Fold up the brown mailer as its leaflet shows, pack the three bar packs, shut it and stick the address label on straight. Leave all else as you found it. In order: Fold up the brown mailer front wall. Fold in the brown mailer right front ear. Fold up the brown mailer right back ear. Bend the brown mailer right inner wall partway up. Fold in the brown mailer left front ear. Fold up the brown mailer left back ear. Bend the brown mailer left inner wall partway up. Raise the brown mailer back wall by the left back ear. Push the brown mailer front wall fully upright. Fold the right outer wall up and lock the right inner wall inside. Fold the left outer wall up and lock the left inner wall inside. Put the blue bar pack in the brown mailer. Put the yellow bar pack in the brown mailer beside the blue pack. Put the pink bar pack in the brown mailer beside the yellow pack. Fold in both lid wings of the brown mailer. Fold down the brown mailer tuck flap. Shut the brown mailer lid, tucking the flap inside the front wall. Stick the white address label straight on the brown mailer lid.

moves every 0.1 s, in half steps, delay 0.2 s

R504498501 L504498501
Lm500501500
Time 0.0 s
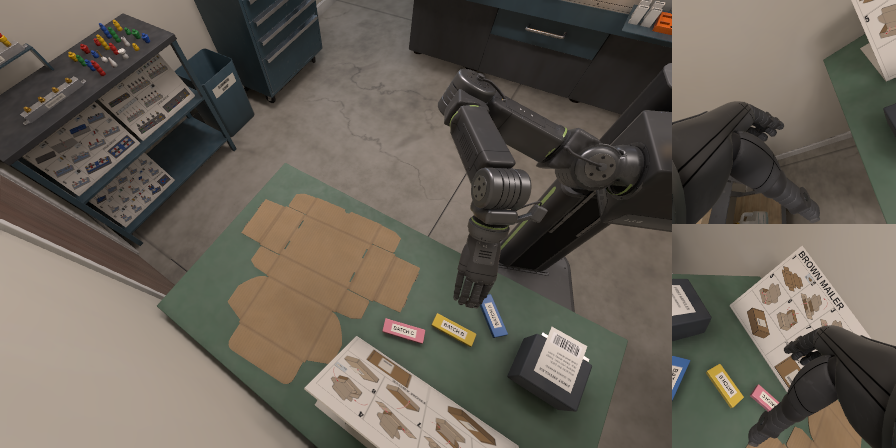C562 R553662294500600500477500403081t513490603i518589604m503590605r489590602l476588586e560633390 L648656245500600500523500597081t513510603i518411604m503410605r489410602l476412586e730610269

Li498500500m500516499r500509501l500502501
R501498502 Li497500500m500537488r500536496l502520506
L501500502i496500500m501547468r502554473l505545497
Li497500500m502535463r502544457l506551473
Lr502520462l503532461
Lm501504489l502510471
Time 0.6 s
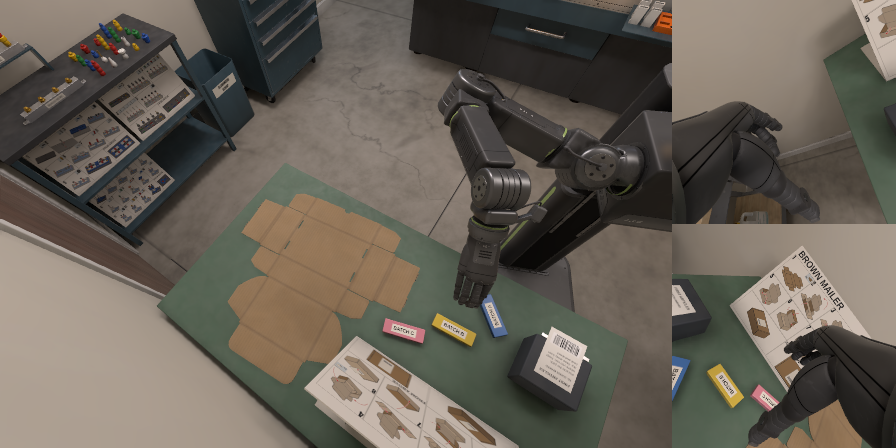C562 R553662294500600500477500403081t513490603i518589604m503590605r489590602l476588586e560633390 L648656245500600500523500597065t513510603i514411604m504455584r490458588l479447589e730610269

Lm500501494
Lr500499496l501500495
Rm500499500 Lm500500497l500500496
Ri498500500m500484499r500491501l500498501 Lr500500498l500500498
Ri496500500m500463488r500464495l502480506 Lr500500499l500500499
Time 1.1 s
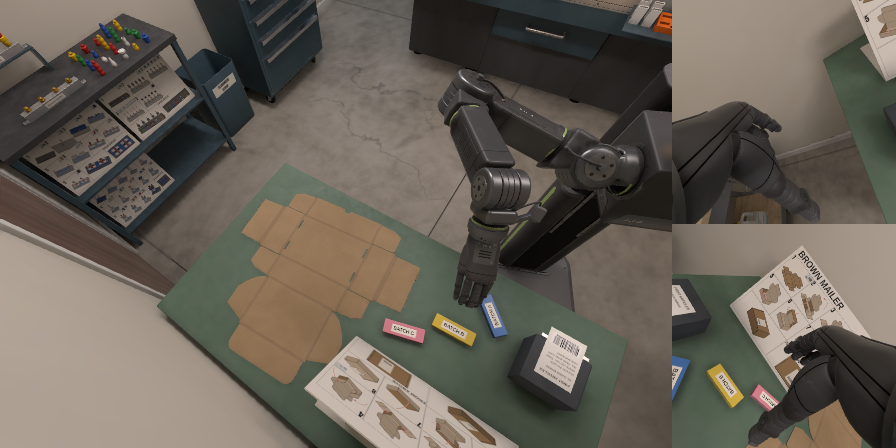C562 R553662294500600500477500403081t513490603i518589604m503590605r489590602l476588586e560633390 L648656245500600500523500597061t513511603i513412604m505464563r491466557l482467552e730610269

Ri496500500m501453468r502446473l505455497
Ri497500500m502465463r502457456l506449473
Rl503468461
Rm501496489l502490471
Rm500499494l500500486
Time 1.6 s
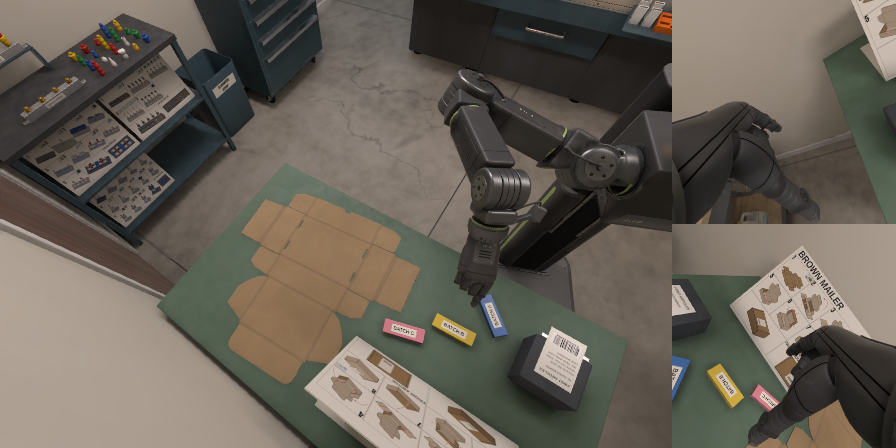C562 R553662294500600500477500403061t513490603i513589604m505538572r491534569l482535573e560633390 L648656245500600500523500597061t513511603i513412604m505464563r492466555l482467550e730610269

Rr500500496
R504494501m500500497r500500498l500500498 L504494501
R504484501r500500498l500500499e498486499 L504484501e500486500
R504470501r500500499e500472500 L504470501e500472500
R503454503e500456500 L503454503e498456499
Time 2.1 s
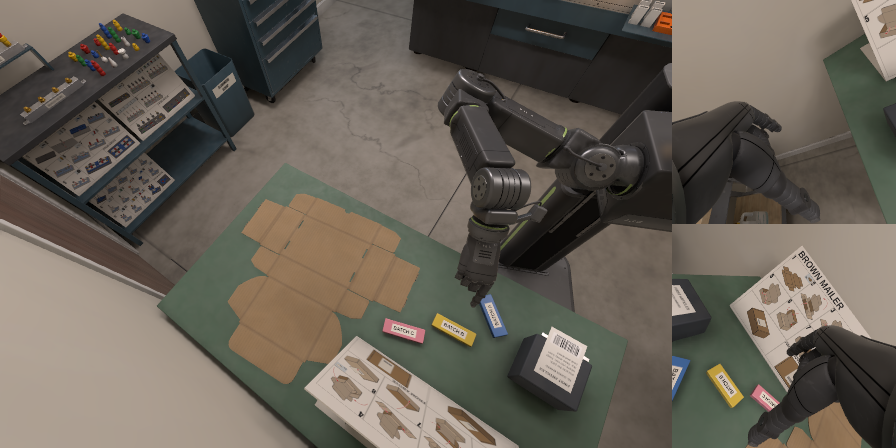C562 R553662294500600500477500403061t513489603i513589604m505536563r491533557l482532551e560633390 L648656245500600500523500597061t513511603i513412604m505464563r492466555l482467550e730610269

R503440503e499450498 L503442503e498448501
R503434503r500501499e497448497 L503434503e498444501
R502436501e497446497 L501436502e498444501
R502442501e499446498 L502442501e498446499
R502444501e499446498 L502444501e498446499
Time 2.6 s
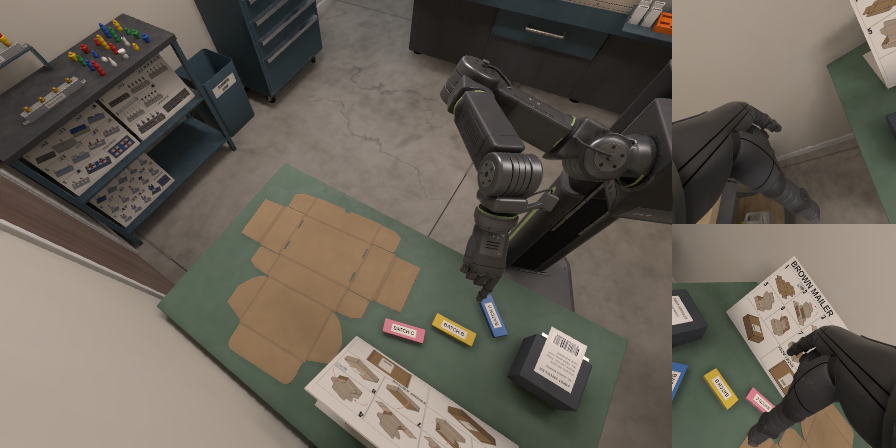C562 R553653294500600500477500403061t513489603i513589604m505537563r491533556l482533550e559625390 L648647245500600500523500597061t513511603i513412604m505464563r492466555l482467550e730602269

R504444501e498446499 L504446501e500446500
R503444503e498446499 L503444503e500446500
R503444503e500446500 L503446503e498446499
R503446503e500446500 L503446503e498448499
R502446501e499448498 L504446501e498448499
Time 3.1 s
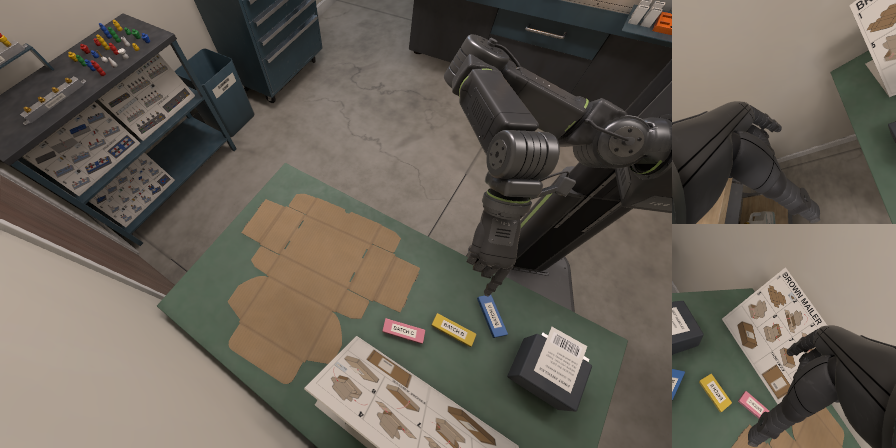C562 R553641294500600500477500403061t513489603i513589604m505537563r491534555l482533550e559614390 L648635245500600500523500597061t513511603i513412604m505464563r492466555l482467550e730591269

R502448501e499448498 L504448501e498448499
R502446501e499448498 L504446501e498448499
R503448503e500448500 L504448501e499448498
R503454503e499446502 L503456503e499450498
R503468503e499458502 L503470503e499462496
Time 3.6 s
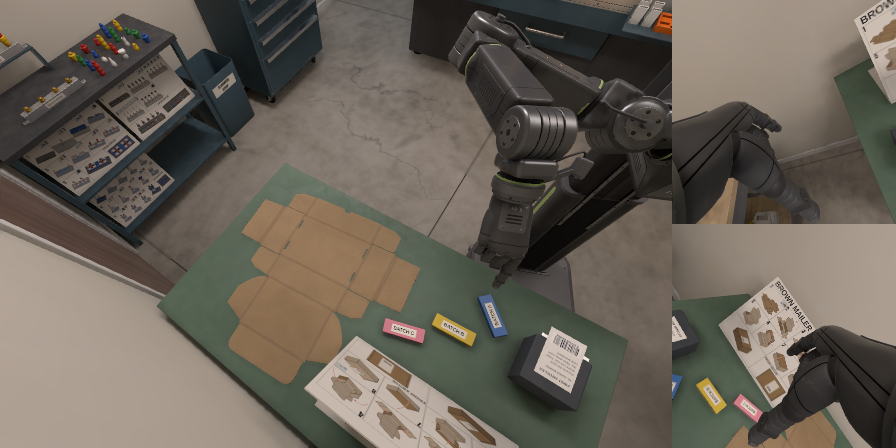C562 R553629294500600500477500403061t513489603i513589604m505537563r491534555l482533550e559603390 L648623245500600500523500597061t513511603i513412604m505464563r492466555l482467550e730580269

hold
hold
hold
hold
B500498499
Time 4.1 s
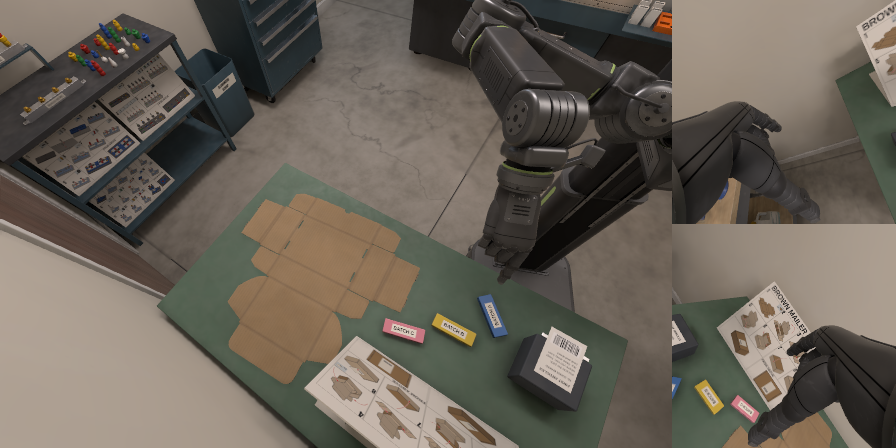C562 R553625294500600500477500403061t513489603i513589604m505537563r491534555l482533550e560595390 L648619245500600500523500597061t513511603i513412604m505464563r492466555l482467550e730573269

B499493498
B497484495
B494475492
B493466489
B491458487
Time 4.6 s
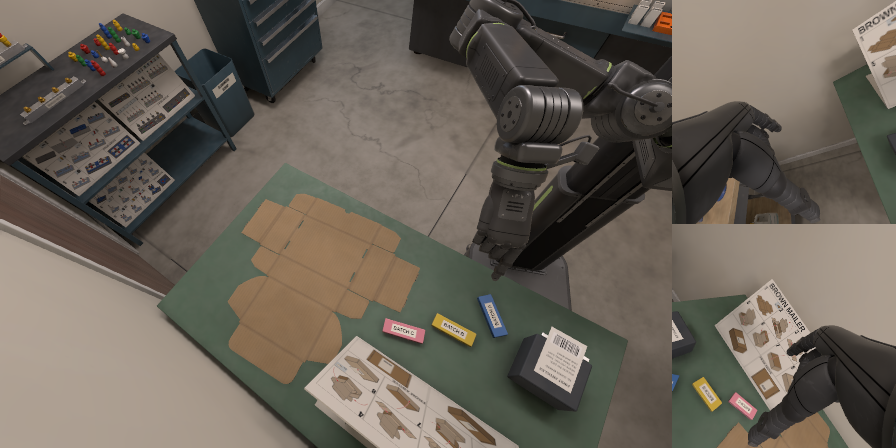C562 R550624296500600500476500403061t513489603i513589604m505537563r491534555l482533550e557596392 L644619247500600500524500597061t513511603i513412604m505464563r492466555l482467550e727573269

B490451485
B489446484
B488443483
B487440482
B487439481
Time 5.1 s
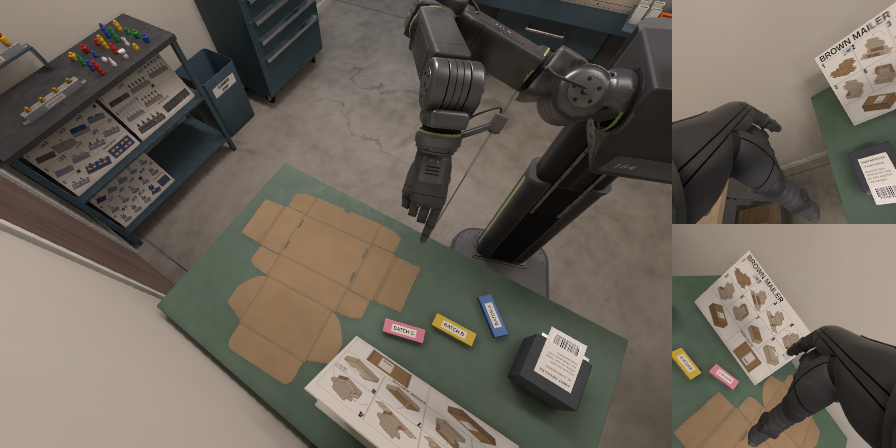C562 R523624314500600500471500404061t513489603i513589604m505537563r491534555l482533550e539596408 L615619260500600500529500596061t513511603i513412604m505464563r492466555l482467550e702573277

B487439481
B488441481
B489445483
B490450484
B491456486
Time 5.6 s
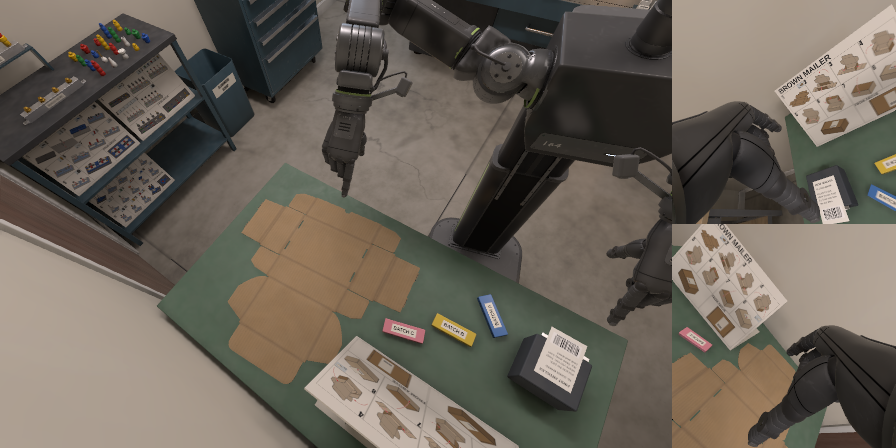C562 R495624336500600500465500406061t513489603i513589604m505537563r491534555l482533550e514596431 L584619277500600500535500594061t513511603i513412604m505464563r492466555l482467550e669573290

B492463489
L506498500 B494471491
B496480494
B498490497
B499495498
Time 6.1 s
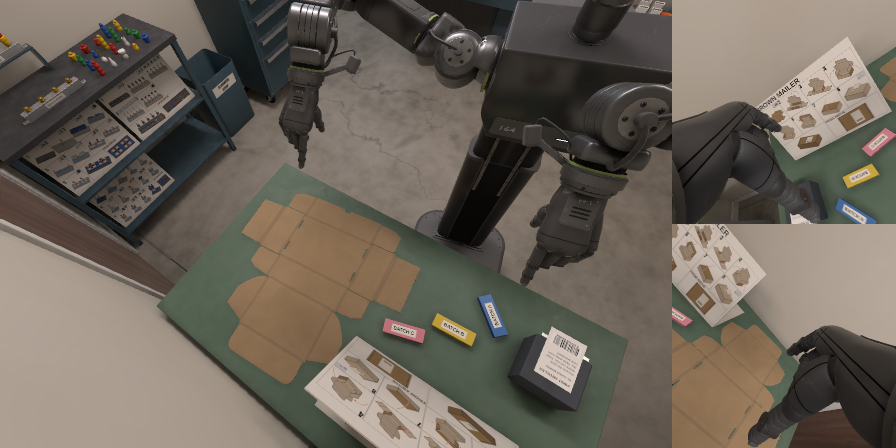C562 R473624355500600500461500408061t513489603i513589604m505537563r491534555l482533550e497596448 L559618291500600500539500592061t513511603i513412604m505464563r492466555l482467550e646573300

B500491497
B500483495
B499474492
B499465489
B499457486
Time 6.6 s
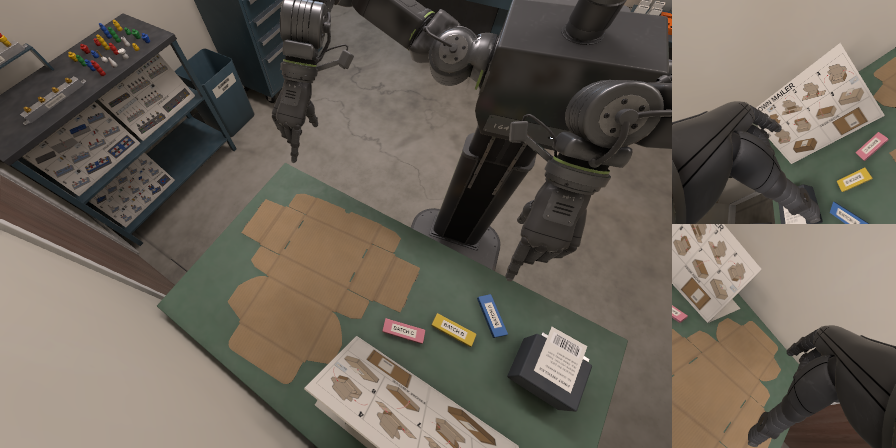C562 R471624357500600500460500408061t513489603i513589604m505537563r491534555l482533550e493596452 L556619293500600500540500592061t513511603i513412604m505464563r492466555l482467550e639573302

B499451485
B498446483
B498443482
B498440481
B498439481
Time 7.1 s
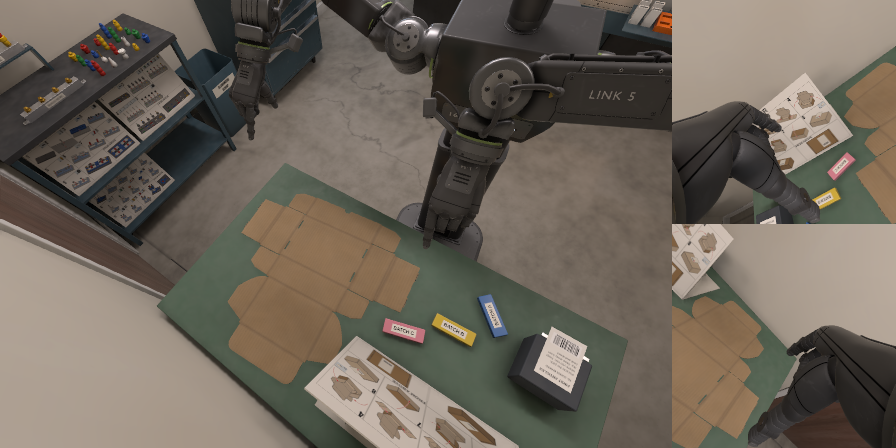C562 R444624377500600500455500411061t513489603i513589604m505537563r491534555l482533550e476596467 L525619308500600500545500589061t513511603i513412604m505464563r492466555l482467550e614573310

B498439481
B498441481
B498444482
B498449484
B498455486
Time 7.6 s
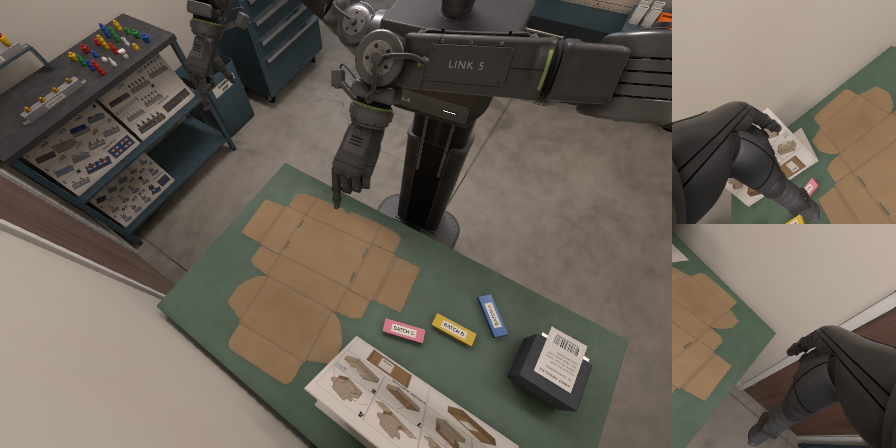C562 R418625400500600500449500414061t513489603i513589604m505537563r491534555l482533550e453596490 L494618326500600500551500586061t513511603i513412604m505464563r492466555l482467550e580573324

B499462488
B499470490
B500478493
B500487496
hold
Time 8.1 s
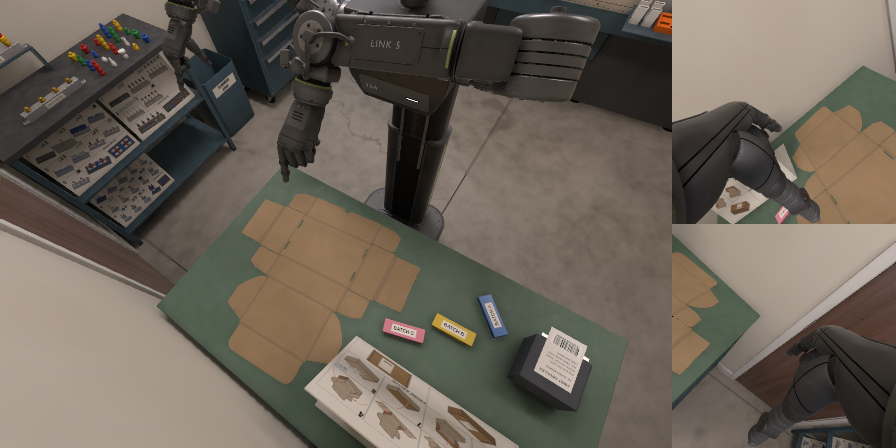C562 R397625420500600500445500416061t513489603i513589604m505537563r491534555l482533550e438595507 L470618342500600500555500584061t513511603i513412604m505464563r492466555l482467550e558573335

hold
hold
R504498501
hold
hold
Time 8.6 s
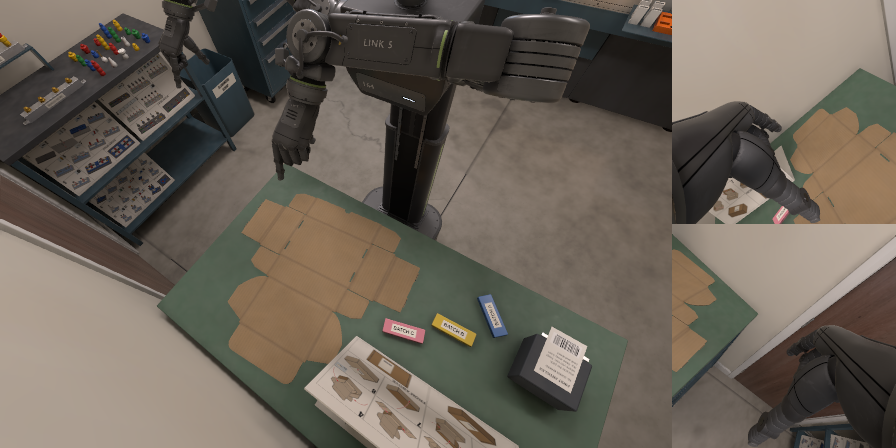C562 R396624421500600500445500417061t513489603i513589604m505537563r491534555l482533550e435596509 L469618342500600500555500583061t513511603i513412604m505464563r492466555l482467550e554573336

hold
hold
hold
R507498498
R510504486494500492500
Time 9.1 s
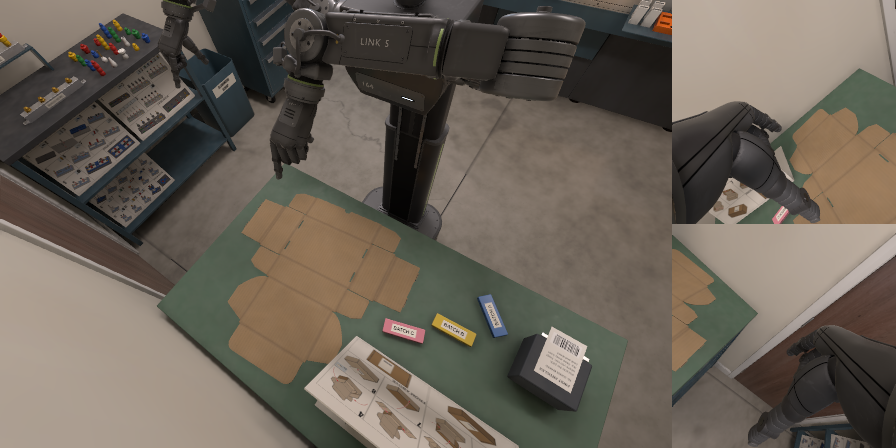C562 R395624421500600500445500417061t513489603i513589604m505537563r491534555l482533550e435596509 L468619343500600500555500583061t513511603i513412604m505464563r492466555l482467550e554573336

R525518457485500479500e477512485
R549532418470502458500e460524472
R579546379459506432500e445534459
R610550351449514402500e431554443
R636546333446524370500e424574430
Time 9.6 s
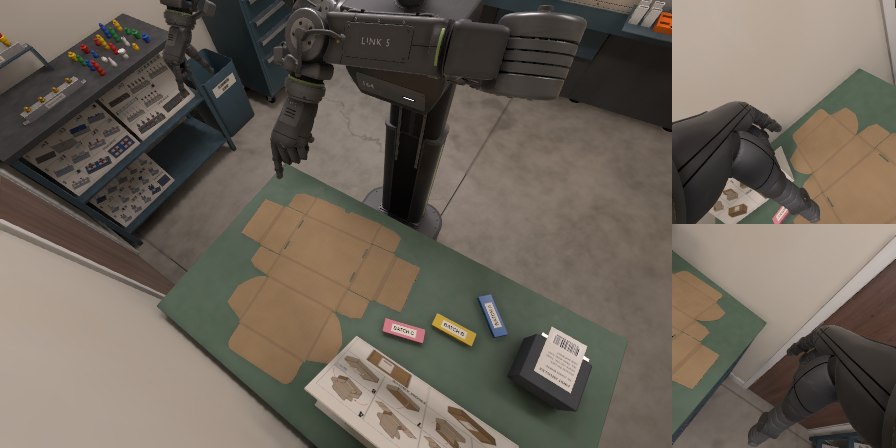C562 R401628413514599490444500417061t513489603i513589604m505537563r491534555l482533550e432597507 L468618343500600500555500583061t513511603i513412604m505464563r492466555l482467550e554573336

R652534327447534337500e425602422
R650520335457546304500
R627510349472556271500
R586514367490564245500e474680418
R543542386510568226500e505700424
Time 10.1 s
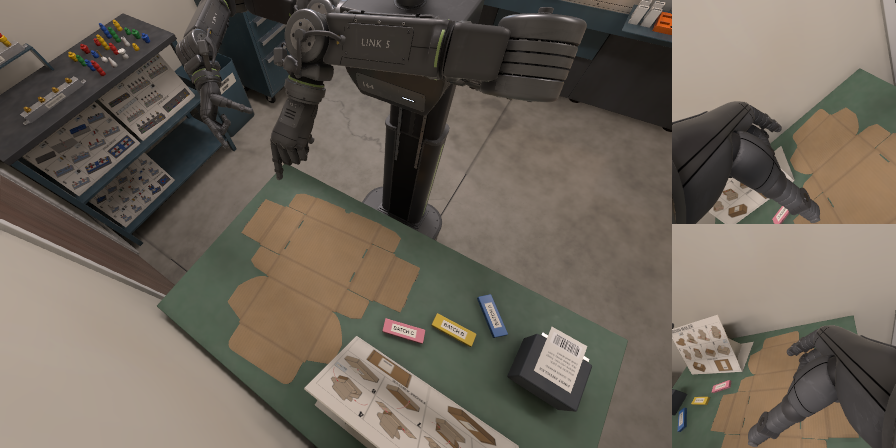C562 R430634378582532452443534425061t513489603i513589604m505537563r491534555l482533550e418613493 L468619343500600500555500583061t513511603i513412604m505464563r492466555l482467550e554573336

R506590408527568212500
R490646435539566207500
R502702465547566208500
R537746496554566218500e633678480
R588762526561566232500e650652491
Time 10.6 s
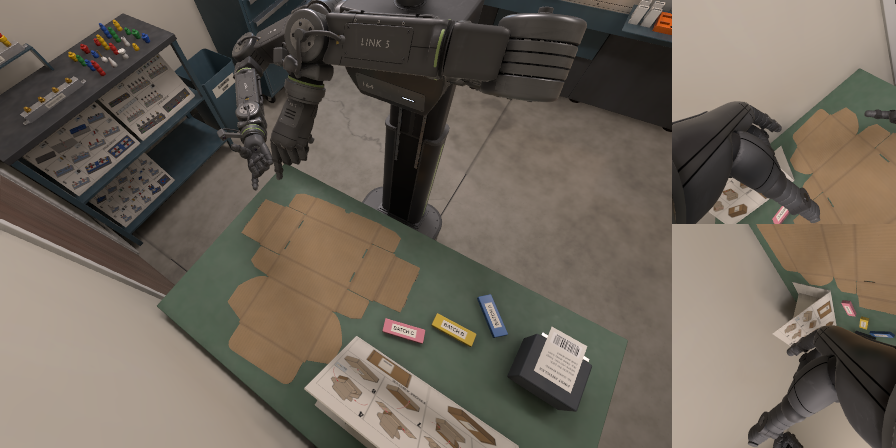C562 R433645355487439422543567440061t513489603i513589604m505537563r491534555l482533550e419653478 L468619343500600500555500583061t513511603i513412604m505464563r492466555l482467550e554573337

R636748548563564254500e659624498
R672710562563560281500e660598502
R686662568561554311500e650572506
R679614566556546343500
R654574559548536377500
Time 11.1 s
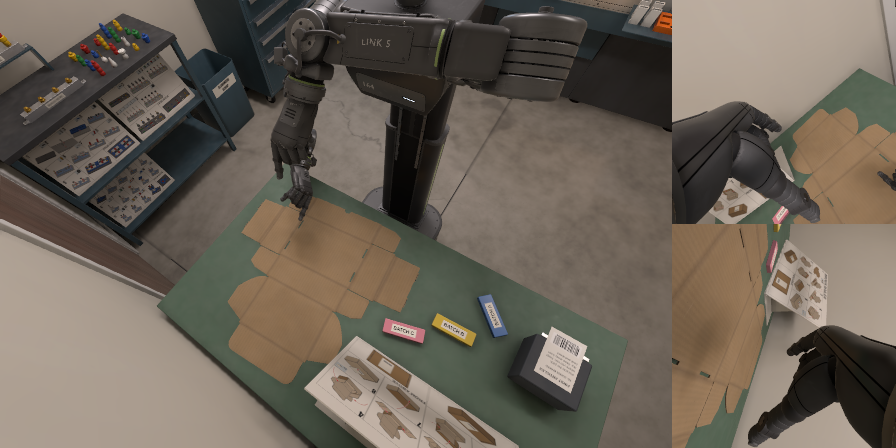C562 R452698362446564446555479420061t513489603i513589604m505537563r491534555l482533550e449684477 L468618343500600500555500583061t513511603i513412604m505464563r492466555l482467550e553573337

R620542547538526411500
R577520530527516443500
R539508515
hold
hold
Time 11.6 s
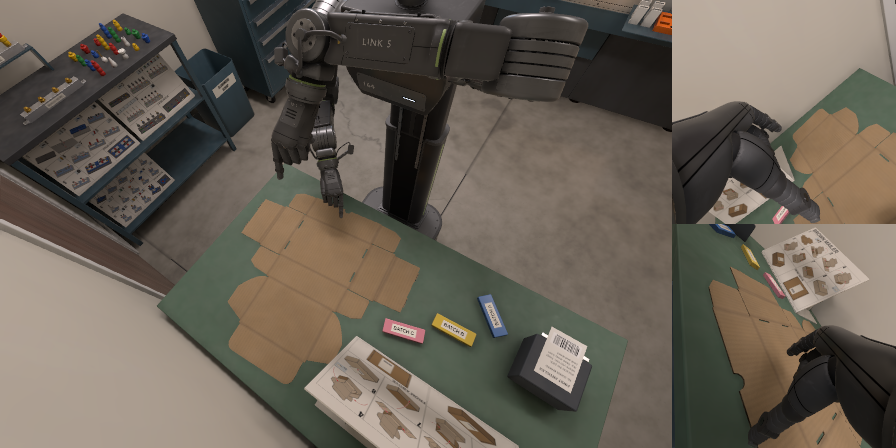C562 R480712373499597475518476405061t513489603i513589604m505537563r491534555l482533550e471691478 L468618343500600500555500583061t513511603i513412604m505464563r492466555l482467550e553573337

hold
hold
hold
hold
R503498503
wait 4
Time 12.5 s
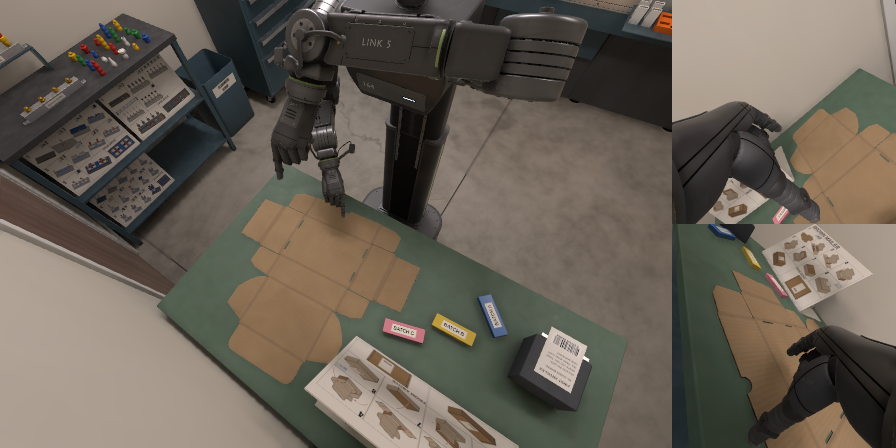C562 R482713374503598478516478404061t513489603i513589604m505537563r491534555l482533550e472691478 L468618343500600500555500583061t513511603i513412604m505464563r492466555l482467550e553573336

Rt500505501i500495501 L503510497500514500500e511500497
Rt500509500i500490499 L505524491500528500500e524508488
Rt500511495i500487493 L506548485500540500500e529530471
Rt500513489i500487487 L509566484500544500500
Rt500511490i499493492 L509582482500546500500
Rt500508499i500495500m500500499r500500499l501500499 L507590481500548500500
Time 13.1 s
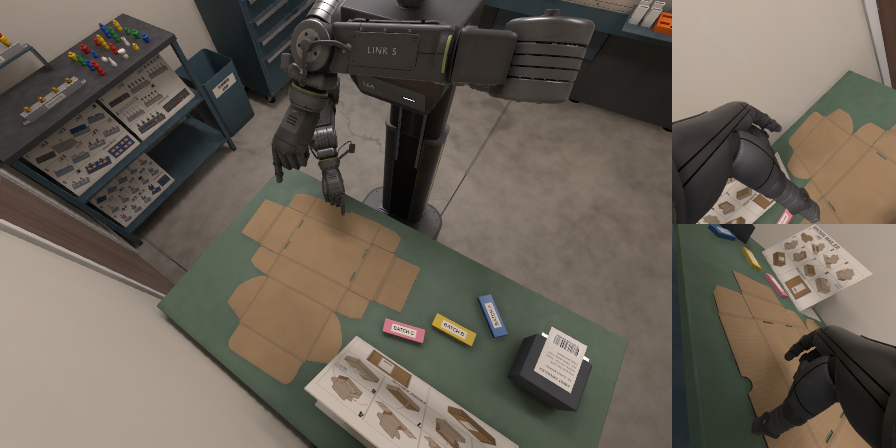C562 R482713374503597478516478404046t513498603i513577603m505537563r491534555l482533550e472691478 L468622341500600500565500576061t513511603i513412604m505464563r492466555l482467550e556574335

Rt500501498i500500498m500500499r500499500l501500500 L507596483500548500500
Rt500501497i500500499m500501500 L509600484502548501500
Rt500507497i501493498m500500499r500500499l500500499 L509602484501548502500e526568468
Rt501515497i502485497m500500497r500500497l500500498 L509604482501548502500
Rt500499498i500501497m500500501r500501500l500501500 L507606481499546502500
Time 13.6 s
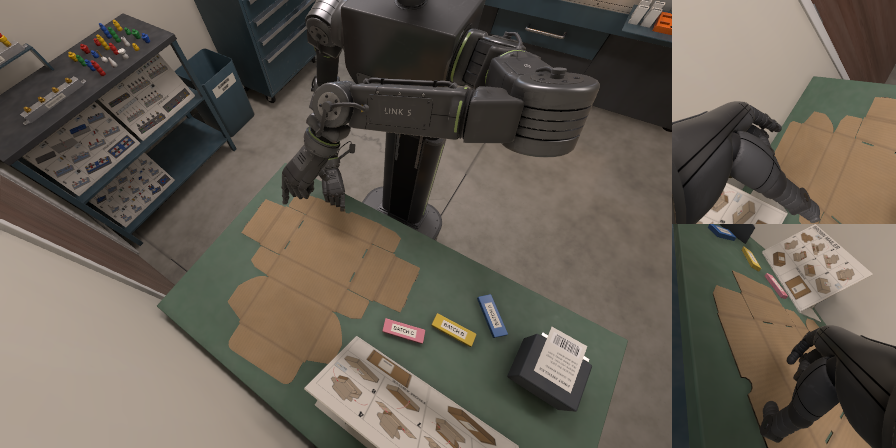C562 R482713374503598478516478404031t513509594i513570594m505537562r491533555l482532550e472691478 L470640337501600500587499550061t513511603i513412604m505464563r492466555l482467550e562587326

Rt500495498i499506498r500500501l500500501 L507608481500546500500
Rt500491499i499509500m500500502 L507610481500546500500
Rr500500501 L507614481500548500500e502566486
Rt500498500 L507616481499548502500
L507620481499546502500
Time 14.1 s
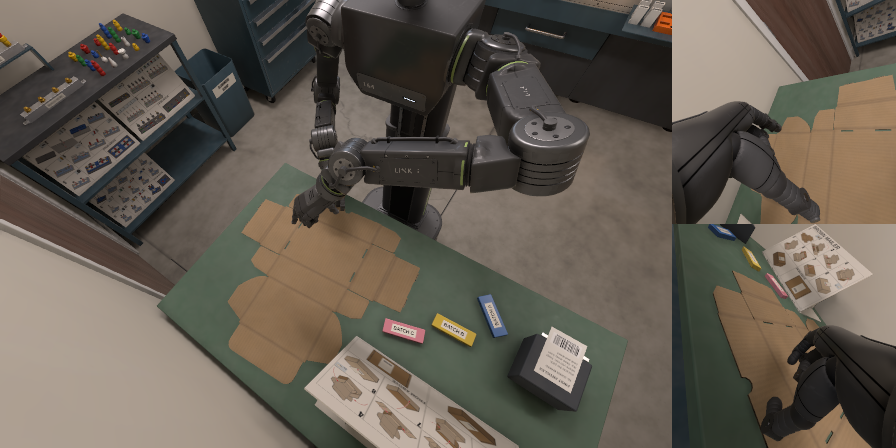C562 R482713374503598478516478404028t513511591i513568592m505537562r492534555l482533550e472691478 L471663333501600500598499518061t513511603i513412604m505464563r492466555l482467550e565602321

L507624481499546502500
L507626481499546502500
L507628481499544502500
L507628483499538502500
L506616487e482584511
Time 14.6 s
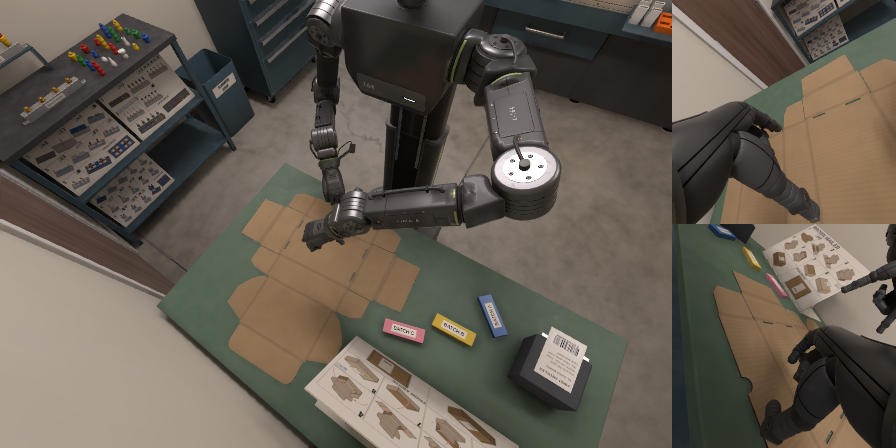C562 R482713374503598478516478404031t513510591i513569592m505537562r492534556l482533550e472691478 L472685330500600500599500488061t513511603i513412604m505464563r492466555l482467550e564618319

L505598491498512499500
L504562495
L502532501
hold
hold
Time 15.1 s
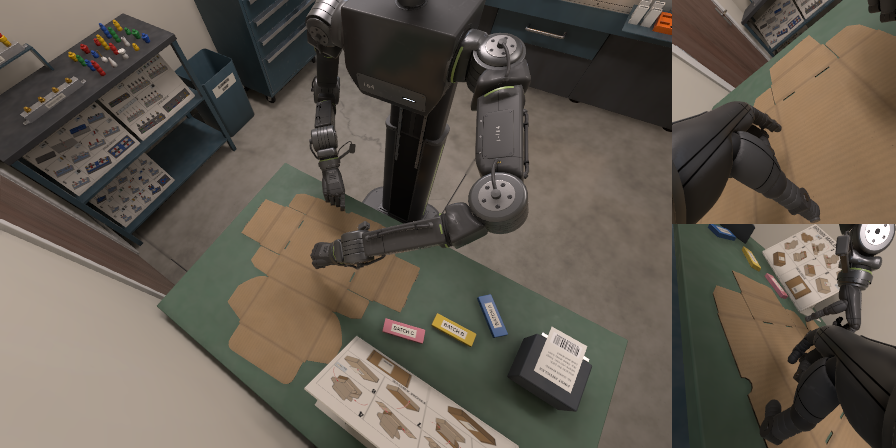C562 R482713374503598478516478404031t513510591i513569592m505537562r492534556l482533550e472691478 L473710326501600500595500468061t513511603i513412604m505464563r492466555l482467550e561634321

hold
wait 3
L501496502
hold
hold
hold
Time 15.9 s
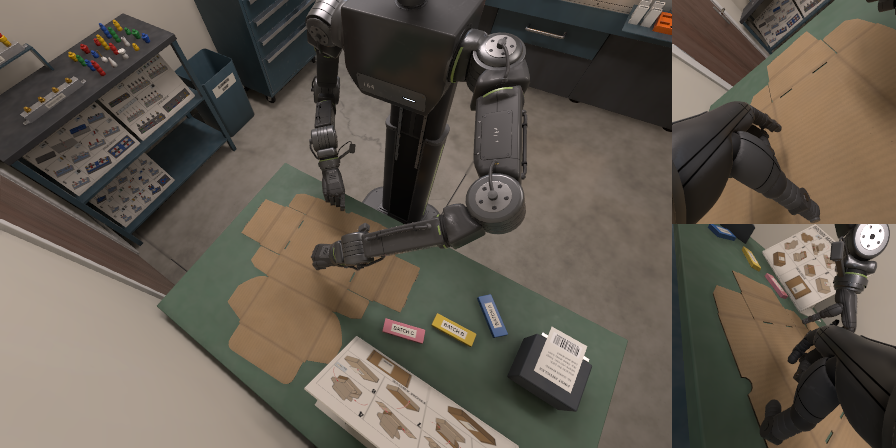C562 R482713374503598478516478404031t513510591i513569592m505537562r492534556l482533550e472691478 L473712326500600500595500468061t513511603i513412604m505464563r492466555l482467550e560635321

R499528496 L501526498
R500552494 L502550494
R500552494 L502558494
L501546498
L500534500
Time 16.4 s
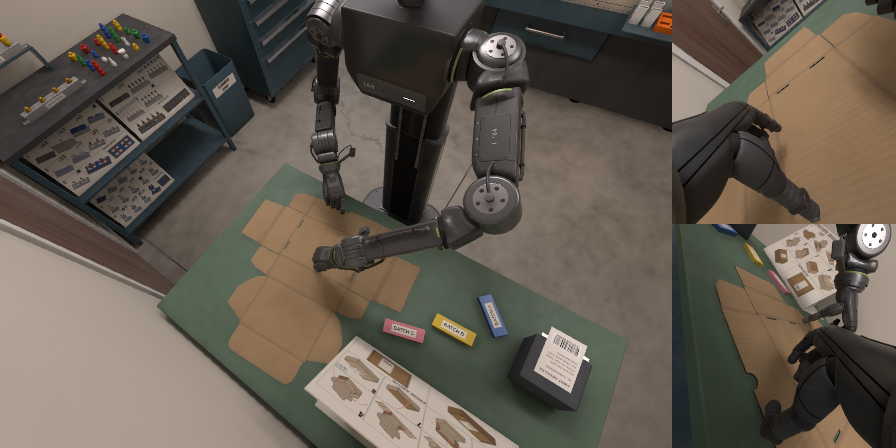C562 R482718373503598478516478404031t513510591i513569592m505537562r492534556l482533550e472691478 L473716325501600500595499468061t513511603i513412604m505464563r492466555l482467550e560637322

L501526502
L501518502
hold
L501508502500500500500
L502508501
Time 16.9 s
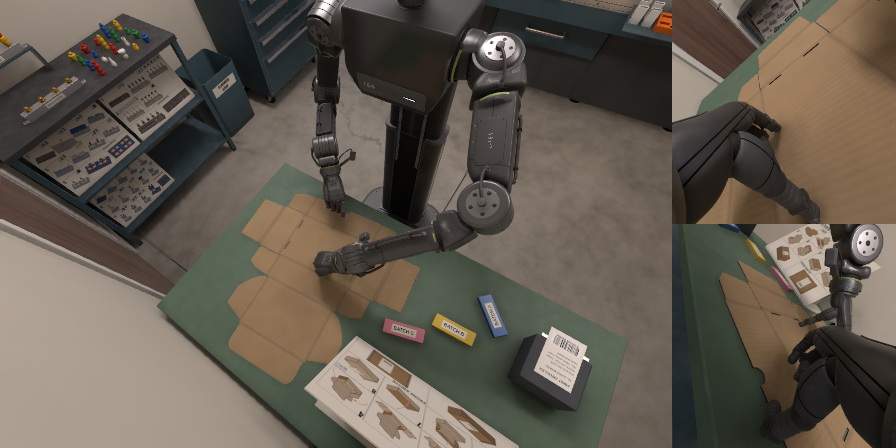C562 R482720373503598478516478404031t513510591i513569592m505537562r492534556l482533550e473691478 L473722325500600500595500468061t512511603i513411604m505464563r492466555l482467550e559643324

hold
Lt501498501
hold
Li500499500
R500506500 L501510502
R498520499 L501516502t501498501
R498526499
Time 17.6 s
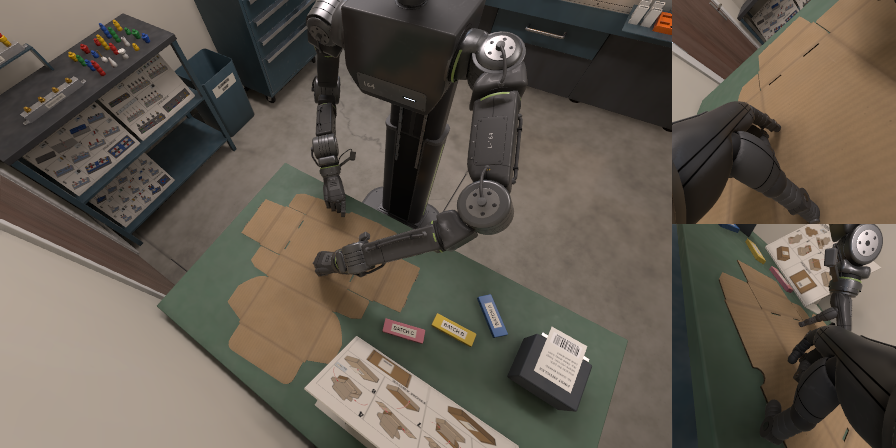C562 R482720373503598478516478404031t513510591i513569592m505537562r492534556l482533550e473691478 L473722325500600500595500468062t512511603i513411604m505464563r492466555l482467550e559643324

R498524499 L502518501t501497501
hold
hold
R497506495t499500500 Lt502496501
R495506490t499499500
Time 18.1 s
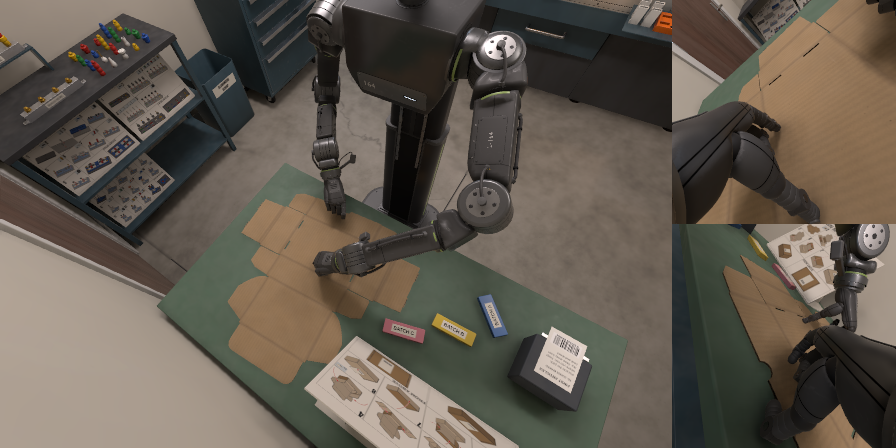C562 R482723373503597478516478404030t513510591i513569592m505537562r492534556l482533550e472691478 L473722325499600500595501468062t512512603i513411604m505464563r492466555l482467550e558644324

R493506488 Li501500500
R490506485 Lt502495502
R492504485
hold
R495504494 Lt502495502
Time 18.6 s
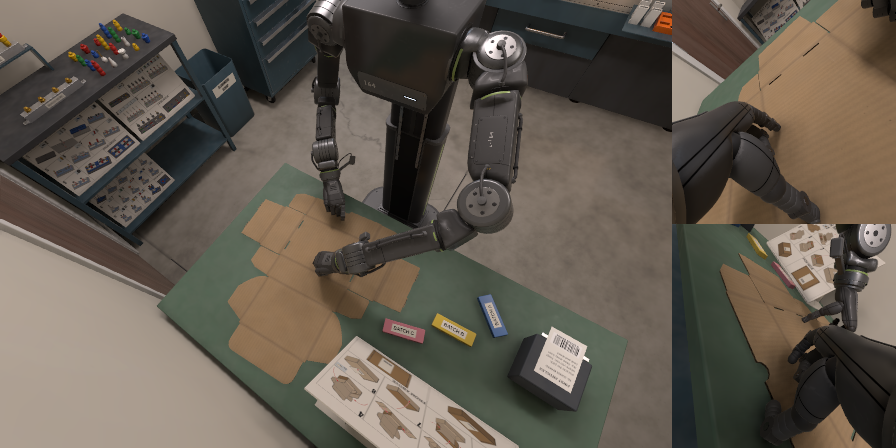C562 R481723371503598478516478404031t513509591i513569592m505537562r492534556l482533550e472691477 L473722325500600500595500468062t512512603i513410603m505464563r492466555l482467550e558644324

R495502494
R497498497 Lt502494502i501501500
R497494497t498501499
R497486497t497502499
R497474497
R494464492 Li500503501
R491458487t497502499 Li500505501
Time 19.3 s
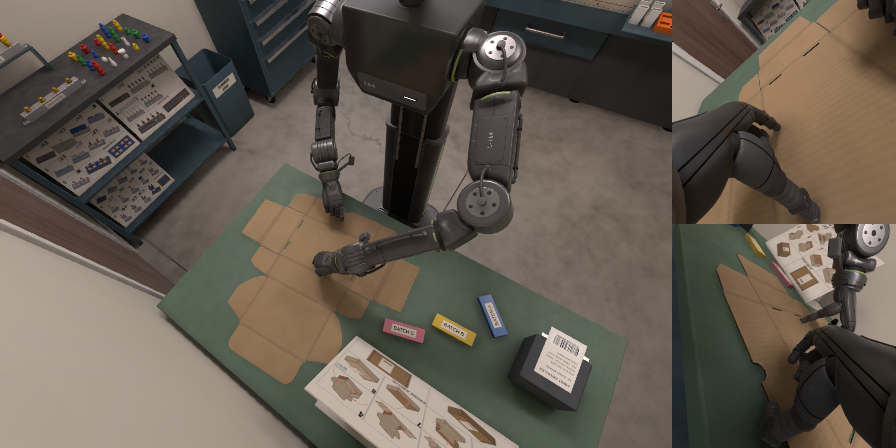C562 R481722371503598478516478404032t514508591i513569592m505537562r492534556l482533550e472692476 L473722325500600500595500468062t513511603i513410603m505464563r492466555l482467550e558644324

R490456483t500501500 Li500506502
R488454478t501499500 Lt501493502i500508502
R484454470 L503516503i500510503
R479456463t501499500 Li500511503
R475462457501504498500 Li501513504
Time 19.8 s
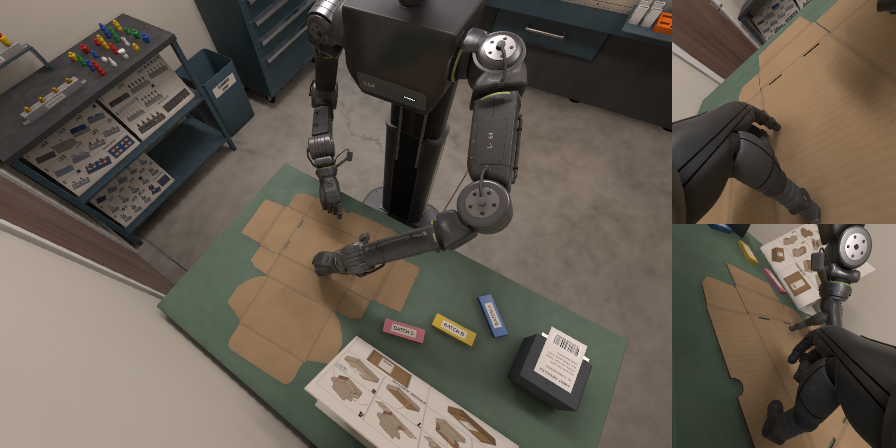C562 R479714368503598478516478404030t512510591i513569592m505537562r492534556l482533550e470692472 L473722325499600500595501468062t513512603i513411603m505464563r492466555l482467550e558644324

R472470454500514500500 Lt502492503i501513504
R468478451498522499500 Lt502491503i501513503
R466486451500528500500
R463492450500530500500e506504452
R459502453500530500500e490500455 Lt502490503
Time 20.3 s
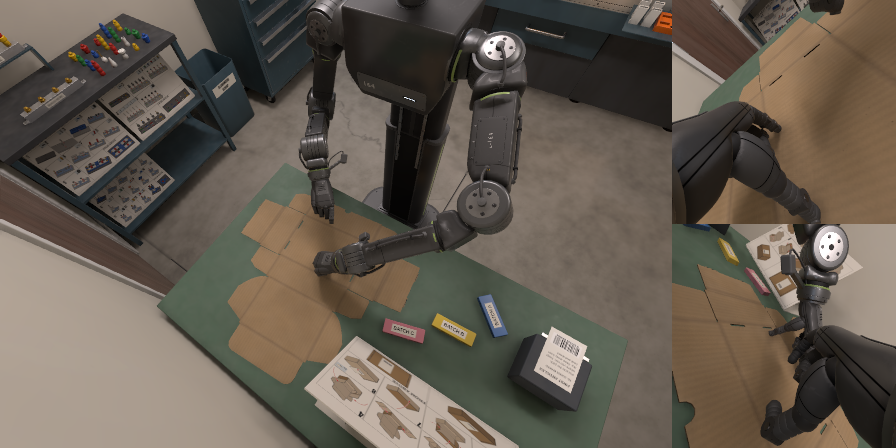C562 R474707360502598478510478403031t513509591i513569592m505537562r492534556l482533550e468694462 L472722325499600500595501468062t513512603i513412604m505464563r492466555l482467550e559644324

R455510454499530502500e477496464
R454520458499532502500e476496468
R451528461499534502500e477494471 Lt502489503
R452538465498536499500e486496475
R454546470498536499500e491496481
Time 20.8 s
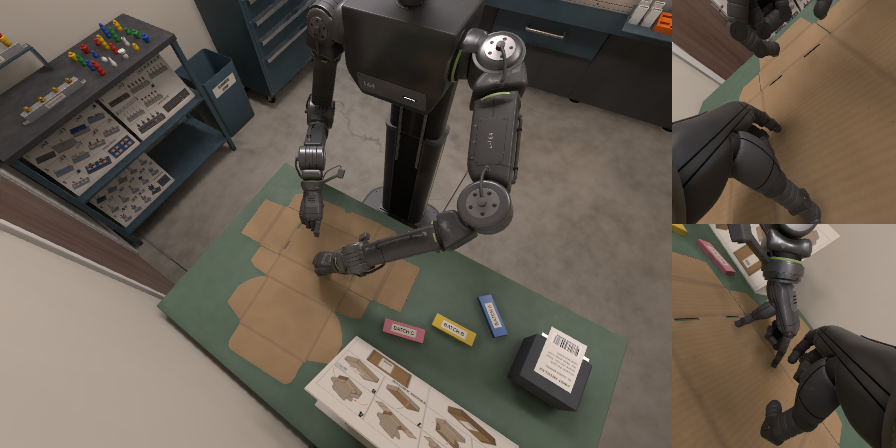C562 R466708350498598478489478403031t513509591i513569592m505537562r492534556l482533550e467694453 L472722325499600500595501468062t513512603i513412604m505464563r492466555l482467550e559644324

R459550478498534499500e494498484
R469550485499528502500e497498489
R480544490499518502500e500500492 Lt501488503
R490532493
hold
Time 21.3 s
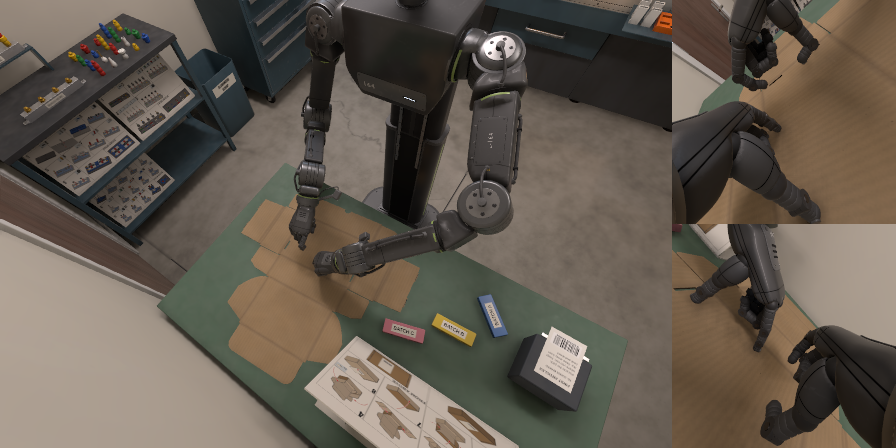C562 R456717344493597479466478409031t513509591i513569592m505537562r492534556l482533550e464693449 L472722325499600500595501468062t513512603i513412604m505464563r492466555l482467550e559644324

R500498500
R503478505 Lt502487503
R507458512
R512442522
R518432532
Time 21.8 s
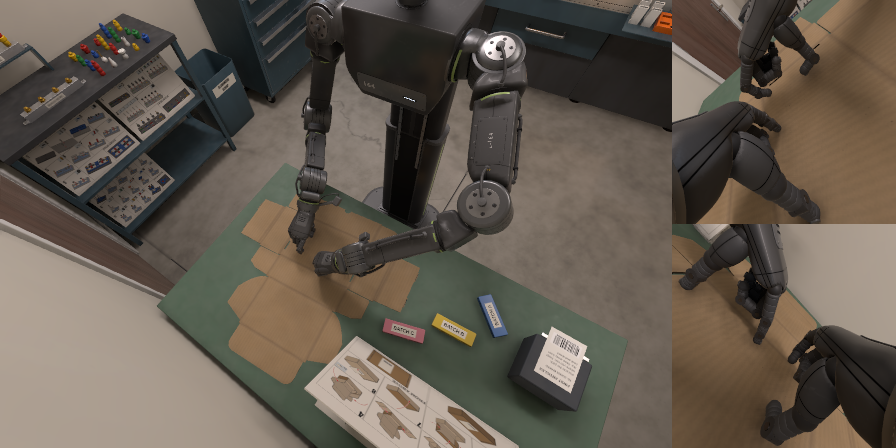C562 R455720343491597479463477410031t513509591i513569592m505537562r492534556l482533550e464693448 L472722325499600500595501468061t513512603i513412604m505464563r492466555l482467550e559643324

R521432542 Lt501487504
R524436546
R523442544 Lt501486504
R517454534
R511472520 L504518501
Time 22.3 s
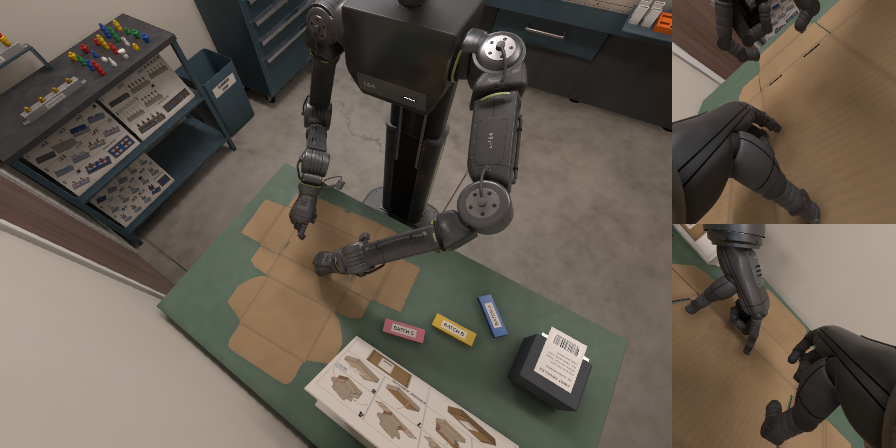C562 R459707350491597479463477410031t513509591i513569592m505537562r492534556l482533550e465694451 L473722325499600500595501468061t513511603i513412604m505464563r492466555l482467550e559643324

hold
hold
hold
hold
hold
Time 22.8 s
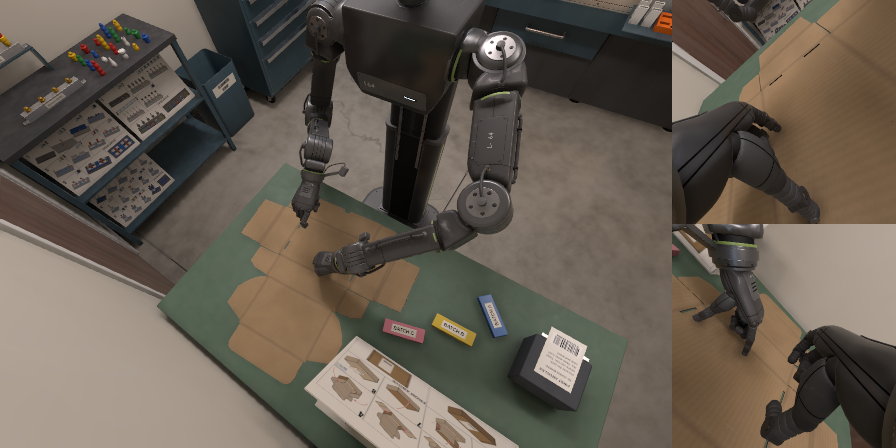C562 R461701354491597479463477410031t513509591i513569592m505537562r492534556l482533550e465694453 L473722325499600500595501468061t513511603i513412604m505464563r492466555l482467550e559644324

hold
R496502499
Lt502486504
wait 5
Lt501486503
hold
hold
hold
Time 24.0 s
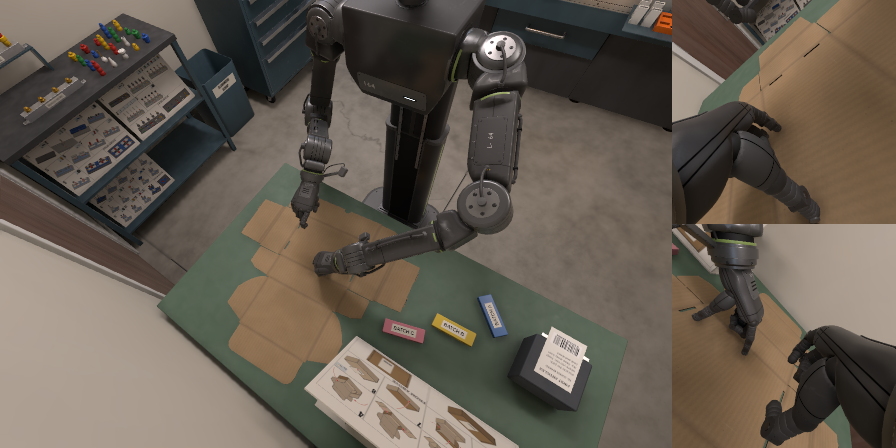C562 R461701354491597479463477410031t513509591i513569592m505537562r492534556l482533550e465694453 L473722325499600500595501468061t513511603i513412604m505464563r492466555l482467550e559644324

hold
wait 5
R510514522500486500500 Lt501485504
R523526542500472500500
R540542557500462500500 Li500513503
R550548558501458498500
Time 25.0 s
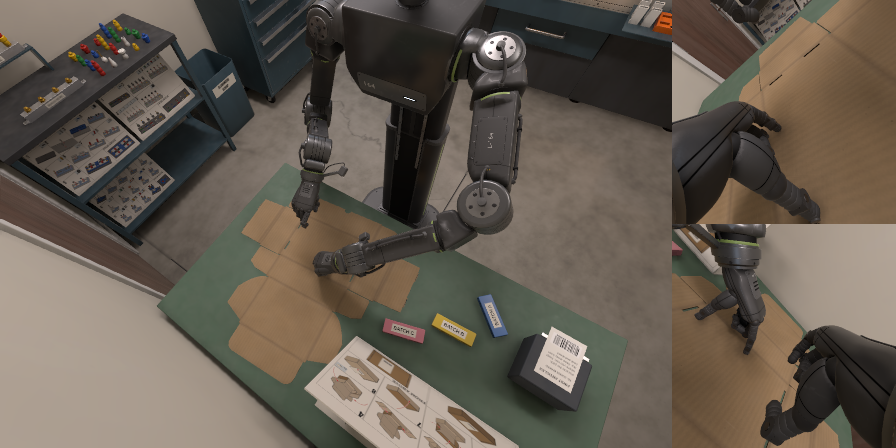C562 R461701355491597479464477410031t513509591i513569592m505537562r492534556l482533550e465694454 L473722325499600500595501468061t513511603i513412604m505464563r492466555l482467550e558643324

R562548553501456498500
R568542547501454498500
R568540545501454498500
R563542541501456498500
R548550535501464498500
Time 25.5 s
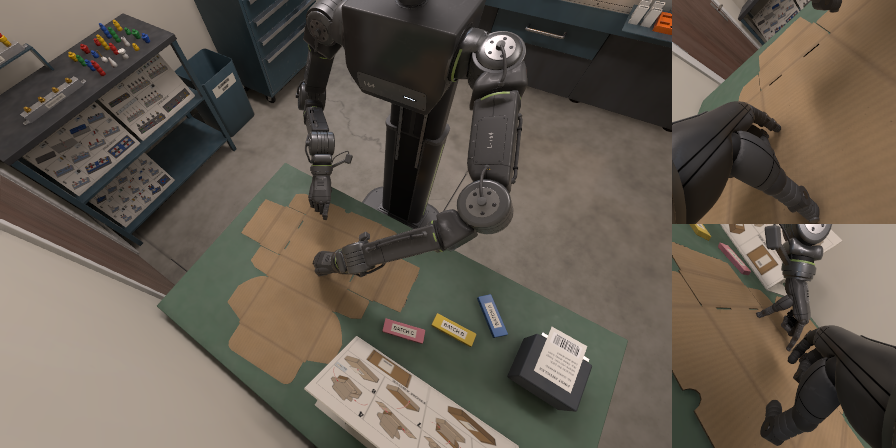C562 R473711366498597477495477403031t513509591i513569592m505537562r492534556l482533550e459690469 L473722325499600500595501468060t512510603i513412604m505464563r492466555l482467550e559644324

R530556525501474498500
R515548515501484498500 Lt502486503
R505534506 Li501513503
hold
R500508500
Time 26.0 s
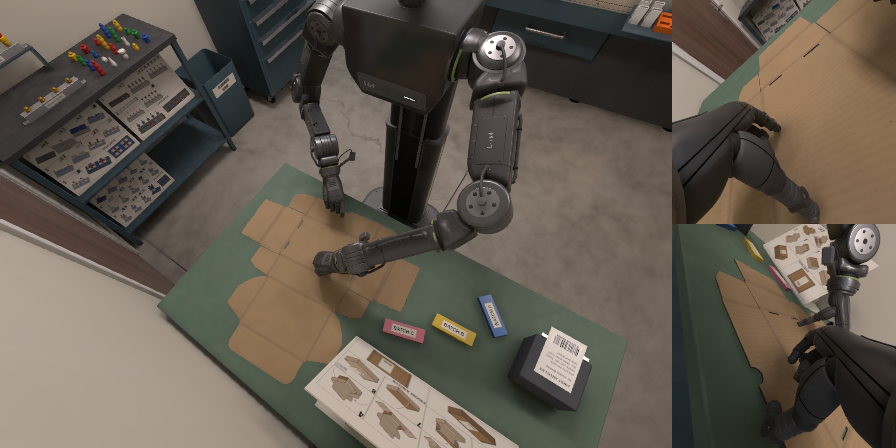C562 R481720372503597478514477404031t513509591i513569592m505537562r492534556l482533550e454687476 L473722325499600500595501468060t512511603i513412604m505464563r492466555l482467550e559644324

hold
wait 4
R499506498
R499512498
R501514498
R500512500
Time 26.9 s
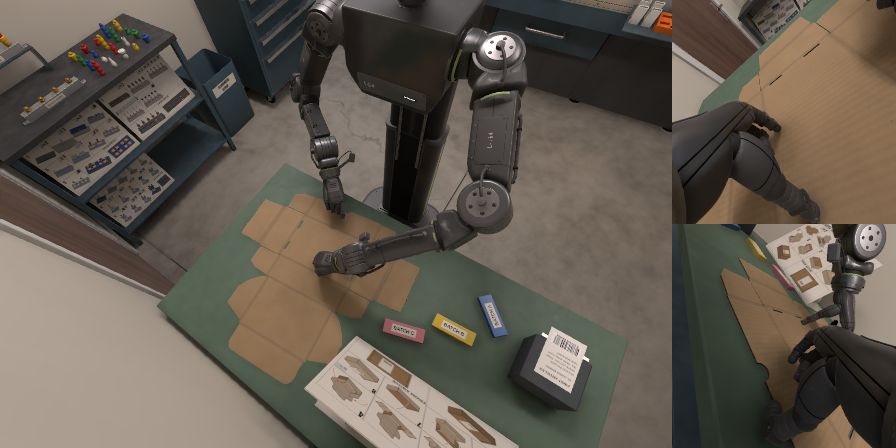C562 R482722373504597478516478404031t513509591i513569592m505537562r492534556l482533550e454686476 L473722325499600500595501468061t513511603i513412604m505464563r492466555l482467550e558643324

hold
R499506498
R496506493
R493506490
R492506485
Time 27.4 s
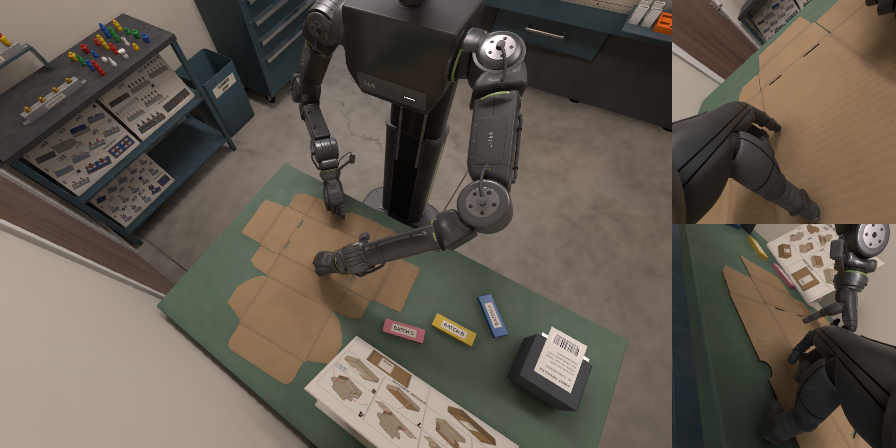C562 R482723373504597478516478404030t512510591i513569592m505537562r492534556l482533550e454687476 L473722325499600500595501468061t513511603i513412604m505464563r492466555l482467550e558644324

R492506485
R493506488 Lt502487503
Lt502488503
R495504494 Lt502489503
R497502495
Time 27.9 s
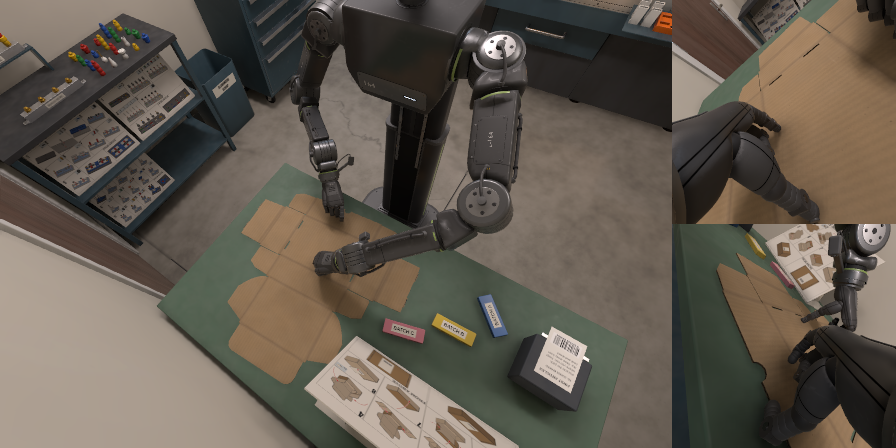C562 R481723371504598478516478404031t514509591i513569592m505537562r492534556l482533550e454687474 L473722325499600500595500468061t512511603i513412604m505464563r492466555l482467550e558644324

R497498495t498501500 Lt502490502
R497492497t497501500
R497482495
R495470494
R495460490t496502499
R492456485t496503499 Li502513503
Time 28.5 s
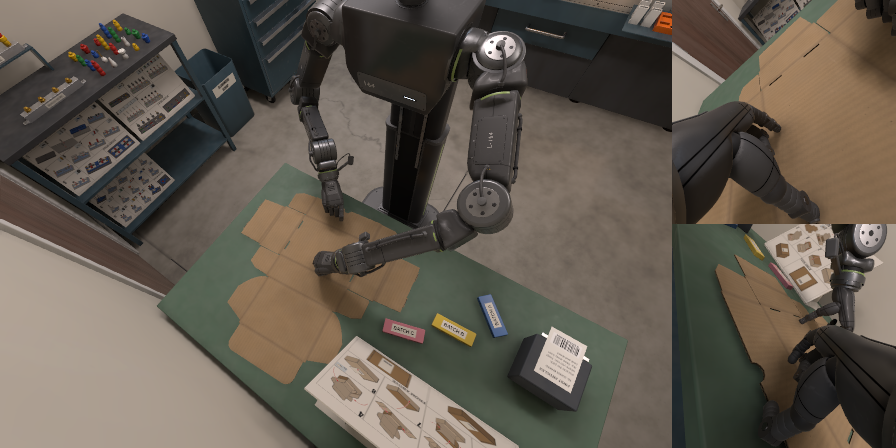C562 R481722370504597478515478404032t514508592i513569592m505537562r492534556l482533550e453687474 L473722325499600500595501468061t512511603i513412604m505464563r492466555l482467550e559644324

R488452478
R486452471t496504498 Lt502491502
R479452463
R477458456
R470464452499508502500t496505497
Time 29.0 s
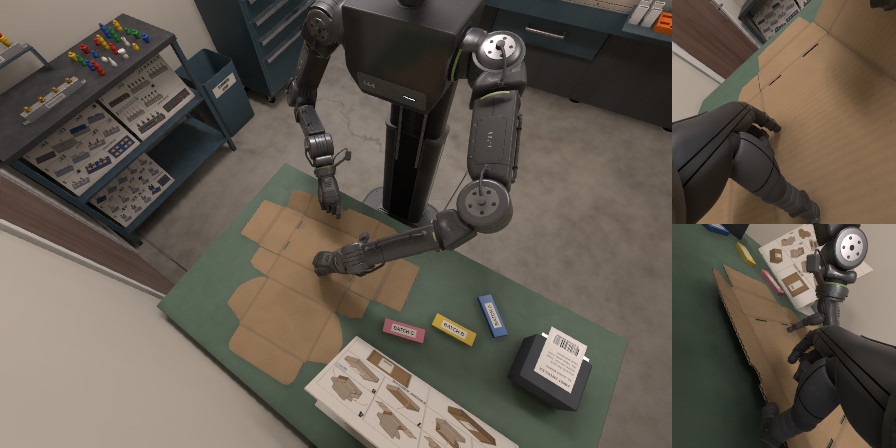C562 R479713367504597478515478404033t514507592i513569592m505537562r492534556l482533550e451687470 L472722325499600500595501468061t513511603i512412604m505464563r492466555l482467550e558643324

R466472446499518502500
R463484441500526500500
R461492441500528500500
R458502444500530500500 Lt502492502
R454508449499530502500t498500499
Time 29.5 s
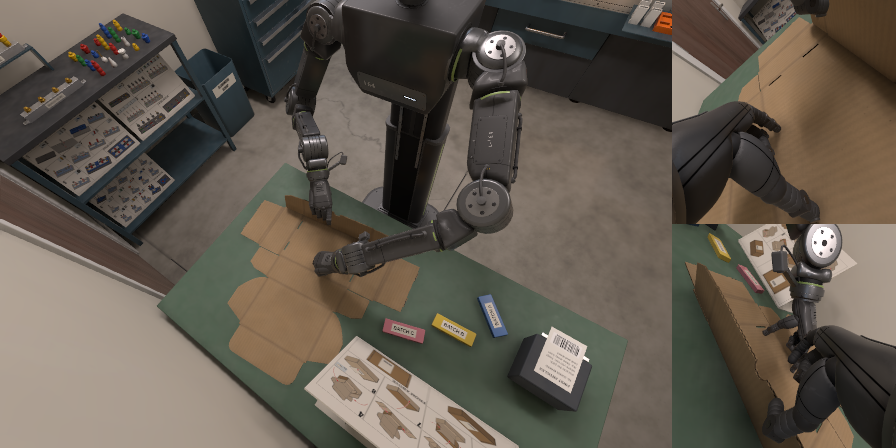C562 R473706358502598478506478403028t512512590i513569592m505537562r492534556l482533550e450688461 L473722325499600500595501468061t513511603i512412604m505464563r492466555l482467550e558644324

R453516455499530502500t498499499
R450524458498532501500 Lt501492502
R451534461498534499500t499498500
R452544465499536502500t499498500 Lt501492502
R456550473499536502500
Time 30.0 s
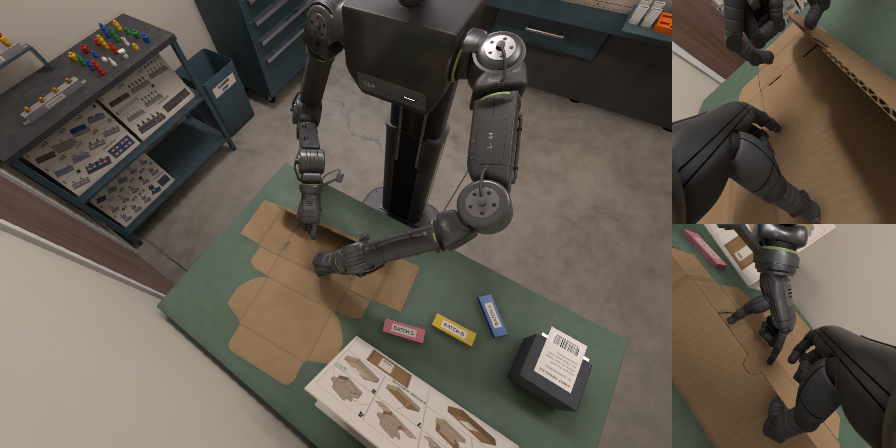C562 R463709348497598478485478404029t511512590i513569592m505537562r492534556l482533550e455691452 L472722325499600500595501468061t513511603i513412604m505464563r492466555l482467550e558643324

R462554481499534502500t500498500 Lt501492502
R468558487499524502500 Lt501493502
R474560488
R495504494500498500500t496499500 L492506493501500498500t504495501
R492506491501498498500t495498500 Lt506497501
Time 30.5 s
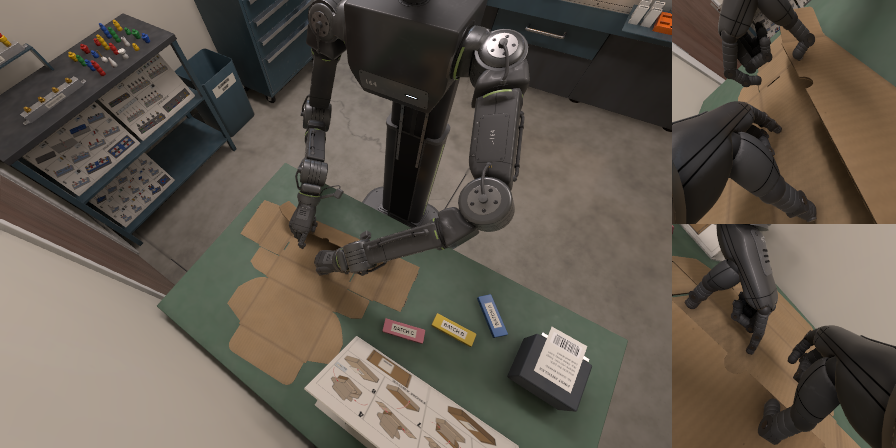C562 R458713344492597479464478410030t515510590i513569592m505537562r492534556l482533550e463693447 L474722326499600499595501468057t509509603i513414604m505464563r492466555l482467550e558644324

Lt507497500
L497508497501500498500t504498500
Lt502499500
Lt502499500
Lt501499500i499507501
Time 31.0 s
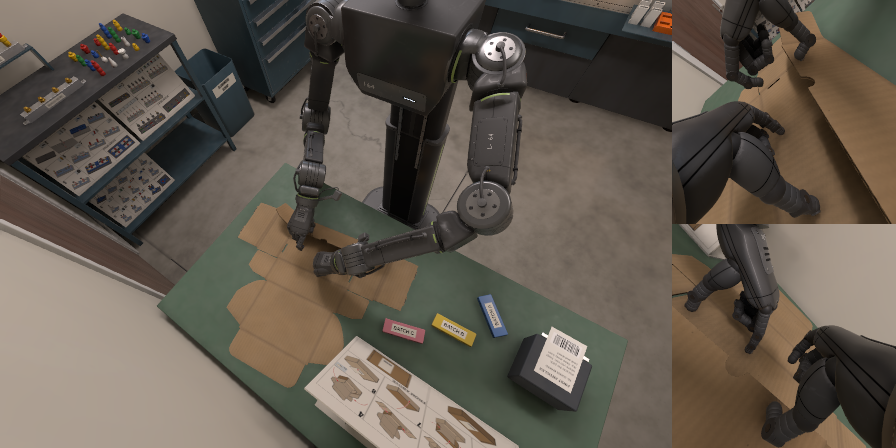C562 R457713343493598481463479409032t512509591i513569592m505537562r492534556l482533550e463693446 L472721325498600500595501468054t515507603i515418606m505464563r492466555l482467550e559643324

R497504503 L502510501
R500492515498500501500t499500500 L505516504t502499500
R504478528497502503500 L507520506
R513460541 L507522506t502499500i499507501
R520448547t500500499 Lt502499500
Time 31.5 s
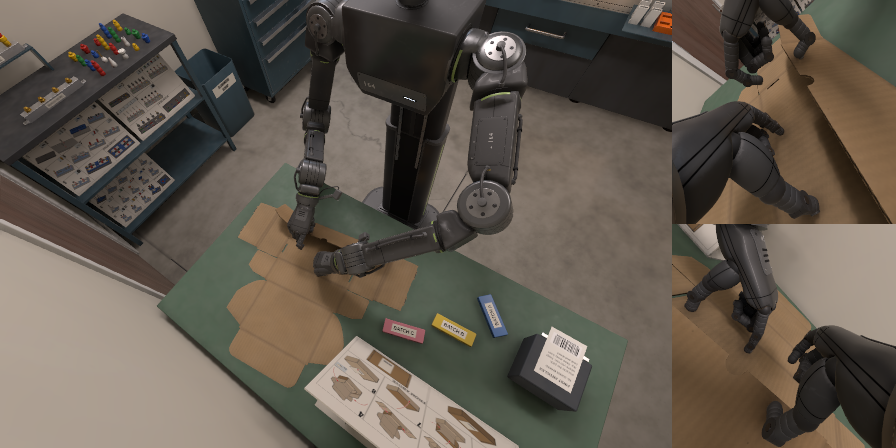C562 R457713344493598480463479410031t512509591i513569592m505537562r492534556l482533550e464693447 L472721325499600500595501468054t514507603i514418606m505464563r492466555l482467550e558644324

R522442546t501500500
R520448539 L506522502501500496500
R516464525 Lt504499500
Rt501500500
hold
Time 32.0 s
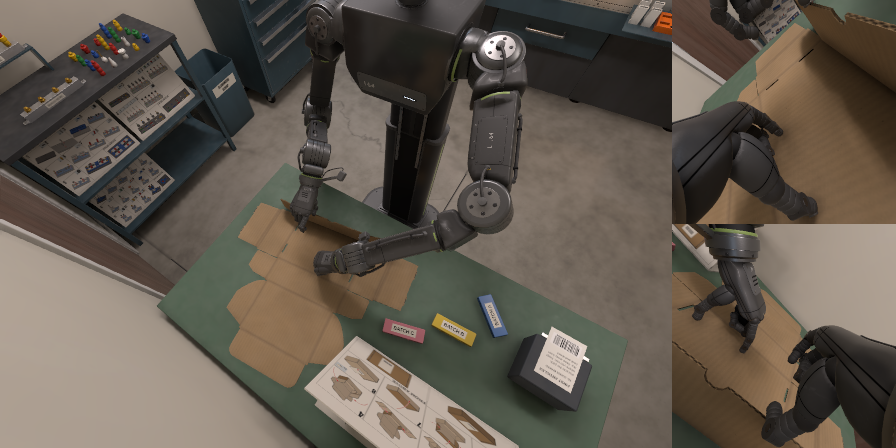C562 R460703352491597479462477410031t512509591i513569592m505537562r492534556l482533550e465693452 L472721325498600500595501468054t512507603i512418605m505464563r492466555l482467550e559644324

hold
R500500500
hold
Li501507502
hold
hold
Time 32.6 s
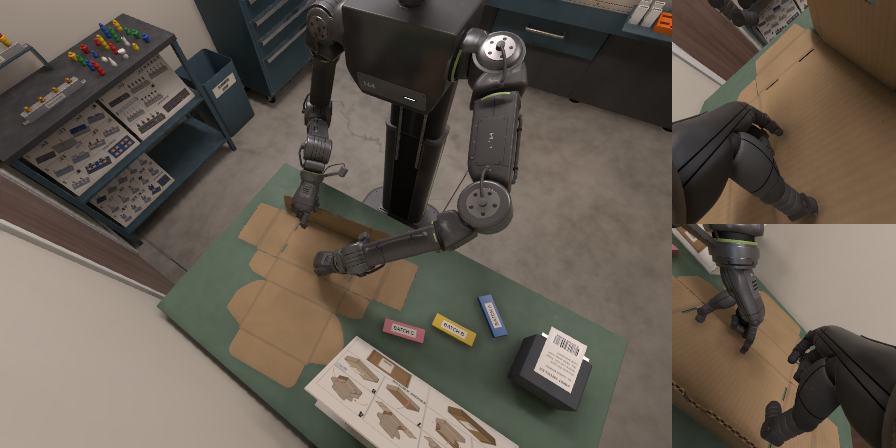C562 R461701354491597479463477410032t513509591i513569592m505537562r492534556l482533550e465694453 L472721325499600500595501468054t513507603i512418605m505464563r492466555l482467550e559644324

hold
Li501506501
Li501505501
Li501504501
hold
Li501503500
hold
Li502502500
hold
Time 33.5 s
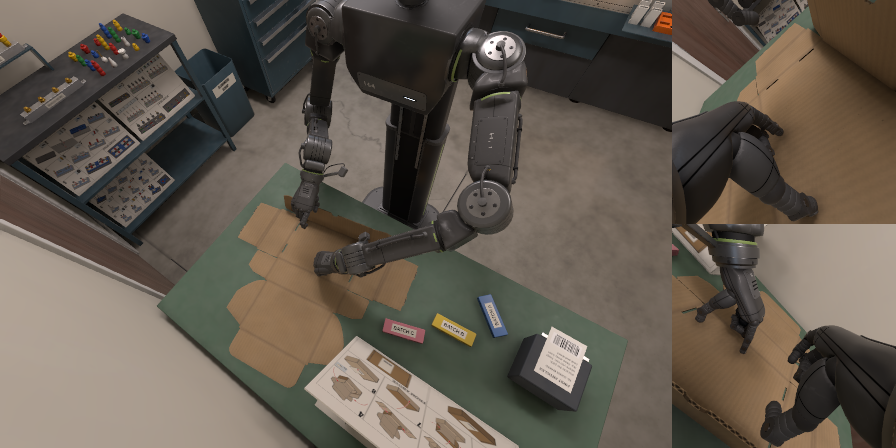C562 R461701354491597479463477410032t513509591i513569592m505537562r492534556l482533550e465694453 L472721325499600500595501468054t513507603i513418606m505464563r492466555l482467550e559644324

Li501503501
Li501504501
Li501505501
R496498501t500499501i500503502
R466488511495494503500t500494508i499509509 Li501506502
R430478526488486505500t500490512i499514513
R407480554482480505500t500484511i500515509 Li501507502
R403490582478478504500i501509502
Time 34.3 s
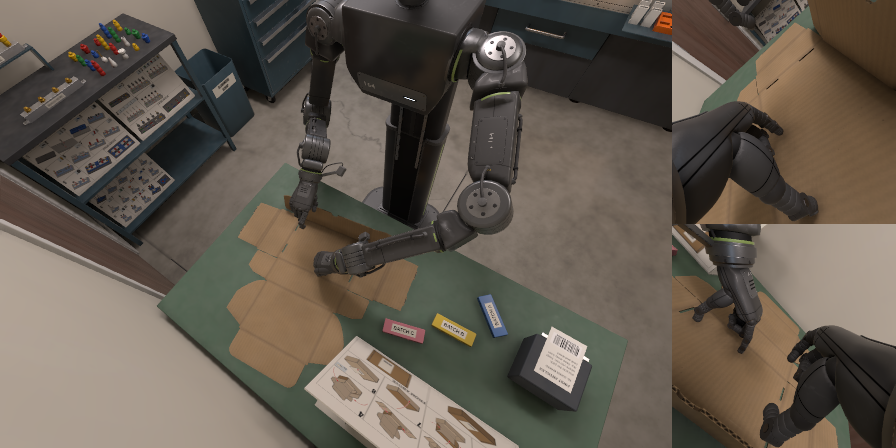C562 R459700355491597477464476410039t513505596i512576599m505537562r492534556l482533550e464693454 L472721325499600500595501468054t513507603i513417605m505464563r492466555l482467550e559644324

R421512602476476505500t500493500i501504499
R440534608475474507500t500497499 Li501505501
R465562584477478506500
R483580551482482505500 Li501504500
R495568524 Li501503500
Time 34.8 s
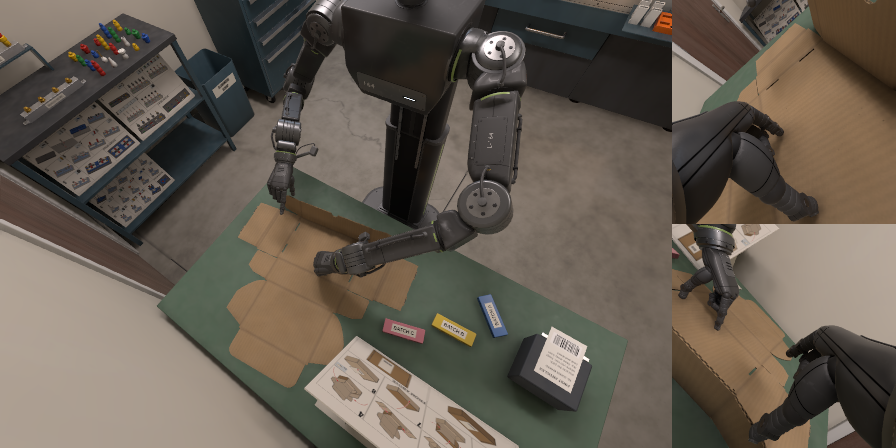C562 R443700370492593463479462410058t513491603i513586605m505537562r492534556l482533550e449683480 L472721325498600500595502468054t513507603i513418606m505464563r492466555l482467550e559644324

R500542508
hold
R499506498 Li501504501
R491506481 Li502505502
R481508463 Li502506502
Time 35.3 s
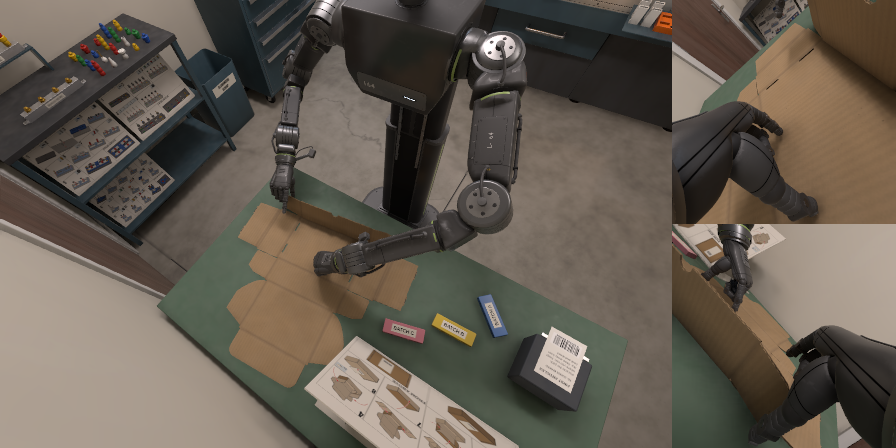C562 R441711376493589455487454412060t513490603i513587604m505537562r492534556l482533550e449677490 L472721325499600500595501468054t513507603i513417605m505464563r492466555l482467550e559644324

R474506453498500499500
R470502454496500501500 Li502506501
R472496454
R474492453
R483492443504500499500
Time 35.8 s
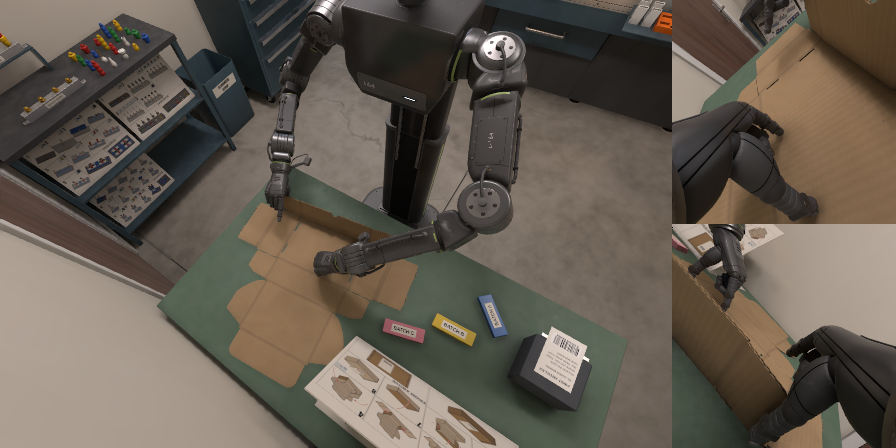C562 R437712370493589454487454412060t513490603i513587604m505537562r492534556l482533550e446679484 L472721325499600500595501468054t513507603i513418606m505464563r492466555l482467550e559644324

R490492433511500497500
R506492423522500496500
R521492419528500496500
R539494422535500495500
R553500430535500495500 Li501506501
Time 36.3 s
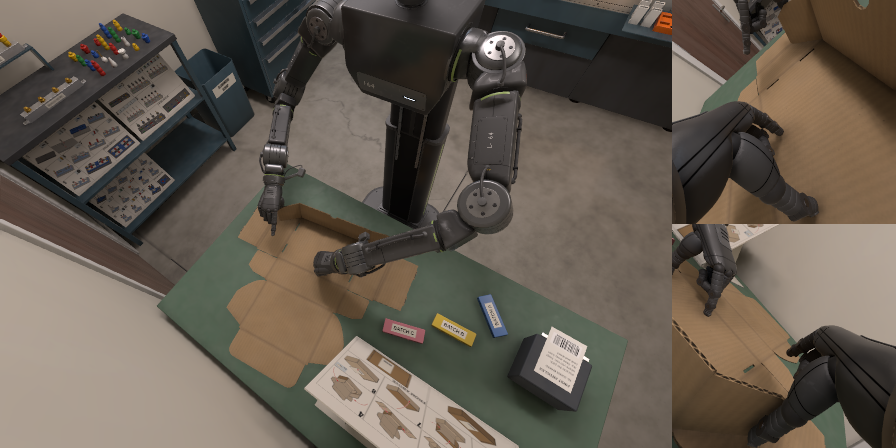C562 R434711356494592460486460410061t513489603i513588604m505537562r492534556l482533550e442681472 L472721325498600500595502468054t513507603i513418605m505464563r492466555l482467550e559644324

R566508444533500495500t500502500
R574516461528500496500 Li501507501
R573522479526500497500e526510445
R568524495521500498500t501501500
R558526508517500499500t502502501 Li501507502
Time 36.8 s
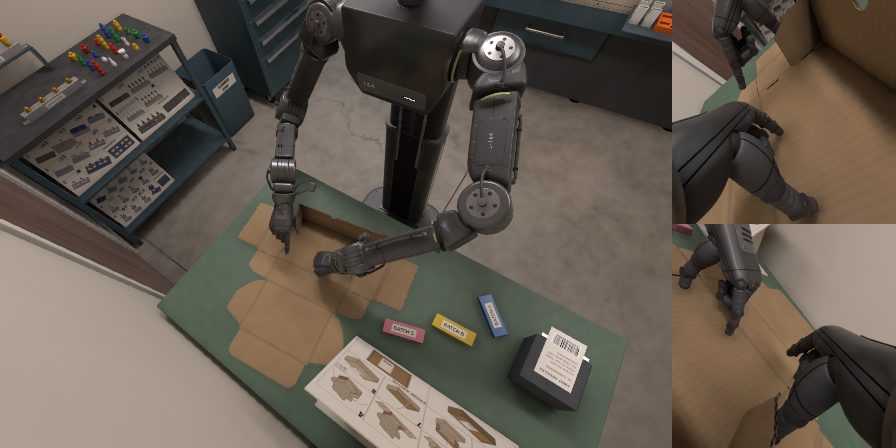C562 R445712345497598480485480403059t512490603i513588604m505537562r492534556l482533550e444685451 L472721325499600500595502468054t513507603i513418605m505464563r492466555l482467550e559644324

R549526516515500498500t502502501
R537522517t502503501
R527518516
R516512511t502500500 Li501506501
R505506506
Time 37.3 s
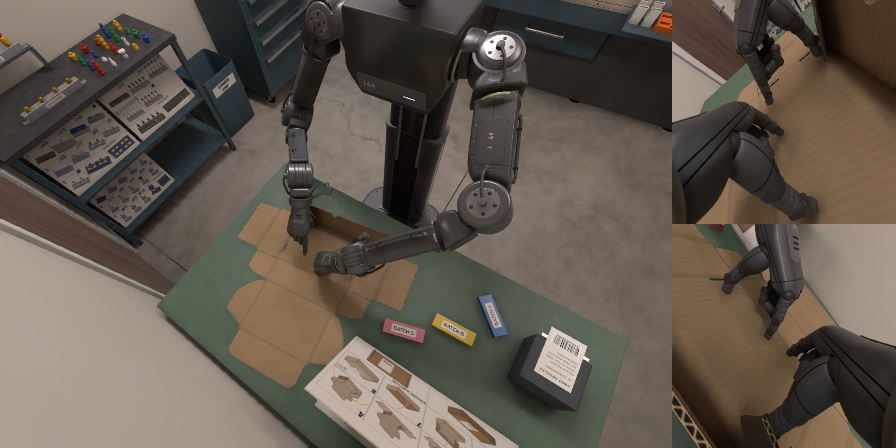C562 R457717347499600493485493401056t512494604i513588604m505537562r492534556l482533550e449687446 L472721325499600500595502468054t513507603i513418606m505464563r492466555l482467550e559644324

R488498492498500499500t502499499
R468490480496500501500 Li501505501
R445484474491500502500t501499500
R425480478487500502500t502499501
R416482495485500502500t501500501
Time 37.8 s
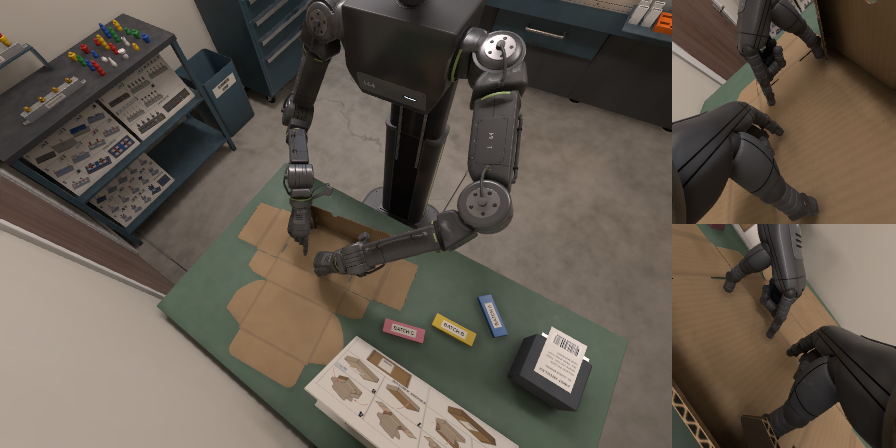C562 R457718347499600492485492401055t514495603i513588604m505537562r492534556l482533550e449687447 L472721325499600500595501468054t513507603i513418606m505464563r492466555l482467550e559644324

R418480512483500501500t499498500
R435474525485500502500t498496499
R456462531489500503500t498496499
R481438530493500502500
R500416529
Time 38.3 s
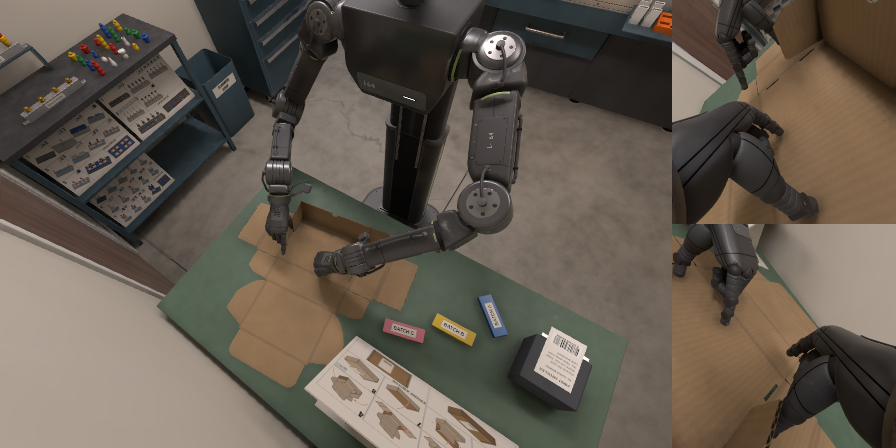C562 R440713346497598482486481403058t514491604i513588604m505537562r492534556l482533550e442683450 L472721325499600500595501468054t513507603i513418606m505464563r492466555l482467550e559644324

R505398518
R506392508
R502418501 Li501505501
R501452498
hold
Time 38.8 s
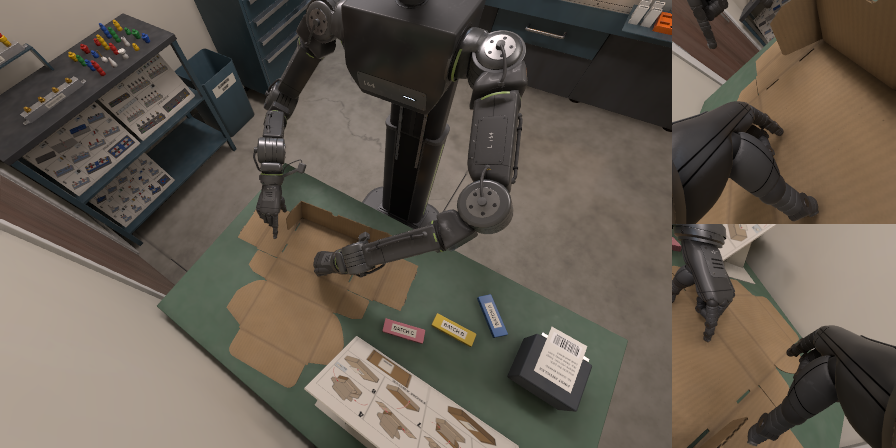C562 R439697351497598479486479403060t513490603i513588604m505537562r492534556l482533550e436679454 L472721325499600500595501468054t513507603i513418606m505464563r492466555l482467550e559644324

hold
hold
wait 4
R471504477500488500500t500509500i500494501
R444510457498476499500t500513496i500489495
R416530438498466499500t499515490i500488492
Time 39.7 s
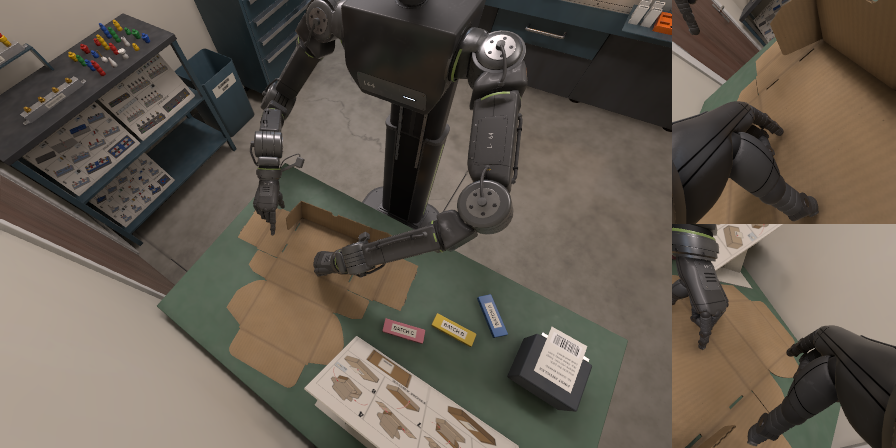C562 R439691351497598479486479403060t513490603i513588604m505537562r492534556l482533550e435678452 L472721325499600500595501468054t513507603i513418606m505464563r492466555l482467550e559644324

R407552432498464499500t499512487i500491488
R405572433496464499500t500504493i500498493
R411584435496466501500t500503496i500497494
R417592441496470501500t500502500i500497500
R428596448496476501500t500507499i501493499m500500498r500500498l500501498
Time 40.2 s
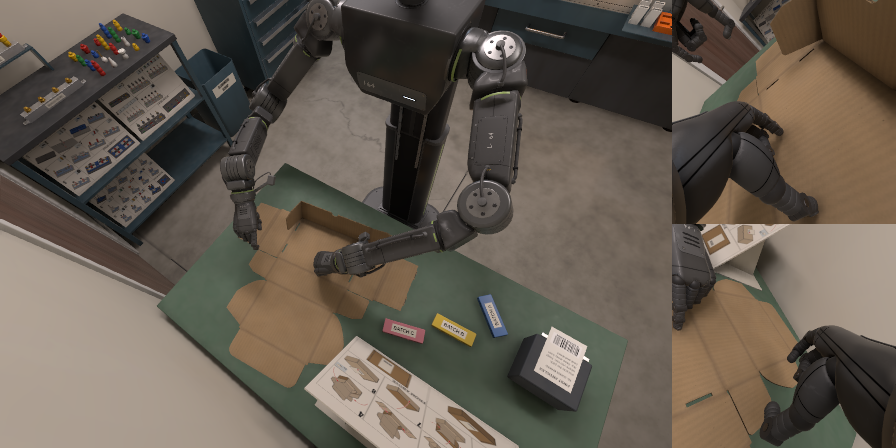C562 R425698340502598479507479402034t513508592i513572595m505537562r492534556l482533550e429672444 L472721325499600500595501468054t513507603i513418606m505464563r492466555l482467550e559644324

R447592462498484501500t500501500i500499500m500499500r500500499l501500500
R465582475t500503499i500496498m500500499r500500499l501500499
R483560487t500505499i500494498m500500497r500500498l500500498
R495540496t500506499i501493498m500500497l500500498
R498520499t500496499i500504499m500500502r500500502l500500501
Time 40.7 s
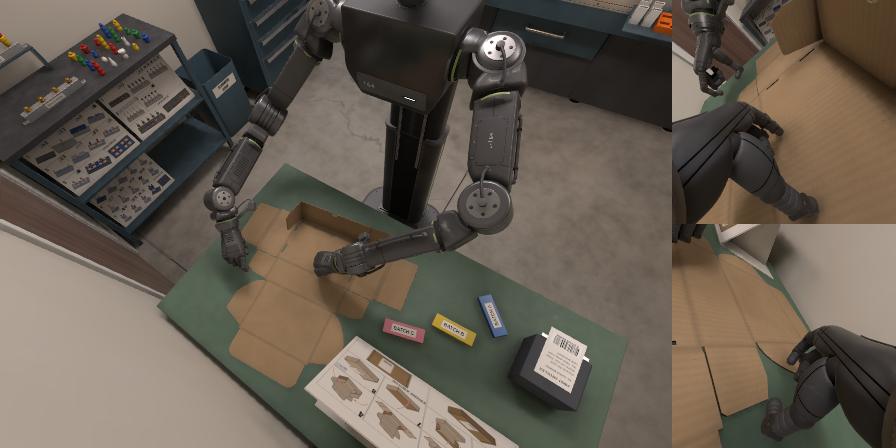C562 R412718329506597478523477405026t513512591i513566593m505536561r492534554l482533549e432669427 L472721325499600500595501468054t513507603i513418606m505464563r492466555l482467550e559643324

Rt500493500i499507500r500500502
hold
Rr500500501l500500501 Li501506501
hold
hold
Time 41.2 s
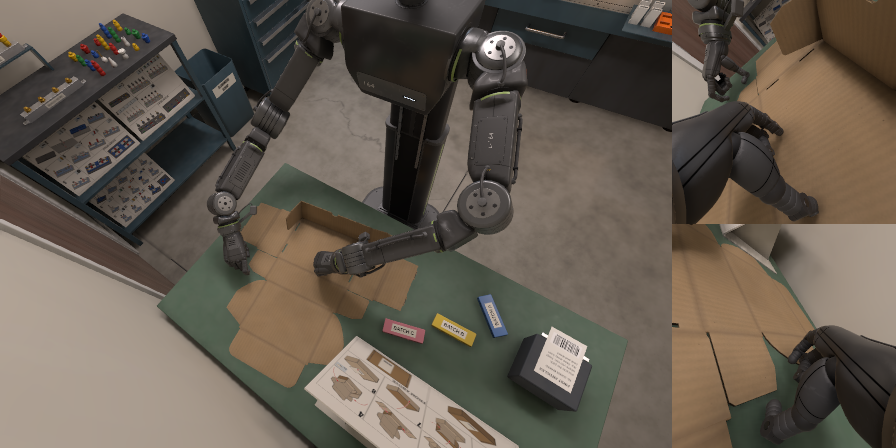C562 R411722329505597478523477405030t513510591i513568592m505537562r492534555l482533550e433669425 L472721325499600500595501468054t513507603i513418606m505464563r492466555l482467550e559644324

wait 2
R502506499
R502510499 Li501507501
R502512499
R500510500
R502508501 Li501507502
R502508499
R507508498
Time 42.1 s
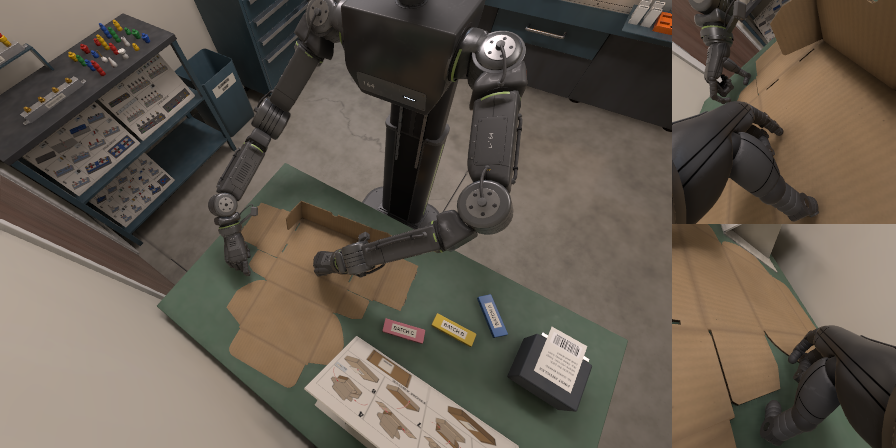C562 R411723329505597478523477405031t513509591i513569592m505537562r492534556l482533550e434669424 L472721325499600500595501468054t513507603i513418605m505464563r492466555l482467550e559644324

R510506495
R514506494
R517506492t501500500 Li501506501
R514506494
Li501505501
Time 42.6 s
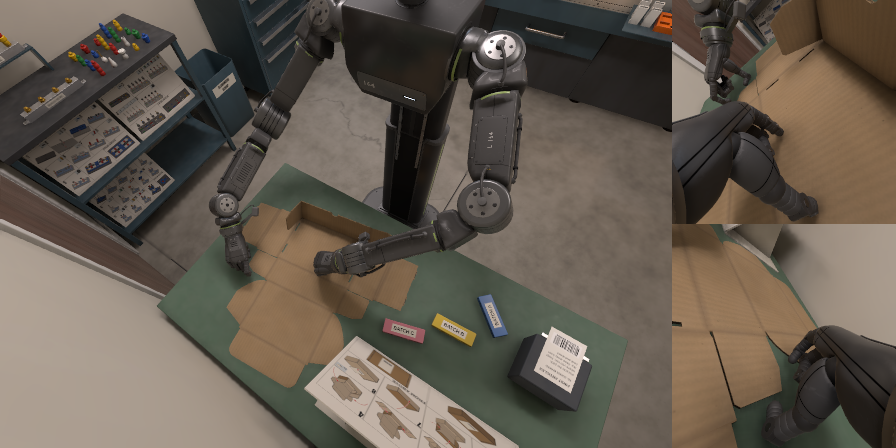C562 R412723329505598478523478405031t512509591i513569592m505537562r492534556l482533550e434669424 L472721325498600500595502468054t513507603i513418606m505464563r492466555l482467550e559644324

R505504497t502500500
R504502499t503500500
R502498499
R502492499t504500500
R505480497 Li501504501
R507470498t504500500
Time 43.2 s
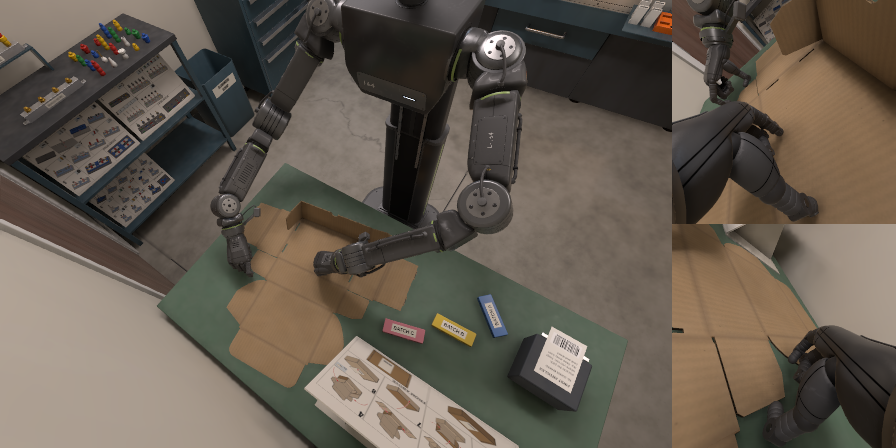C562 R413723328505598478523478405031t511509591i513569592m505537562r492534556l482533550e434670424 L472721325498600500595502468054t513507603i513418606m505464563r492466555l482467550e559644324

R512462495
R517458492t505500500
R524456488 Li501503501
R529456486t505501500
R537458481
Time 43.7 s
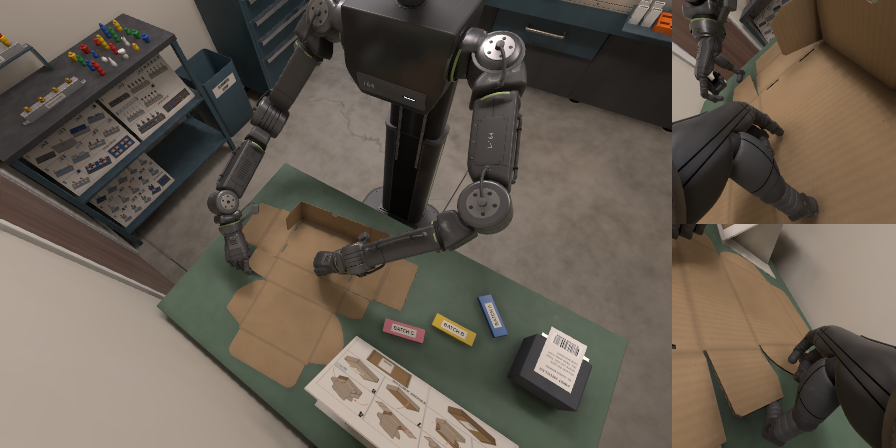C562 R414718328505597478523478405031t511509591i513569592m505537562r492534556l482533550e433669426 L472721325498600500595502468054t513507603i513418606m505464563r492466555l482467550e559644324

R543462479 Li502502500
R551470475 Li502501500
R553478474 Li502500500
R556490472
R558500471
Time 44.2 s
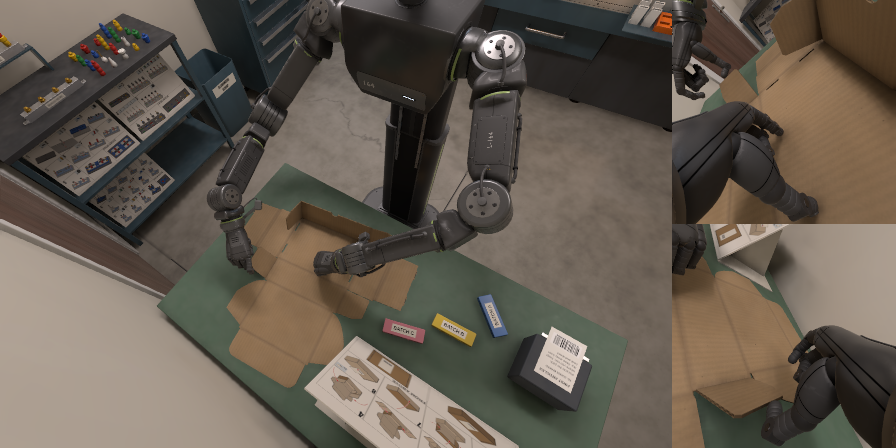C562 R420708325505597478523478405031t512509591i513569592m505537562r492534556l482533550e432668426 L472721325498600500595502468054t513507603i513418606m505464563r492466555l482467550e559644324

R558508471t503499500
R556518472t502498500
R553528474
R553536476t499496500
R551542475t498497500 Li501502500
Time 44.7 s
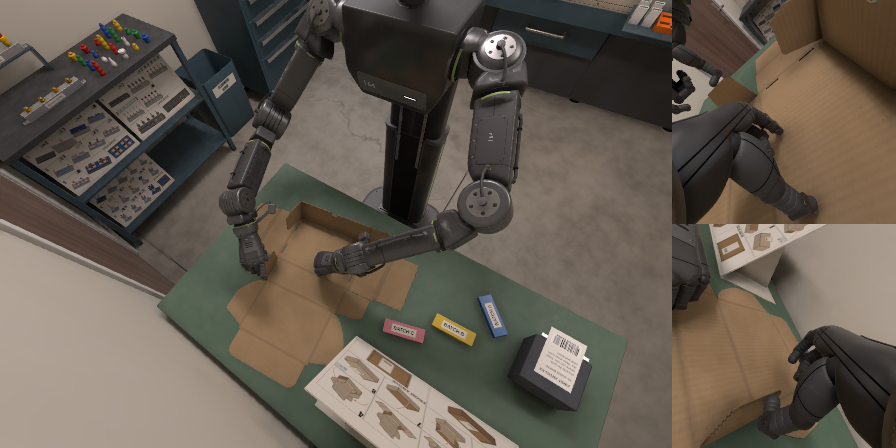C562 R431706319505598478523478405028t516513590i513569592m505537562r492534556l482533550e435669423 L472721325499600500595501468054t513506603i513417605m505464563r492466555l482467550e559643324

R546548478t498498500
R537552481
R526554489t499499500
R517548492t499500499 Li501503501
R509540496t499500499 Li501504501
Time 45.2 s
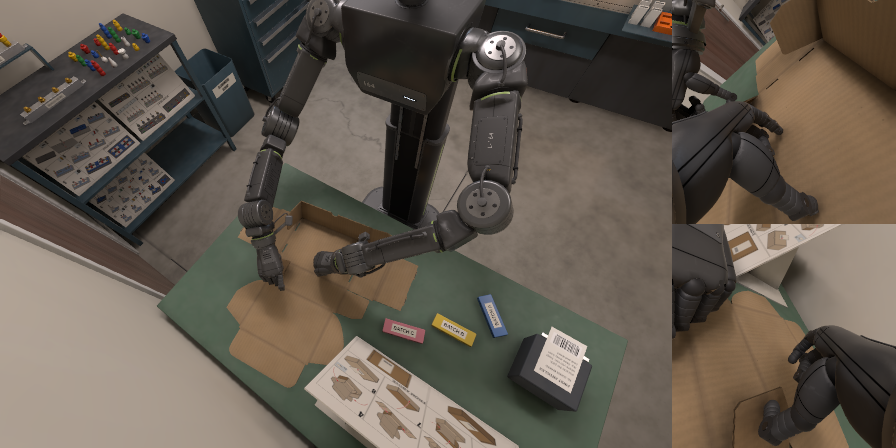C562 R440714315505597478523478405032t514508591i513569592m505537562r492534556l482533550e441672418 L472721325499600500595501468054t514507603i513417605m505464563r492466555l482467550e559643324

Rt499500499 Li501505501
R502510501 Li501506501
R498492501 Li501506502
R491470504 Li501507502
R481446507 Li501508502
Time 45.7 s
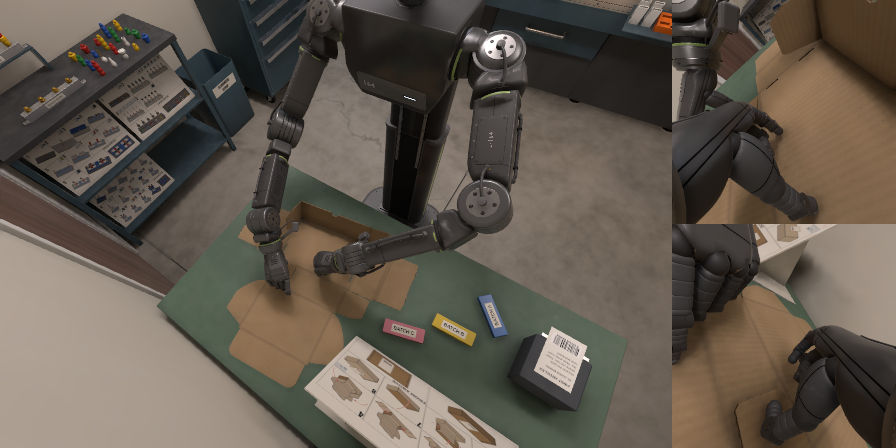C562 R443721313505597478523477405031t513509591i513569592m505537562r492534556l482533550e444673417 L472721325499600500595501468054t513507603i513417605m505464563r492466555l482467550e559643324

R471432514
R458430521
R449434525t501500500
R447442524
R454454522
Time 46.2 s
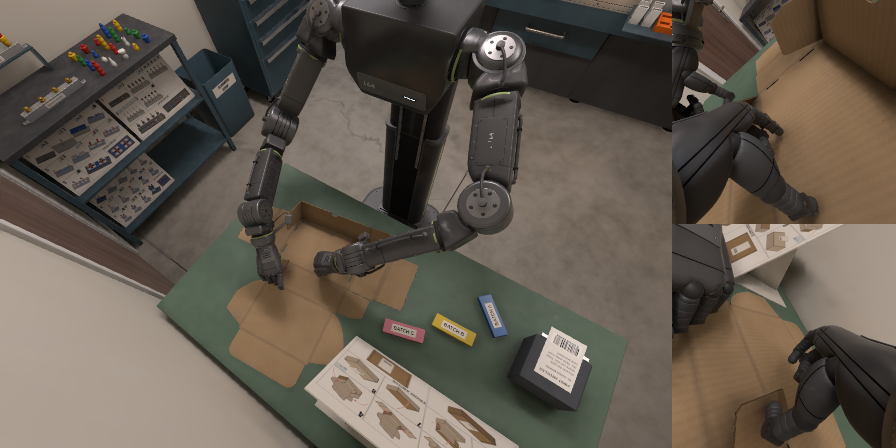C562 R440713315505597478523478405031t512509591i513569592m505537562r492534556l482533550e440672420 L472721325499600500595501468054t513507603i513418606m505464563r492466555l482467550e559644324

R468470516
Rt499500500
hold
hold
hold
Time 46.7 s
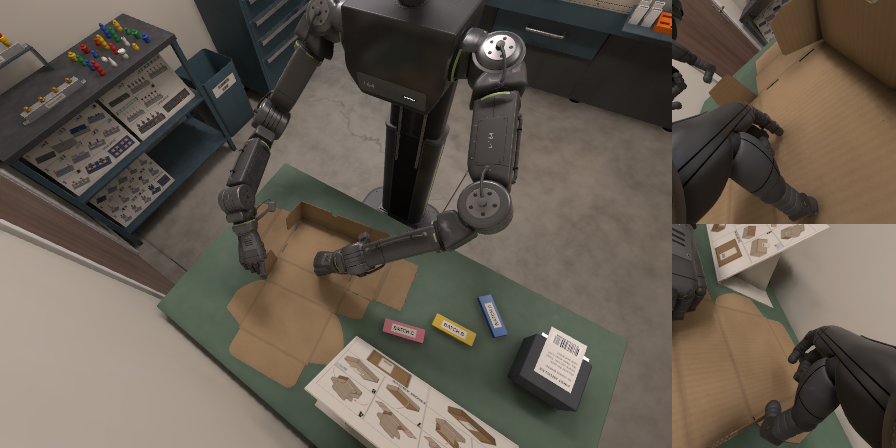C562 R431702319505597478523477405031t513509591i513569592m505537562r492534556l482533550e434669423 L472721325498600500595502468054t513507603i513418606m505464563r492466555l482467550e559644324

hold
hold
R496500505500498500500
R483490530500494500500
R465480563500488500500
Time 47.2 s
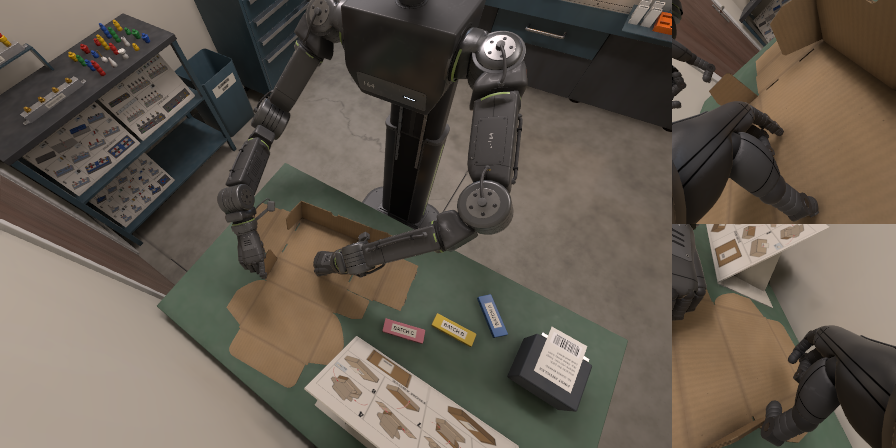C562 R431702319505597478523477405031t512509591i513569592m505537562r492534556l482533550e434669423 L472721325499600500595502468054t513507603i513418606m505464563r492466555l482467550e559644324

R449488591500484500500
R438506607500480500500
R436526613501478498500
R436534613501478498500
R437542609501480498500
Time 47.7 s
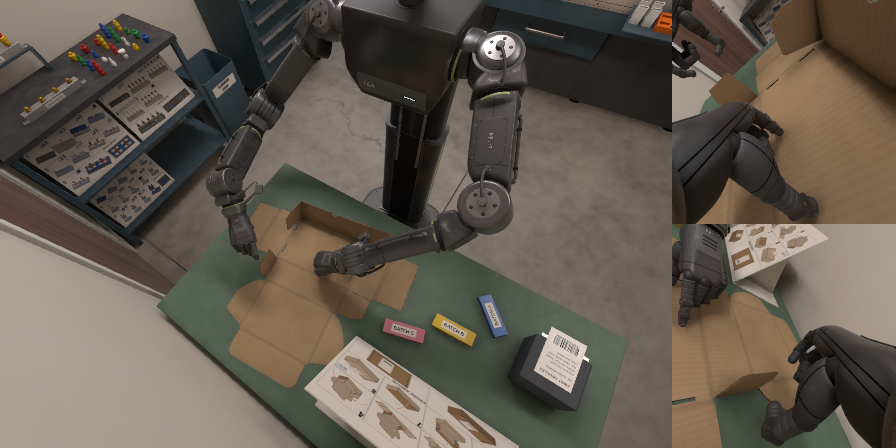C562 R423701334507597478532477408031t512509591i513569592m505537562r492534556l482533550e429669434 L472721325498600500595502468054t513507603i513418606m505464563r492466555l482467550e559644324

R440548608500482500500 Li501507501
R442558600500482500500
R449564591502484501500
R462566568
R475564545
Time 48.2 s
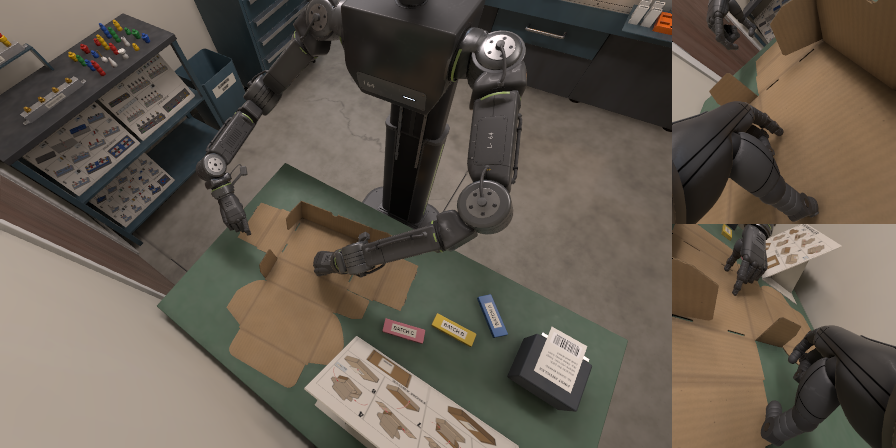C562 R410710356510597479544477413031t512509591i513569592m505537562r492534556l482533550e425669450 L472721325498600500595502468054t513507603i513418605m505464563r492466555l482467550e559644324

R488550521
R495534509
R499518502
hold
hold
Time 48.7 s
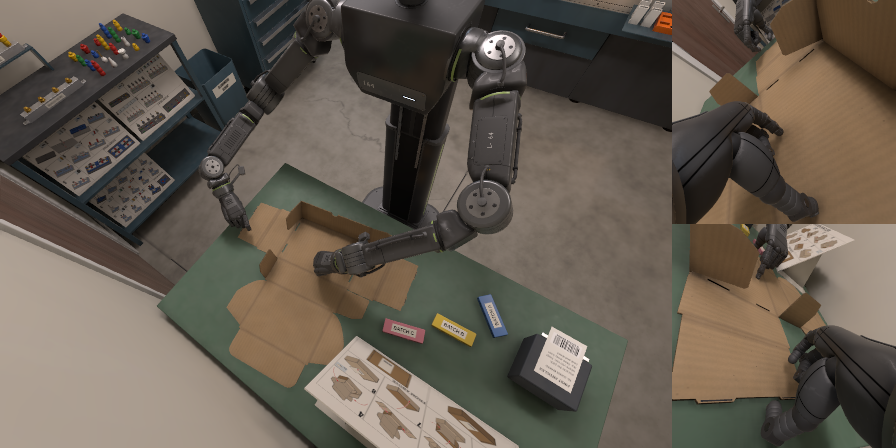C562 R406721364511597480547477415031t512509591i513569592m505537562r492534556l482533550e427670452 L472721325498600500595502468054t513508603i513418605m505464563r492466555l482467550e559644324

hold
hold
hold
hold
R502500499
hold
R502500499
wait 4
R502506501
R502510501
R502514501
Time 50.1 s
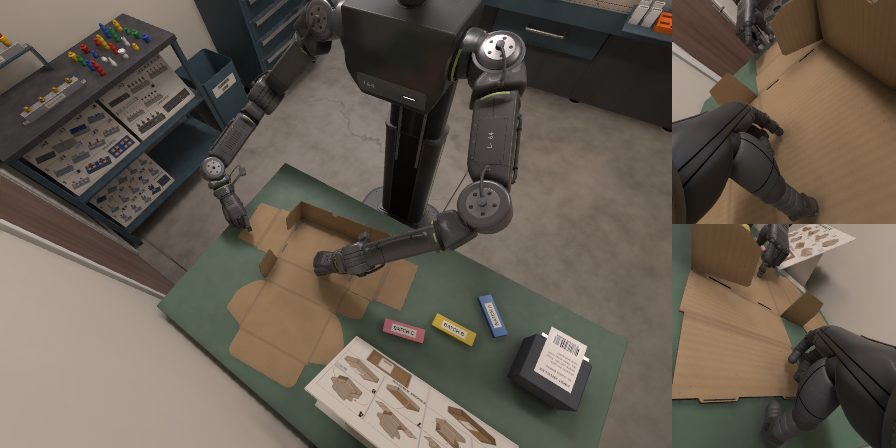C562 R406722364511597481547478414031t512509591i513569592m505537562r492534556l482533550e427671452 L472721325498600500595502468054t513508603i513418605m505464563r492466555l482467550e559644324

R502512499 Li502507502
hold
hold
R507504496t501500500
R510504495 Li502506501
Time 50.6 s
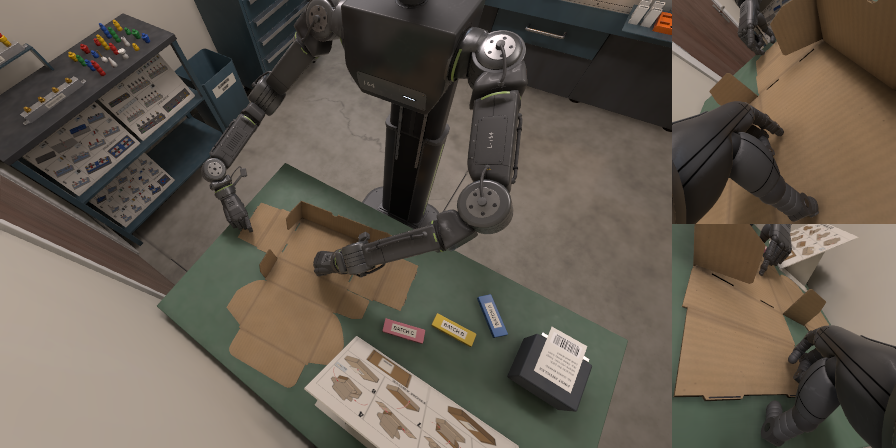C562 R406723364511598480547478414031t512509591i513569592m505537562r492534556l482533550e427671452 L472721325498600500595502468054t513507603i513418606m505464563r492466555l482467550e559644324

R515504492
R515504492t501500500 Li501505501
hold
Li501505501
R507502498t502501500
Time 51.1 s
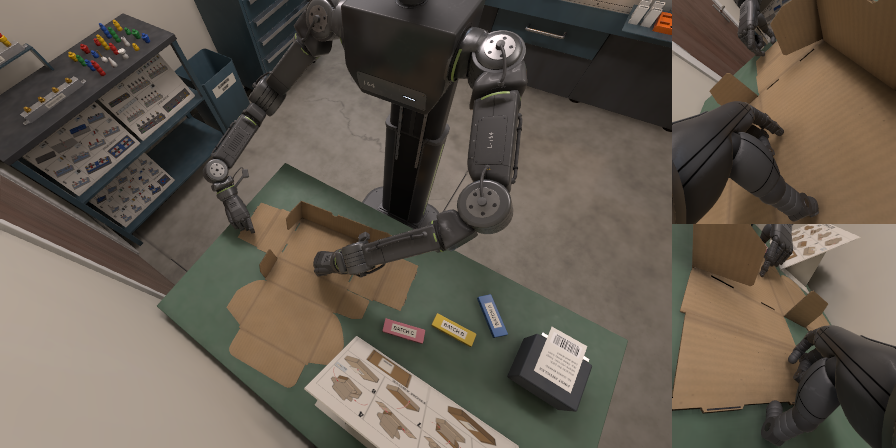C562 R408723363510598481547478414031t512509591i513569592m505537562r492534556l482533550e428672452 L472721325498600500595502468054t513507603i513418606m505464563r492466555l482467550e559644324

R505500497
R505496497t503501500e494496505 Li501504501
R503490497
R505478497t504502500
R507468496t504502499
R512460495
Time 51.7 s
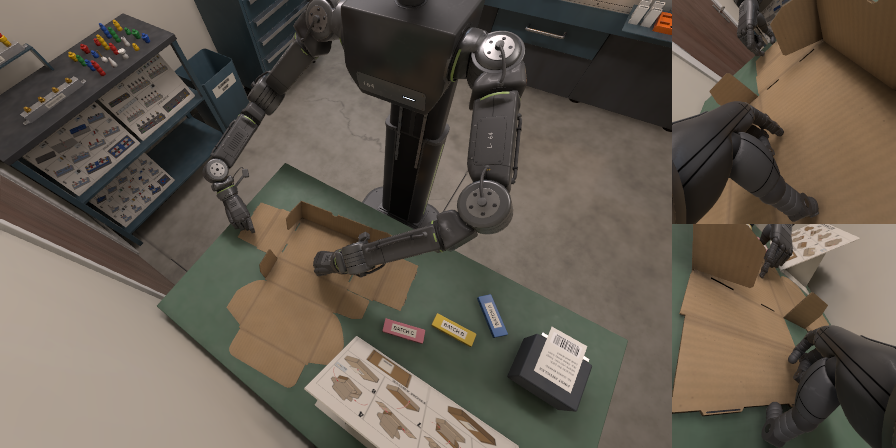C562 R408723363510598481547478414032t511508591i513569592m505537562r492534556l482533550e427671452 L472721325498600500595502468054t513508603i513418606m505464563r492466555l482467550e559644324

R517456492 Li502503501
R526454489
R534452485t504503499
R541454481t505503499 Li502502500
R546460476 Li501501500
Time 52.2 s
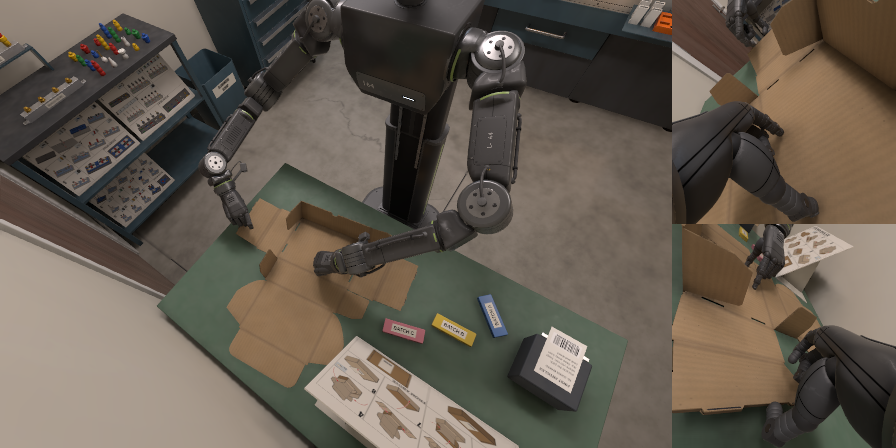C562 R410714362510598481547478415032t511509591i513569592m505537562r492534556l482533550e425669455 L472721325498600500595502468054t513508603i513418606m505464563r492466555l482467550e559644324

R554468472t505502499
R556476470t505501499
R559486469
R559496469
R558504471t503498500
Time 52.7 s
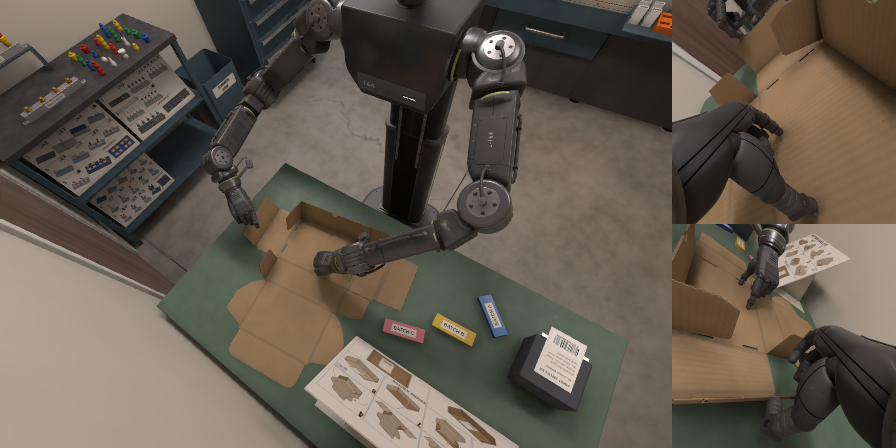C562 R418706359510598481547478414029t513512590i513569592m505537562r492534556l482533550e424668455 L472721325498600500595502468054t513507603i513418605m505464563r492466555l482467550e559644324

R555508474t502497500 Li502503501
R534500485t501496500
R511488497t500496500
R483472510t499497500
R466462517
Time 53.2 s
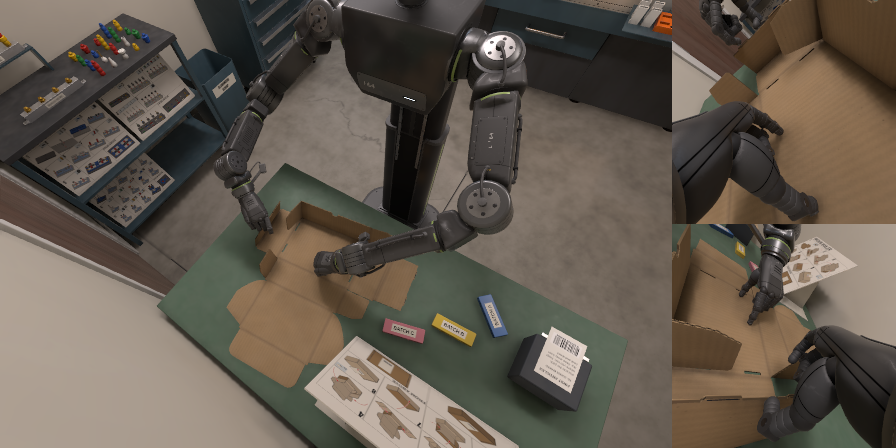C562 R429706353510598481547478414029t516511590i513569592m505537562r492534556l482533550e426670452 L472721325499600500595501468054t514507603i513417605m505464563r492466555l482467550e559644324

R454454522t498500500 Li501503501
R450454523
R461466518t498501500
hold
Li501503500
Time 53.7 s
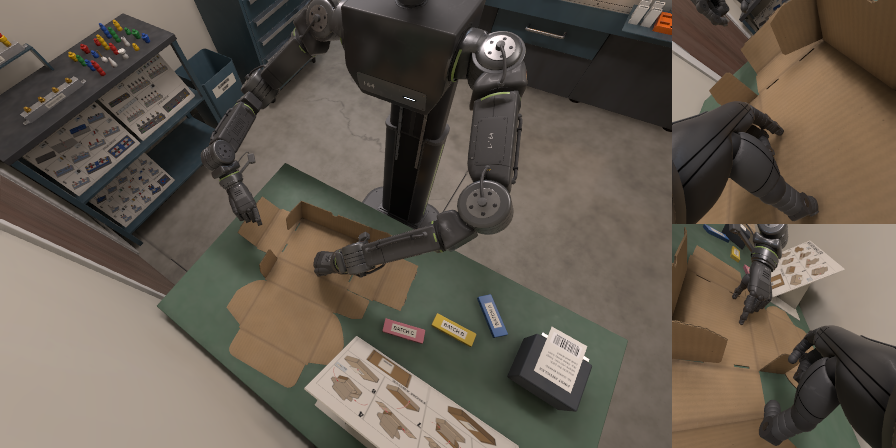C562 R422698356510597480547478414031t514509591i513569592m505537562r492534556l482533550e423666455 L472721325499600500595501468054t513507603i513417606m505464563r492466555l482467550e559644324

Li501502500
hold
hold
Li501503501
hold
Li501504501
hold
Li501505501
hold
hold
Li501506501
hold
hold
Li501507502
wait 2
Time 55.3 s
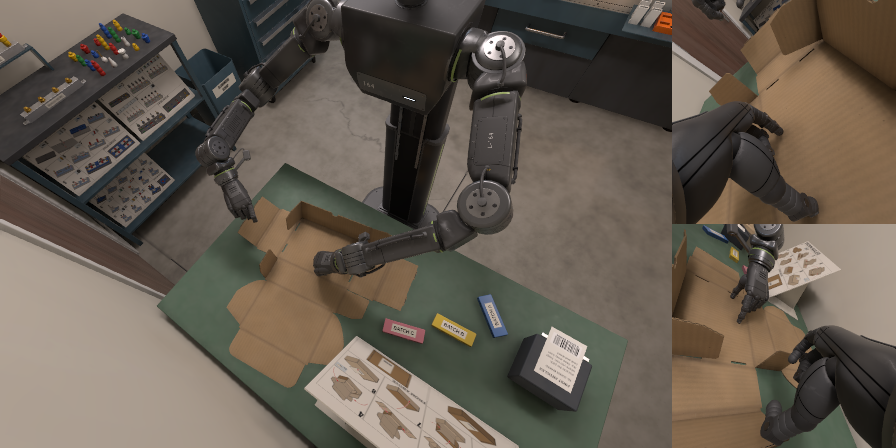C562 R420696358511597480547478414031t513509591i513569592m505537562r492534556l482533550e422665455 L472721325499600500595501468054t513507603i513418605m505464563r492466555l482467550e559644324

hold
hold
Li501506501
Li501505501
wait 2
Li501504501
R512490493502496501500t500495505i500505506 L504516501499498496500
R539472480505486506500t500491510i500511512 L501506498499494496500
R570466468510474509500t500487512i500515512 L497486495499492498500
R594476456513464512500t500486507i500514505 L497460495i500503500
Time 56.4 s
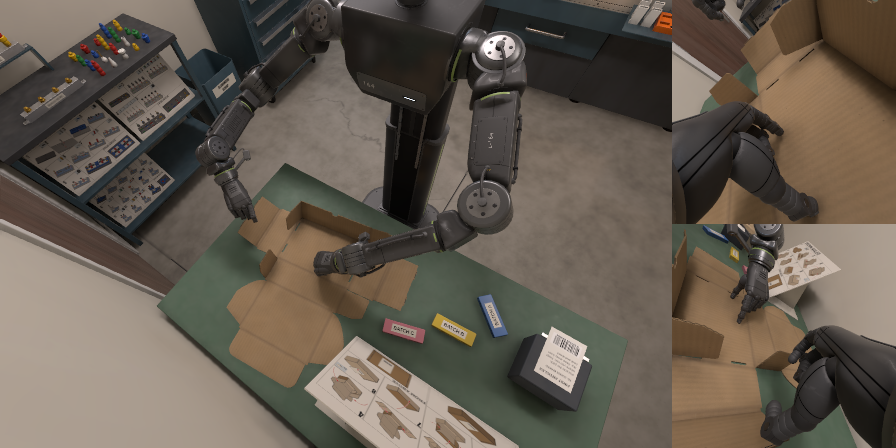C562 R420696358511598481547478415032t513508592i513571593m505537562r492534556l482533550e422665455 L472721325499600500595501468054t513507603i513418606m505464563r492466555l482467550e559644324

R608496452515460513500t500489502e500484415 L507442490498490501500t498502501
R616516450517460513500t500494500e502478407 L531440480498480508500t497503501i499494499e541446481
R616538452515462513500e508478409 L555456468496468513500i499491498
R606562456515464513500e524496409 L578476460496462515500t499502500i500492498
R590582462511470512500 L592492464497460518500i500496499
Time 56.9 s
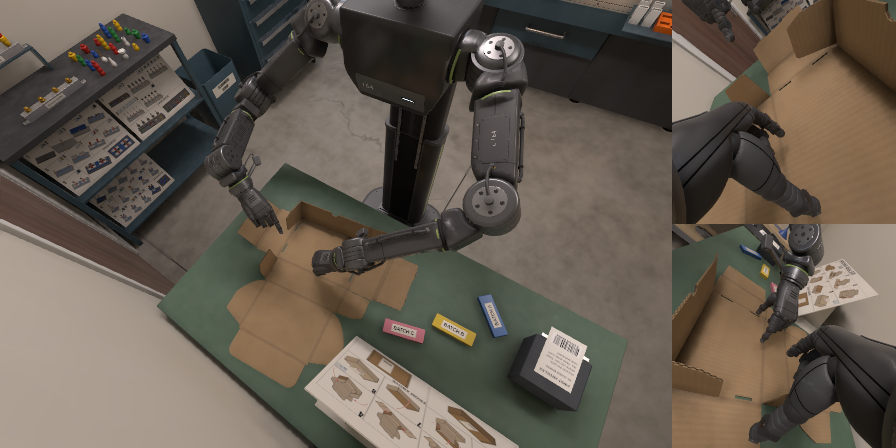C562 R437693349506599491567489426059t513490603i512587604m505537562r492534556l482533550e422663442 L472714323498600499597502475055t514509604i513419606m505464563r492466555l482467550e562637321

R567600471506480508500 L601504475497460518500
R544602484503490505500 L603508488496460520500
R525594493 L602508500496458520500
R513578499500498500500 L599506510494458519500
R503560503 L596506521494456519500
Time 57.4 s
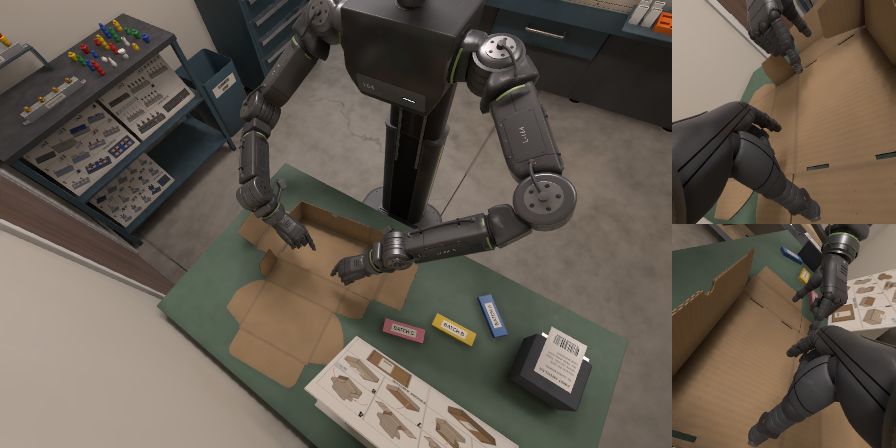C562 R453708342500600500580500440060t513489603i512587604m505537562r492534556l482533550e428665428 L488712316488599495599512500060t513510603i513411604m505464563r492466555l482467550e584636322

R501546502 L587506531493456517500
R499534504 L577504543494456519500
R499522502 L566500552494458519500
R499520504 L553498561494458519500
Ri501502499 L534496568493458519500
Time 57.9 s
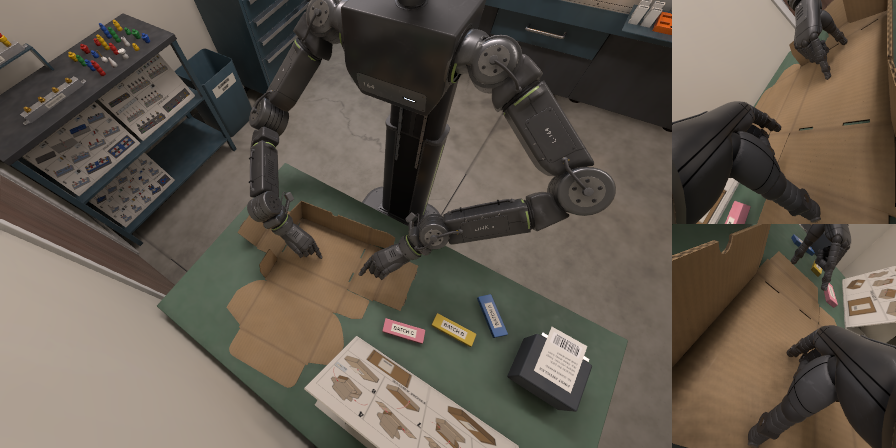C562 R456722341500600500581500441061t513489603i512588604m505537562r492534556l482533550e432669426 L508713320477596486591527531061t513511603i513411604m505464563r492466555l482467550e610649336

L514494573494456519500e519554556
Rt501502501 L497494574494458519500
Rt501503501i502503499 L481494572495460517500
L476496560496466513500
L481498538
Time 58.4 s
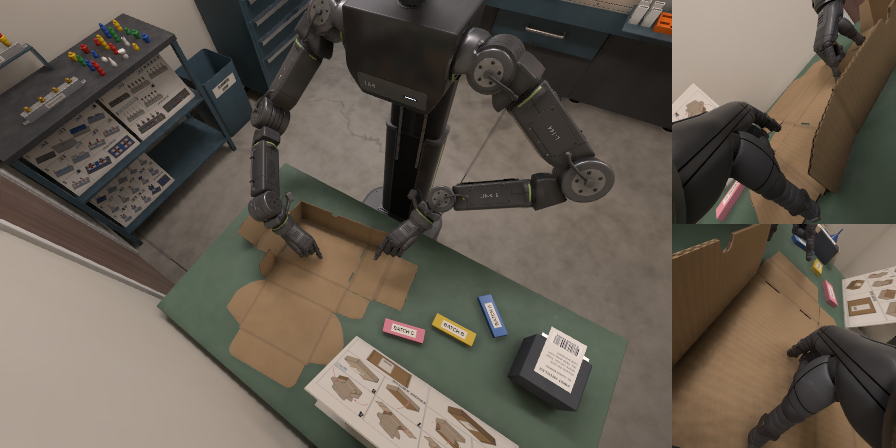C562 R456722341500600500581500441062t512488603i512587604m505537562r492534556l482533550e433669426 L516712333470592474574540554061t513511603i513411604m505464563r492466555l482467550e618658349

Rt501503501 L489500518499488504500
Rt501504501i502503499
Rt502503501
hold
Rt502504502i501503499
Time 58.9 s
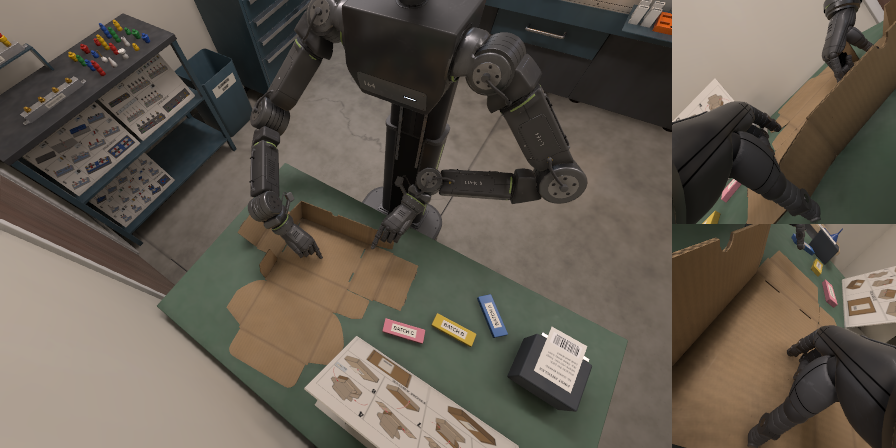C562 R456722341500600500581500441062t513488603i513588604m505537562r492534556l482533550e433669426 L512711341468589467562545564061t513511603i513411604m505464563r492466555l482467550e614668355

Rt501505502
L498502499
hold
L499502498
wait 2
L498502499
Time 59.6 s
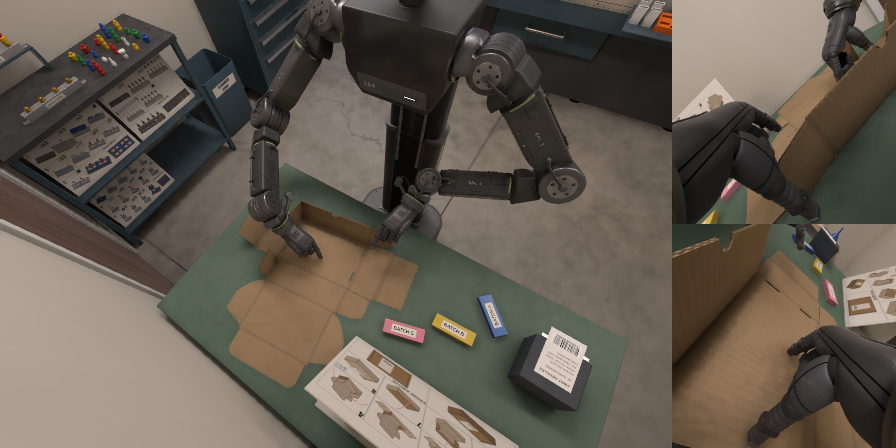C562 R456722341500600500581500441061t513489603i513589604m505537562r492534556l482533550e433669426 L512711341468589467562546564061t513511603i513411604m505464563r492466555l482467550e614669356

Rt501505501 L497502497
L489504482
L481506463
L479504450499500502500
Rt501506502 L481500449498500501500
L481496451
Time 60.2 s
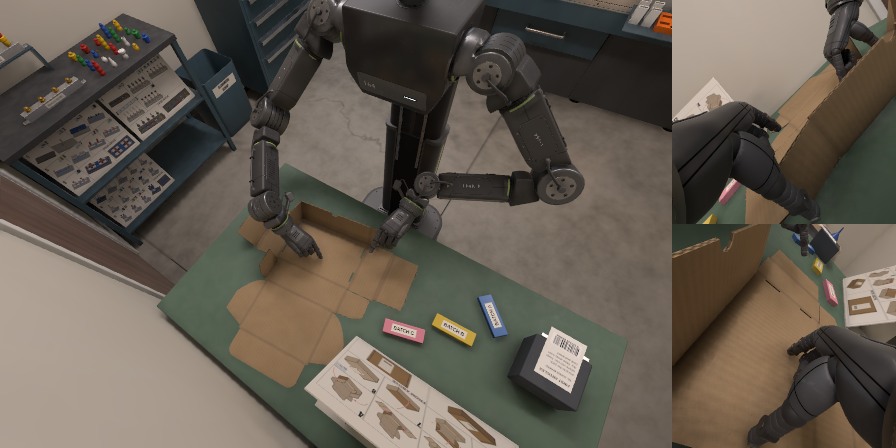C562 R456722341500600500581500441062t513489603i513589604m505537562r492534556l482533550e433669426 L511712339468589467562546564061t513511603i513411604m505464563r492466555l482467550e613669355

Rt500506502 L477492452
Ri501501499 L463490450503500497500t499500500e467498470
L450490450509500492500e450500463
L433492458517500486500t499499500e430504455
L420492468522500481500e411508454
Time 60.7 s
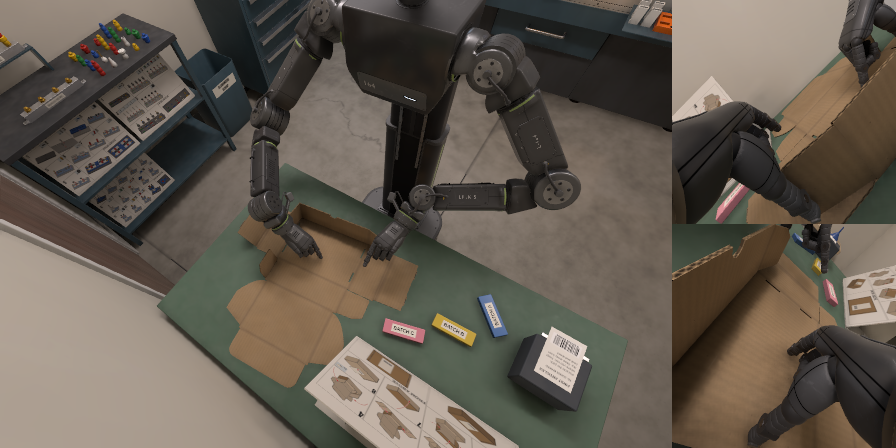C562 R456722341500600500581500441061t513489603i513589604m505537562r492534556l482533550e433669426 L505711327469589467562546564062t513512603i513411604m505464563r492466555l482467550e609669351

Rt501507502 L413496485526500476500
L412500502526500474500
L417508522524500476500t501498501
L427516535521500479500
Rt500508502 L441522547517500484500
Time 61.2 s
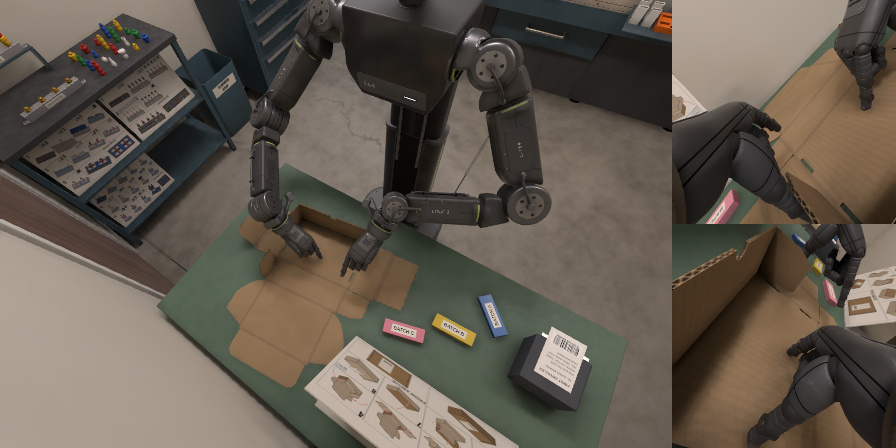C562 R456722341500600500581500441061t513488603i513588604m505537562r492534556l482533550e433669426 L490711323482597482567526569061t512511603i513411604m505464562r492466555l482467550e591671343

L456526552515500485500
L470526552512500489500
Ri501503498 L482526547509500490500t502500500e468512510
L493522538506500493500
Rt500507501 L498516529t502501499
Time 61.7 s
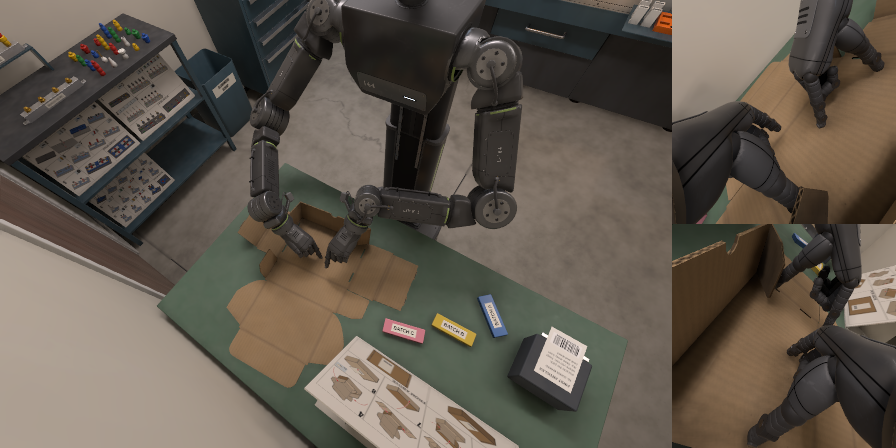C562 R456722341500600500581500441061t513489603i513589604m505537562r492534556l482533550e433669426 L480715333493600493569510571059t512509604i513411604m505464562r492466555l482467550e575675343

Rt499506501i500504498 L501512517t502502499
Rt499505501 L500506506
R501518502t499505500i500504498 L501498484499500502500t502502499
L503490461497500503500t501502499
L515482440494500507500t502501499
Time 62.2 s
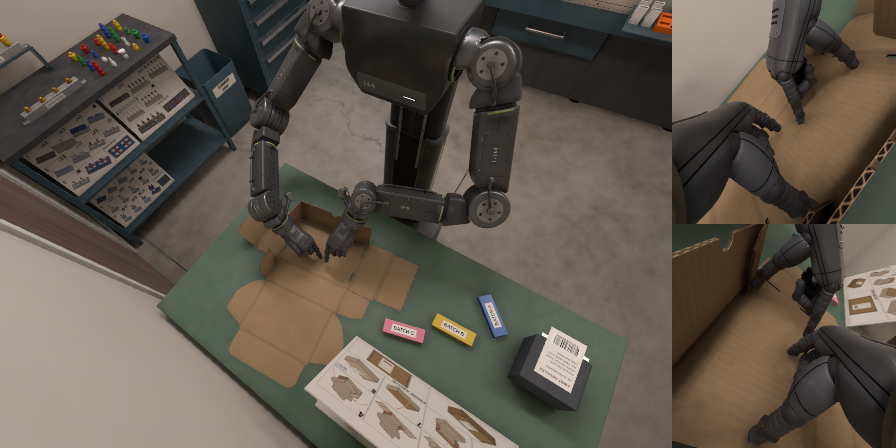C562 R456722341499600500581501441061t513489603i513590604m505537562r492534556l482533550e433669426 L479718338495600495569507572060t513509603i513411604m505464562r492466555l482467550e573677345

L529480427491500510500t499500500
Ri500504498 L549480431488500511500t499499500
L562482443488500513500t499500501
L560472465489500509500t499501501
L549460487491500508500
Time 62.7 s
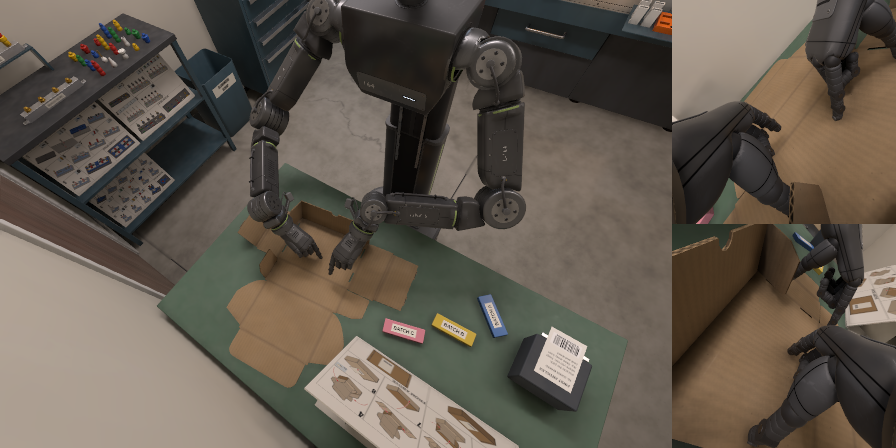C562 R455722341499600501581501441062t513489602i513590603m505537562r492534556l482533550e433669425 L483715327491599490569513571060t514510603i513411604m505464562r492466555l482467550e579673342

L534436506e537472486
Ri501504498 L522414517e523468479
Ri501504498 L512396516e506464473
Rt499505501i501504498 L504394509
L499422504
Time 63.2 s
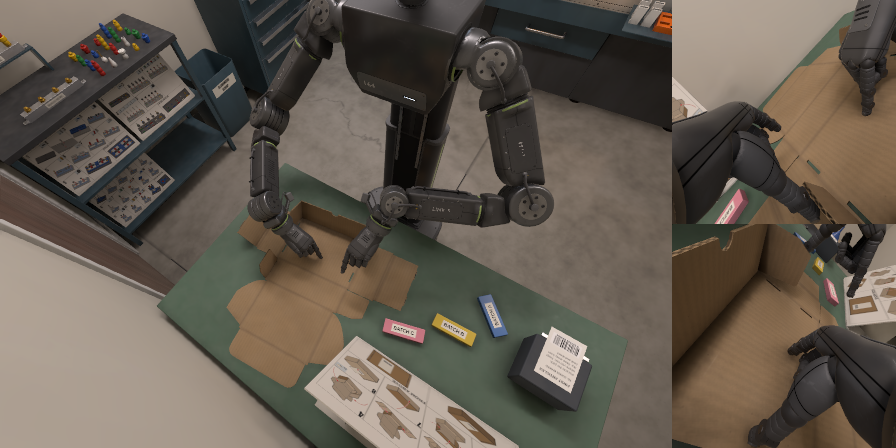C562 R455722341499600501581501441062t513489602i513590603m505537562r492534556l482533550e433669426 L492705324485598485568521570061t513511603i513411604m505464562r492466555l482467550e590668340

Ri500504497
L500486500
hold
hold
Ri501505497
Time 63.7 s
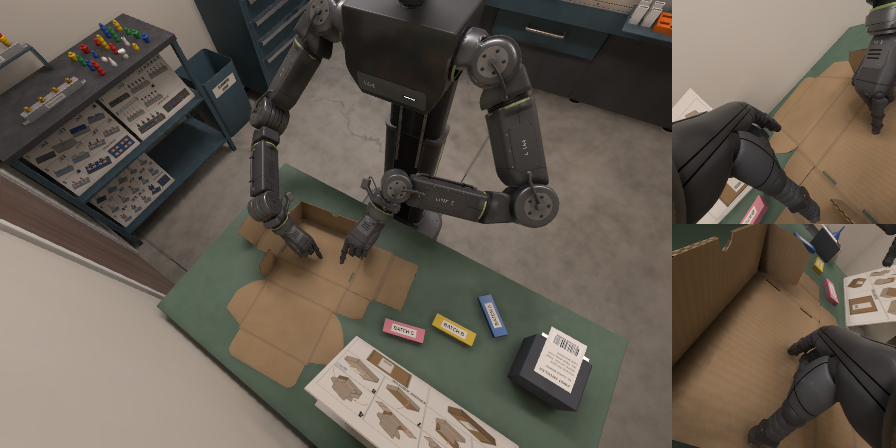C562 R455722341499600500581501441062t513489602i513590603m505537562r492534556l482533550e433669426 L493691325485598485568521570061t513511603i513411604m505464562r492466555l482467550e590664336

hold
Rt498505501
hold
L500500494500504500500t500494501i500503501
L500496473500514500500t500491500i500509501
L500498450500528500500t500488495i500514493
Ri500505497 L500514429500538500500t500490494i500514489
L501534419499542502500i500509487
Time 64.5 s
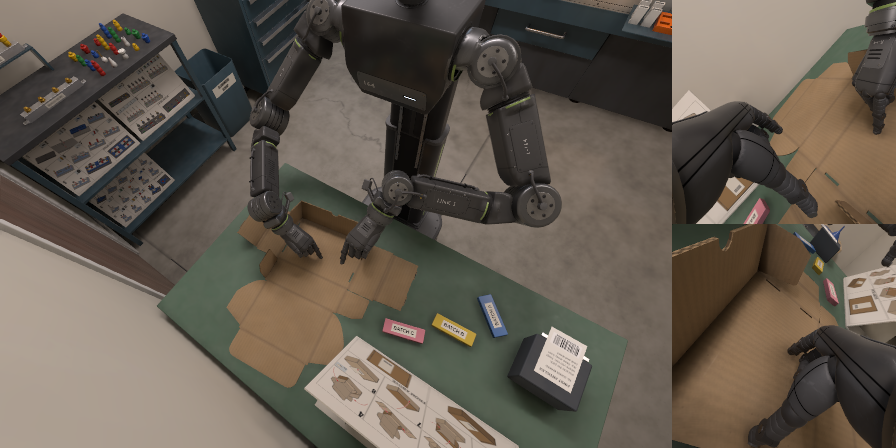C562 R455722341499600501580501441062t513489602i513590603m505537562r492534556l482533550e433669426 L493690323485598485571521567052t513505603i513418605m505464562r492466555l482467550e590663336

L500552413499544502500i500502494
L501564411499546502500t496507499i500501501
L501574409501546502500t499515499i499500500
L501582409501544504500t499510499i500501498
Ri501505497 L501588411499538504500t499502496
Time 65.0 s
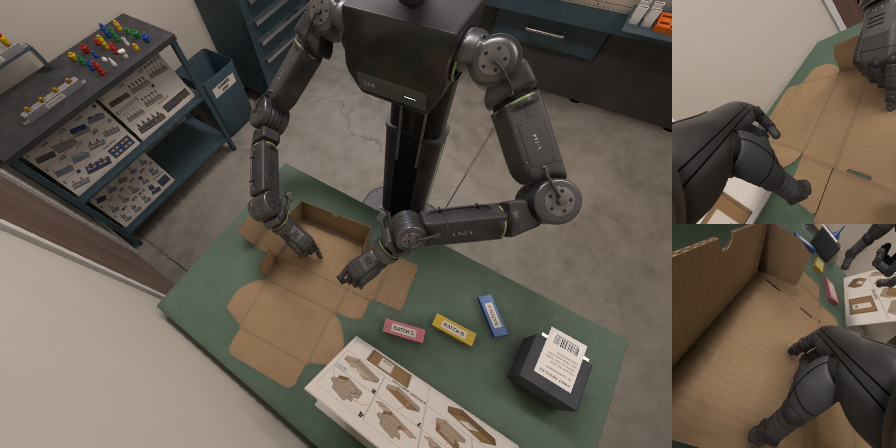C562 R456722341499600501580501441062t513489602i513590603m505537562r492534556l482533550e433669426 L492697309482598490587520545033t514492605i513429593m505464562r492466555l482467550e595656332

Ri501505497 L500588421497530503500t500491489
Ri501505497 L500582442497518503500t500486491i500504499
L500572465t500501500i499500500
L501554484t499502499i500499500
Ri500505497 L502536494t500500496i500499500
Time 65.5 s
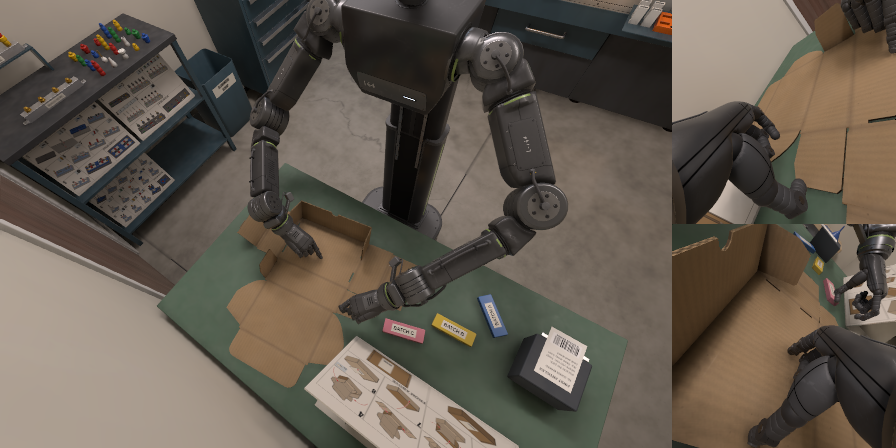C562 R455722341499600501580501441062t513489602i513590603m505537562r492534556l482533550e433669426 L492716292478597496595522520030t513491596i513432591m505464562r492466555l482467550e587653329

Lt500491497i501507498m500500498r500500499l500500499
Lt500500497i500499500m500499500r500500501l501500500
Lt500500497i500498500m500500501r500500501
Li499496501m500500501
hold
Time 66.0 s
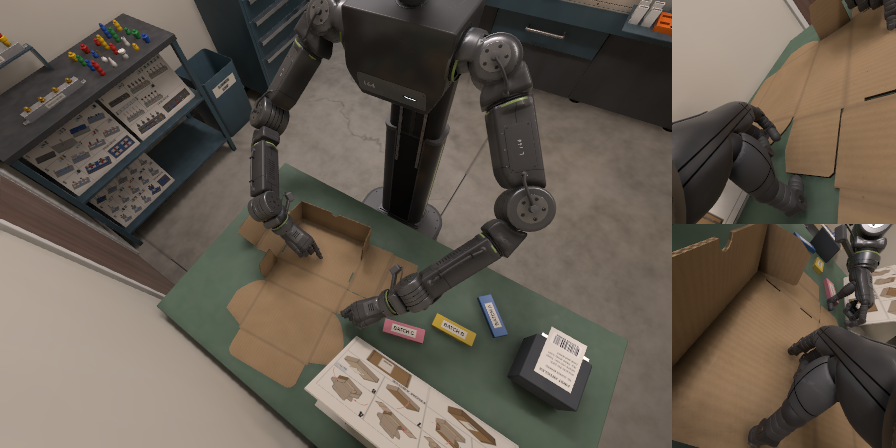C562 R456722341499600501580501441062t513489602i513590603m505537562r492534556l482533550e433669426 L492722291478597495595523520030t513490594i513433591m505463562r492466555l482467550e583657330

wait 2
Ri501506497
L499504498
L499510498
L499512498
L500512500
L500510500
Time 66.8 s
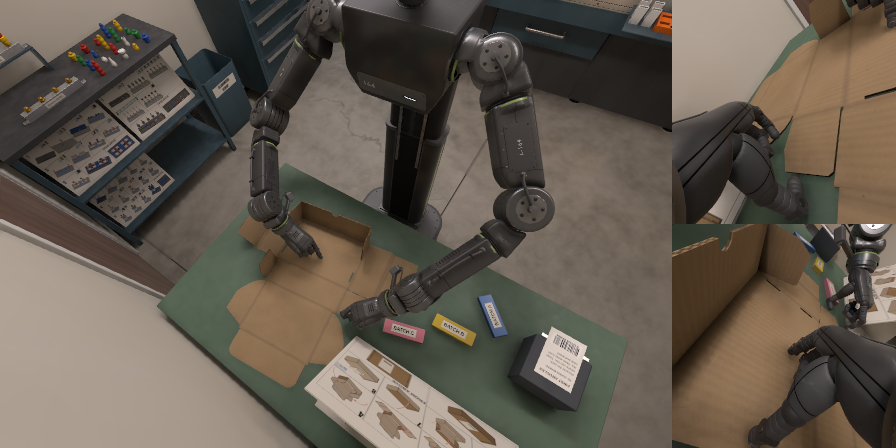C562 R456722341499600501580501441062t513489602i513591603m505537562r492534556l482533550e433669426 L492723290478597495595523520031t513491591i513431591m505463563r492466556l483467550e583658330

L498508499t499500500
L496508501t498500500
R502518501499500498500i501505497 L491508504
Ri501505497 L488508505500502500500
Ri501505497 L483508508
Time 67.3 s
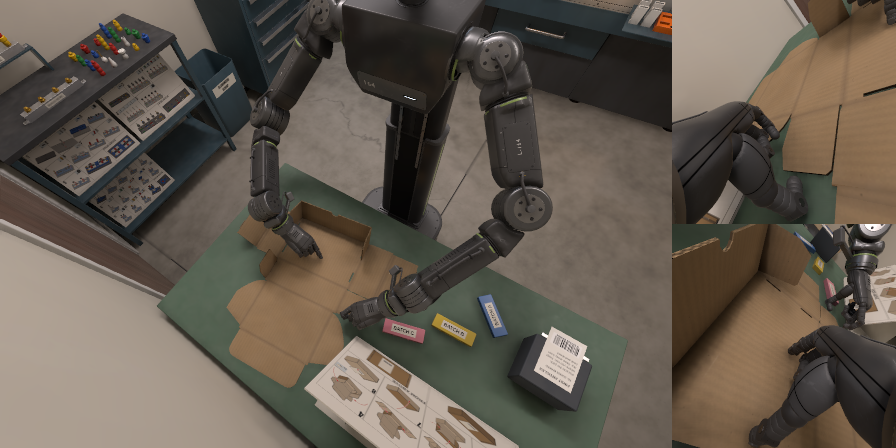C562 R456722341499600501580501441062t512489602i513591603m505537562r492534556l482533550e433669425 L492723290478597495595522520031t512491591i513431591m505463563r492466556l483467550e582658331

Ri501505497 L486506506
Ri501505497
Rt499505501i501505497 Lt503500499
Ri501505497 L495502503
L495500503
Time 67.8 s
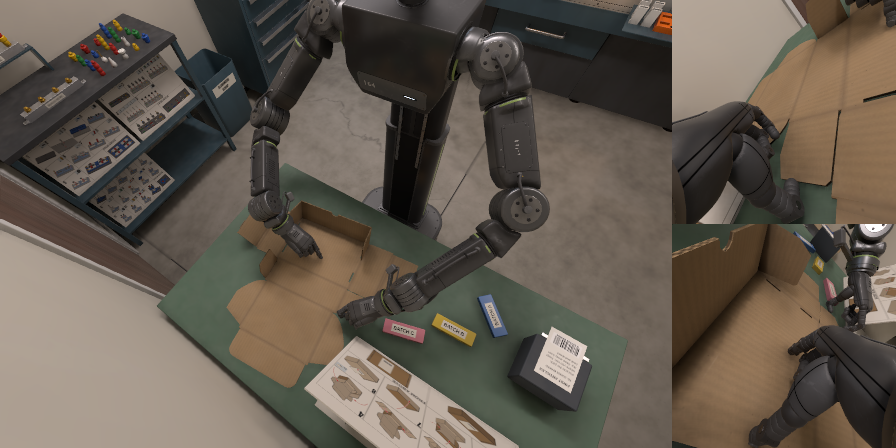C562 R456722341499600500580501440062t512489602i513590603m505537562r492534556l482533550e433669426 L490723291479598495596522519031t510491591i513431591m505463563r492466556l483467550e581658330

L497496503t504500499
Rt499505501 L495486503t505500499
Ri501506497 L494476505e507482490
L492466506t506500499
L487460509
L480456511t506500499
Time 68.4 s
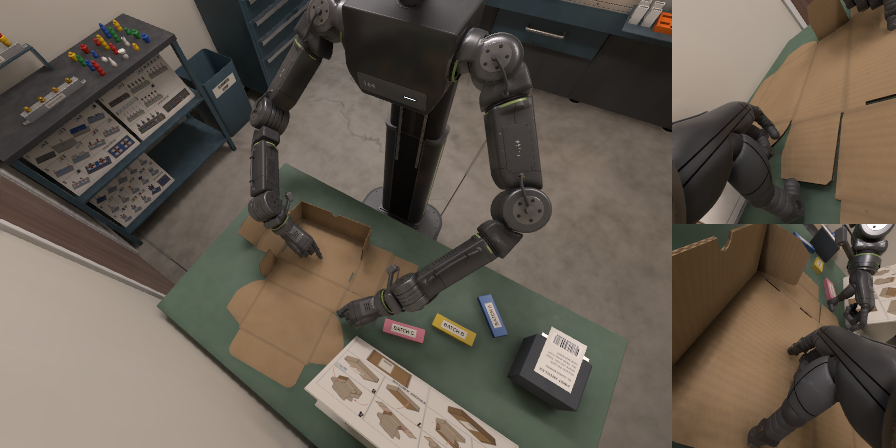C562 R456722341499600500580501440062t513488602i513590603m505537562r492534556l482533550e433669426 L490722291478597495596522519031t510491591i513431591m505463563r492466556l483467550e582657330

L473454515
L465456519t507499499
L458460521
L451466525
L446474528t507500499
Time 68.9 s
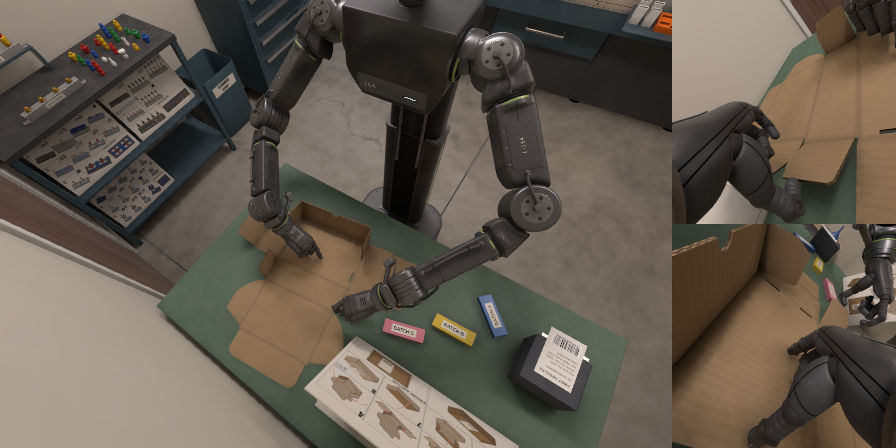C562 R456722341499600500580501440062t513488602i513590603m505537562r492534556l482533550e432669426 L488714292478597495596522519031t511491591i513431591m505463563r492466556l483467550e583652327

L444484530
Ri501506497 L444494530
Ri501506497 L446504530t505503500
L446512528t503504500
Ri500506497 L449520527t502505500
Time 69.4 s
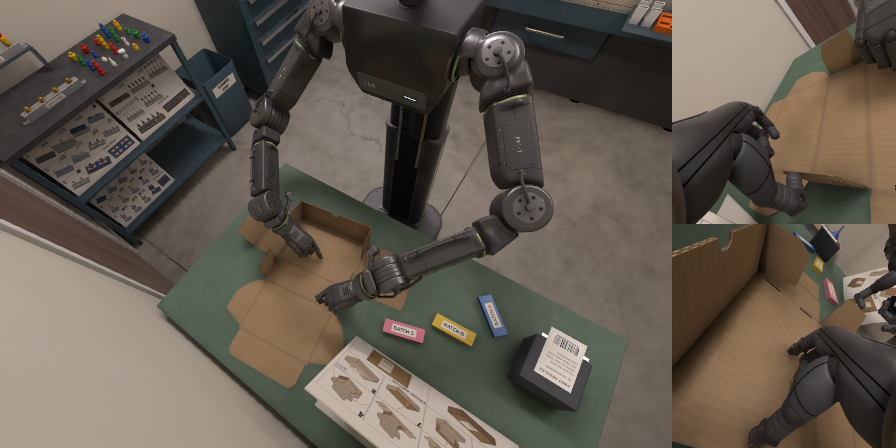C562 R456722341499600500580501440062t512489602i513590603m505537562r492534556l482533550e433669426 L477706297478598495596522519028t515488590i513431591m505463563r492466556l483467550e577651326

L447526526t500504500
L449534527
L452544523t499502500e450520515
L459550519t498501499e452520515
L468554516t497500499
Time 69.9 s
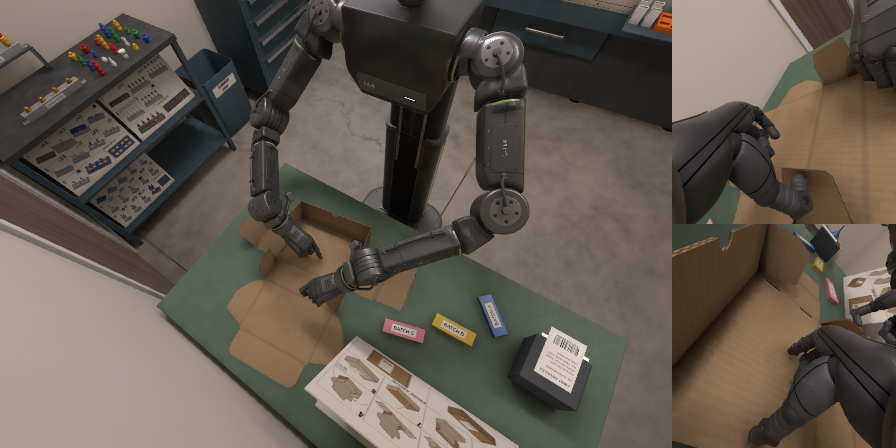C562 R456722341499600500580501440062t513489602i513591603m505537562r492534556l482533550e432669426 L468709302478598496596522519032t517492591i513431591m505463563r492466556l483467550e568655328

L478550510t496499499
L488544505
L495532503t498499499
hold
L502500499t499500499
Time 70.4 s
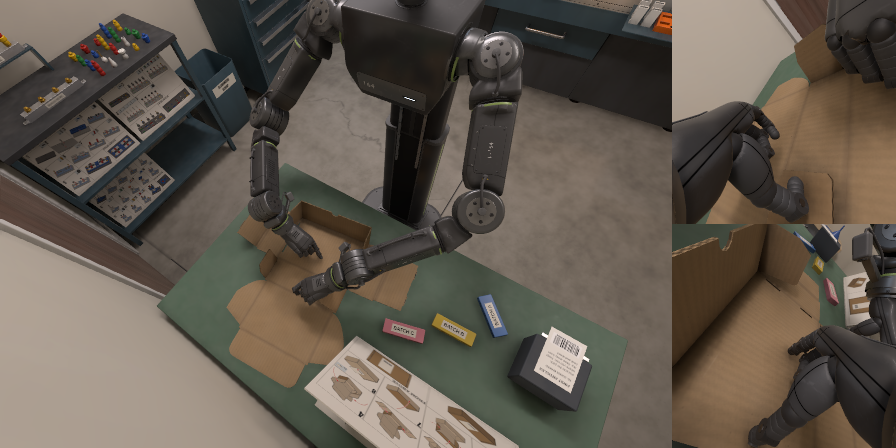C562 R456722341499600500580501440062t513489602i513591603m505537562r492534556l482533550e432669426 L460720306478597496596522519032t513491591i513431591m505463563r492466556l483467550e560659331

L504482495
Rt500505501 L511458491
Ri501505497 L522436488
Ri501505497 L536428483t501502500
L548430478t501501500
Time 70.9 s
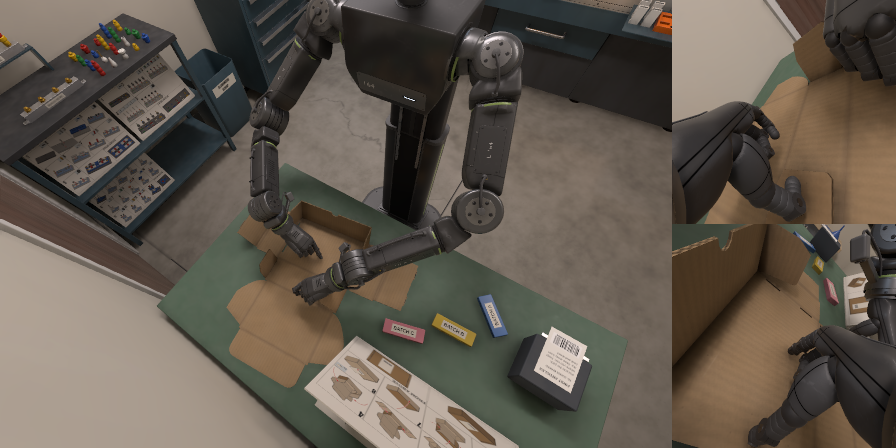C562 R455722341499600501580501440062t513489602i513591603m505537562r492534556l482533550e433669426 L461718306478598495596522520031t512490591i513431591m505463563r492466556l483467550e560658331

L551438473
L551448475
L539464480
L524480488
Ri500505497
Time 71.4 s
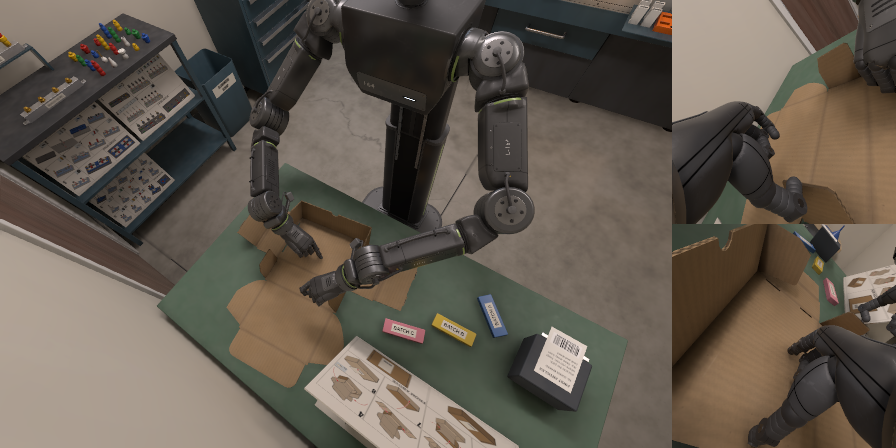C562 R455722341499600500580501440062t513489602i513591603m505537562r492534556l482533550e432669426 L468706302478597495595523520032t512491591i513431591m505463563r492466556l483467550e571652326

hold
hold
hold
hold
hold
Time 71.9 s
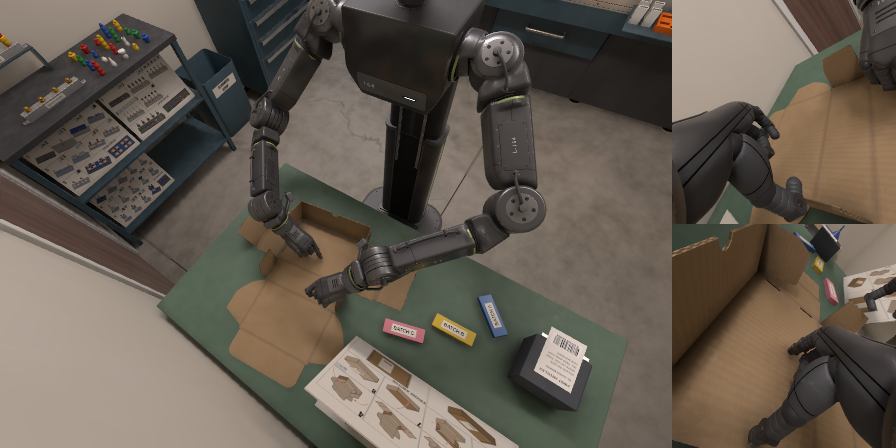C562 R456722341499600500580501440062t513489602i513591603m505537562r492534556l482533550e432669426 L473702300478597495595522519032t512491591i513431591m505463563r492466556l483467550e574651326

L536490504
L573480508500502500500e573476498
Ri500505497 L609488511
Ri500505497 L623506513502504501500
Ri500505497 L629526514502504501500
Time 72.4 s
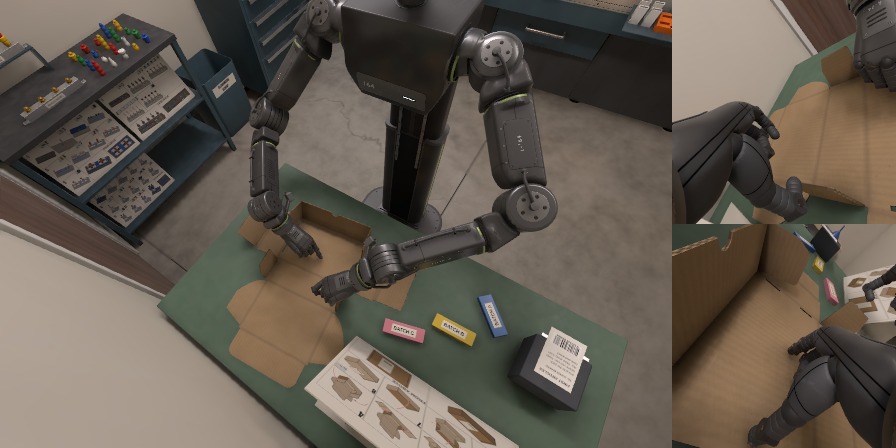C562 R455722341499600501580501441062t513489602i513591603m505537562r492534556l482533550e432669426 L479700301478597495596523519032t512491591i513431591m505463563r492466556l483467550e579650326

L629538516502506499500
L627546516
L625552515502504499500
L617560513
L605566512500504500500
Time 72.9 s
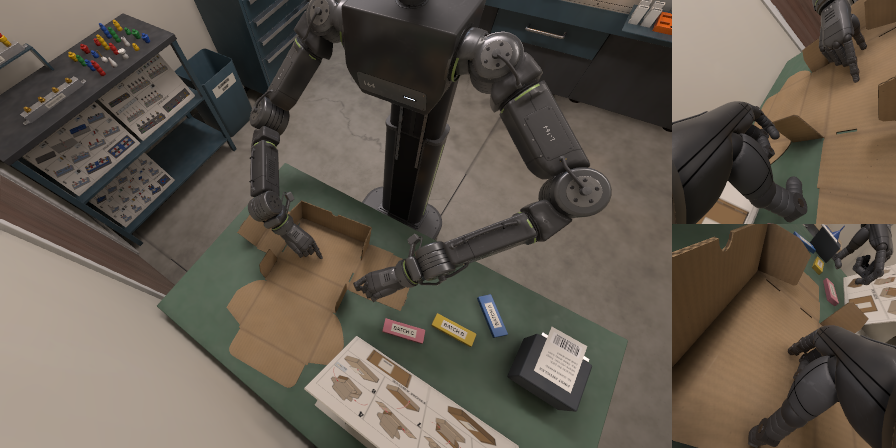C562 R456722341499600500580501441062t512489602i513591603m505537562r492534556l482533550e433669426 L505706304478597496596523516032t512491591i513431591m505463563r492466556l483467550e601645330

Ri501505498 L578568510
L552564507
L526552503501500498500
Ri501504498 L510536501
Ri501503498
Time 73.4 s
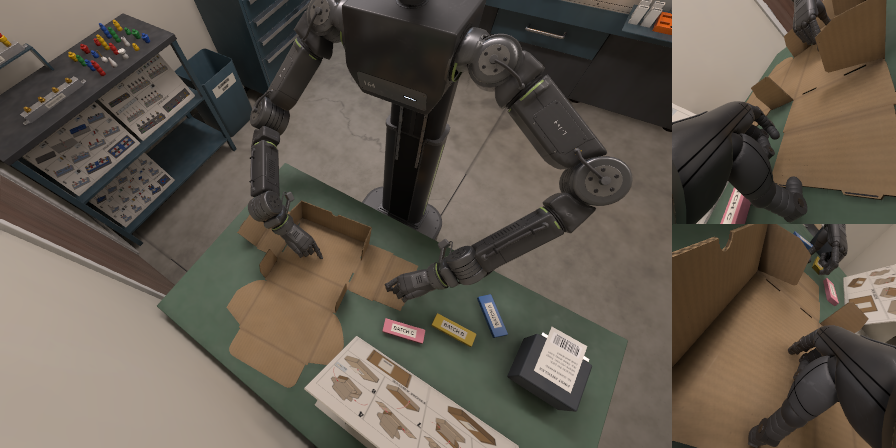C562 R456722341499600500580501440063t512489602i513591603m505537562r492534556l482533550e433669426 L523719306477597496596523514032t512491591i513431591m505463563r492466556l483467550e613645336

Ri501502499
Ri501502499
L500502500
hold
Ri500502499
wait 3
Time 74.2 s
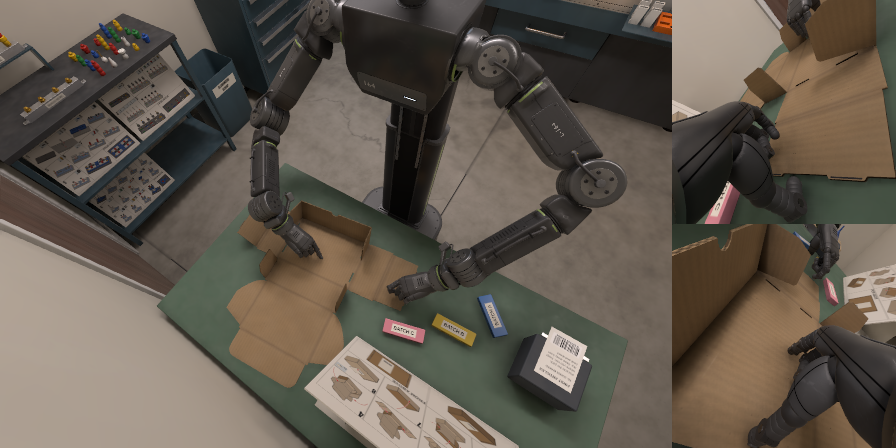C562 R456722341499600500580501440063t513488602i513591603m505537562r492534556l482533550e433669426 L524722306478597496596522515032t512491591i513431591m505463563r492466556l483467550e613647337

L498504499
L498510499
L498512499
L498512501
hold
L498506501
Ri501502499 L493506502t501500500
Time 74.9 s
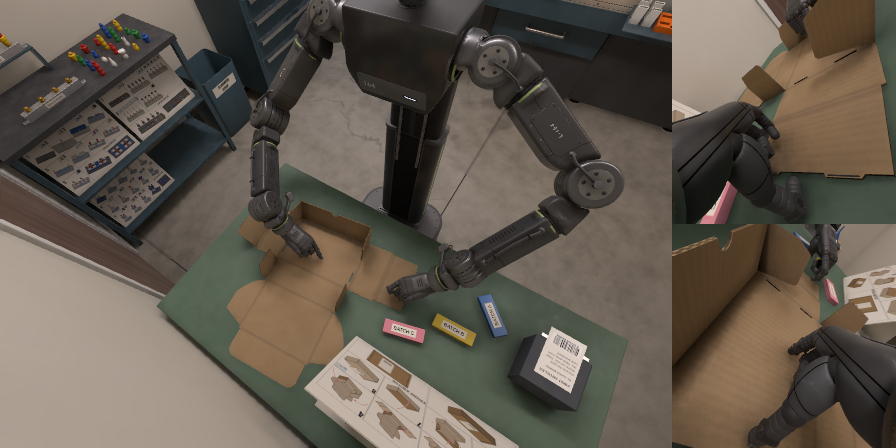C562 R456722341499600500580501441063t513488602i513591603m505537562r492534556l482533550e433669426 L524723306478597496596522515031t512491591i513431591m505463563r492466556l483467550e612648337

L488506505
L483506508
L483506508
L488504507
L490504505t502500500
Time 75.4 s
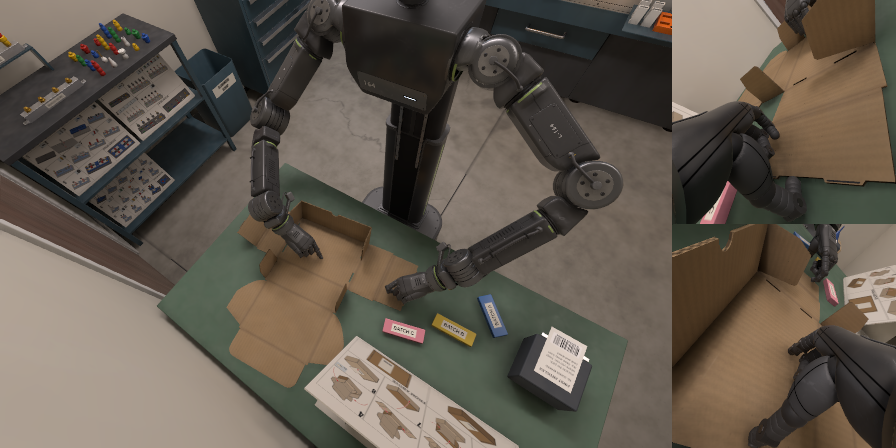C562 R456722341499600500580501441063t512488602i512591603m505537562r492534556l482533550e433669426 L523723306478598496596522515031t512490591i513431591m505463563r492466556l483467550e611648337

L493502504t503500500
Rt500506501 L493500504
L493496502t504499500
Ri502502499 L495490503e501490496
Ri502502498 L493480504t505499500e504482495
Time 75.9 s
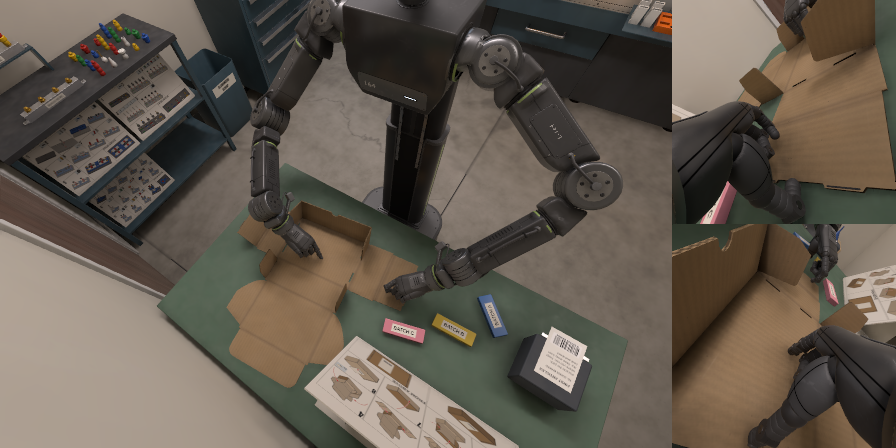C562 R456722341499600500580501441063t512488602i513590603m505537562r492534556l482533550e433669426 L522723307479598496597522514032t511492591i513431591m505463563r492466556l483467550e611648336

L492468506t505498499e504478493
Ri501503498 L488460507e506476493
L483456510e506476493
Rt499506501 L473454513t506497499
L466454517t506497499
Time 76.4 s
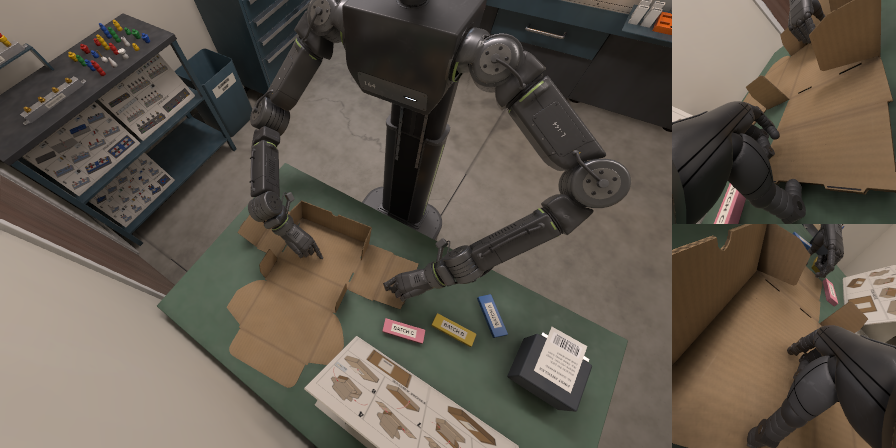C562 R456722341499600500580501441063t513488602i513590603m505537562r492534556l482533550e433669426 L521719307478598496596522514033t511492592i513431591m505463563r492466556l483467550e612644336

Ri500503498 L458454521t507497498
L452460523
L445468526t507497499
Ri501503498 L442478527t507498499
Ri501503498 L440488528
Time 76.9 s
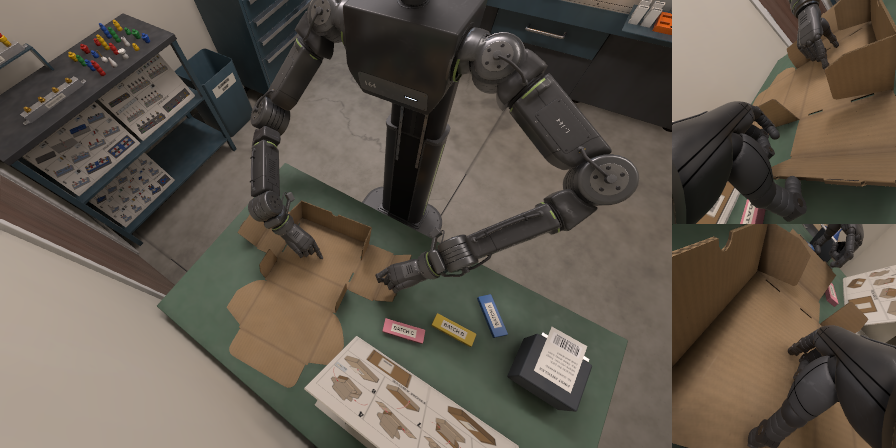C562 R456722341499600500580501441063t512488602i513590603m505537562r492534556l482533550e433669426 L516709310479598496597522514031t512490591i513431591m505463563r492466556l483467550e612641334

L442498529t504501500
L442504529t502503500
L449508527
L468500518t500504500
L492488506t499504500
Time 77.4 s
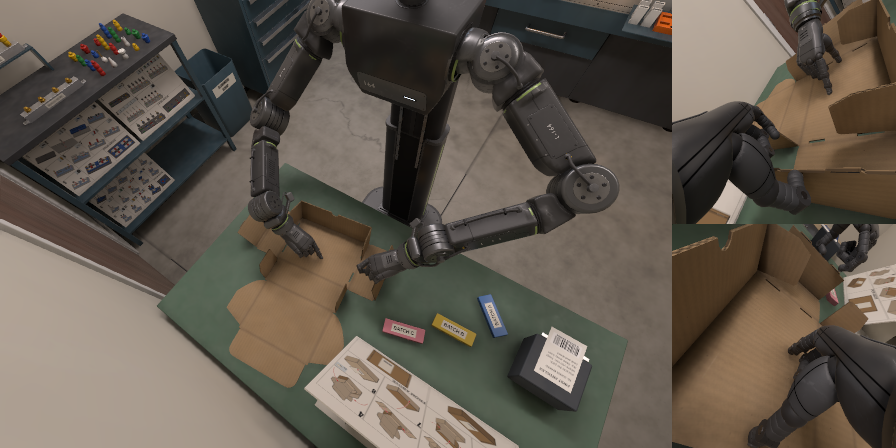C562 R456722341499600500580501440063t513488602i513591603m505537562r492534556l482533550e433669426 L504706316478598497597522514028t517488590i513431591m505463563r492466556l483467550e606645332

L517472492
L534460483t498502500
L546454478t498501500
L549454475t498500500
L537466481t498499500
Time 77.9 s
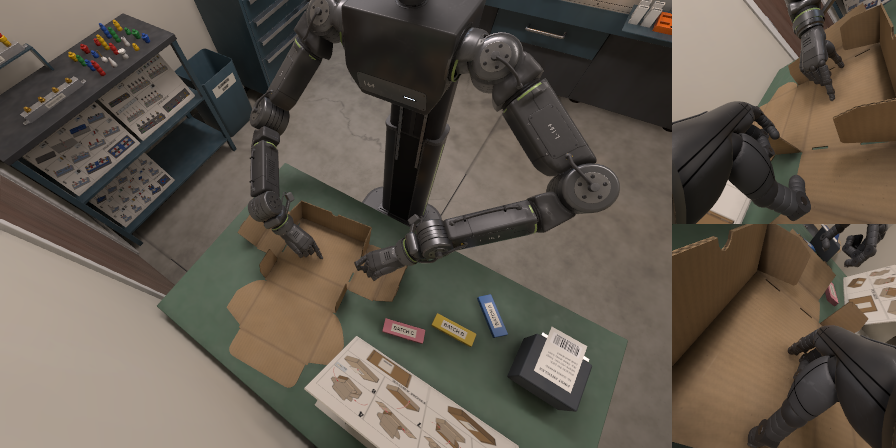C562 R456722341499600500580501441063t513488602i513591603m505537562r492534556l482533550e433669426 L504701316478598496596522515032t515491591i513431591m505463563r492466556l483467550e606645332

hold
Ri501502498
hold
hold
hold
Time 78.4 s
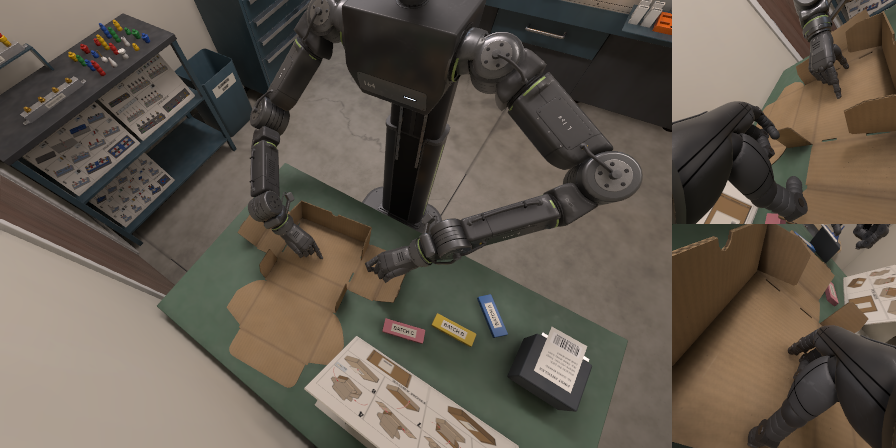C562 R456722341499600500580501441063t513488602i513591603m505537562r492534556l482533550e433669426 L510696313478597496596522515031t512491591i513431591m505463563r492466556l483467550e612639333

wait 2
L482482491495510496500t501497499i501504500
L463466483490520493500t501491499i501510500
L443464473484530491500t500496500i500503500r500500499
L431478472481536488500t500492499i501507498m500500498r500500498l500500498
Ri500502499 L426494468479538488500t500499500i500503500m500500499r500500499l499500500e415506463
L426504468479540486500t501499500m500500501
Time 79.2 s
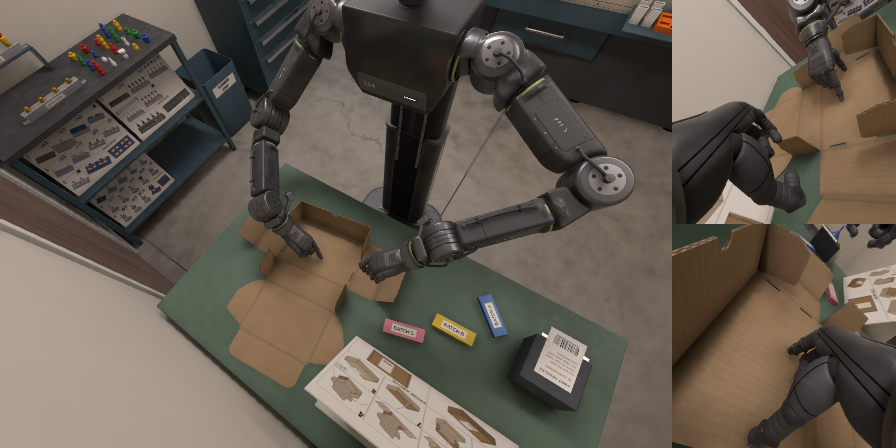C562 R456722341499600500580501440063t513488602i513591603m505537562r492534556l482533550e433669426 L506692310480598494598520505022t513485590i514437591m505463563r492466556l483467550e607639331

L425512466479540488500t501500500i500501501m500500501r500500501l500500501
Rt499506501 L425518466479538488500t501498500
L422530467479538488500t500495499i501506498m500500499r500500499l501500499
L426542468479536488500t500499500i500501500m500501500r500499500l501500500
L441554475484526491500t500497499i500503499m500500499
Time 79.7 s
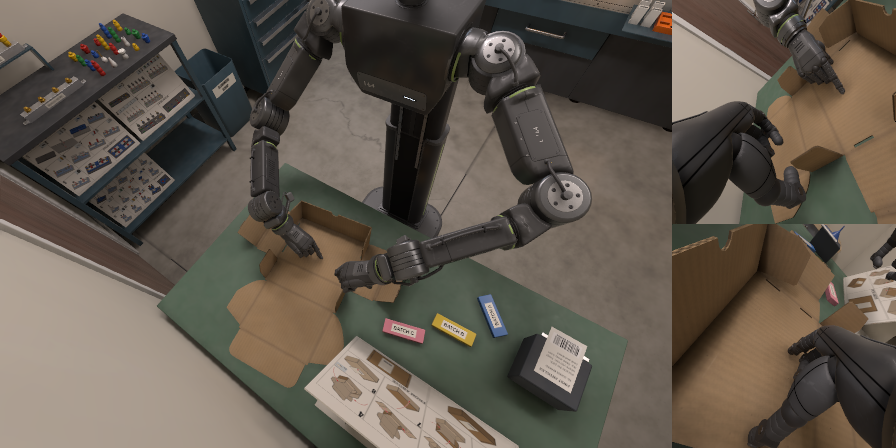C562 R456722341499600500580501441063t513488602i513591603m505537562r492534556l482533550e433669426 L491693303486598484596510475018t514482590i514441591m505463562r492466555l482467550e588641324

L461558483t500501501i499497501m500500501r500500501
L480548490i500498501
L493534496498500499500
hold
hold
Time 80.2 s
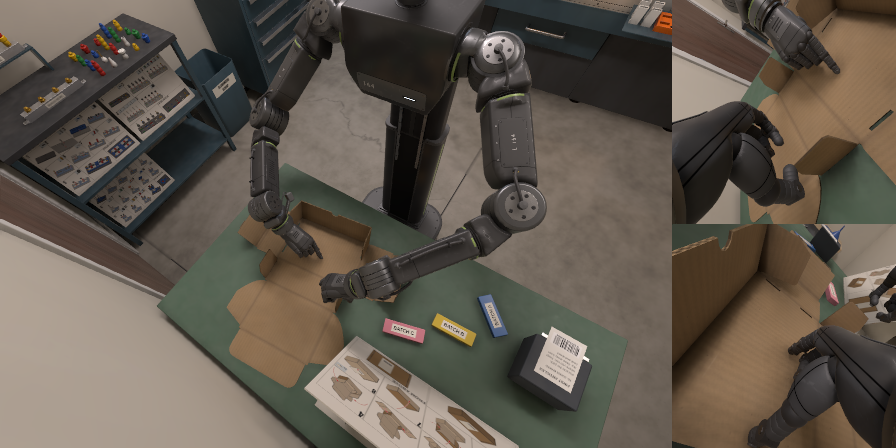C562 R456722341499600500580501441063t513488602i513591603m505537562r492534556l482533550e433669426 L479703298489597477591501459015t514480591i514441591m505464563r492466556l483467550e572646324

hold
Ri501501499
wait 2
Ri500501499
Ri500501499
Ri500501499 L501504498t500496500i500504500
Rt499506501 L501516498t500495500i500505500
L501528498t501495500i501505500
L500534500i501505500
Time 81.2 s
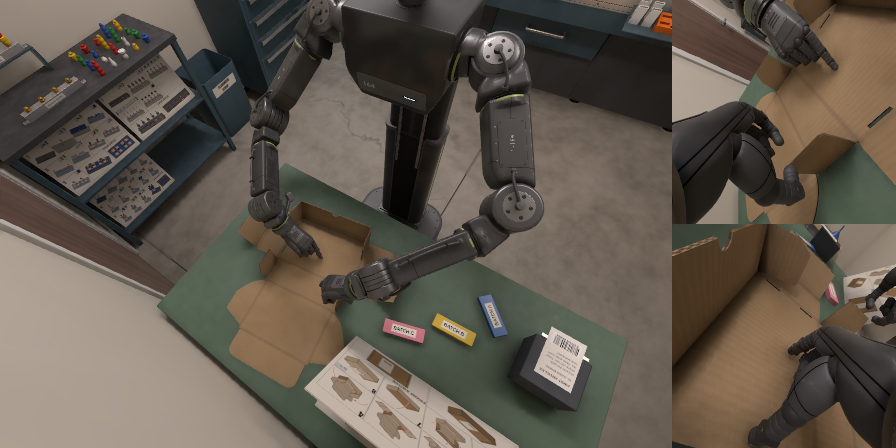C562 R456722341499600500580501441063t513488602i513591603m505537562r492534556l482533550e433669426 L479705298489597477591501459014t514480591i514442592m505464563r492466556l483467550e571647324

L500532500i501505500
L500524500t500499500i500505500
Lt500498500i500505500
L500506500t500497500i501505500
Lt500497500i501505500
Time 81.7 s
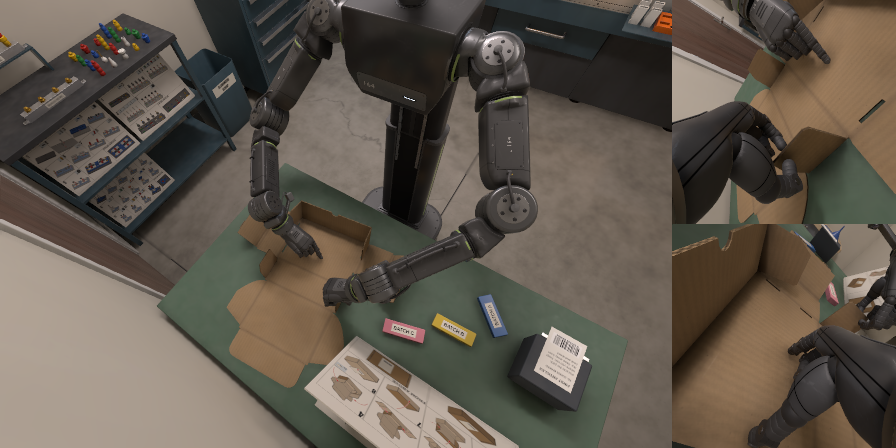C562 R456722341499600500580501441063t513488602i513591603m505537562r492534556l482533550e433669426 L479710298489597477591501459006t515475591i515449592m505464563r492466556l483467550e570650325

Lt500496499i501505499
L499500502t500496499
Ri501501499 L498498506t500500499i500501500
Ri501501499 L499494512t501495497i501505497m500500499r500500499l500500499e506490495
Ri501501499 L504488522498500501500t502488493i502511492m500500497r500500497l500500498
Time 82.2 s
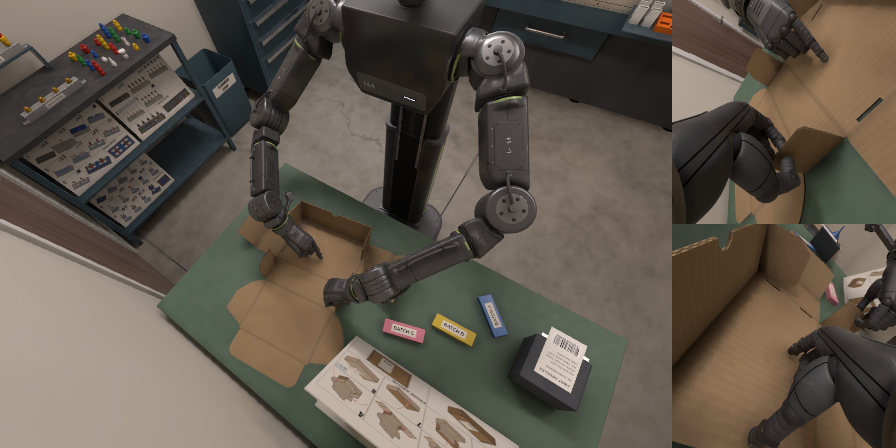C562 R456722341499600500580501441063t513488602i513591603m505537562r492534556l482533550e433669426 L480711298489597477591501459000t515471591i516457592m505464563r492466556l483467550e570650325

L510484530t502483490i503515488
Ri500501499 L518484539495500503500m500500497l501500498
Ri500501499 L521486543495500503500t502483490i503516488m500500497r500500498l501500498
Rt498506501i499501499 L522490548495502503500t503483490i504516487r500500498
Ri498501499 L520494552495500503500m500500497r500500498l500500498
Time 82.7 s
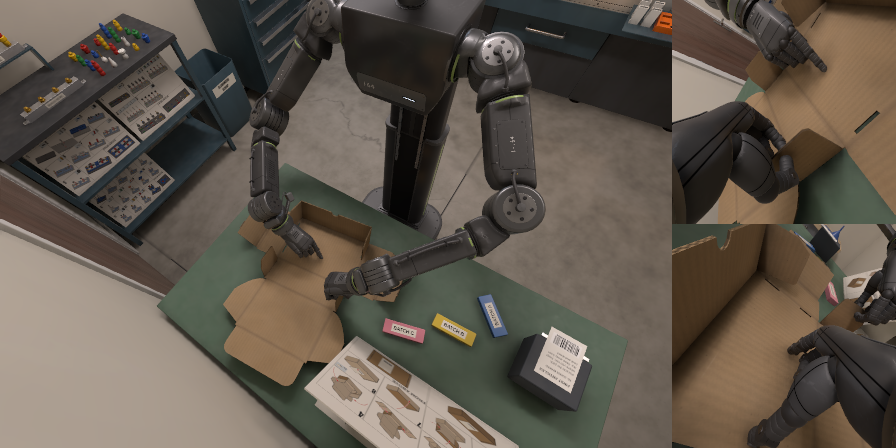C562 R456722341499600500580501441063t513488602i514591603m505537562r492534556l482533550e432669426 L481709302488596475591501459000t514469590i516458592m505463560r492466553l483467548e574648324

L520502554493500502500i504516486r500500498l500500498
L519510556493500502500
Ri496501498 L520520554493502502500m500500498r500500498l500500498
L517526551495502503500
L514534544497502503500m500499498r500499498l500499499
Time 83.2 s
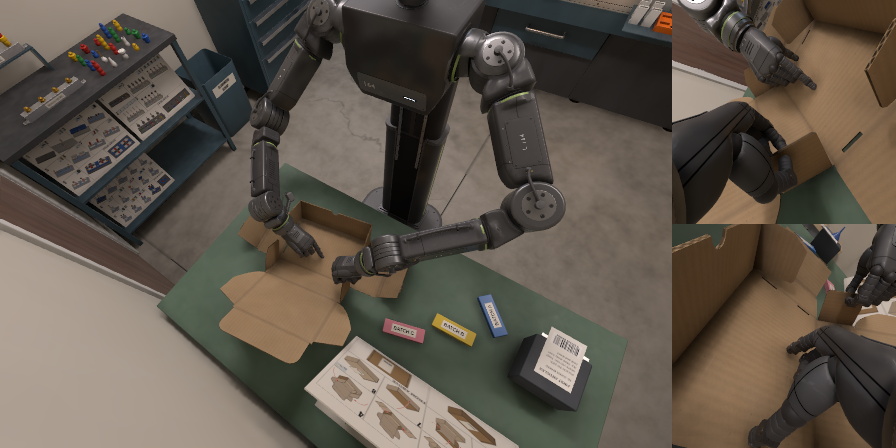C562 R456722341499600500581501441062t512489602i515591603m505537562r492534556l482533550e433669426 L485707311486594470591501459000t513469590i516458592m505463556r492467550l483467545e582647325

Ri496501498 L512538539498500501500
L510540530498500501500
Rt501506501 L506538523498500501500
L505536512
Ri497500499 L503534505r499499499l500499499
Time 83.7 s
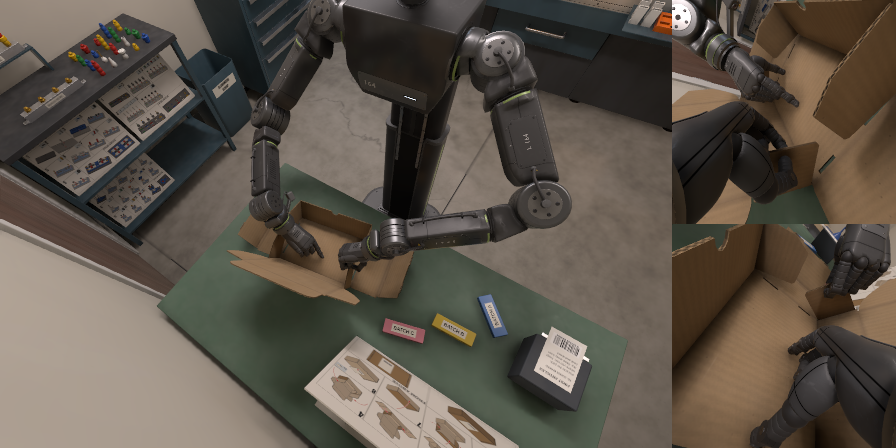C562 R456722342499600500581501441062t511489602i513591603m505537562r492534556l482533550e433669425 L488711321483592466591502459000t513470590i516458592m505461552r492466548l482466544e586651327

Rt502505501i497500499 L500530500
hold
Rt503505501i498500499 L496522491
hold
Rt504505501
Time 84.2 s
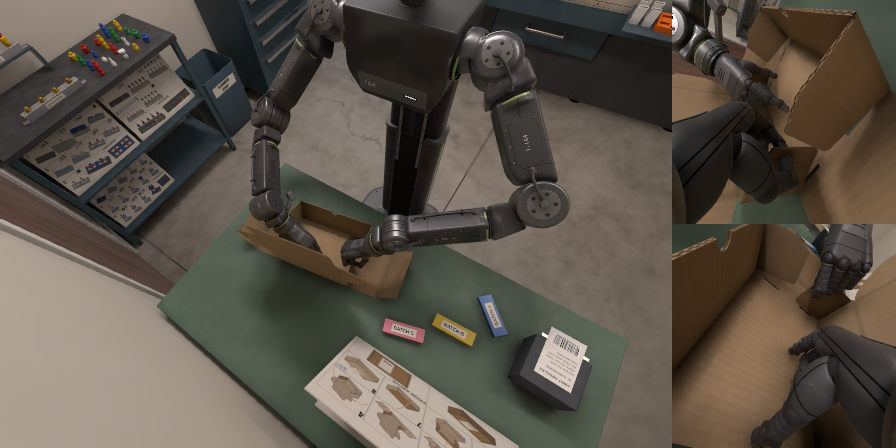C562 R456722342499600500581501441062t510489602i512591603m505537562r492534556l482533550e433669425 L489714324482592464591502459000t514470590i516458592m506461551r491465547l482465543e587653329

Ri499500499
Rt504504501
Rt505504501
Ri499500499
hold
Rt506504501i500500499
R496512499i500499499
R496494499
R498468501t506504501
R503424505499500498500
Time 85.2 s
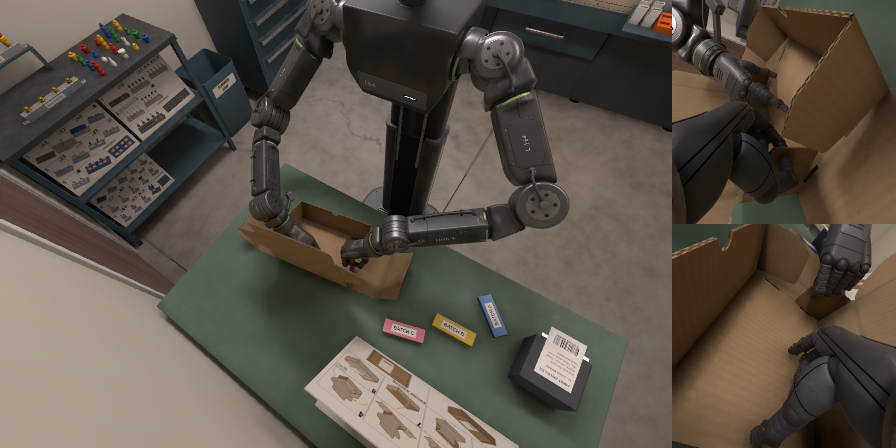C562 R456722341499600500581501441062t512490602i513591603m505537562r492534556l482533550e433669425 L489714323482592464591502459000t513470590i516458592m506461550r491465547l482465543e587653329

R510386515499498498500t499499501
R519372537500496500500t497497501i501502500e449450525
R530382561500496500500t496497500e443446538
R543420589i501501500e449460560
R553458613
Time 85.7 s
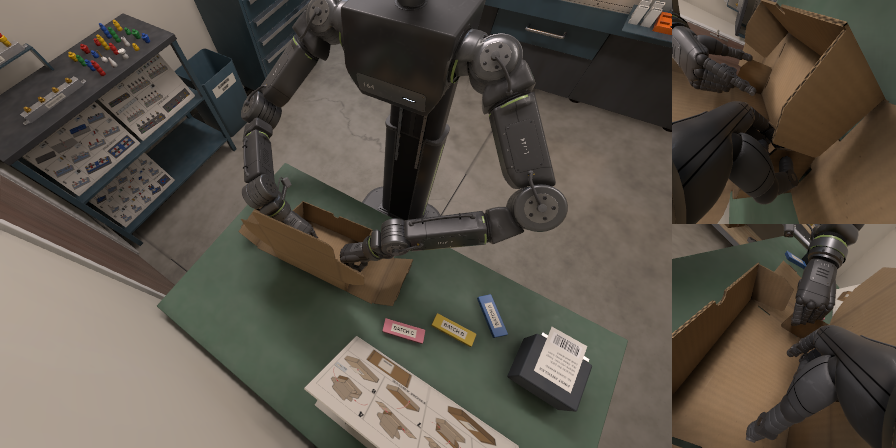C562 R458705344499600499581500442060t515490604i512589604m505537562r492534556l482533550e427665428 L488716322482592465591502459000t513470591i516459592m506461550r491465547l482465543e587653329

R560490630
R557512627
R543546596
R524572553 L503508505496500501500
R501564498 L503508505483500508500
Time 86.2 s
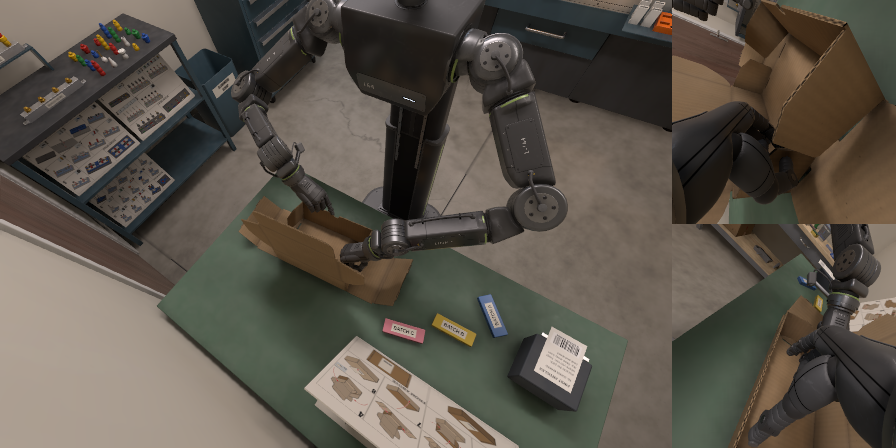C562 R468698366499600499582500442061t513489603i513589604m505537562r492534556l482533550e420661445 L488716322482592465591502459000t513470591i516459592m506461550r491465547l482465543e587653329

R482538461 L503508505467500513500
R481510459 L503506503457500519500
R489500474 L503506503450500521500
R498500493500500500500i499500500 L503506503450500523500t504481488i504515487r500499500
R500500500 L503506505449500525500
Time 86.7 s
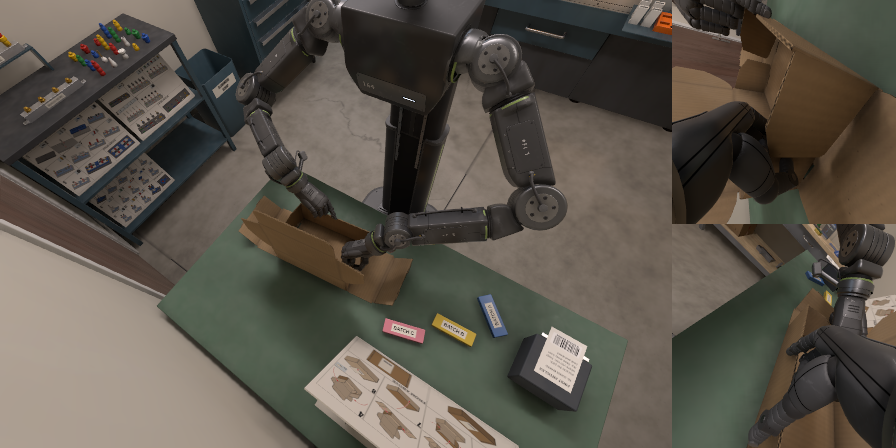C562 R467708365500600500582500443061t513490603i514589604m505537562r492534556l482533550e422664447 L488716322476583449591501459000t513470591i516459592m505461551r491465547l482465543e590657332

L501504504450502523500
Ri499501499 L501504504455500520500
L501504502462500516500
R501494502i499502499 L503504503474500511500i504514488
R507476512i499503499 L505506504483500508500
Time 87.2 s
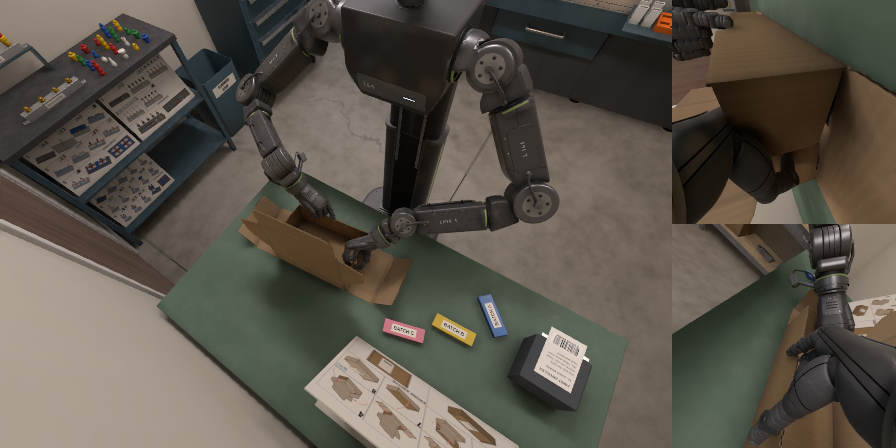C562 R467708365500600500582500443060t513490603i513588604m505537562r492534556l482533550e422664446 L488715321464557426591502458000t515470591i516459592m505461552r491464547l482465543e596670344

R506456523
R487438532
R461432533500502500500i501500500 L503510503
R444438528501514496500
R438450522504526493500
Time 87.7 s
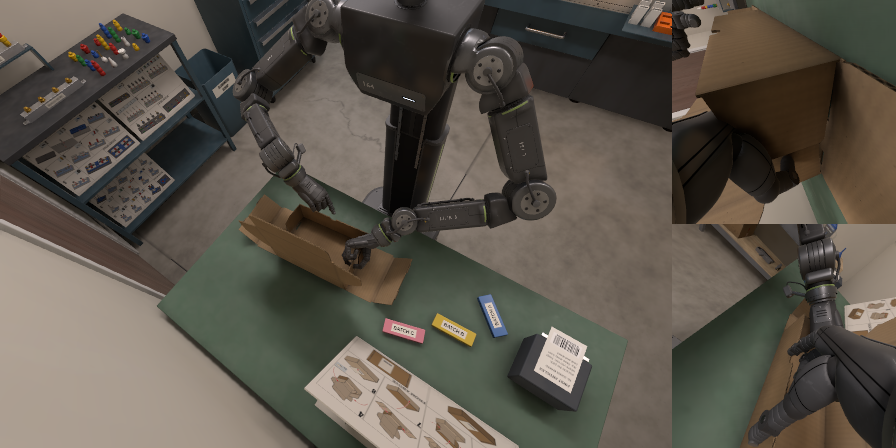C562 R466700368500600500582500443061t513490603i512590603m505537562r492534556l482533550e420662448 L488714321463552423591502458000t515470591i516459592m505462552r491464547l482465543e597673348

R433468516505538491500
R429484515505546491500
R427498516505548491500
R425506516505550491500
R422510517505548491500
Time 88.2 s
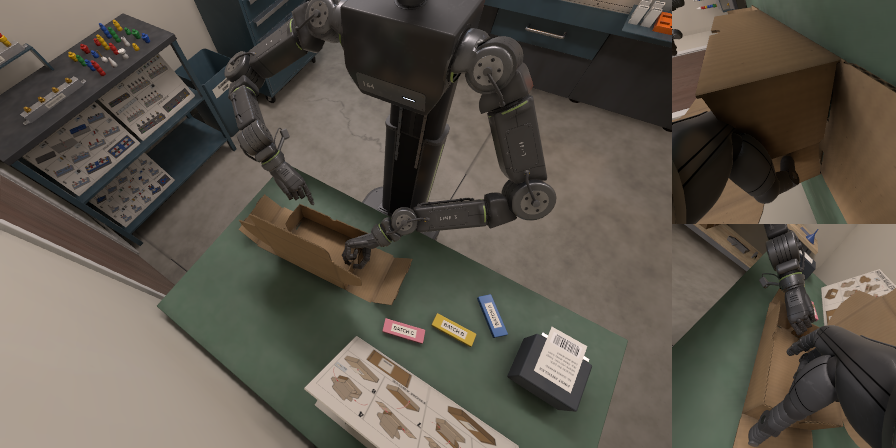C562 R454693372504600501570498429060t513490603i513589604m505537562r492534556l482533550e415654458 L488714321463552423591501458000t515470591i516459592m505462552r491464547l482465543e597673347

R420512517505550491500
R420514517503548490500
R420516517503550490500
R420518517503548490500
R420522518505550491500
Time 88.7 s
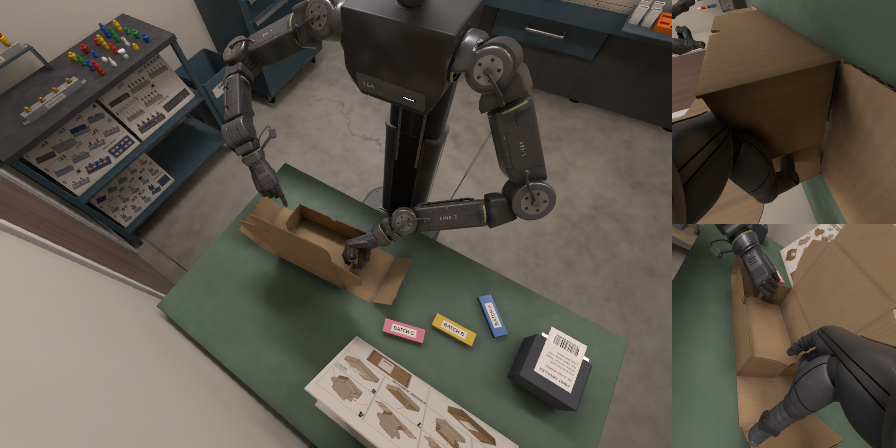C562 R436695376513599501537496407061t513490603i513589604m505537562r492534556l482533550e414649469 L488714321463552423591501458000t515470591i516459592m505462552r491464547l482465543e597673347

R418524518505548491500
R418528518505550491500
R415534519505548491500
R418542518505546491500
R429556517504534495500
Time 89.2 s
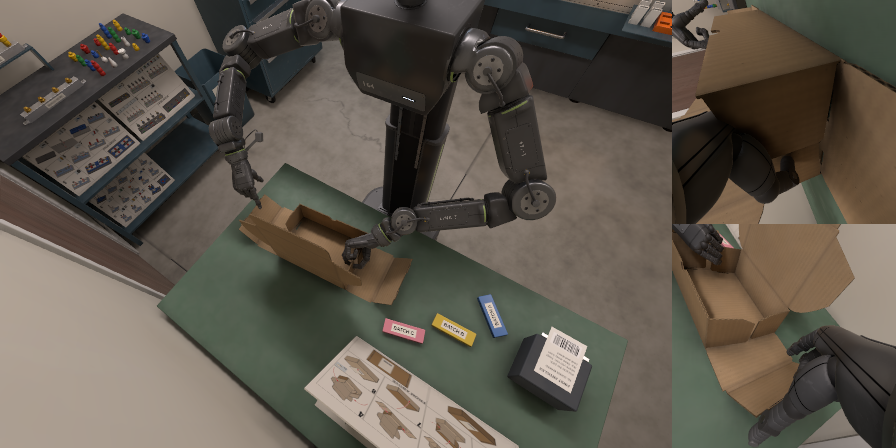C562 R419700379521598499503498400060t513490603i513589604m505537562r492534556l482533550e415645476 L488714321463552423591501458000t515470591i516459592m505462552r491464547l482465543e597673347

R446560514501522496500
R469546508
R488526505500504500500
R498508501
hold
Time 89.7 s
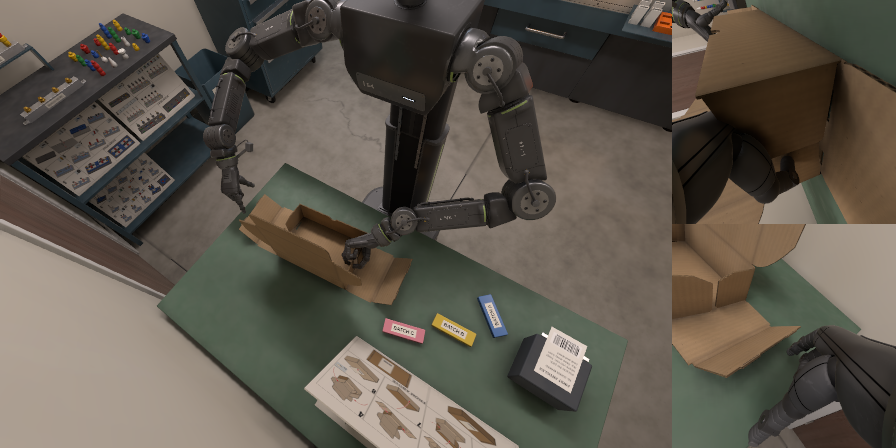C562 R407710382525597496484500401060t513490603i513589604m505537562r492534556l482533550e416648476 L488714322463552423591501458000t515470591i516459592m505462552r491464547l482465543e597673347

hold
hold
hold
hold
R504496501
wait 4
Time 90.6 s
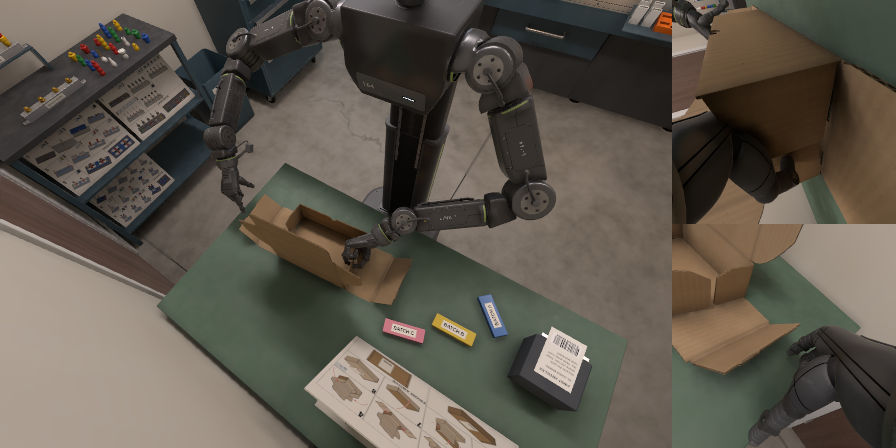C562 R407711382524597496483500401060t513490603i513589604m505537562r492534556l482533550e416648476 L488714322463552423591501458000t515470591i516459592m505462552r491464547l482465543e597673347

Rm500500502
Ri502500500m499501515r500497508l500500502
Ri503500500m498517534r499508532l501499519
Ri504500500m498545538r498537545l498517538
Rm499545526r498551536l493546535
Rm500532508r499545515l493551517
Rm500516500r500525501l495537499
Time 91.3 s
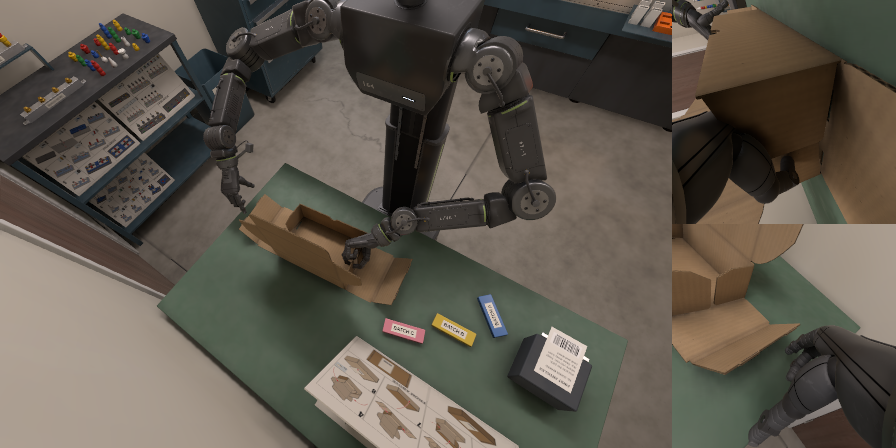C562 R407711382524597496483500401074t513490603i517589604m503564602r490552597l482538581e416648476 L488714322463552423591501458000t515470591i516459592m505462552r491464547l482465543e597673347

Rm500509500r500512498l500516494
Rl501507497
Rm500502500
R504498499t500502501i500499501r500500499
R527514501500506500500t500510501i500490501m500494499r500494500l500496502
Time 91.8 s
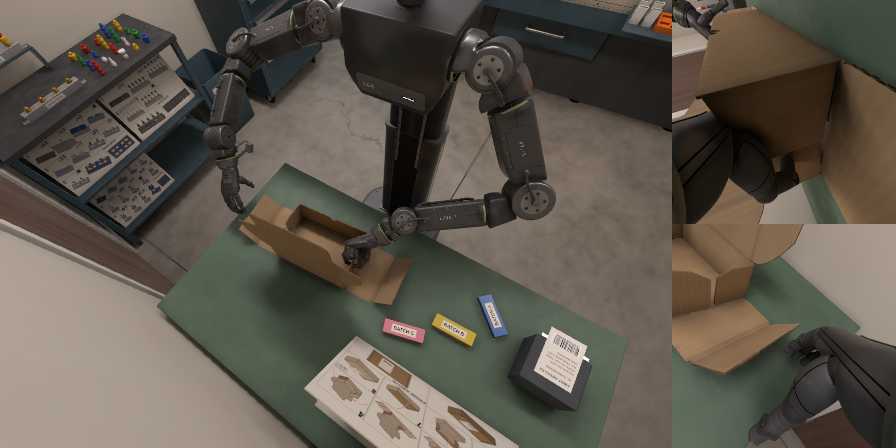C562 R407711382524597496483500401081t513490603i518589604m503590605r490589602l476587586e416648476 L488714322463552423591501458000t515470591i516459592m505462552r491464547l482465543e597673347

R563536504502514501500t500509501i500491501m500488500r500488500l500492504
R586550498500514500500m500488500r500494500
R585550485t500505500i500496500m500494500r500495500l500495502
R569536476t500505500m500499500r500497500l501497501
R555522474500502500500t500513500i500492500m500498500
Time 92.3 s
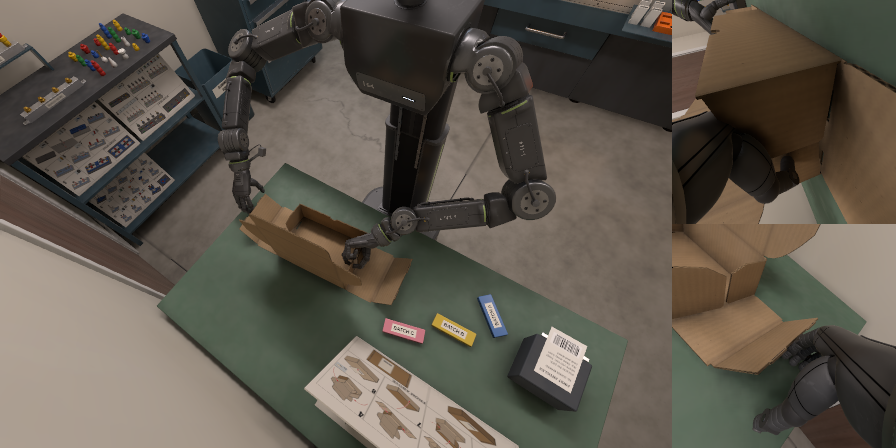C562 R414715382524597495478501403068t513499604i517580605m503579605r490580602l476581589e417649478 L488714322463552423591501458000t515470591i516459592m505462552r491464547l482465543e597673347

R539508480t500501500i500499500m500499500l501498501
R524502488
R512494495498496501500i501503500
R504488499493490502500i501502500l499500500
R502478499488480505500l499501500
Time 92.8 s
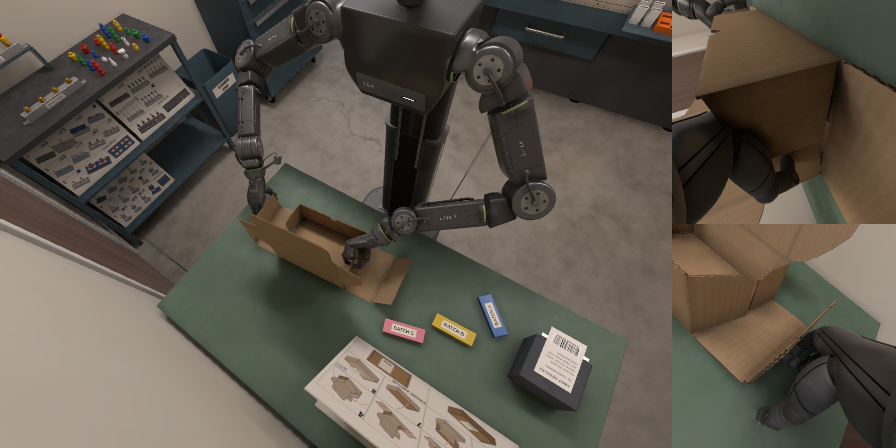C562 R424720378524597494476500403058t513505605i517575605m503576605r490577602l477577591e420656475 L488714322463552423591501458000t515470591i516459592m505462552r491464547l482465543e597673347

R501468496486470506500t500499500i502502500
R504462493483462508500i502502500
R507458490480456511500
R513456485476452510500i503503500
R518458480474450509500
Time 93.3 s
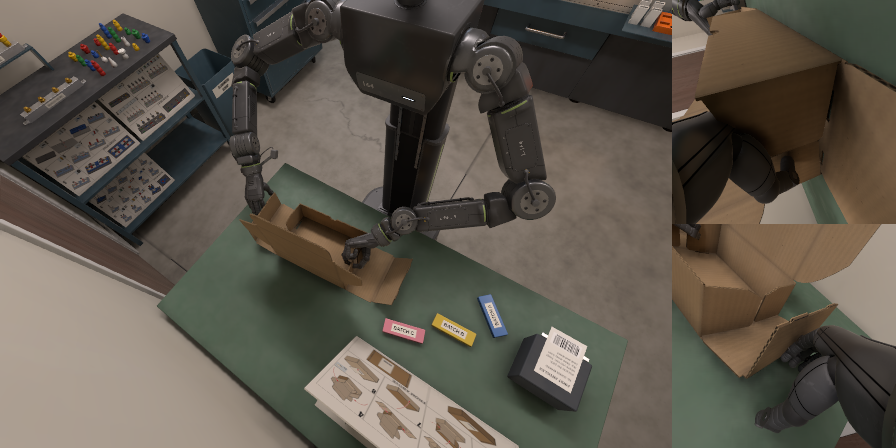C562 R424715377522597490493491401061t513502604i516575605m503576605r490577602l476578591e418653476 L488714322463552423591501458000t515470591i516459592m505462552r491464547l482465543e597673348

R522460475473446507500
R527466470473444507500 L504510499493500504500
R531472465474442505500i503504500
R533478464474440505500
R531484463476442504500
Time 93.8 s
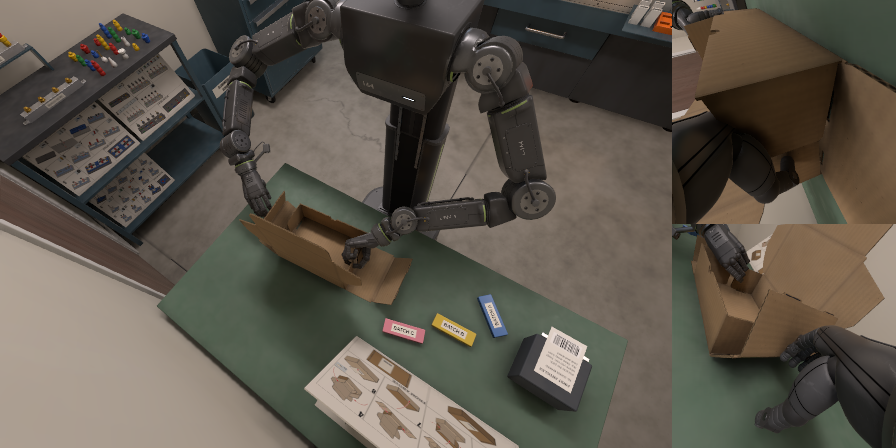C562 R427708373521596481526476406061t513502604i518575606m503576605r490577602l476578591e417652474 L488714322463552423591501458000t515470591i516459592m505462552r491464547l482465543e597673348

R531488465477446502500
R527492470479456500500i500502499
R522494475484464499500
R516498482490474499500i499502499
hold
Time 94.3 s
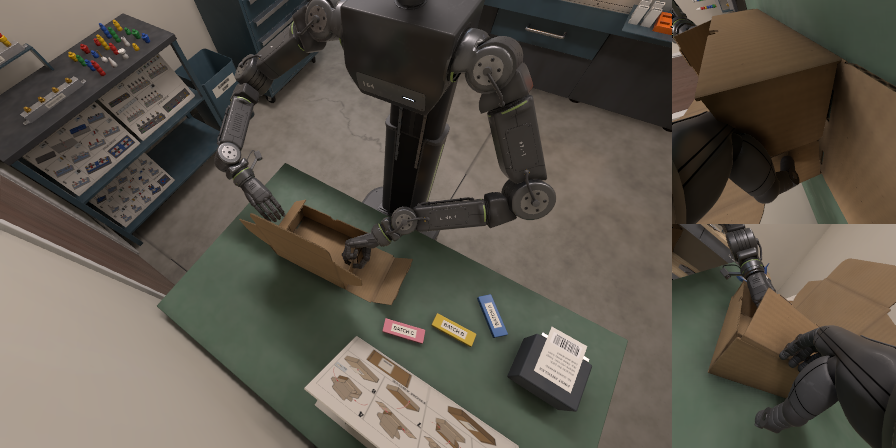C562 R433704365529592473561461431062t513502604i519576605m503576605r490577602l476578591e420661463 L488714322463551423591501458000t515470591i516459592m505462552r491464547l482465543e597673348

hold
Ri499501500
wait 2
R515484490492484493500t500503500i499495500m500497500r500496500l501497501
R527472479485470487500t500509500i500489500m500491500r500491500l501491501
R540478470487470488500t500512500i500486500m500488500r500488500l500488501 L502506499
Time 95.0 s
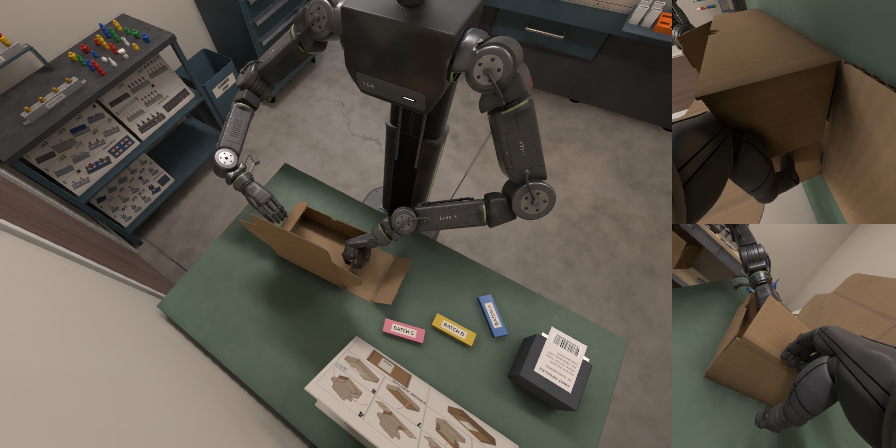C562 R435704364532591473567459438062t513502604i518578605m503576605r490577602l476578591e421663459 L488714322463551423591501458000t515470591i516459592m505462552r491464547l482465543e597673348

R546496470495482496500t500511500i500487500m500488500r500488500l500489500 L502504499495500503500
R550518473505494510500t500511500i500489501m500488500r500488500l500490500 L502500499
R546532476513498520500t500510500i500496500m500493500r500493500l500496500 L500498500
R539540482522500533500t500505500i500495500m500495500r500495500l500496500 L500498500495500503500
R529544487528500541500t500504500m500501501r500497500l500497500
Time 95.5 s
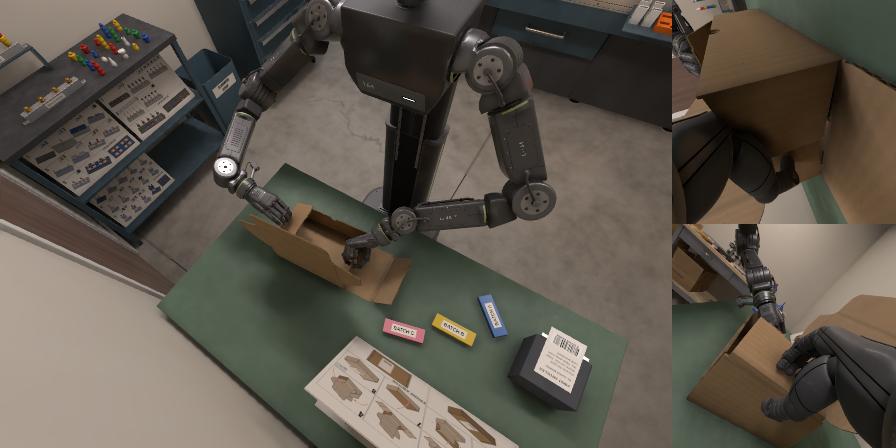C562 R441701359540587473572452451035t513514605i517561605m503563605r490563602l477564592e423666451 L488714322463552423591501458000t515470591i516459592m505462552r491464547l482465543e597673347

R516544494526500539500t500502499m500499500r500495500l500494500 L502500501498500501500
R509542498520500531500t501508498i500498499
R502542501513500520500t502509498r500499500
R499538502507500512500t501510498i500496499m500497499r500499500l500497500
R497536503t501510498i500496500
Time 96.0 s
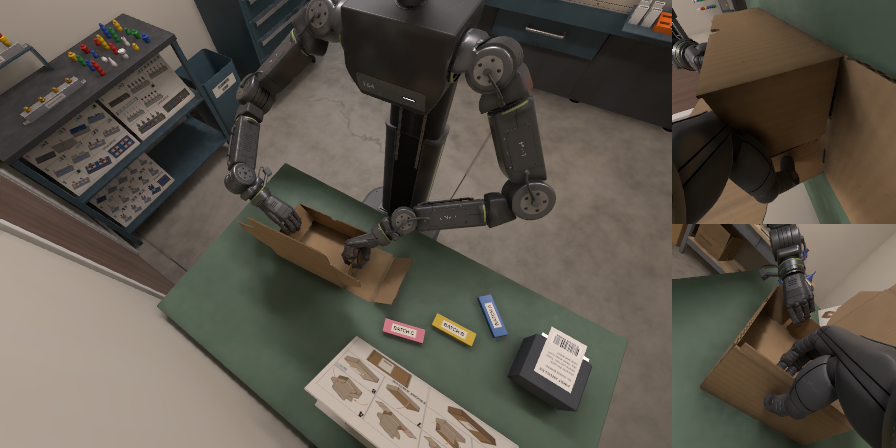C562 R446710356519597488581478446026t512519605i517556605m503558605r490556602l477557592e422664445 L488714321463550422591501458000t515470591i516459592m505462552r491464547l482465543e597673348

R496536505501500502500t501511498
R496536507503500503500t501511498i500495499r500497499e503504497
R494534507t502511497i500494498l500498499
R494528507t502513497i500493498m500497500l500497499
R493522508502502501500t502513497m500497500
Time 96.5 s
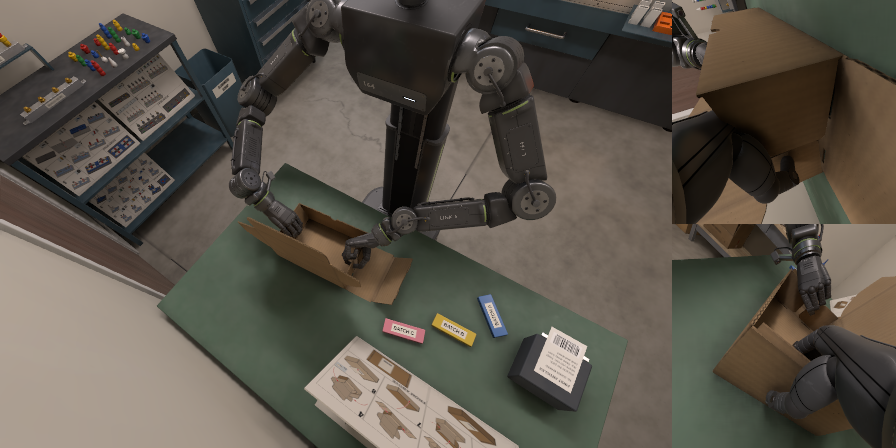C562 R446717357511599492583486445019t512523604i518554605m503556604r489556602l477555592e423665444 L488714321463550422591501458000t515470591i516459592m505462552r491464547l482465543e597673348

R494516507t502512497i499493498m500497499r500497499
Rt502508498i499495499
Rt501504499i500498499m501500500r500500501l500499500
R499510504t501501500i500499500m500501501r500501501
Rt501499500i500500501m500502501
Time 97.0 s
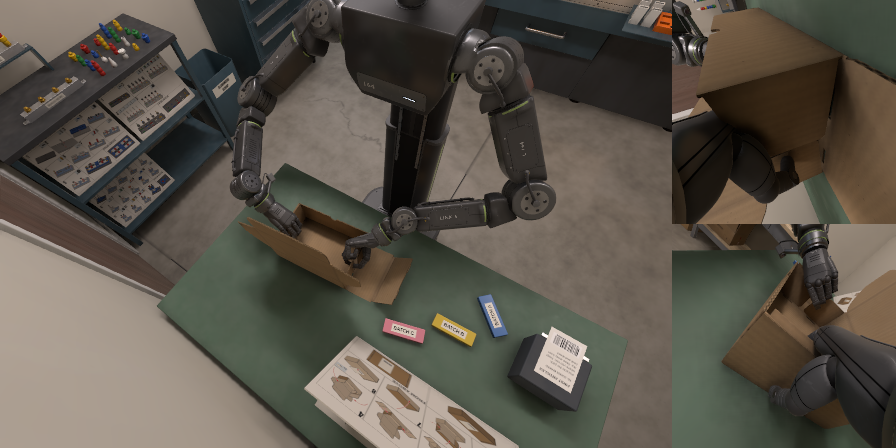C562 R444719357510599493583488445011t512529603i517551604m503553604r489554601l477554592e423665444 L488714321463551422591501458000t515470591i516459592m505462552r491464547l482465543e597673348

Rt501498501i500501501r500498499
Rt501505499i500496499m500499500r501497499l501497500
Rt502515495i500490496m500495498r501496499
Rt502520492i500488495m500494498l501496499
Rt502521491i499488495m500494498r500496499l500496499
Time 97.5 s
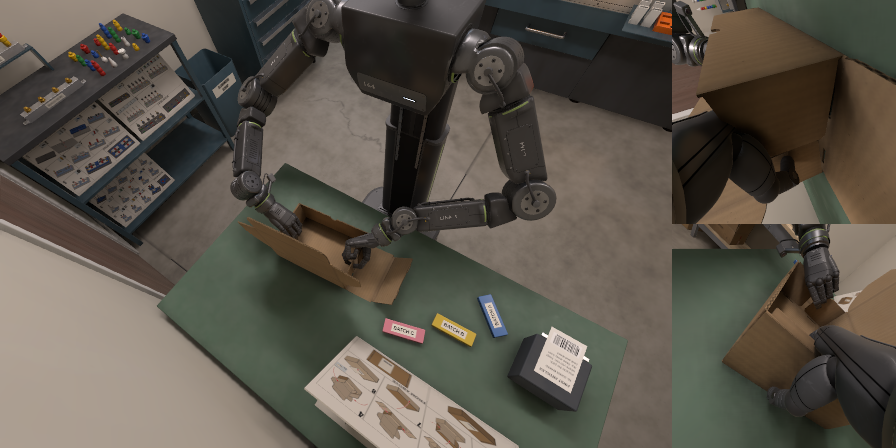C562 R445720357510599493583488445013t513527603i517551605m503554605r490554602l477554592e423665444 L488714321463551422591501458000t515470591i516459592m505462552r491464547l482465543e597673348

Rt503522491i499489496
Rt503523490i499489496m500496499r500497499
R499508504t503524490i500488496m500496499r500497499l501497500
R499512504t503524489i500488495m500495499
R499516504
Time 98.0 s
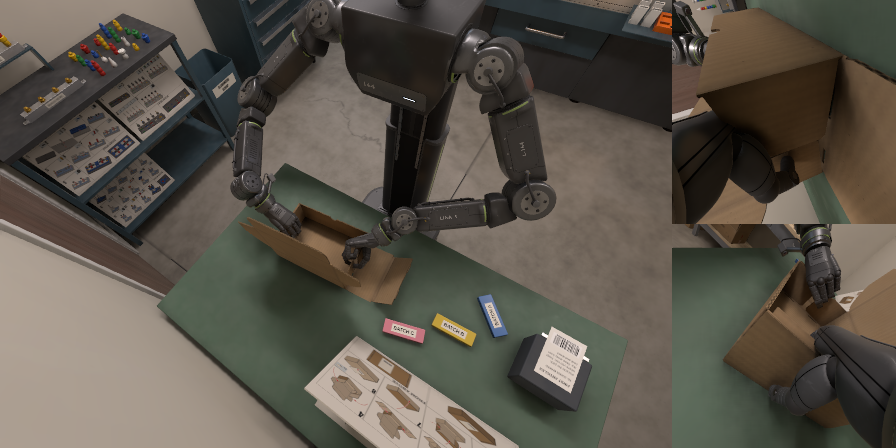C562 R444720358509599493583489445006t513529603i517547604m503549603r490551601l476552591e423665444 L488714321463551422591501458000t515470591i516459592m505462552r491464547l482465543e597673348

R499520504l501496499
R499520504t503524489r500498500
Rt504525488m501497498r500499500l500499500
hold
Rr500498500
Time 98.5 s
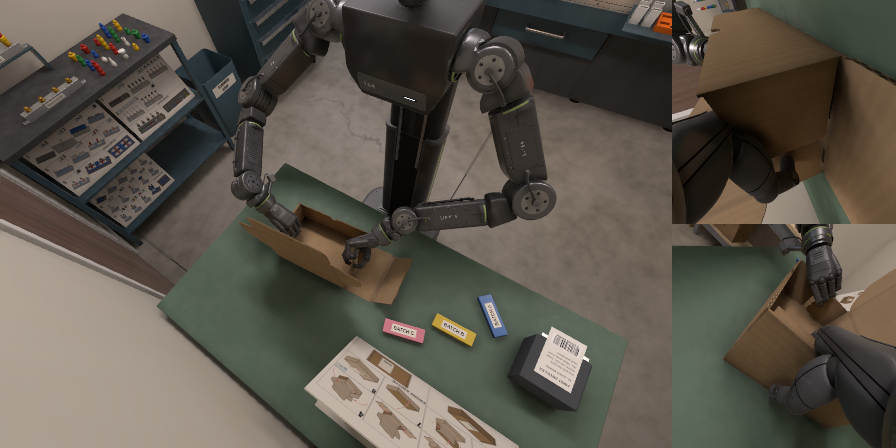C562 R444720357508599493583489445004t513530603i518546603m503548604r490549601l477550592e423665443 L488714321463550422591501458000t515470591i516459592m505462552r491464547l482465543e597673348

Rl501498500
hold
Rt502519492i499492497
Rt501507498i500497499m500499500r500499500l500499500
Rt500499500i500501500m500501500r500501500l500501500
Rt500499500m500502500r500502500l500502500
Rt500499500i500502500m500502500r500503500
Rt500499500i500503500m500503500r500503500l500502500
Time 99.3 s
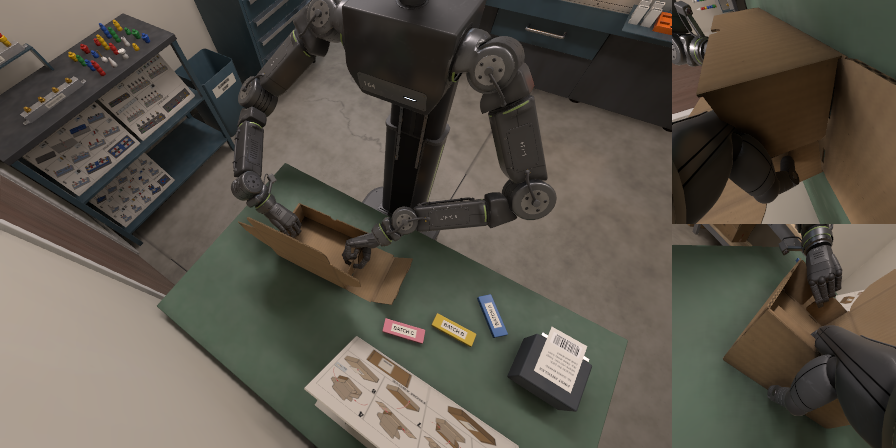C562 R444720357508599492583489445007t513527603i518546604m504548603r489550602l476551592e423665443 L488714321463551422591501458000t515470591i516459592m505462552r491464547l482465543e597673348

Rt500495500i500507501m500506501r500507500l500504500
Rt500494500i500508501m500507501r500507500l501510499
Rt500494501i500507501m500506501l501510499
Rt500497501i500505501l502507499
Rm500502501l502505499
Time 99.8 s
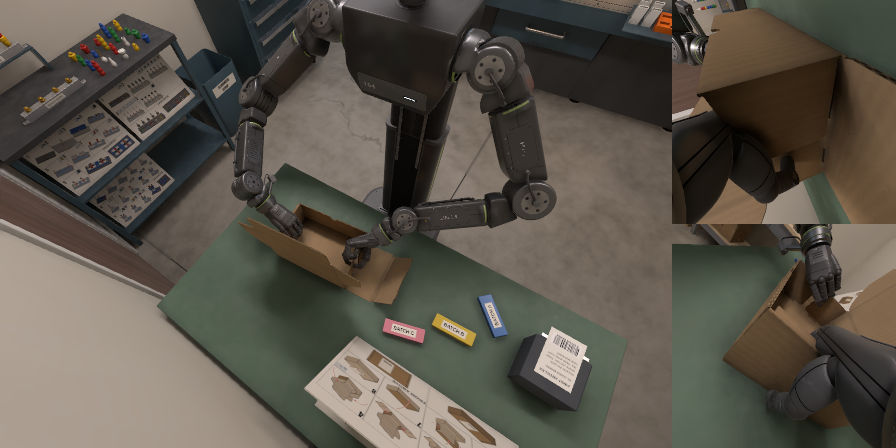C562 R445721357509599492583488445019t513523603i518553604m504555604r489557602l476556592e423665444 L488714321463550422591501458000t515470591i516459592m505462552r491464547l482465543e597673348

R496518507l501502500
Rl501501500
Rl501501500
Rl501499500
Rl501499500
Rl500498501
Rl500498501
Rl500497500
R498512508l501498500
R498500508l501498500
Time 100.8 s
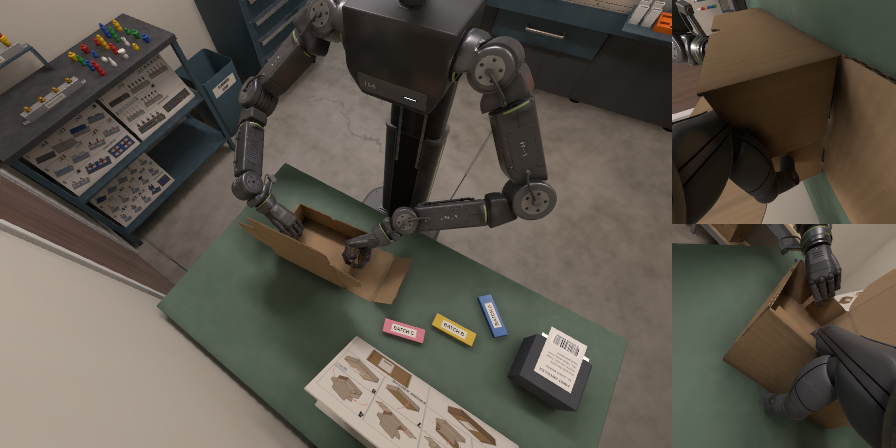C562 R445721357509599491583488445026t513520604i518558605m504558605r489559602l478563592e423665444 L488714321463550422591501458000t515470591i516459592m505462552r491464547l482465543e597673348

R496474505
R496442505
R499410504m499500500l499500500
R501394502l499501500
R512402493506500508500
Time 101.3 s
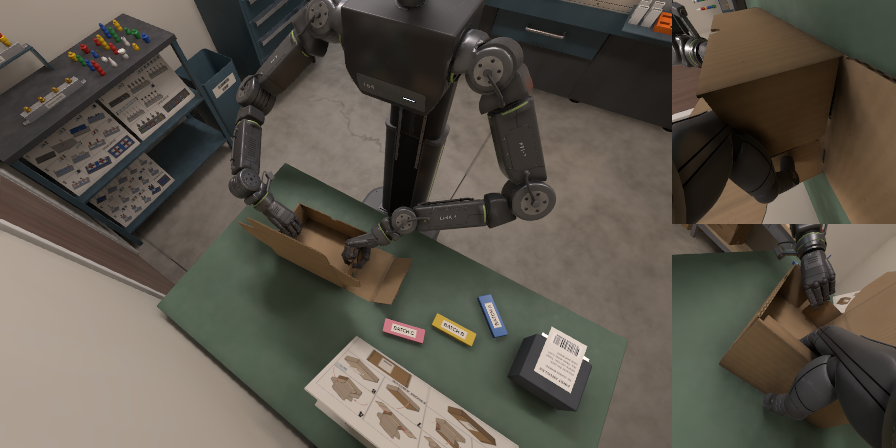C562 R444718358509599493582488445026t513520604i518558605m504559605r489560602l478560592e422664444 L488714321463550422591501457000t515470591i516459592m505462552r491464547l482465543e597673348

R529424477516498523500
R536452471521500529500
R528474475517500521500t500502500
hold
hold
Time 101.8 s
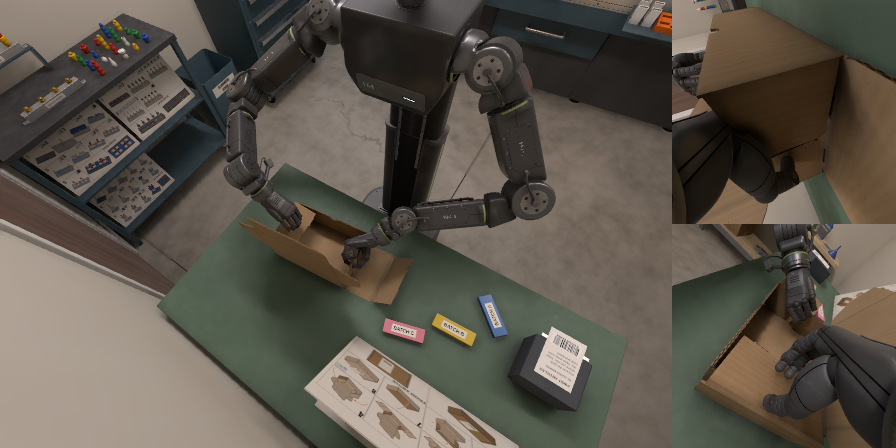C562 R447700355498600501583502444027t513519605i518559605m503559605r489559602l477561592e418657440 L488714321463550422591501458000t515470591i516459592m505462552r491464547l482465543e597673348

hold
hold
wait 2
R501500502
hold
hold
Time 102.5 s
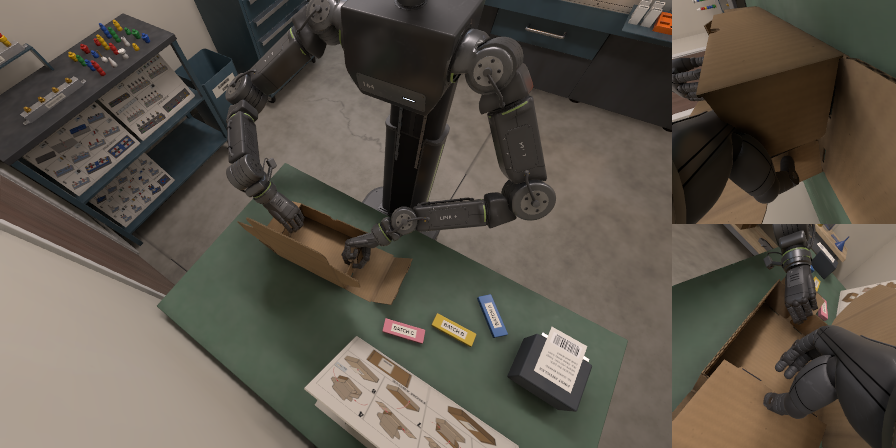C562 R448699354496600503583505444026t513520605i518559605m503559605r489559602l477561592e419656436 L488714321463550422591501458000t515470591i516459592m505462552r491464547l482465543e597673348

R493498510490506491500t500495500i500505500m500505500r500505500l500505500
R485494516480512482500t500489500i500511500m500511500r500511500l500511500
R479492523472518475500t500484500i500516500m500514500r500515500l500515499e491506574
R476490526470518473500t500486500i500513500m501513500r500513500l500512499
R476490526471518471500
R476492524471518471500
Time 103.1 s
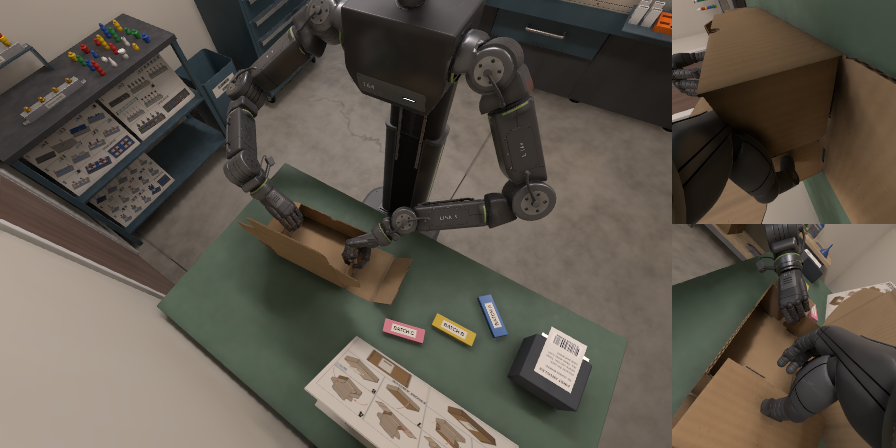C562 R447698355502600497581497441040t513513605i518566606m503566606r489566602l477569592e418657443 L488714321463550422591501458000t514470591i516459592m505462552r491464547l482465543e597673348

R476492524471520471500m500501500 L502502501
R476492524471520471500
R478492525471520471500
R478494525471518471500
R478496525470518473500
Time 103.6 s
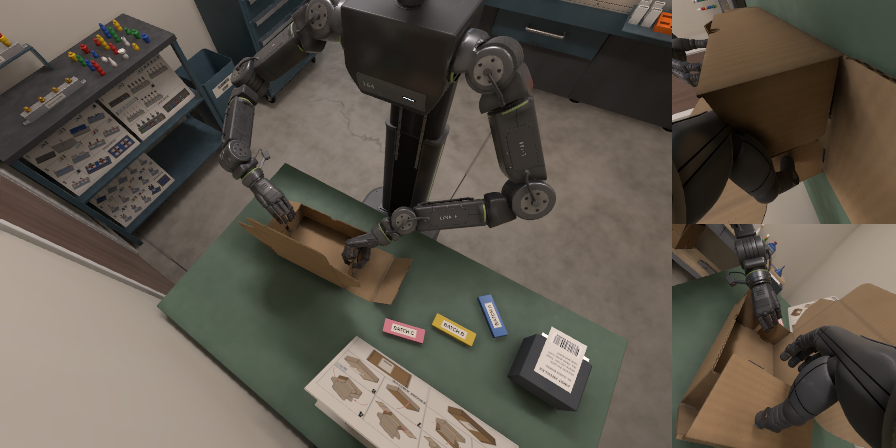C562 R442696360522594473567465435062t512502605i518576606m504576606r489577602l477576591e418659459 L488714321463550422591501458000t514470591i516459592m505462552r491464547l482465543e597673348

R476498524470518473500
R474508526471520471500
R469522527471518471500
R465548527477514479500e544546519
R468566524
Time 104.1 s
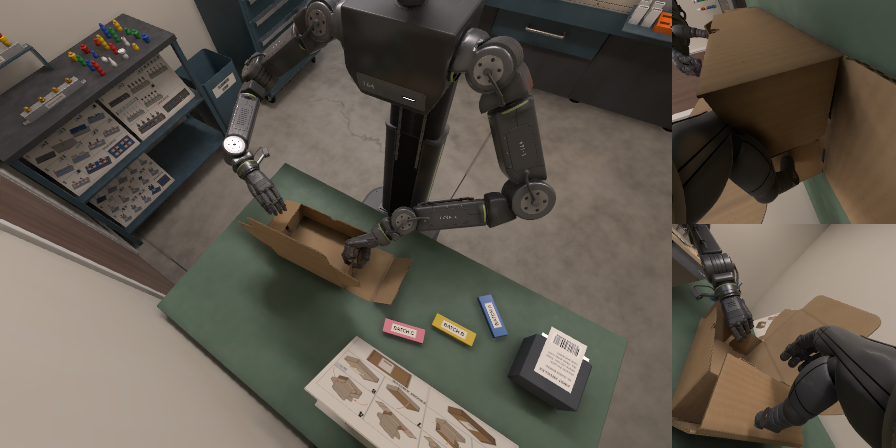C562 R438695364533582453551442436062t512502605i518576606m504576606r489577602l477576591e424664470 L488714321463550422591501457000t514470591i516459592m505462552r491464547l482465543e597673348

R498562506493504494500
R529540486
R550512473500498500500
R552494471501492502500
R546486472505486504500
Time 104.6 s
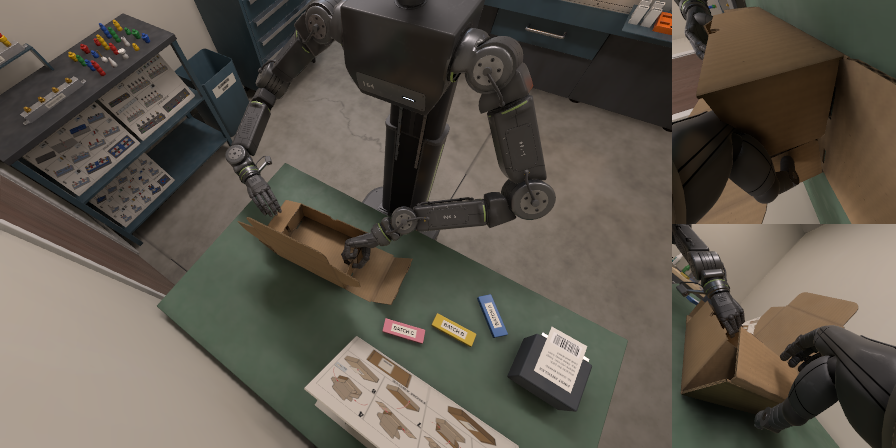C562 R434705366539570440538429441062t512502605i518576606m504576606r489577602l477576591e431673472 L488714322463550422591501458000t515470591i516459592m505462552r491464547l482465543e597673348

R541484472510480507500
R538486469515474513500t500501500
R536488469518468516500
R529490471522464519500
R524494476521466521500t500503500
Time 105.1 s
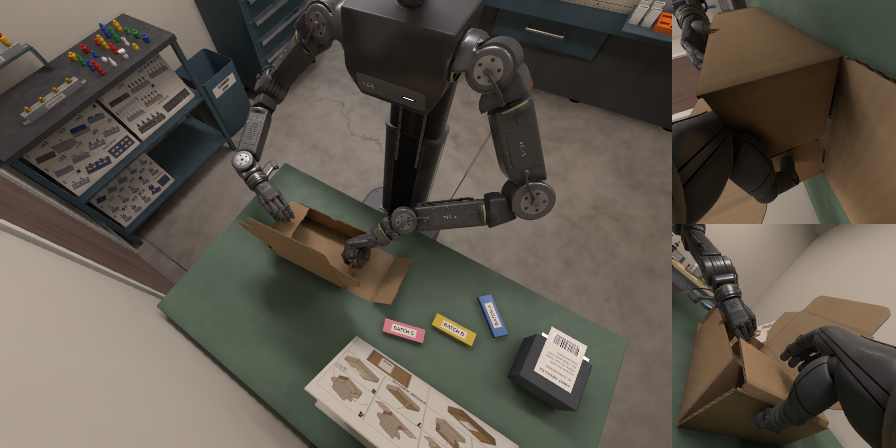C562 R443703361542574448547433442063t512501605i518576606m504576606r489577602l477576591e430672465 L488714322463550422591501458000t514470591i516459592m505462552r491464547l482465543e597673348

R515496485514476517500
hold
Rt500503500
R502498501502498501500t500504500
hold
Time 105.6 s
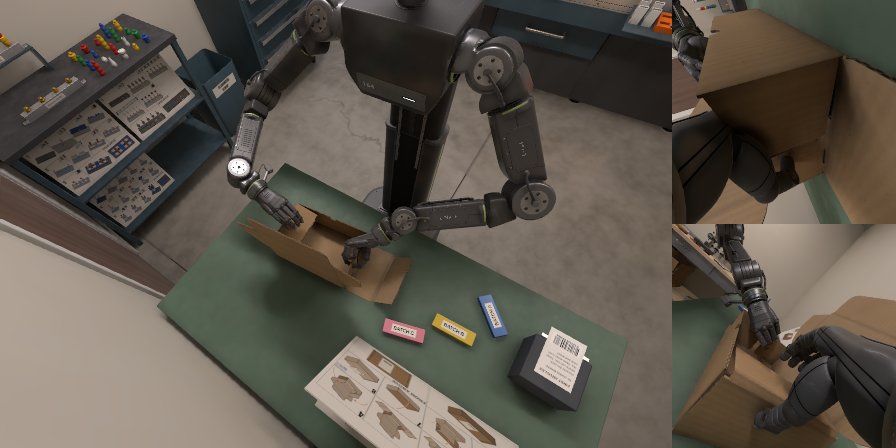C562 R448703357541585466565447446063t513501604i518576606m504576606r489577602l477577591e425668454 L488714321463550422591501458000t515470591i516459592m505462552r491464547l482465543e597673348

hold
hold
R501496498503490505500t500502500i500496500m500495500r500494500l500495501e491488481
R497496497505480510500t500501500i500490500m500489500r500488500l500489501
R497506495511480518500i500489500m500488500r500488500l500489500
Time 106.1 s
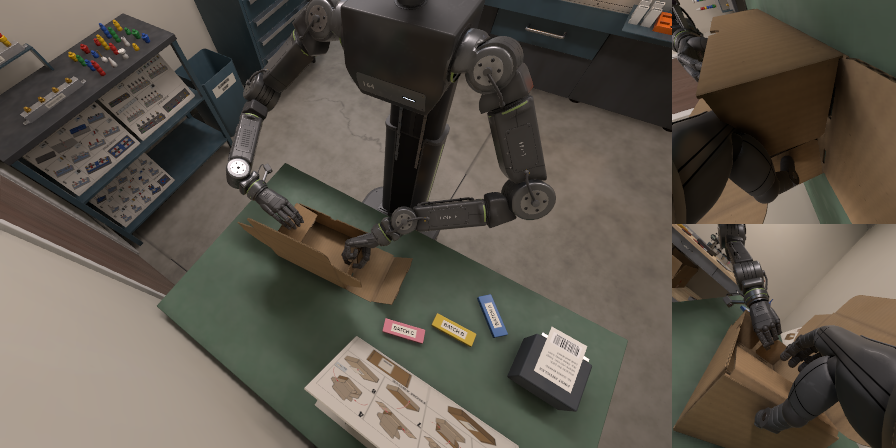C562 R448703357541585467566447446061t513502604i518576606m504576606r489577602l477577591e425668454 L488714321463550422591501458000t515470591i516459592m505462552r491464547l482465543e597673348

R501522496518488526500i500489500m500488500r500488500
R505534497524496534500i500488500m500488500r500489500l500493499
R504540499528500541500t500507500i500499499m500501499r500497500l500498500
R502542501526500539500t500510500i500501499m500503499
R501540502520500531500
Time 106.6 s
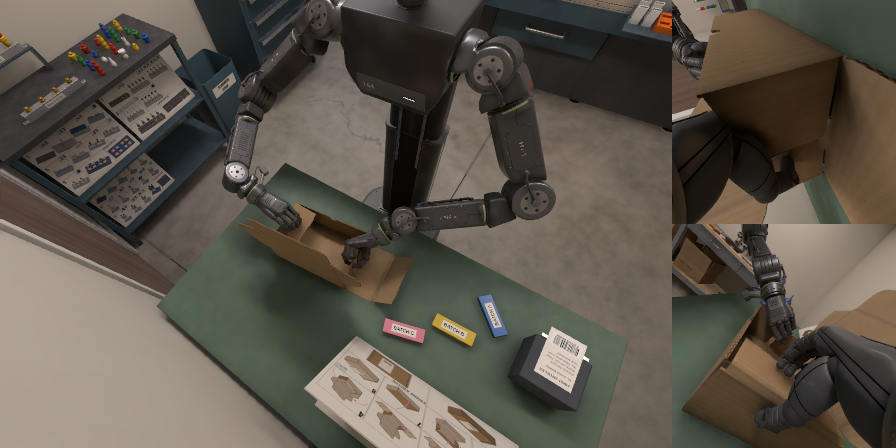C562 R447705356535591477576458450048t513502604i518563606m504562606r489562602l477564592e422665448 L488714321463551422591501458000t515470591i516459592m505462552r491464547l482465543e597673348

R499540504513500520500r500499500
R496536505507500512500t500507500i500496500m500495500r500499500l500496500
R494534507i500495500
R494532507t500506500i500495500m500495500
R494528507501500502500t500506499i500495499m500495499l500495500
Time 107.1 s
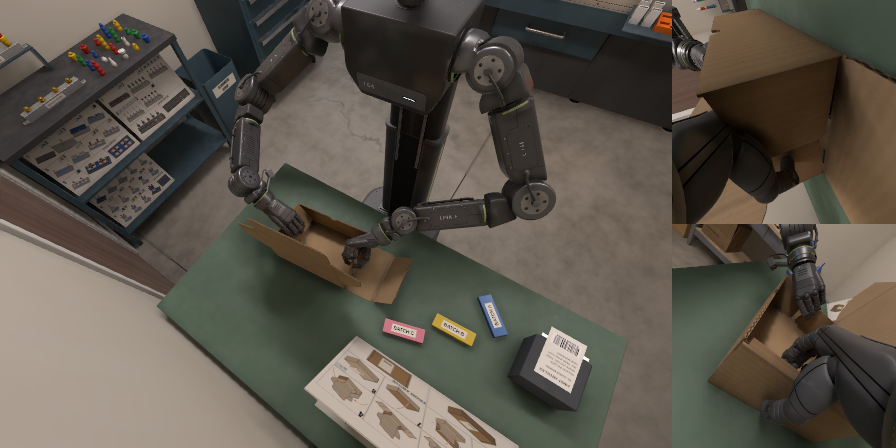C562 R446714357513599491582485445036t513513604i518561605m504562605r489561602l477561592e421663444 L488714321463551422591501458000t514470591i516459592m505462552r491464547l482465543e597673348

R494522505503500503500t500507499i500494500m500495500r500499500l500495500
Rt500507498i500494499m500495499l500499500
Rt500507499i500494499m500496500r500499500
Rt500508499i500494499m500495500r500499500l500498500
Rt500508499i499494499m500495500r500499500l500499500 L501500502500500500500
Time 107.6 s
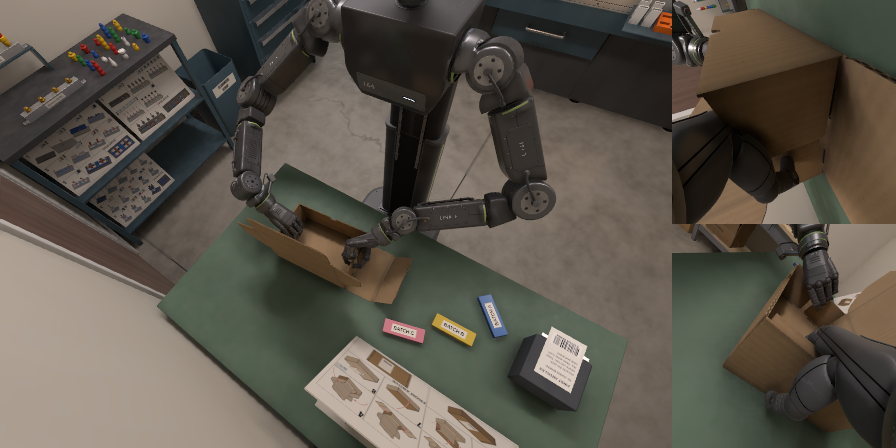C562 R445720357511599493583487445018t513523603i518553605m504555604r489559602l477555592e423664443 L488714321463551422591501458000t514470591i516459592m505462552r491464547l482465543e597673348

Rt501509498i499494499m500495499r500498500l500498500
Rt501511497i500493499m500495499l500498500
Rt501513496m500496499r500498500
Rt501515495i500494498m500496499r500498500l500498499
Rt501516495i499494498m500496499 Lt503482488i504515487
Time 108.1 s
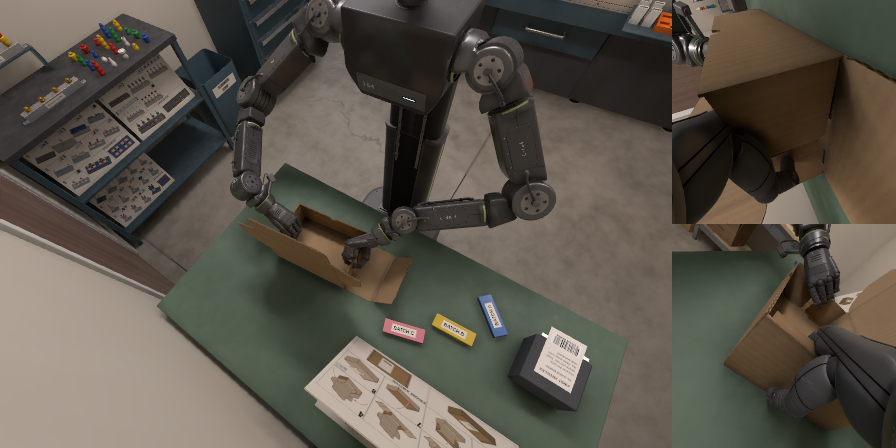C562 R445720358510599494583488445009t513526603i517547604m504549604r489558602l477554592e422664443 L488714321463551422591501458000t514470591i516459592m505462552r491464547l482465543e597673348

Rr500498500l500499500
Rt501510497i500497499m500498500l500501500 L502500501
R502502501t500506498i500499500m500499500
R499506504t500503499i500501500m500500501
R496508505t500501500i500501501l499501500
Rt499500500i500501500
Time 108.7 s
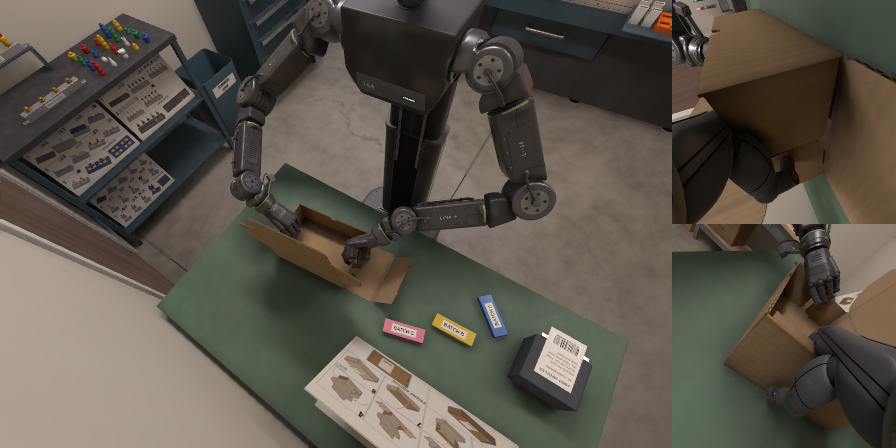C562 R445720358510599494583488445006t513527603i517545604m503547605r489554602l477553591e422664443 L488714322463551422591501458000t515470591i516459592m505462552r491464547l482465543e597673348

R497508503500502500500t500499500i500501500m500500499
Rt500499500
Rt500499500l501500500
Rt500498501m500499500
hold
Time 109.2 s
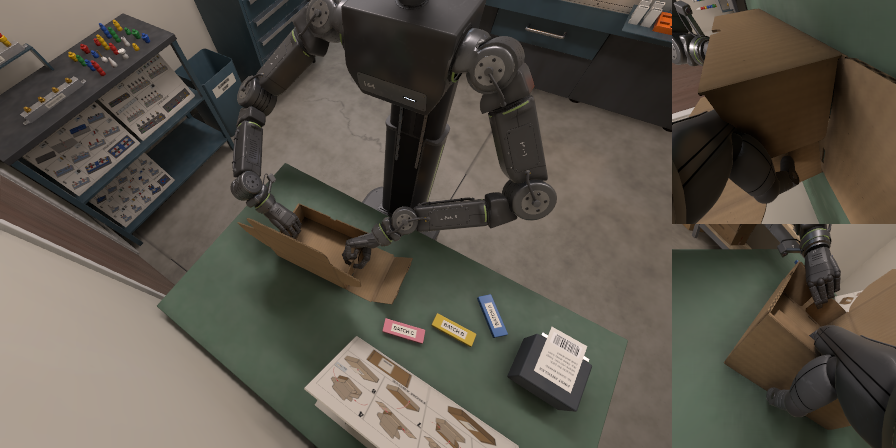C562 R445720358510599493583488445010t513525604i517548605m503548605r489554602l476554591e422664443 L488714321463551422591501458000t515470591i516459592m505462552r491464547l482465543e597673348

Rt501507498i500495499m500496499r500499500
Rt502519493i500490496m500494497r500498500
Rt503527488i499486494m501491496r500497499l500499500
Rr500497499
Rt503525489i499487494m501492496r500497499
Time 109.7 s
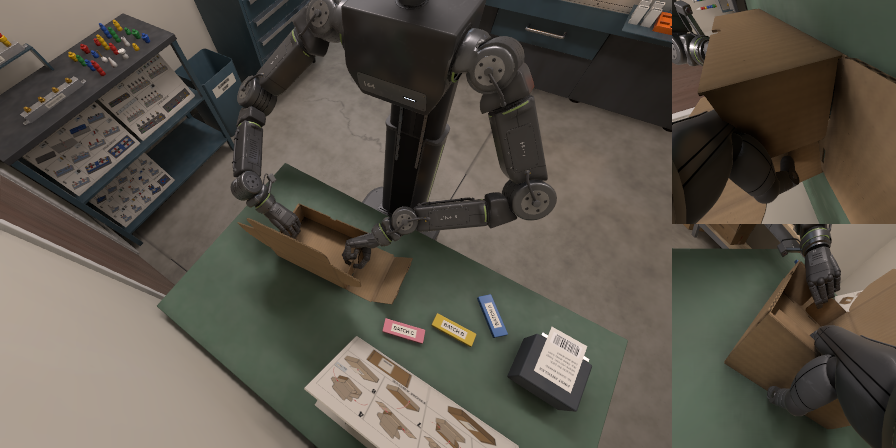C562 R445720358509599493583488445006t513527603i518545604m503547605r489553602l477554591e423664444 L488714321463551422591501458000t515470591i516459592m505462552r491464547l482465543e597673348

Ri500486494m500491496l501498500
hold
hold
R498508506
R498514506
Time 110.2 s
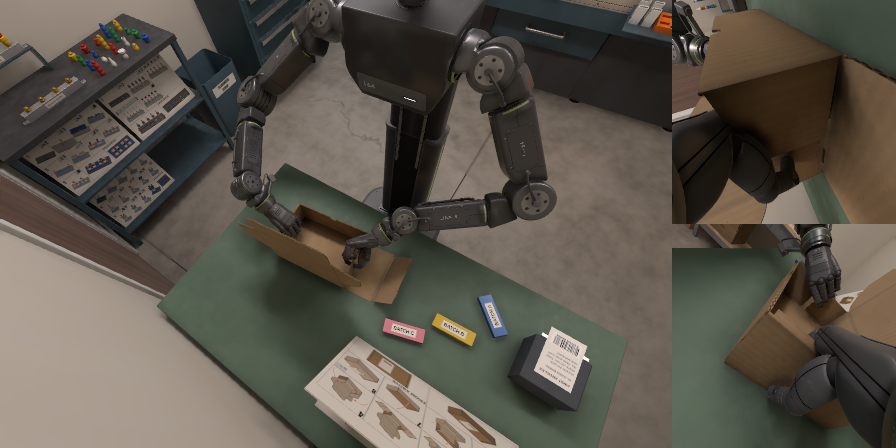C562 R445720357509599493583489445004t513528603i522544604m504546605r489550601l477552591e422664443 L488714321463551422591501458000t515470591i516459592m505462552r491464547l482465543e597673348

R498518506t503526488r500499500
R498520506
hold
Ri494489495
hold
hold
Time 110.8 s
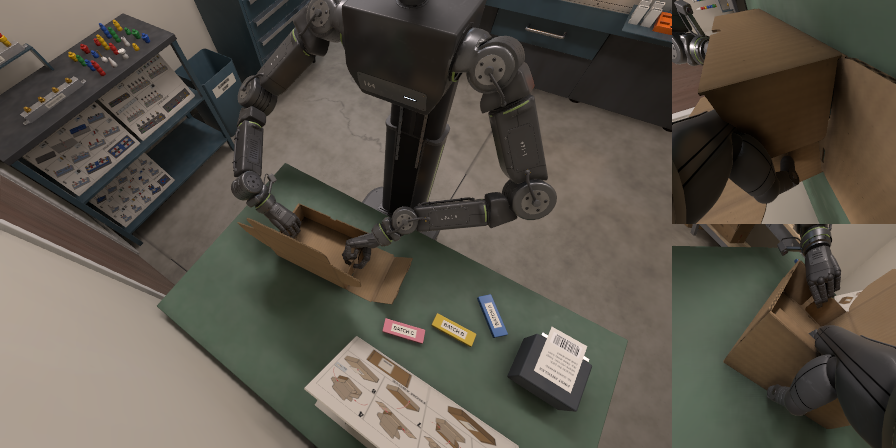C562 R445720357509599492583488445003t513528603i523543604m504545605r489549601l477551591e423665444 L488714321463551422591501458000t515470591i516459592m505462552r491464547l482465543e597673348

R498524506
R498526506
R498530506
R498532506
hold
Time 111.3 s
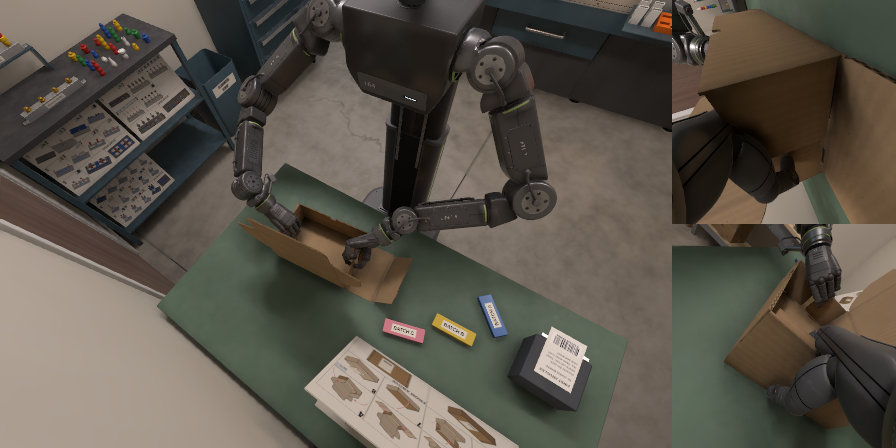C562 R445720357509599492583488445003t513528603i523543604m504545605r489549601l477551591e423665443 L488714321463551422591501458000t515470591i516459592m505462552r491464547l482465543e597673348

hold
hold
hold
hold
hold
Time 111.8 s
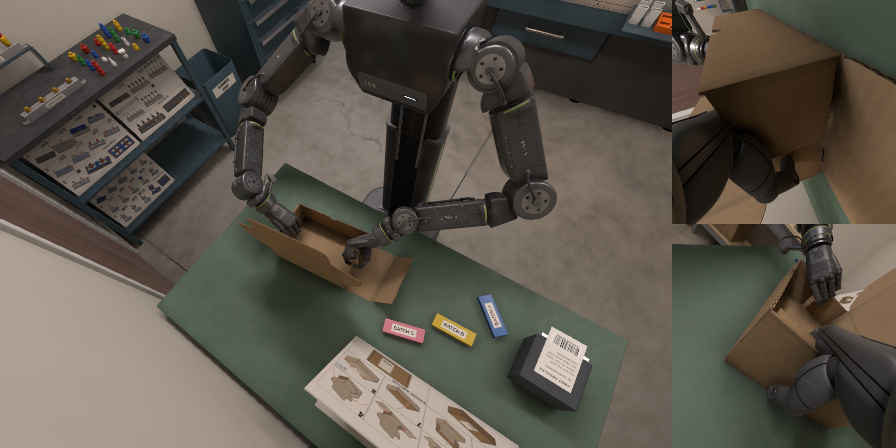C562 R445721357508599492583489445003t513528603i523543604m504545605r489549601l477551591e423665443 L488714321463551422591501458000t514470591i516459592m505462552r491464547l482465543e597673347

Rt502520492i494492496m500494497
Rt501515495i494494497m500495498r500500501
Rt501512496i496495498m500496498r500501501
Rt501509497i499496498l500501500
Rt501507498i500496499m500497499r500499500
Rt501506499i500497499r500499500
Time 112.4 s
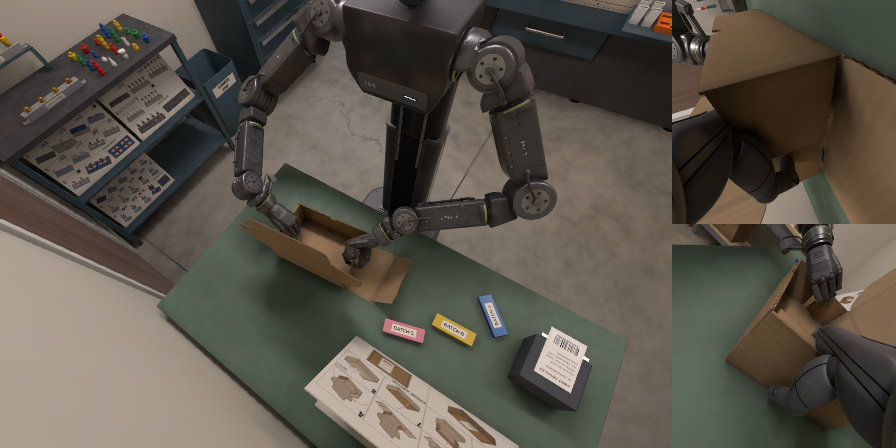C562 R445721358508599492583489445004t513528603i517544605m504546605r489549602l477551591e423665443 L488714321463551422591501458000t515470591i516459592m505462552r491464547l482465543e597673347

Rt500506499i500498499m500498499
Rt500505499
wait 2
Rt500504499i500501500m500502500r500501500l501503500
Rr500503501
Ri500501500l501503500
Ri500501500m500502500r500503501l501503500
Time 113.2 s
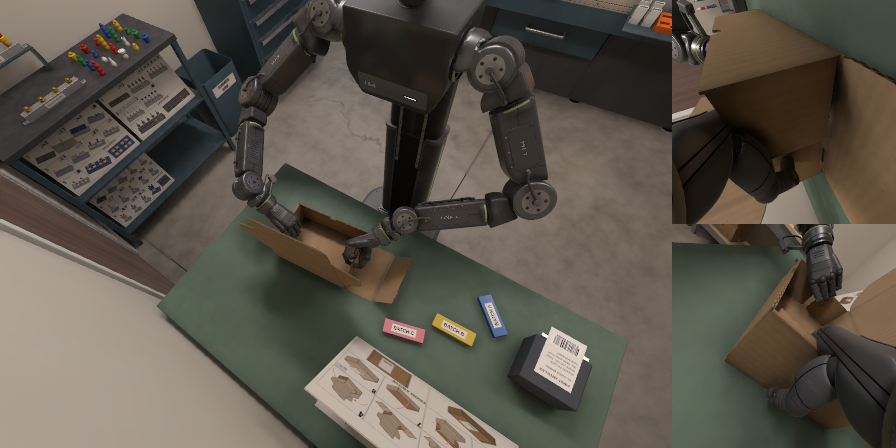C562 R445721357508599491583488445006t513526604i518544604m504546605r489549602l476553591e423665443 L488714322463551422591501458000t515470591i516459592m505462552r491464547l482465543e597673348

Rr501502500l501503500
Ri500501500r501502500l501503500
Ri500501500m501502500r501502500l501503500
Rr501503501l501503500
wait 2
R498530508
R498534508
R498536508
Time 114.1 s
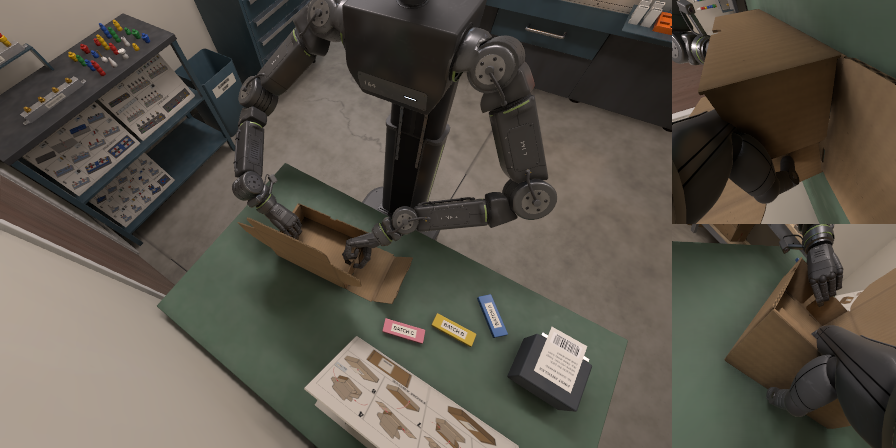C562 R445721357508599491583488445009t513526604i518546604m504550605r491556603l476560591e423665443 L488714322463551422591501458000t515470591i516459592m505462552r491464547l482465543e597673348

R498538508i500501500m500502500r499501500l502502500
L496500501
Rr500501500l501503500
Ri500501500m500502500r500502500l501503500
Rl502502500
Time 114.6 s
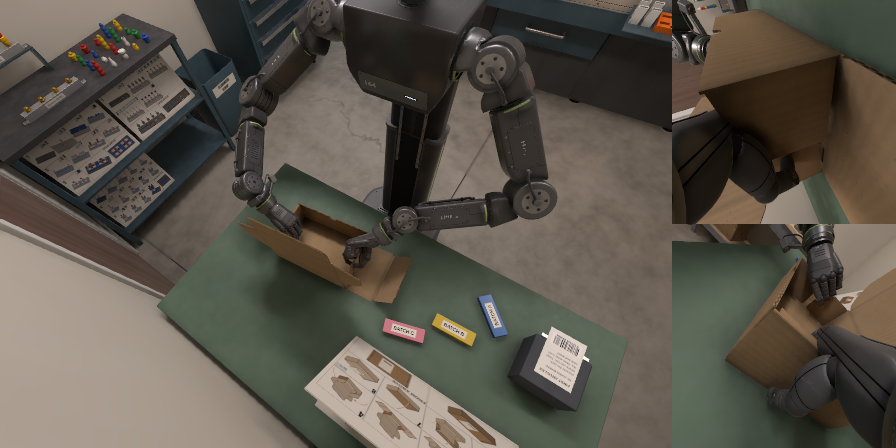C562 R445721357508599491583489445010t513526603i518546604m505552605r490556604l477561591e423665443 L488714322463551422591501458000t515470591i516459592m505462552r491464547l482465543e597673347

Rt500502500
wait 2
R498542506
R498544506
R498546506
L496502499
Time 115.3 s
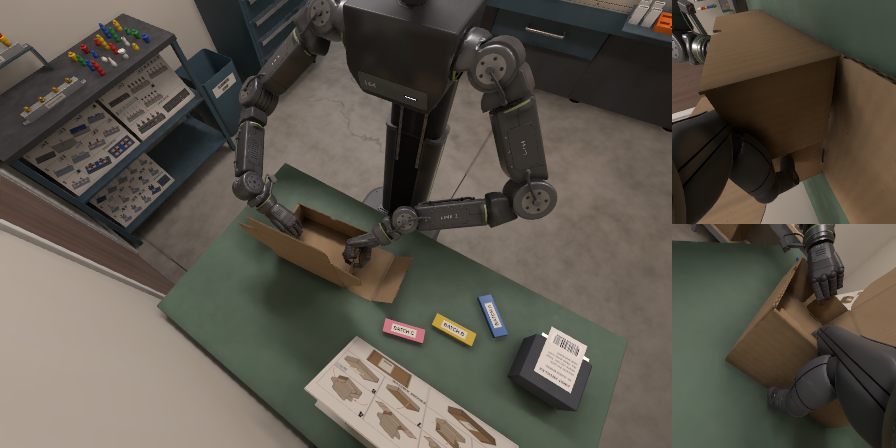C562 R445721357508599491583489445011t513527603i518547603m505554605r490558604l478563592e423665443 L488714322463551422591501458000t515470591i516459592m505462552r491464547l482465543e597673347

R495504496500500500500i500503501m499502500r500502500l502500500 L495502496500500500500
hold
hold
Ri500503501m500502500r500502500l501501500
Rr500502500l500501500
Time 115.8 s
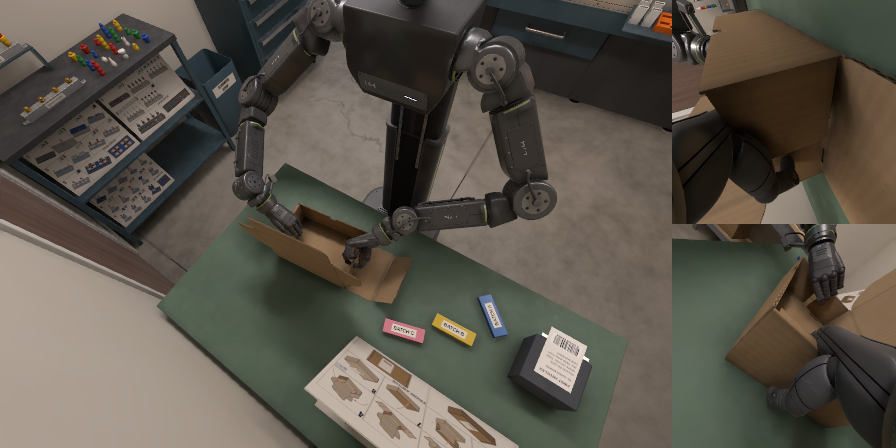C562 R444721357506599491583490446013t513526604i518549604m504555605r490560604l479563592e423665443 L488714321463551423591501458000t515470591i516459592m505462552r491464547l482465543e597673347

Rm500502500r500502500 L501500502
R501512504503500497500m500502501r500502500 L501500504
R500520506t500502500m500502501r500502500 L502502507498500501500
R500522508503500497500m500502500r500502500
Ri499501500r500502500
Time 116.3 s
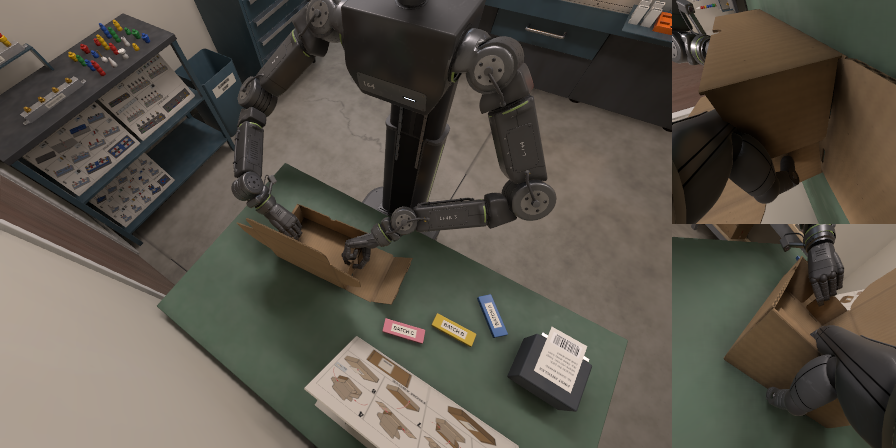C562 R444721357507599491583489445016t513526604i518551605m504558605r490562604l479564592e423665443 L488714321463551422591501458000t515470591i516459592m505462552r491464547l482465543e597673347

Rt500501500m500502500r500502500
Rm500502500r500502500
Ri500502500m500502500r500502500
Rm500502500r500502500
Ri501502500m500503500r500502500
Ri501503501r500502500
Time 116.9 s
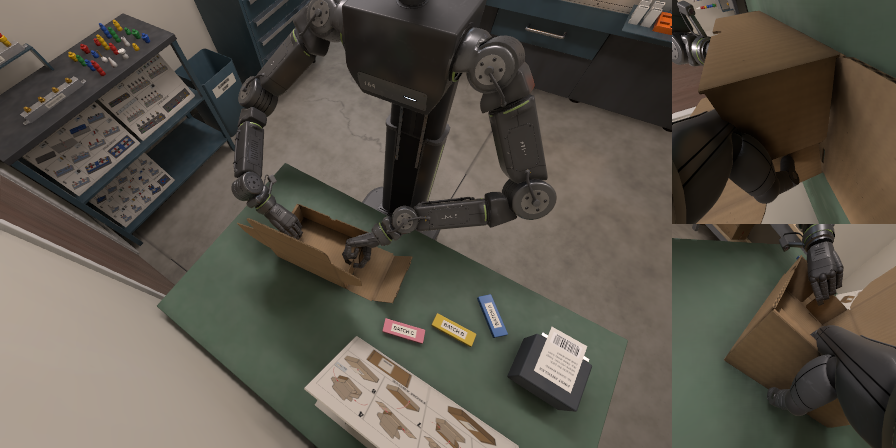C562 R444721357507599491583490445017t512526604i517551604m504561605r490566604l479564592e423665443 L488714322463551422591501458000t515470591i516459592m505462552r491464547l482465543e597673348

R500524506i501503501m500503500
R500532508502500494500i500503501m500503500r500502500
R500536508
R500536508504500495500m500503500
Ri499503501m500503500r500502500
R500536508
Rm500503500l501499500
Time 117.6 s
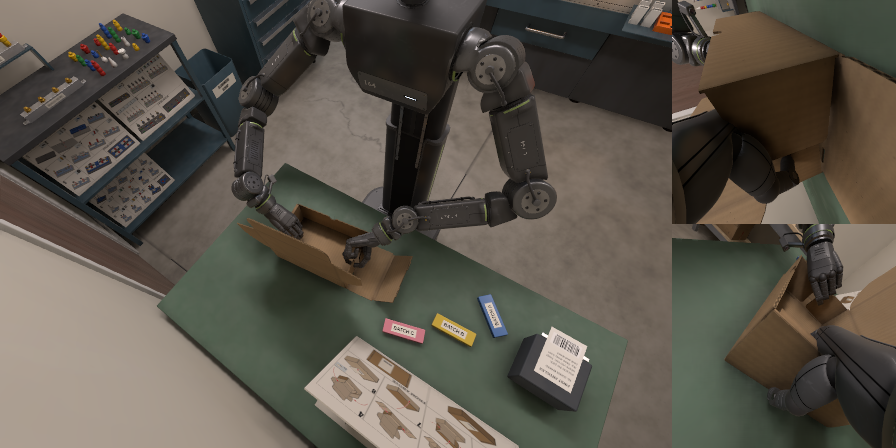C562 R444721357507599491583489446021t512526604i518553605m504567605r490569604l479564592e423665443 L488714322463551422591501458000t515470591i516459592m505462552r491464547l482465543e597673348

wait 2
R499544510504502495500
R499550512504502493500
R499552512
R496502499500500500500 L496502499500500500500
R496502499500500500500i501503501m500503500r500501499l500502500
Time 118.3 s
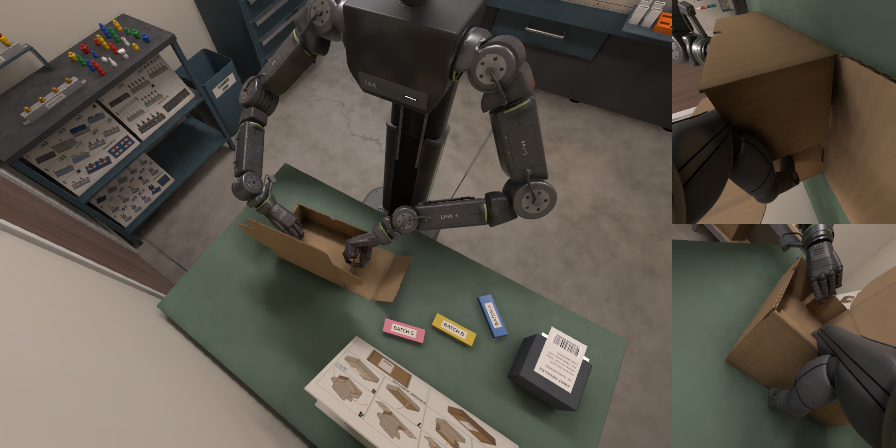C562 R444721357507599492583489445022t511526603i517552604m504570605r490571604l479563592e423665443 L489714322463551422591501458000t515470591i516459592m505462552r491464547l482465543e597673348

Rt501500500
Ri501502501r500502499
Ri501502500m500502500r500503500
Rt500496501i500504500m500499500r499500499l498501500
R497502503501498496500m500493500r499493500l498497500
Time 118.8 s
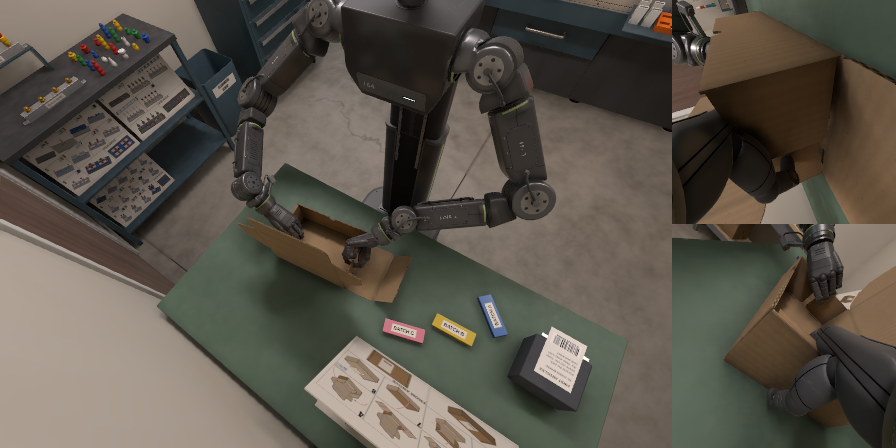C562 R444721357507599491583490446026t512525604i518555606m504573605r490572603l479565592e423665443 L488714322464552422591501458000t515470591i516459592m505462552r491464547l482465543e597673348

R496496507504496493500m500488500r500489500
R496494507m500488500r500488500l500496500
R496492505t501501499i500498499m500502500l500498500
R497472503t500498500i500500499m500496500
R499442502i500501500
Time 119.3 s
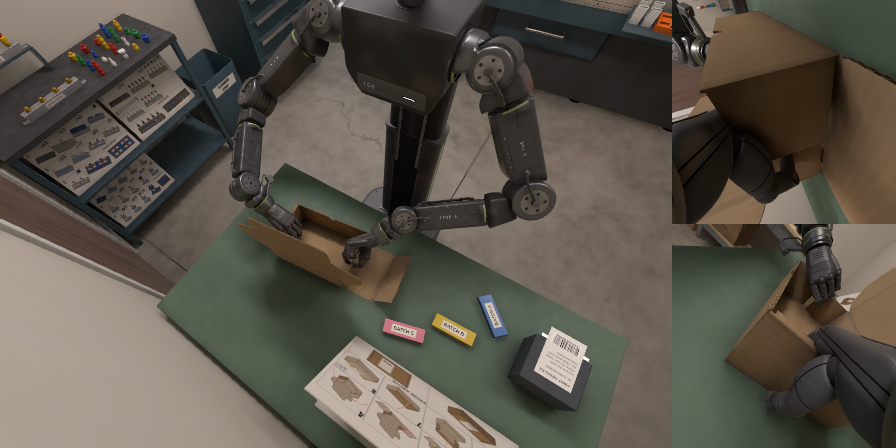C562 R443720357509599493584488447026t512522605i518559605m504562605r490562602l477561592e423665443 L488714322464552423591501458000t515470591i516459592m505462552r491464547l482465543e597673348

R502412501
R504396501
R516406488507500510500
R534430475518498526500
R537458471521500529500
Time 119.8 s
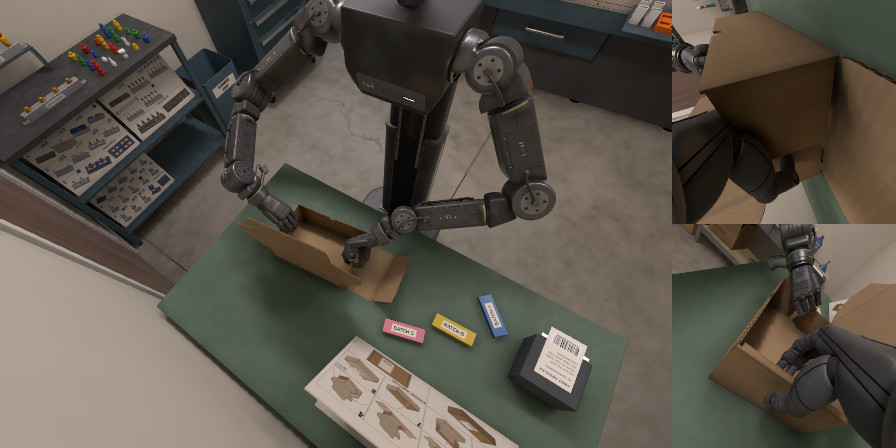C562 R443709357510599493584488447026t512521605i518559605m504559605r489559602l477561592e420661444 L488714322464552422591501458000t515470591i516459592m505462552r491464547l482465543e597673348

hold
hold
R502498499501500502500
hold
hold
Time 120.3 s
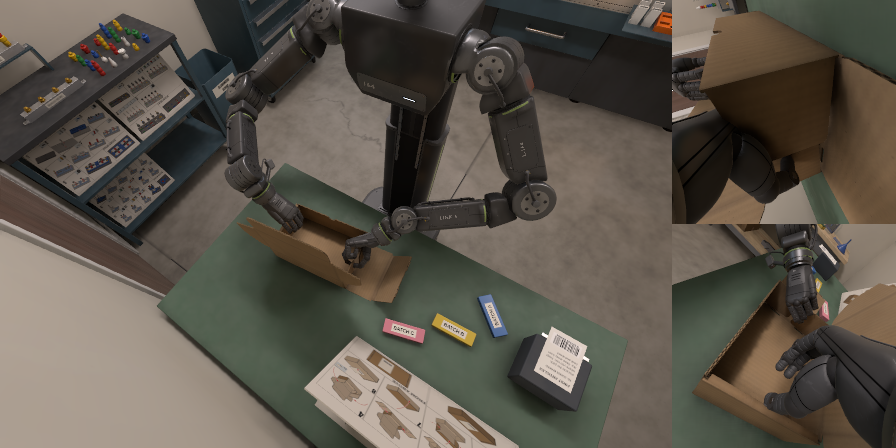C562 R448699354496600503584505446026t512520605i518559605m504559605r489559602l477561592e419656436 L488714322464552423591501458000t515470591i516459592m505462552r491464547l482465543e597673348

hold
R502510501
R501520502
R501526502
R502524501
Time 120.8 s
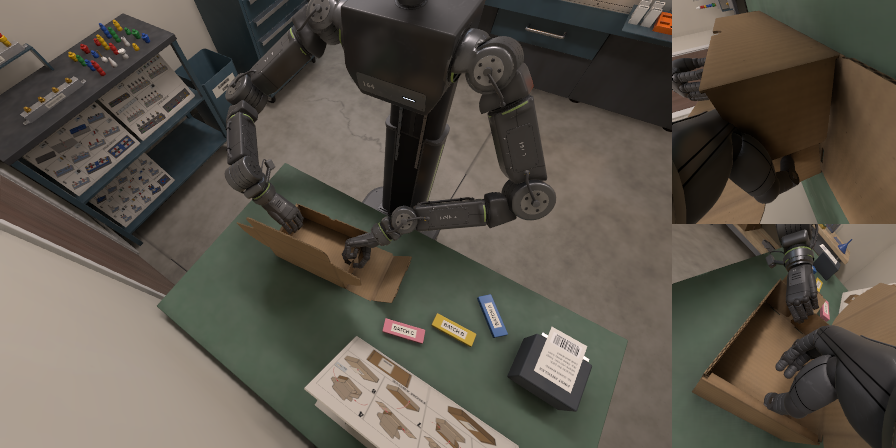C562 R447700354496600503584505446026t512520605i518559605m504559605r489559602l477561592e419656436 L488714322464552422591501458000t515470591i516459592m505462552r491464547l482465543e597673348

R502520501
R502520501e501500498
Re500500500
hold
Rt500501500
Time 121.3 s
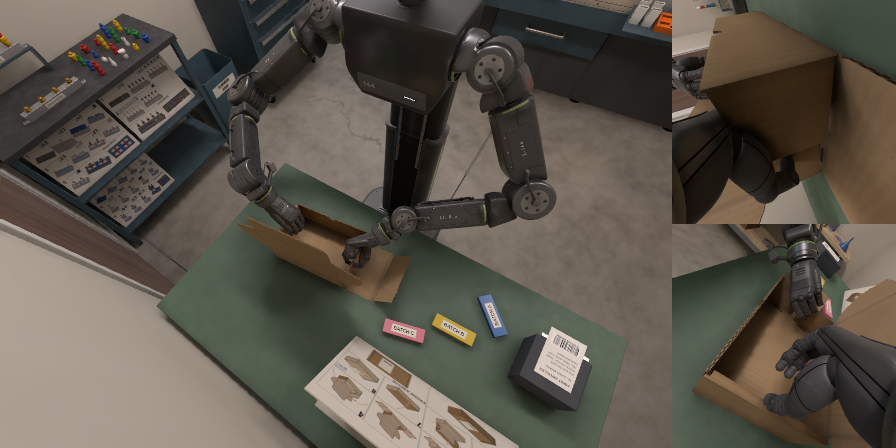C562 R448702353495600503584506446027t512519604i518559605m504559605r489559602l477561592e419657436 L488714322464552422591501458000t515470591i516459592m505462552r491464547l482465543e597673348

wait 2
Lt501490495i502508494
Lt500500501i500501500
Lt500501500i500499500
Lt500502500i500498501
Rt499501501 Lt500502499i499498500
Lt500503499i499497500
Rt499502501 Lt500508501i498489500m500502503r500500501l500500502
Lt500513500i498484500m500501503r500502505l500501503
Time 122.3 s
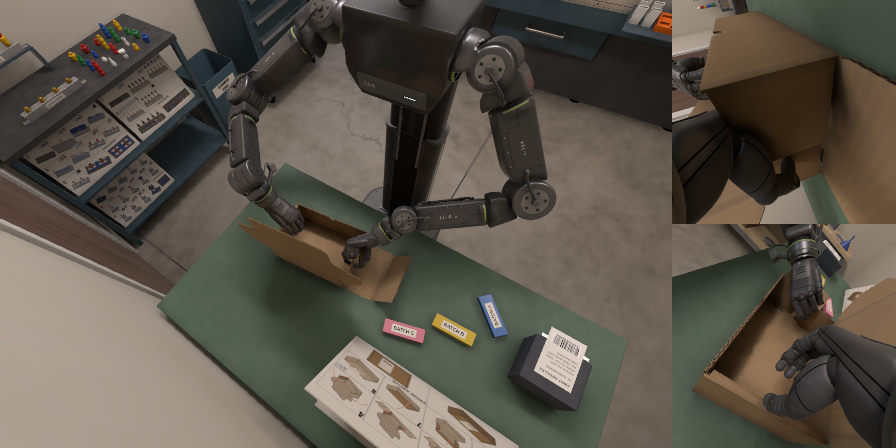C562 R448702353494600503584507446027t513519604i518559605m504559605r489559602l477561592e419656435 L488714322464552422591501458001t514472591i516456592m505462553r491464547l482465543e597673348

Lt497518498i498483499m500500505r500501504l500502505
Lt498515497m500500505
Rt498502500 Lt499511497m500500505r500500502l500500503
Li500499500m500501504l501500501
Lt501503497r500500502l501500501
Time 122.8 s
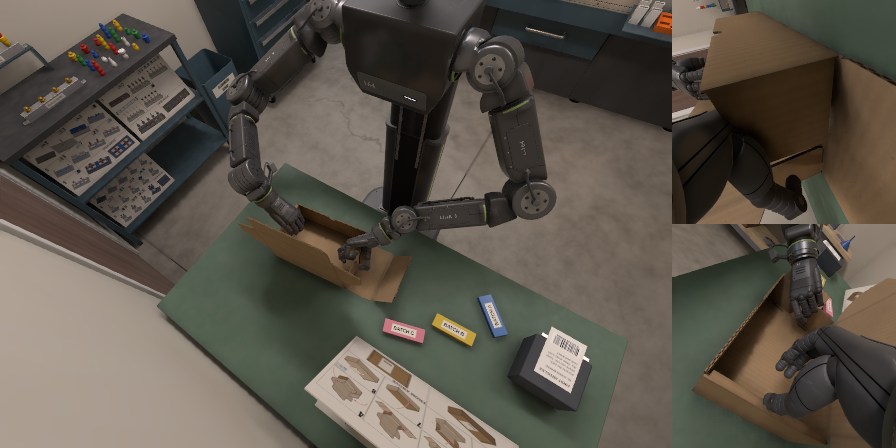C562 R448702353494600503584507446027t513520605i518559605m504559605r489559602l477561592e419656435 L488714322464552422591501458028t512491591i514437591m505463559r491465552l482467548e597673348

Lm500500502r500500502l501500501
Lt502500497l500500501
Lt502499497l500500501
Lr500500501
Lt501499497
Lr500501501
hold
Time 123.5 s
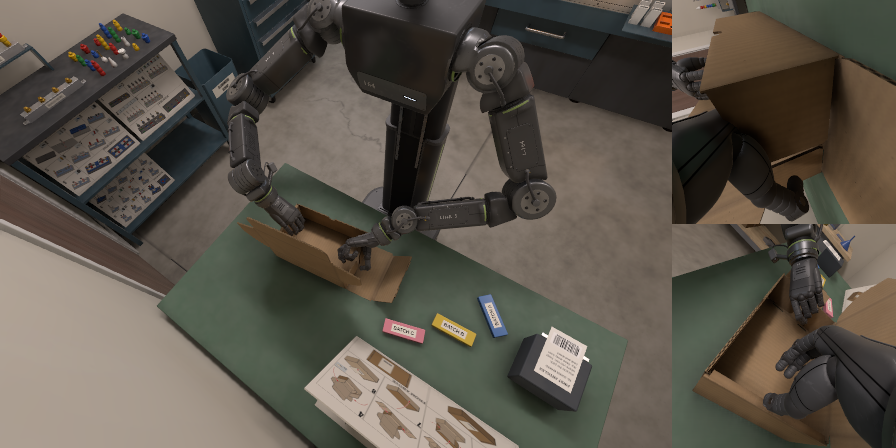C562 R448702353494600503584507446027t513520605i518559605m504559605r489559602l477561592e419656435 L488714322463552422591501458028t514490591i514437591m505463562r492466555l482467550e597673348

Lt500501497
hold
hold
hold
Lt499503498
hold
Rt498502500
Lt500503498
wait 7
Rt497502499
hold
hold
hold
hold
Rt498503501
hold
hold
Lt500503498
hold
Rt497503500 Lt501502498
hold
hold
hold
hold
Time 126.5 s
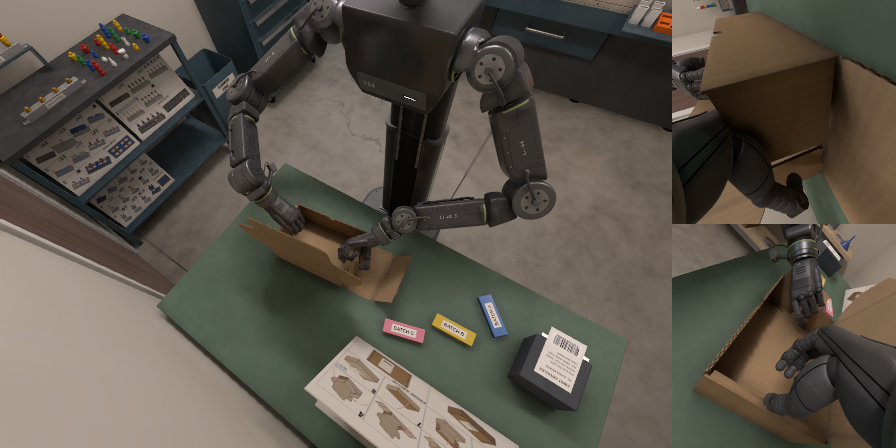C562 R448702353494600503584507446027t512520604i518559605m504559605r489559602l477561592e419656435 L488714322463551422591501458026t515488590i514437591m505463562r492467556l482467550e597673348

Lt501502498
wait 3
R499514502 L504496507
R499506502 L510486524
R499490502 L517468534
R499468504t498502500 L523448536
R512456493497508497500e490480499 L528430525t498500500
R538460476495522496500t501498500 L530416511t499498500
R564476458495536494500t502498500 L533414495506494502500t499497500
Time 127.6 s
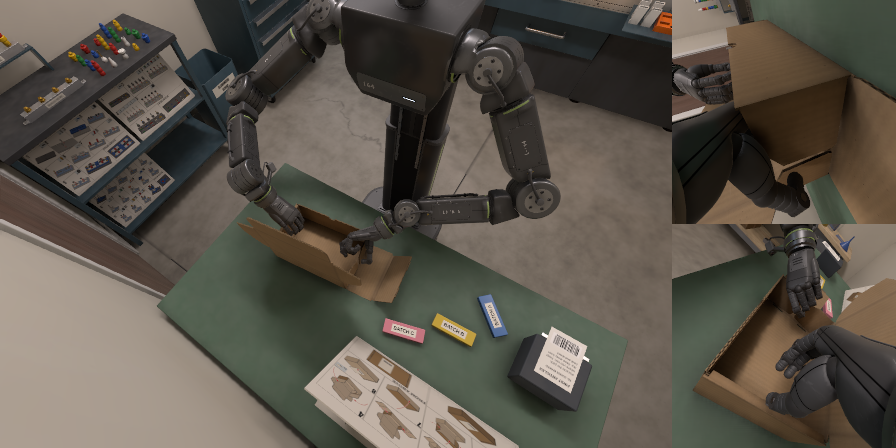C562 R448702353495600504584506446025t511522605i518559605m504559605r489559602l477561592e419656435 L490711325463551422591501458026t515488590i514437591m505463562r492467556l482467550e600672348

R578492447495544494500 L539426480518486503500t500497500
R576518447495544494500 L547448468530476504500t499498500
R563556456495538496500 L558472458536472506500
R546594470497528497500 L567492455537468509500
R525620484 L572504454537468509500
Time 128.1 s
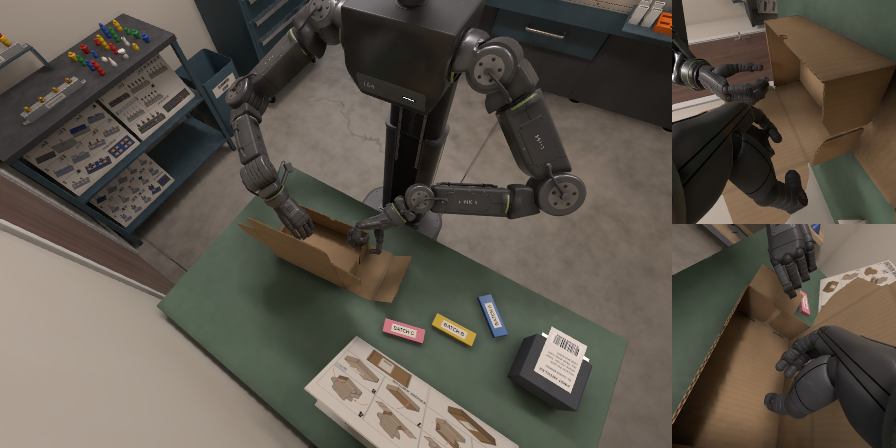C562 R458697345498600502570502429026t512520605i518559605m504559605r489559602l477561592e420656431 L498695325468557424593505464023t514485590i514437591m505463563r492467556l482467550e607663344

R511620497 L571510456539468509500
R503602503 L568514459540468507500
R499570504 L563516462540468507500
R499540504 L560518465538468507500
L556516472538468507500
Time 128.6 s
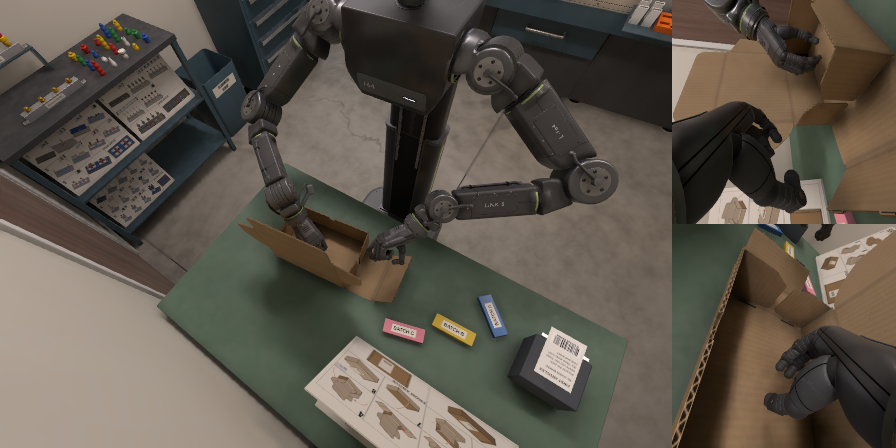C562 R464716341500600501561501421026t512520605i518559605m504559605r489559602l477561592e428666429 L511695316478573435598517486022t513485590i514437591m505463563r492467556l482467550e617654345

L553516476538468507500
Ri500499500 L547516480538470507500
L544514486538470507500
L540514491538470507500
L538510497540468507500
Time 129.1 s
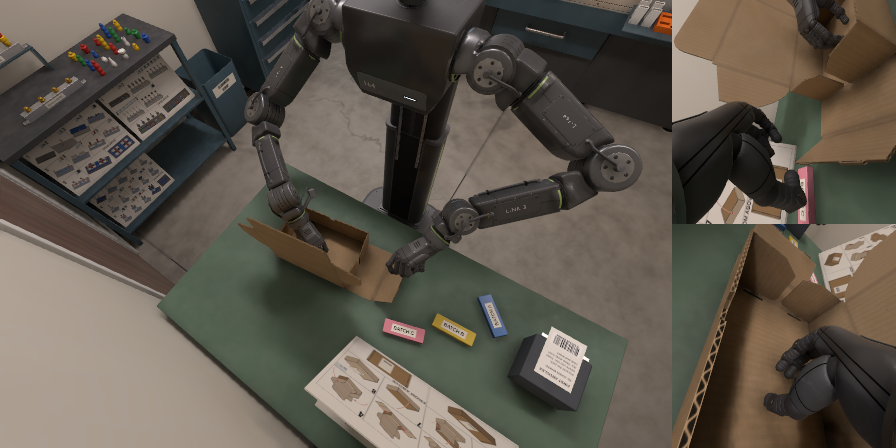C562 R464721341500600500561500421027t512520604i517559605m504559605r489559602l477561592e429667429 L524699310487589456596522516022t513485590i514437591m505463563r492467556l482467550e623647346

L534510504540468507500
L531510507540468507500
Ri500500501 L526510512538468507500
L524512517538468507500
L521516523538470507500
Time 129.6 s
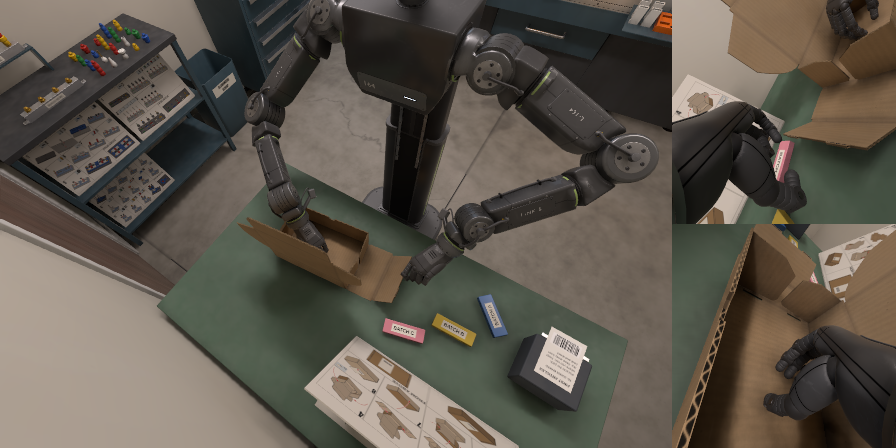C562 R465721341500600500561500421027t512519604i518559605m504559605r489559602l477561592e429667429 L531702310489597477589519540022t513485590i514437591m505463563r492467556l482467550e626641347

L519518526540470507500
L516526525540470507500
Rt500502500 L512538524538470507500
L507540519530476504500
L503528511518484503500
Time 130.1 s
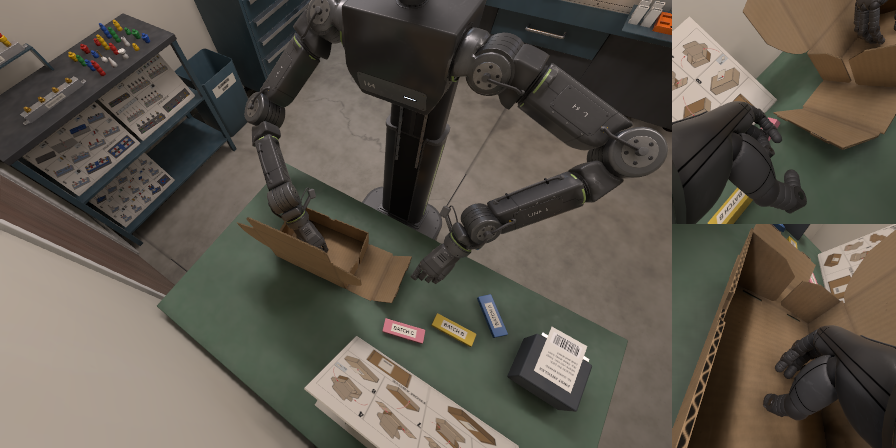C562 R465721341500600500561500421027t512519604i517558606m504559605r489559602l477561592e429667429 L537706315486599505575508565022t513485590i514437591m505463563r492467556l482467550e628639348

hold
Ri501501500 L499502502
hold
Rt500503500
Ri500501500
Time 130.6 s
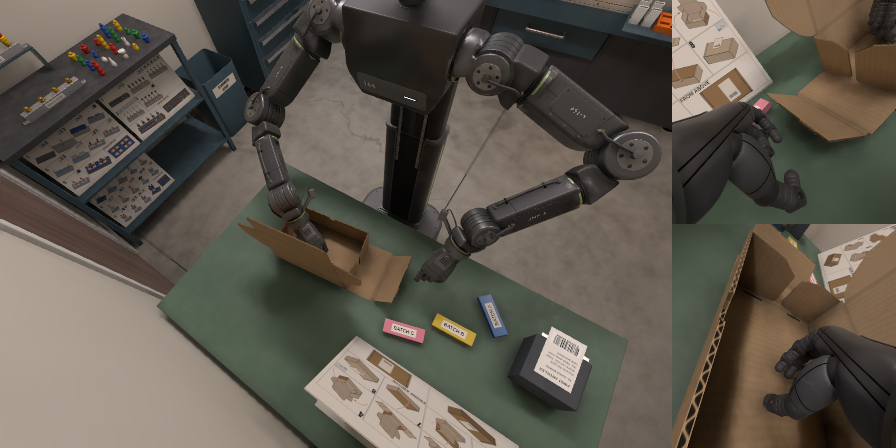C562 R464721341500600500561500421027t513519604i518559605m504559605r489559602l477561592e429667429 L537711317482597516567500574022t513485590i514437591m505463563r492467556l482467550e628641348

hold
L499498502
hold
L499498502
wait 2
Lt500500501i500499502
Lt501504507i500494508m499500510r500501504l500500501
L499500502t502512513i501484513m498488529r499499521l501502512
Lt502521512i502480510m498469539r497478542l499492532
Lt499521506i504485505m499451531r498449541l495465539
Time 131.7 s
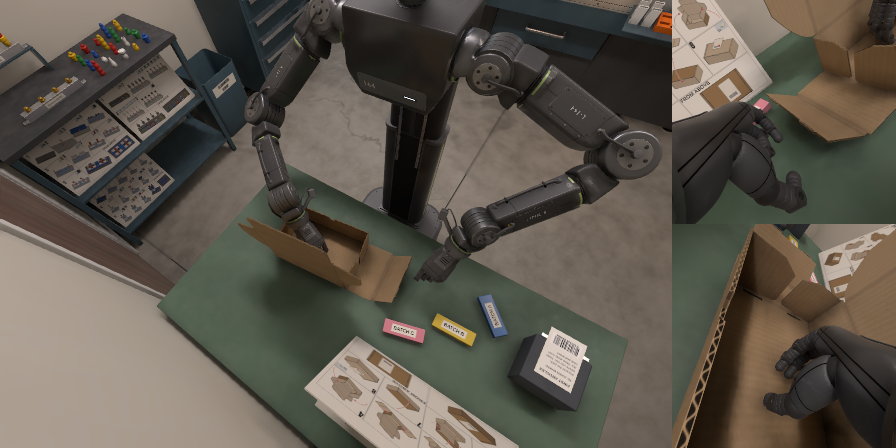C562 R464721341500600500561500421027t513520605i518559605m504559605r489559602l477561592e429667429 L538711318482597516567500574027t514487595i513432597m505464569r492467558l482467551e628641349

Lt498513501m500464515r499449524l493448524
Lt498506499i502496500m500479502r500464504l495457505
Lm500490499r500485498l499479495
Ri499500500 Lm500493499l500491496
L483510510t500495501i500505500m500505499r500506500l501504502
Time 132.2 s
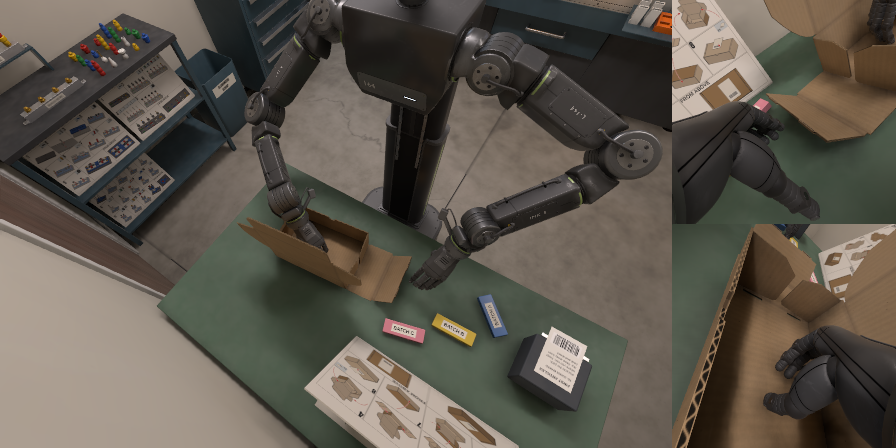C562 R464721341500600500561500421027t513520605i518559605m504559605r489559602l477561592e429667429 L538711318482597516567500574081t513510603i517413605m503416606r490414603l476419589e628641349

L456532523t500491501i500511500m500511500r500512500e473558500
Rt500502500 L436548536m500511500
Rm499500501 L429552538t500494500m500505500r500504500
L436540534500500500500t500495500m500502500r500502500
Ri500500501 L449524527t500493501i500501501m500502500r500501500
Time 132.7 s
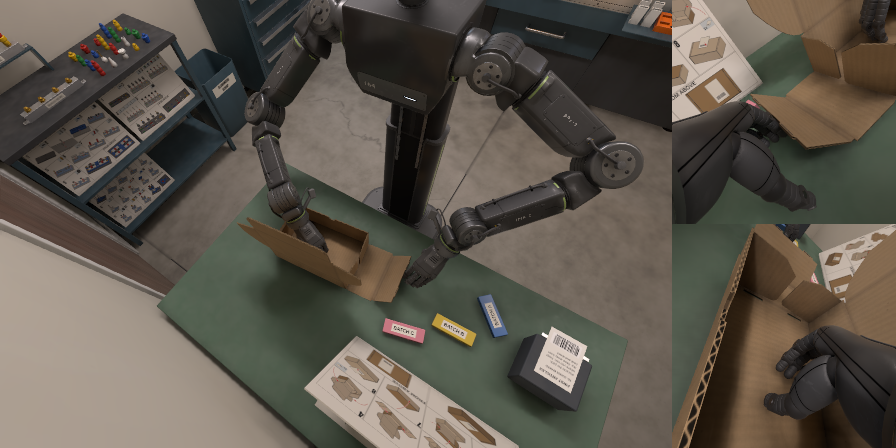C562 R465721341500600500561500421026t512520605i517559605m504559605r489559602l477561592e429667429 L531716321482597516567500574066t513502604i517424606m503422605r489422602l477422590e625648349

L461510520t500498500i501499500m500501500
Ri501500501 L476502512
L488496507498504501500m500499500
L495488503497510503500
Rm500502500 L498480501492518506500i501498500
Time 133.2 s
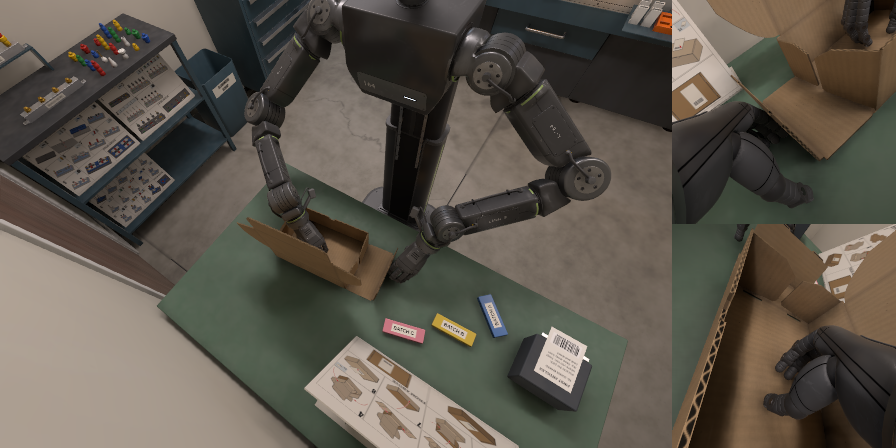C562 R465721341500600500561500421026t512519605i517558606m503558605r489559602l477561592e429667429 L522720326482597516567500574060t513497605i517425605m503424605r489423602l477422591e618660350

Rm501502500 L498470499489528509500i502497500
Rt500503500i500501500 L494464498485538510500
L490458499480544511500
Ri500502500m500499500 L481456501478548512500i503497500
L474458503479550517500
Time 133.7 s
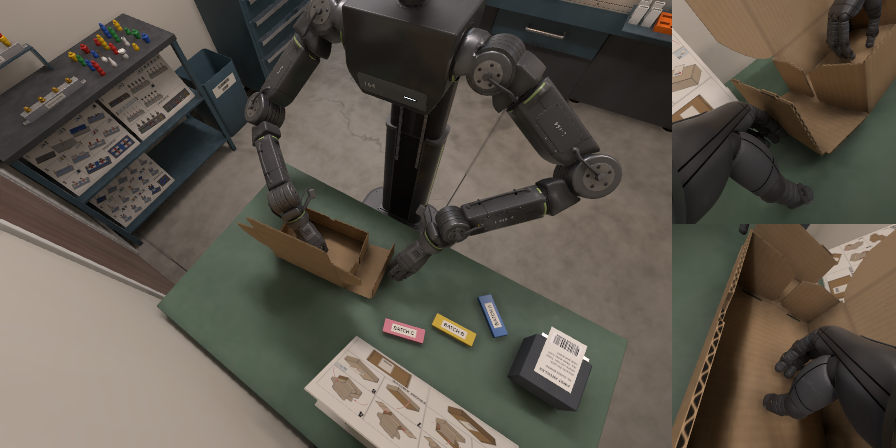C562 R465721341500600500561500421027t513519605i518558606m504559605r489559602l477561592e429667429 L522715325480597513578509562061t513498604i516425605m503423605r489423602l477422591e620656349

Rt500504500 L467462507480554517500
Rt500504499 L460466507482556520500i504495500
L456472508482560520500
Ri501502500 L453478503480560519500
L454482501482556518500
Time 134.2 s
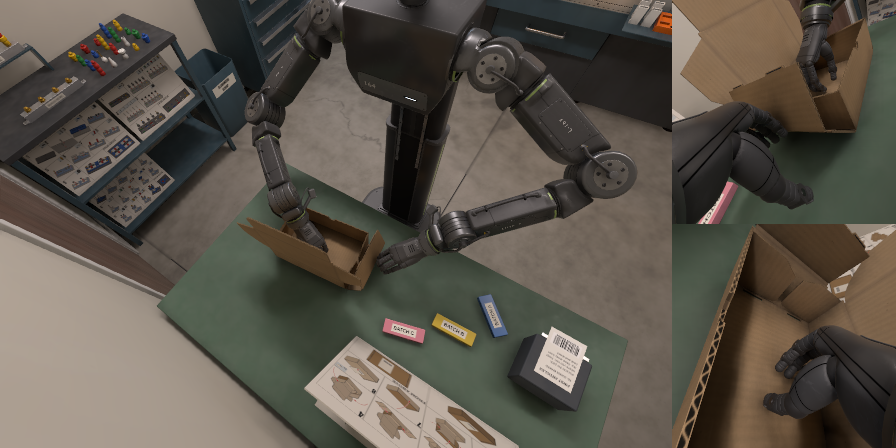C562 R465721341500600500561500421027t512519605i518558605m503559605r489559602l477561592e429667429 L516708325472596507593525527062t513498604i518424606m503423605r489423602l477422591e619648343

L453486503484552518500
L459490505489546518500
Ri500501500 L465494505491538516500i500498499
R499512504500500500500 L476496504495528511500i499499499
hold
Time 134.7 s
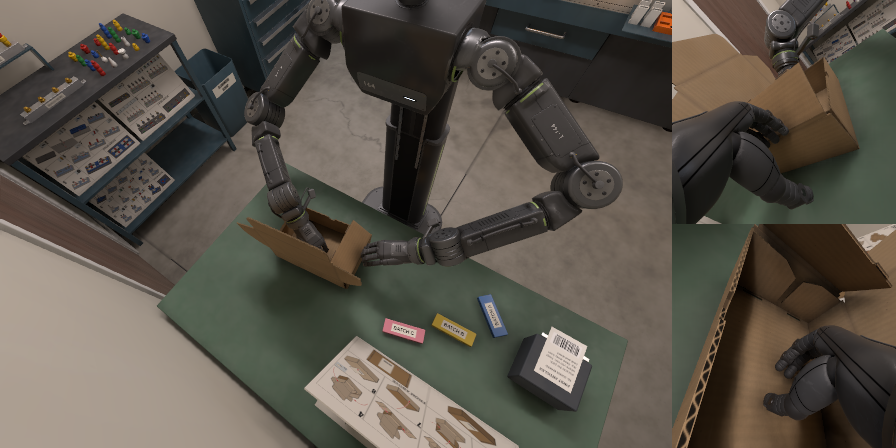C562 R464721341500600500561500421027t513520604i518559605m504559605r489559602l477561592e429667429 L507705326463593509592538488062t513498604i520423606m503423605r489423602l477422591e612649338

Rt500504500 Li499499500
Rm499499500 L498500501
Li499499500
L498500501500500500500i499499500
Ri499500501 L496498501499504502500t500497500i499503500m500503500r500503500l500502501
L482486503501516511500t500491500i500510500m500508500r500508500l500508501
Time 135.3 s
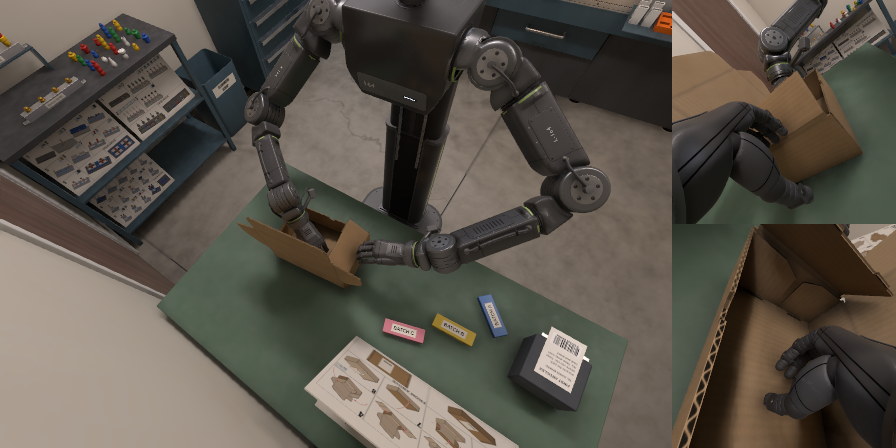C562 R464721341500600500561500421027t513520604i518560605m503559605r489559602l477561592e429667429 L505704326461591511589541479062t513498604i518423605m503423605r489423602l477422591e609653338

Ri499499500 L467474507503530520500t499488500i500513500m500512500r500512500l500512501
Rm501500500 L454482514503528518500t499488500i500513500m500512500r500512500l500512500
L450498521502518509500t500489500i500512500m500512500r500512500l500511500
L451520525496506491500t500490500i500504500r500505500l500504500
L453532526490502476500t500497500i500504500m500505500r500505500l500505500
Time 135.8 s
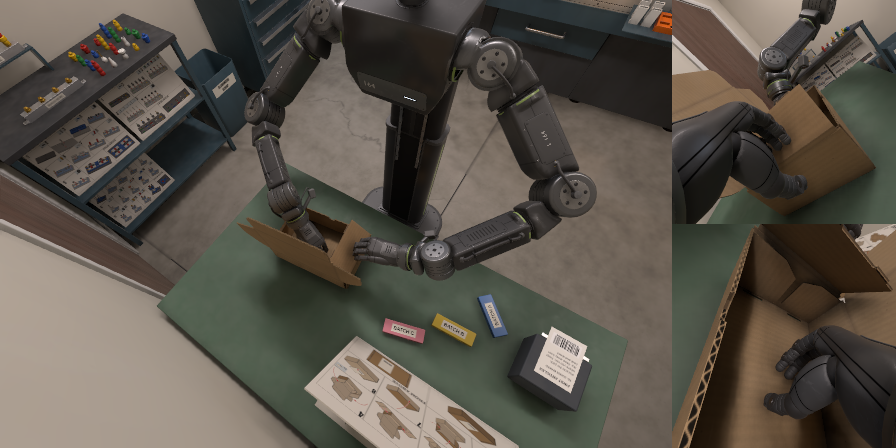C562 R464721341500600500561500421026t512520605i517559605m503558605r489559602l477561592e429667429 L500701328455587518581549468035t512485604i517439605m503436605r489436602l477435592e604657338

L463540521484500462500t500497500m500503500r500504500e447476462
Ri501500500 L473546515480500455500t500498499i500501500m500500501r500507500l500506500
L486544506481500457500t501493499i500502500m500502500r500505500
L493544502485498466500t501491498m500501499r500501500
L498540501492498479500m500501499r500502499
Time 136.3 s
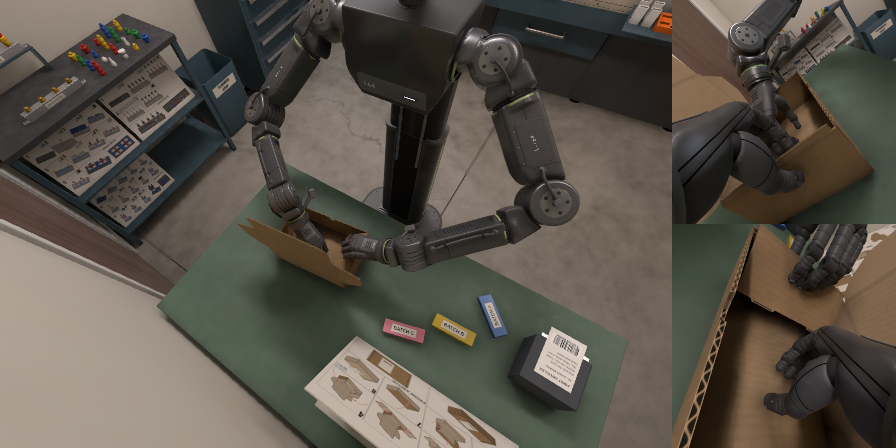C562 R464721341500600500561500421026t513520605i517559605m504558605r489559602l477561592e429667429 L492708332474596511589528463026t512482605i517444605m503443605r489445602l477444592e594656332

L502538501496500486500t501490498i500502499
L504536501498500493500t501490498i500502499m500501500
L506538500t502489498i500503499r500501500
L507536498499500498500t502489498m500502500l500501500
L507534498499500496500t502487497i500505499m500504499r501503499
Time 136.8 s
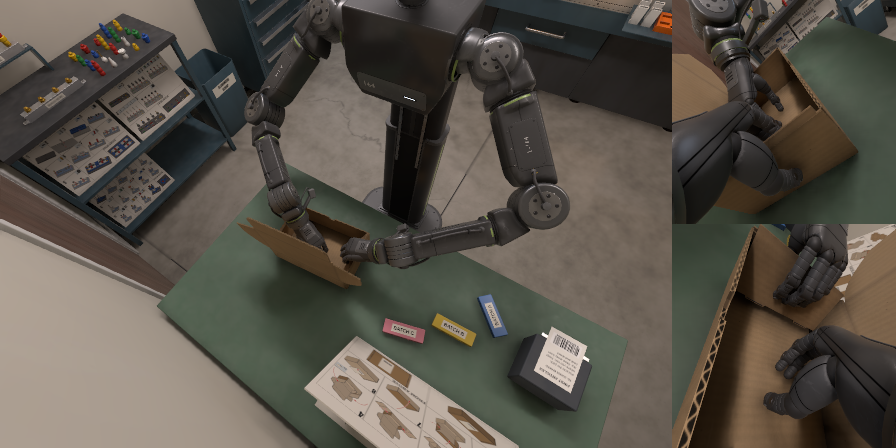C562 R464721341500600500561500420026t513520605i518559605m504558605r489559602l477561592e429667429 L493715331487599505591514462022t512479604i517445604m503444604r489444602l477445592e589655330

Ri500499500 L509528498t502487497i500506499m500505499
Rt500502499 L509522498t502487497i500506499m500505499l500502499
Ri500498500 L509518498t502487496i500506498l500503499
Rm500501500 Lt502489497m500504499
Ri500498501 Lt501493499i500503500m500502500l500501500
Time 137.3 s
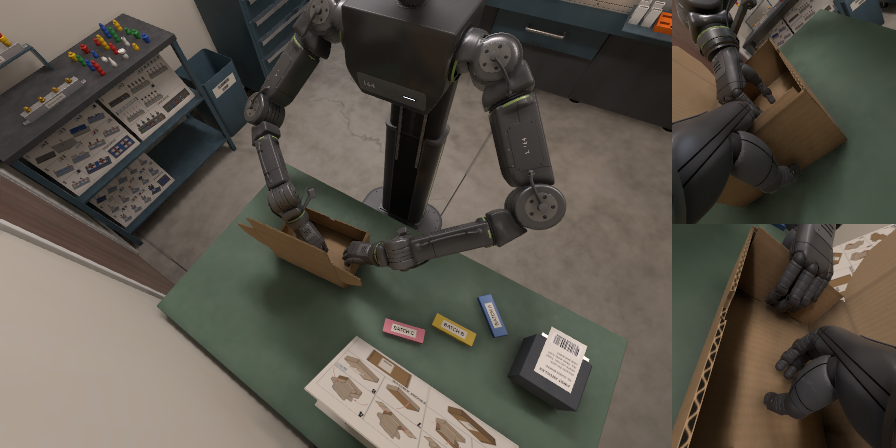C562 R464721341500600500561500420026t513520604i518559605m504558605r489559602l477561592e429667429 L494719331488599504592512462013t512473603i518448604m503447604r490445601l477445592e588656331

R499512504t500503500 Lt501496499i500501500m500501500
Lt501498500i500500501
Rt500499500 Lt501500500i500499500m501500500r499499501l501500500
Lt501494498i499503499m500502499r500501500l500502500
Rt500497501i499500500 Lt502484495i499510497m500506498r500503499
Rt500498501 Lt503480492i499512496m500507497r500505499
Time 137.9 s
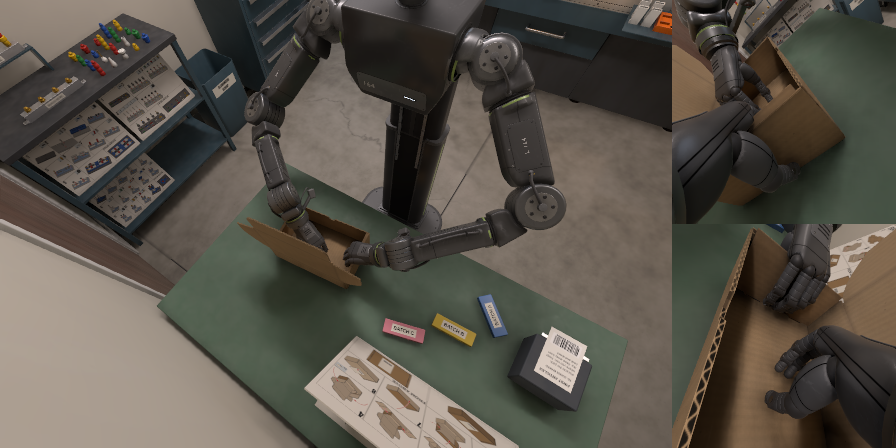C562 R464721341501600499561499420024t513522604i518558606m504559605r489559602l477561592e429667429 L494720331489599504591512461013t512473603i518448605m503447604r490446601l477445591e588656331

Lt503479492i500511496m500507498r500504499l501503499
Lt503478491i500511496m500507498r500503499l501503499
Ri500501499 Lt503477490r500504499
Rt500497500 L502510501t503476490i499511496m501507498
L502514501t503476489
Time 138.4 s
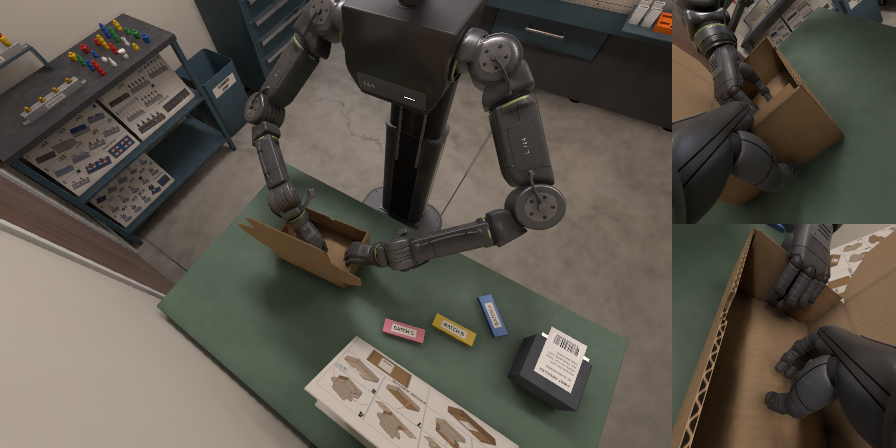C562 R465721341501600499561499421025t512521604i517558606m504559605r489559602l477561592e429667429 L494720331489599503591511461007t512471603i517452604m503450604r490448601l477447591e588656331

Rt500496501 L502518501
L502520501
Rt500495502i501500501 L502522501t504475488m500504498l500499501
hold
hold
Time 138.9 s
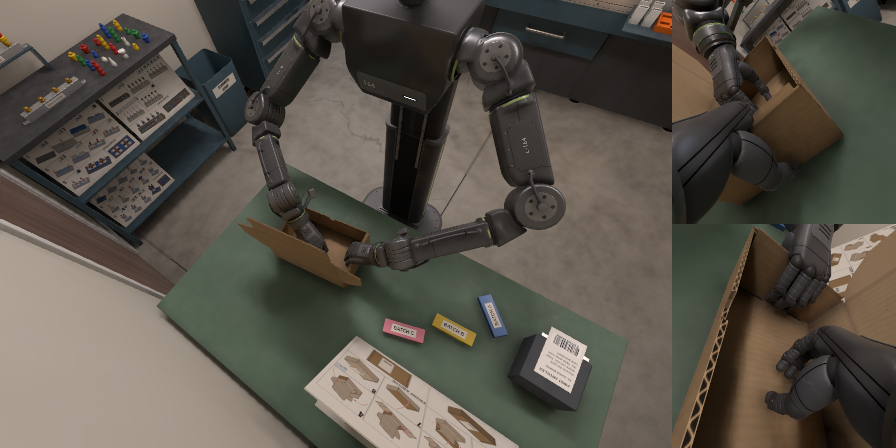C562 R464721341500600500561500421025t512522604i517559605m504559605r489559602l477561592e429667429 L494720330489599503591511461005t512470603i516454603m504452604r489450601l477448591e588656331

Rt501493501 Ll500501500
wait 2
Rt501492501 L501524502t503481492i501506497m500502499r501500500
L501528502t502486495i501503499m500501500r500500501
Rt501492501i499501500 L501532502t501489496i500502499m499500500r500499501
Rt502491501 L504534501t501491497i499500500m500499500
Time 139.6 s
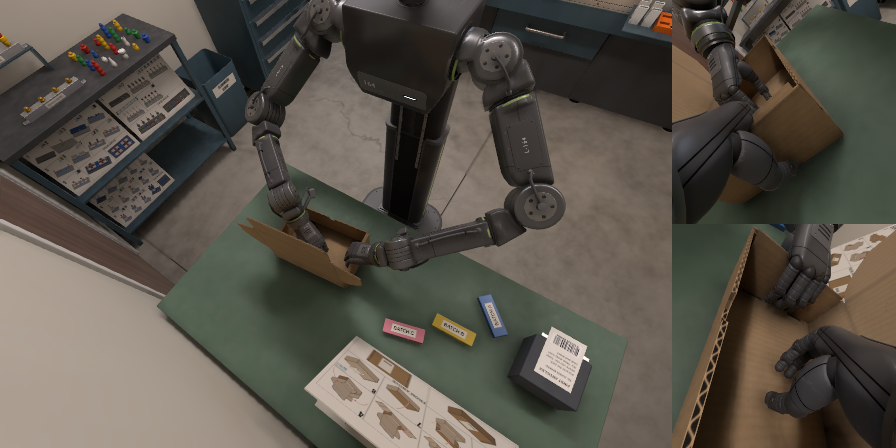C562 R465721341500600500561500420024t512522604i518558605m504559605r489559602l477561592e429667429 L494720330490599502591510461005t513470603i517454603m504452604r490450601l476448592e588657331

L504536501t501493498i500499500
Ri500501500 L504534501t501494499m500499501
Rt502490501 Lt501495499i500499501
Rt502490501 Li500499501
Lt500495499m500499500
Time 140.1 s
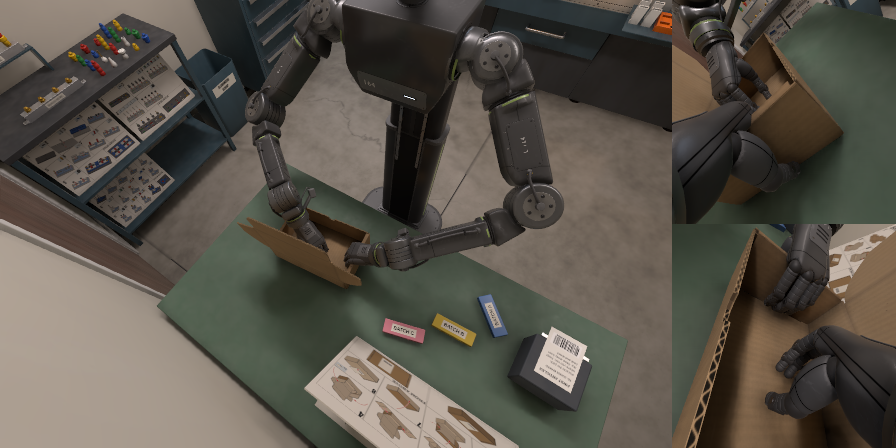C562 R465721341500600500561500421025t512521604i517559605m504559605r489559602l477561592e429667429 L494721330489599501591511461008t513472603i517453603m504451604r490450602l476448592e588657331

Li500498500
Rt502490501
hold
Lt500496499
hold
L506522502t500497500i500499501m500499501r500499500l501499500
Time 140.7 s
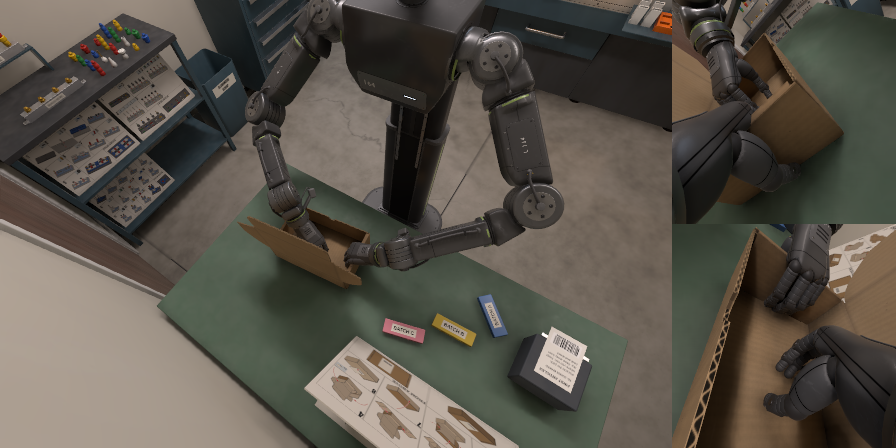C562 R465721341500600500561500421027t513519604i517559605m504559605r489559602l477561592e429667429 L494721330488599501591511461010t513473604i517451604m503450604r490450602l476448592e588657331

L506512502t500501500i500495501m500496500r500496500l500496500
Rt502493501 L506502502t500506501i500492501m500493501r500493500l501494500
L504494501t500507501i500491501m500492501r500492500
Rt501494502i501500501 L504474501m500495500l501493500e508484494
Rt500494502 L504444501l501496500
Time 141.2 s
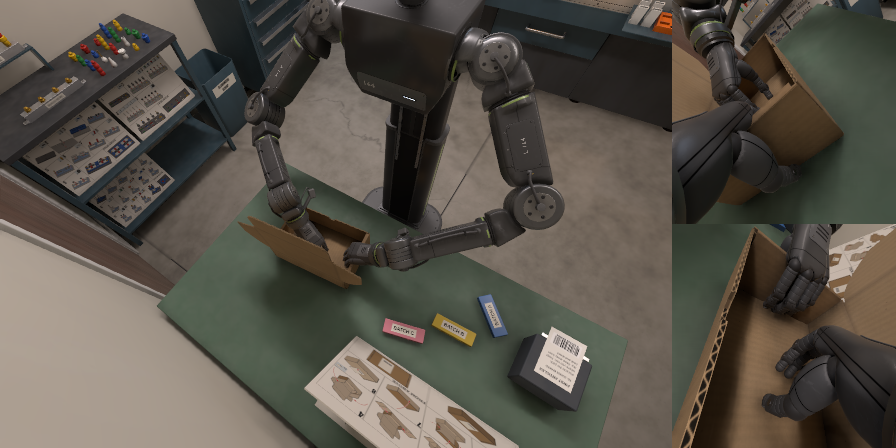C562 R464721341500600500561500421028t514518604i518559605m504559605r489559602l477561592e429667429 L494721331489599502592511461019t512476604i517445605m503445605r490444602l476444592e588657331

Rt499495501 L502414501l500497500
Rt498496500i500501500 L501396502
L486402506498500491500
Rt497497500i500502500 L461422512491500473500
L452452513487500465500
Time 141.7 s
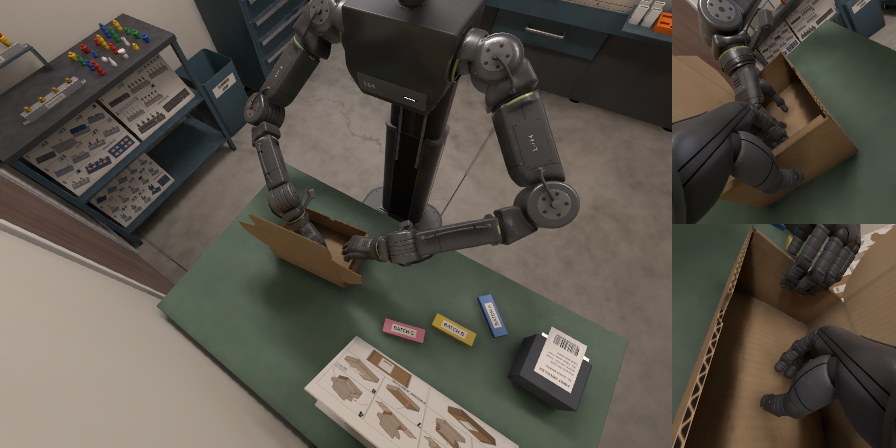C562 R465721340500600500561500421029t515517605i518558606m504559605r489559602l477561592e429667429 L495707330489599504592512462026t512480605i517441605m503441605r490440602l477439592e591651329

Rt497498500 L462476508
L482490505
Rt497499500i500501500
Rt496499500
hold
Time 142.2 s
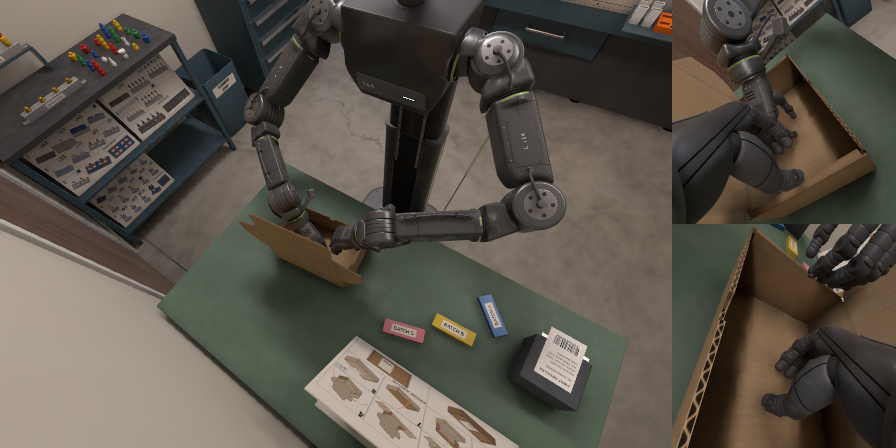C562 R464721341500600500561500420028t514518605i518559605m504559605r489559602l477561592e429667429 L489699332505600498592495462027t512480605i517441605m503441605r490440602l477439592e581646325

hold
Ri500501500
Rt495500500 L500502500
L500502500
Rt495501500
hold
Rt495501501i500500501
hold
Rt495501500i500499500
R499508504t494501500i500499500 L498498499t500502500i500498500m500498500r500498500l500498500
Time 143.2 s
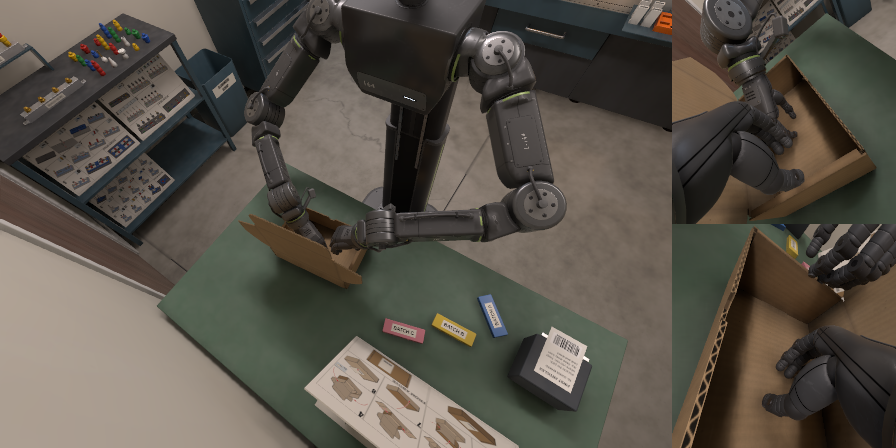C562 R464721341500600500560500420028t514518605i518560605m504559605r489559602l477561592e429667429 L489699332505600498592495462027t512480605i517441605m503441605r490440602l477439592e581646325

R497480503 L498484501t500508500i500492500m500492500r500493500l500493500
R497444503t494502499 L498468501t500513500i500487500m500487500r500488500l500487500
R498400501t498501499 L497456503
R501372504t503500499e465452492 L506452502498498499500r500494500
R503364505t504499500 L539454488496492501500e538470497
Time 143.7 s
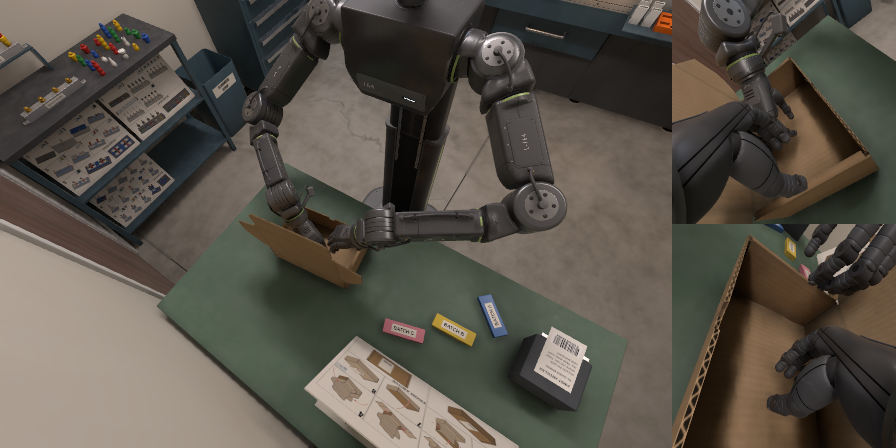C562 R464716341500600500561500420026t508520605i517559606m504559605r489559602l477561592e428666429 L488696331505600498592495462045t512489605i517431606m503432605r489431602l476428592e581646324

R498370508 L579462471494484500500e580462504
R478394533499506498500t502500500 L611476455493478502500
R453422561495514496500t501500500 L627492449493476504500
R433446589491522495500 L632506447491474504500
R421460602491524495500 L631512448491474504500
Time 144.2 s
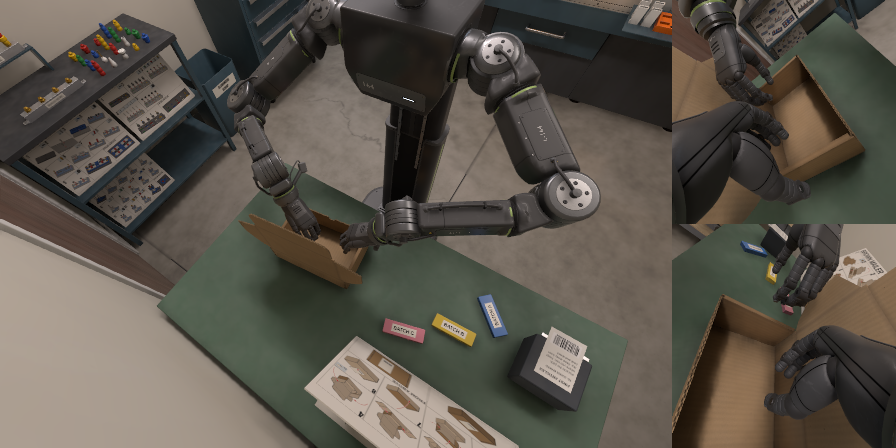C562 R462691343500600499559499419026t512520604i517558606m504559605r489559602l477561592e421656429 L501689326504600495595495470053t512493605i517428605m503428605r489428602l477425592e591639324

R417468607491524495500 L631518448491474502500
R415472607491524495500 L631522448491474502500
R418474605491524495500 L633524445491474502500
R418474605491524495500 L633524445491474502500
R418474605491524495500 L632524447491476502500
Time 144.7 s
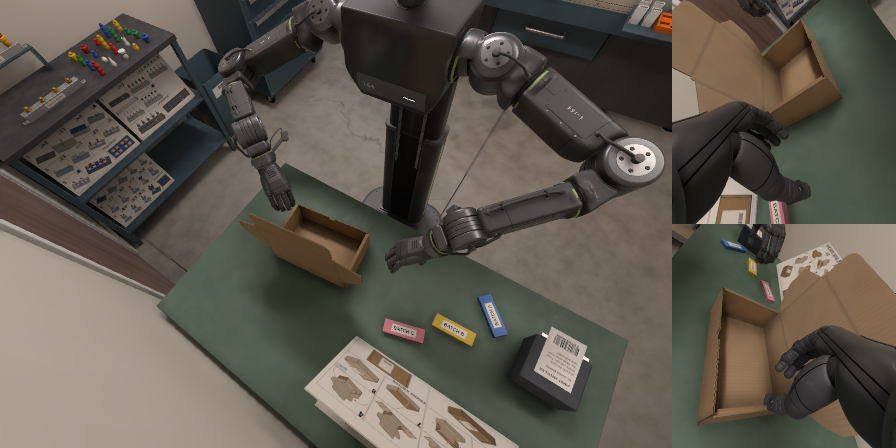C562 R446683363503600491545491411026t512520604i517558606m504559605r489559602l477561592e413649455 L527692315502599489599496489053t512494605i517428605m503428605r489428602l477425592e617632335

R418474605491524495500 L630526446491476502500
R418474605491524495500 L630530446491476502500
R418476605493522496500 L630532446491476502500
R418476603493520496500 L630538448491476502500
R422476596495518496500 L623540448491478502500
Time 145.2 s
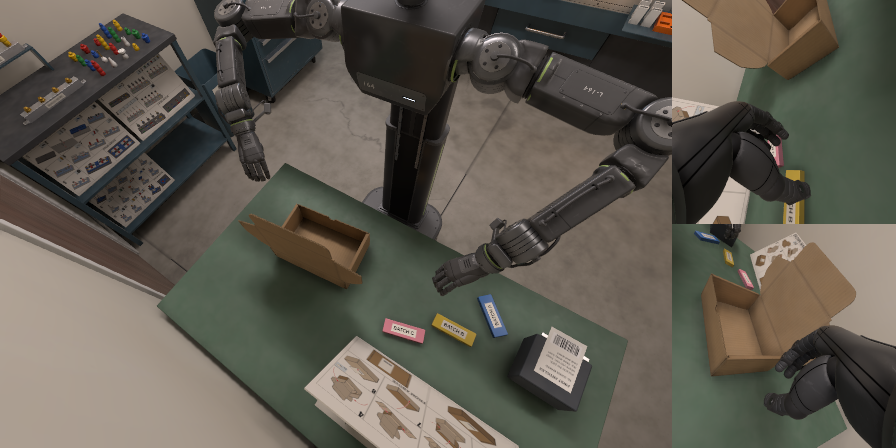C562 R429678384504599483529483406026t512520604i517558606m504559605r489559602l477561592e413630484 L554697303503599484600498506053t512494605i517428605m503428605r489428602l477425592e631623347

R443480569496514499500 L606548456492484500500
R466488538498508499500 L583550466
L552538480496496499500
hold
hold
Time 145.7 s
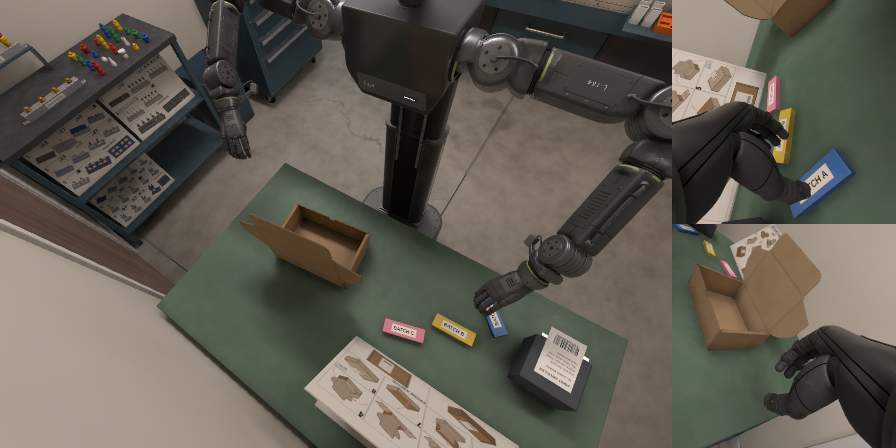C562 R417674399504598479519479404026t512520604i517558606m504559605r489559602l477561592e421608497 L575705294504598480598500518053t512494605i517428605m503428605r489428602l477425592e634619352

hold
hold
hold
hold
hold
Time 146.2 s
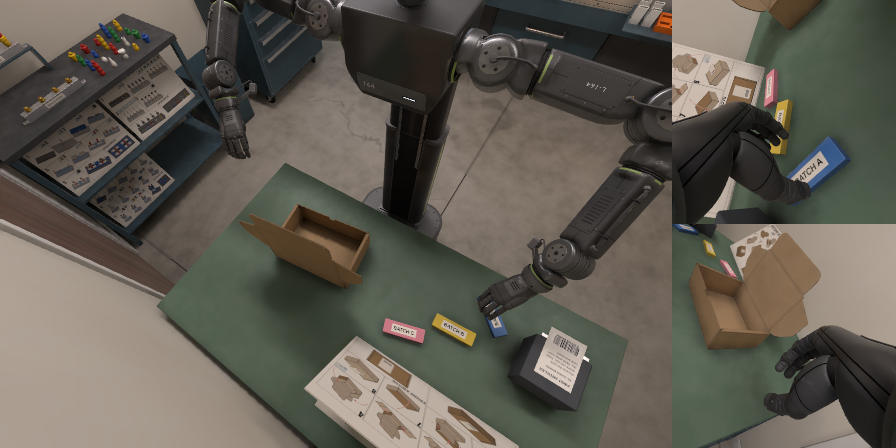C562 R417674399504598480519479404026t512520604i517558606m504559605r489559602l477561592e421608498 L578708293504598479598500519053t512494605i517428605m503428605r489428602l477425592e634619351

L501498502
hold
hold
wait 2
L502534494
L501564490
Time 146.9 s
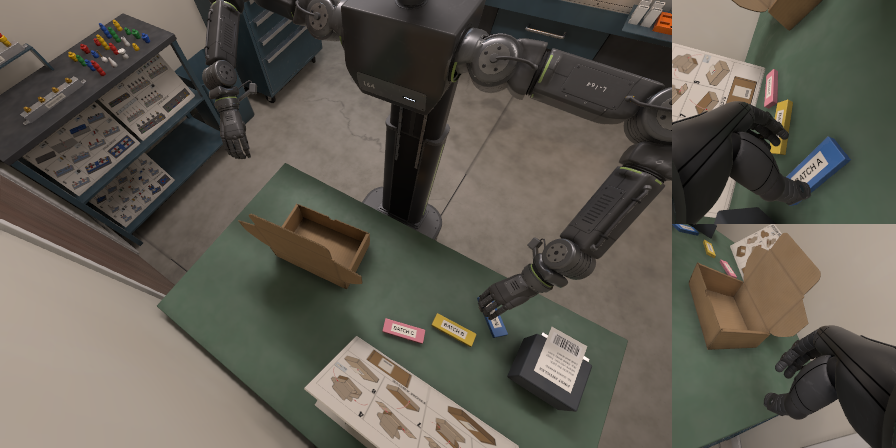C562 R417674399504598480519479404026t512520604i517558606m504559605r489559602l477561592e421608497 L578708293504598479598500519053t512494605i517428605m503428605r489428602l477425592e634619351

L501572490
L502556494
L502536499
L502526501
L501518502
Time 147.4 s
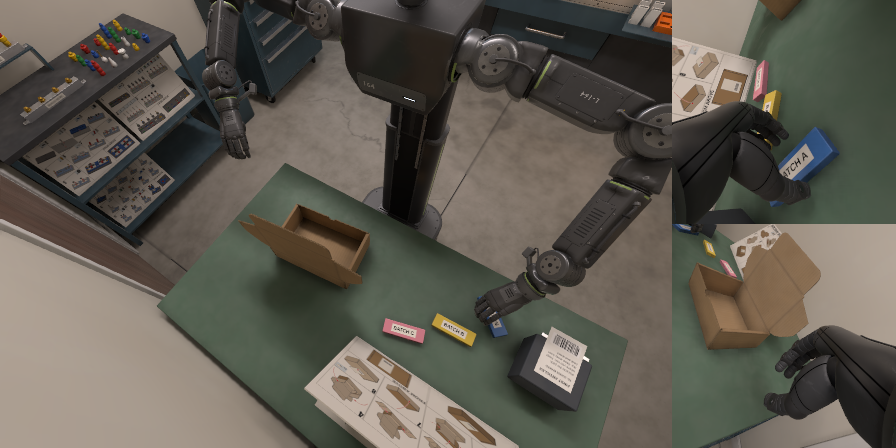C562 R417674399504598480519479404026t512520604i517558606m504559605r489559602l477561592e421608497 L578718291504598480598500519053t512494605i517428605m503428605r489428602l477425592e631625348

hold
hold
hold
L502500501t500498500i500502500m500503501r500503500l500503500
Lt500496500i500504500m500505501r500505500l500505500
Lm500505500r500505500l500505500
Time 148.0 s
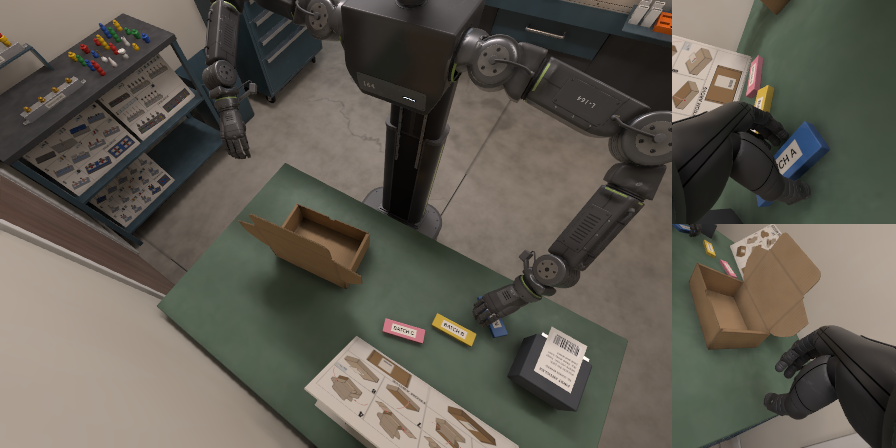C562 R417674399504598480519479404026t512520604i517558606m504559605r489559602l477561592e421608497 L578721291504598479598500519053t512493605i517428605m503428605r489428602l477426592e630627347

Lt500496500i500505500m500506500r500505500l500504500
Lt500496500i501505500m500506500r500505500l500505500
Lt500496500i501505500m500505500r500505500l500505500
Lt500496500i500505500m500506500r500505500l500505500
Lt500496500i500505500m500506500r500505500l500505500
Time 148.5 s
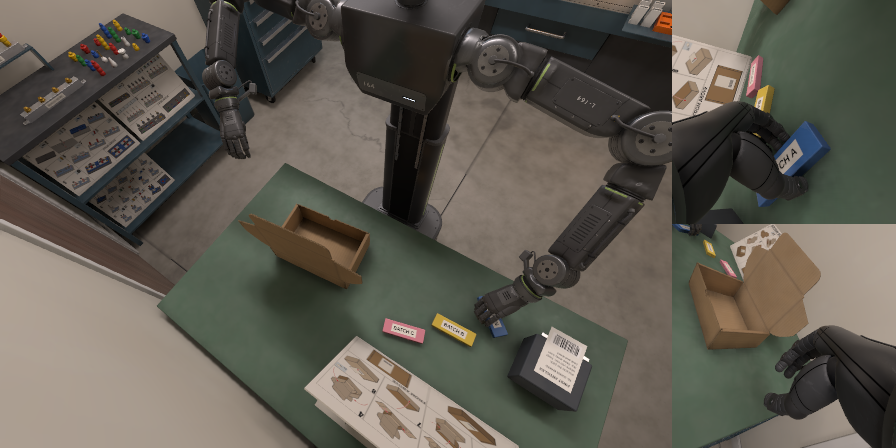C562 R417674399504598480519479404026t512520604i517558606m504559605r489559602l477561592e421608497 L578721291504598479598500519041t512488605i517433605m503437606r489436602l477434592e630627347

Lt500495500i500505500m500506500r500505500l500505500
Lt500500499i500505500m500500499r500505500l500505500
Li500506500r500500501l500505500
Li500506500r500499500l500505500
Lt500499500i500506500l500506500
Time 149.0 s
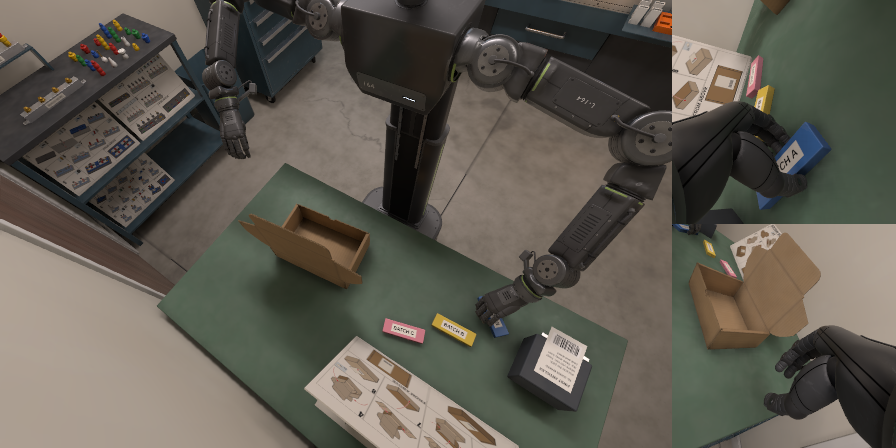C562 R417674399504598480519479404026t512520604i517558606m504559605r489559602l477561592e421608497 L578721291504598479598500519035t513487605i517438606m503441606r489442602l476442592e630627347

Li500507499l501506500
Lt500493500i500504499m500501500r500501500l501499500
Lt501485498i500506498m500503499r500502499
Lt502479496i500509498m500505499r500503499
Li500510497m500504499
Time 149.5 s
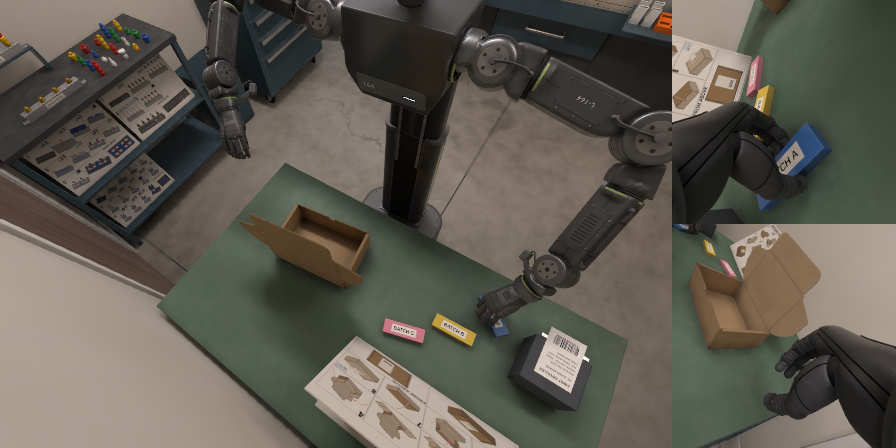C562 R417674399504598480519479404026t512520604i517558606m504559605r489559602l477561592e421608497 L578721291504598479598500519033t512487604i517443606m503440605r489441602l477448592e630627347

Lt501481496i500512497m500505499l500501500
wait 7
L501500502
L501494502
L501482502
L499460502t501484497i499510498r500501500
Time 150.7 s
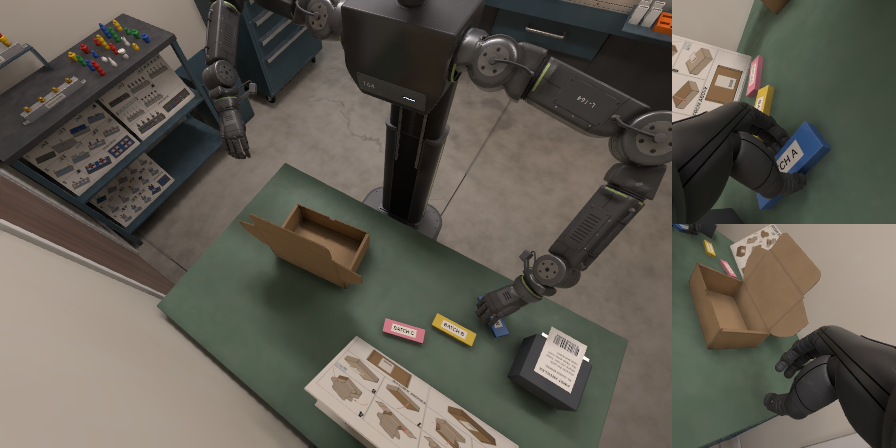C562 R417674399504598480519479404026t512520604i517558606m504559605r489559602l477561592e421608497 L578721291504598479598500519030t513484604i518442605m503442605r489442602l477446592e630627347

L499442502t500486497i499509498m500504499
L502448501
L501468502t500485497i500510498
Lt501483496i500511497m500505498
Lt501481496i500512497m501506498r501502500
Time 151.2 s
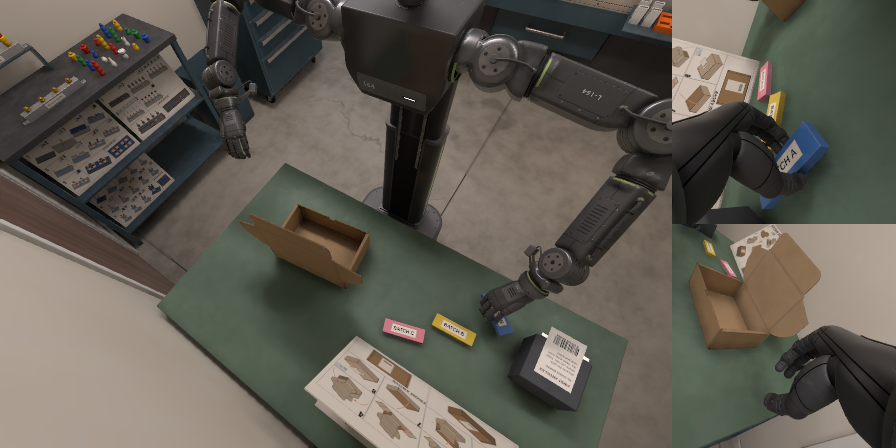C562 R417674399504598480519479404026t512520604i517558606m504559605r489559602l477561592e421608497 L578713291504598479598500519031t512484604i517442606m503441605r489442602l477446592e632623349

hold
hold
L461482512500508500500r500502500
L422466523500518500500
L389458539500524500500
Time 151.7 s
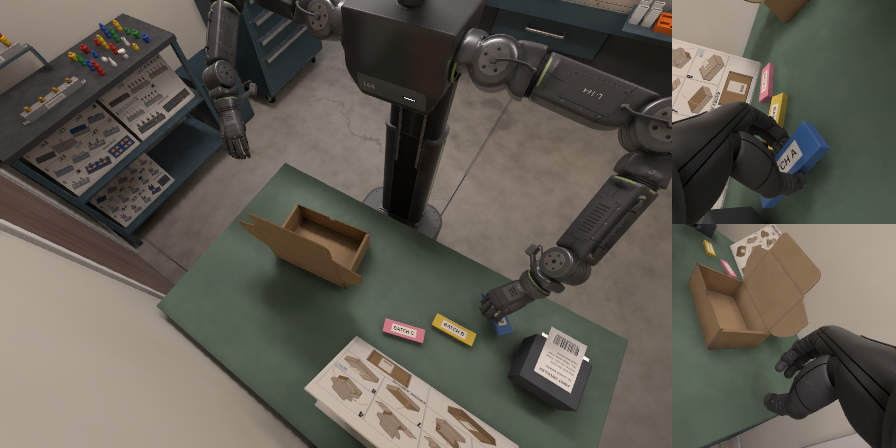C562 R417674399504598480519479404026t512520604i517558606m504559605r489559602l477561592e421608497 L578713291504598479598500519030t512484604i518442606m504441605r490442602l477446592e632622349

L380460549500524500500
L376464554500522500500
L379466559500522500500
L379468565500522500500e468520466
L383468568499522502500
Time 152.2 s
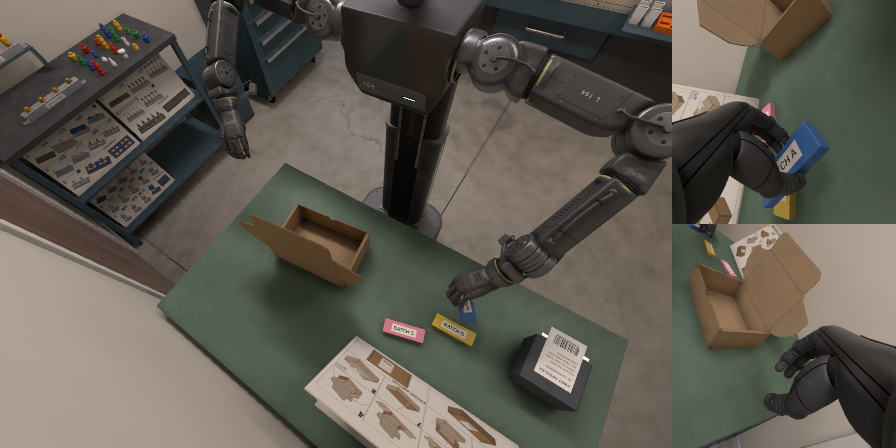C562 R417674399504598480519479404026t512520604i517558606m504559605r489559602l477561592e421608497 L556705299501598479600500503030t512484604i518442606m504441605r490443602l477446592e630624347

L382470570499520502500
L384472571499520502500
L381476572500520500500
L381478572502520501500
L382482570502520501500
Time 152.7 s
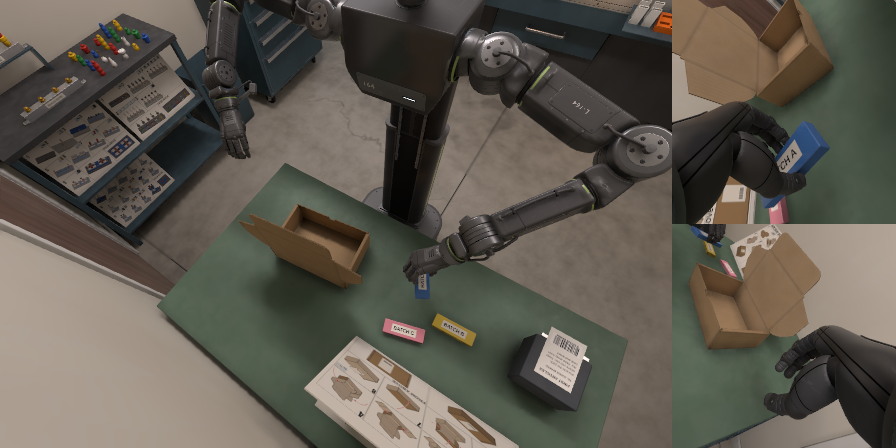C562 R417674399504598480519479404026t512520604i517558606m504559605r489559602l477561592e421608497 L531700313498598479599500489030t512484604i518442606m504441605r490443602l477446592e622629339

L381486568499518502500
L379492565499518502500t502481495e399538454
L377496564499516502500e387540459
L376500562499516502500
L376506560499516502500
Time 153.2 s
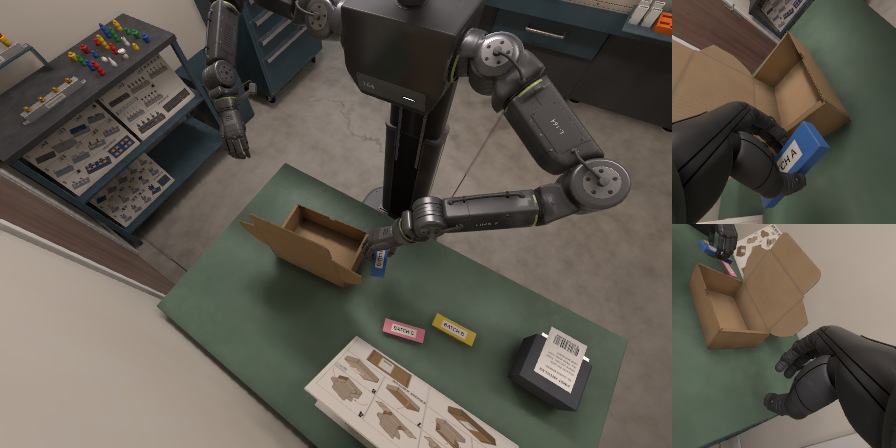C562 R417674399504598480519479404026t512520604i517558606m504559605r489559602l477561592e421608498 L509697325496598480597500477030t513484604i518442606m504441605r490443602l477446592e605638330

L376514556499516502500
L376520554500516500500
L377530550499514502500
L378540546499514502500
L385554540499514502500
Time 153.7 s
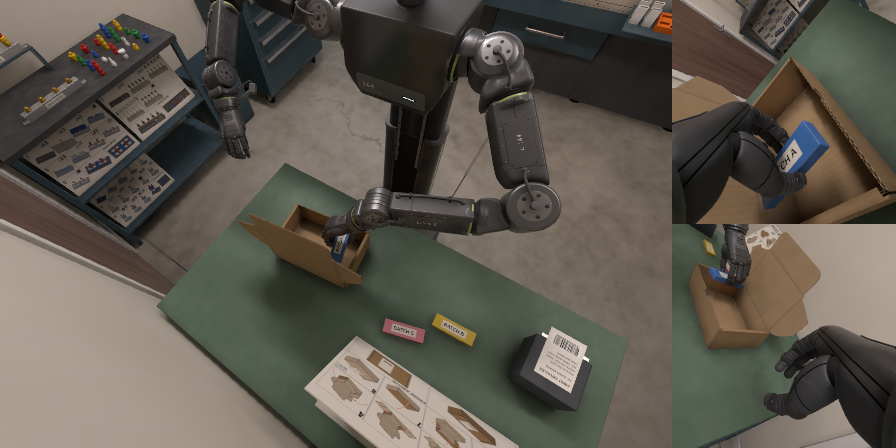C562 R417674399504598480519479404026t512520604i517558606m504559605r489559602l477561592e421608498 L483699337493598481594500466030t513484604i518442606m504441605r490443602l477446592e580647324

L394566534499512502500e385532531
L418574526499510502500
L441574518499508502500
L468564510499506502500
L486550504499504502500
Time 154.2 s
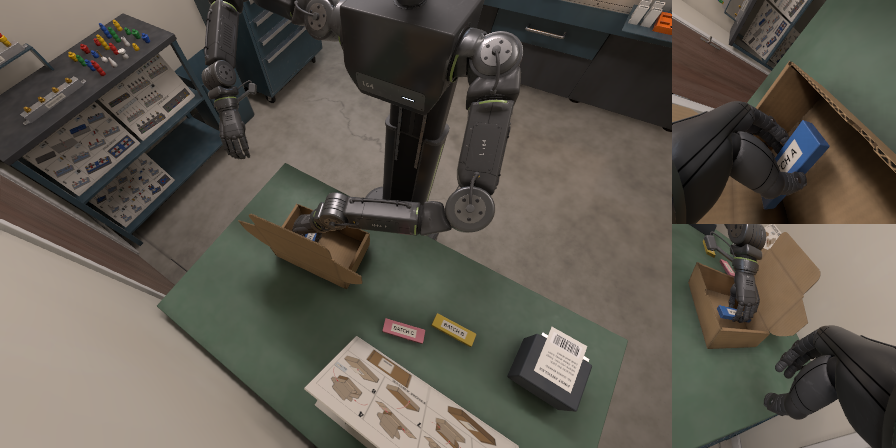C562 R416674399504598480519479404026t512520604i517558606m504559605r489559602l477561592e421608498 L457712346492598482590499456030t513484604i518442606m504441605r490443602l477446592e555654329

L498532499
L502514499499502502500
L502504499
hold
hold
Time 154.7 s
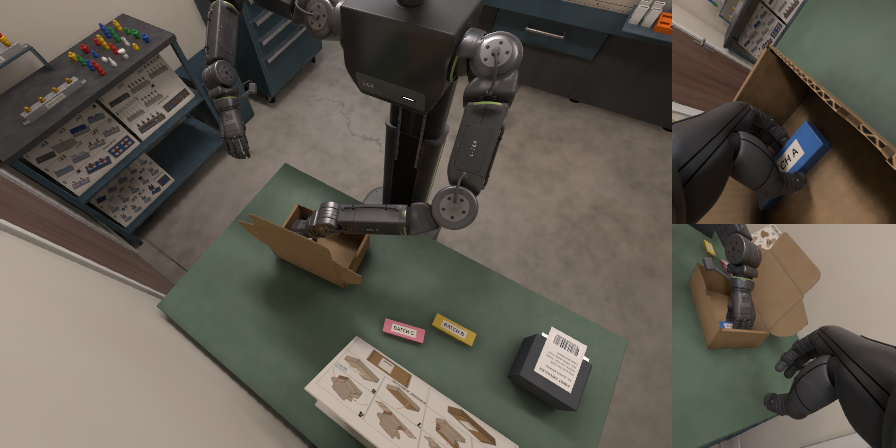C562 R417674399504598480519479404026t512520604i517558606m504559605r489559602l477561592e421608498 L454720347491598482589500454030t514484604i518442606m504441605r490443602l477446592e549658333

hold
Lt500490498i500506498m500503499r500501500
Lt500499500i500501500m500500501r500501500
Lt500501500i500499500m500499500r500499500l500499500
Lt500501500i500498500m500498500r500498500l500498500
Lt500501500i500497500m500497500r500497500l500497500
Lt500502500i500497500m500497500r500497500l500496500
Lt499507500i500488500m500492500r500490500l500489500
Lt499508500i500484499m500490500r500489500l499483500
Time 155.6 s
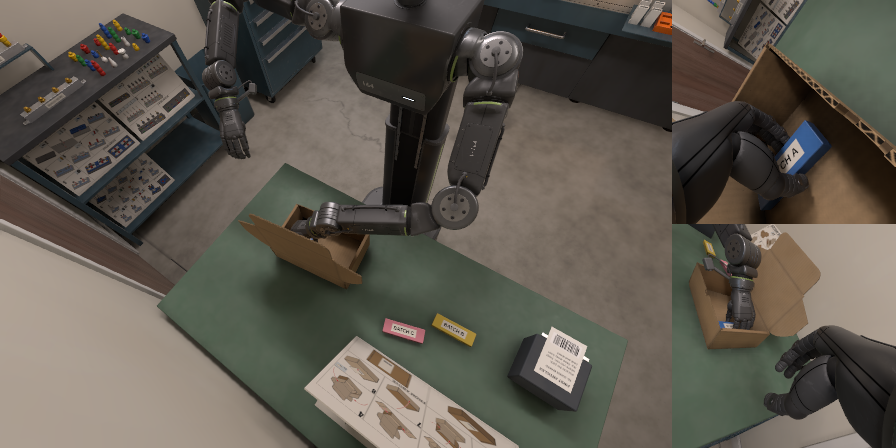C562 R417674399504598480519479404026t512520604i517558606m504559605r489559602l477561592e421608498 L454720346490598482589500454035t514487604i518440606m504439605r490440602l477444592e549658333

Lt499505500i500484499r500490500l500485500
hold
Li500501500
Li500505501m499499500
Ll500499500
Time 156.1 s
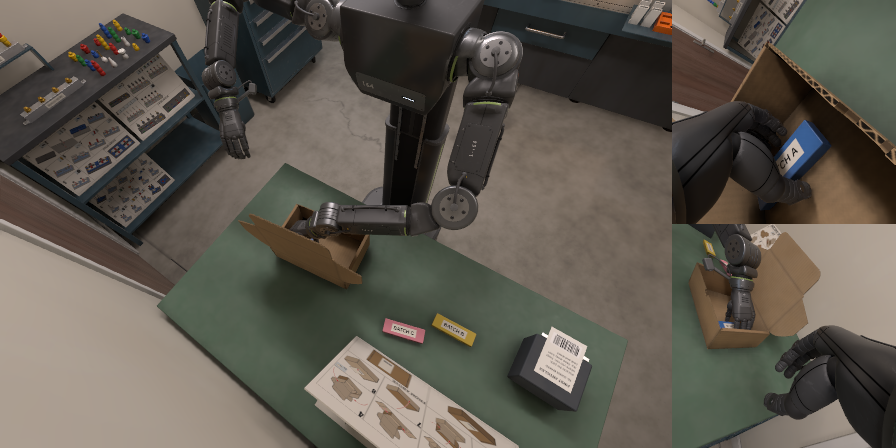C562 R416674399504598480519479404026t512520604i517558606m504559605r489559602l477561592e421608498 L454720346490598482589500454056t513494604i518422605m504429605r490428602l477425592e549658333

L504494501i500503500
L504482501
L502462501
L502436501
L502410501
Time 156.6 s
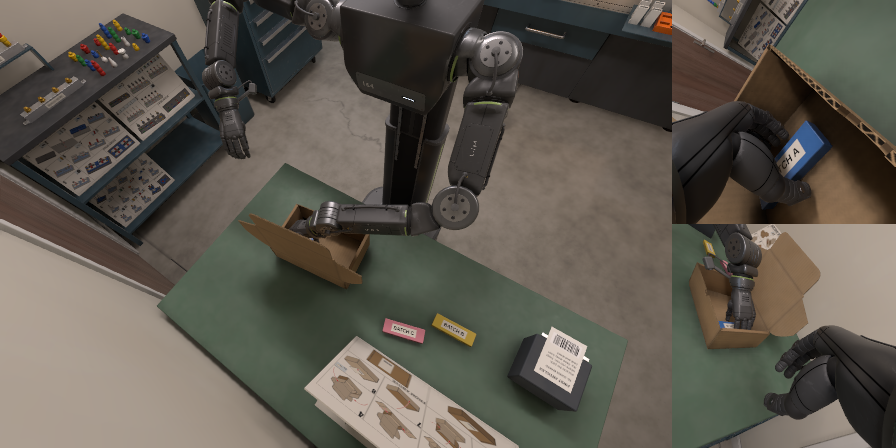C562 R417674399504598480519479404026t512520604i517558606m504559605r489559602l477561592e421608498 L454719346490598482589500454053t513494604i518428605m503428605r490427602l477425592e550658333

L504390501
L502380501
L523394492500498500500e519446470
L561420476500496500500
L599454460500486500500
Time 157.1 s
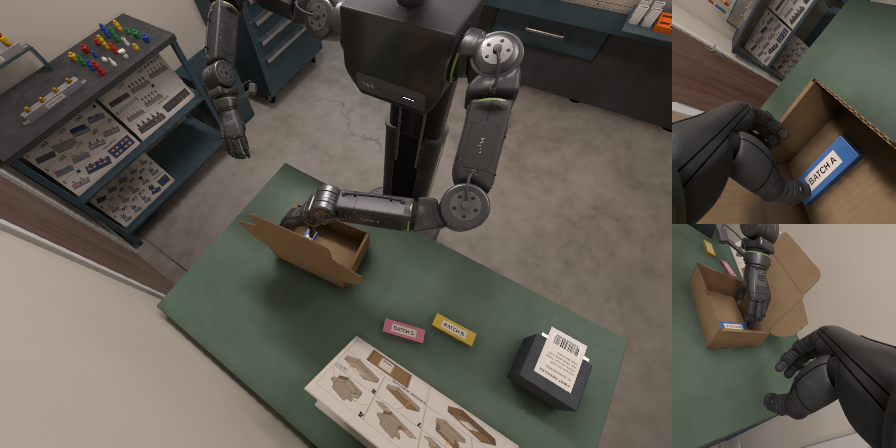C562 R417674399504598480519479404026t512520604i517558606m504559605r489559602l477561592e421608498 L454702346490598482589500454053t513494604i518428605m503428605r490427602l477425592e551651329

L622480452501472498500
L627498449501460498500
L621508450501454498500
L614512450501450498500
L608514450500450500500
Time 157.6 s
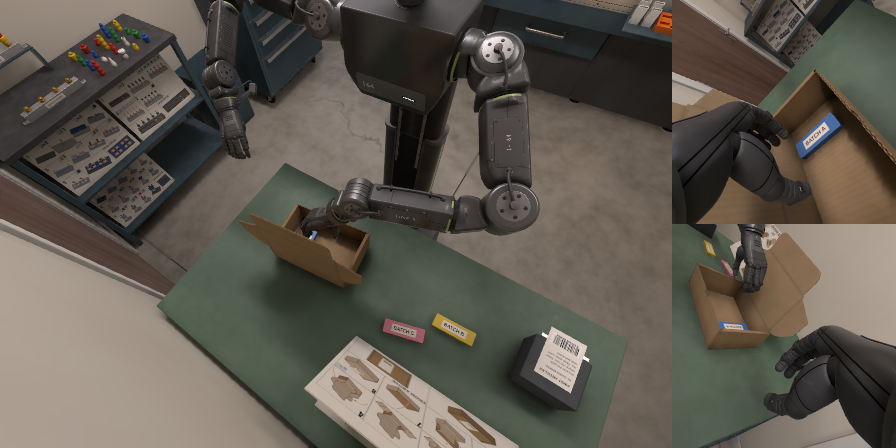C562 R417674399504598480519479404026t512520604i517558606m504559605r489559602l477561592e421608498 L471692339492598480594500465053t513494604i518428605m503428605r490427602l477425592e569645323

L604514449500450500500
L600514448500450500500
L598514447501450498500
L595514446501450498500
L593514444501450498500e569482522
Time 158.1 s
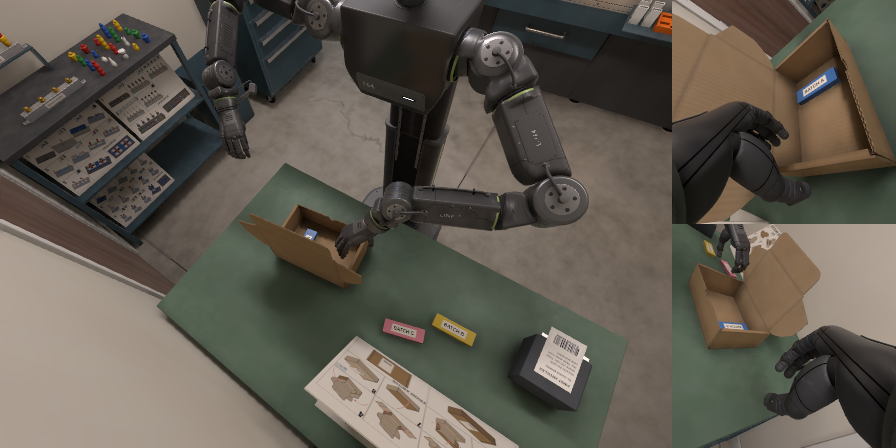C562 R417674399504598480519479404026t512520604i517558606m504559605r489559602l477561592e421608498 L495695327500598479600501504053t513494604i518428605m503428605r490427602l477425592e591645326

L591514443500450500500e564480523
L591514439500450500500e560476522
L591514437500450500500
L591514430498450499500
L590514426498450499500
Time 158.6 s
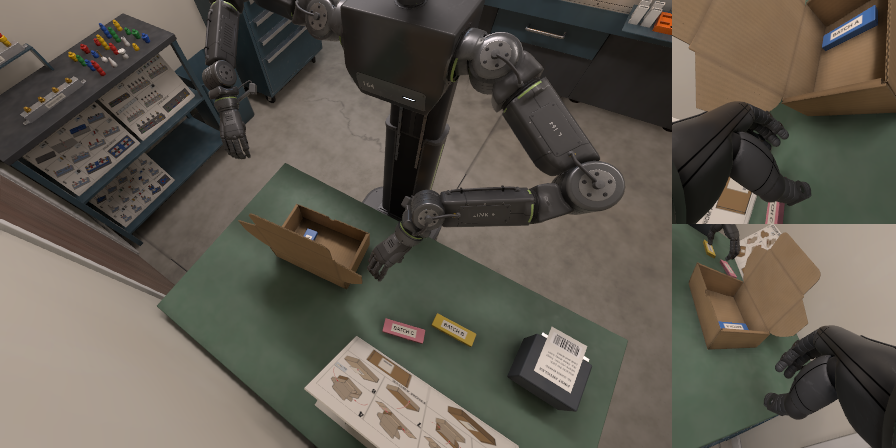C562 R417674399504598480519479404026t512520604i517558606m504559605r489559602l477561592e421608498 L514698315508598481592500539053t513494604i518428605m503428605r490427602l477425592e606642331

L592516420499450498500
L593516416501450498500
L594518413500450500500
L593520408498450499500
L588528413498456499500
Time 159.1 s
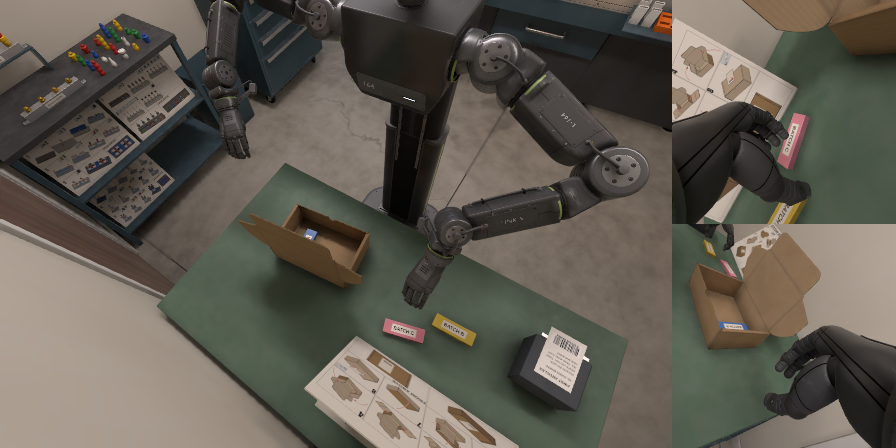C562 R417674399504598480519479404026t512520604i517558606m504559605r489559602l477561592e421608498 L531701301514598485575500566053t513494604i518428605m503428605r490427602l477425592e615638335

L574534424498468499500
L553532445498480499500
L530522469
hold
hold
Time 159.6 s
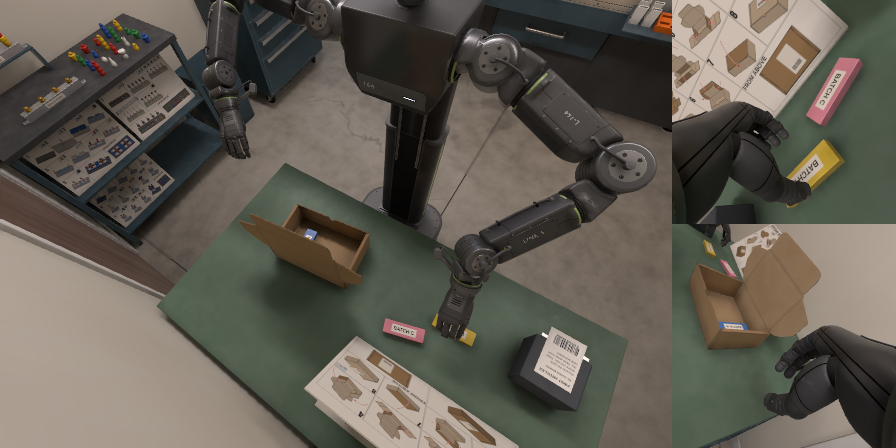C562 R417674399504598480519479404026t512520604i517558606m504559605r489559602l477561592e421608498 L548707284517598489554500584053t513494604i518428605m503428605r490427602l477425592e618637337

hold
L504532499500498500500
L510564495500496500500
L510572495
L507554496500498500500
L504536499e485512494
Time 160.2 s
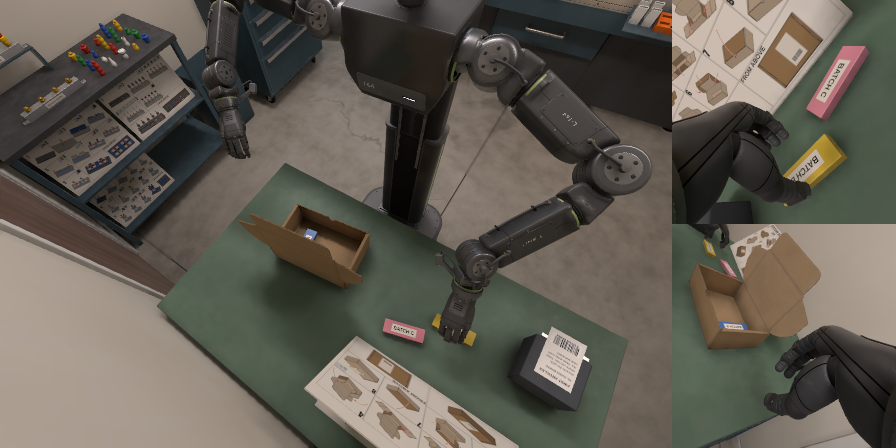C562 R417674399504598480519479404026t512520604i517558606m504559605r489559602l477561592e421608498 L550712282518598489552500586053t513494604i518428605m503428605r490427602l477425592e617639337

L502526501
L502518501
hold
hold
hold
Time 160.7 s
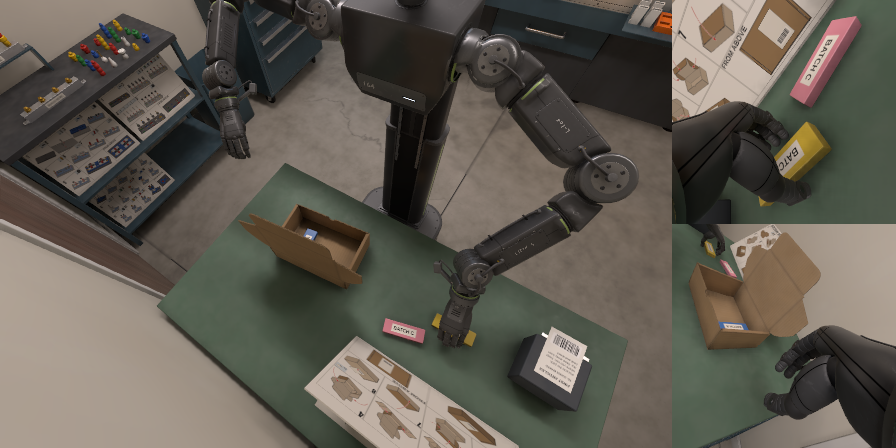C562 R417674399504598480519479404026t512520604i517558606m504559605r489559602l477561592e421608498 L551720281518598489551500586053t513494604i518428605m503428605r490427602l477425592e614643337

Lt500497500i500503500m500503500r500502500l500502500
Lt500495500i500506500m500505500r500505500l500504500
Lt500495500m500505500l500504500
L501500502t500495500i500506500m500505500r500505500l500500499
Lt500496500i500505500m500505500r500505500l499498498
Lt500496500i500505500m500505500r500505500l499497498
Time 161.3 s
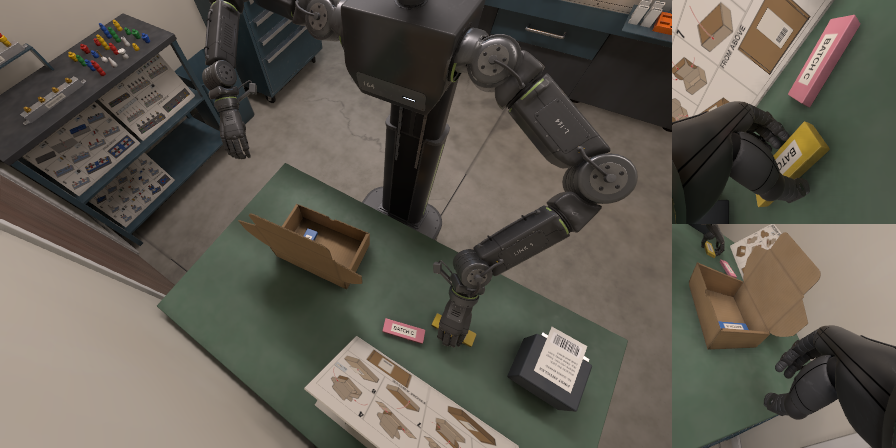C562 R417674399504598480519479404026t512520604i517558606m504559605r489559602l477561592e421608498 L550721281518598489551500586045t513490604i518432605m503432605r490431602l478431593e614643337

Lt500496500i500505500m500505500r500506500l499494498
Lt500496500i500505500m500505500r500506500
Lt500496500i500505500m500506500r500506500l500496500
Lt500501500m500500499r500501500
Li500505500
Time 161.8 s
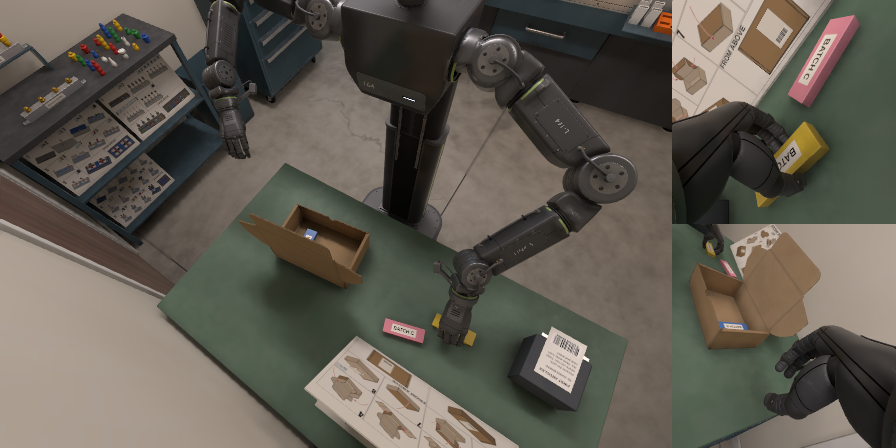C562 R417674399504598480519479404026t512520604i517558606m504559605r489559602l477561592e421608498 L550721281518598489551500586035t513485604i517437605m503438606r490438603l477427592e614643337

Li500505500
Li500503500
Lt500492499m500502500r500502499
Lt501485497i500505498m500504499r500503499
Lt501480496i500509498m501505499l500501500
Lt501482496
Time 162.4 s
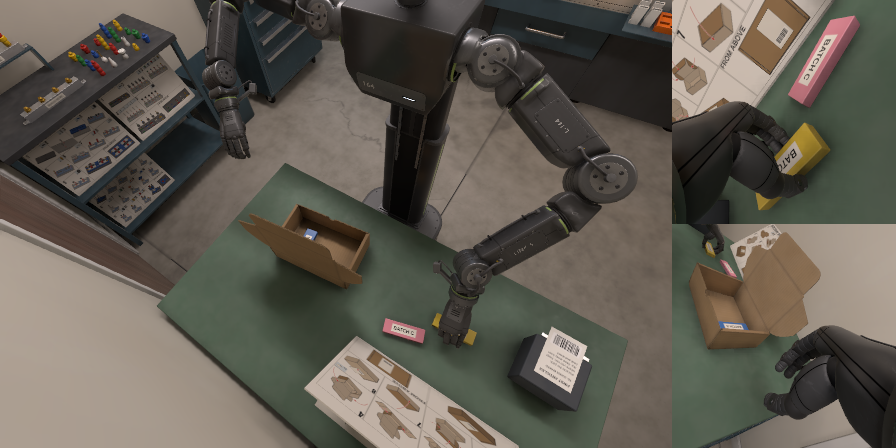C562 R417674399504598480519479404026t512520604i517558606m504559605r489559602l477561592e421608498 L550721281518598489551500586033t513486605i517441606m503439605r490441602l477425592e614643337

Li500511498m500505499
Lr500503499l500501500
Lt500483496
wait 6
L502500501
L502494501
L502482501
L502460501t499486497i500509498r501502500l500501500
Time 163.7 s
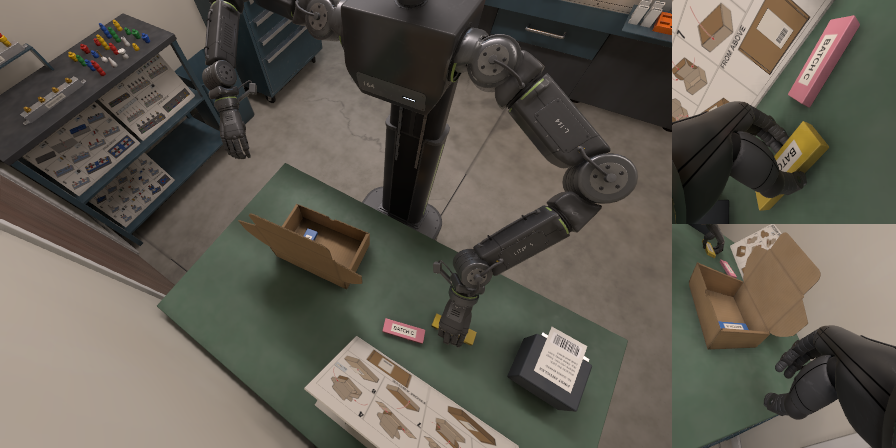C562 R417674399504598480519479404026t512520604i517558606m504559605r489559602l477561592e421608498 L550721281518598489551500586030t514483604i517441605m503441605r489441602l477427592e614643337

L501442502t499488498i500508498m501503499r501501500
L501448502m501504499
Lt500486497r500501500
Lt500484497i500509498m500505499l500501500
Lt501482496i500510498
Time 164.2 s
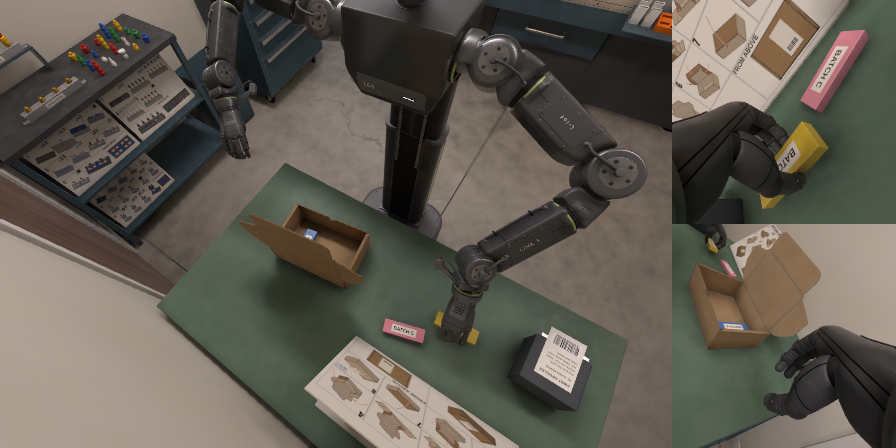C562 R417674399504598480519479404026t512520604i517558606m504559605r489559602l477561592e421608498 L551714281518598489551500586031t513484604i518441605m504440605r490442602l477428592e617639337

Lm500505498r500502500
Li499510497
L489490509500508500500m500506498l500501500
L471478521500522500500
L450466537500536500500
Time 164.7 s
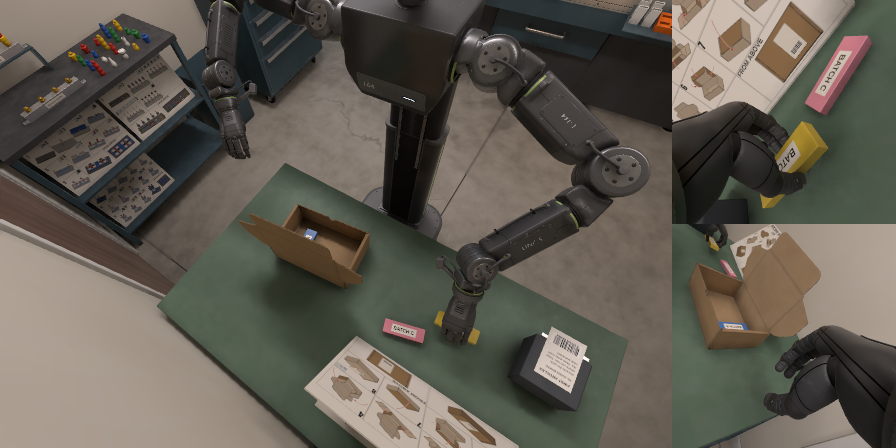C562 R417674399504598480519479404026t512520604i517558606m504559605r489559602l477561592e421608498 L551713281518598490551500586030t513483604i518441606m504440605r490442602l477429592e617639337

L433462551500544500500
L423462563500548500500
L419464570500548500500
L420466575500548500500
L423466580500548500500
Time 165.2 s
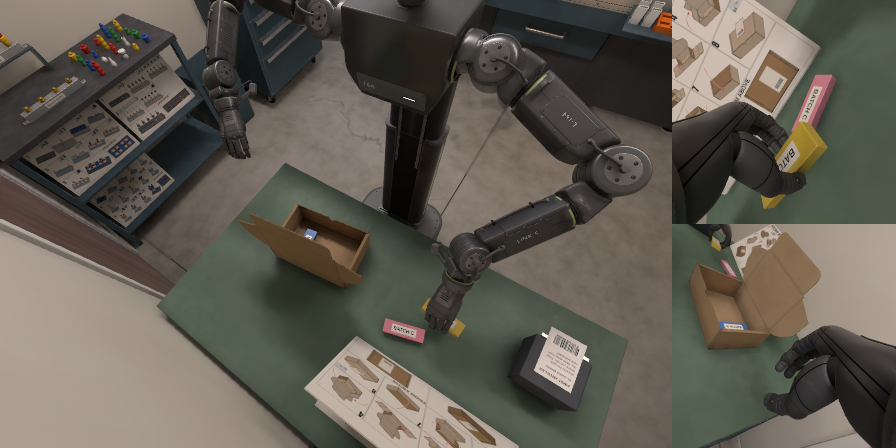C562 R417674399504598480519479404026t512520604i517558606m504559605r489559602l477561592e421608498 L542708287516598486567500575030t513484604i517441605m503441605r490442602l477430592e616638336

L424468582501548502500
L427468581501548502500
L427470581502548501500e468504480
L425474580500548500500e461504476
L421476579500548500500
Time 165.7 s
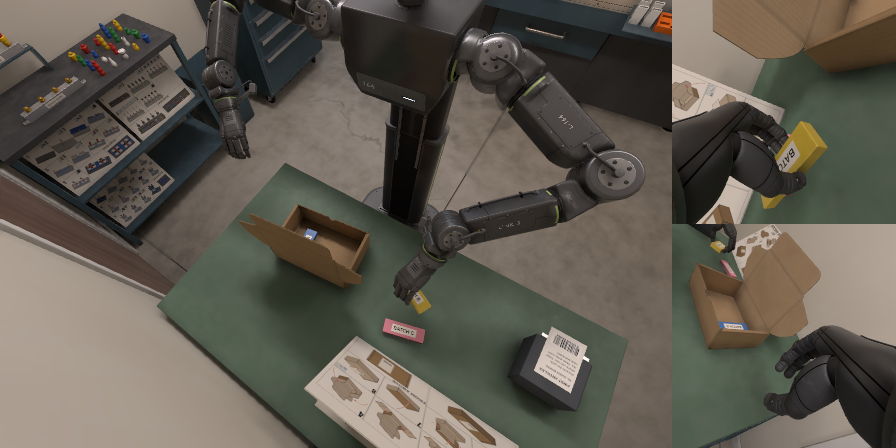C562 R417674399504598480519479404026t512520604i517558606m504559605r489559602l477561592e421608498 L524700304509598481589500545030t513484604i517441605m503441605r490442602l477430592e613639334

L417480578500548500500
L411486576502548501500
L406492575502548501500
L398500573501548502500
L393510569499548502500
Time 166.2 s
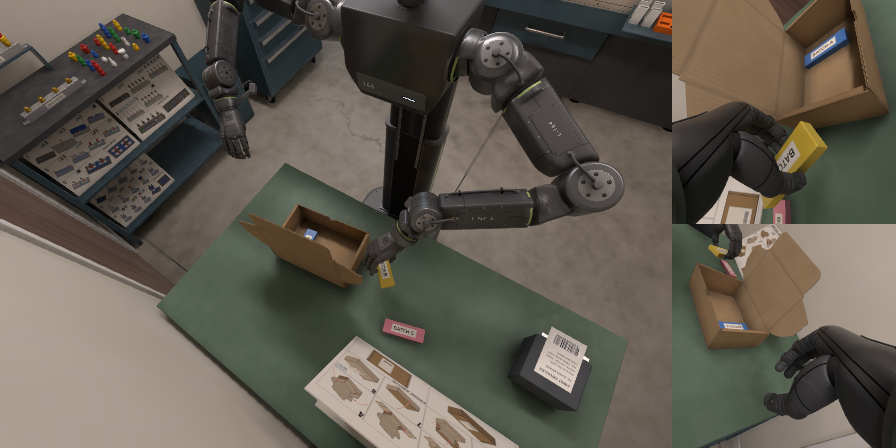C562 R417674399504598480519479404026t512520604i517558606m504559605r489559602l477561592e421608498 L507696320503598479599499512030t513484604i517441605m503441605r490442602l477430592e603641329

L388522563499546502500
L387536559500544500500e381526488
L390552549500542500500
L399570540499538502500
L416582530499532502500
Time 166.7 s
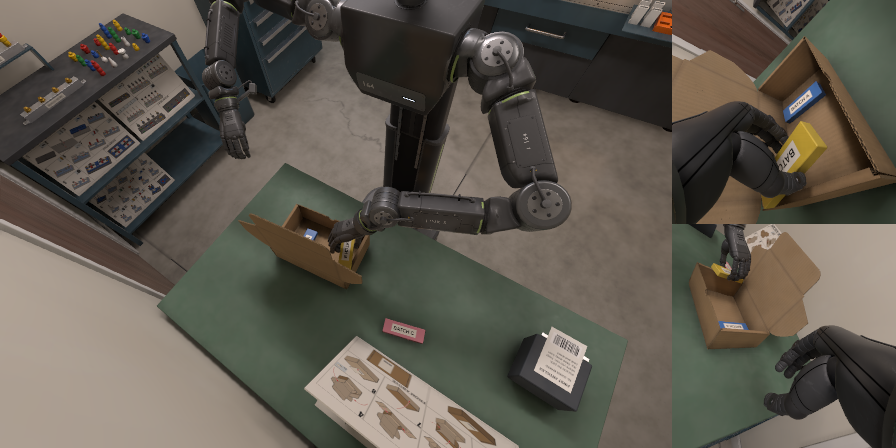C562 R417674399504598480519479404026t512520604i517558606m504559605r489559602l477561592e421608498 L487698332497598480598500481030t513484604i517441605m503441605r490442602l477430592e582647325

L440586520499526502500
L465576513499518502500
L484560506499512502500
L498540501t502482496m500506498r500502499
L502522501
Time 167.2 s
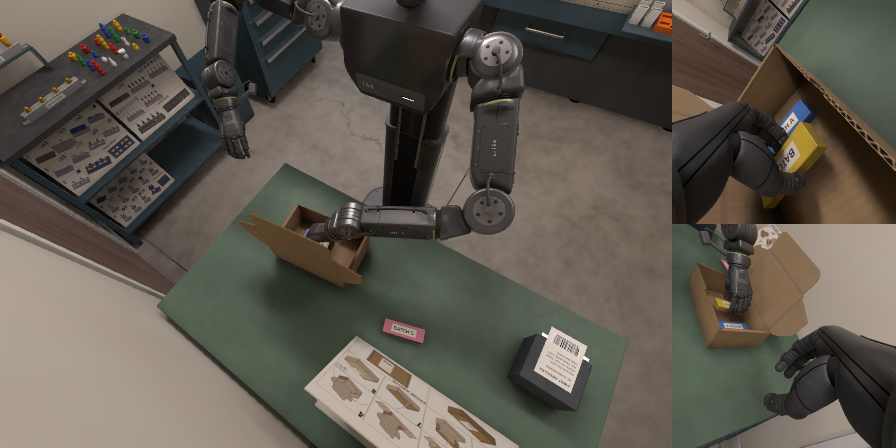C562 R416674399504598480519479404026t512520604i517558606m504559605r489559602l477561592e421608498 L468713340492598481591499458030t513484604i517441605m503441605r490442602l477430592e563654328

hold
hold
L502502499500500500500m500505498r500500501
hold
hold
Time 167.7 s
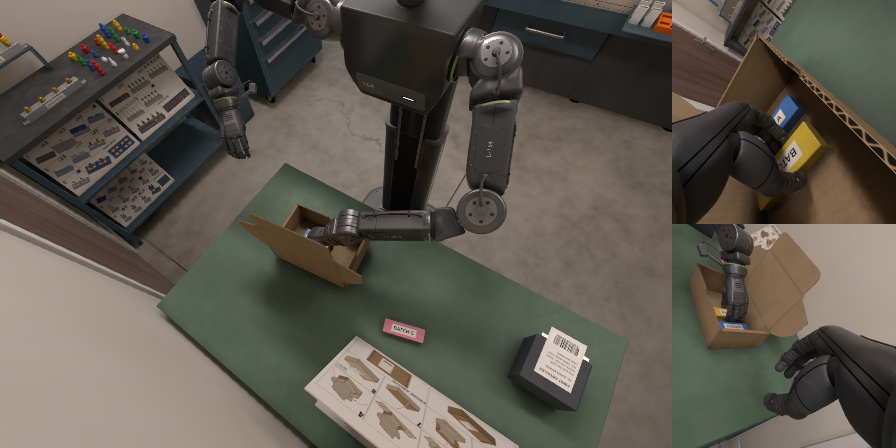C562 R417674399504598480519479404026t512520604i517558606m504559605r489559602l477561592e421608498 L466720340490598481589500454030t514484605i517441605m503441605r490443601l477430592e561656329

L504500501t500482496r500503499
hold
hold
L502500501t500486497i500507499m500503499r500502500
Lt500495500i500502500m500501500r500501500
Lt500501500i500499500m500499500r500499500
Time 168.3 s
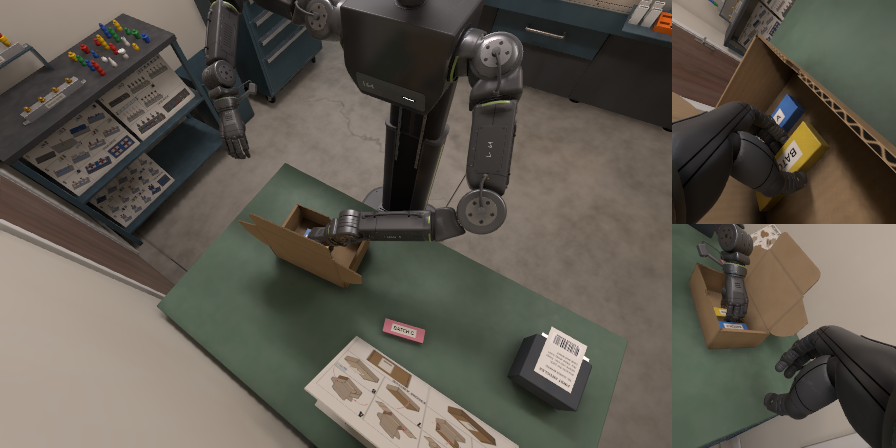C562 R417674399504598480519479404026t512520604i517558606m504559605r489559602l477561592e421608498 L466720340490598481589500454030t514484605i517441605m503442604r489442602l477430592e561656329

Lt500501500i500499500m500499500r500499500l500498500
Lt500502500i500498500m500498500r500498500
Lt500502500i500498500m500497500r500497500l500497500
Lt500505500i500493500m500492500r500492500l501497500
Lt499510499i500486499m500485500r500486500l501493498
Lt499509500i500482499m501482500l500492497
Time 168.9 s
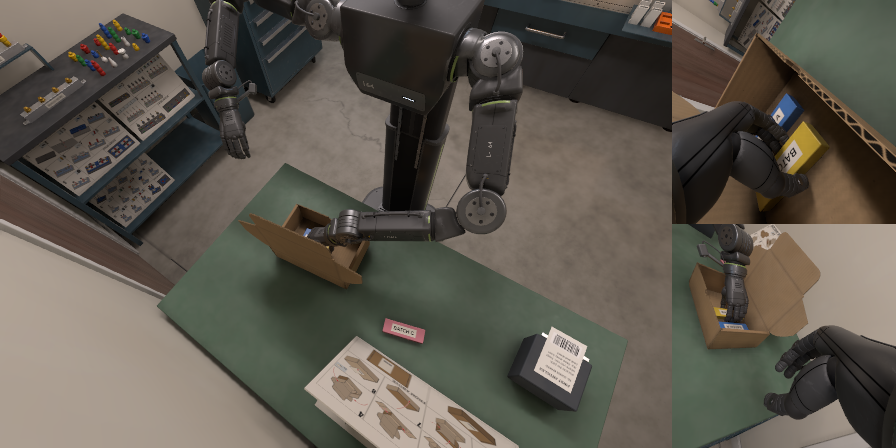C562 R417674399504598480519479404026t512520604i517558606m504559605r489559602l477561592e421608498 L466720340490598481589500454036t514487605i517439605m503439604r489439602l477427592e561656329

Li500485499m501484500r500491500
Li500497500m501489499l499497499
Li500503501m501494500l499500500
Lm501498500l500502501
L502496501m500501501l500503501
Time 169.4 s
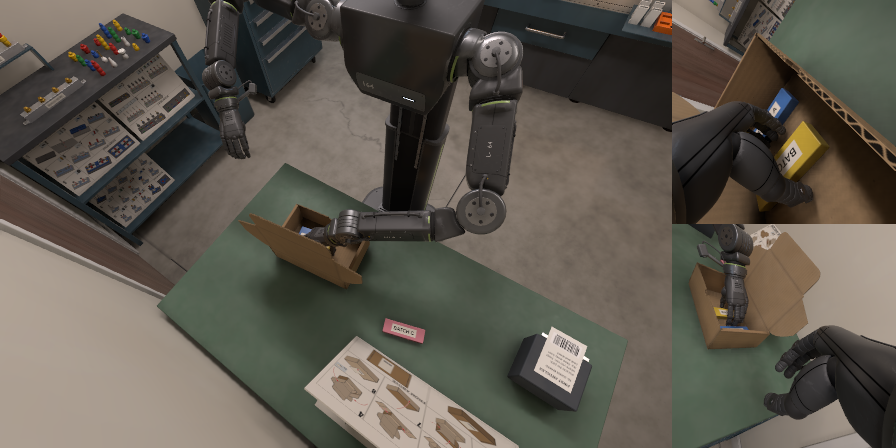C562 R417674399504598480519479404026t512520604i517558606m504559605r489559602l477561592e421608498 L466720340491598481589500454065t513497605i517421605m504418604r489424603l477420590e561656329

L502490501m500503501
L502472501m499505501
L504450501m499505500
L504422501m500504500
L504400501e507450475
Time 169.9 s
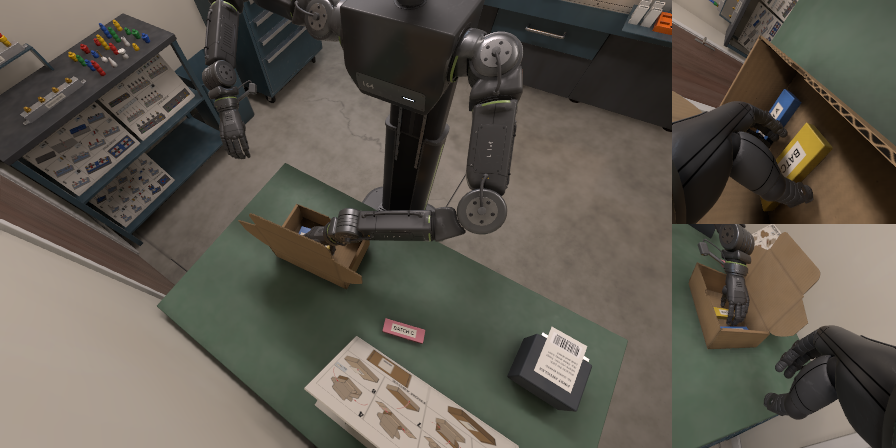C562 R417674399504598480519479404026t512520604i517558606m504559605r489559602l477561592e421608498 L466719340491598481589500454062t513497605i517424606m504420605r489424603l477423591e561655329

L502386501
L504384499500498500500m500501500
L520404489500486500500
L537430479500470500500
L561460470502458501500
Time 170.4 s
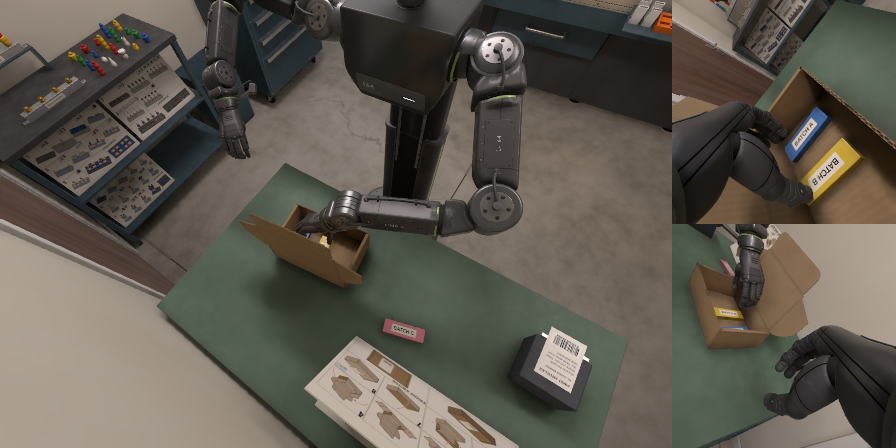C562 R417674399504598480519479404026t512520604i517558606m504559605r489559602l477561592e421608498 L466698340490598481589500455060t513497605i517424606m504424605r489424603l476423591e563646324

L576480466502454501500
L587496465500452500500
L594504465501452498500
L594510469501452498500
L594512469501452498500
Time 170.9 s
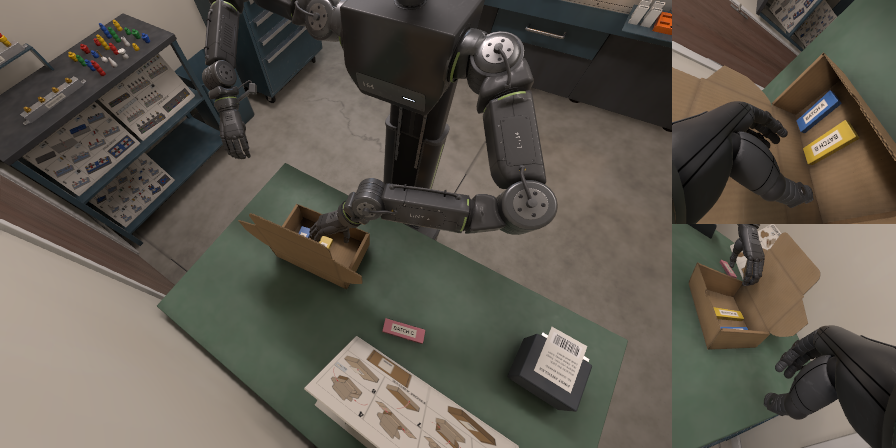C562 R417674399504598480519479404026t512520604i517558606m504559605r489559602l477561592e421608498 L480691333496598479598500483060t513497605i517424606m504424605r489424603l476423591e576643323

L592514468500452500500
L589516465500452500500e571498521
L586520460500452500500e565494521
L579520456500452500500e555494520
L573522448498452499500e547496518
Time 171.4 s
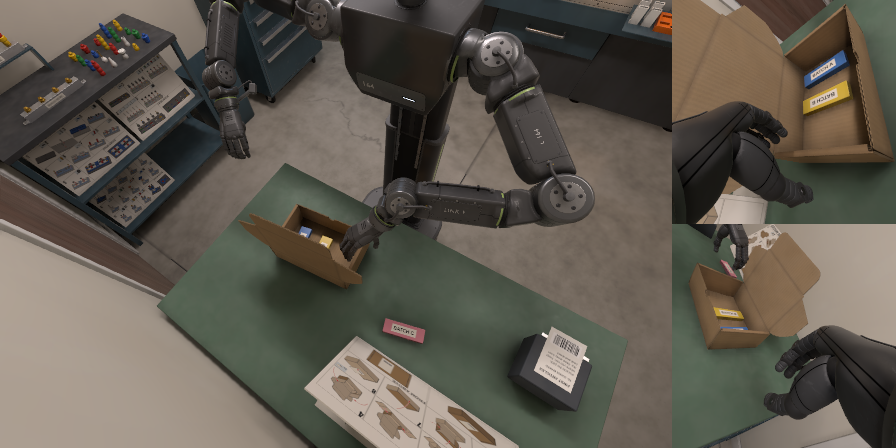C562 R417674399504598480519479404026t512520604i517558606m504559605r489559602l477561592e421608498 L499694326503598480599500517060t513497605i517424606m504424605r489424603l476423591e593644326

L565522440499450498500
L558522429501450498500
L551522419500452500500
L540524405500452500500
L531524392498452499500
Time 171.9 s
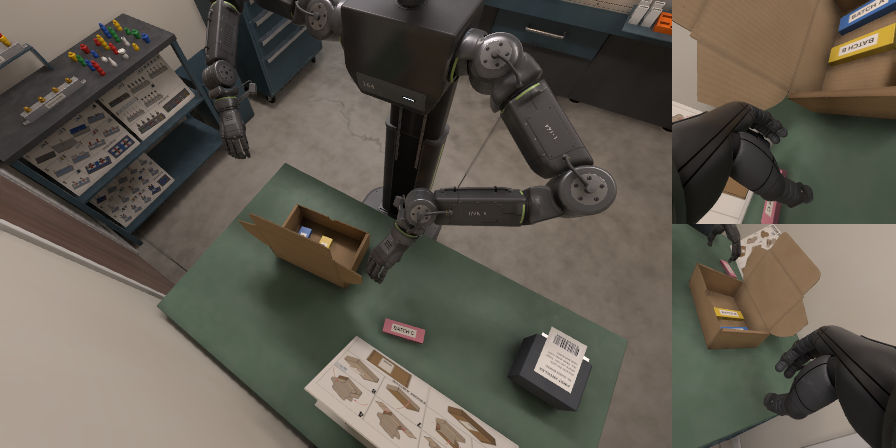C562 R417674399504598480519479404026t512520604i517558606m504559605r489559602l477561592e421608498 L513698314510598483587500550060t513497605i517424606m504424605r489424603l476423591e603643330

L519528383498452499500
L510528378498454499500
L503532388498456499500
L498532408498460499500e444518486
L496522443498472499500
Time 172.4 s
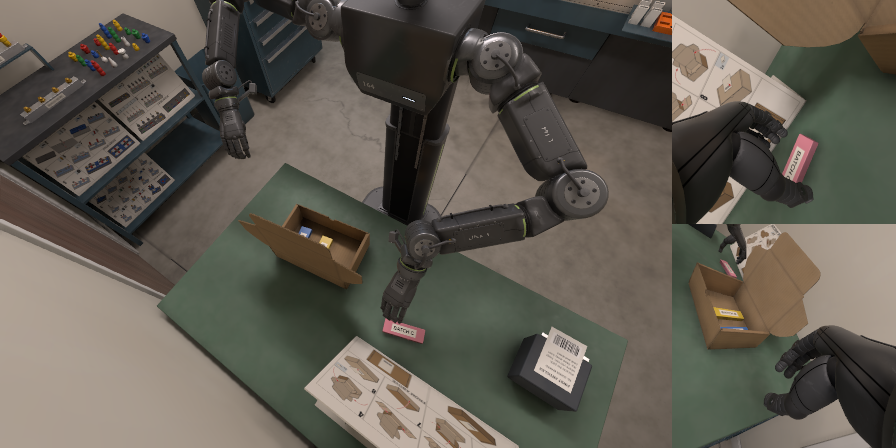C562 R417674399504598480519479404026t512520604i517558606m504559605r489559602l477561592e421608498 L518704291516598487565499576060t513497605i517424606m504424605r489424603l476423591e600645329

L498510472
hold
hold
hold
hold
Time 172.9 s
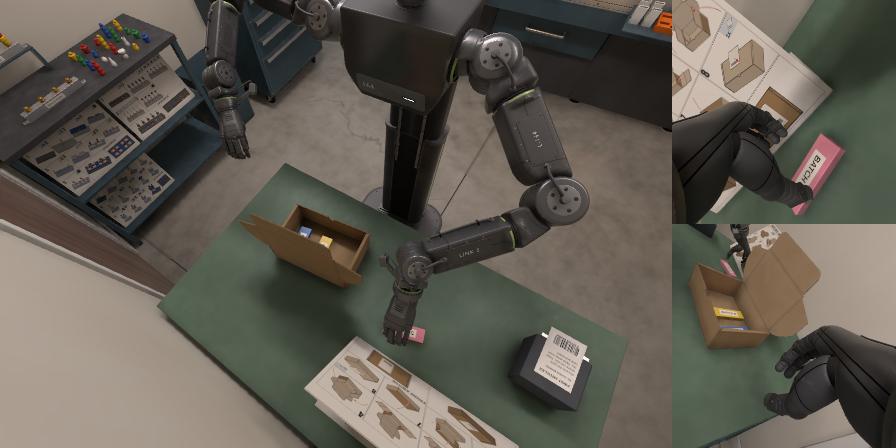C562 R417674399504598480519479404026t512520604i517558606m504559605r489559602l477561592e421608498 L517708282518598490552499585060t513497605i517424606m504424605r489424603l476423591e593647328

L505534497
L509564492
L510572495
L507556496
L504538499499500502500
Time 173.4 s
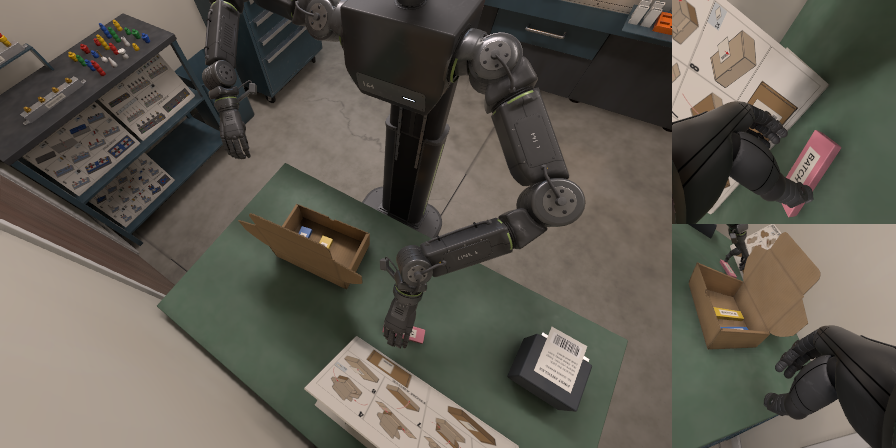C562 R417674399504598480519479404026t512520604i517558606m504559605r489559602l477561592e421608498 L518712281518598489552500585060t513497605i517424606m504424605r489424603l476423591e592649328

L504528501
L502518501
hold
hold
hold
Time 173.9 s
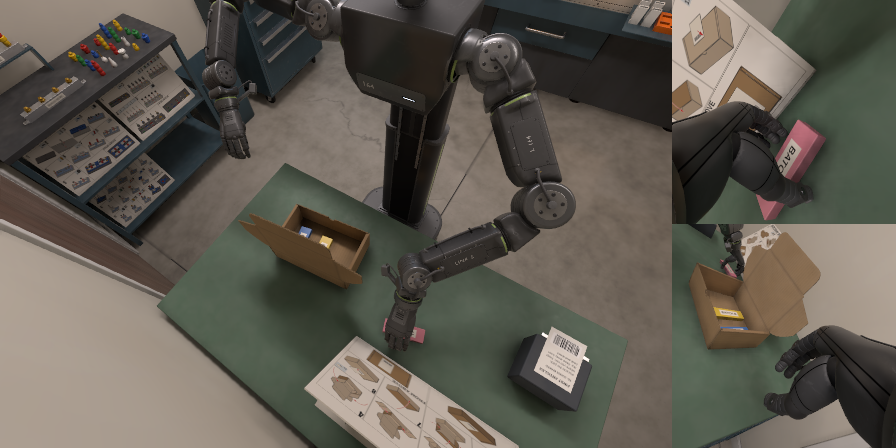C562 R417674399504598480519479404026t512520604i517558606m504559605r489559602l477561592e421608498 L518721280518598489552500585060t513497605i517424606m504424605r489424603l476423591e591653329

Li501500500
hold
L504500501
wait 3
Lt500497500i500505500m500505500r500504500l500508501
hold
Lt500497500m500505500r500504500l500507500
Lt500497500i500505500m500505500r500505500l500505500
Lt500497500i500505500m500505500l500505500
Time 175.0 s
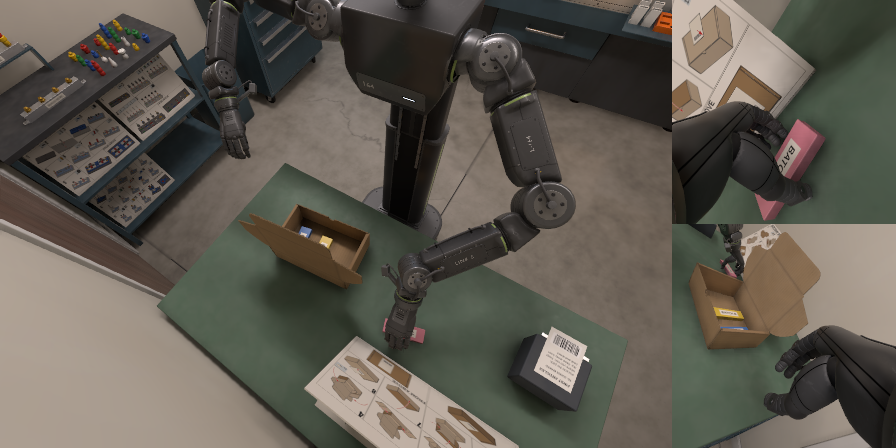C562 R417674399504598480519479404026t512520604i517558606m504559605r489559602l477561592e421608498 L518721280518598489552500585055t513495605i518426605m504429605r489427602l477430592e591653330

Lt499497500i500505500m500505500r500505500l500506500
Lt499496500i500505500m500505500r500505500l500505500
Li500505500m500505500r500505500l500505500
Lt500496500i500505500m500505500r500506500l500506500
Lt500496500i500505500m500505500r500506500l500505500
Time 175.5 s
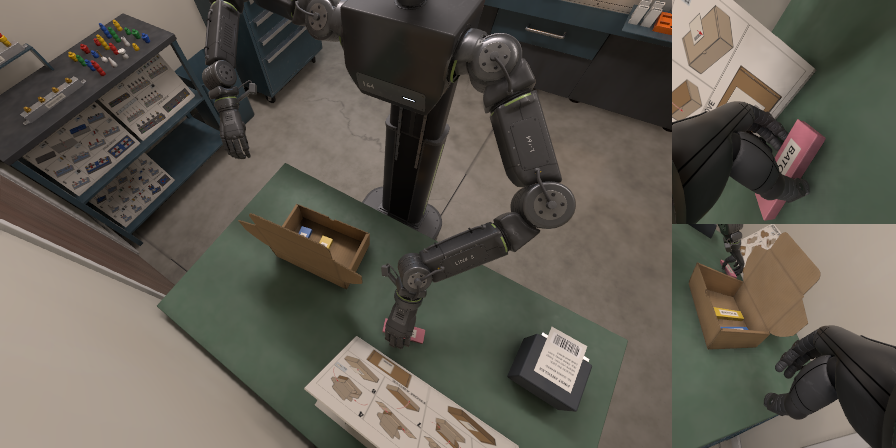C562 R417674399504598480519479404026t512520604i517558606m504559605r489559602l477561592e421608498 L518721280518598489552500585046t512491605i518430605m504435605r489434603l476438592e591653330

Lt500496500i500505500m500505500r500506500l501505500
Lt500495500i500505500m500506500r500506500l501505500
Lt500494500i500505500m500501500r500506500l500505500
Lt500499499i500505500r500506500l500505500
Li500505500r500506500l500505500
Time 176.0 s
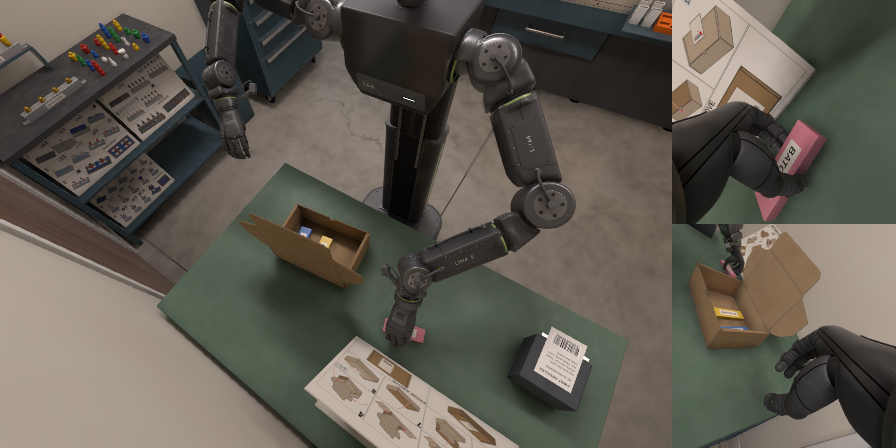C562 R417674399504598480519479404026t512520604i517558606m504559605r489559602l477561592e421608498 L518721280518598489552500585035t512486605i517436605m504442606r489444603l477446592e591653330

Li500506500r500501499l500505500
Lt500499500i500506500l500505500
Lt500497500i500502499m500501499r500500499l500502500
Lt500490499i500504499m500503499r501501500l500492500
Lt501483497i500508498m500505498r501502500
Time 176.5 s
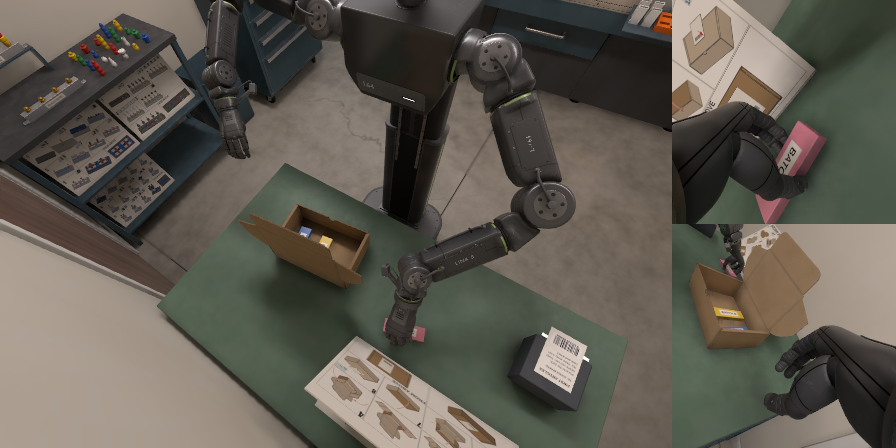C562 R417674399504598480519479404026t512520604i517558606m504559605r489559602l477561592e421608498 L518721280517598489552500585034t513488604i517440606m504442606r489446602l477454592e591653330

Lt501479496i500510498m500505499r501503499
Lt501481496m500506498
Lt500481496i500512497m500507498r500504499
hold
Ll500501500
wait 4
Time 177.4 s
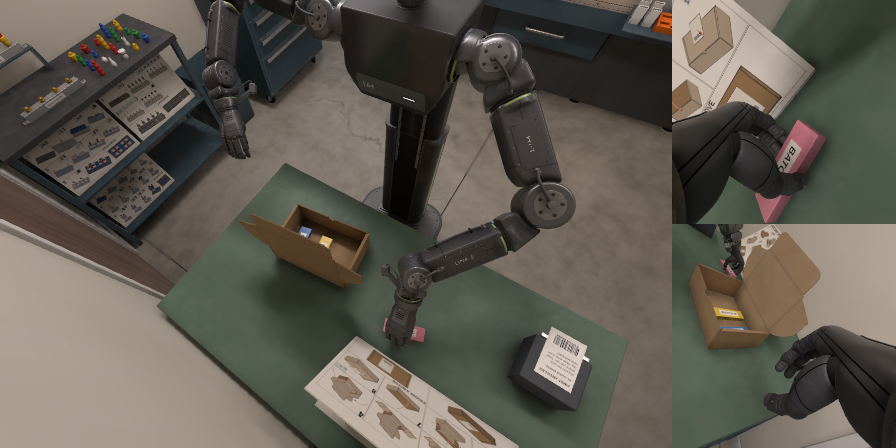C562 R417674399504598480519479404026t512520604i517558606m504559605r489559602l477561592e421608498 L518721280518598489552500585031t513485604i517440605m504443605r489447602l476446592e591653330

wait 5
L502496501
L502490501
L502472501t499483497i500509499m500505499
L502448501t499486498i500508499m500504499
L502442501
L502458501t499484497
Lt500482496i500509498m500505498
Lt500480496
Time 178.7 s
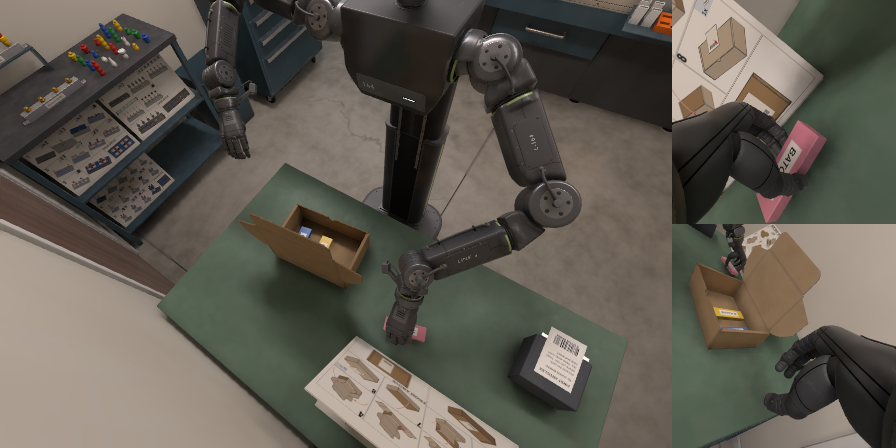C562 R417674399504598480519479404026t512520604i517558606m504559605r489559602l477561592e421608498 L518716280518598489552500585031t513486605i517440606m503443605r489447602l476447592e592651329

Lt500480495i500510497m500506498
hold
L503496505500502500500i500510498
L506484516500514500500
L508472529500530500500
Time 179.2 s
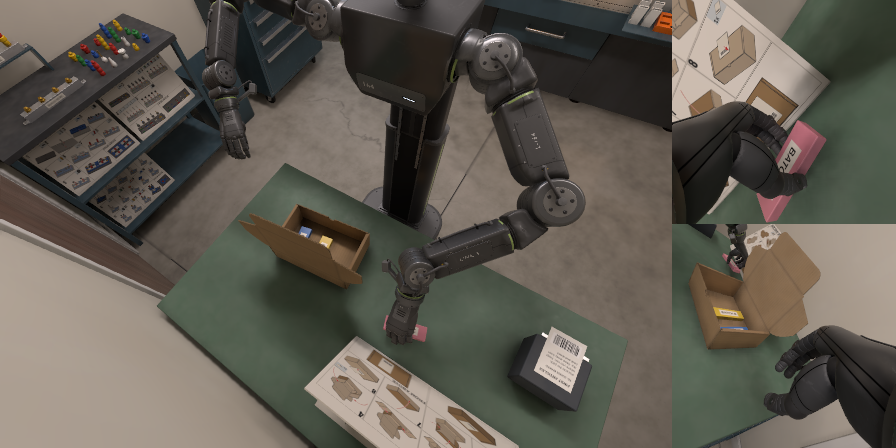C562 R417674399504598480519479404026t512520604i517558606m504559605r489559602l477561592e421608498 L518713280518598489552500585031t513485605i518441605m503443605r489447602l476447592e593650329

L507462548500542500500e545466503
L505462562500548500500e548464506
L502462573500550500500e544466506
L496464578500550500500e540470507
L489464580502550501500
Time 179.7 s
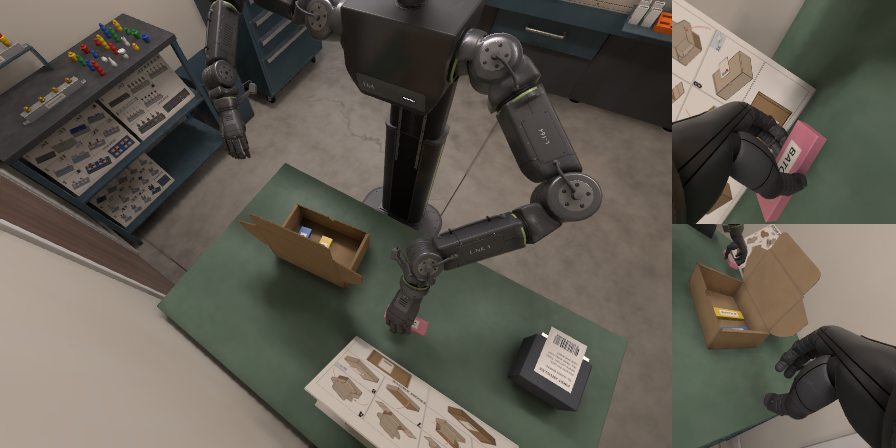C562 R417674399504598480519479404026t512520604i517558606m504559605r489559602l477561592e421608498 L519708286515598486568500573031t513485605i518440606m503443605r489447603l476447592e599645329

L483464580502550501500
L479464579502548501500
L475466580502548501500
L467470578502550501500
L462470574500550500500
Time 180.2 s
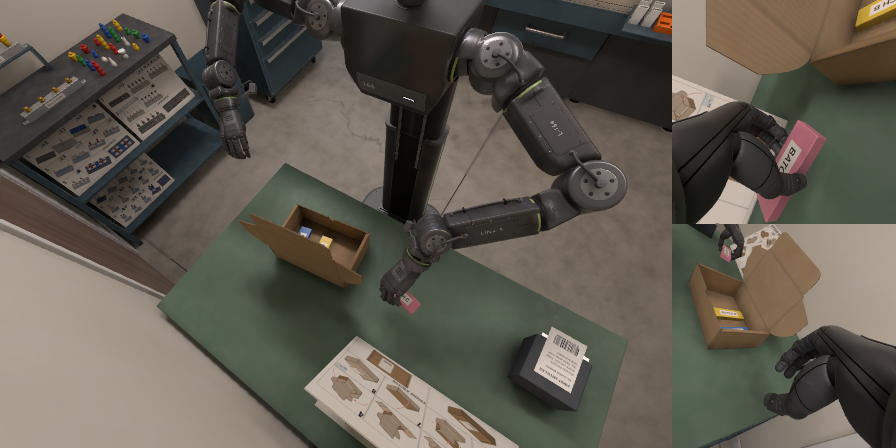C562 R417674399504598480519479404026t512520604i517558606m504559605r489559602l477561592e421608498 L517701302509598481589500545031t513485604i518440606m503443605r489447603l476447592e606640330

L457474571500550500500
L453476568500550500500
L448480564502550501500
L447484562502548501500
L442490556502548501500
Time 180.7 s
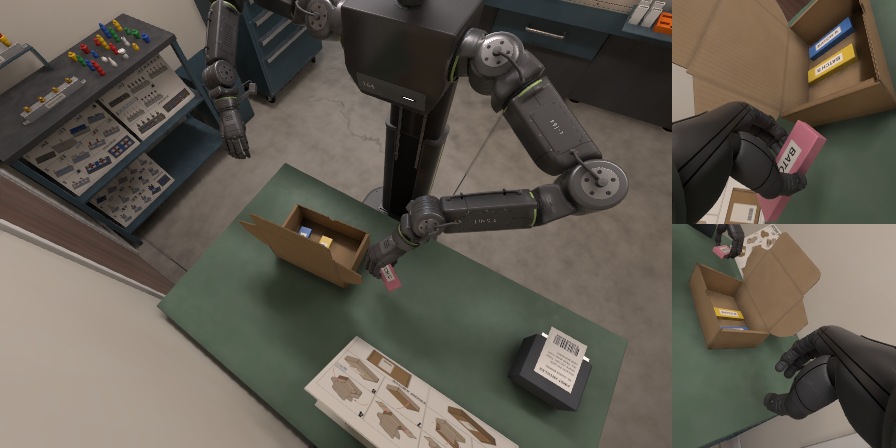C562 R417674399504598480519479404026t512520604i517558606m504559605r489559602l477561592e421608498 L508695317503598479599500512031t513485604i518440606m503443605r489447603l476447592e604639329

L439498551500548500500
L437506544500550500500e433502479
L435516539500550500500
L434528533500548500500
L434546527502548501500
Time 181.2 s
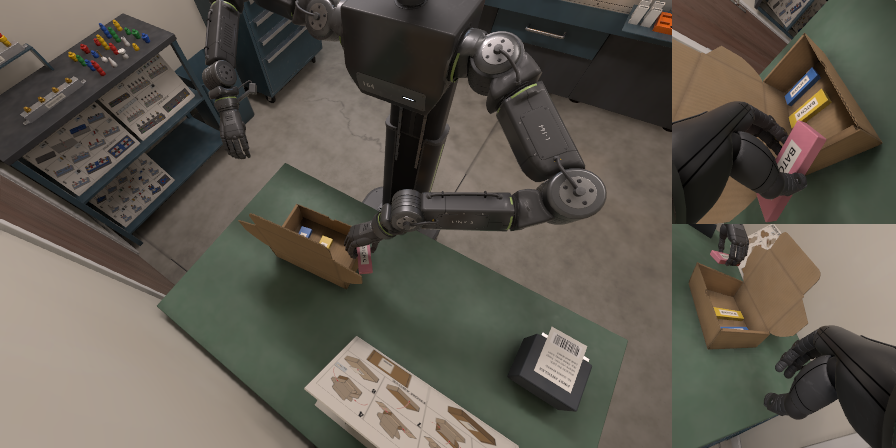C562 R417674399504598480519479404026t512520604i517558606m504559605r489559602l477561592e421608498 L496694328496598480597499477031t513485604i518440606m503443605r489447603l476447592e593640325

L438570520501548502500
L446588514499546502500
L460598509499538502500
L476594505499528502500
L489576503499518502500
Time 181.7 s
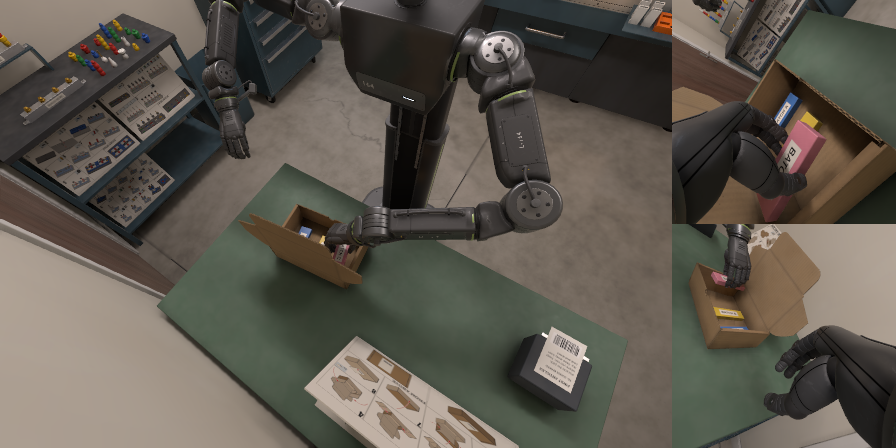C562 R417674399504598480519479404026t512520604i517558606m504559605r489559602l477561592e421608498 L482705333489598483584500445031t513485604i518440606m503443605r489447603l476447592e577645323

L498556501498512501500
L502532501
hold
L504504501500500500500
hold
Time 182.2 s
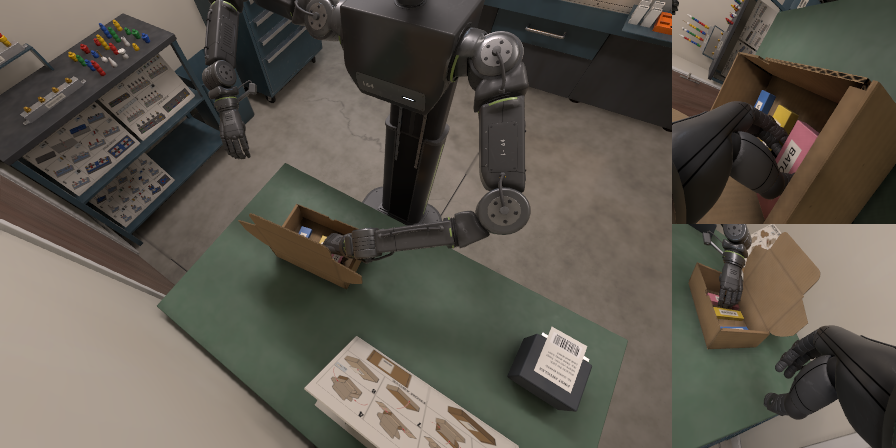C562 R417674399504598480519479404026t512520604i517558606m504559605r489559602l477561592e421608498 L478720334486598485575500433031t513485604i518440606m503444605r489447603l476447592e570652327

hold
hold
Lt500487498i500506499m501503499r500503499
Lt500498500i500501500m500501500r500501500
Lt500501500i500499500m500499500r500499500l500499500
Lt500501500i500498500m500498500r500498500l500498500
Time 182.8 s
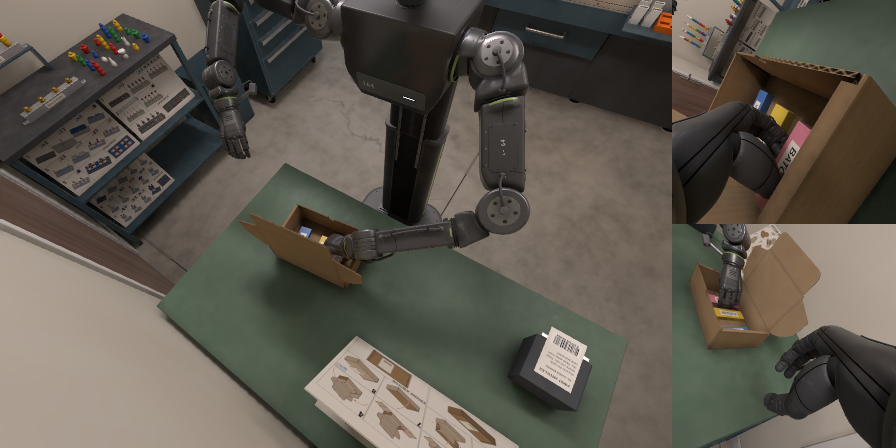C562 R417674399504598480519479404026t512520604i517558606m504559605r489559602l477561592e421608497 L478720334486598485574500433031t513486605i518441606m503444605r489447602l476447592e570653327

Lt500501500i500497500m500497500r500497500l500497500
Lt500501500i500496500m500496500r500496500l500497500
Lt500503500i500492500m500491500r500492500l500492500
Lt500501500i500492500m500490500r500491500l500489500
Lt500499500i500492500m500491500r500492500
Lt500497500
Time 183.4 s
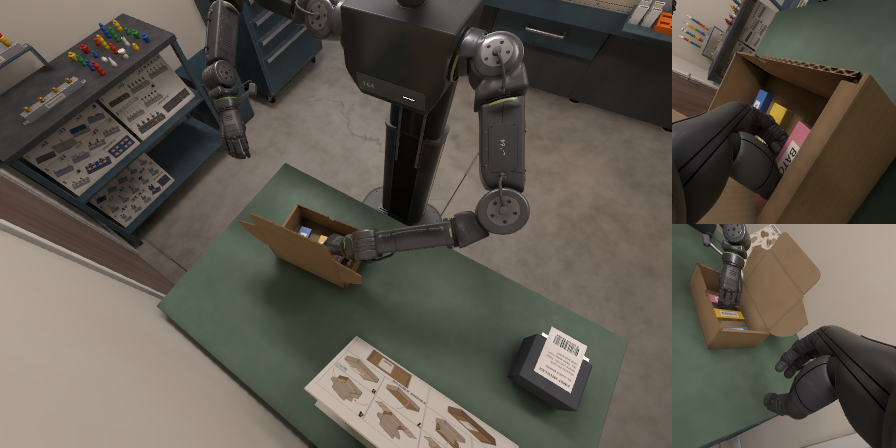C562 R417674399504598480519479404026t512520604i517558606m504559605r489559602l477561592e421608498 L478720334486598485574500433036t513489605i518440605m503441605r489443602l476443592e570653327

hold
L502496501t500498500
L502486501t500498500m499500500
L502466501i501500500m500501500
L502442501i500503500m500503500e506468485
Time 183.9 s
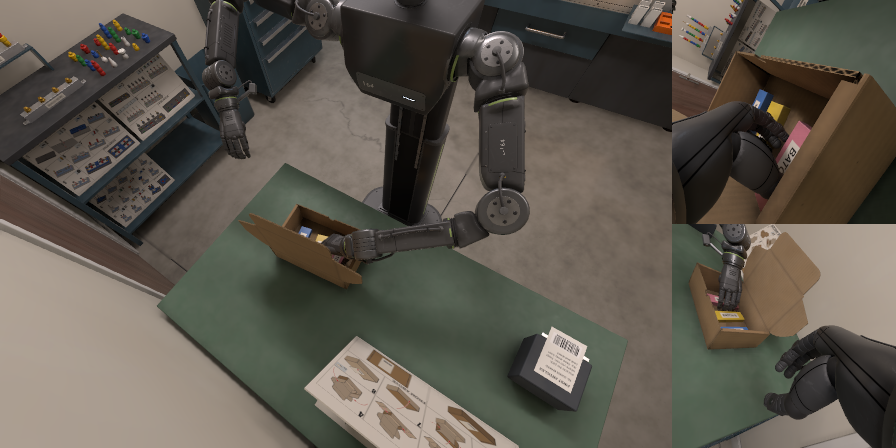C562 R417674399504598480519479404026t512520604i517558606m504559605r489559602l477561592e421608498 L478720334486598485575500433044t513488605i517432605m503431605r489434602l476433592e570653327

L502414501t499498499e510454480
L502394501t500499500m500502500e511446478
L502382501i500501500e512444479
L504394501t500501500m500501500
L504428501
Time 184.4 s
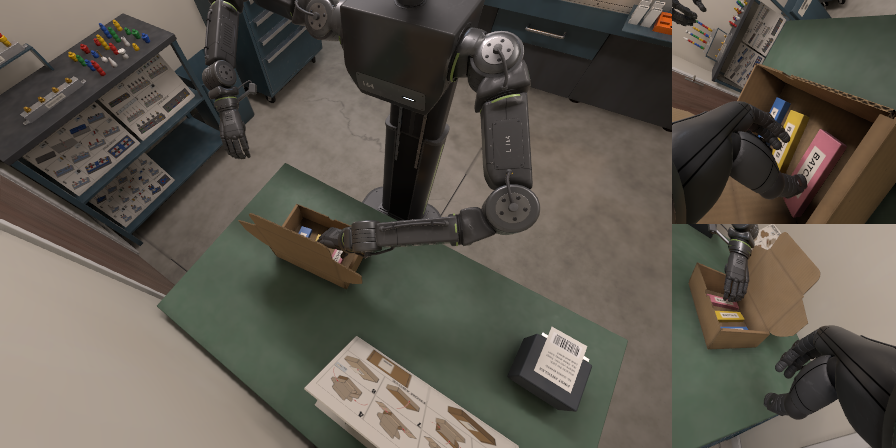C562 R417674399504598480519479404026t512520604i517558606m504559605r489559602l477561592e421608498 L478708334486598484575500433040t513486604i518434605m503434605r489434602l476433592e572646324

hold
hold
hold
hold
R504496501 L502496501
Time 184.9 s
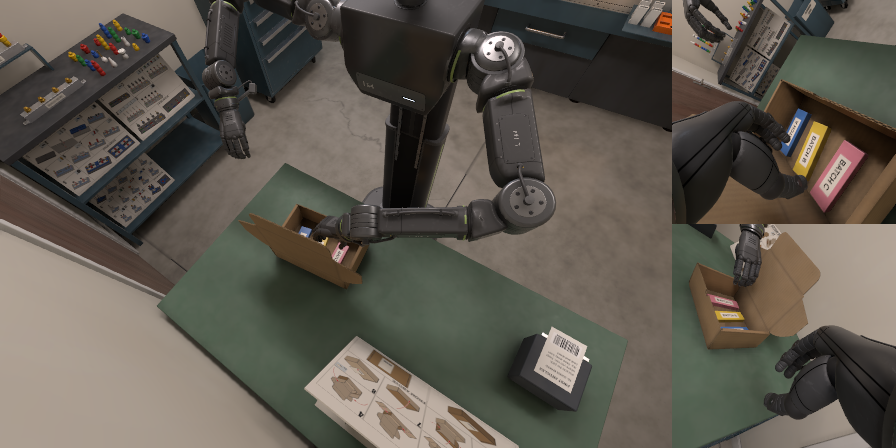C562 R417674399504598480519479404026t512520604i517558606m504559605r489559602l477561592e421608498 L478694334486598484575500433040t513487604i518434605m503435605r489434602l476433592e573640322

R503484503e500490500 L502484501e498484499
R504466501e500474500 L502468501e498468499
R502452501e500460500 L504454501e500456500
R504452501e498456499 L504452501e499454502
R504462501e498464499 L504462501e499462502
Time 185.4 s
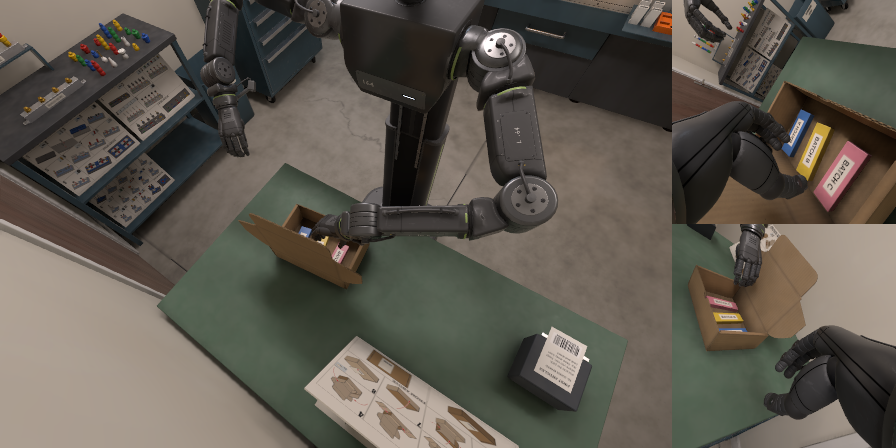C562 R417672399504598480519479404026t512520604i517558606m504559605r489559602l477561592e421606498 L478692334486598485575500433040t513487604i518434605m503435605r489434602l476433592e573638322

hold
R502492501
hold
hold
hold
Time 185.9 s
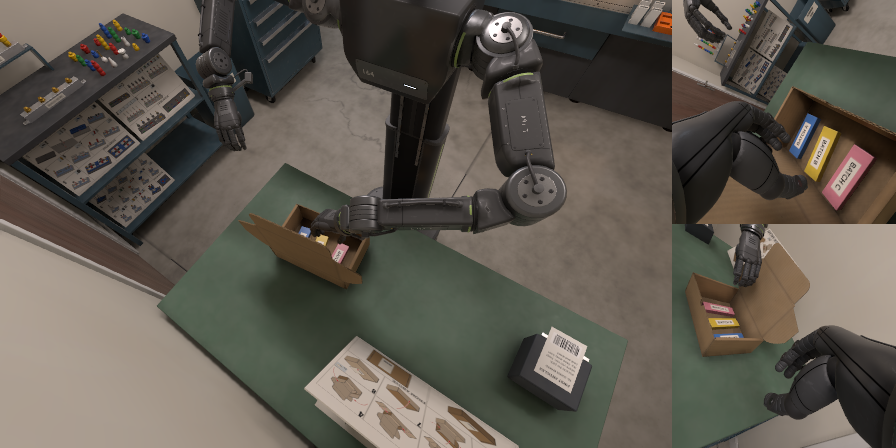C562 R417666399504598480519479404026t512520604i517558606m504559605r489559602l477561592e421600498 L478686334486598485575500433040t513487604i518434605m503435605r489434602l476433592e573631322

hold
B497499496
B487496483
B475493468
B469492462
B475493469
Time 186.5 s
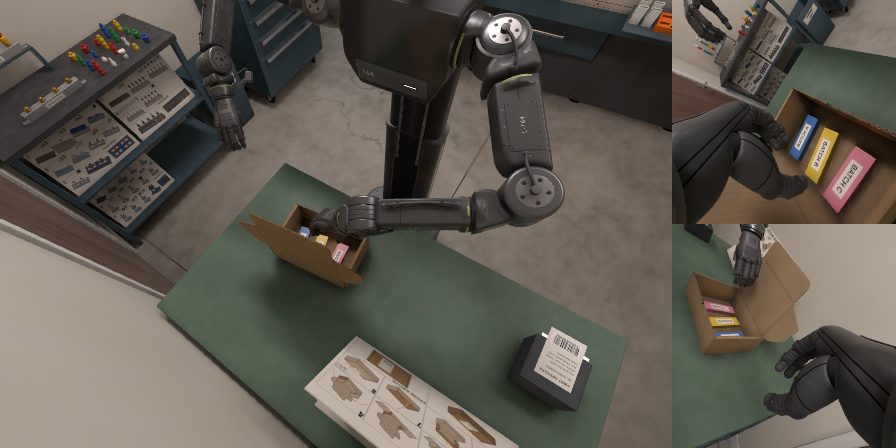C562 R417666400504598480518480404026t512520604i517558606m504559605r489559602l477561592e423599502 L478686335486598485574500433040t513487604i518434605m503435605r489434602l476433592e572631323

B487496485
hold
hold
hold
hold
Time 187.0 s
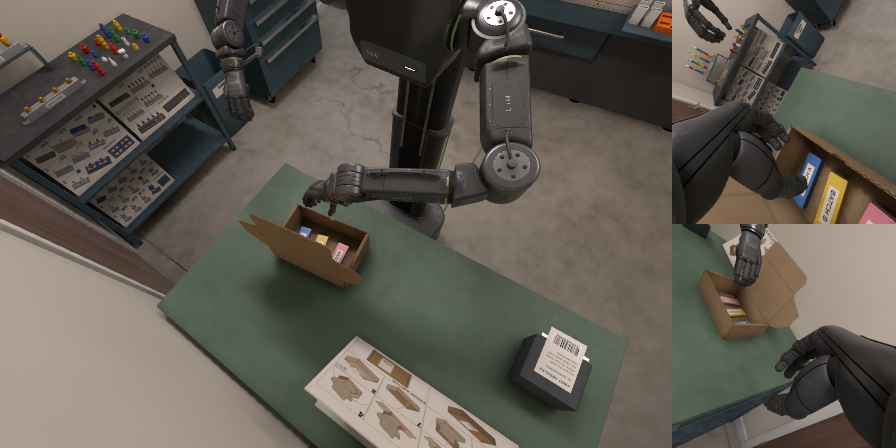C562 R418665425502598479509478403026t512520604i517558606m504559605r489559602l477561592e431600520 L473685354485598485567499426040t513487604i518434605m503435605r489434602l476433592e565631330

hold
hold
hold
hold
hold
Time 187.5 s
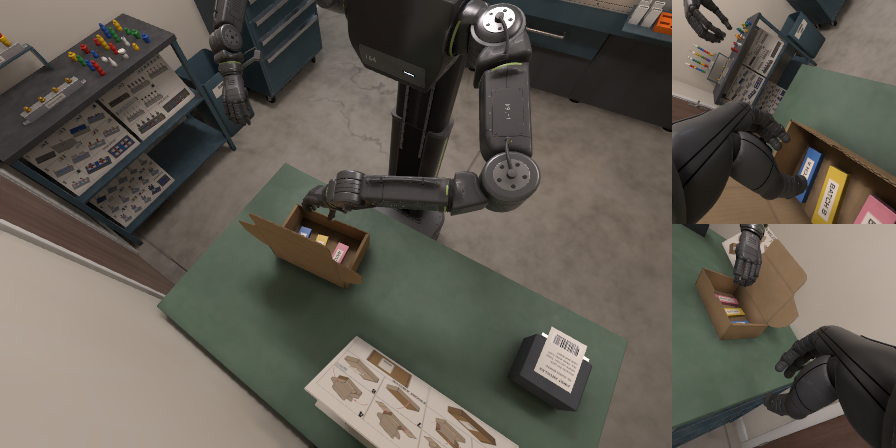C562 R417665423502598479509479403026t512520604i517558606m504559605r489559602l477561592e432599520 L472685352485598486568500426040t513487604i518434605m503435605r489434602l476433592e565631330

hold
hold
hold
Rt500496500i500504499m500503500r500503500l500504500 L510478495508488500500t500497500i500504500m500503500r500503500l501503500
L518462482518474501500t500495500i500502500m500501500
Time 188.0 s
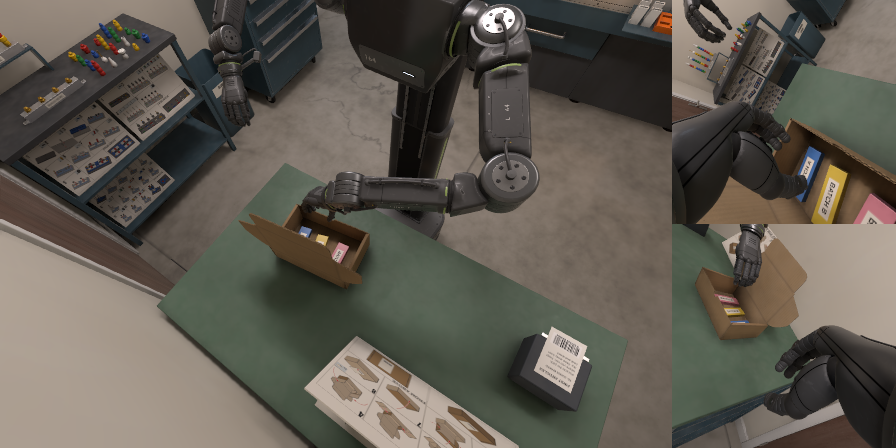C562 R417666422502598479509479403026t512520604i517558606m504559605r489559602l477561592e431599520 L472686351485598486568500426040t513487604i518434605m503435605r489434602l476433592e565631330

Ri500503500r500503500l500503500 L527450470527464501500t500498500m500502500l500502500
L537454465529460502500t500496500i500502500
L543456460529460502500t501491498i500506499m500503499
L545460459529460502500t500498500i500501500m500501500
L544462456529460502500t500503500
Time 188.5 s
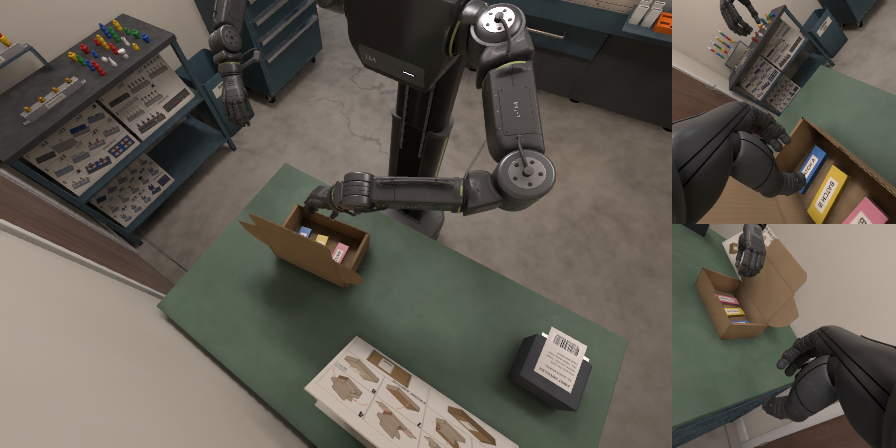C562 R417666422502598479509479403033t512516604i517562605m504562605r489563602l477564592e431600520 L475679348486599495579508439034t513483604i518437605m503437605r489437603l477435592e572629329

L544466455529460502500
L543468452529460502500
L543468452529460502500
L542466454529460502500
R503492497501500498500 L541466453529460502500
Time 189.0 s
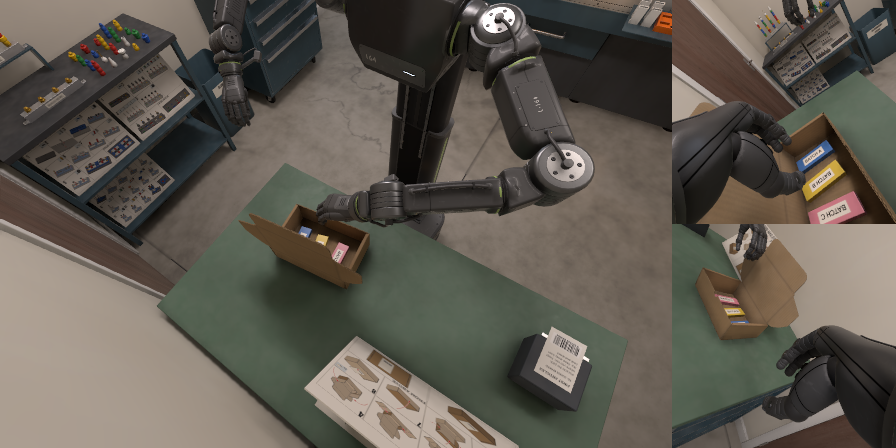C562 R417665423502598479509479403033t512516604i517562605m504562605r489563602l477564592e431600520 L484672339484598511592519467033t513483604i518438605m503438605r489437603l476435592e586627330

R501464475500504492500 L539468453529458502500e547482511
R497434447501508482500 L537472450529458502500e545478511
R494428413503512470500 L535474450529460502500
R491442387505516462500 L533474449529460502500
R490464370504518457500 L530476448529460502500
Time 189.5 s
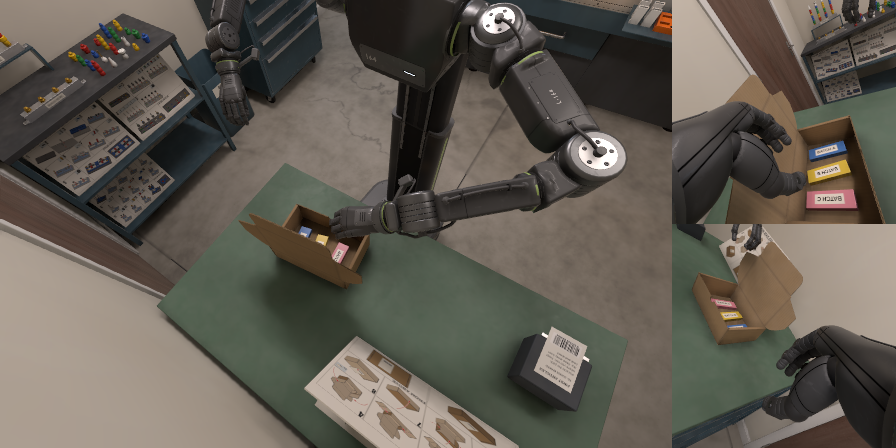C562 R417661419506598480507479402033t512516604i517562605m504562605r489563602l477564592e430601519 L492665330477594525597524500033t513484604i518438605m503438605r489437603l476435592e596624333

R487480363505520456500 L528478446529460502500
R489490359505520456500e459608353 L526482445529460502500
R491498358505518456500e470580346 L526484445529460502500
R494506357505518456500 L524488446529460502500
R494512357504518457500 L522494446529458502500
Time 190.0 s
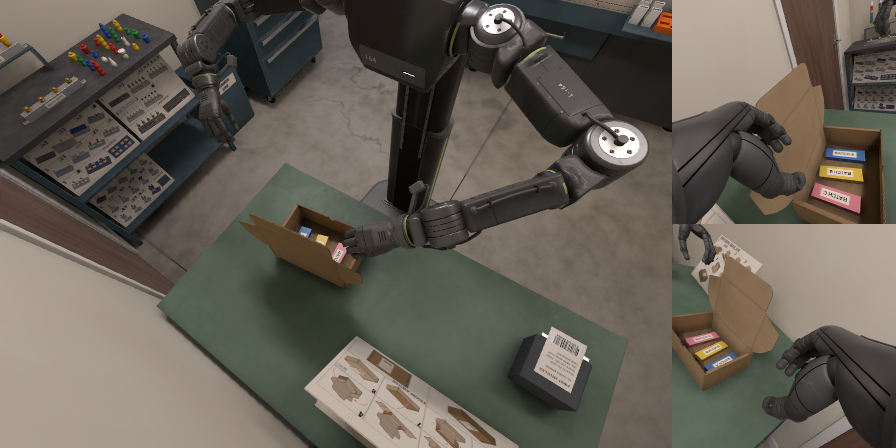C562 R415653394532593481489484402033t512516604i517562605m504562605r489563602l477564592e419627497 L497660319467587536592522532033t513484604i518438605m503438605r489437603l476435592e603621335

R493520358504520457500 L518502445529458502500
R492526360503520459500 L514508444528458504500
R493540367505518462500 L511518447527460501500
R492554377503516468500 L509530448527460501500
R496568405502512478500 L506546458527462501500
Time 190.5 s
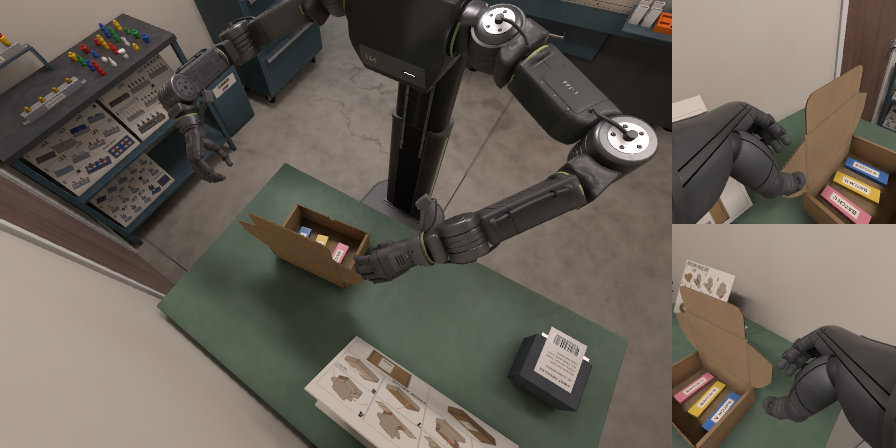C562 R414655364558579479473494404033t512516604i517562605m504562605r489563602l477564592e417637466 L500659307454578542578513561033t513484604i518438605m503438605r489437603l476435592e606620336

R498574435 L503556468524466503500
R499556468 L503544482516476503500
R499532489 L502524494
hold
hold
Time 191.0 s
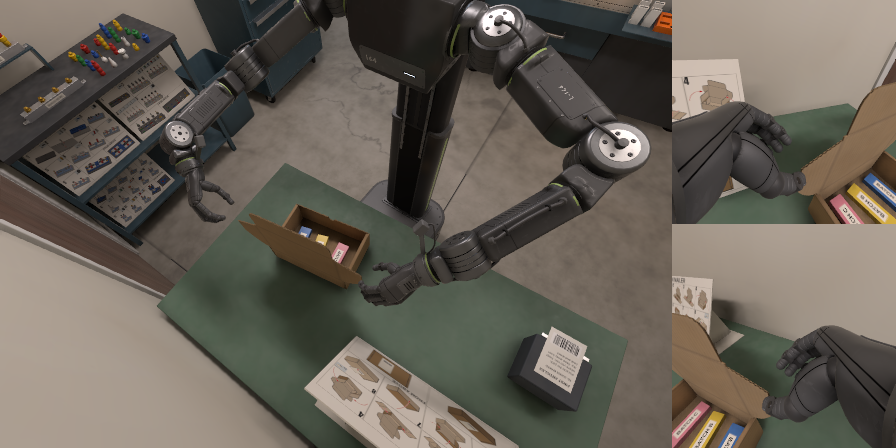C562 R413667344569569476466501406033t512516604i517562606m504562605r489563602l477564592e424641444 L501668298442570543560501580033t513484604i518438605m503438605r489437603l476435592e604623336

hold
hold
hold
hold
R499498504 L499496504
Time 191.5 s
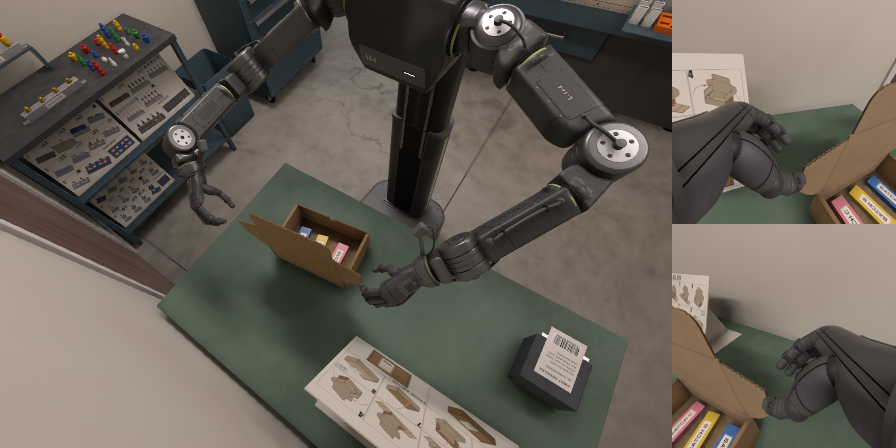C562 R413669344568569476466501406033t512516604i517562606m504562605r489563602l477564592e424642444 L501669298441569542558500581033t513484604i518438605m503438605r489437603l476435592e604623336

hold
hold
R501498504
hold
L501498504
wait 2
Le499520504
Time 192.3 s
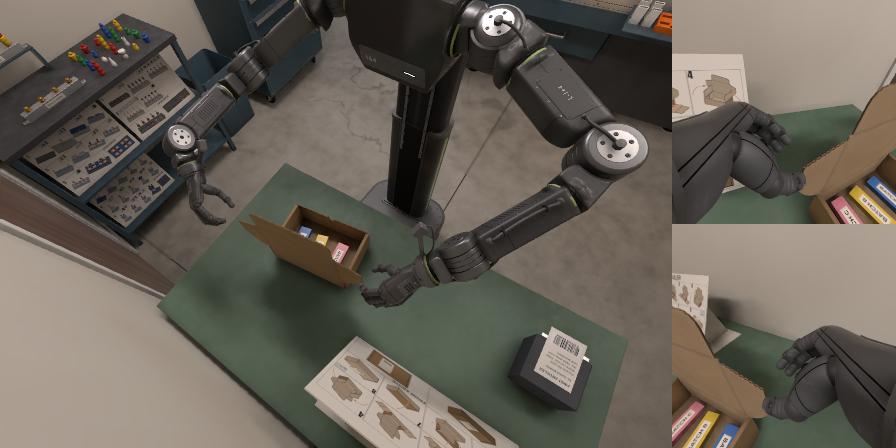C562 R413669344568569476466500406033t512516604i517562606m504562605r489563602l477564592e424642444 L501668298441569542558500581033t513484604i518438605m503438605r489437603l476435592e604623336

Le496534505
R501498502 Le497548510
Le498554514
Le494558515
Le491562518
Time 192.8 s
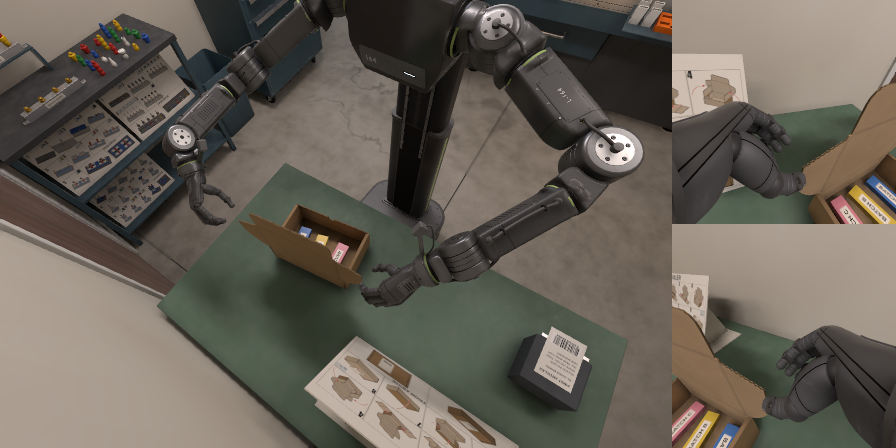C562 R413669344568569476466500406033t512516604i517562606m504562605r489563602l477564592e424642444 L501668298441569542558500581033t513484604i518438605m503438605r489437603l476435592e604627337

Le486566519
L499500502e481570522
Le474576524
Le469576527
hold
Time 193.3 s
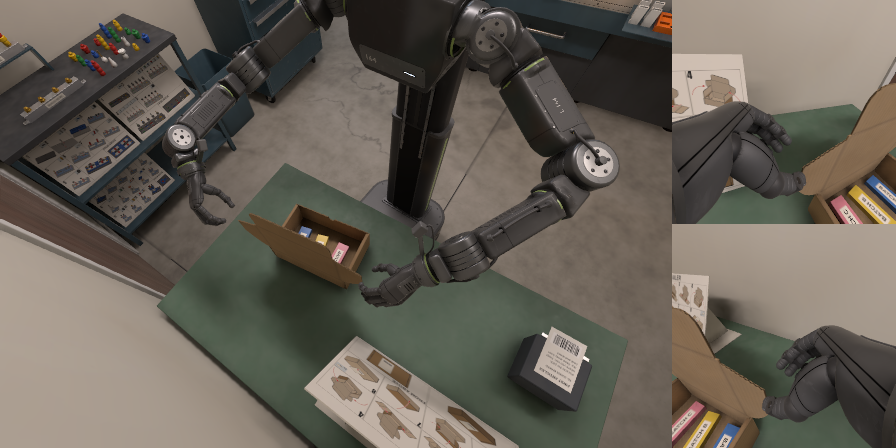C562 R413669344568569476466500406033t512516604i517562605m504562605r489563602l477564592e424642444 L501668298441569542559500581033t513484604i518438605m503438605r489437603l476435592e603639340

hold
L501498502
hold
hold
R520518495500496500500t500506500i500494500m500495500r500495500l500495500 L486518519500498500500t500496500i500504500m500505500r500506500l500505500
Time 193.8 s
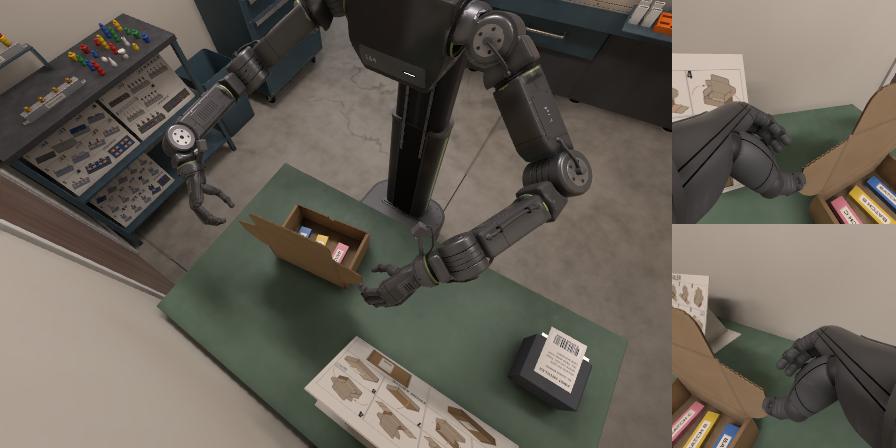C562 R413669344568569476466500406033t512516604i517562605m504562605r489563602l477564592e424642444 L501668298441569542558500581033t513484604i518438605m503438605r489437603l476435592e600648344

R539538488500494500500 L470538531500496500500
R553554482i500494500m500495500r500495500l500495500 L457552540i500505500m500505500r500506500l500505500
R551552481t500505500i500494500m500495500r500495500l500495500 L455552533t500497500i500504500m500505500r500506500l501505500
R537536488i500494500m500495500r500495500l500495500 L466534524t500497500i500504500m500505500r500506500l501505500
R520518495t500504500i500494500m500495500r500495500l500495500 L483518514t500497500i500505500m500505500r500506500l500505500
Rt500504500i500494500m500495500r500495500l500495500 Lt500497500i500505500m500505500r500506500l500505500
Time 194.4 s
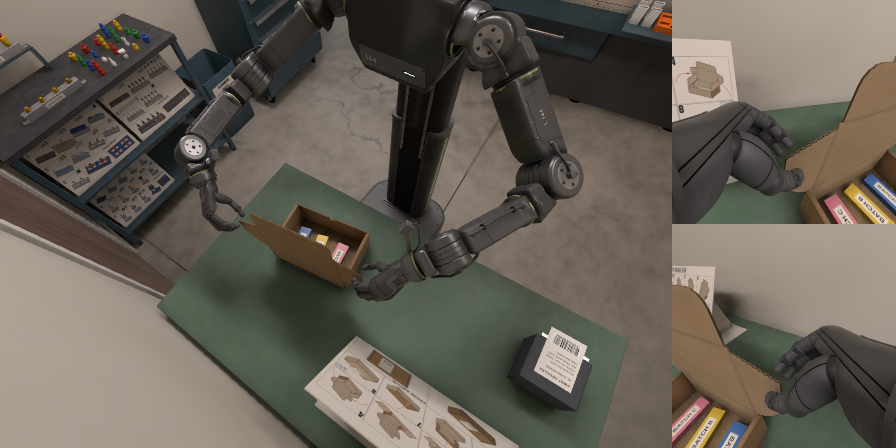C562 R419675342568569477468501405022t512522604i517556606m504557605r489558602l477559592e427645442 L496674302441569541557500582025t513480604i518442605m503443605r489443603l476441592e598652345

Rt500504500i500494500m500495500r500495500l500494500 Lt500497500i500505500m500505500r500506500l500505500
Rt500504500i500493500m500495500r500495500l500494500 L501498502t500496500i500505500m500505500r500506499l500506500
Rt500505500i500494499m500495500r500494500l501494500 Li500505500m500505500r500506499l500506500
Rt500505500m500495500r500494500l501494500 Lt499496500i500505500m500505500l500506500
R501498504500502500500t500503500m500495500r500495500 L501498502500498500500t499496500i500505500m500505500
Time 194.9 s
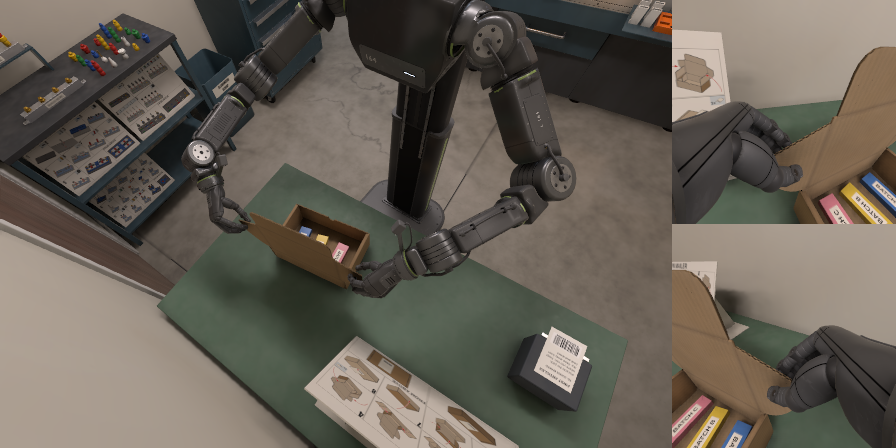C562 R422678341568569477468501405006t513528605i517546606m504548605r489549602l476550592e428647442 L493678304441569541557500582012t513475604i518450605m503452605r489454602l477450592e596654346

R505500512499512502500t500504498i500496499m500500499r500494500l500494500e490502526 L504500509500490500500t500496500i500505500
R511500520500526500500t501508497i499493498m500500499 L508500517500480500500t500496501
R516502530499540498500t501512496i499491497 L511502528502468501500t500497500e521520527
R522502533497548495500t501512496m500499499r501496498 L510500536501458504500t500496499i500503499m500502499r500504500l500505500
R527504535494552492500t501513495m500498499 L507502542502450507500t501491496i499505498m500504498
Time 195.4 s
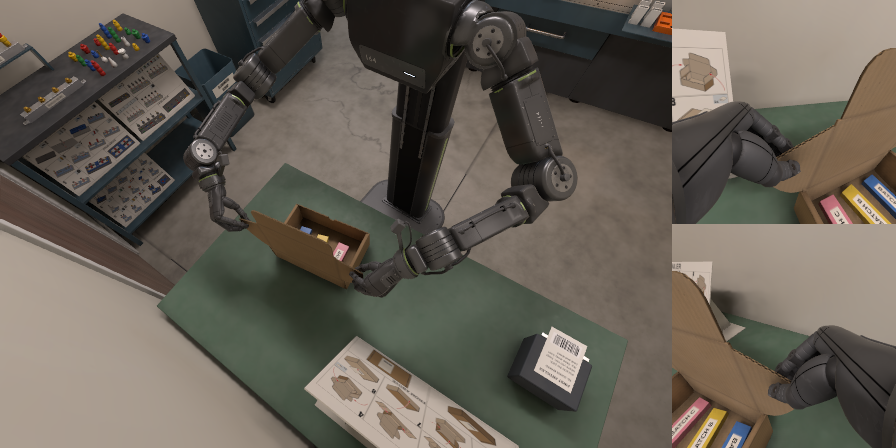C562 R422678341566570474463501407000t513531604i518543606m504544605r489541603l477541592e427647446 L493678305439569538553500585001t513470605i518456606m503457606r489458602l477456592e597654347

R532504532494554492500 L504504545504446509500t502488495i499506497r501502499
R540506528492554491500t502513496 L499504546503444511500r501503499
R543504525490556491500 L495504544502442513500t503487496i500506498m501504499
R546504520488556490500 L491504545501440513500r500502499
R546506515488558492500r500499499 L489504545501440513500t502488496i500508497
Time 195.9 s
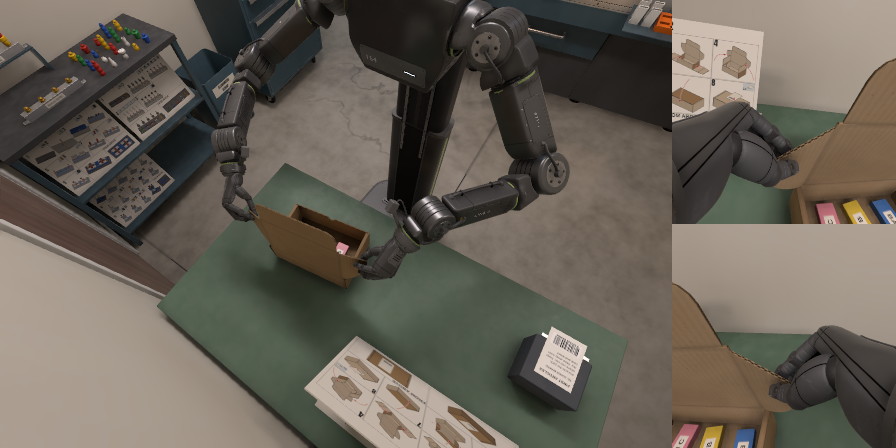C562 R426679347555567450432500427000t512531604i517542605m504543604r489541603l477540592e424650462 L495679311427566517522500597000t512469604i517458605m503458605r489459602l477461592e600664358

R544506513488558492500 L485506546499442512500
R545508511487558494500 L483508545498442514500
R547510509487558494500 L480510546497442516500e408554615
R550514508485558496500t499511496i500489496 L478512546496442515500e415538600
R550516506483558495500 L476514547493444517500e426524583
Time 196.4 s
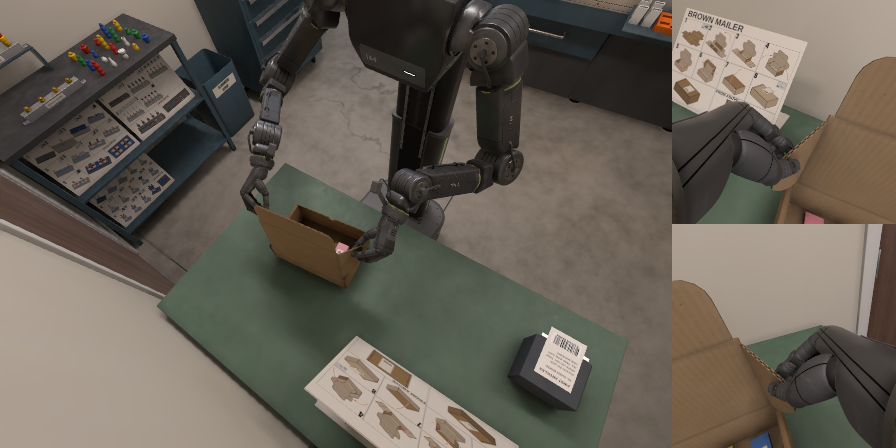C562 R434679350533559427409500459000t514532604i517545606m504543604r489539601l477540592e439668467 L494679319421560484481501598000t514469604i518456606m503458606r489461601l477461592e587681380

R550520506480554496500 L476518547493450519500t499489496e434514579
R550524508478540498500 L478522546490462520500e455508570
R544528513475526499500 L485528546488476521500e483504553
R538536519475512499500t496510496 L494536544486488521500e514502539
R533544524473504499500 L500544544486498521500t497490497m500507496e532500532
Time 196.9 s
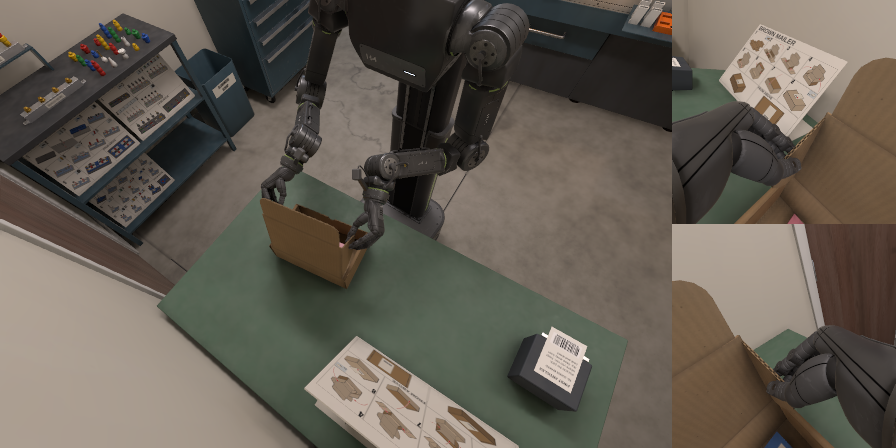C562 R441682352502549413400500497001t515532604i519547607m503544604r489539601l477540592e463682464 L491681326427549451445500583002t515469604i519454607m503456607r489461601l477461592e573686399

R525548528475500499500 L507550540488502521500m500509495e542498529
R519550528477498500500 L511550534488506519500
R511546526484494499500 L514546525492510514500
R504540522487488501500e495496540 L516542517495514511500
R494528519494480500500t502511497i496485495e466490538 L518536509498522506500
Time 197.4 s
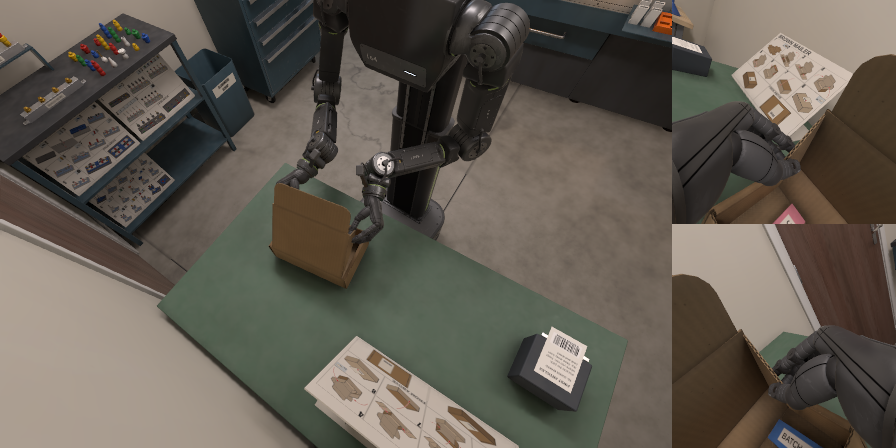C562 R447689357496532405400500504003t512531604i520549607m503545605r489539601l477540592e474685472 L492689333425532442439501579003t513470604i519452607m502455607r489461601l477461592e578686406

R488516513498474499500 L517530505499526504500
R490508507502478499500 L512520501499522502500
R495502503t505512496m500496498
Lt502487496i497513495m502510495
hold
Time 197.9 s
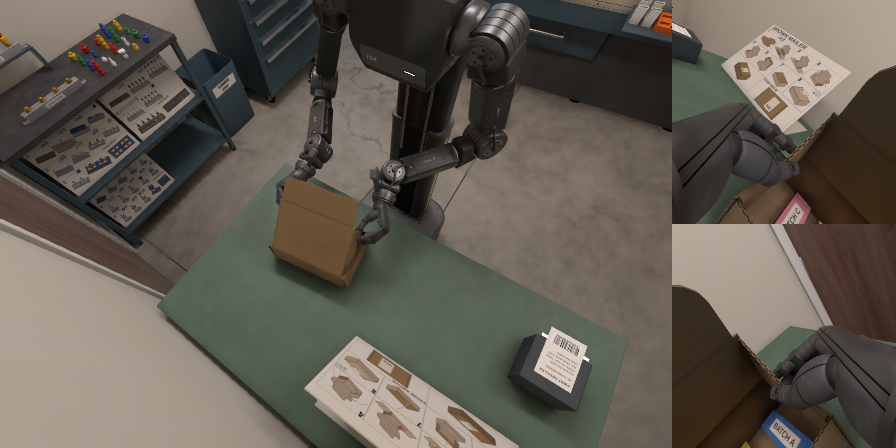C562 R446694361505527404400500494003t510530604i518547607m503545605r489539601l477540592e470684479 L496694335418525449447501585004t511470605i519454607m501455607r489460602l477461592e589685405

hold
R504498501t503506498i500494498m500498499 L499506504502492499500i500511496
R505498504t499500500i500501500m501500500 L498506506502480499500
R505500504t500499500m500501500r500501500l500501500 L496504507502470501500
R506502502t500499500i499502500m500502500r500502500l500502500 L495504509502468501500
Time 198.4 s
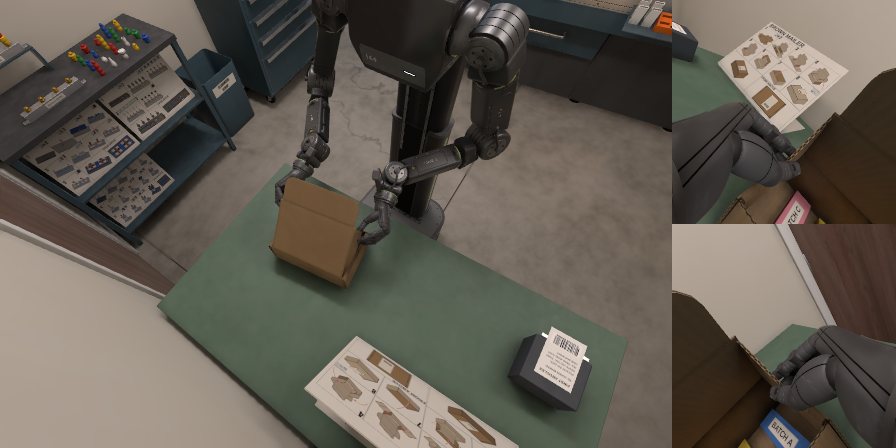C562 R445694361509528404400500491003t510530604i517546607m503545605r489539601l477540592e468683480 L496695335417525450449501586004t512471605i517455606m501456607r489460601l477461592e589685405

R507500504t500499500i500503501m500503500r500503500l500503500 L496506507502470501500
R509500511t500498499i500504500m500504500r500504500l500504500 L496508507502474499500
R514496525t501492500i500513499m500509501r500513501l499512501 L496508505
R516494538t502490500i500515496m500511500r500518501l500518500 L497508503
R520488552t502493500i500514496m500509500 L499508502500498500500
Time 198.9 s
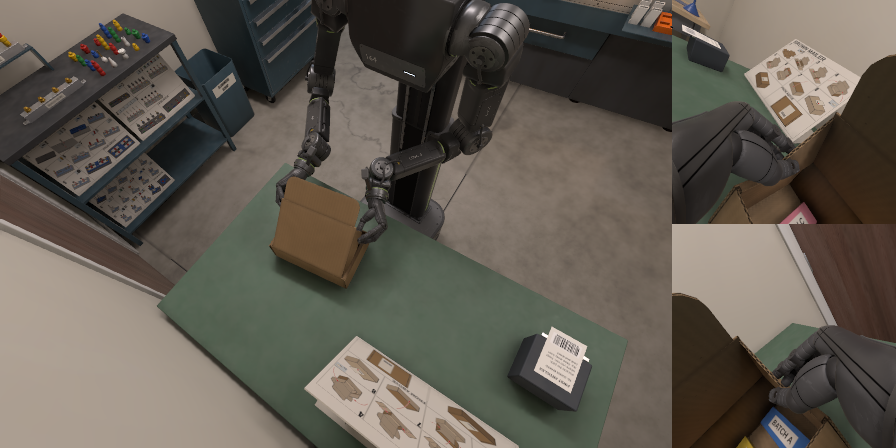C562 R446694362509528404400500490009t510527605i517549607m503548605r489541601l477542592e469683481 L496695335428525435433500574000t512469604i519456606m502457606r489461601l477461592e579686412

R519484556t502498500i501505498e505488556 Li498509496l497499500
R515488542i501498501r500503500l500504499 Ll495499500
R508492523 L498504501
R504498507l500501500 L498504501502500499500i499508497l493499501
hold
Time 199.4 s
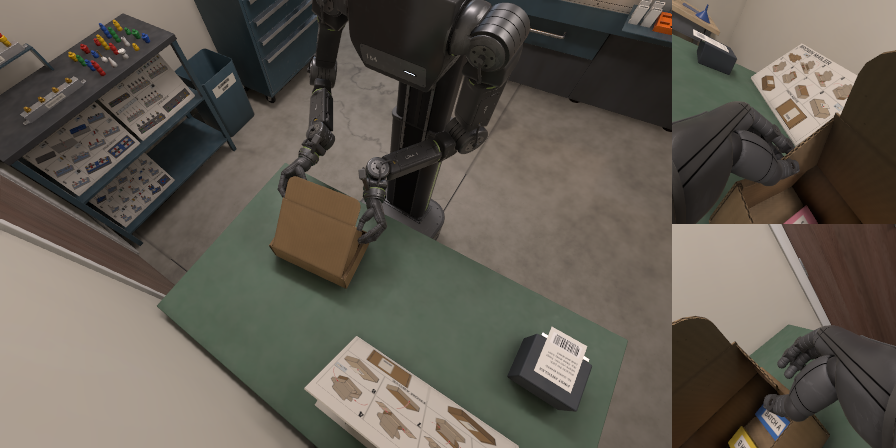C562 R450692371509528405400500490030t512519604i518563604m503559605r489560602l477561592e470682490 L496696336432525431429500570000t512469604i518457606m502458606r489461601l479461591e577686412

hold
Li499509497m502507496l492499500
hold
Ll491499500
R501500498
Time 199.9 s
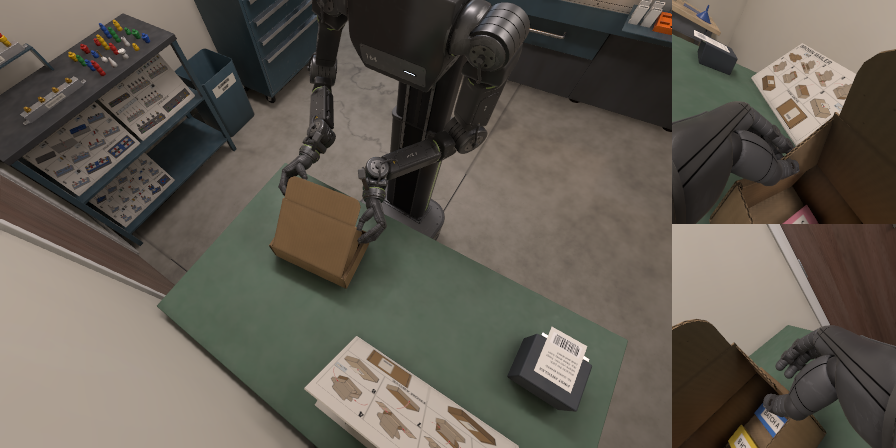C562 R450692372509528404400500490028t512519604i518560605m503560605r489560602l477562592e470681491 L496696336432525431429500570000t512469604i518457606m502458606r489461601l479460592e576686412

hold
hold
Lt502488496i499508497l490500501
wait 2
R477474500507492512500t500494500i500506500m500506500r500506500l500506500 Lt503481492i498512495m501508495r501501500l489500500
R453444497514484525500t500489500i500511500m500512500r500511500l500511500 Lt504472486i498517492m502511494r501502499
R429418492519476535500t500484500i500515500m500515500r500515500l501513499e359440499 Lt504471486l488501500
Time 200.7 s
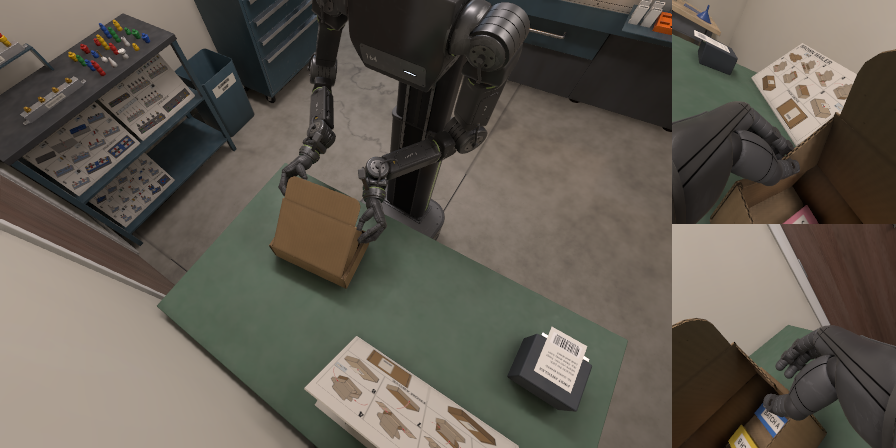C562 R450692372509528404400500490028t512519604i518560605m503560605r489560602l477562592e470681491 L496696336432525431429500570000t513469604i518457606m503458606r489461601l479458592e576686413

R425408487521474537500m500511500e346422491 Lt505471485m503512493
R433408481521472537500
R445410474521474537500l500501500
R466414467522472538500r500501500
R483420464522474538500l500501500 Lt504473486m501511494l487502499
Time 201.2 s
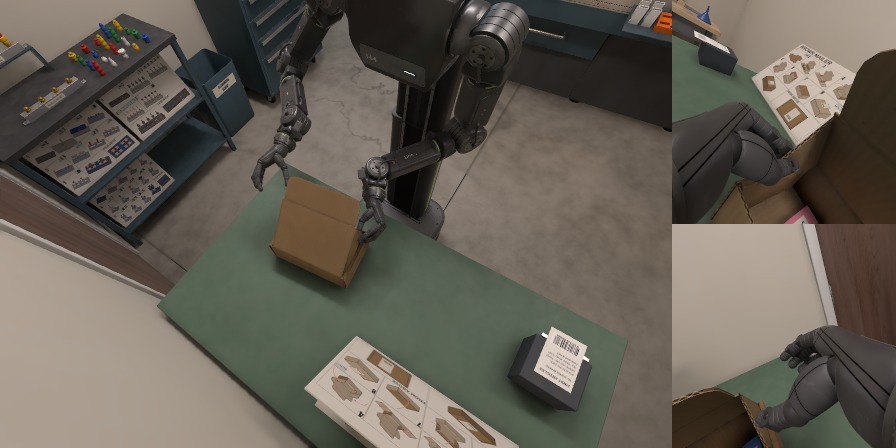C562 R438678370516542410405481475060t512503605i518576605m503575605r489576602l478576591e446670490 L496696336432525431429501570000t513468604i517457606m503458606r490461601l478456593e576686413

R501428459522474540500l499502499
R517436457521472537500
R532444453521472537500
R545450451521472537500e460452428
R559456448522474538500
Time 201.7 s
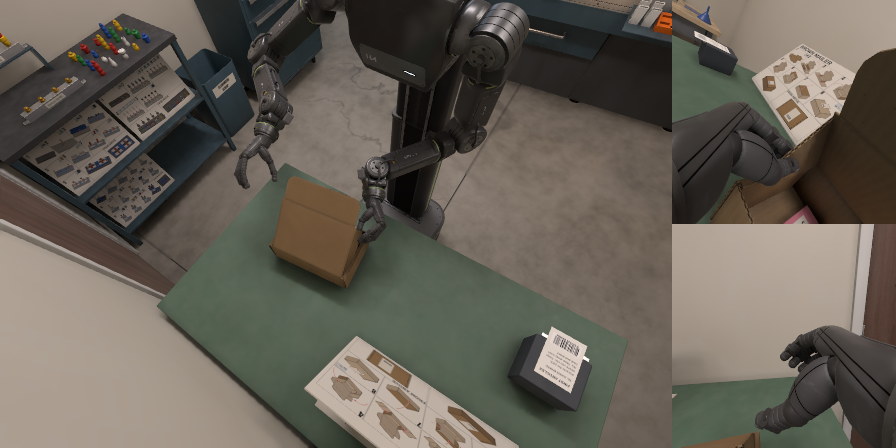C562 R435662362518561423421461452062t512502604i518576605m503576605r489577602l477576591e429656481 L496696336433526431428501570000t513468604i517457606m503458606r490461601l477455592e576686413

R567464449522474540500
R577472449522472538500
R583480451522472538500
R589488453521472537500
R590494455521472537500e509474405
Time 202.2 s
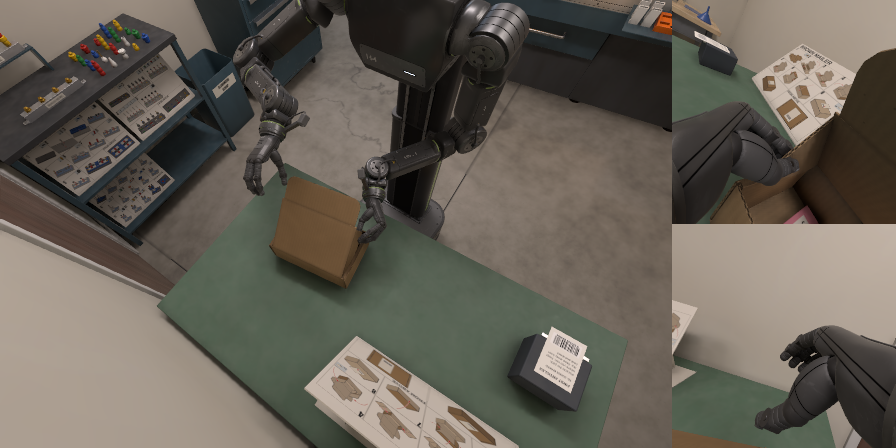C562 R447655352512576436444452432062t512502604i518576605m503576605r489577602l477575591e423648465 L496696336433526431428501570000t513468604i517457606m503458606r490461601l477455592e576686413

R589504459521472537500e512472410
R583510464522474538500
R572520473521474537500
R558526479519476535500
R536522490514482525500
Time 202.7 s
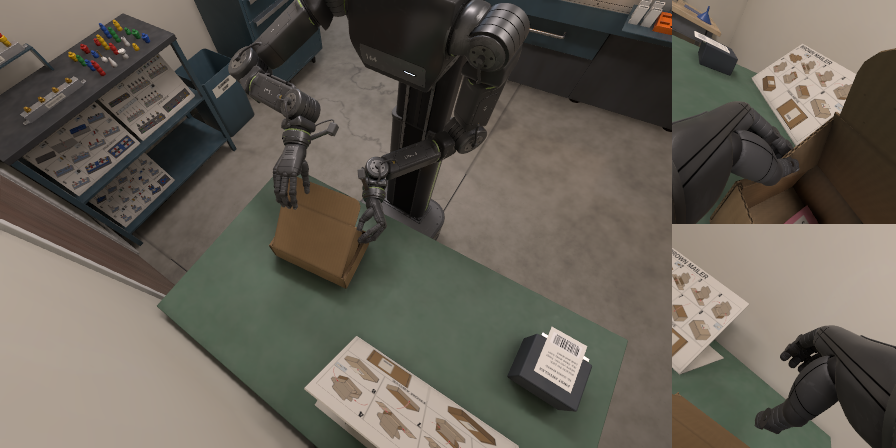C562 R465655343501587450472453417062t512502604i518576605m503576605r489577602l477575591e425644446 L496696336433525431428501570000t513468604i517457606m503458606r490461601l477455592e576686413

hold
R506504500
hold
hold
R510512524
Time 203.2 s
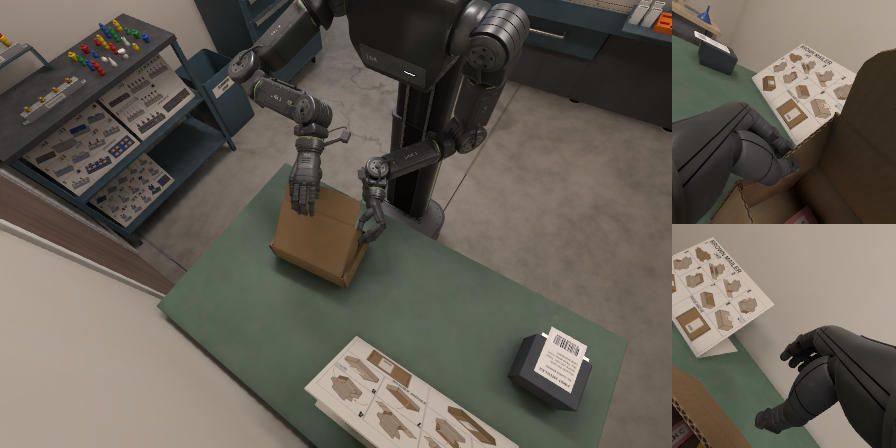C562 R470659341493590457487456411062t512502604i518576605m503576605r489577602l477575591e427641438 L496696336433525431429501570000t513468604i517457606m503458606r490461601l477455592e576686413

R518526545500498500500
R523540557500494500500
R525548551500492500500 Lt503473486m501512493
R522556540500492500500e498524537
R518564530502492499500t501498500
R511570518507494498500 Lm500510494l486502499
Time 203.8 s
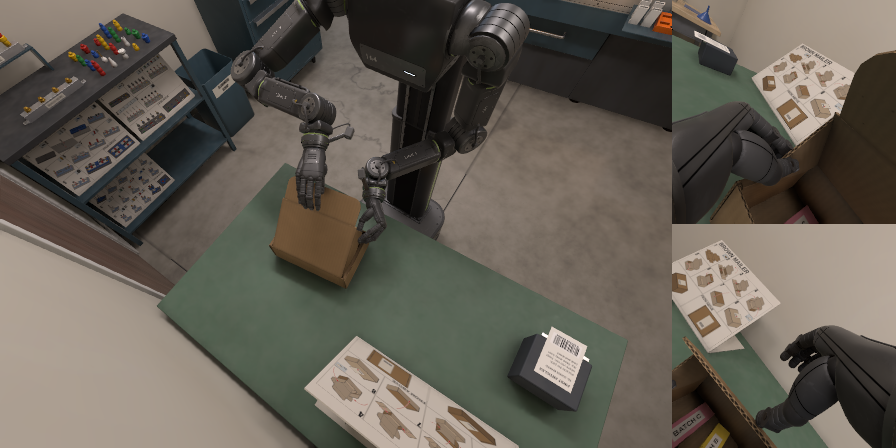C562 R473664349494590456489456411060t512504605i518576605m503576605r489577602l477575591e426645443 L496696336432526431429501570000t513468604i517457606m503458606r490461601l477455592e576686413

R505572506513496498500t502495500
R498566491520500497500t503493500
R495556482523500498500t503492500 Lm503513492l485502499
R495538482519500499500t502492499
R495520488511500499500t502494499 Lt506473486i499516492l484501499
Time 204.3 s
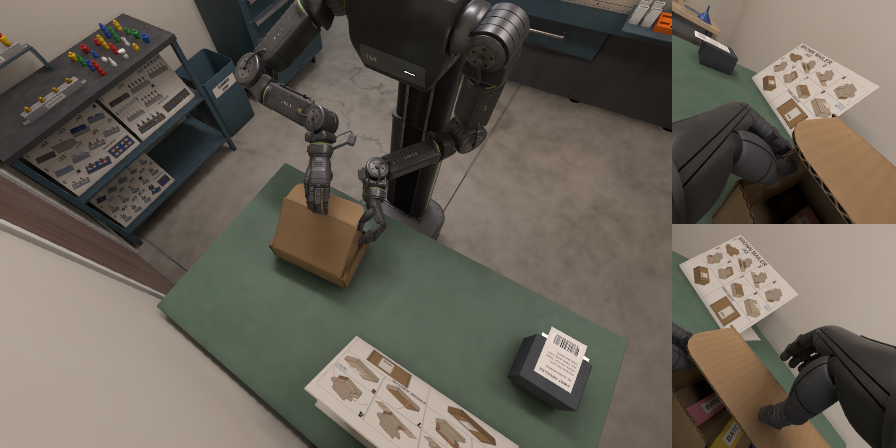C562 R475675352496592460492460409056t511507605i518576605m503576605r489577602l477575591e427649447 L496696336433526431429501570000t511468604i517457606m501458606r490461601l478455592e576686413

Lm501511493
hold
Li498517492m500511494l507507499
R501500502t499501500
Rl500502499 L501498502500506500500t502486495i499509497m499506497l504502500
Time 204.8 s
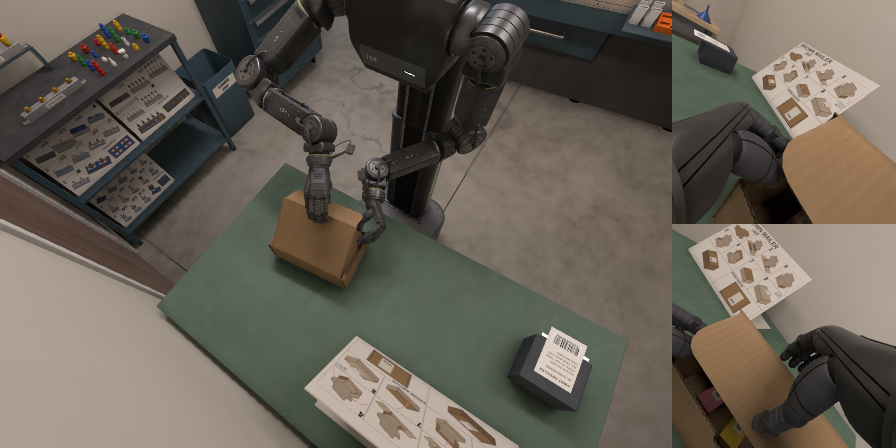C562 R475681350497595470492470405065t514499604i518576605m503576605r489577602l477576591e428648443 L496697335432526431429500570000t512468604i518457606m504457605r490462601l468450593e576686412

Rt499503501 L503496503499518502500t499500500i501500500m499501499r500499500l497497500
L503494503499528502500t499501500i500498500m499499500r500498500l498497500
Rt499504501 L504496501500536500500t500501500m500498500r500497500l497495500
L505496504500536500500t500501500i500495501m500498500r500497501l498495499e563492462
Rt500504500 L506498508500532500500t500501499i500497499m500498499r500497501l498495499
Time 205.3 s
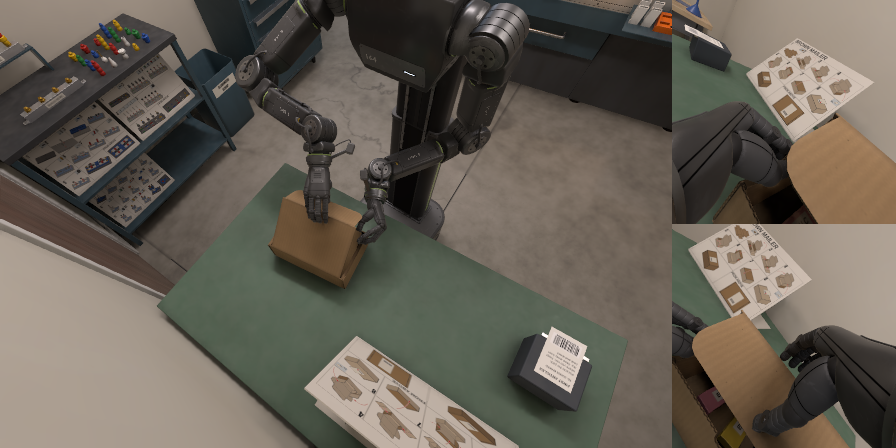C562 R475681350497595470492470405065t513499604i518576605m503576605r489577602l478575592e428648444 L496697336427525436434500575002t512471604i519456606m505456606r490462600l471451593e580686411

Rt500505500 L512498516500524500500t500507499i500488498m500490499r500489501l502491499
L519496526500514500500t500514500i500485498m499487500r500485501l505490500
Rt500506501 L528492539t500510500i499485497m499489500r500488500
L534488549t500504500i500494500m499493500r499491500l505497500
Rt500506501 L535488537502504492500t500499500r499494500
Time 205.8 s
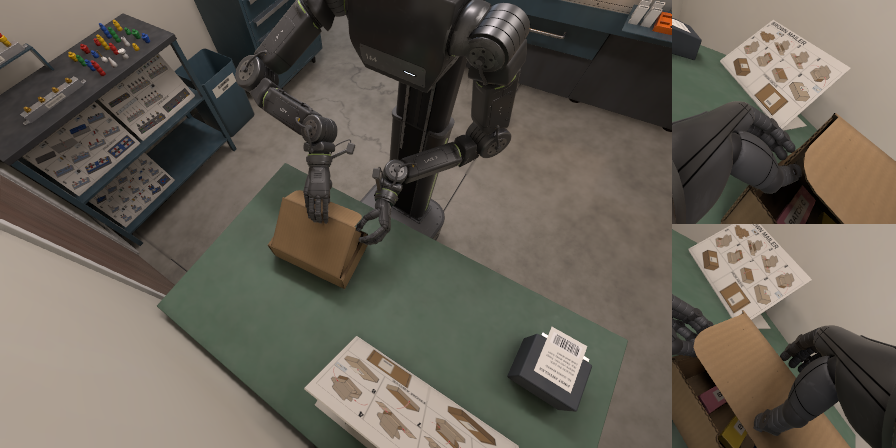C562 R475681350497595470492470405063t512500604i518576605m503576605r489577602l478575592e428648444 L497696338416526452451500587019t512478604i518446605m505447605r490450601l471441592e591684406

L530492511507510481500l503501500
Rt500506500 L525498484513518470500i500502501r500498501e543486452
L523500469517522463500e541484424
L521500464518524459500e539480407
L519502464519524457500e531478401
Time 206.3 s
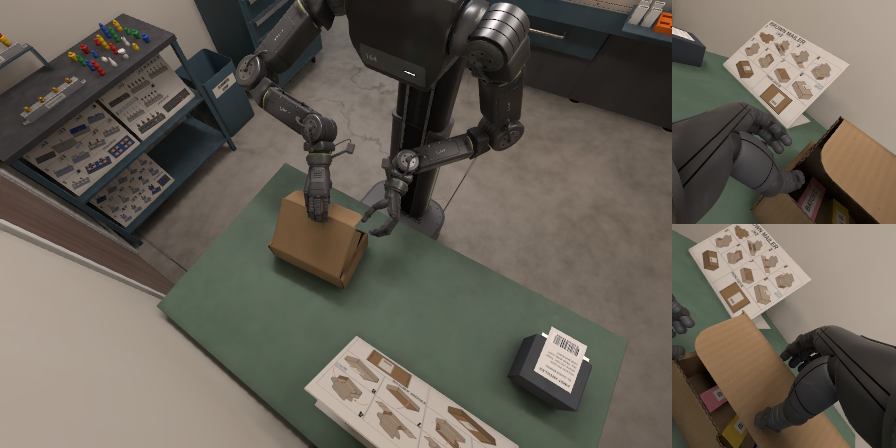C562 R475681350497595470492469405061t513502605i518576605m503576605r489577602l478575592e428648444 L503695344416534457455501589029t512481604i518440605m504440605r489440602l477438592e599681408

L504506451515520463500e507482402
L478516431512514474500e476494410
L457522419e449504423
Rt500503500 L446524420
L455516439
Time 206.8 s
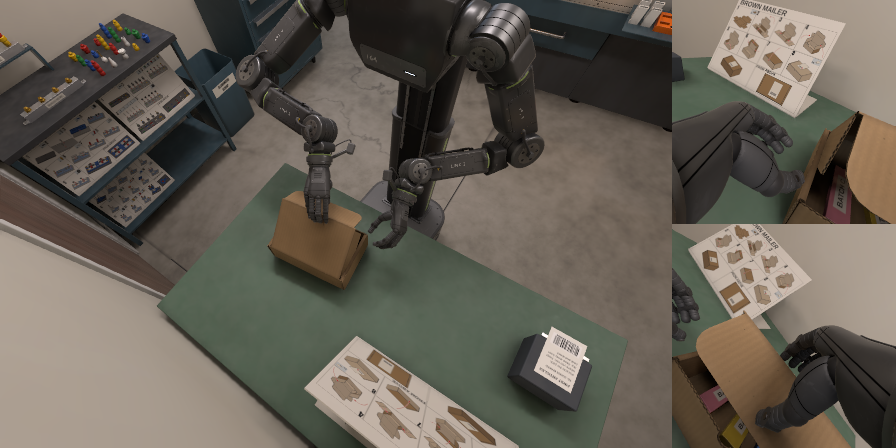C562 R475681350497595470492469405060t512503605i518576605m503576605r489577602l478575591e428648444 L505697335424559475469500595028t512481604i518441605m504440605r490440602l477438592e603678389

L472508467
L489502488
hold
Rt500503500
hold
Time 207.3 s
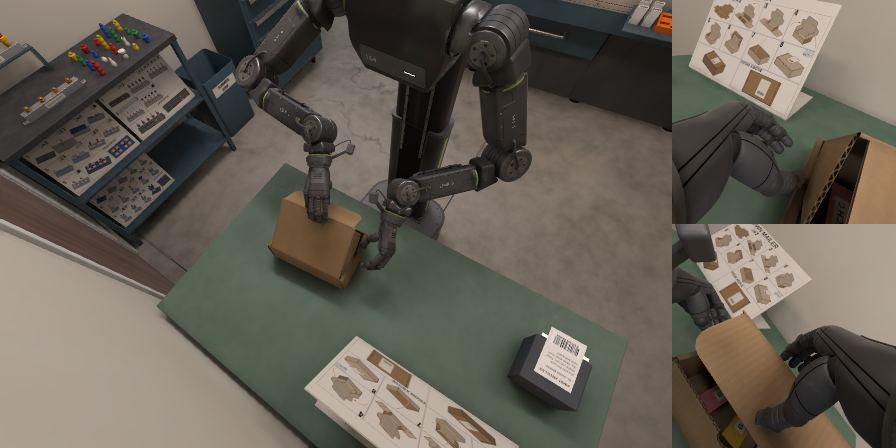C562 R475682350497595470491470405061t513503604i518576605m503576605r489577602l478575591e428648444 L497700323425562477470500595028t512481604i518441605m504440605r490440602l477438592e594679381

Rt500502500
hold
Rt500502501 L502500501
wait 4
Rt499502500 L496506501
L490512499
Rt499501500 L490518499
R499504498502502501500 L491520502
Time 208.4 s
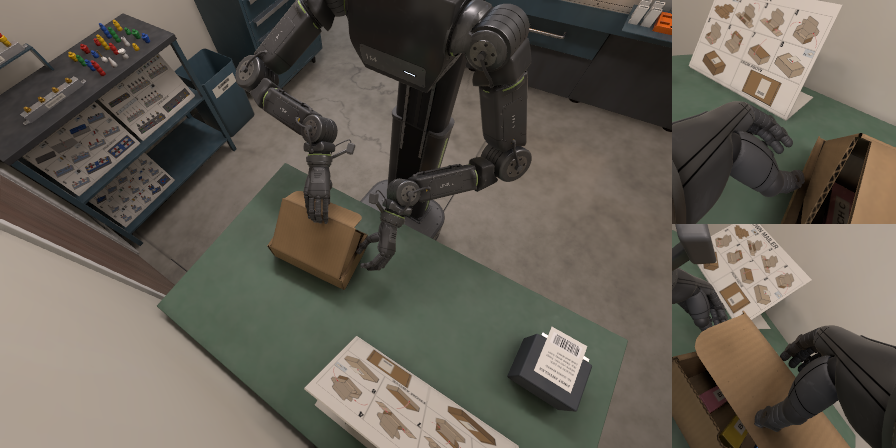C562 R475681350497595470491469405061t513503605i518576605m503576605r489577602l477576591e428648444 L497701323425561477470500595028t512481604i518441605m504440605r490440602l477438592e594679381

R494518484515510498500 L495516503
R488532469528518496500t500501499
R482538461531524494500
R479534463526524495500t500504500 Lt496504501
R480526467522520496500t500505500 Lt495505501
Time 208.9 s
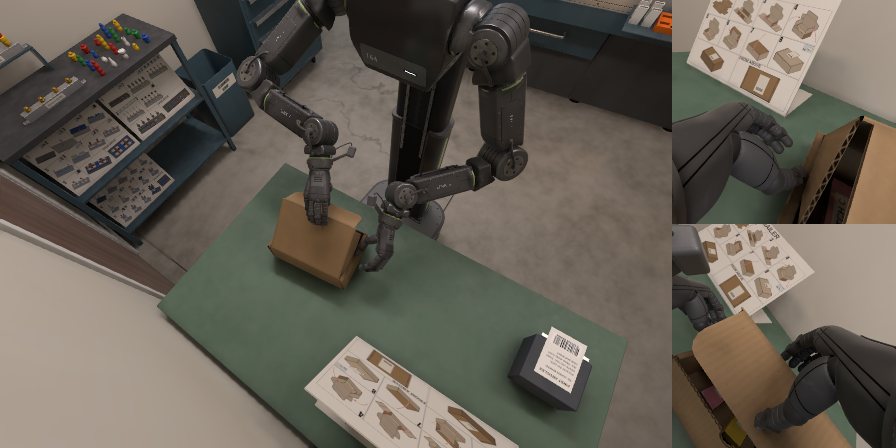C562 R474684348497597476487476404063t512500604i518576605m503576605r489577602l477576591e430648440 L496703323424561477470500595025t516478604i518441605m504440605r490440602l477438592e593680382

R481522472522516496500t501506500e519486457 Lt493506502
R485518473522510496500 Lt492507502
R488514478520506495500t502507500 Lt491508501
R496514493509502498500t502508501i499497501 Lt490509501
R505514512495500503500 Lt489510500
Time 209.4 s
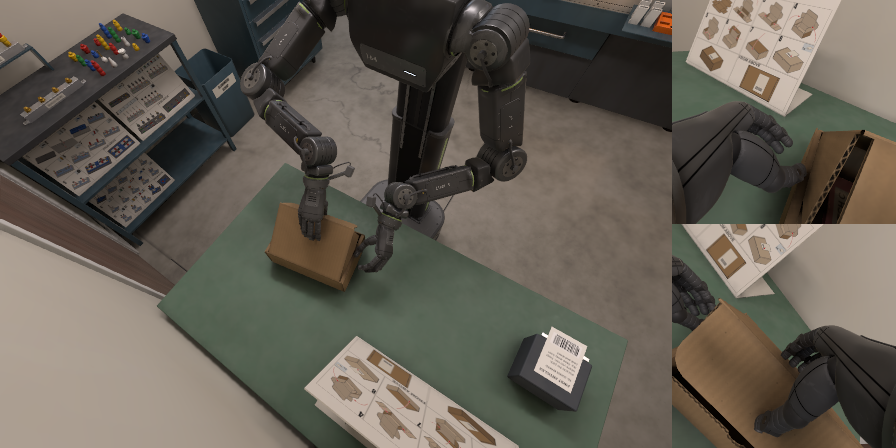C562 R470689342499600495473494404066t512499604i518578605m503577605r489577602l477576591e434646430 L496704323424561477470500595024t517477604i518441605m504440605r490440602l477438592e592680382

R510516524482500505500t501509501m501499501 Lt488510500
R511518526479500507500t501508500i500498500r500499500l499500500 L499506504499502498500t487510500
R507512519484500504500t500509501i500495500m500496500r500496500l500497501 Lt487510500
R505508510t500509501i500493501 Lt486511500
Rl500499500 Lt485511499
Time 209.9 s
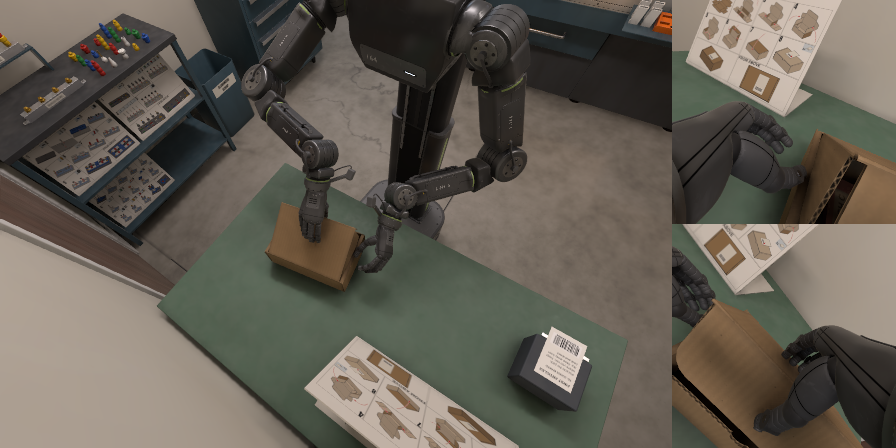C562 R471691343497600491472491404067t512500604i517580605m503580606r489576602l477576591e434648432 L495704322424561477470500595026t517478604i518441605m504440605r490440602l477438592e592680381

Ri500493501m500494500 Lt484512499
hold
Lt483512499
L498508506501500498500t482513499
L498512508
Rt501509501 L496516507t481513499
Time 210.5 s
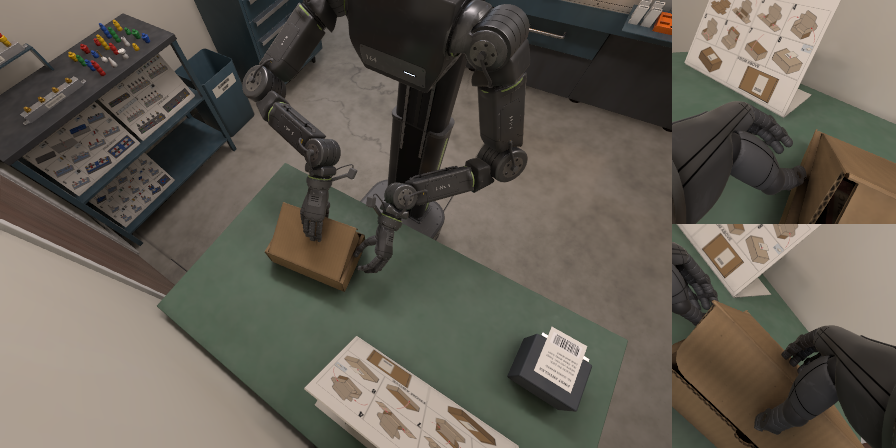C562 R471692344496599488472487405066t512500605i517579605m503579605r489574602l478571593e434649434 L495703322424561477471500596026t516479604i518441605m504440605r490440602l477438592e592680381

R503500505500498500500 L496518507t481514499
R501502502 L496520507t480515498
R499504498500494500500 Lt479515498
R496508493502492501500t501507500 Lt477516498
R495508490502492499500m501496500 Lt476517498
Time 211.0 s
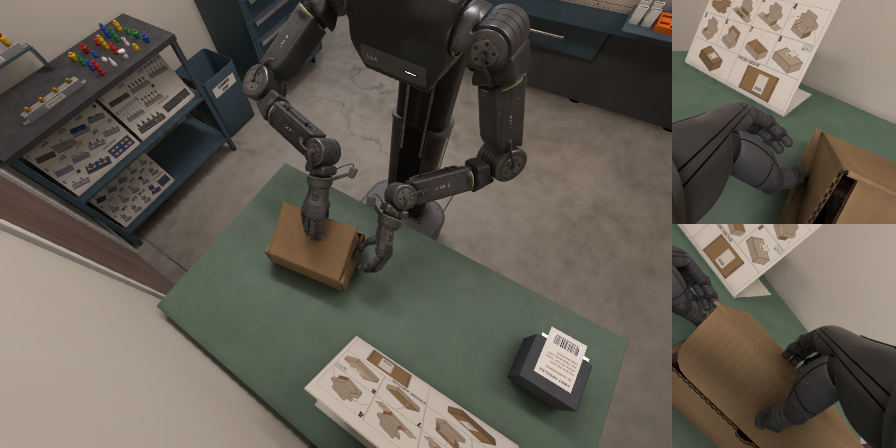C562 R471692344496599487473487405065t512502605i517579605m503579605r489573602l478571593e434649434 L495704323424561477470500596025t517478604i518441605m504440605r490440602l477438592e592680382

R495510488505492497500 Lt476518498
R495510488507492498500t499510500i501496500m501499500 Lt475519498
R495508488509494498500i501498500 Lt474520497
R496508493 Lt473520497
Lt472521497
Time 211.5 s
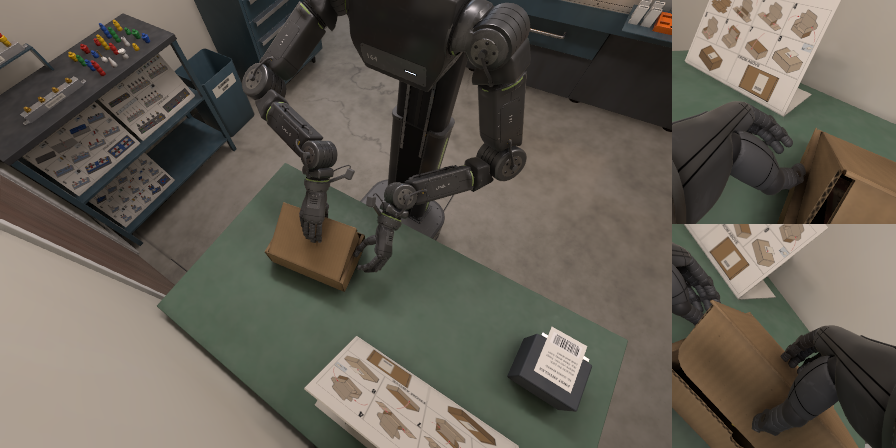C562 R470693342497599489478488403064t514499604i517575605m503576605r489573602l478572593e434648433 L495704323424561477470500595024t517477603i518441605m504440605r490440602l477438592e592680382

R499506498502498499500t498510501
Lt472521496
Rt497508500i501500500 L494518505t473522496
Rt497507500
Rt497508500 Lt473522496
R498508499t497506501m500500501 Lt473522496
R498512501498500501500t498505501i501500501
R499516504493500502500
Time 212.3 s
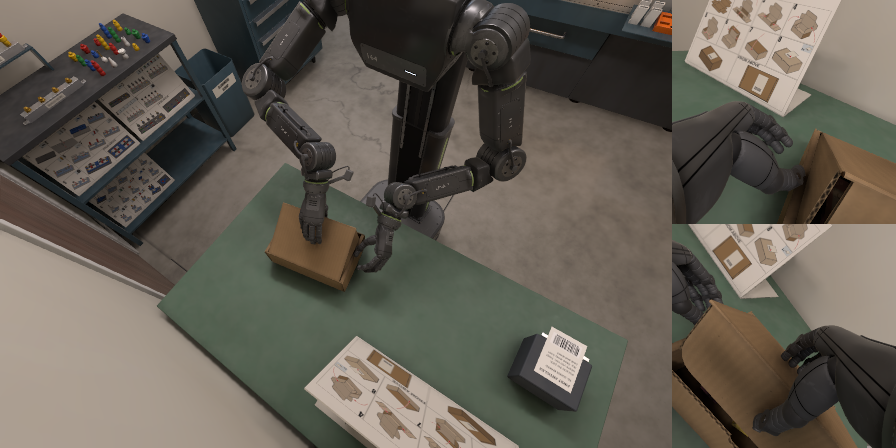C562 R470693342498600490478490403065t513499604i517576605m503576605r489573602l477572593e434648432 L495704323424560477470500595025t515478604i518441605m504440605r490440602l477438592e592680382

R498520508491500504500t498509501m500499500 Lt473522495
R499522510487498502500t498512500i500497500
R499524512487498502500
R501524513487500502500m500497500 Lt472520495
R500522515487500502500t498509501i500496501
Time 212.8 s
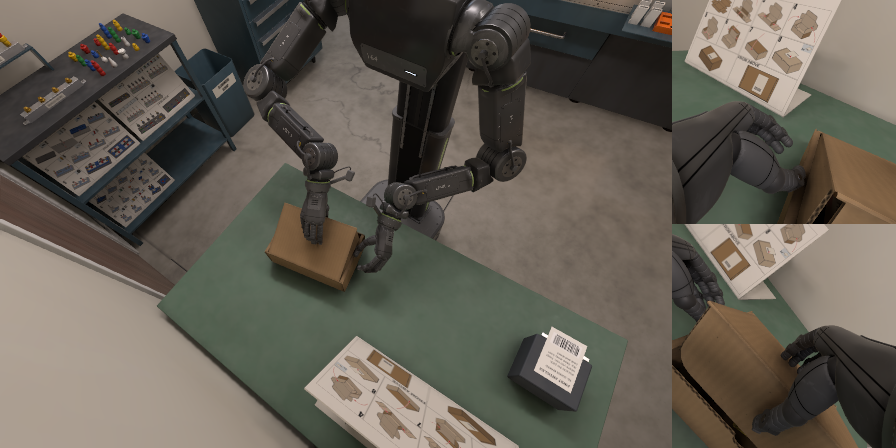C562 R471695342496599485478485404066t513499605i518577605m503578605r489573602l477572592e434650435 L495704323424560477470499595026t516479603i518441605m504440605r490440602l477438592e592680382

R499522518487500502500t497508500 Lt473521495
R493518531484500504500e492516541 Lt474521495
R489516545484500504500i500493501m499494500
R494514550493500502500 Lt476520496
R503516549507498498500t498504500m500495500
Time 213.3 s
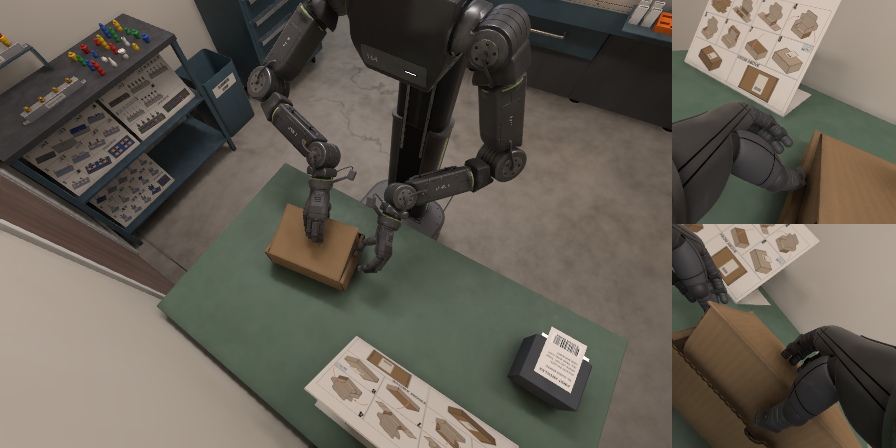C562 R471698345494596474479474406065t513502605i518580605m504580605r489573602l477573592e434655441 L495703322424560477470499595027t516479604i518441605m504440605r490440602l477438592e592680382

R511518541520498495500t502495500i500499499m501499500r500504500l499505498 Lt477520497
R512520531527498493500t502494500 Lt478520497
R509518519523500494500i500500499 Lt480520498
Rm500497500
R501504504506500500500 Lt480520498
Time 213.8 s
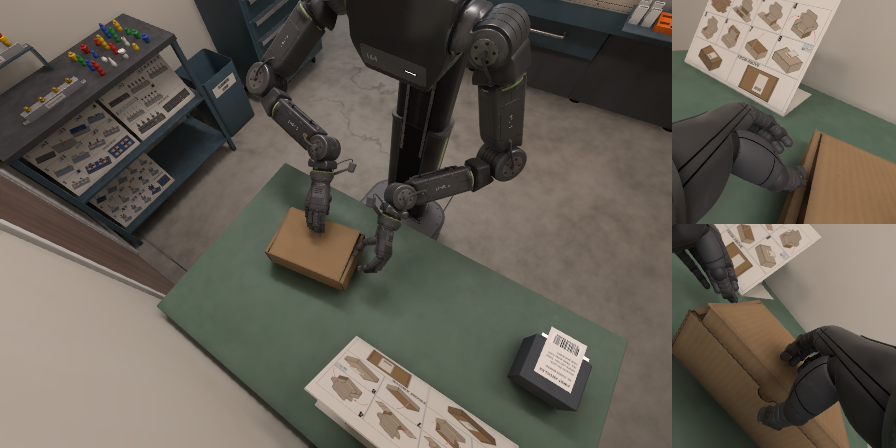C562 R471701354495597478479477405061t512504604i518577605m503579605r489576602l477574592e432655446 L495704322424561477470499595026t517479603i518441605m504440605r490440602l477438592e592680382

Rm500495500 Lt481519498
Lt482519498
Rm500495500 Lt483519499
R498500501 L498500501500500500500
Ri500500501m500495501 Lt484518500
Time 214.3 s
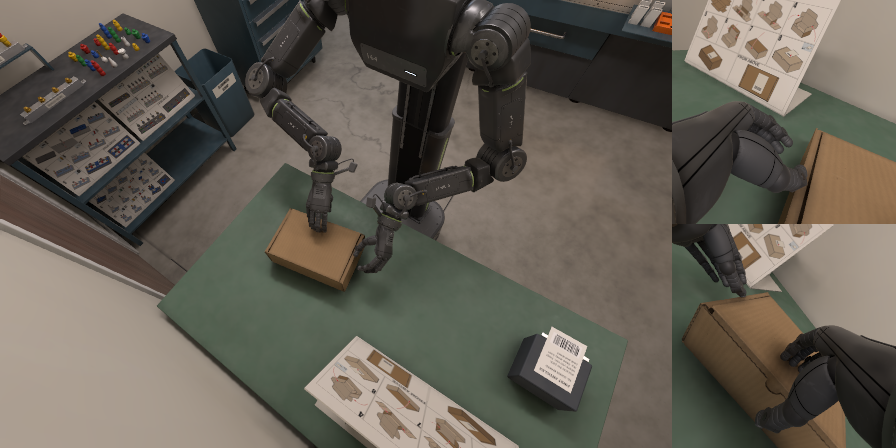C562 R472702355496599484479483404062t513502604i518576605m503578605r489577602l477575592e432655445 L495704322424561477470499596027t518479603i518441605m504440605r490440602l477438592e592680382

Rl500503499 Lt486516499
L499504504t489510499
Rm500499500 Lt490508499
Lt491505499
R501504504 Lt492503499
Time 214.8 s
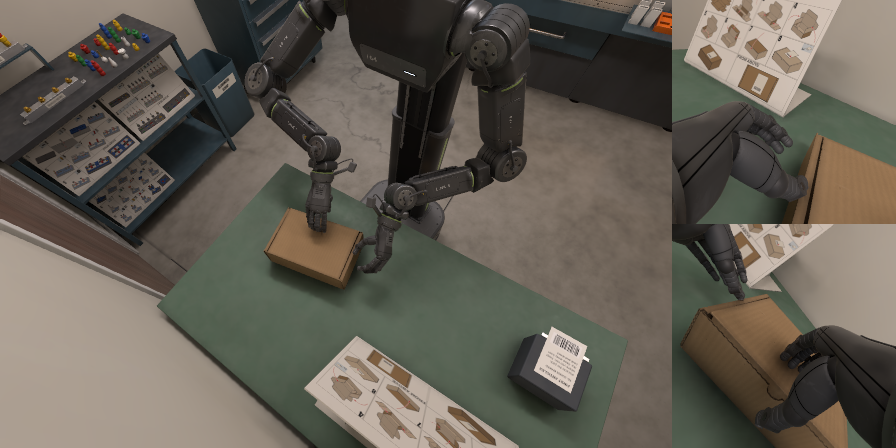C562 R472702355496599484479483404060t513502604i518576606m503574606r489577602l477577591e432655445 L495703322424560477470499595035t513488604i518441605m504440605r490440602l477438592e592680381

R501510504502500499500m501500500 Lt493502499
R500516506507500498500 Lt494501500
R499520504m500500501 Lt494500500
R499518502 Lt494499500
Rm499499500 Lt494498500
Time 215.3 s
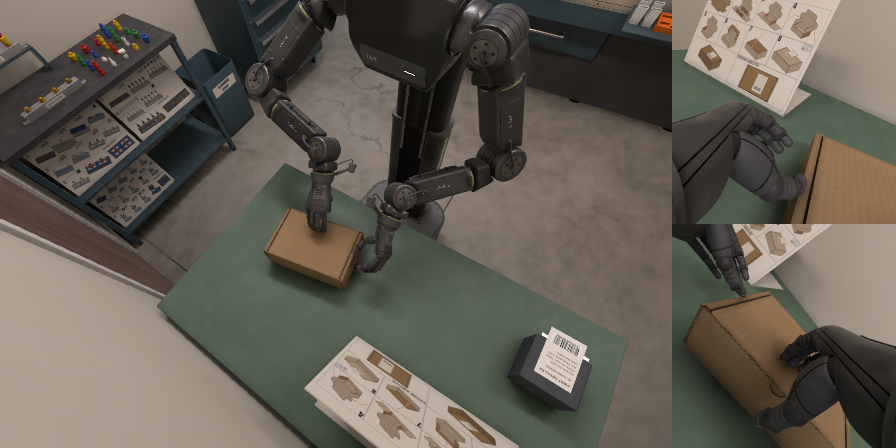C562 R472704355497599485479485403061t513502604i518576606m504576605r489577602l477578591e432655445 L495703323424560477470499596033t514486603i518441605m504440605r490440602l477438592e592680382

Lt495497501
R499510502 Lt495497501
Lt495496500
Rm500498501
Ri500500499 L499504498t494496500
R498498499 L498488499499494498500
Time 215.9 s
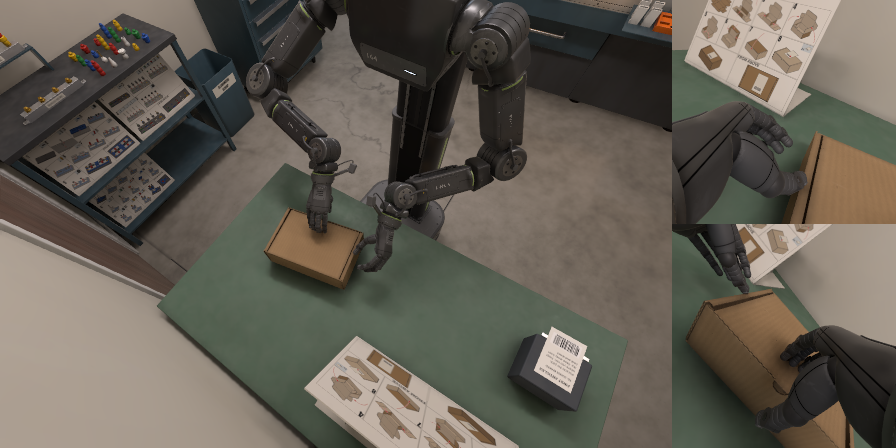C562 R472704355496599485479485403062t513502604i518577606m503578604r489577602l477578591e433655445 L495703323424560477471499596031t514483604i518441605m504440605r490440602l477438592e592680382

R498484499i500499500m500497502 L498464501499484498500t494495500
R498460499 L514438502498482499500
R499434502 L541422503t502500500e524492496
R503434505m500501499 L548434506t504502500
L536460504
L516484503500500500500
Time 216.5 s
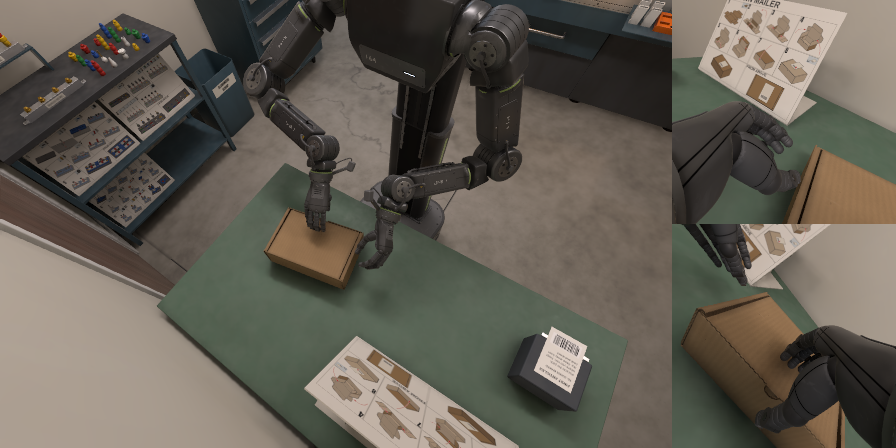C562 R471701355497599487479486403061t513502604i518576605m503575606r489577602l477578591e431653444 L496697322426561472464499593026t508479604i518441605m504440605r490440602l477438592e591681383

L504496501
hold
hold
R501498502
hold
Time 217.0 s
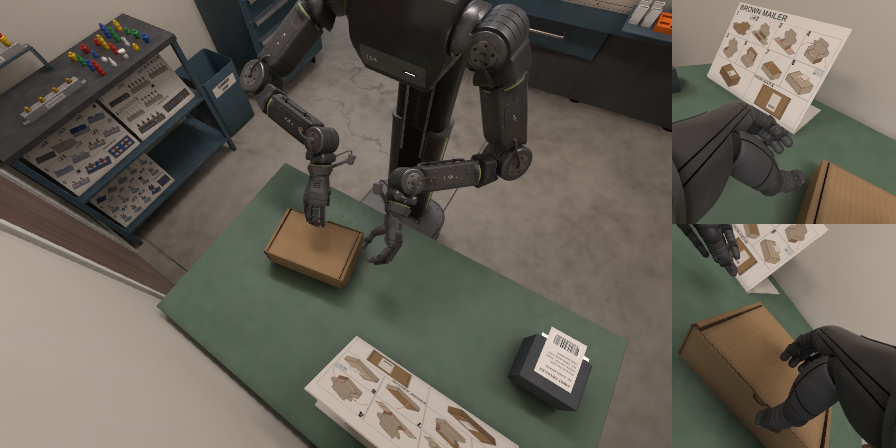C562 R472694355497599487479486403061t513502604i518576605m503576605r489577602l477578591e430652444 L501691323426561471463499593028t512481604i518441605m504440605r490440602l477438592e595679382

R503498503 L503498503
R501498502
R501498504
hold
hold
R501498502
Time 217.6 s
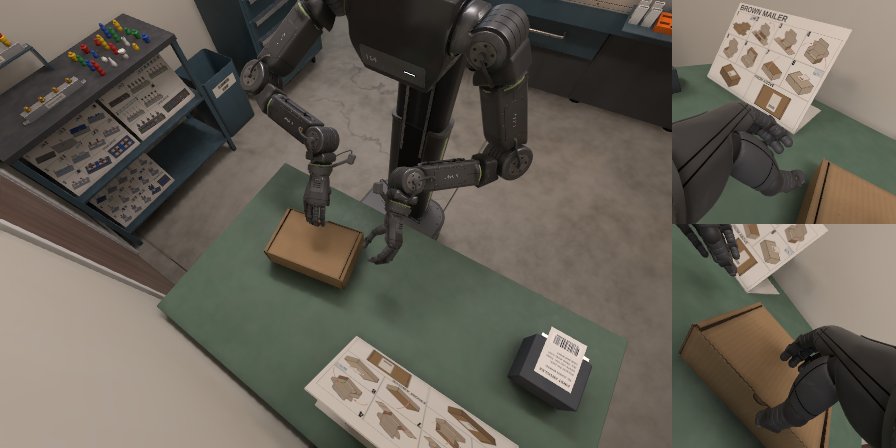C562 R472694355497599487479486403061t513502604i518576605m503576605r489577602l477578591e430652444 L502691323426561471463499593028t512481604i518441605m504440605r490440602l477438592e595679382

hold
R502496501 L501498502
R501488502e499484498 L501488502e498488499
R501476502e499470498 L501474502e498474499
R501468502e498464499 L501466502e498466499
R501474502e500472500 L501474502e498472499
hold
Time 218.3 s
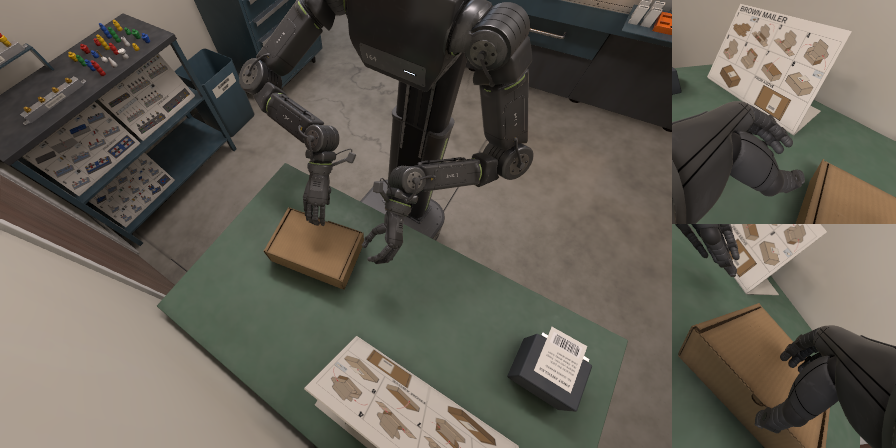C562 R472692355497599487479486403061t513502604i518576605m503576605r489577602l477578591e430650443 L502689323426561471463499593028t512481604i518441605m504440605r490440602l477438592e595678382

hold
hold
hold
R499498502 B499502506
B495506520
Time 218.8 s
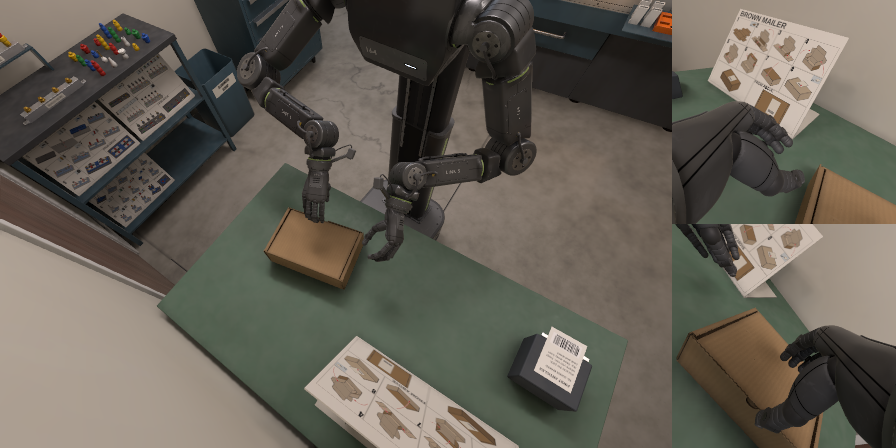C562 R472689355497599487479486403061t513502604i518576605m503576605r489577602l477578591e430646443 L502686323426561471463499593028t512481604i518441605m504440605r490440602l477438592e596674382

B491511538
B487515553
B485517562
B485517562
B487515554
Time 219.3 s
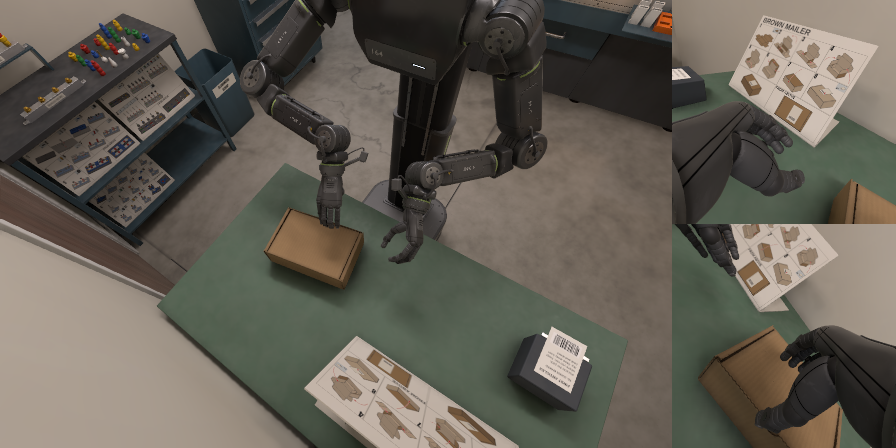C562 R482689351498599486486486402061t513502604i518576605m503576605r489577602l477578591e436646433 L514686321429561465456500590028t512481604i518441605m504440605r490440602l477438592e607674388

B491511539
B495506521
L491498502
hold
hold
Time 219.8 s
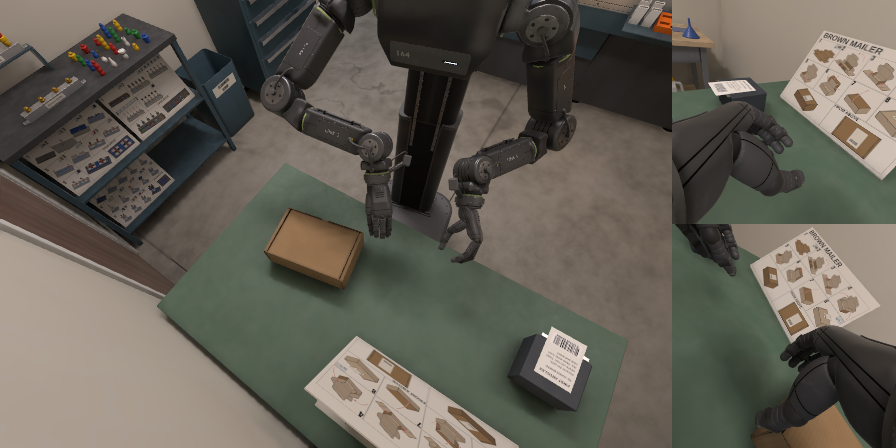C562 R512689342500599486504486401061t513502604i518576605m503576605r489577602l477578591e449646417 L549686319436561453441499581028t512481604i518441605m504440605r490440602l477438592e625674400

hold
hold
hold
L496498501497504495500
L486498498493514488500
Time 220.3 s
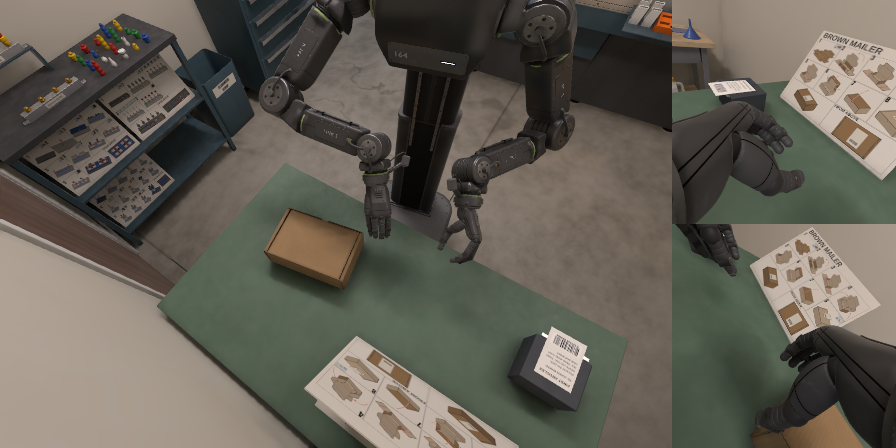C562 R512689342500599486504486401061t513502604i518576605m503576605r489577602l477578591e449646417 L549686319436561453440499580028t512481604i518441605m504440605r490440602l477438592e625674400

L476498495487526473500
L469500493480540461500e511484462
L463504491472554446500e514478450
L460506486464566431500e520470439
L463510483454574416500e525462428
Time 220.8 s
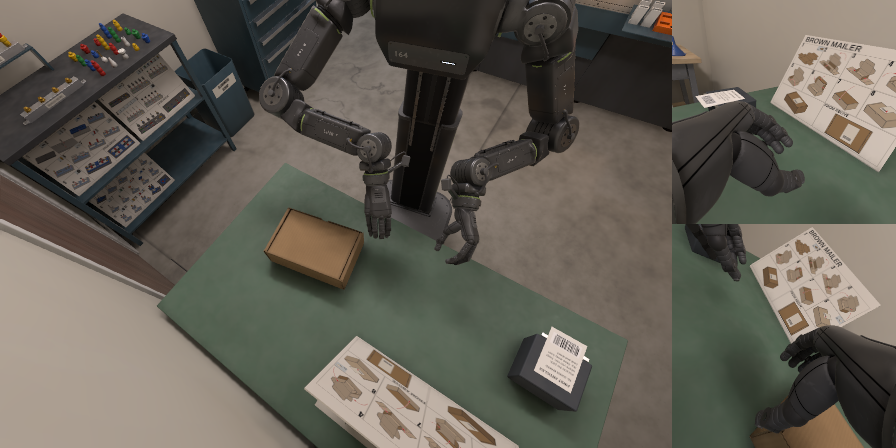C562 R512689342500599486504486401061t513502604i518576605m503576605r489577602l477578591e449646417 L547686318438564456448508585028t512481604i518441605m504440605r490440602l477438592e626673396

L473516478445582403500e529450421
L487524471435586392500e535438416
L509528461428590381500e539426415
L533532449420592373500e542416419
L562530437416592365500e546406426
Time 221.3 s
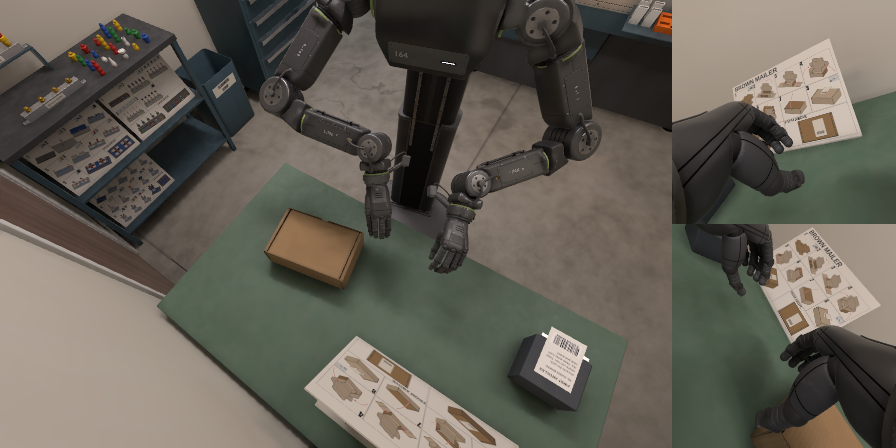C562 R512689342500599486504486401061t513502604i518576605m503576605r489577602l477578591e449646417 L540689314459582460508548587028t512481604i518441605m504440605r490440602l477438592e630665382

L591526424411590362500e550398435
L618518415409588361500e553390447
L643508410411586362500e555388460
L665494410416582365500e555388474
L682482417421578371500e555392489
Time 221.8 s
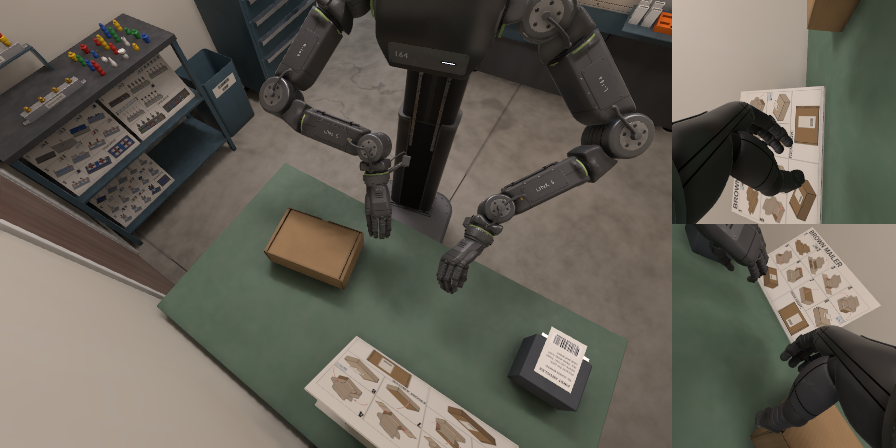C562 R512689342500599486504486401061t513502604i518576605m503576605r489577602l477578591e449646417 L553695299498562422596523516028t512481604i518441605m504440605r490440602l477438592e640647367

L691472428429574379500e555394503
L695466444435570387500
L695462460445564397500
L688462477452558407500e544426534
L674464494459552417500e539434532
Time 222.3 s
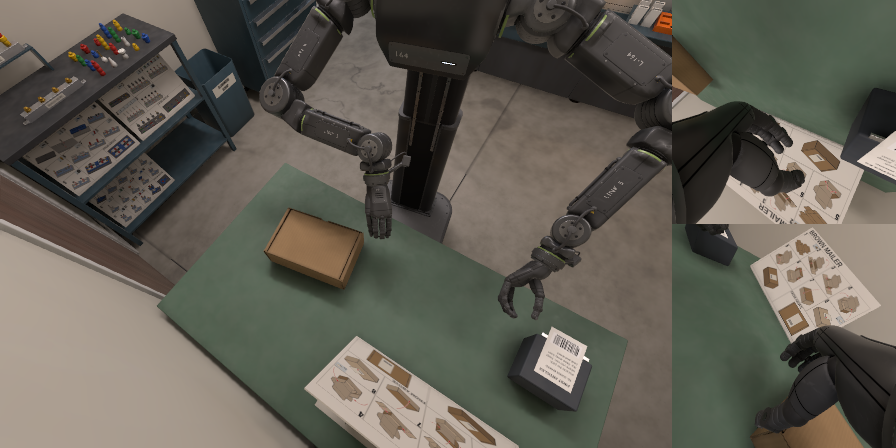C562 R512689342500599486504486401061t513502604i518576605m503576605r489577602l477578591e449646417 L585691283486519403578441477028t512481604i518441605m504440605r490440602l477438592e652625366

L658466506466546430500
L637470517474540440500
L615476521480534453500
L589480522486526463500
L563486518489518474500
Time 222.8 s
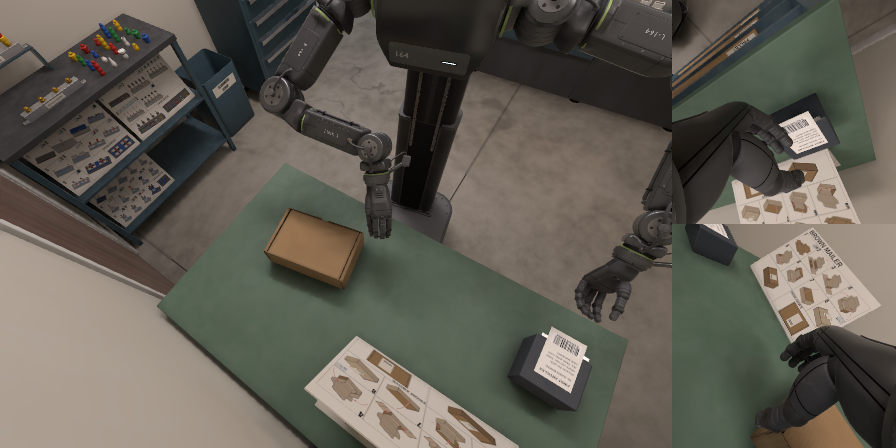C562 R512689342500599486504486401061t513502604i518576605m503576605r489577602l477578591e449646417 L623683280452507412514402484028t512481604i518441605m504440605r490440602l477438592e660612373

L536490512
L516494509496504493500
L503498505499502498500
hold
hold
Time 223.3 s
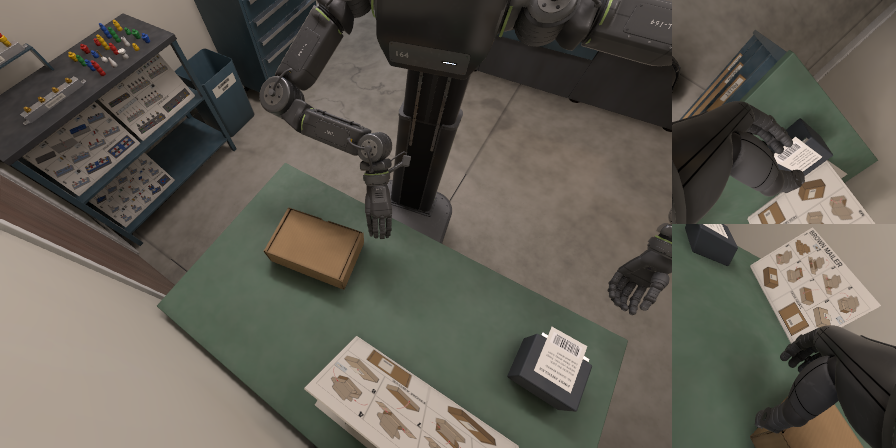C562 R512689342500599486504486401061t513502604i518576605m503576605r489577602l477578591e449646417 L636681283443510418495401491028t512481604i518441605m504440605r490440602l477438592e663609378

hold
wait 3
L497496503
hold
hold
hold
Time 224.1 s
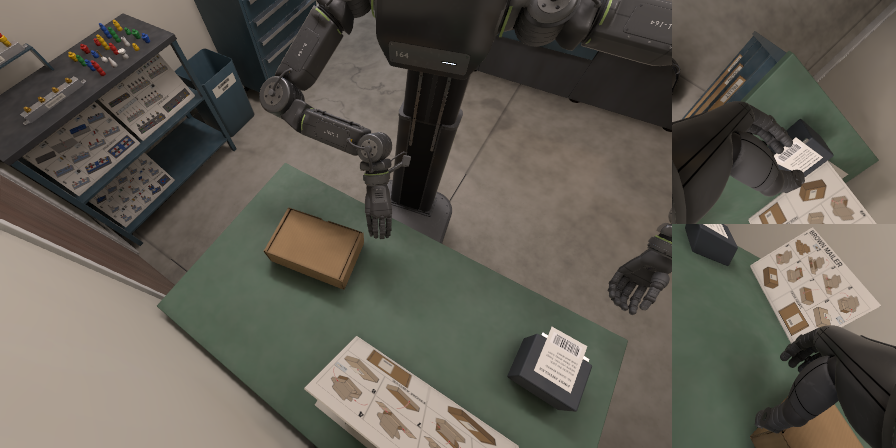C562 R512689342500599486504486401061t513502604i518576605m503576605r489577602l477578591e449646417 L636681283443510419494401491028t512481604i518441605m504440605r490440602l477438592e663609378

L481520501t500497500i500502500m500503500r500502500l500502500
L465544500t501494499i500504499m500501500
L452566501t500498500i500502500m500502500
L450574500t500496500i500503500l500501500
L450574500t501491498i499505499m500503499
L449576502t500501500i500499500m500501500
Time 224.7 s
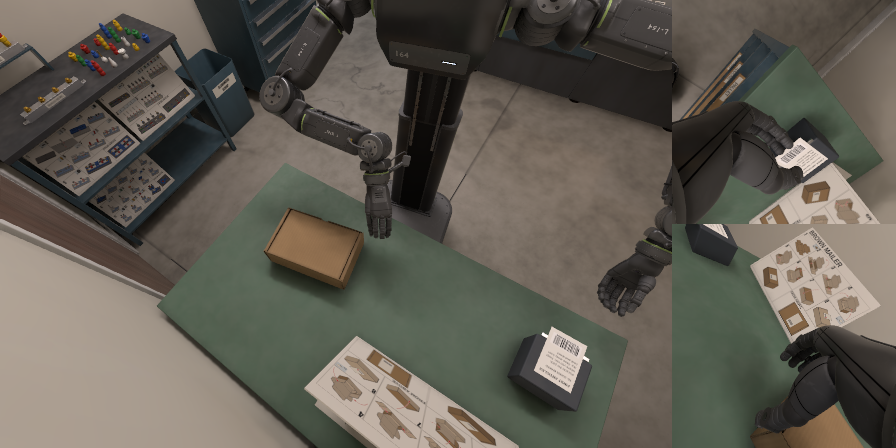C562 R512689342500599486504486401061t513502604i518576605m503576605r489577602l477578591e449646417 L632686283442510419494401492022t513477604i518444605m504442605r490442602l477440592e661611375

L449574502
L451570503e466554474
L466550503
L480526503
hold
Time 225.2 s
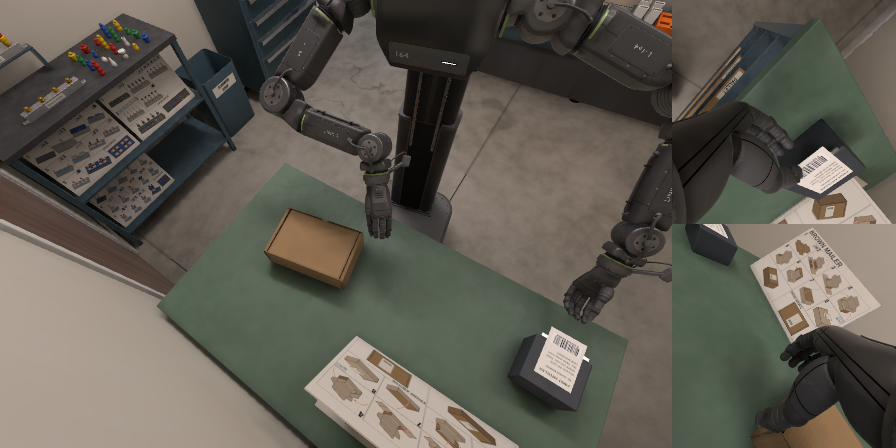C562 R512689342500599486504486401061t513502604i518576605m503576605r489577602l477578591e449646417 L622700282442510419494401492021t513477604i518444605m504443605r490442602l477441592e655622369

hold
hold
L499498504
L490498491
L475498466
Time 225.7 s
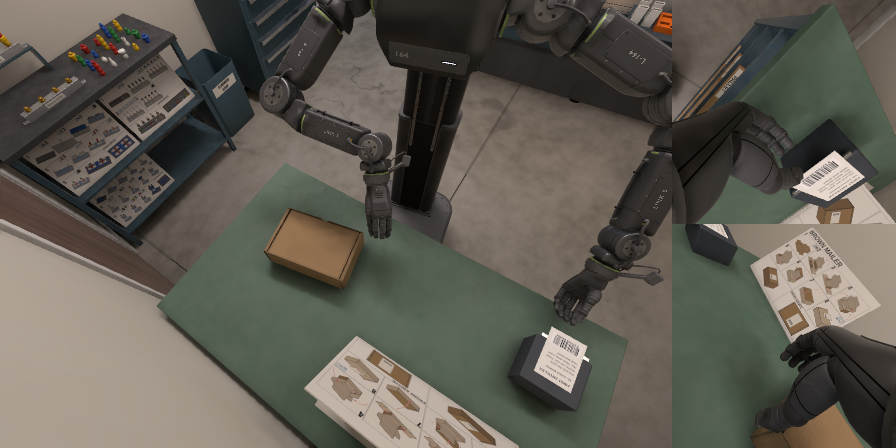C562 R512689342500599486504486401061t513502604i518576605m503576605r489577602l477578591e449646417 L619705282443510419494401491023t513478604i518443605m504443605r490442602l477441592e653625368

L463496448
L460496445
L469496458
L481496478
hold
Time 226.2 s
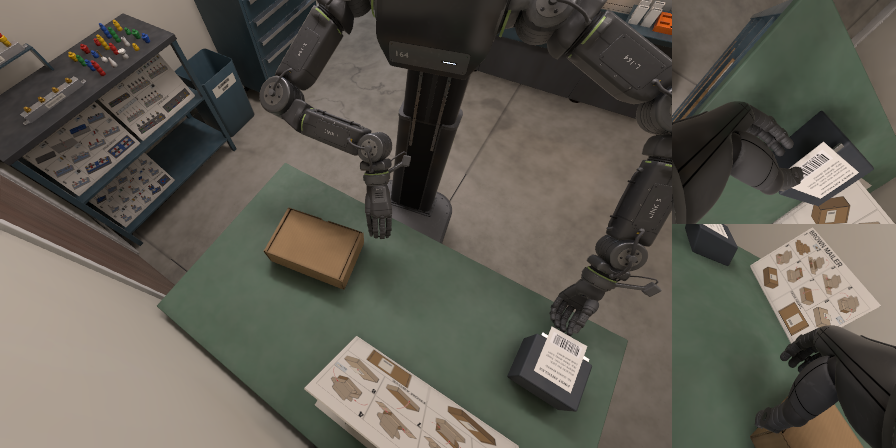C562 R512689342500599486504486401061t513502604i518576605m503576605r489577602l477578591e449646417 L615706275442510419494401491023t513478604i518443605m504443605r490442602l477441592e648626363

hold
hold
hold
Lt500498500i500503500m500502500r500503500l500503500
Lt500496500i500505500m500505500r500506500l500505500
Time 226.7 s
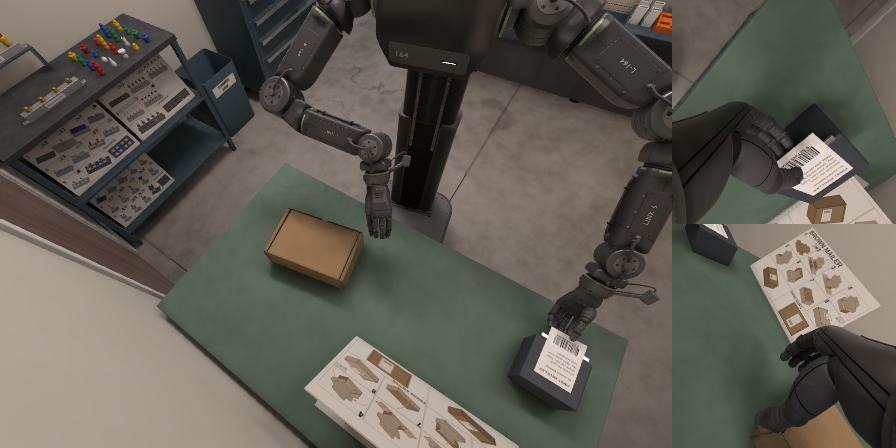C562 R512689342500599486504486401061t513502604i518576605m503576605r489577602l477578591e449646417 L612705272442510419494401491023t513478604i518443605m504443605r490442602l477441592e645626360

Ll500505500
Lt500497500i500505500m500505500r500506500l500505500
Lt500497500i500505500m500505500r500506500l500506500
Lt500497500i500505500m500505500r500506500l500506500
Lt500497500i500505500m500505500r500506500l500506500
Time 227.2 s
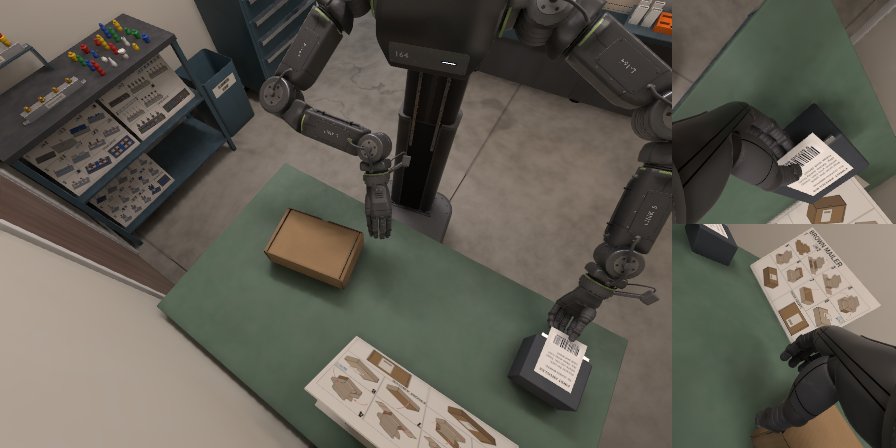C562 R512689342500599486504486401061t513502604i518576605m503576605r489577602l477578591e449646417 L612705272443510419494401491014t513474604i518448605m504448605r490448602l477446592e645626360

Lt500497500i500505500m500505500r500506500l500506500
Lt500496500i500506500m500505500
Lm500504500
Lt500496500
Lt500498500m500500499
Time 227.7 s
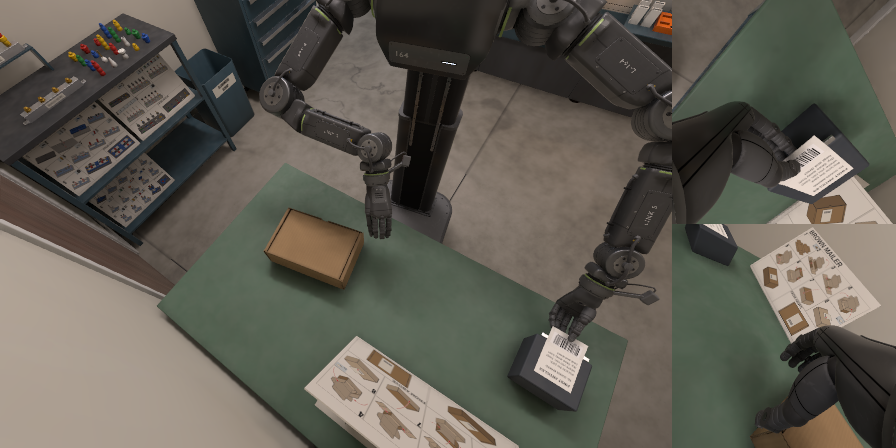C562 R512689342500599486504486401061t513502604i518576605m503576605r489577602l477578591e449646417 L612705272443510419494401491002t513470604i518455606m504456605r489457603l476455592e645626360

Lt500494498i499505498m500502499r500504500l500504500
Lt501487495i499508497m500504498
Lt502483493i499511496m500505498
Lr500501499
Lt502483493i498511495m500505498
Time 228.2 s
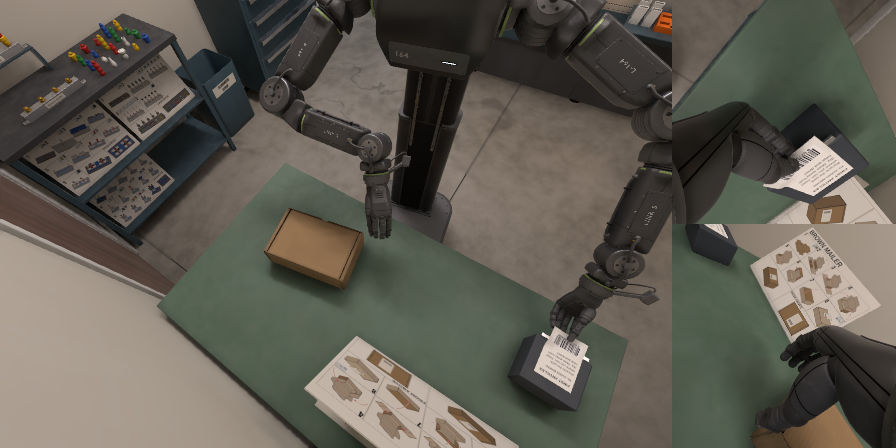C562 R512689342500599486504486401061t513502604i518576605m503576605r489577602l477578591e449646417 L612705272443510419494401491000t513467604i518458605m504458605r489461603l476459592e645626360

hold
Lt501482493
L499494504i497509496
L499486504
L501472504
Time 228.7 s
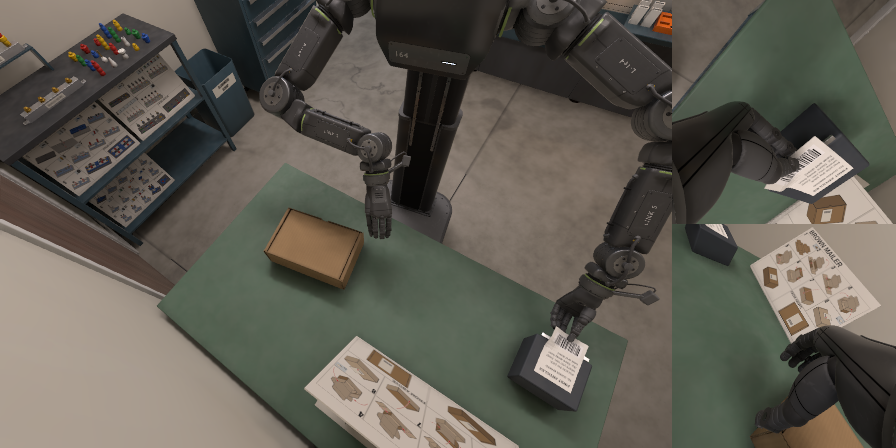C562 R512689342500599486504486401061t513502604i518576605m503576605r489577602l477578591e449646417 L612705272443510419494401491000t513468604i520460605m503459605r489462602l476460592e645626360

L504458509
L510438517
R499498504 L514428525i498511495m501506497
L510444522
L507468512
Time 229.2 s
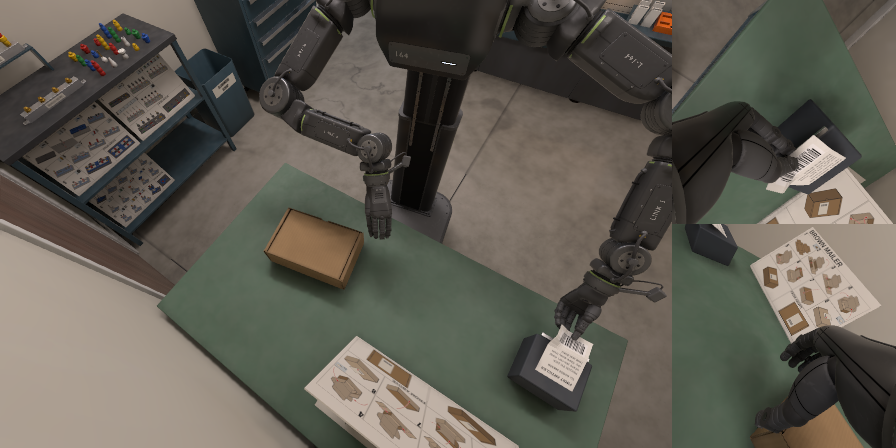C562 R512689342500599486504486401061t513502604i518576605m503576605r489577602l477578591e449646417 L613700272443511419494401491000t513466604i519459605m503458606r489462602l476460592e648621361

hold
hold
hold
hold
R466480503502488501500t500506500i500495500m500494500r500495500l500495501 L458484523502500499500
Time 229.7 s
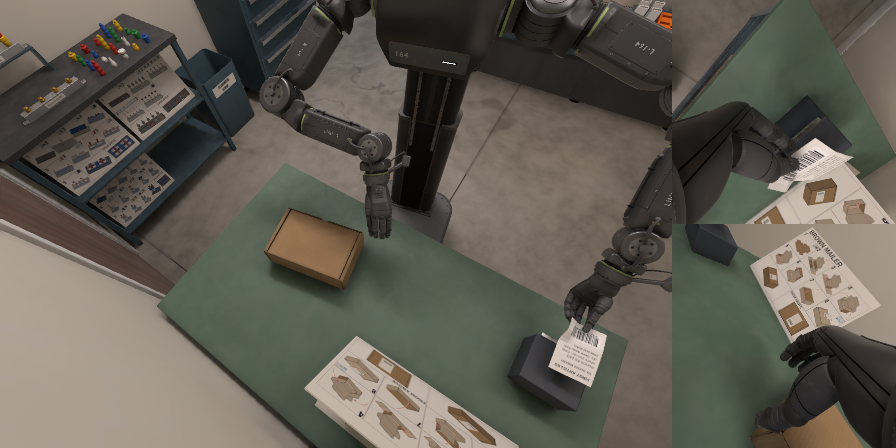C562 R512689342500599486504486401061t513502604i518576605m503576605r489577602l477578591e449646417 L615693275443511419494401491000t513467604i522461605m504458606r489462602l476460592e652615363

R431466501504476501500t500512500i500489500m500489500r500489500l500489501 L419472541506498500500
R395466497506464502500t500512500i500488500m500488500r500488500l500488500 L384468556508498500500t502482492i494510495m500507496
R378476496506460502500t500511500i500488500m500488500r500488500l500492499 L374470561511496499500e471444464
R368490495506456502500t500501500i500499500m500499500r500494500l500497499 L373478565511494499500
R368496495506456502500t501511498i500494499m500497499r500494500l500496500 L375482566513494498500e466476465
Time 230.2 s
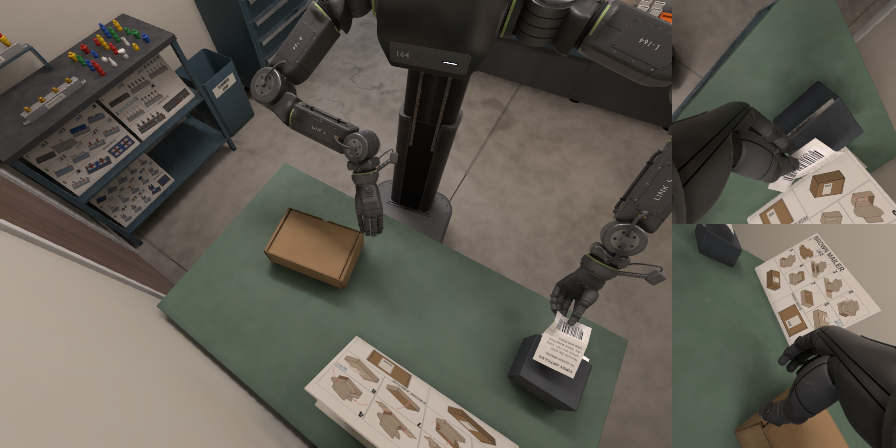C562 R504686342501599488515489402042t513512605i518566605m503567605r489567602l477566592e442640420 L605690279443513419494401489000t513467604i522461605m503458606r489462602l476460592e651609361

R366500495506456502500t500502500i500496500m500496500 L374486568513496498500e464494467
R367502493505458504500t500503500m500495500e475456516 L372488567511498499500e461510468
R363504492505460504500t500504500i500498500m500499500e484466512 L372490567511498499500t503481492i494511495m502508496e458524465
R365506492505458504500t501517496i500492498m500497499 L371490565511498499500e450534465
R366508495506458502500t500501500i500499500m500499500 L371488565511496499500
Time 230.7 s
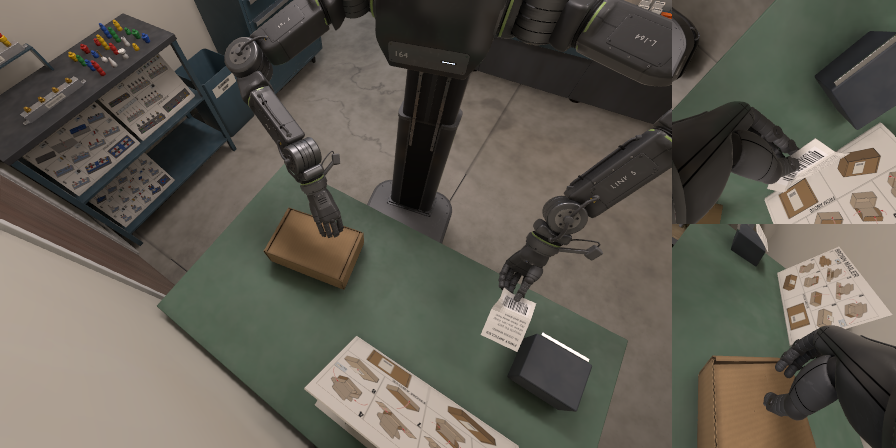C562 R477686341501600494545494411026t513519604i518558605m503559605r489558602l477561592e431626428 L579687292447520418493402481000t513468604i522461604m503458605r489462602l476460592e644605355

R370512496506458502500t499496501i500502500 L370490567511496499500i496510495m499506496
R373516494504462501500 L370488567510496501500
R381522495503468503500 L371490565510496501500
R417518499t500498500 L371492565511496499500
R458510502501490502500 L371492565511498499500
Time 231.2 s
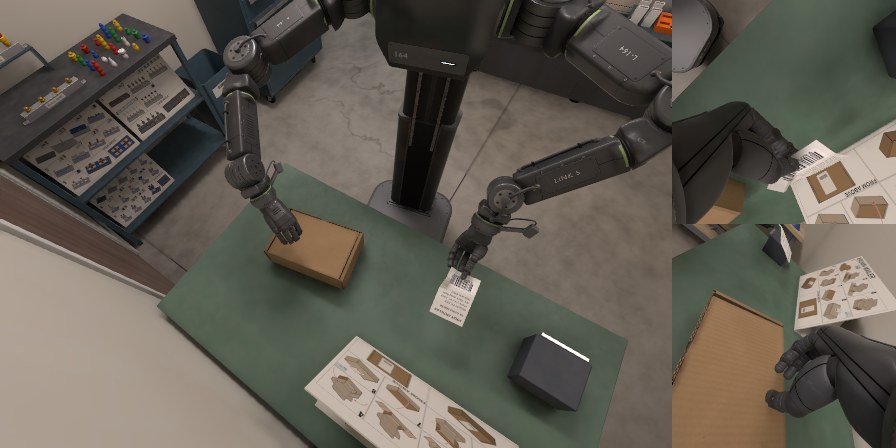C562 R452688339501600499567499425021t513523604i518556605m503558605r489558602l477561592e432626427 L555685304449526418493404474000t513468604i520461604m505458605r489462602l476460592e631610346

R489502503 L373490565511498499500t505481492m500507496
L373490565510496501500
L373492565510496501500
L373492565510496501500e366510495
L373494565511496499500e363508504
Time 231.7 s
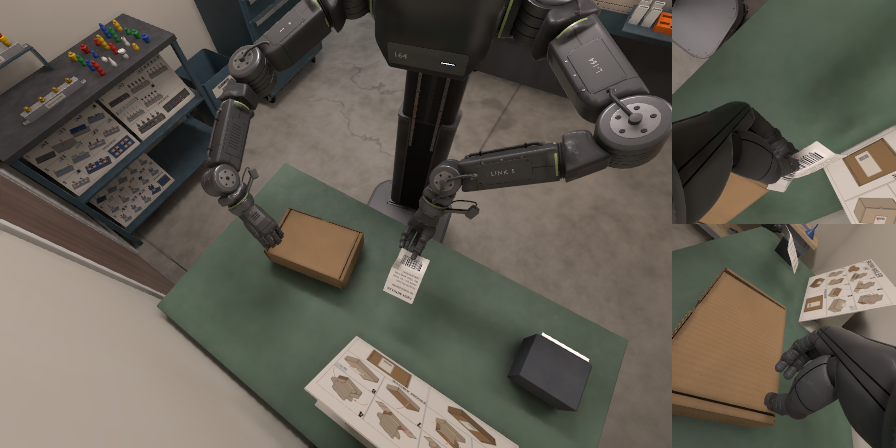C562 R438690339500600500575500434025t512521604i518558605m503558605r489558602l477561592e435628422 L525684318452533419493406466000t513468604i520461604m504458605r489462602l476460592e607612339

L373494565511496499500
L373494565511498499500
L375494566510498501500
L375496566508498500500
L375496564508496500500
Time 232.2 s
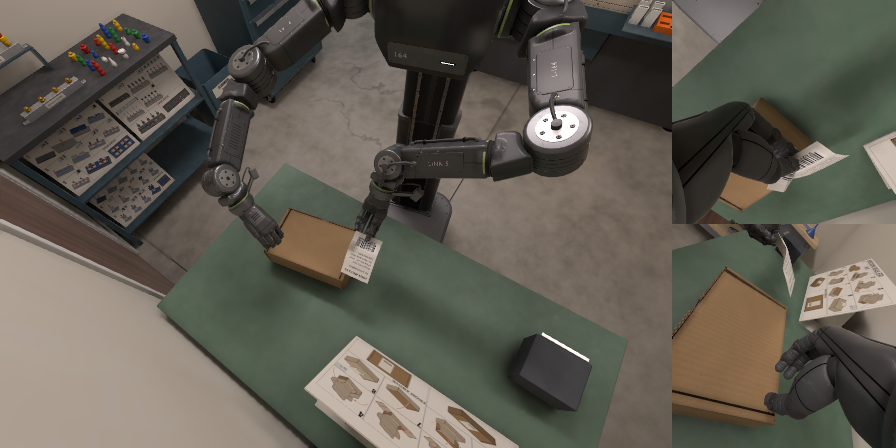C562 R438691339500600500575500434025t512520604i518558605m503558605r489558602l477561592e435628422 L499683331455539420494409459000t513468604i520461604m504458605r489462602l476460592e580615339

L378500563508496500500
L383502560508498500500e397550570
L402508553e420562568
L426514541e438562563
L457512525t505480491i497508496m500508496e463542543
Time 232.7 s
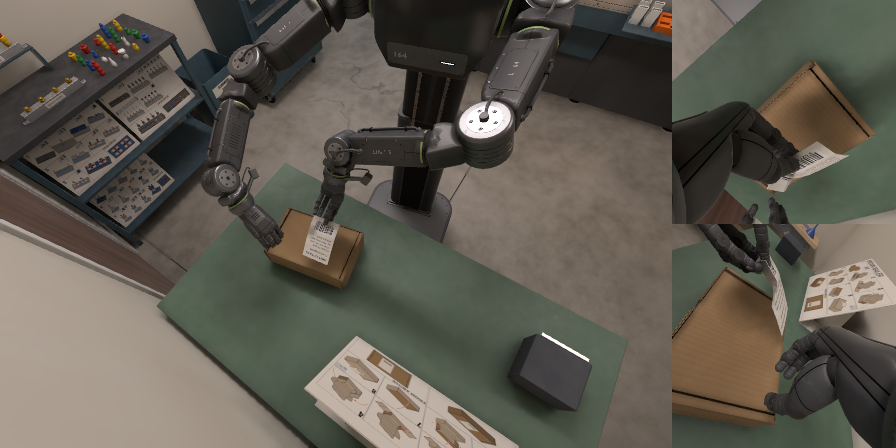C562 R438691339500600500575500434025t512520604i518558605m503558605r489558602l477561592e435628422 L472683344457545421494412453000t513468604i520461604m504458605r489462602l476460592e555620350

L482508511499500502500
Li498507497
Li501505498
hold
Li500507497
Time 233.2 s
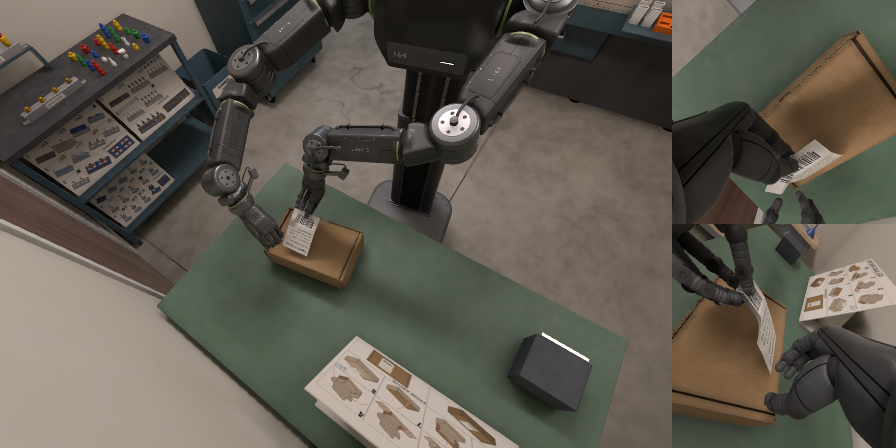C562 R438691339500600500575500434025t512520604i518558605m503558605r489558602l477561592e435628422 L462685349458546422494413452000t512468604i516461604m503459605r489462602l476460592e547628359

hold
hold
L507498498
hold
hold
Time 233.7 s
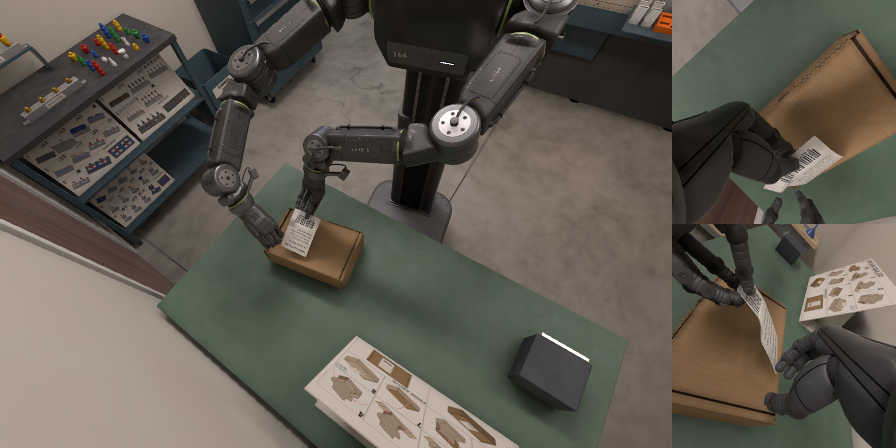C562 R438691339500600500575500434025t512520604i518558605m503558605r489558602l477561592e435628422 L462685349457546422495413452000t514467604i518460605m503459605r489462602l476460592e547628359

hold
L504500501
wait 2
L502500499496500491500e487508515
L503504497493498479500
L501506498491496473500
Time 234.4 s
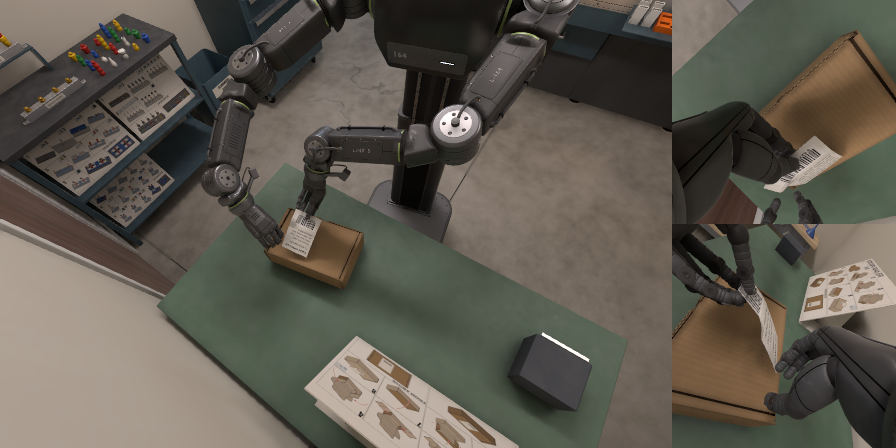C562 R438691339500600500575500434025t512520604i518558605m503558605r489558602l477561592e435628422 L462686349457546422495412452000t514467604i518460605m503459605r489462602l476460592e548628358

L501506498492496471500
L500504500493498479500
hold
hold
L506498500
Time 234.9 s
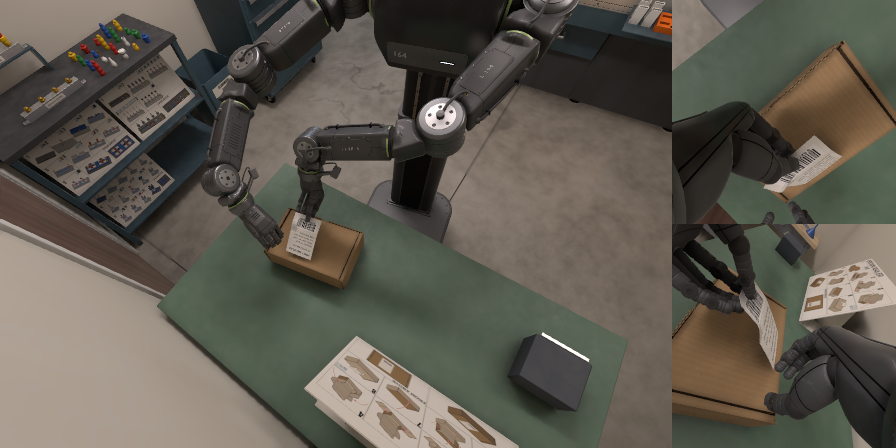C562 R438691339500600500575500434025t512520604i518558605m503558605r489558602l477561592e435628422 L462687348466548419481412456000t514467604i518460605m503459605r489462602l476460592e541628365

hold
hold
hold
L503512503496500501500t503480492i499508497m501506497
R508498500 L505524504492500500500
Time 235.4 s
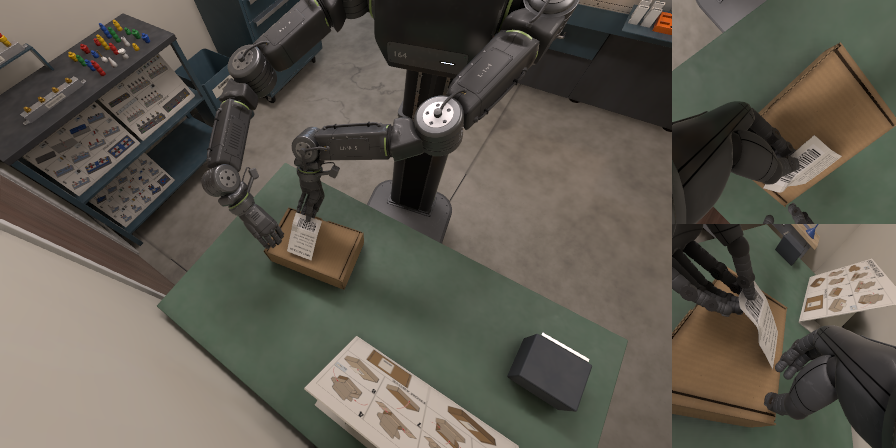C562 R438691339500600500575500434025t512520604i518558605m503558605r489558602l477561592e435628422 L462687348467548419480412456000t514467604i518460605m503459605r489462602l476460592e541628365

R537500488 L508540509e498536522
R570504472 L508546515496500501500e501546525
R597508461500498500500 L510546517t503481491i498509496m499505497e504546524
R601516459 L510540515
R575536472 L509526511
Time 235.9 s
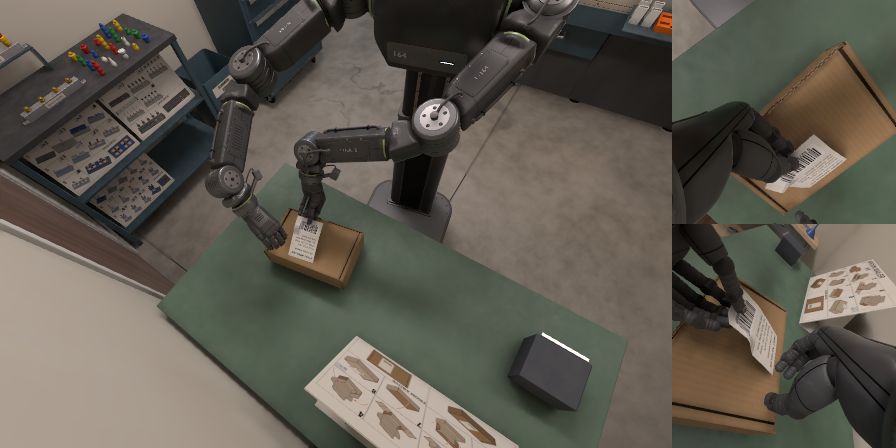C562 R442691337500600500575500434025t512520604i518558605m503558605r489558602l477561592e436628421 L463693349467545417479411459000t513467604i518459605m505459605r489462602l476460592e541632368

R544556486 Lm500507496
R516560496
R506550502e523522484
R503530503
hold
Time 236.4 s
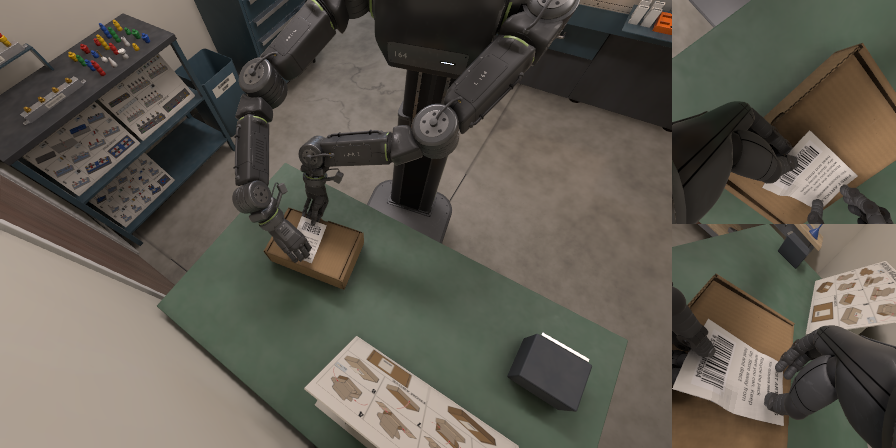C562 R455699331500600500575500434025t512520604i518558605m503558605r489558602l477561592e442633415 L464698350467545417480411460000t513465603i516457606m503459605r489462602l476460592e541637370

hold
Ri500501500 Lt503483493m501508496
Rt500505499i500499500m500499500
Rt500509498i500496499m500498499
Rt500510498 Lm503509495
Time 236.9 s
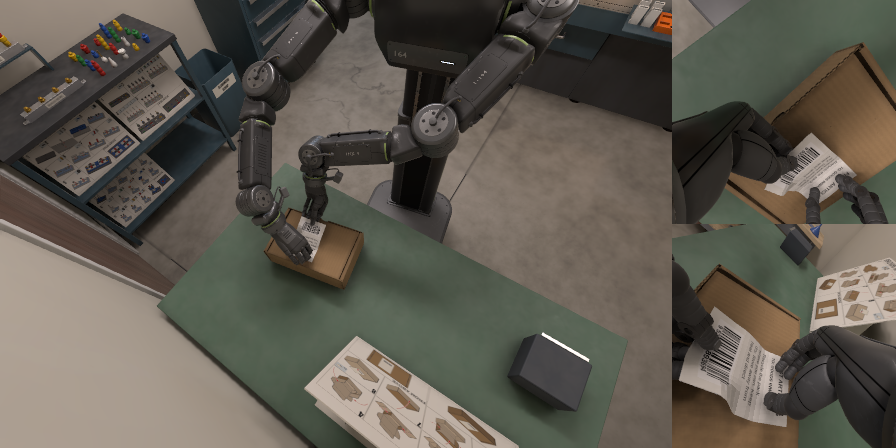C562 R455702331500600500575500434025t513520604i518558605m503558605r489558602l477561592e443634414 L464698351467545417480411460000t513465604i516457606m502458605r489462602l476460592e541637370

hold
Rt500498501i500503501m500502501 Lt501491496i500505498m501505497
Rt499494501 Lt499500500i500499500m496500500
Rt499493502 Lt499501500m497499500r500499500l500499500
Rt499493502m500502501 Lt500501500i500498500m499498500r500498500l500498500
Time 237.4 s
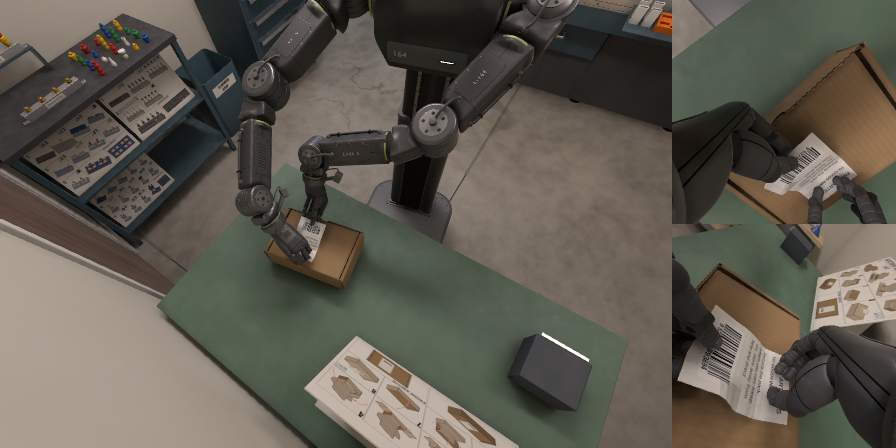C562 R455702331500600500575500434017t513526603i518555604m503556604r489558602l477561592e443634414 L464698351467545417480411460000t513466604i516457605m505458605r489462602l476460592e541637370

Rt500493502m500502501 Lt501502500i500498500m499497500r500497500l500497500
Rm500502501 Lt501503500i500497500m499497500r500496500l500496500
Rt500492501 Lt501508500i500491500m499490500r499486501l500487500
Li501492500m500488500r500488501
Lt500504500m502489499r500491500
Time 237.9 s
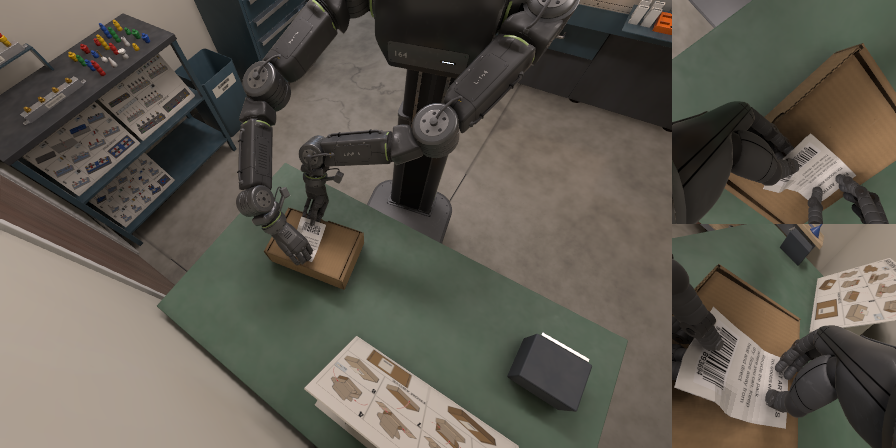C562 R456702331500600500575500434023t513522605i518558605m503558605r489558602l477561592e443634414 L464698351467545417480411460002t512469604i516454606m501455605r489459602l476457592e541637370

Lm502493499l501496500
Rt499497501 Lm502496500
Rt499498501 Li501500499m502496501
hold
Rt499498500 Li501501499
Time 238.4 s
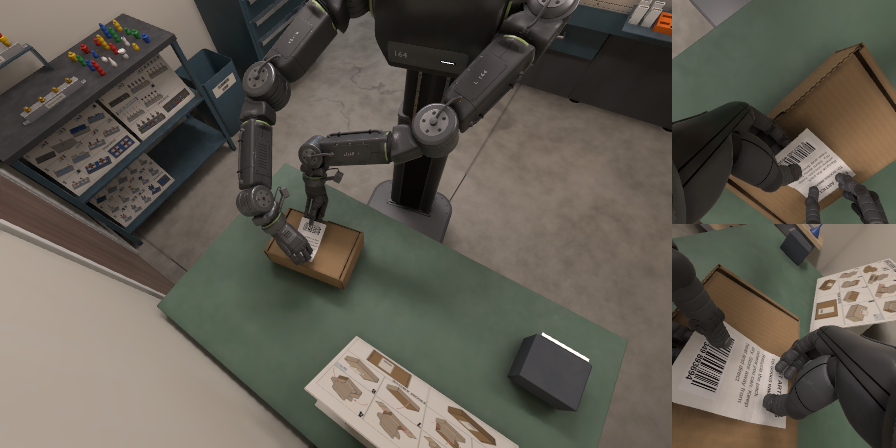C562 R456702331500600500575500434026t513519605i518558605m504558605r489558602l477561592e443634414 L464698351467545417480411460017t513475604i517446606m503445604r489447602l477445592e541637370

Rt499498500m499502501 L505502504m501497501
L508502509i500501500m501498502
Rt499499500 L510502515
L512500522
Rm500502501 L514498529
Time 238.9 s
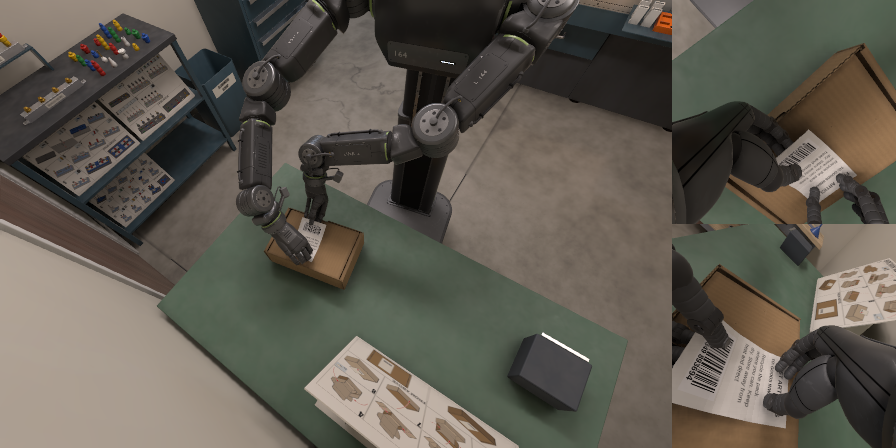C562 R456702331500600500575500434026t512519605i518558605m503558605r489558602l477561592e443634414 L464698351467545417480411460016t513475604i518446605m504445605r489446602l477445592e541637370

Rt499500500 L517496536
R501498502t500501500 L525488543e510496486
R501486502 L539478553m498501500e508470471
R503476503 L561464555m498502499e508432450
R504470507 L586452550m499503499e516406436
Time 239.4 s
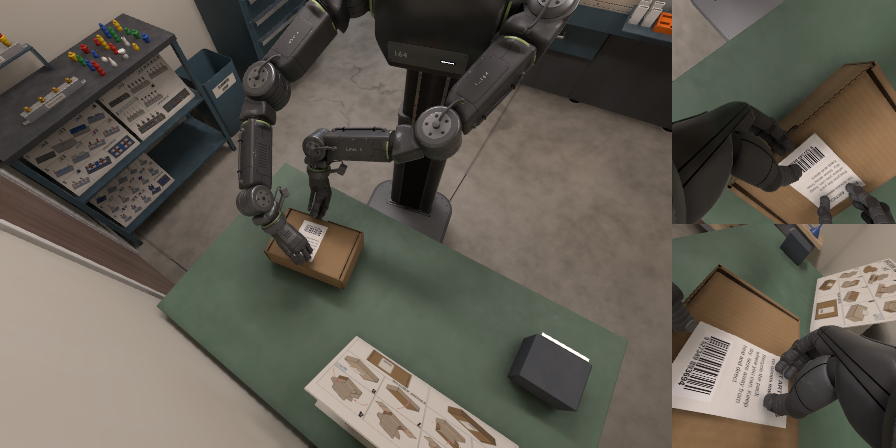C562 R456702331500600500575500434026t512519605i518558605m503558605r489558602l477561592e443634414 L467698357467545417480411460017t513475604i518447605m505444606r489446602l477445592e543638368

R512476524m500499499 L611442534e529388427
R523484548m500498499 L627432516e541384429
R529496558 L612440503e541402443
R523508548 L573460498e531440465
R514518529
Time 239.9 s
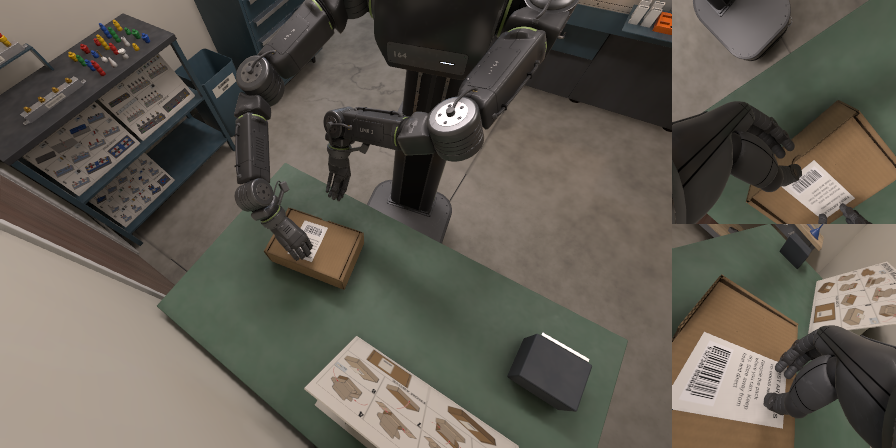C562 R457698334500600500575500434025t512520605i518558605m503559605r489558602l477561592e439631418 L483688366465544417480410460016t513475604i518447605m503446605r489446602l477445592e547620356

R505528512
R503528505 L502498499501498498500
hold
R504498501
R503484503
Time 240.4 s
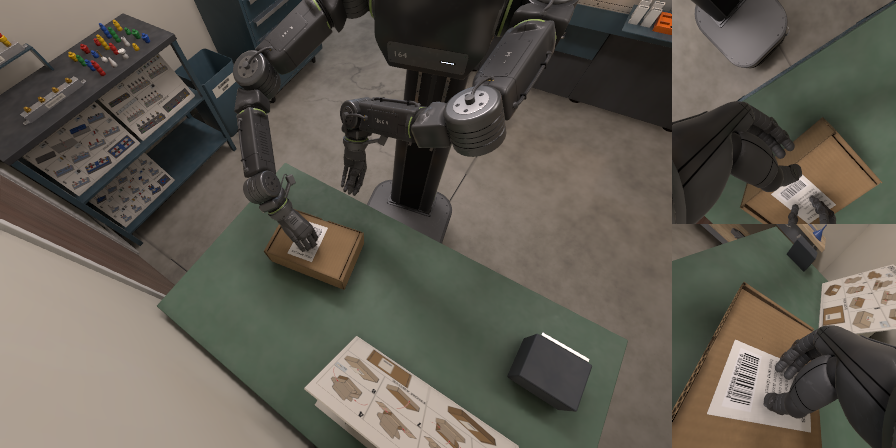C562 R459702340500600500575500434025t512520605i518558605m503558605r489558602l477561592e437633423 L492683366467545417480411460016t513475604i518447605m503447605r489446602l477445592e551613351

R503474503t501501499
R505470506
R512476522
R522486546
R527496558
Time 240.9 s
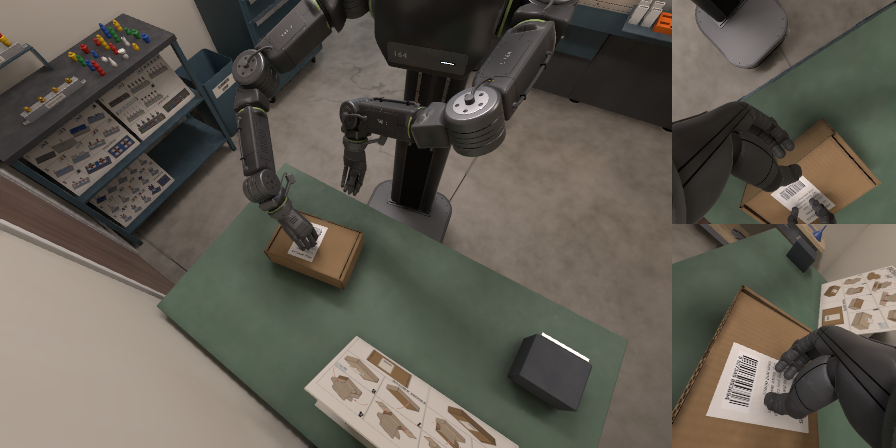C562 R459700340500600500575500434024t513521604i518558605m503558605r489558602l477561592e436631424 L492683366467545417480411460016t513475604i518447605m503447605r489446602l477445592e551613351

R522508548
R513518529
R507528510e505510497
R505528504e507510492
R504518501
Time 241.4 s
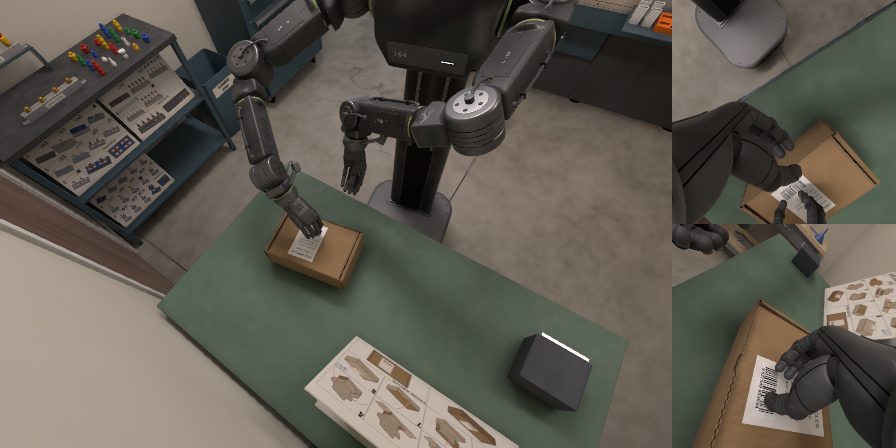C562 R463699349500600500575500434024t513521604i518558605m503558605r489558602l477561592e432630431 L492683366467545417480411460016t513475604i518447605m503447605r489446602l477445592e551613351

hold
hold
hold
hold
hold
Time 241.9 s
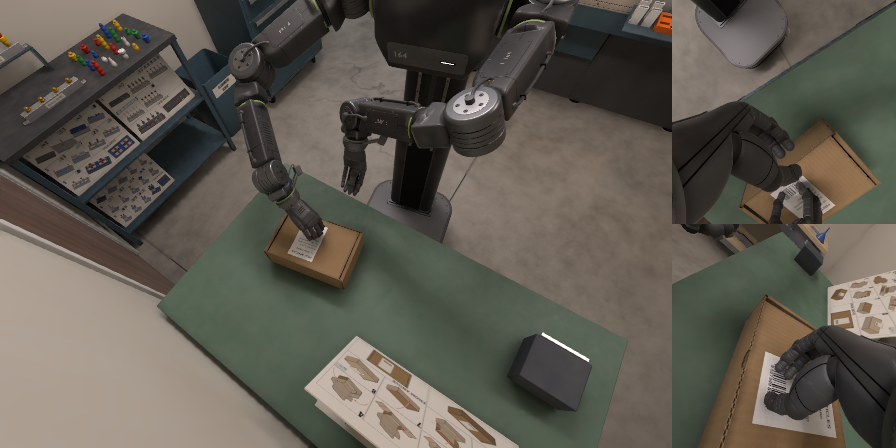C562 R463703349500600500575500434024t513521604i518558605m503558605r489558602l477561592e432631430 L492683365467545417480411460016t513475604i518447605m503447605r489446602l477445592e551613351

R504486501t500496500i500504500m501505500r500504500l500503500 Lt500504500i499496500m500496500r500496500l500496500
R502468501t500490500i500510500m501511500r500510500l500508500 Lt500509500i499491500m500491500r500491500l500491500
R499436502t500486500i500513500m501515500r500511500l500513500 Lt500514500i500486500m500487500r500486500l500487500
R491410508i500510500m500510500r500510500 Lt500515500i500485500m500486500r501488500l500487500
R463410527 Lm500490500r500490500
R430424547 Lm500494500r500494500
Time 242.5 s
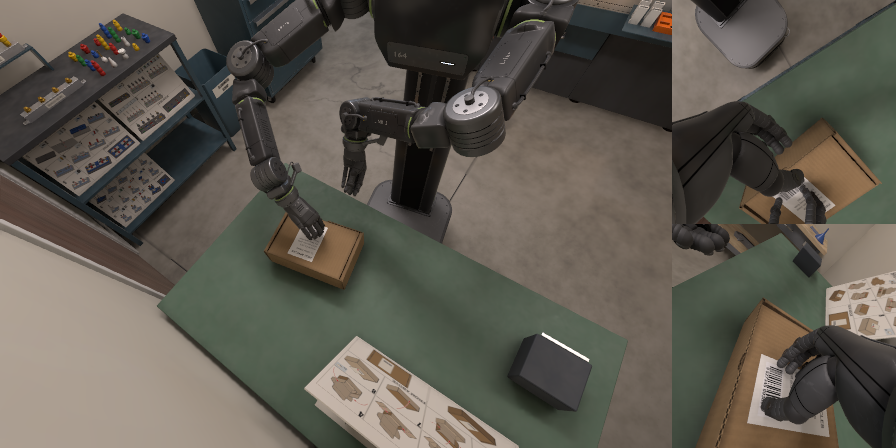C562 R463699349500600500575500434042t513513604i518567605m504568605r489566602l477569592e431629431 L492683365467545417480411460032t512483604i517438605m503438605r489438602l477436592e551613351

R401446563e472466569 Ll500497500
R386458571e476470574
R380466576e481472574
R385470573e486478563
R418478553
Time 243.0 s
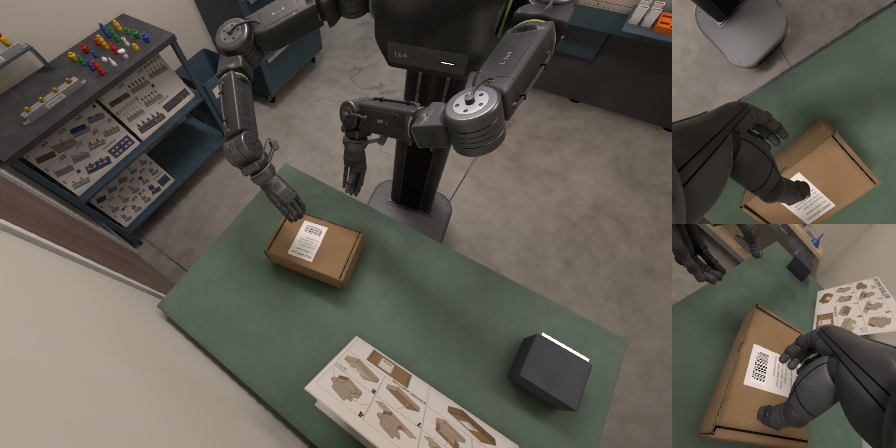C562 R449684358500600500575500434053t513506604i518572605m504572605r489572602l477574592e426622443 L492683366467545417480411460053t512493604i517428605m503428605r489428602l477426592e551613351

Ll500499500
hold
hold
hold
hold
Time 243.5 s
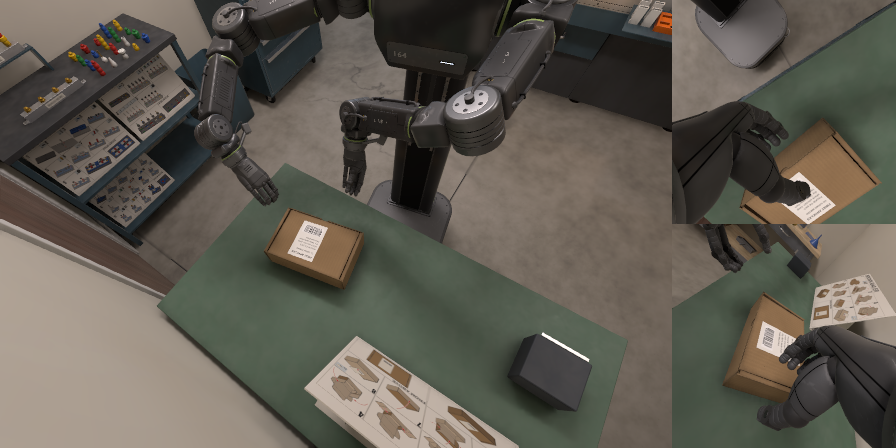C562 R433680367500600500575500434053t513506604i518572605m504572605r489572602l477574592e424618452 L492683366467545417480411460053t512493604i517428605m503428605r489428602l477425592e551613351

hold
hold
L501498502
hold
hold
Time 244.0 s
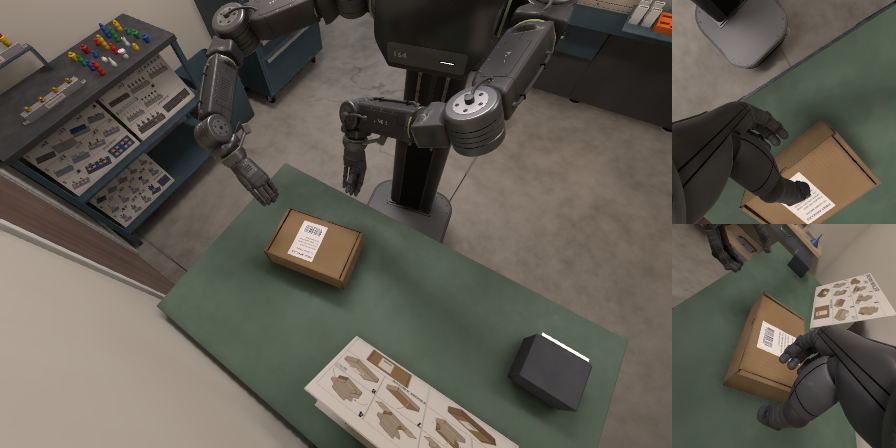C562 R433680367500600500575500434053t513506604i518572605m504572605r489572602l477574592e424618452 L492683366467545417480411460053t512493604i517428605m503428605r489428602l477425592e551613351

hold
hold
hold
hold
hold
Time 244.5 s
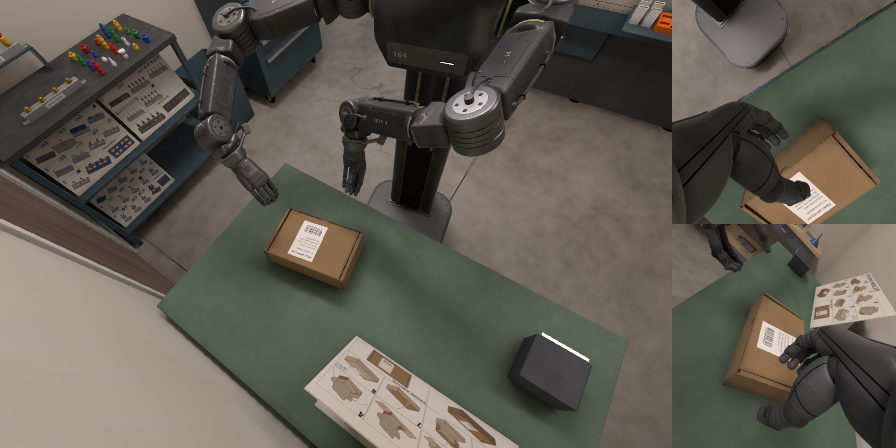C562 R433681367500600500575500434053t513506604i518572605m504572605r489572602l477574592e424618452 L492683366467545417480411460053t512493604i517428605m503428605r489428602l477425592e551613352

done
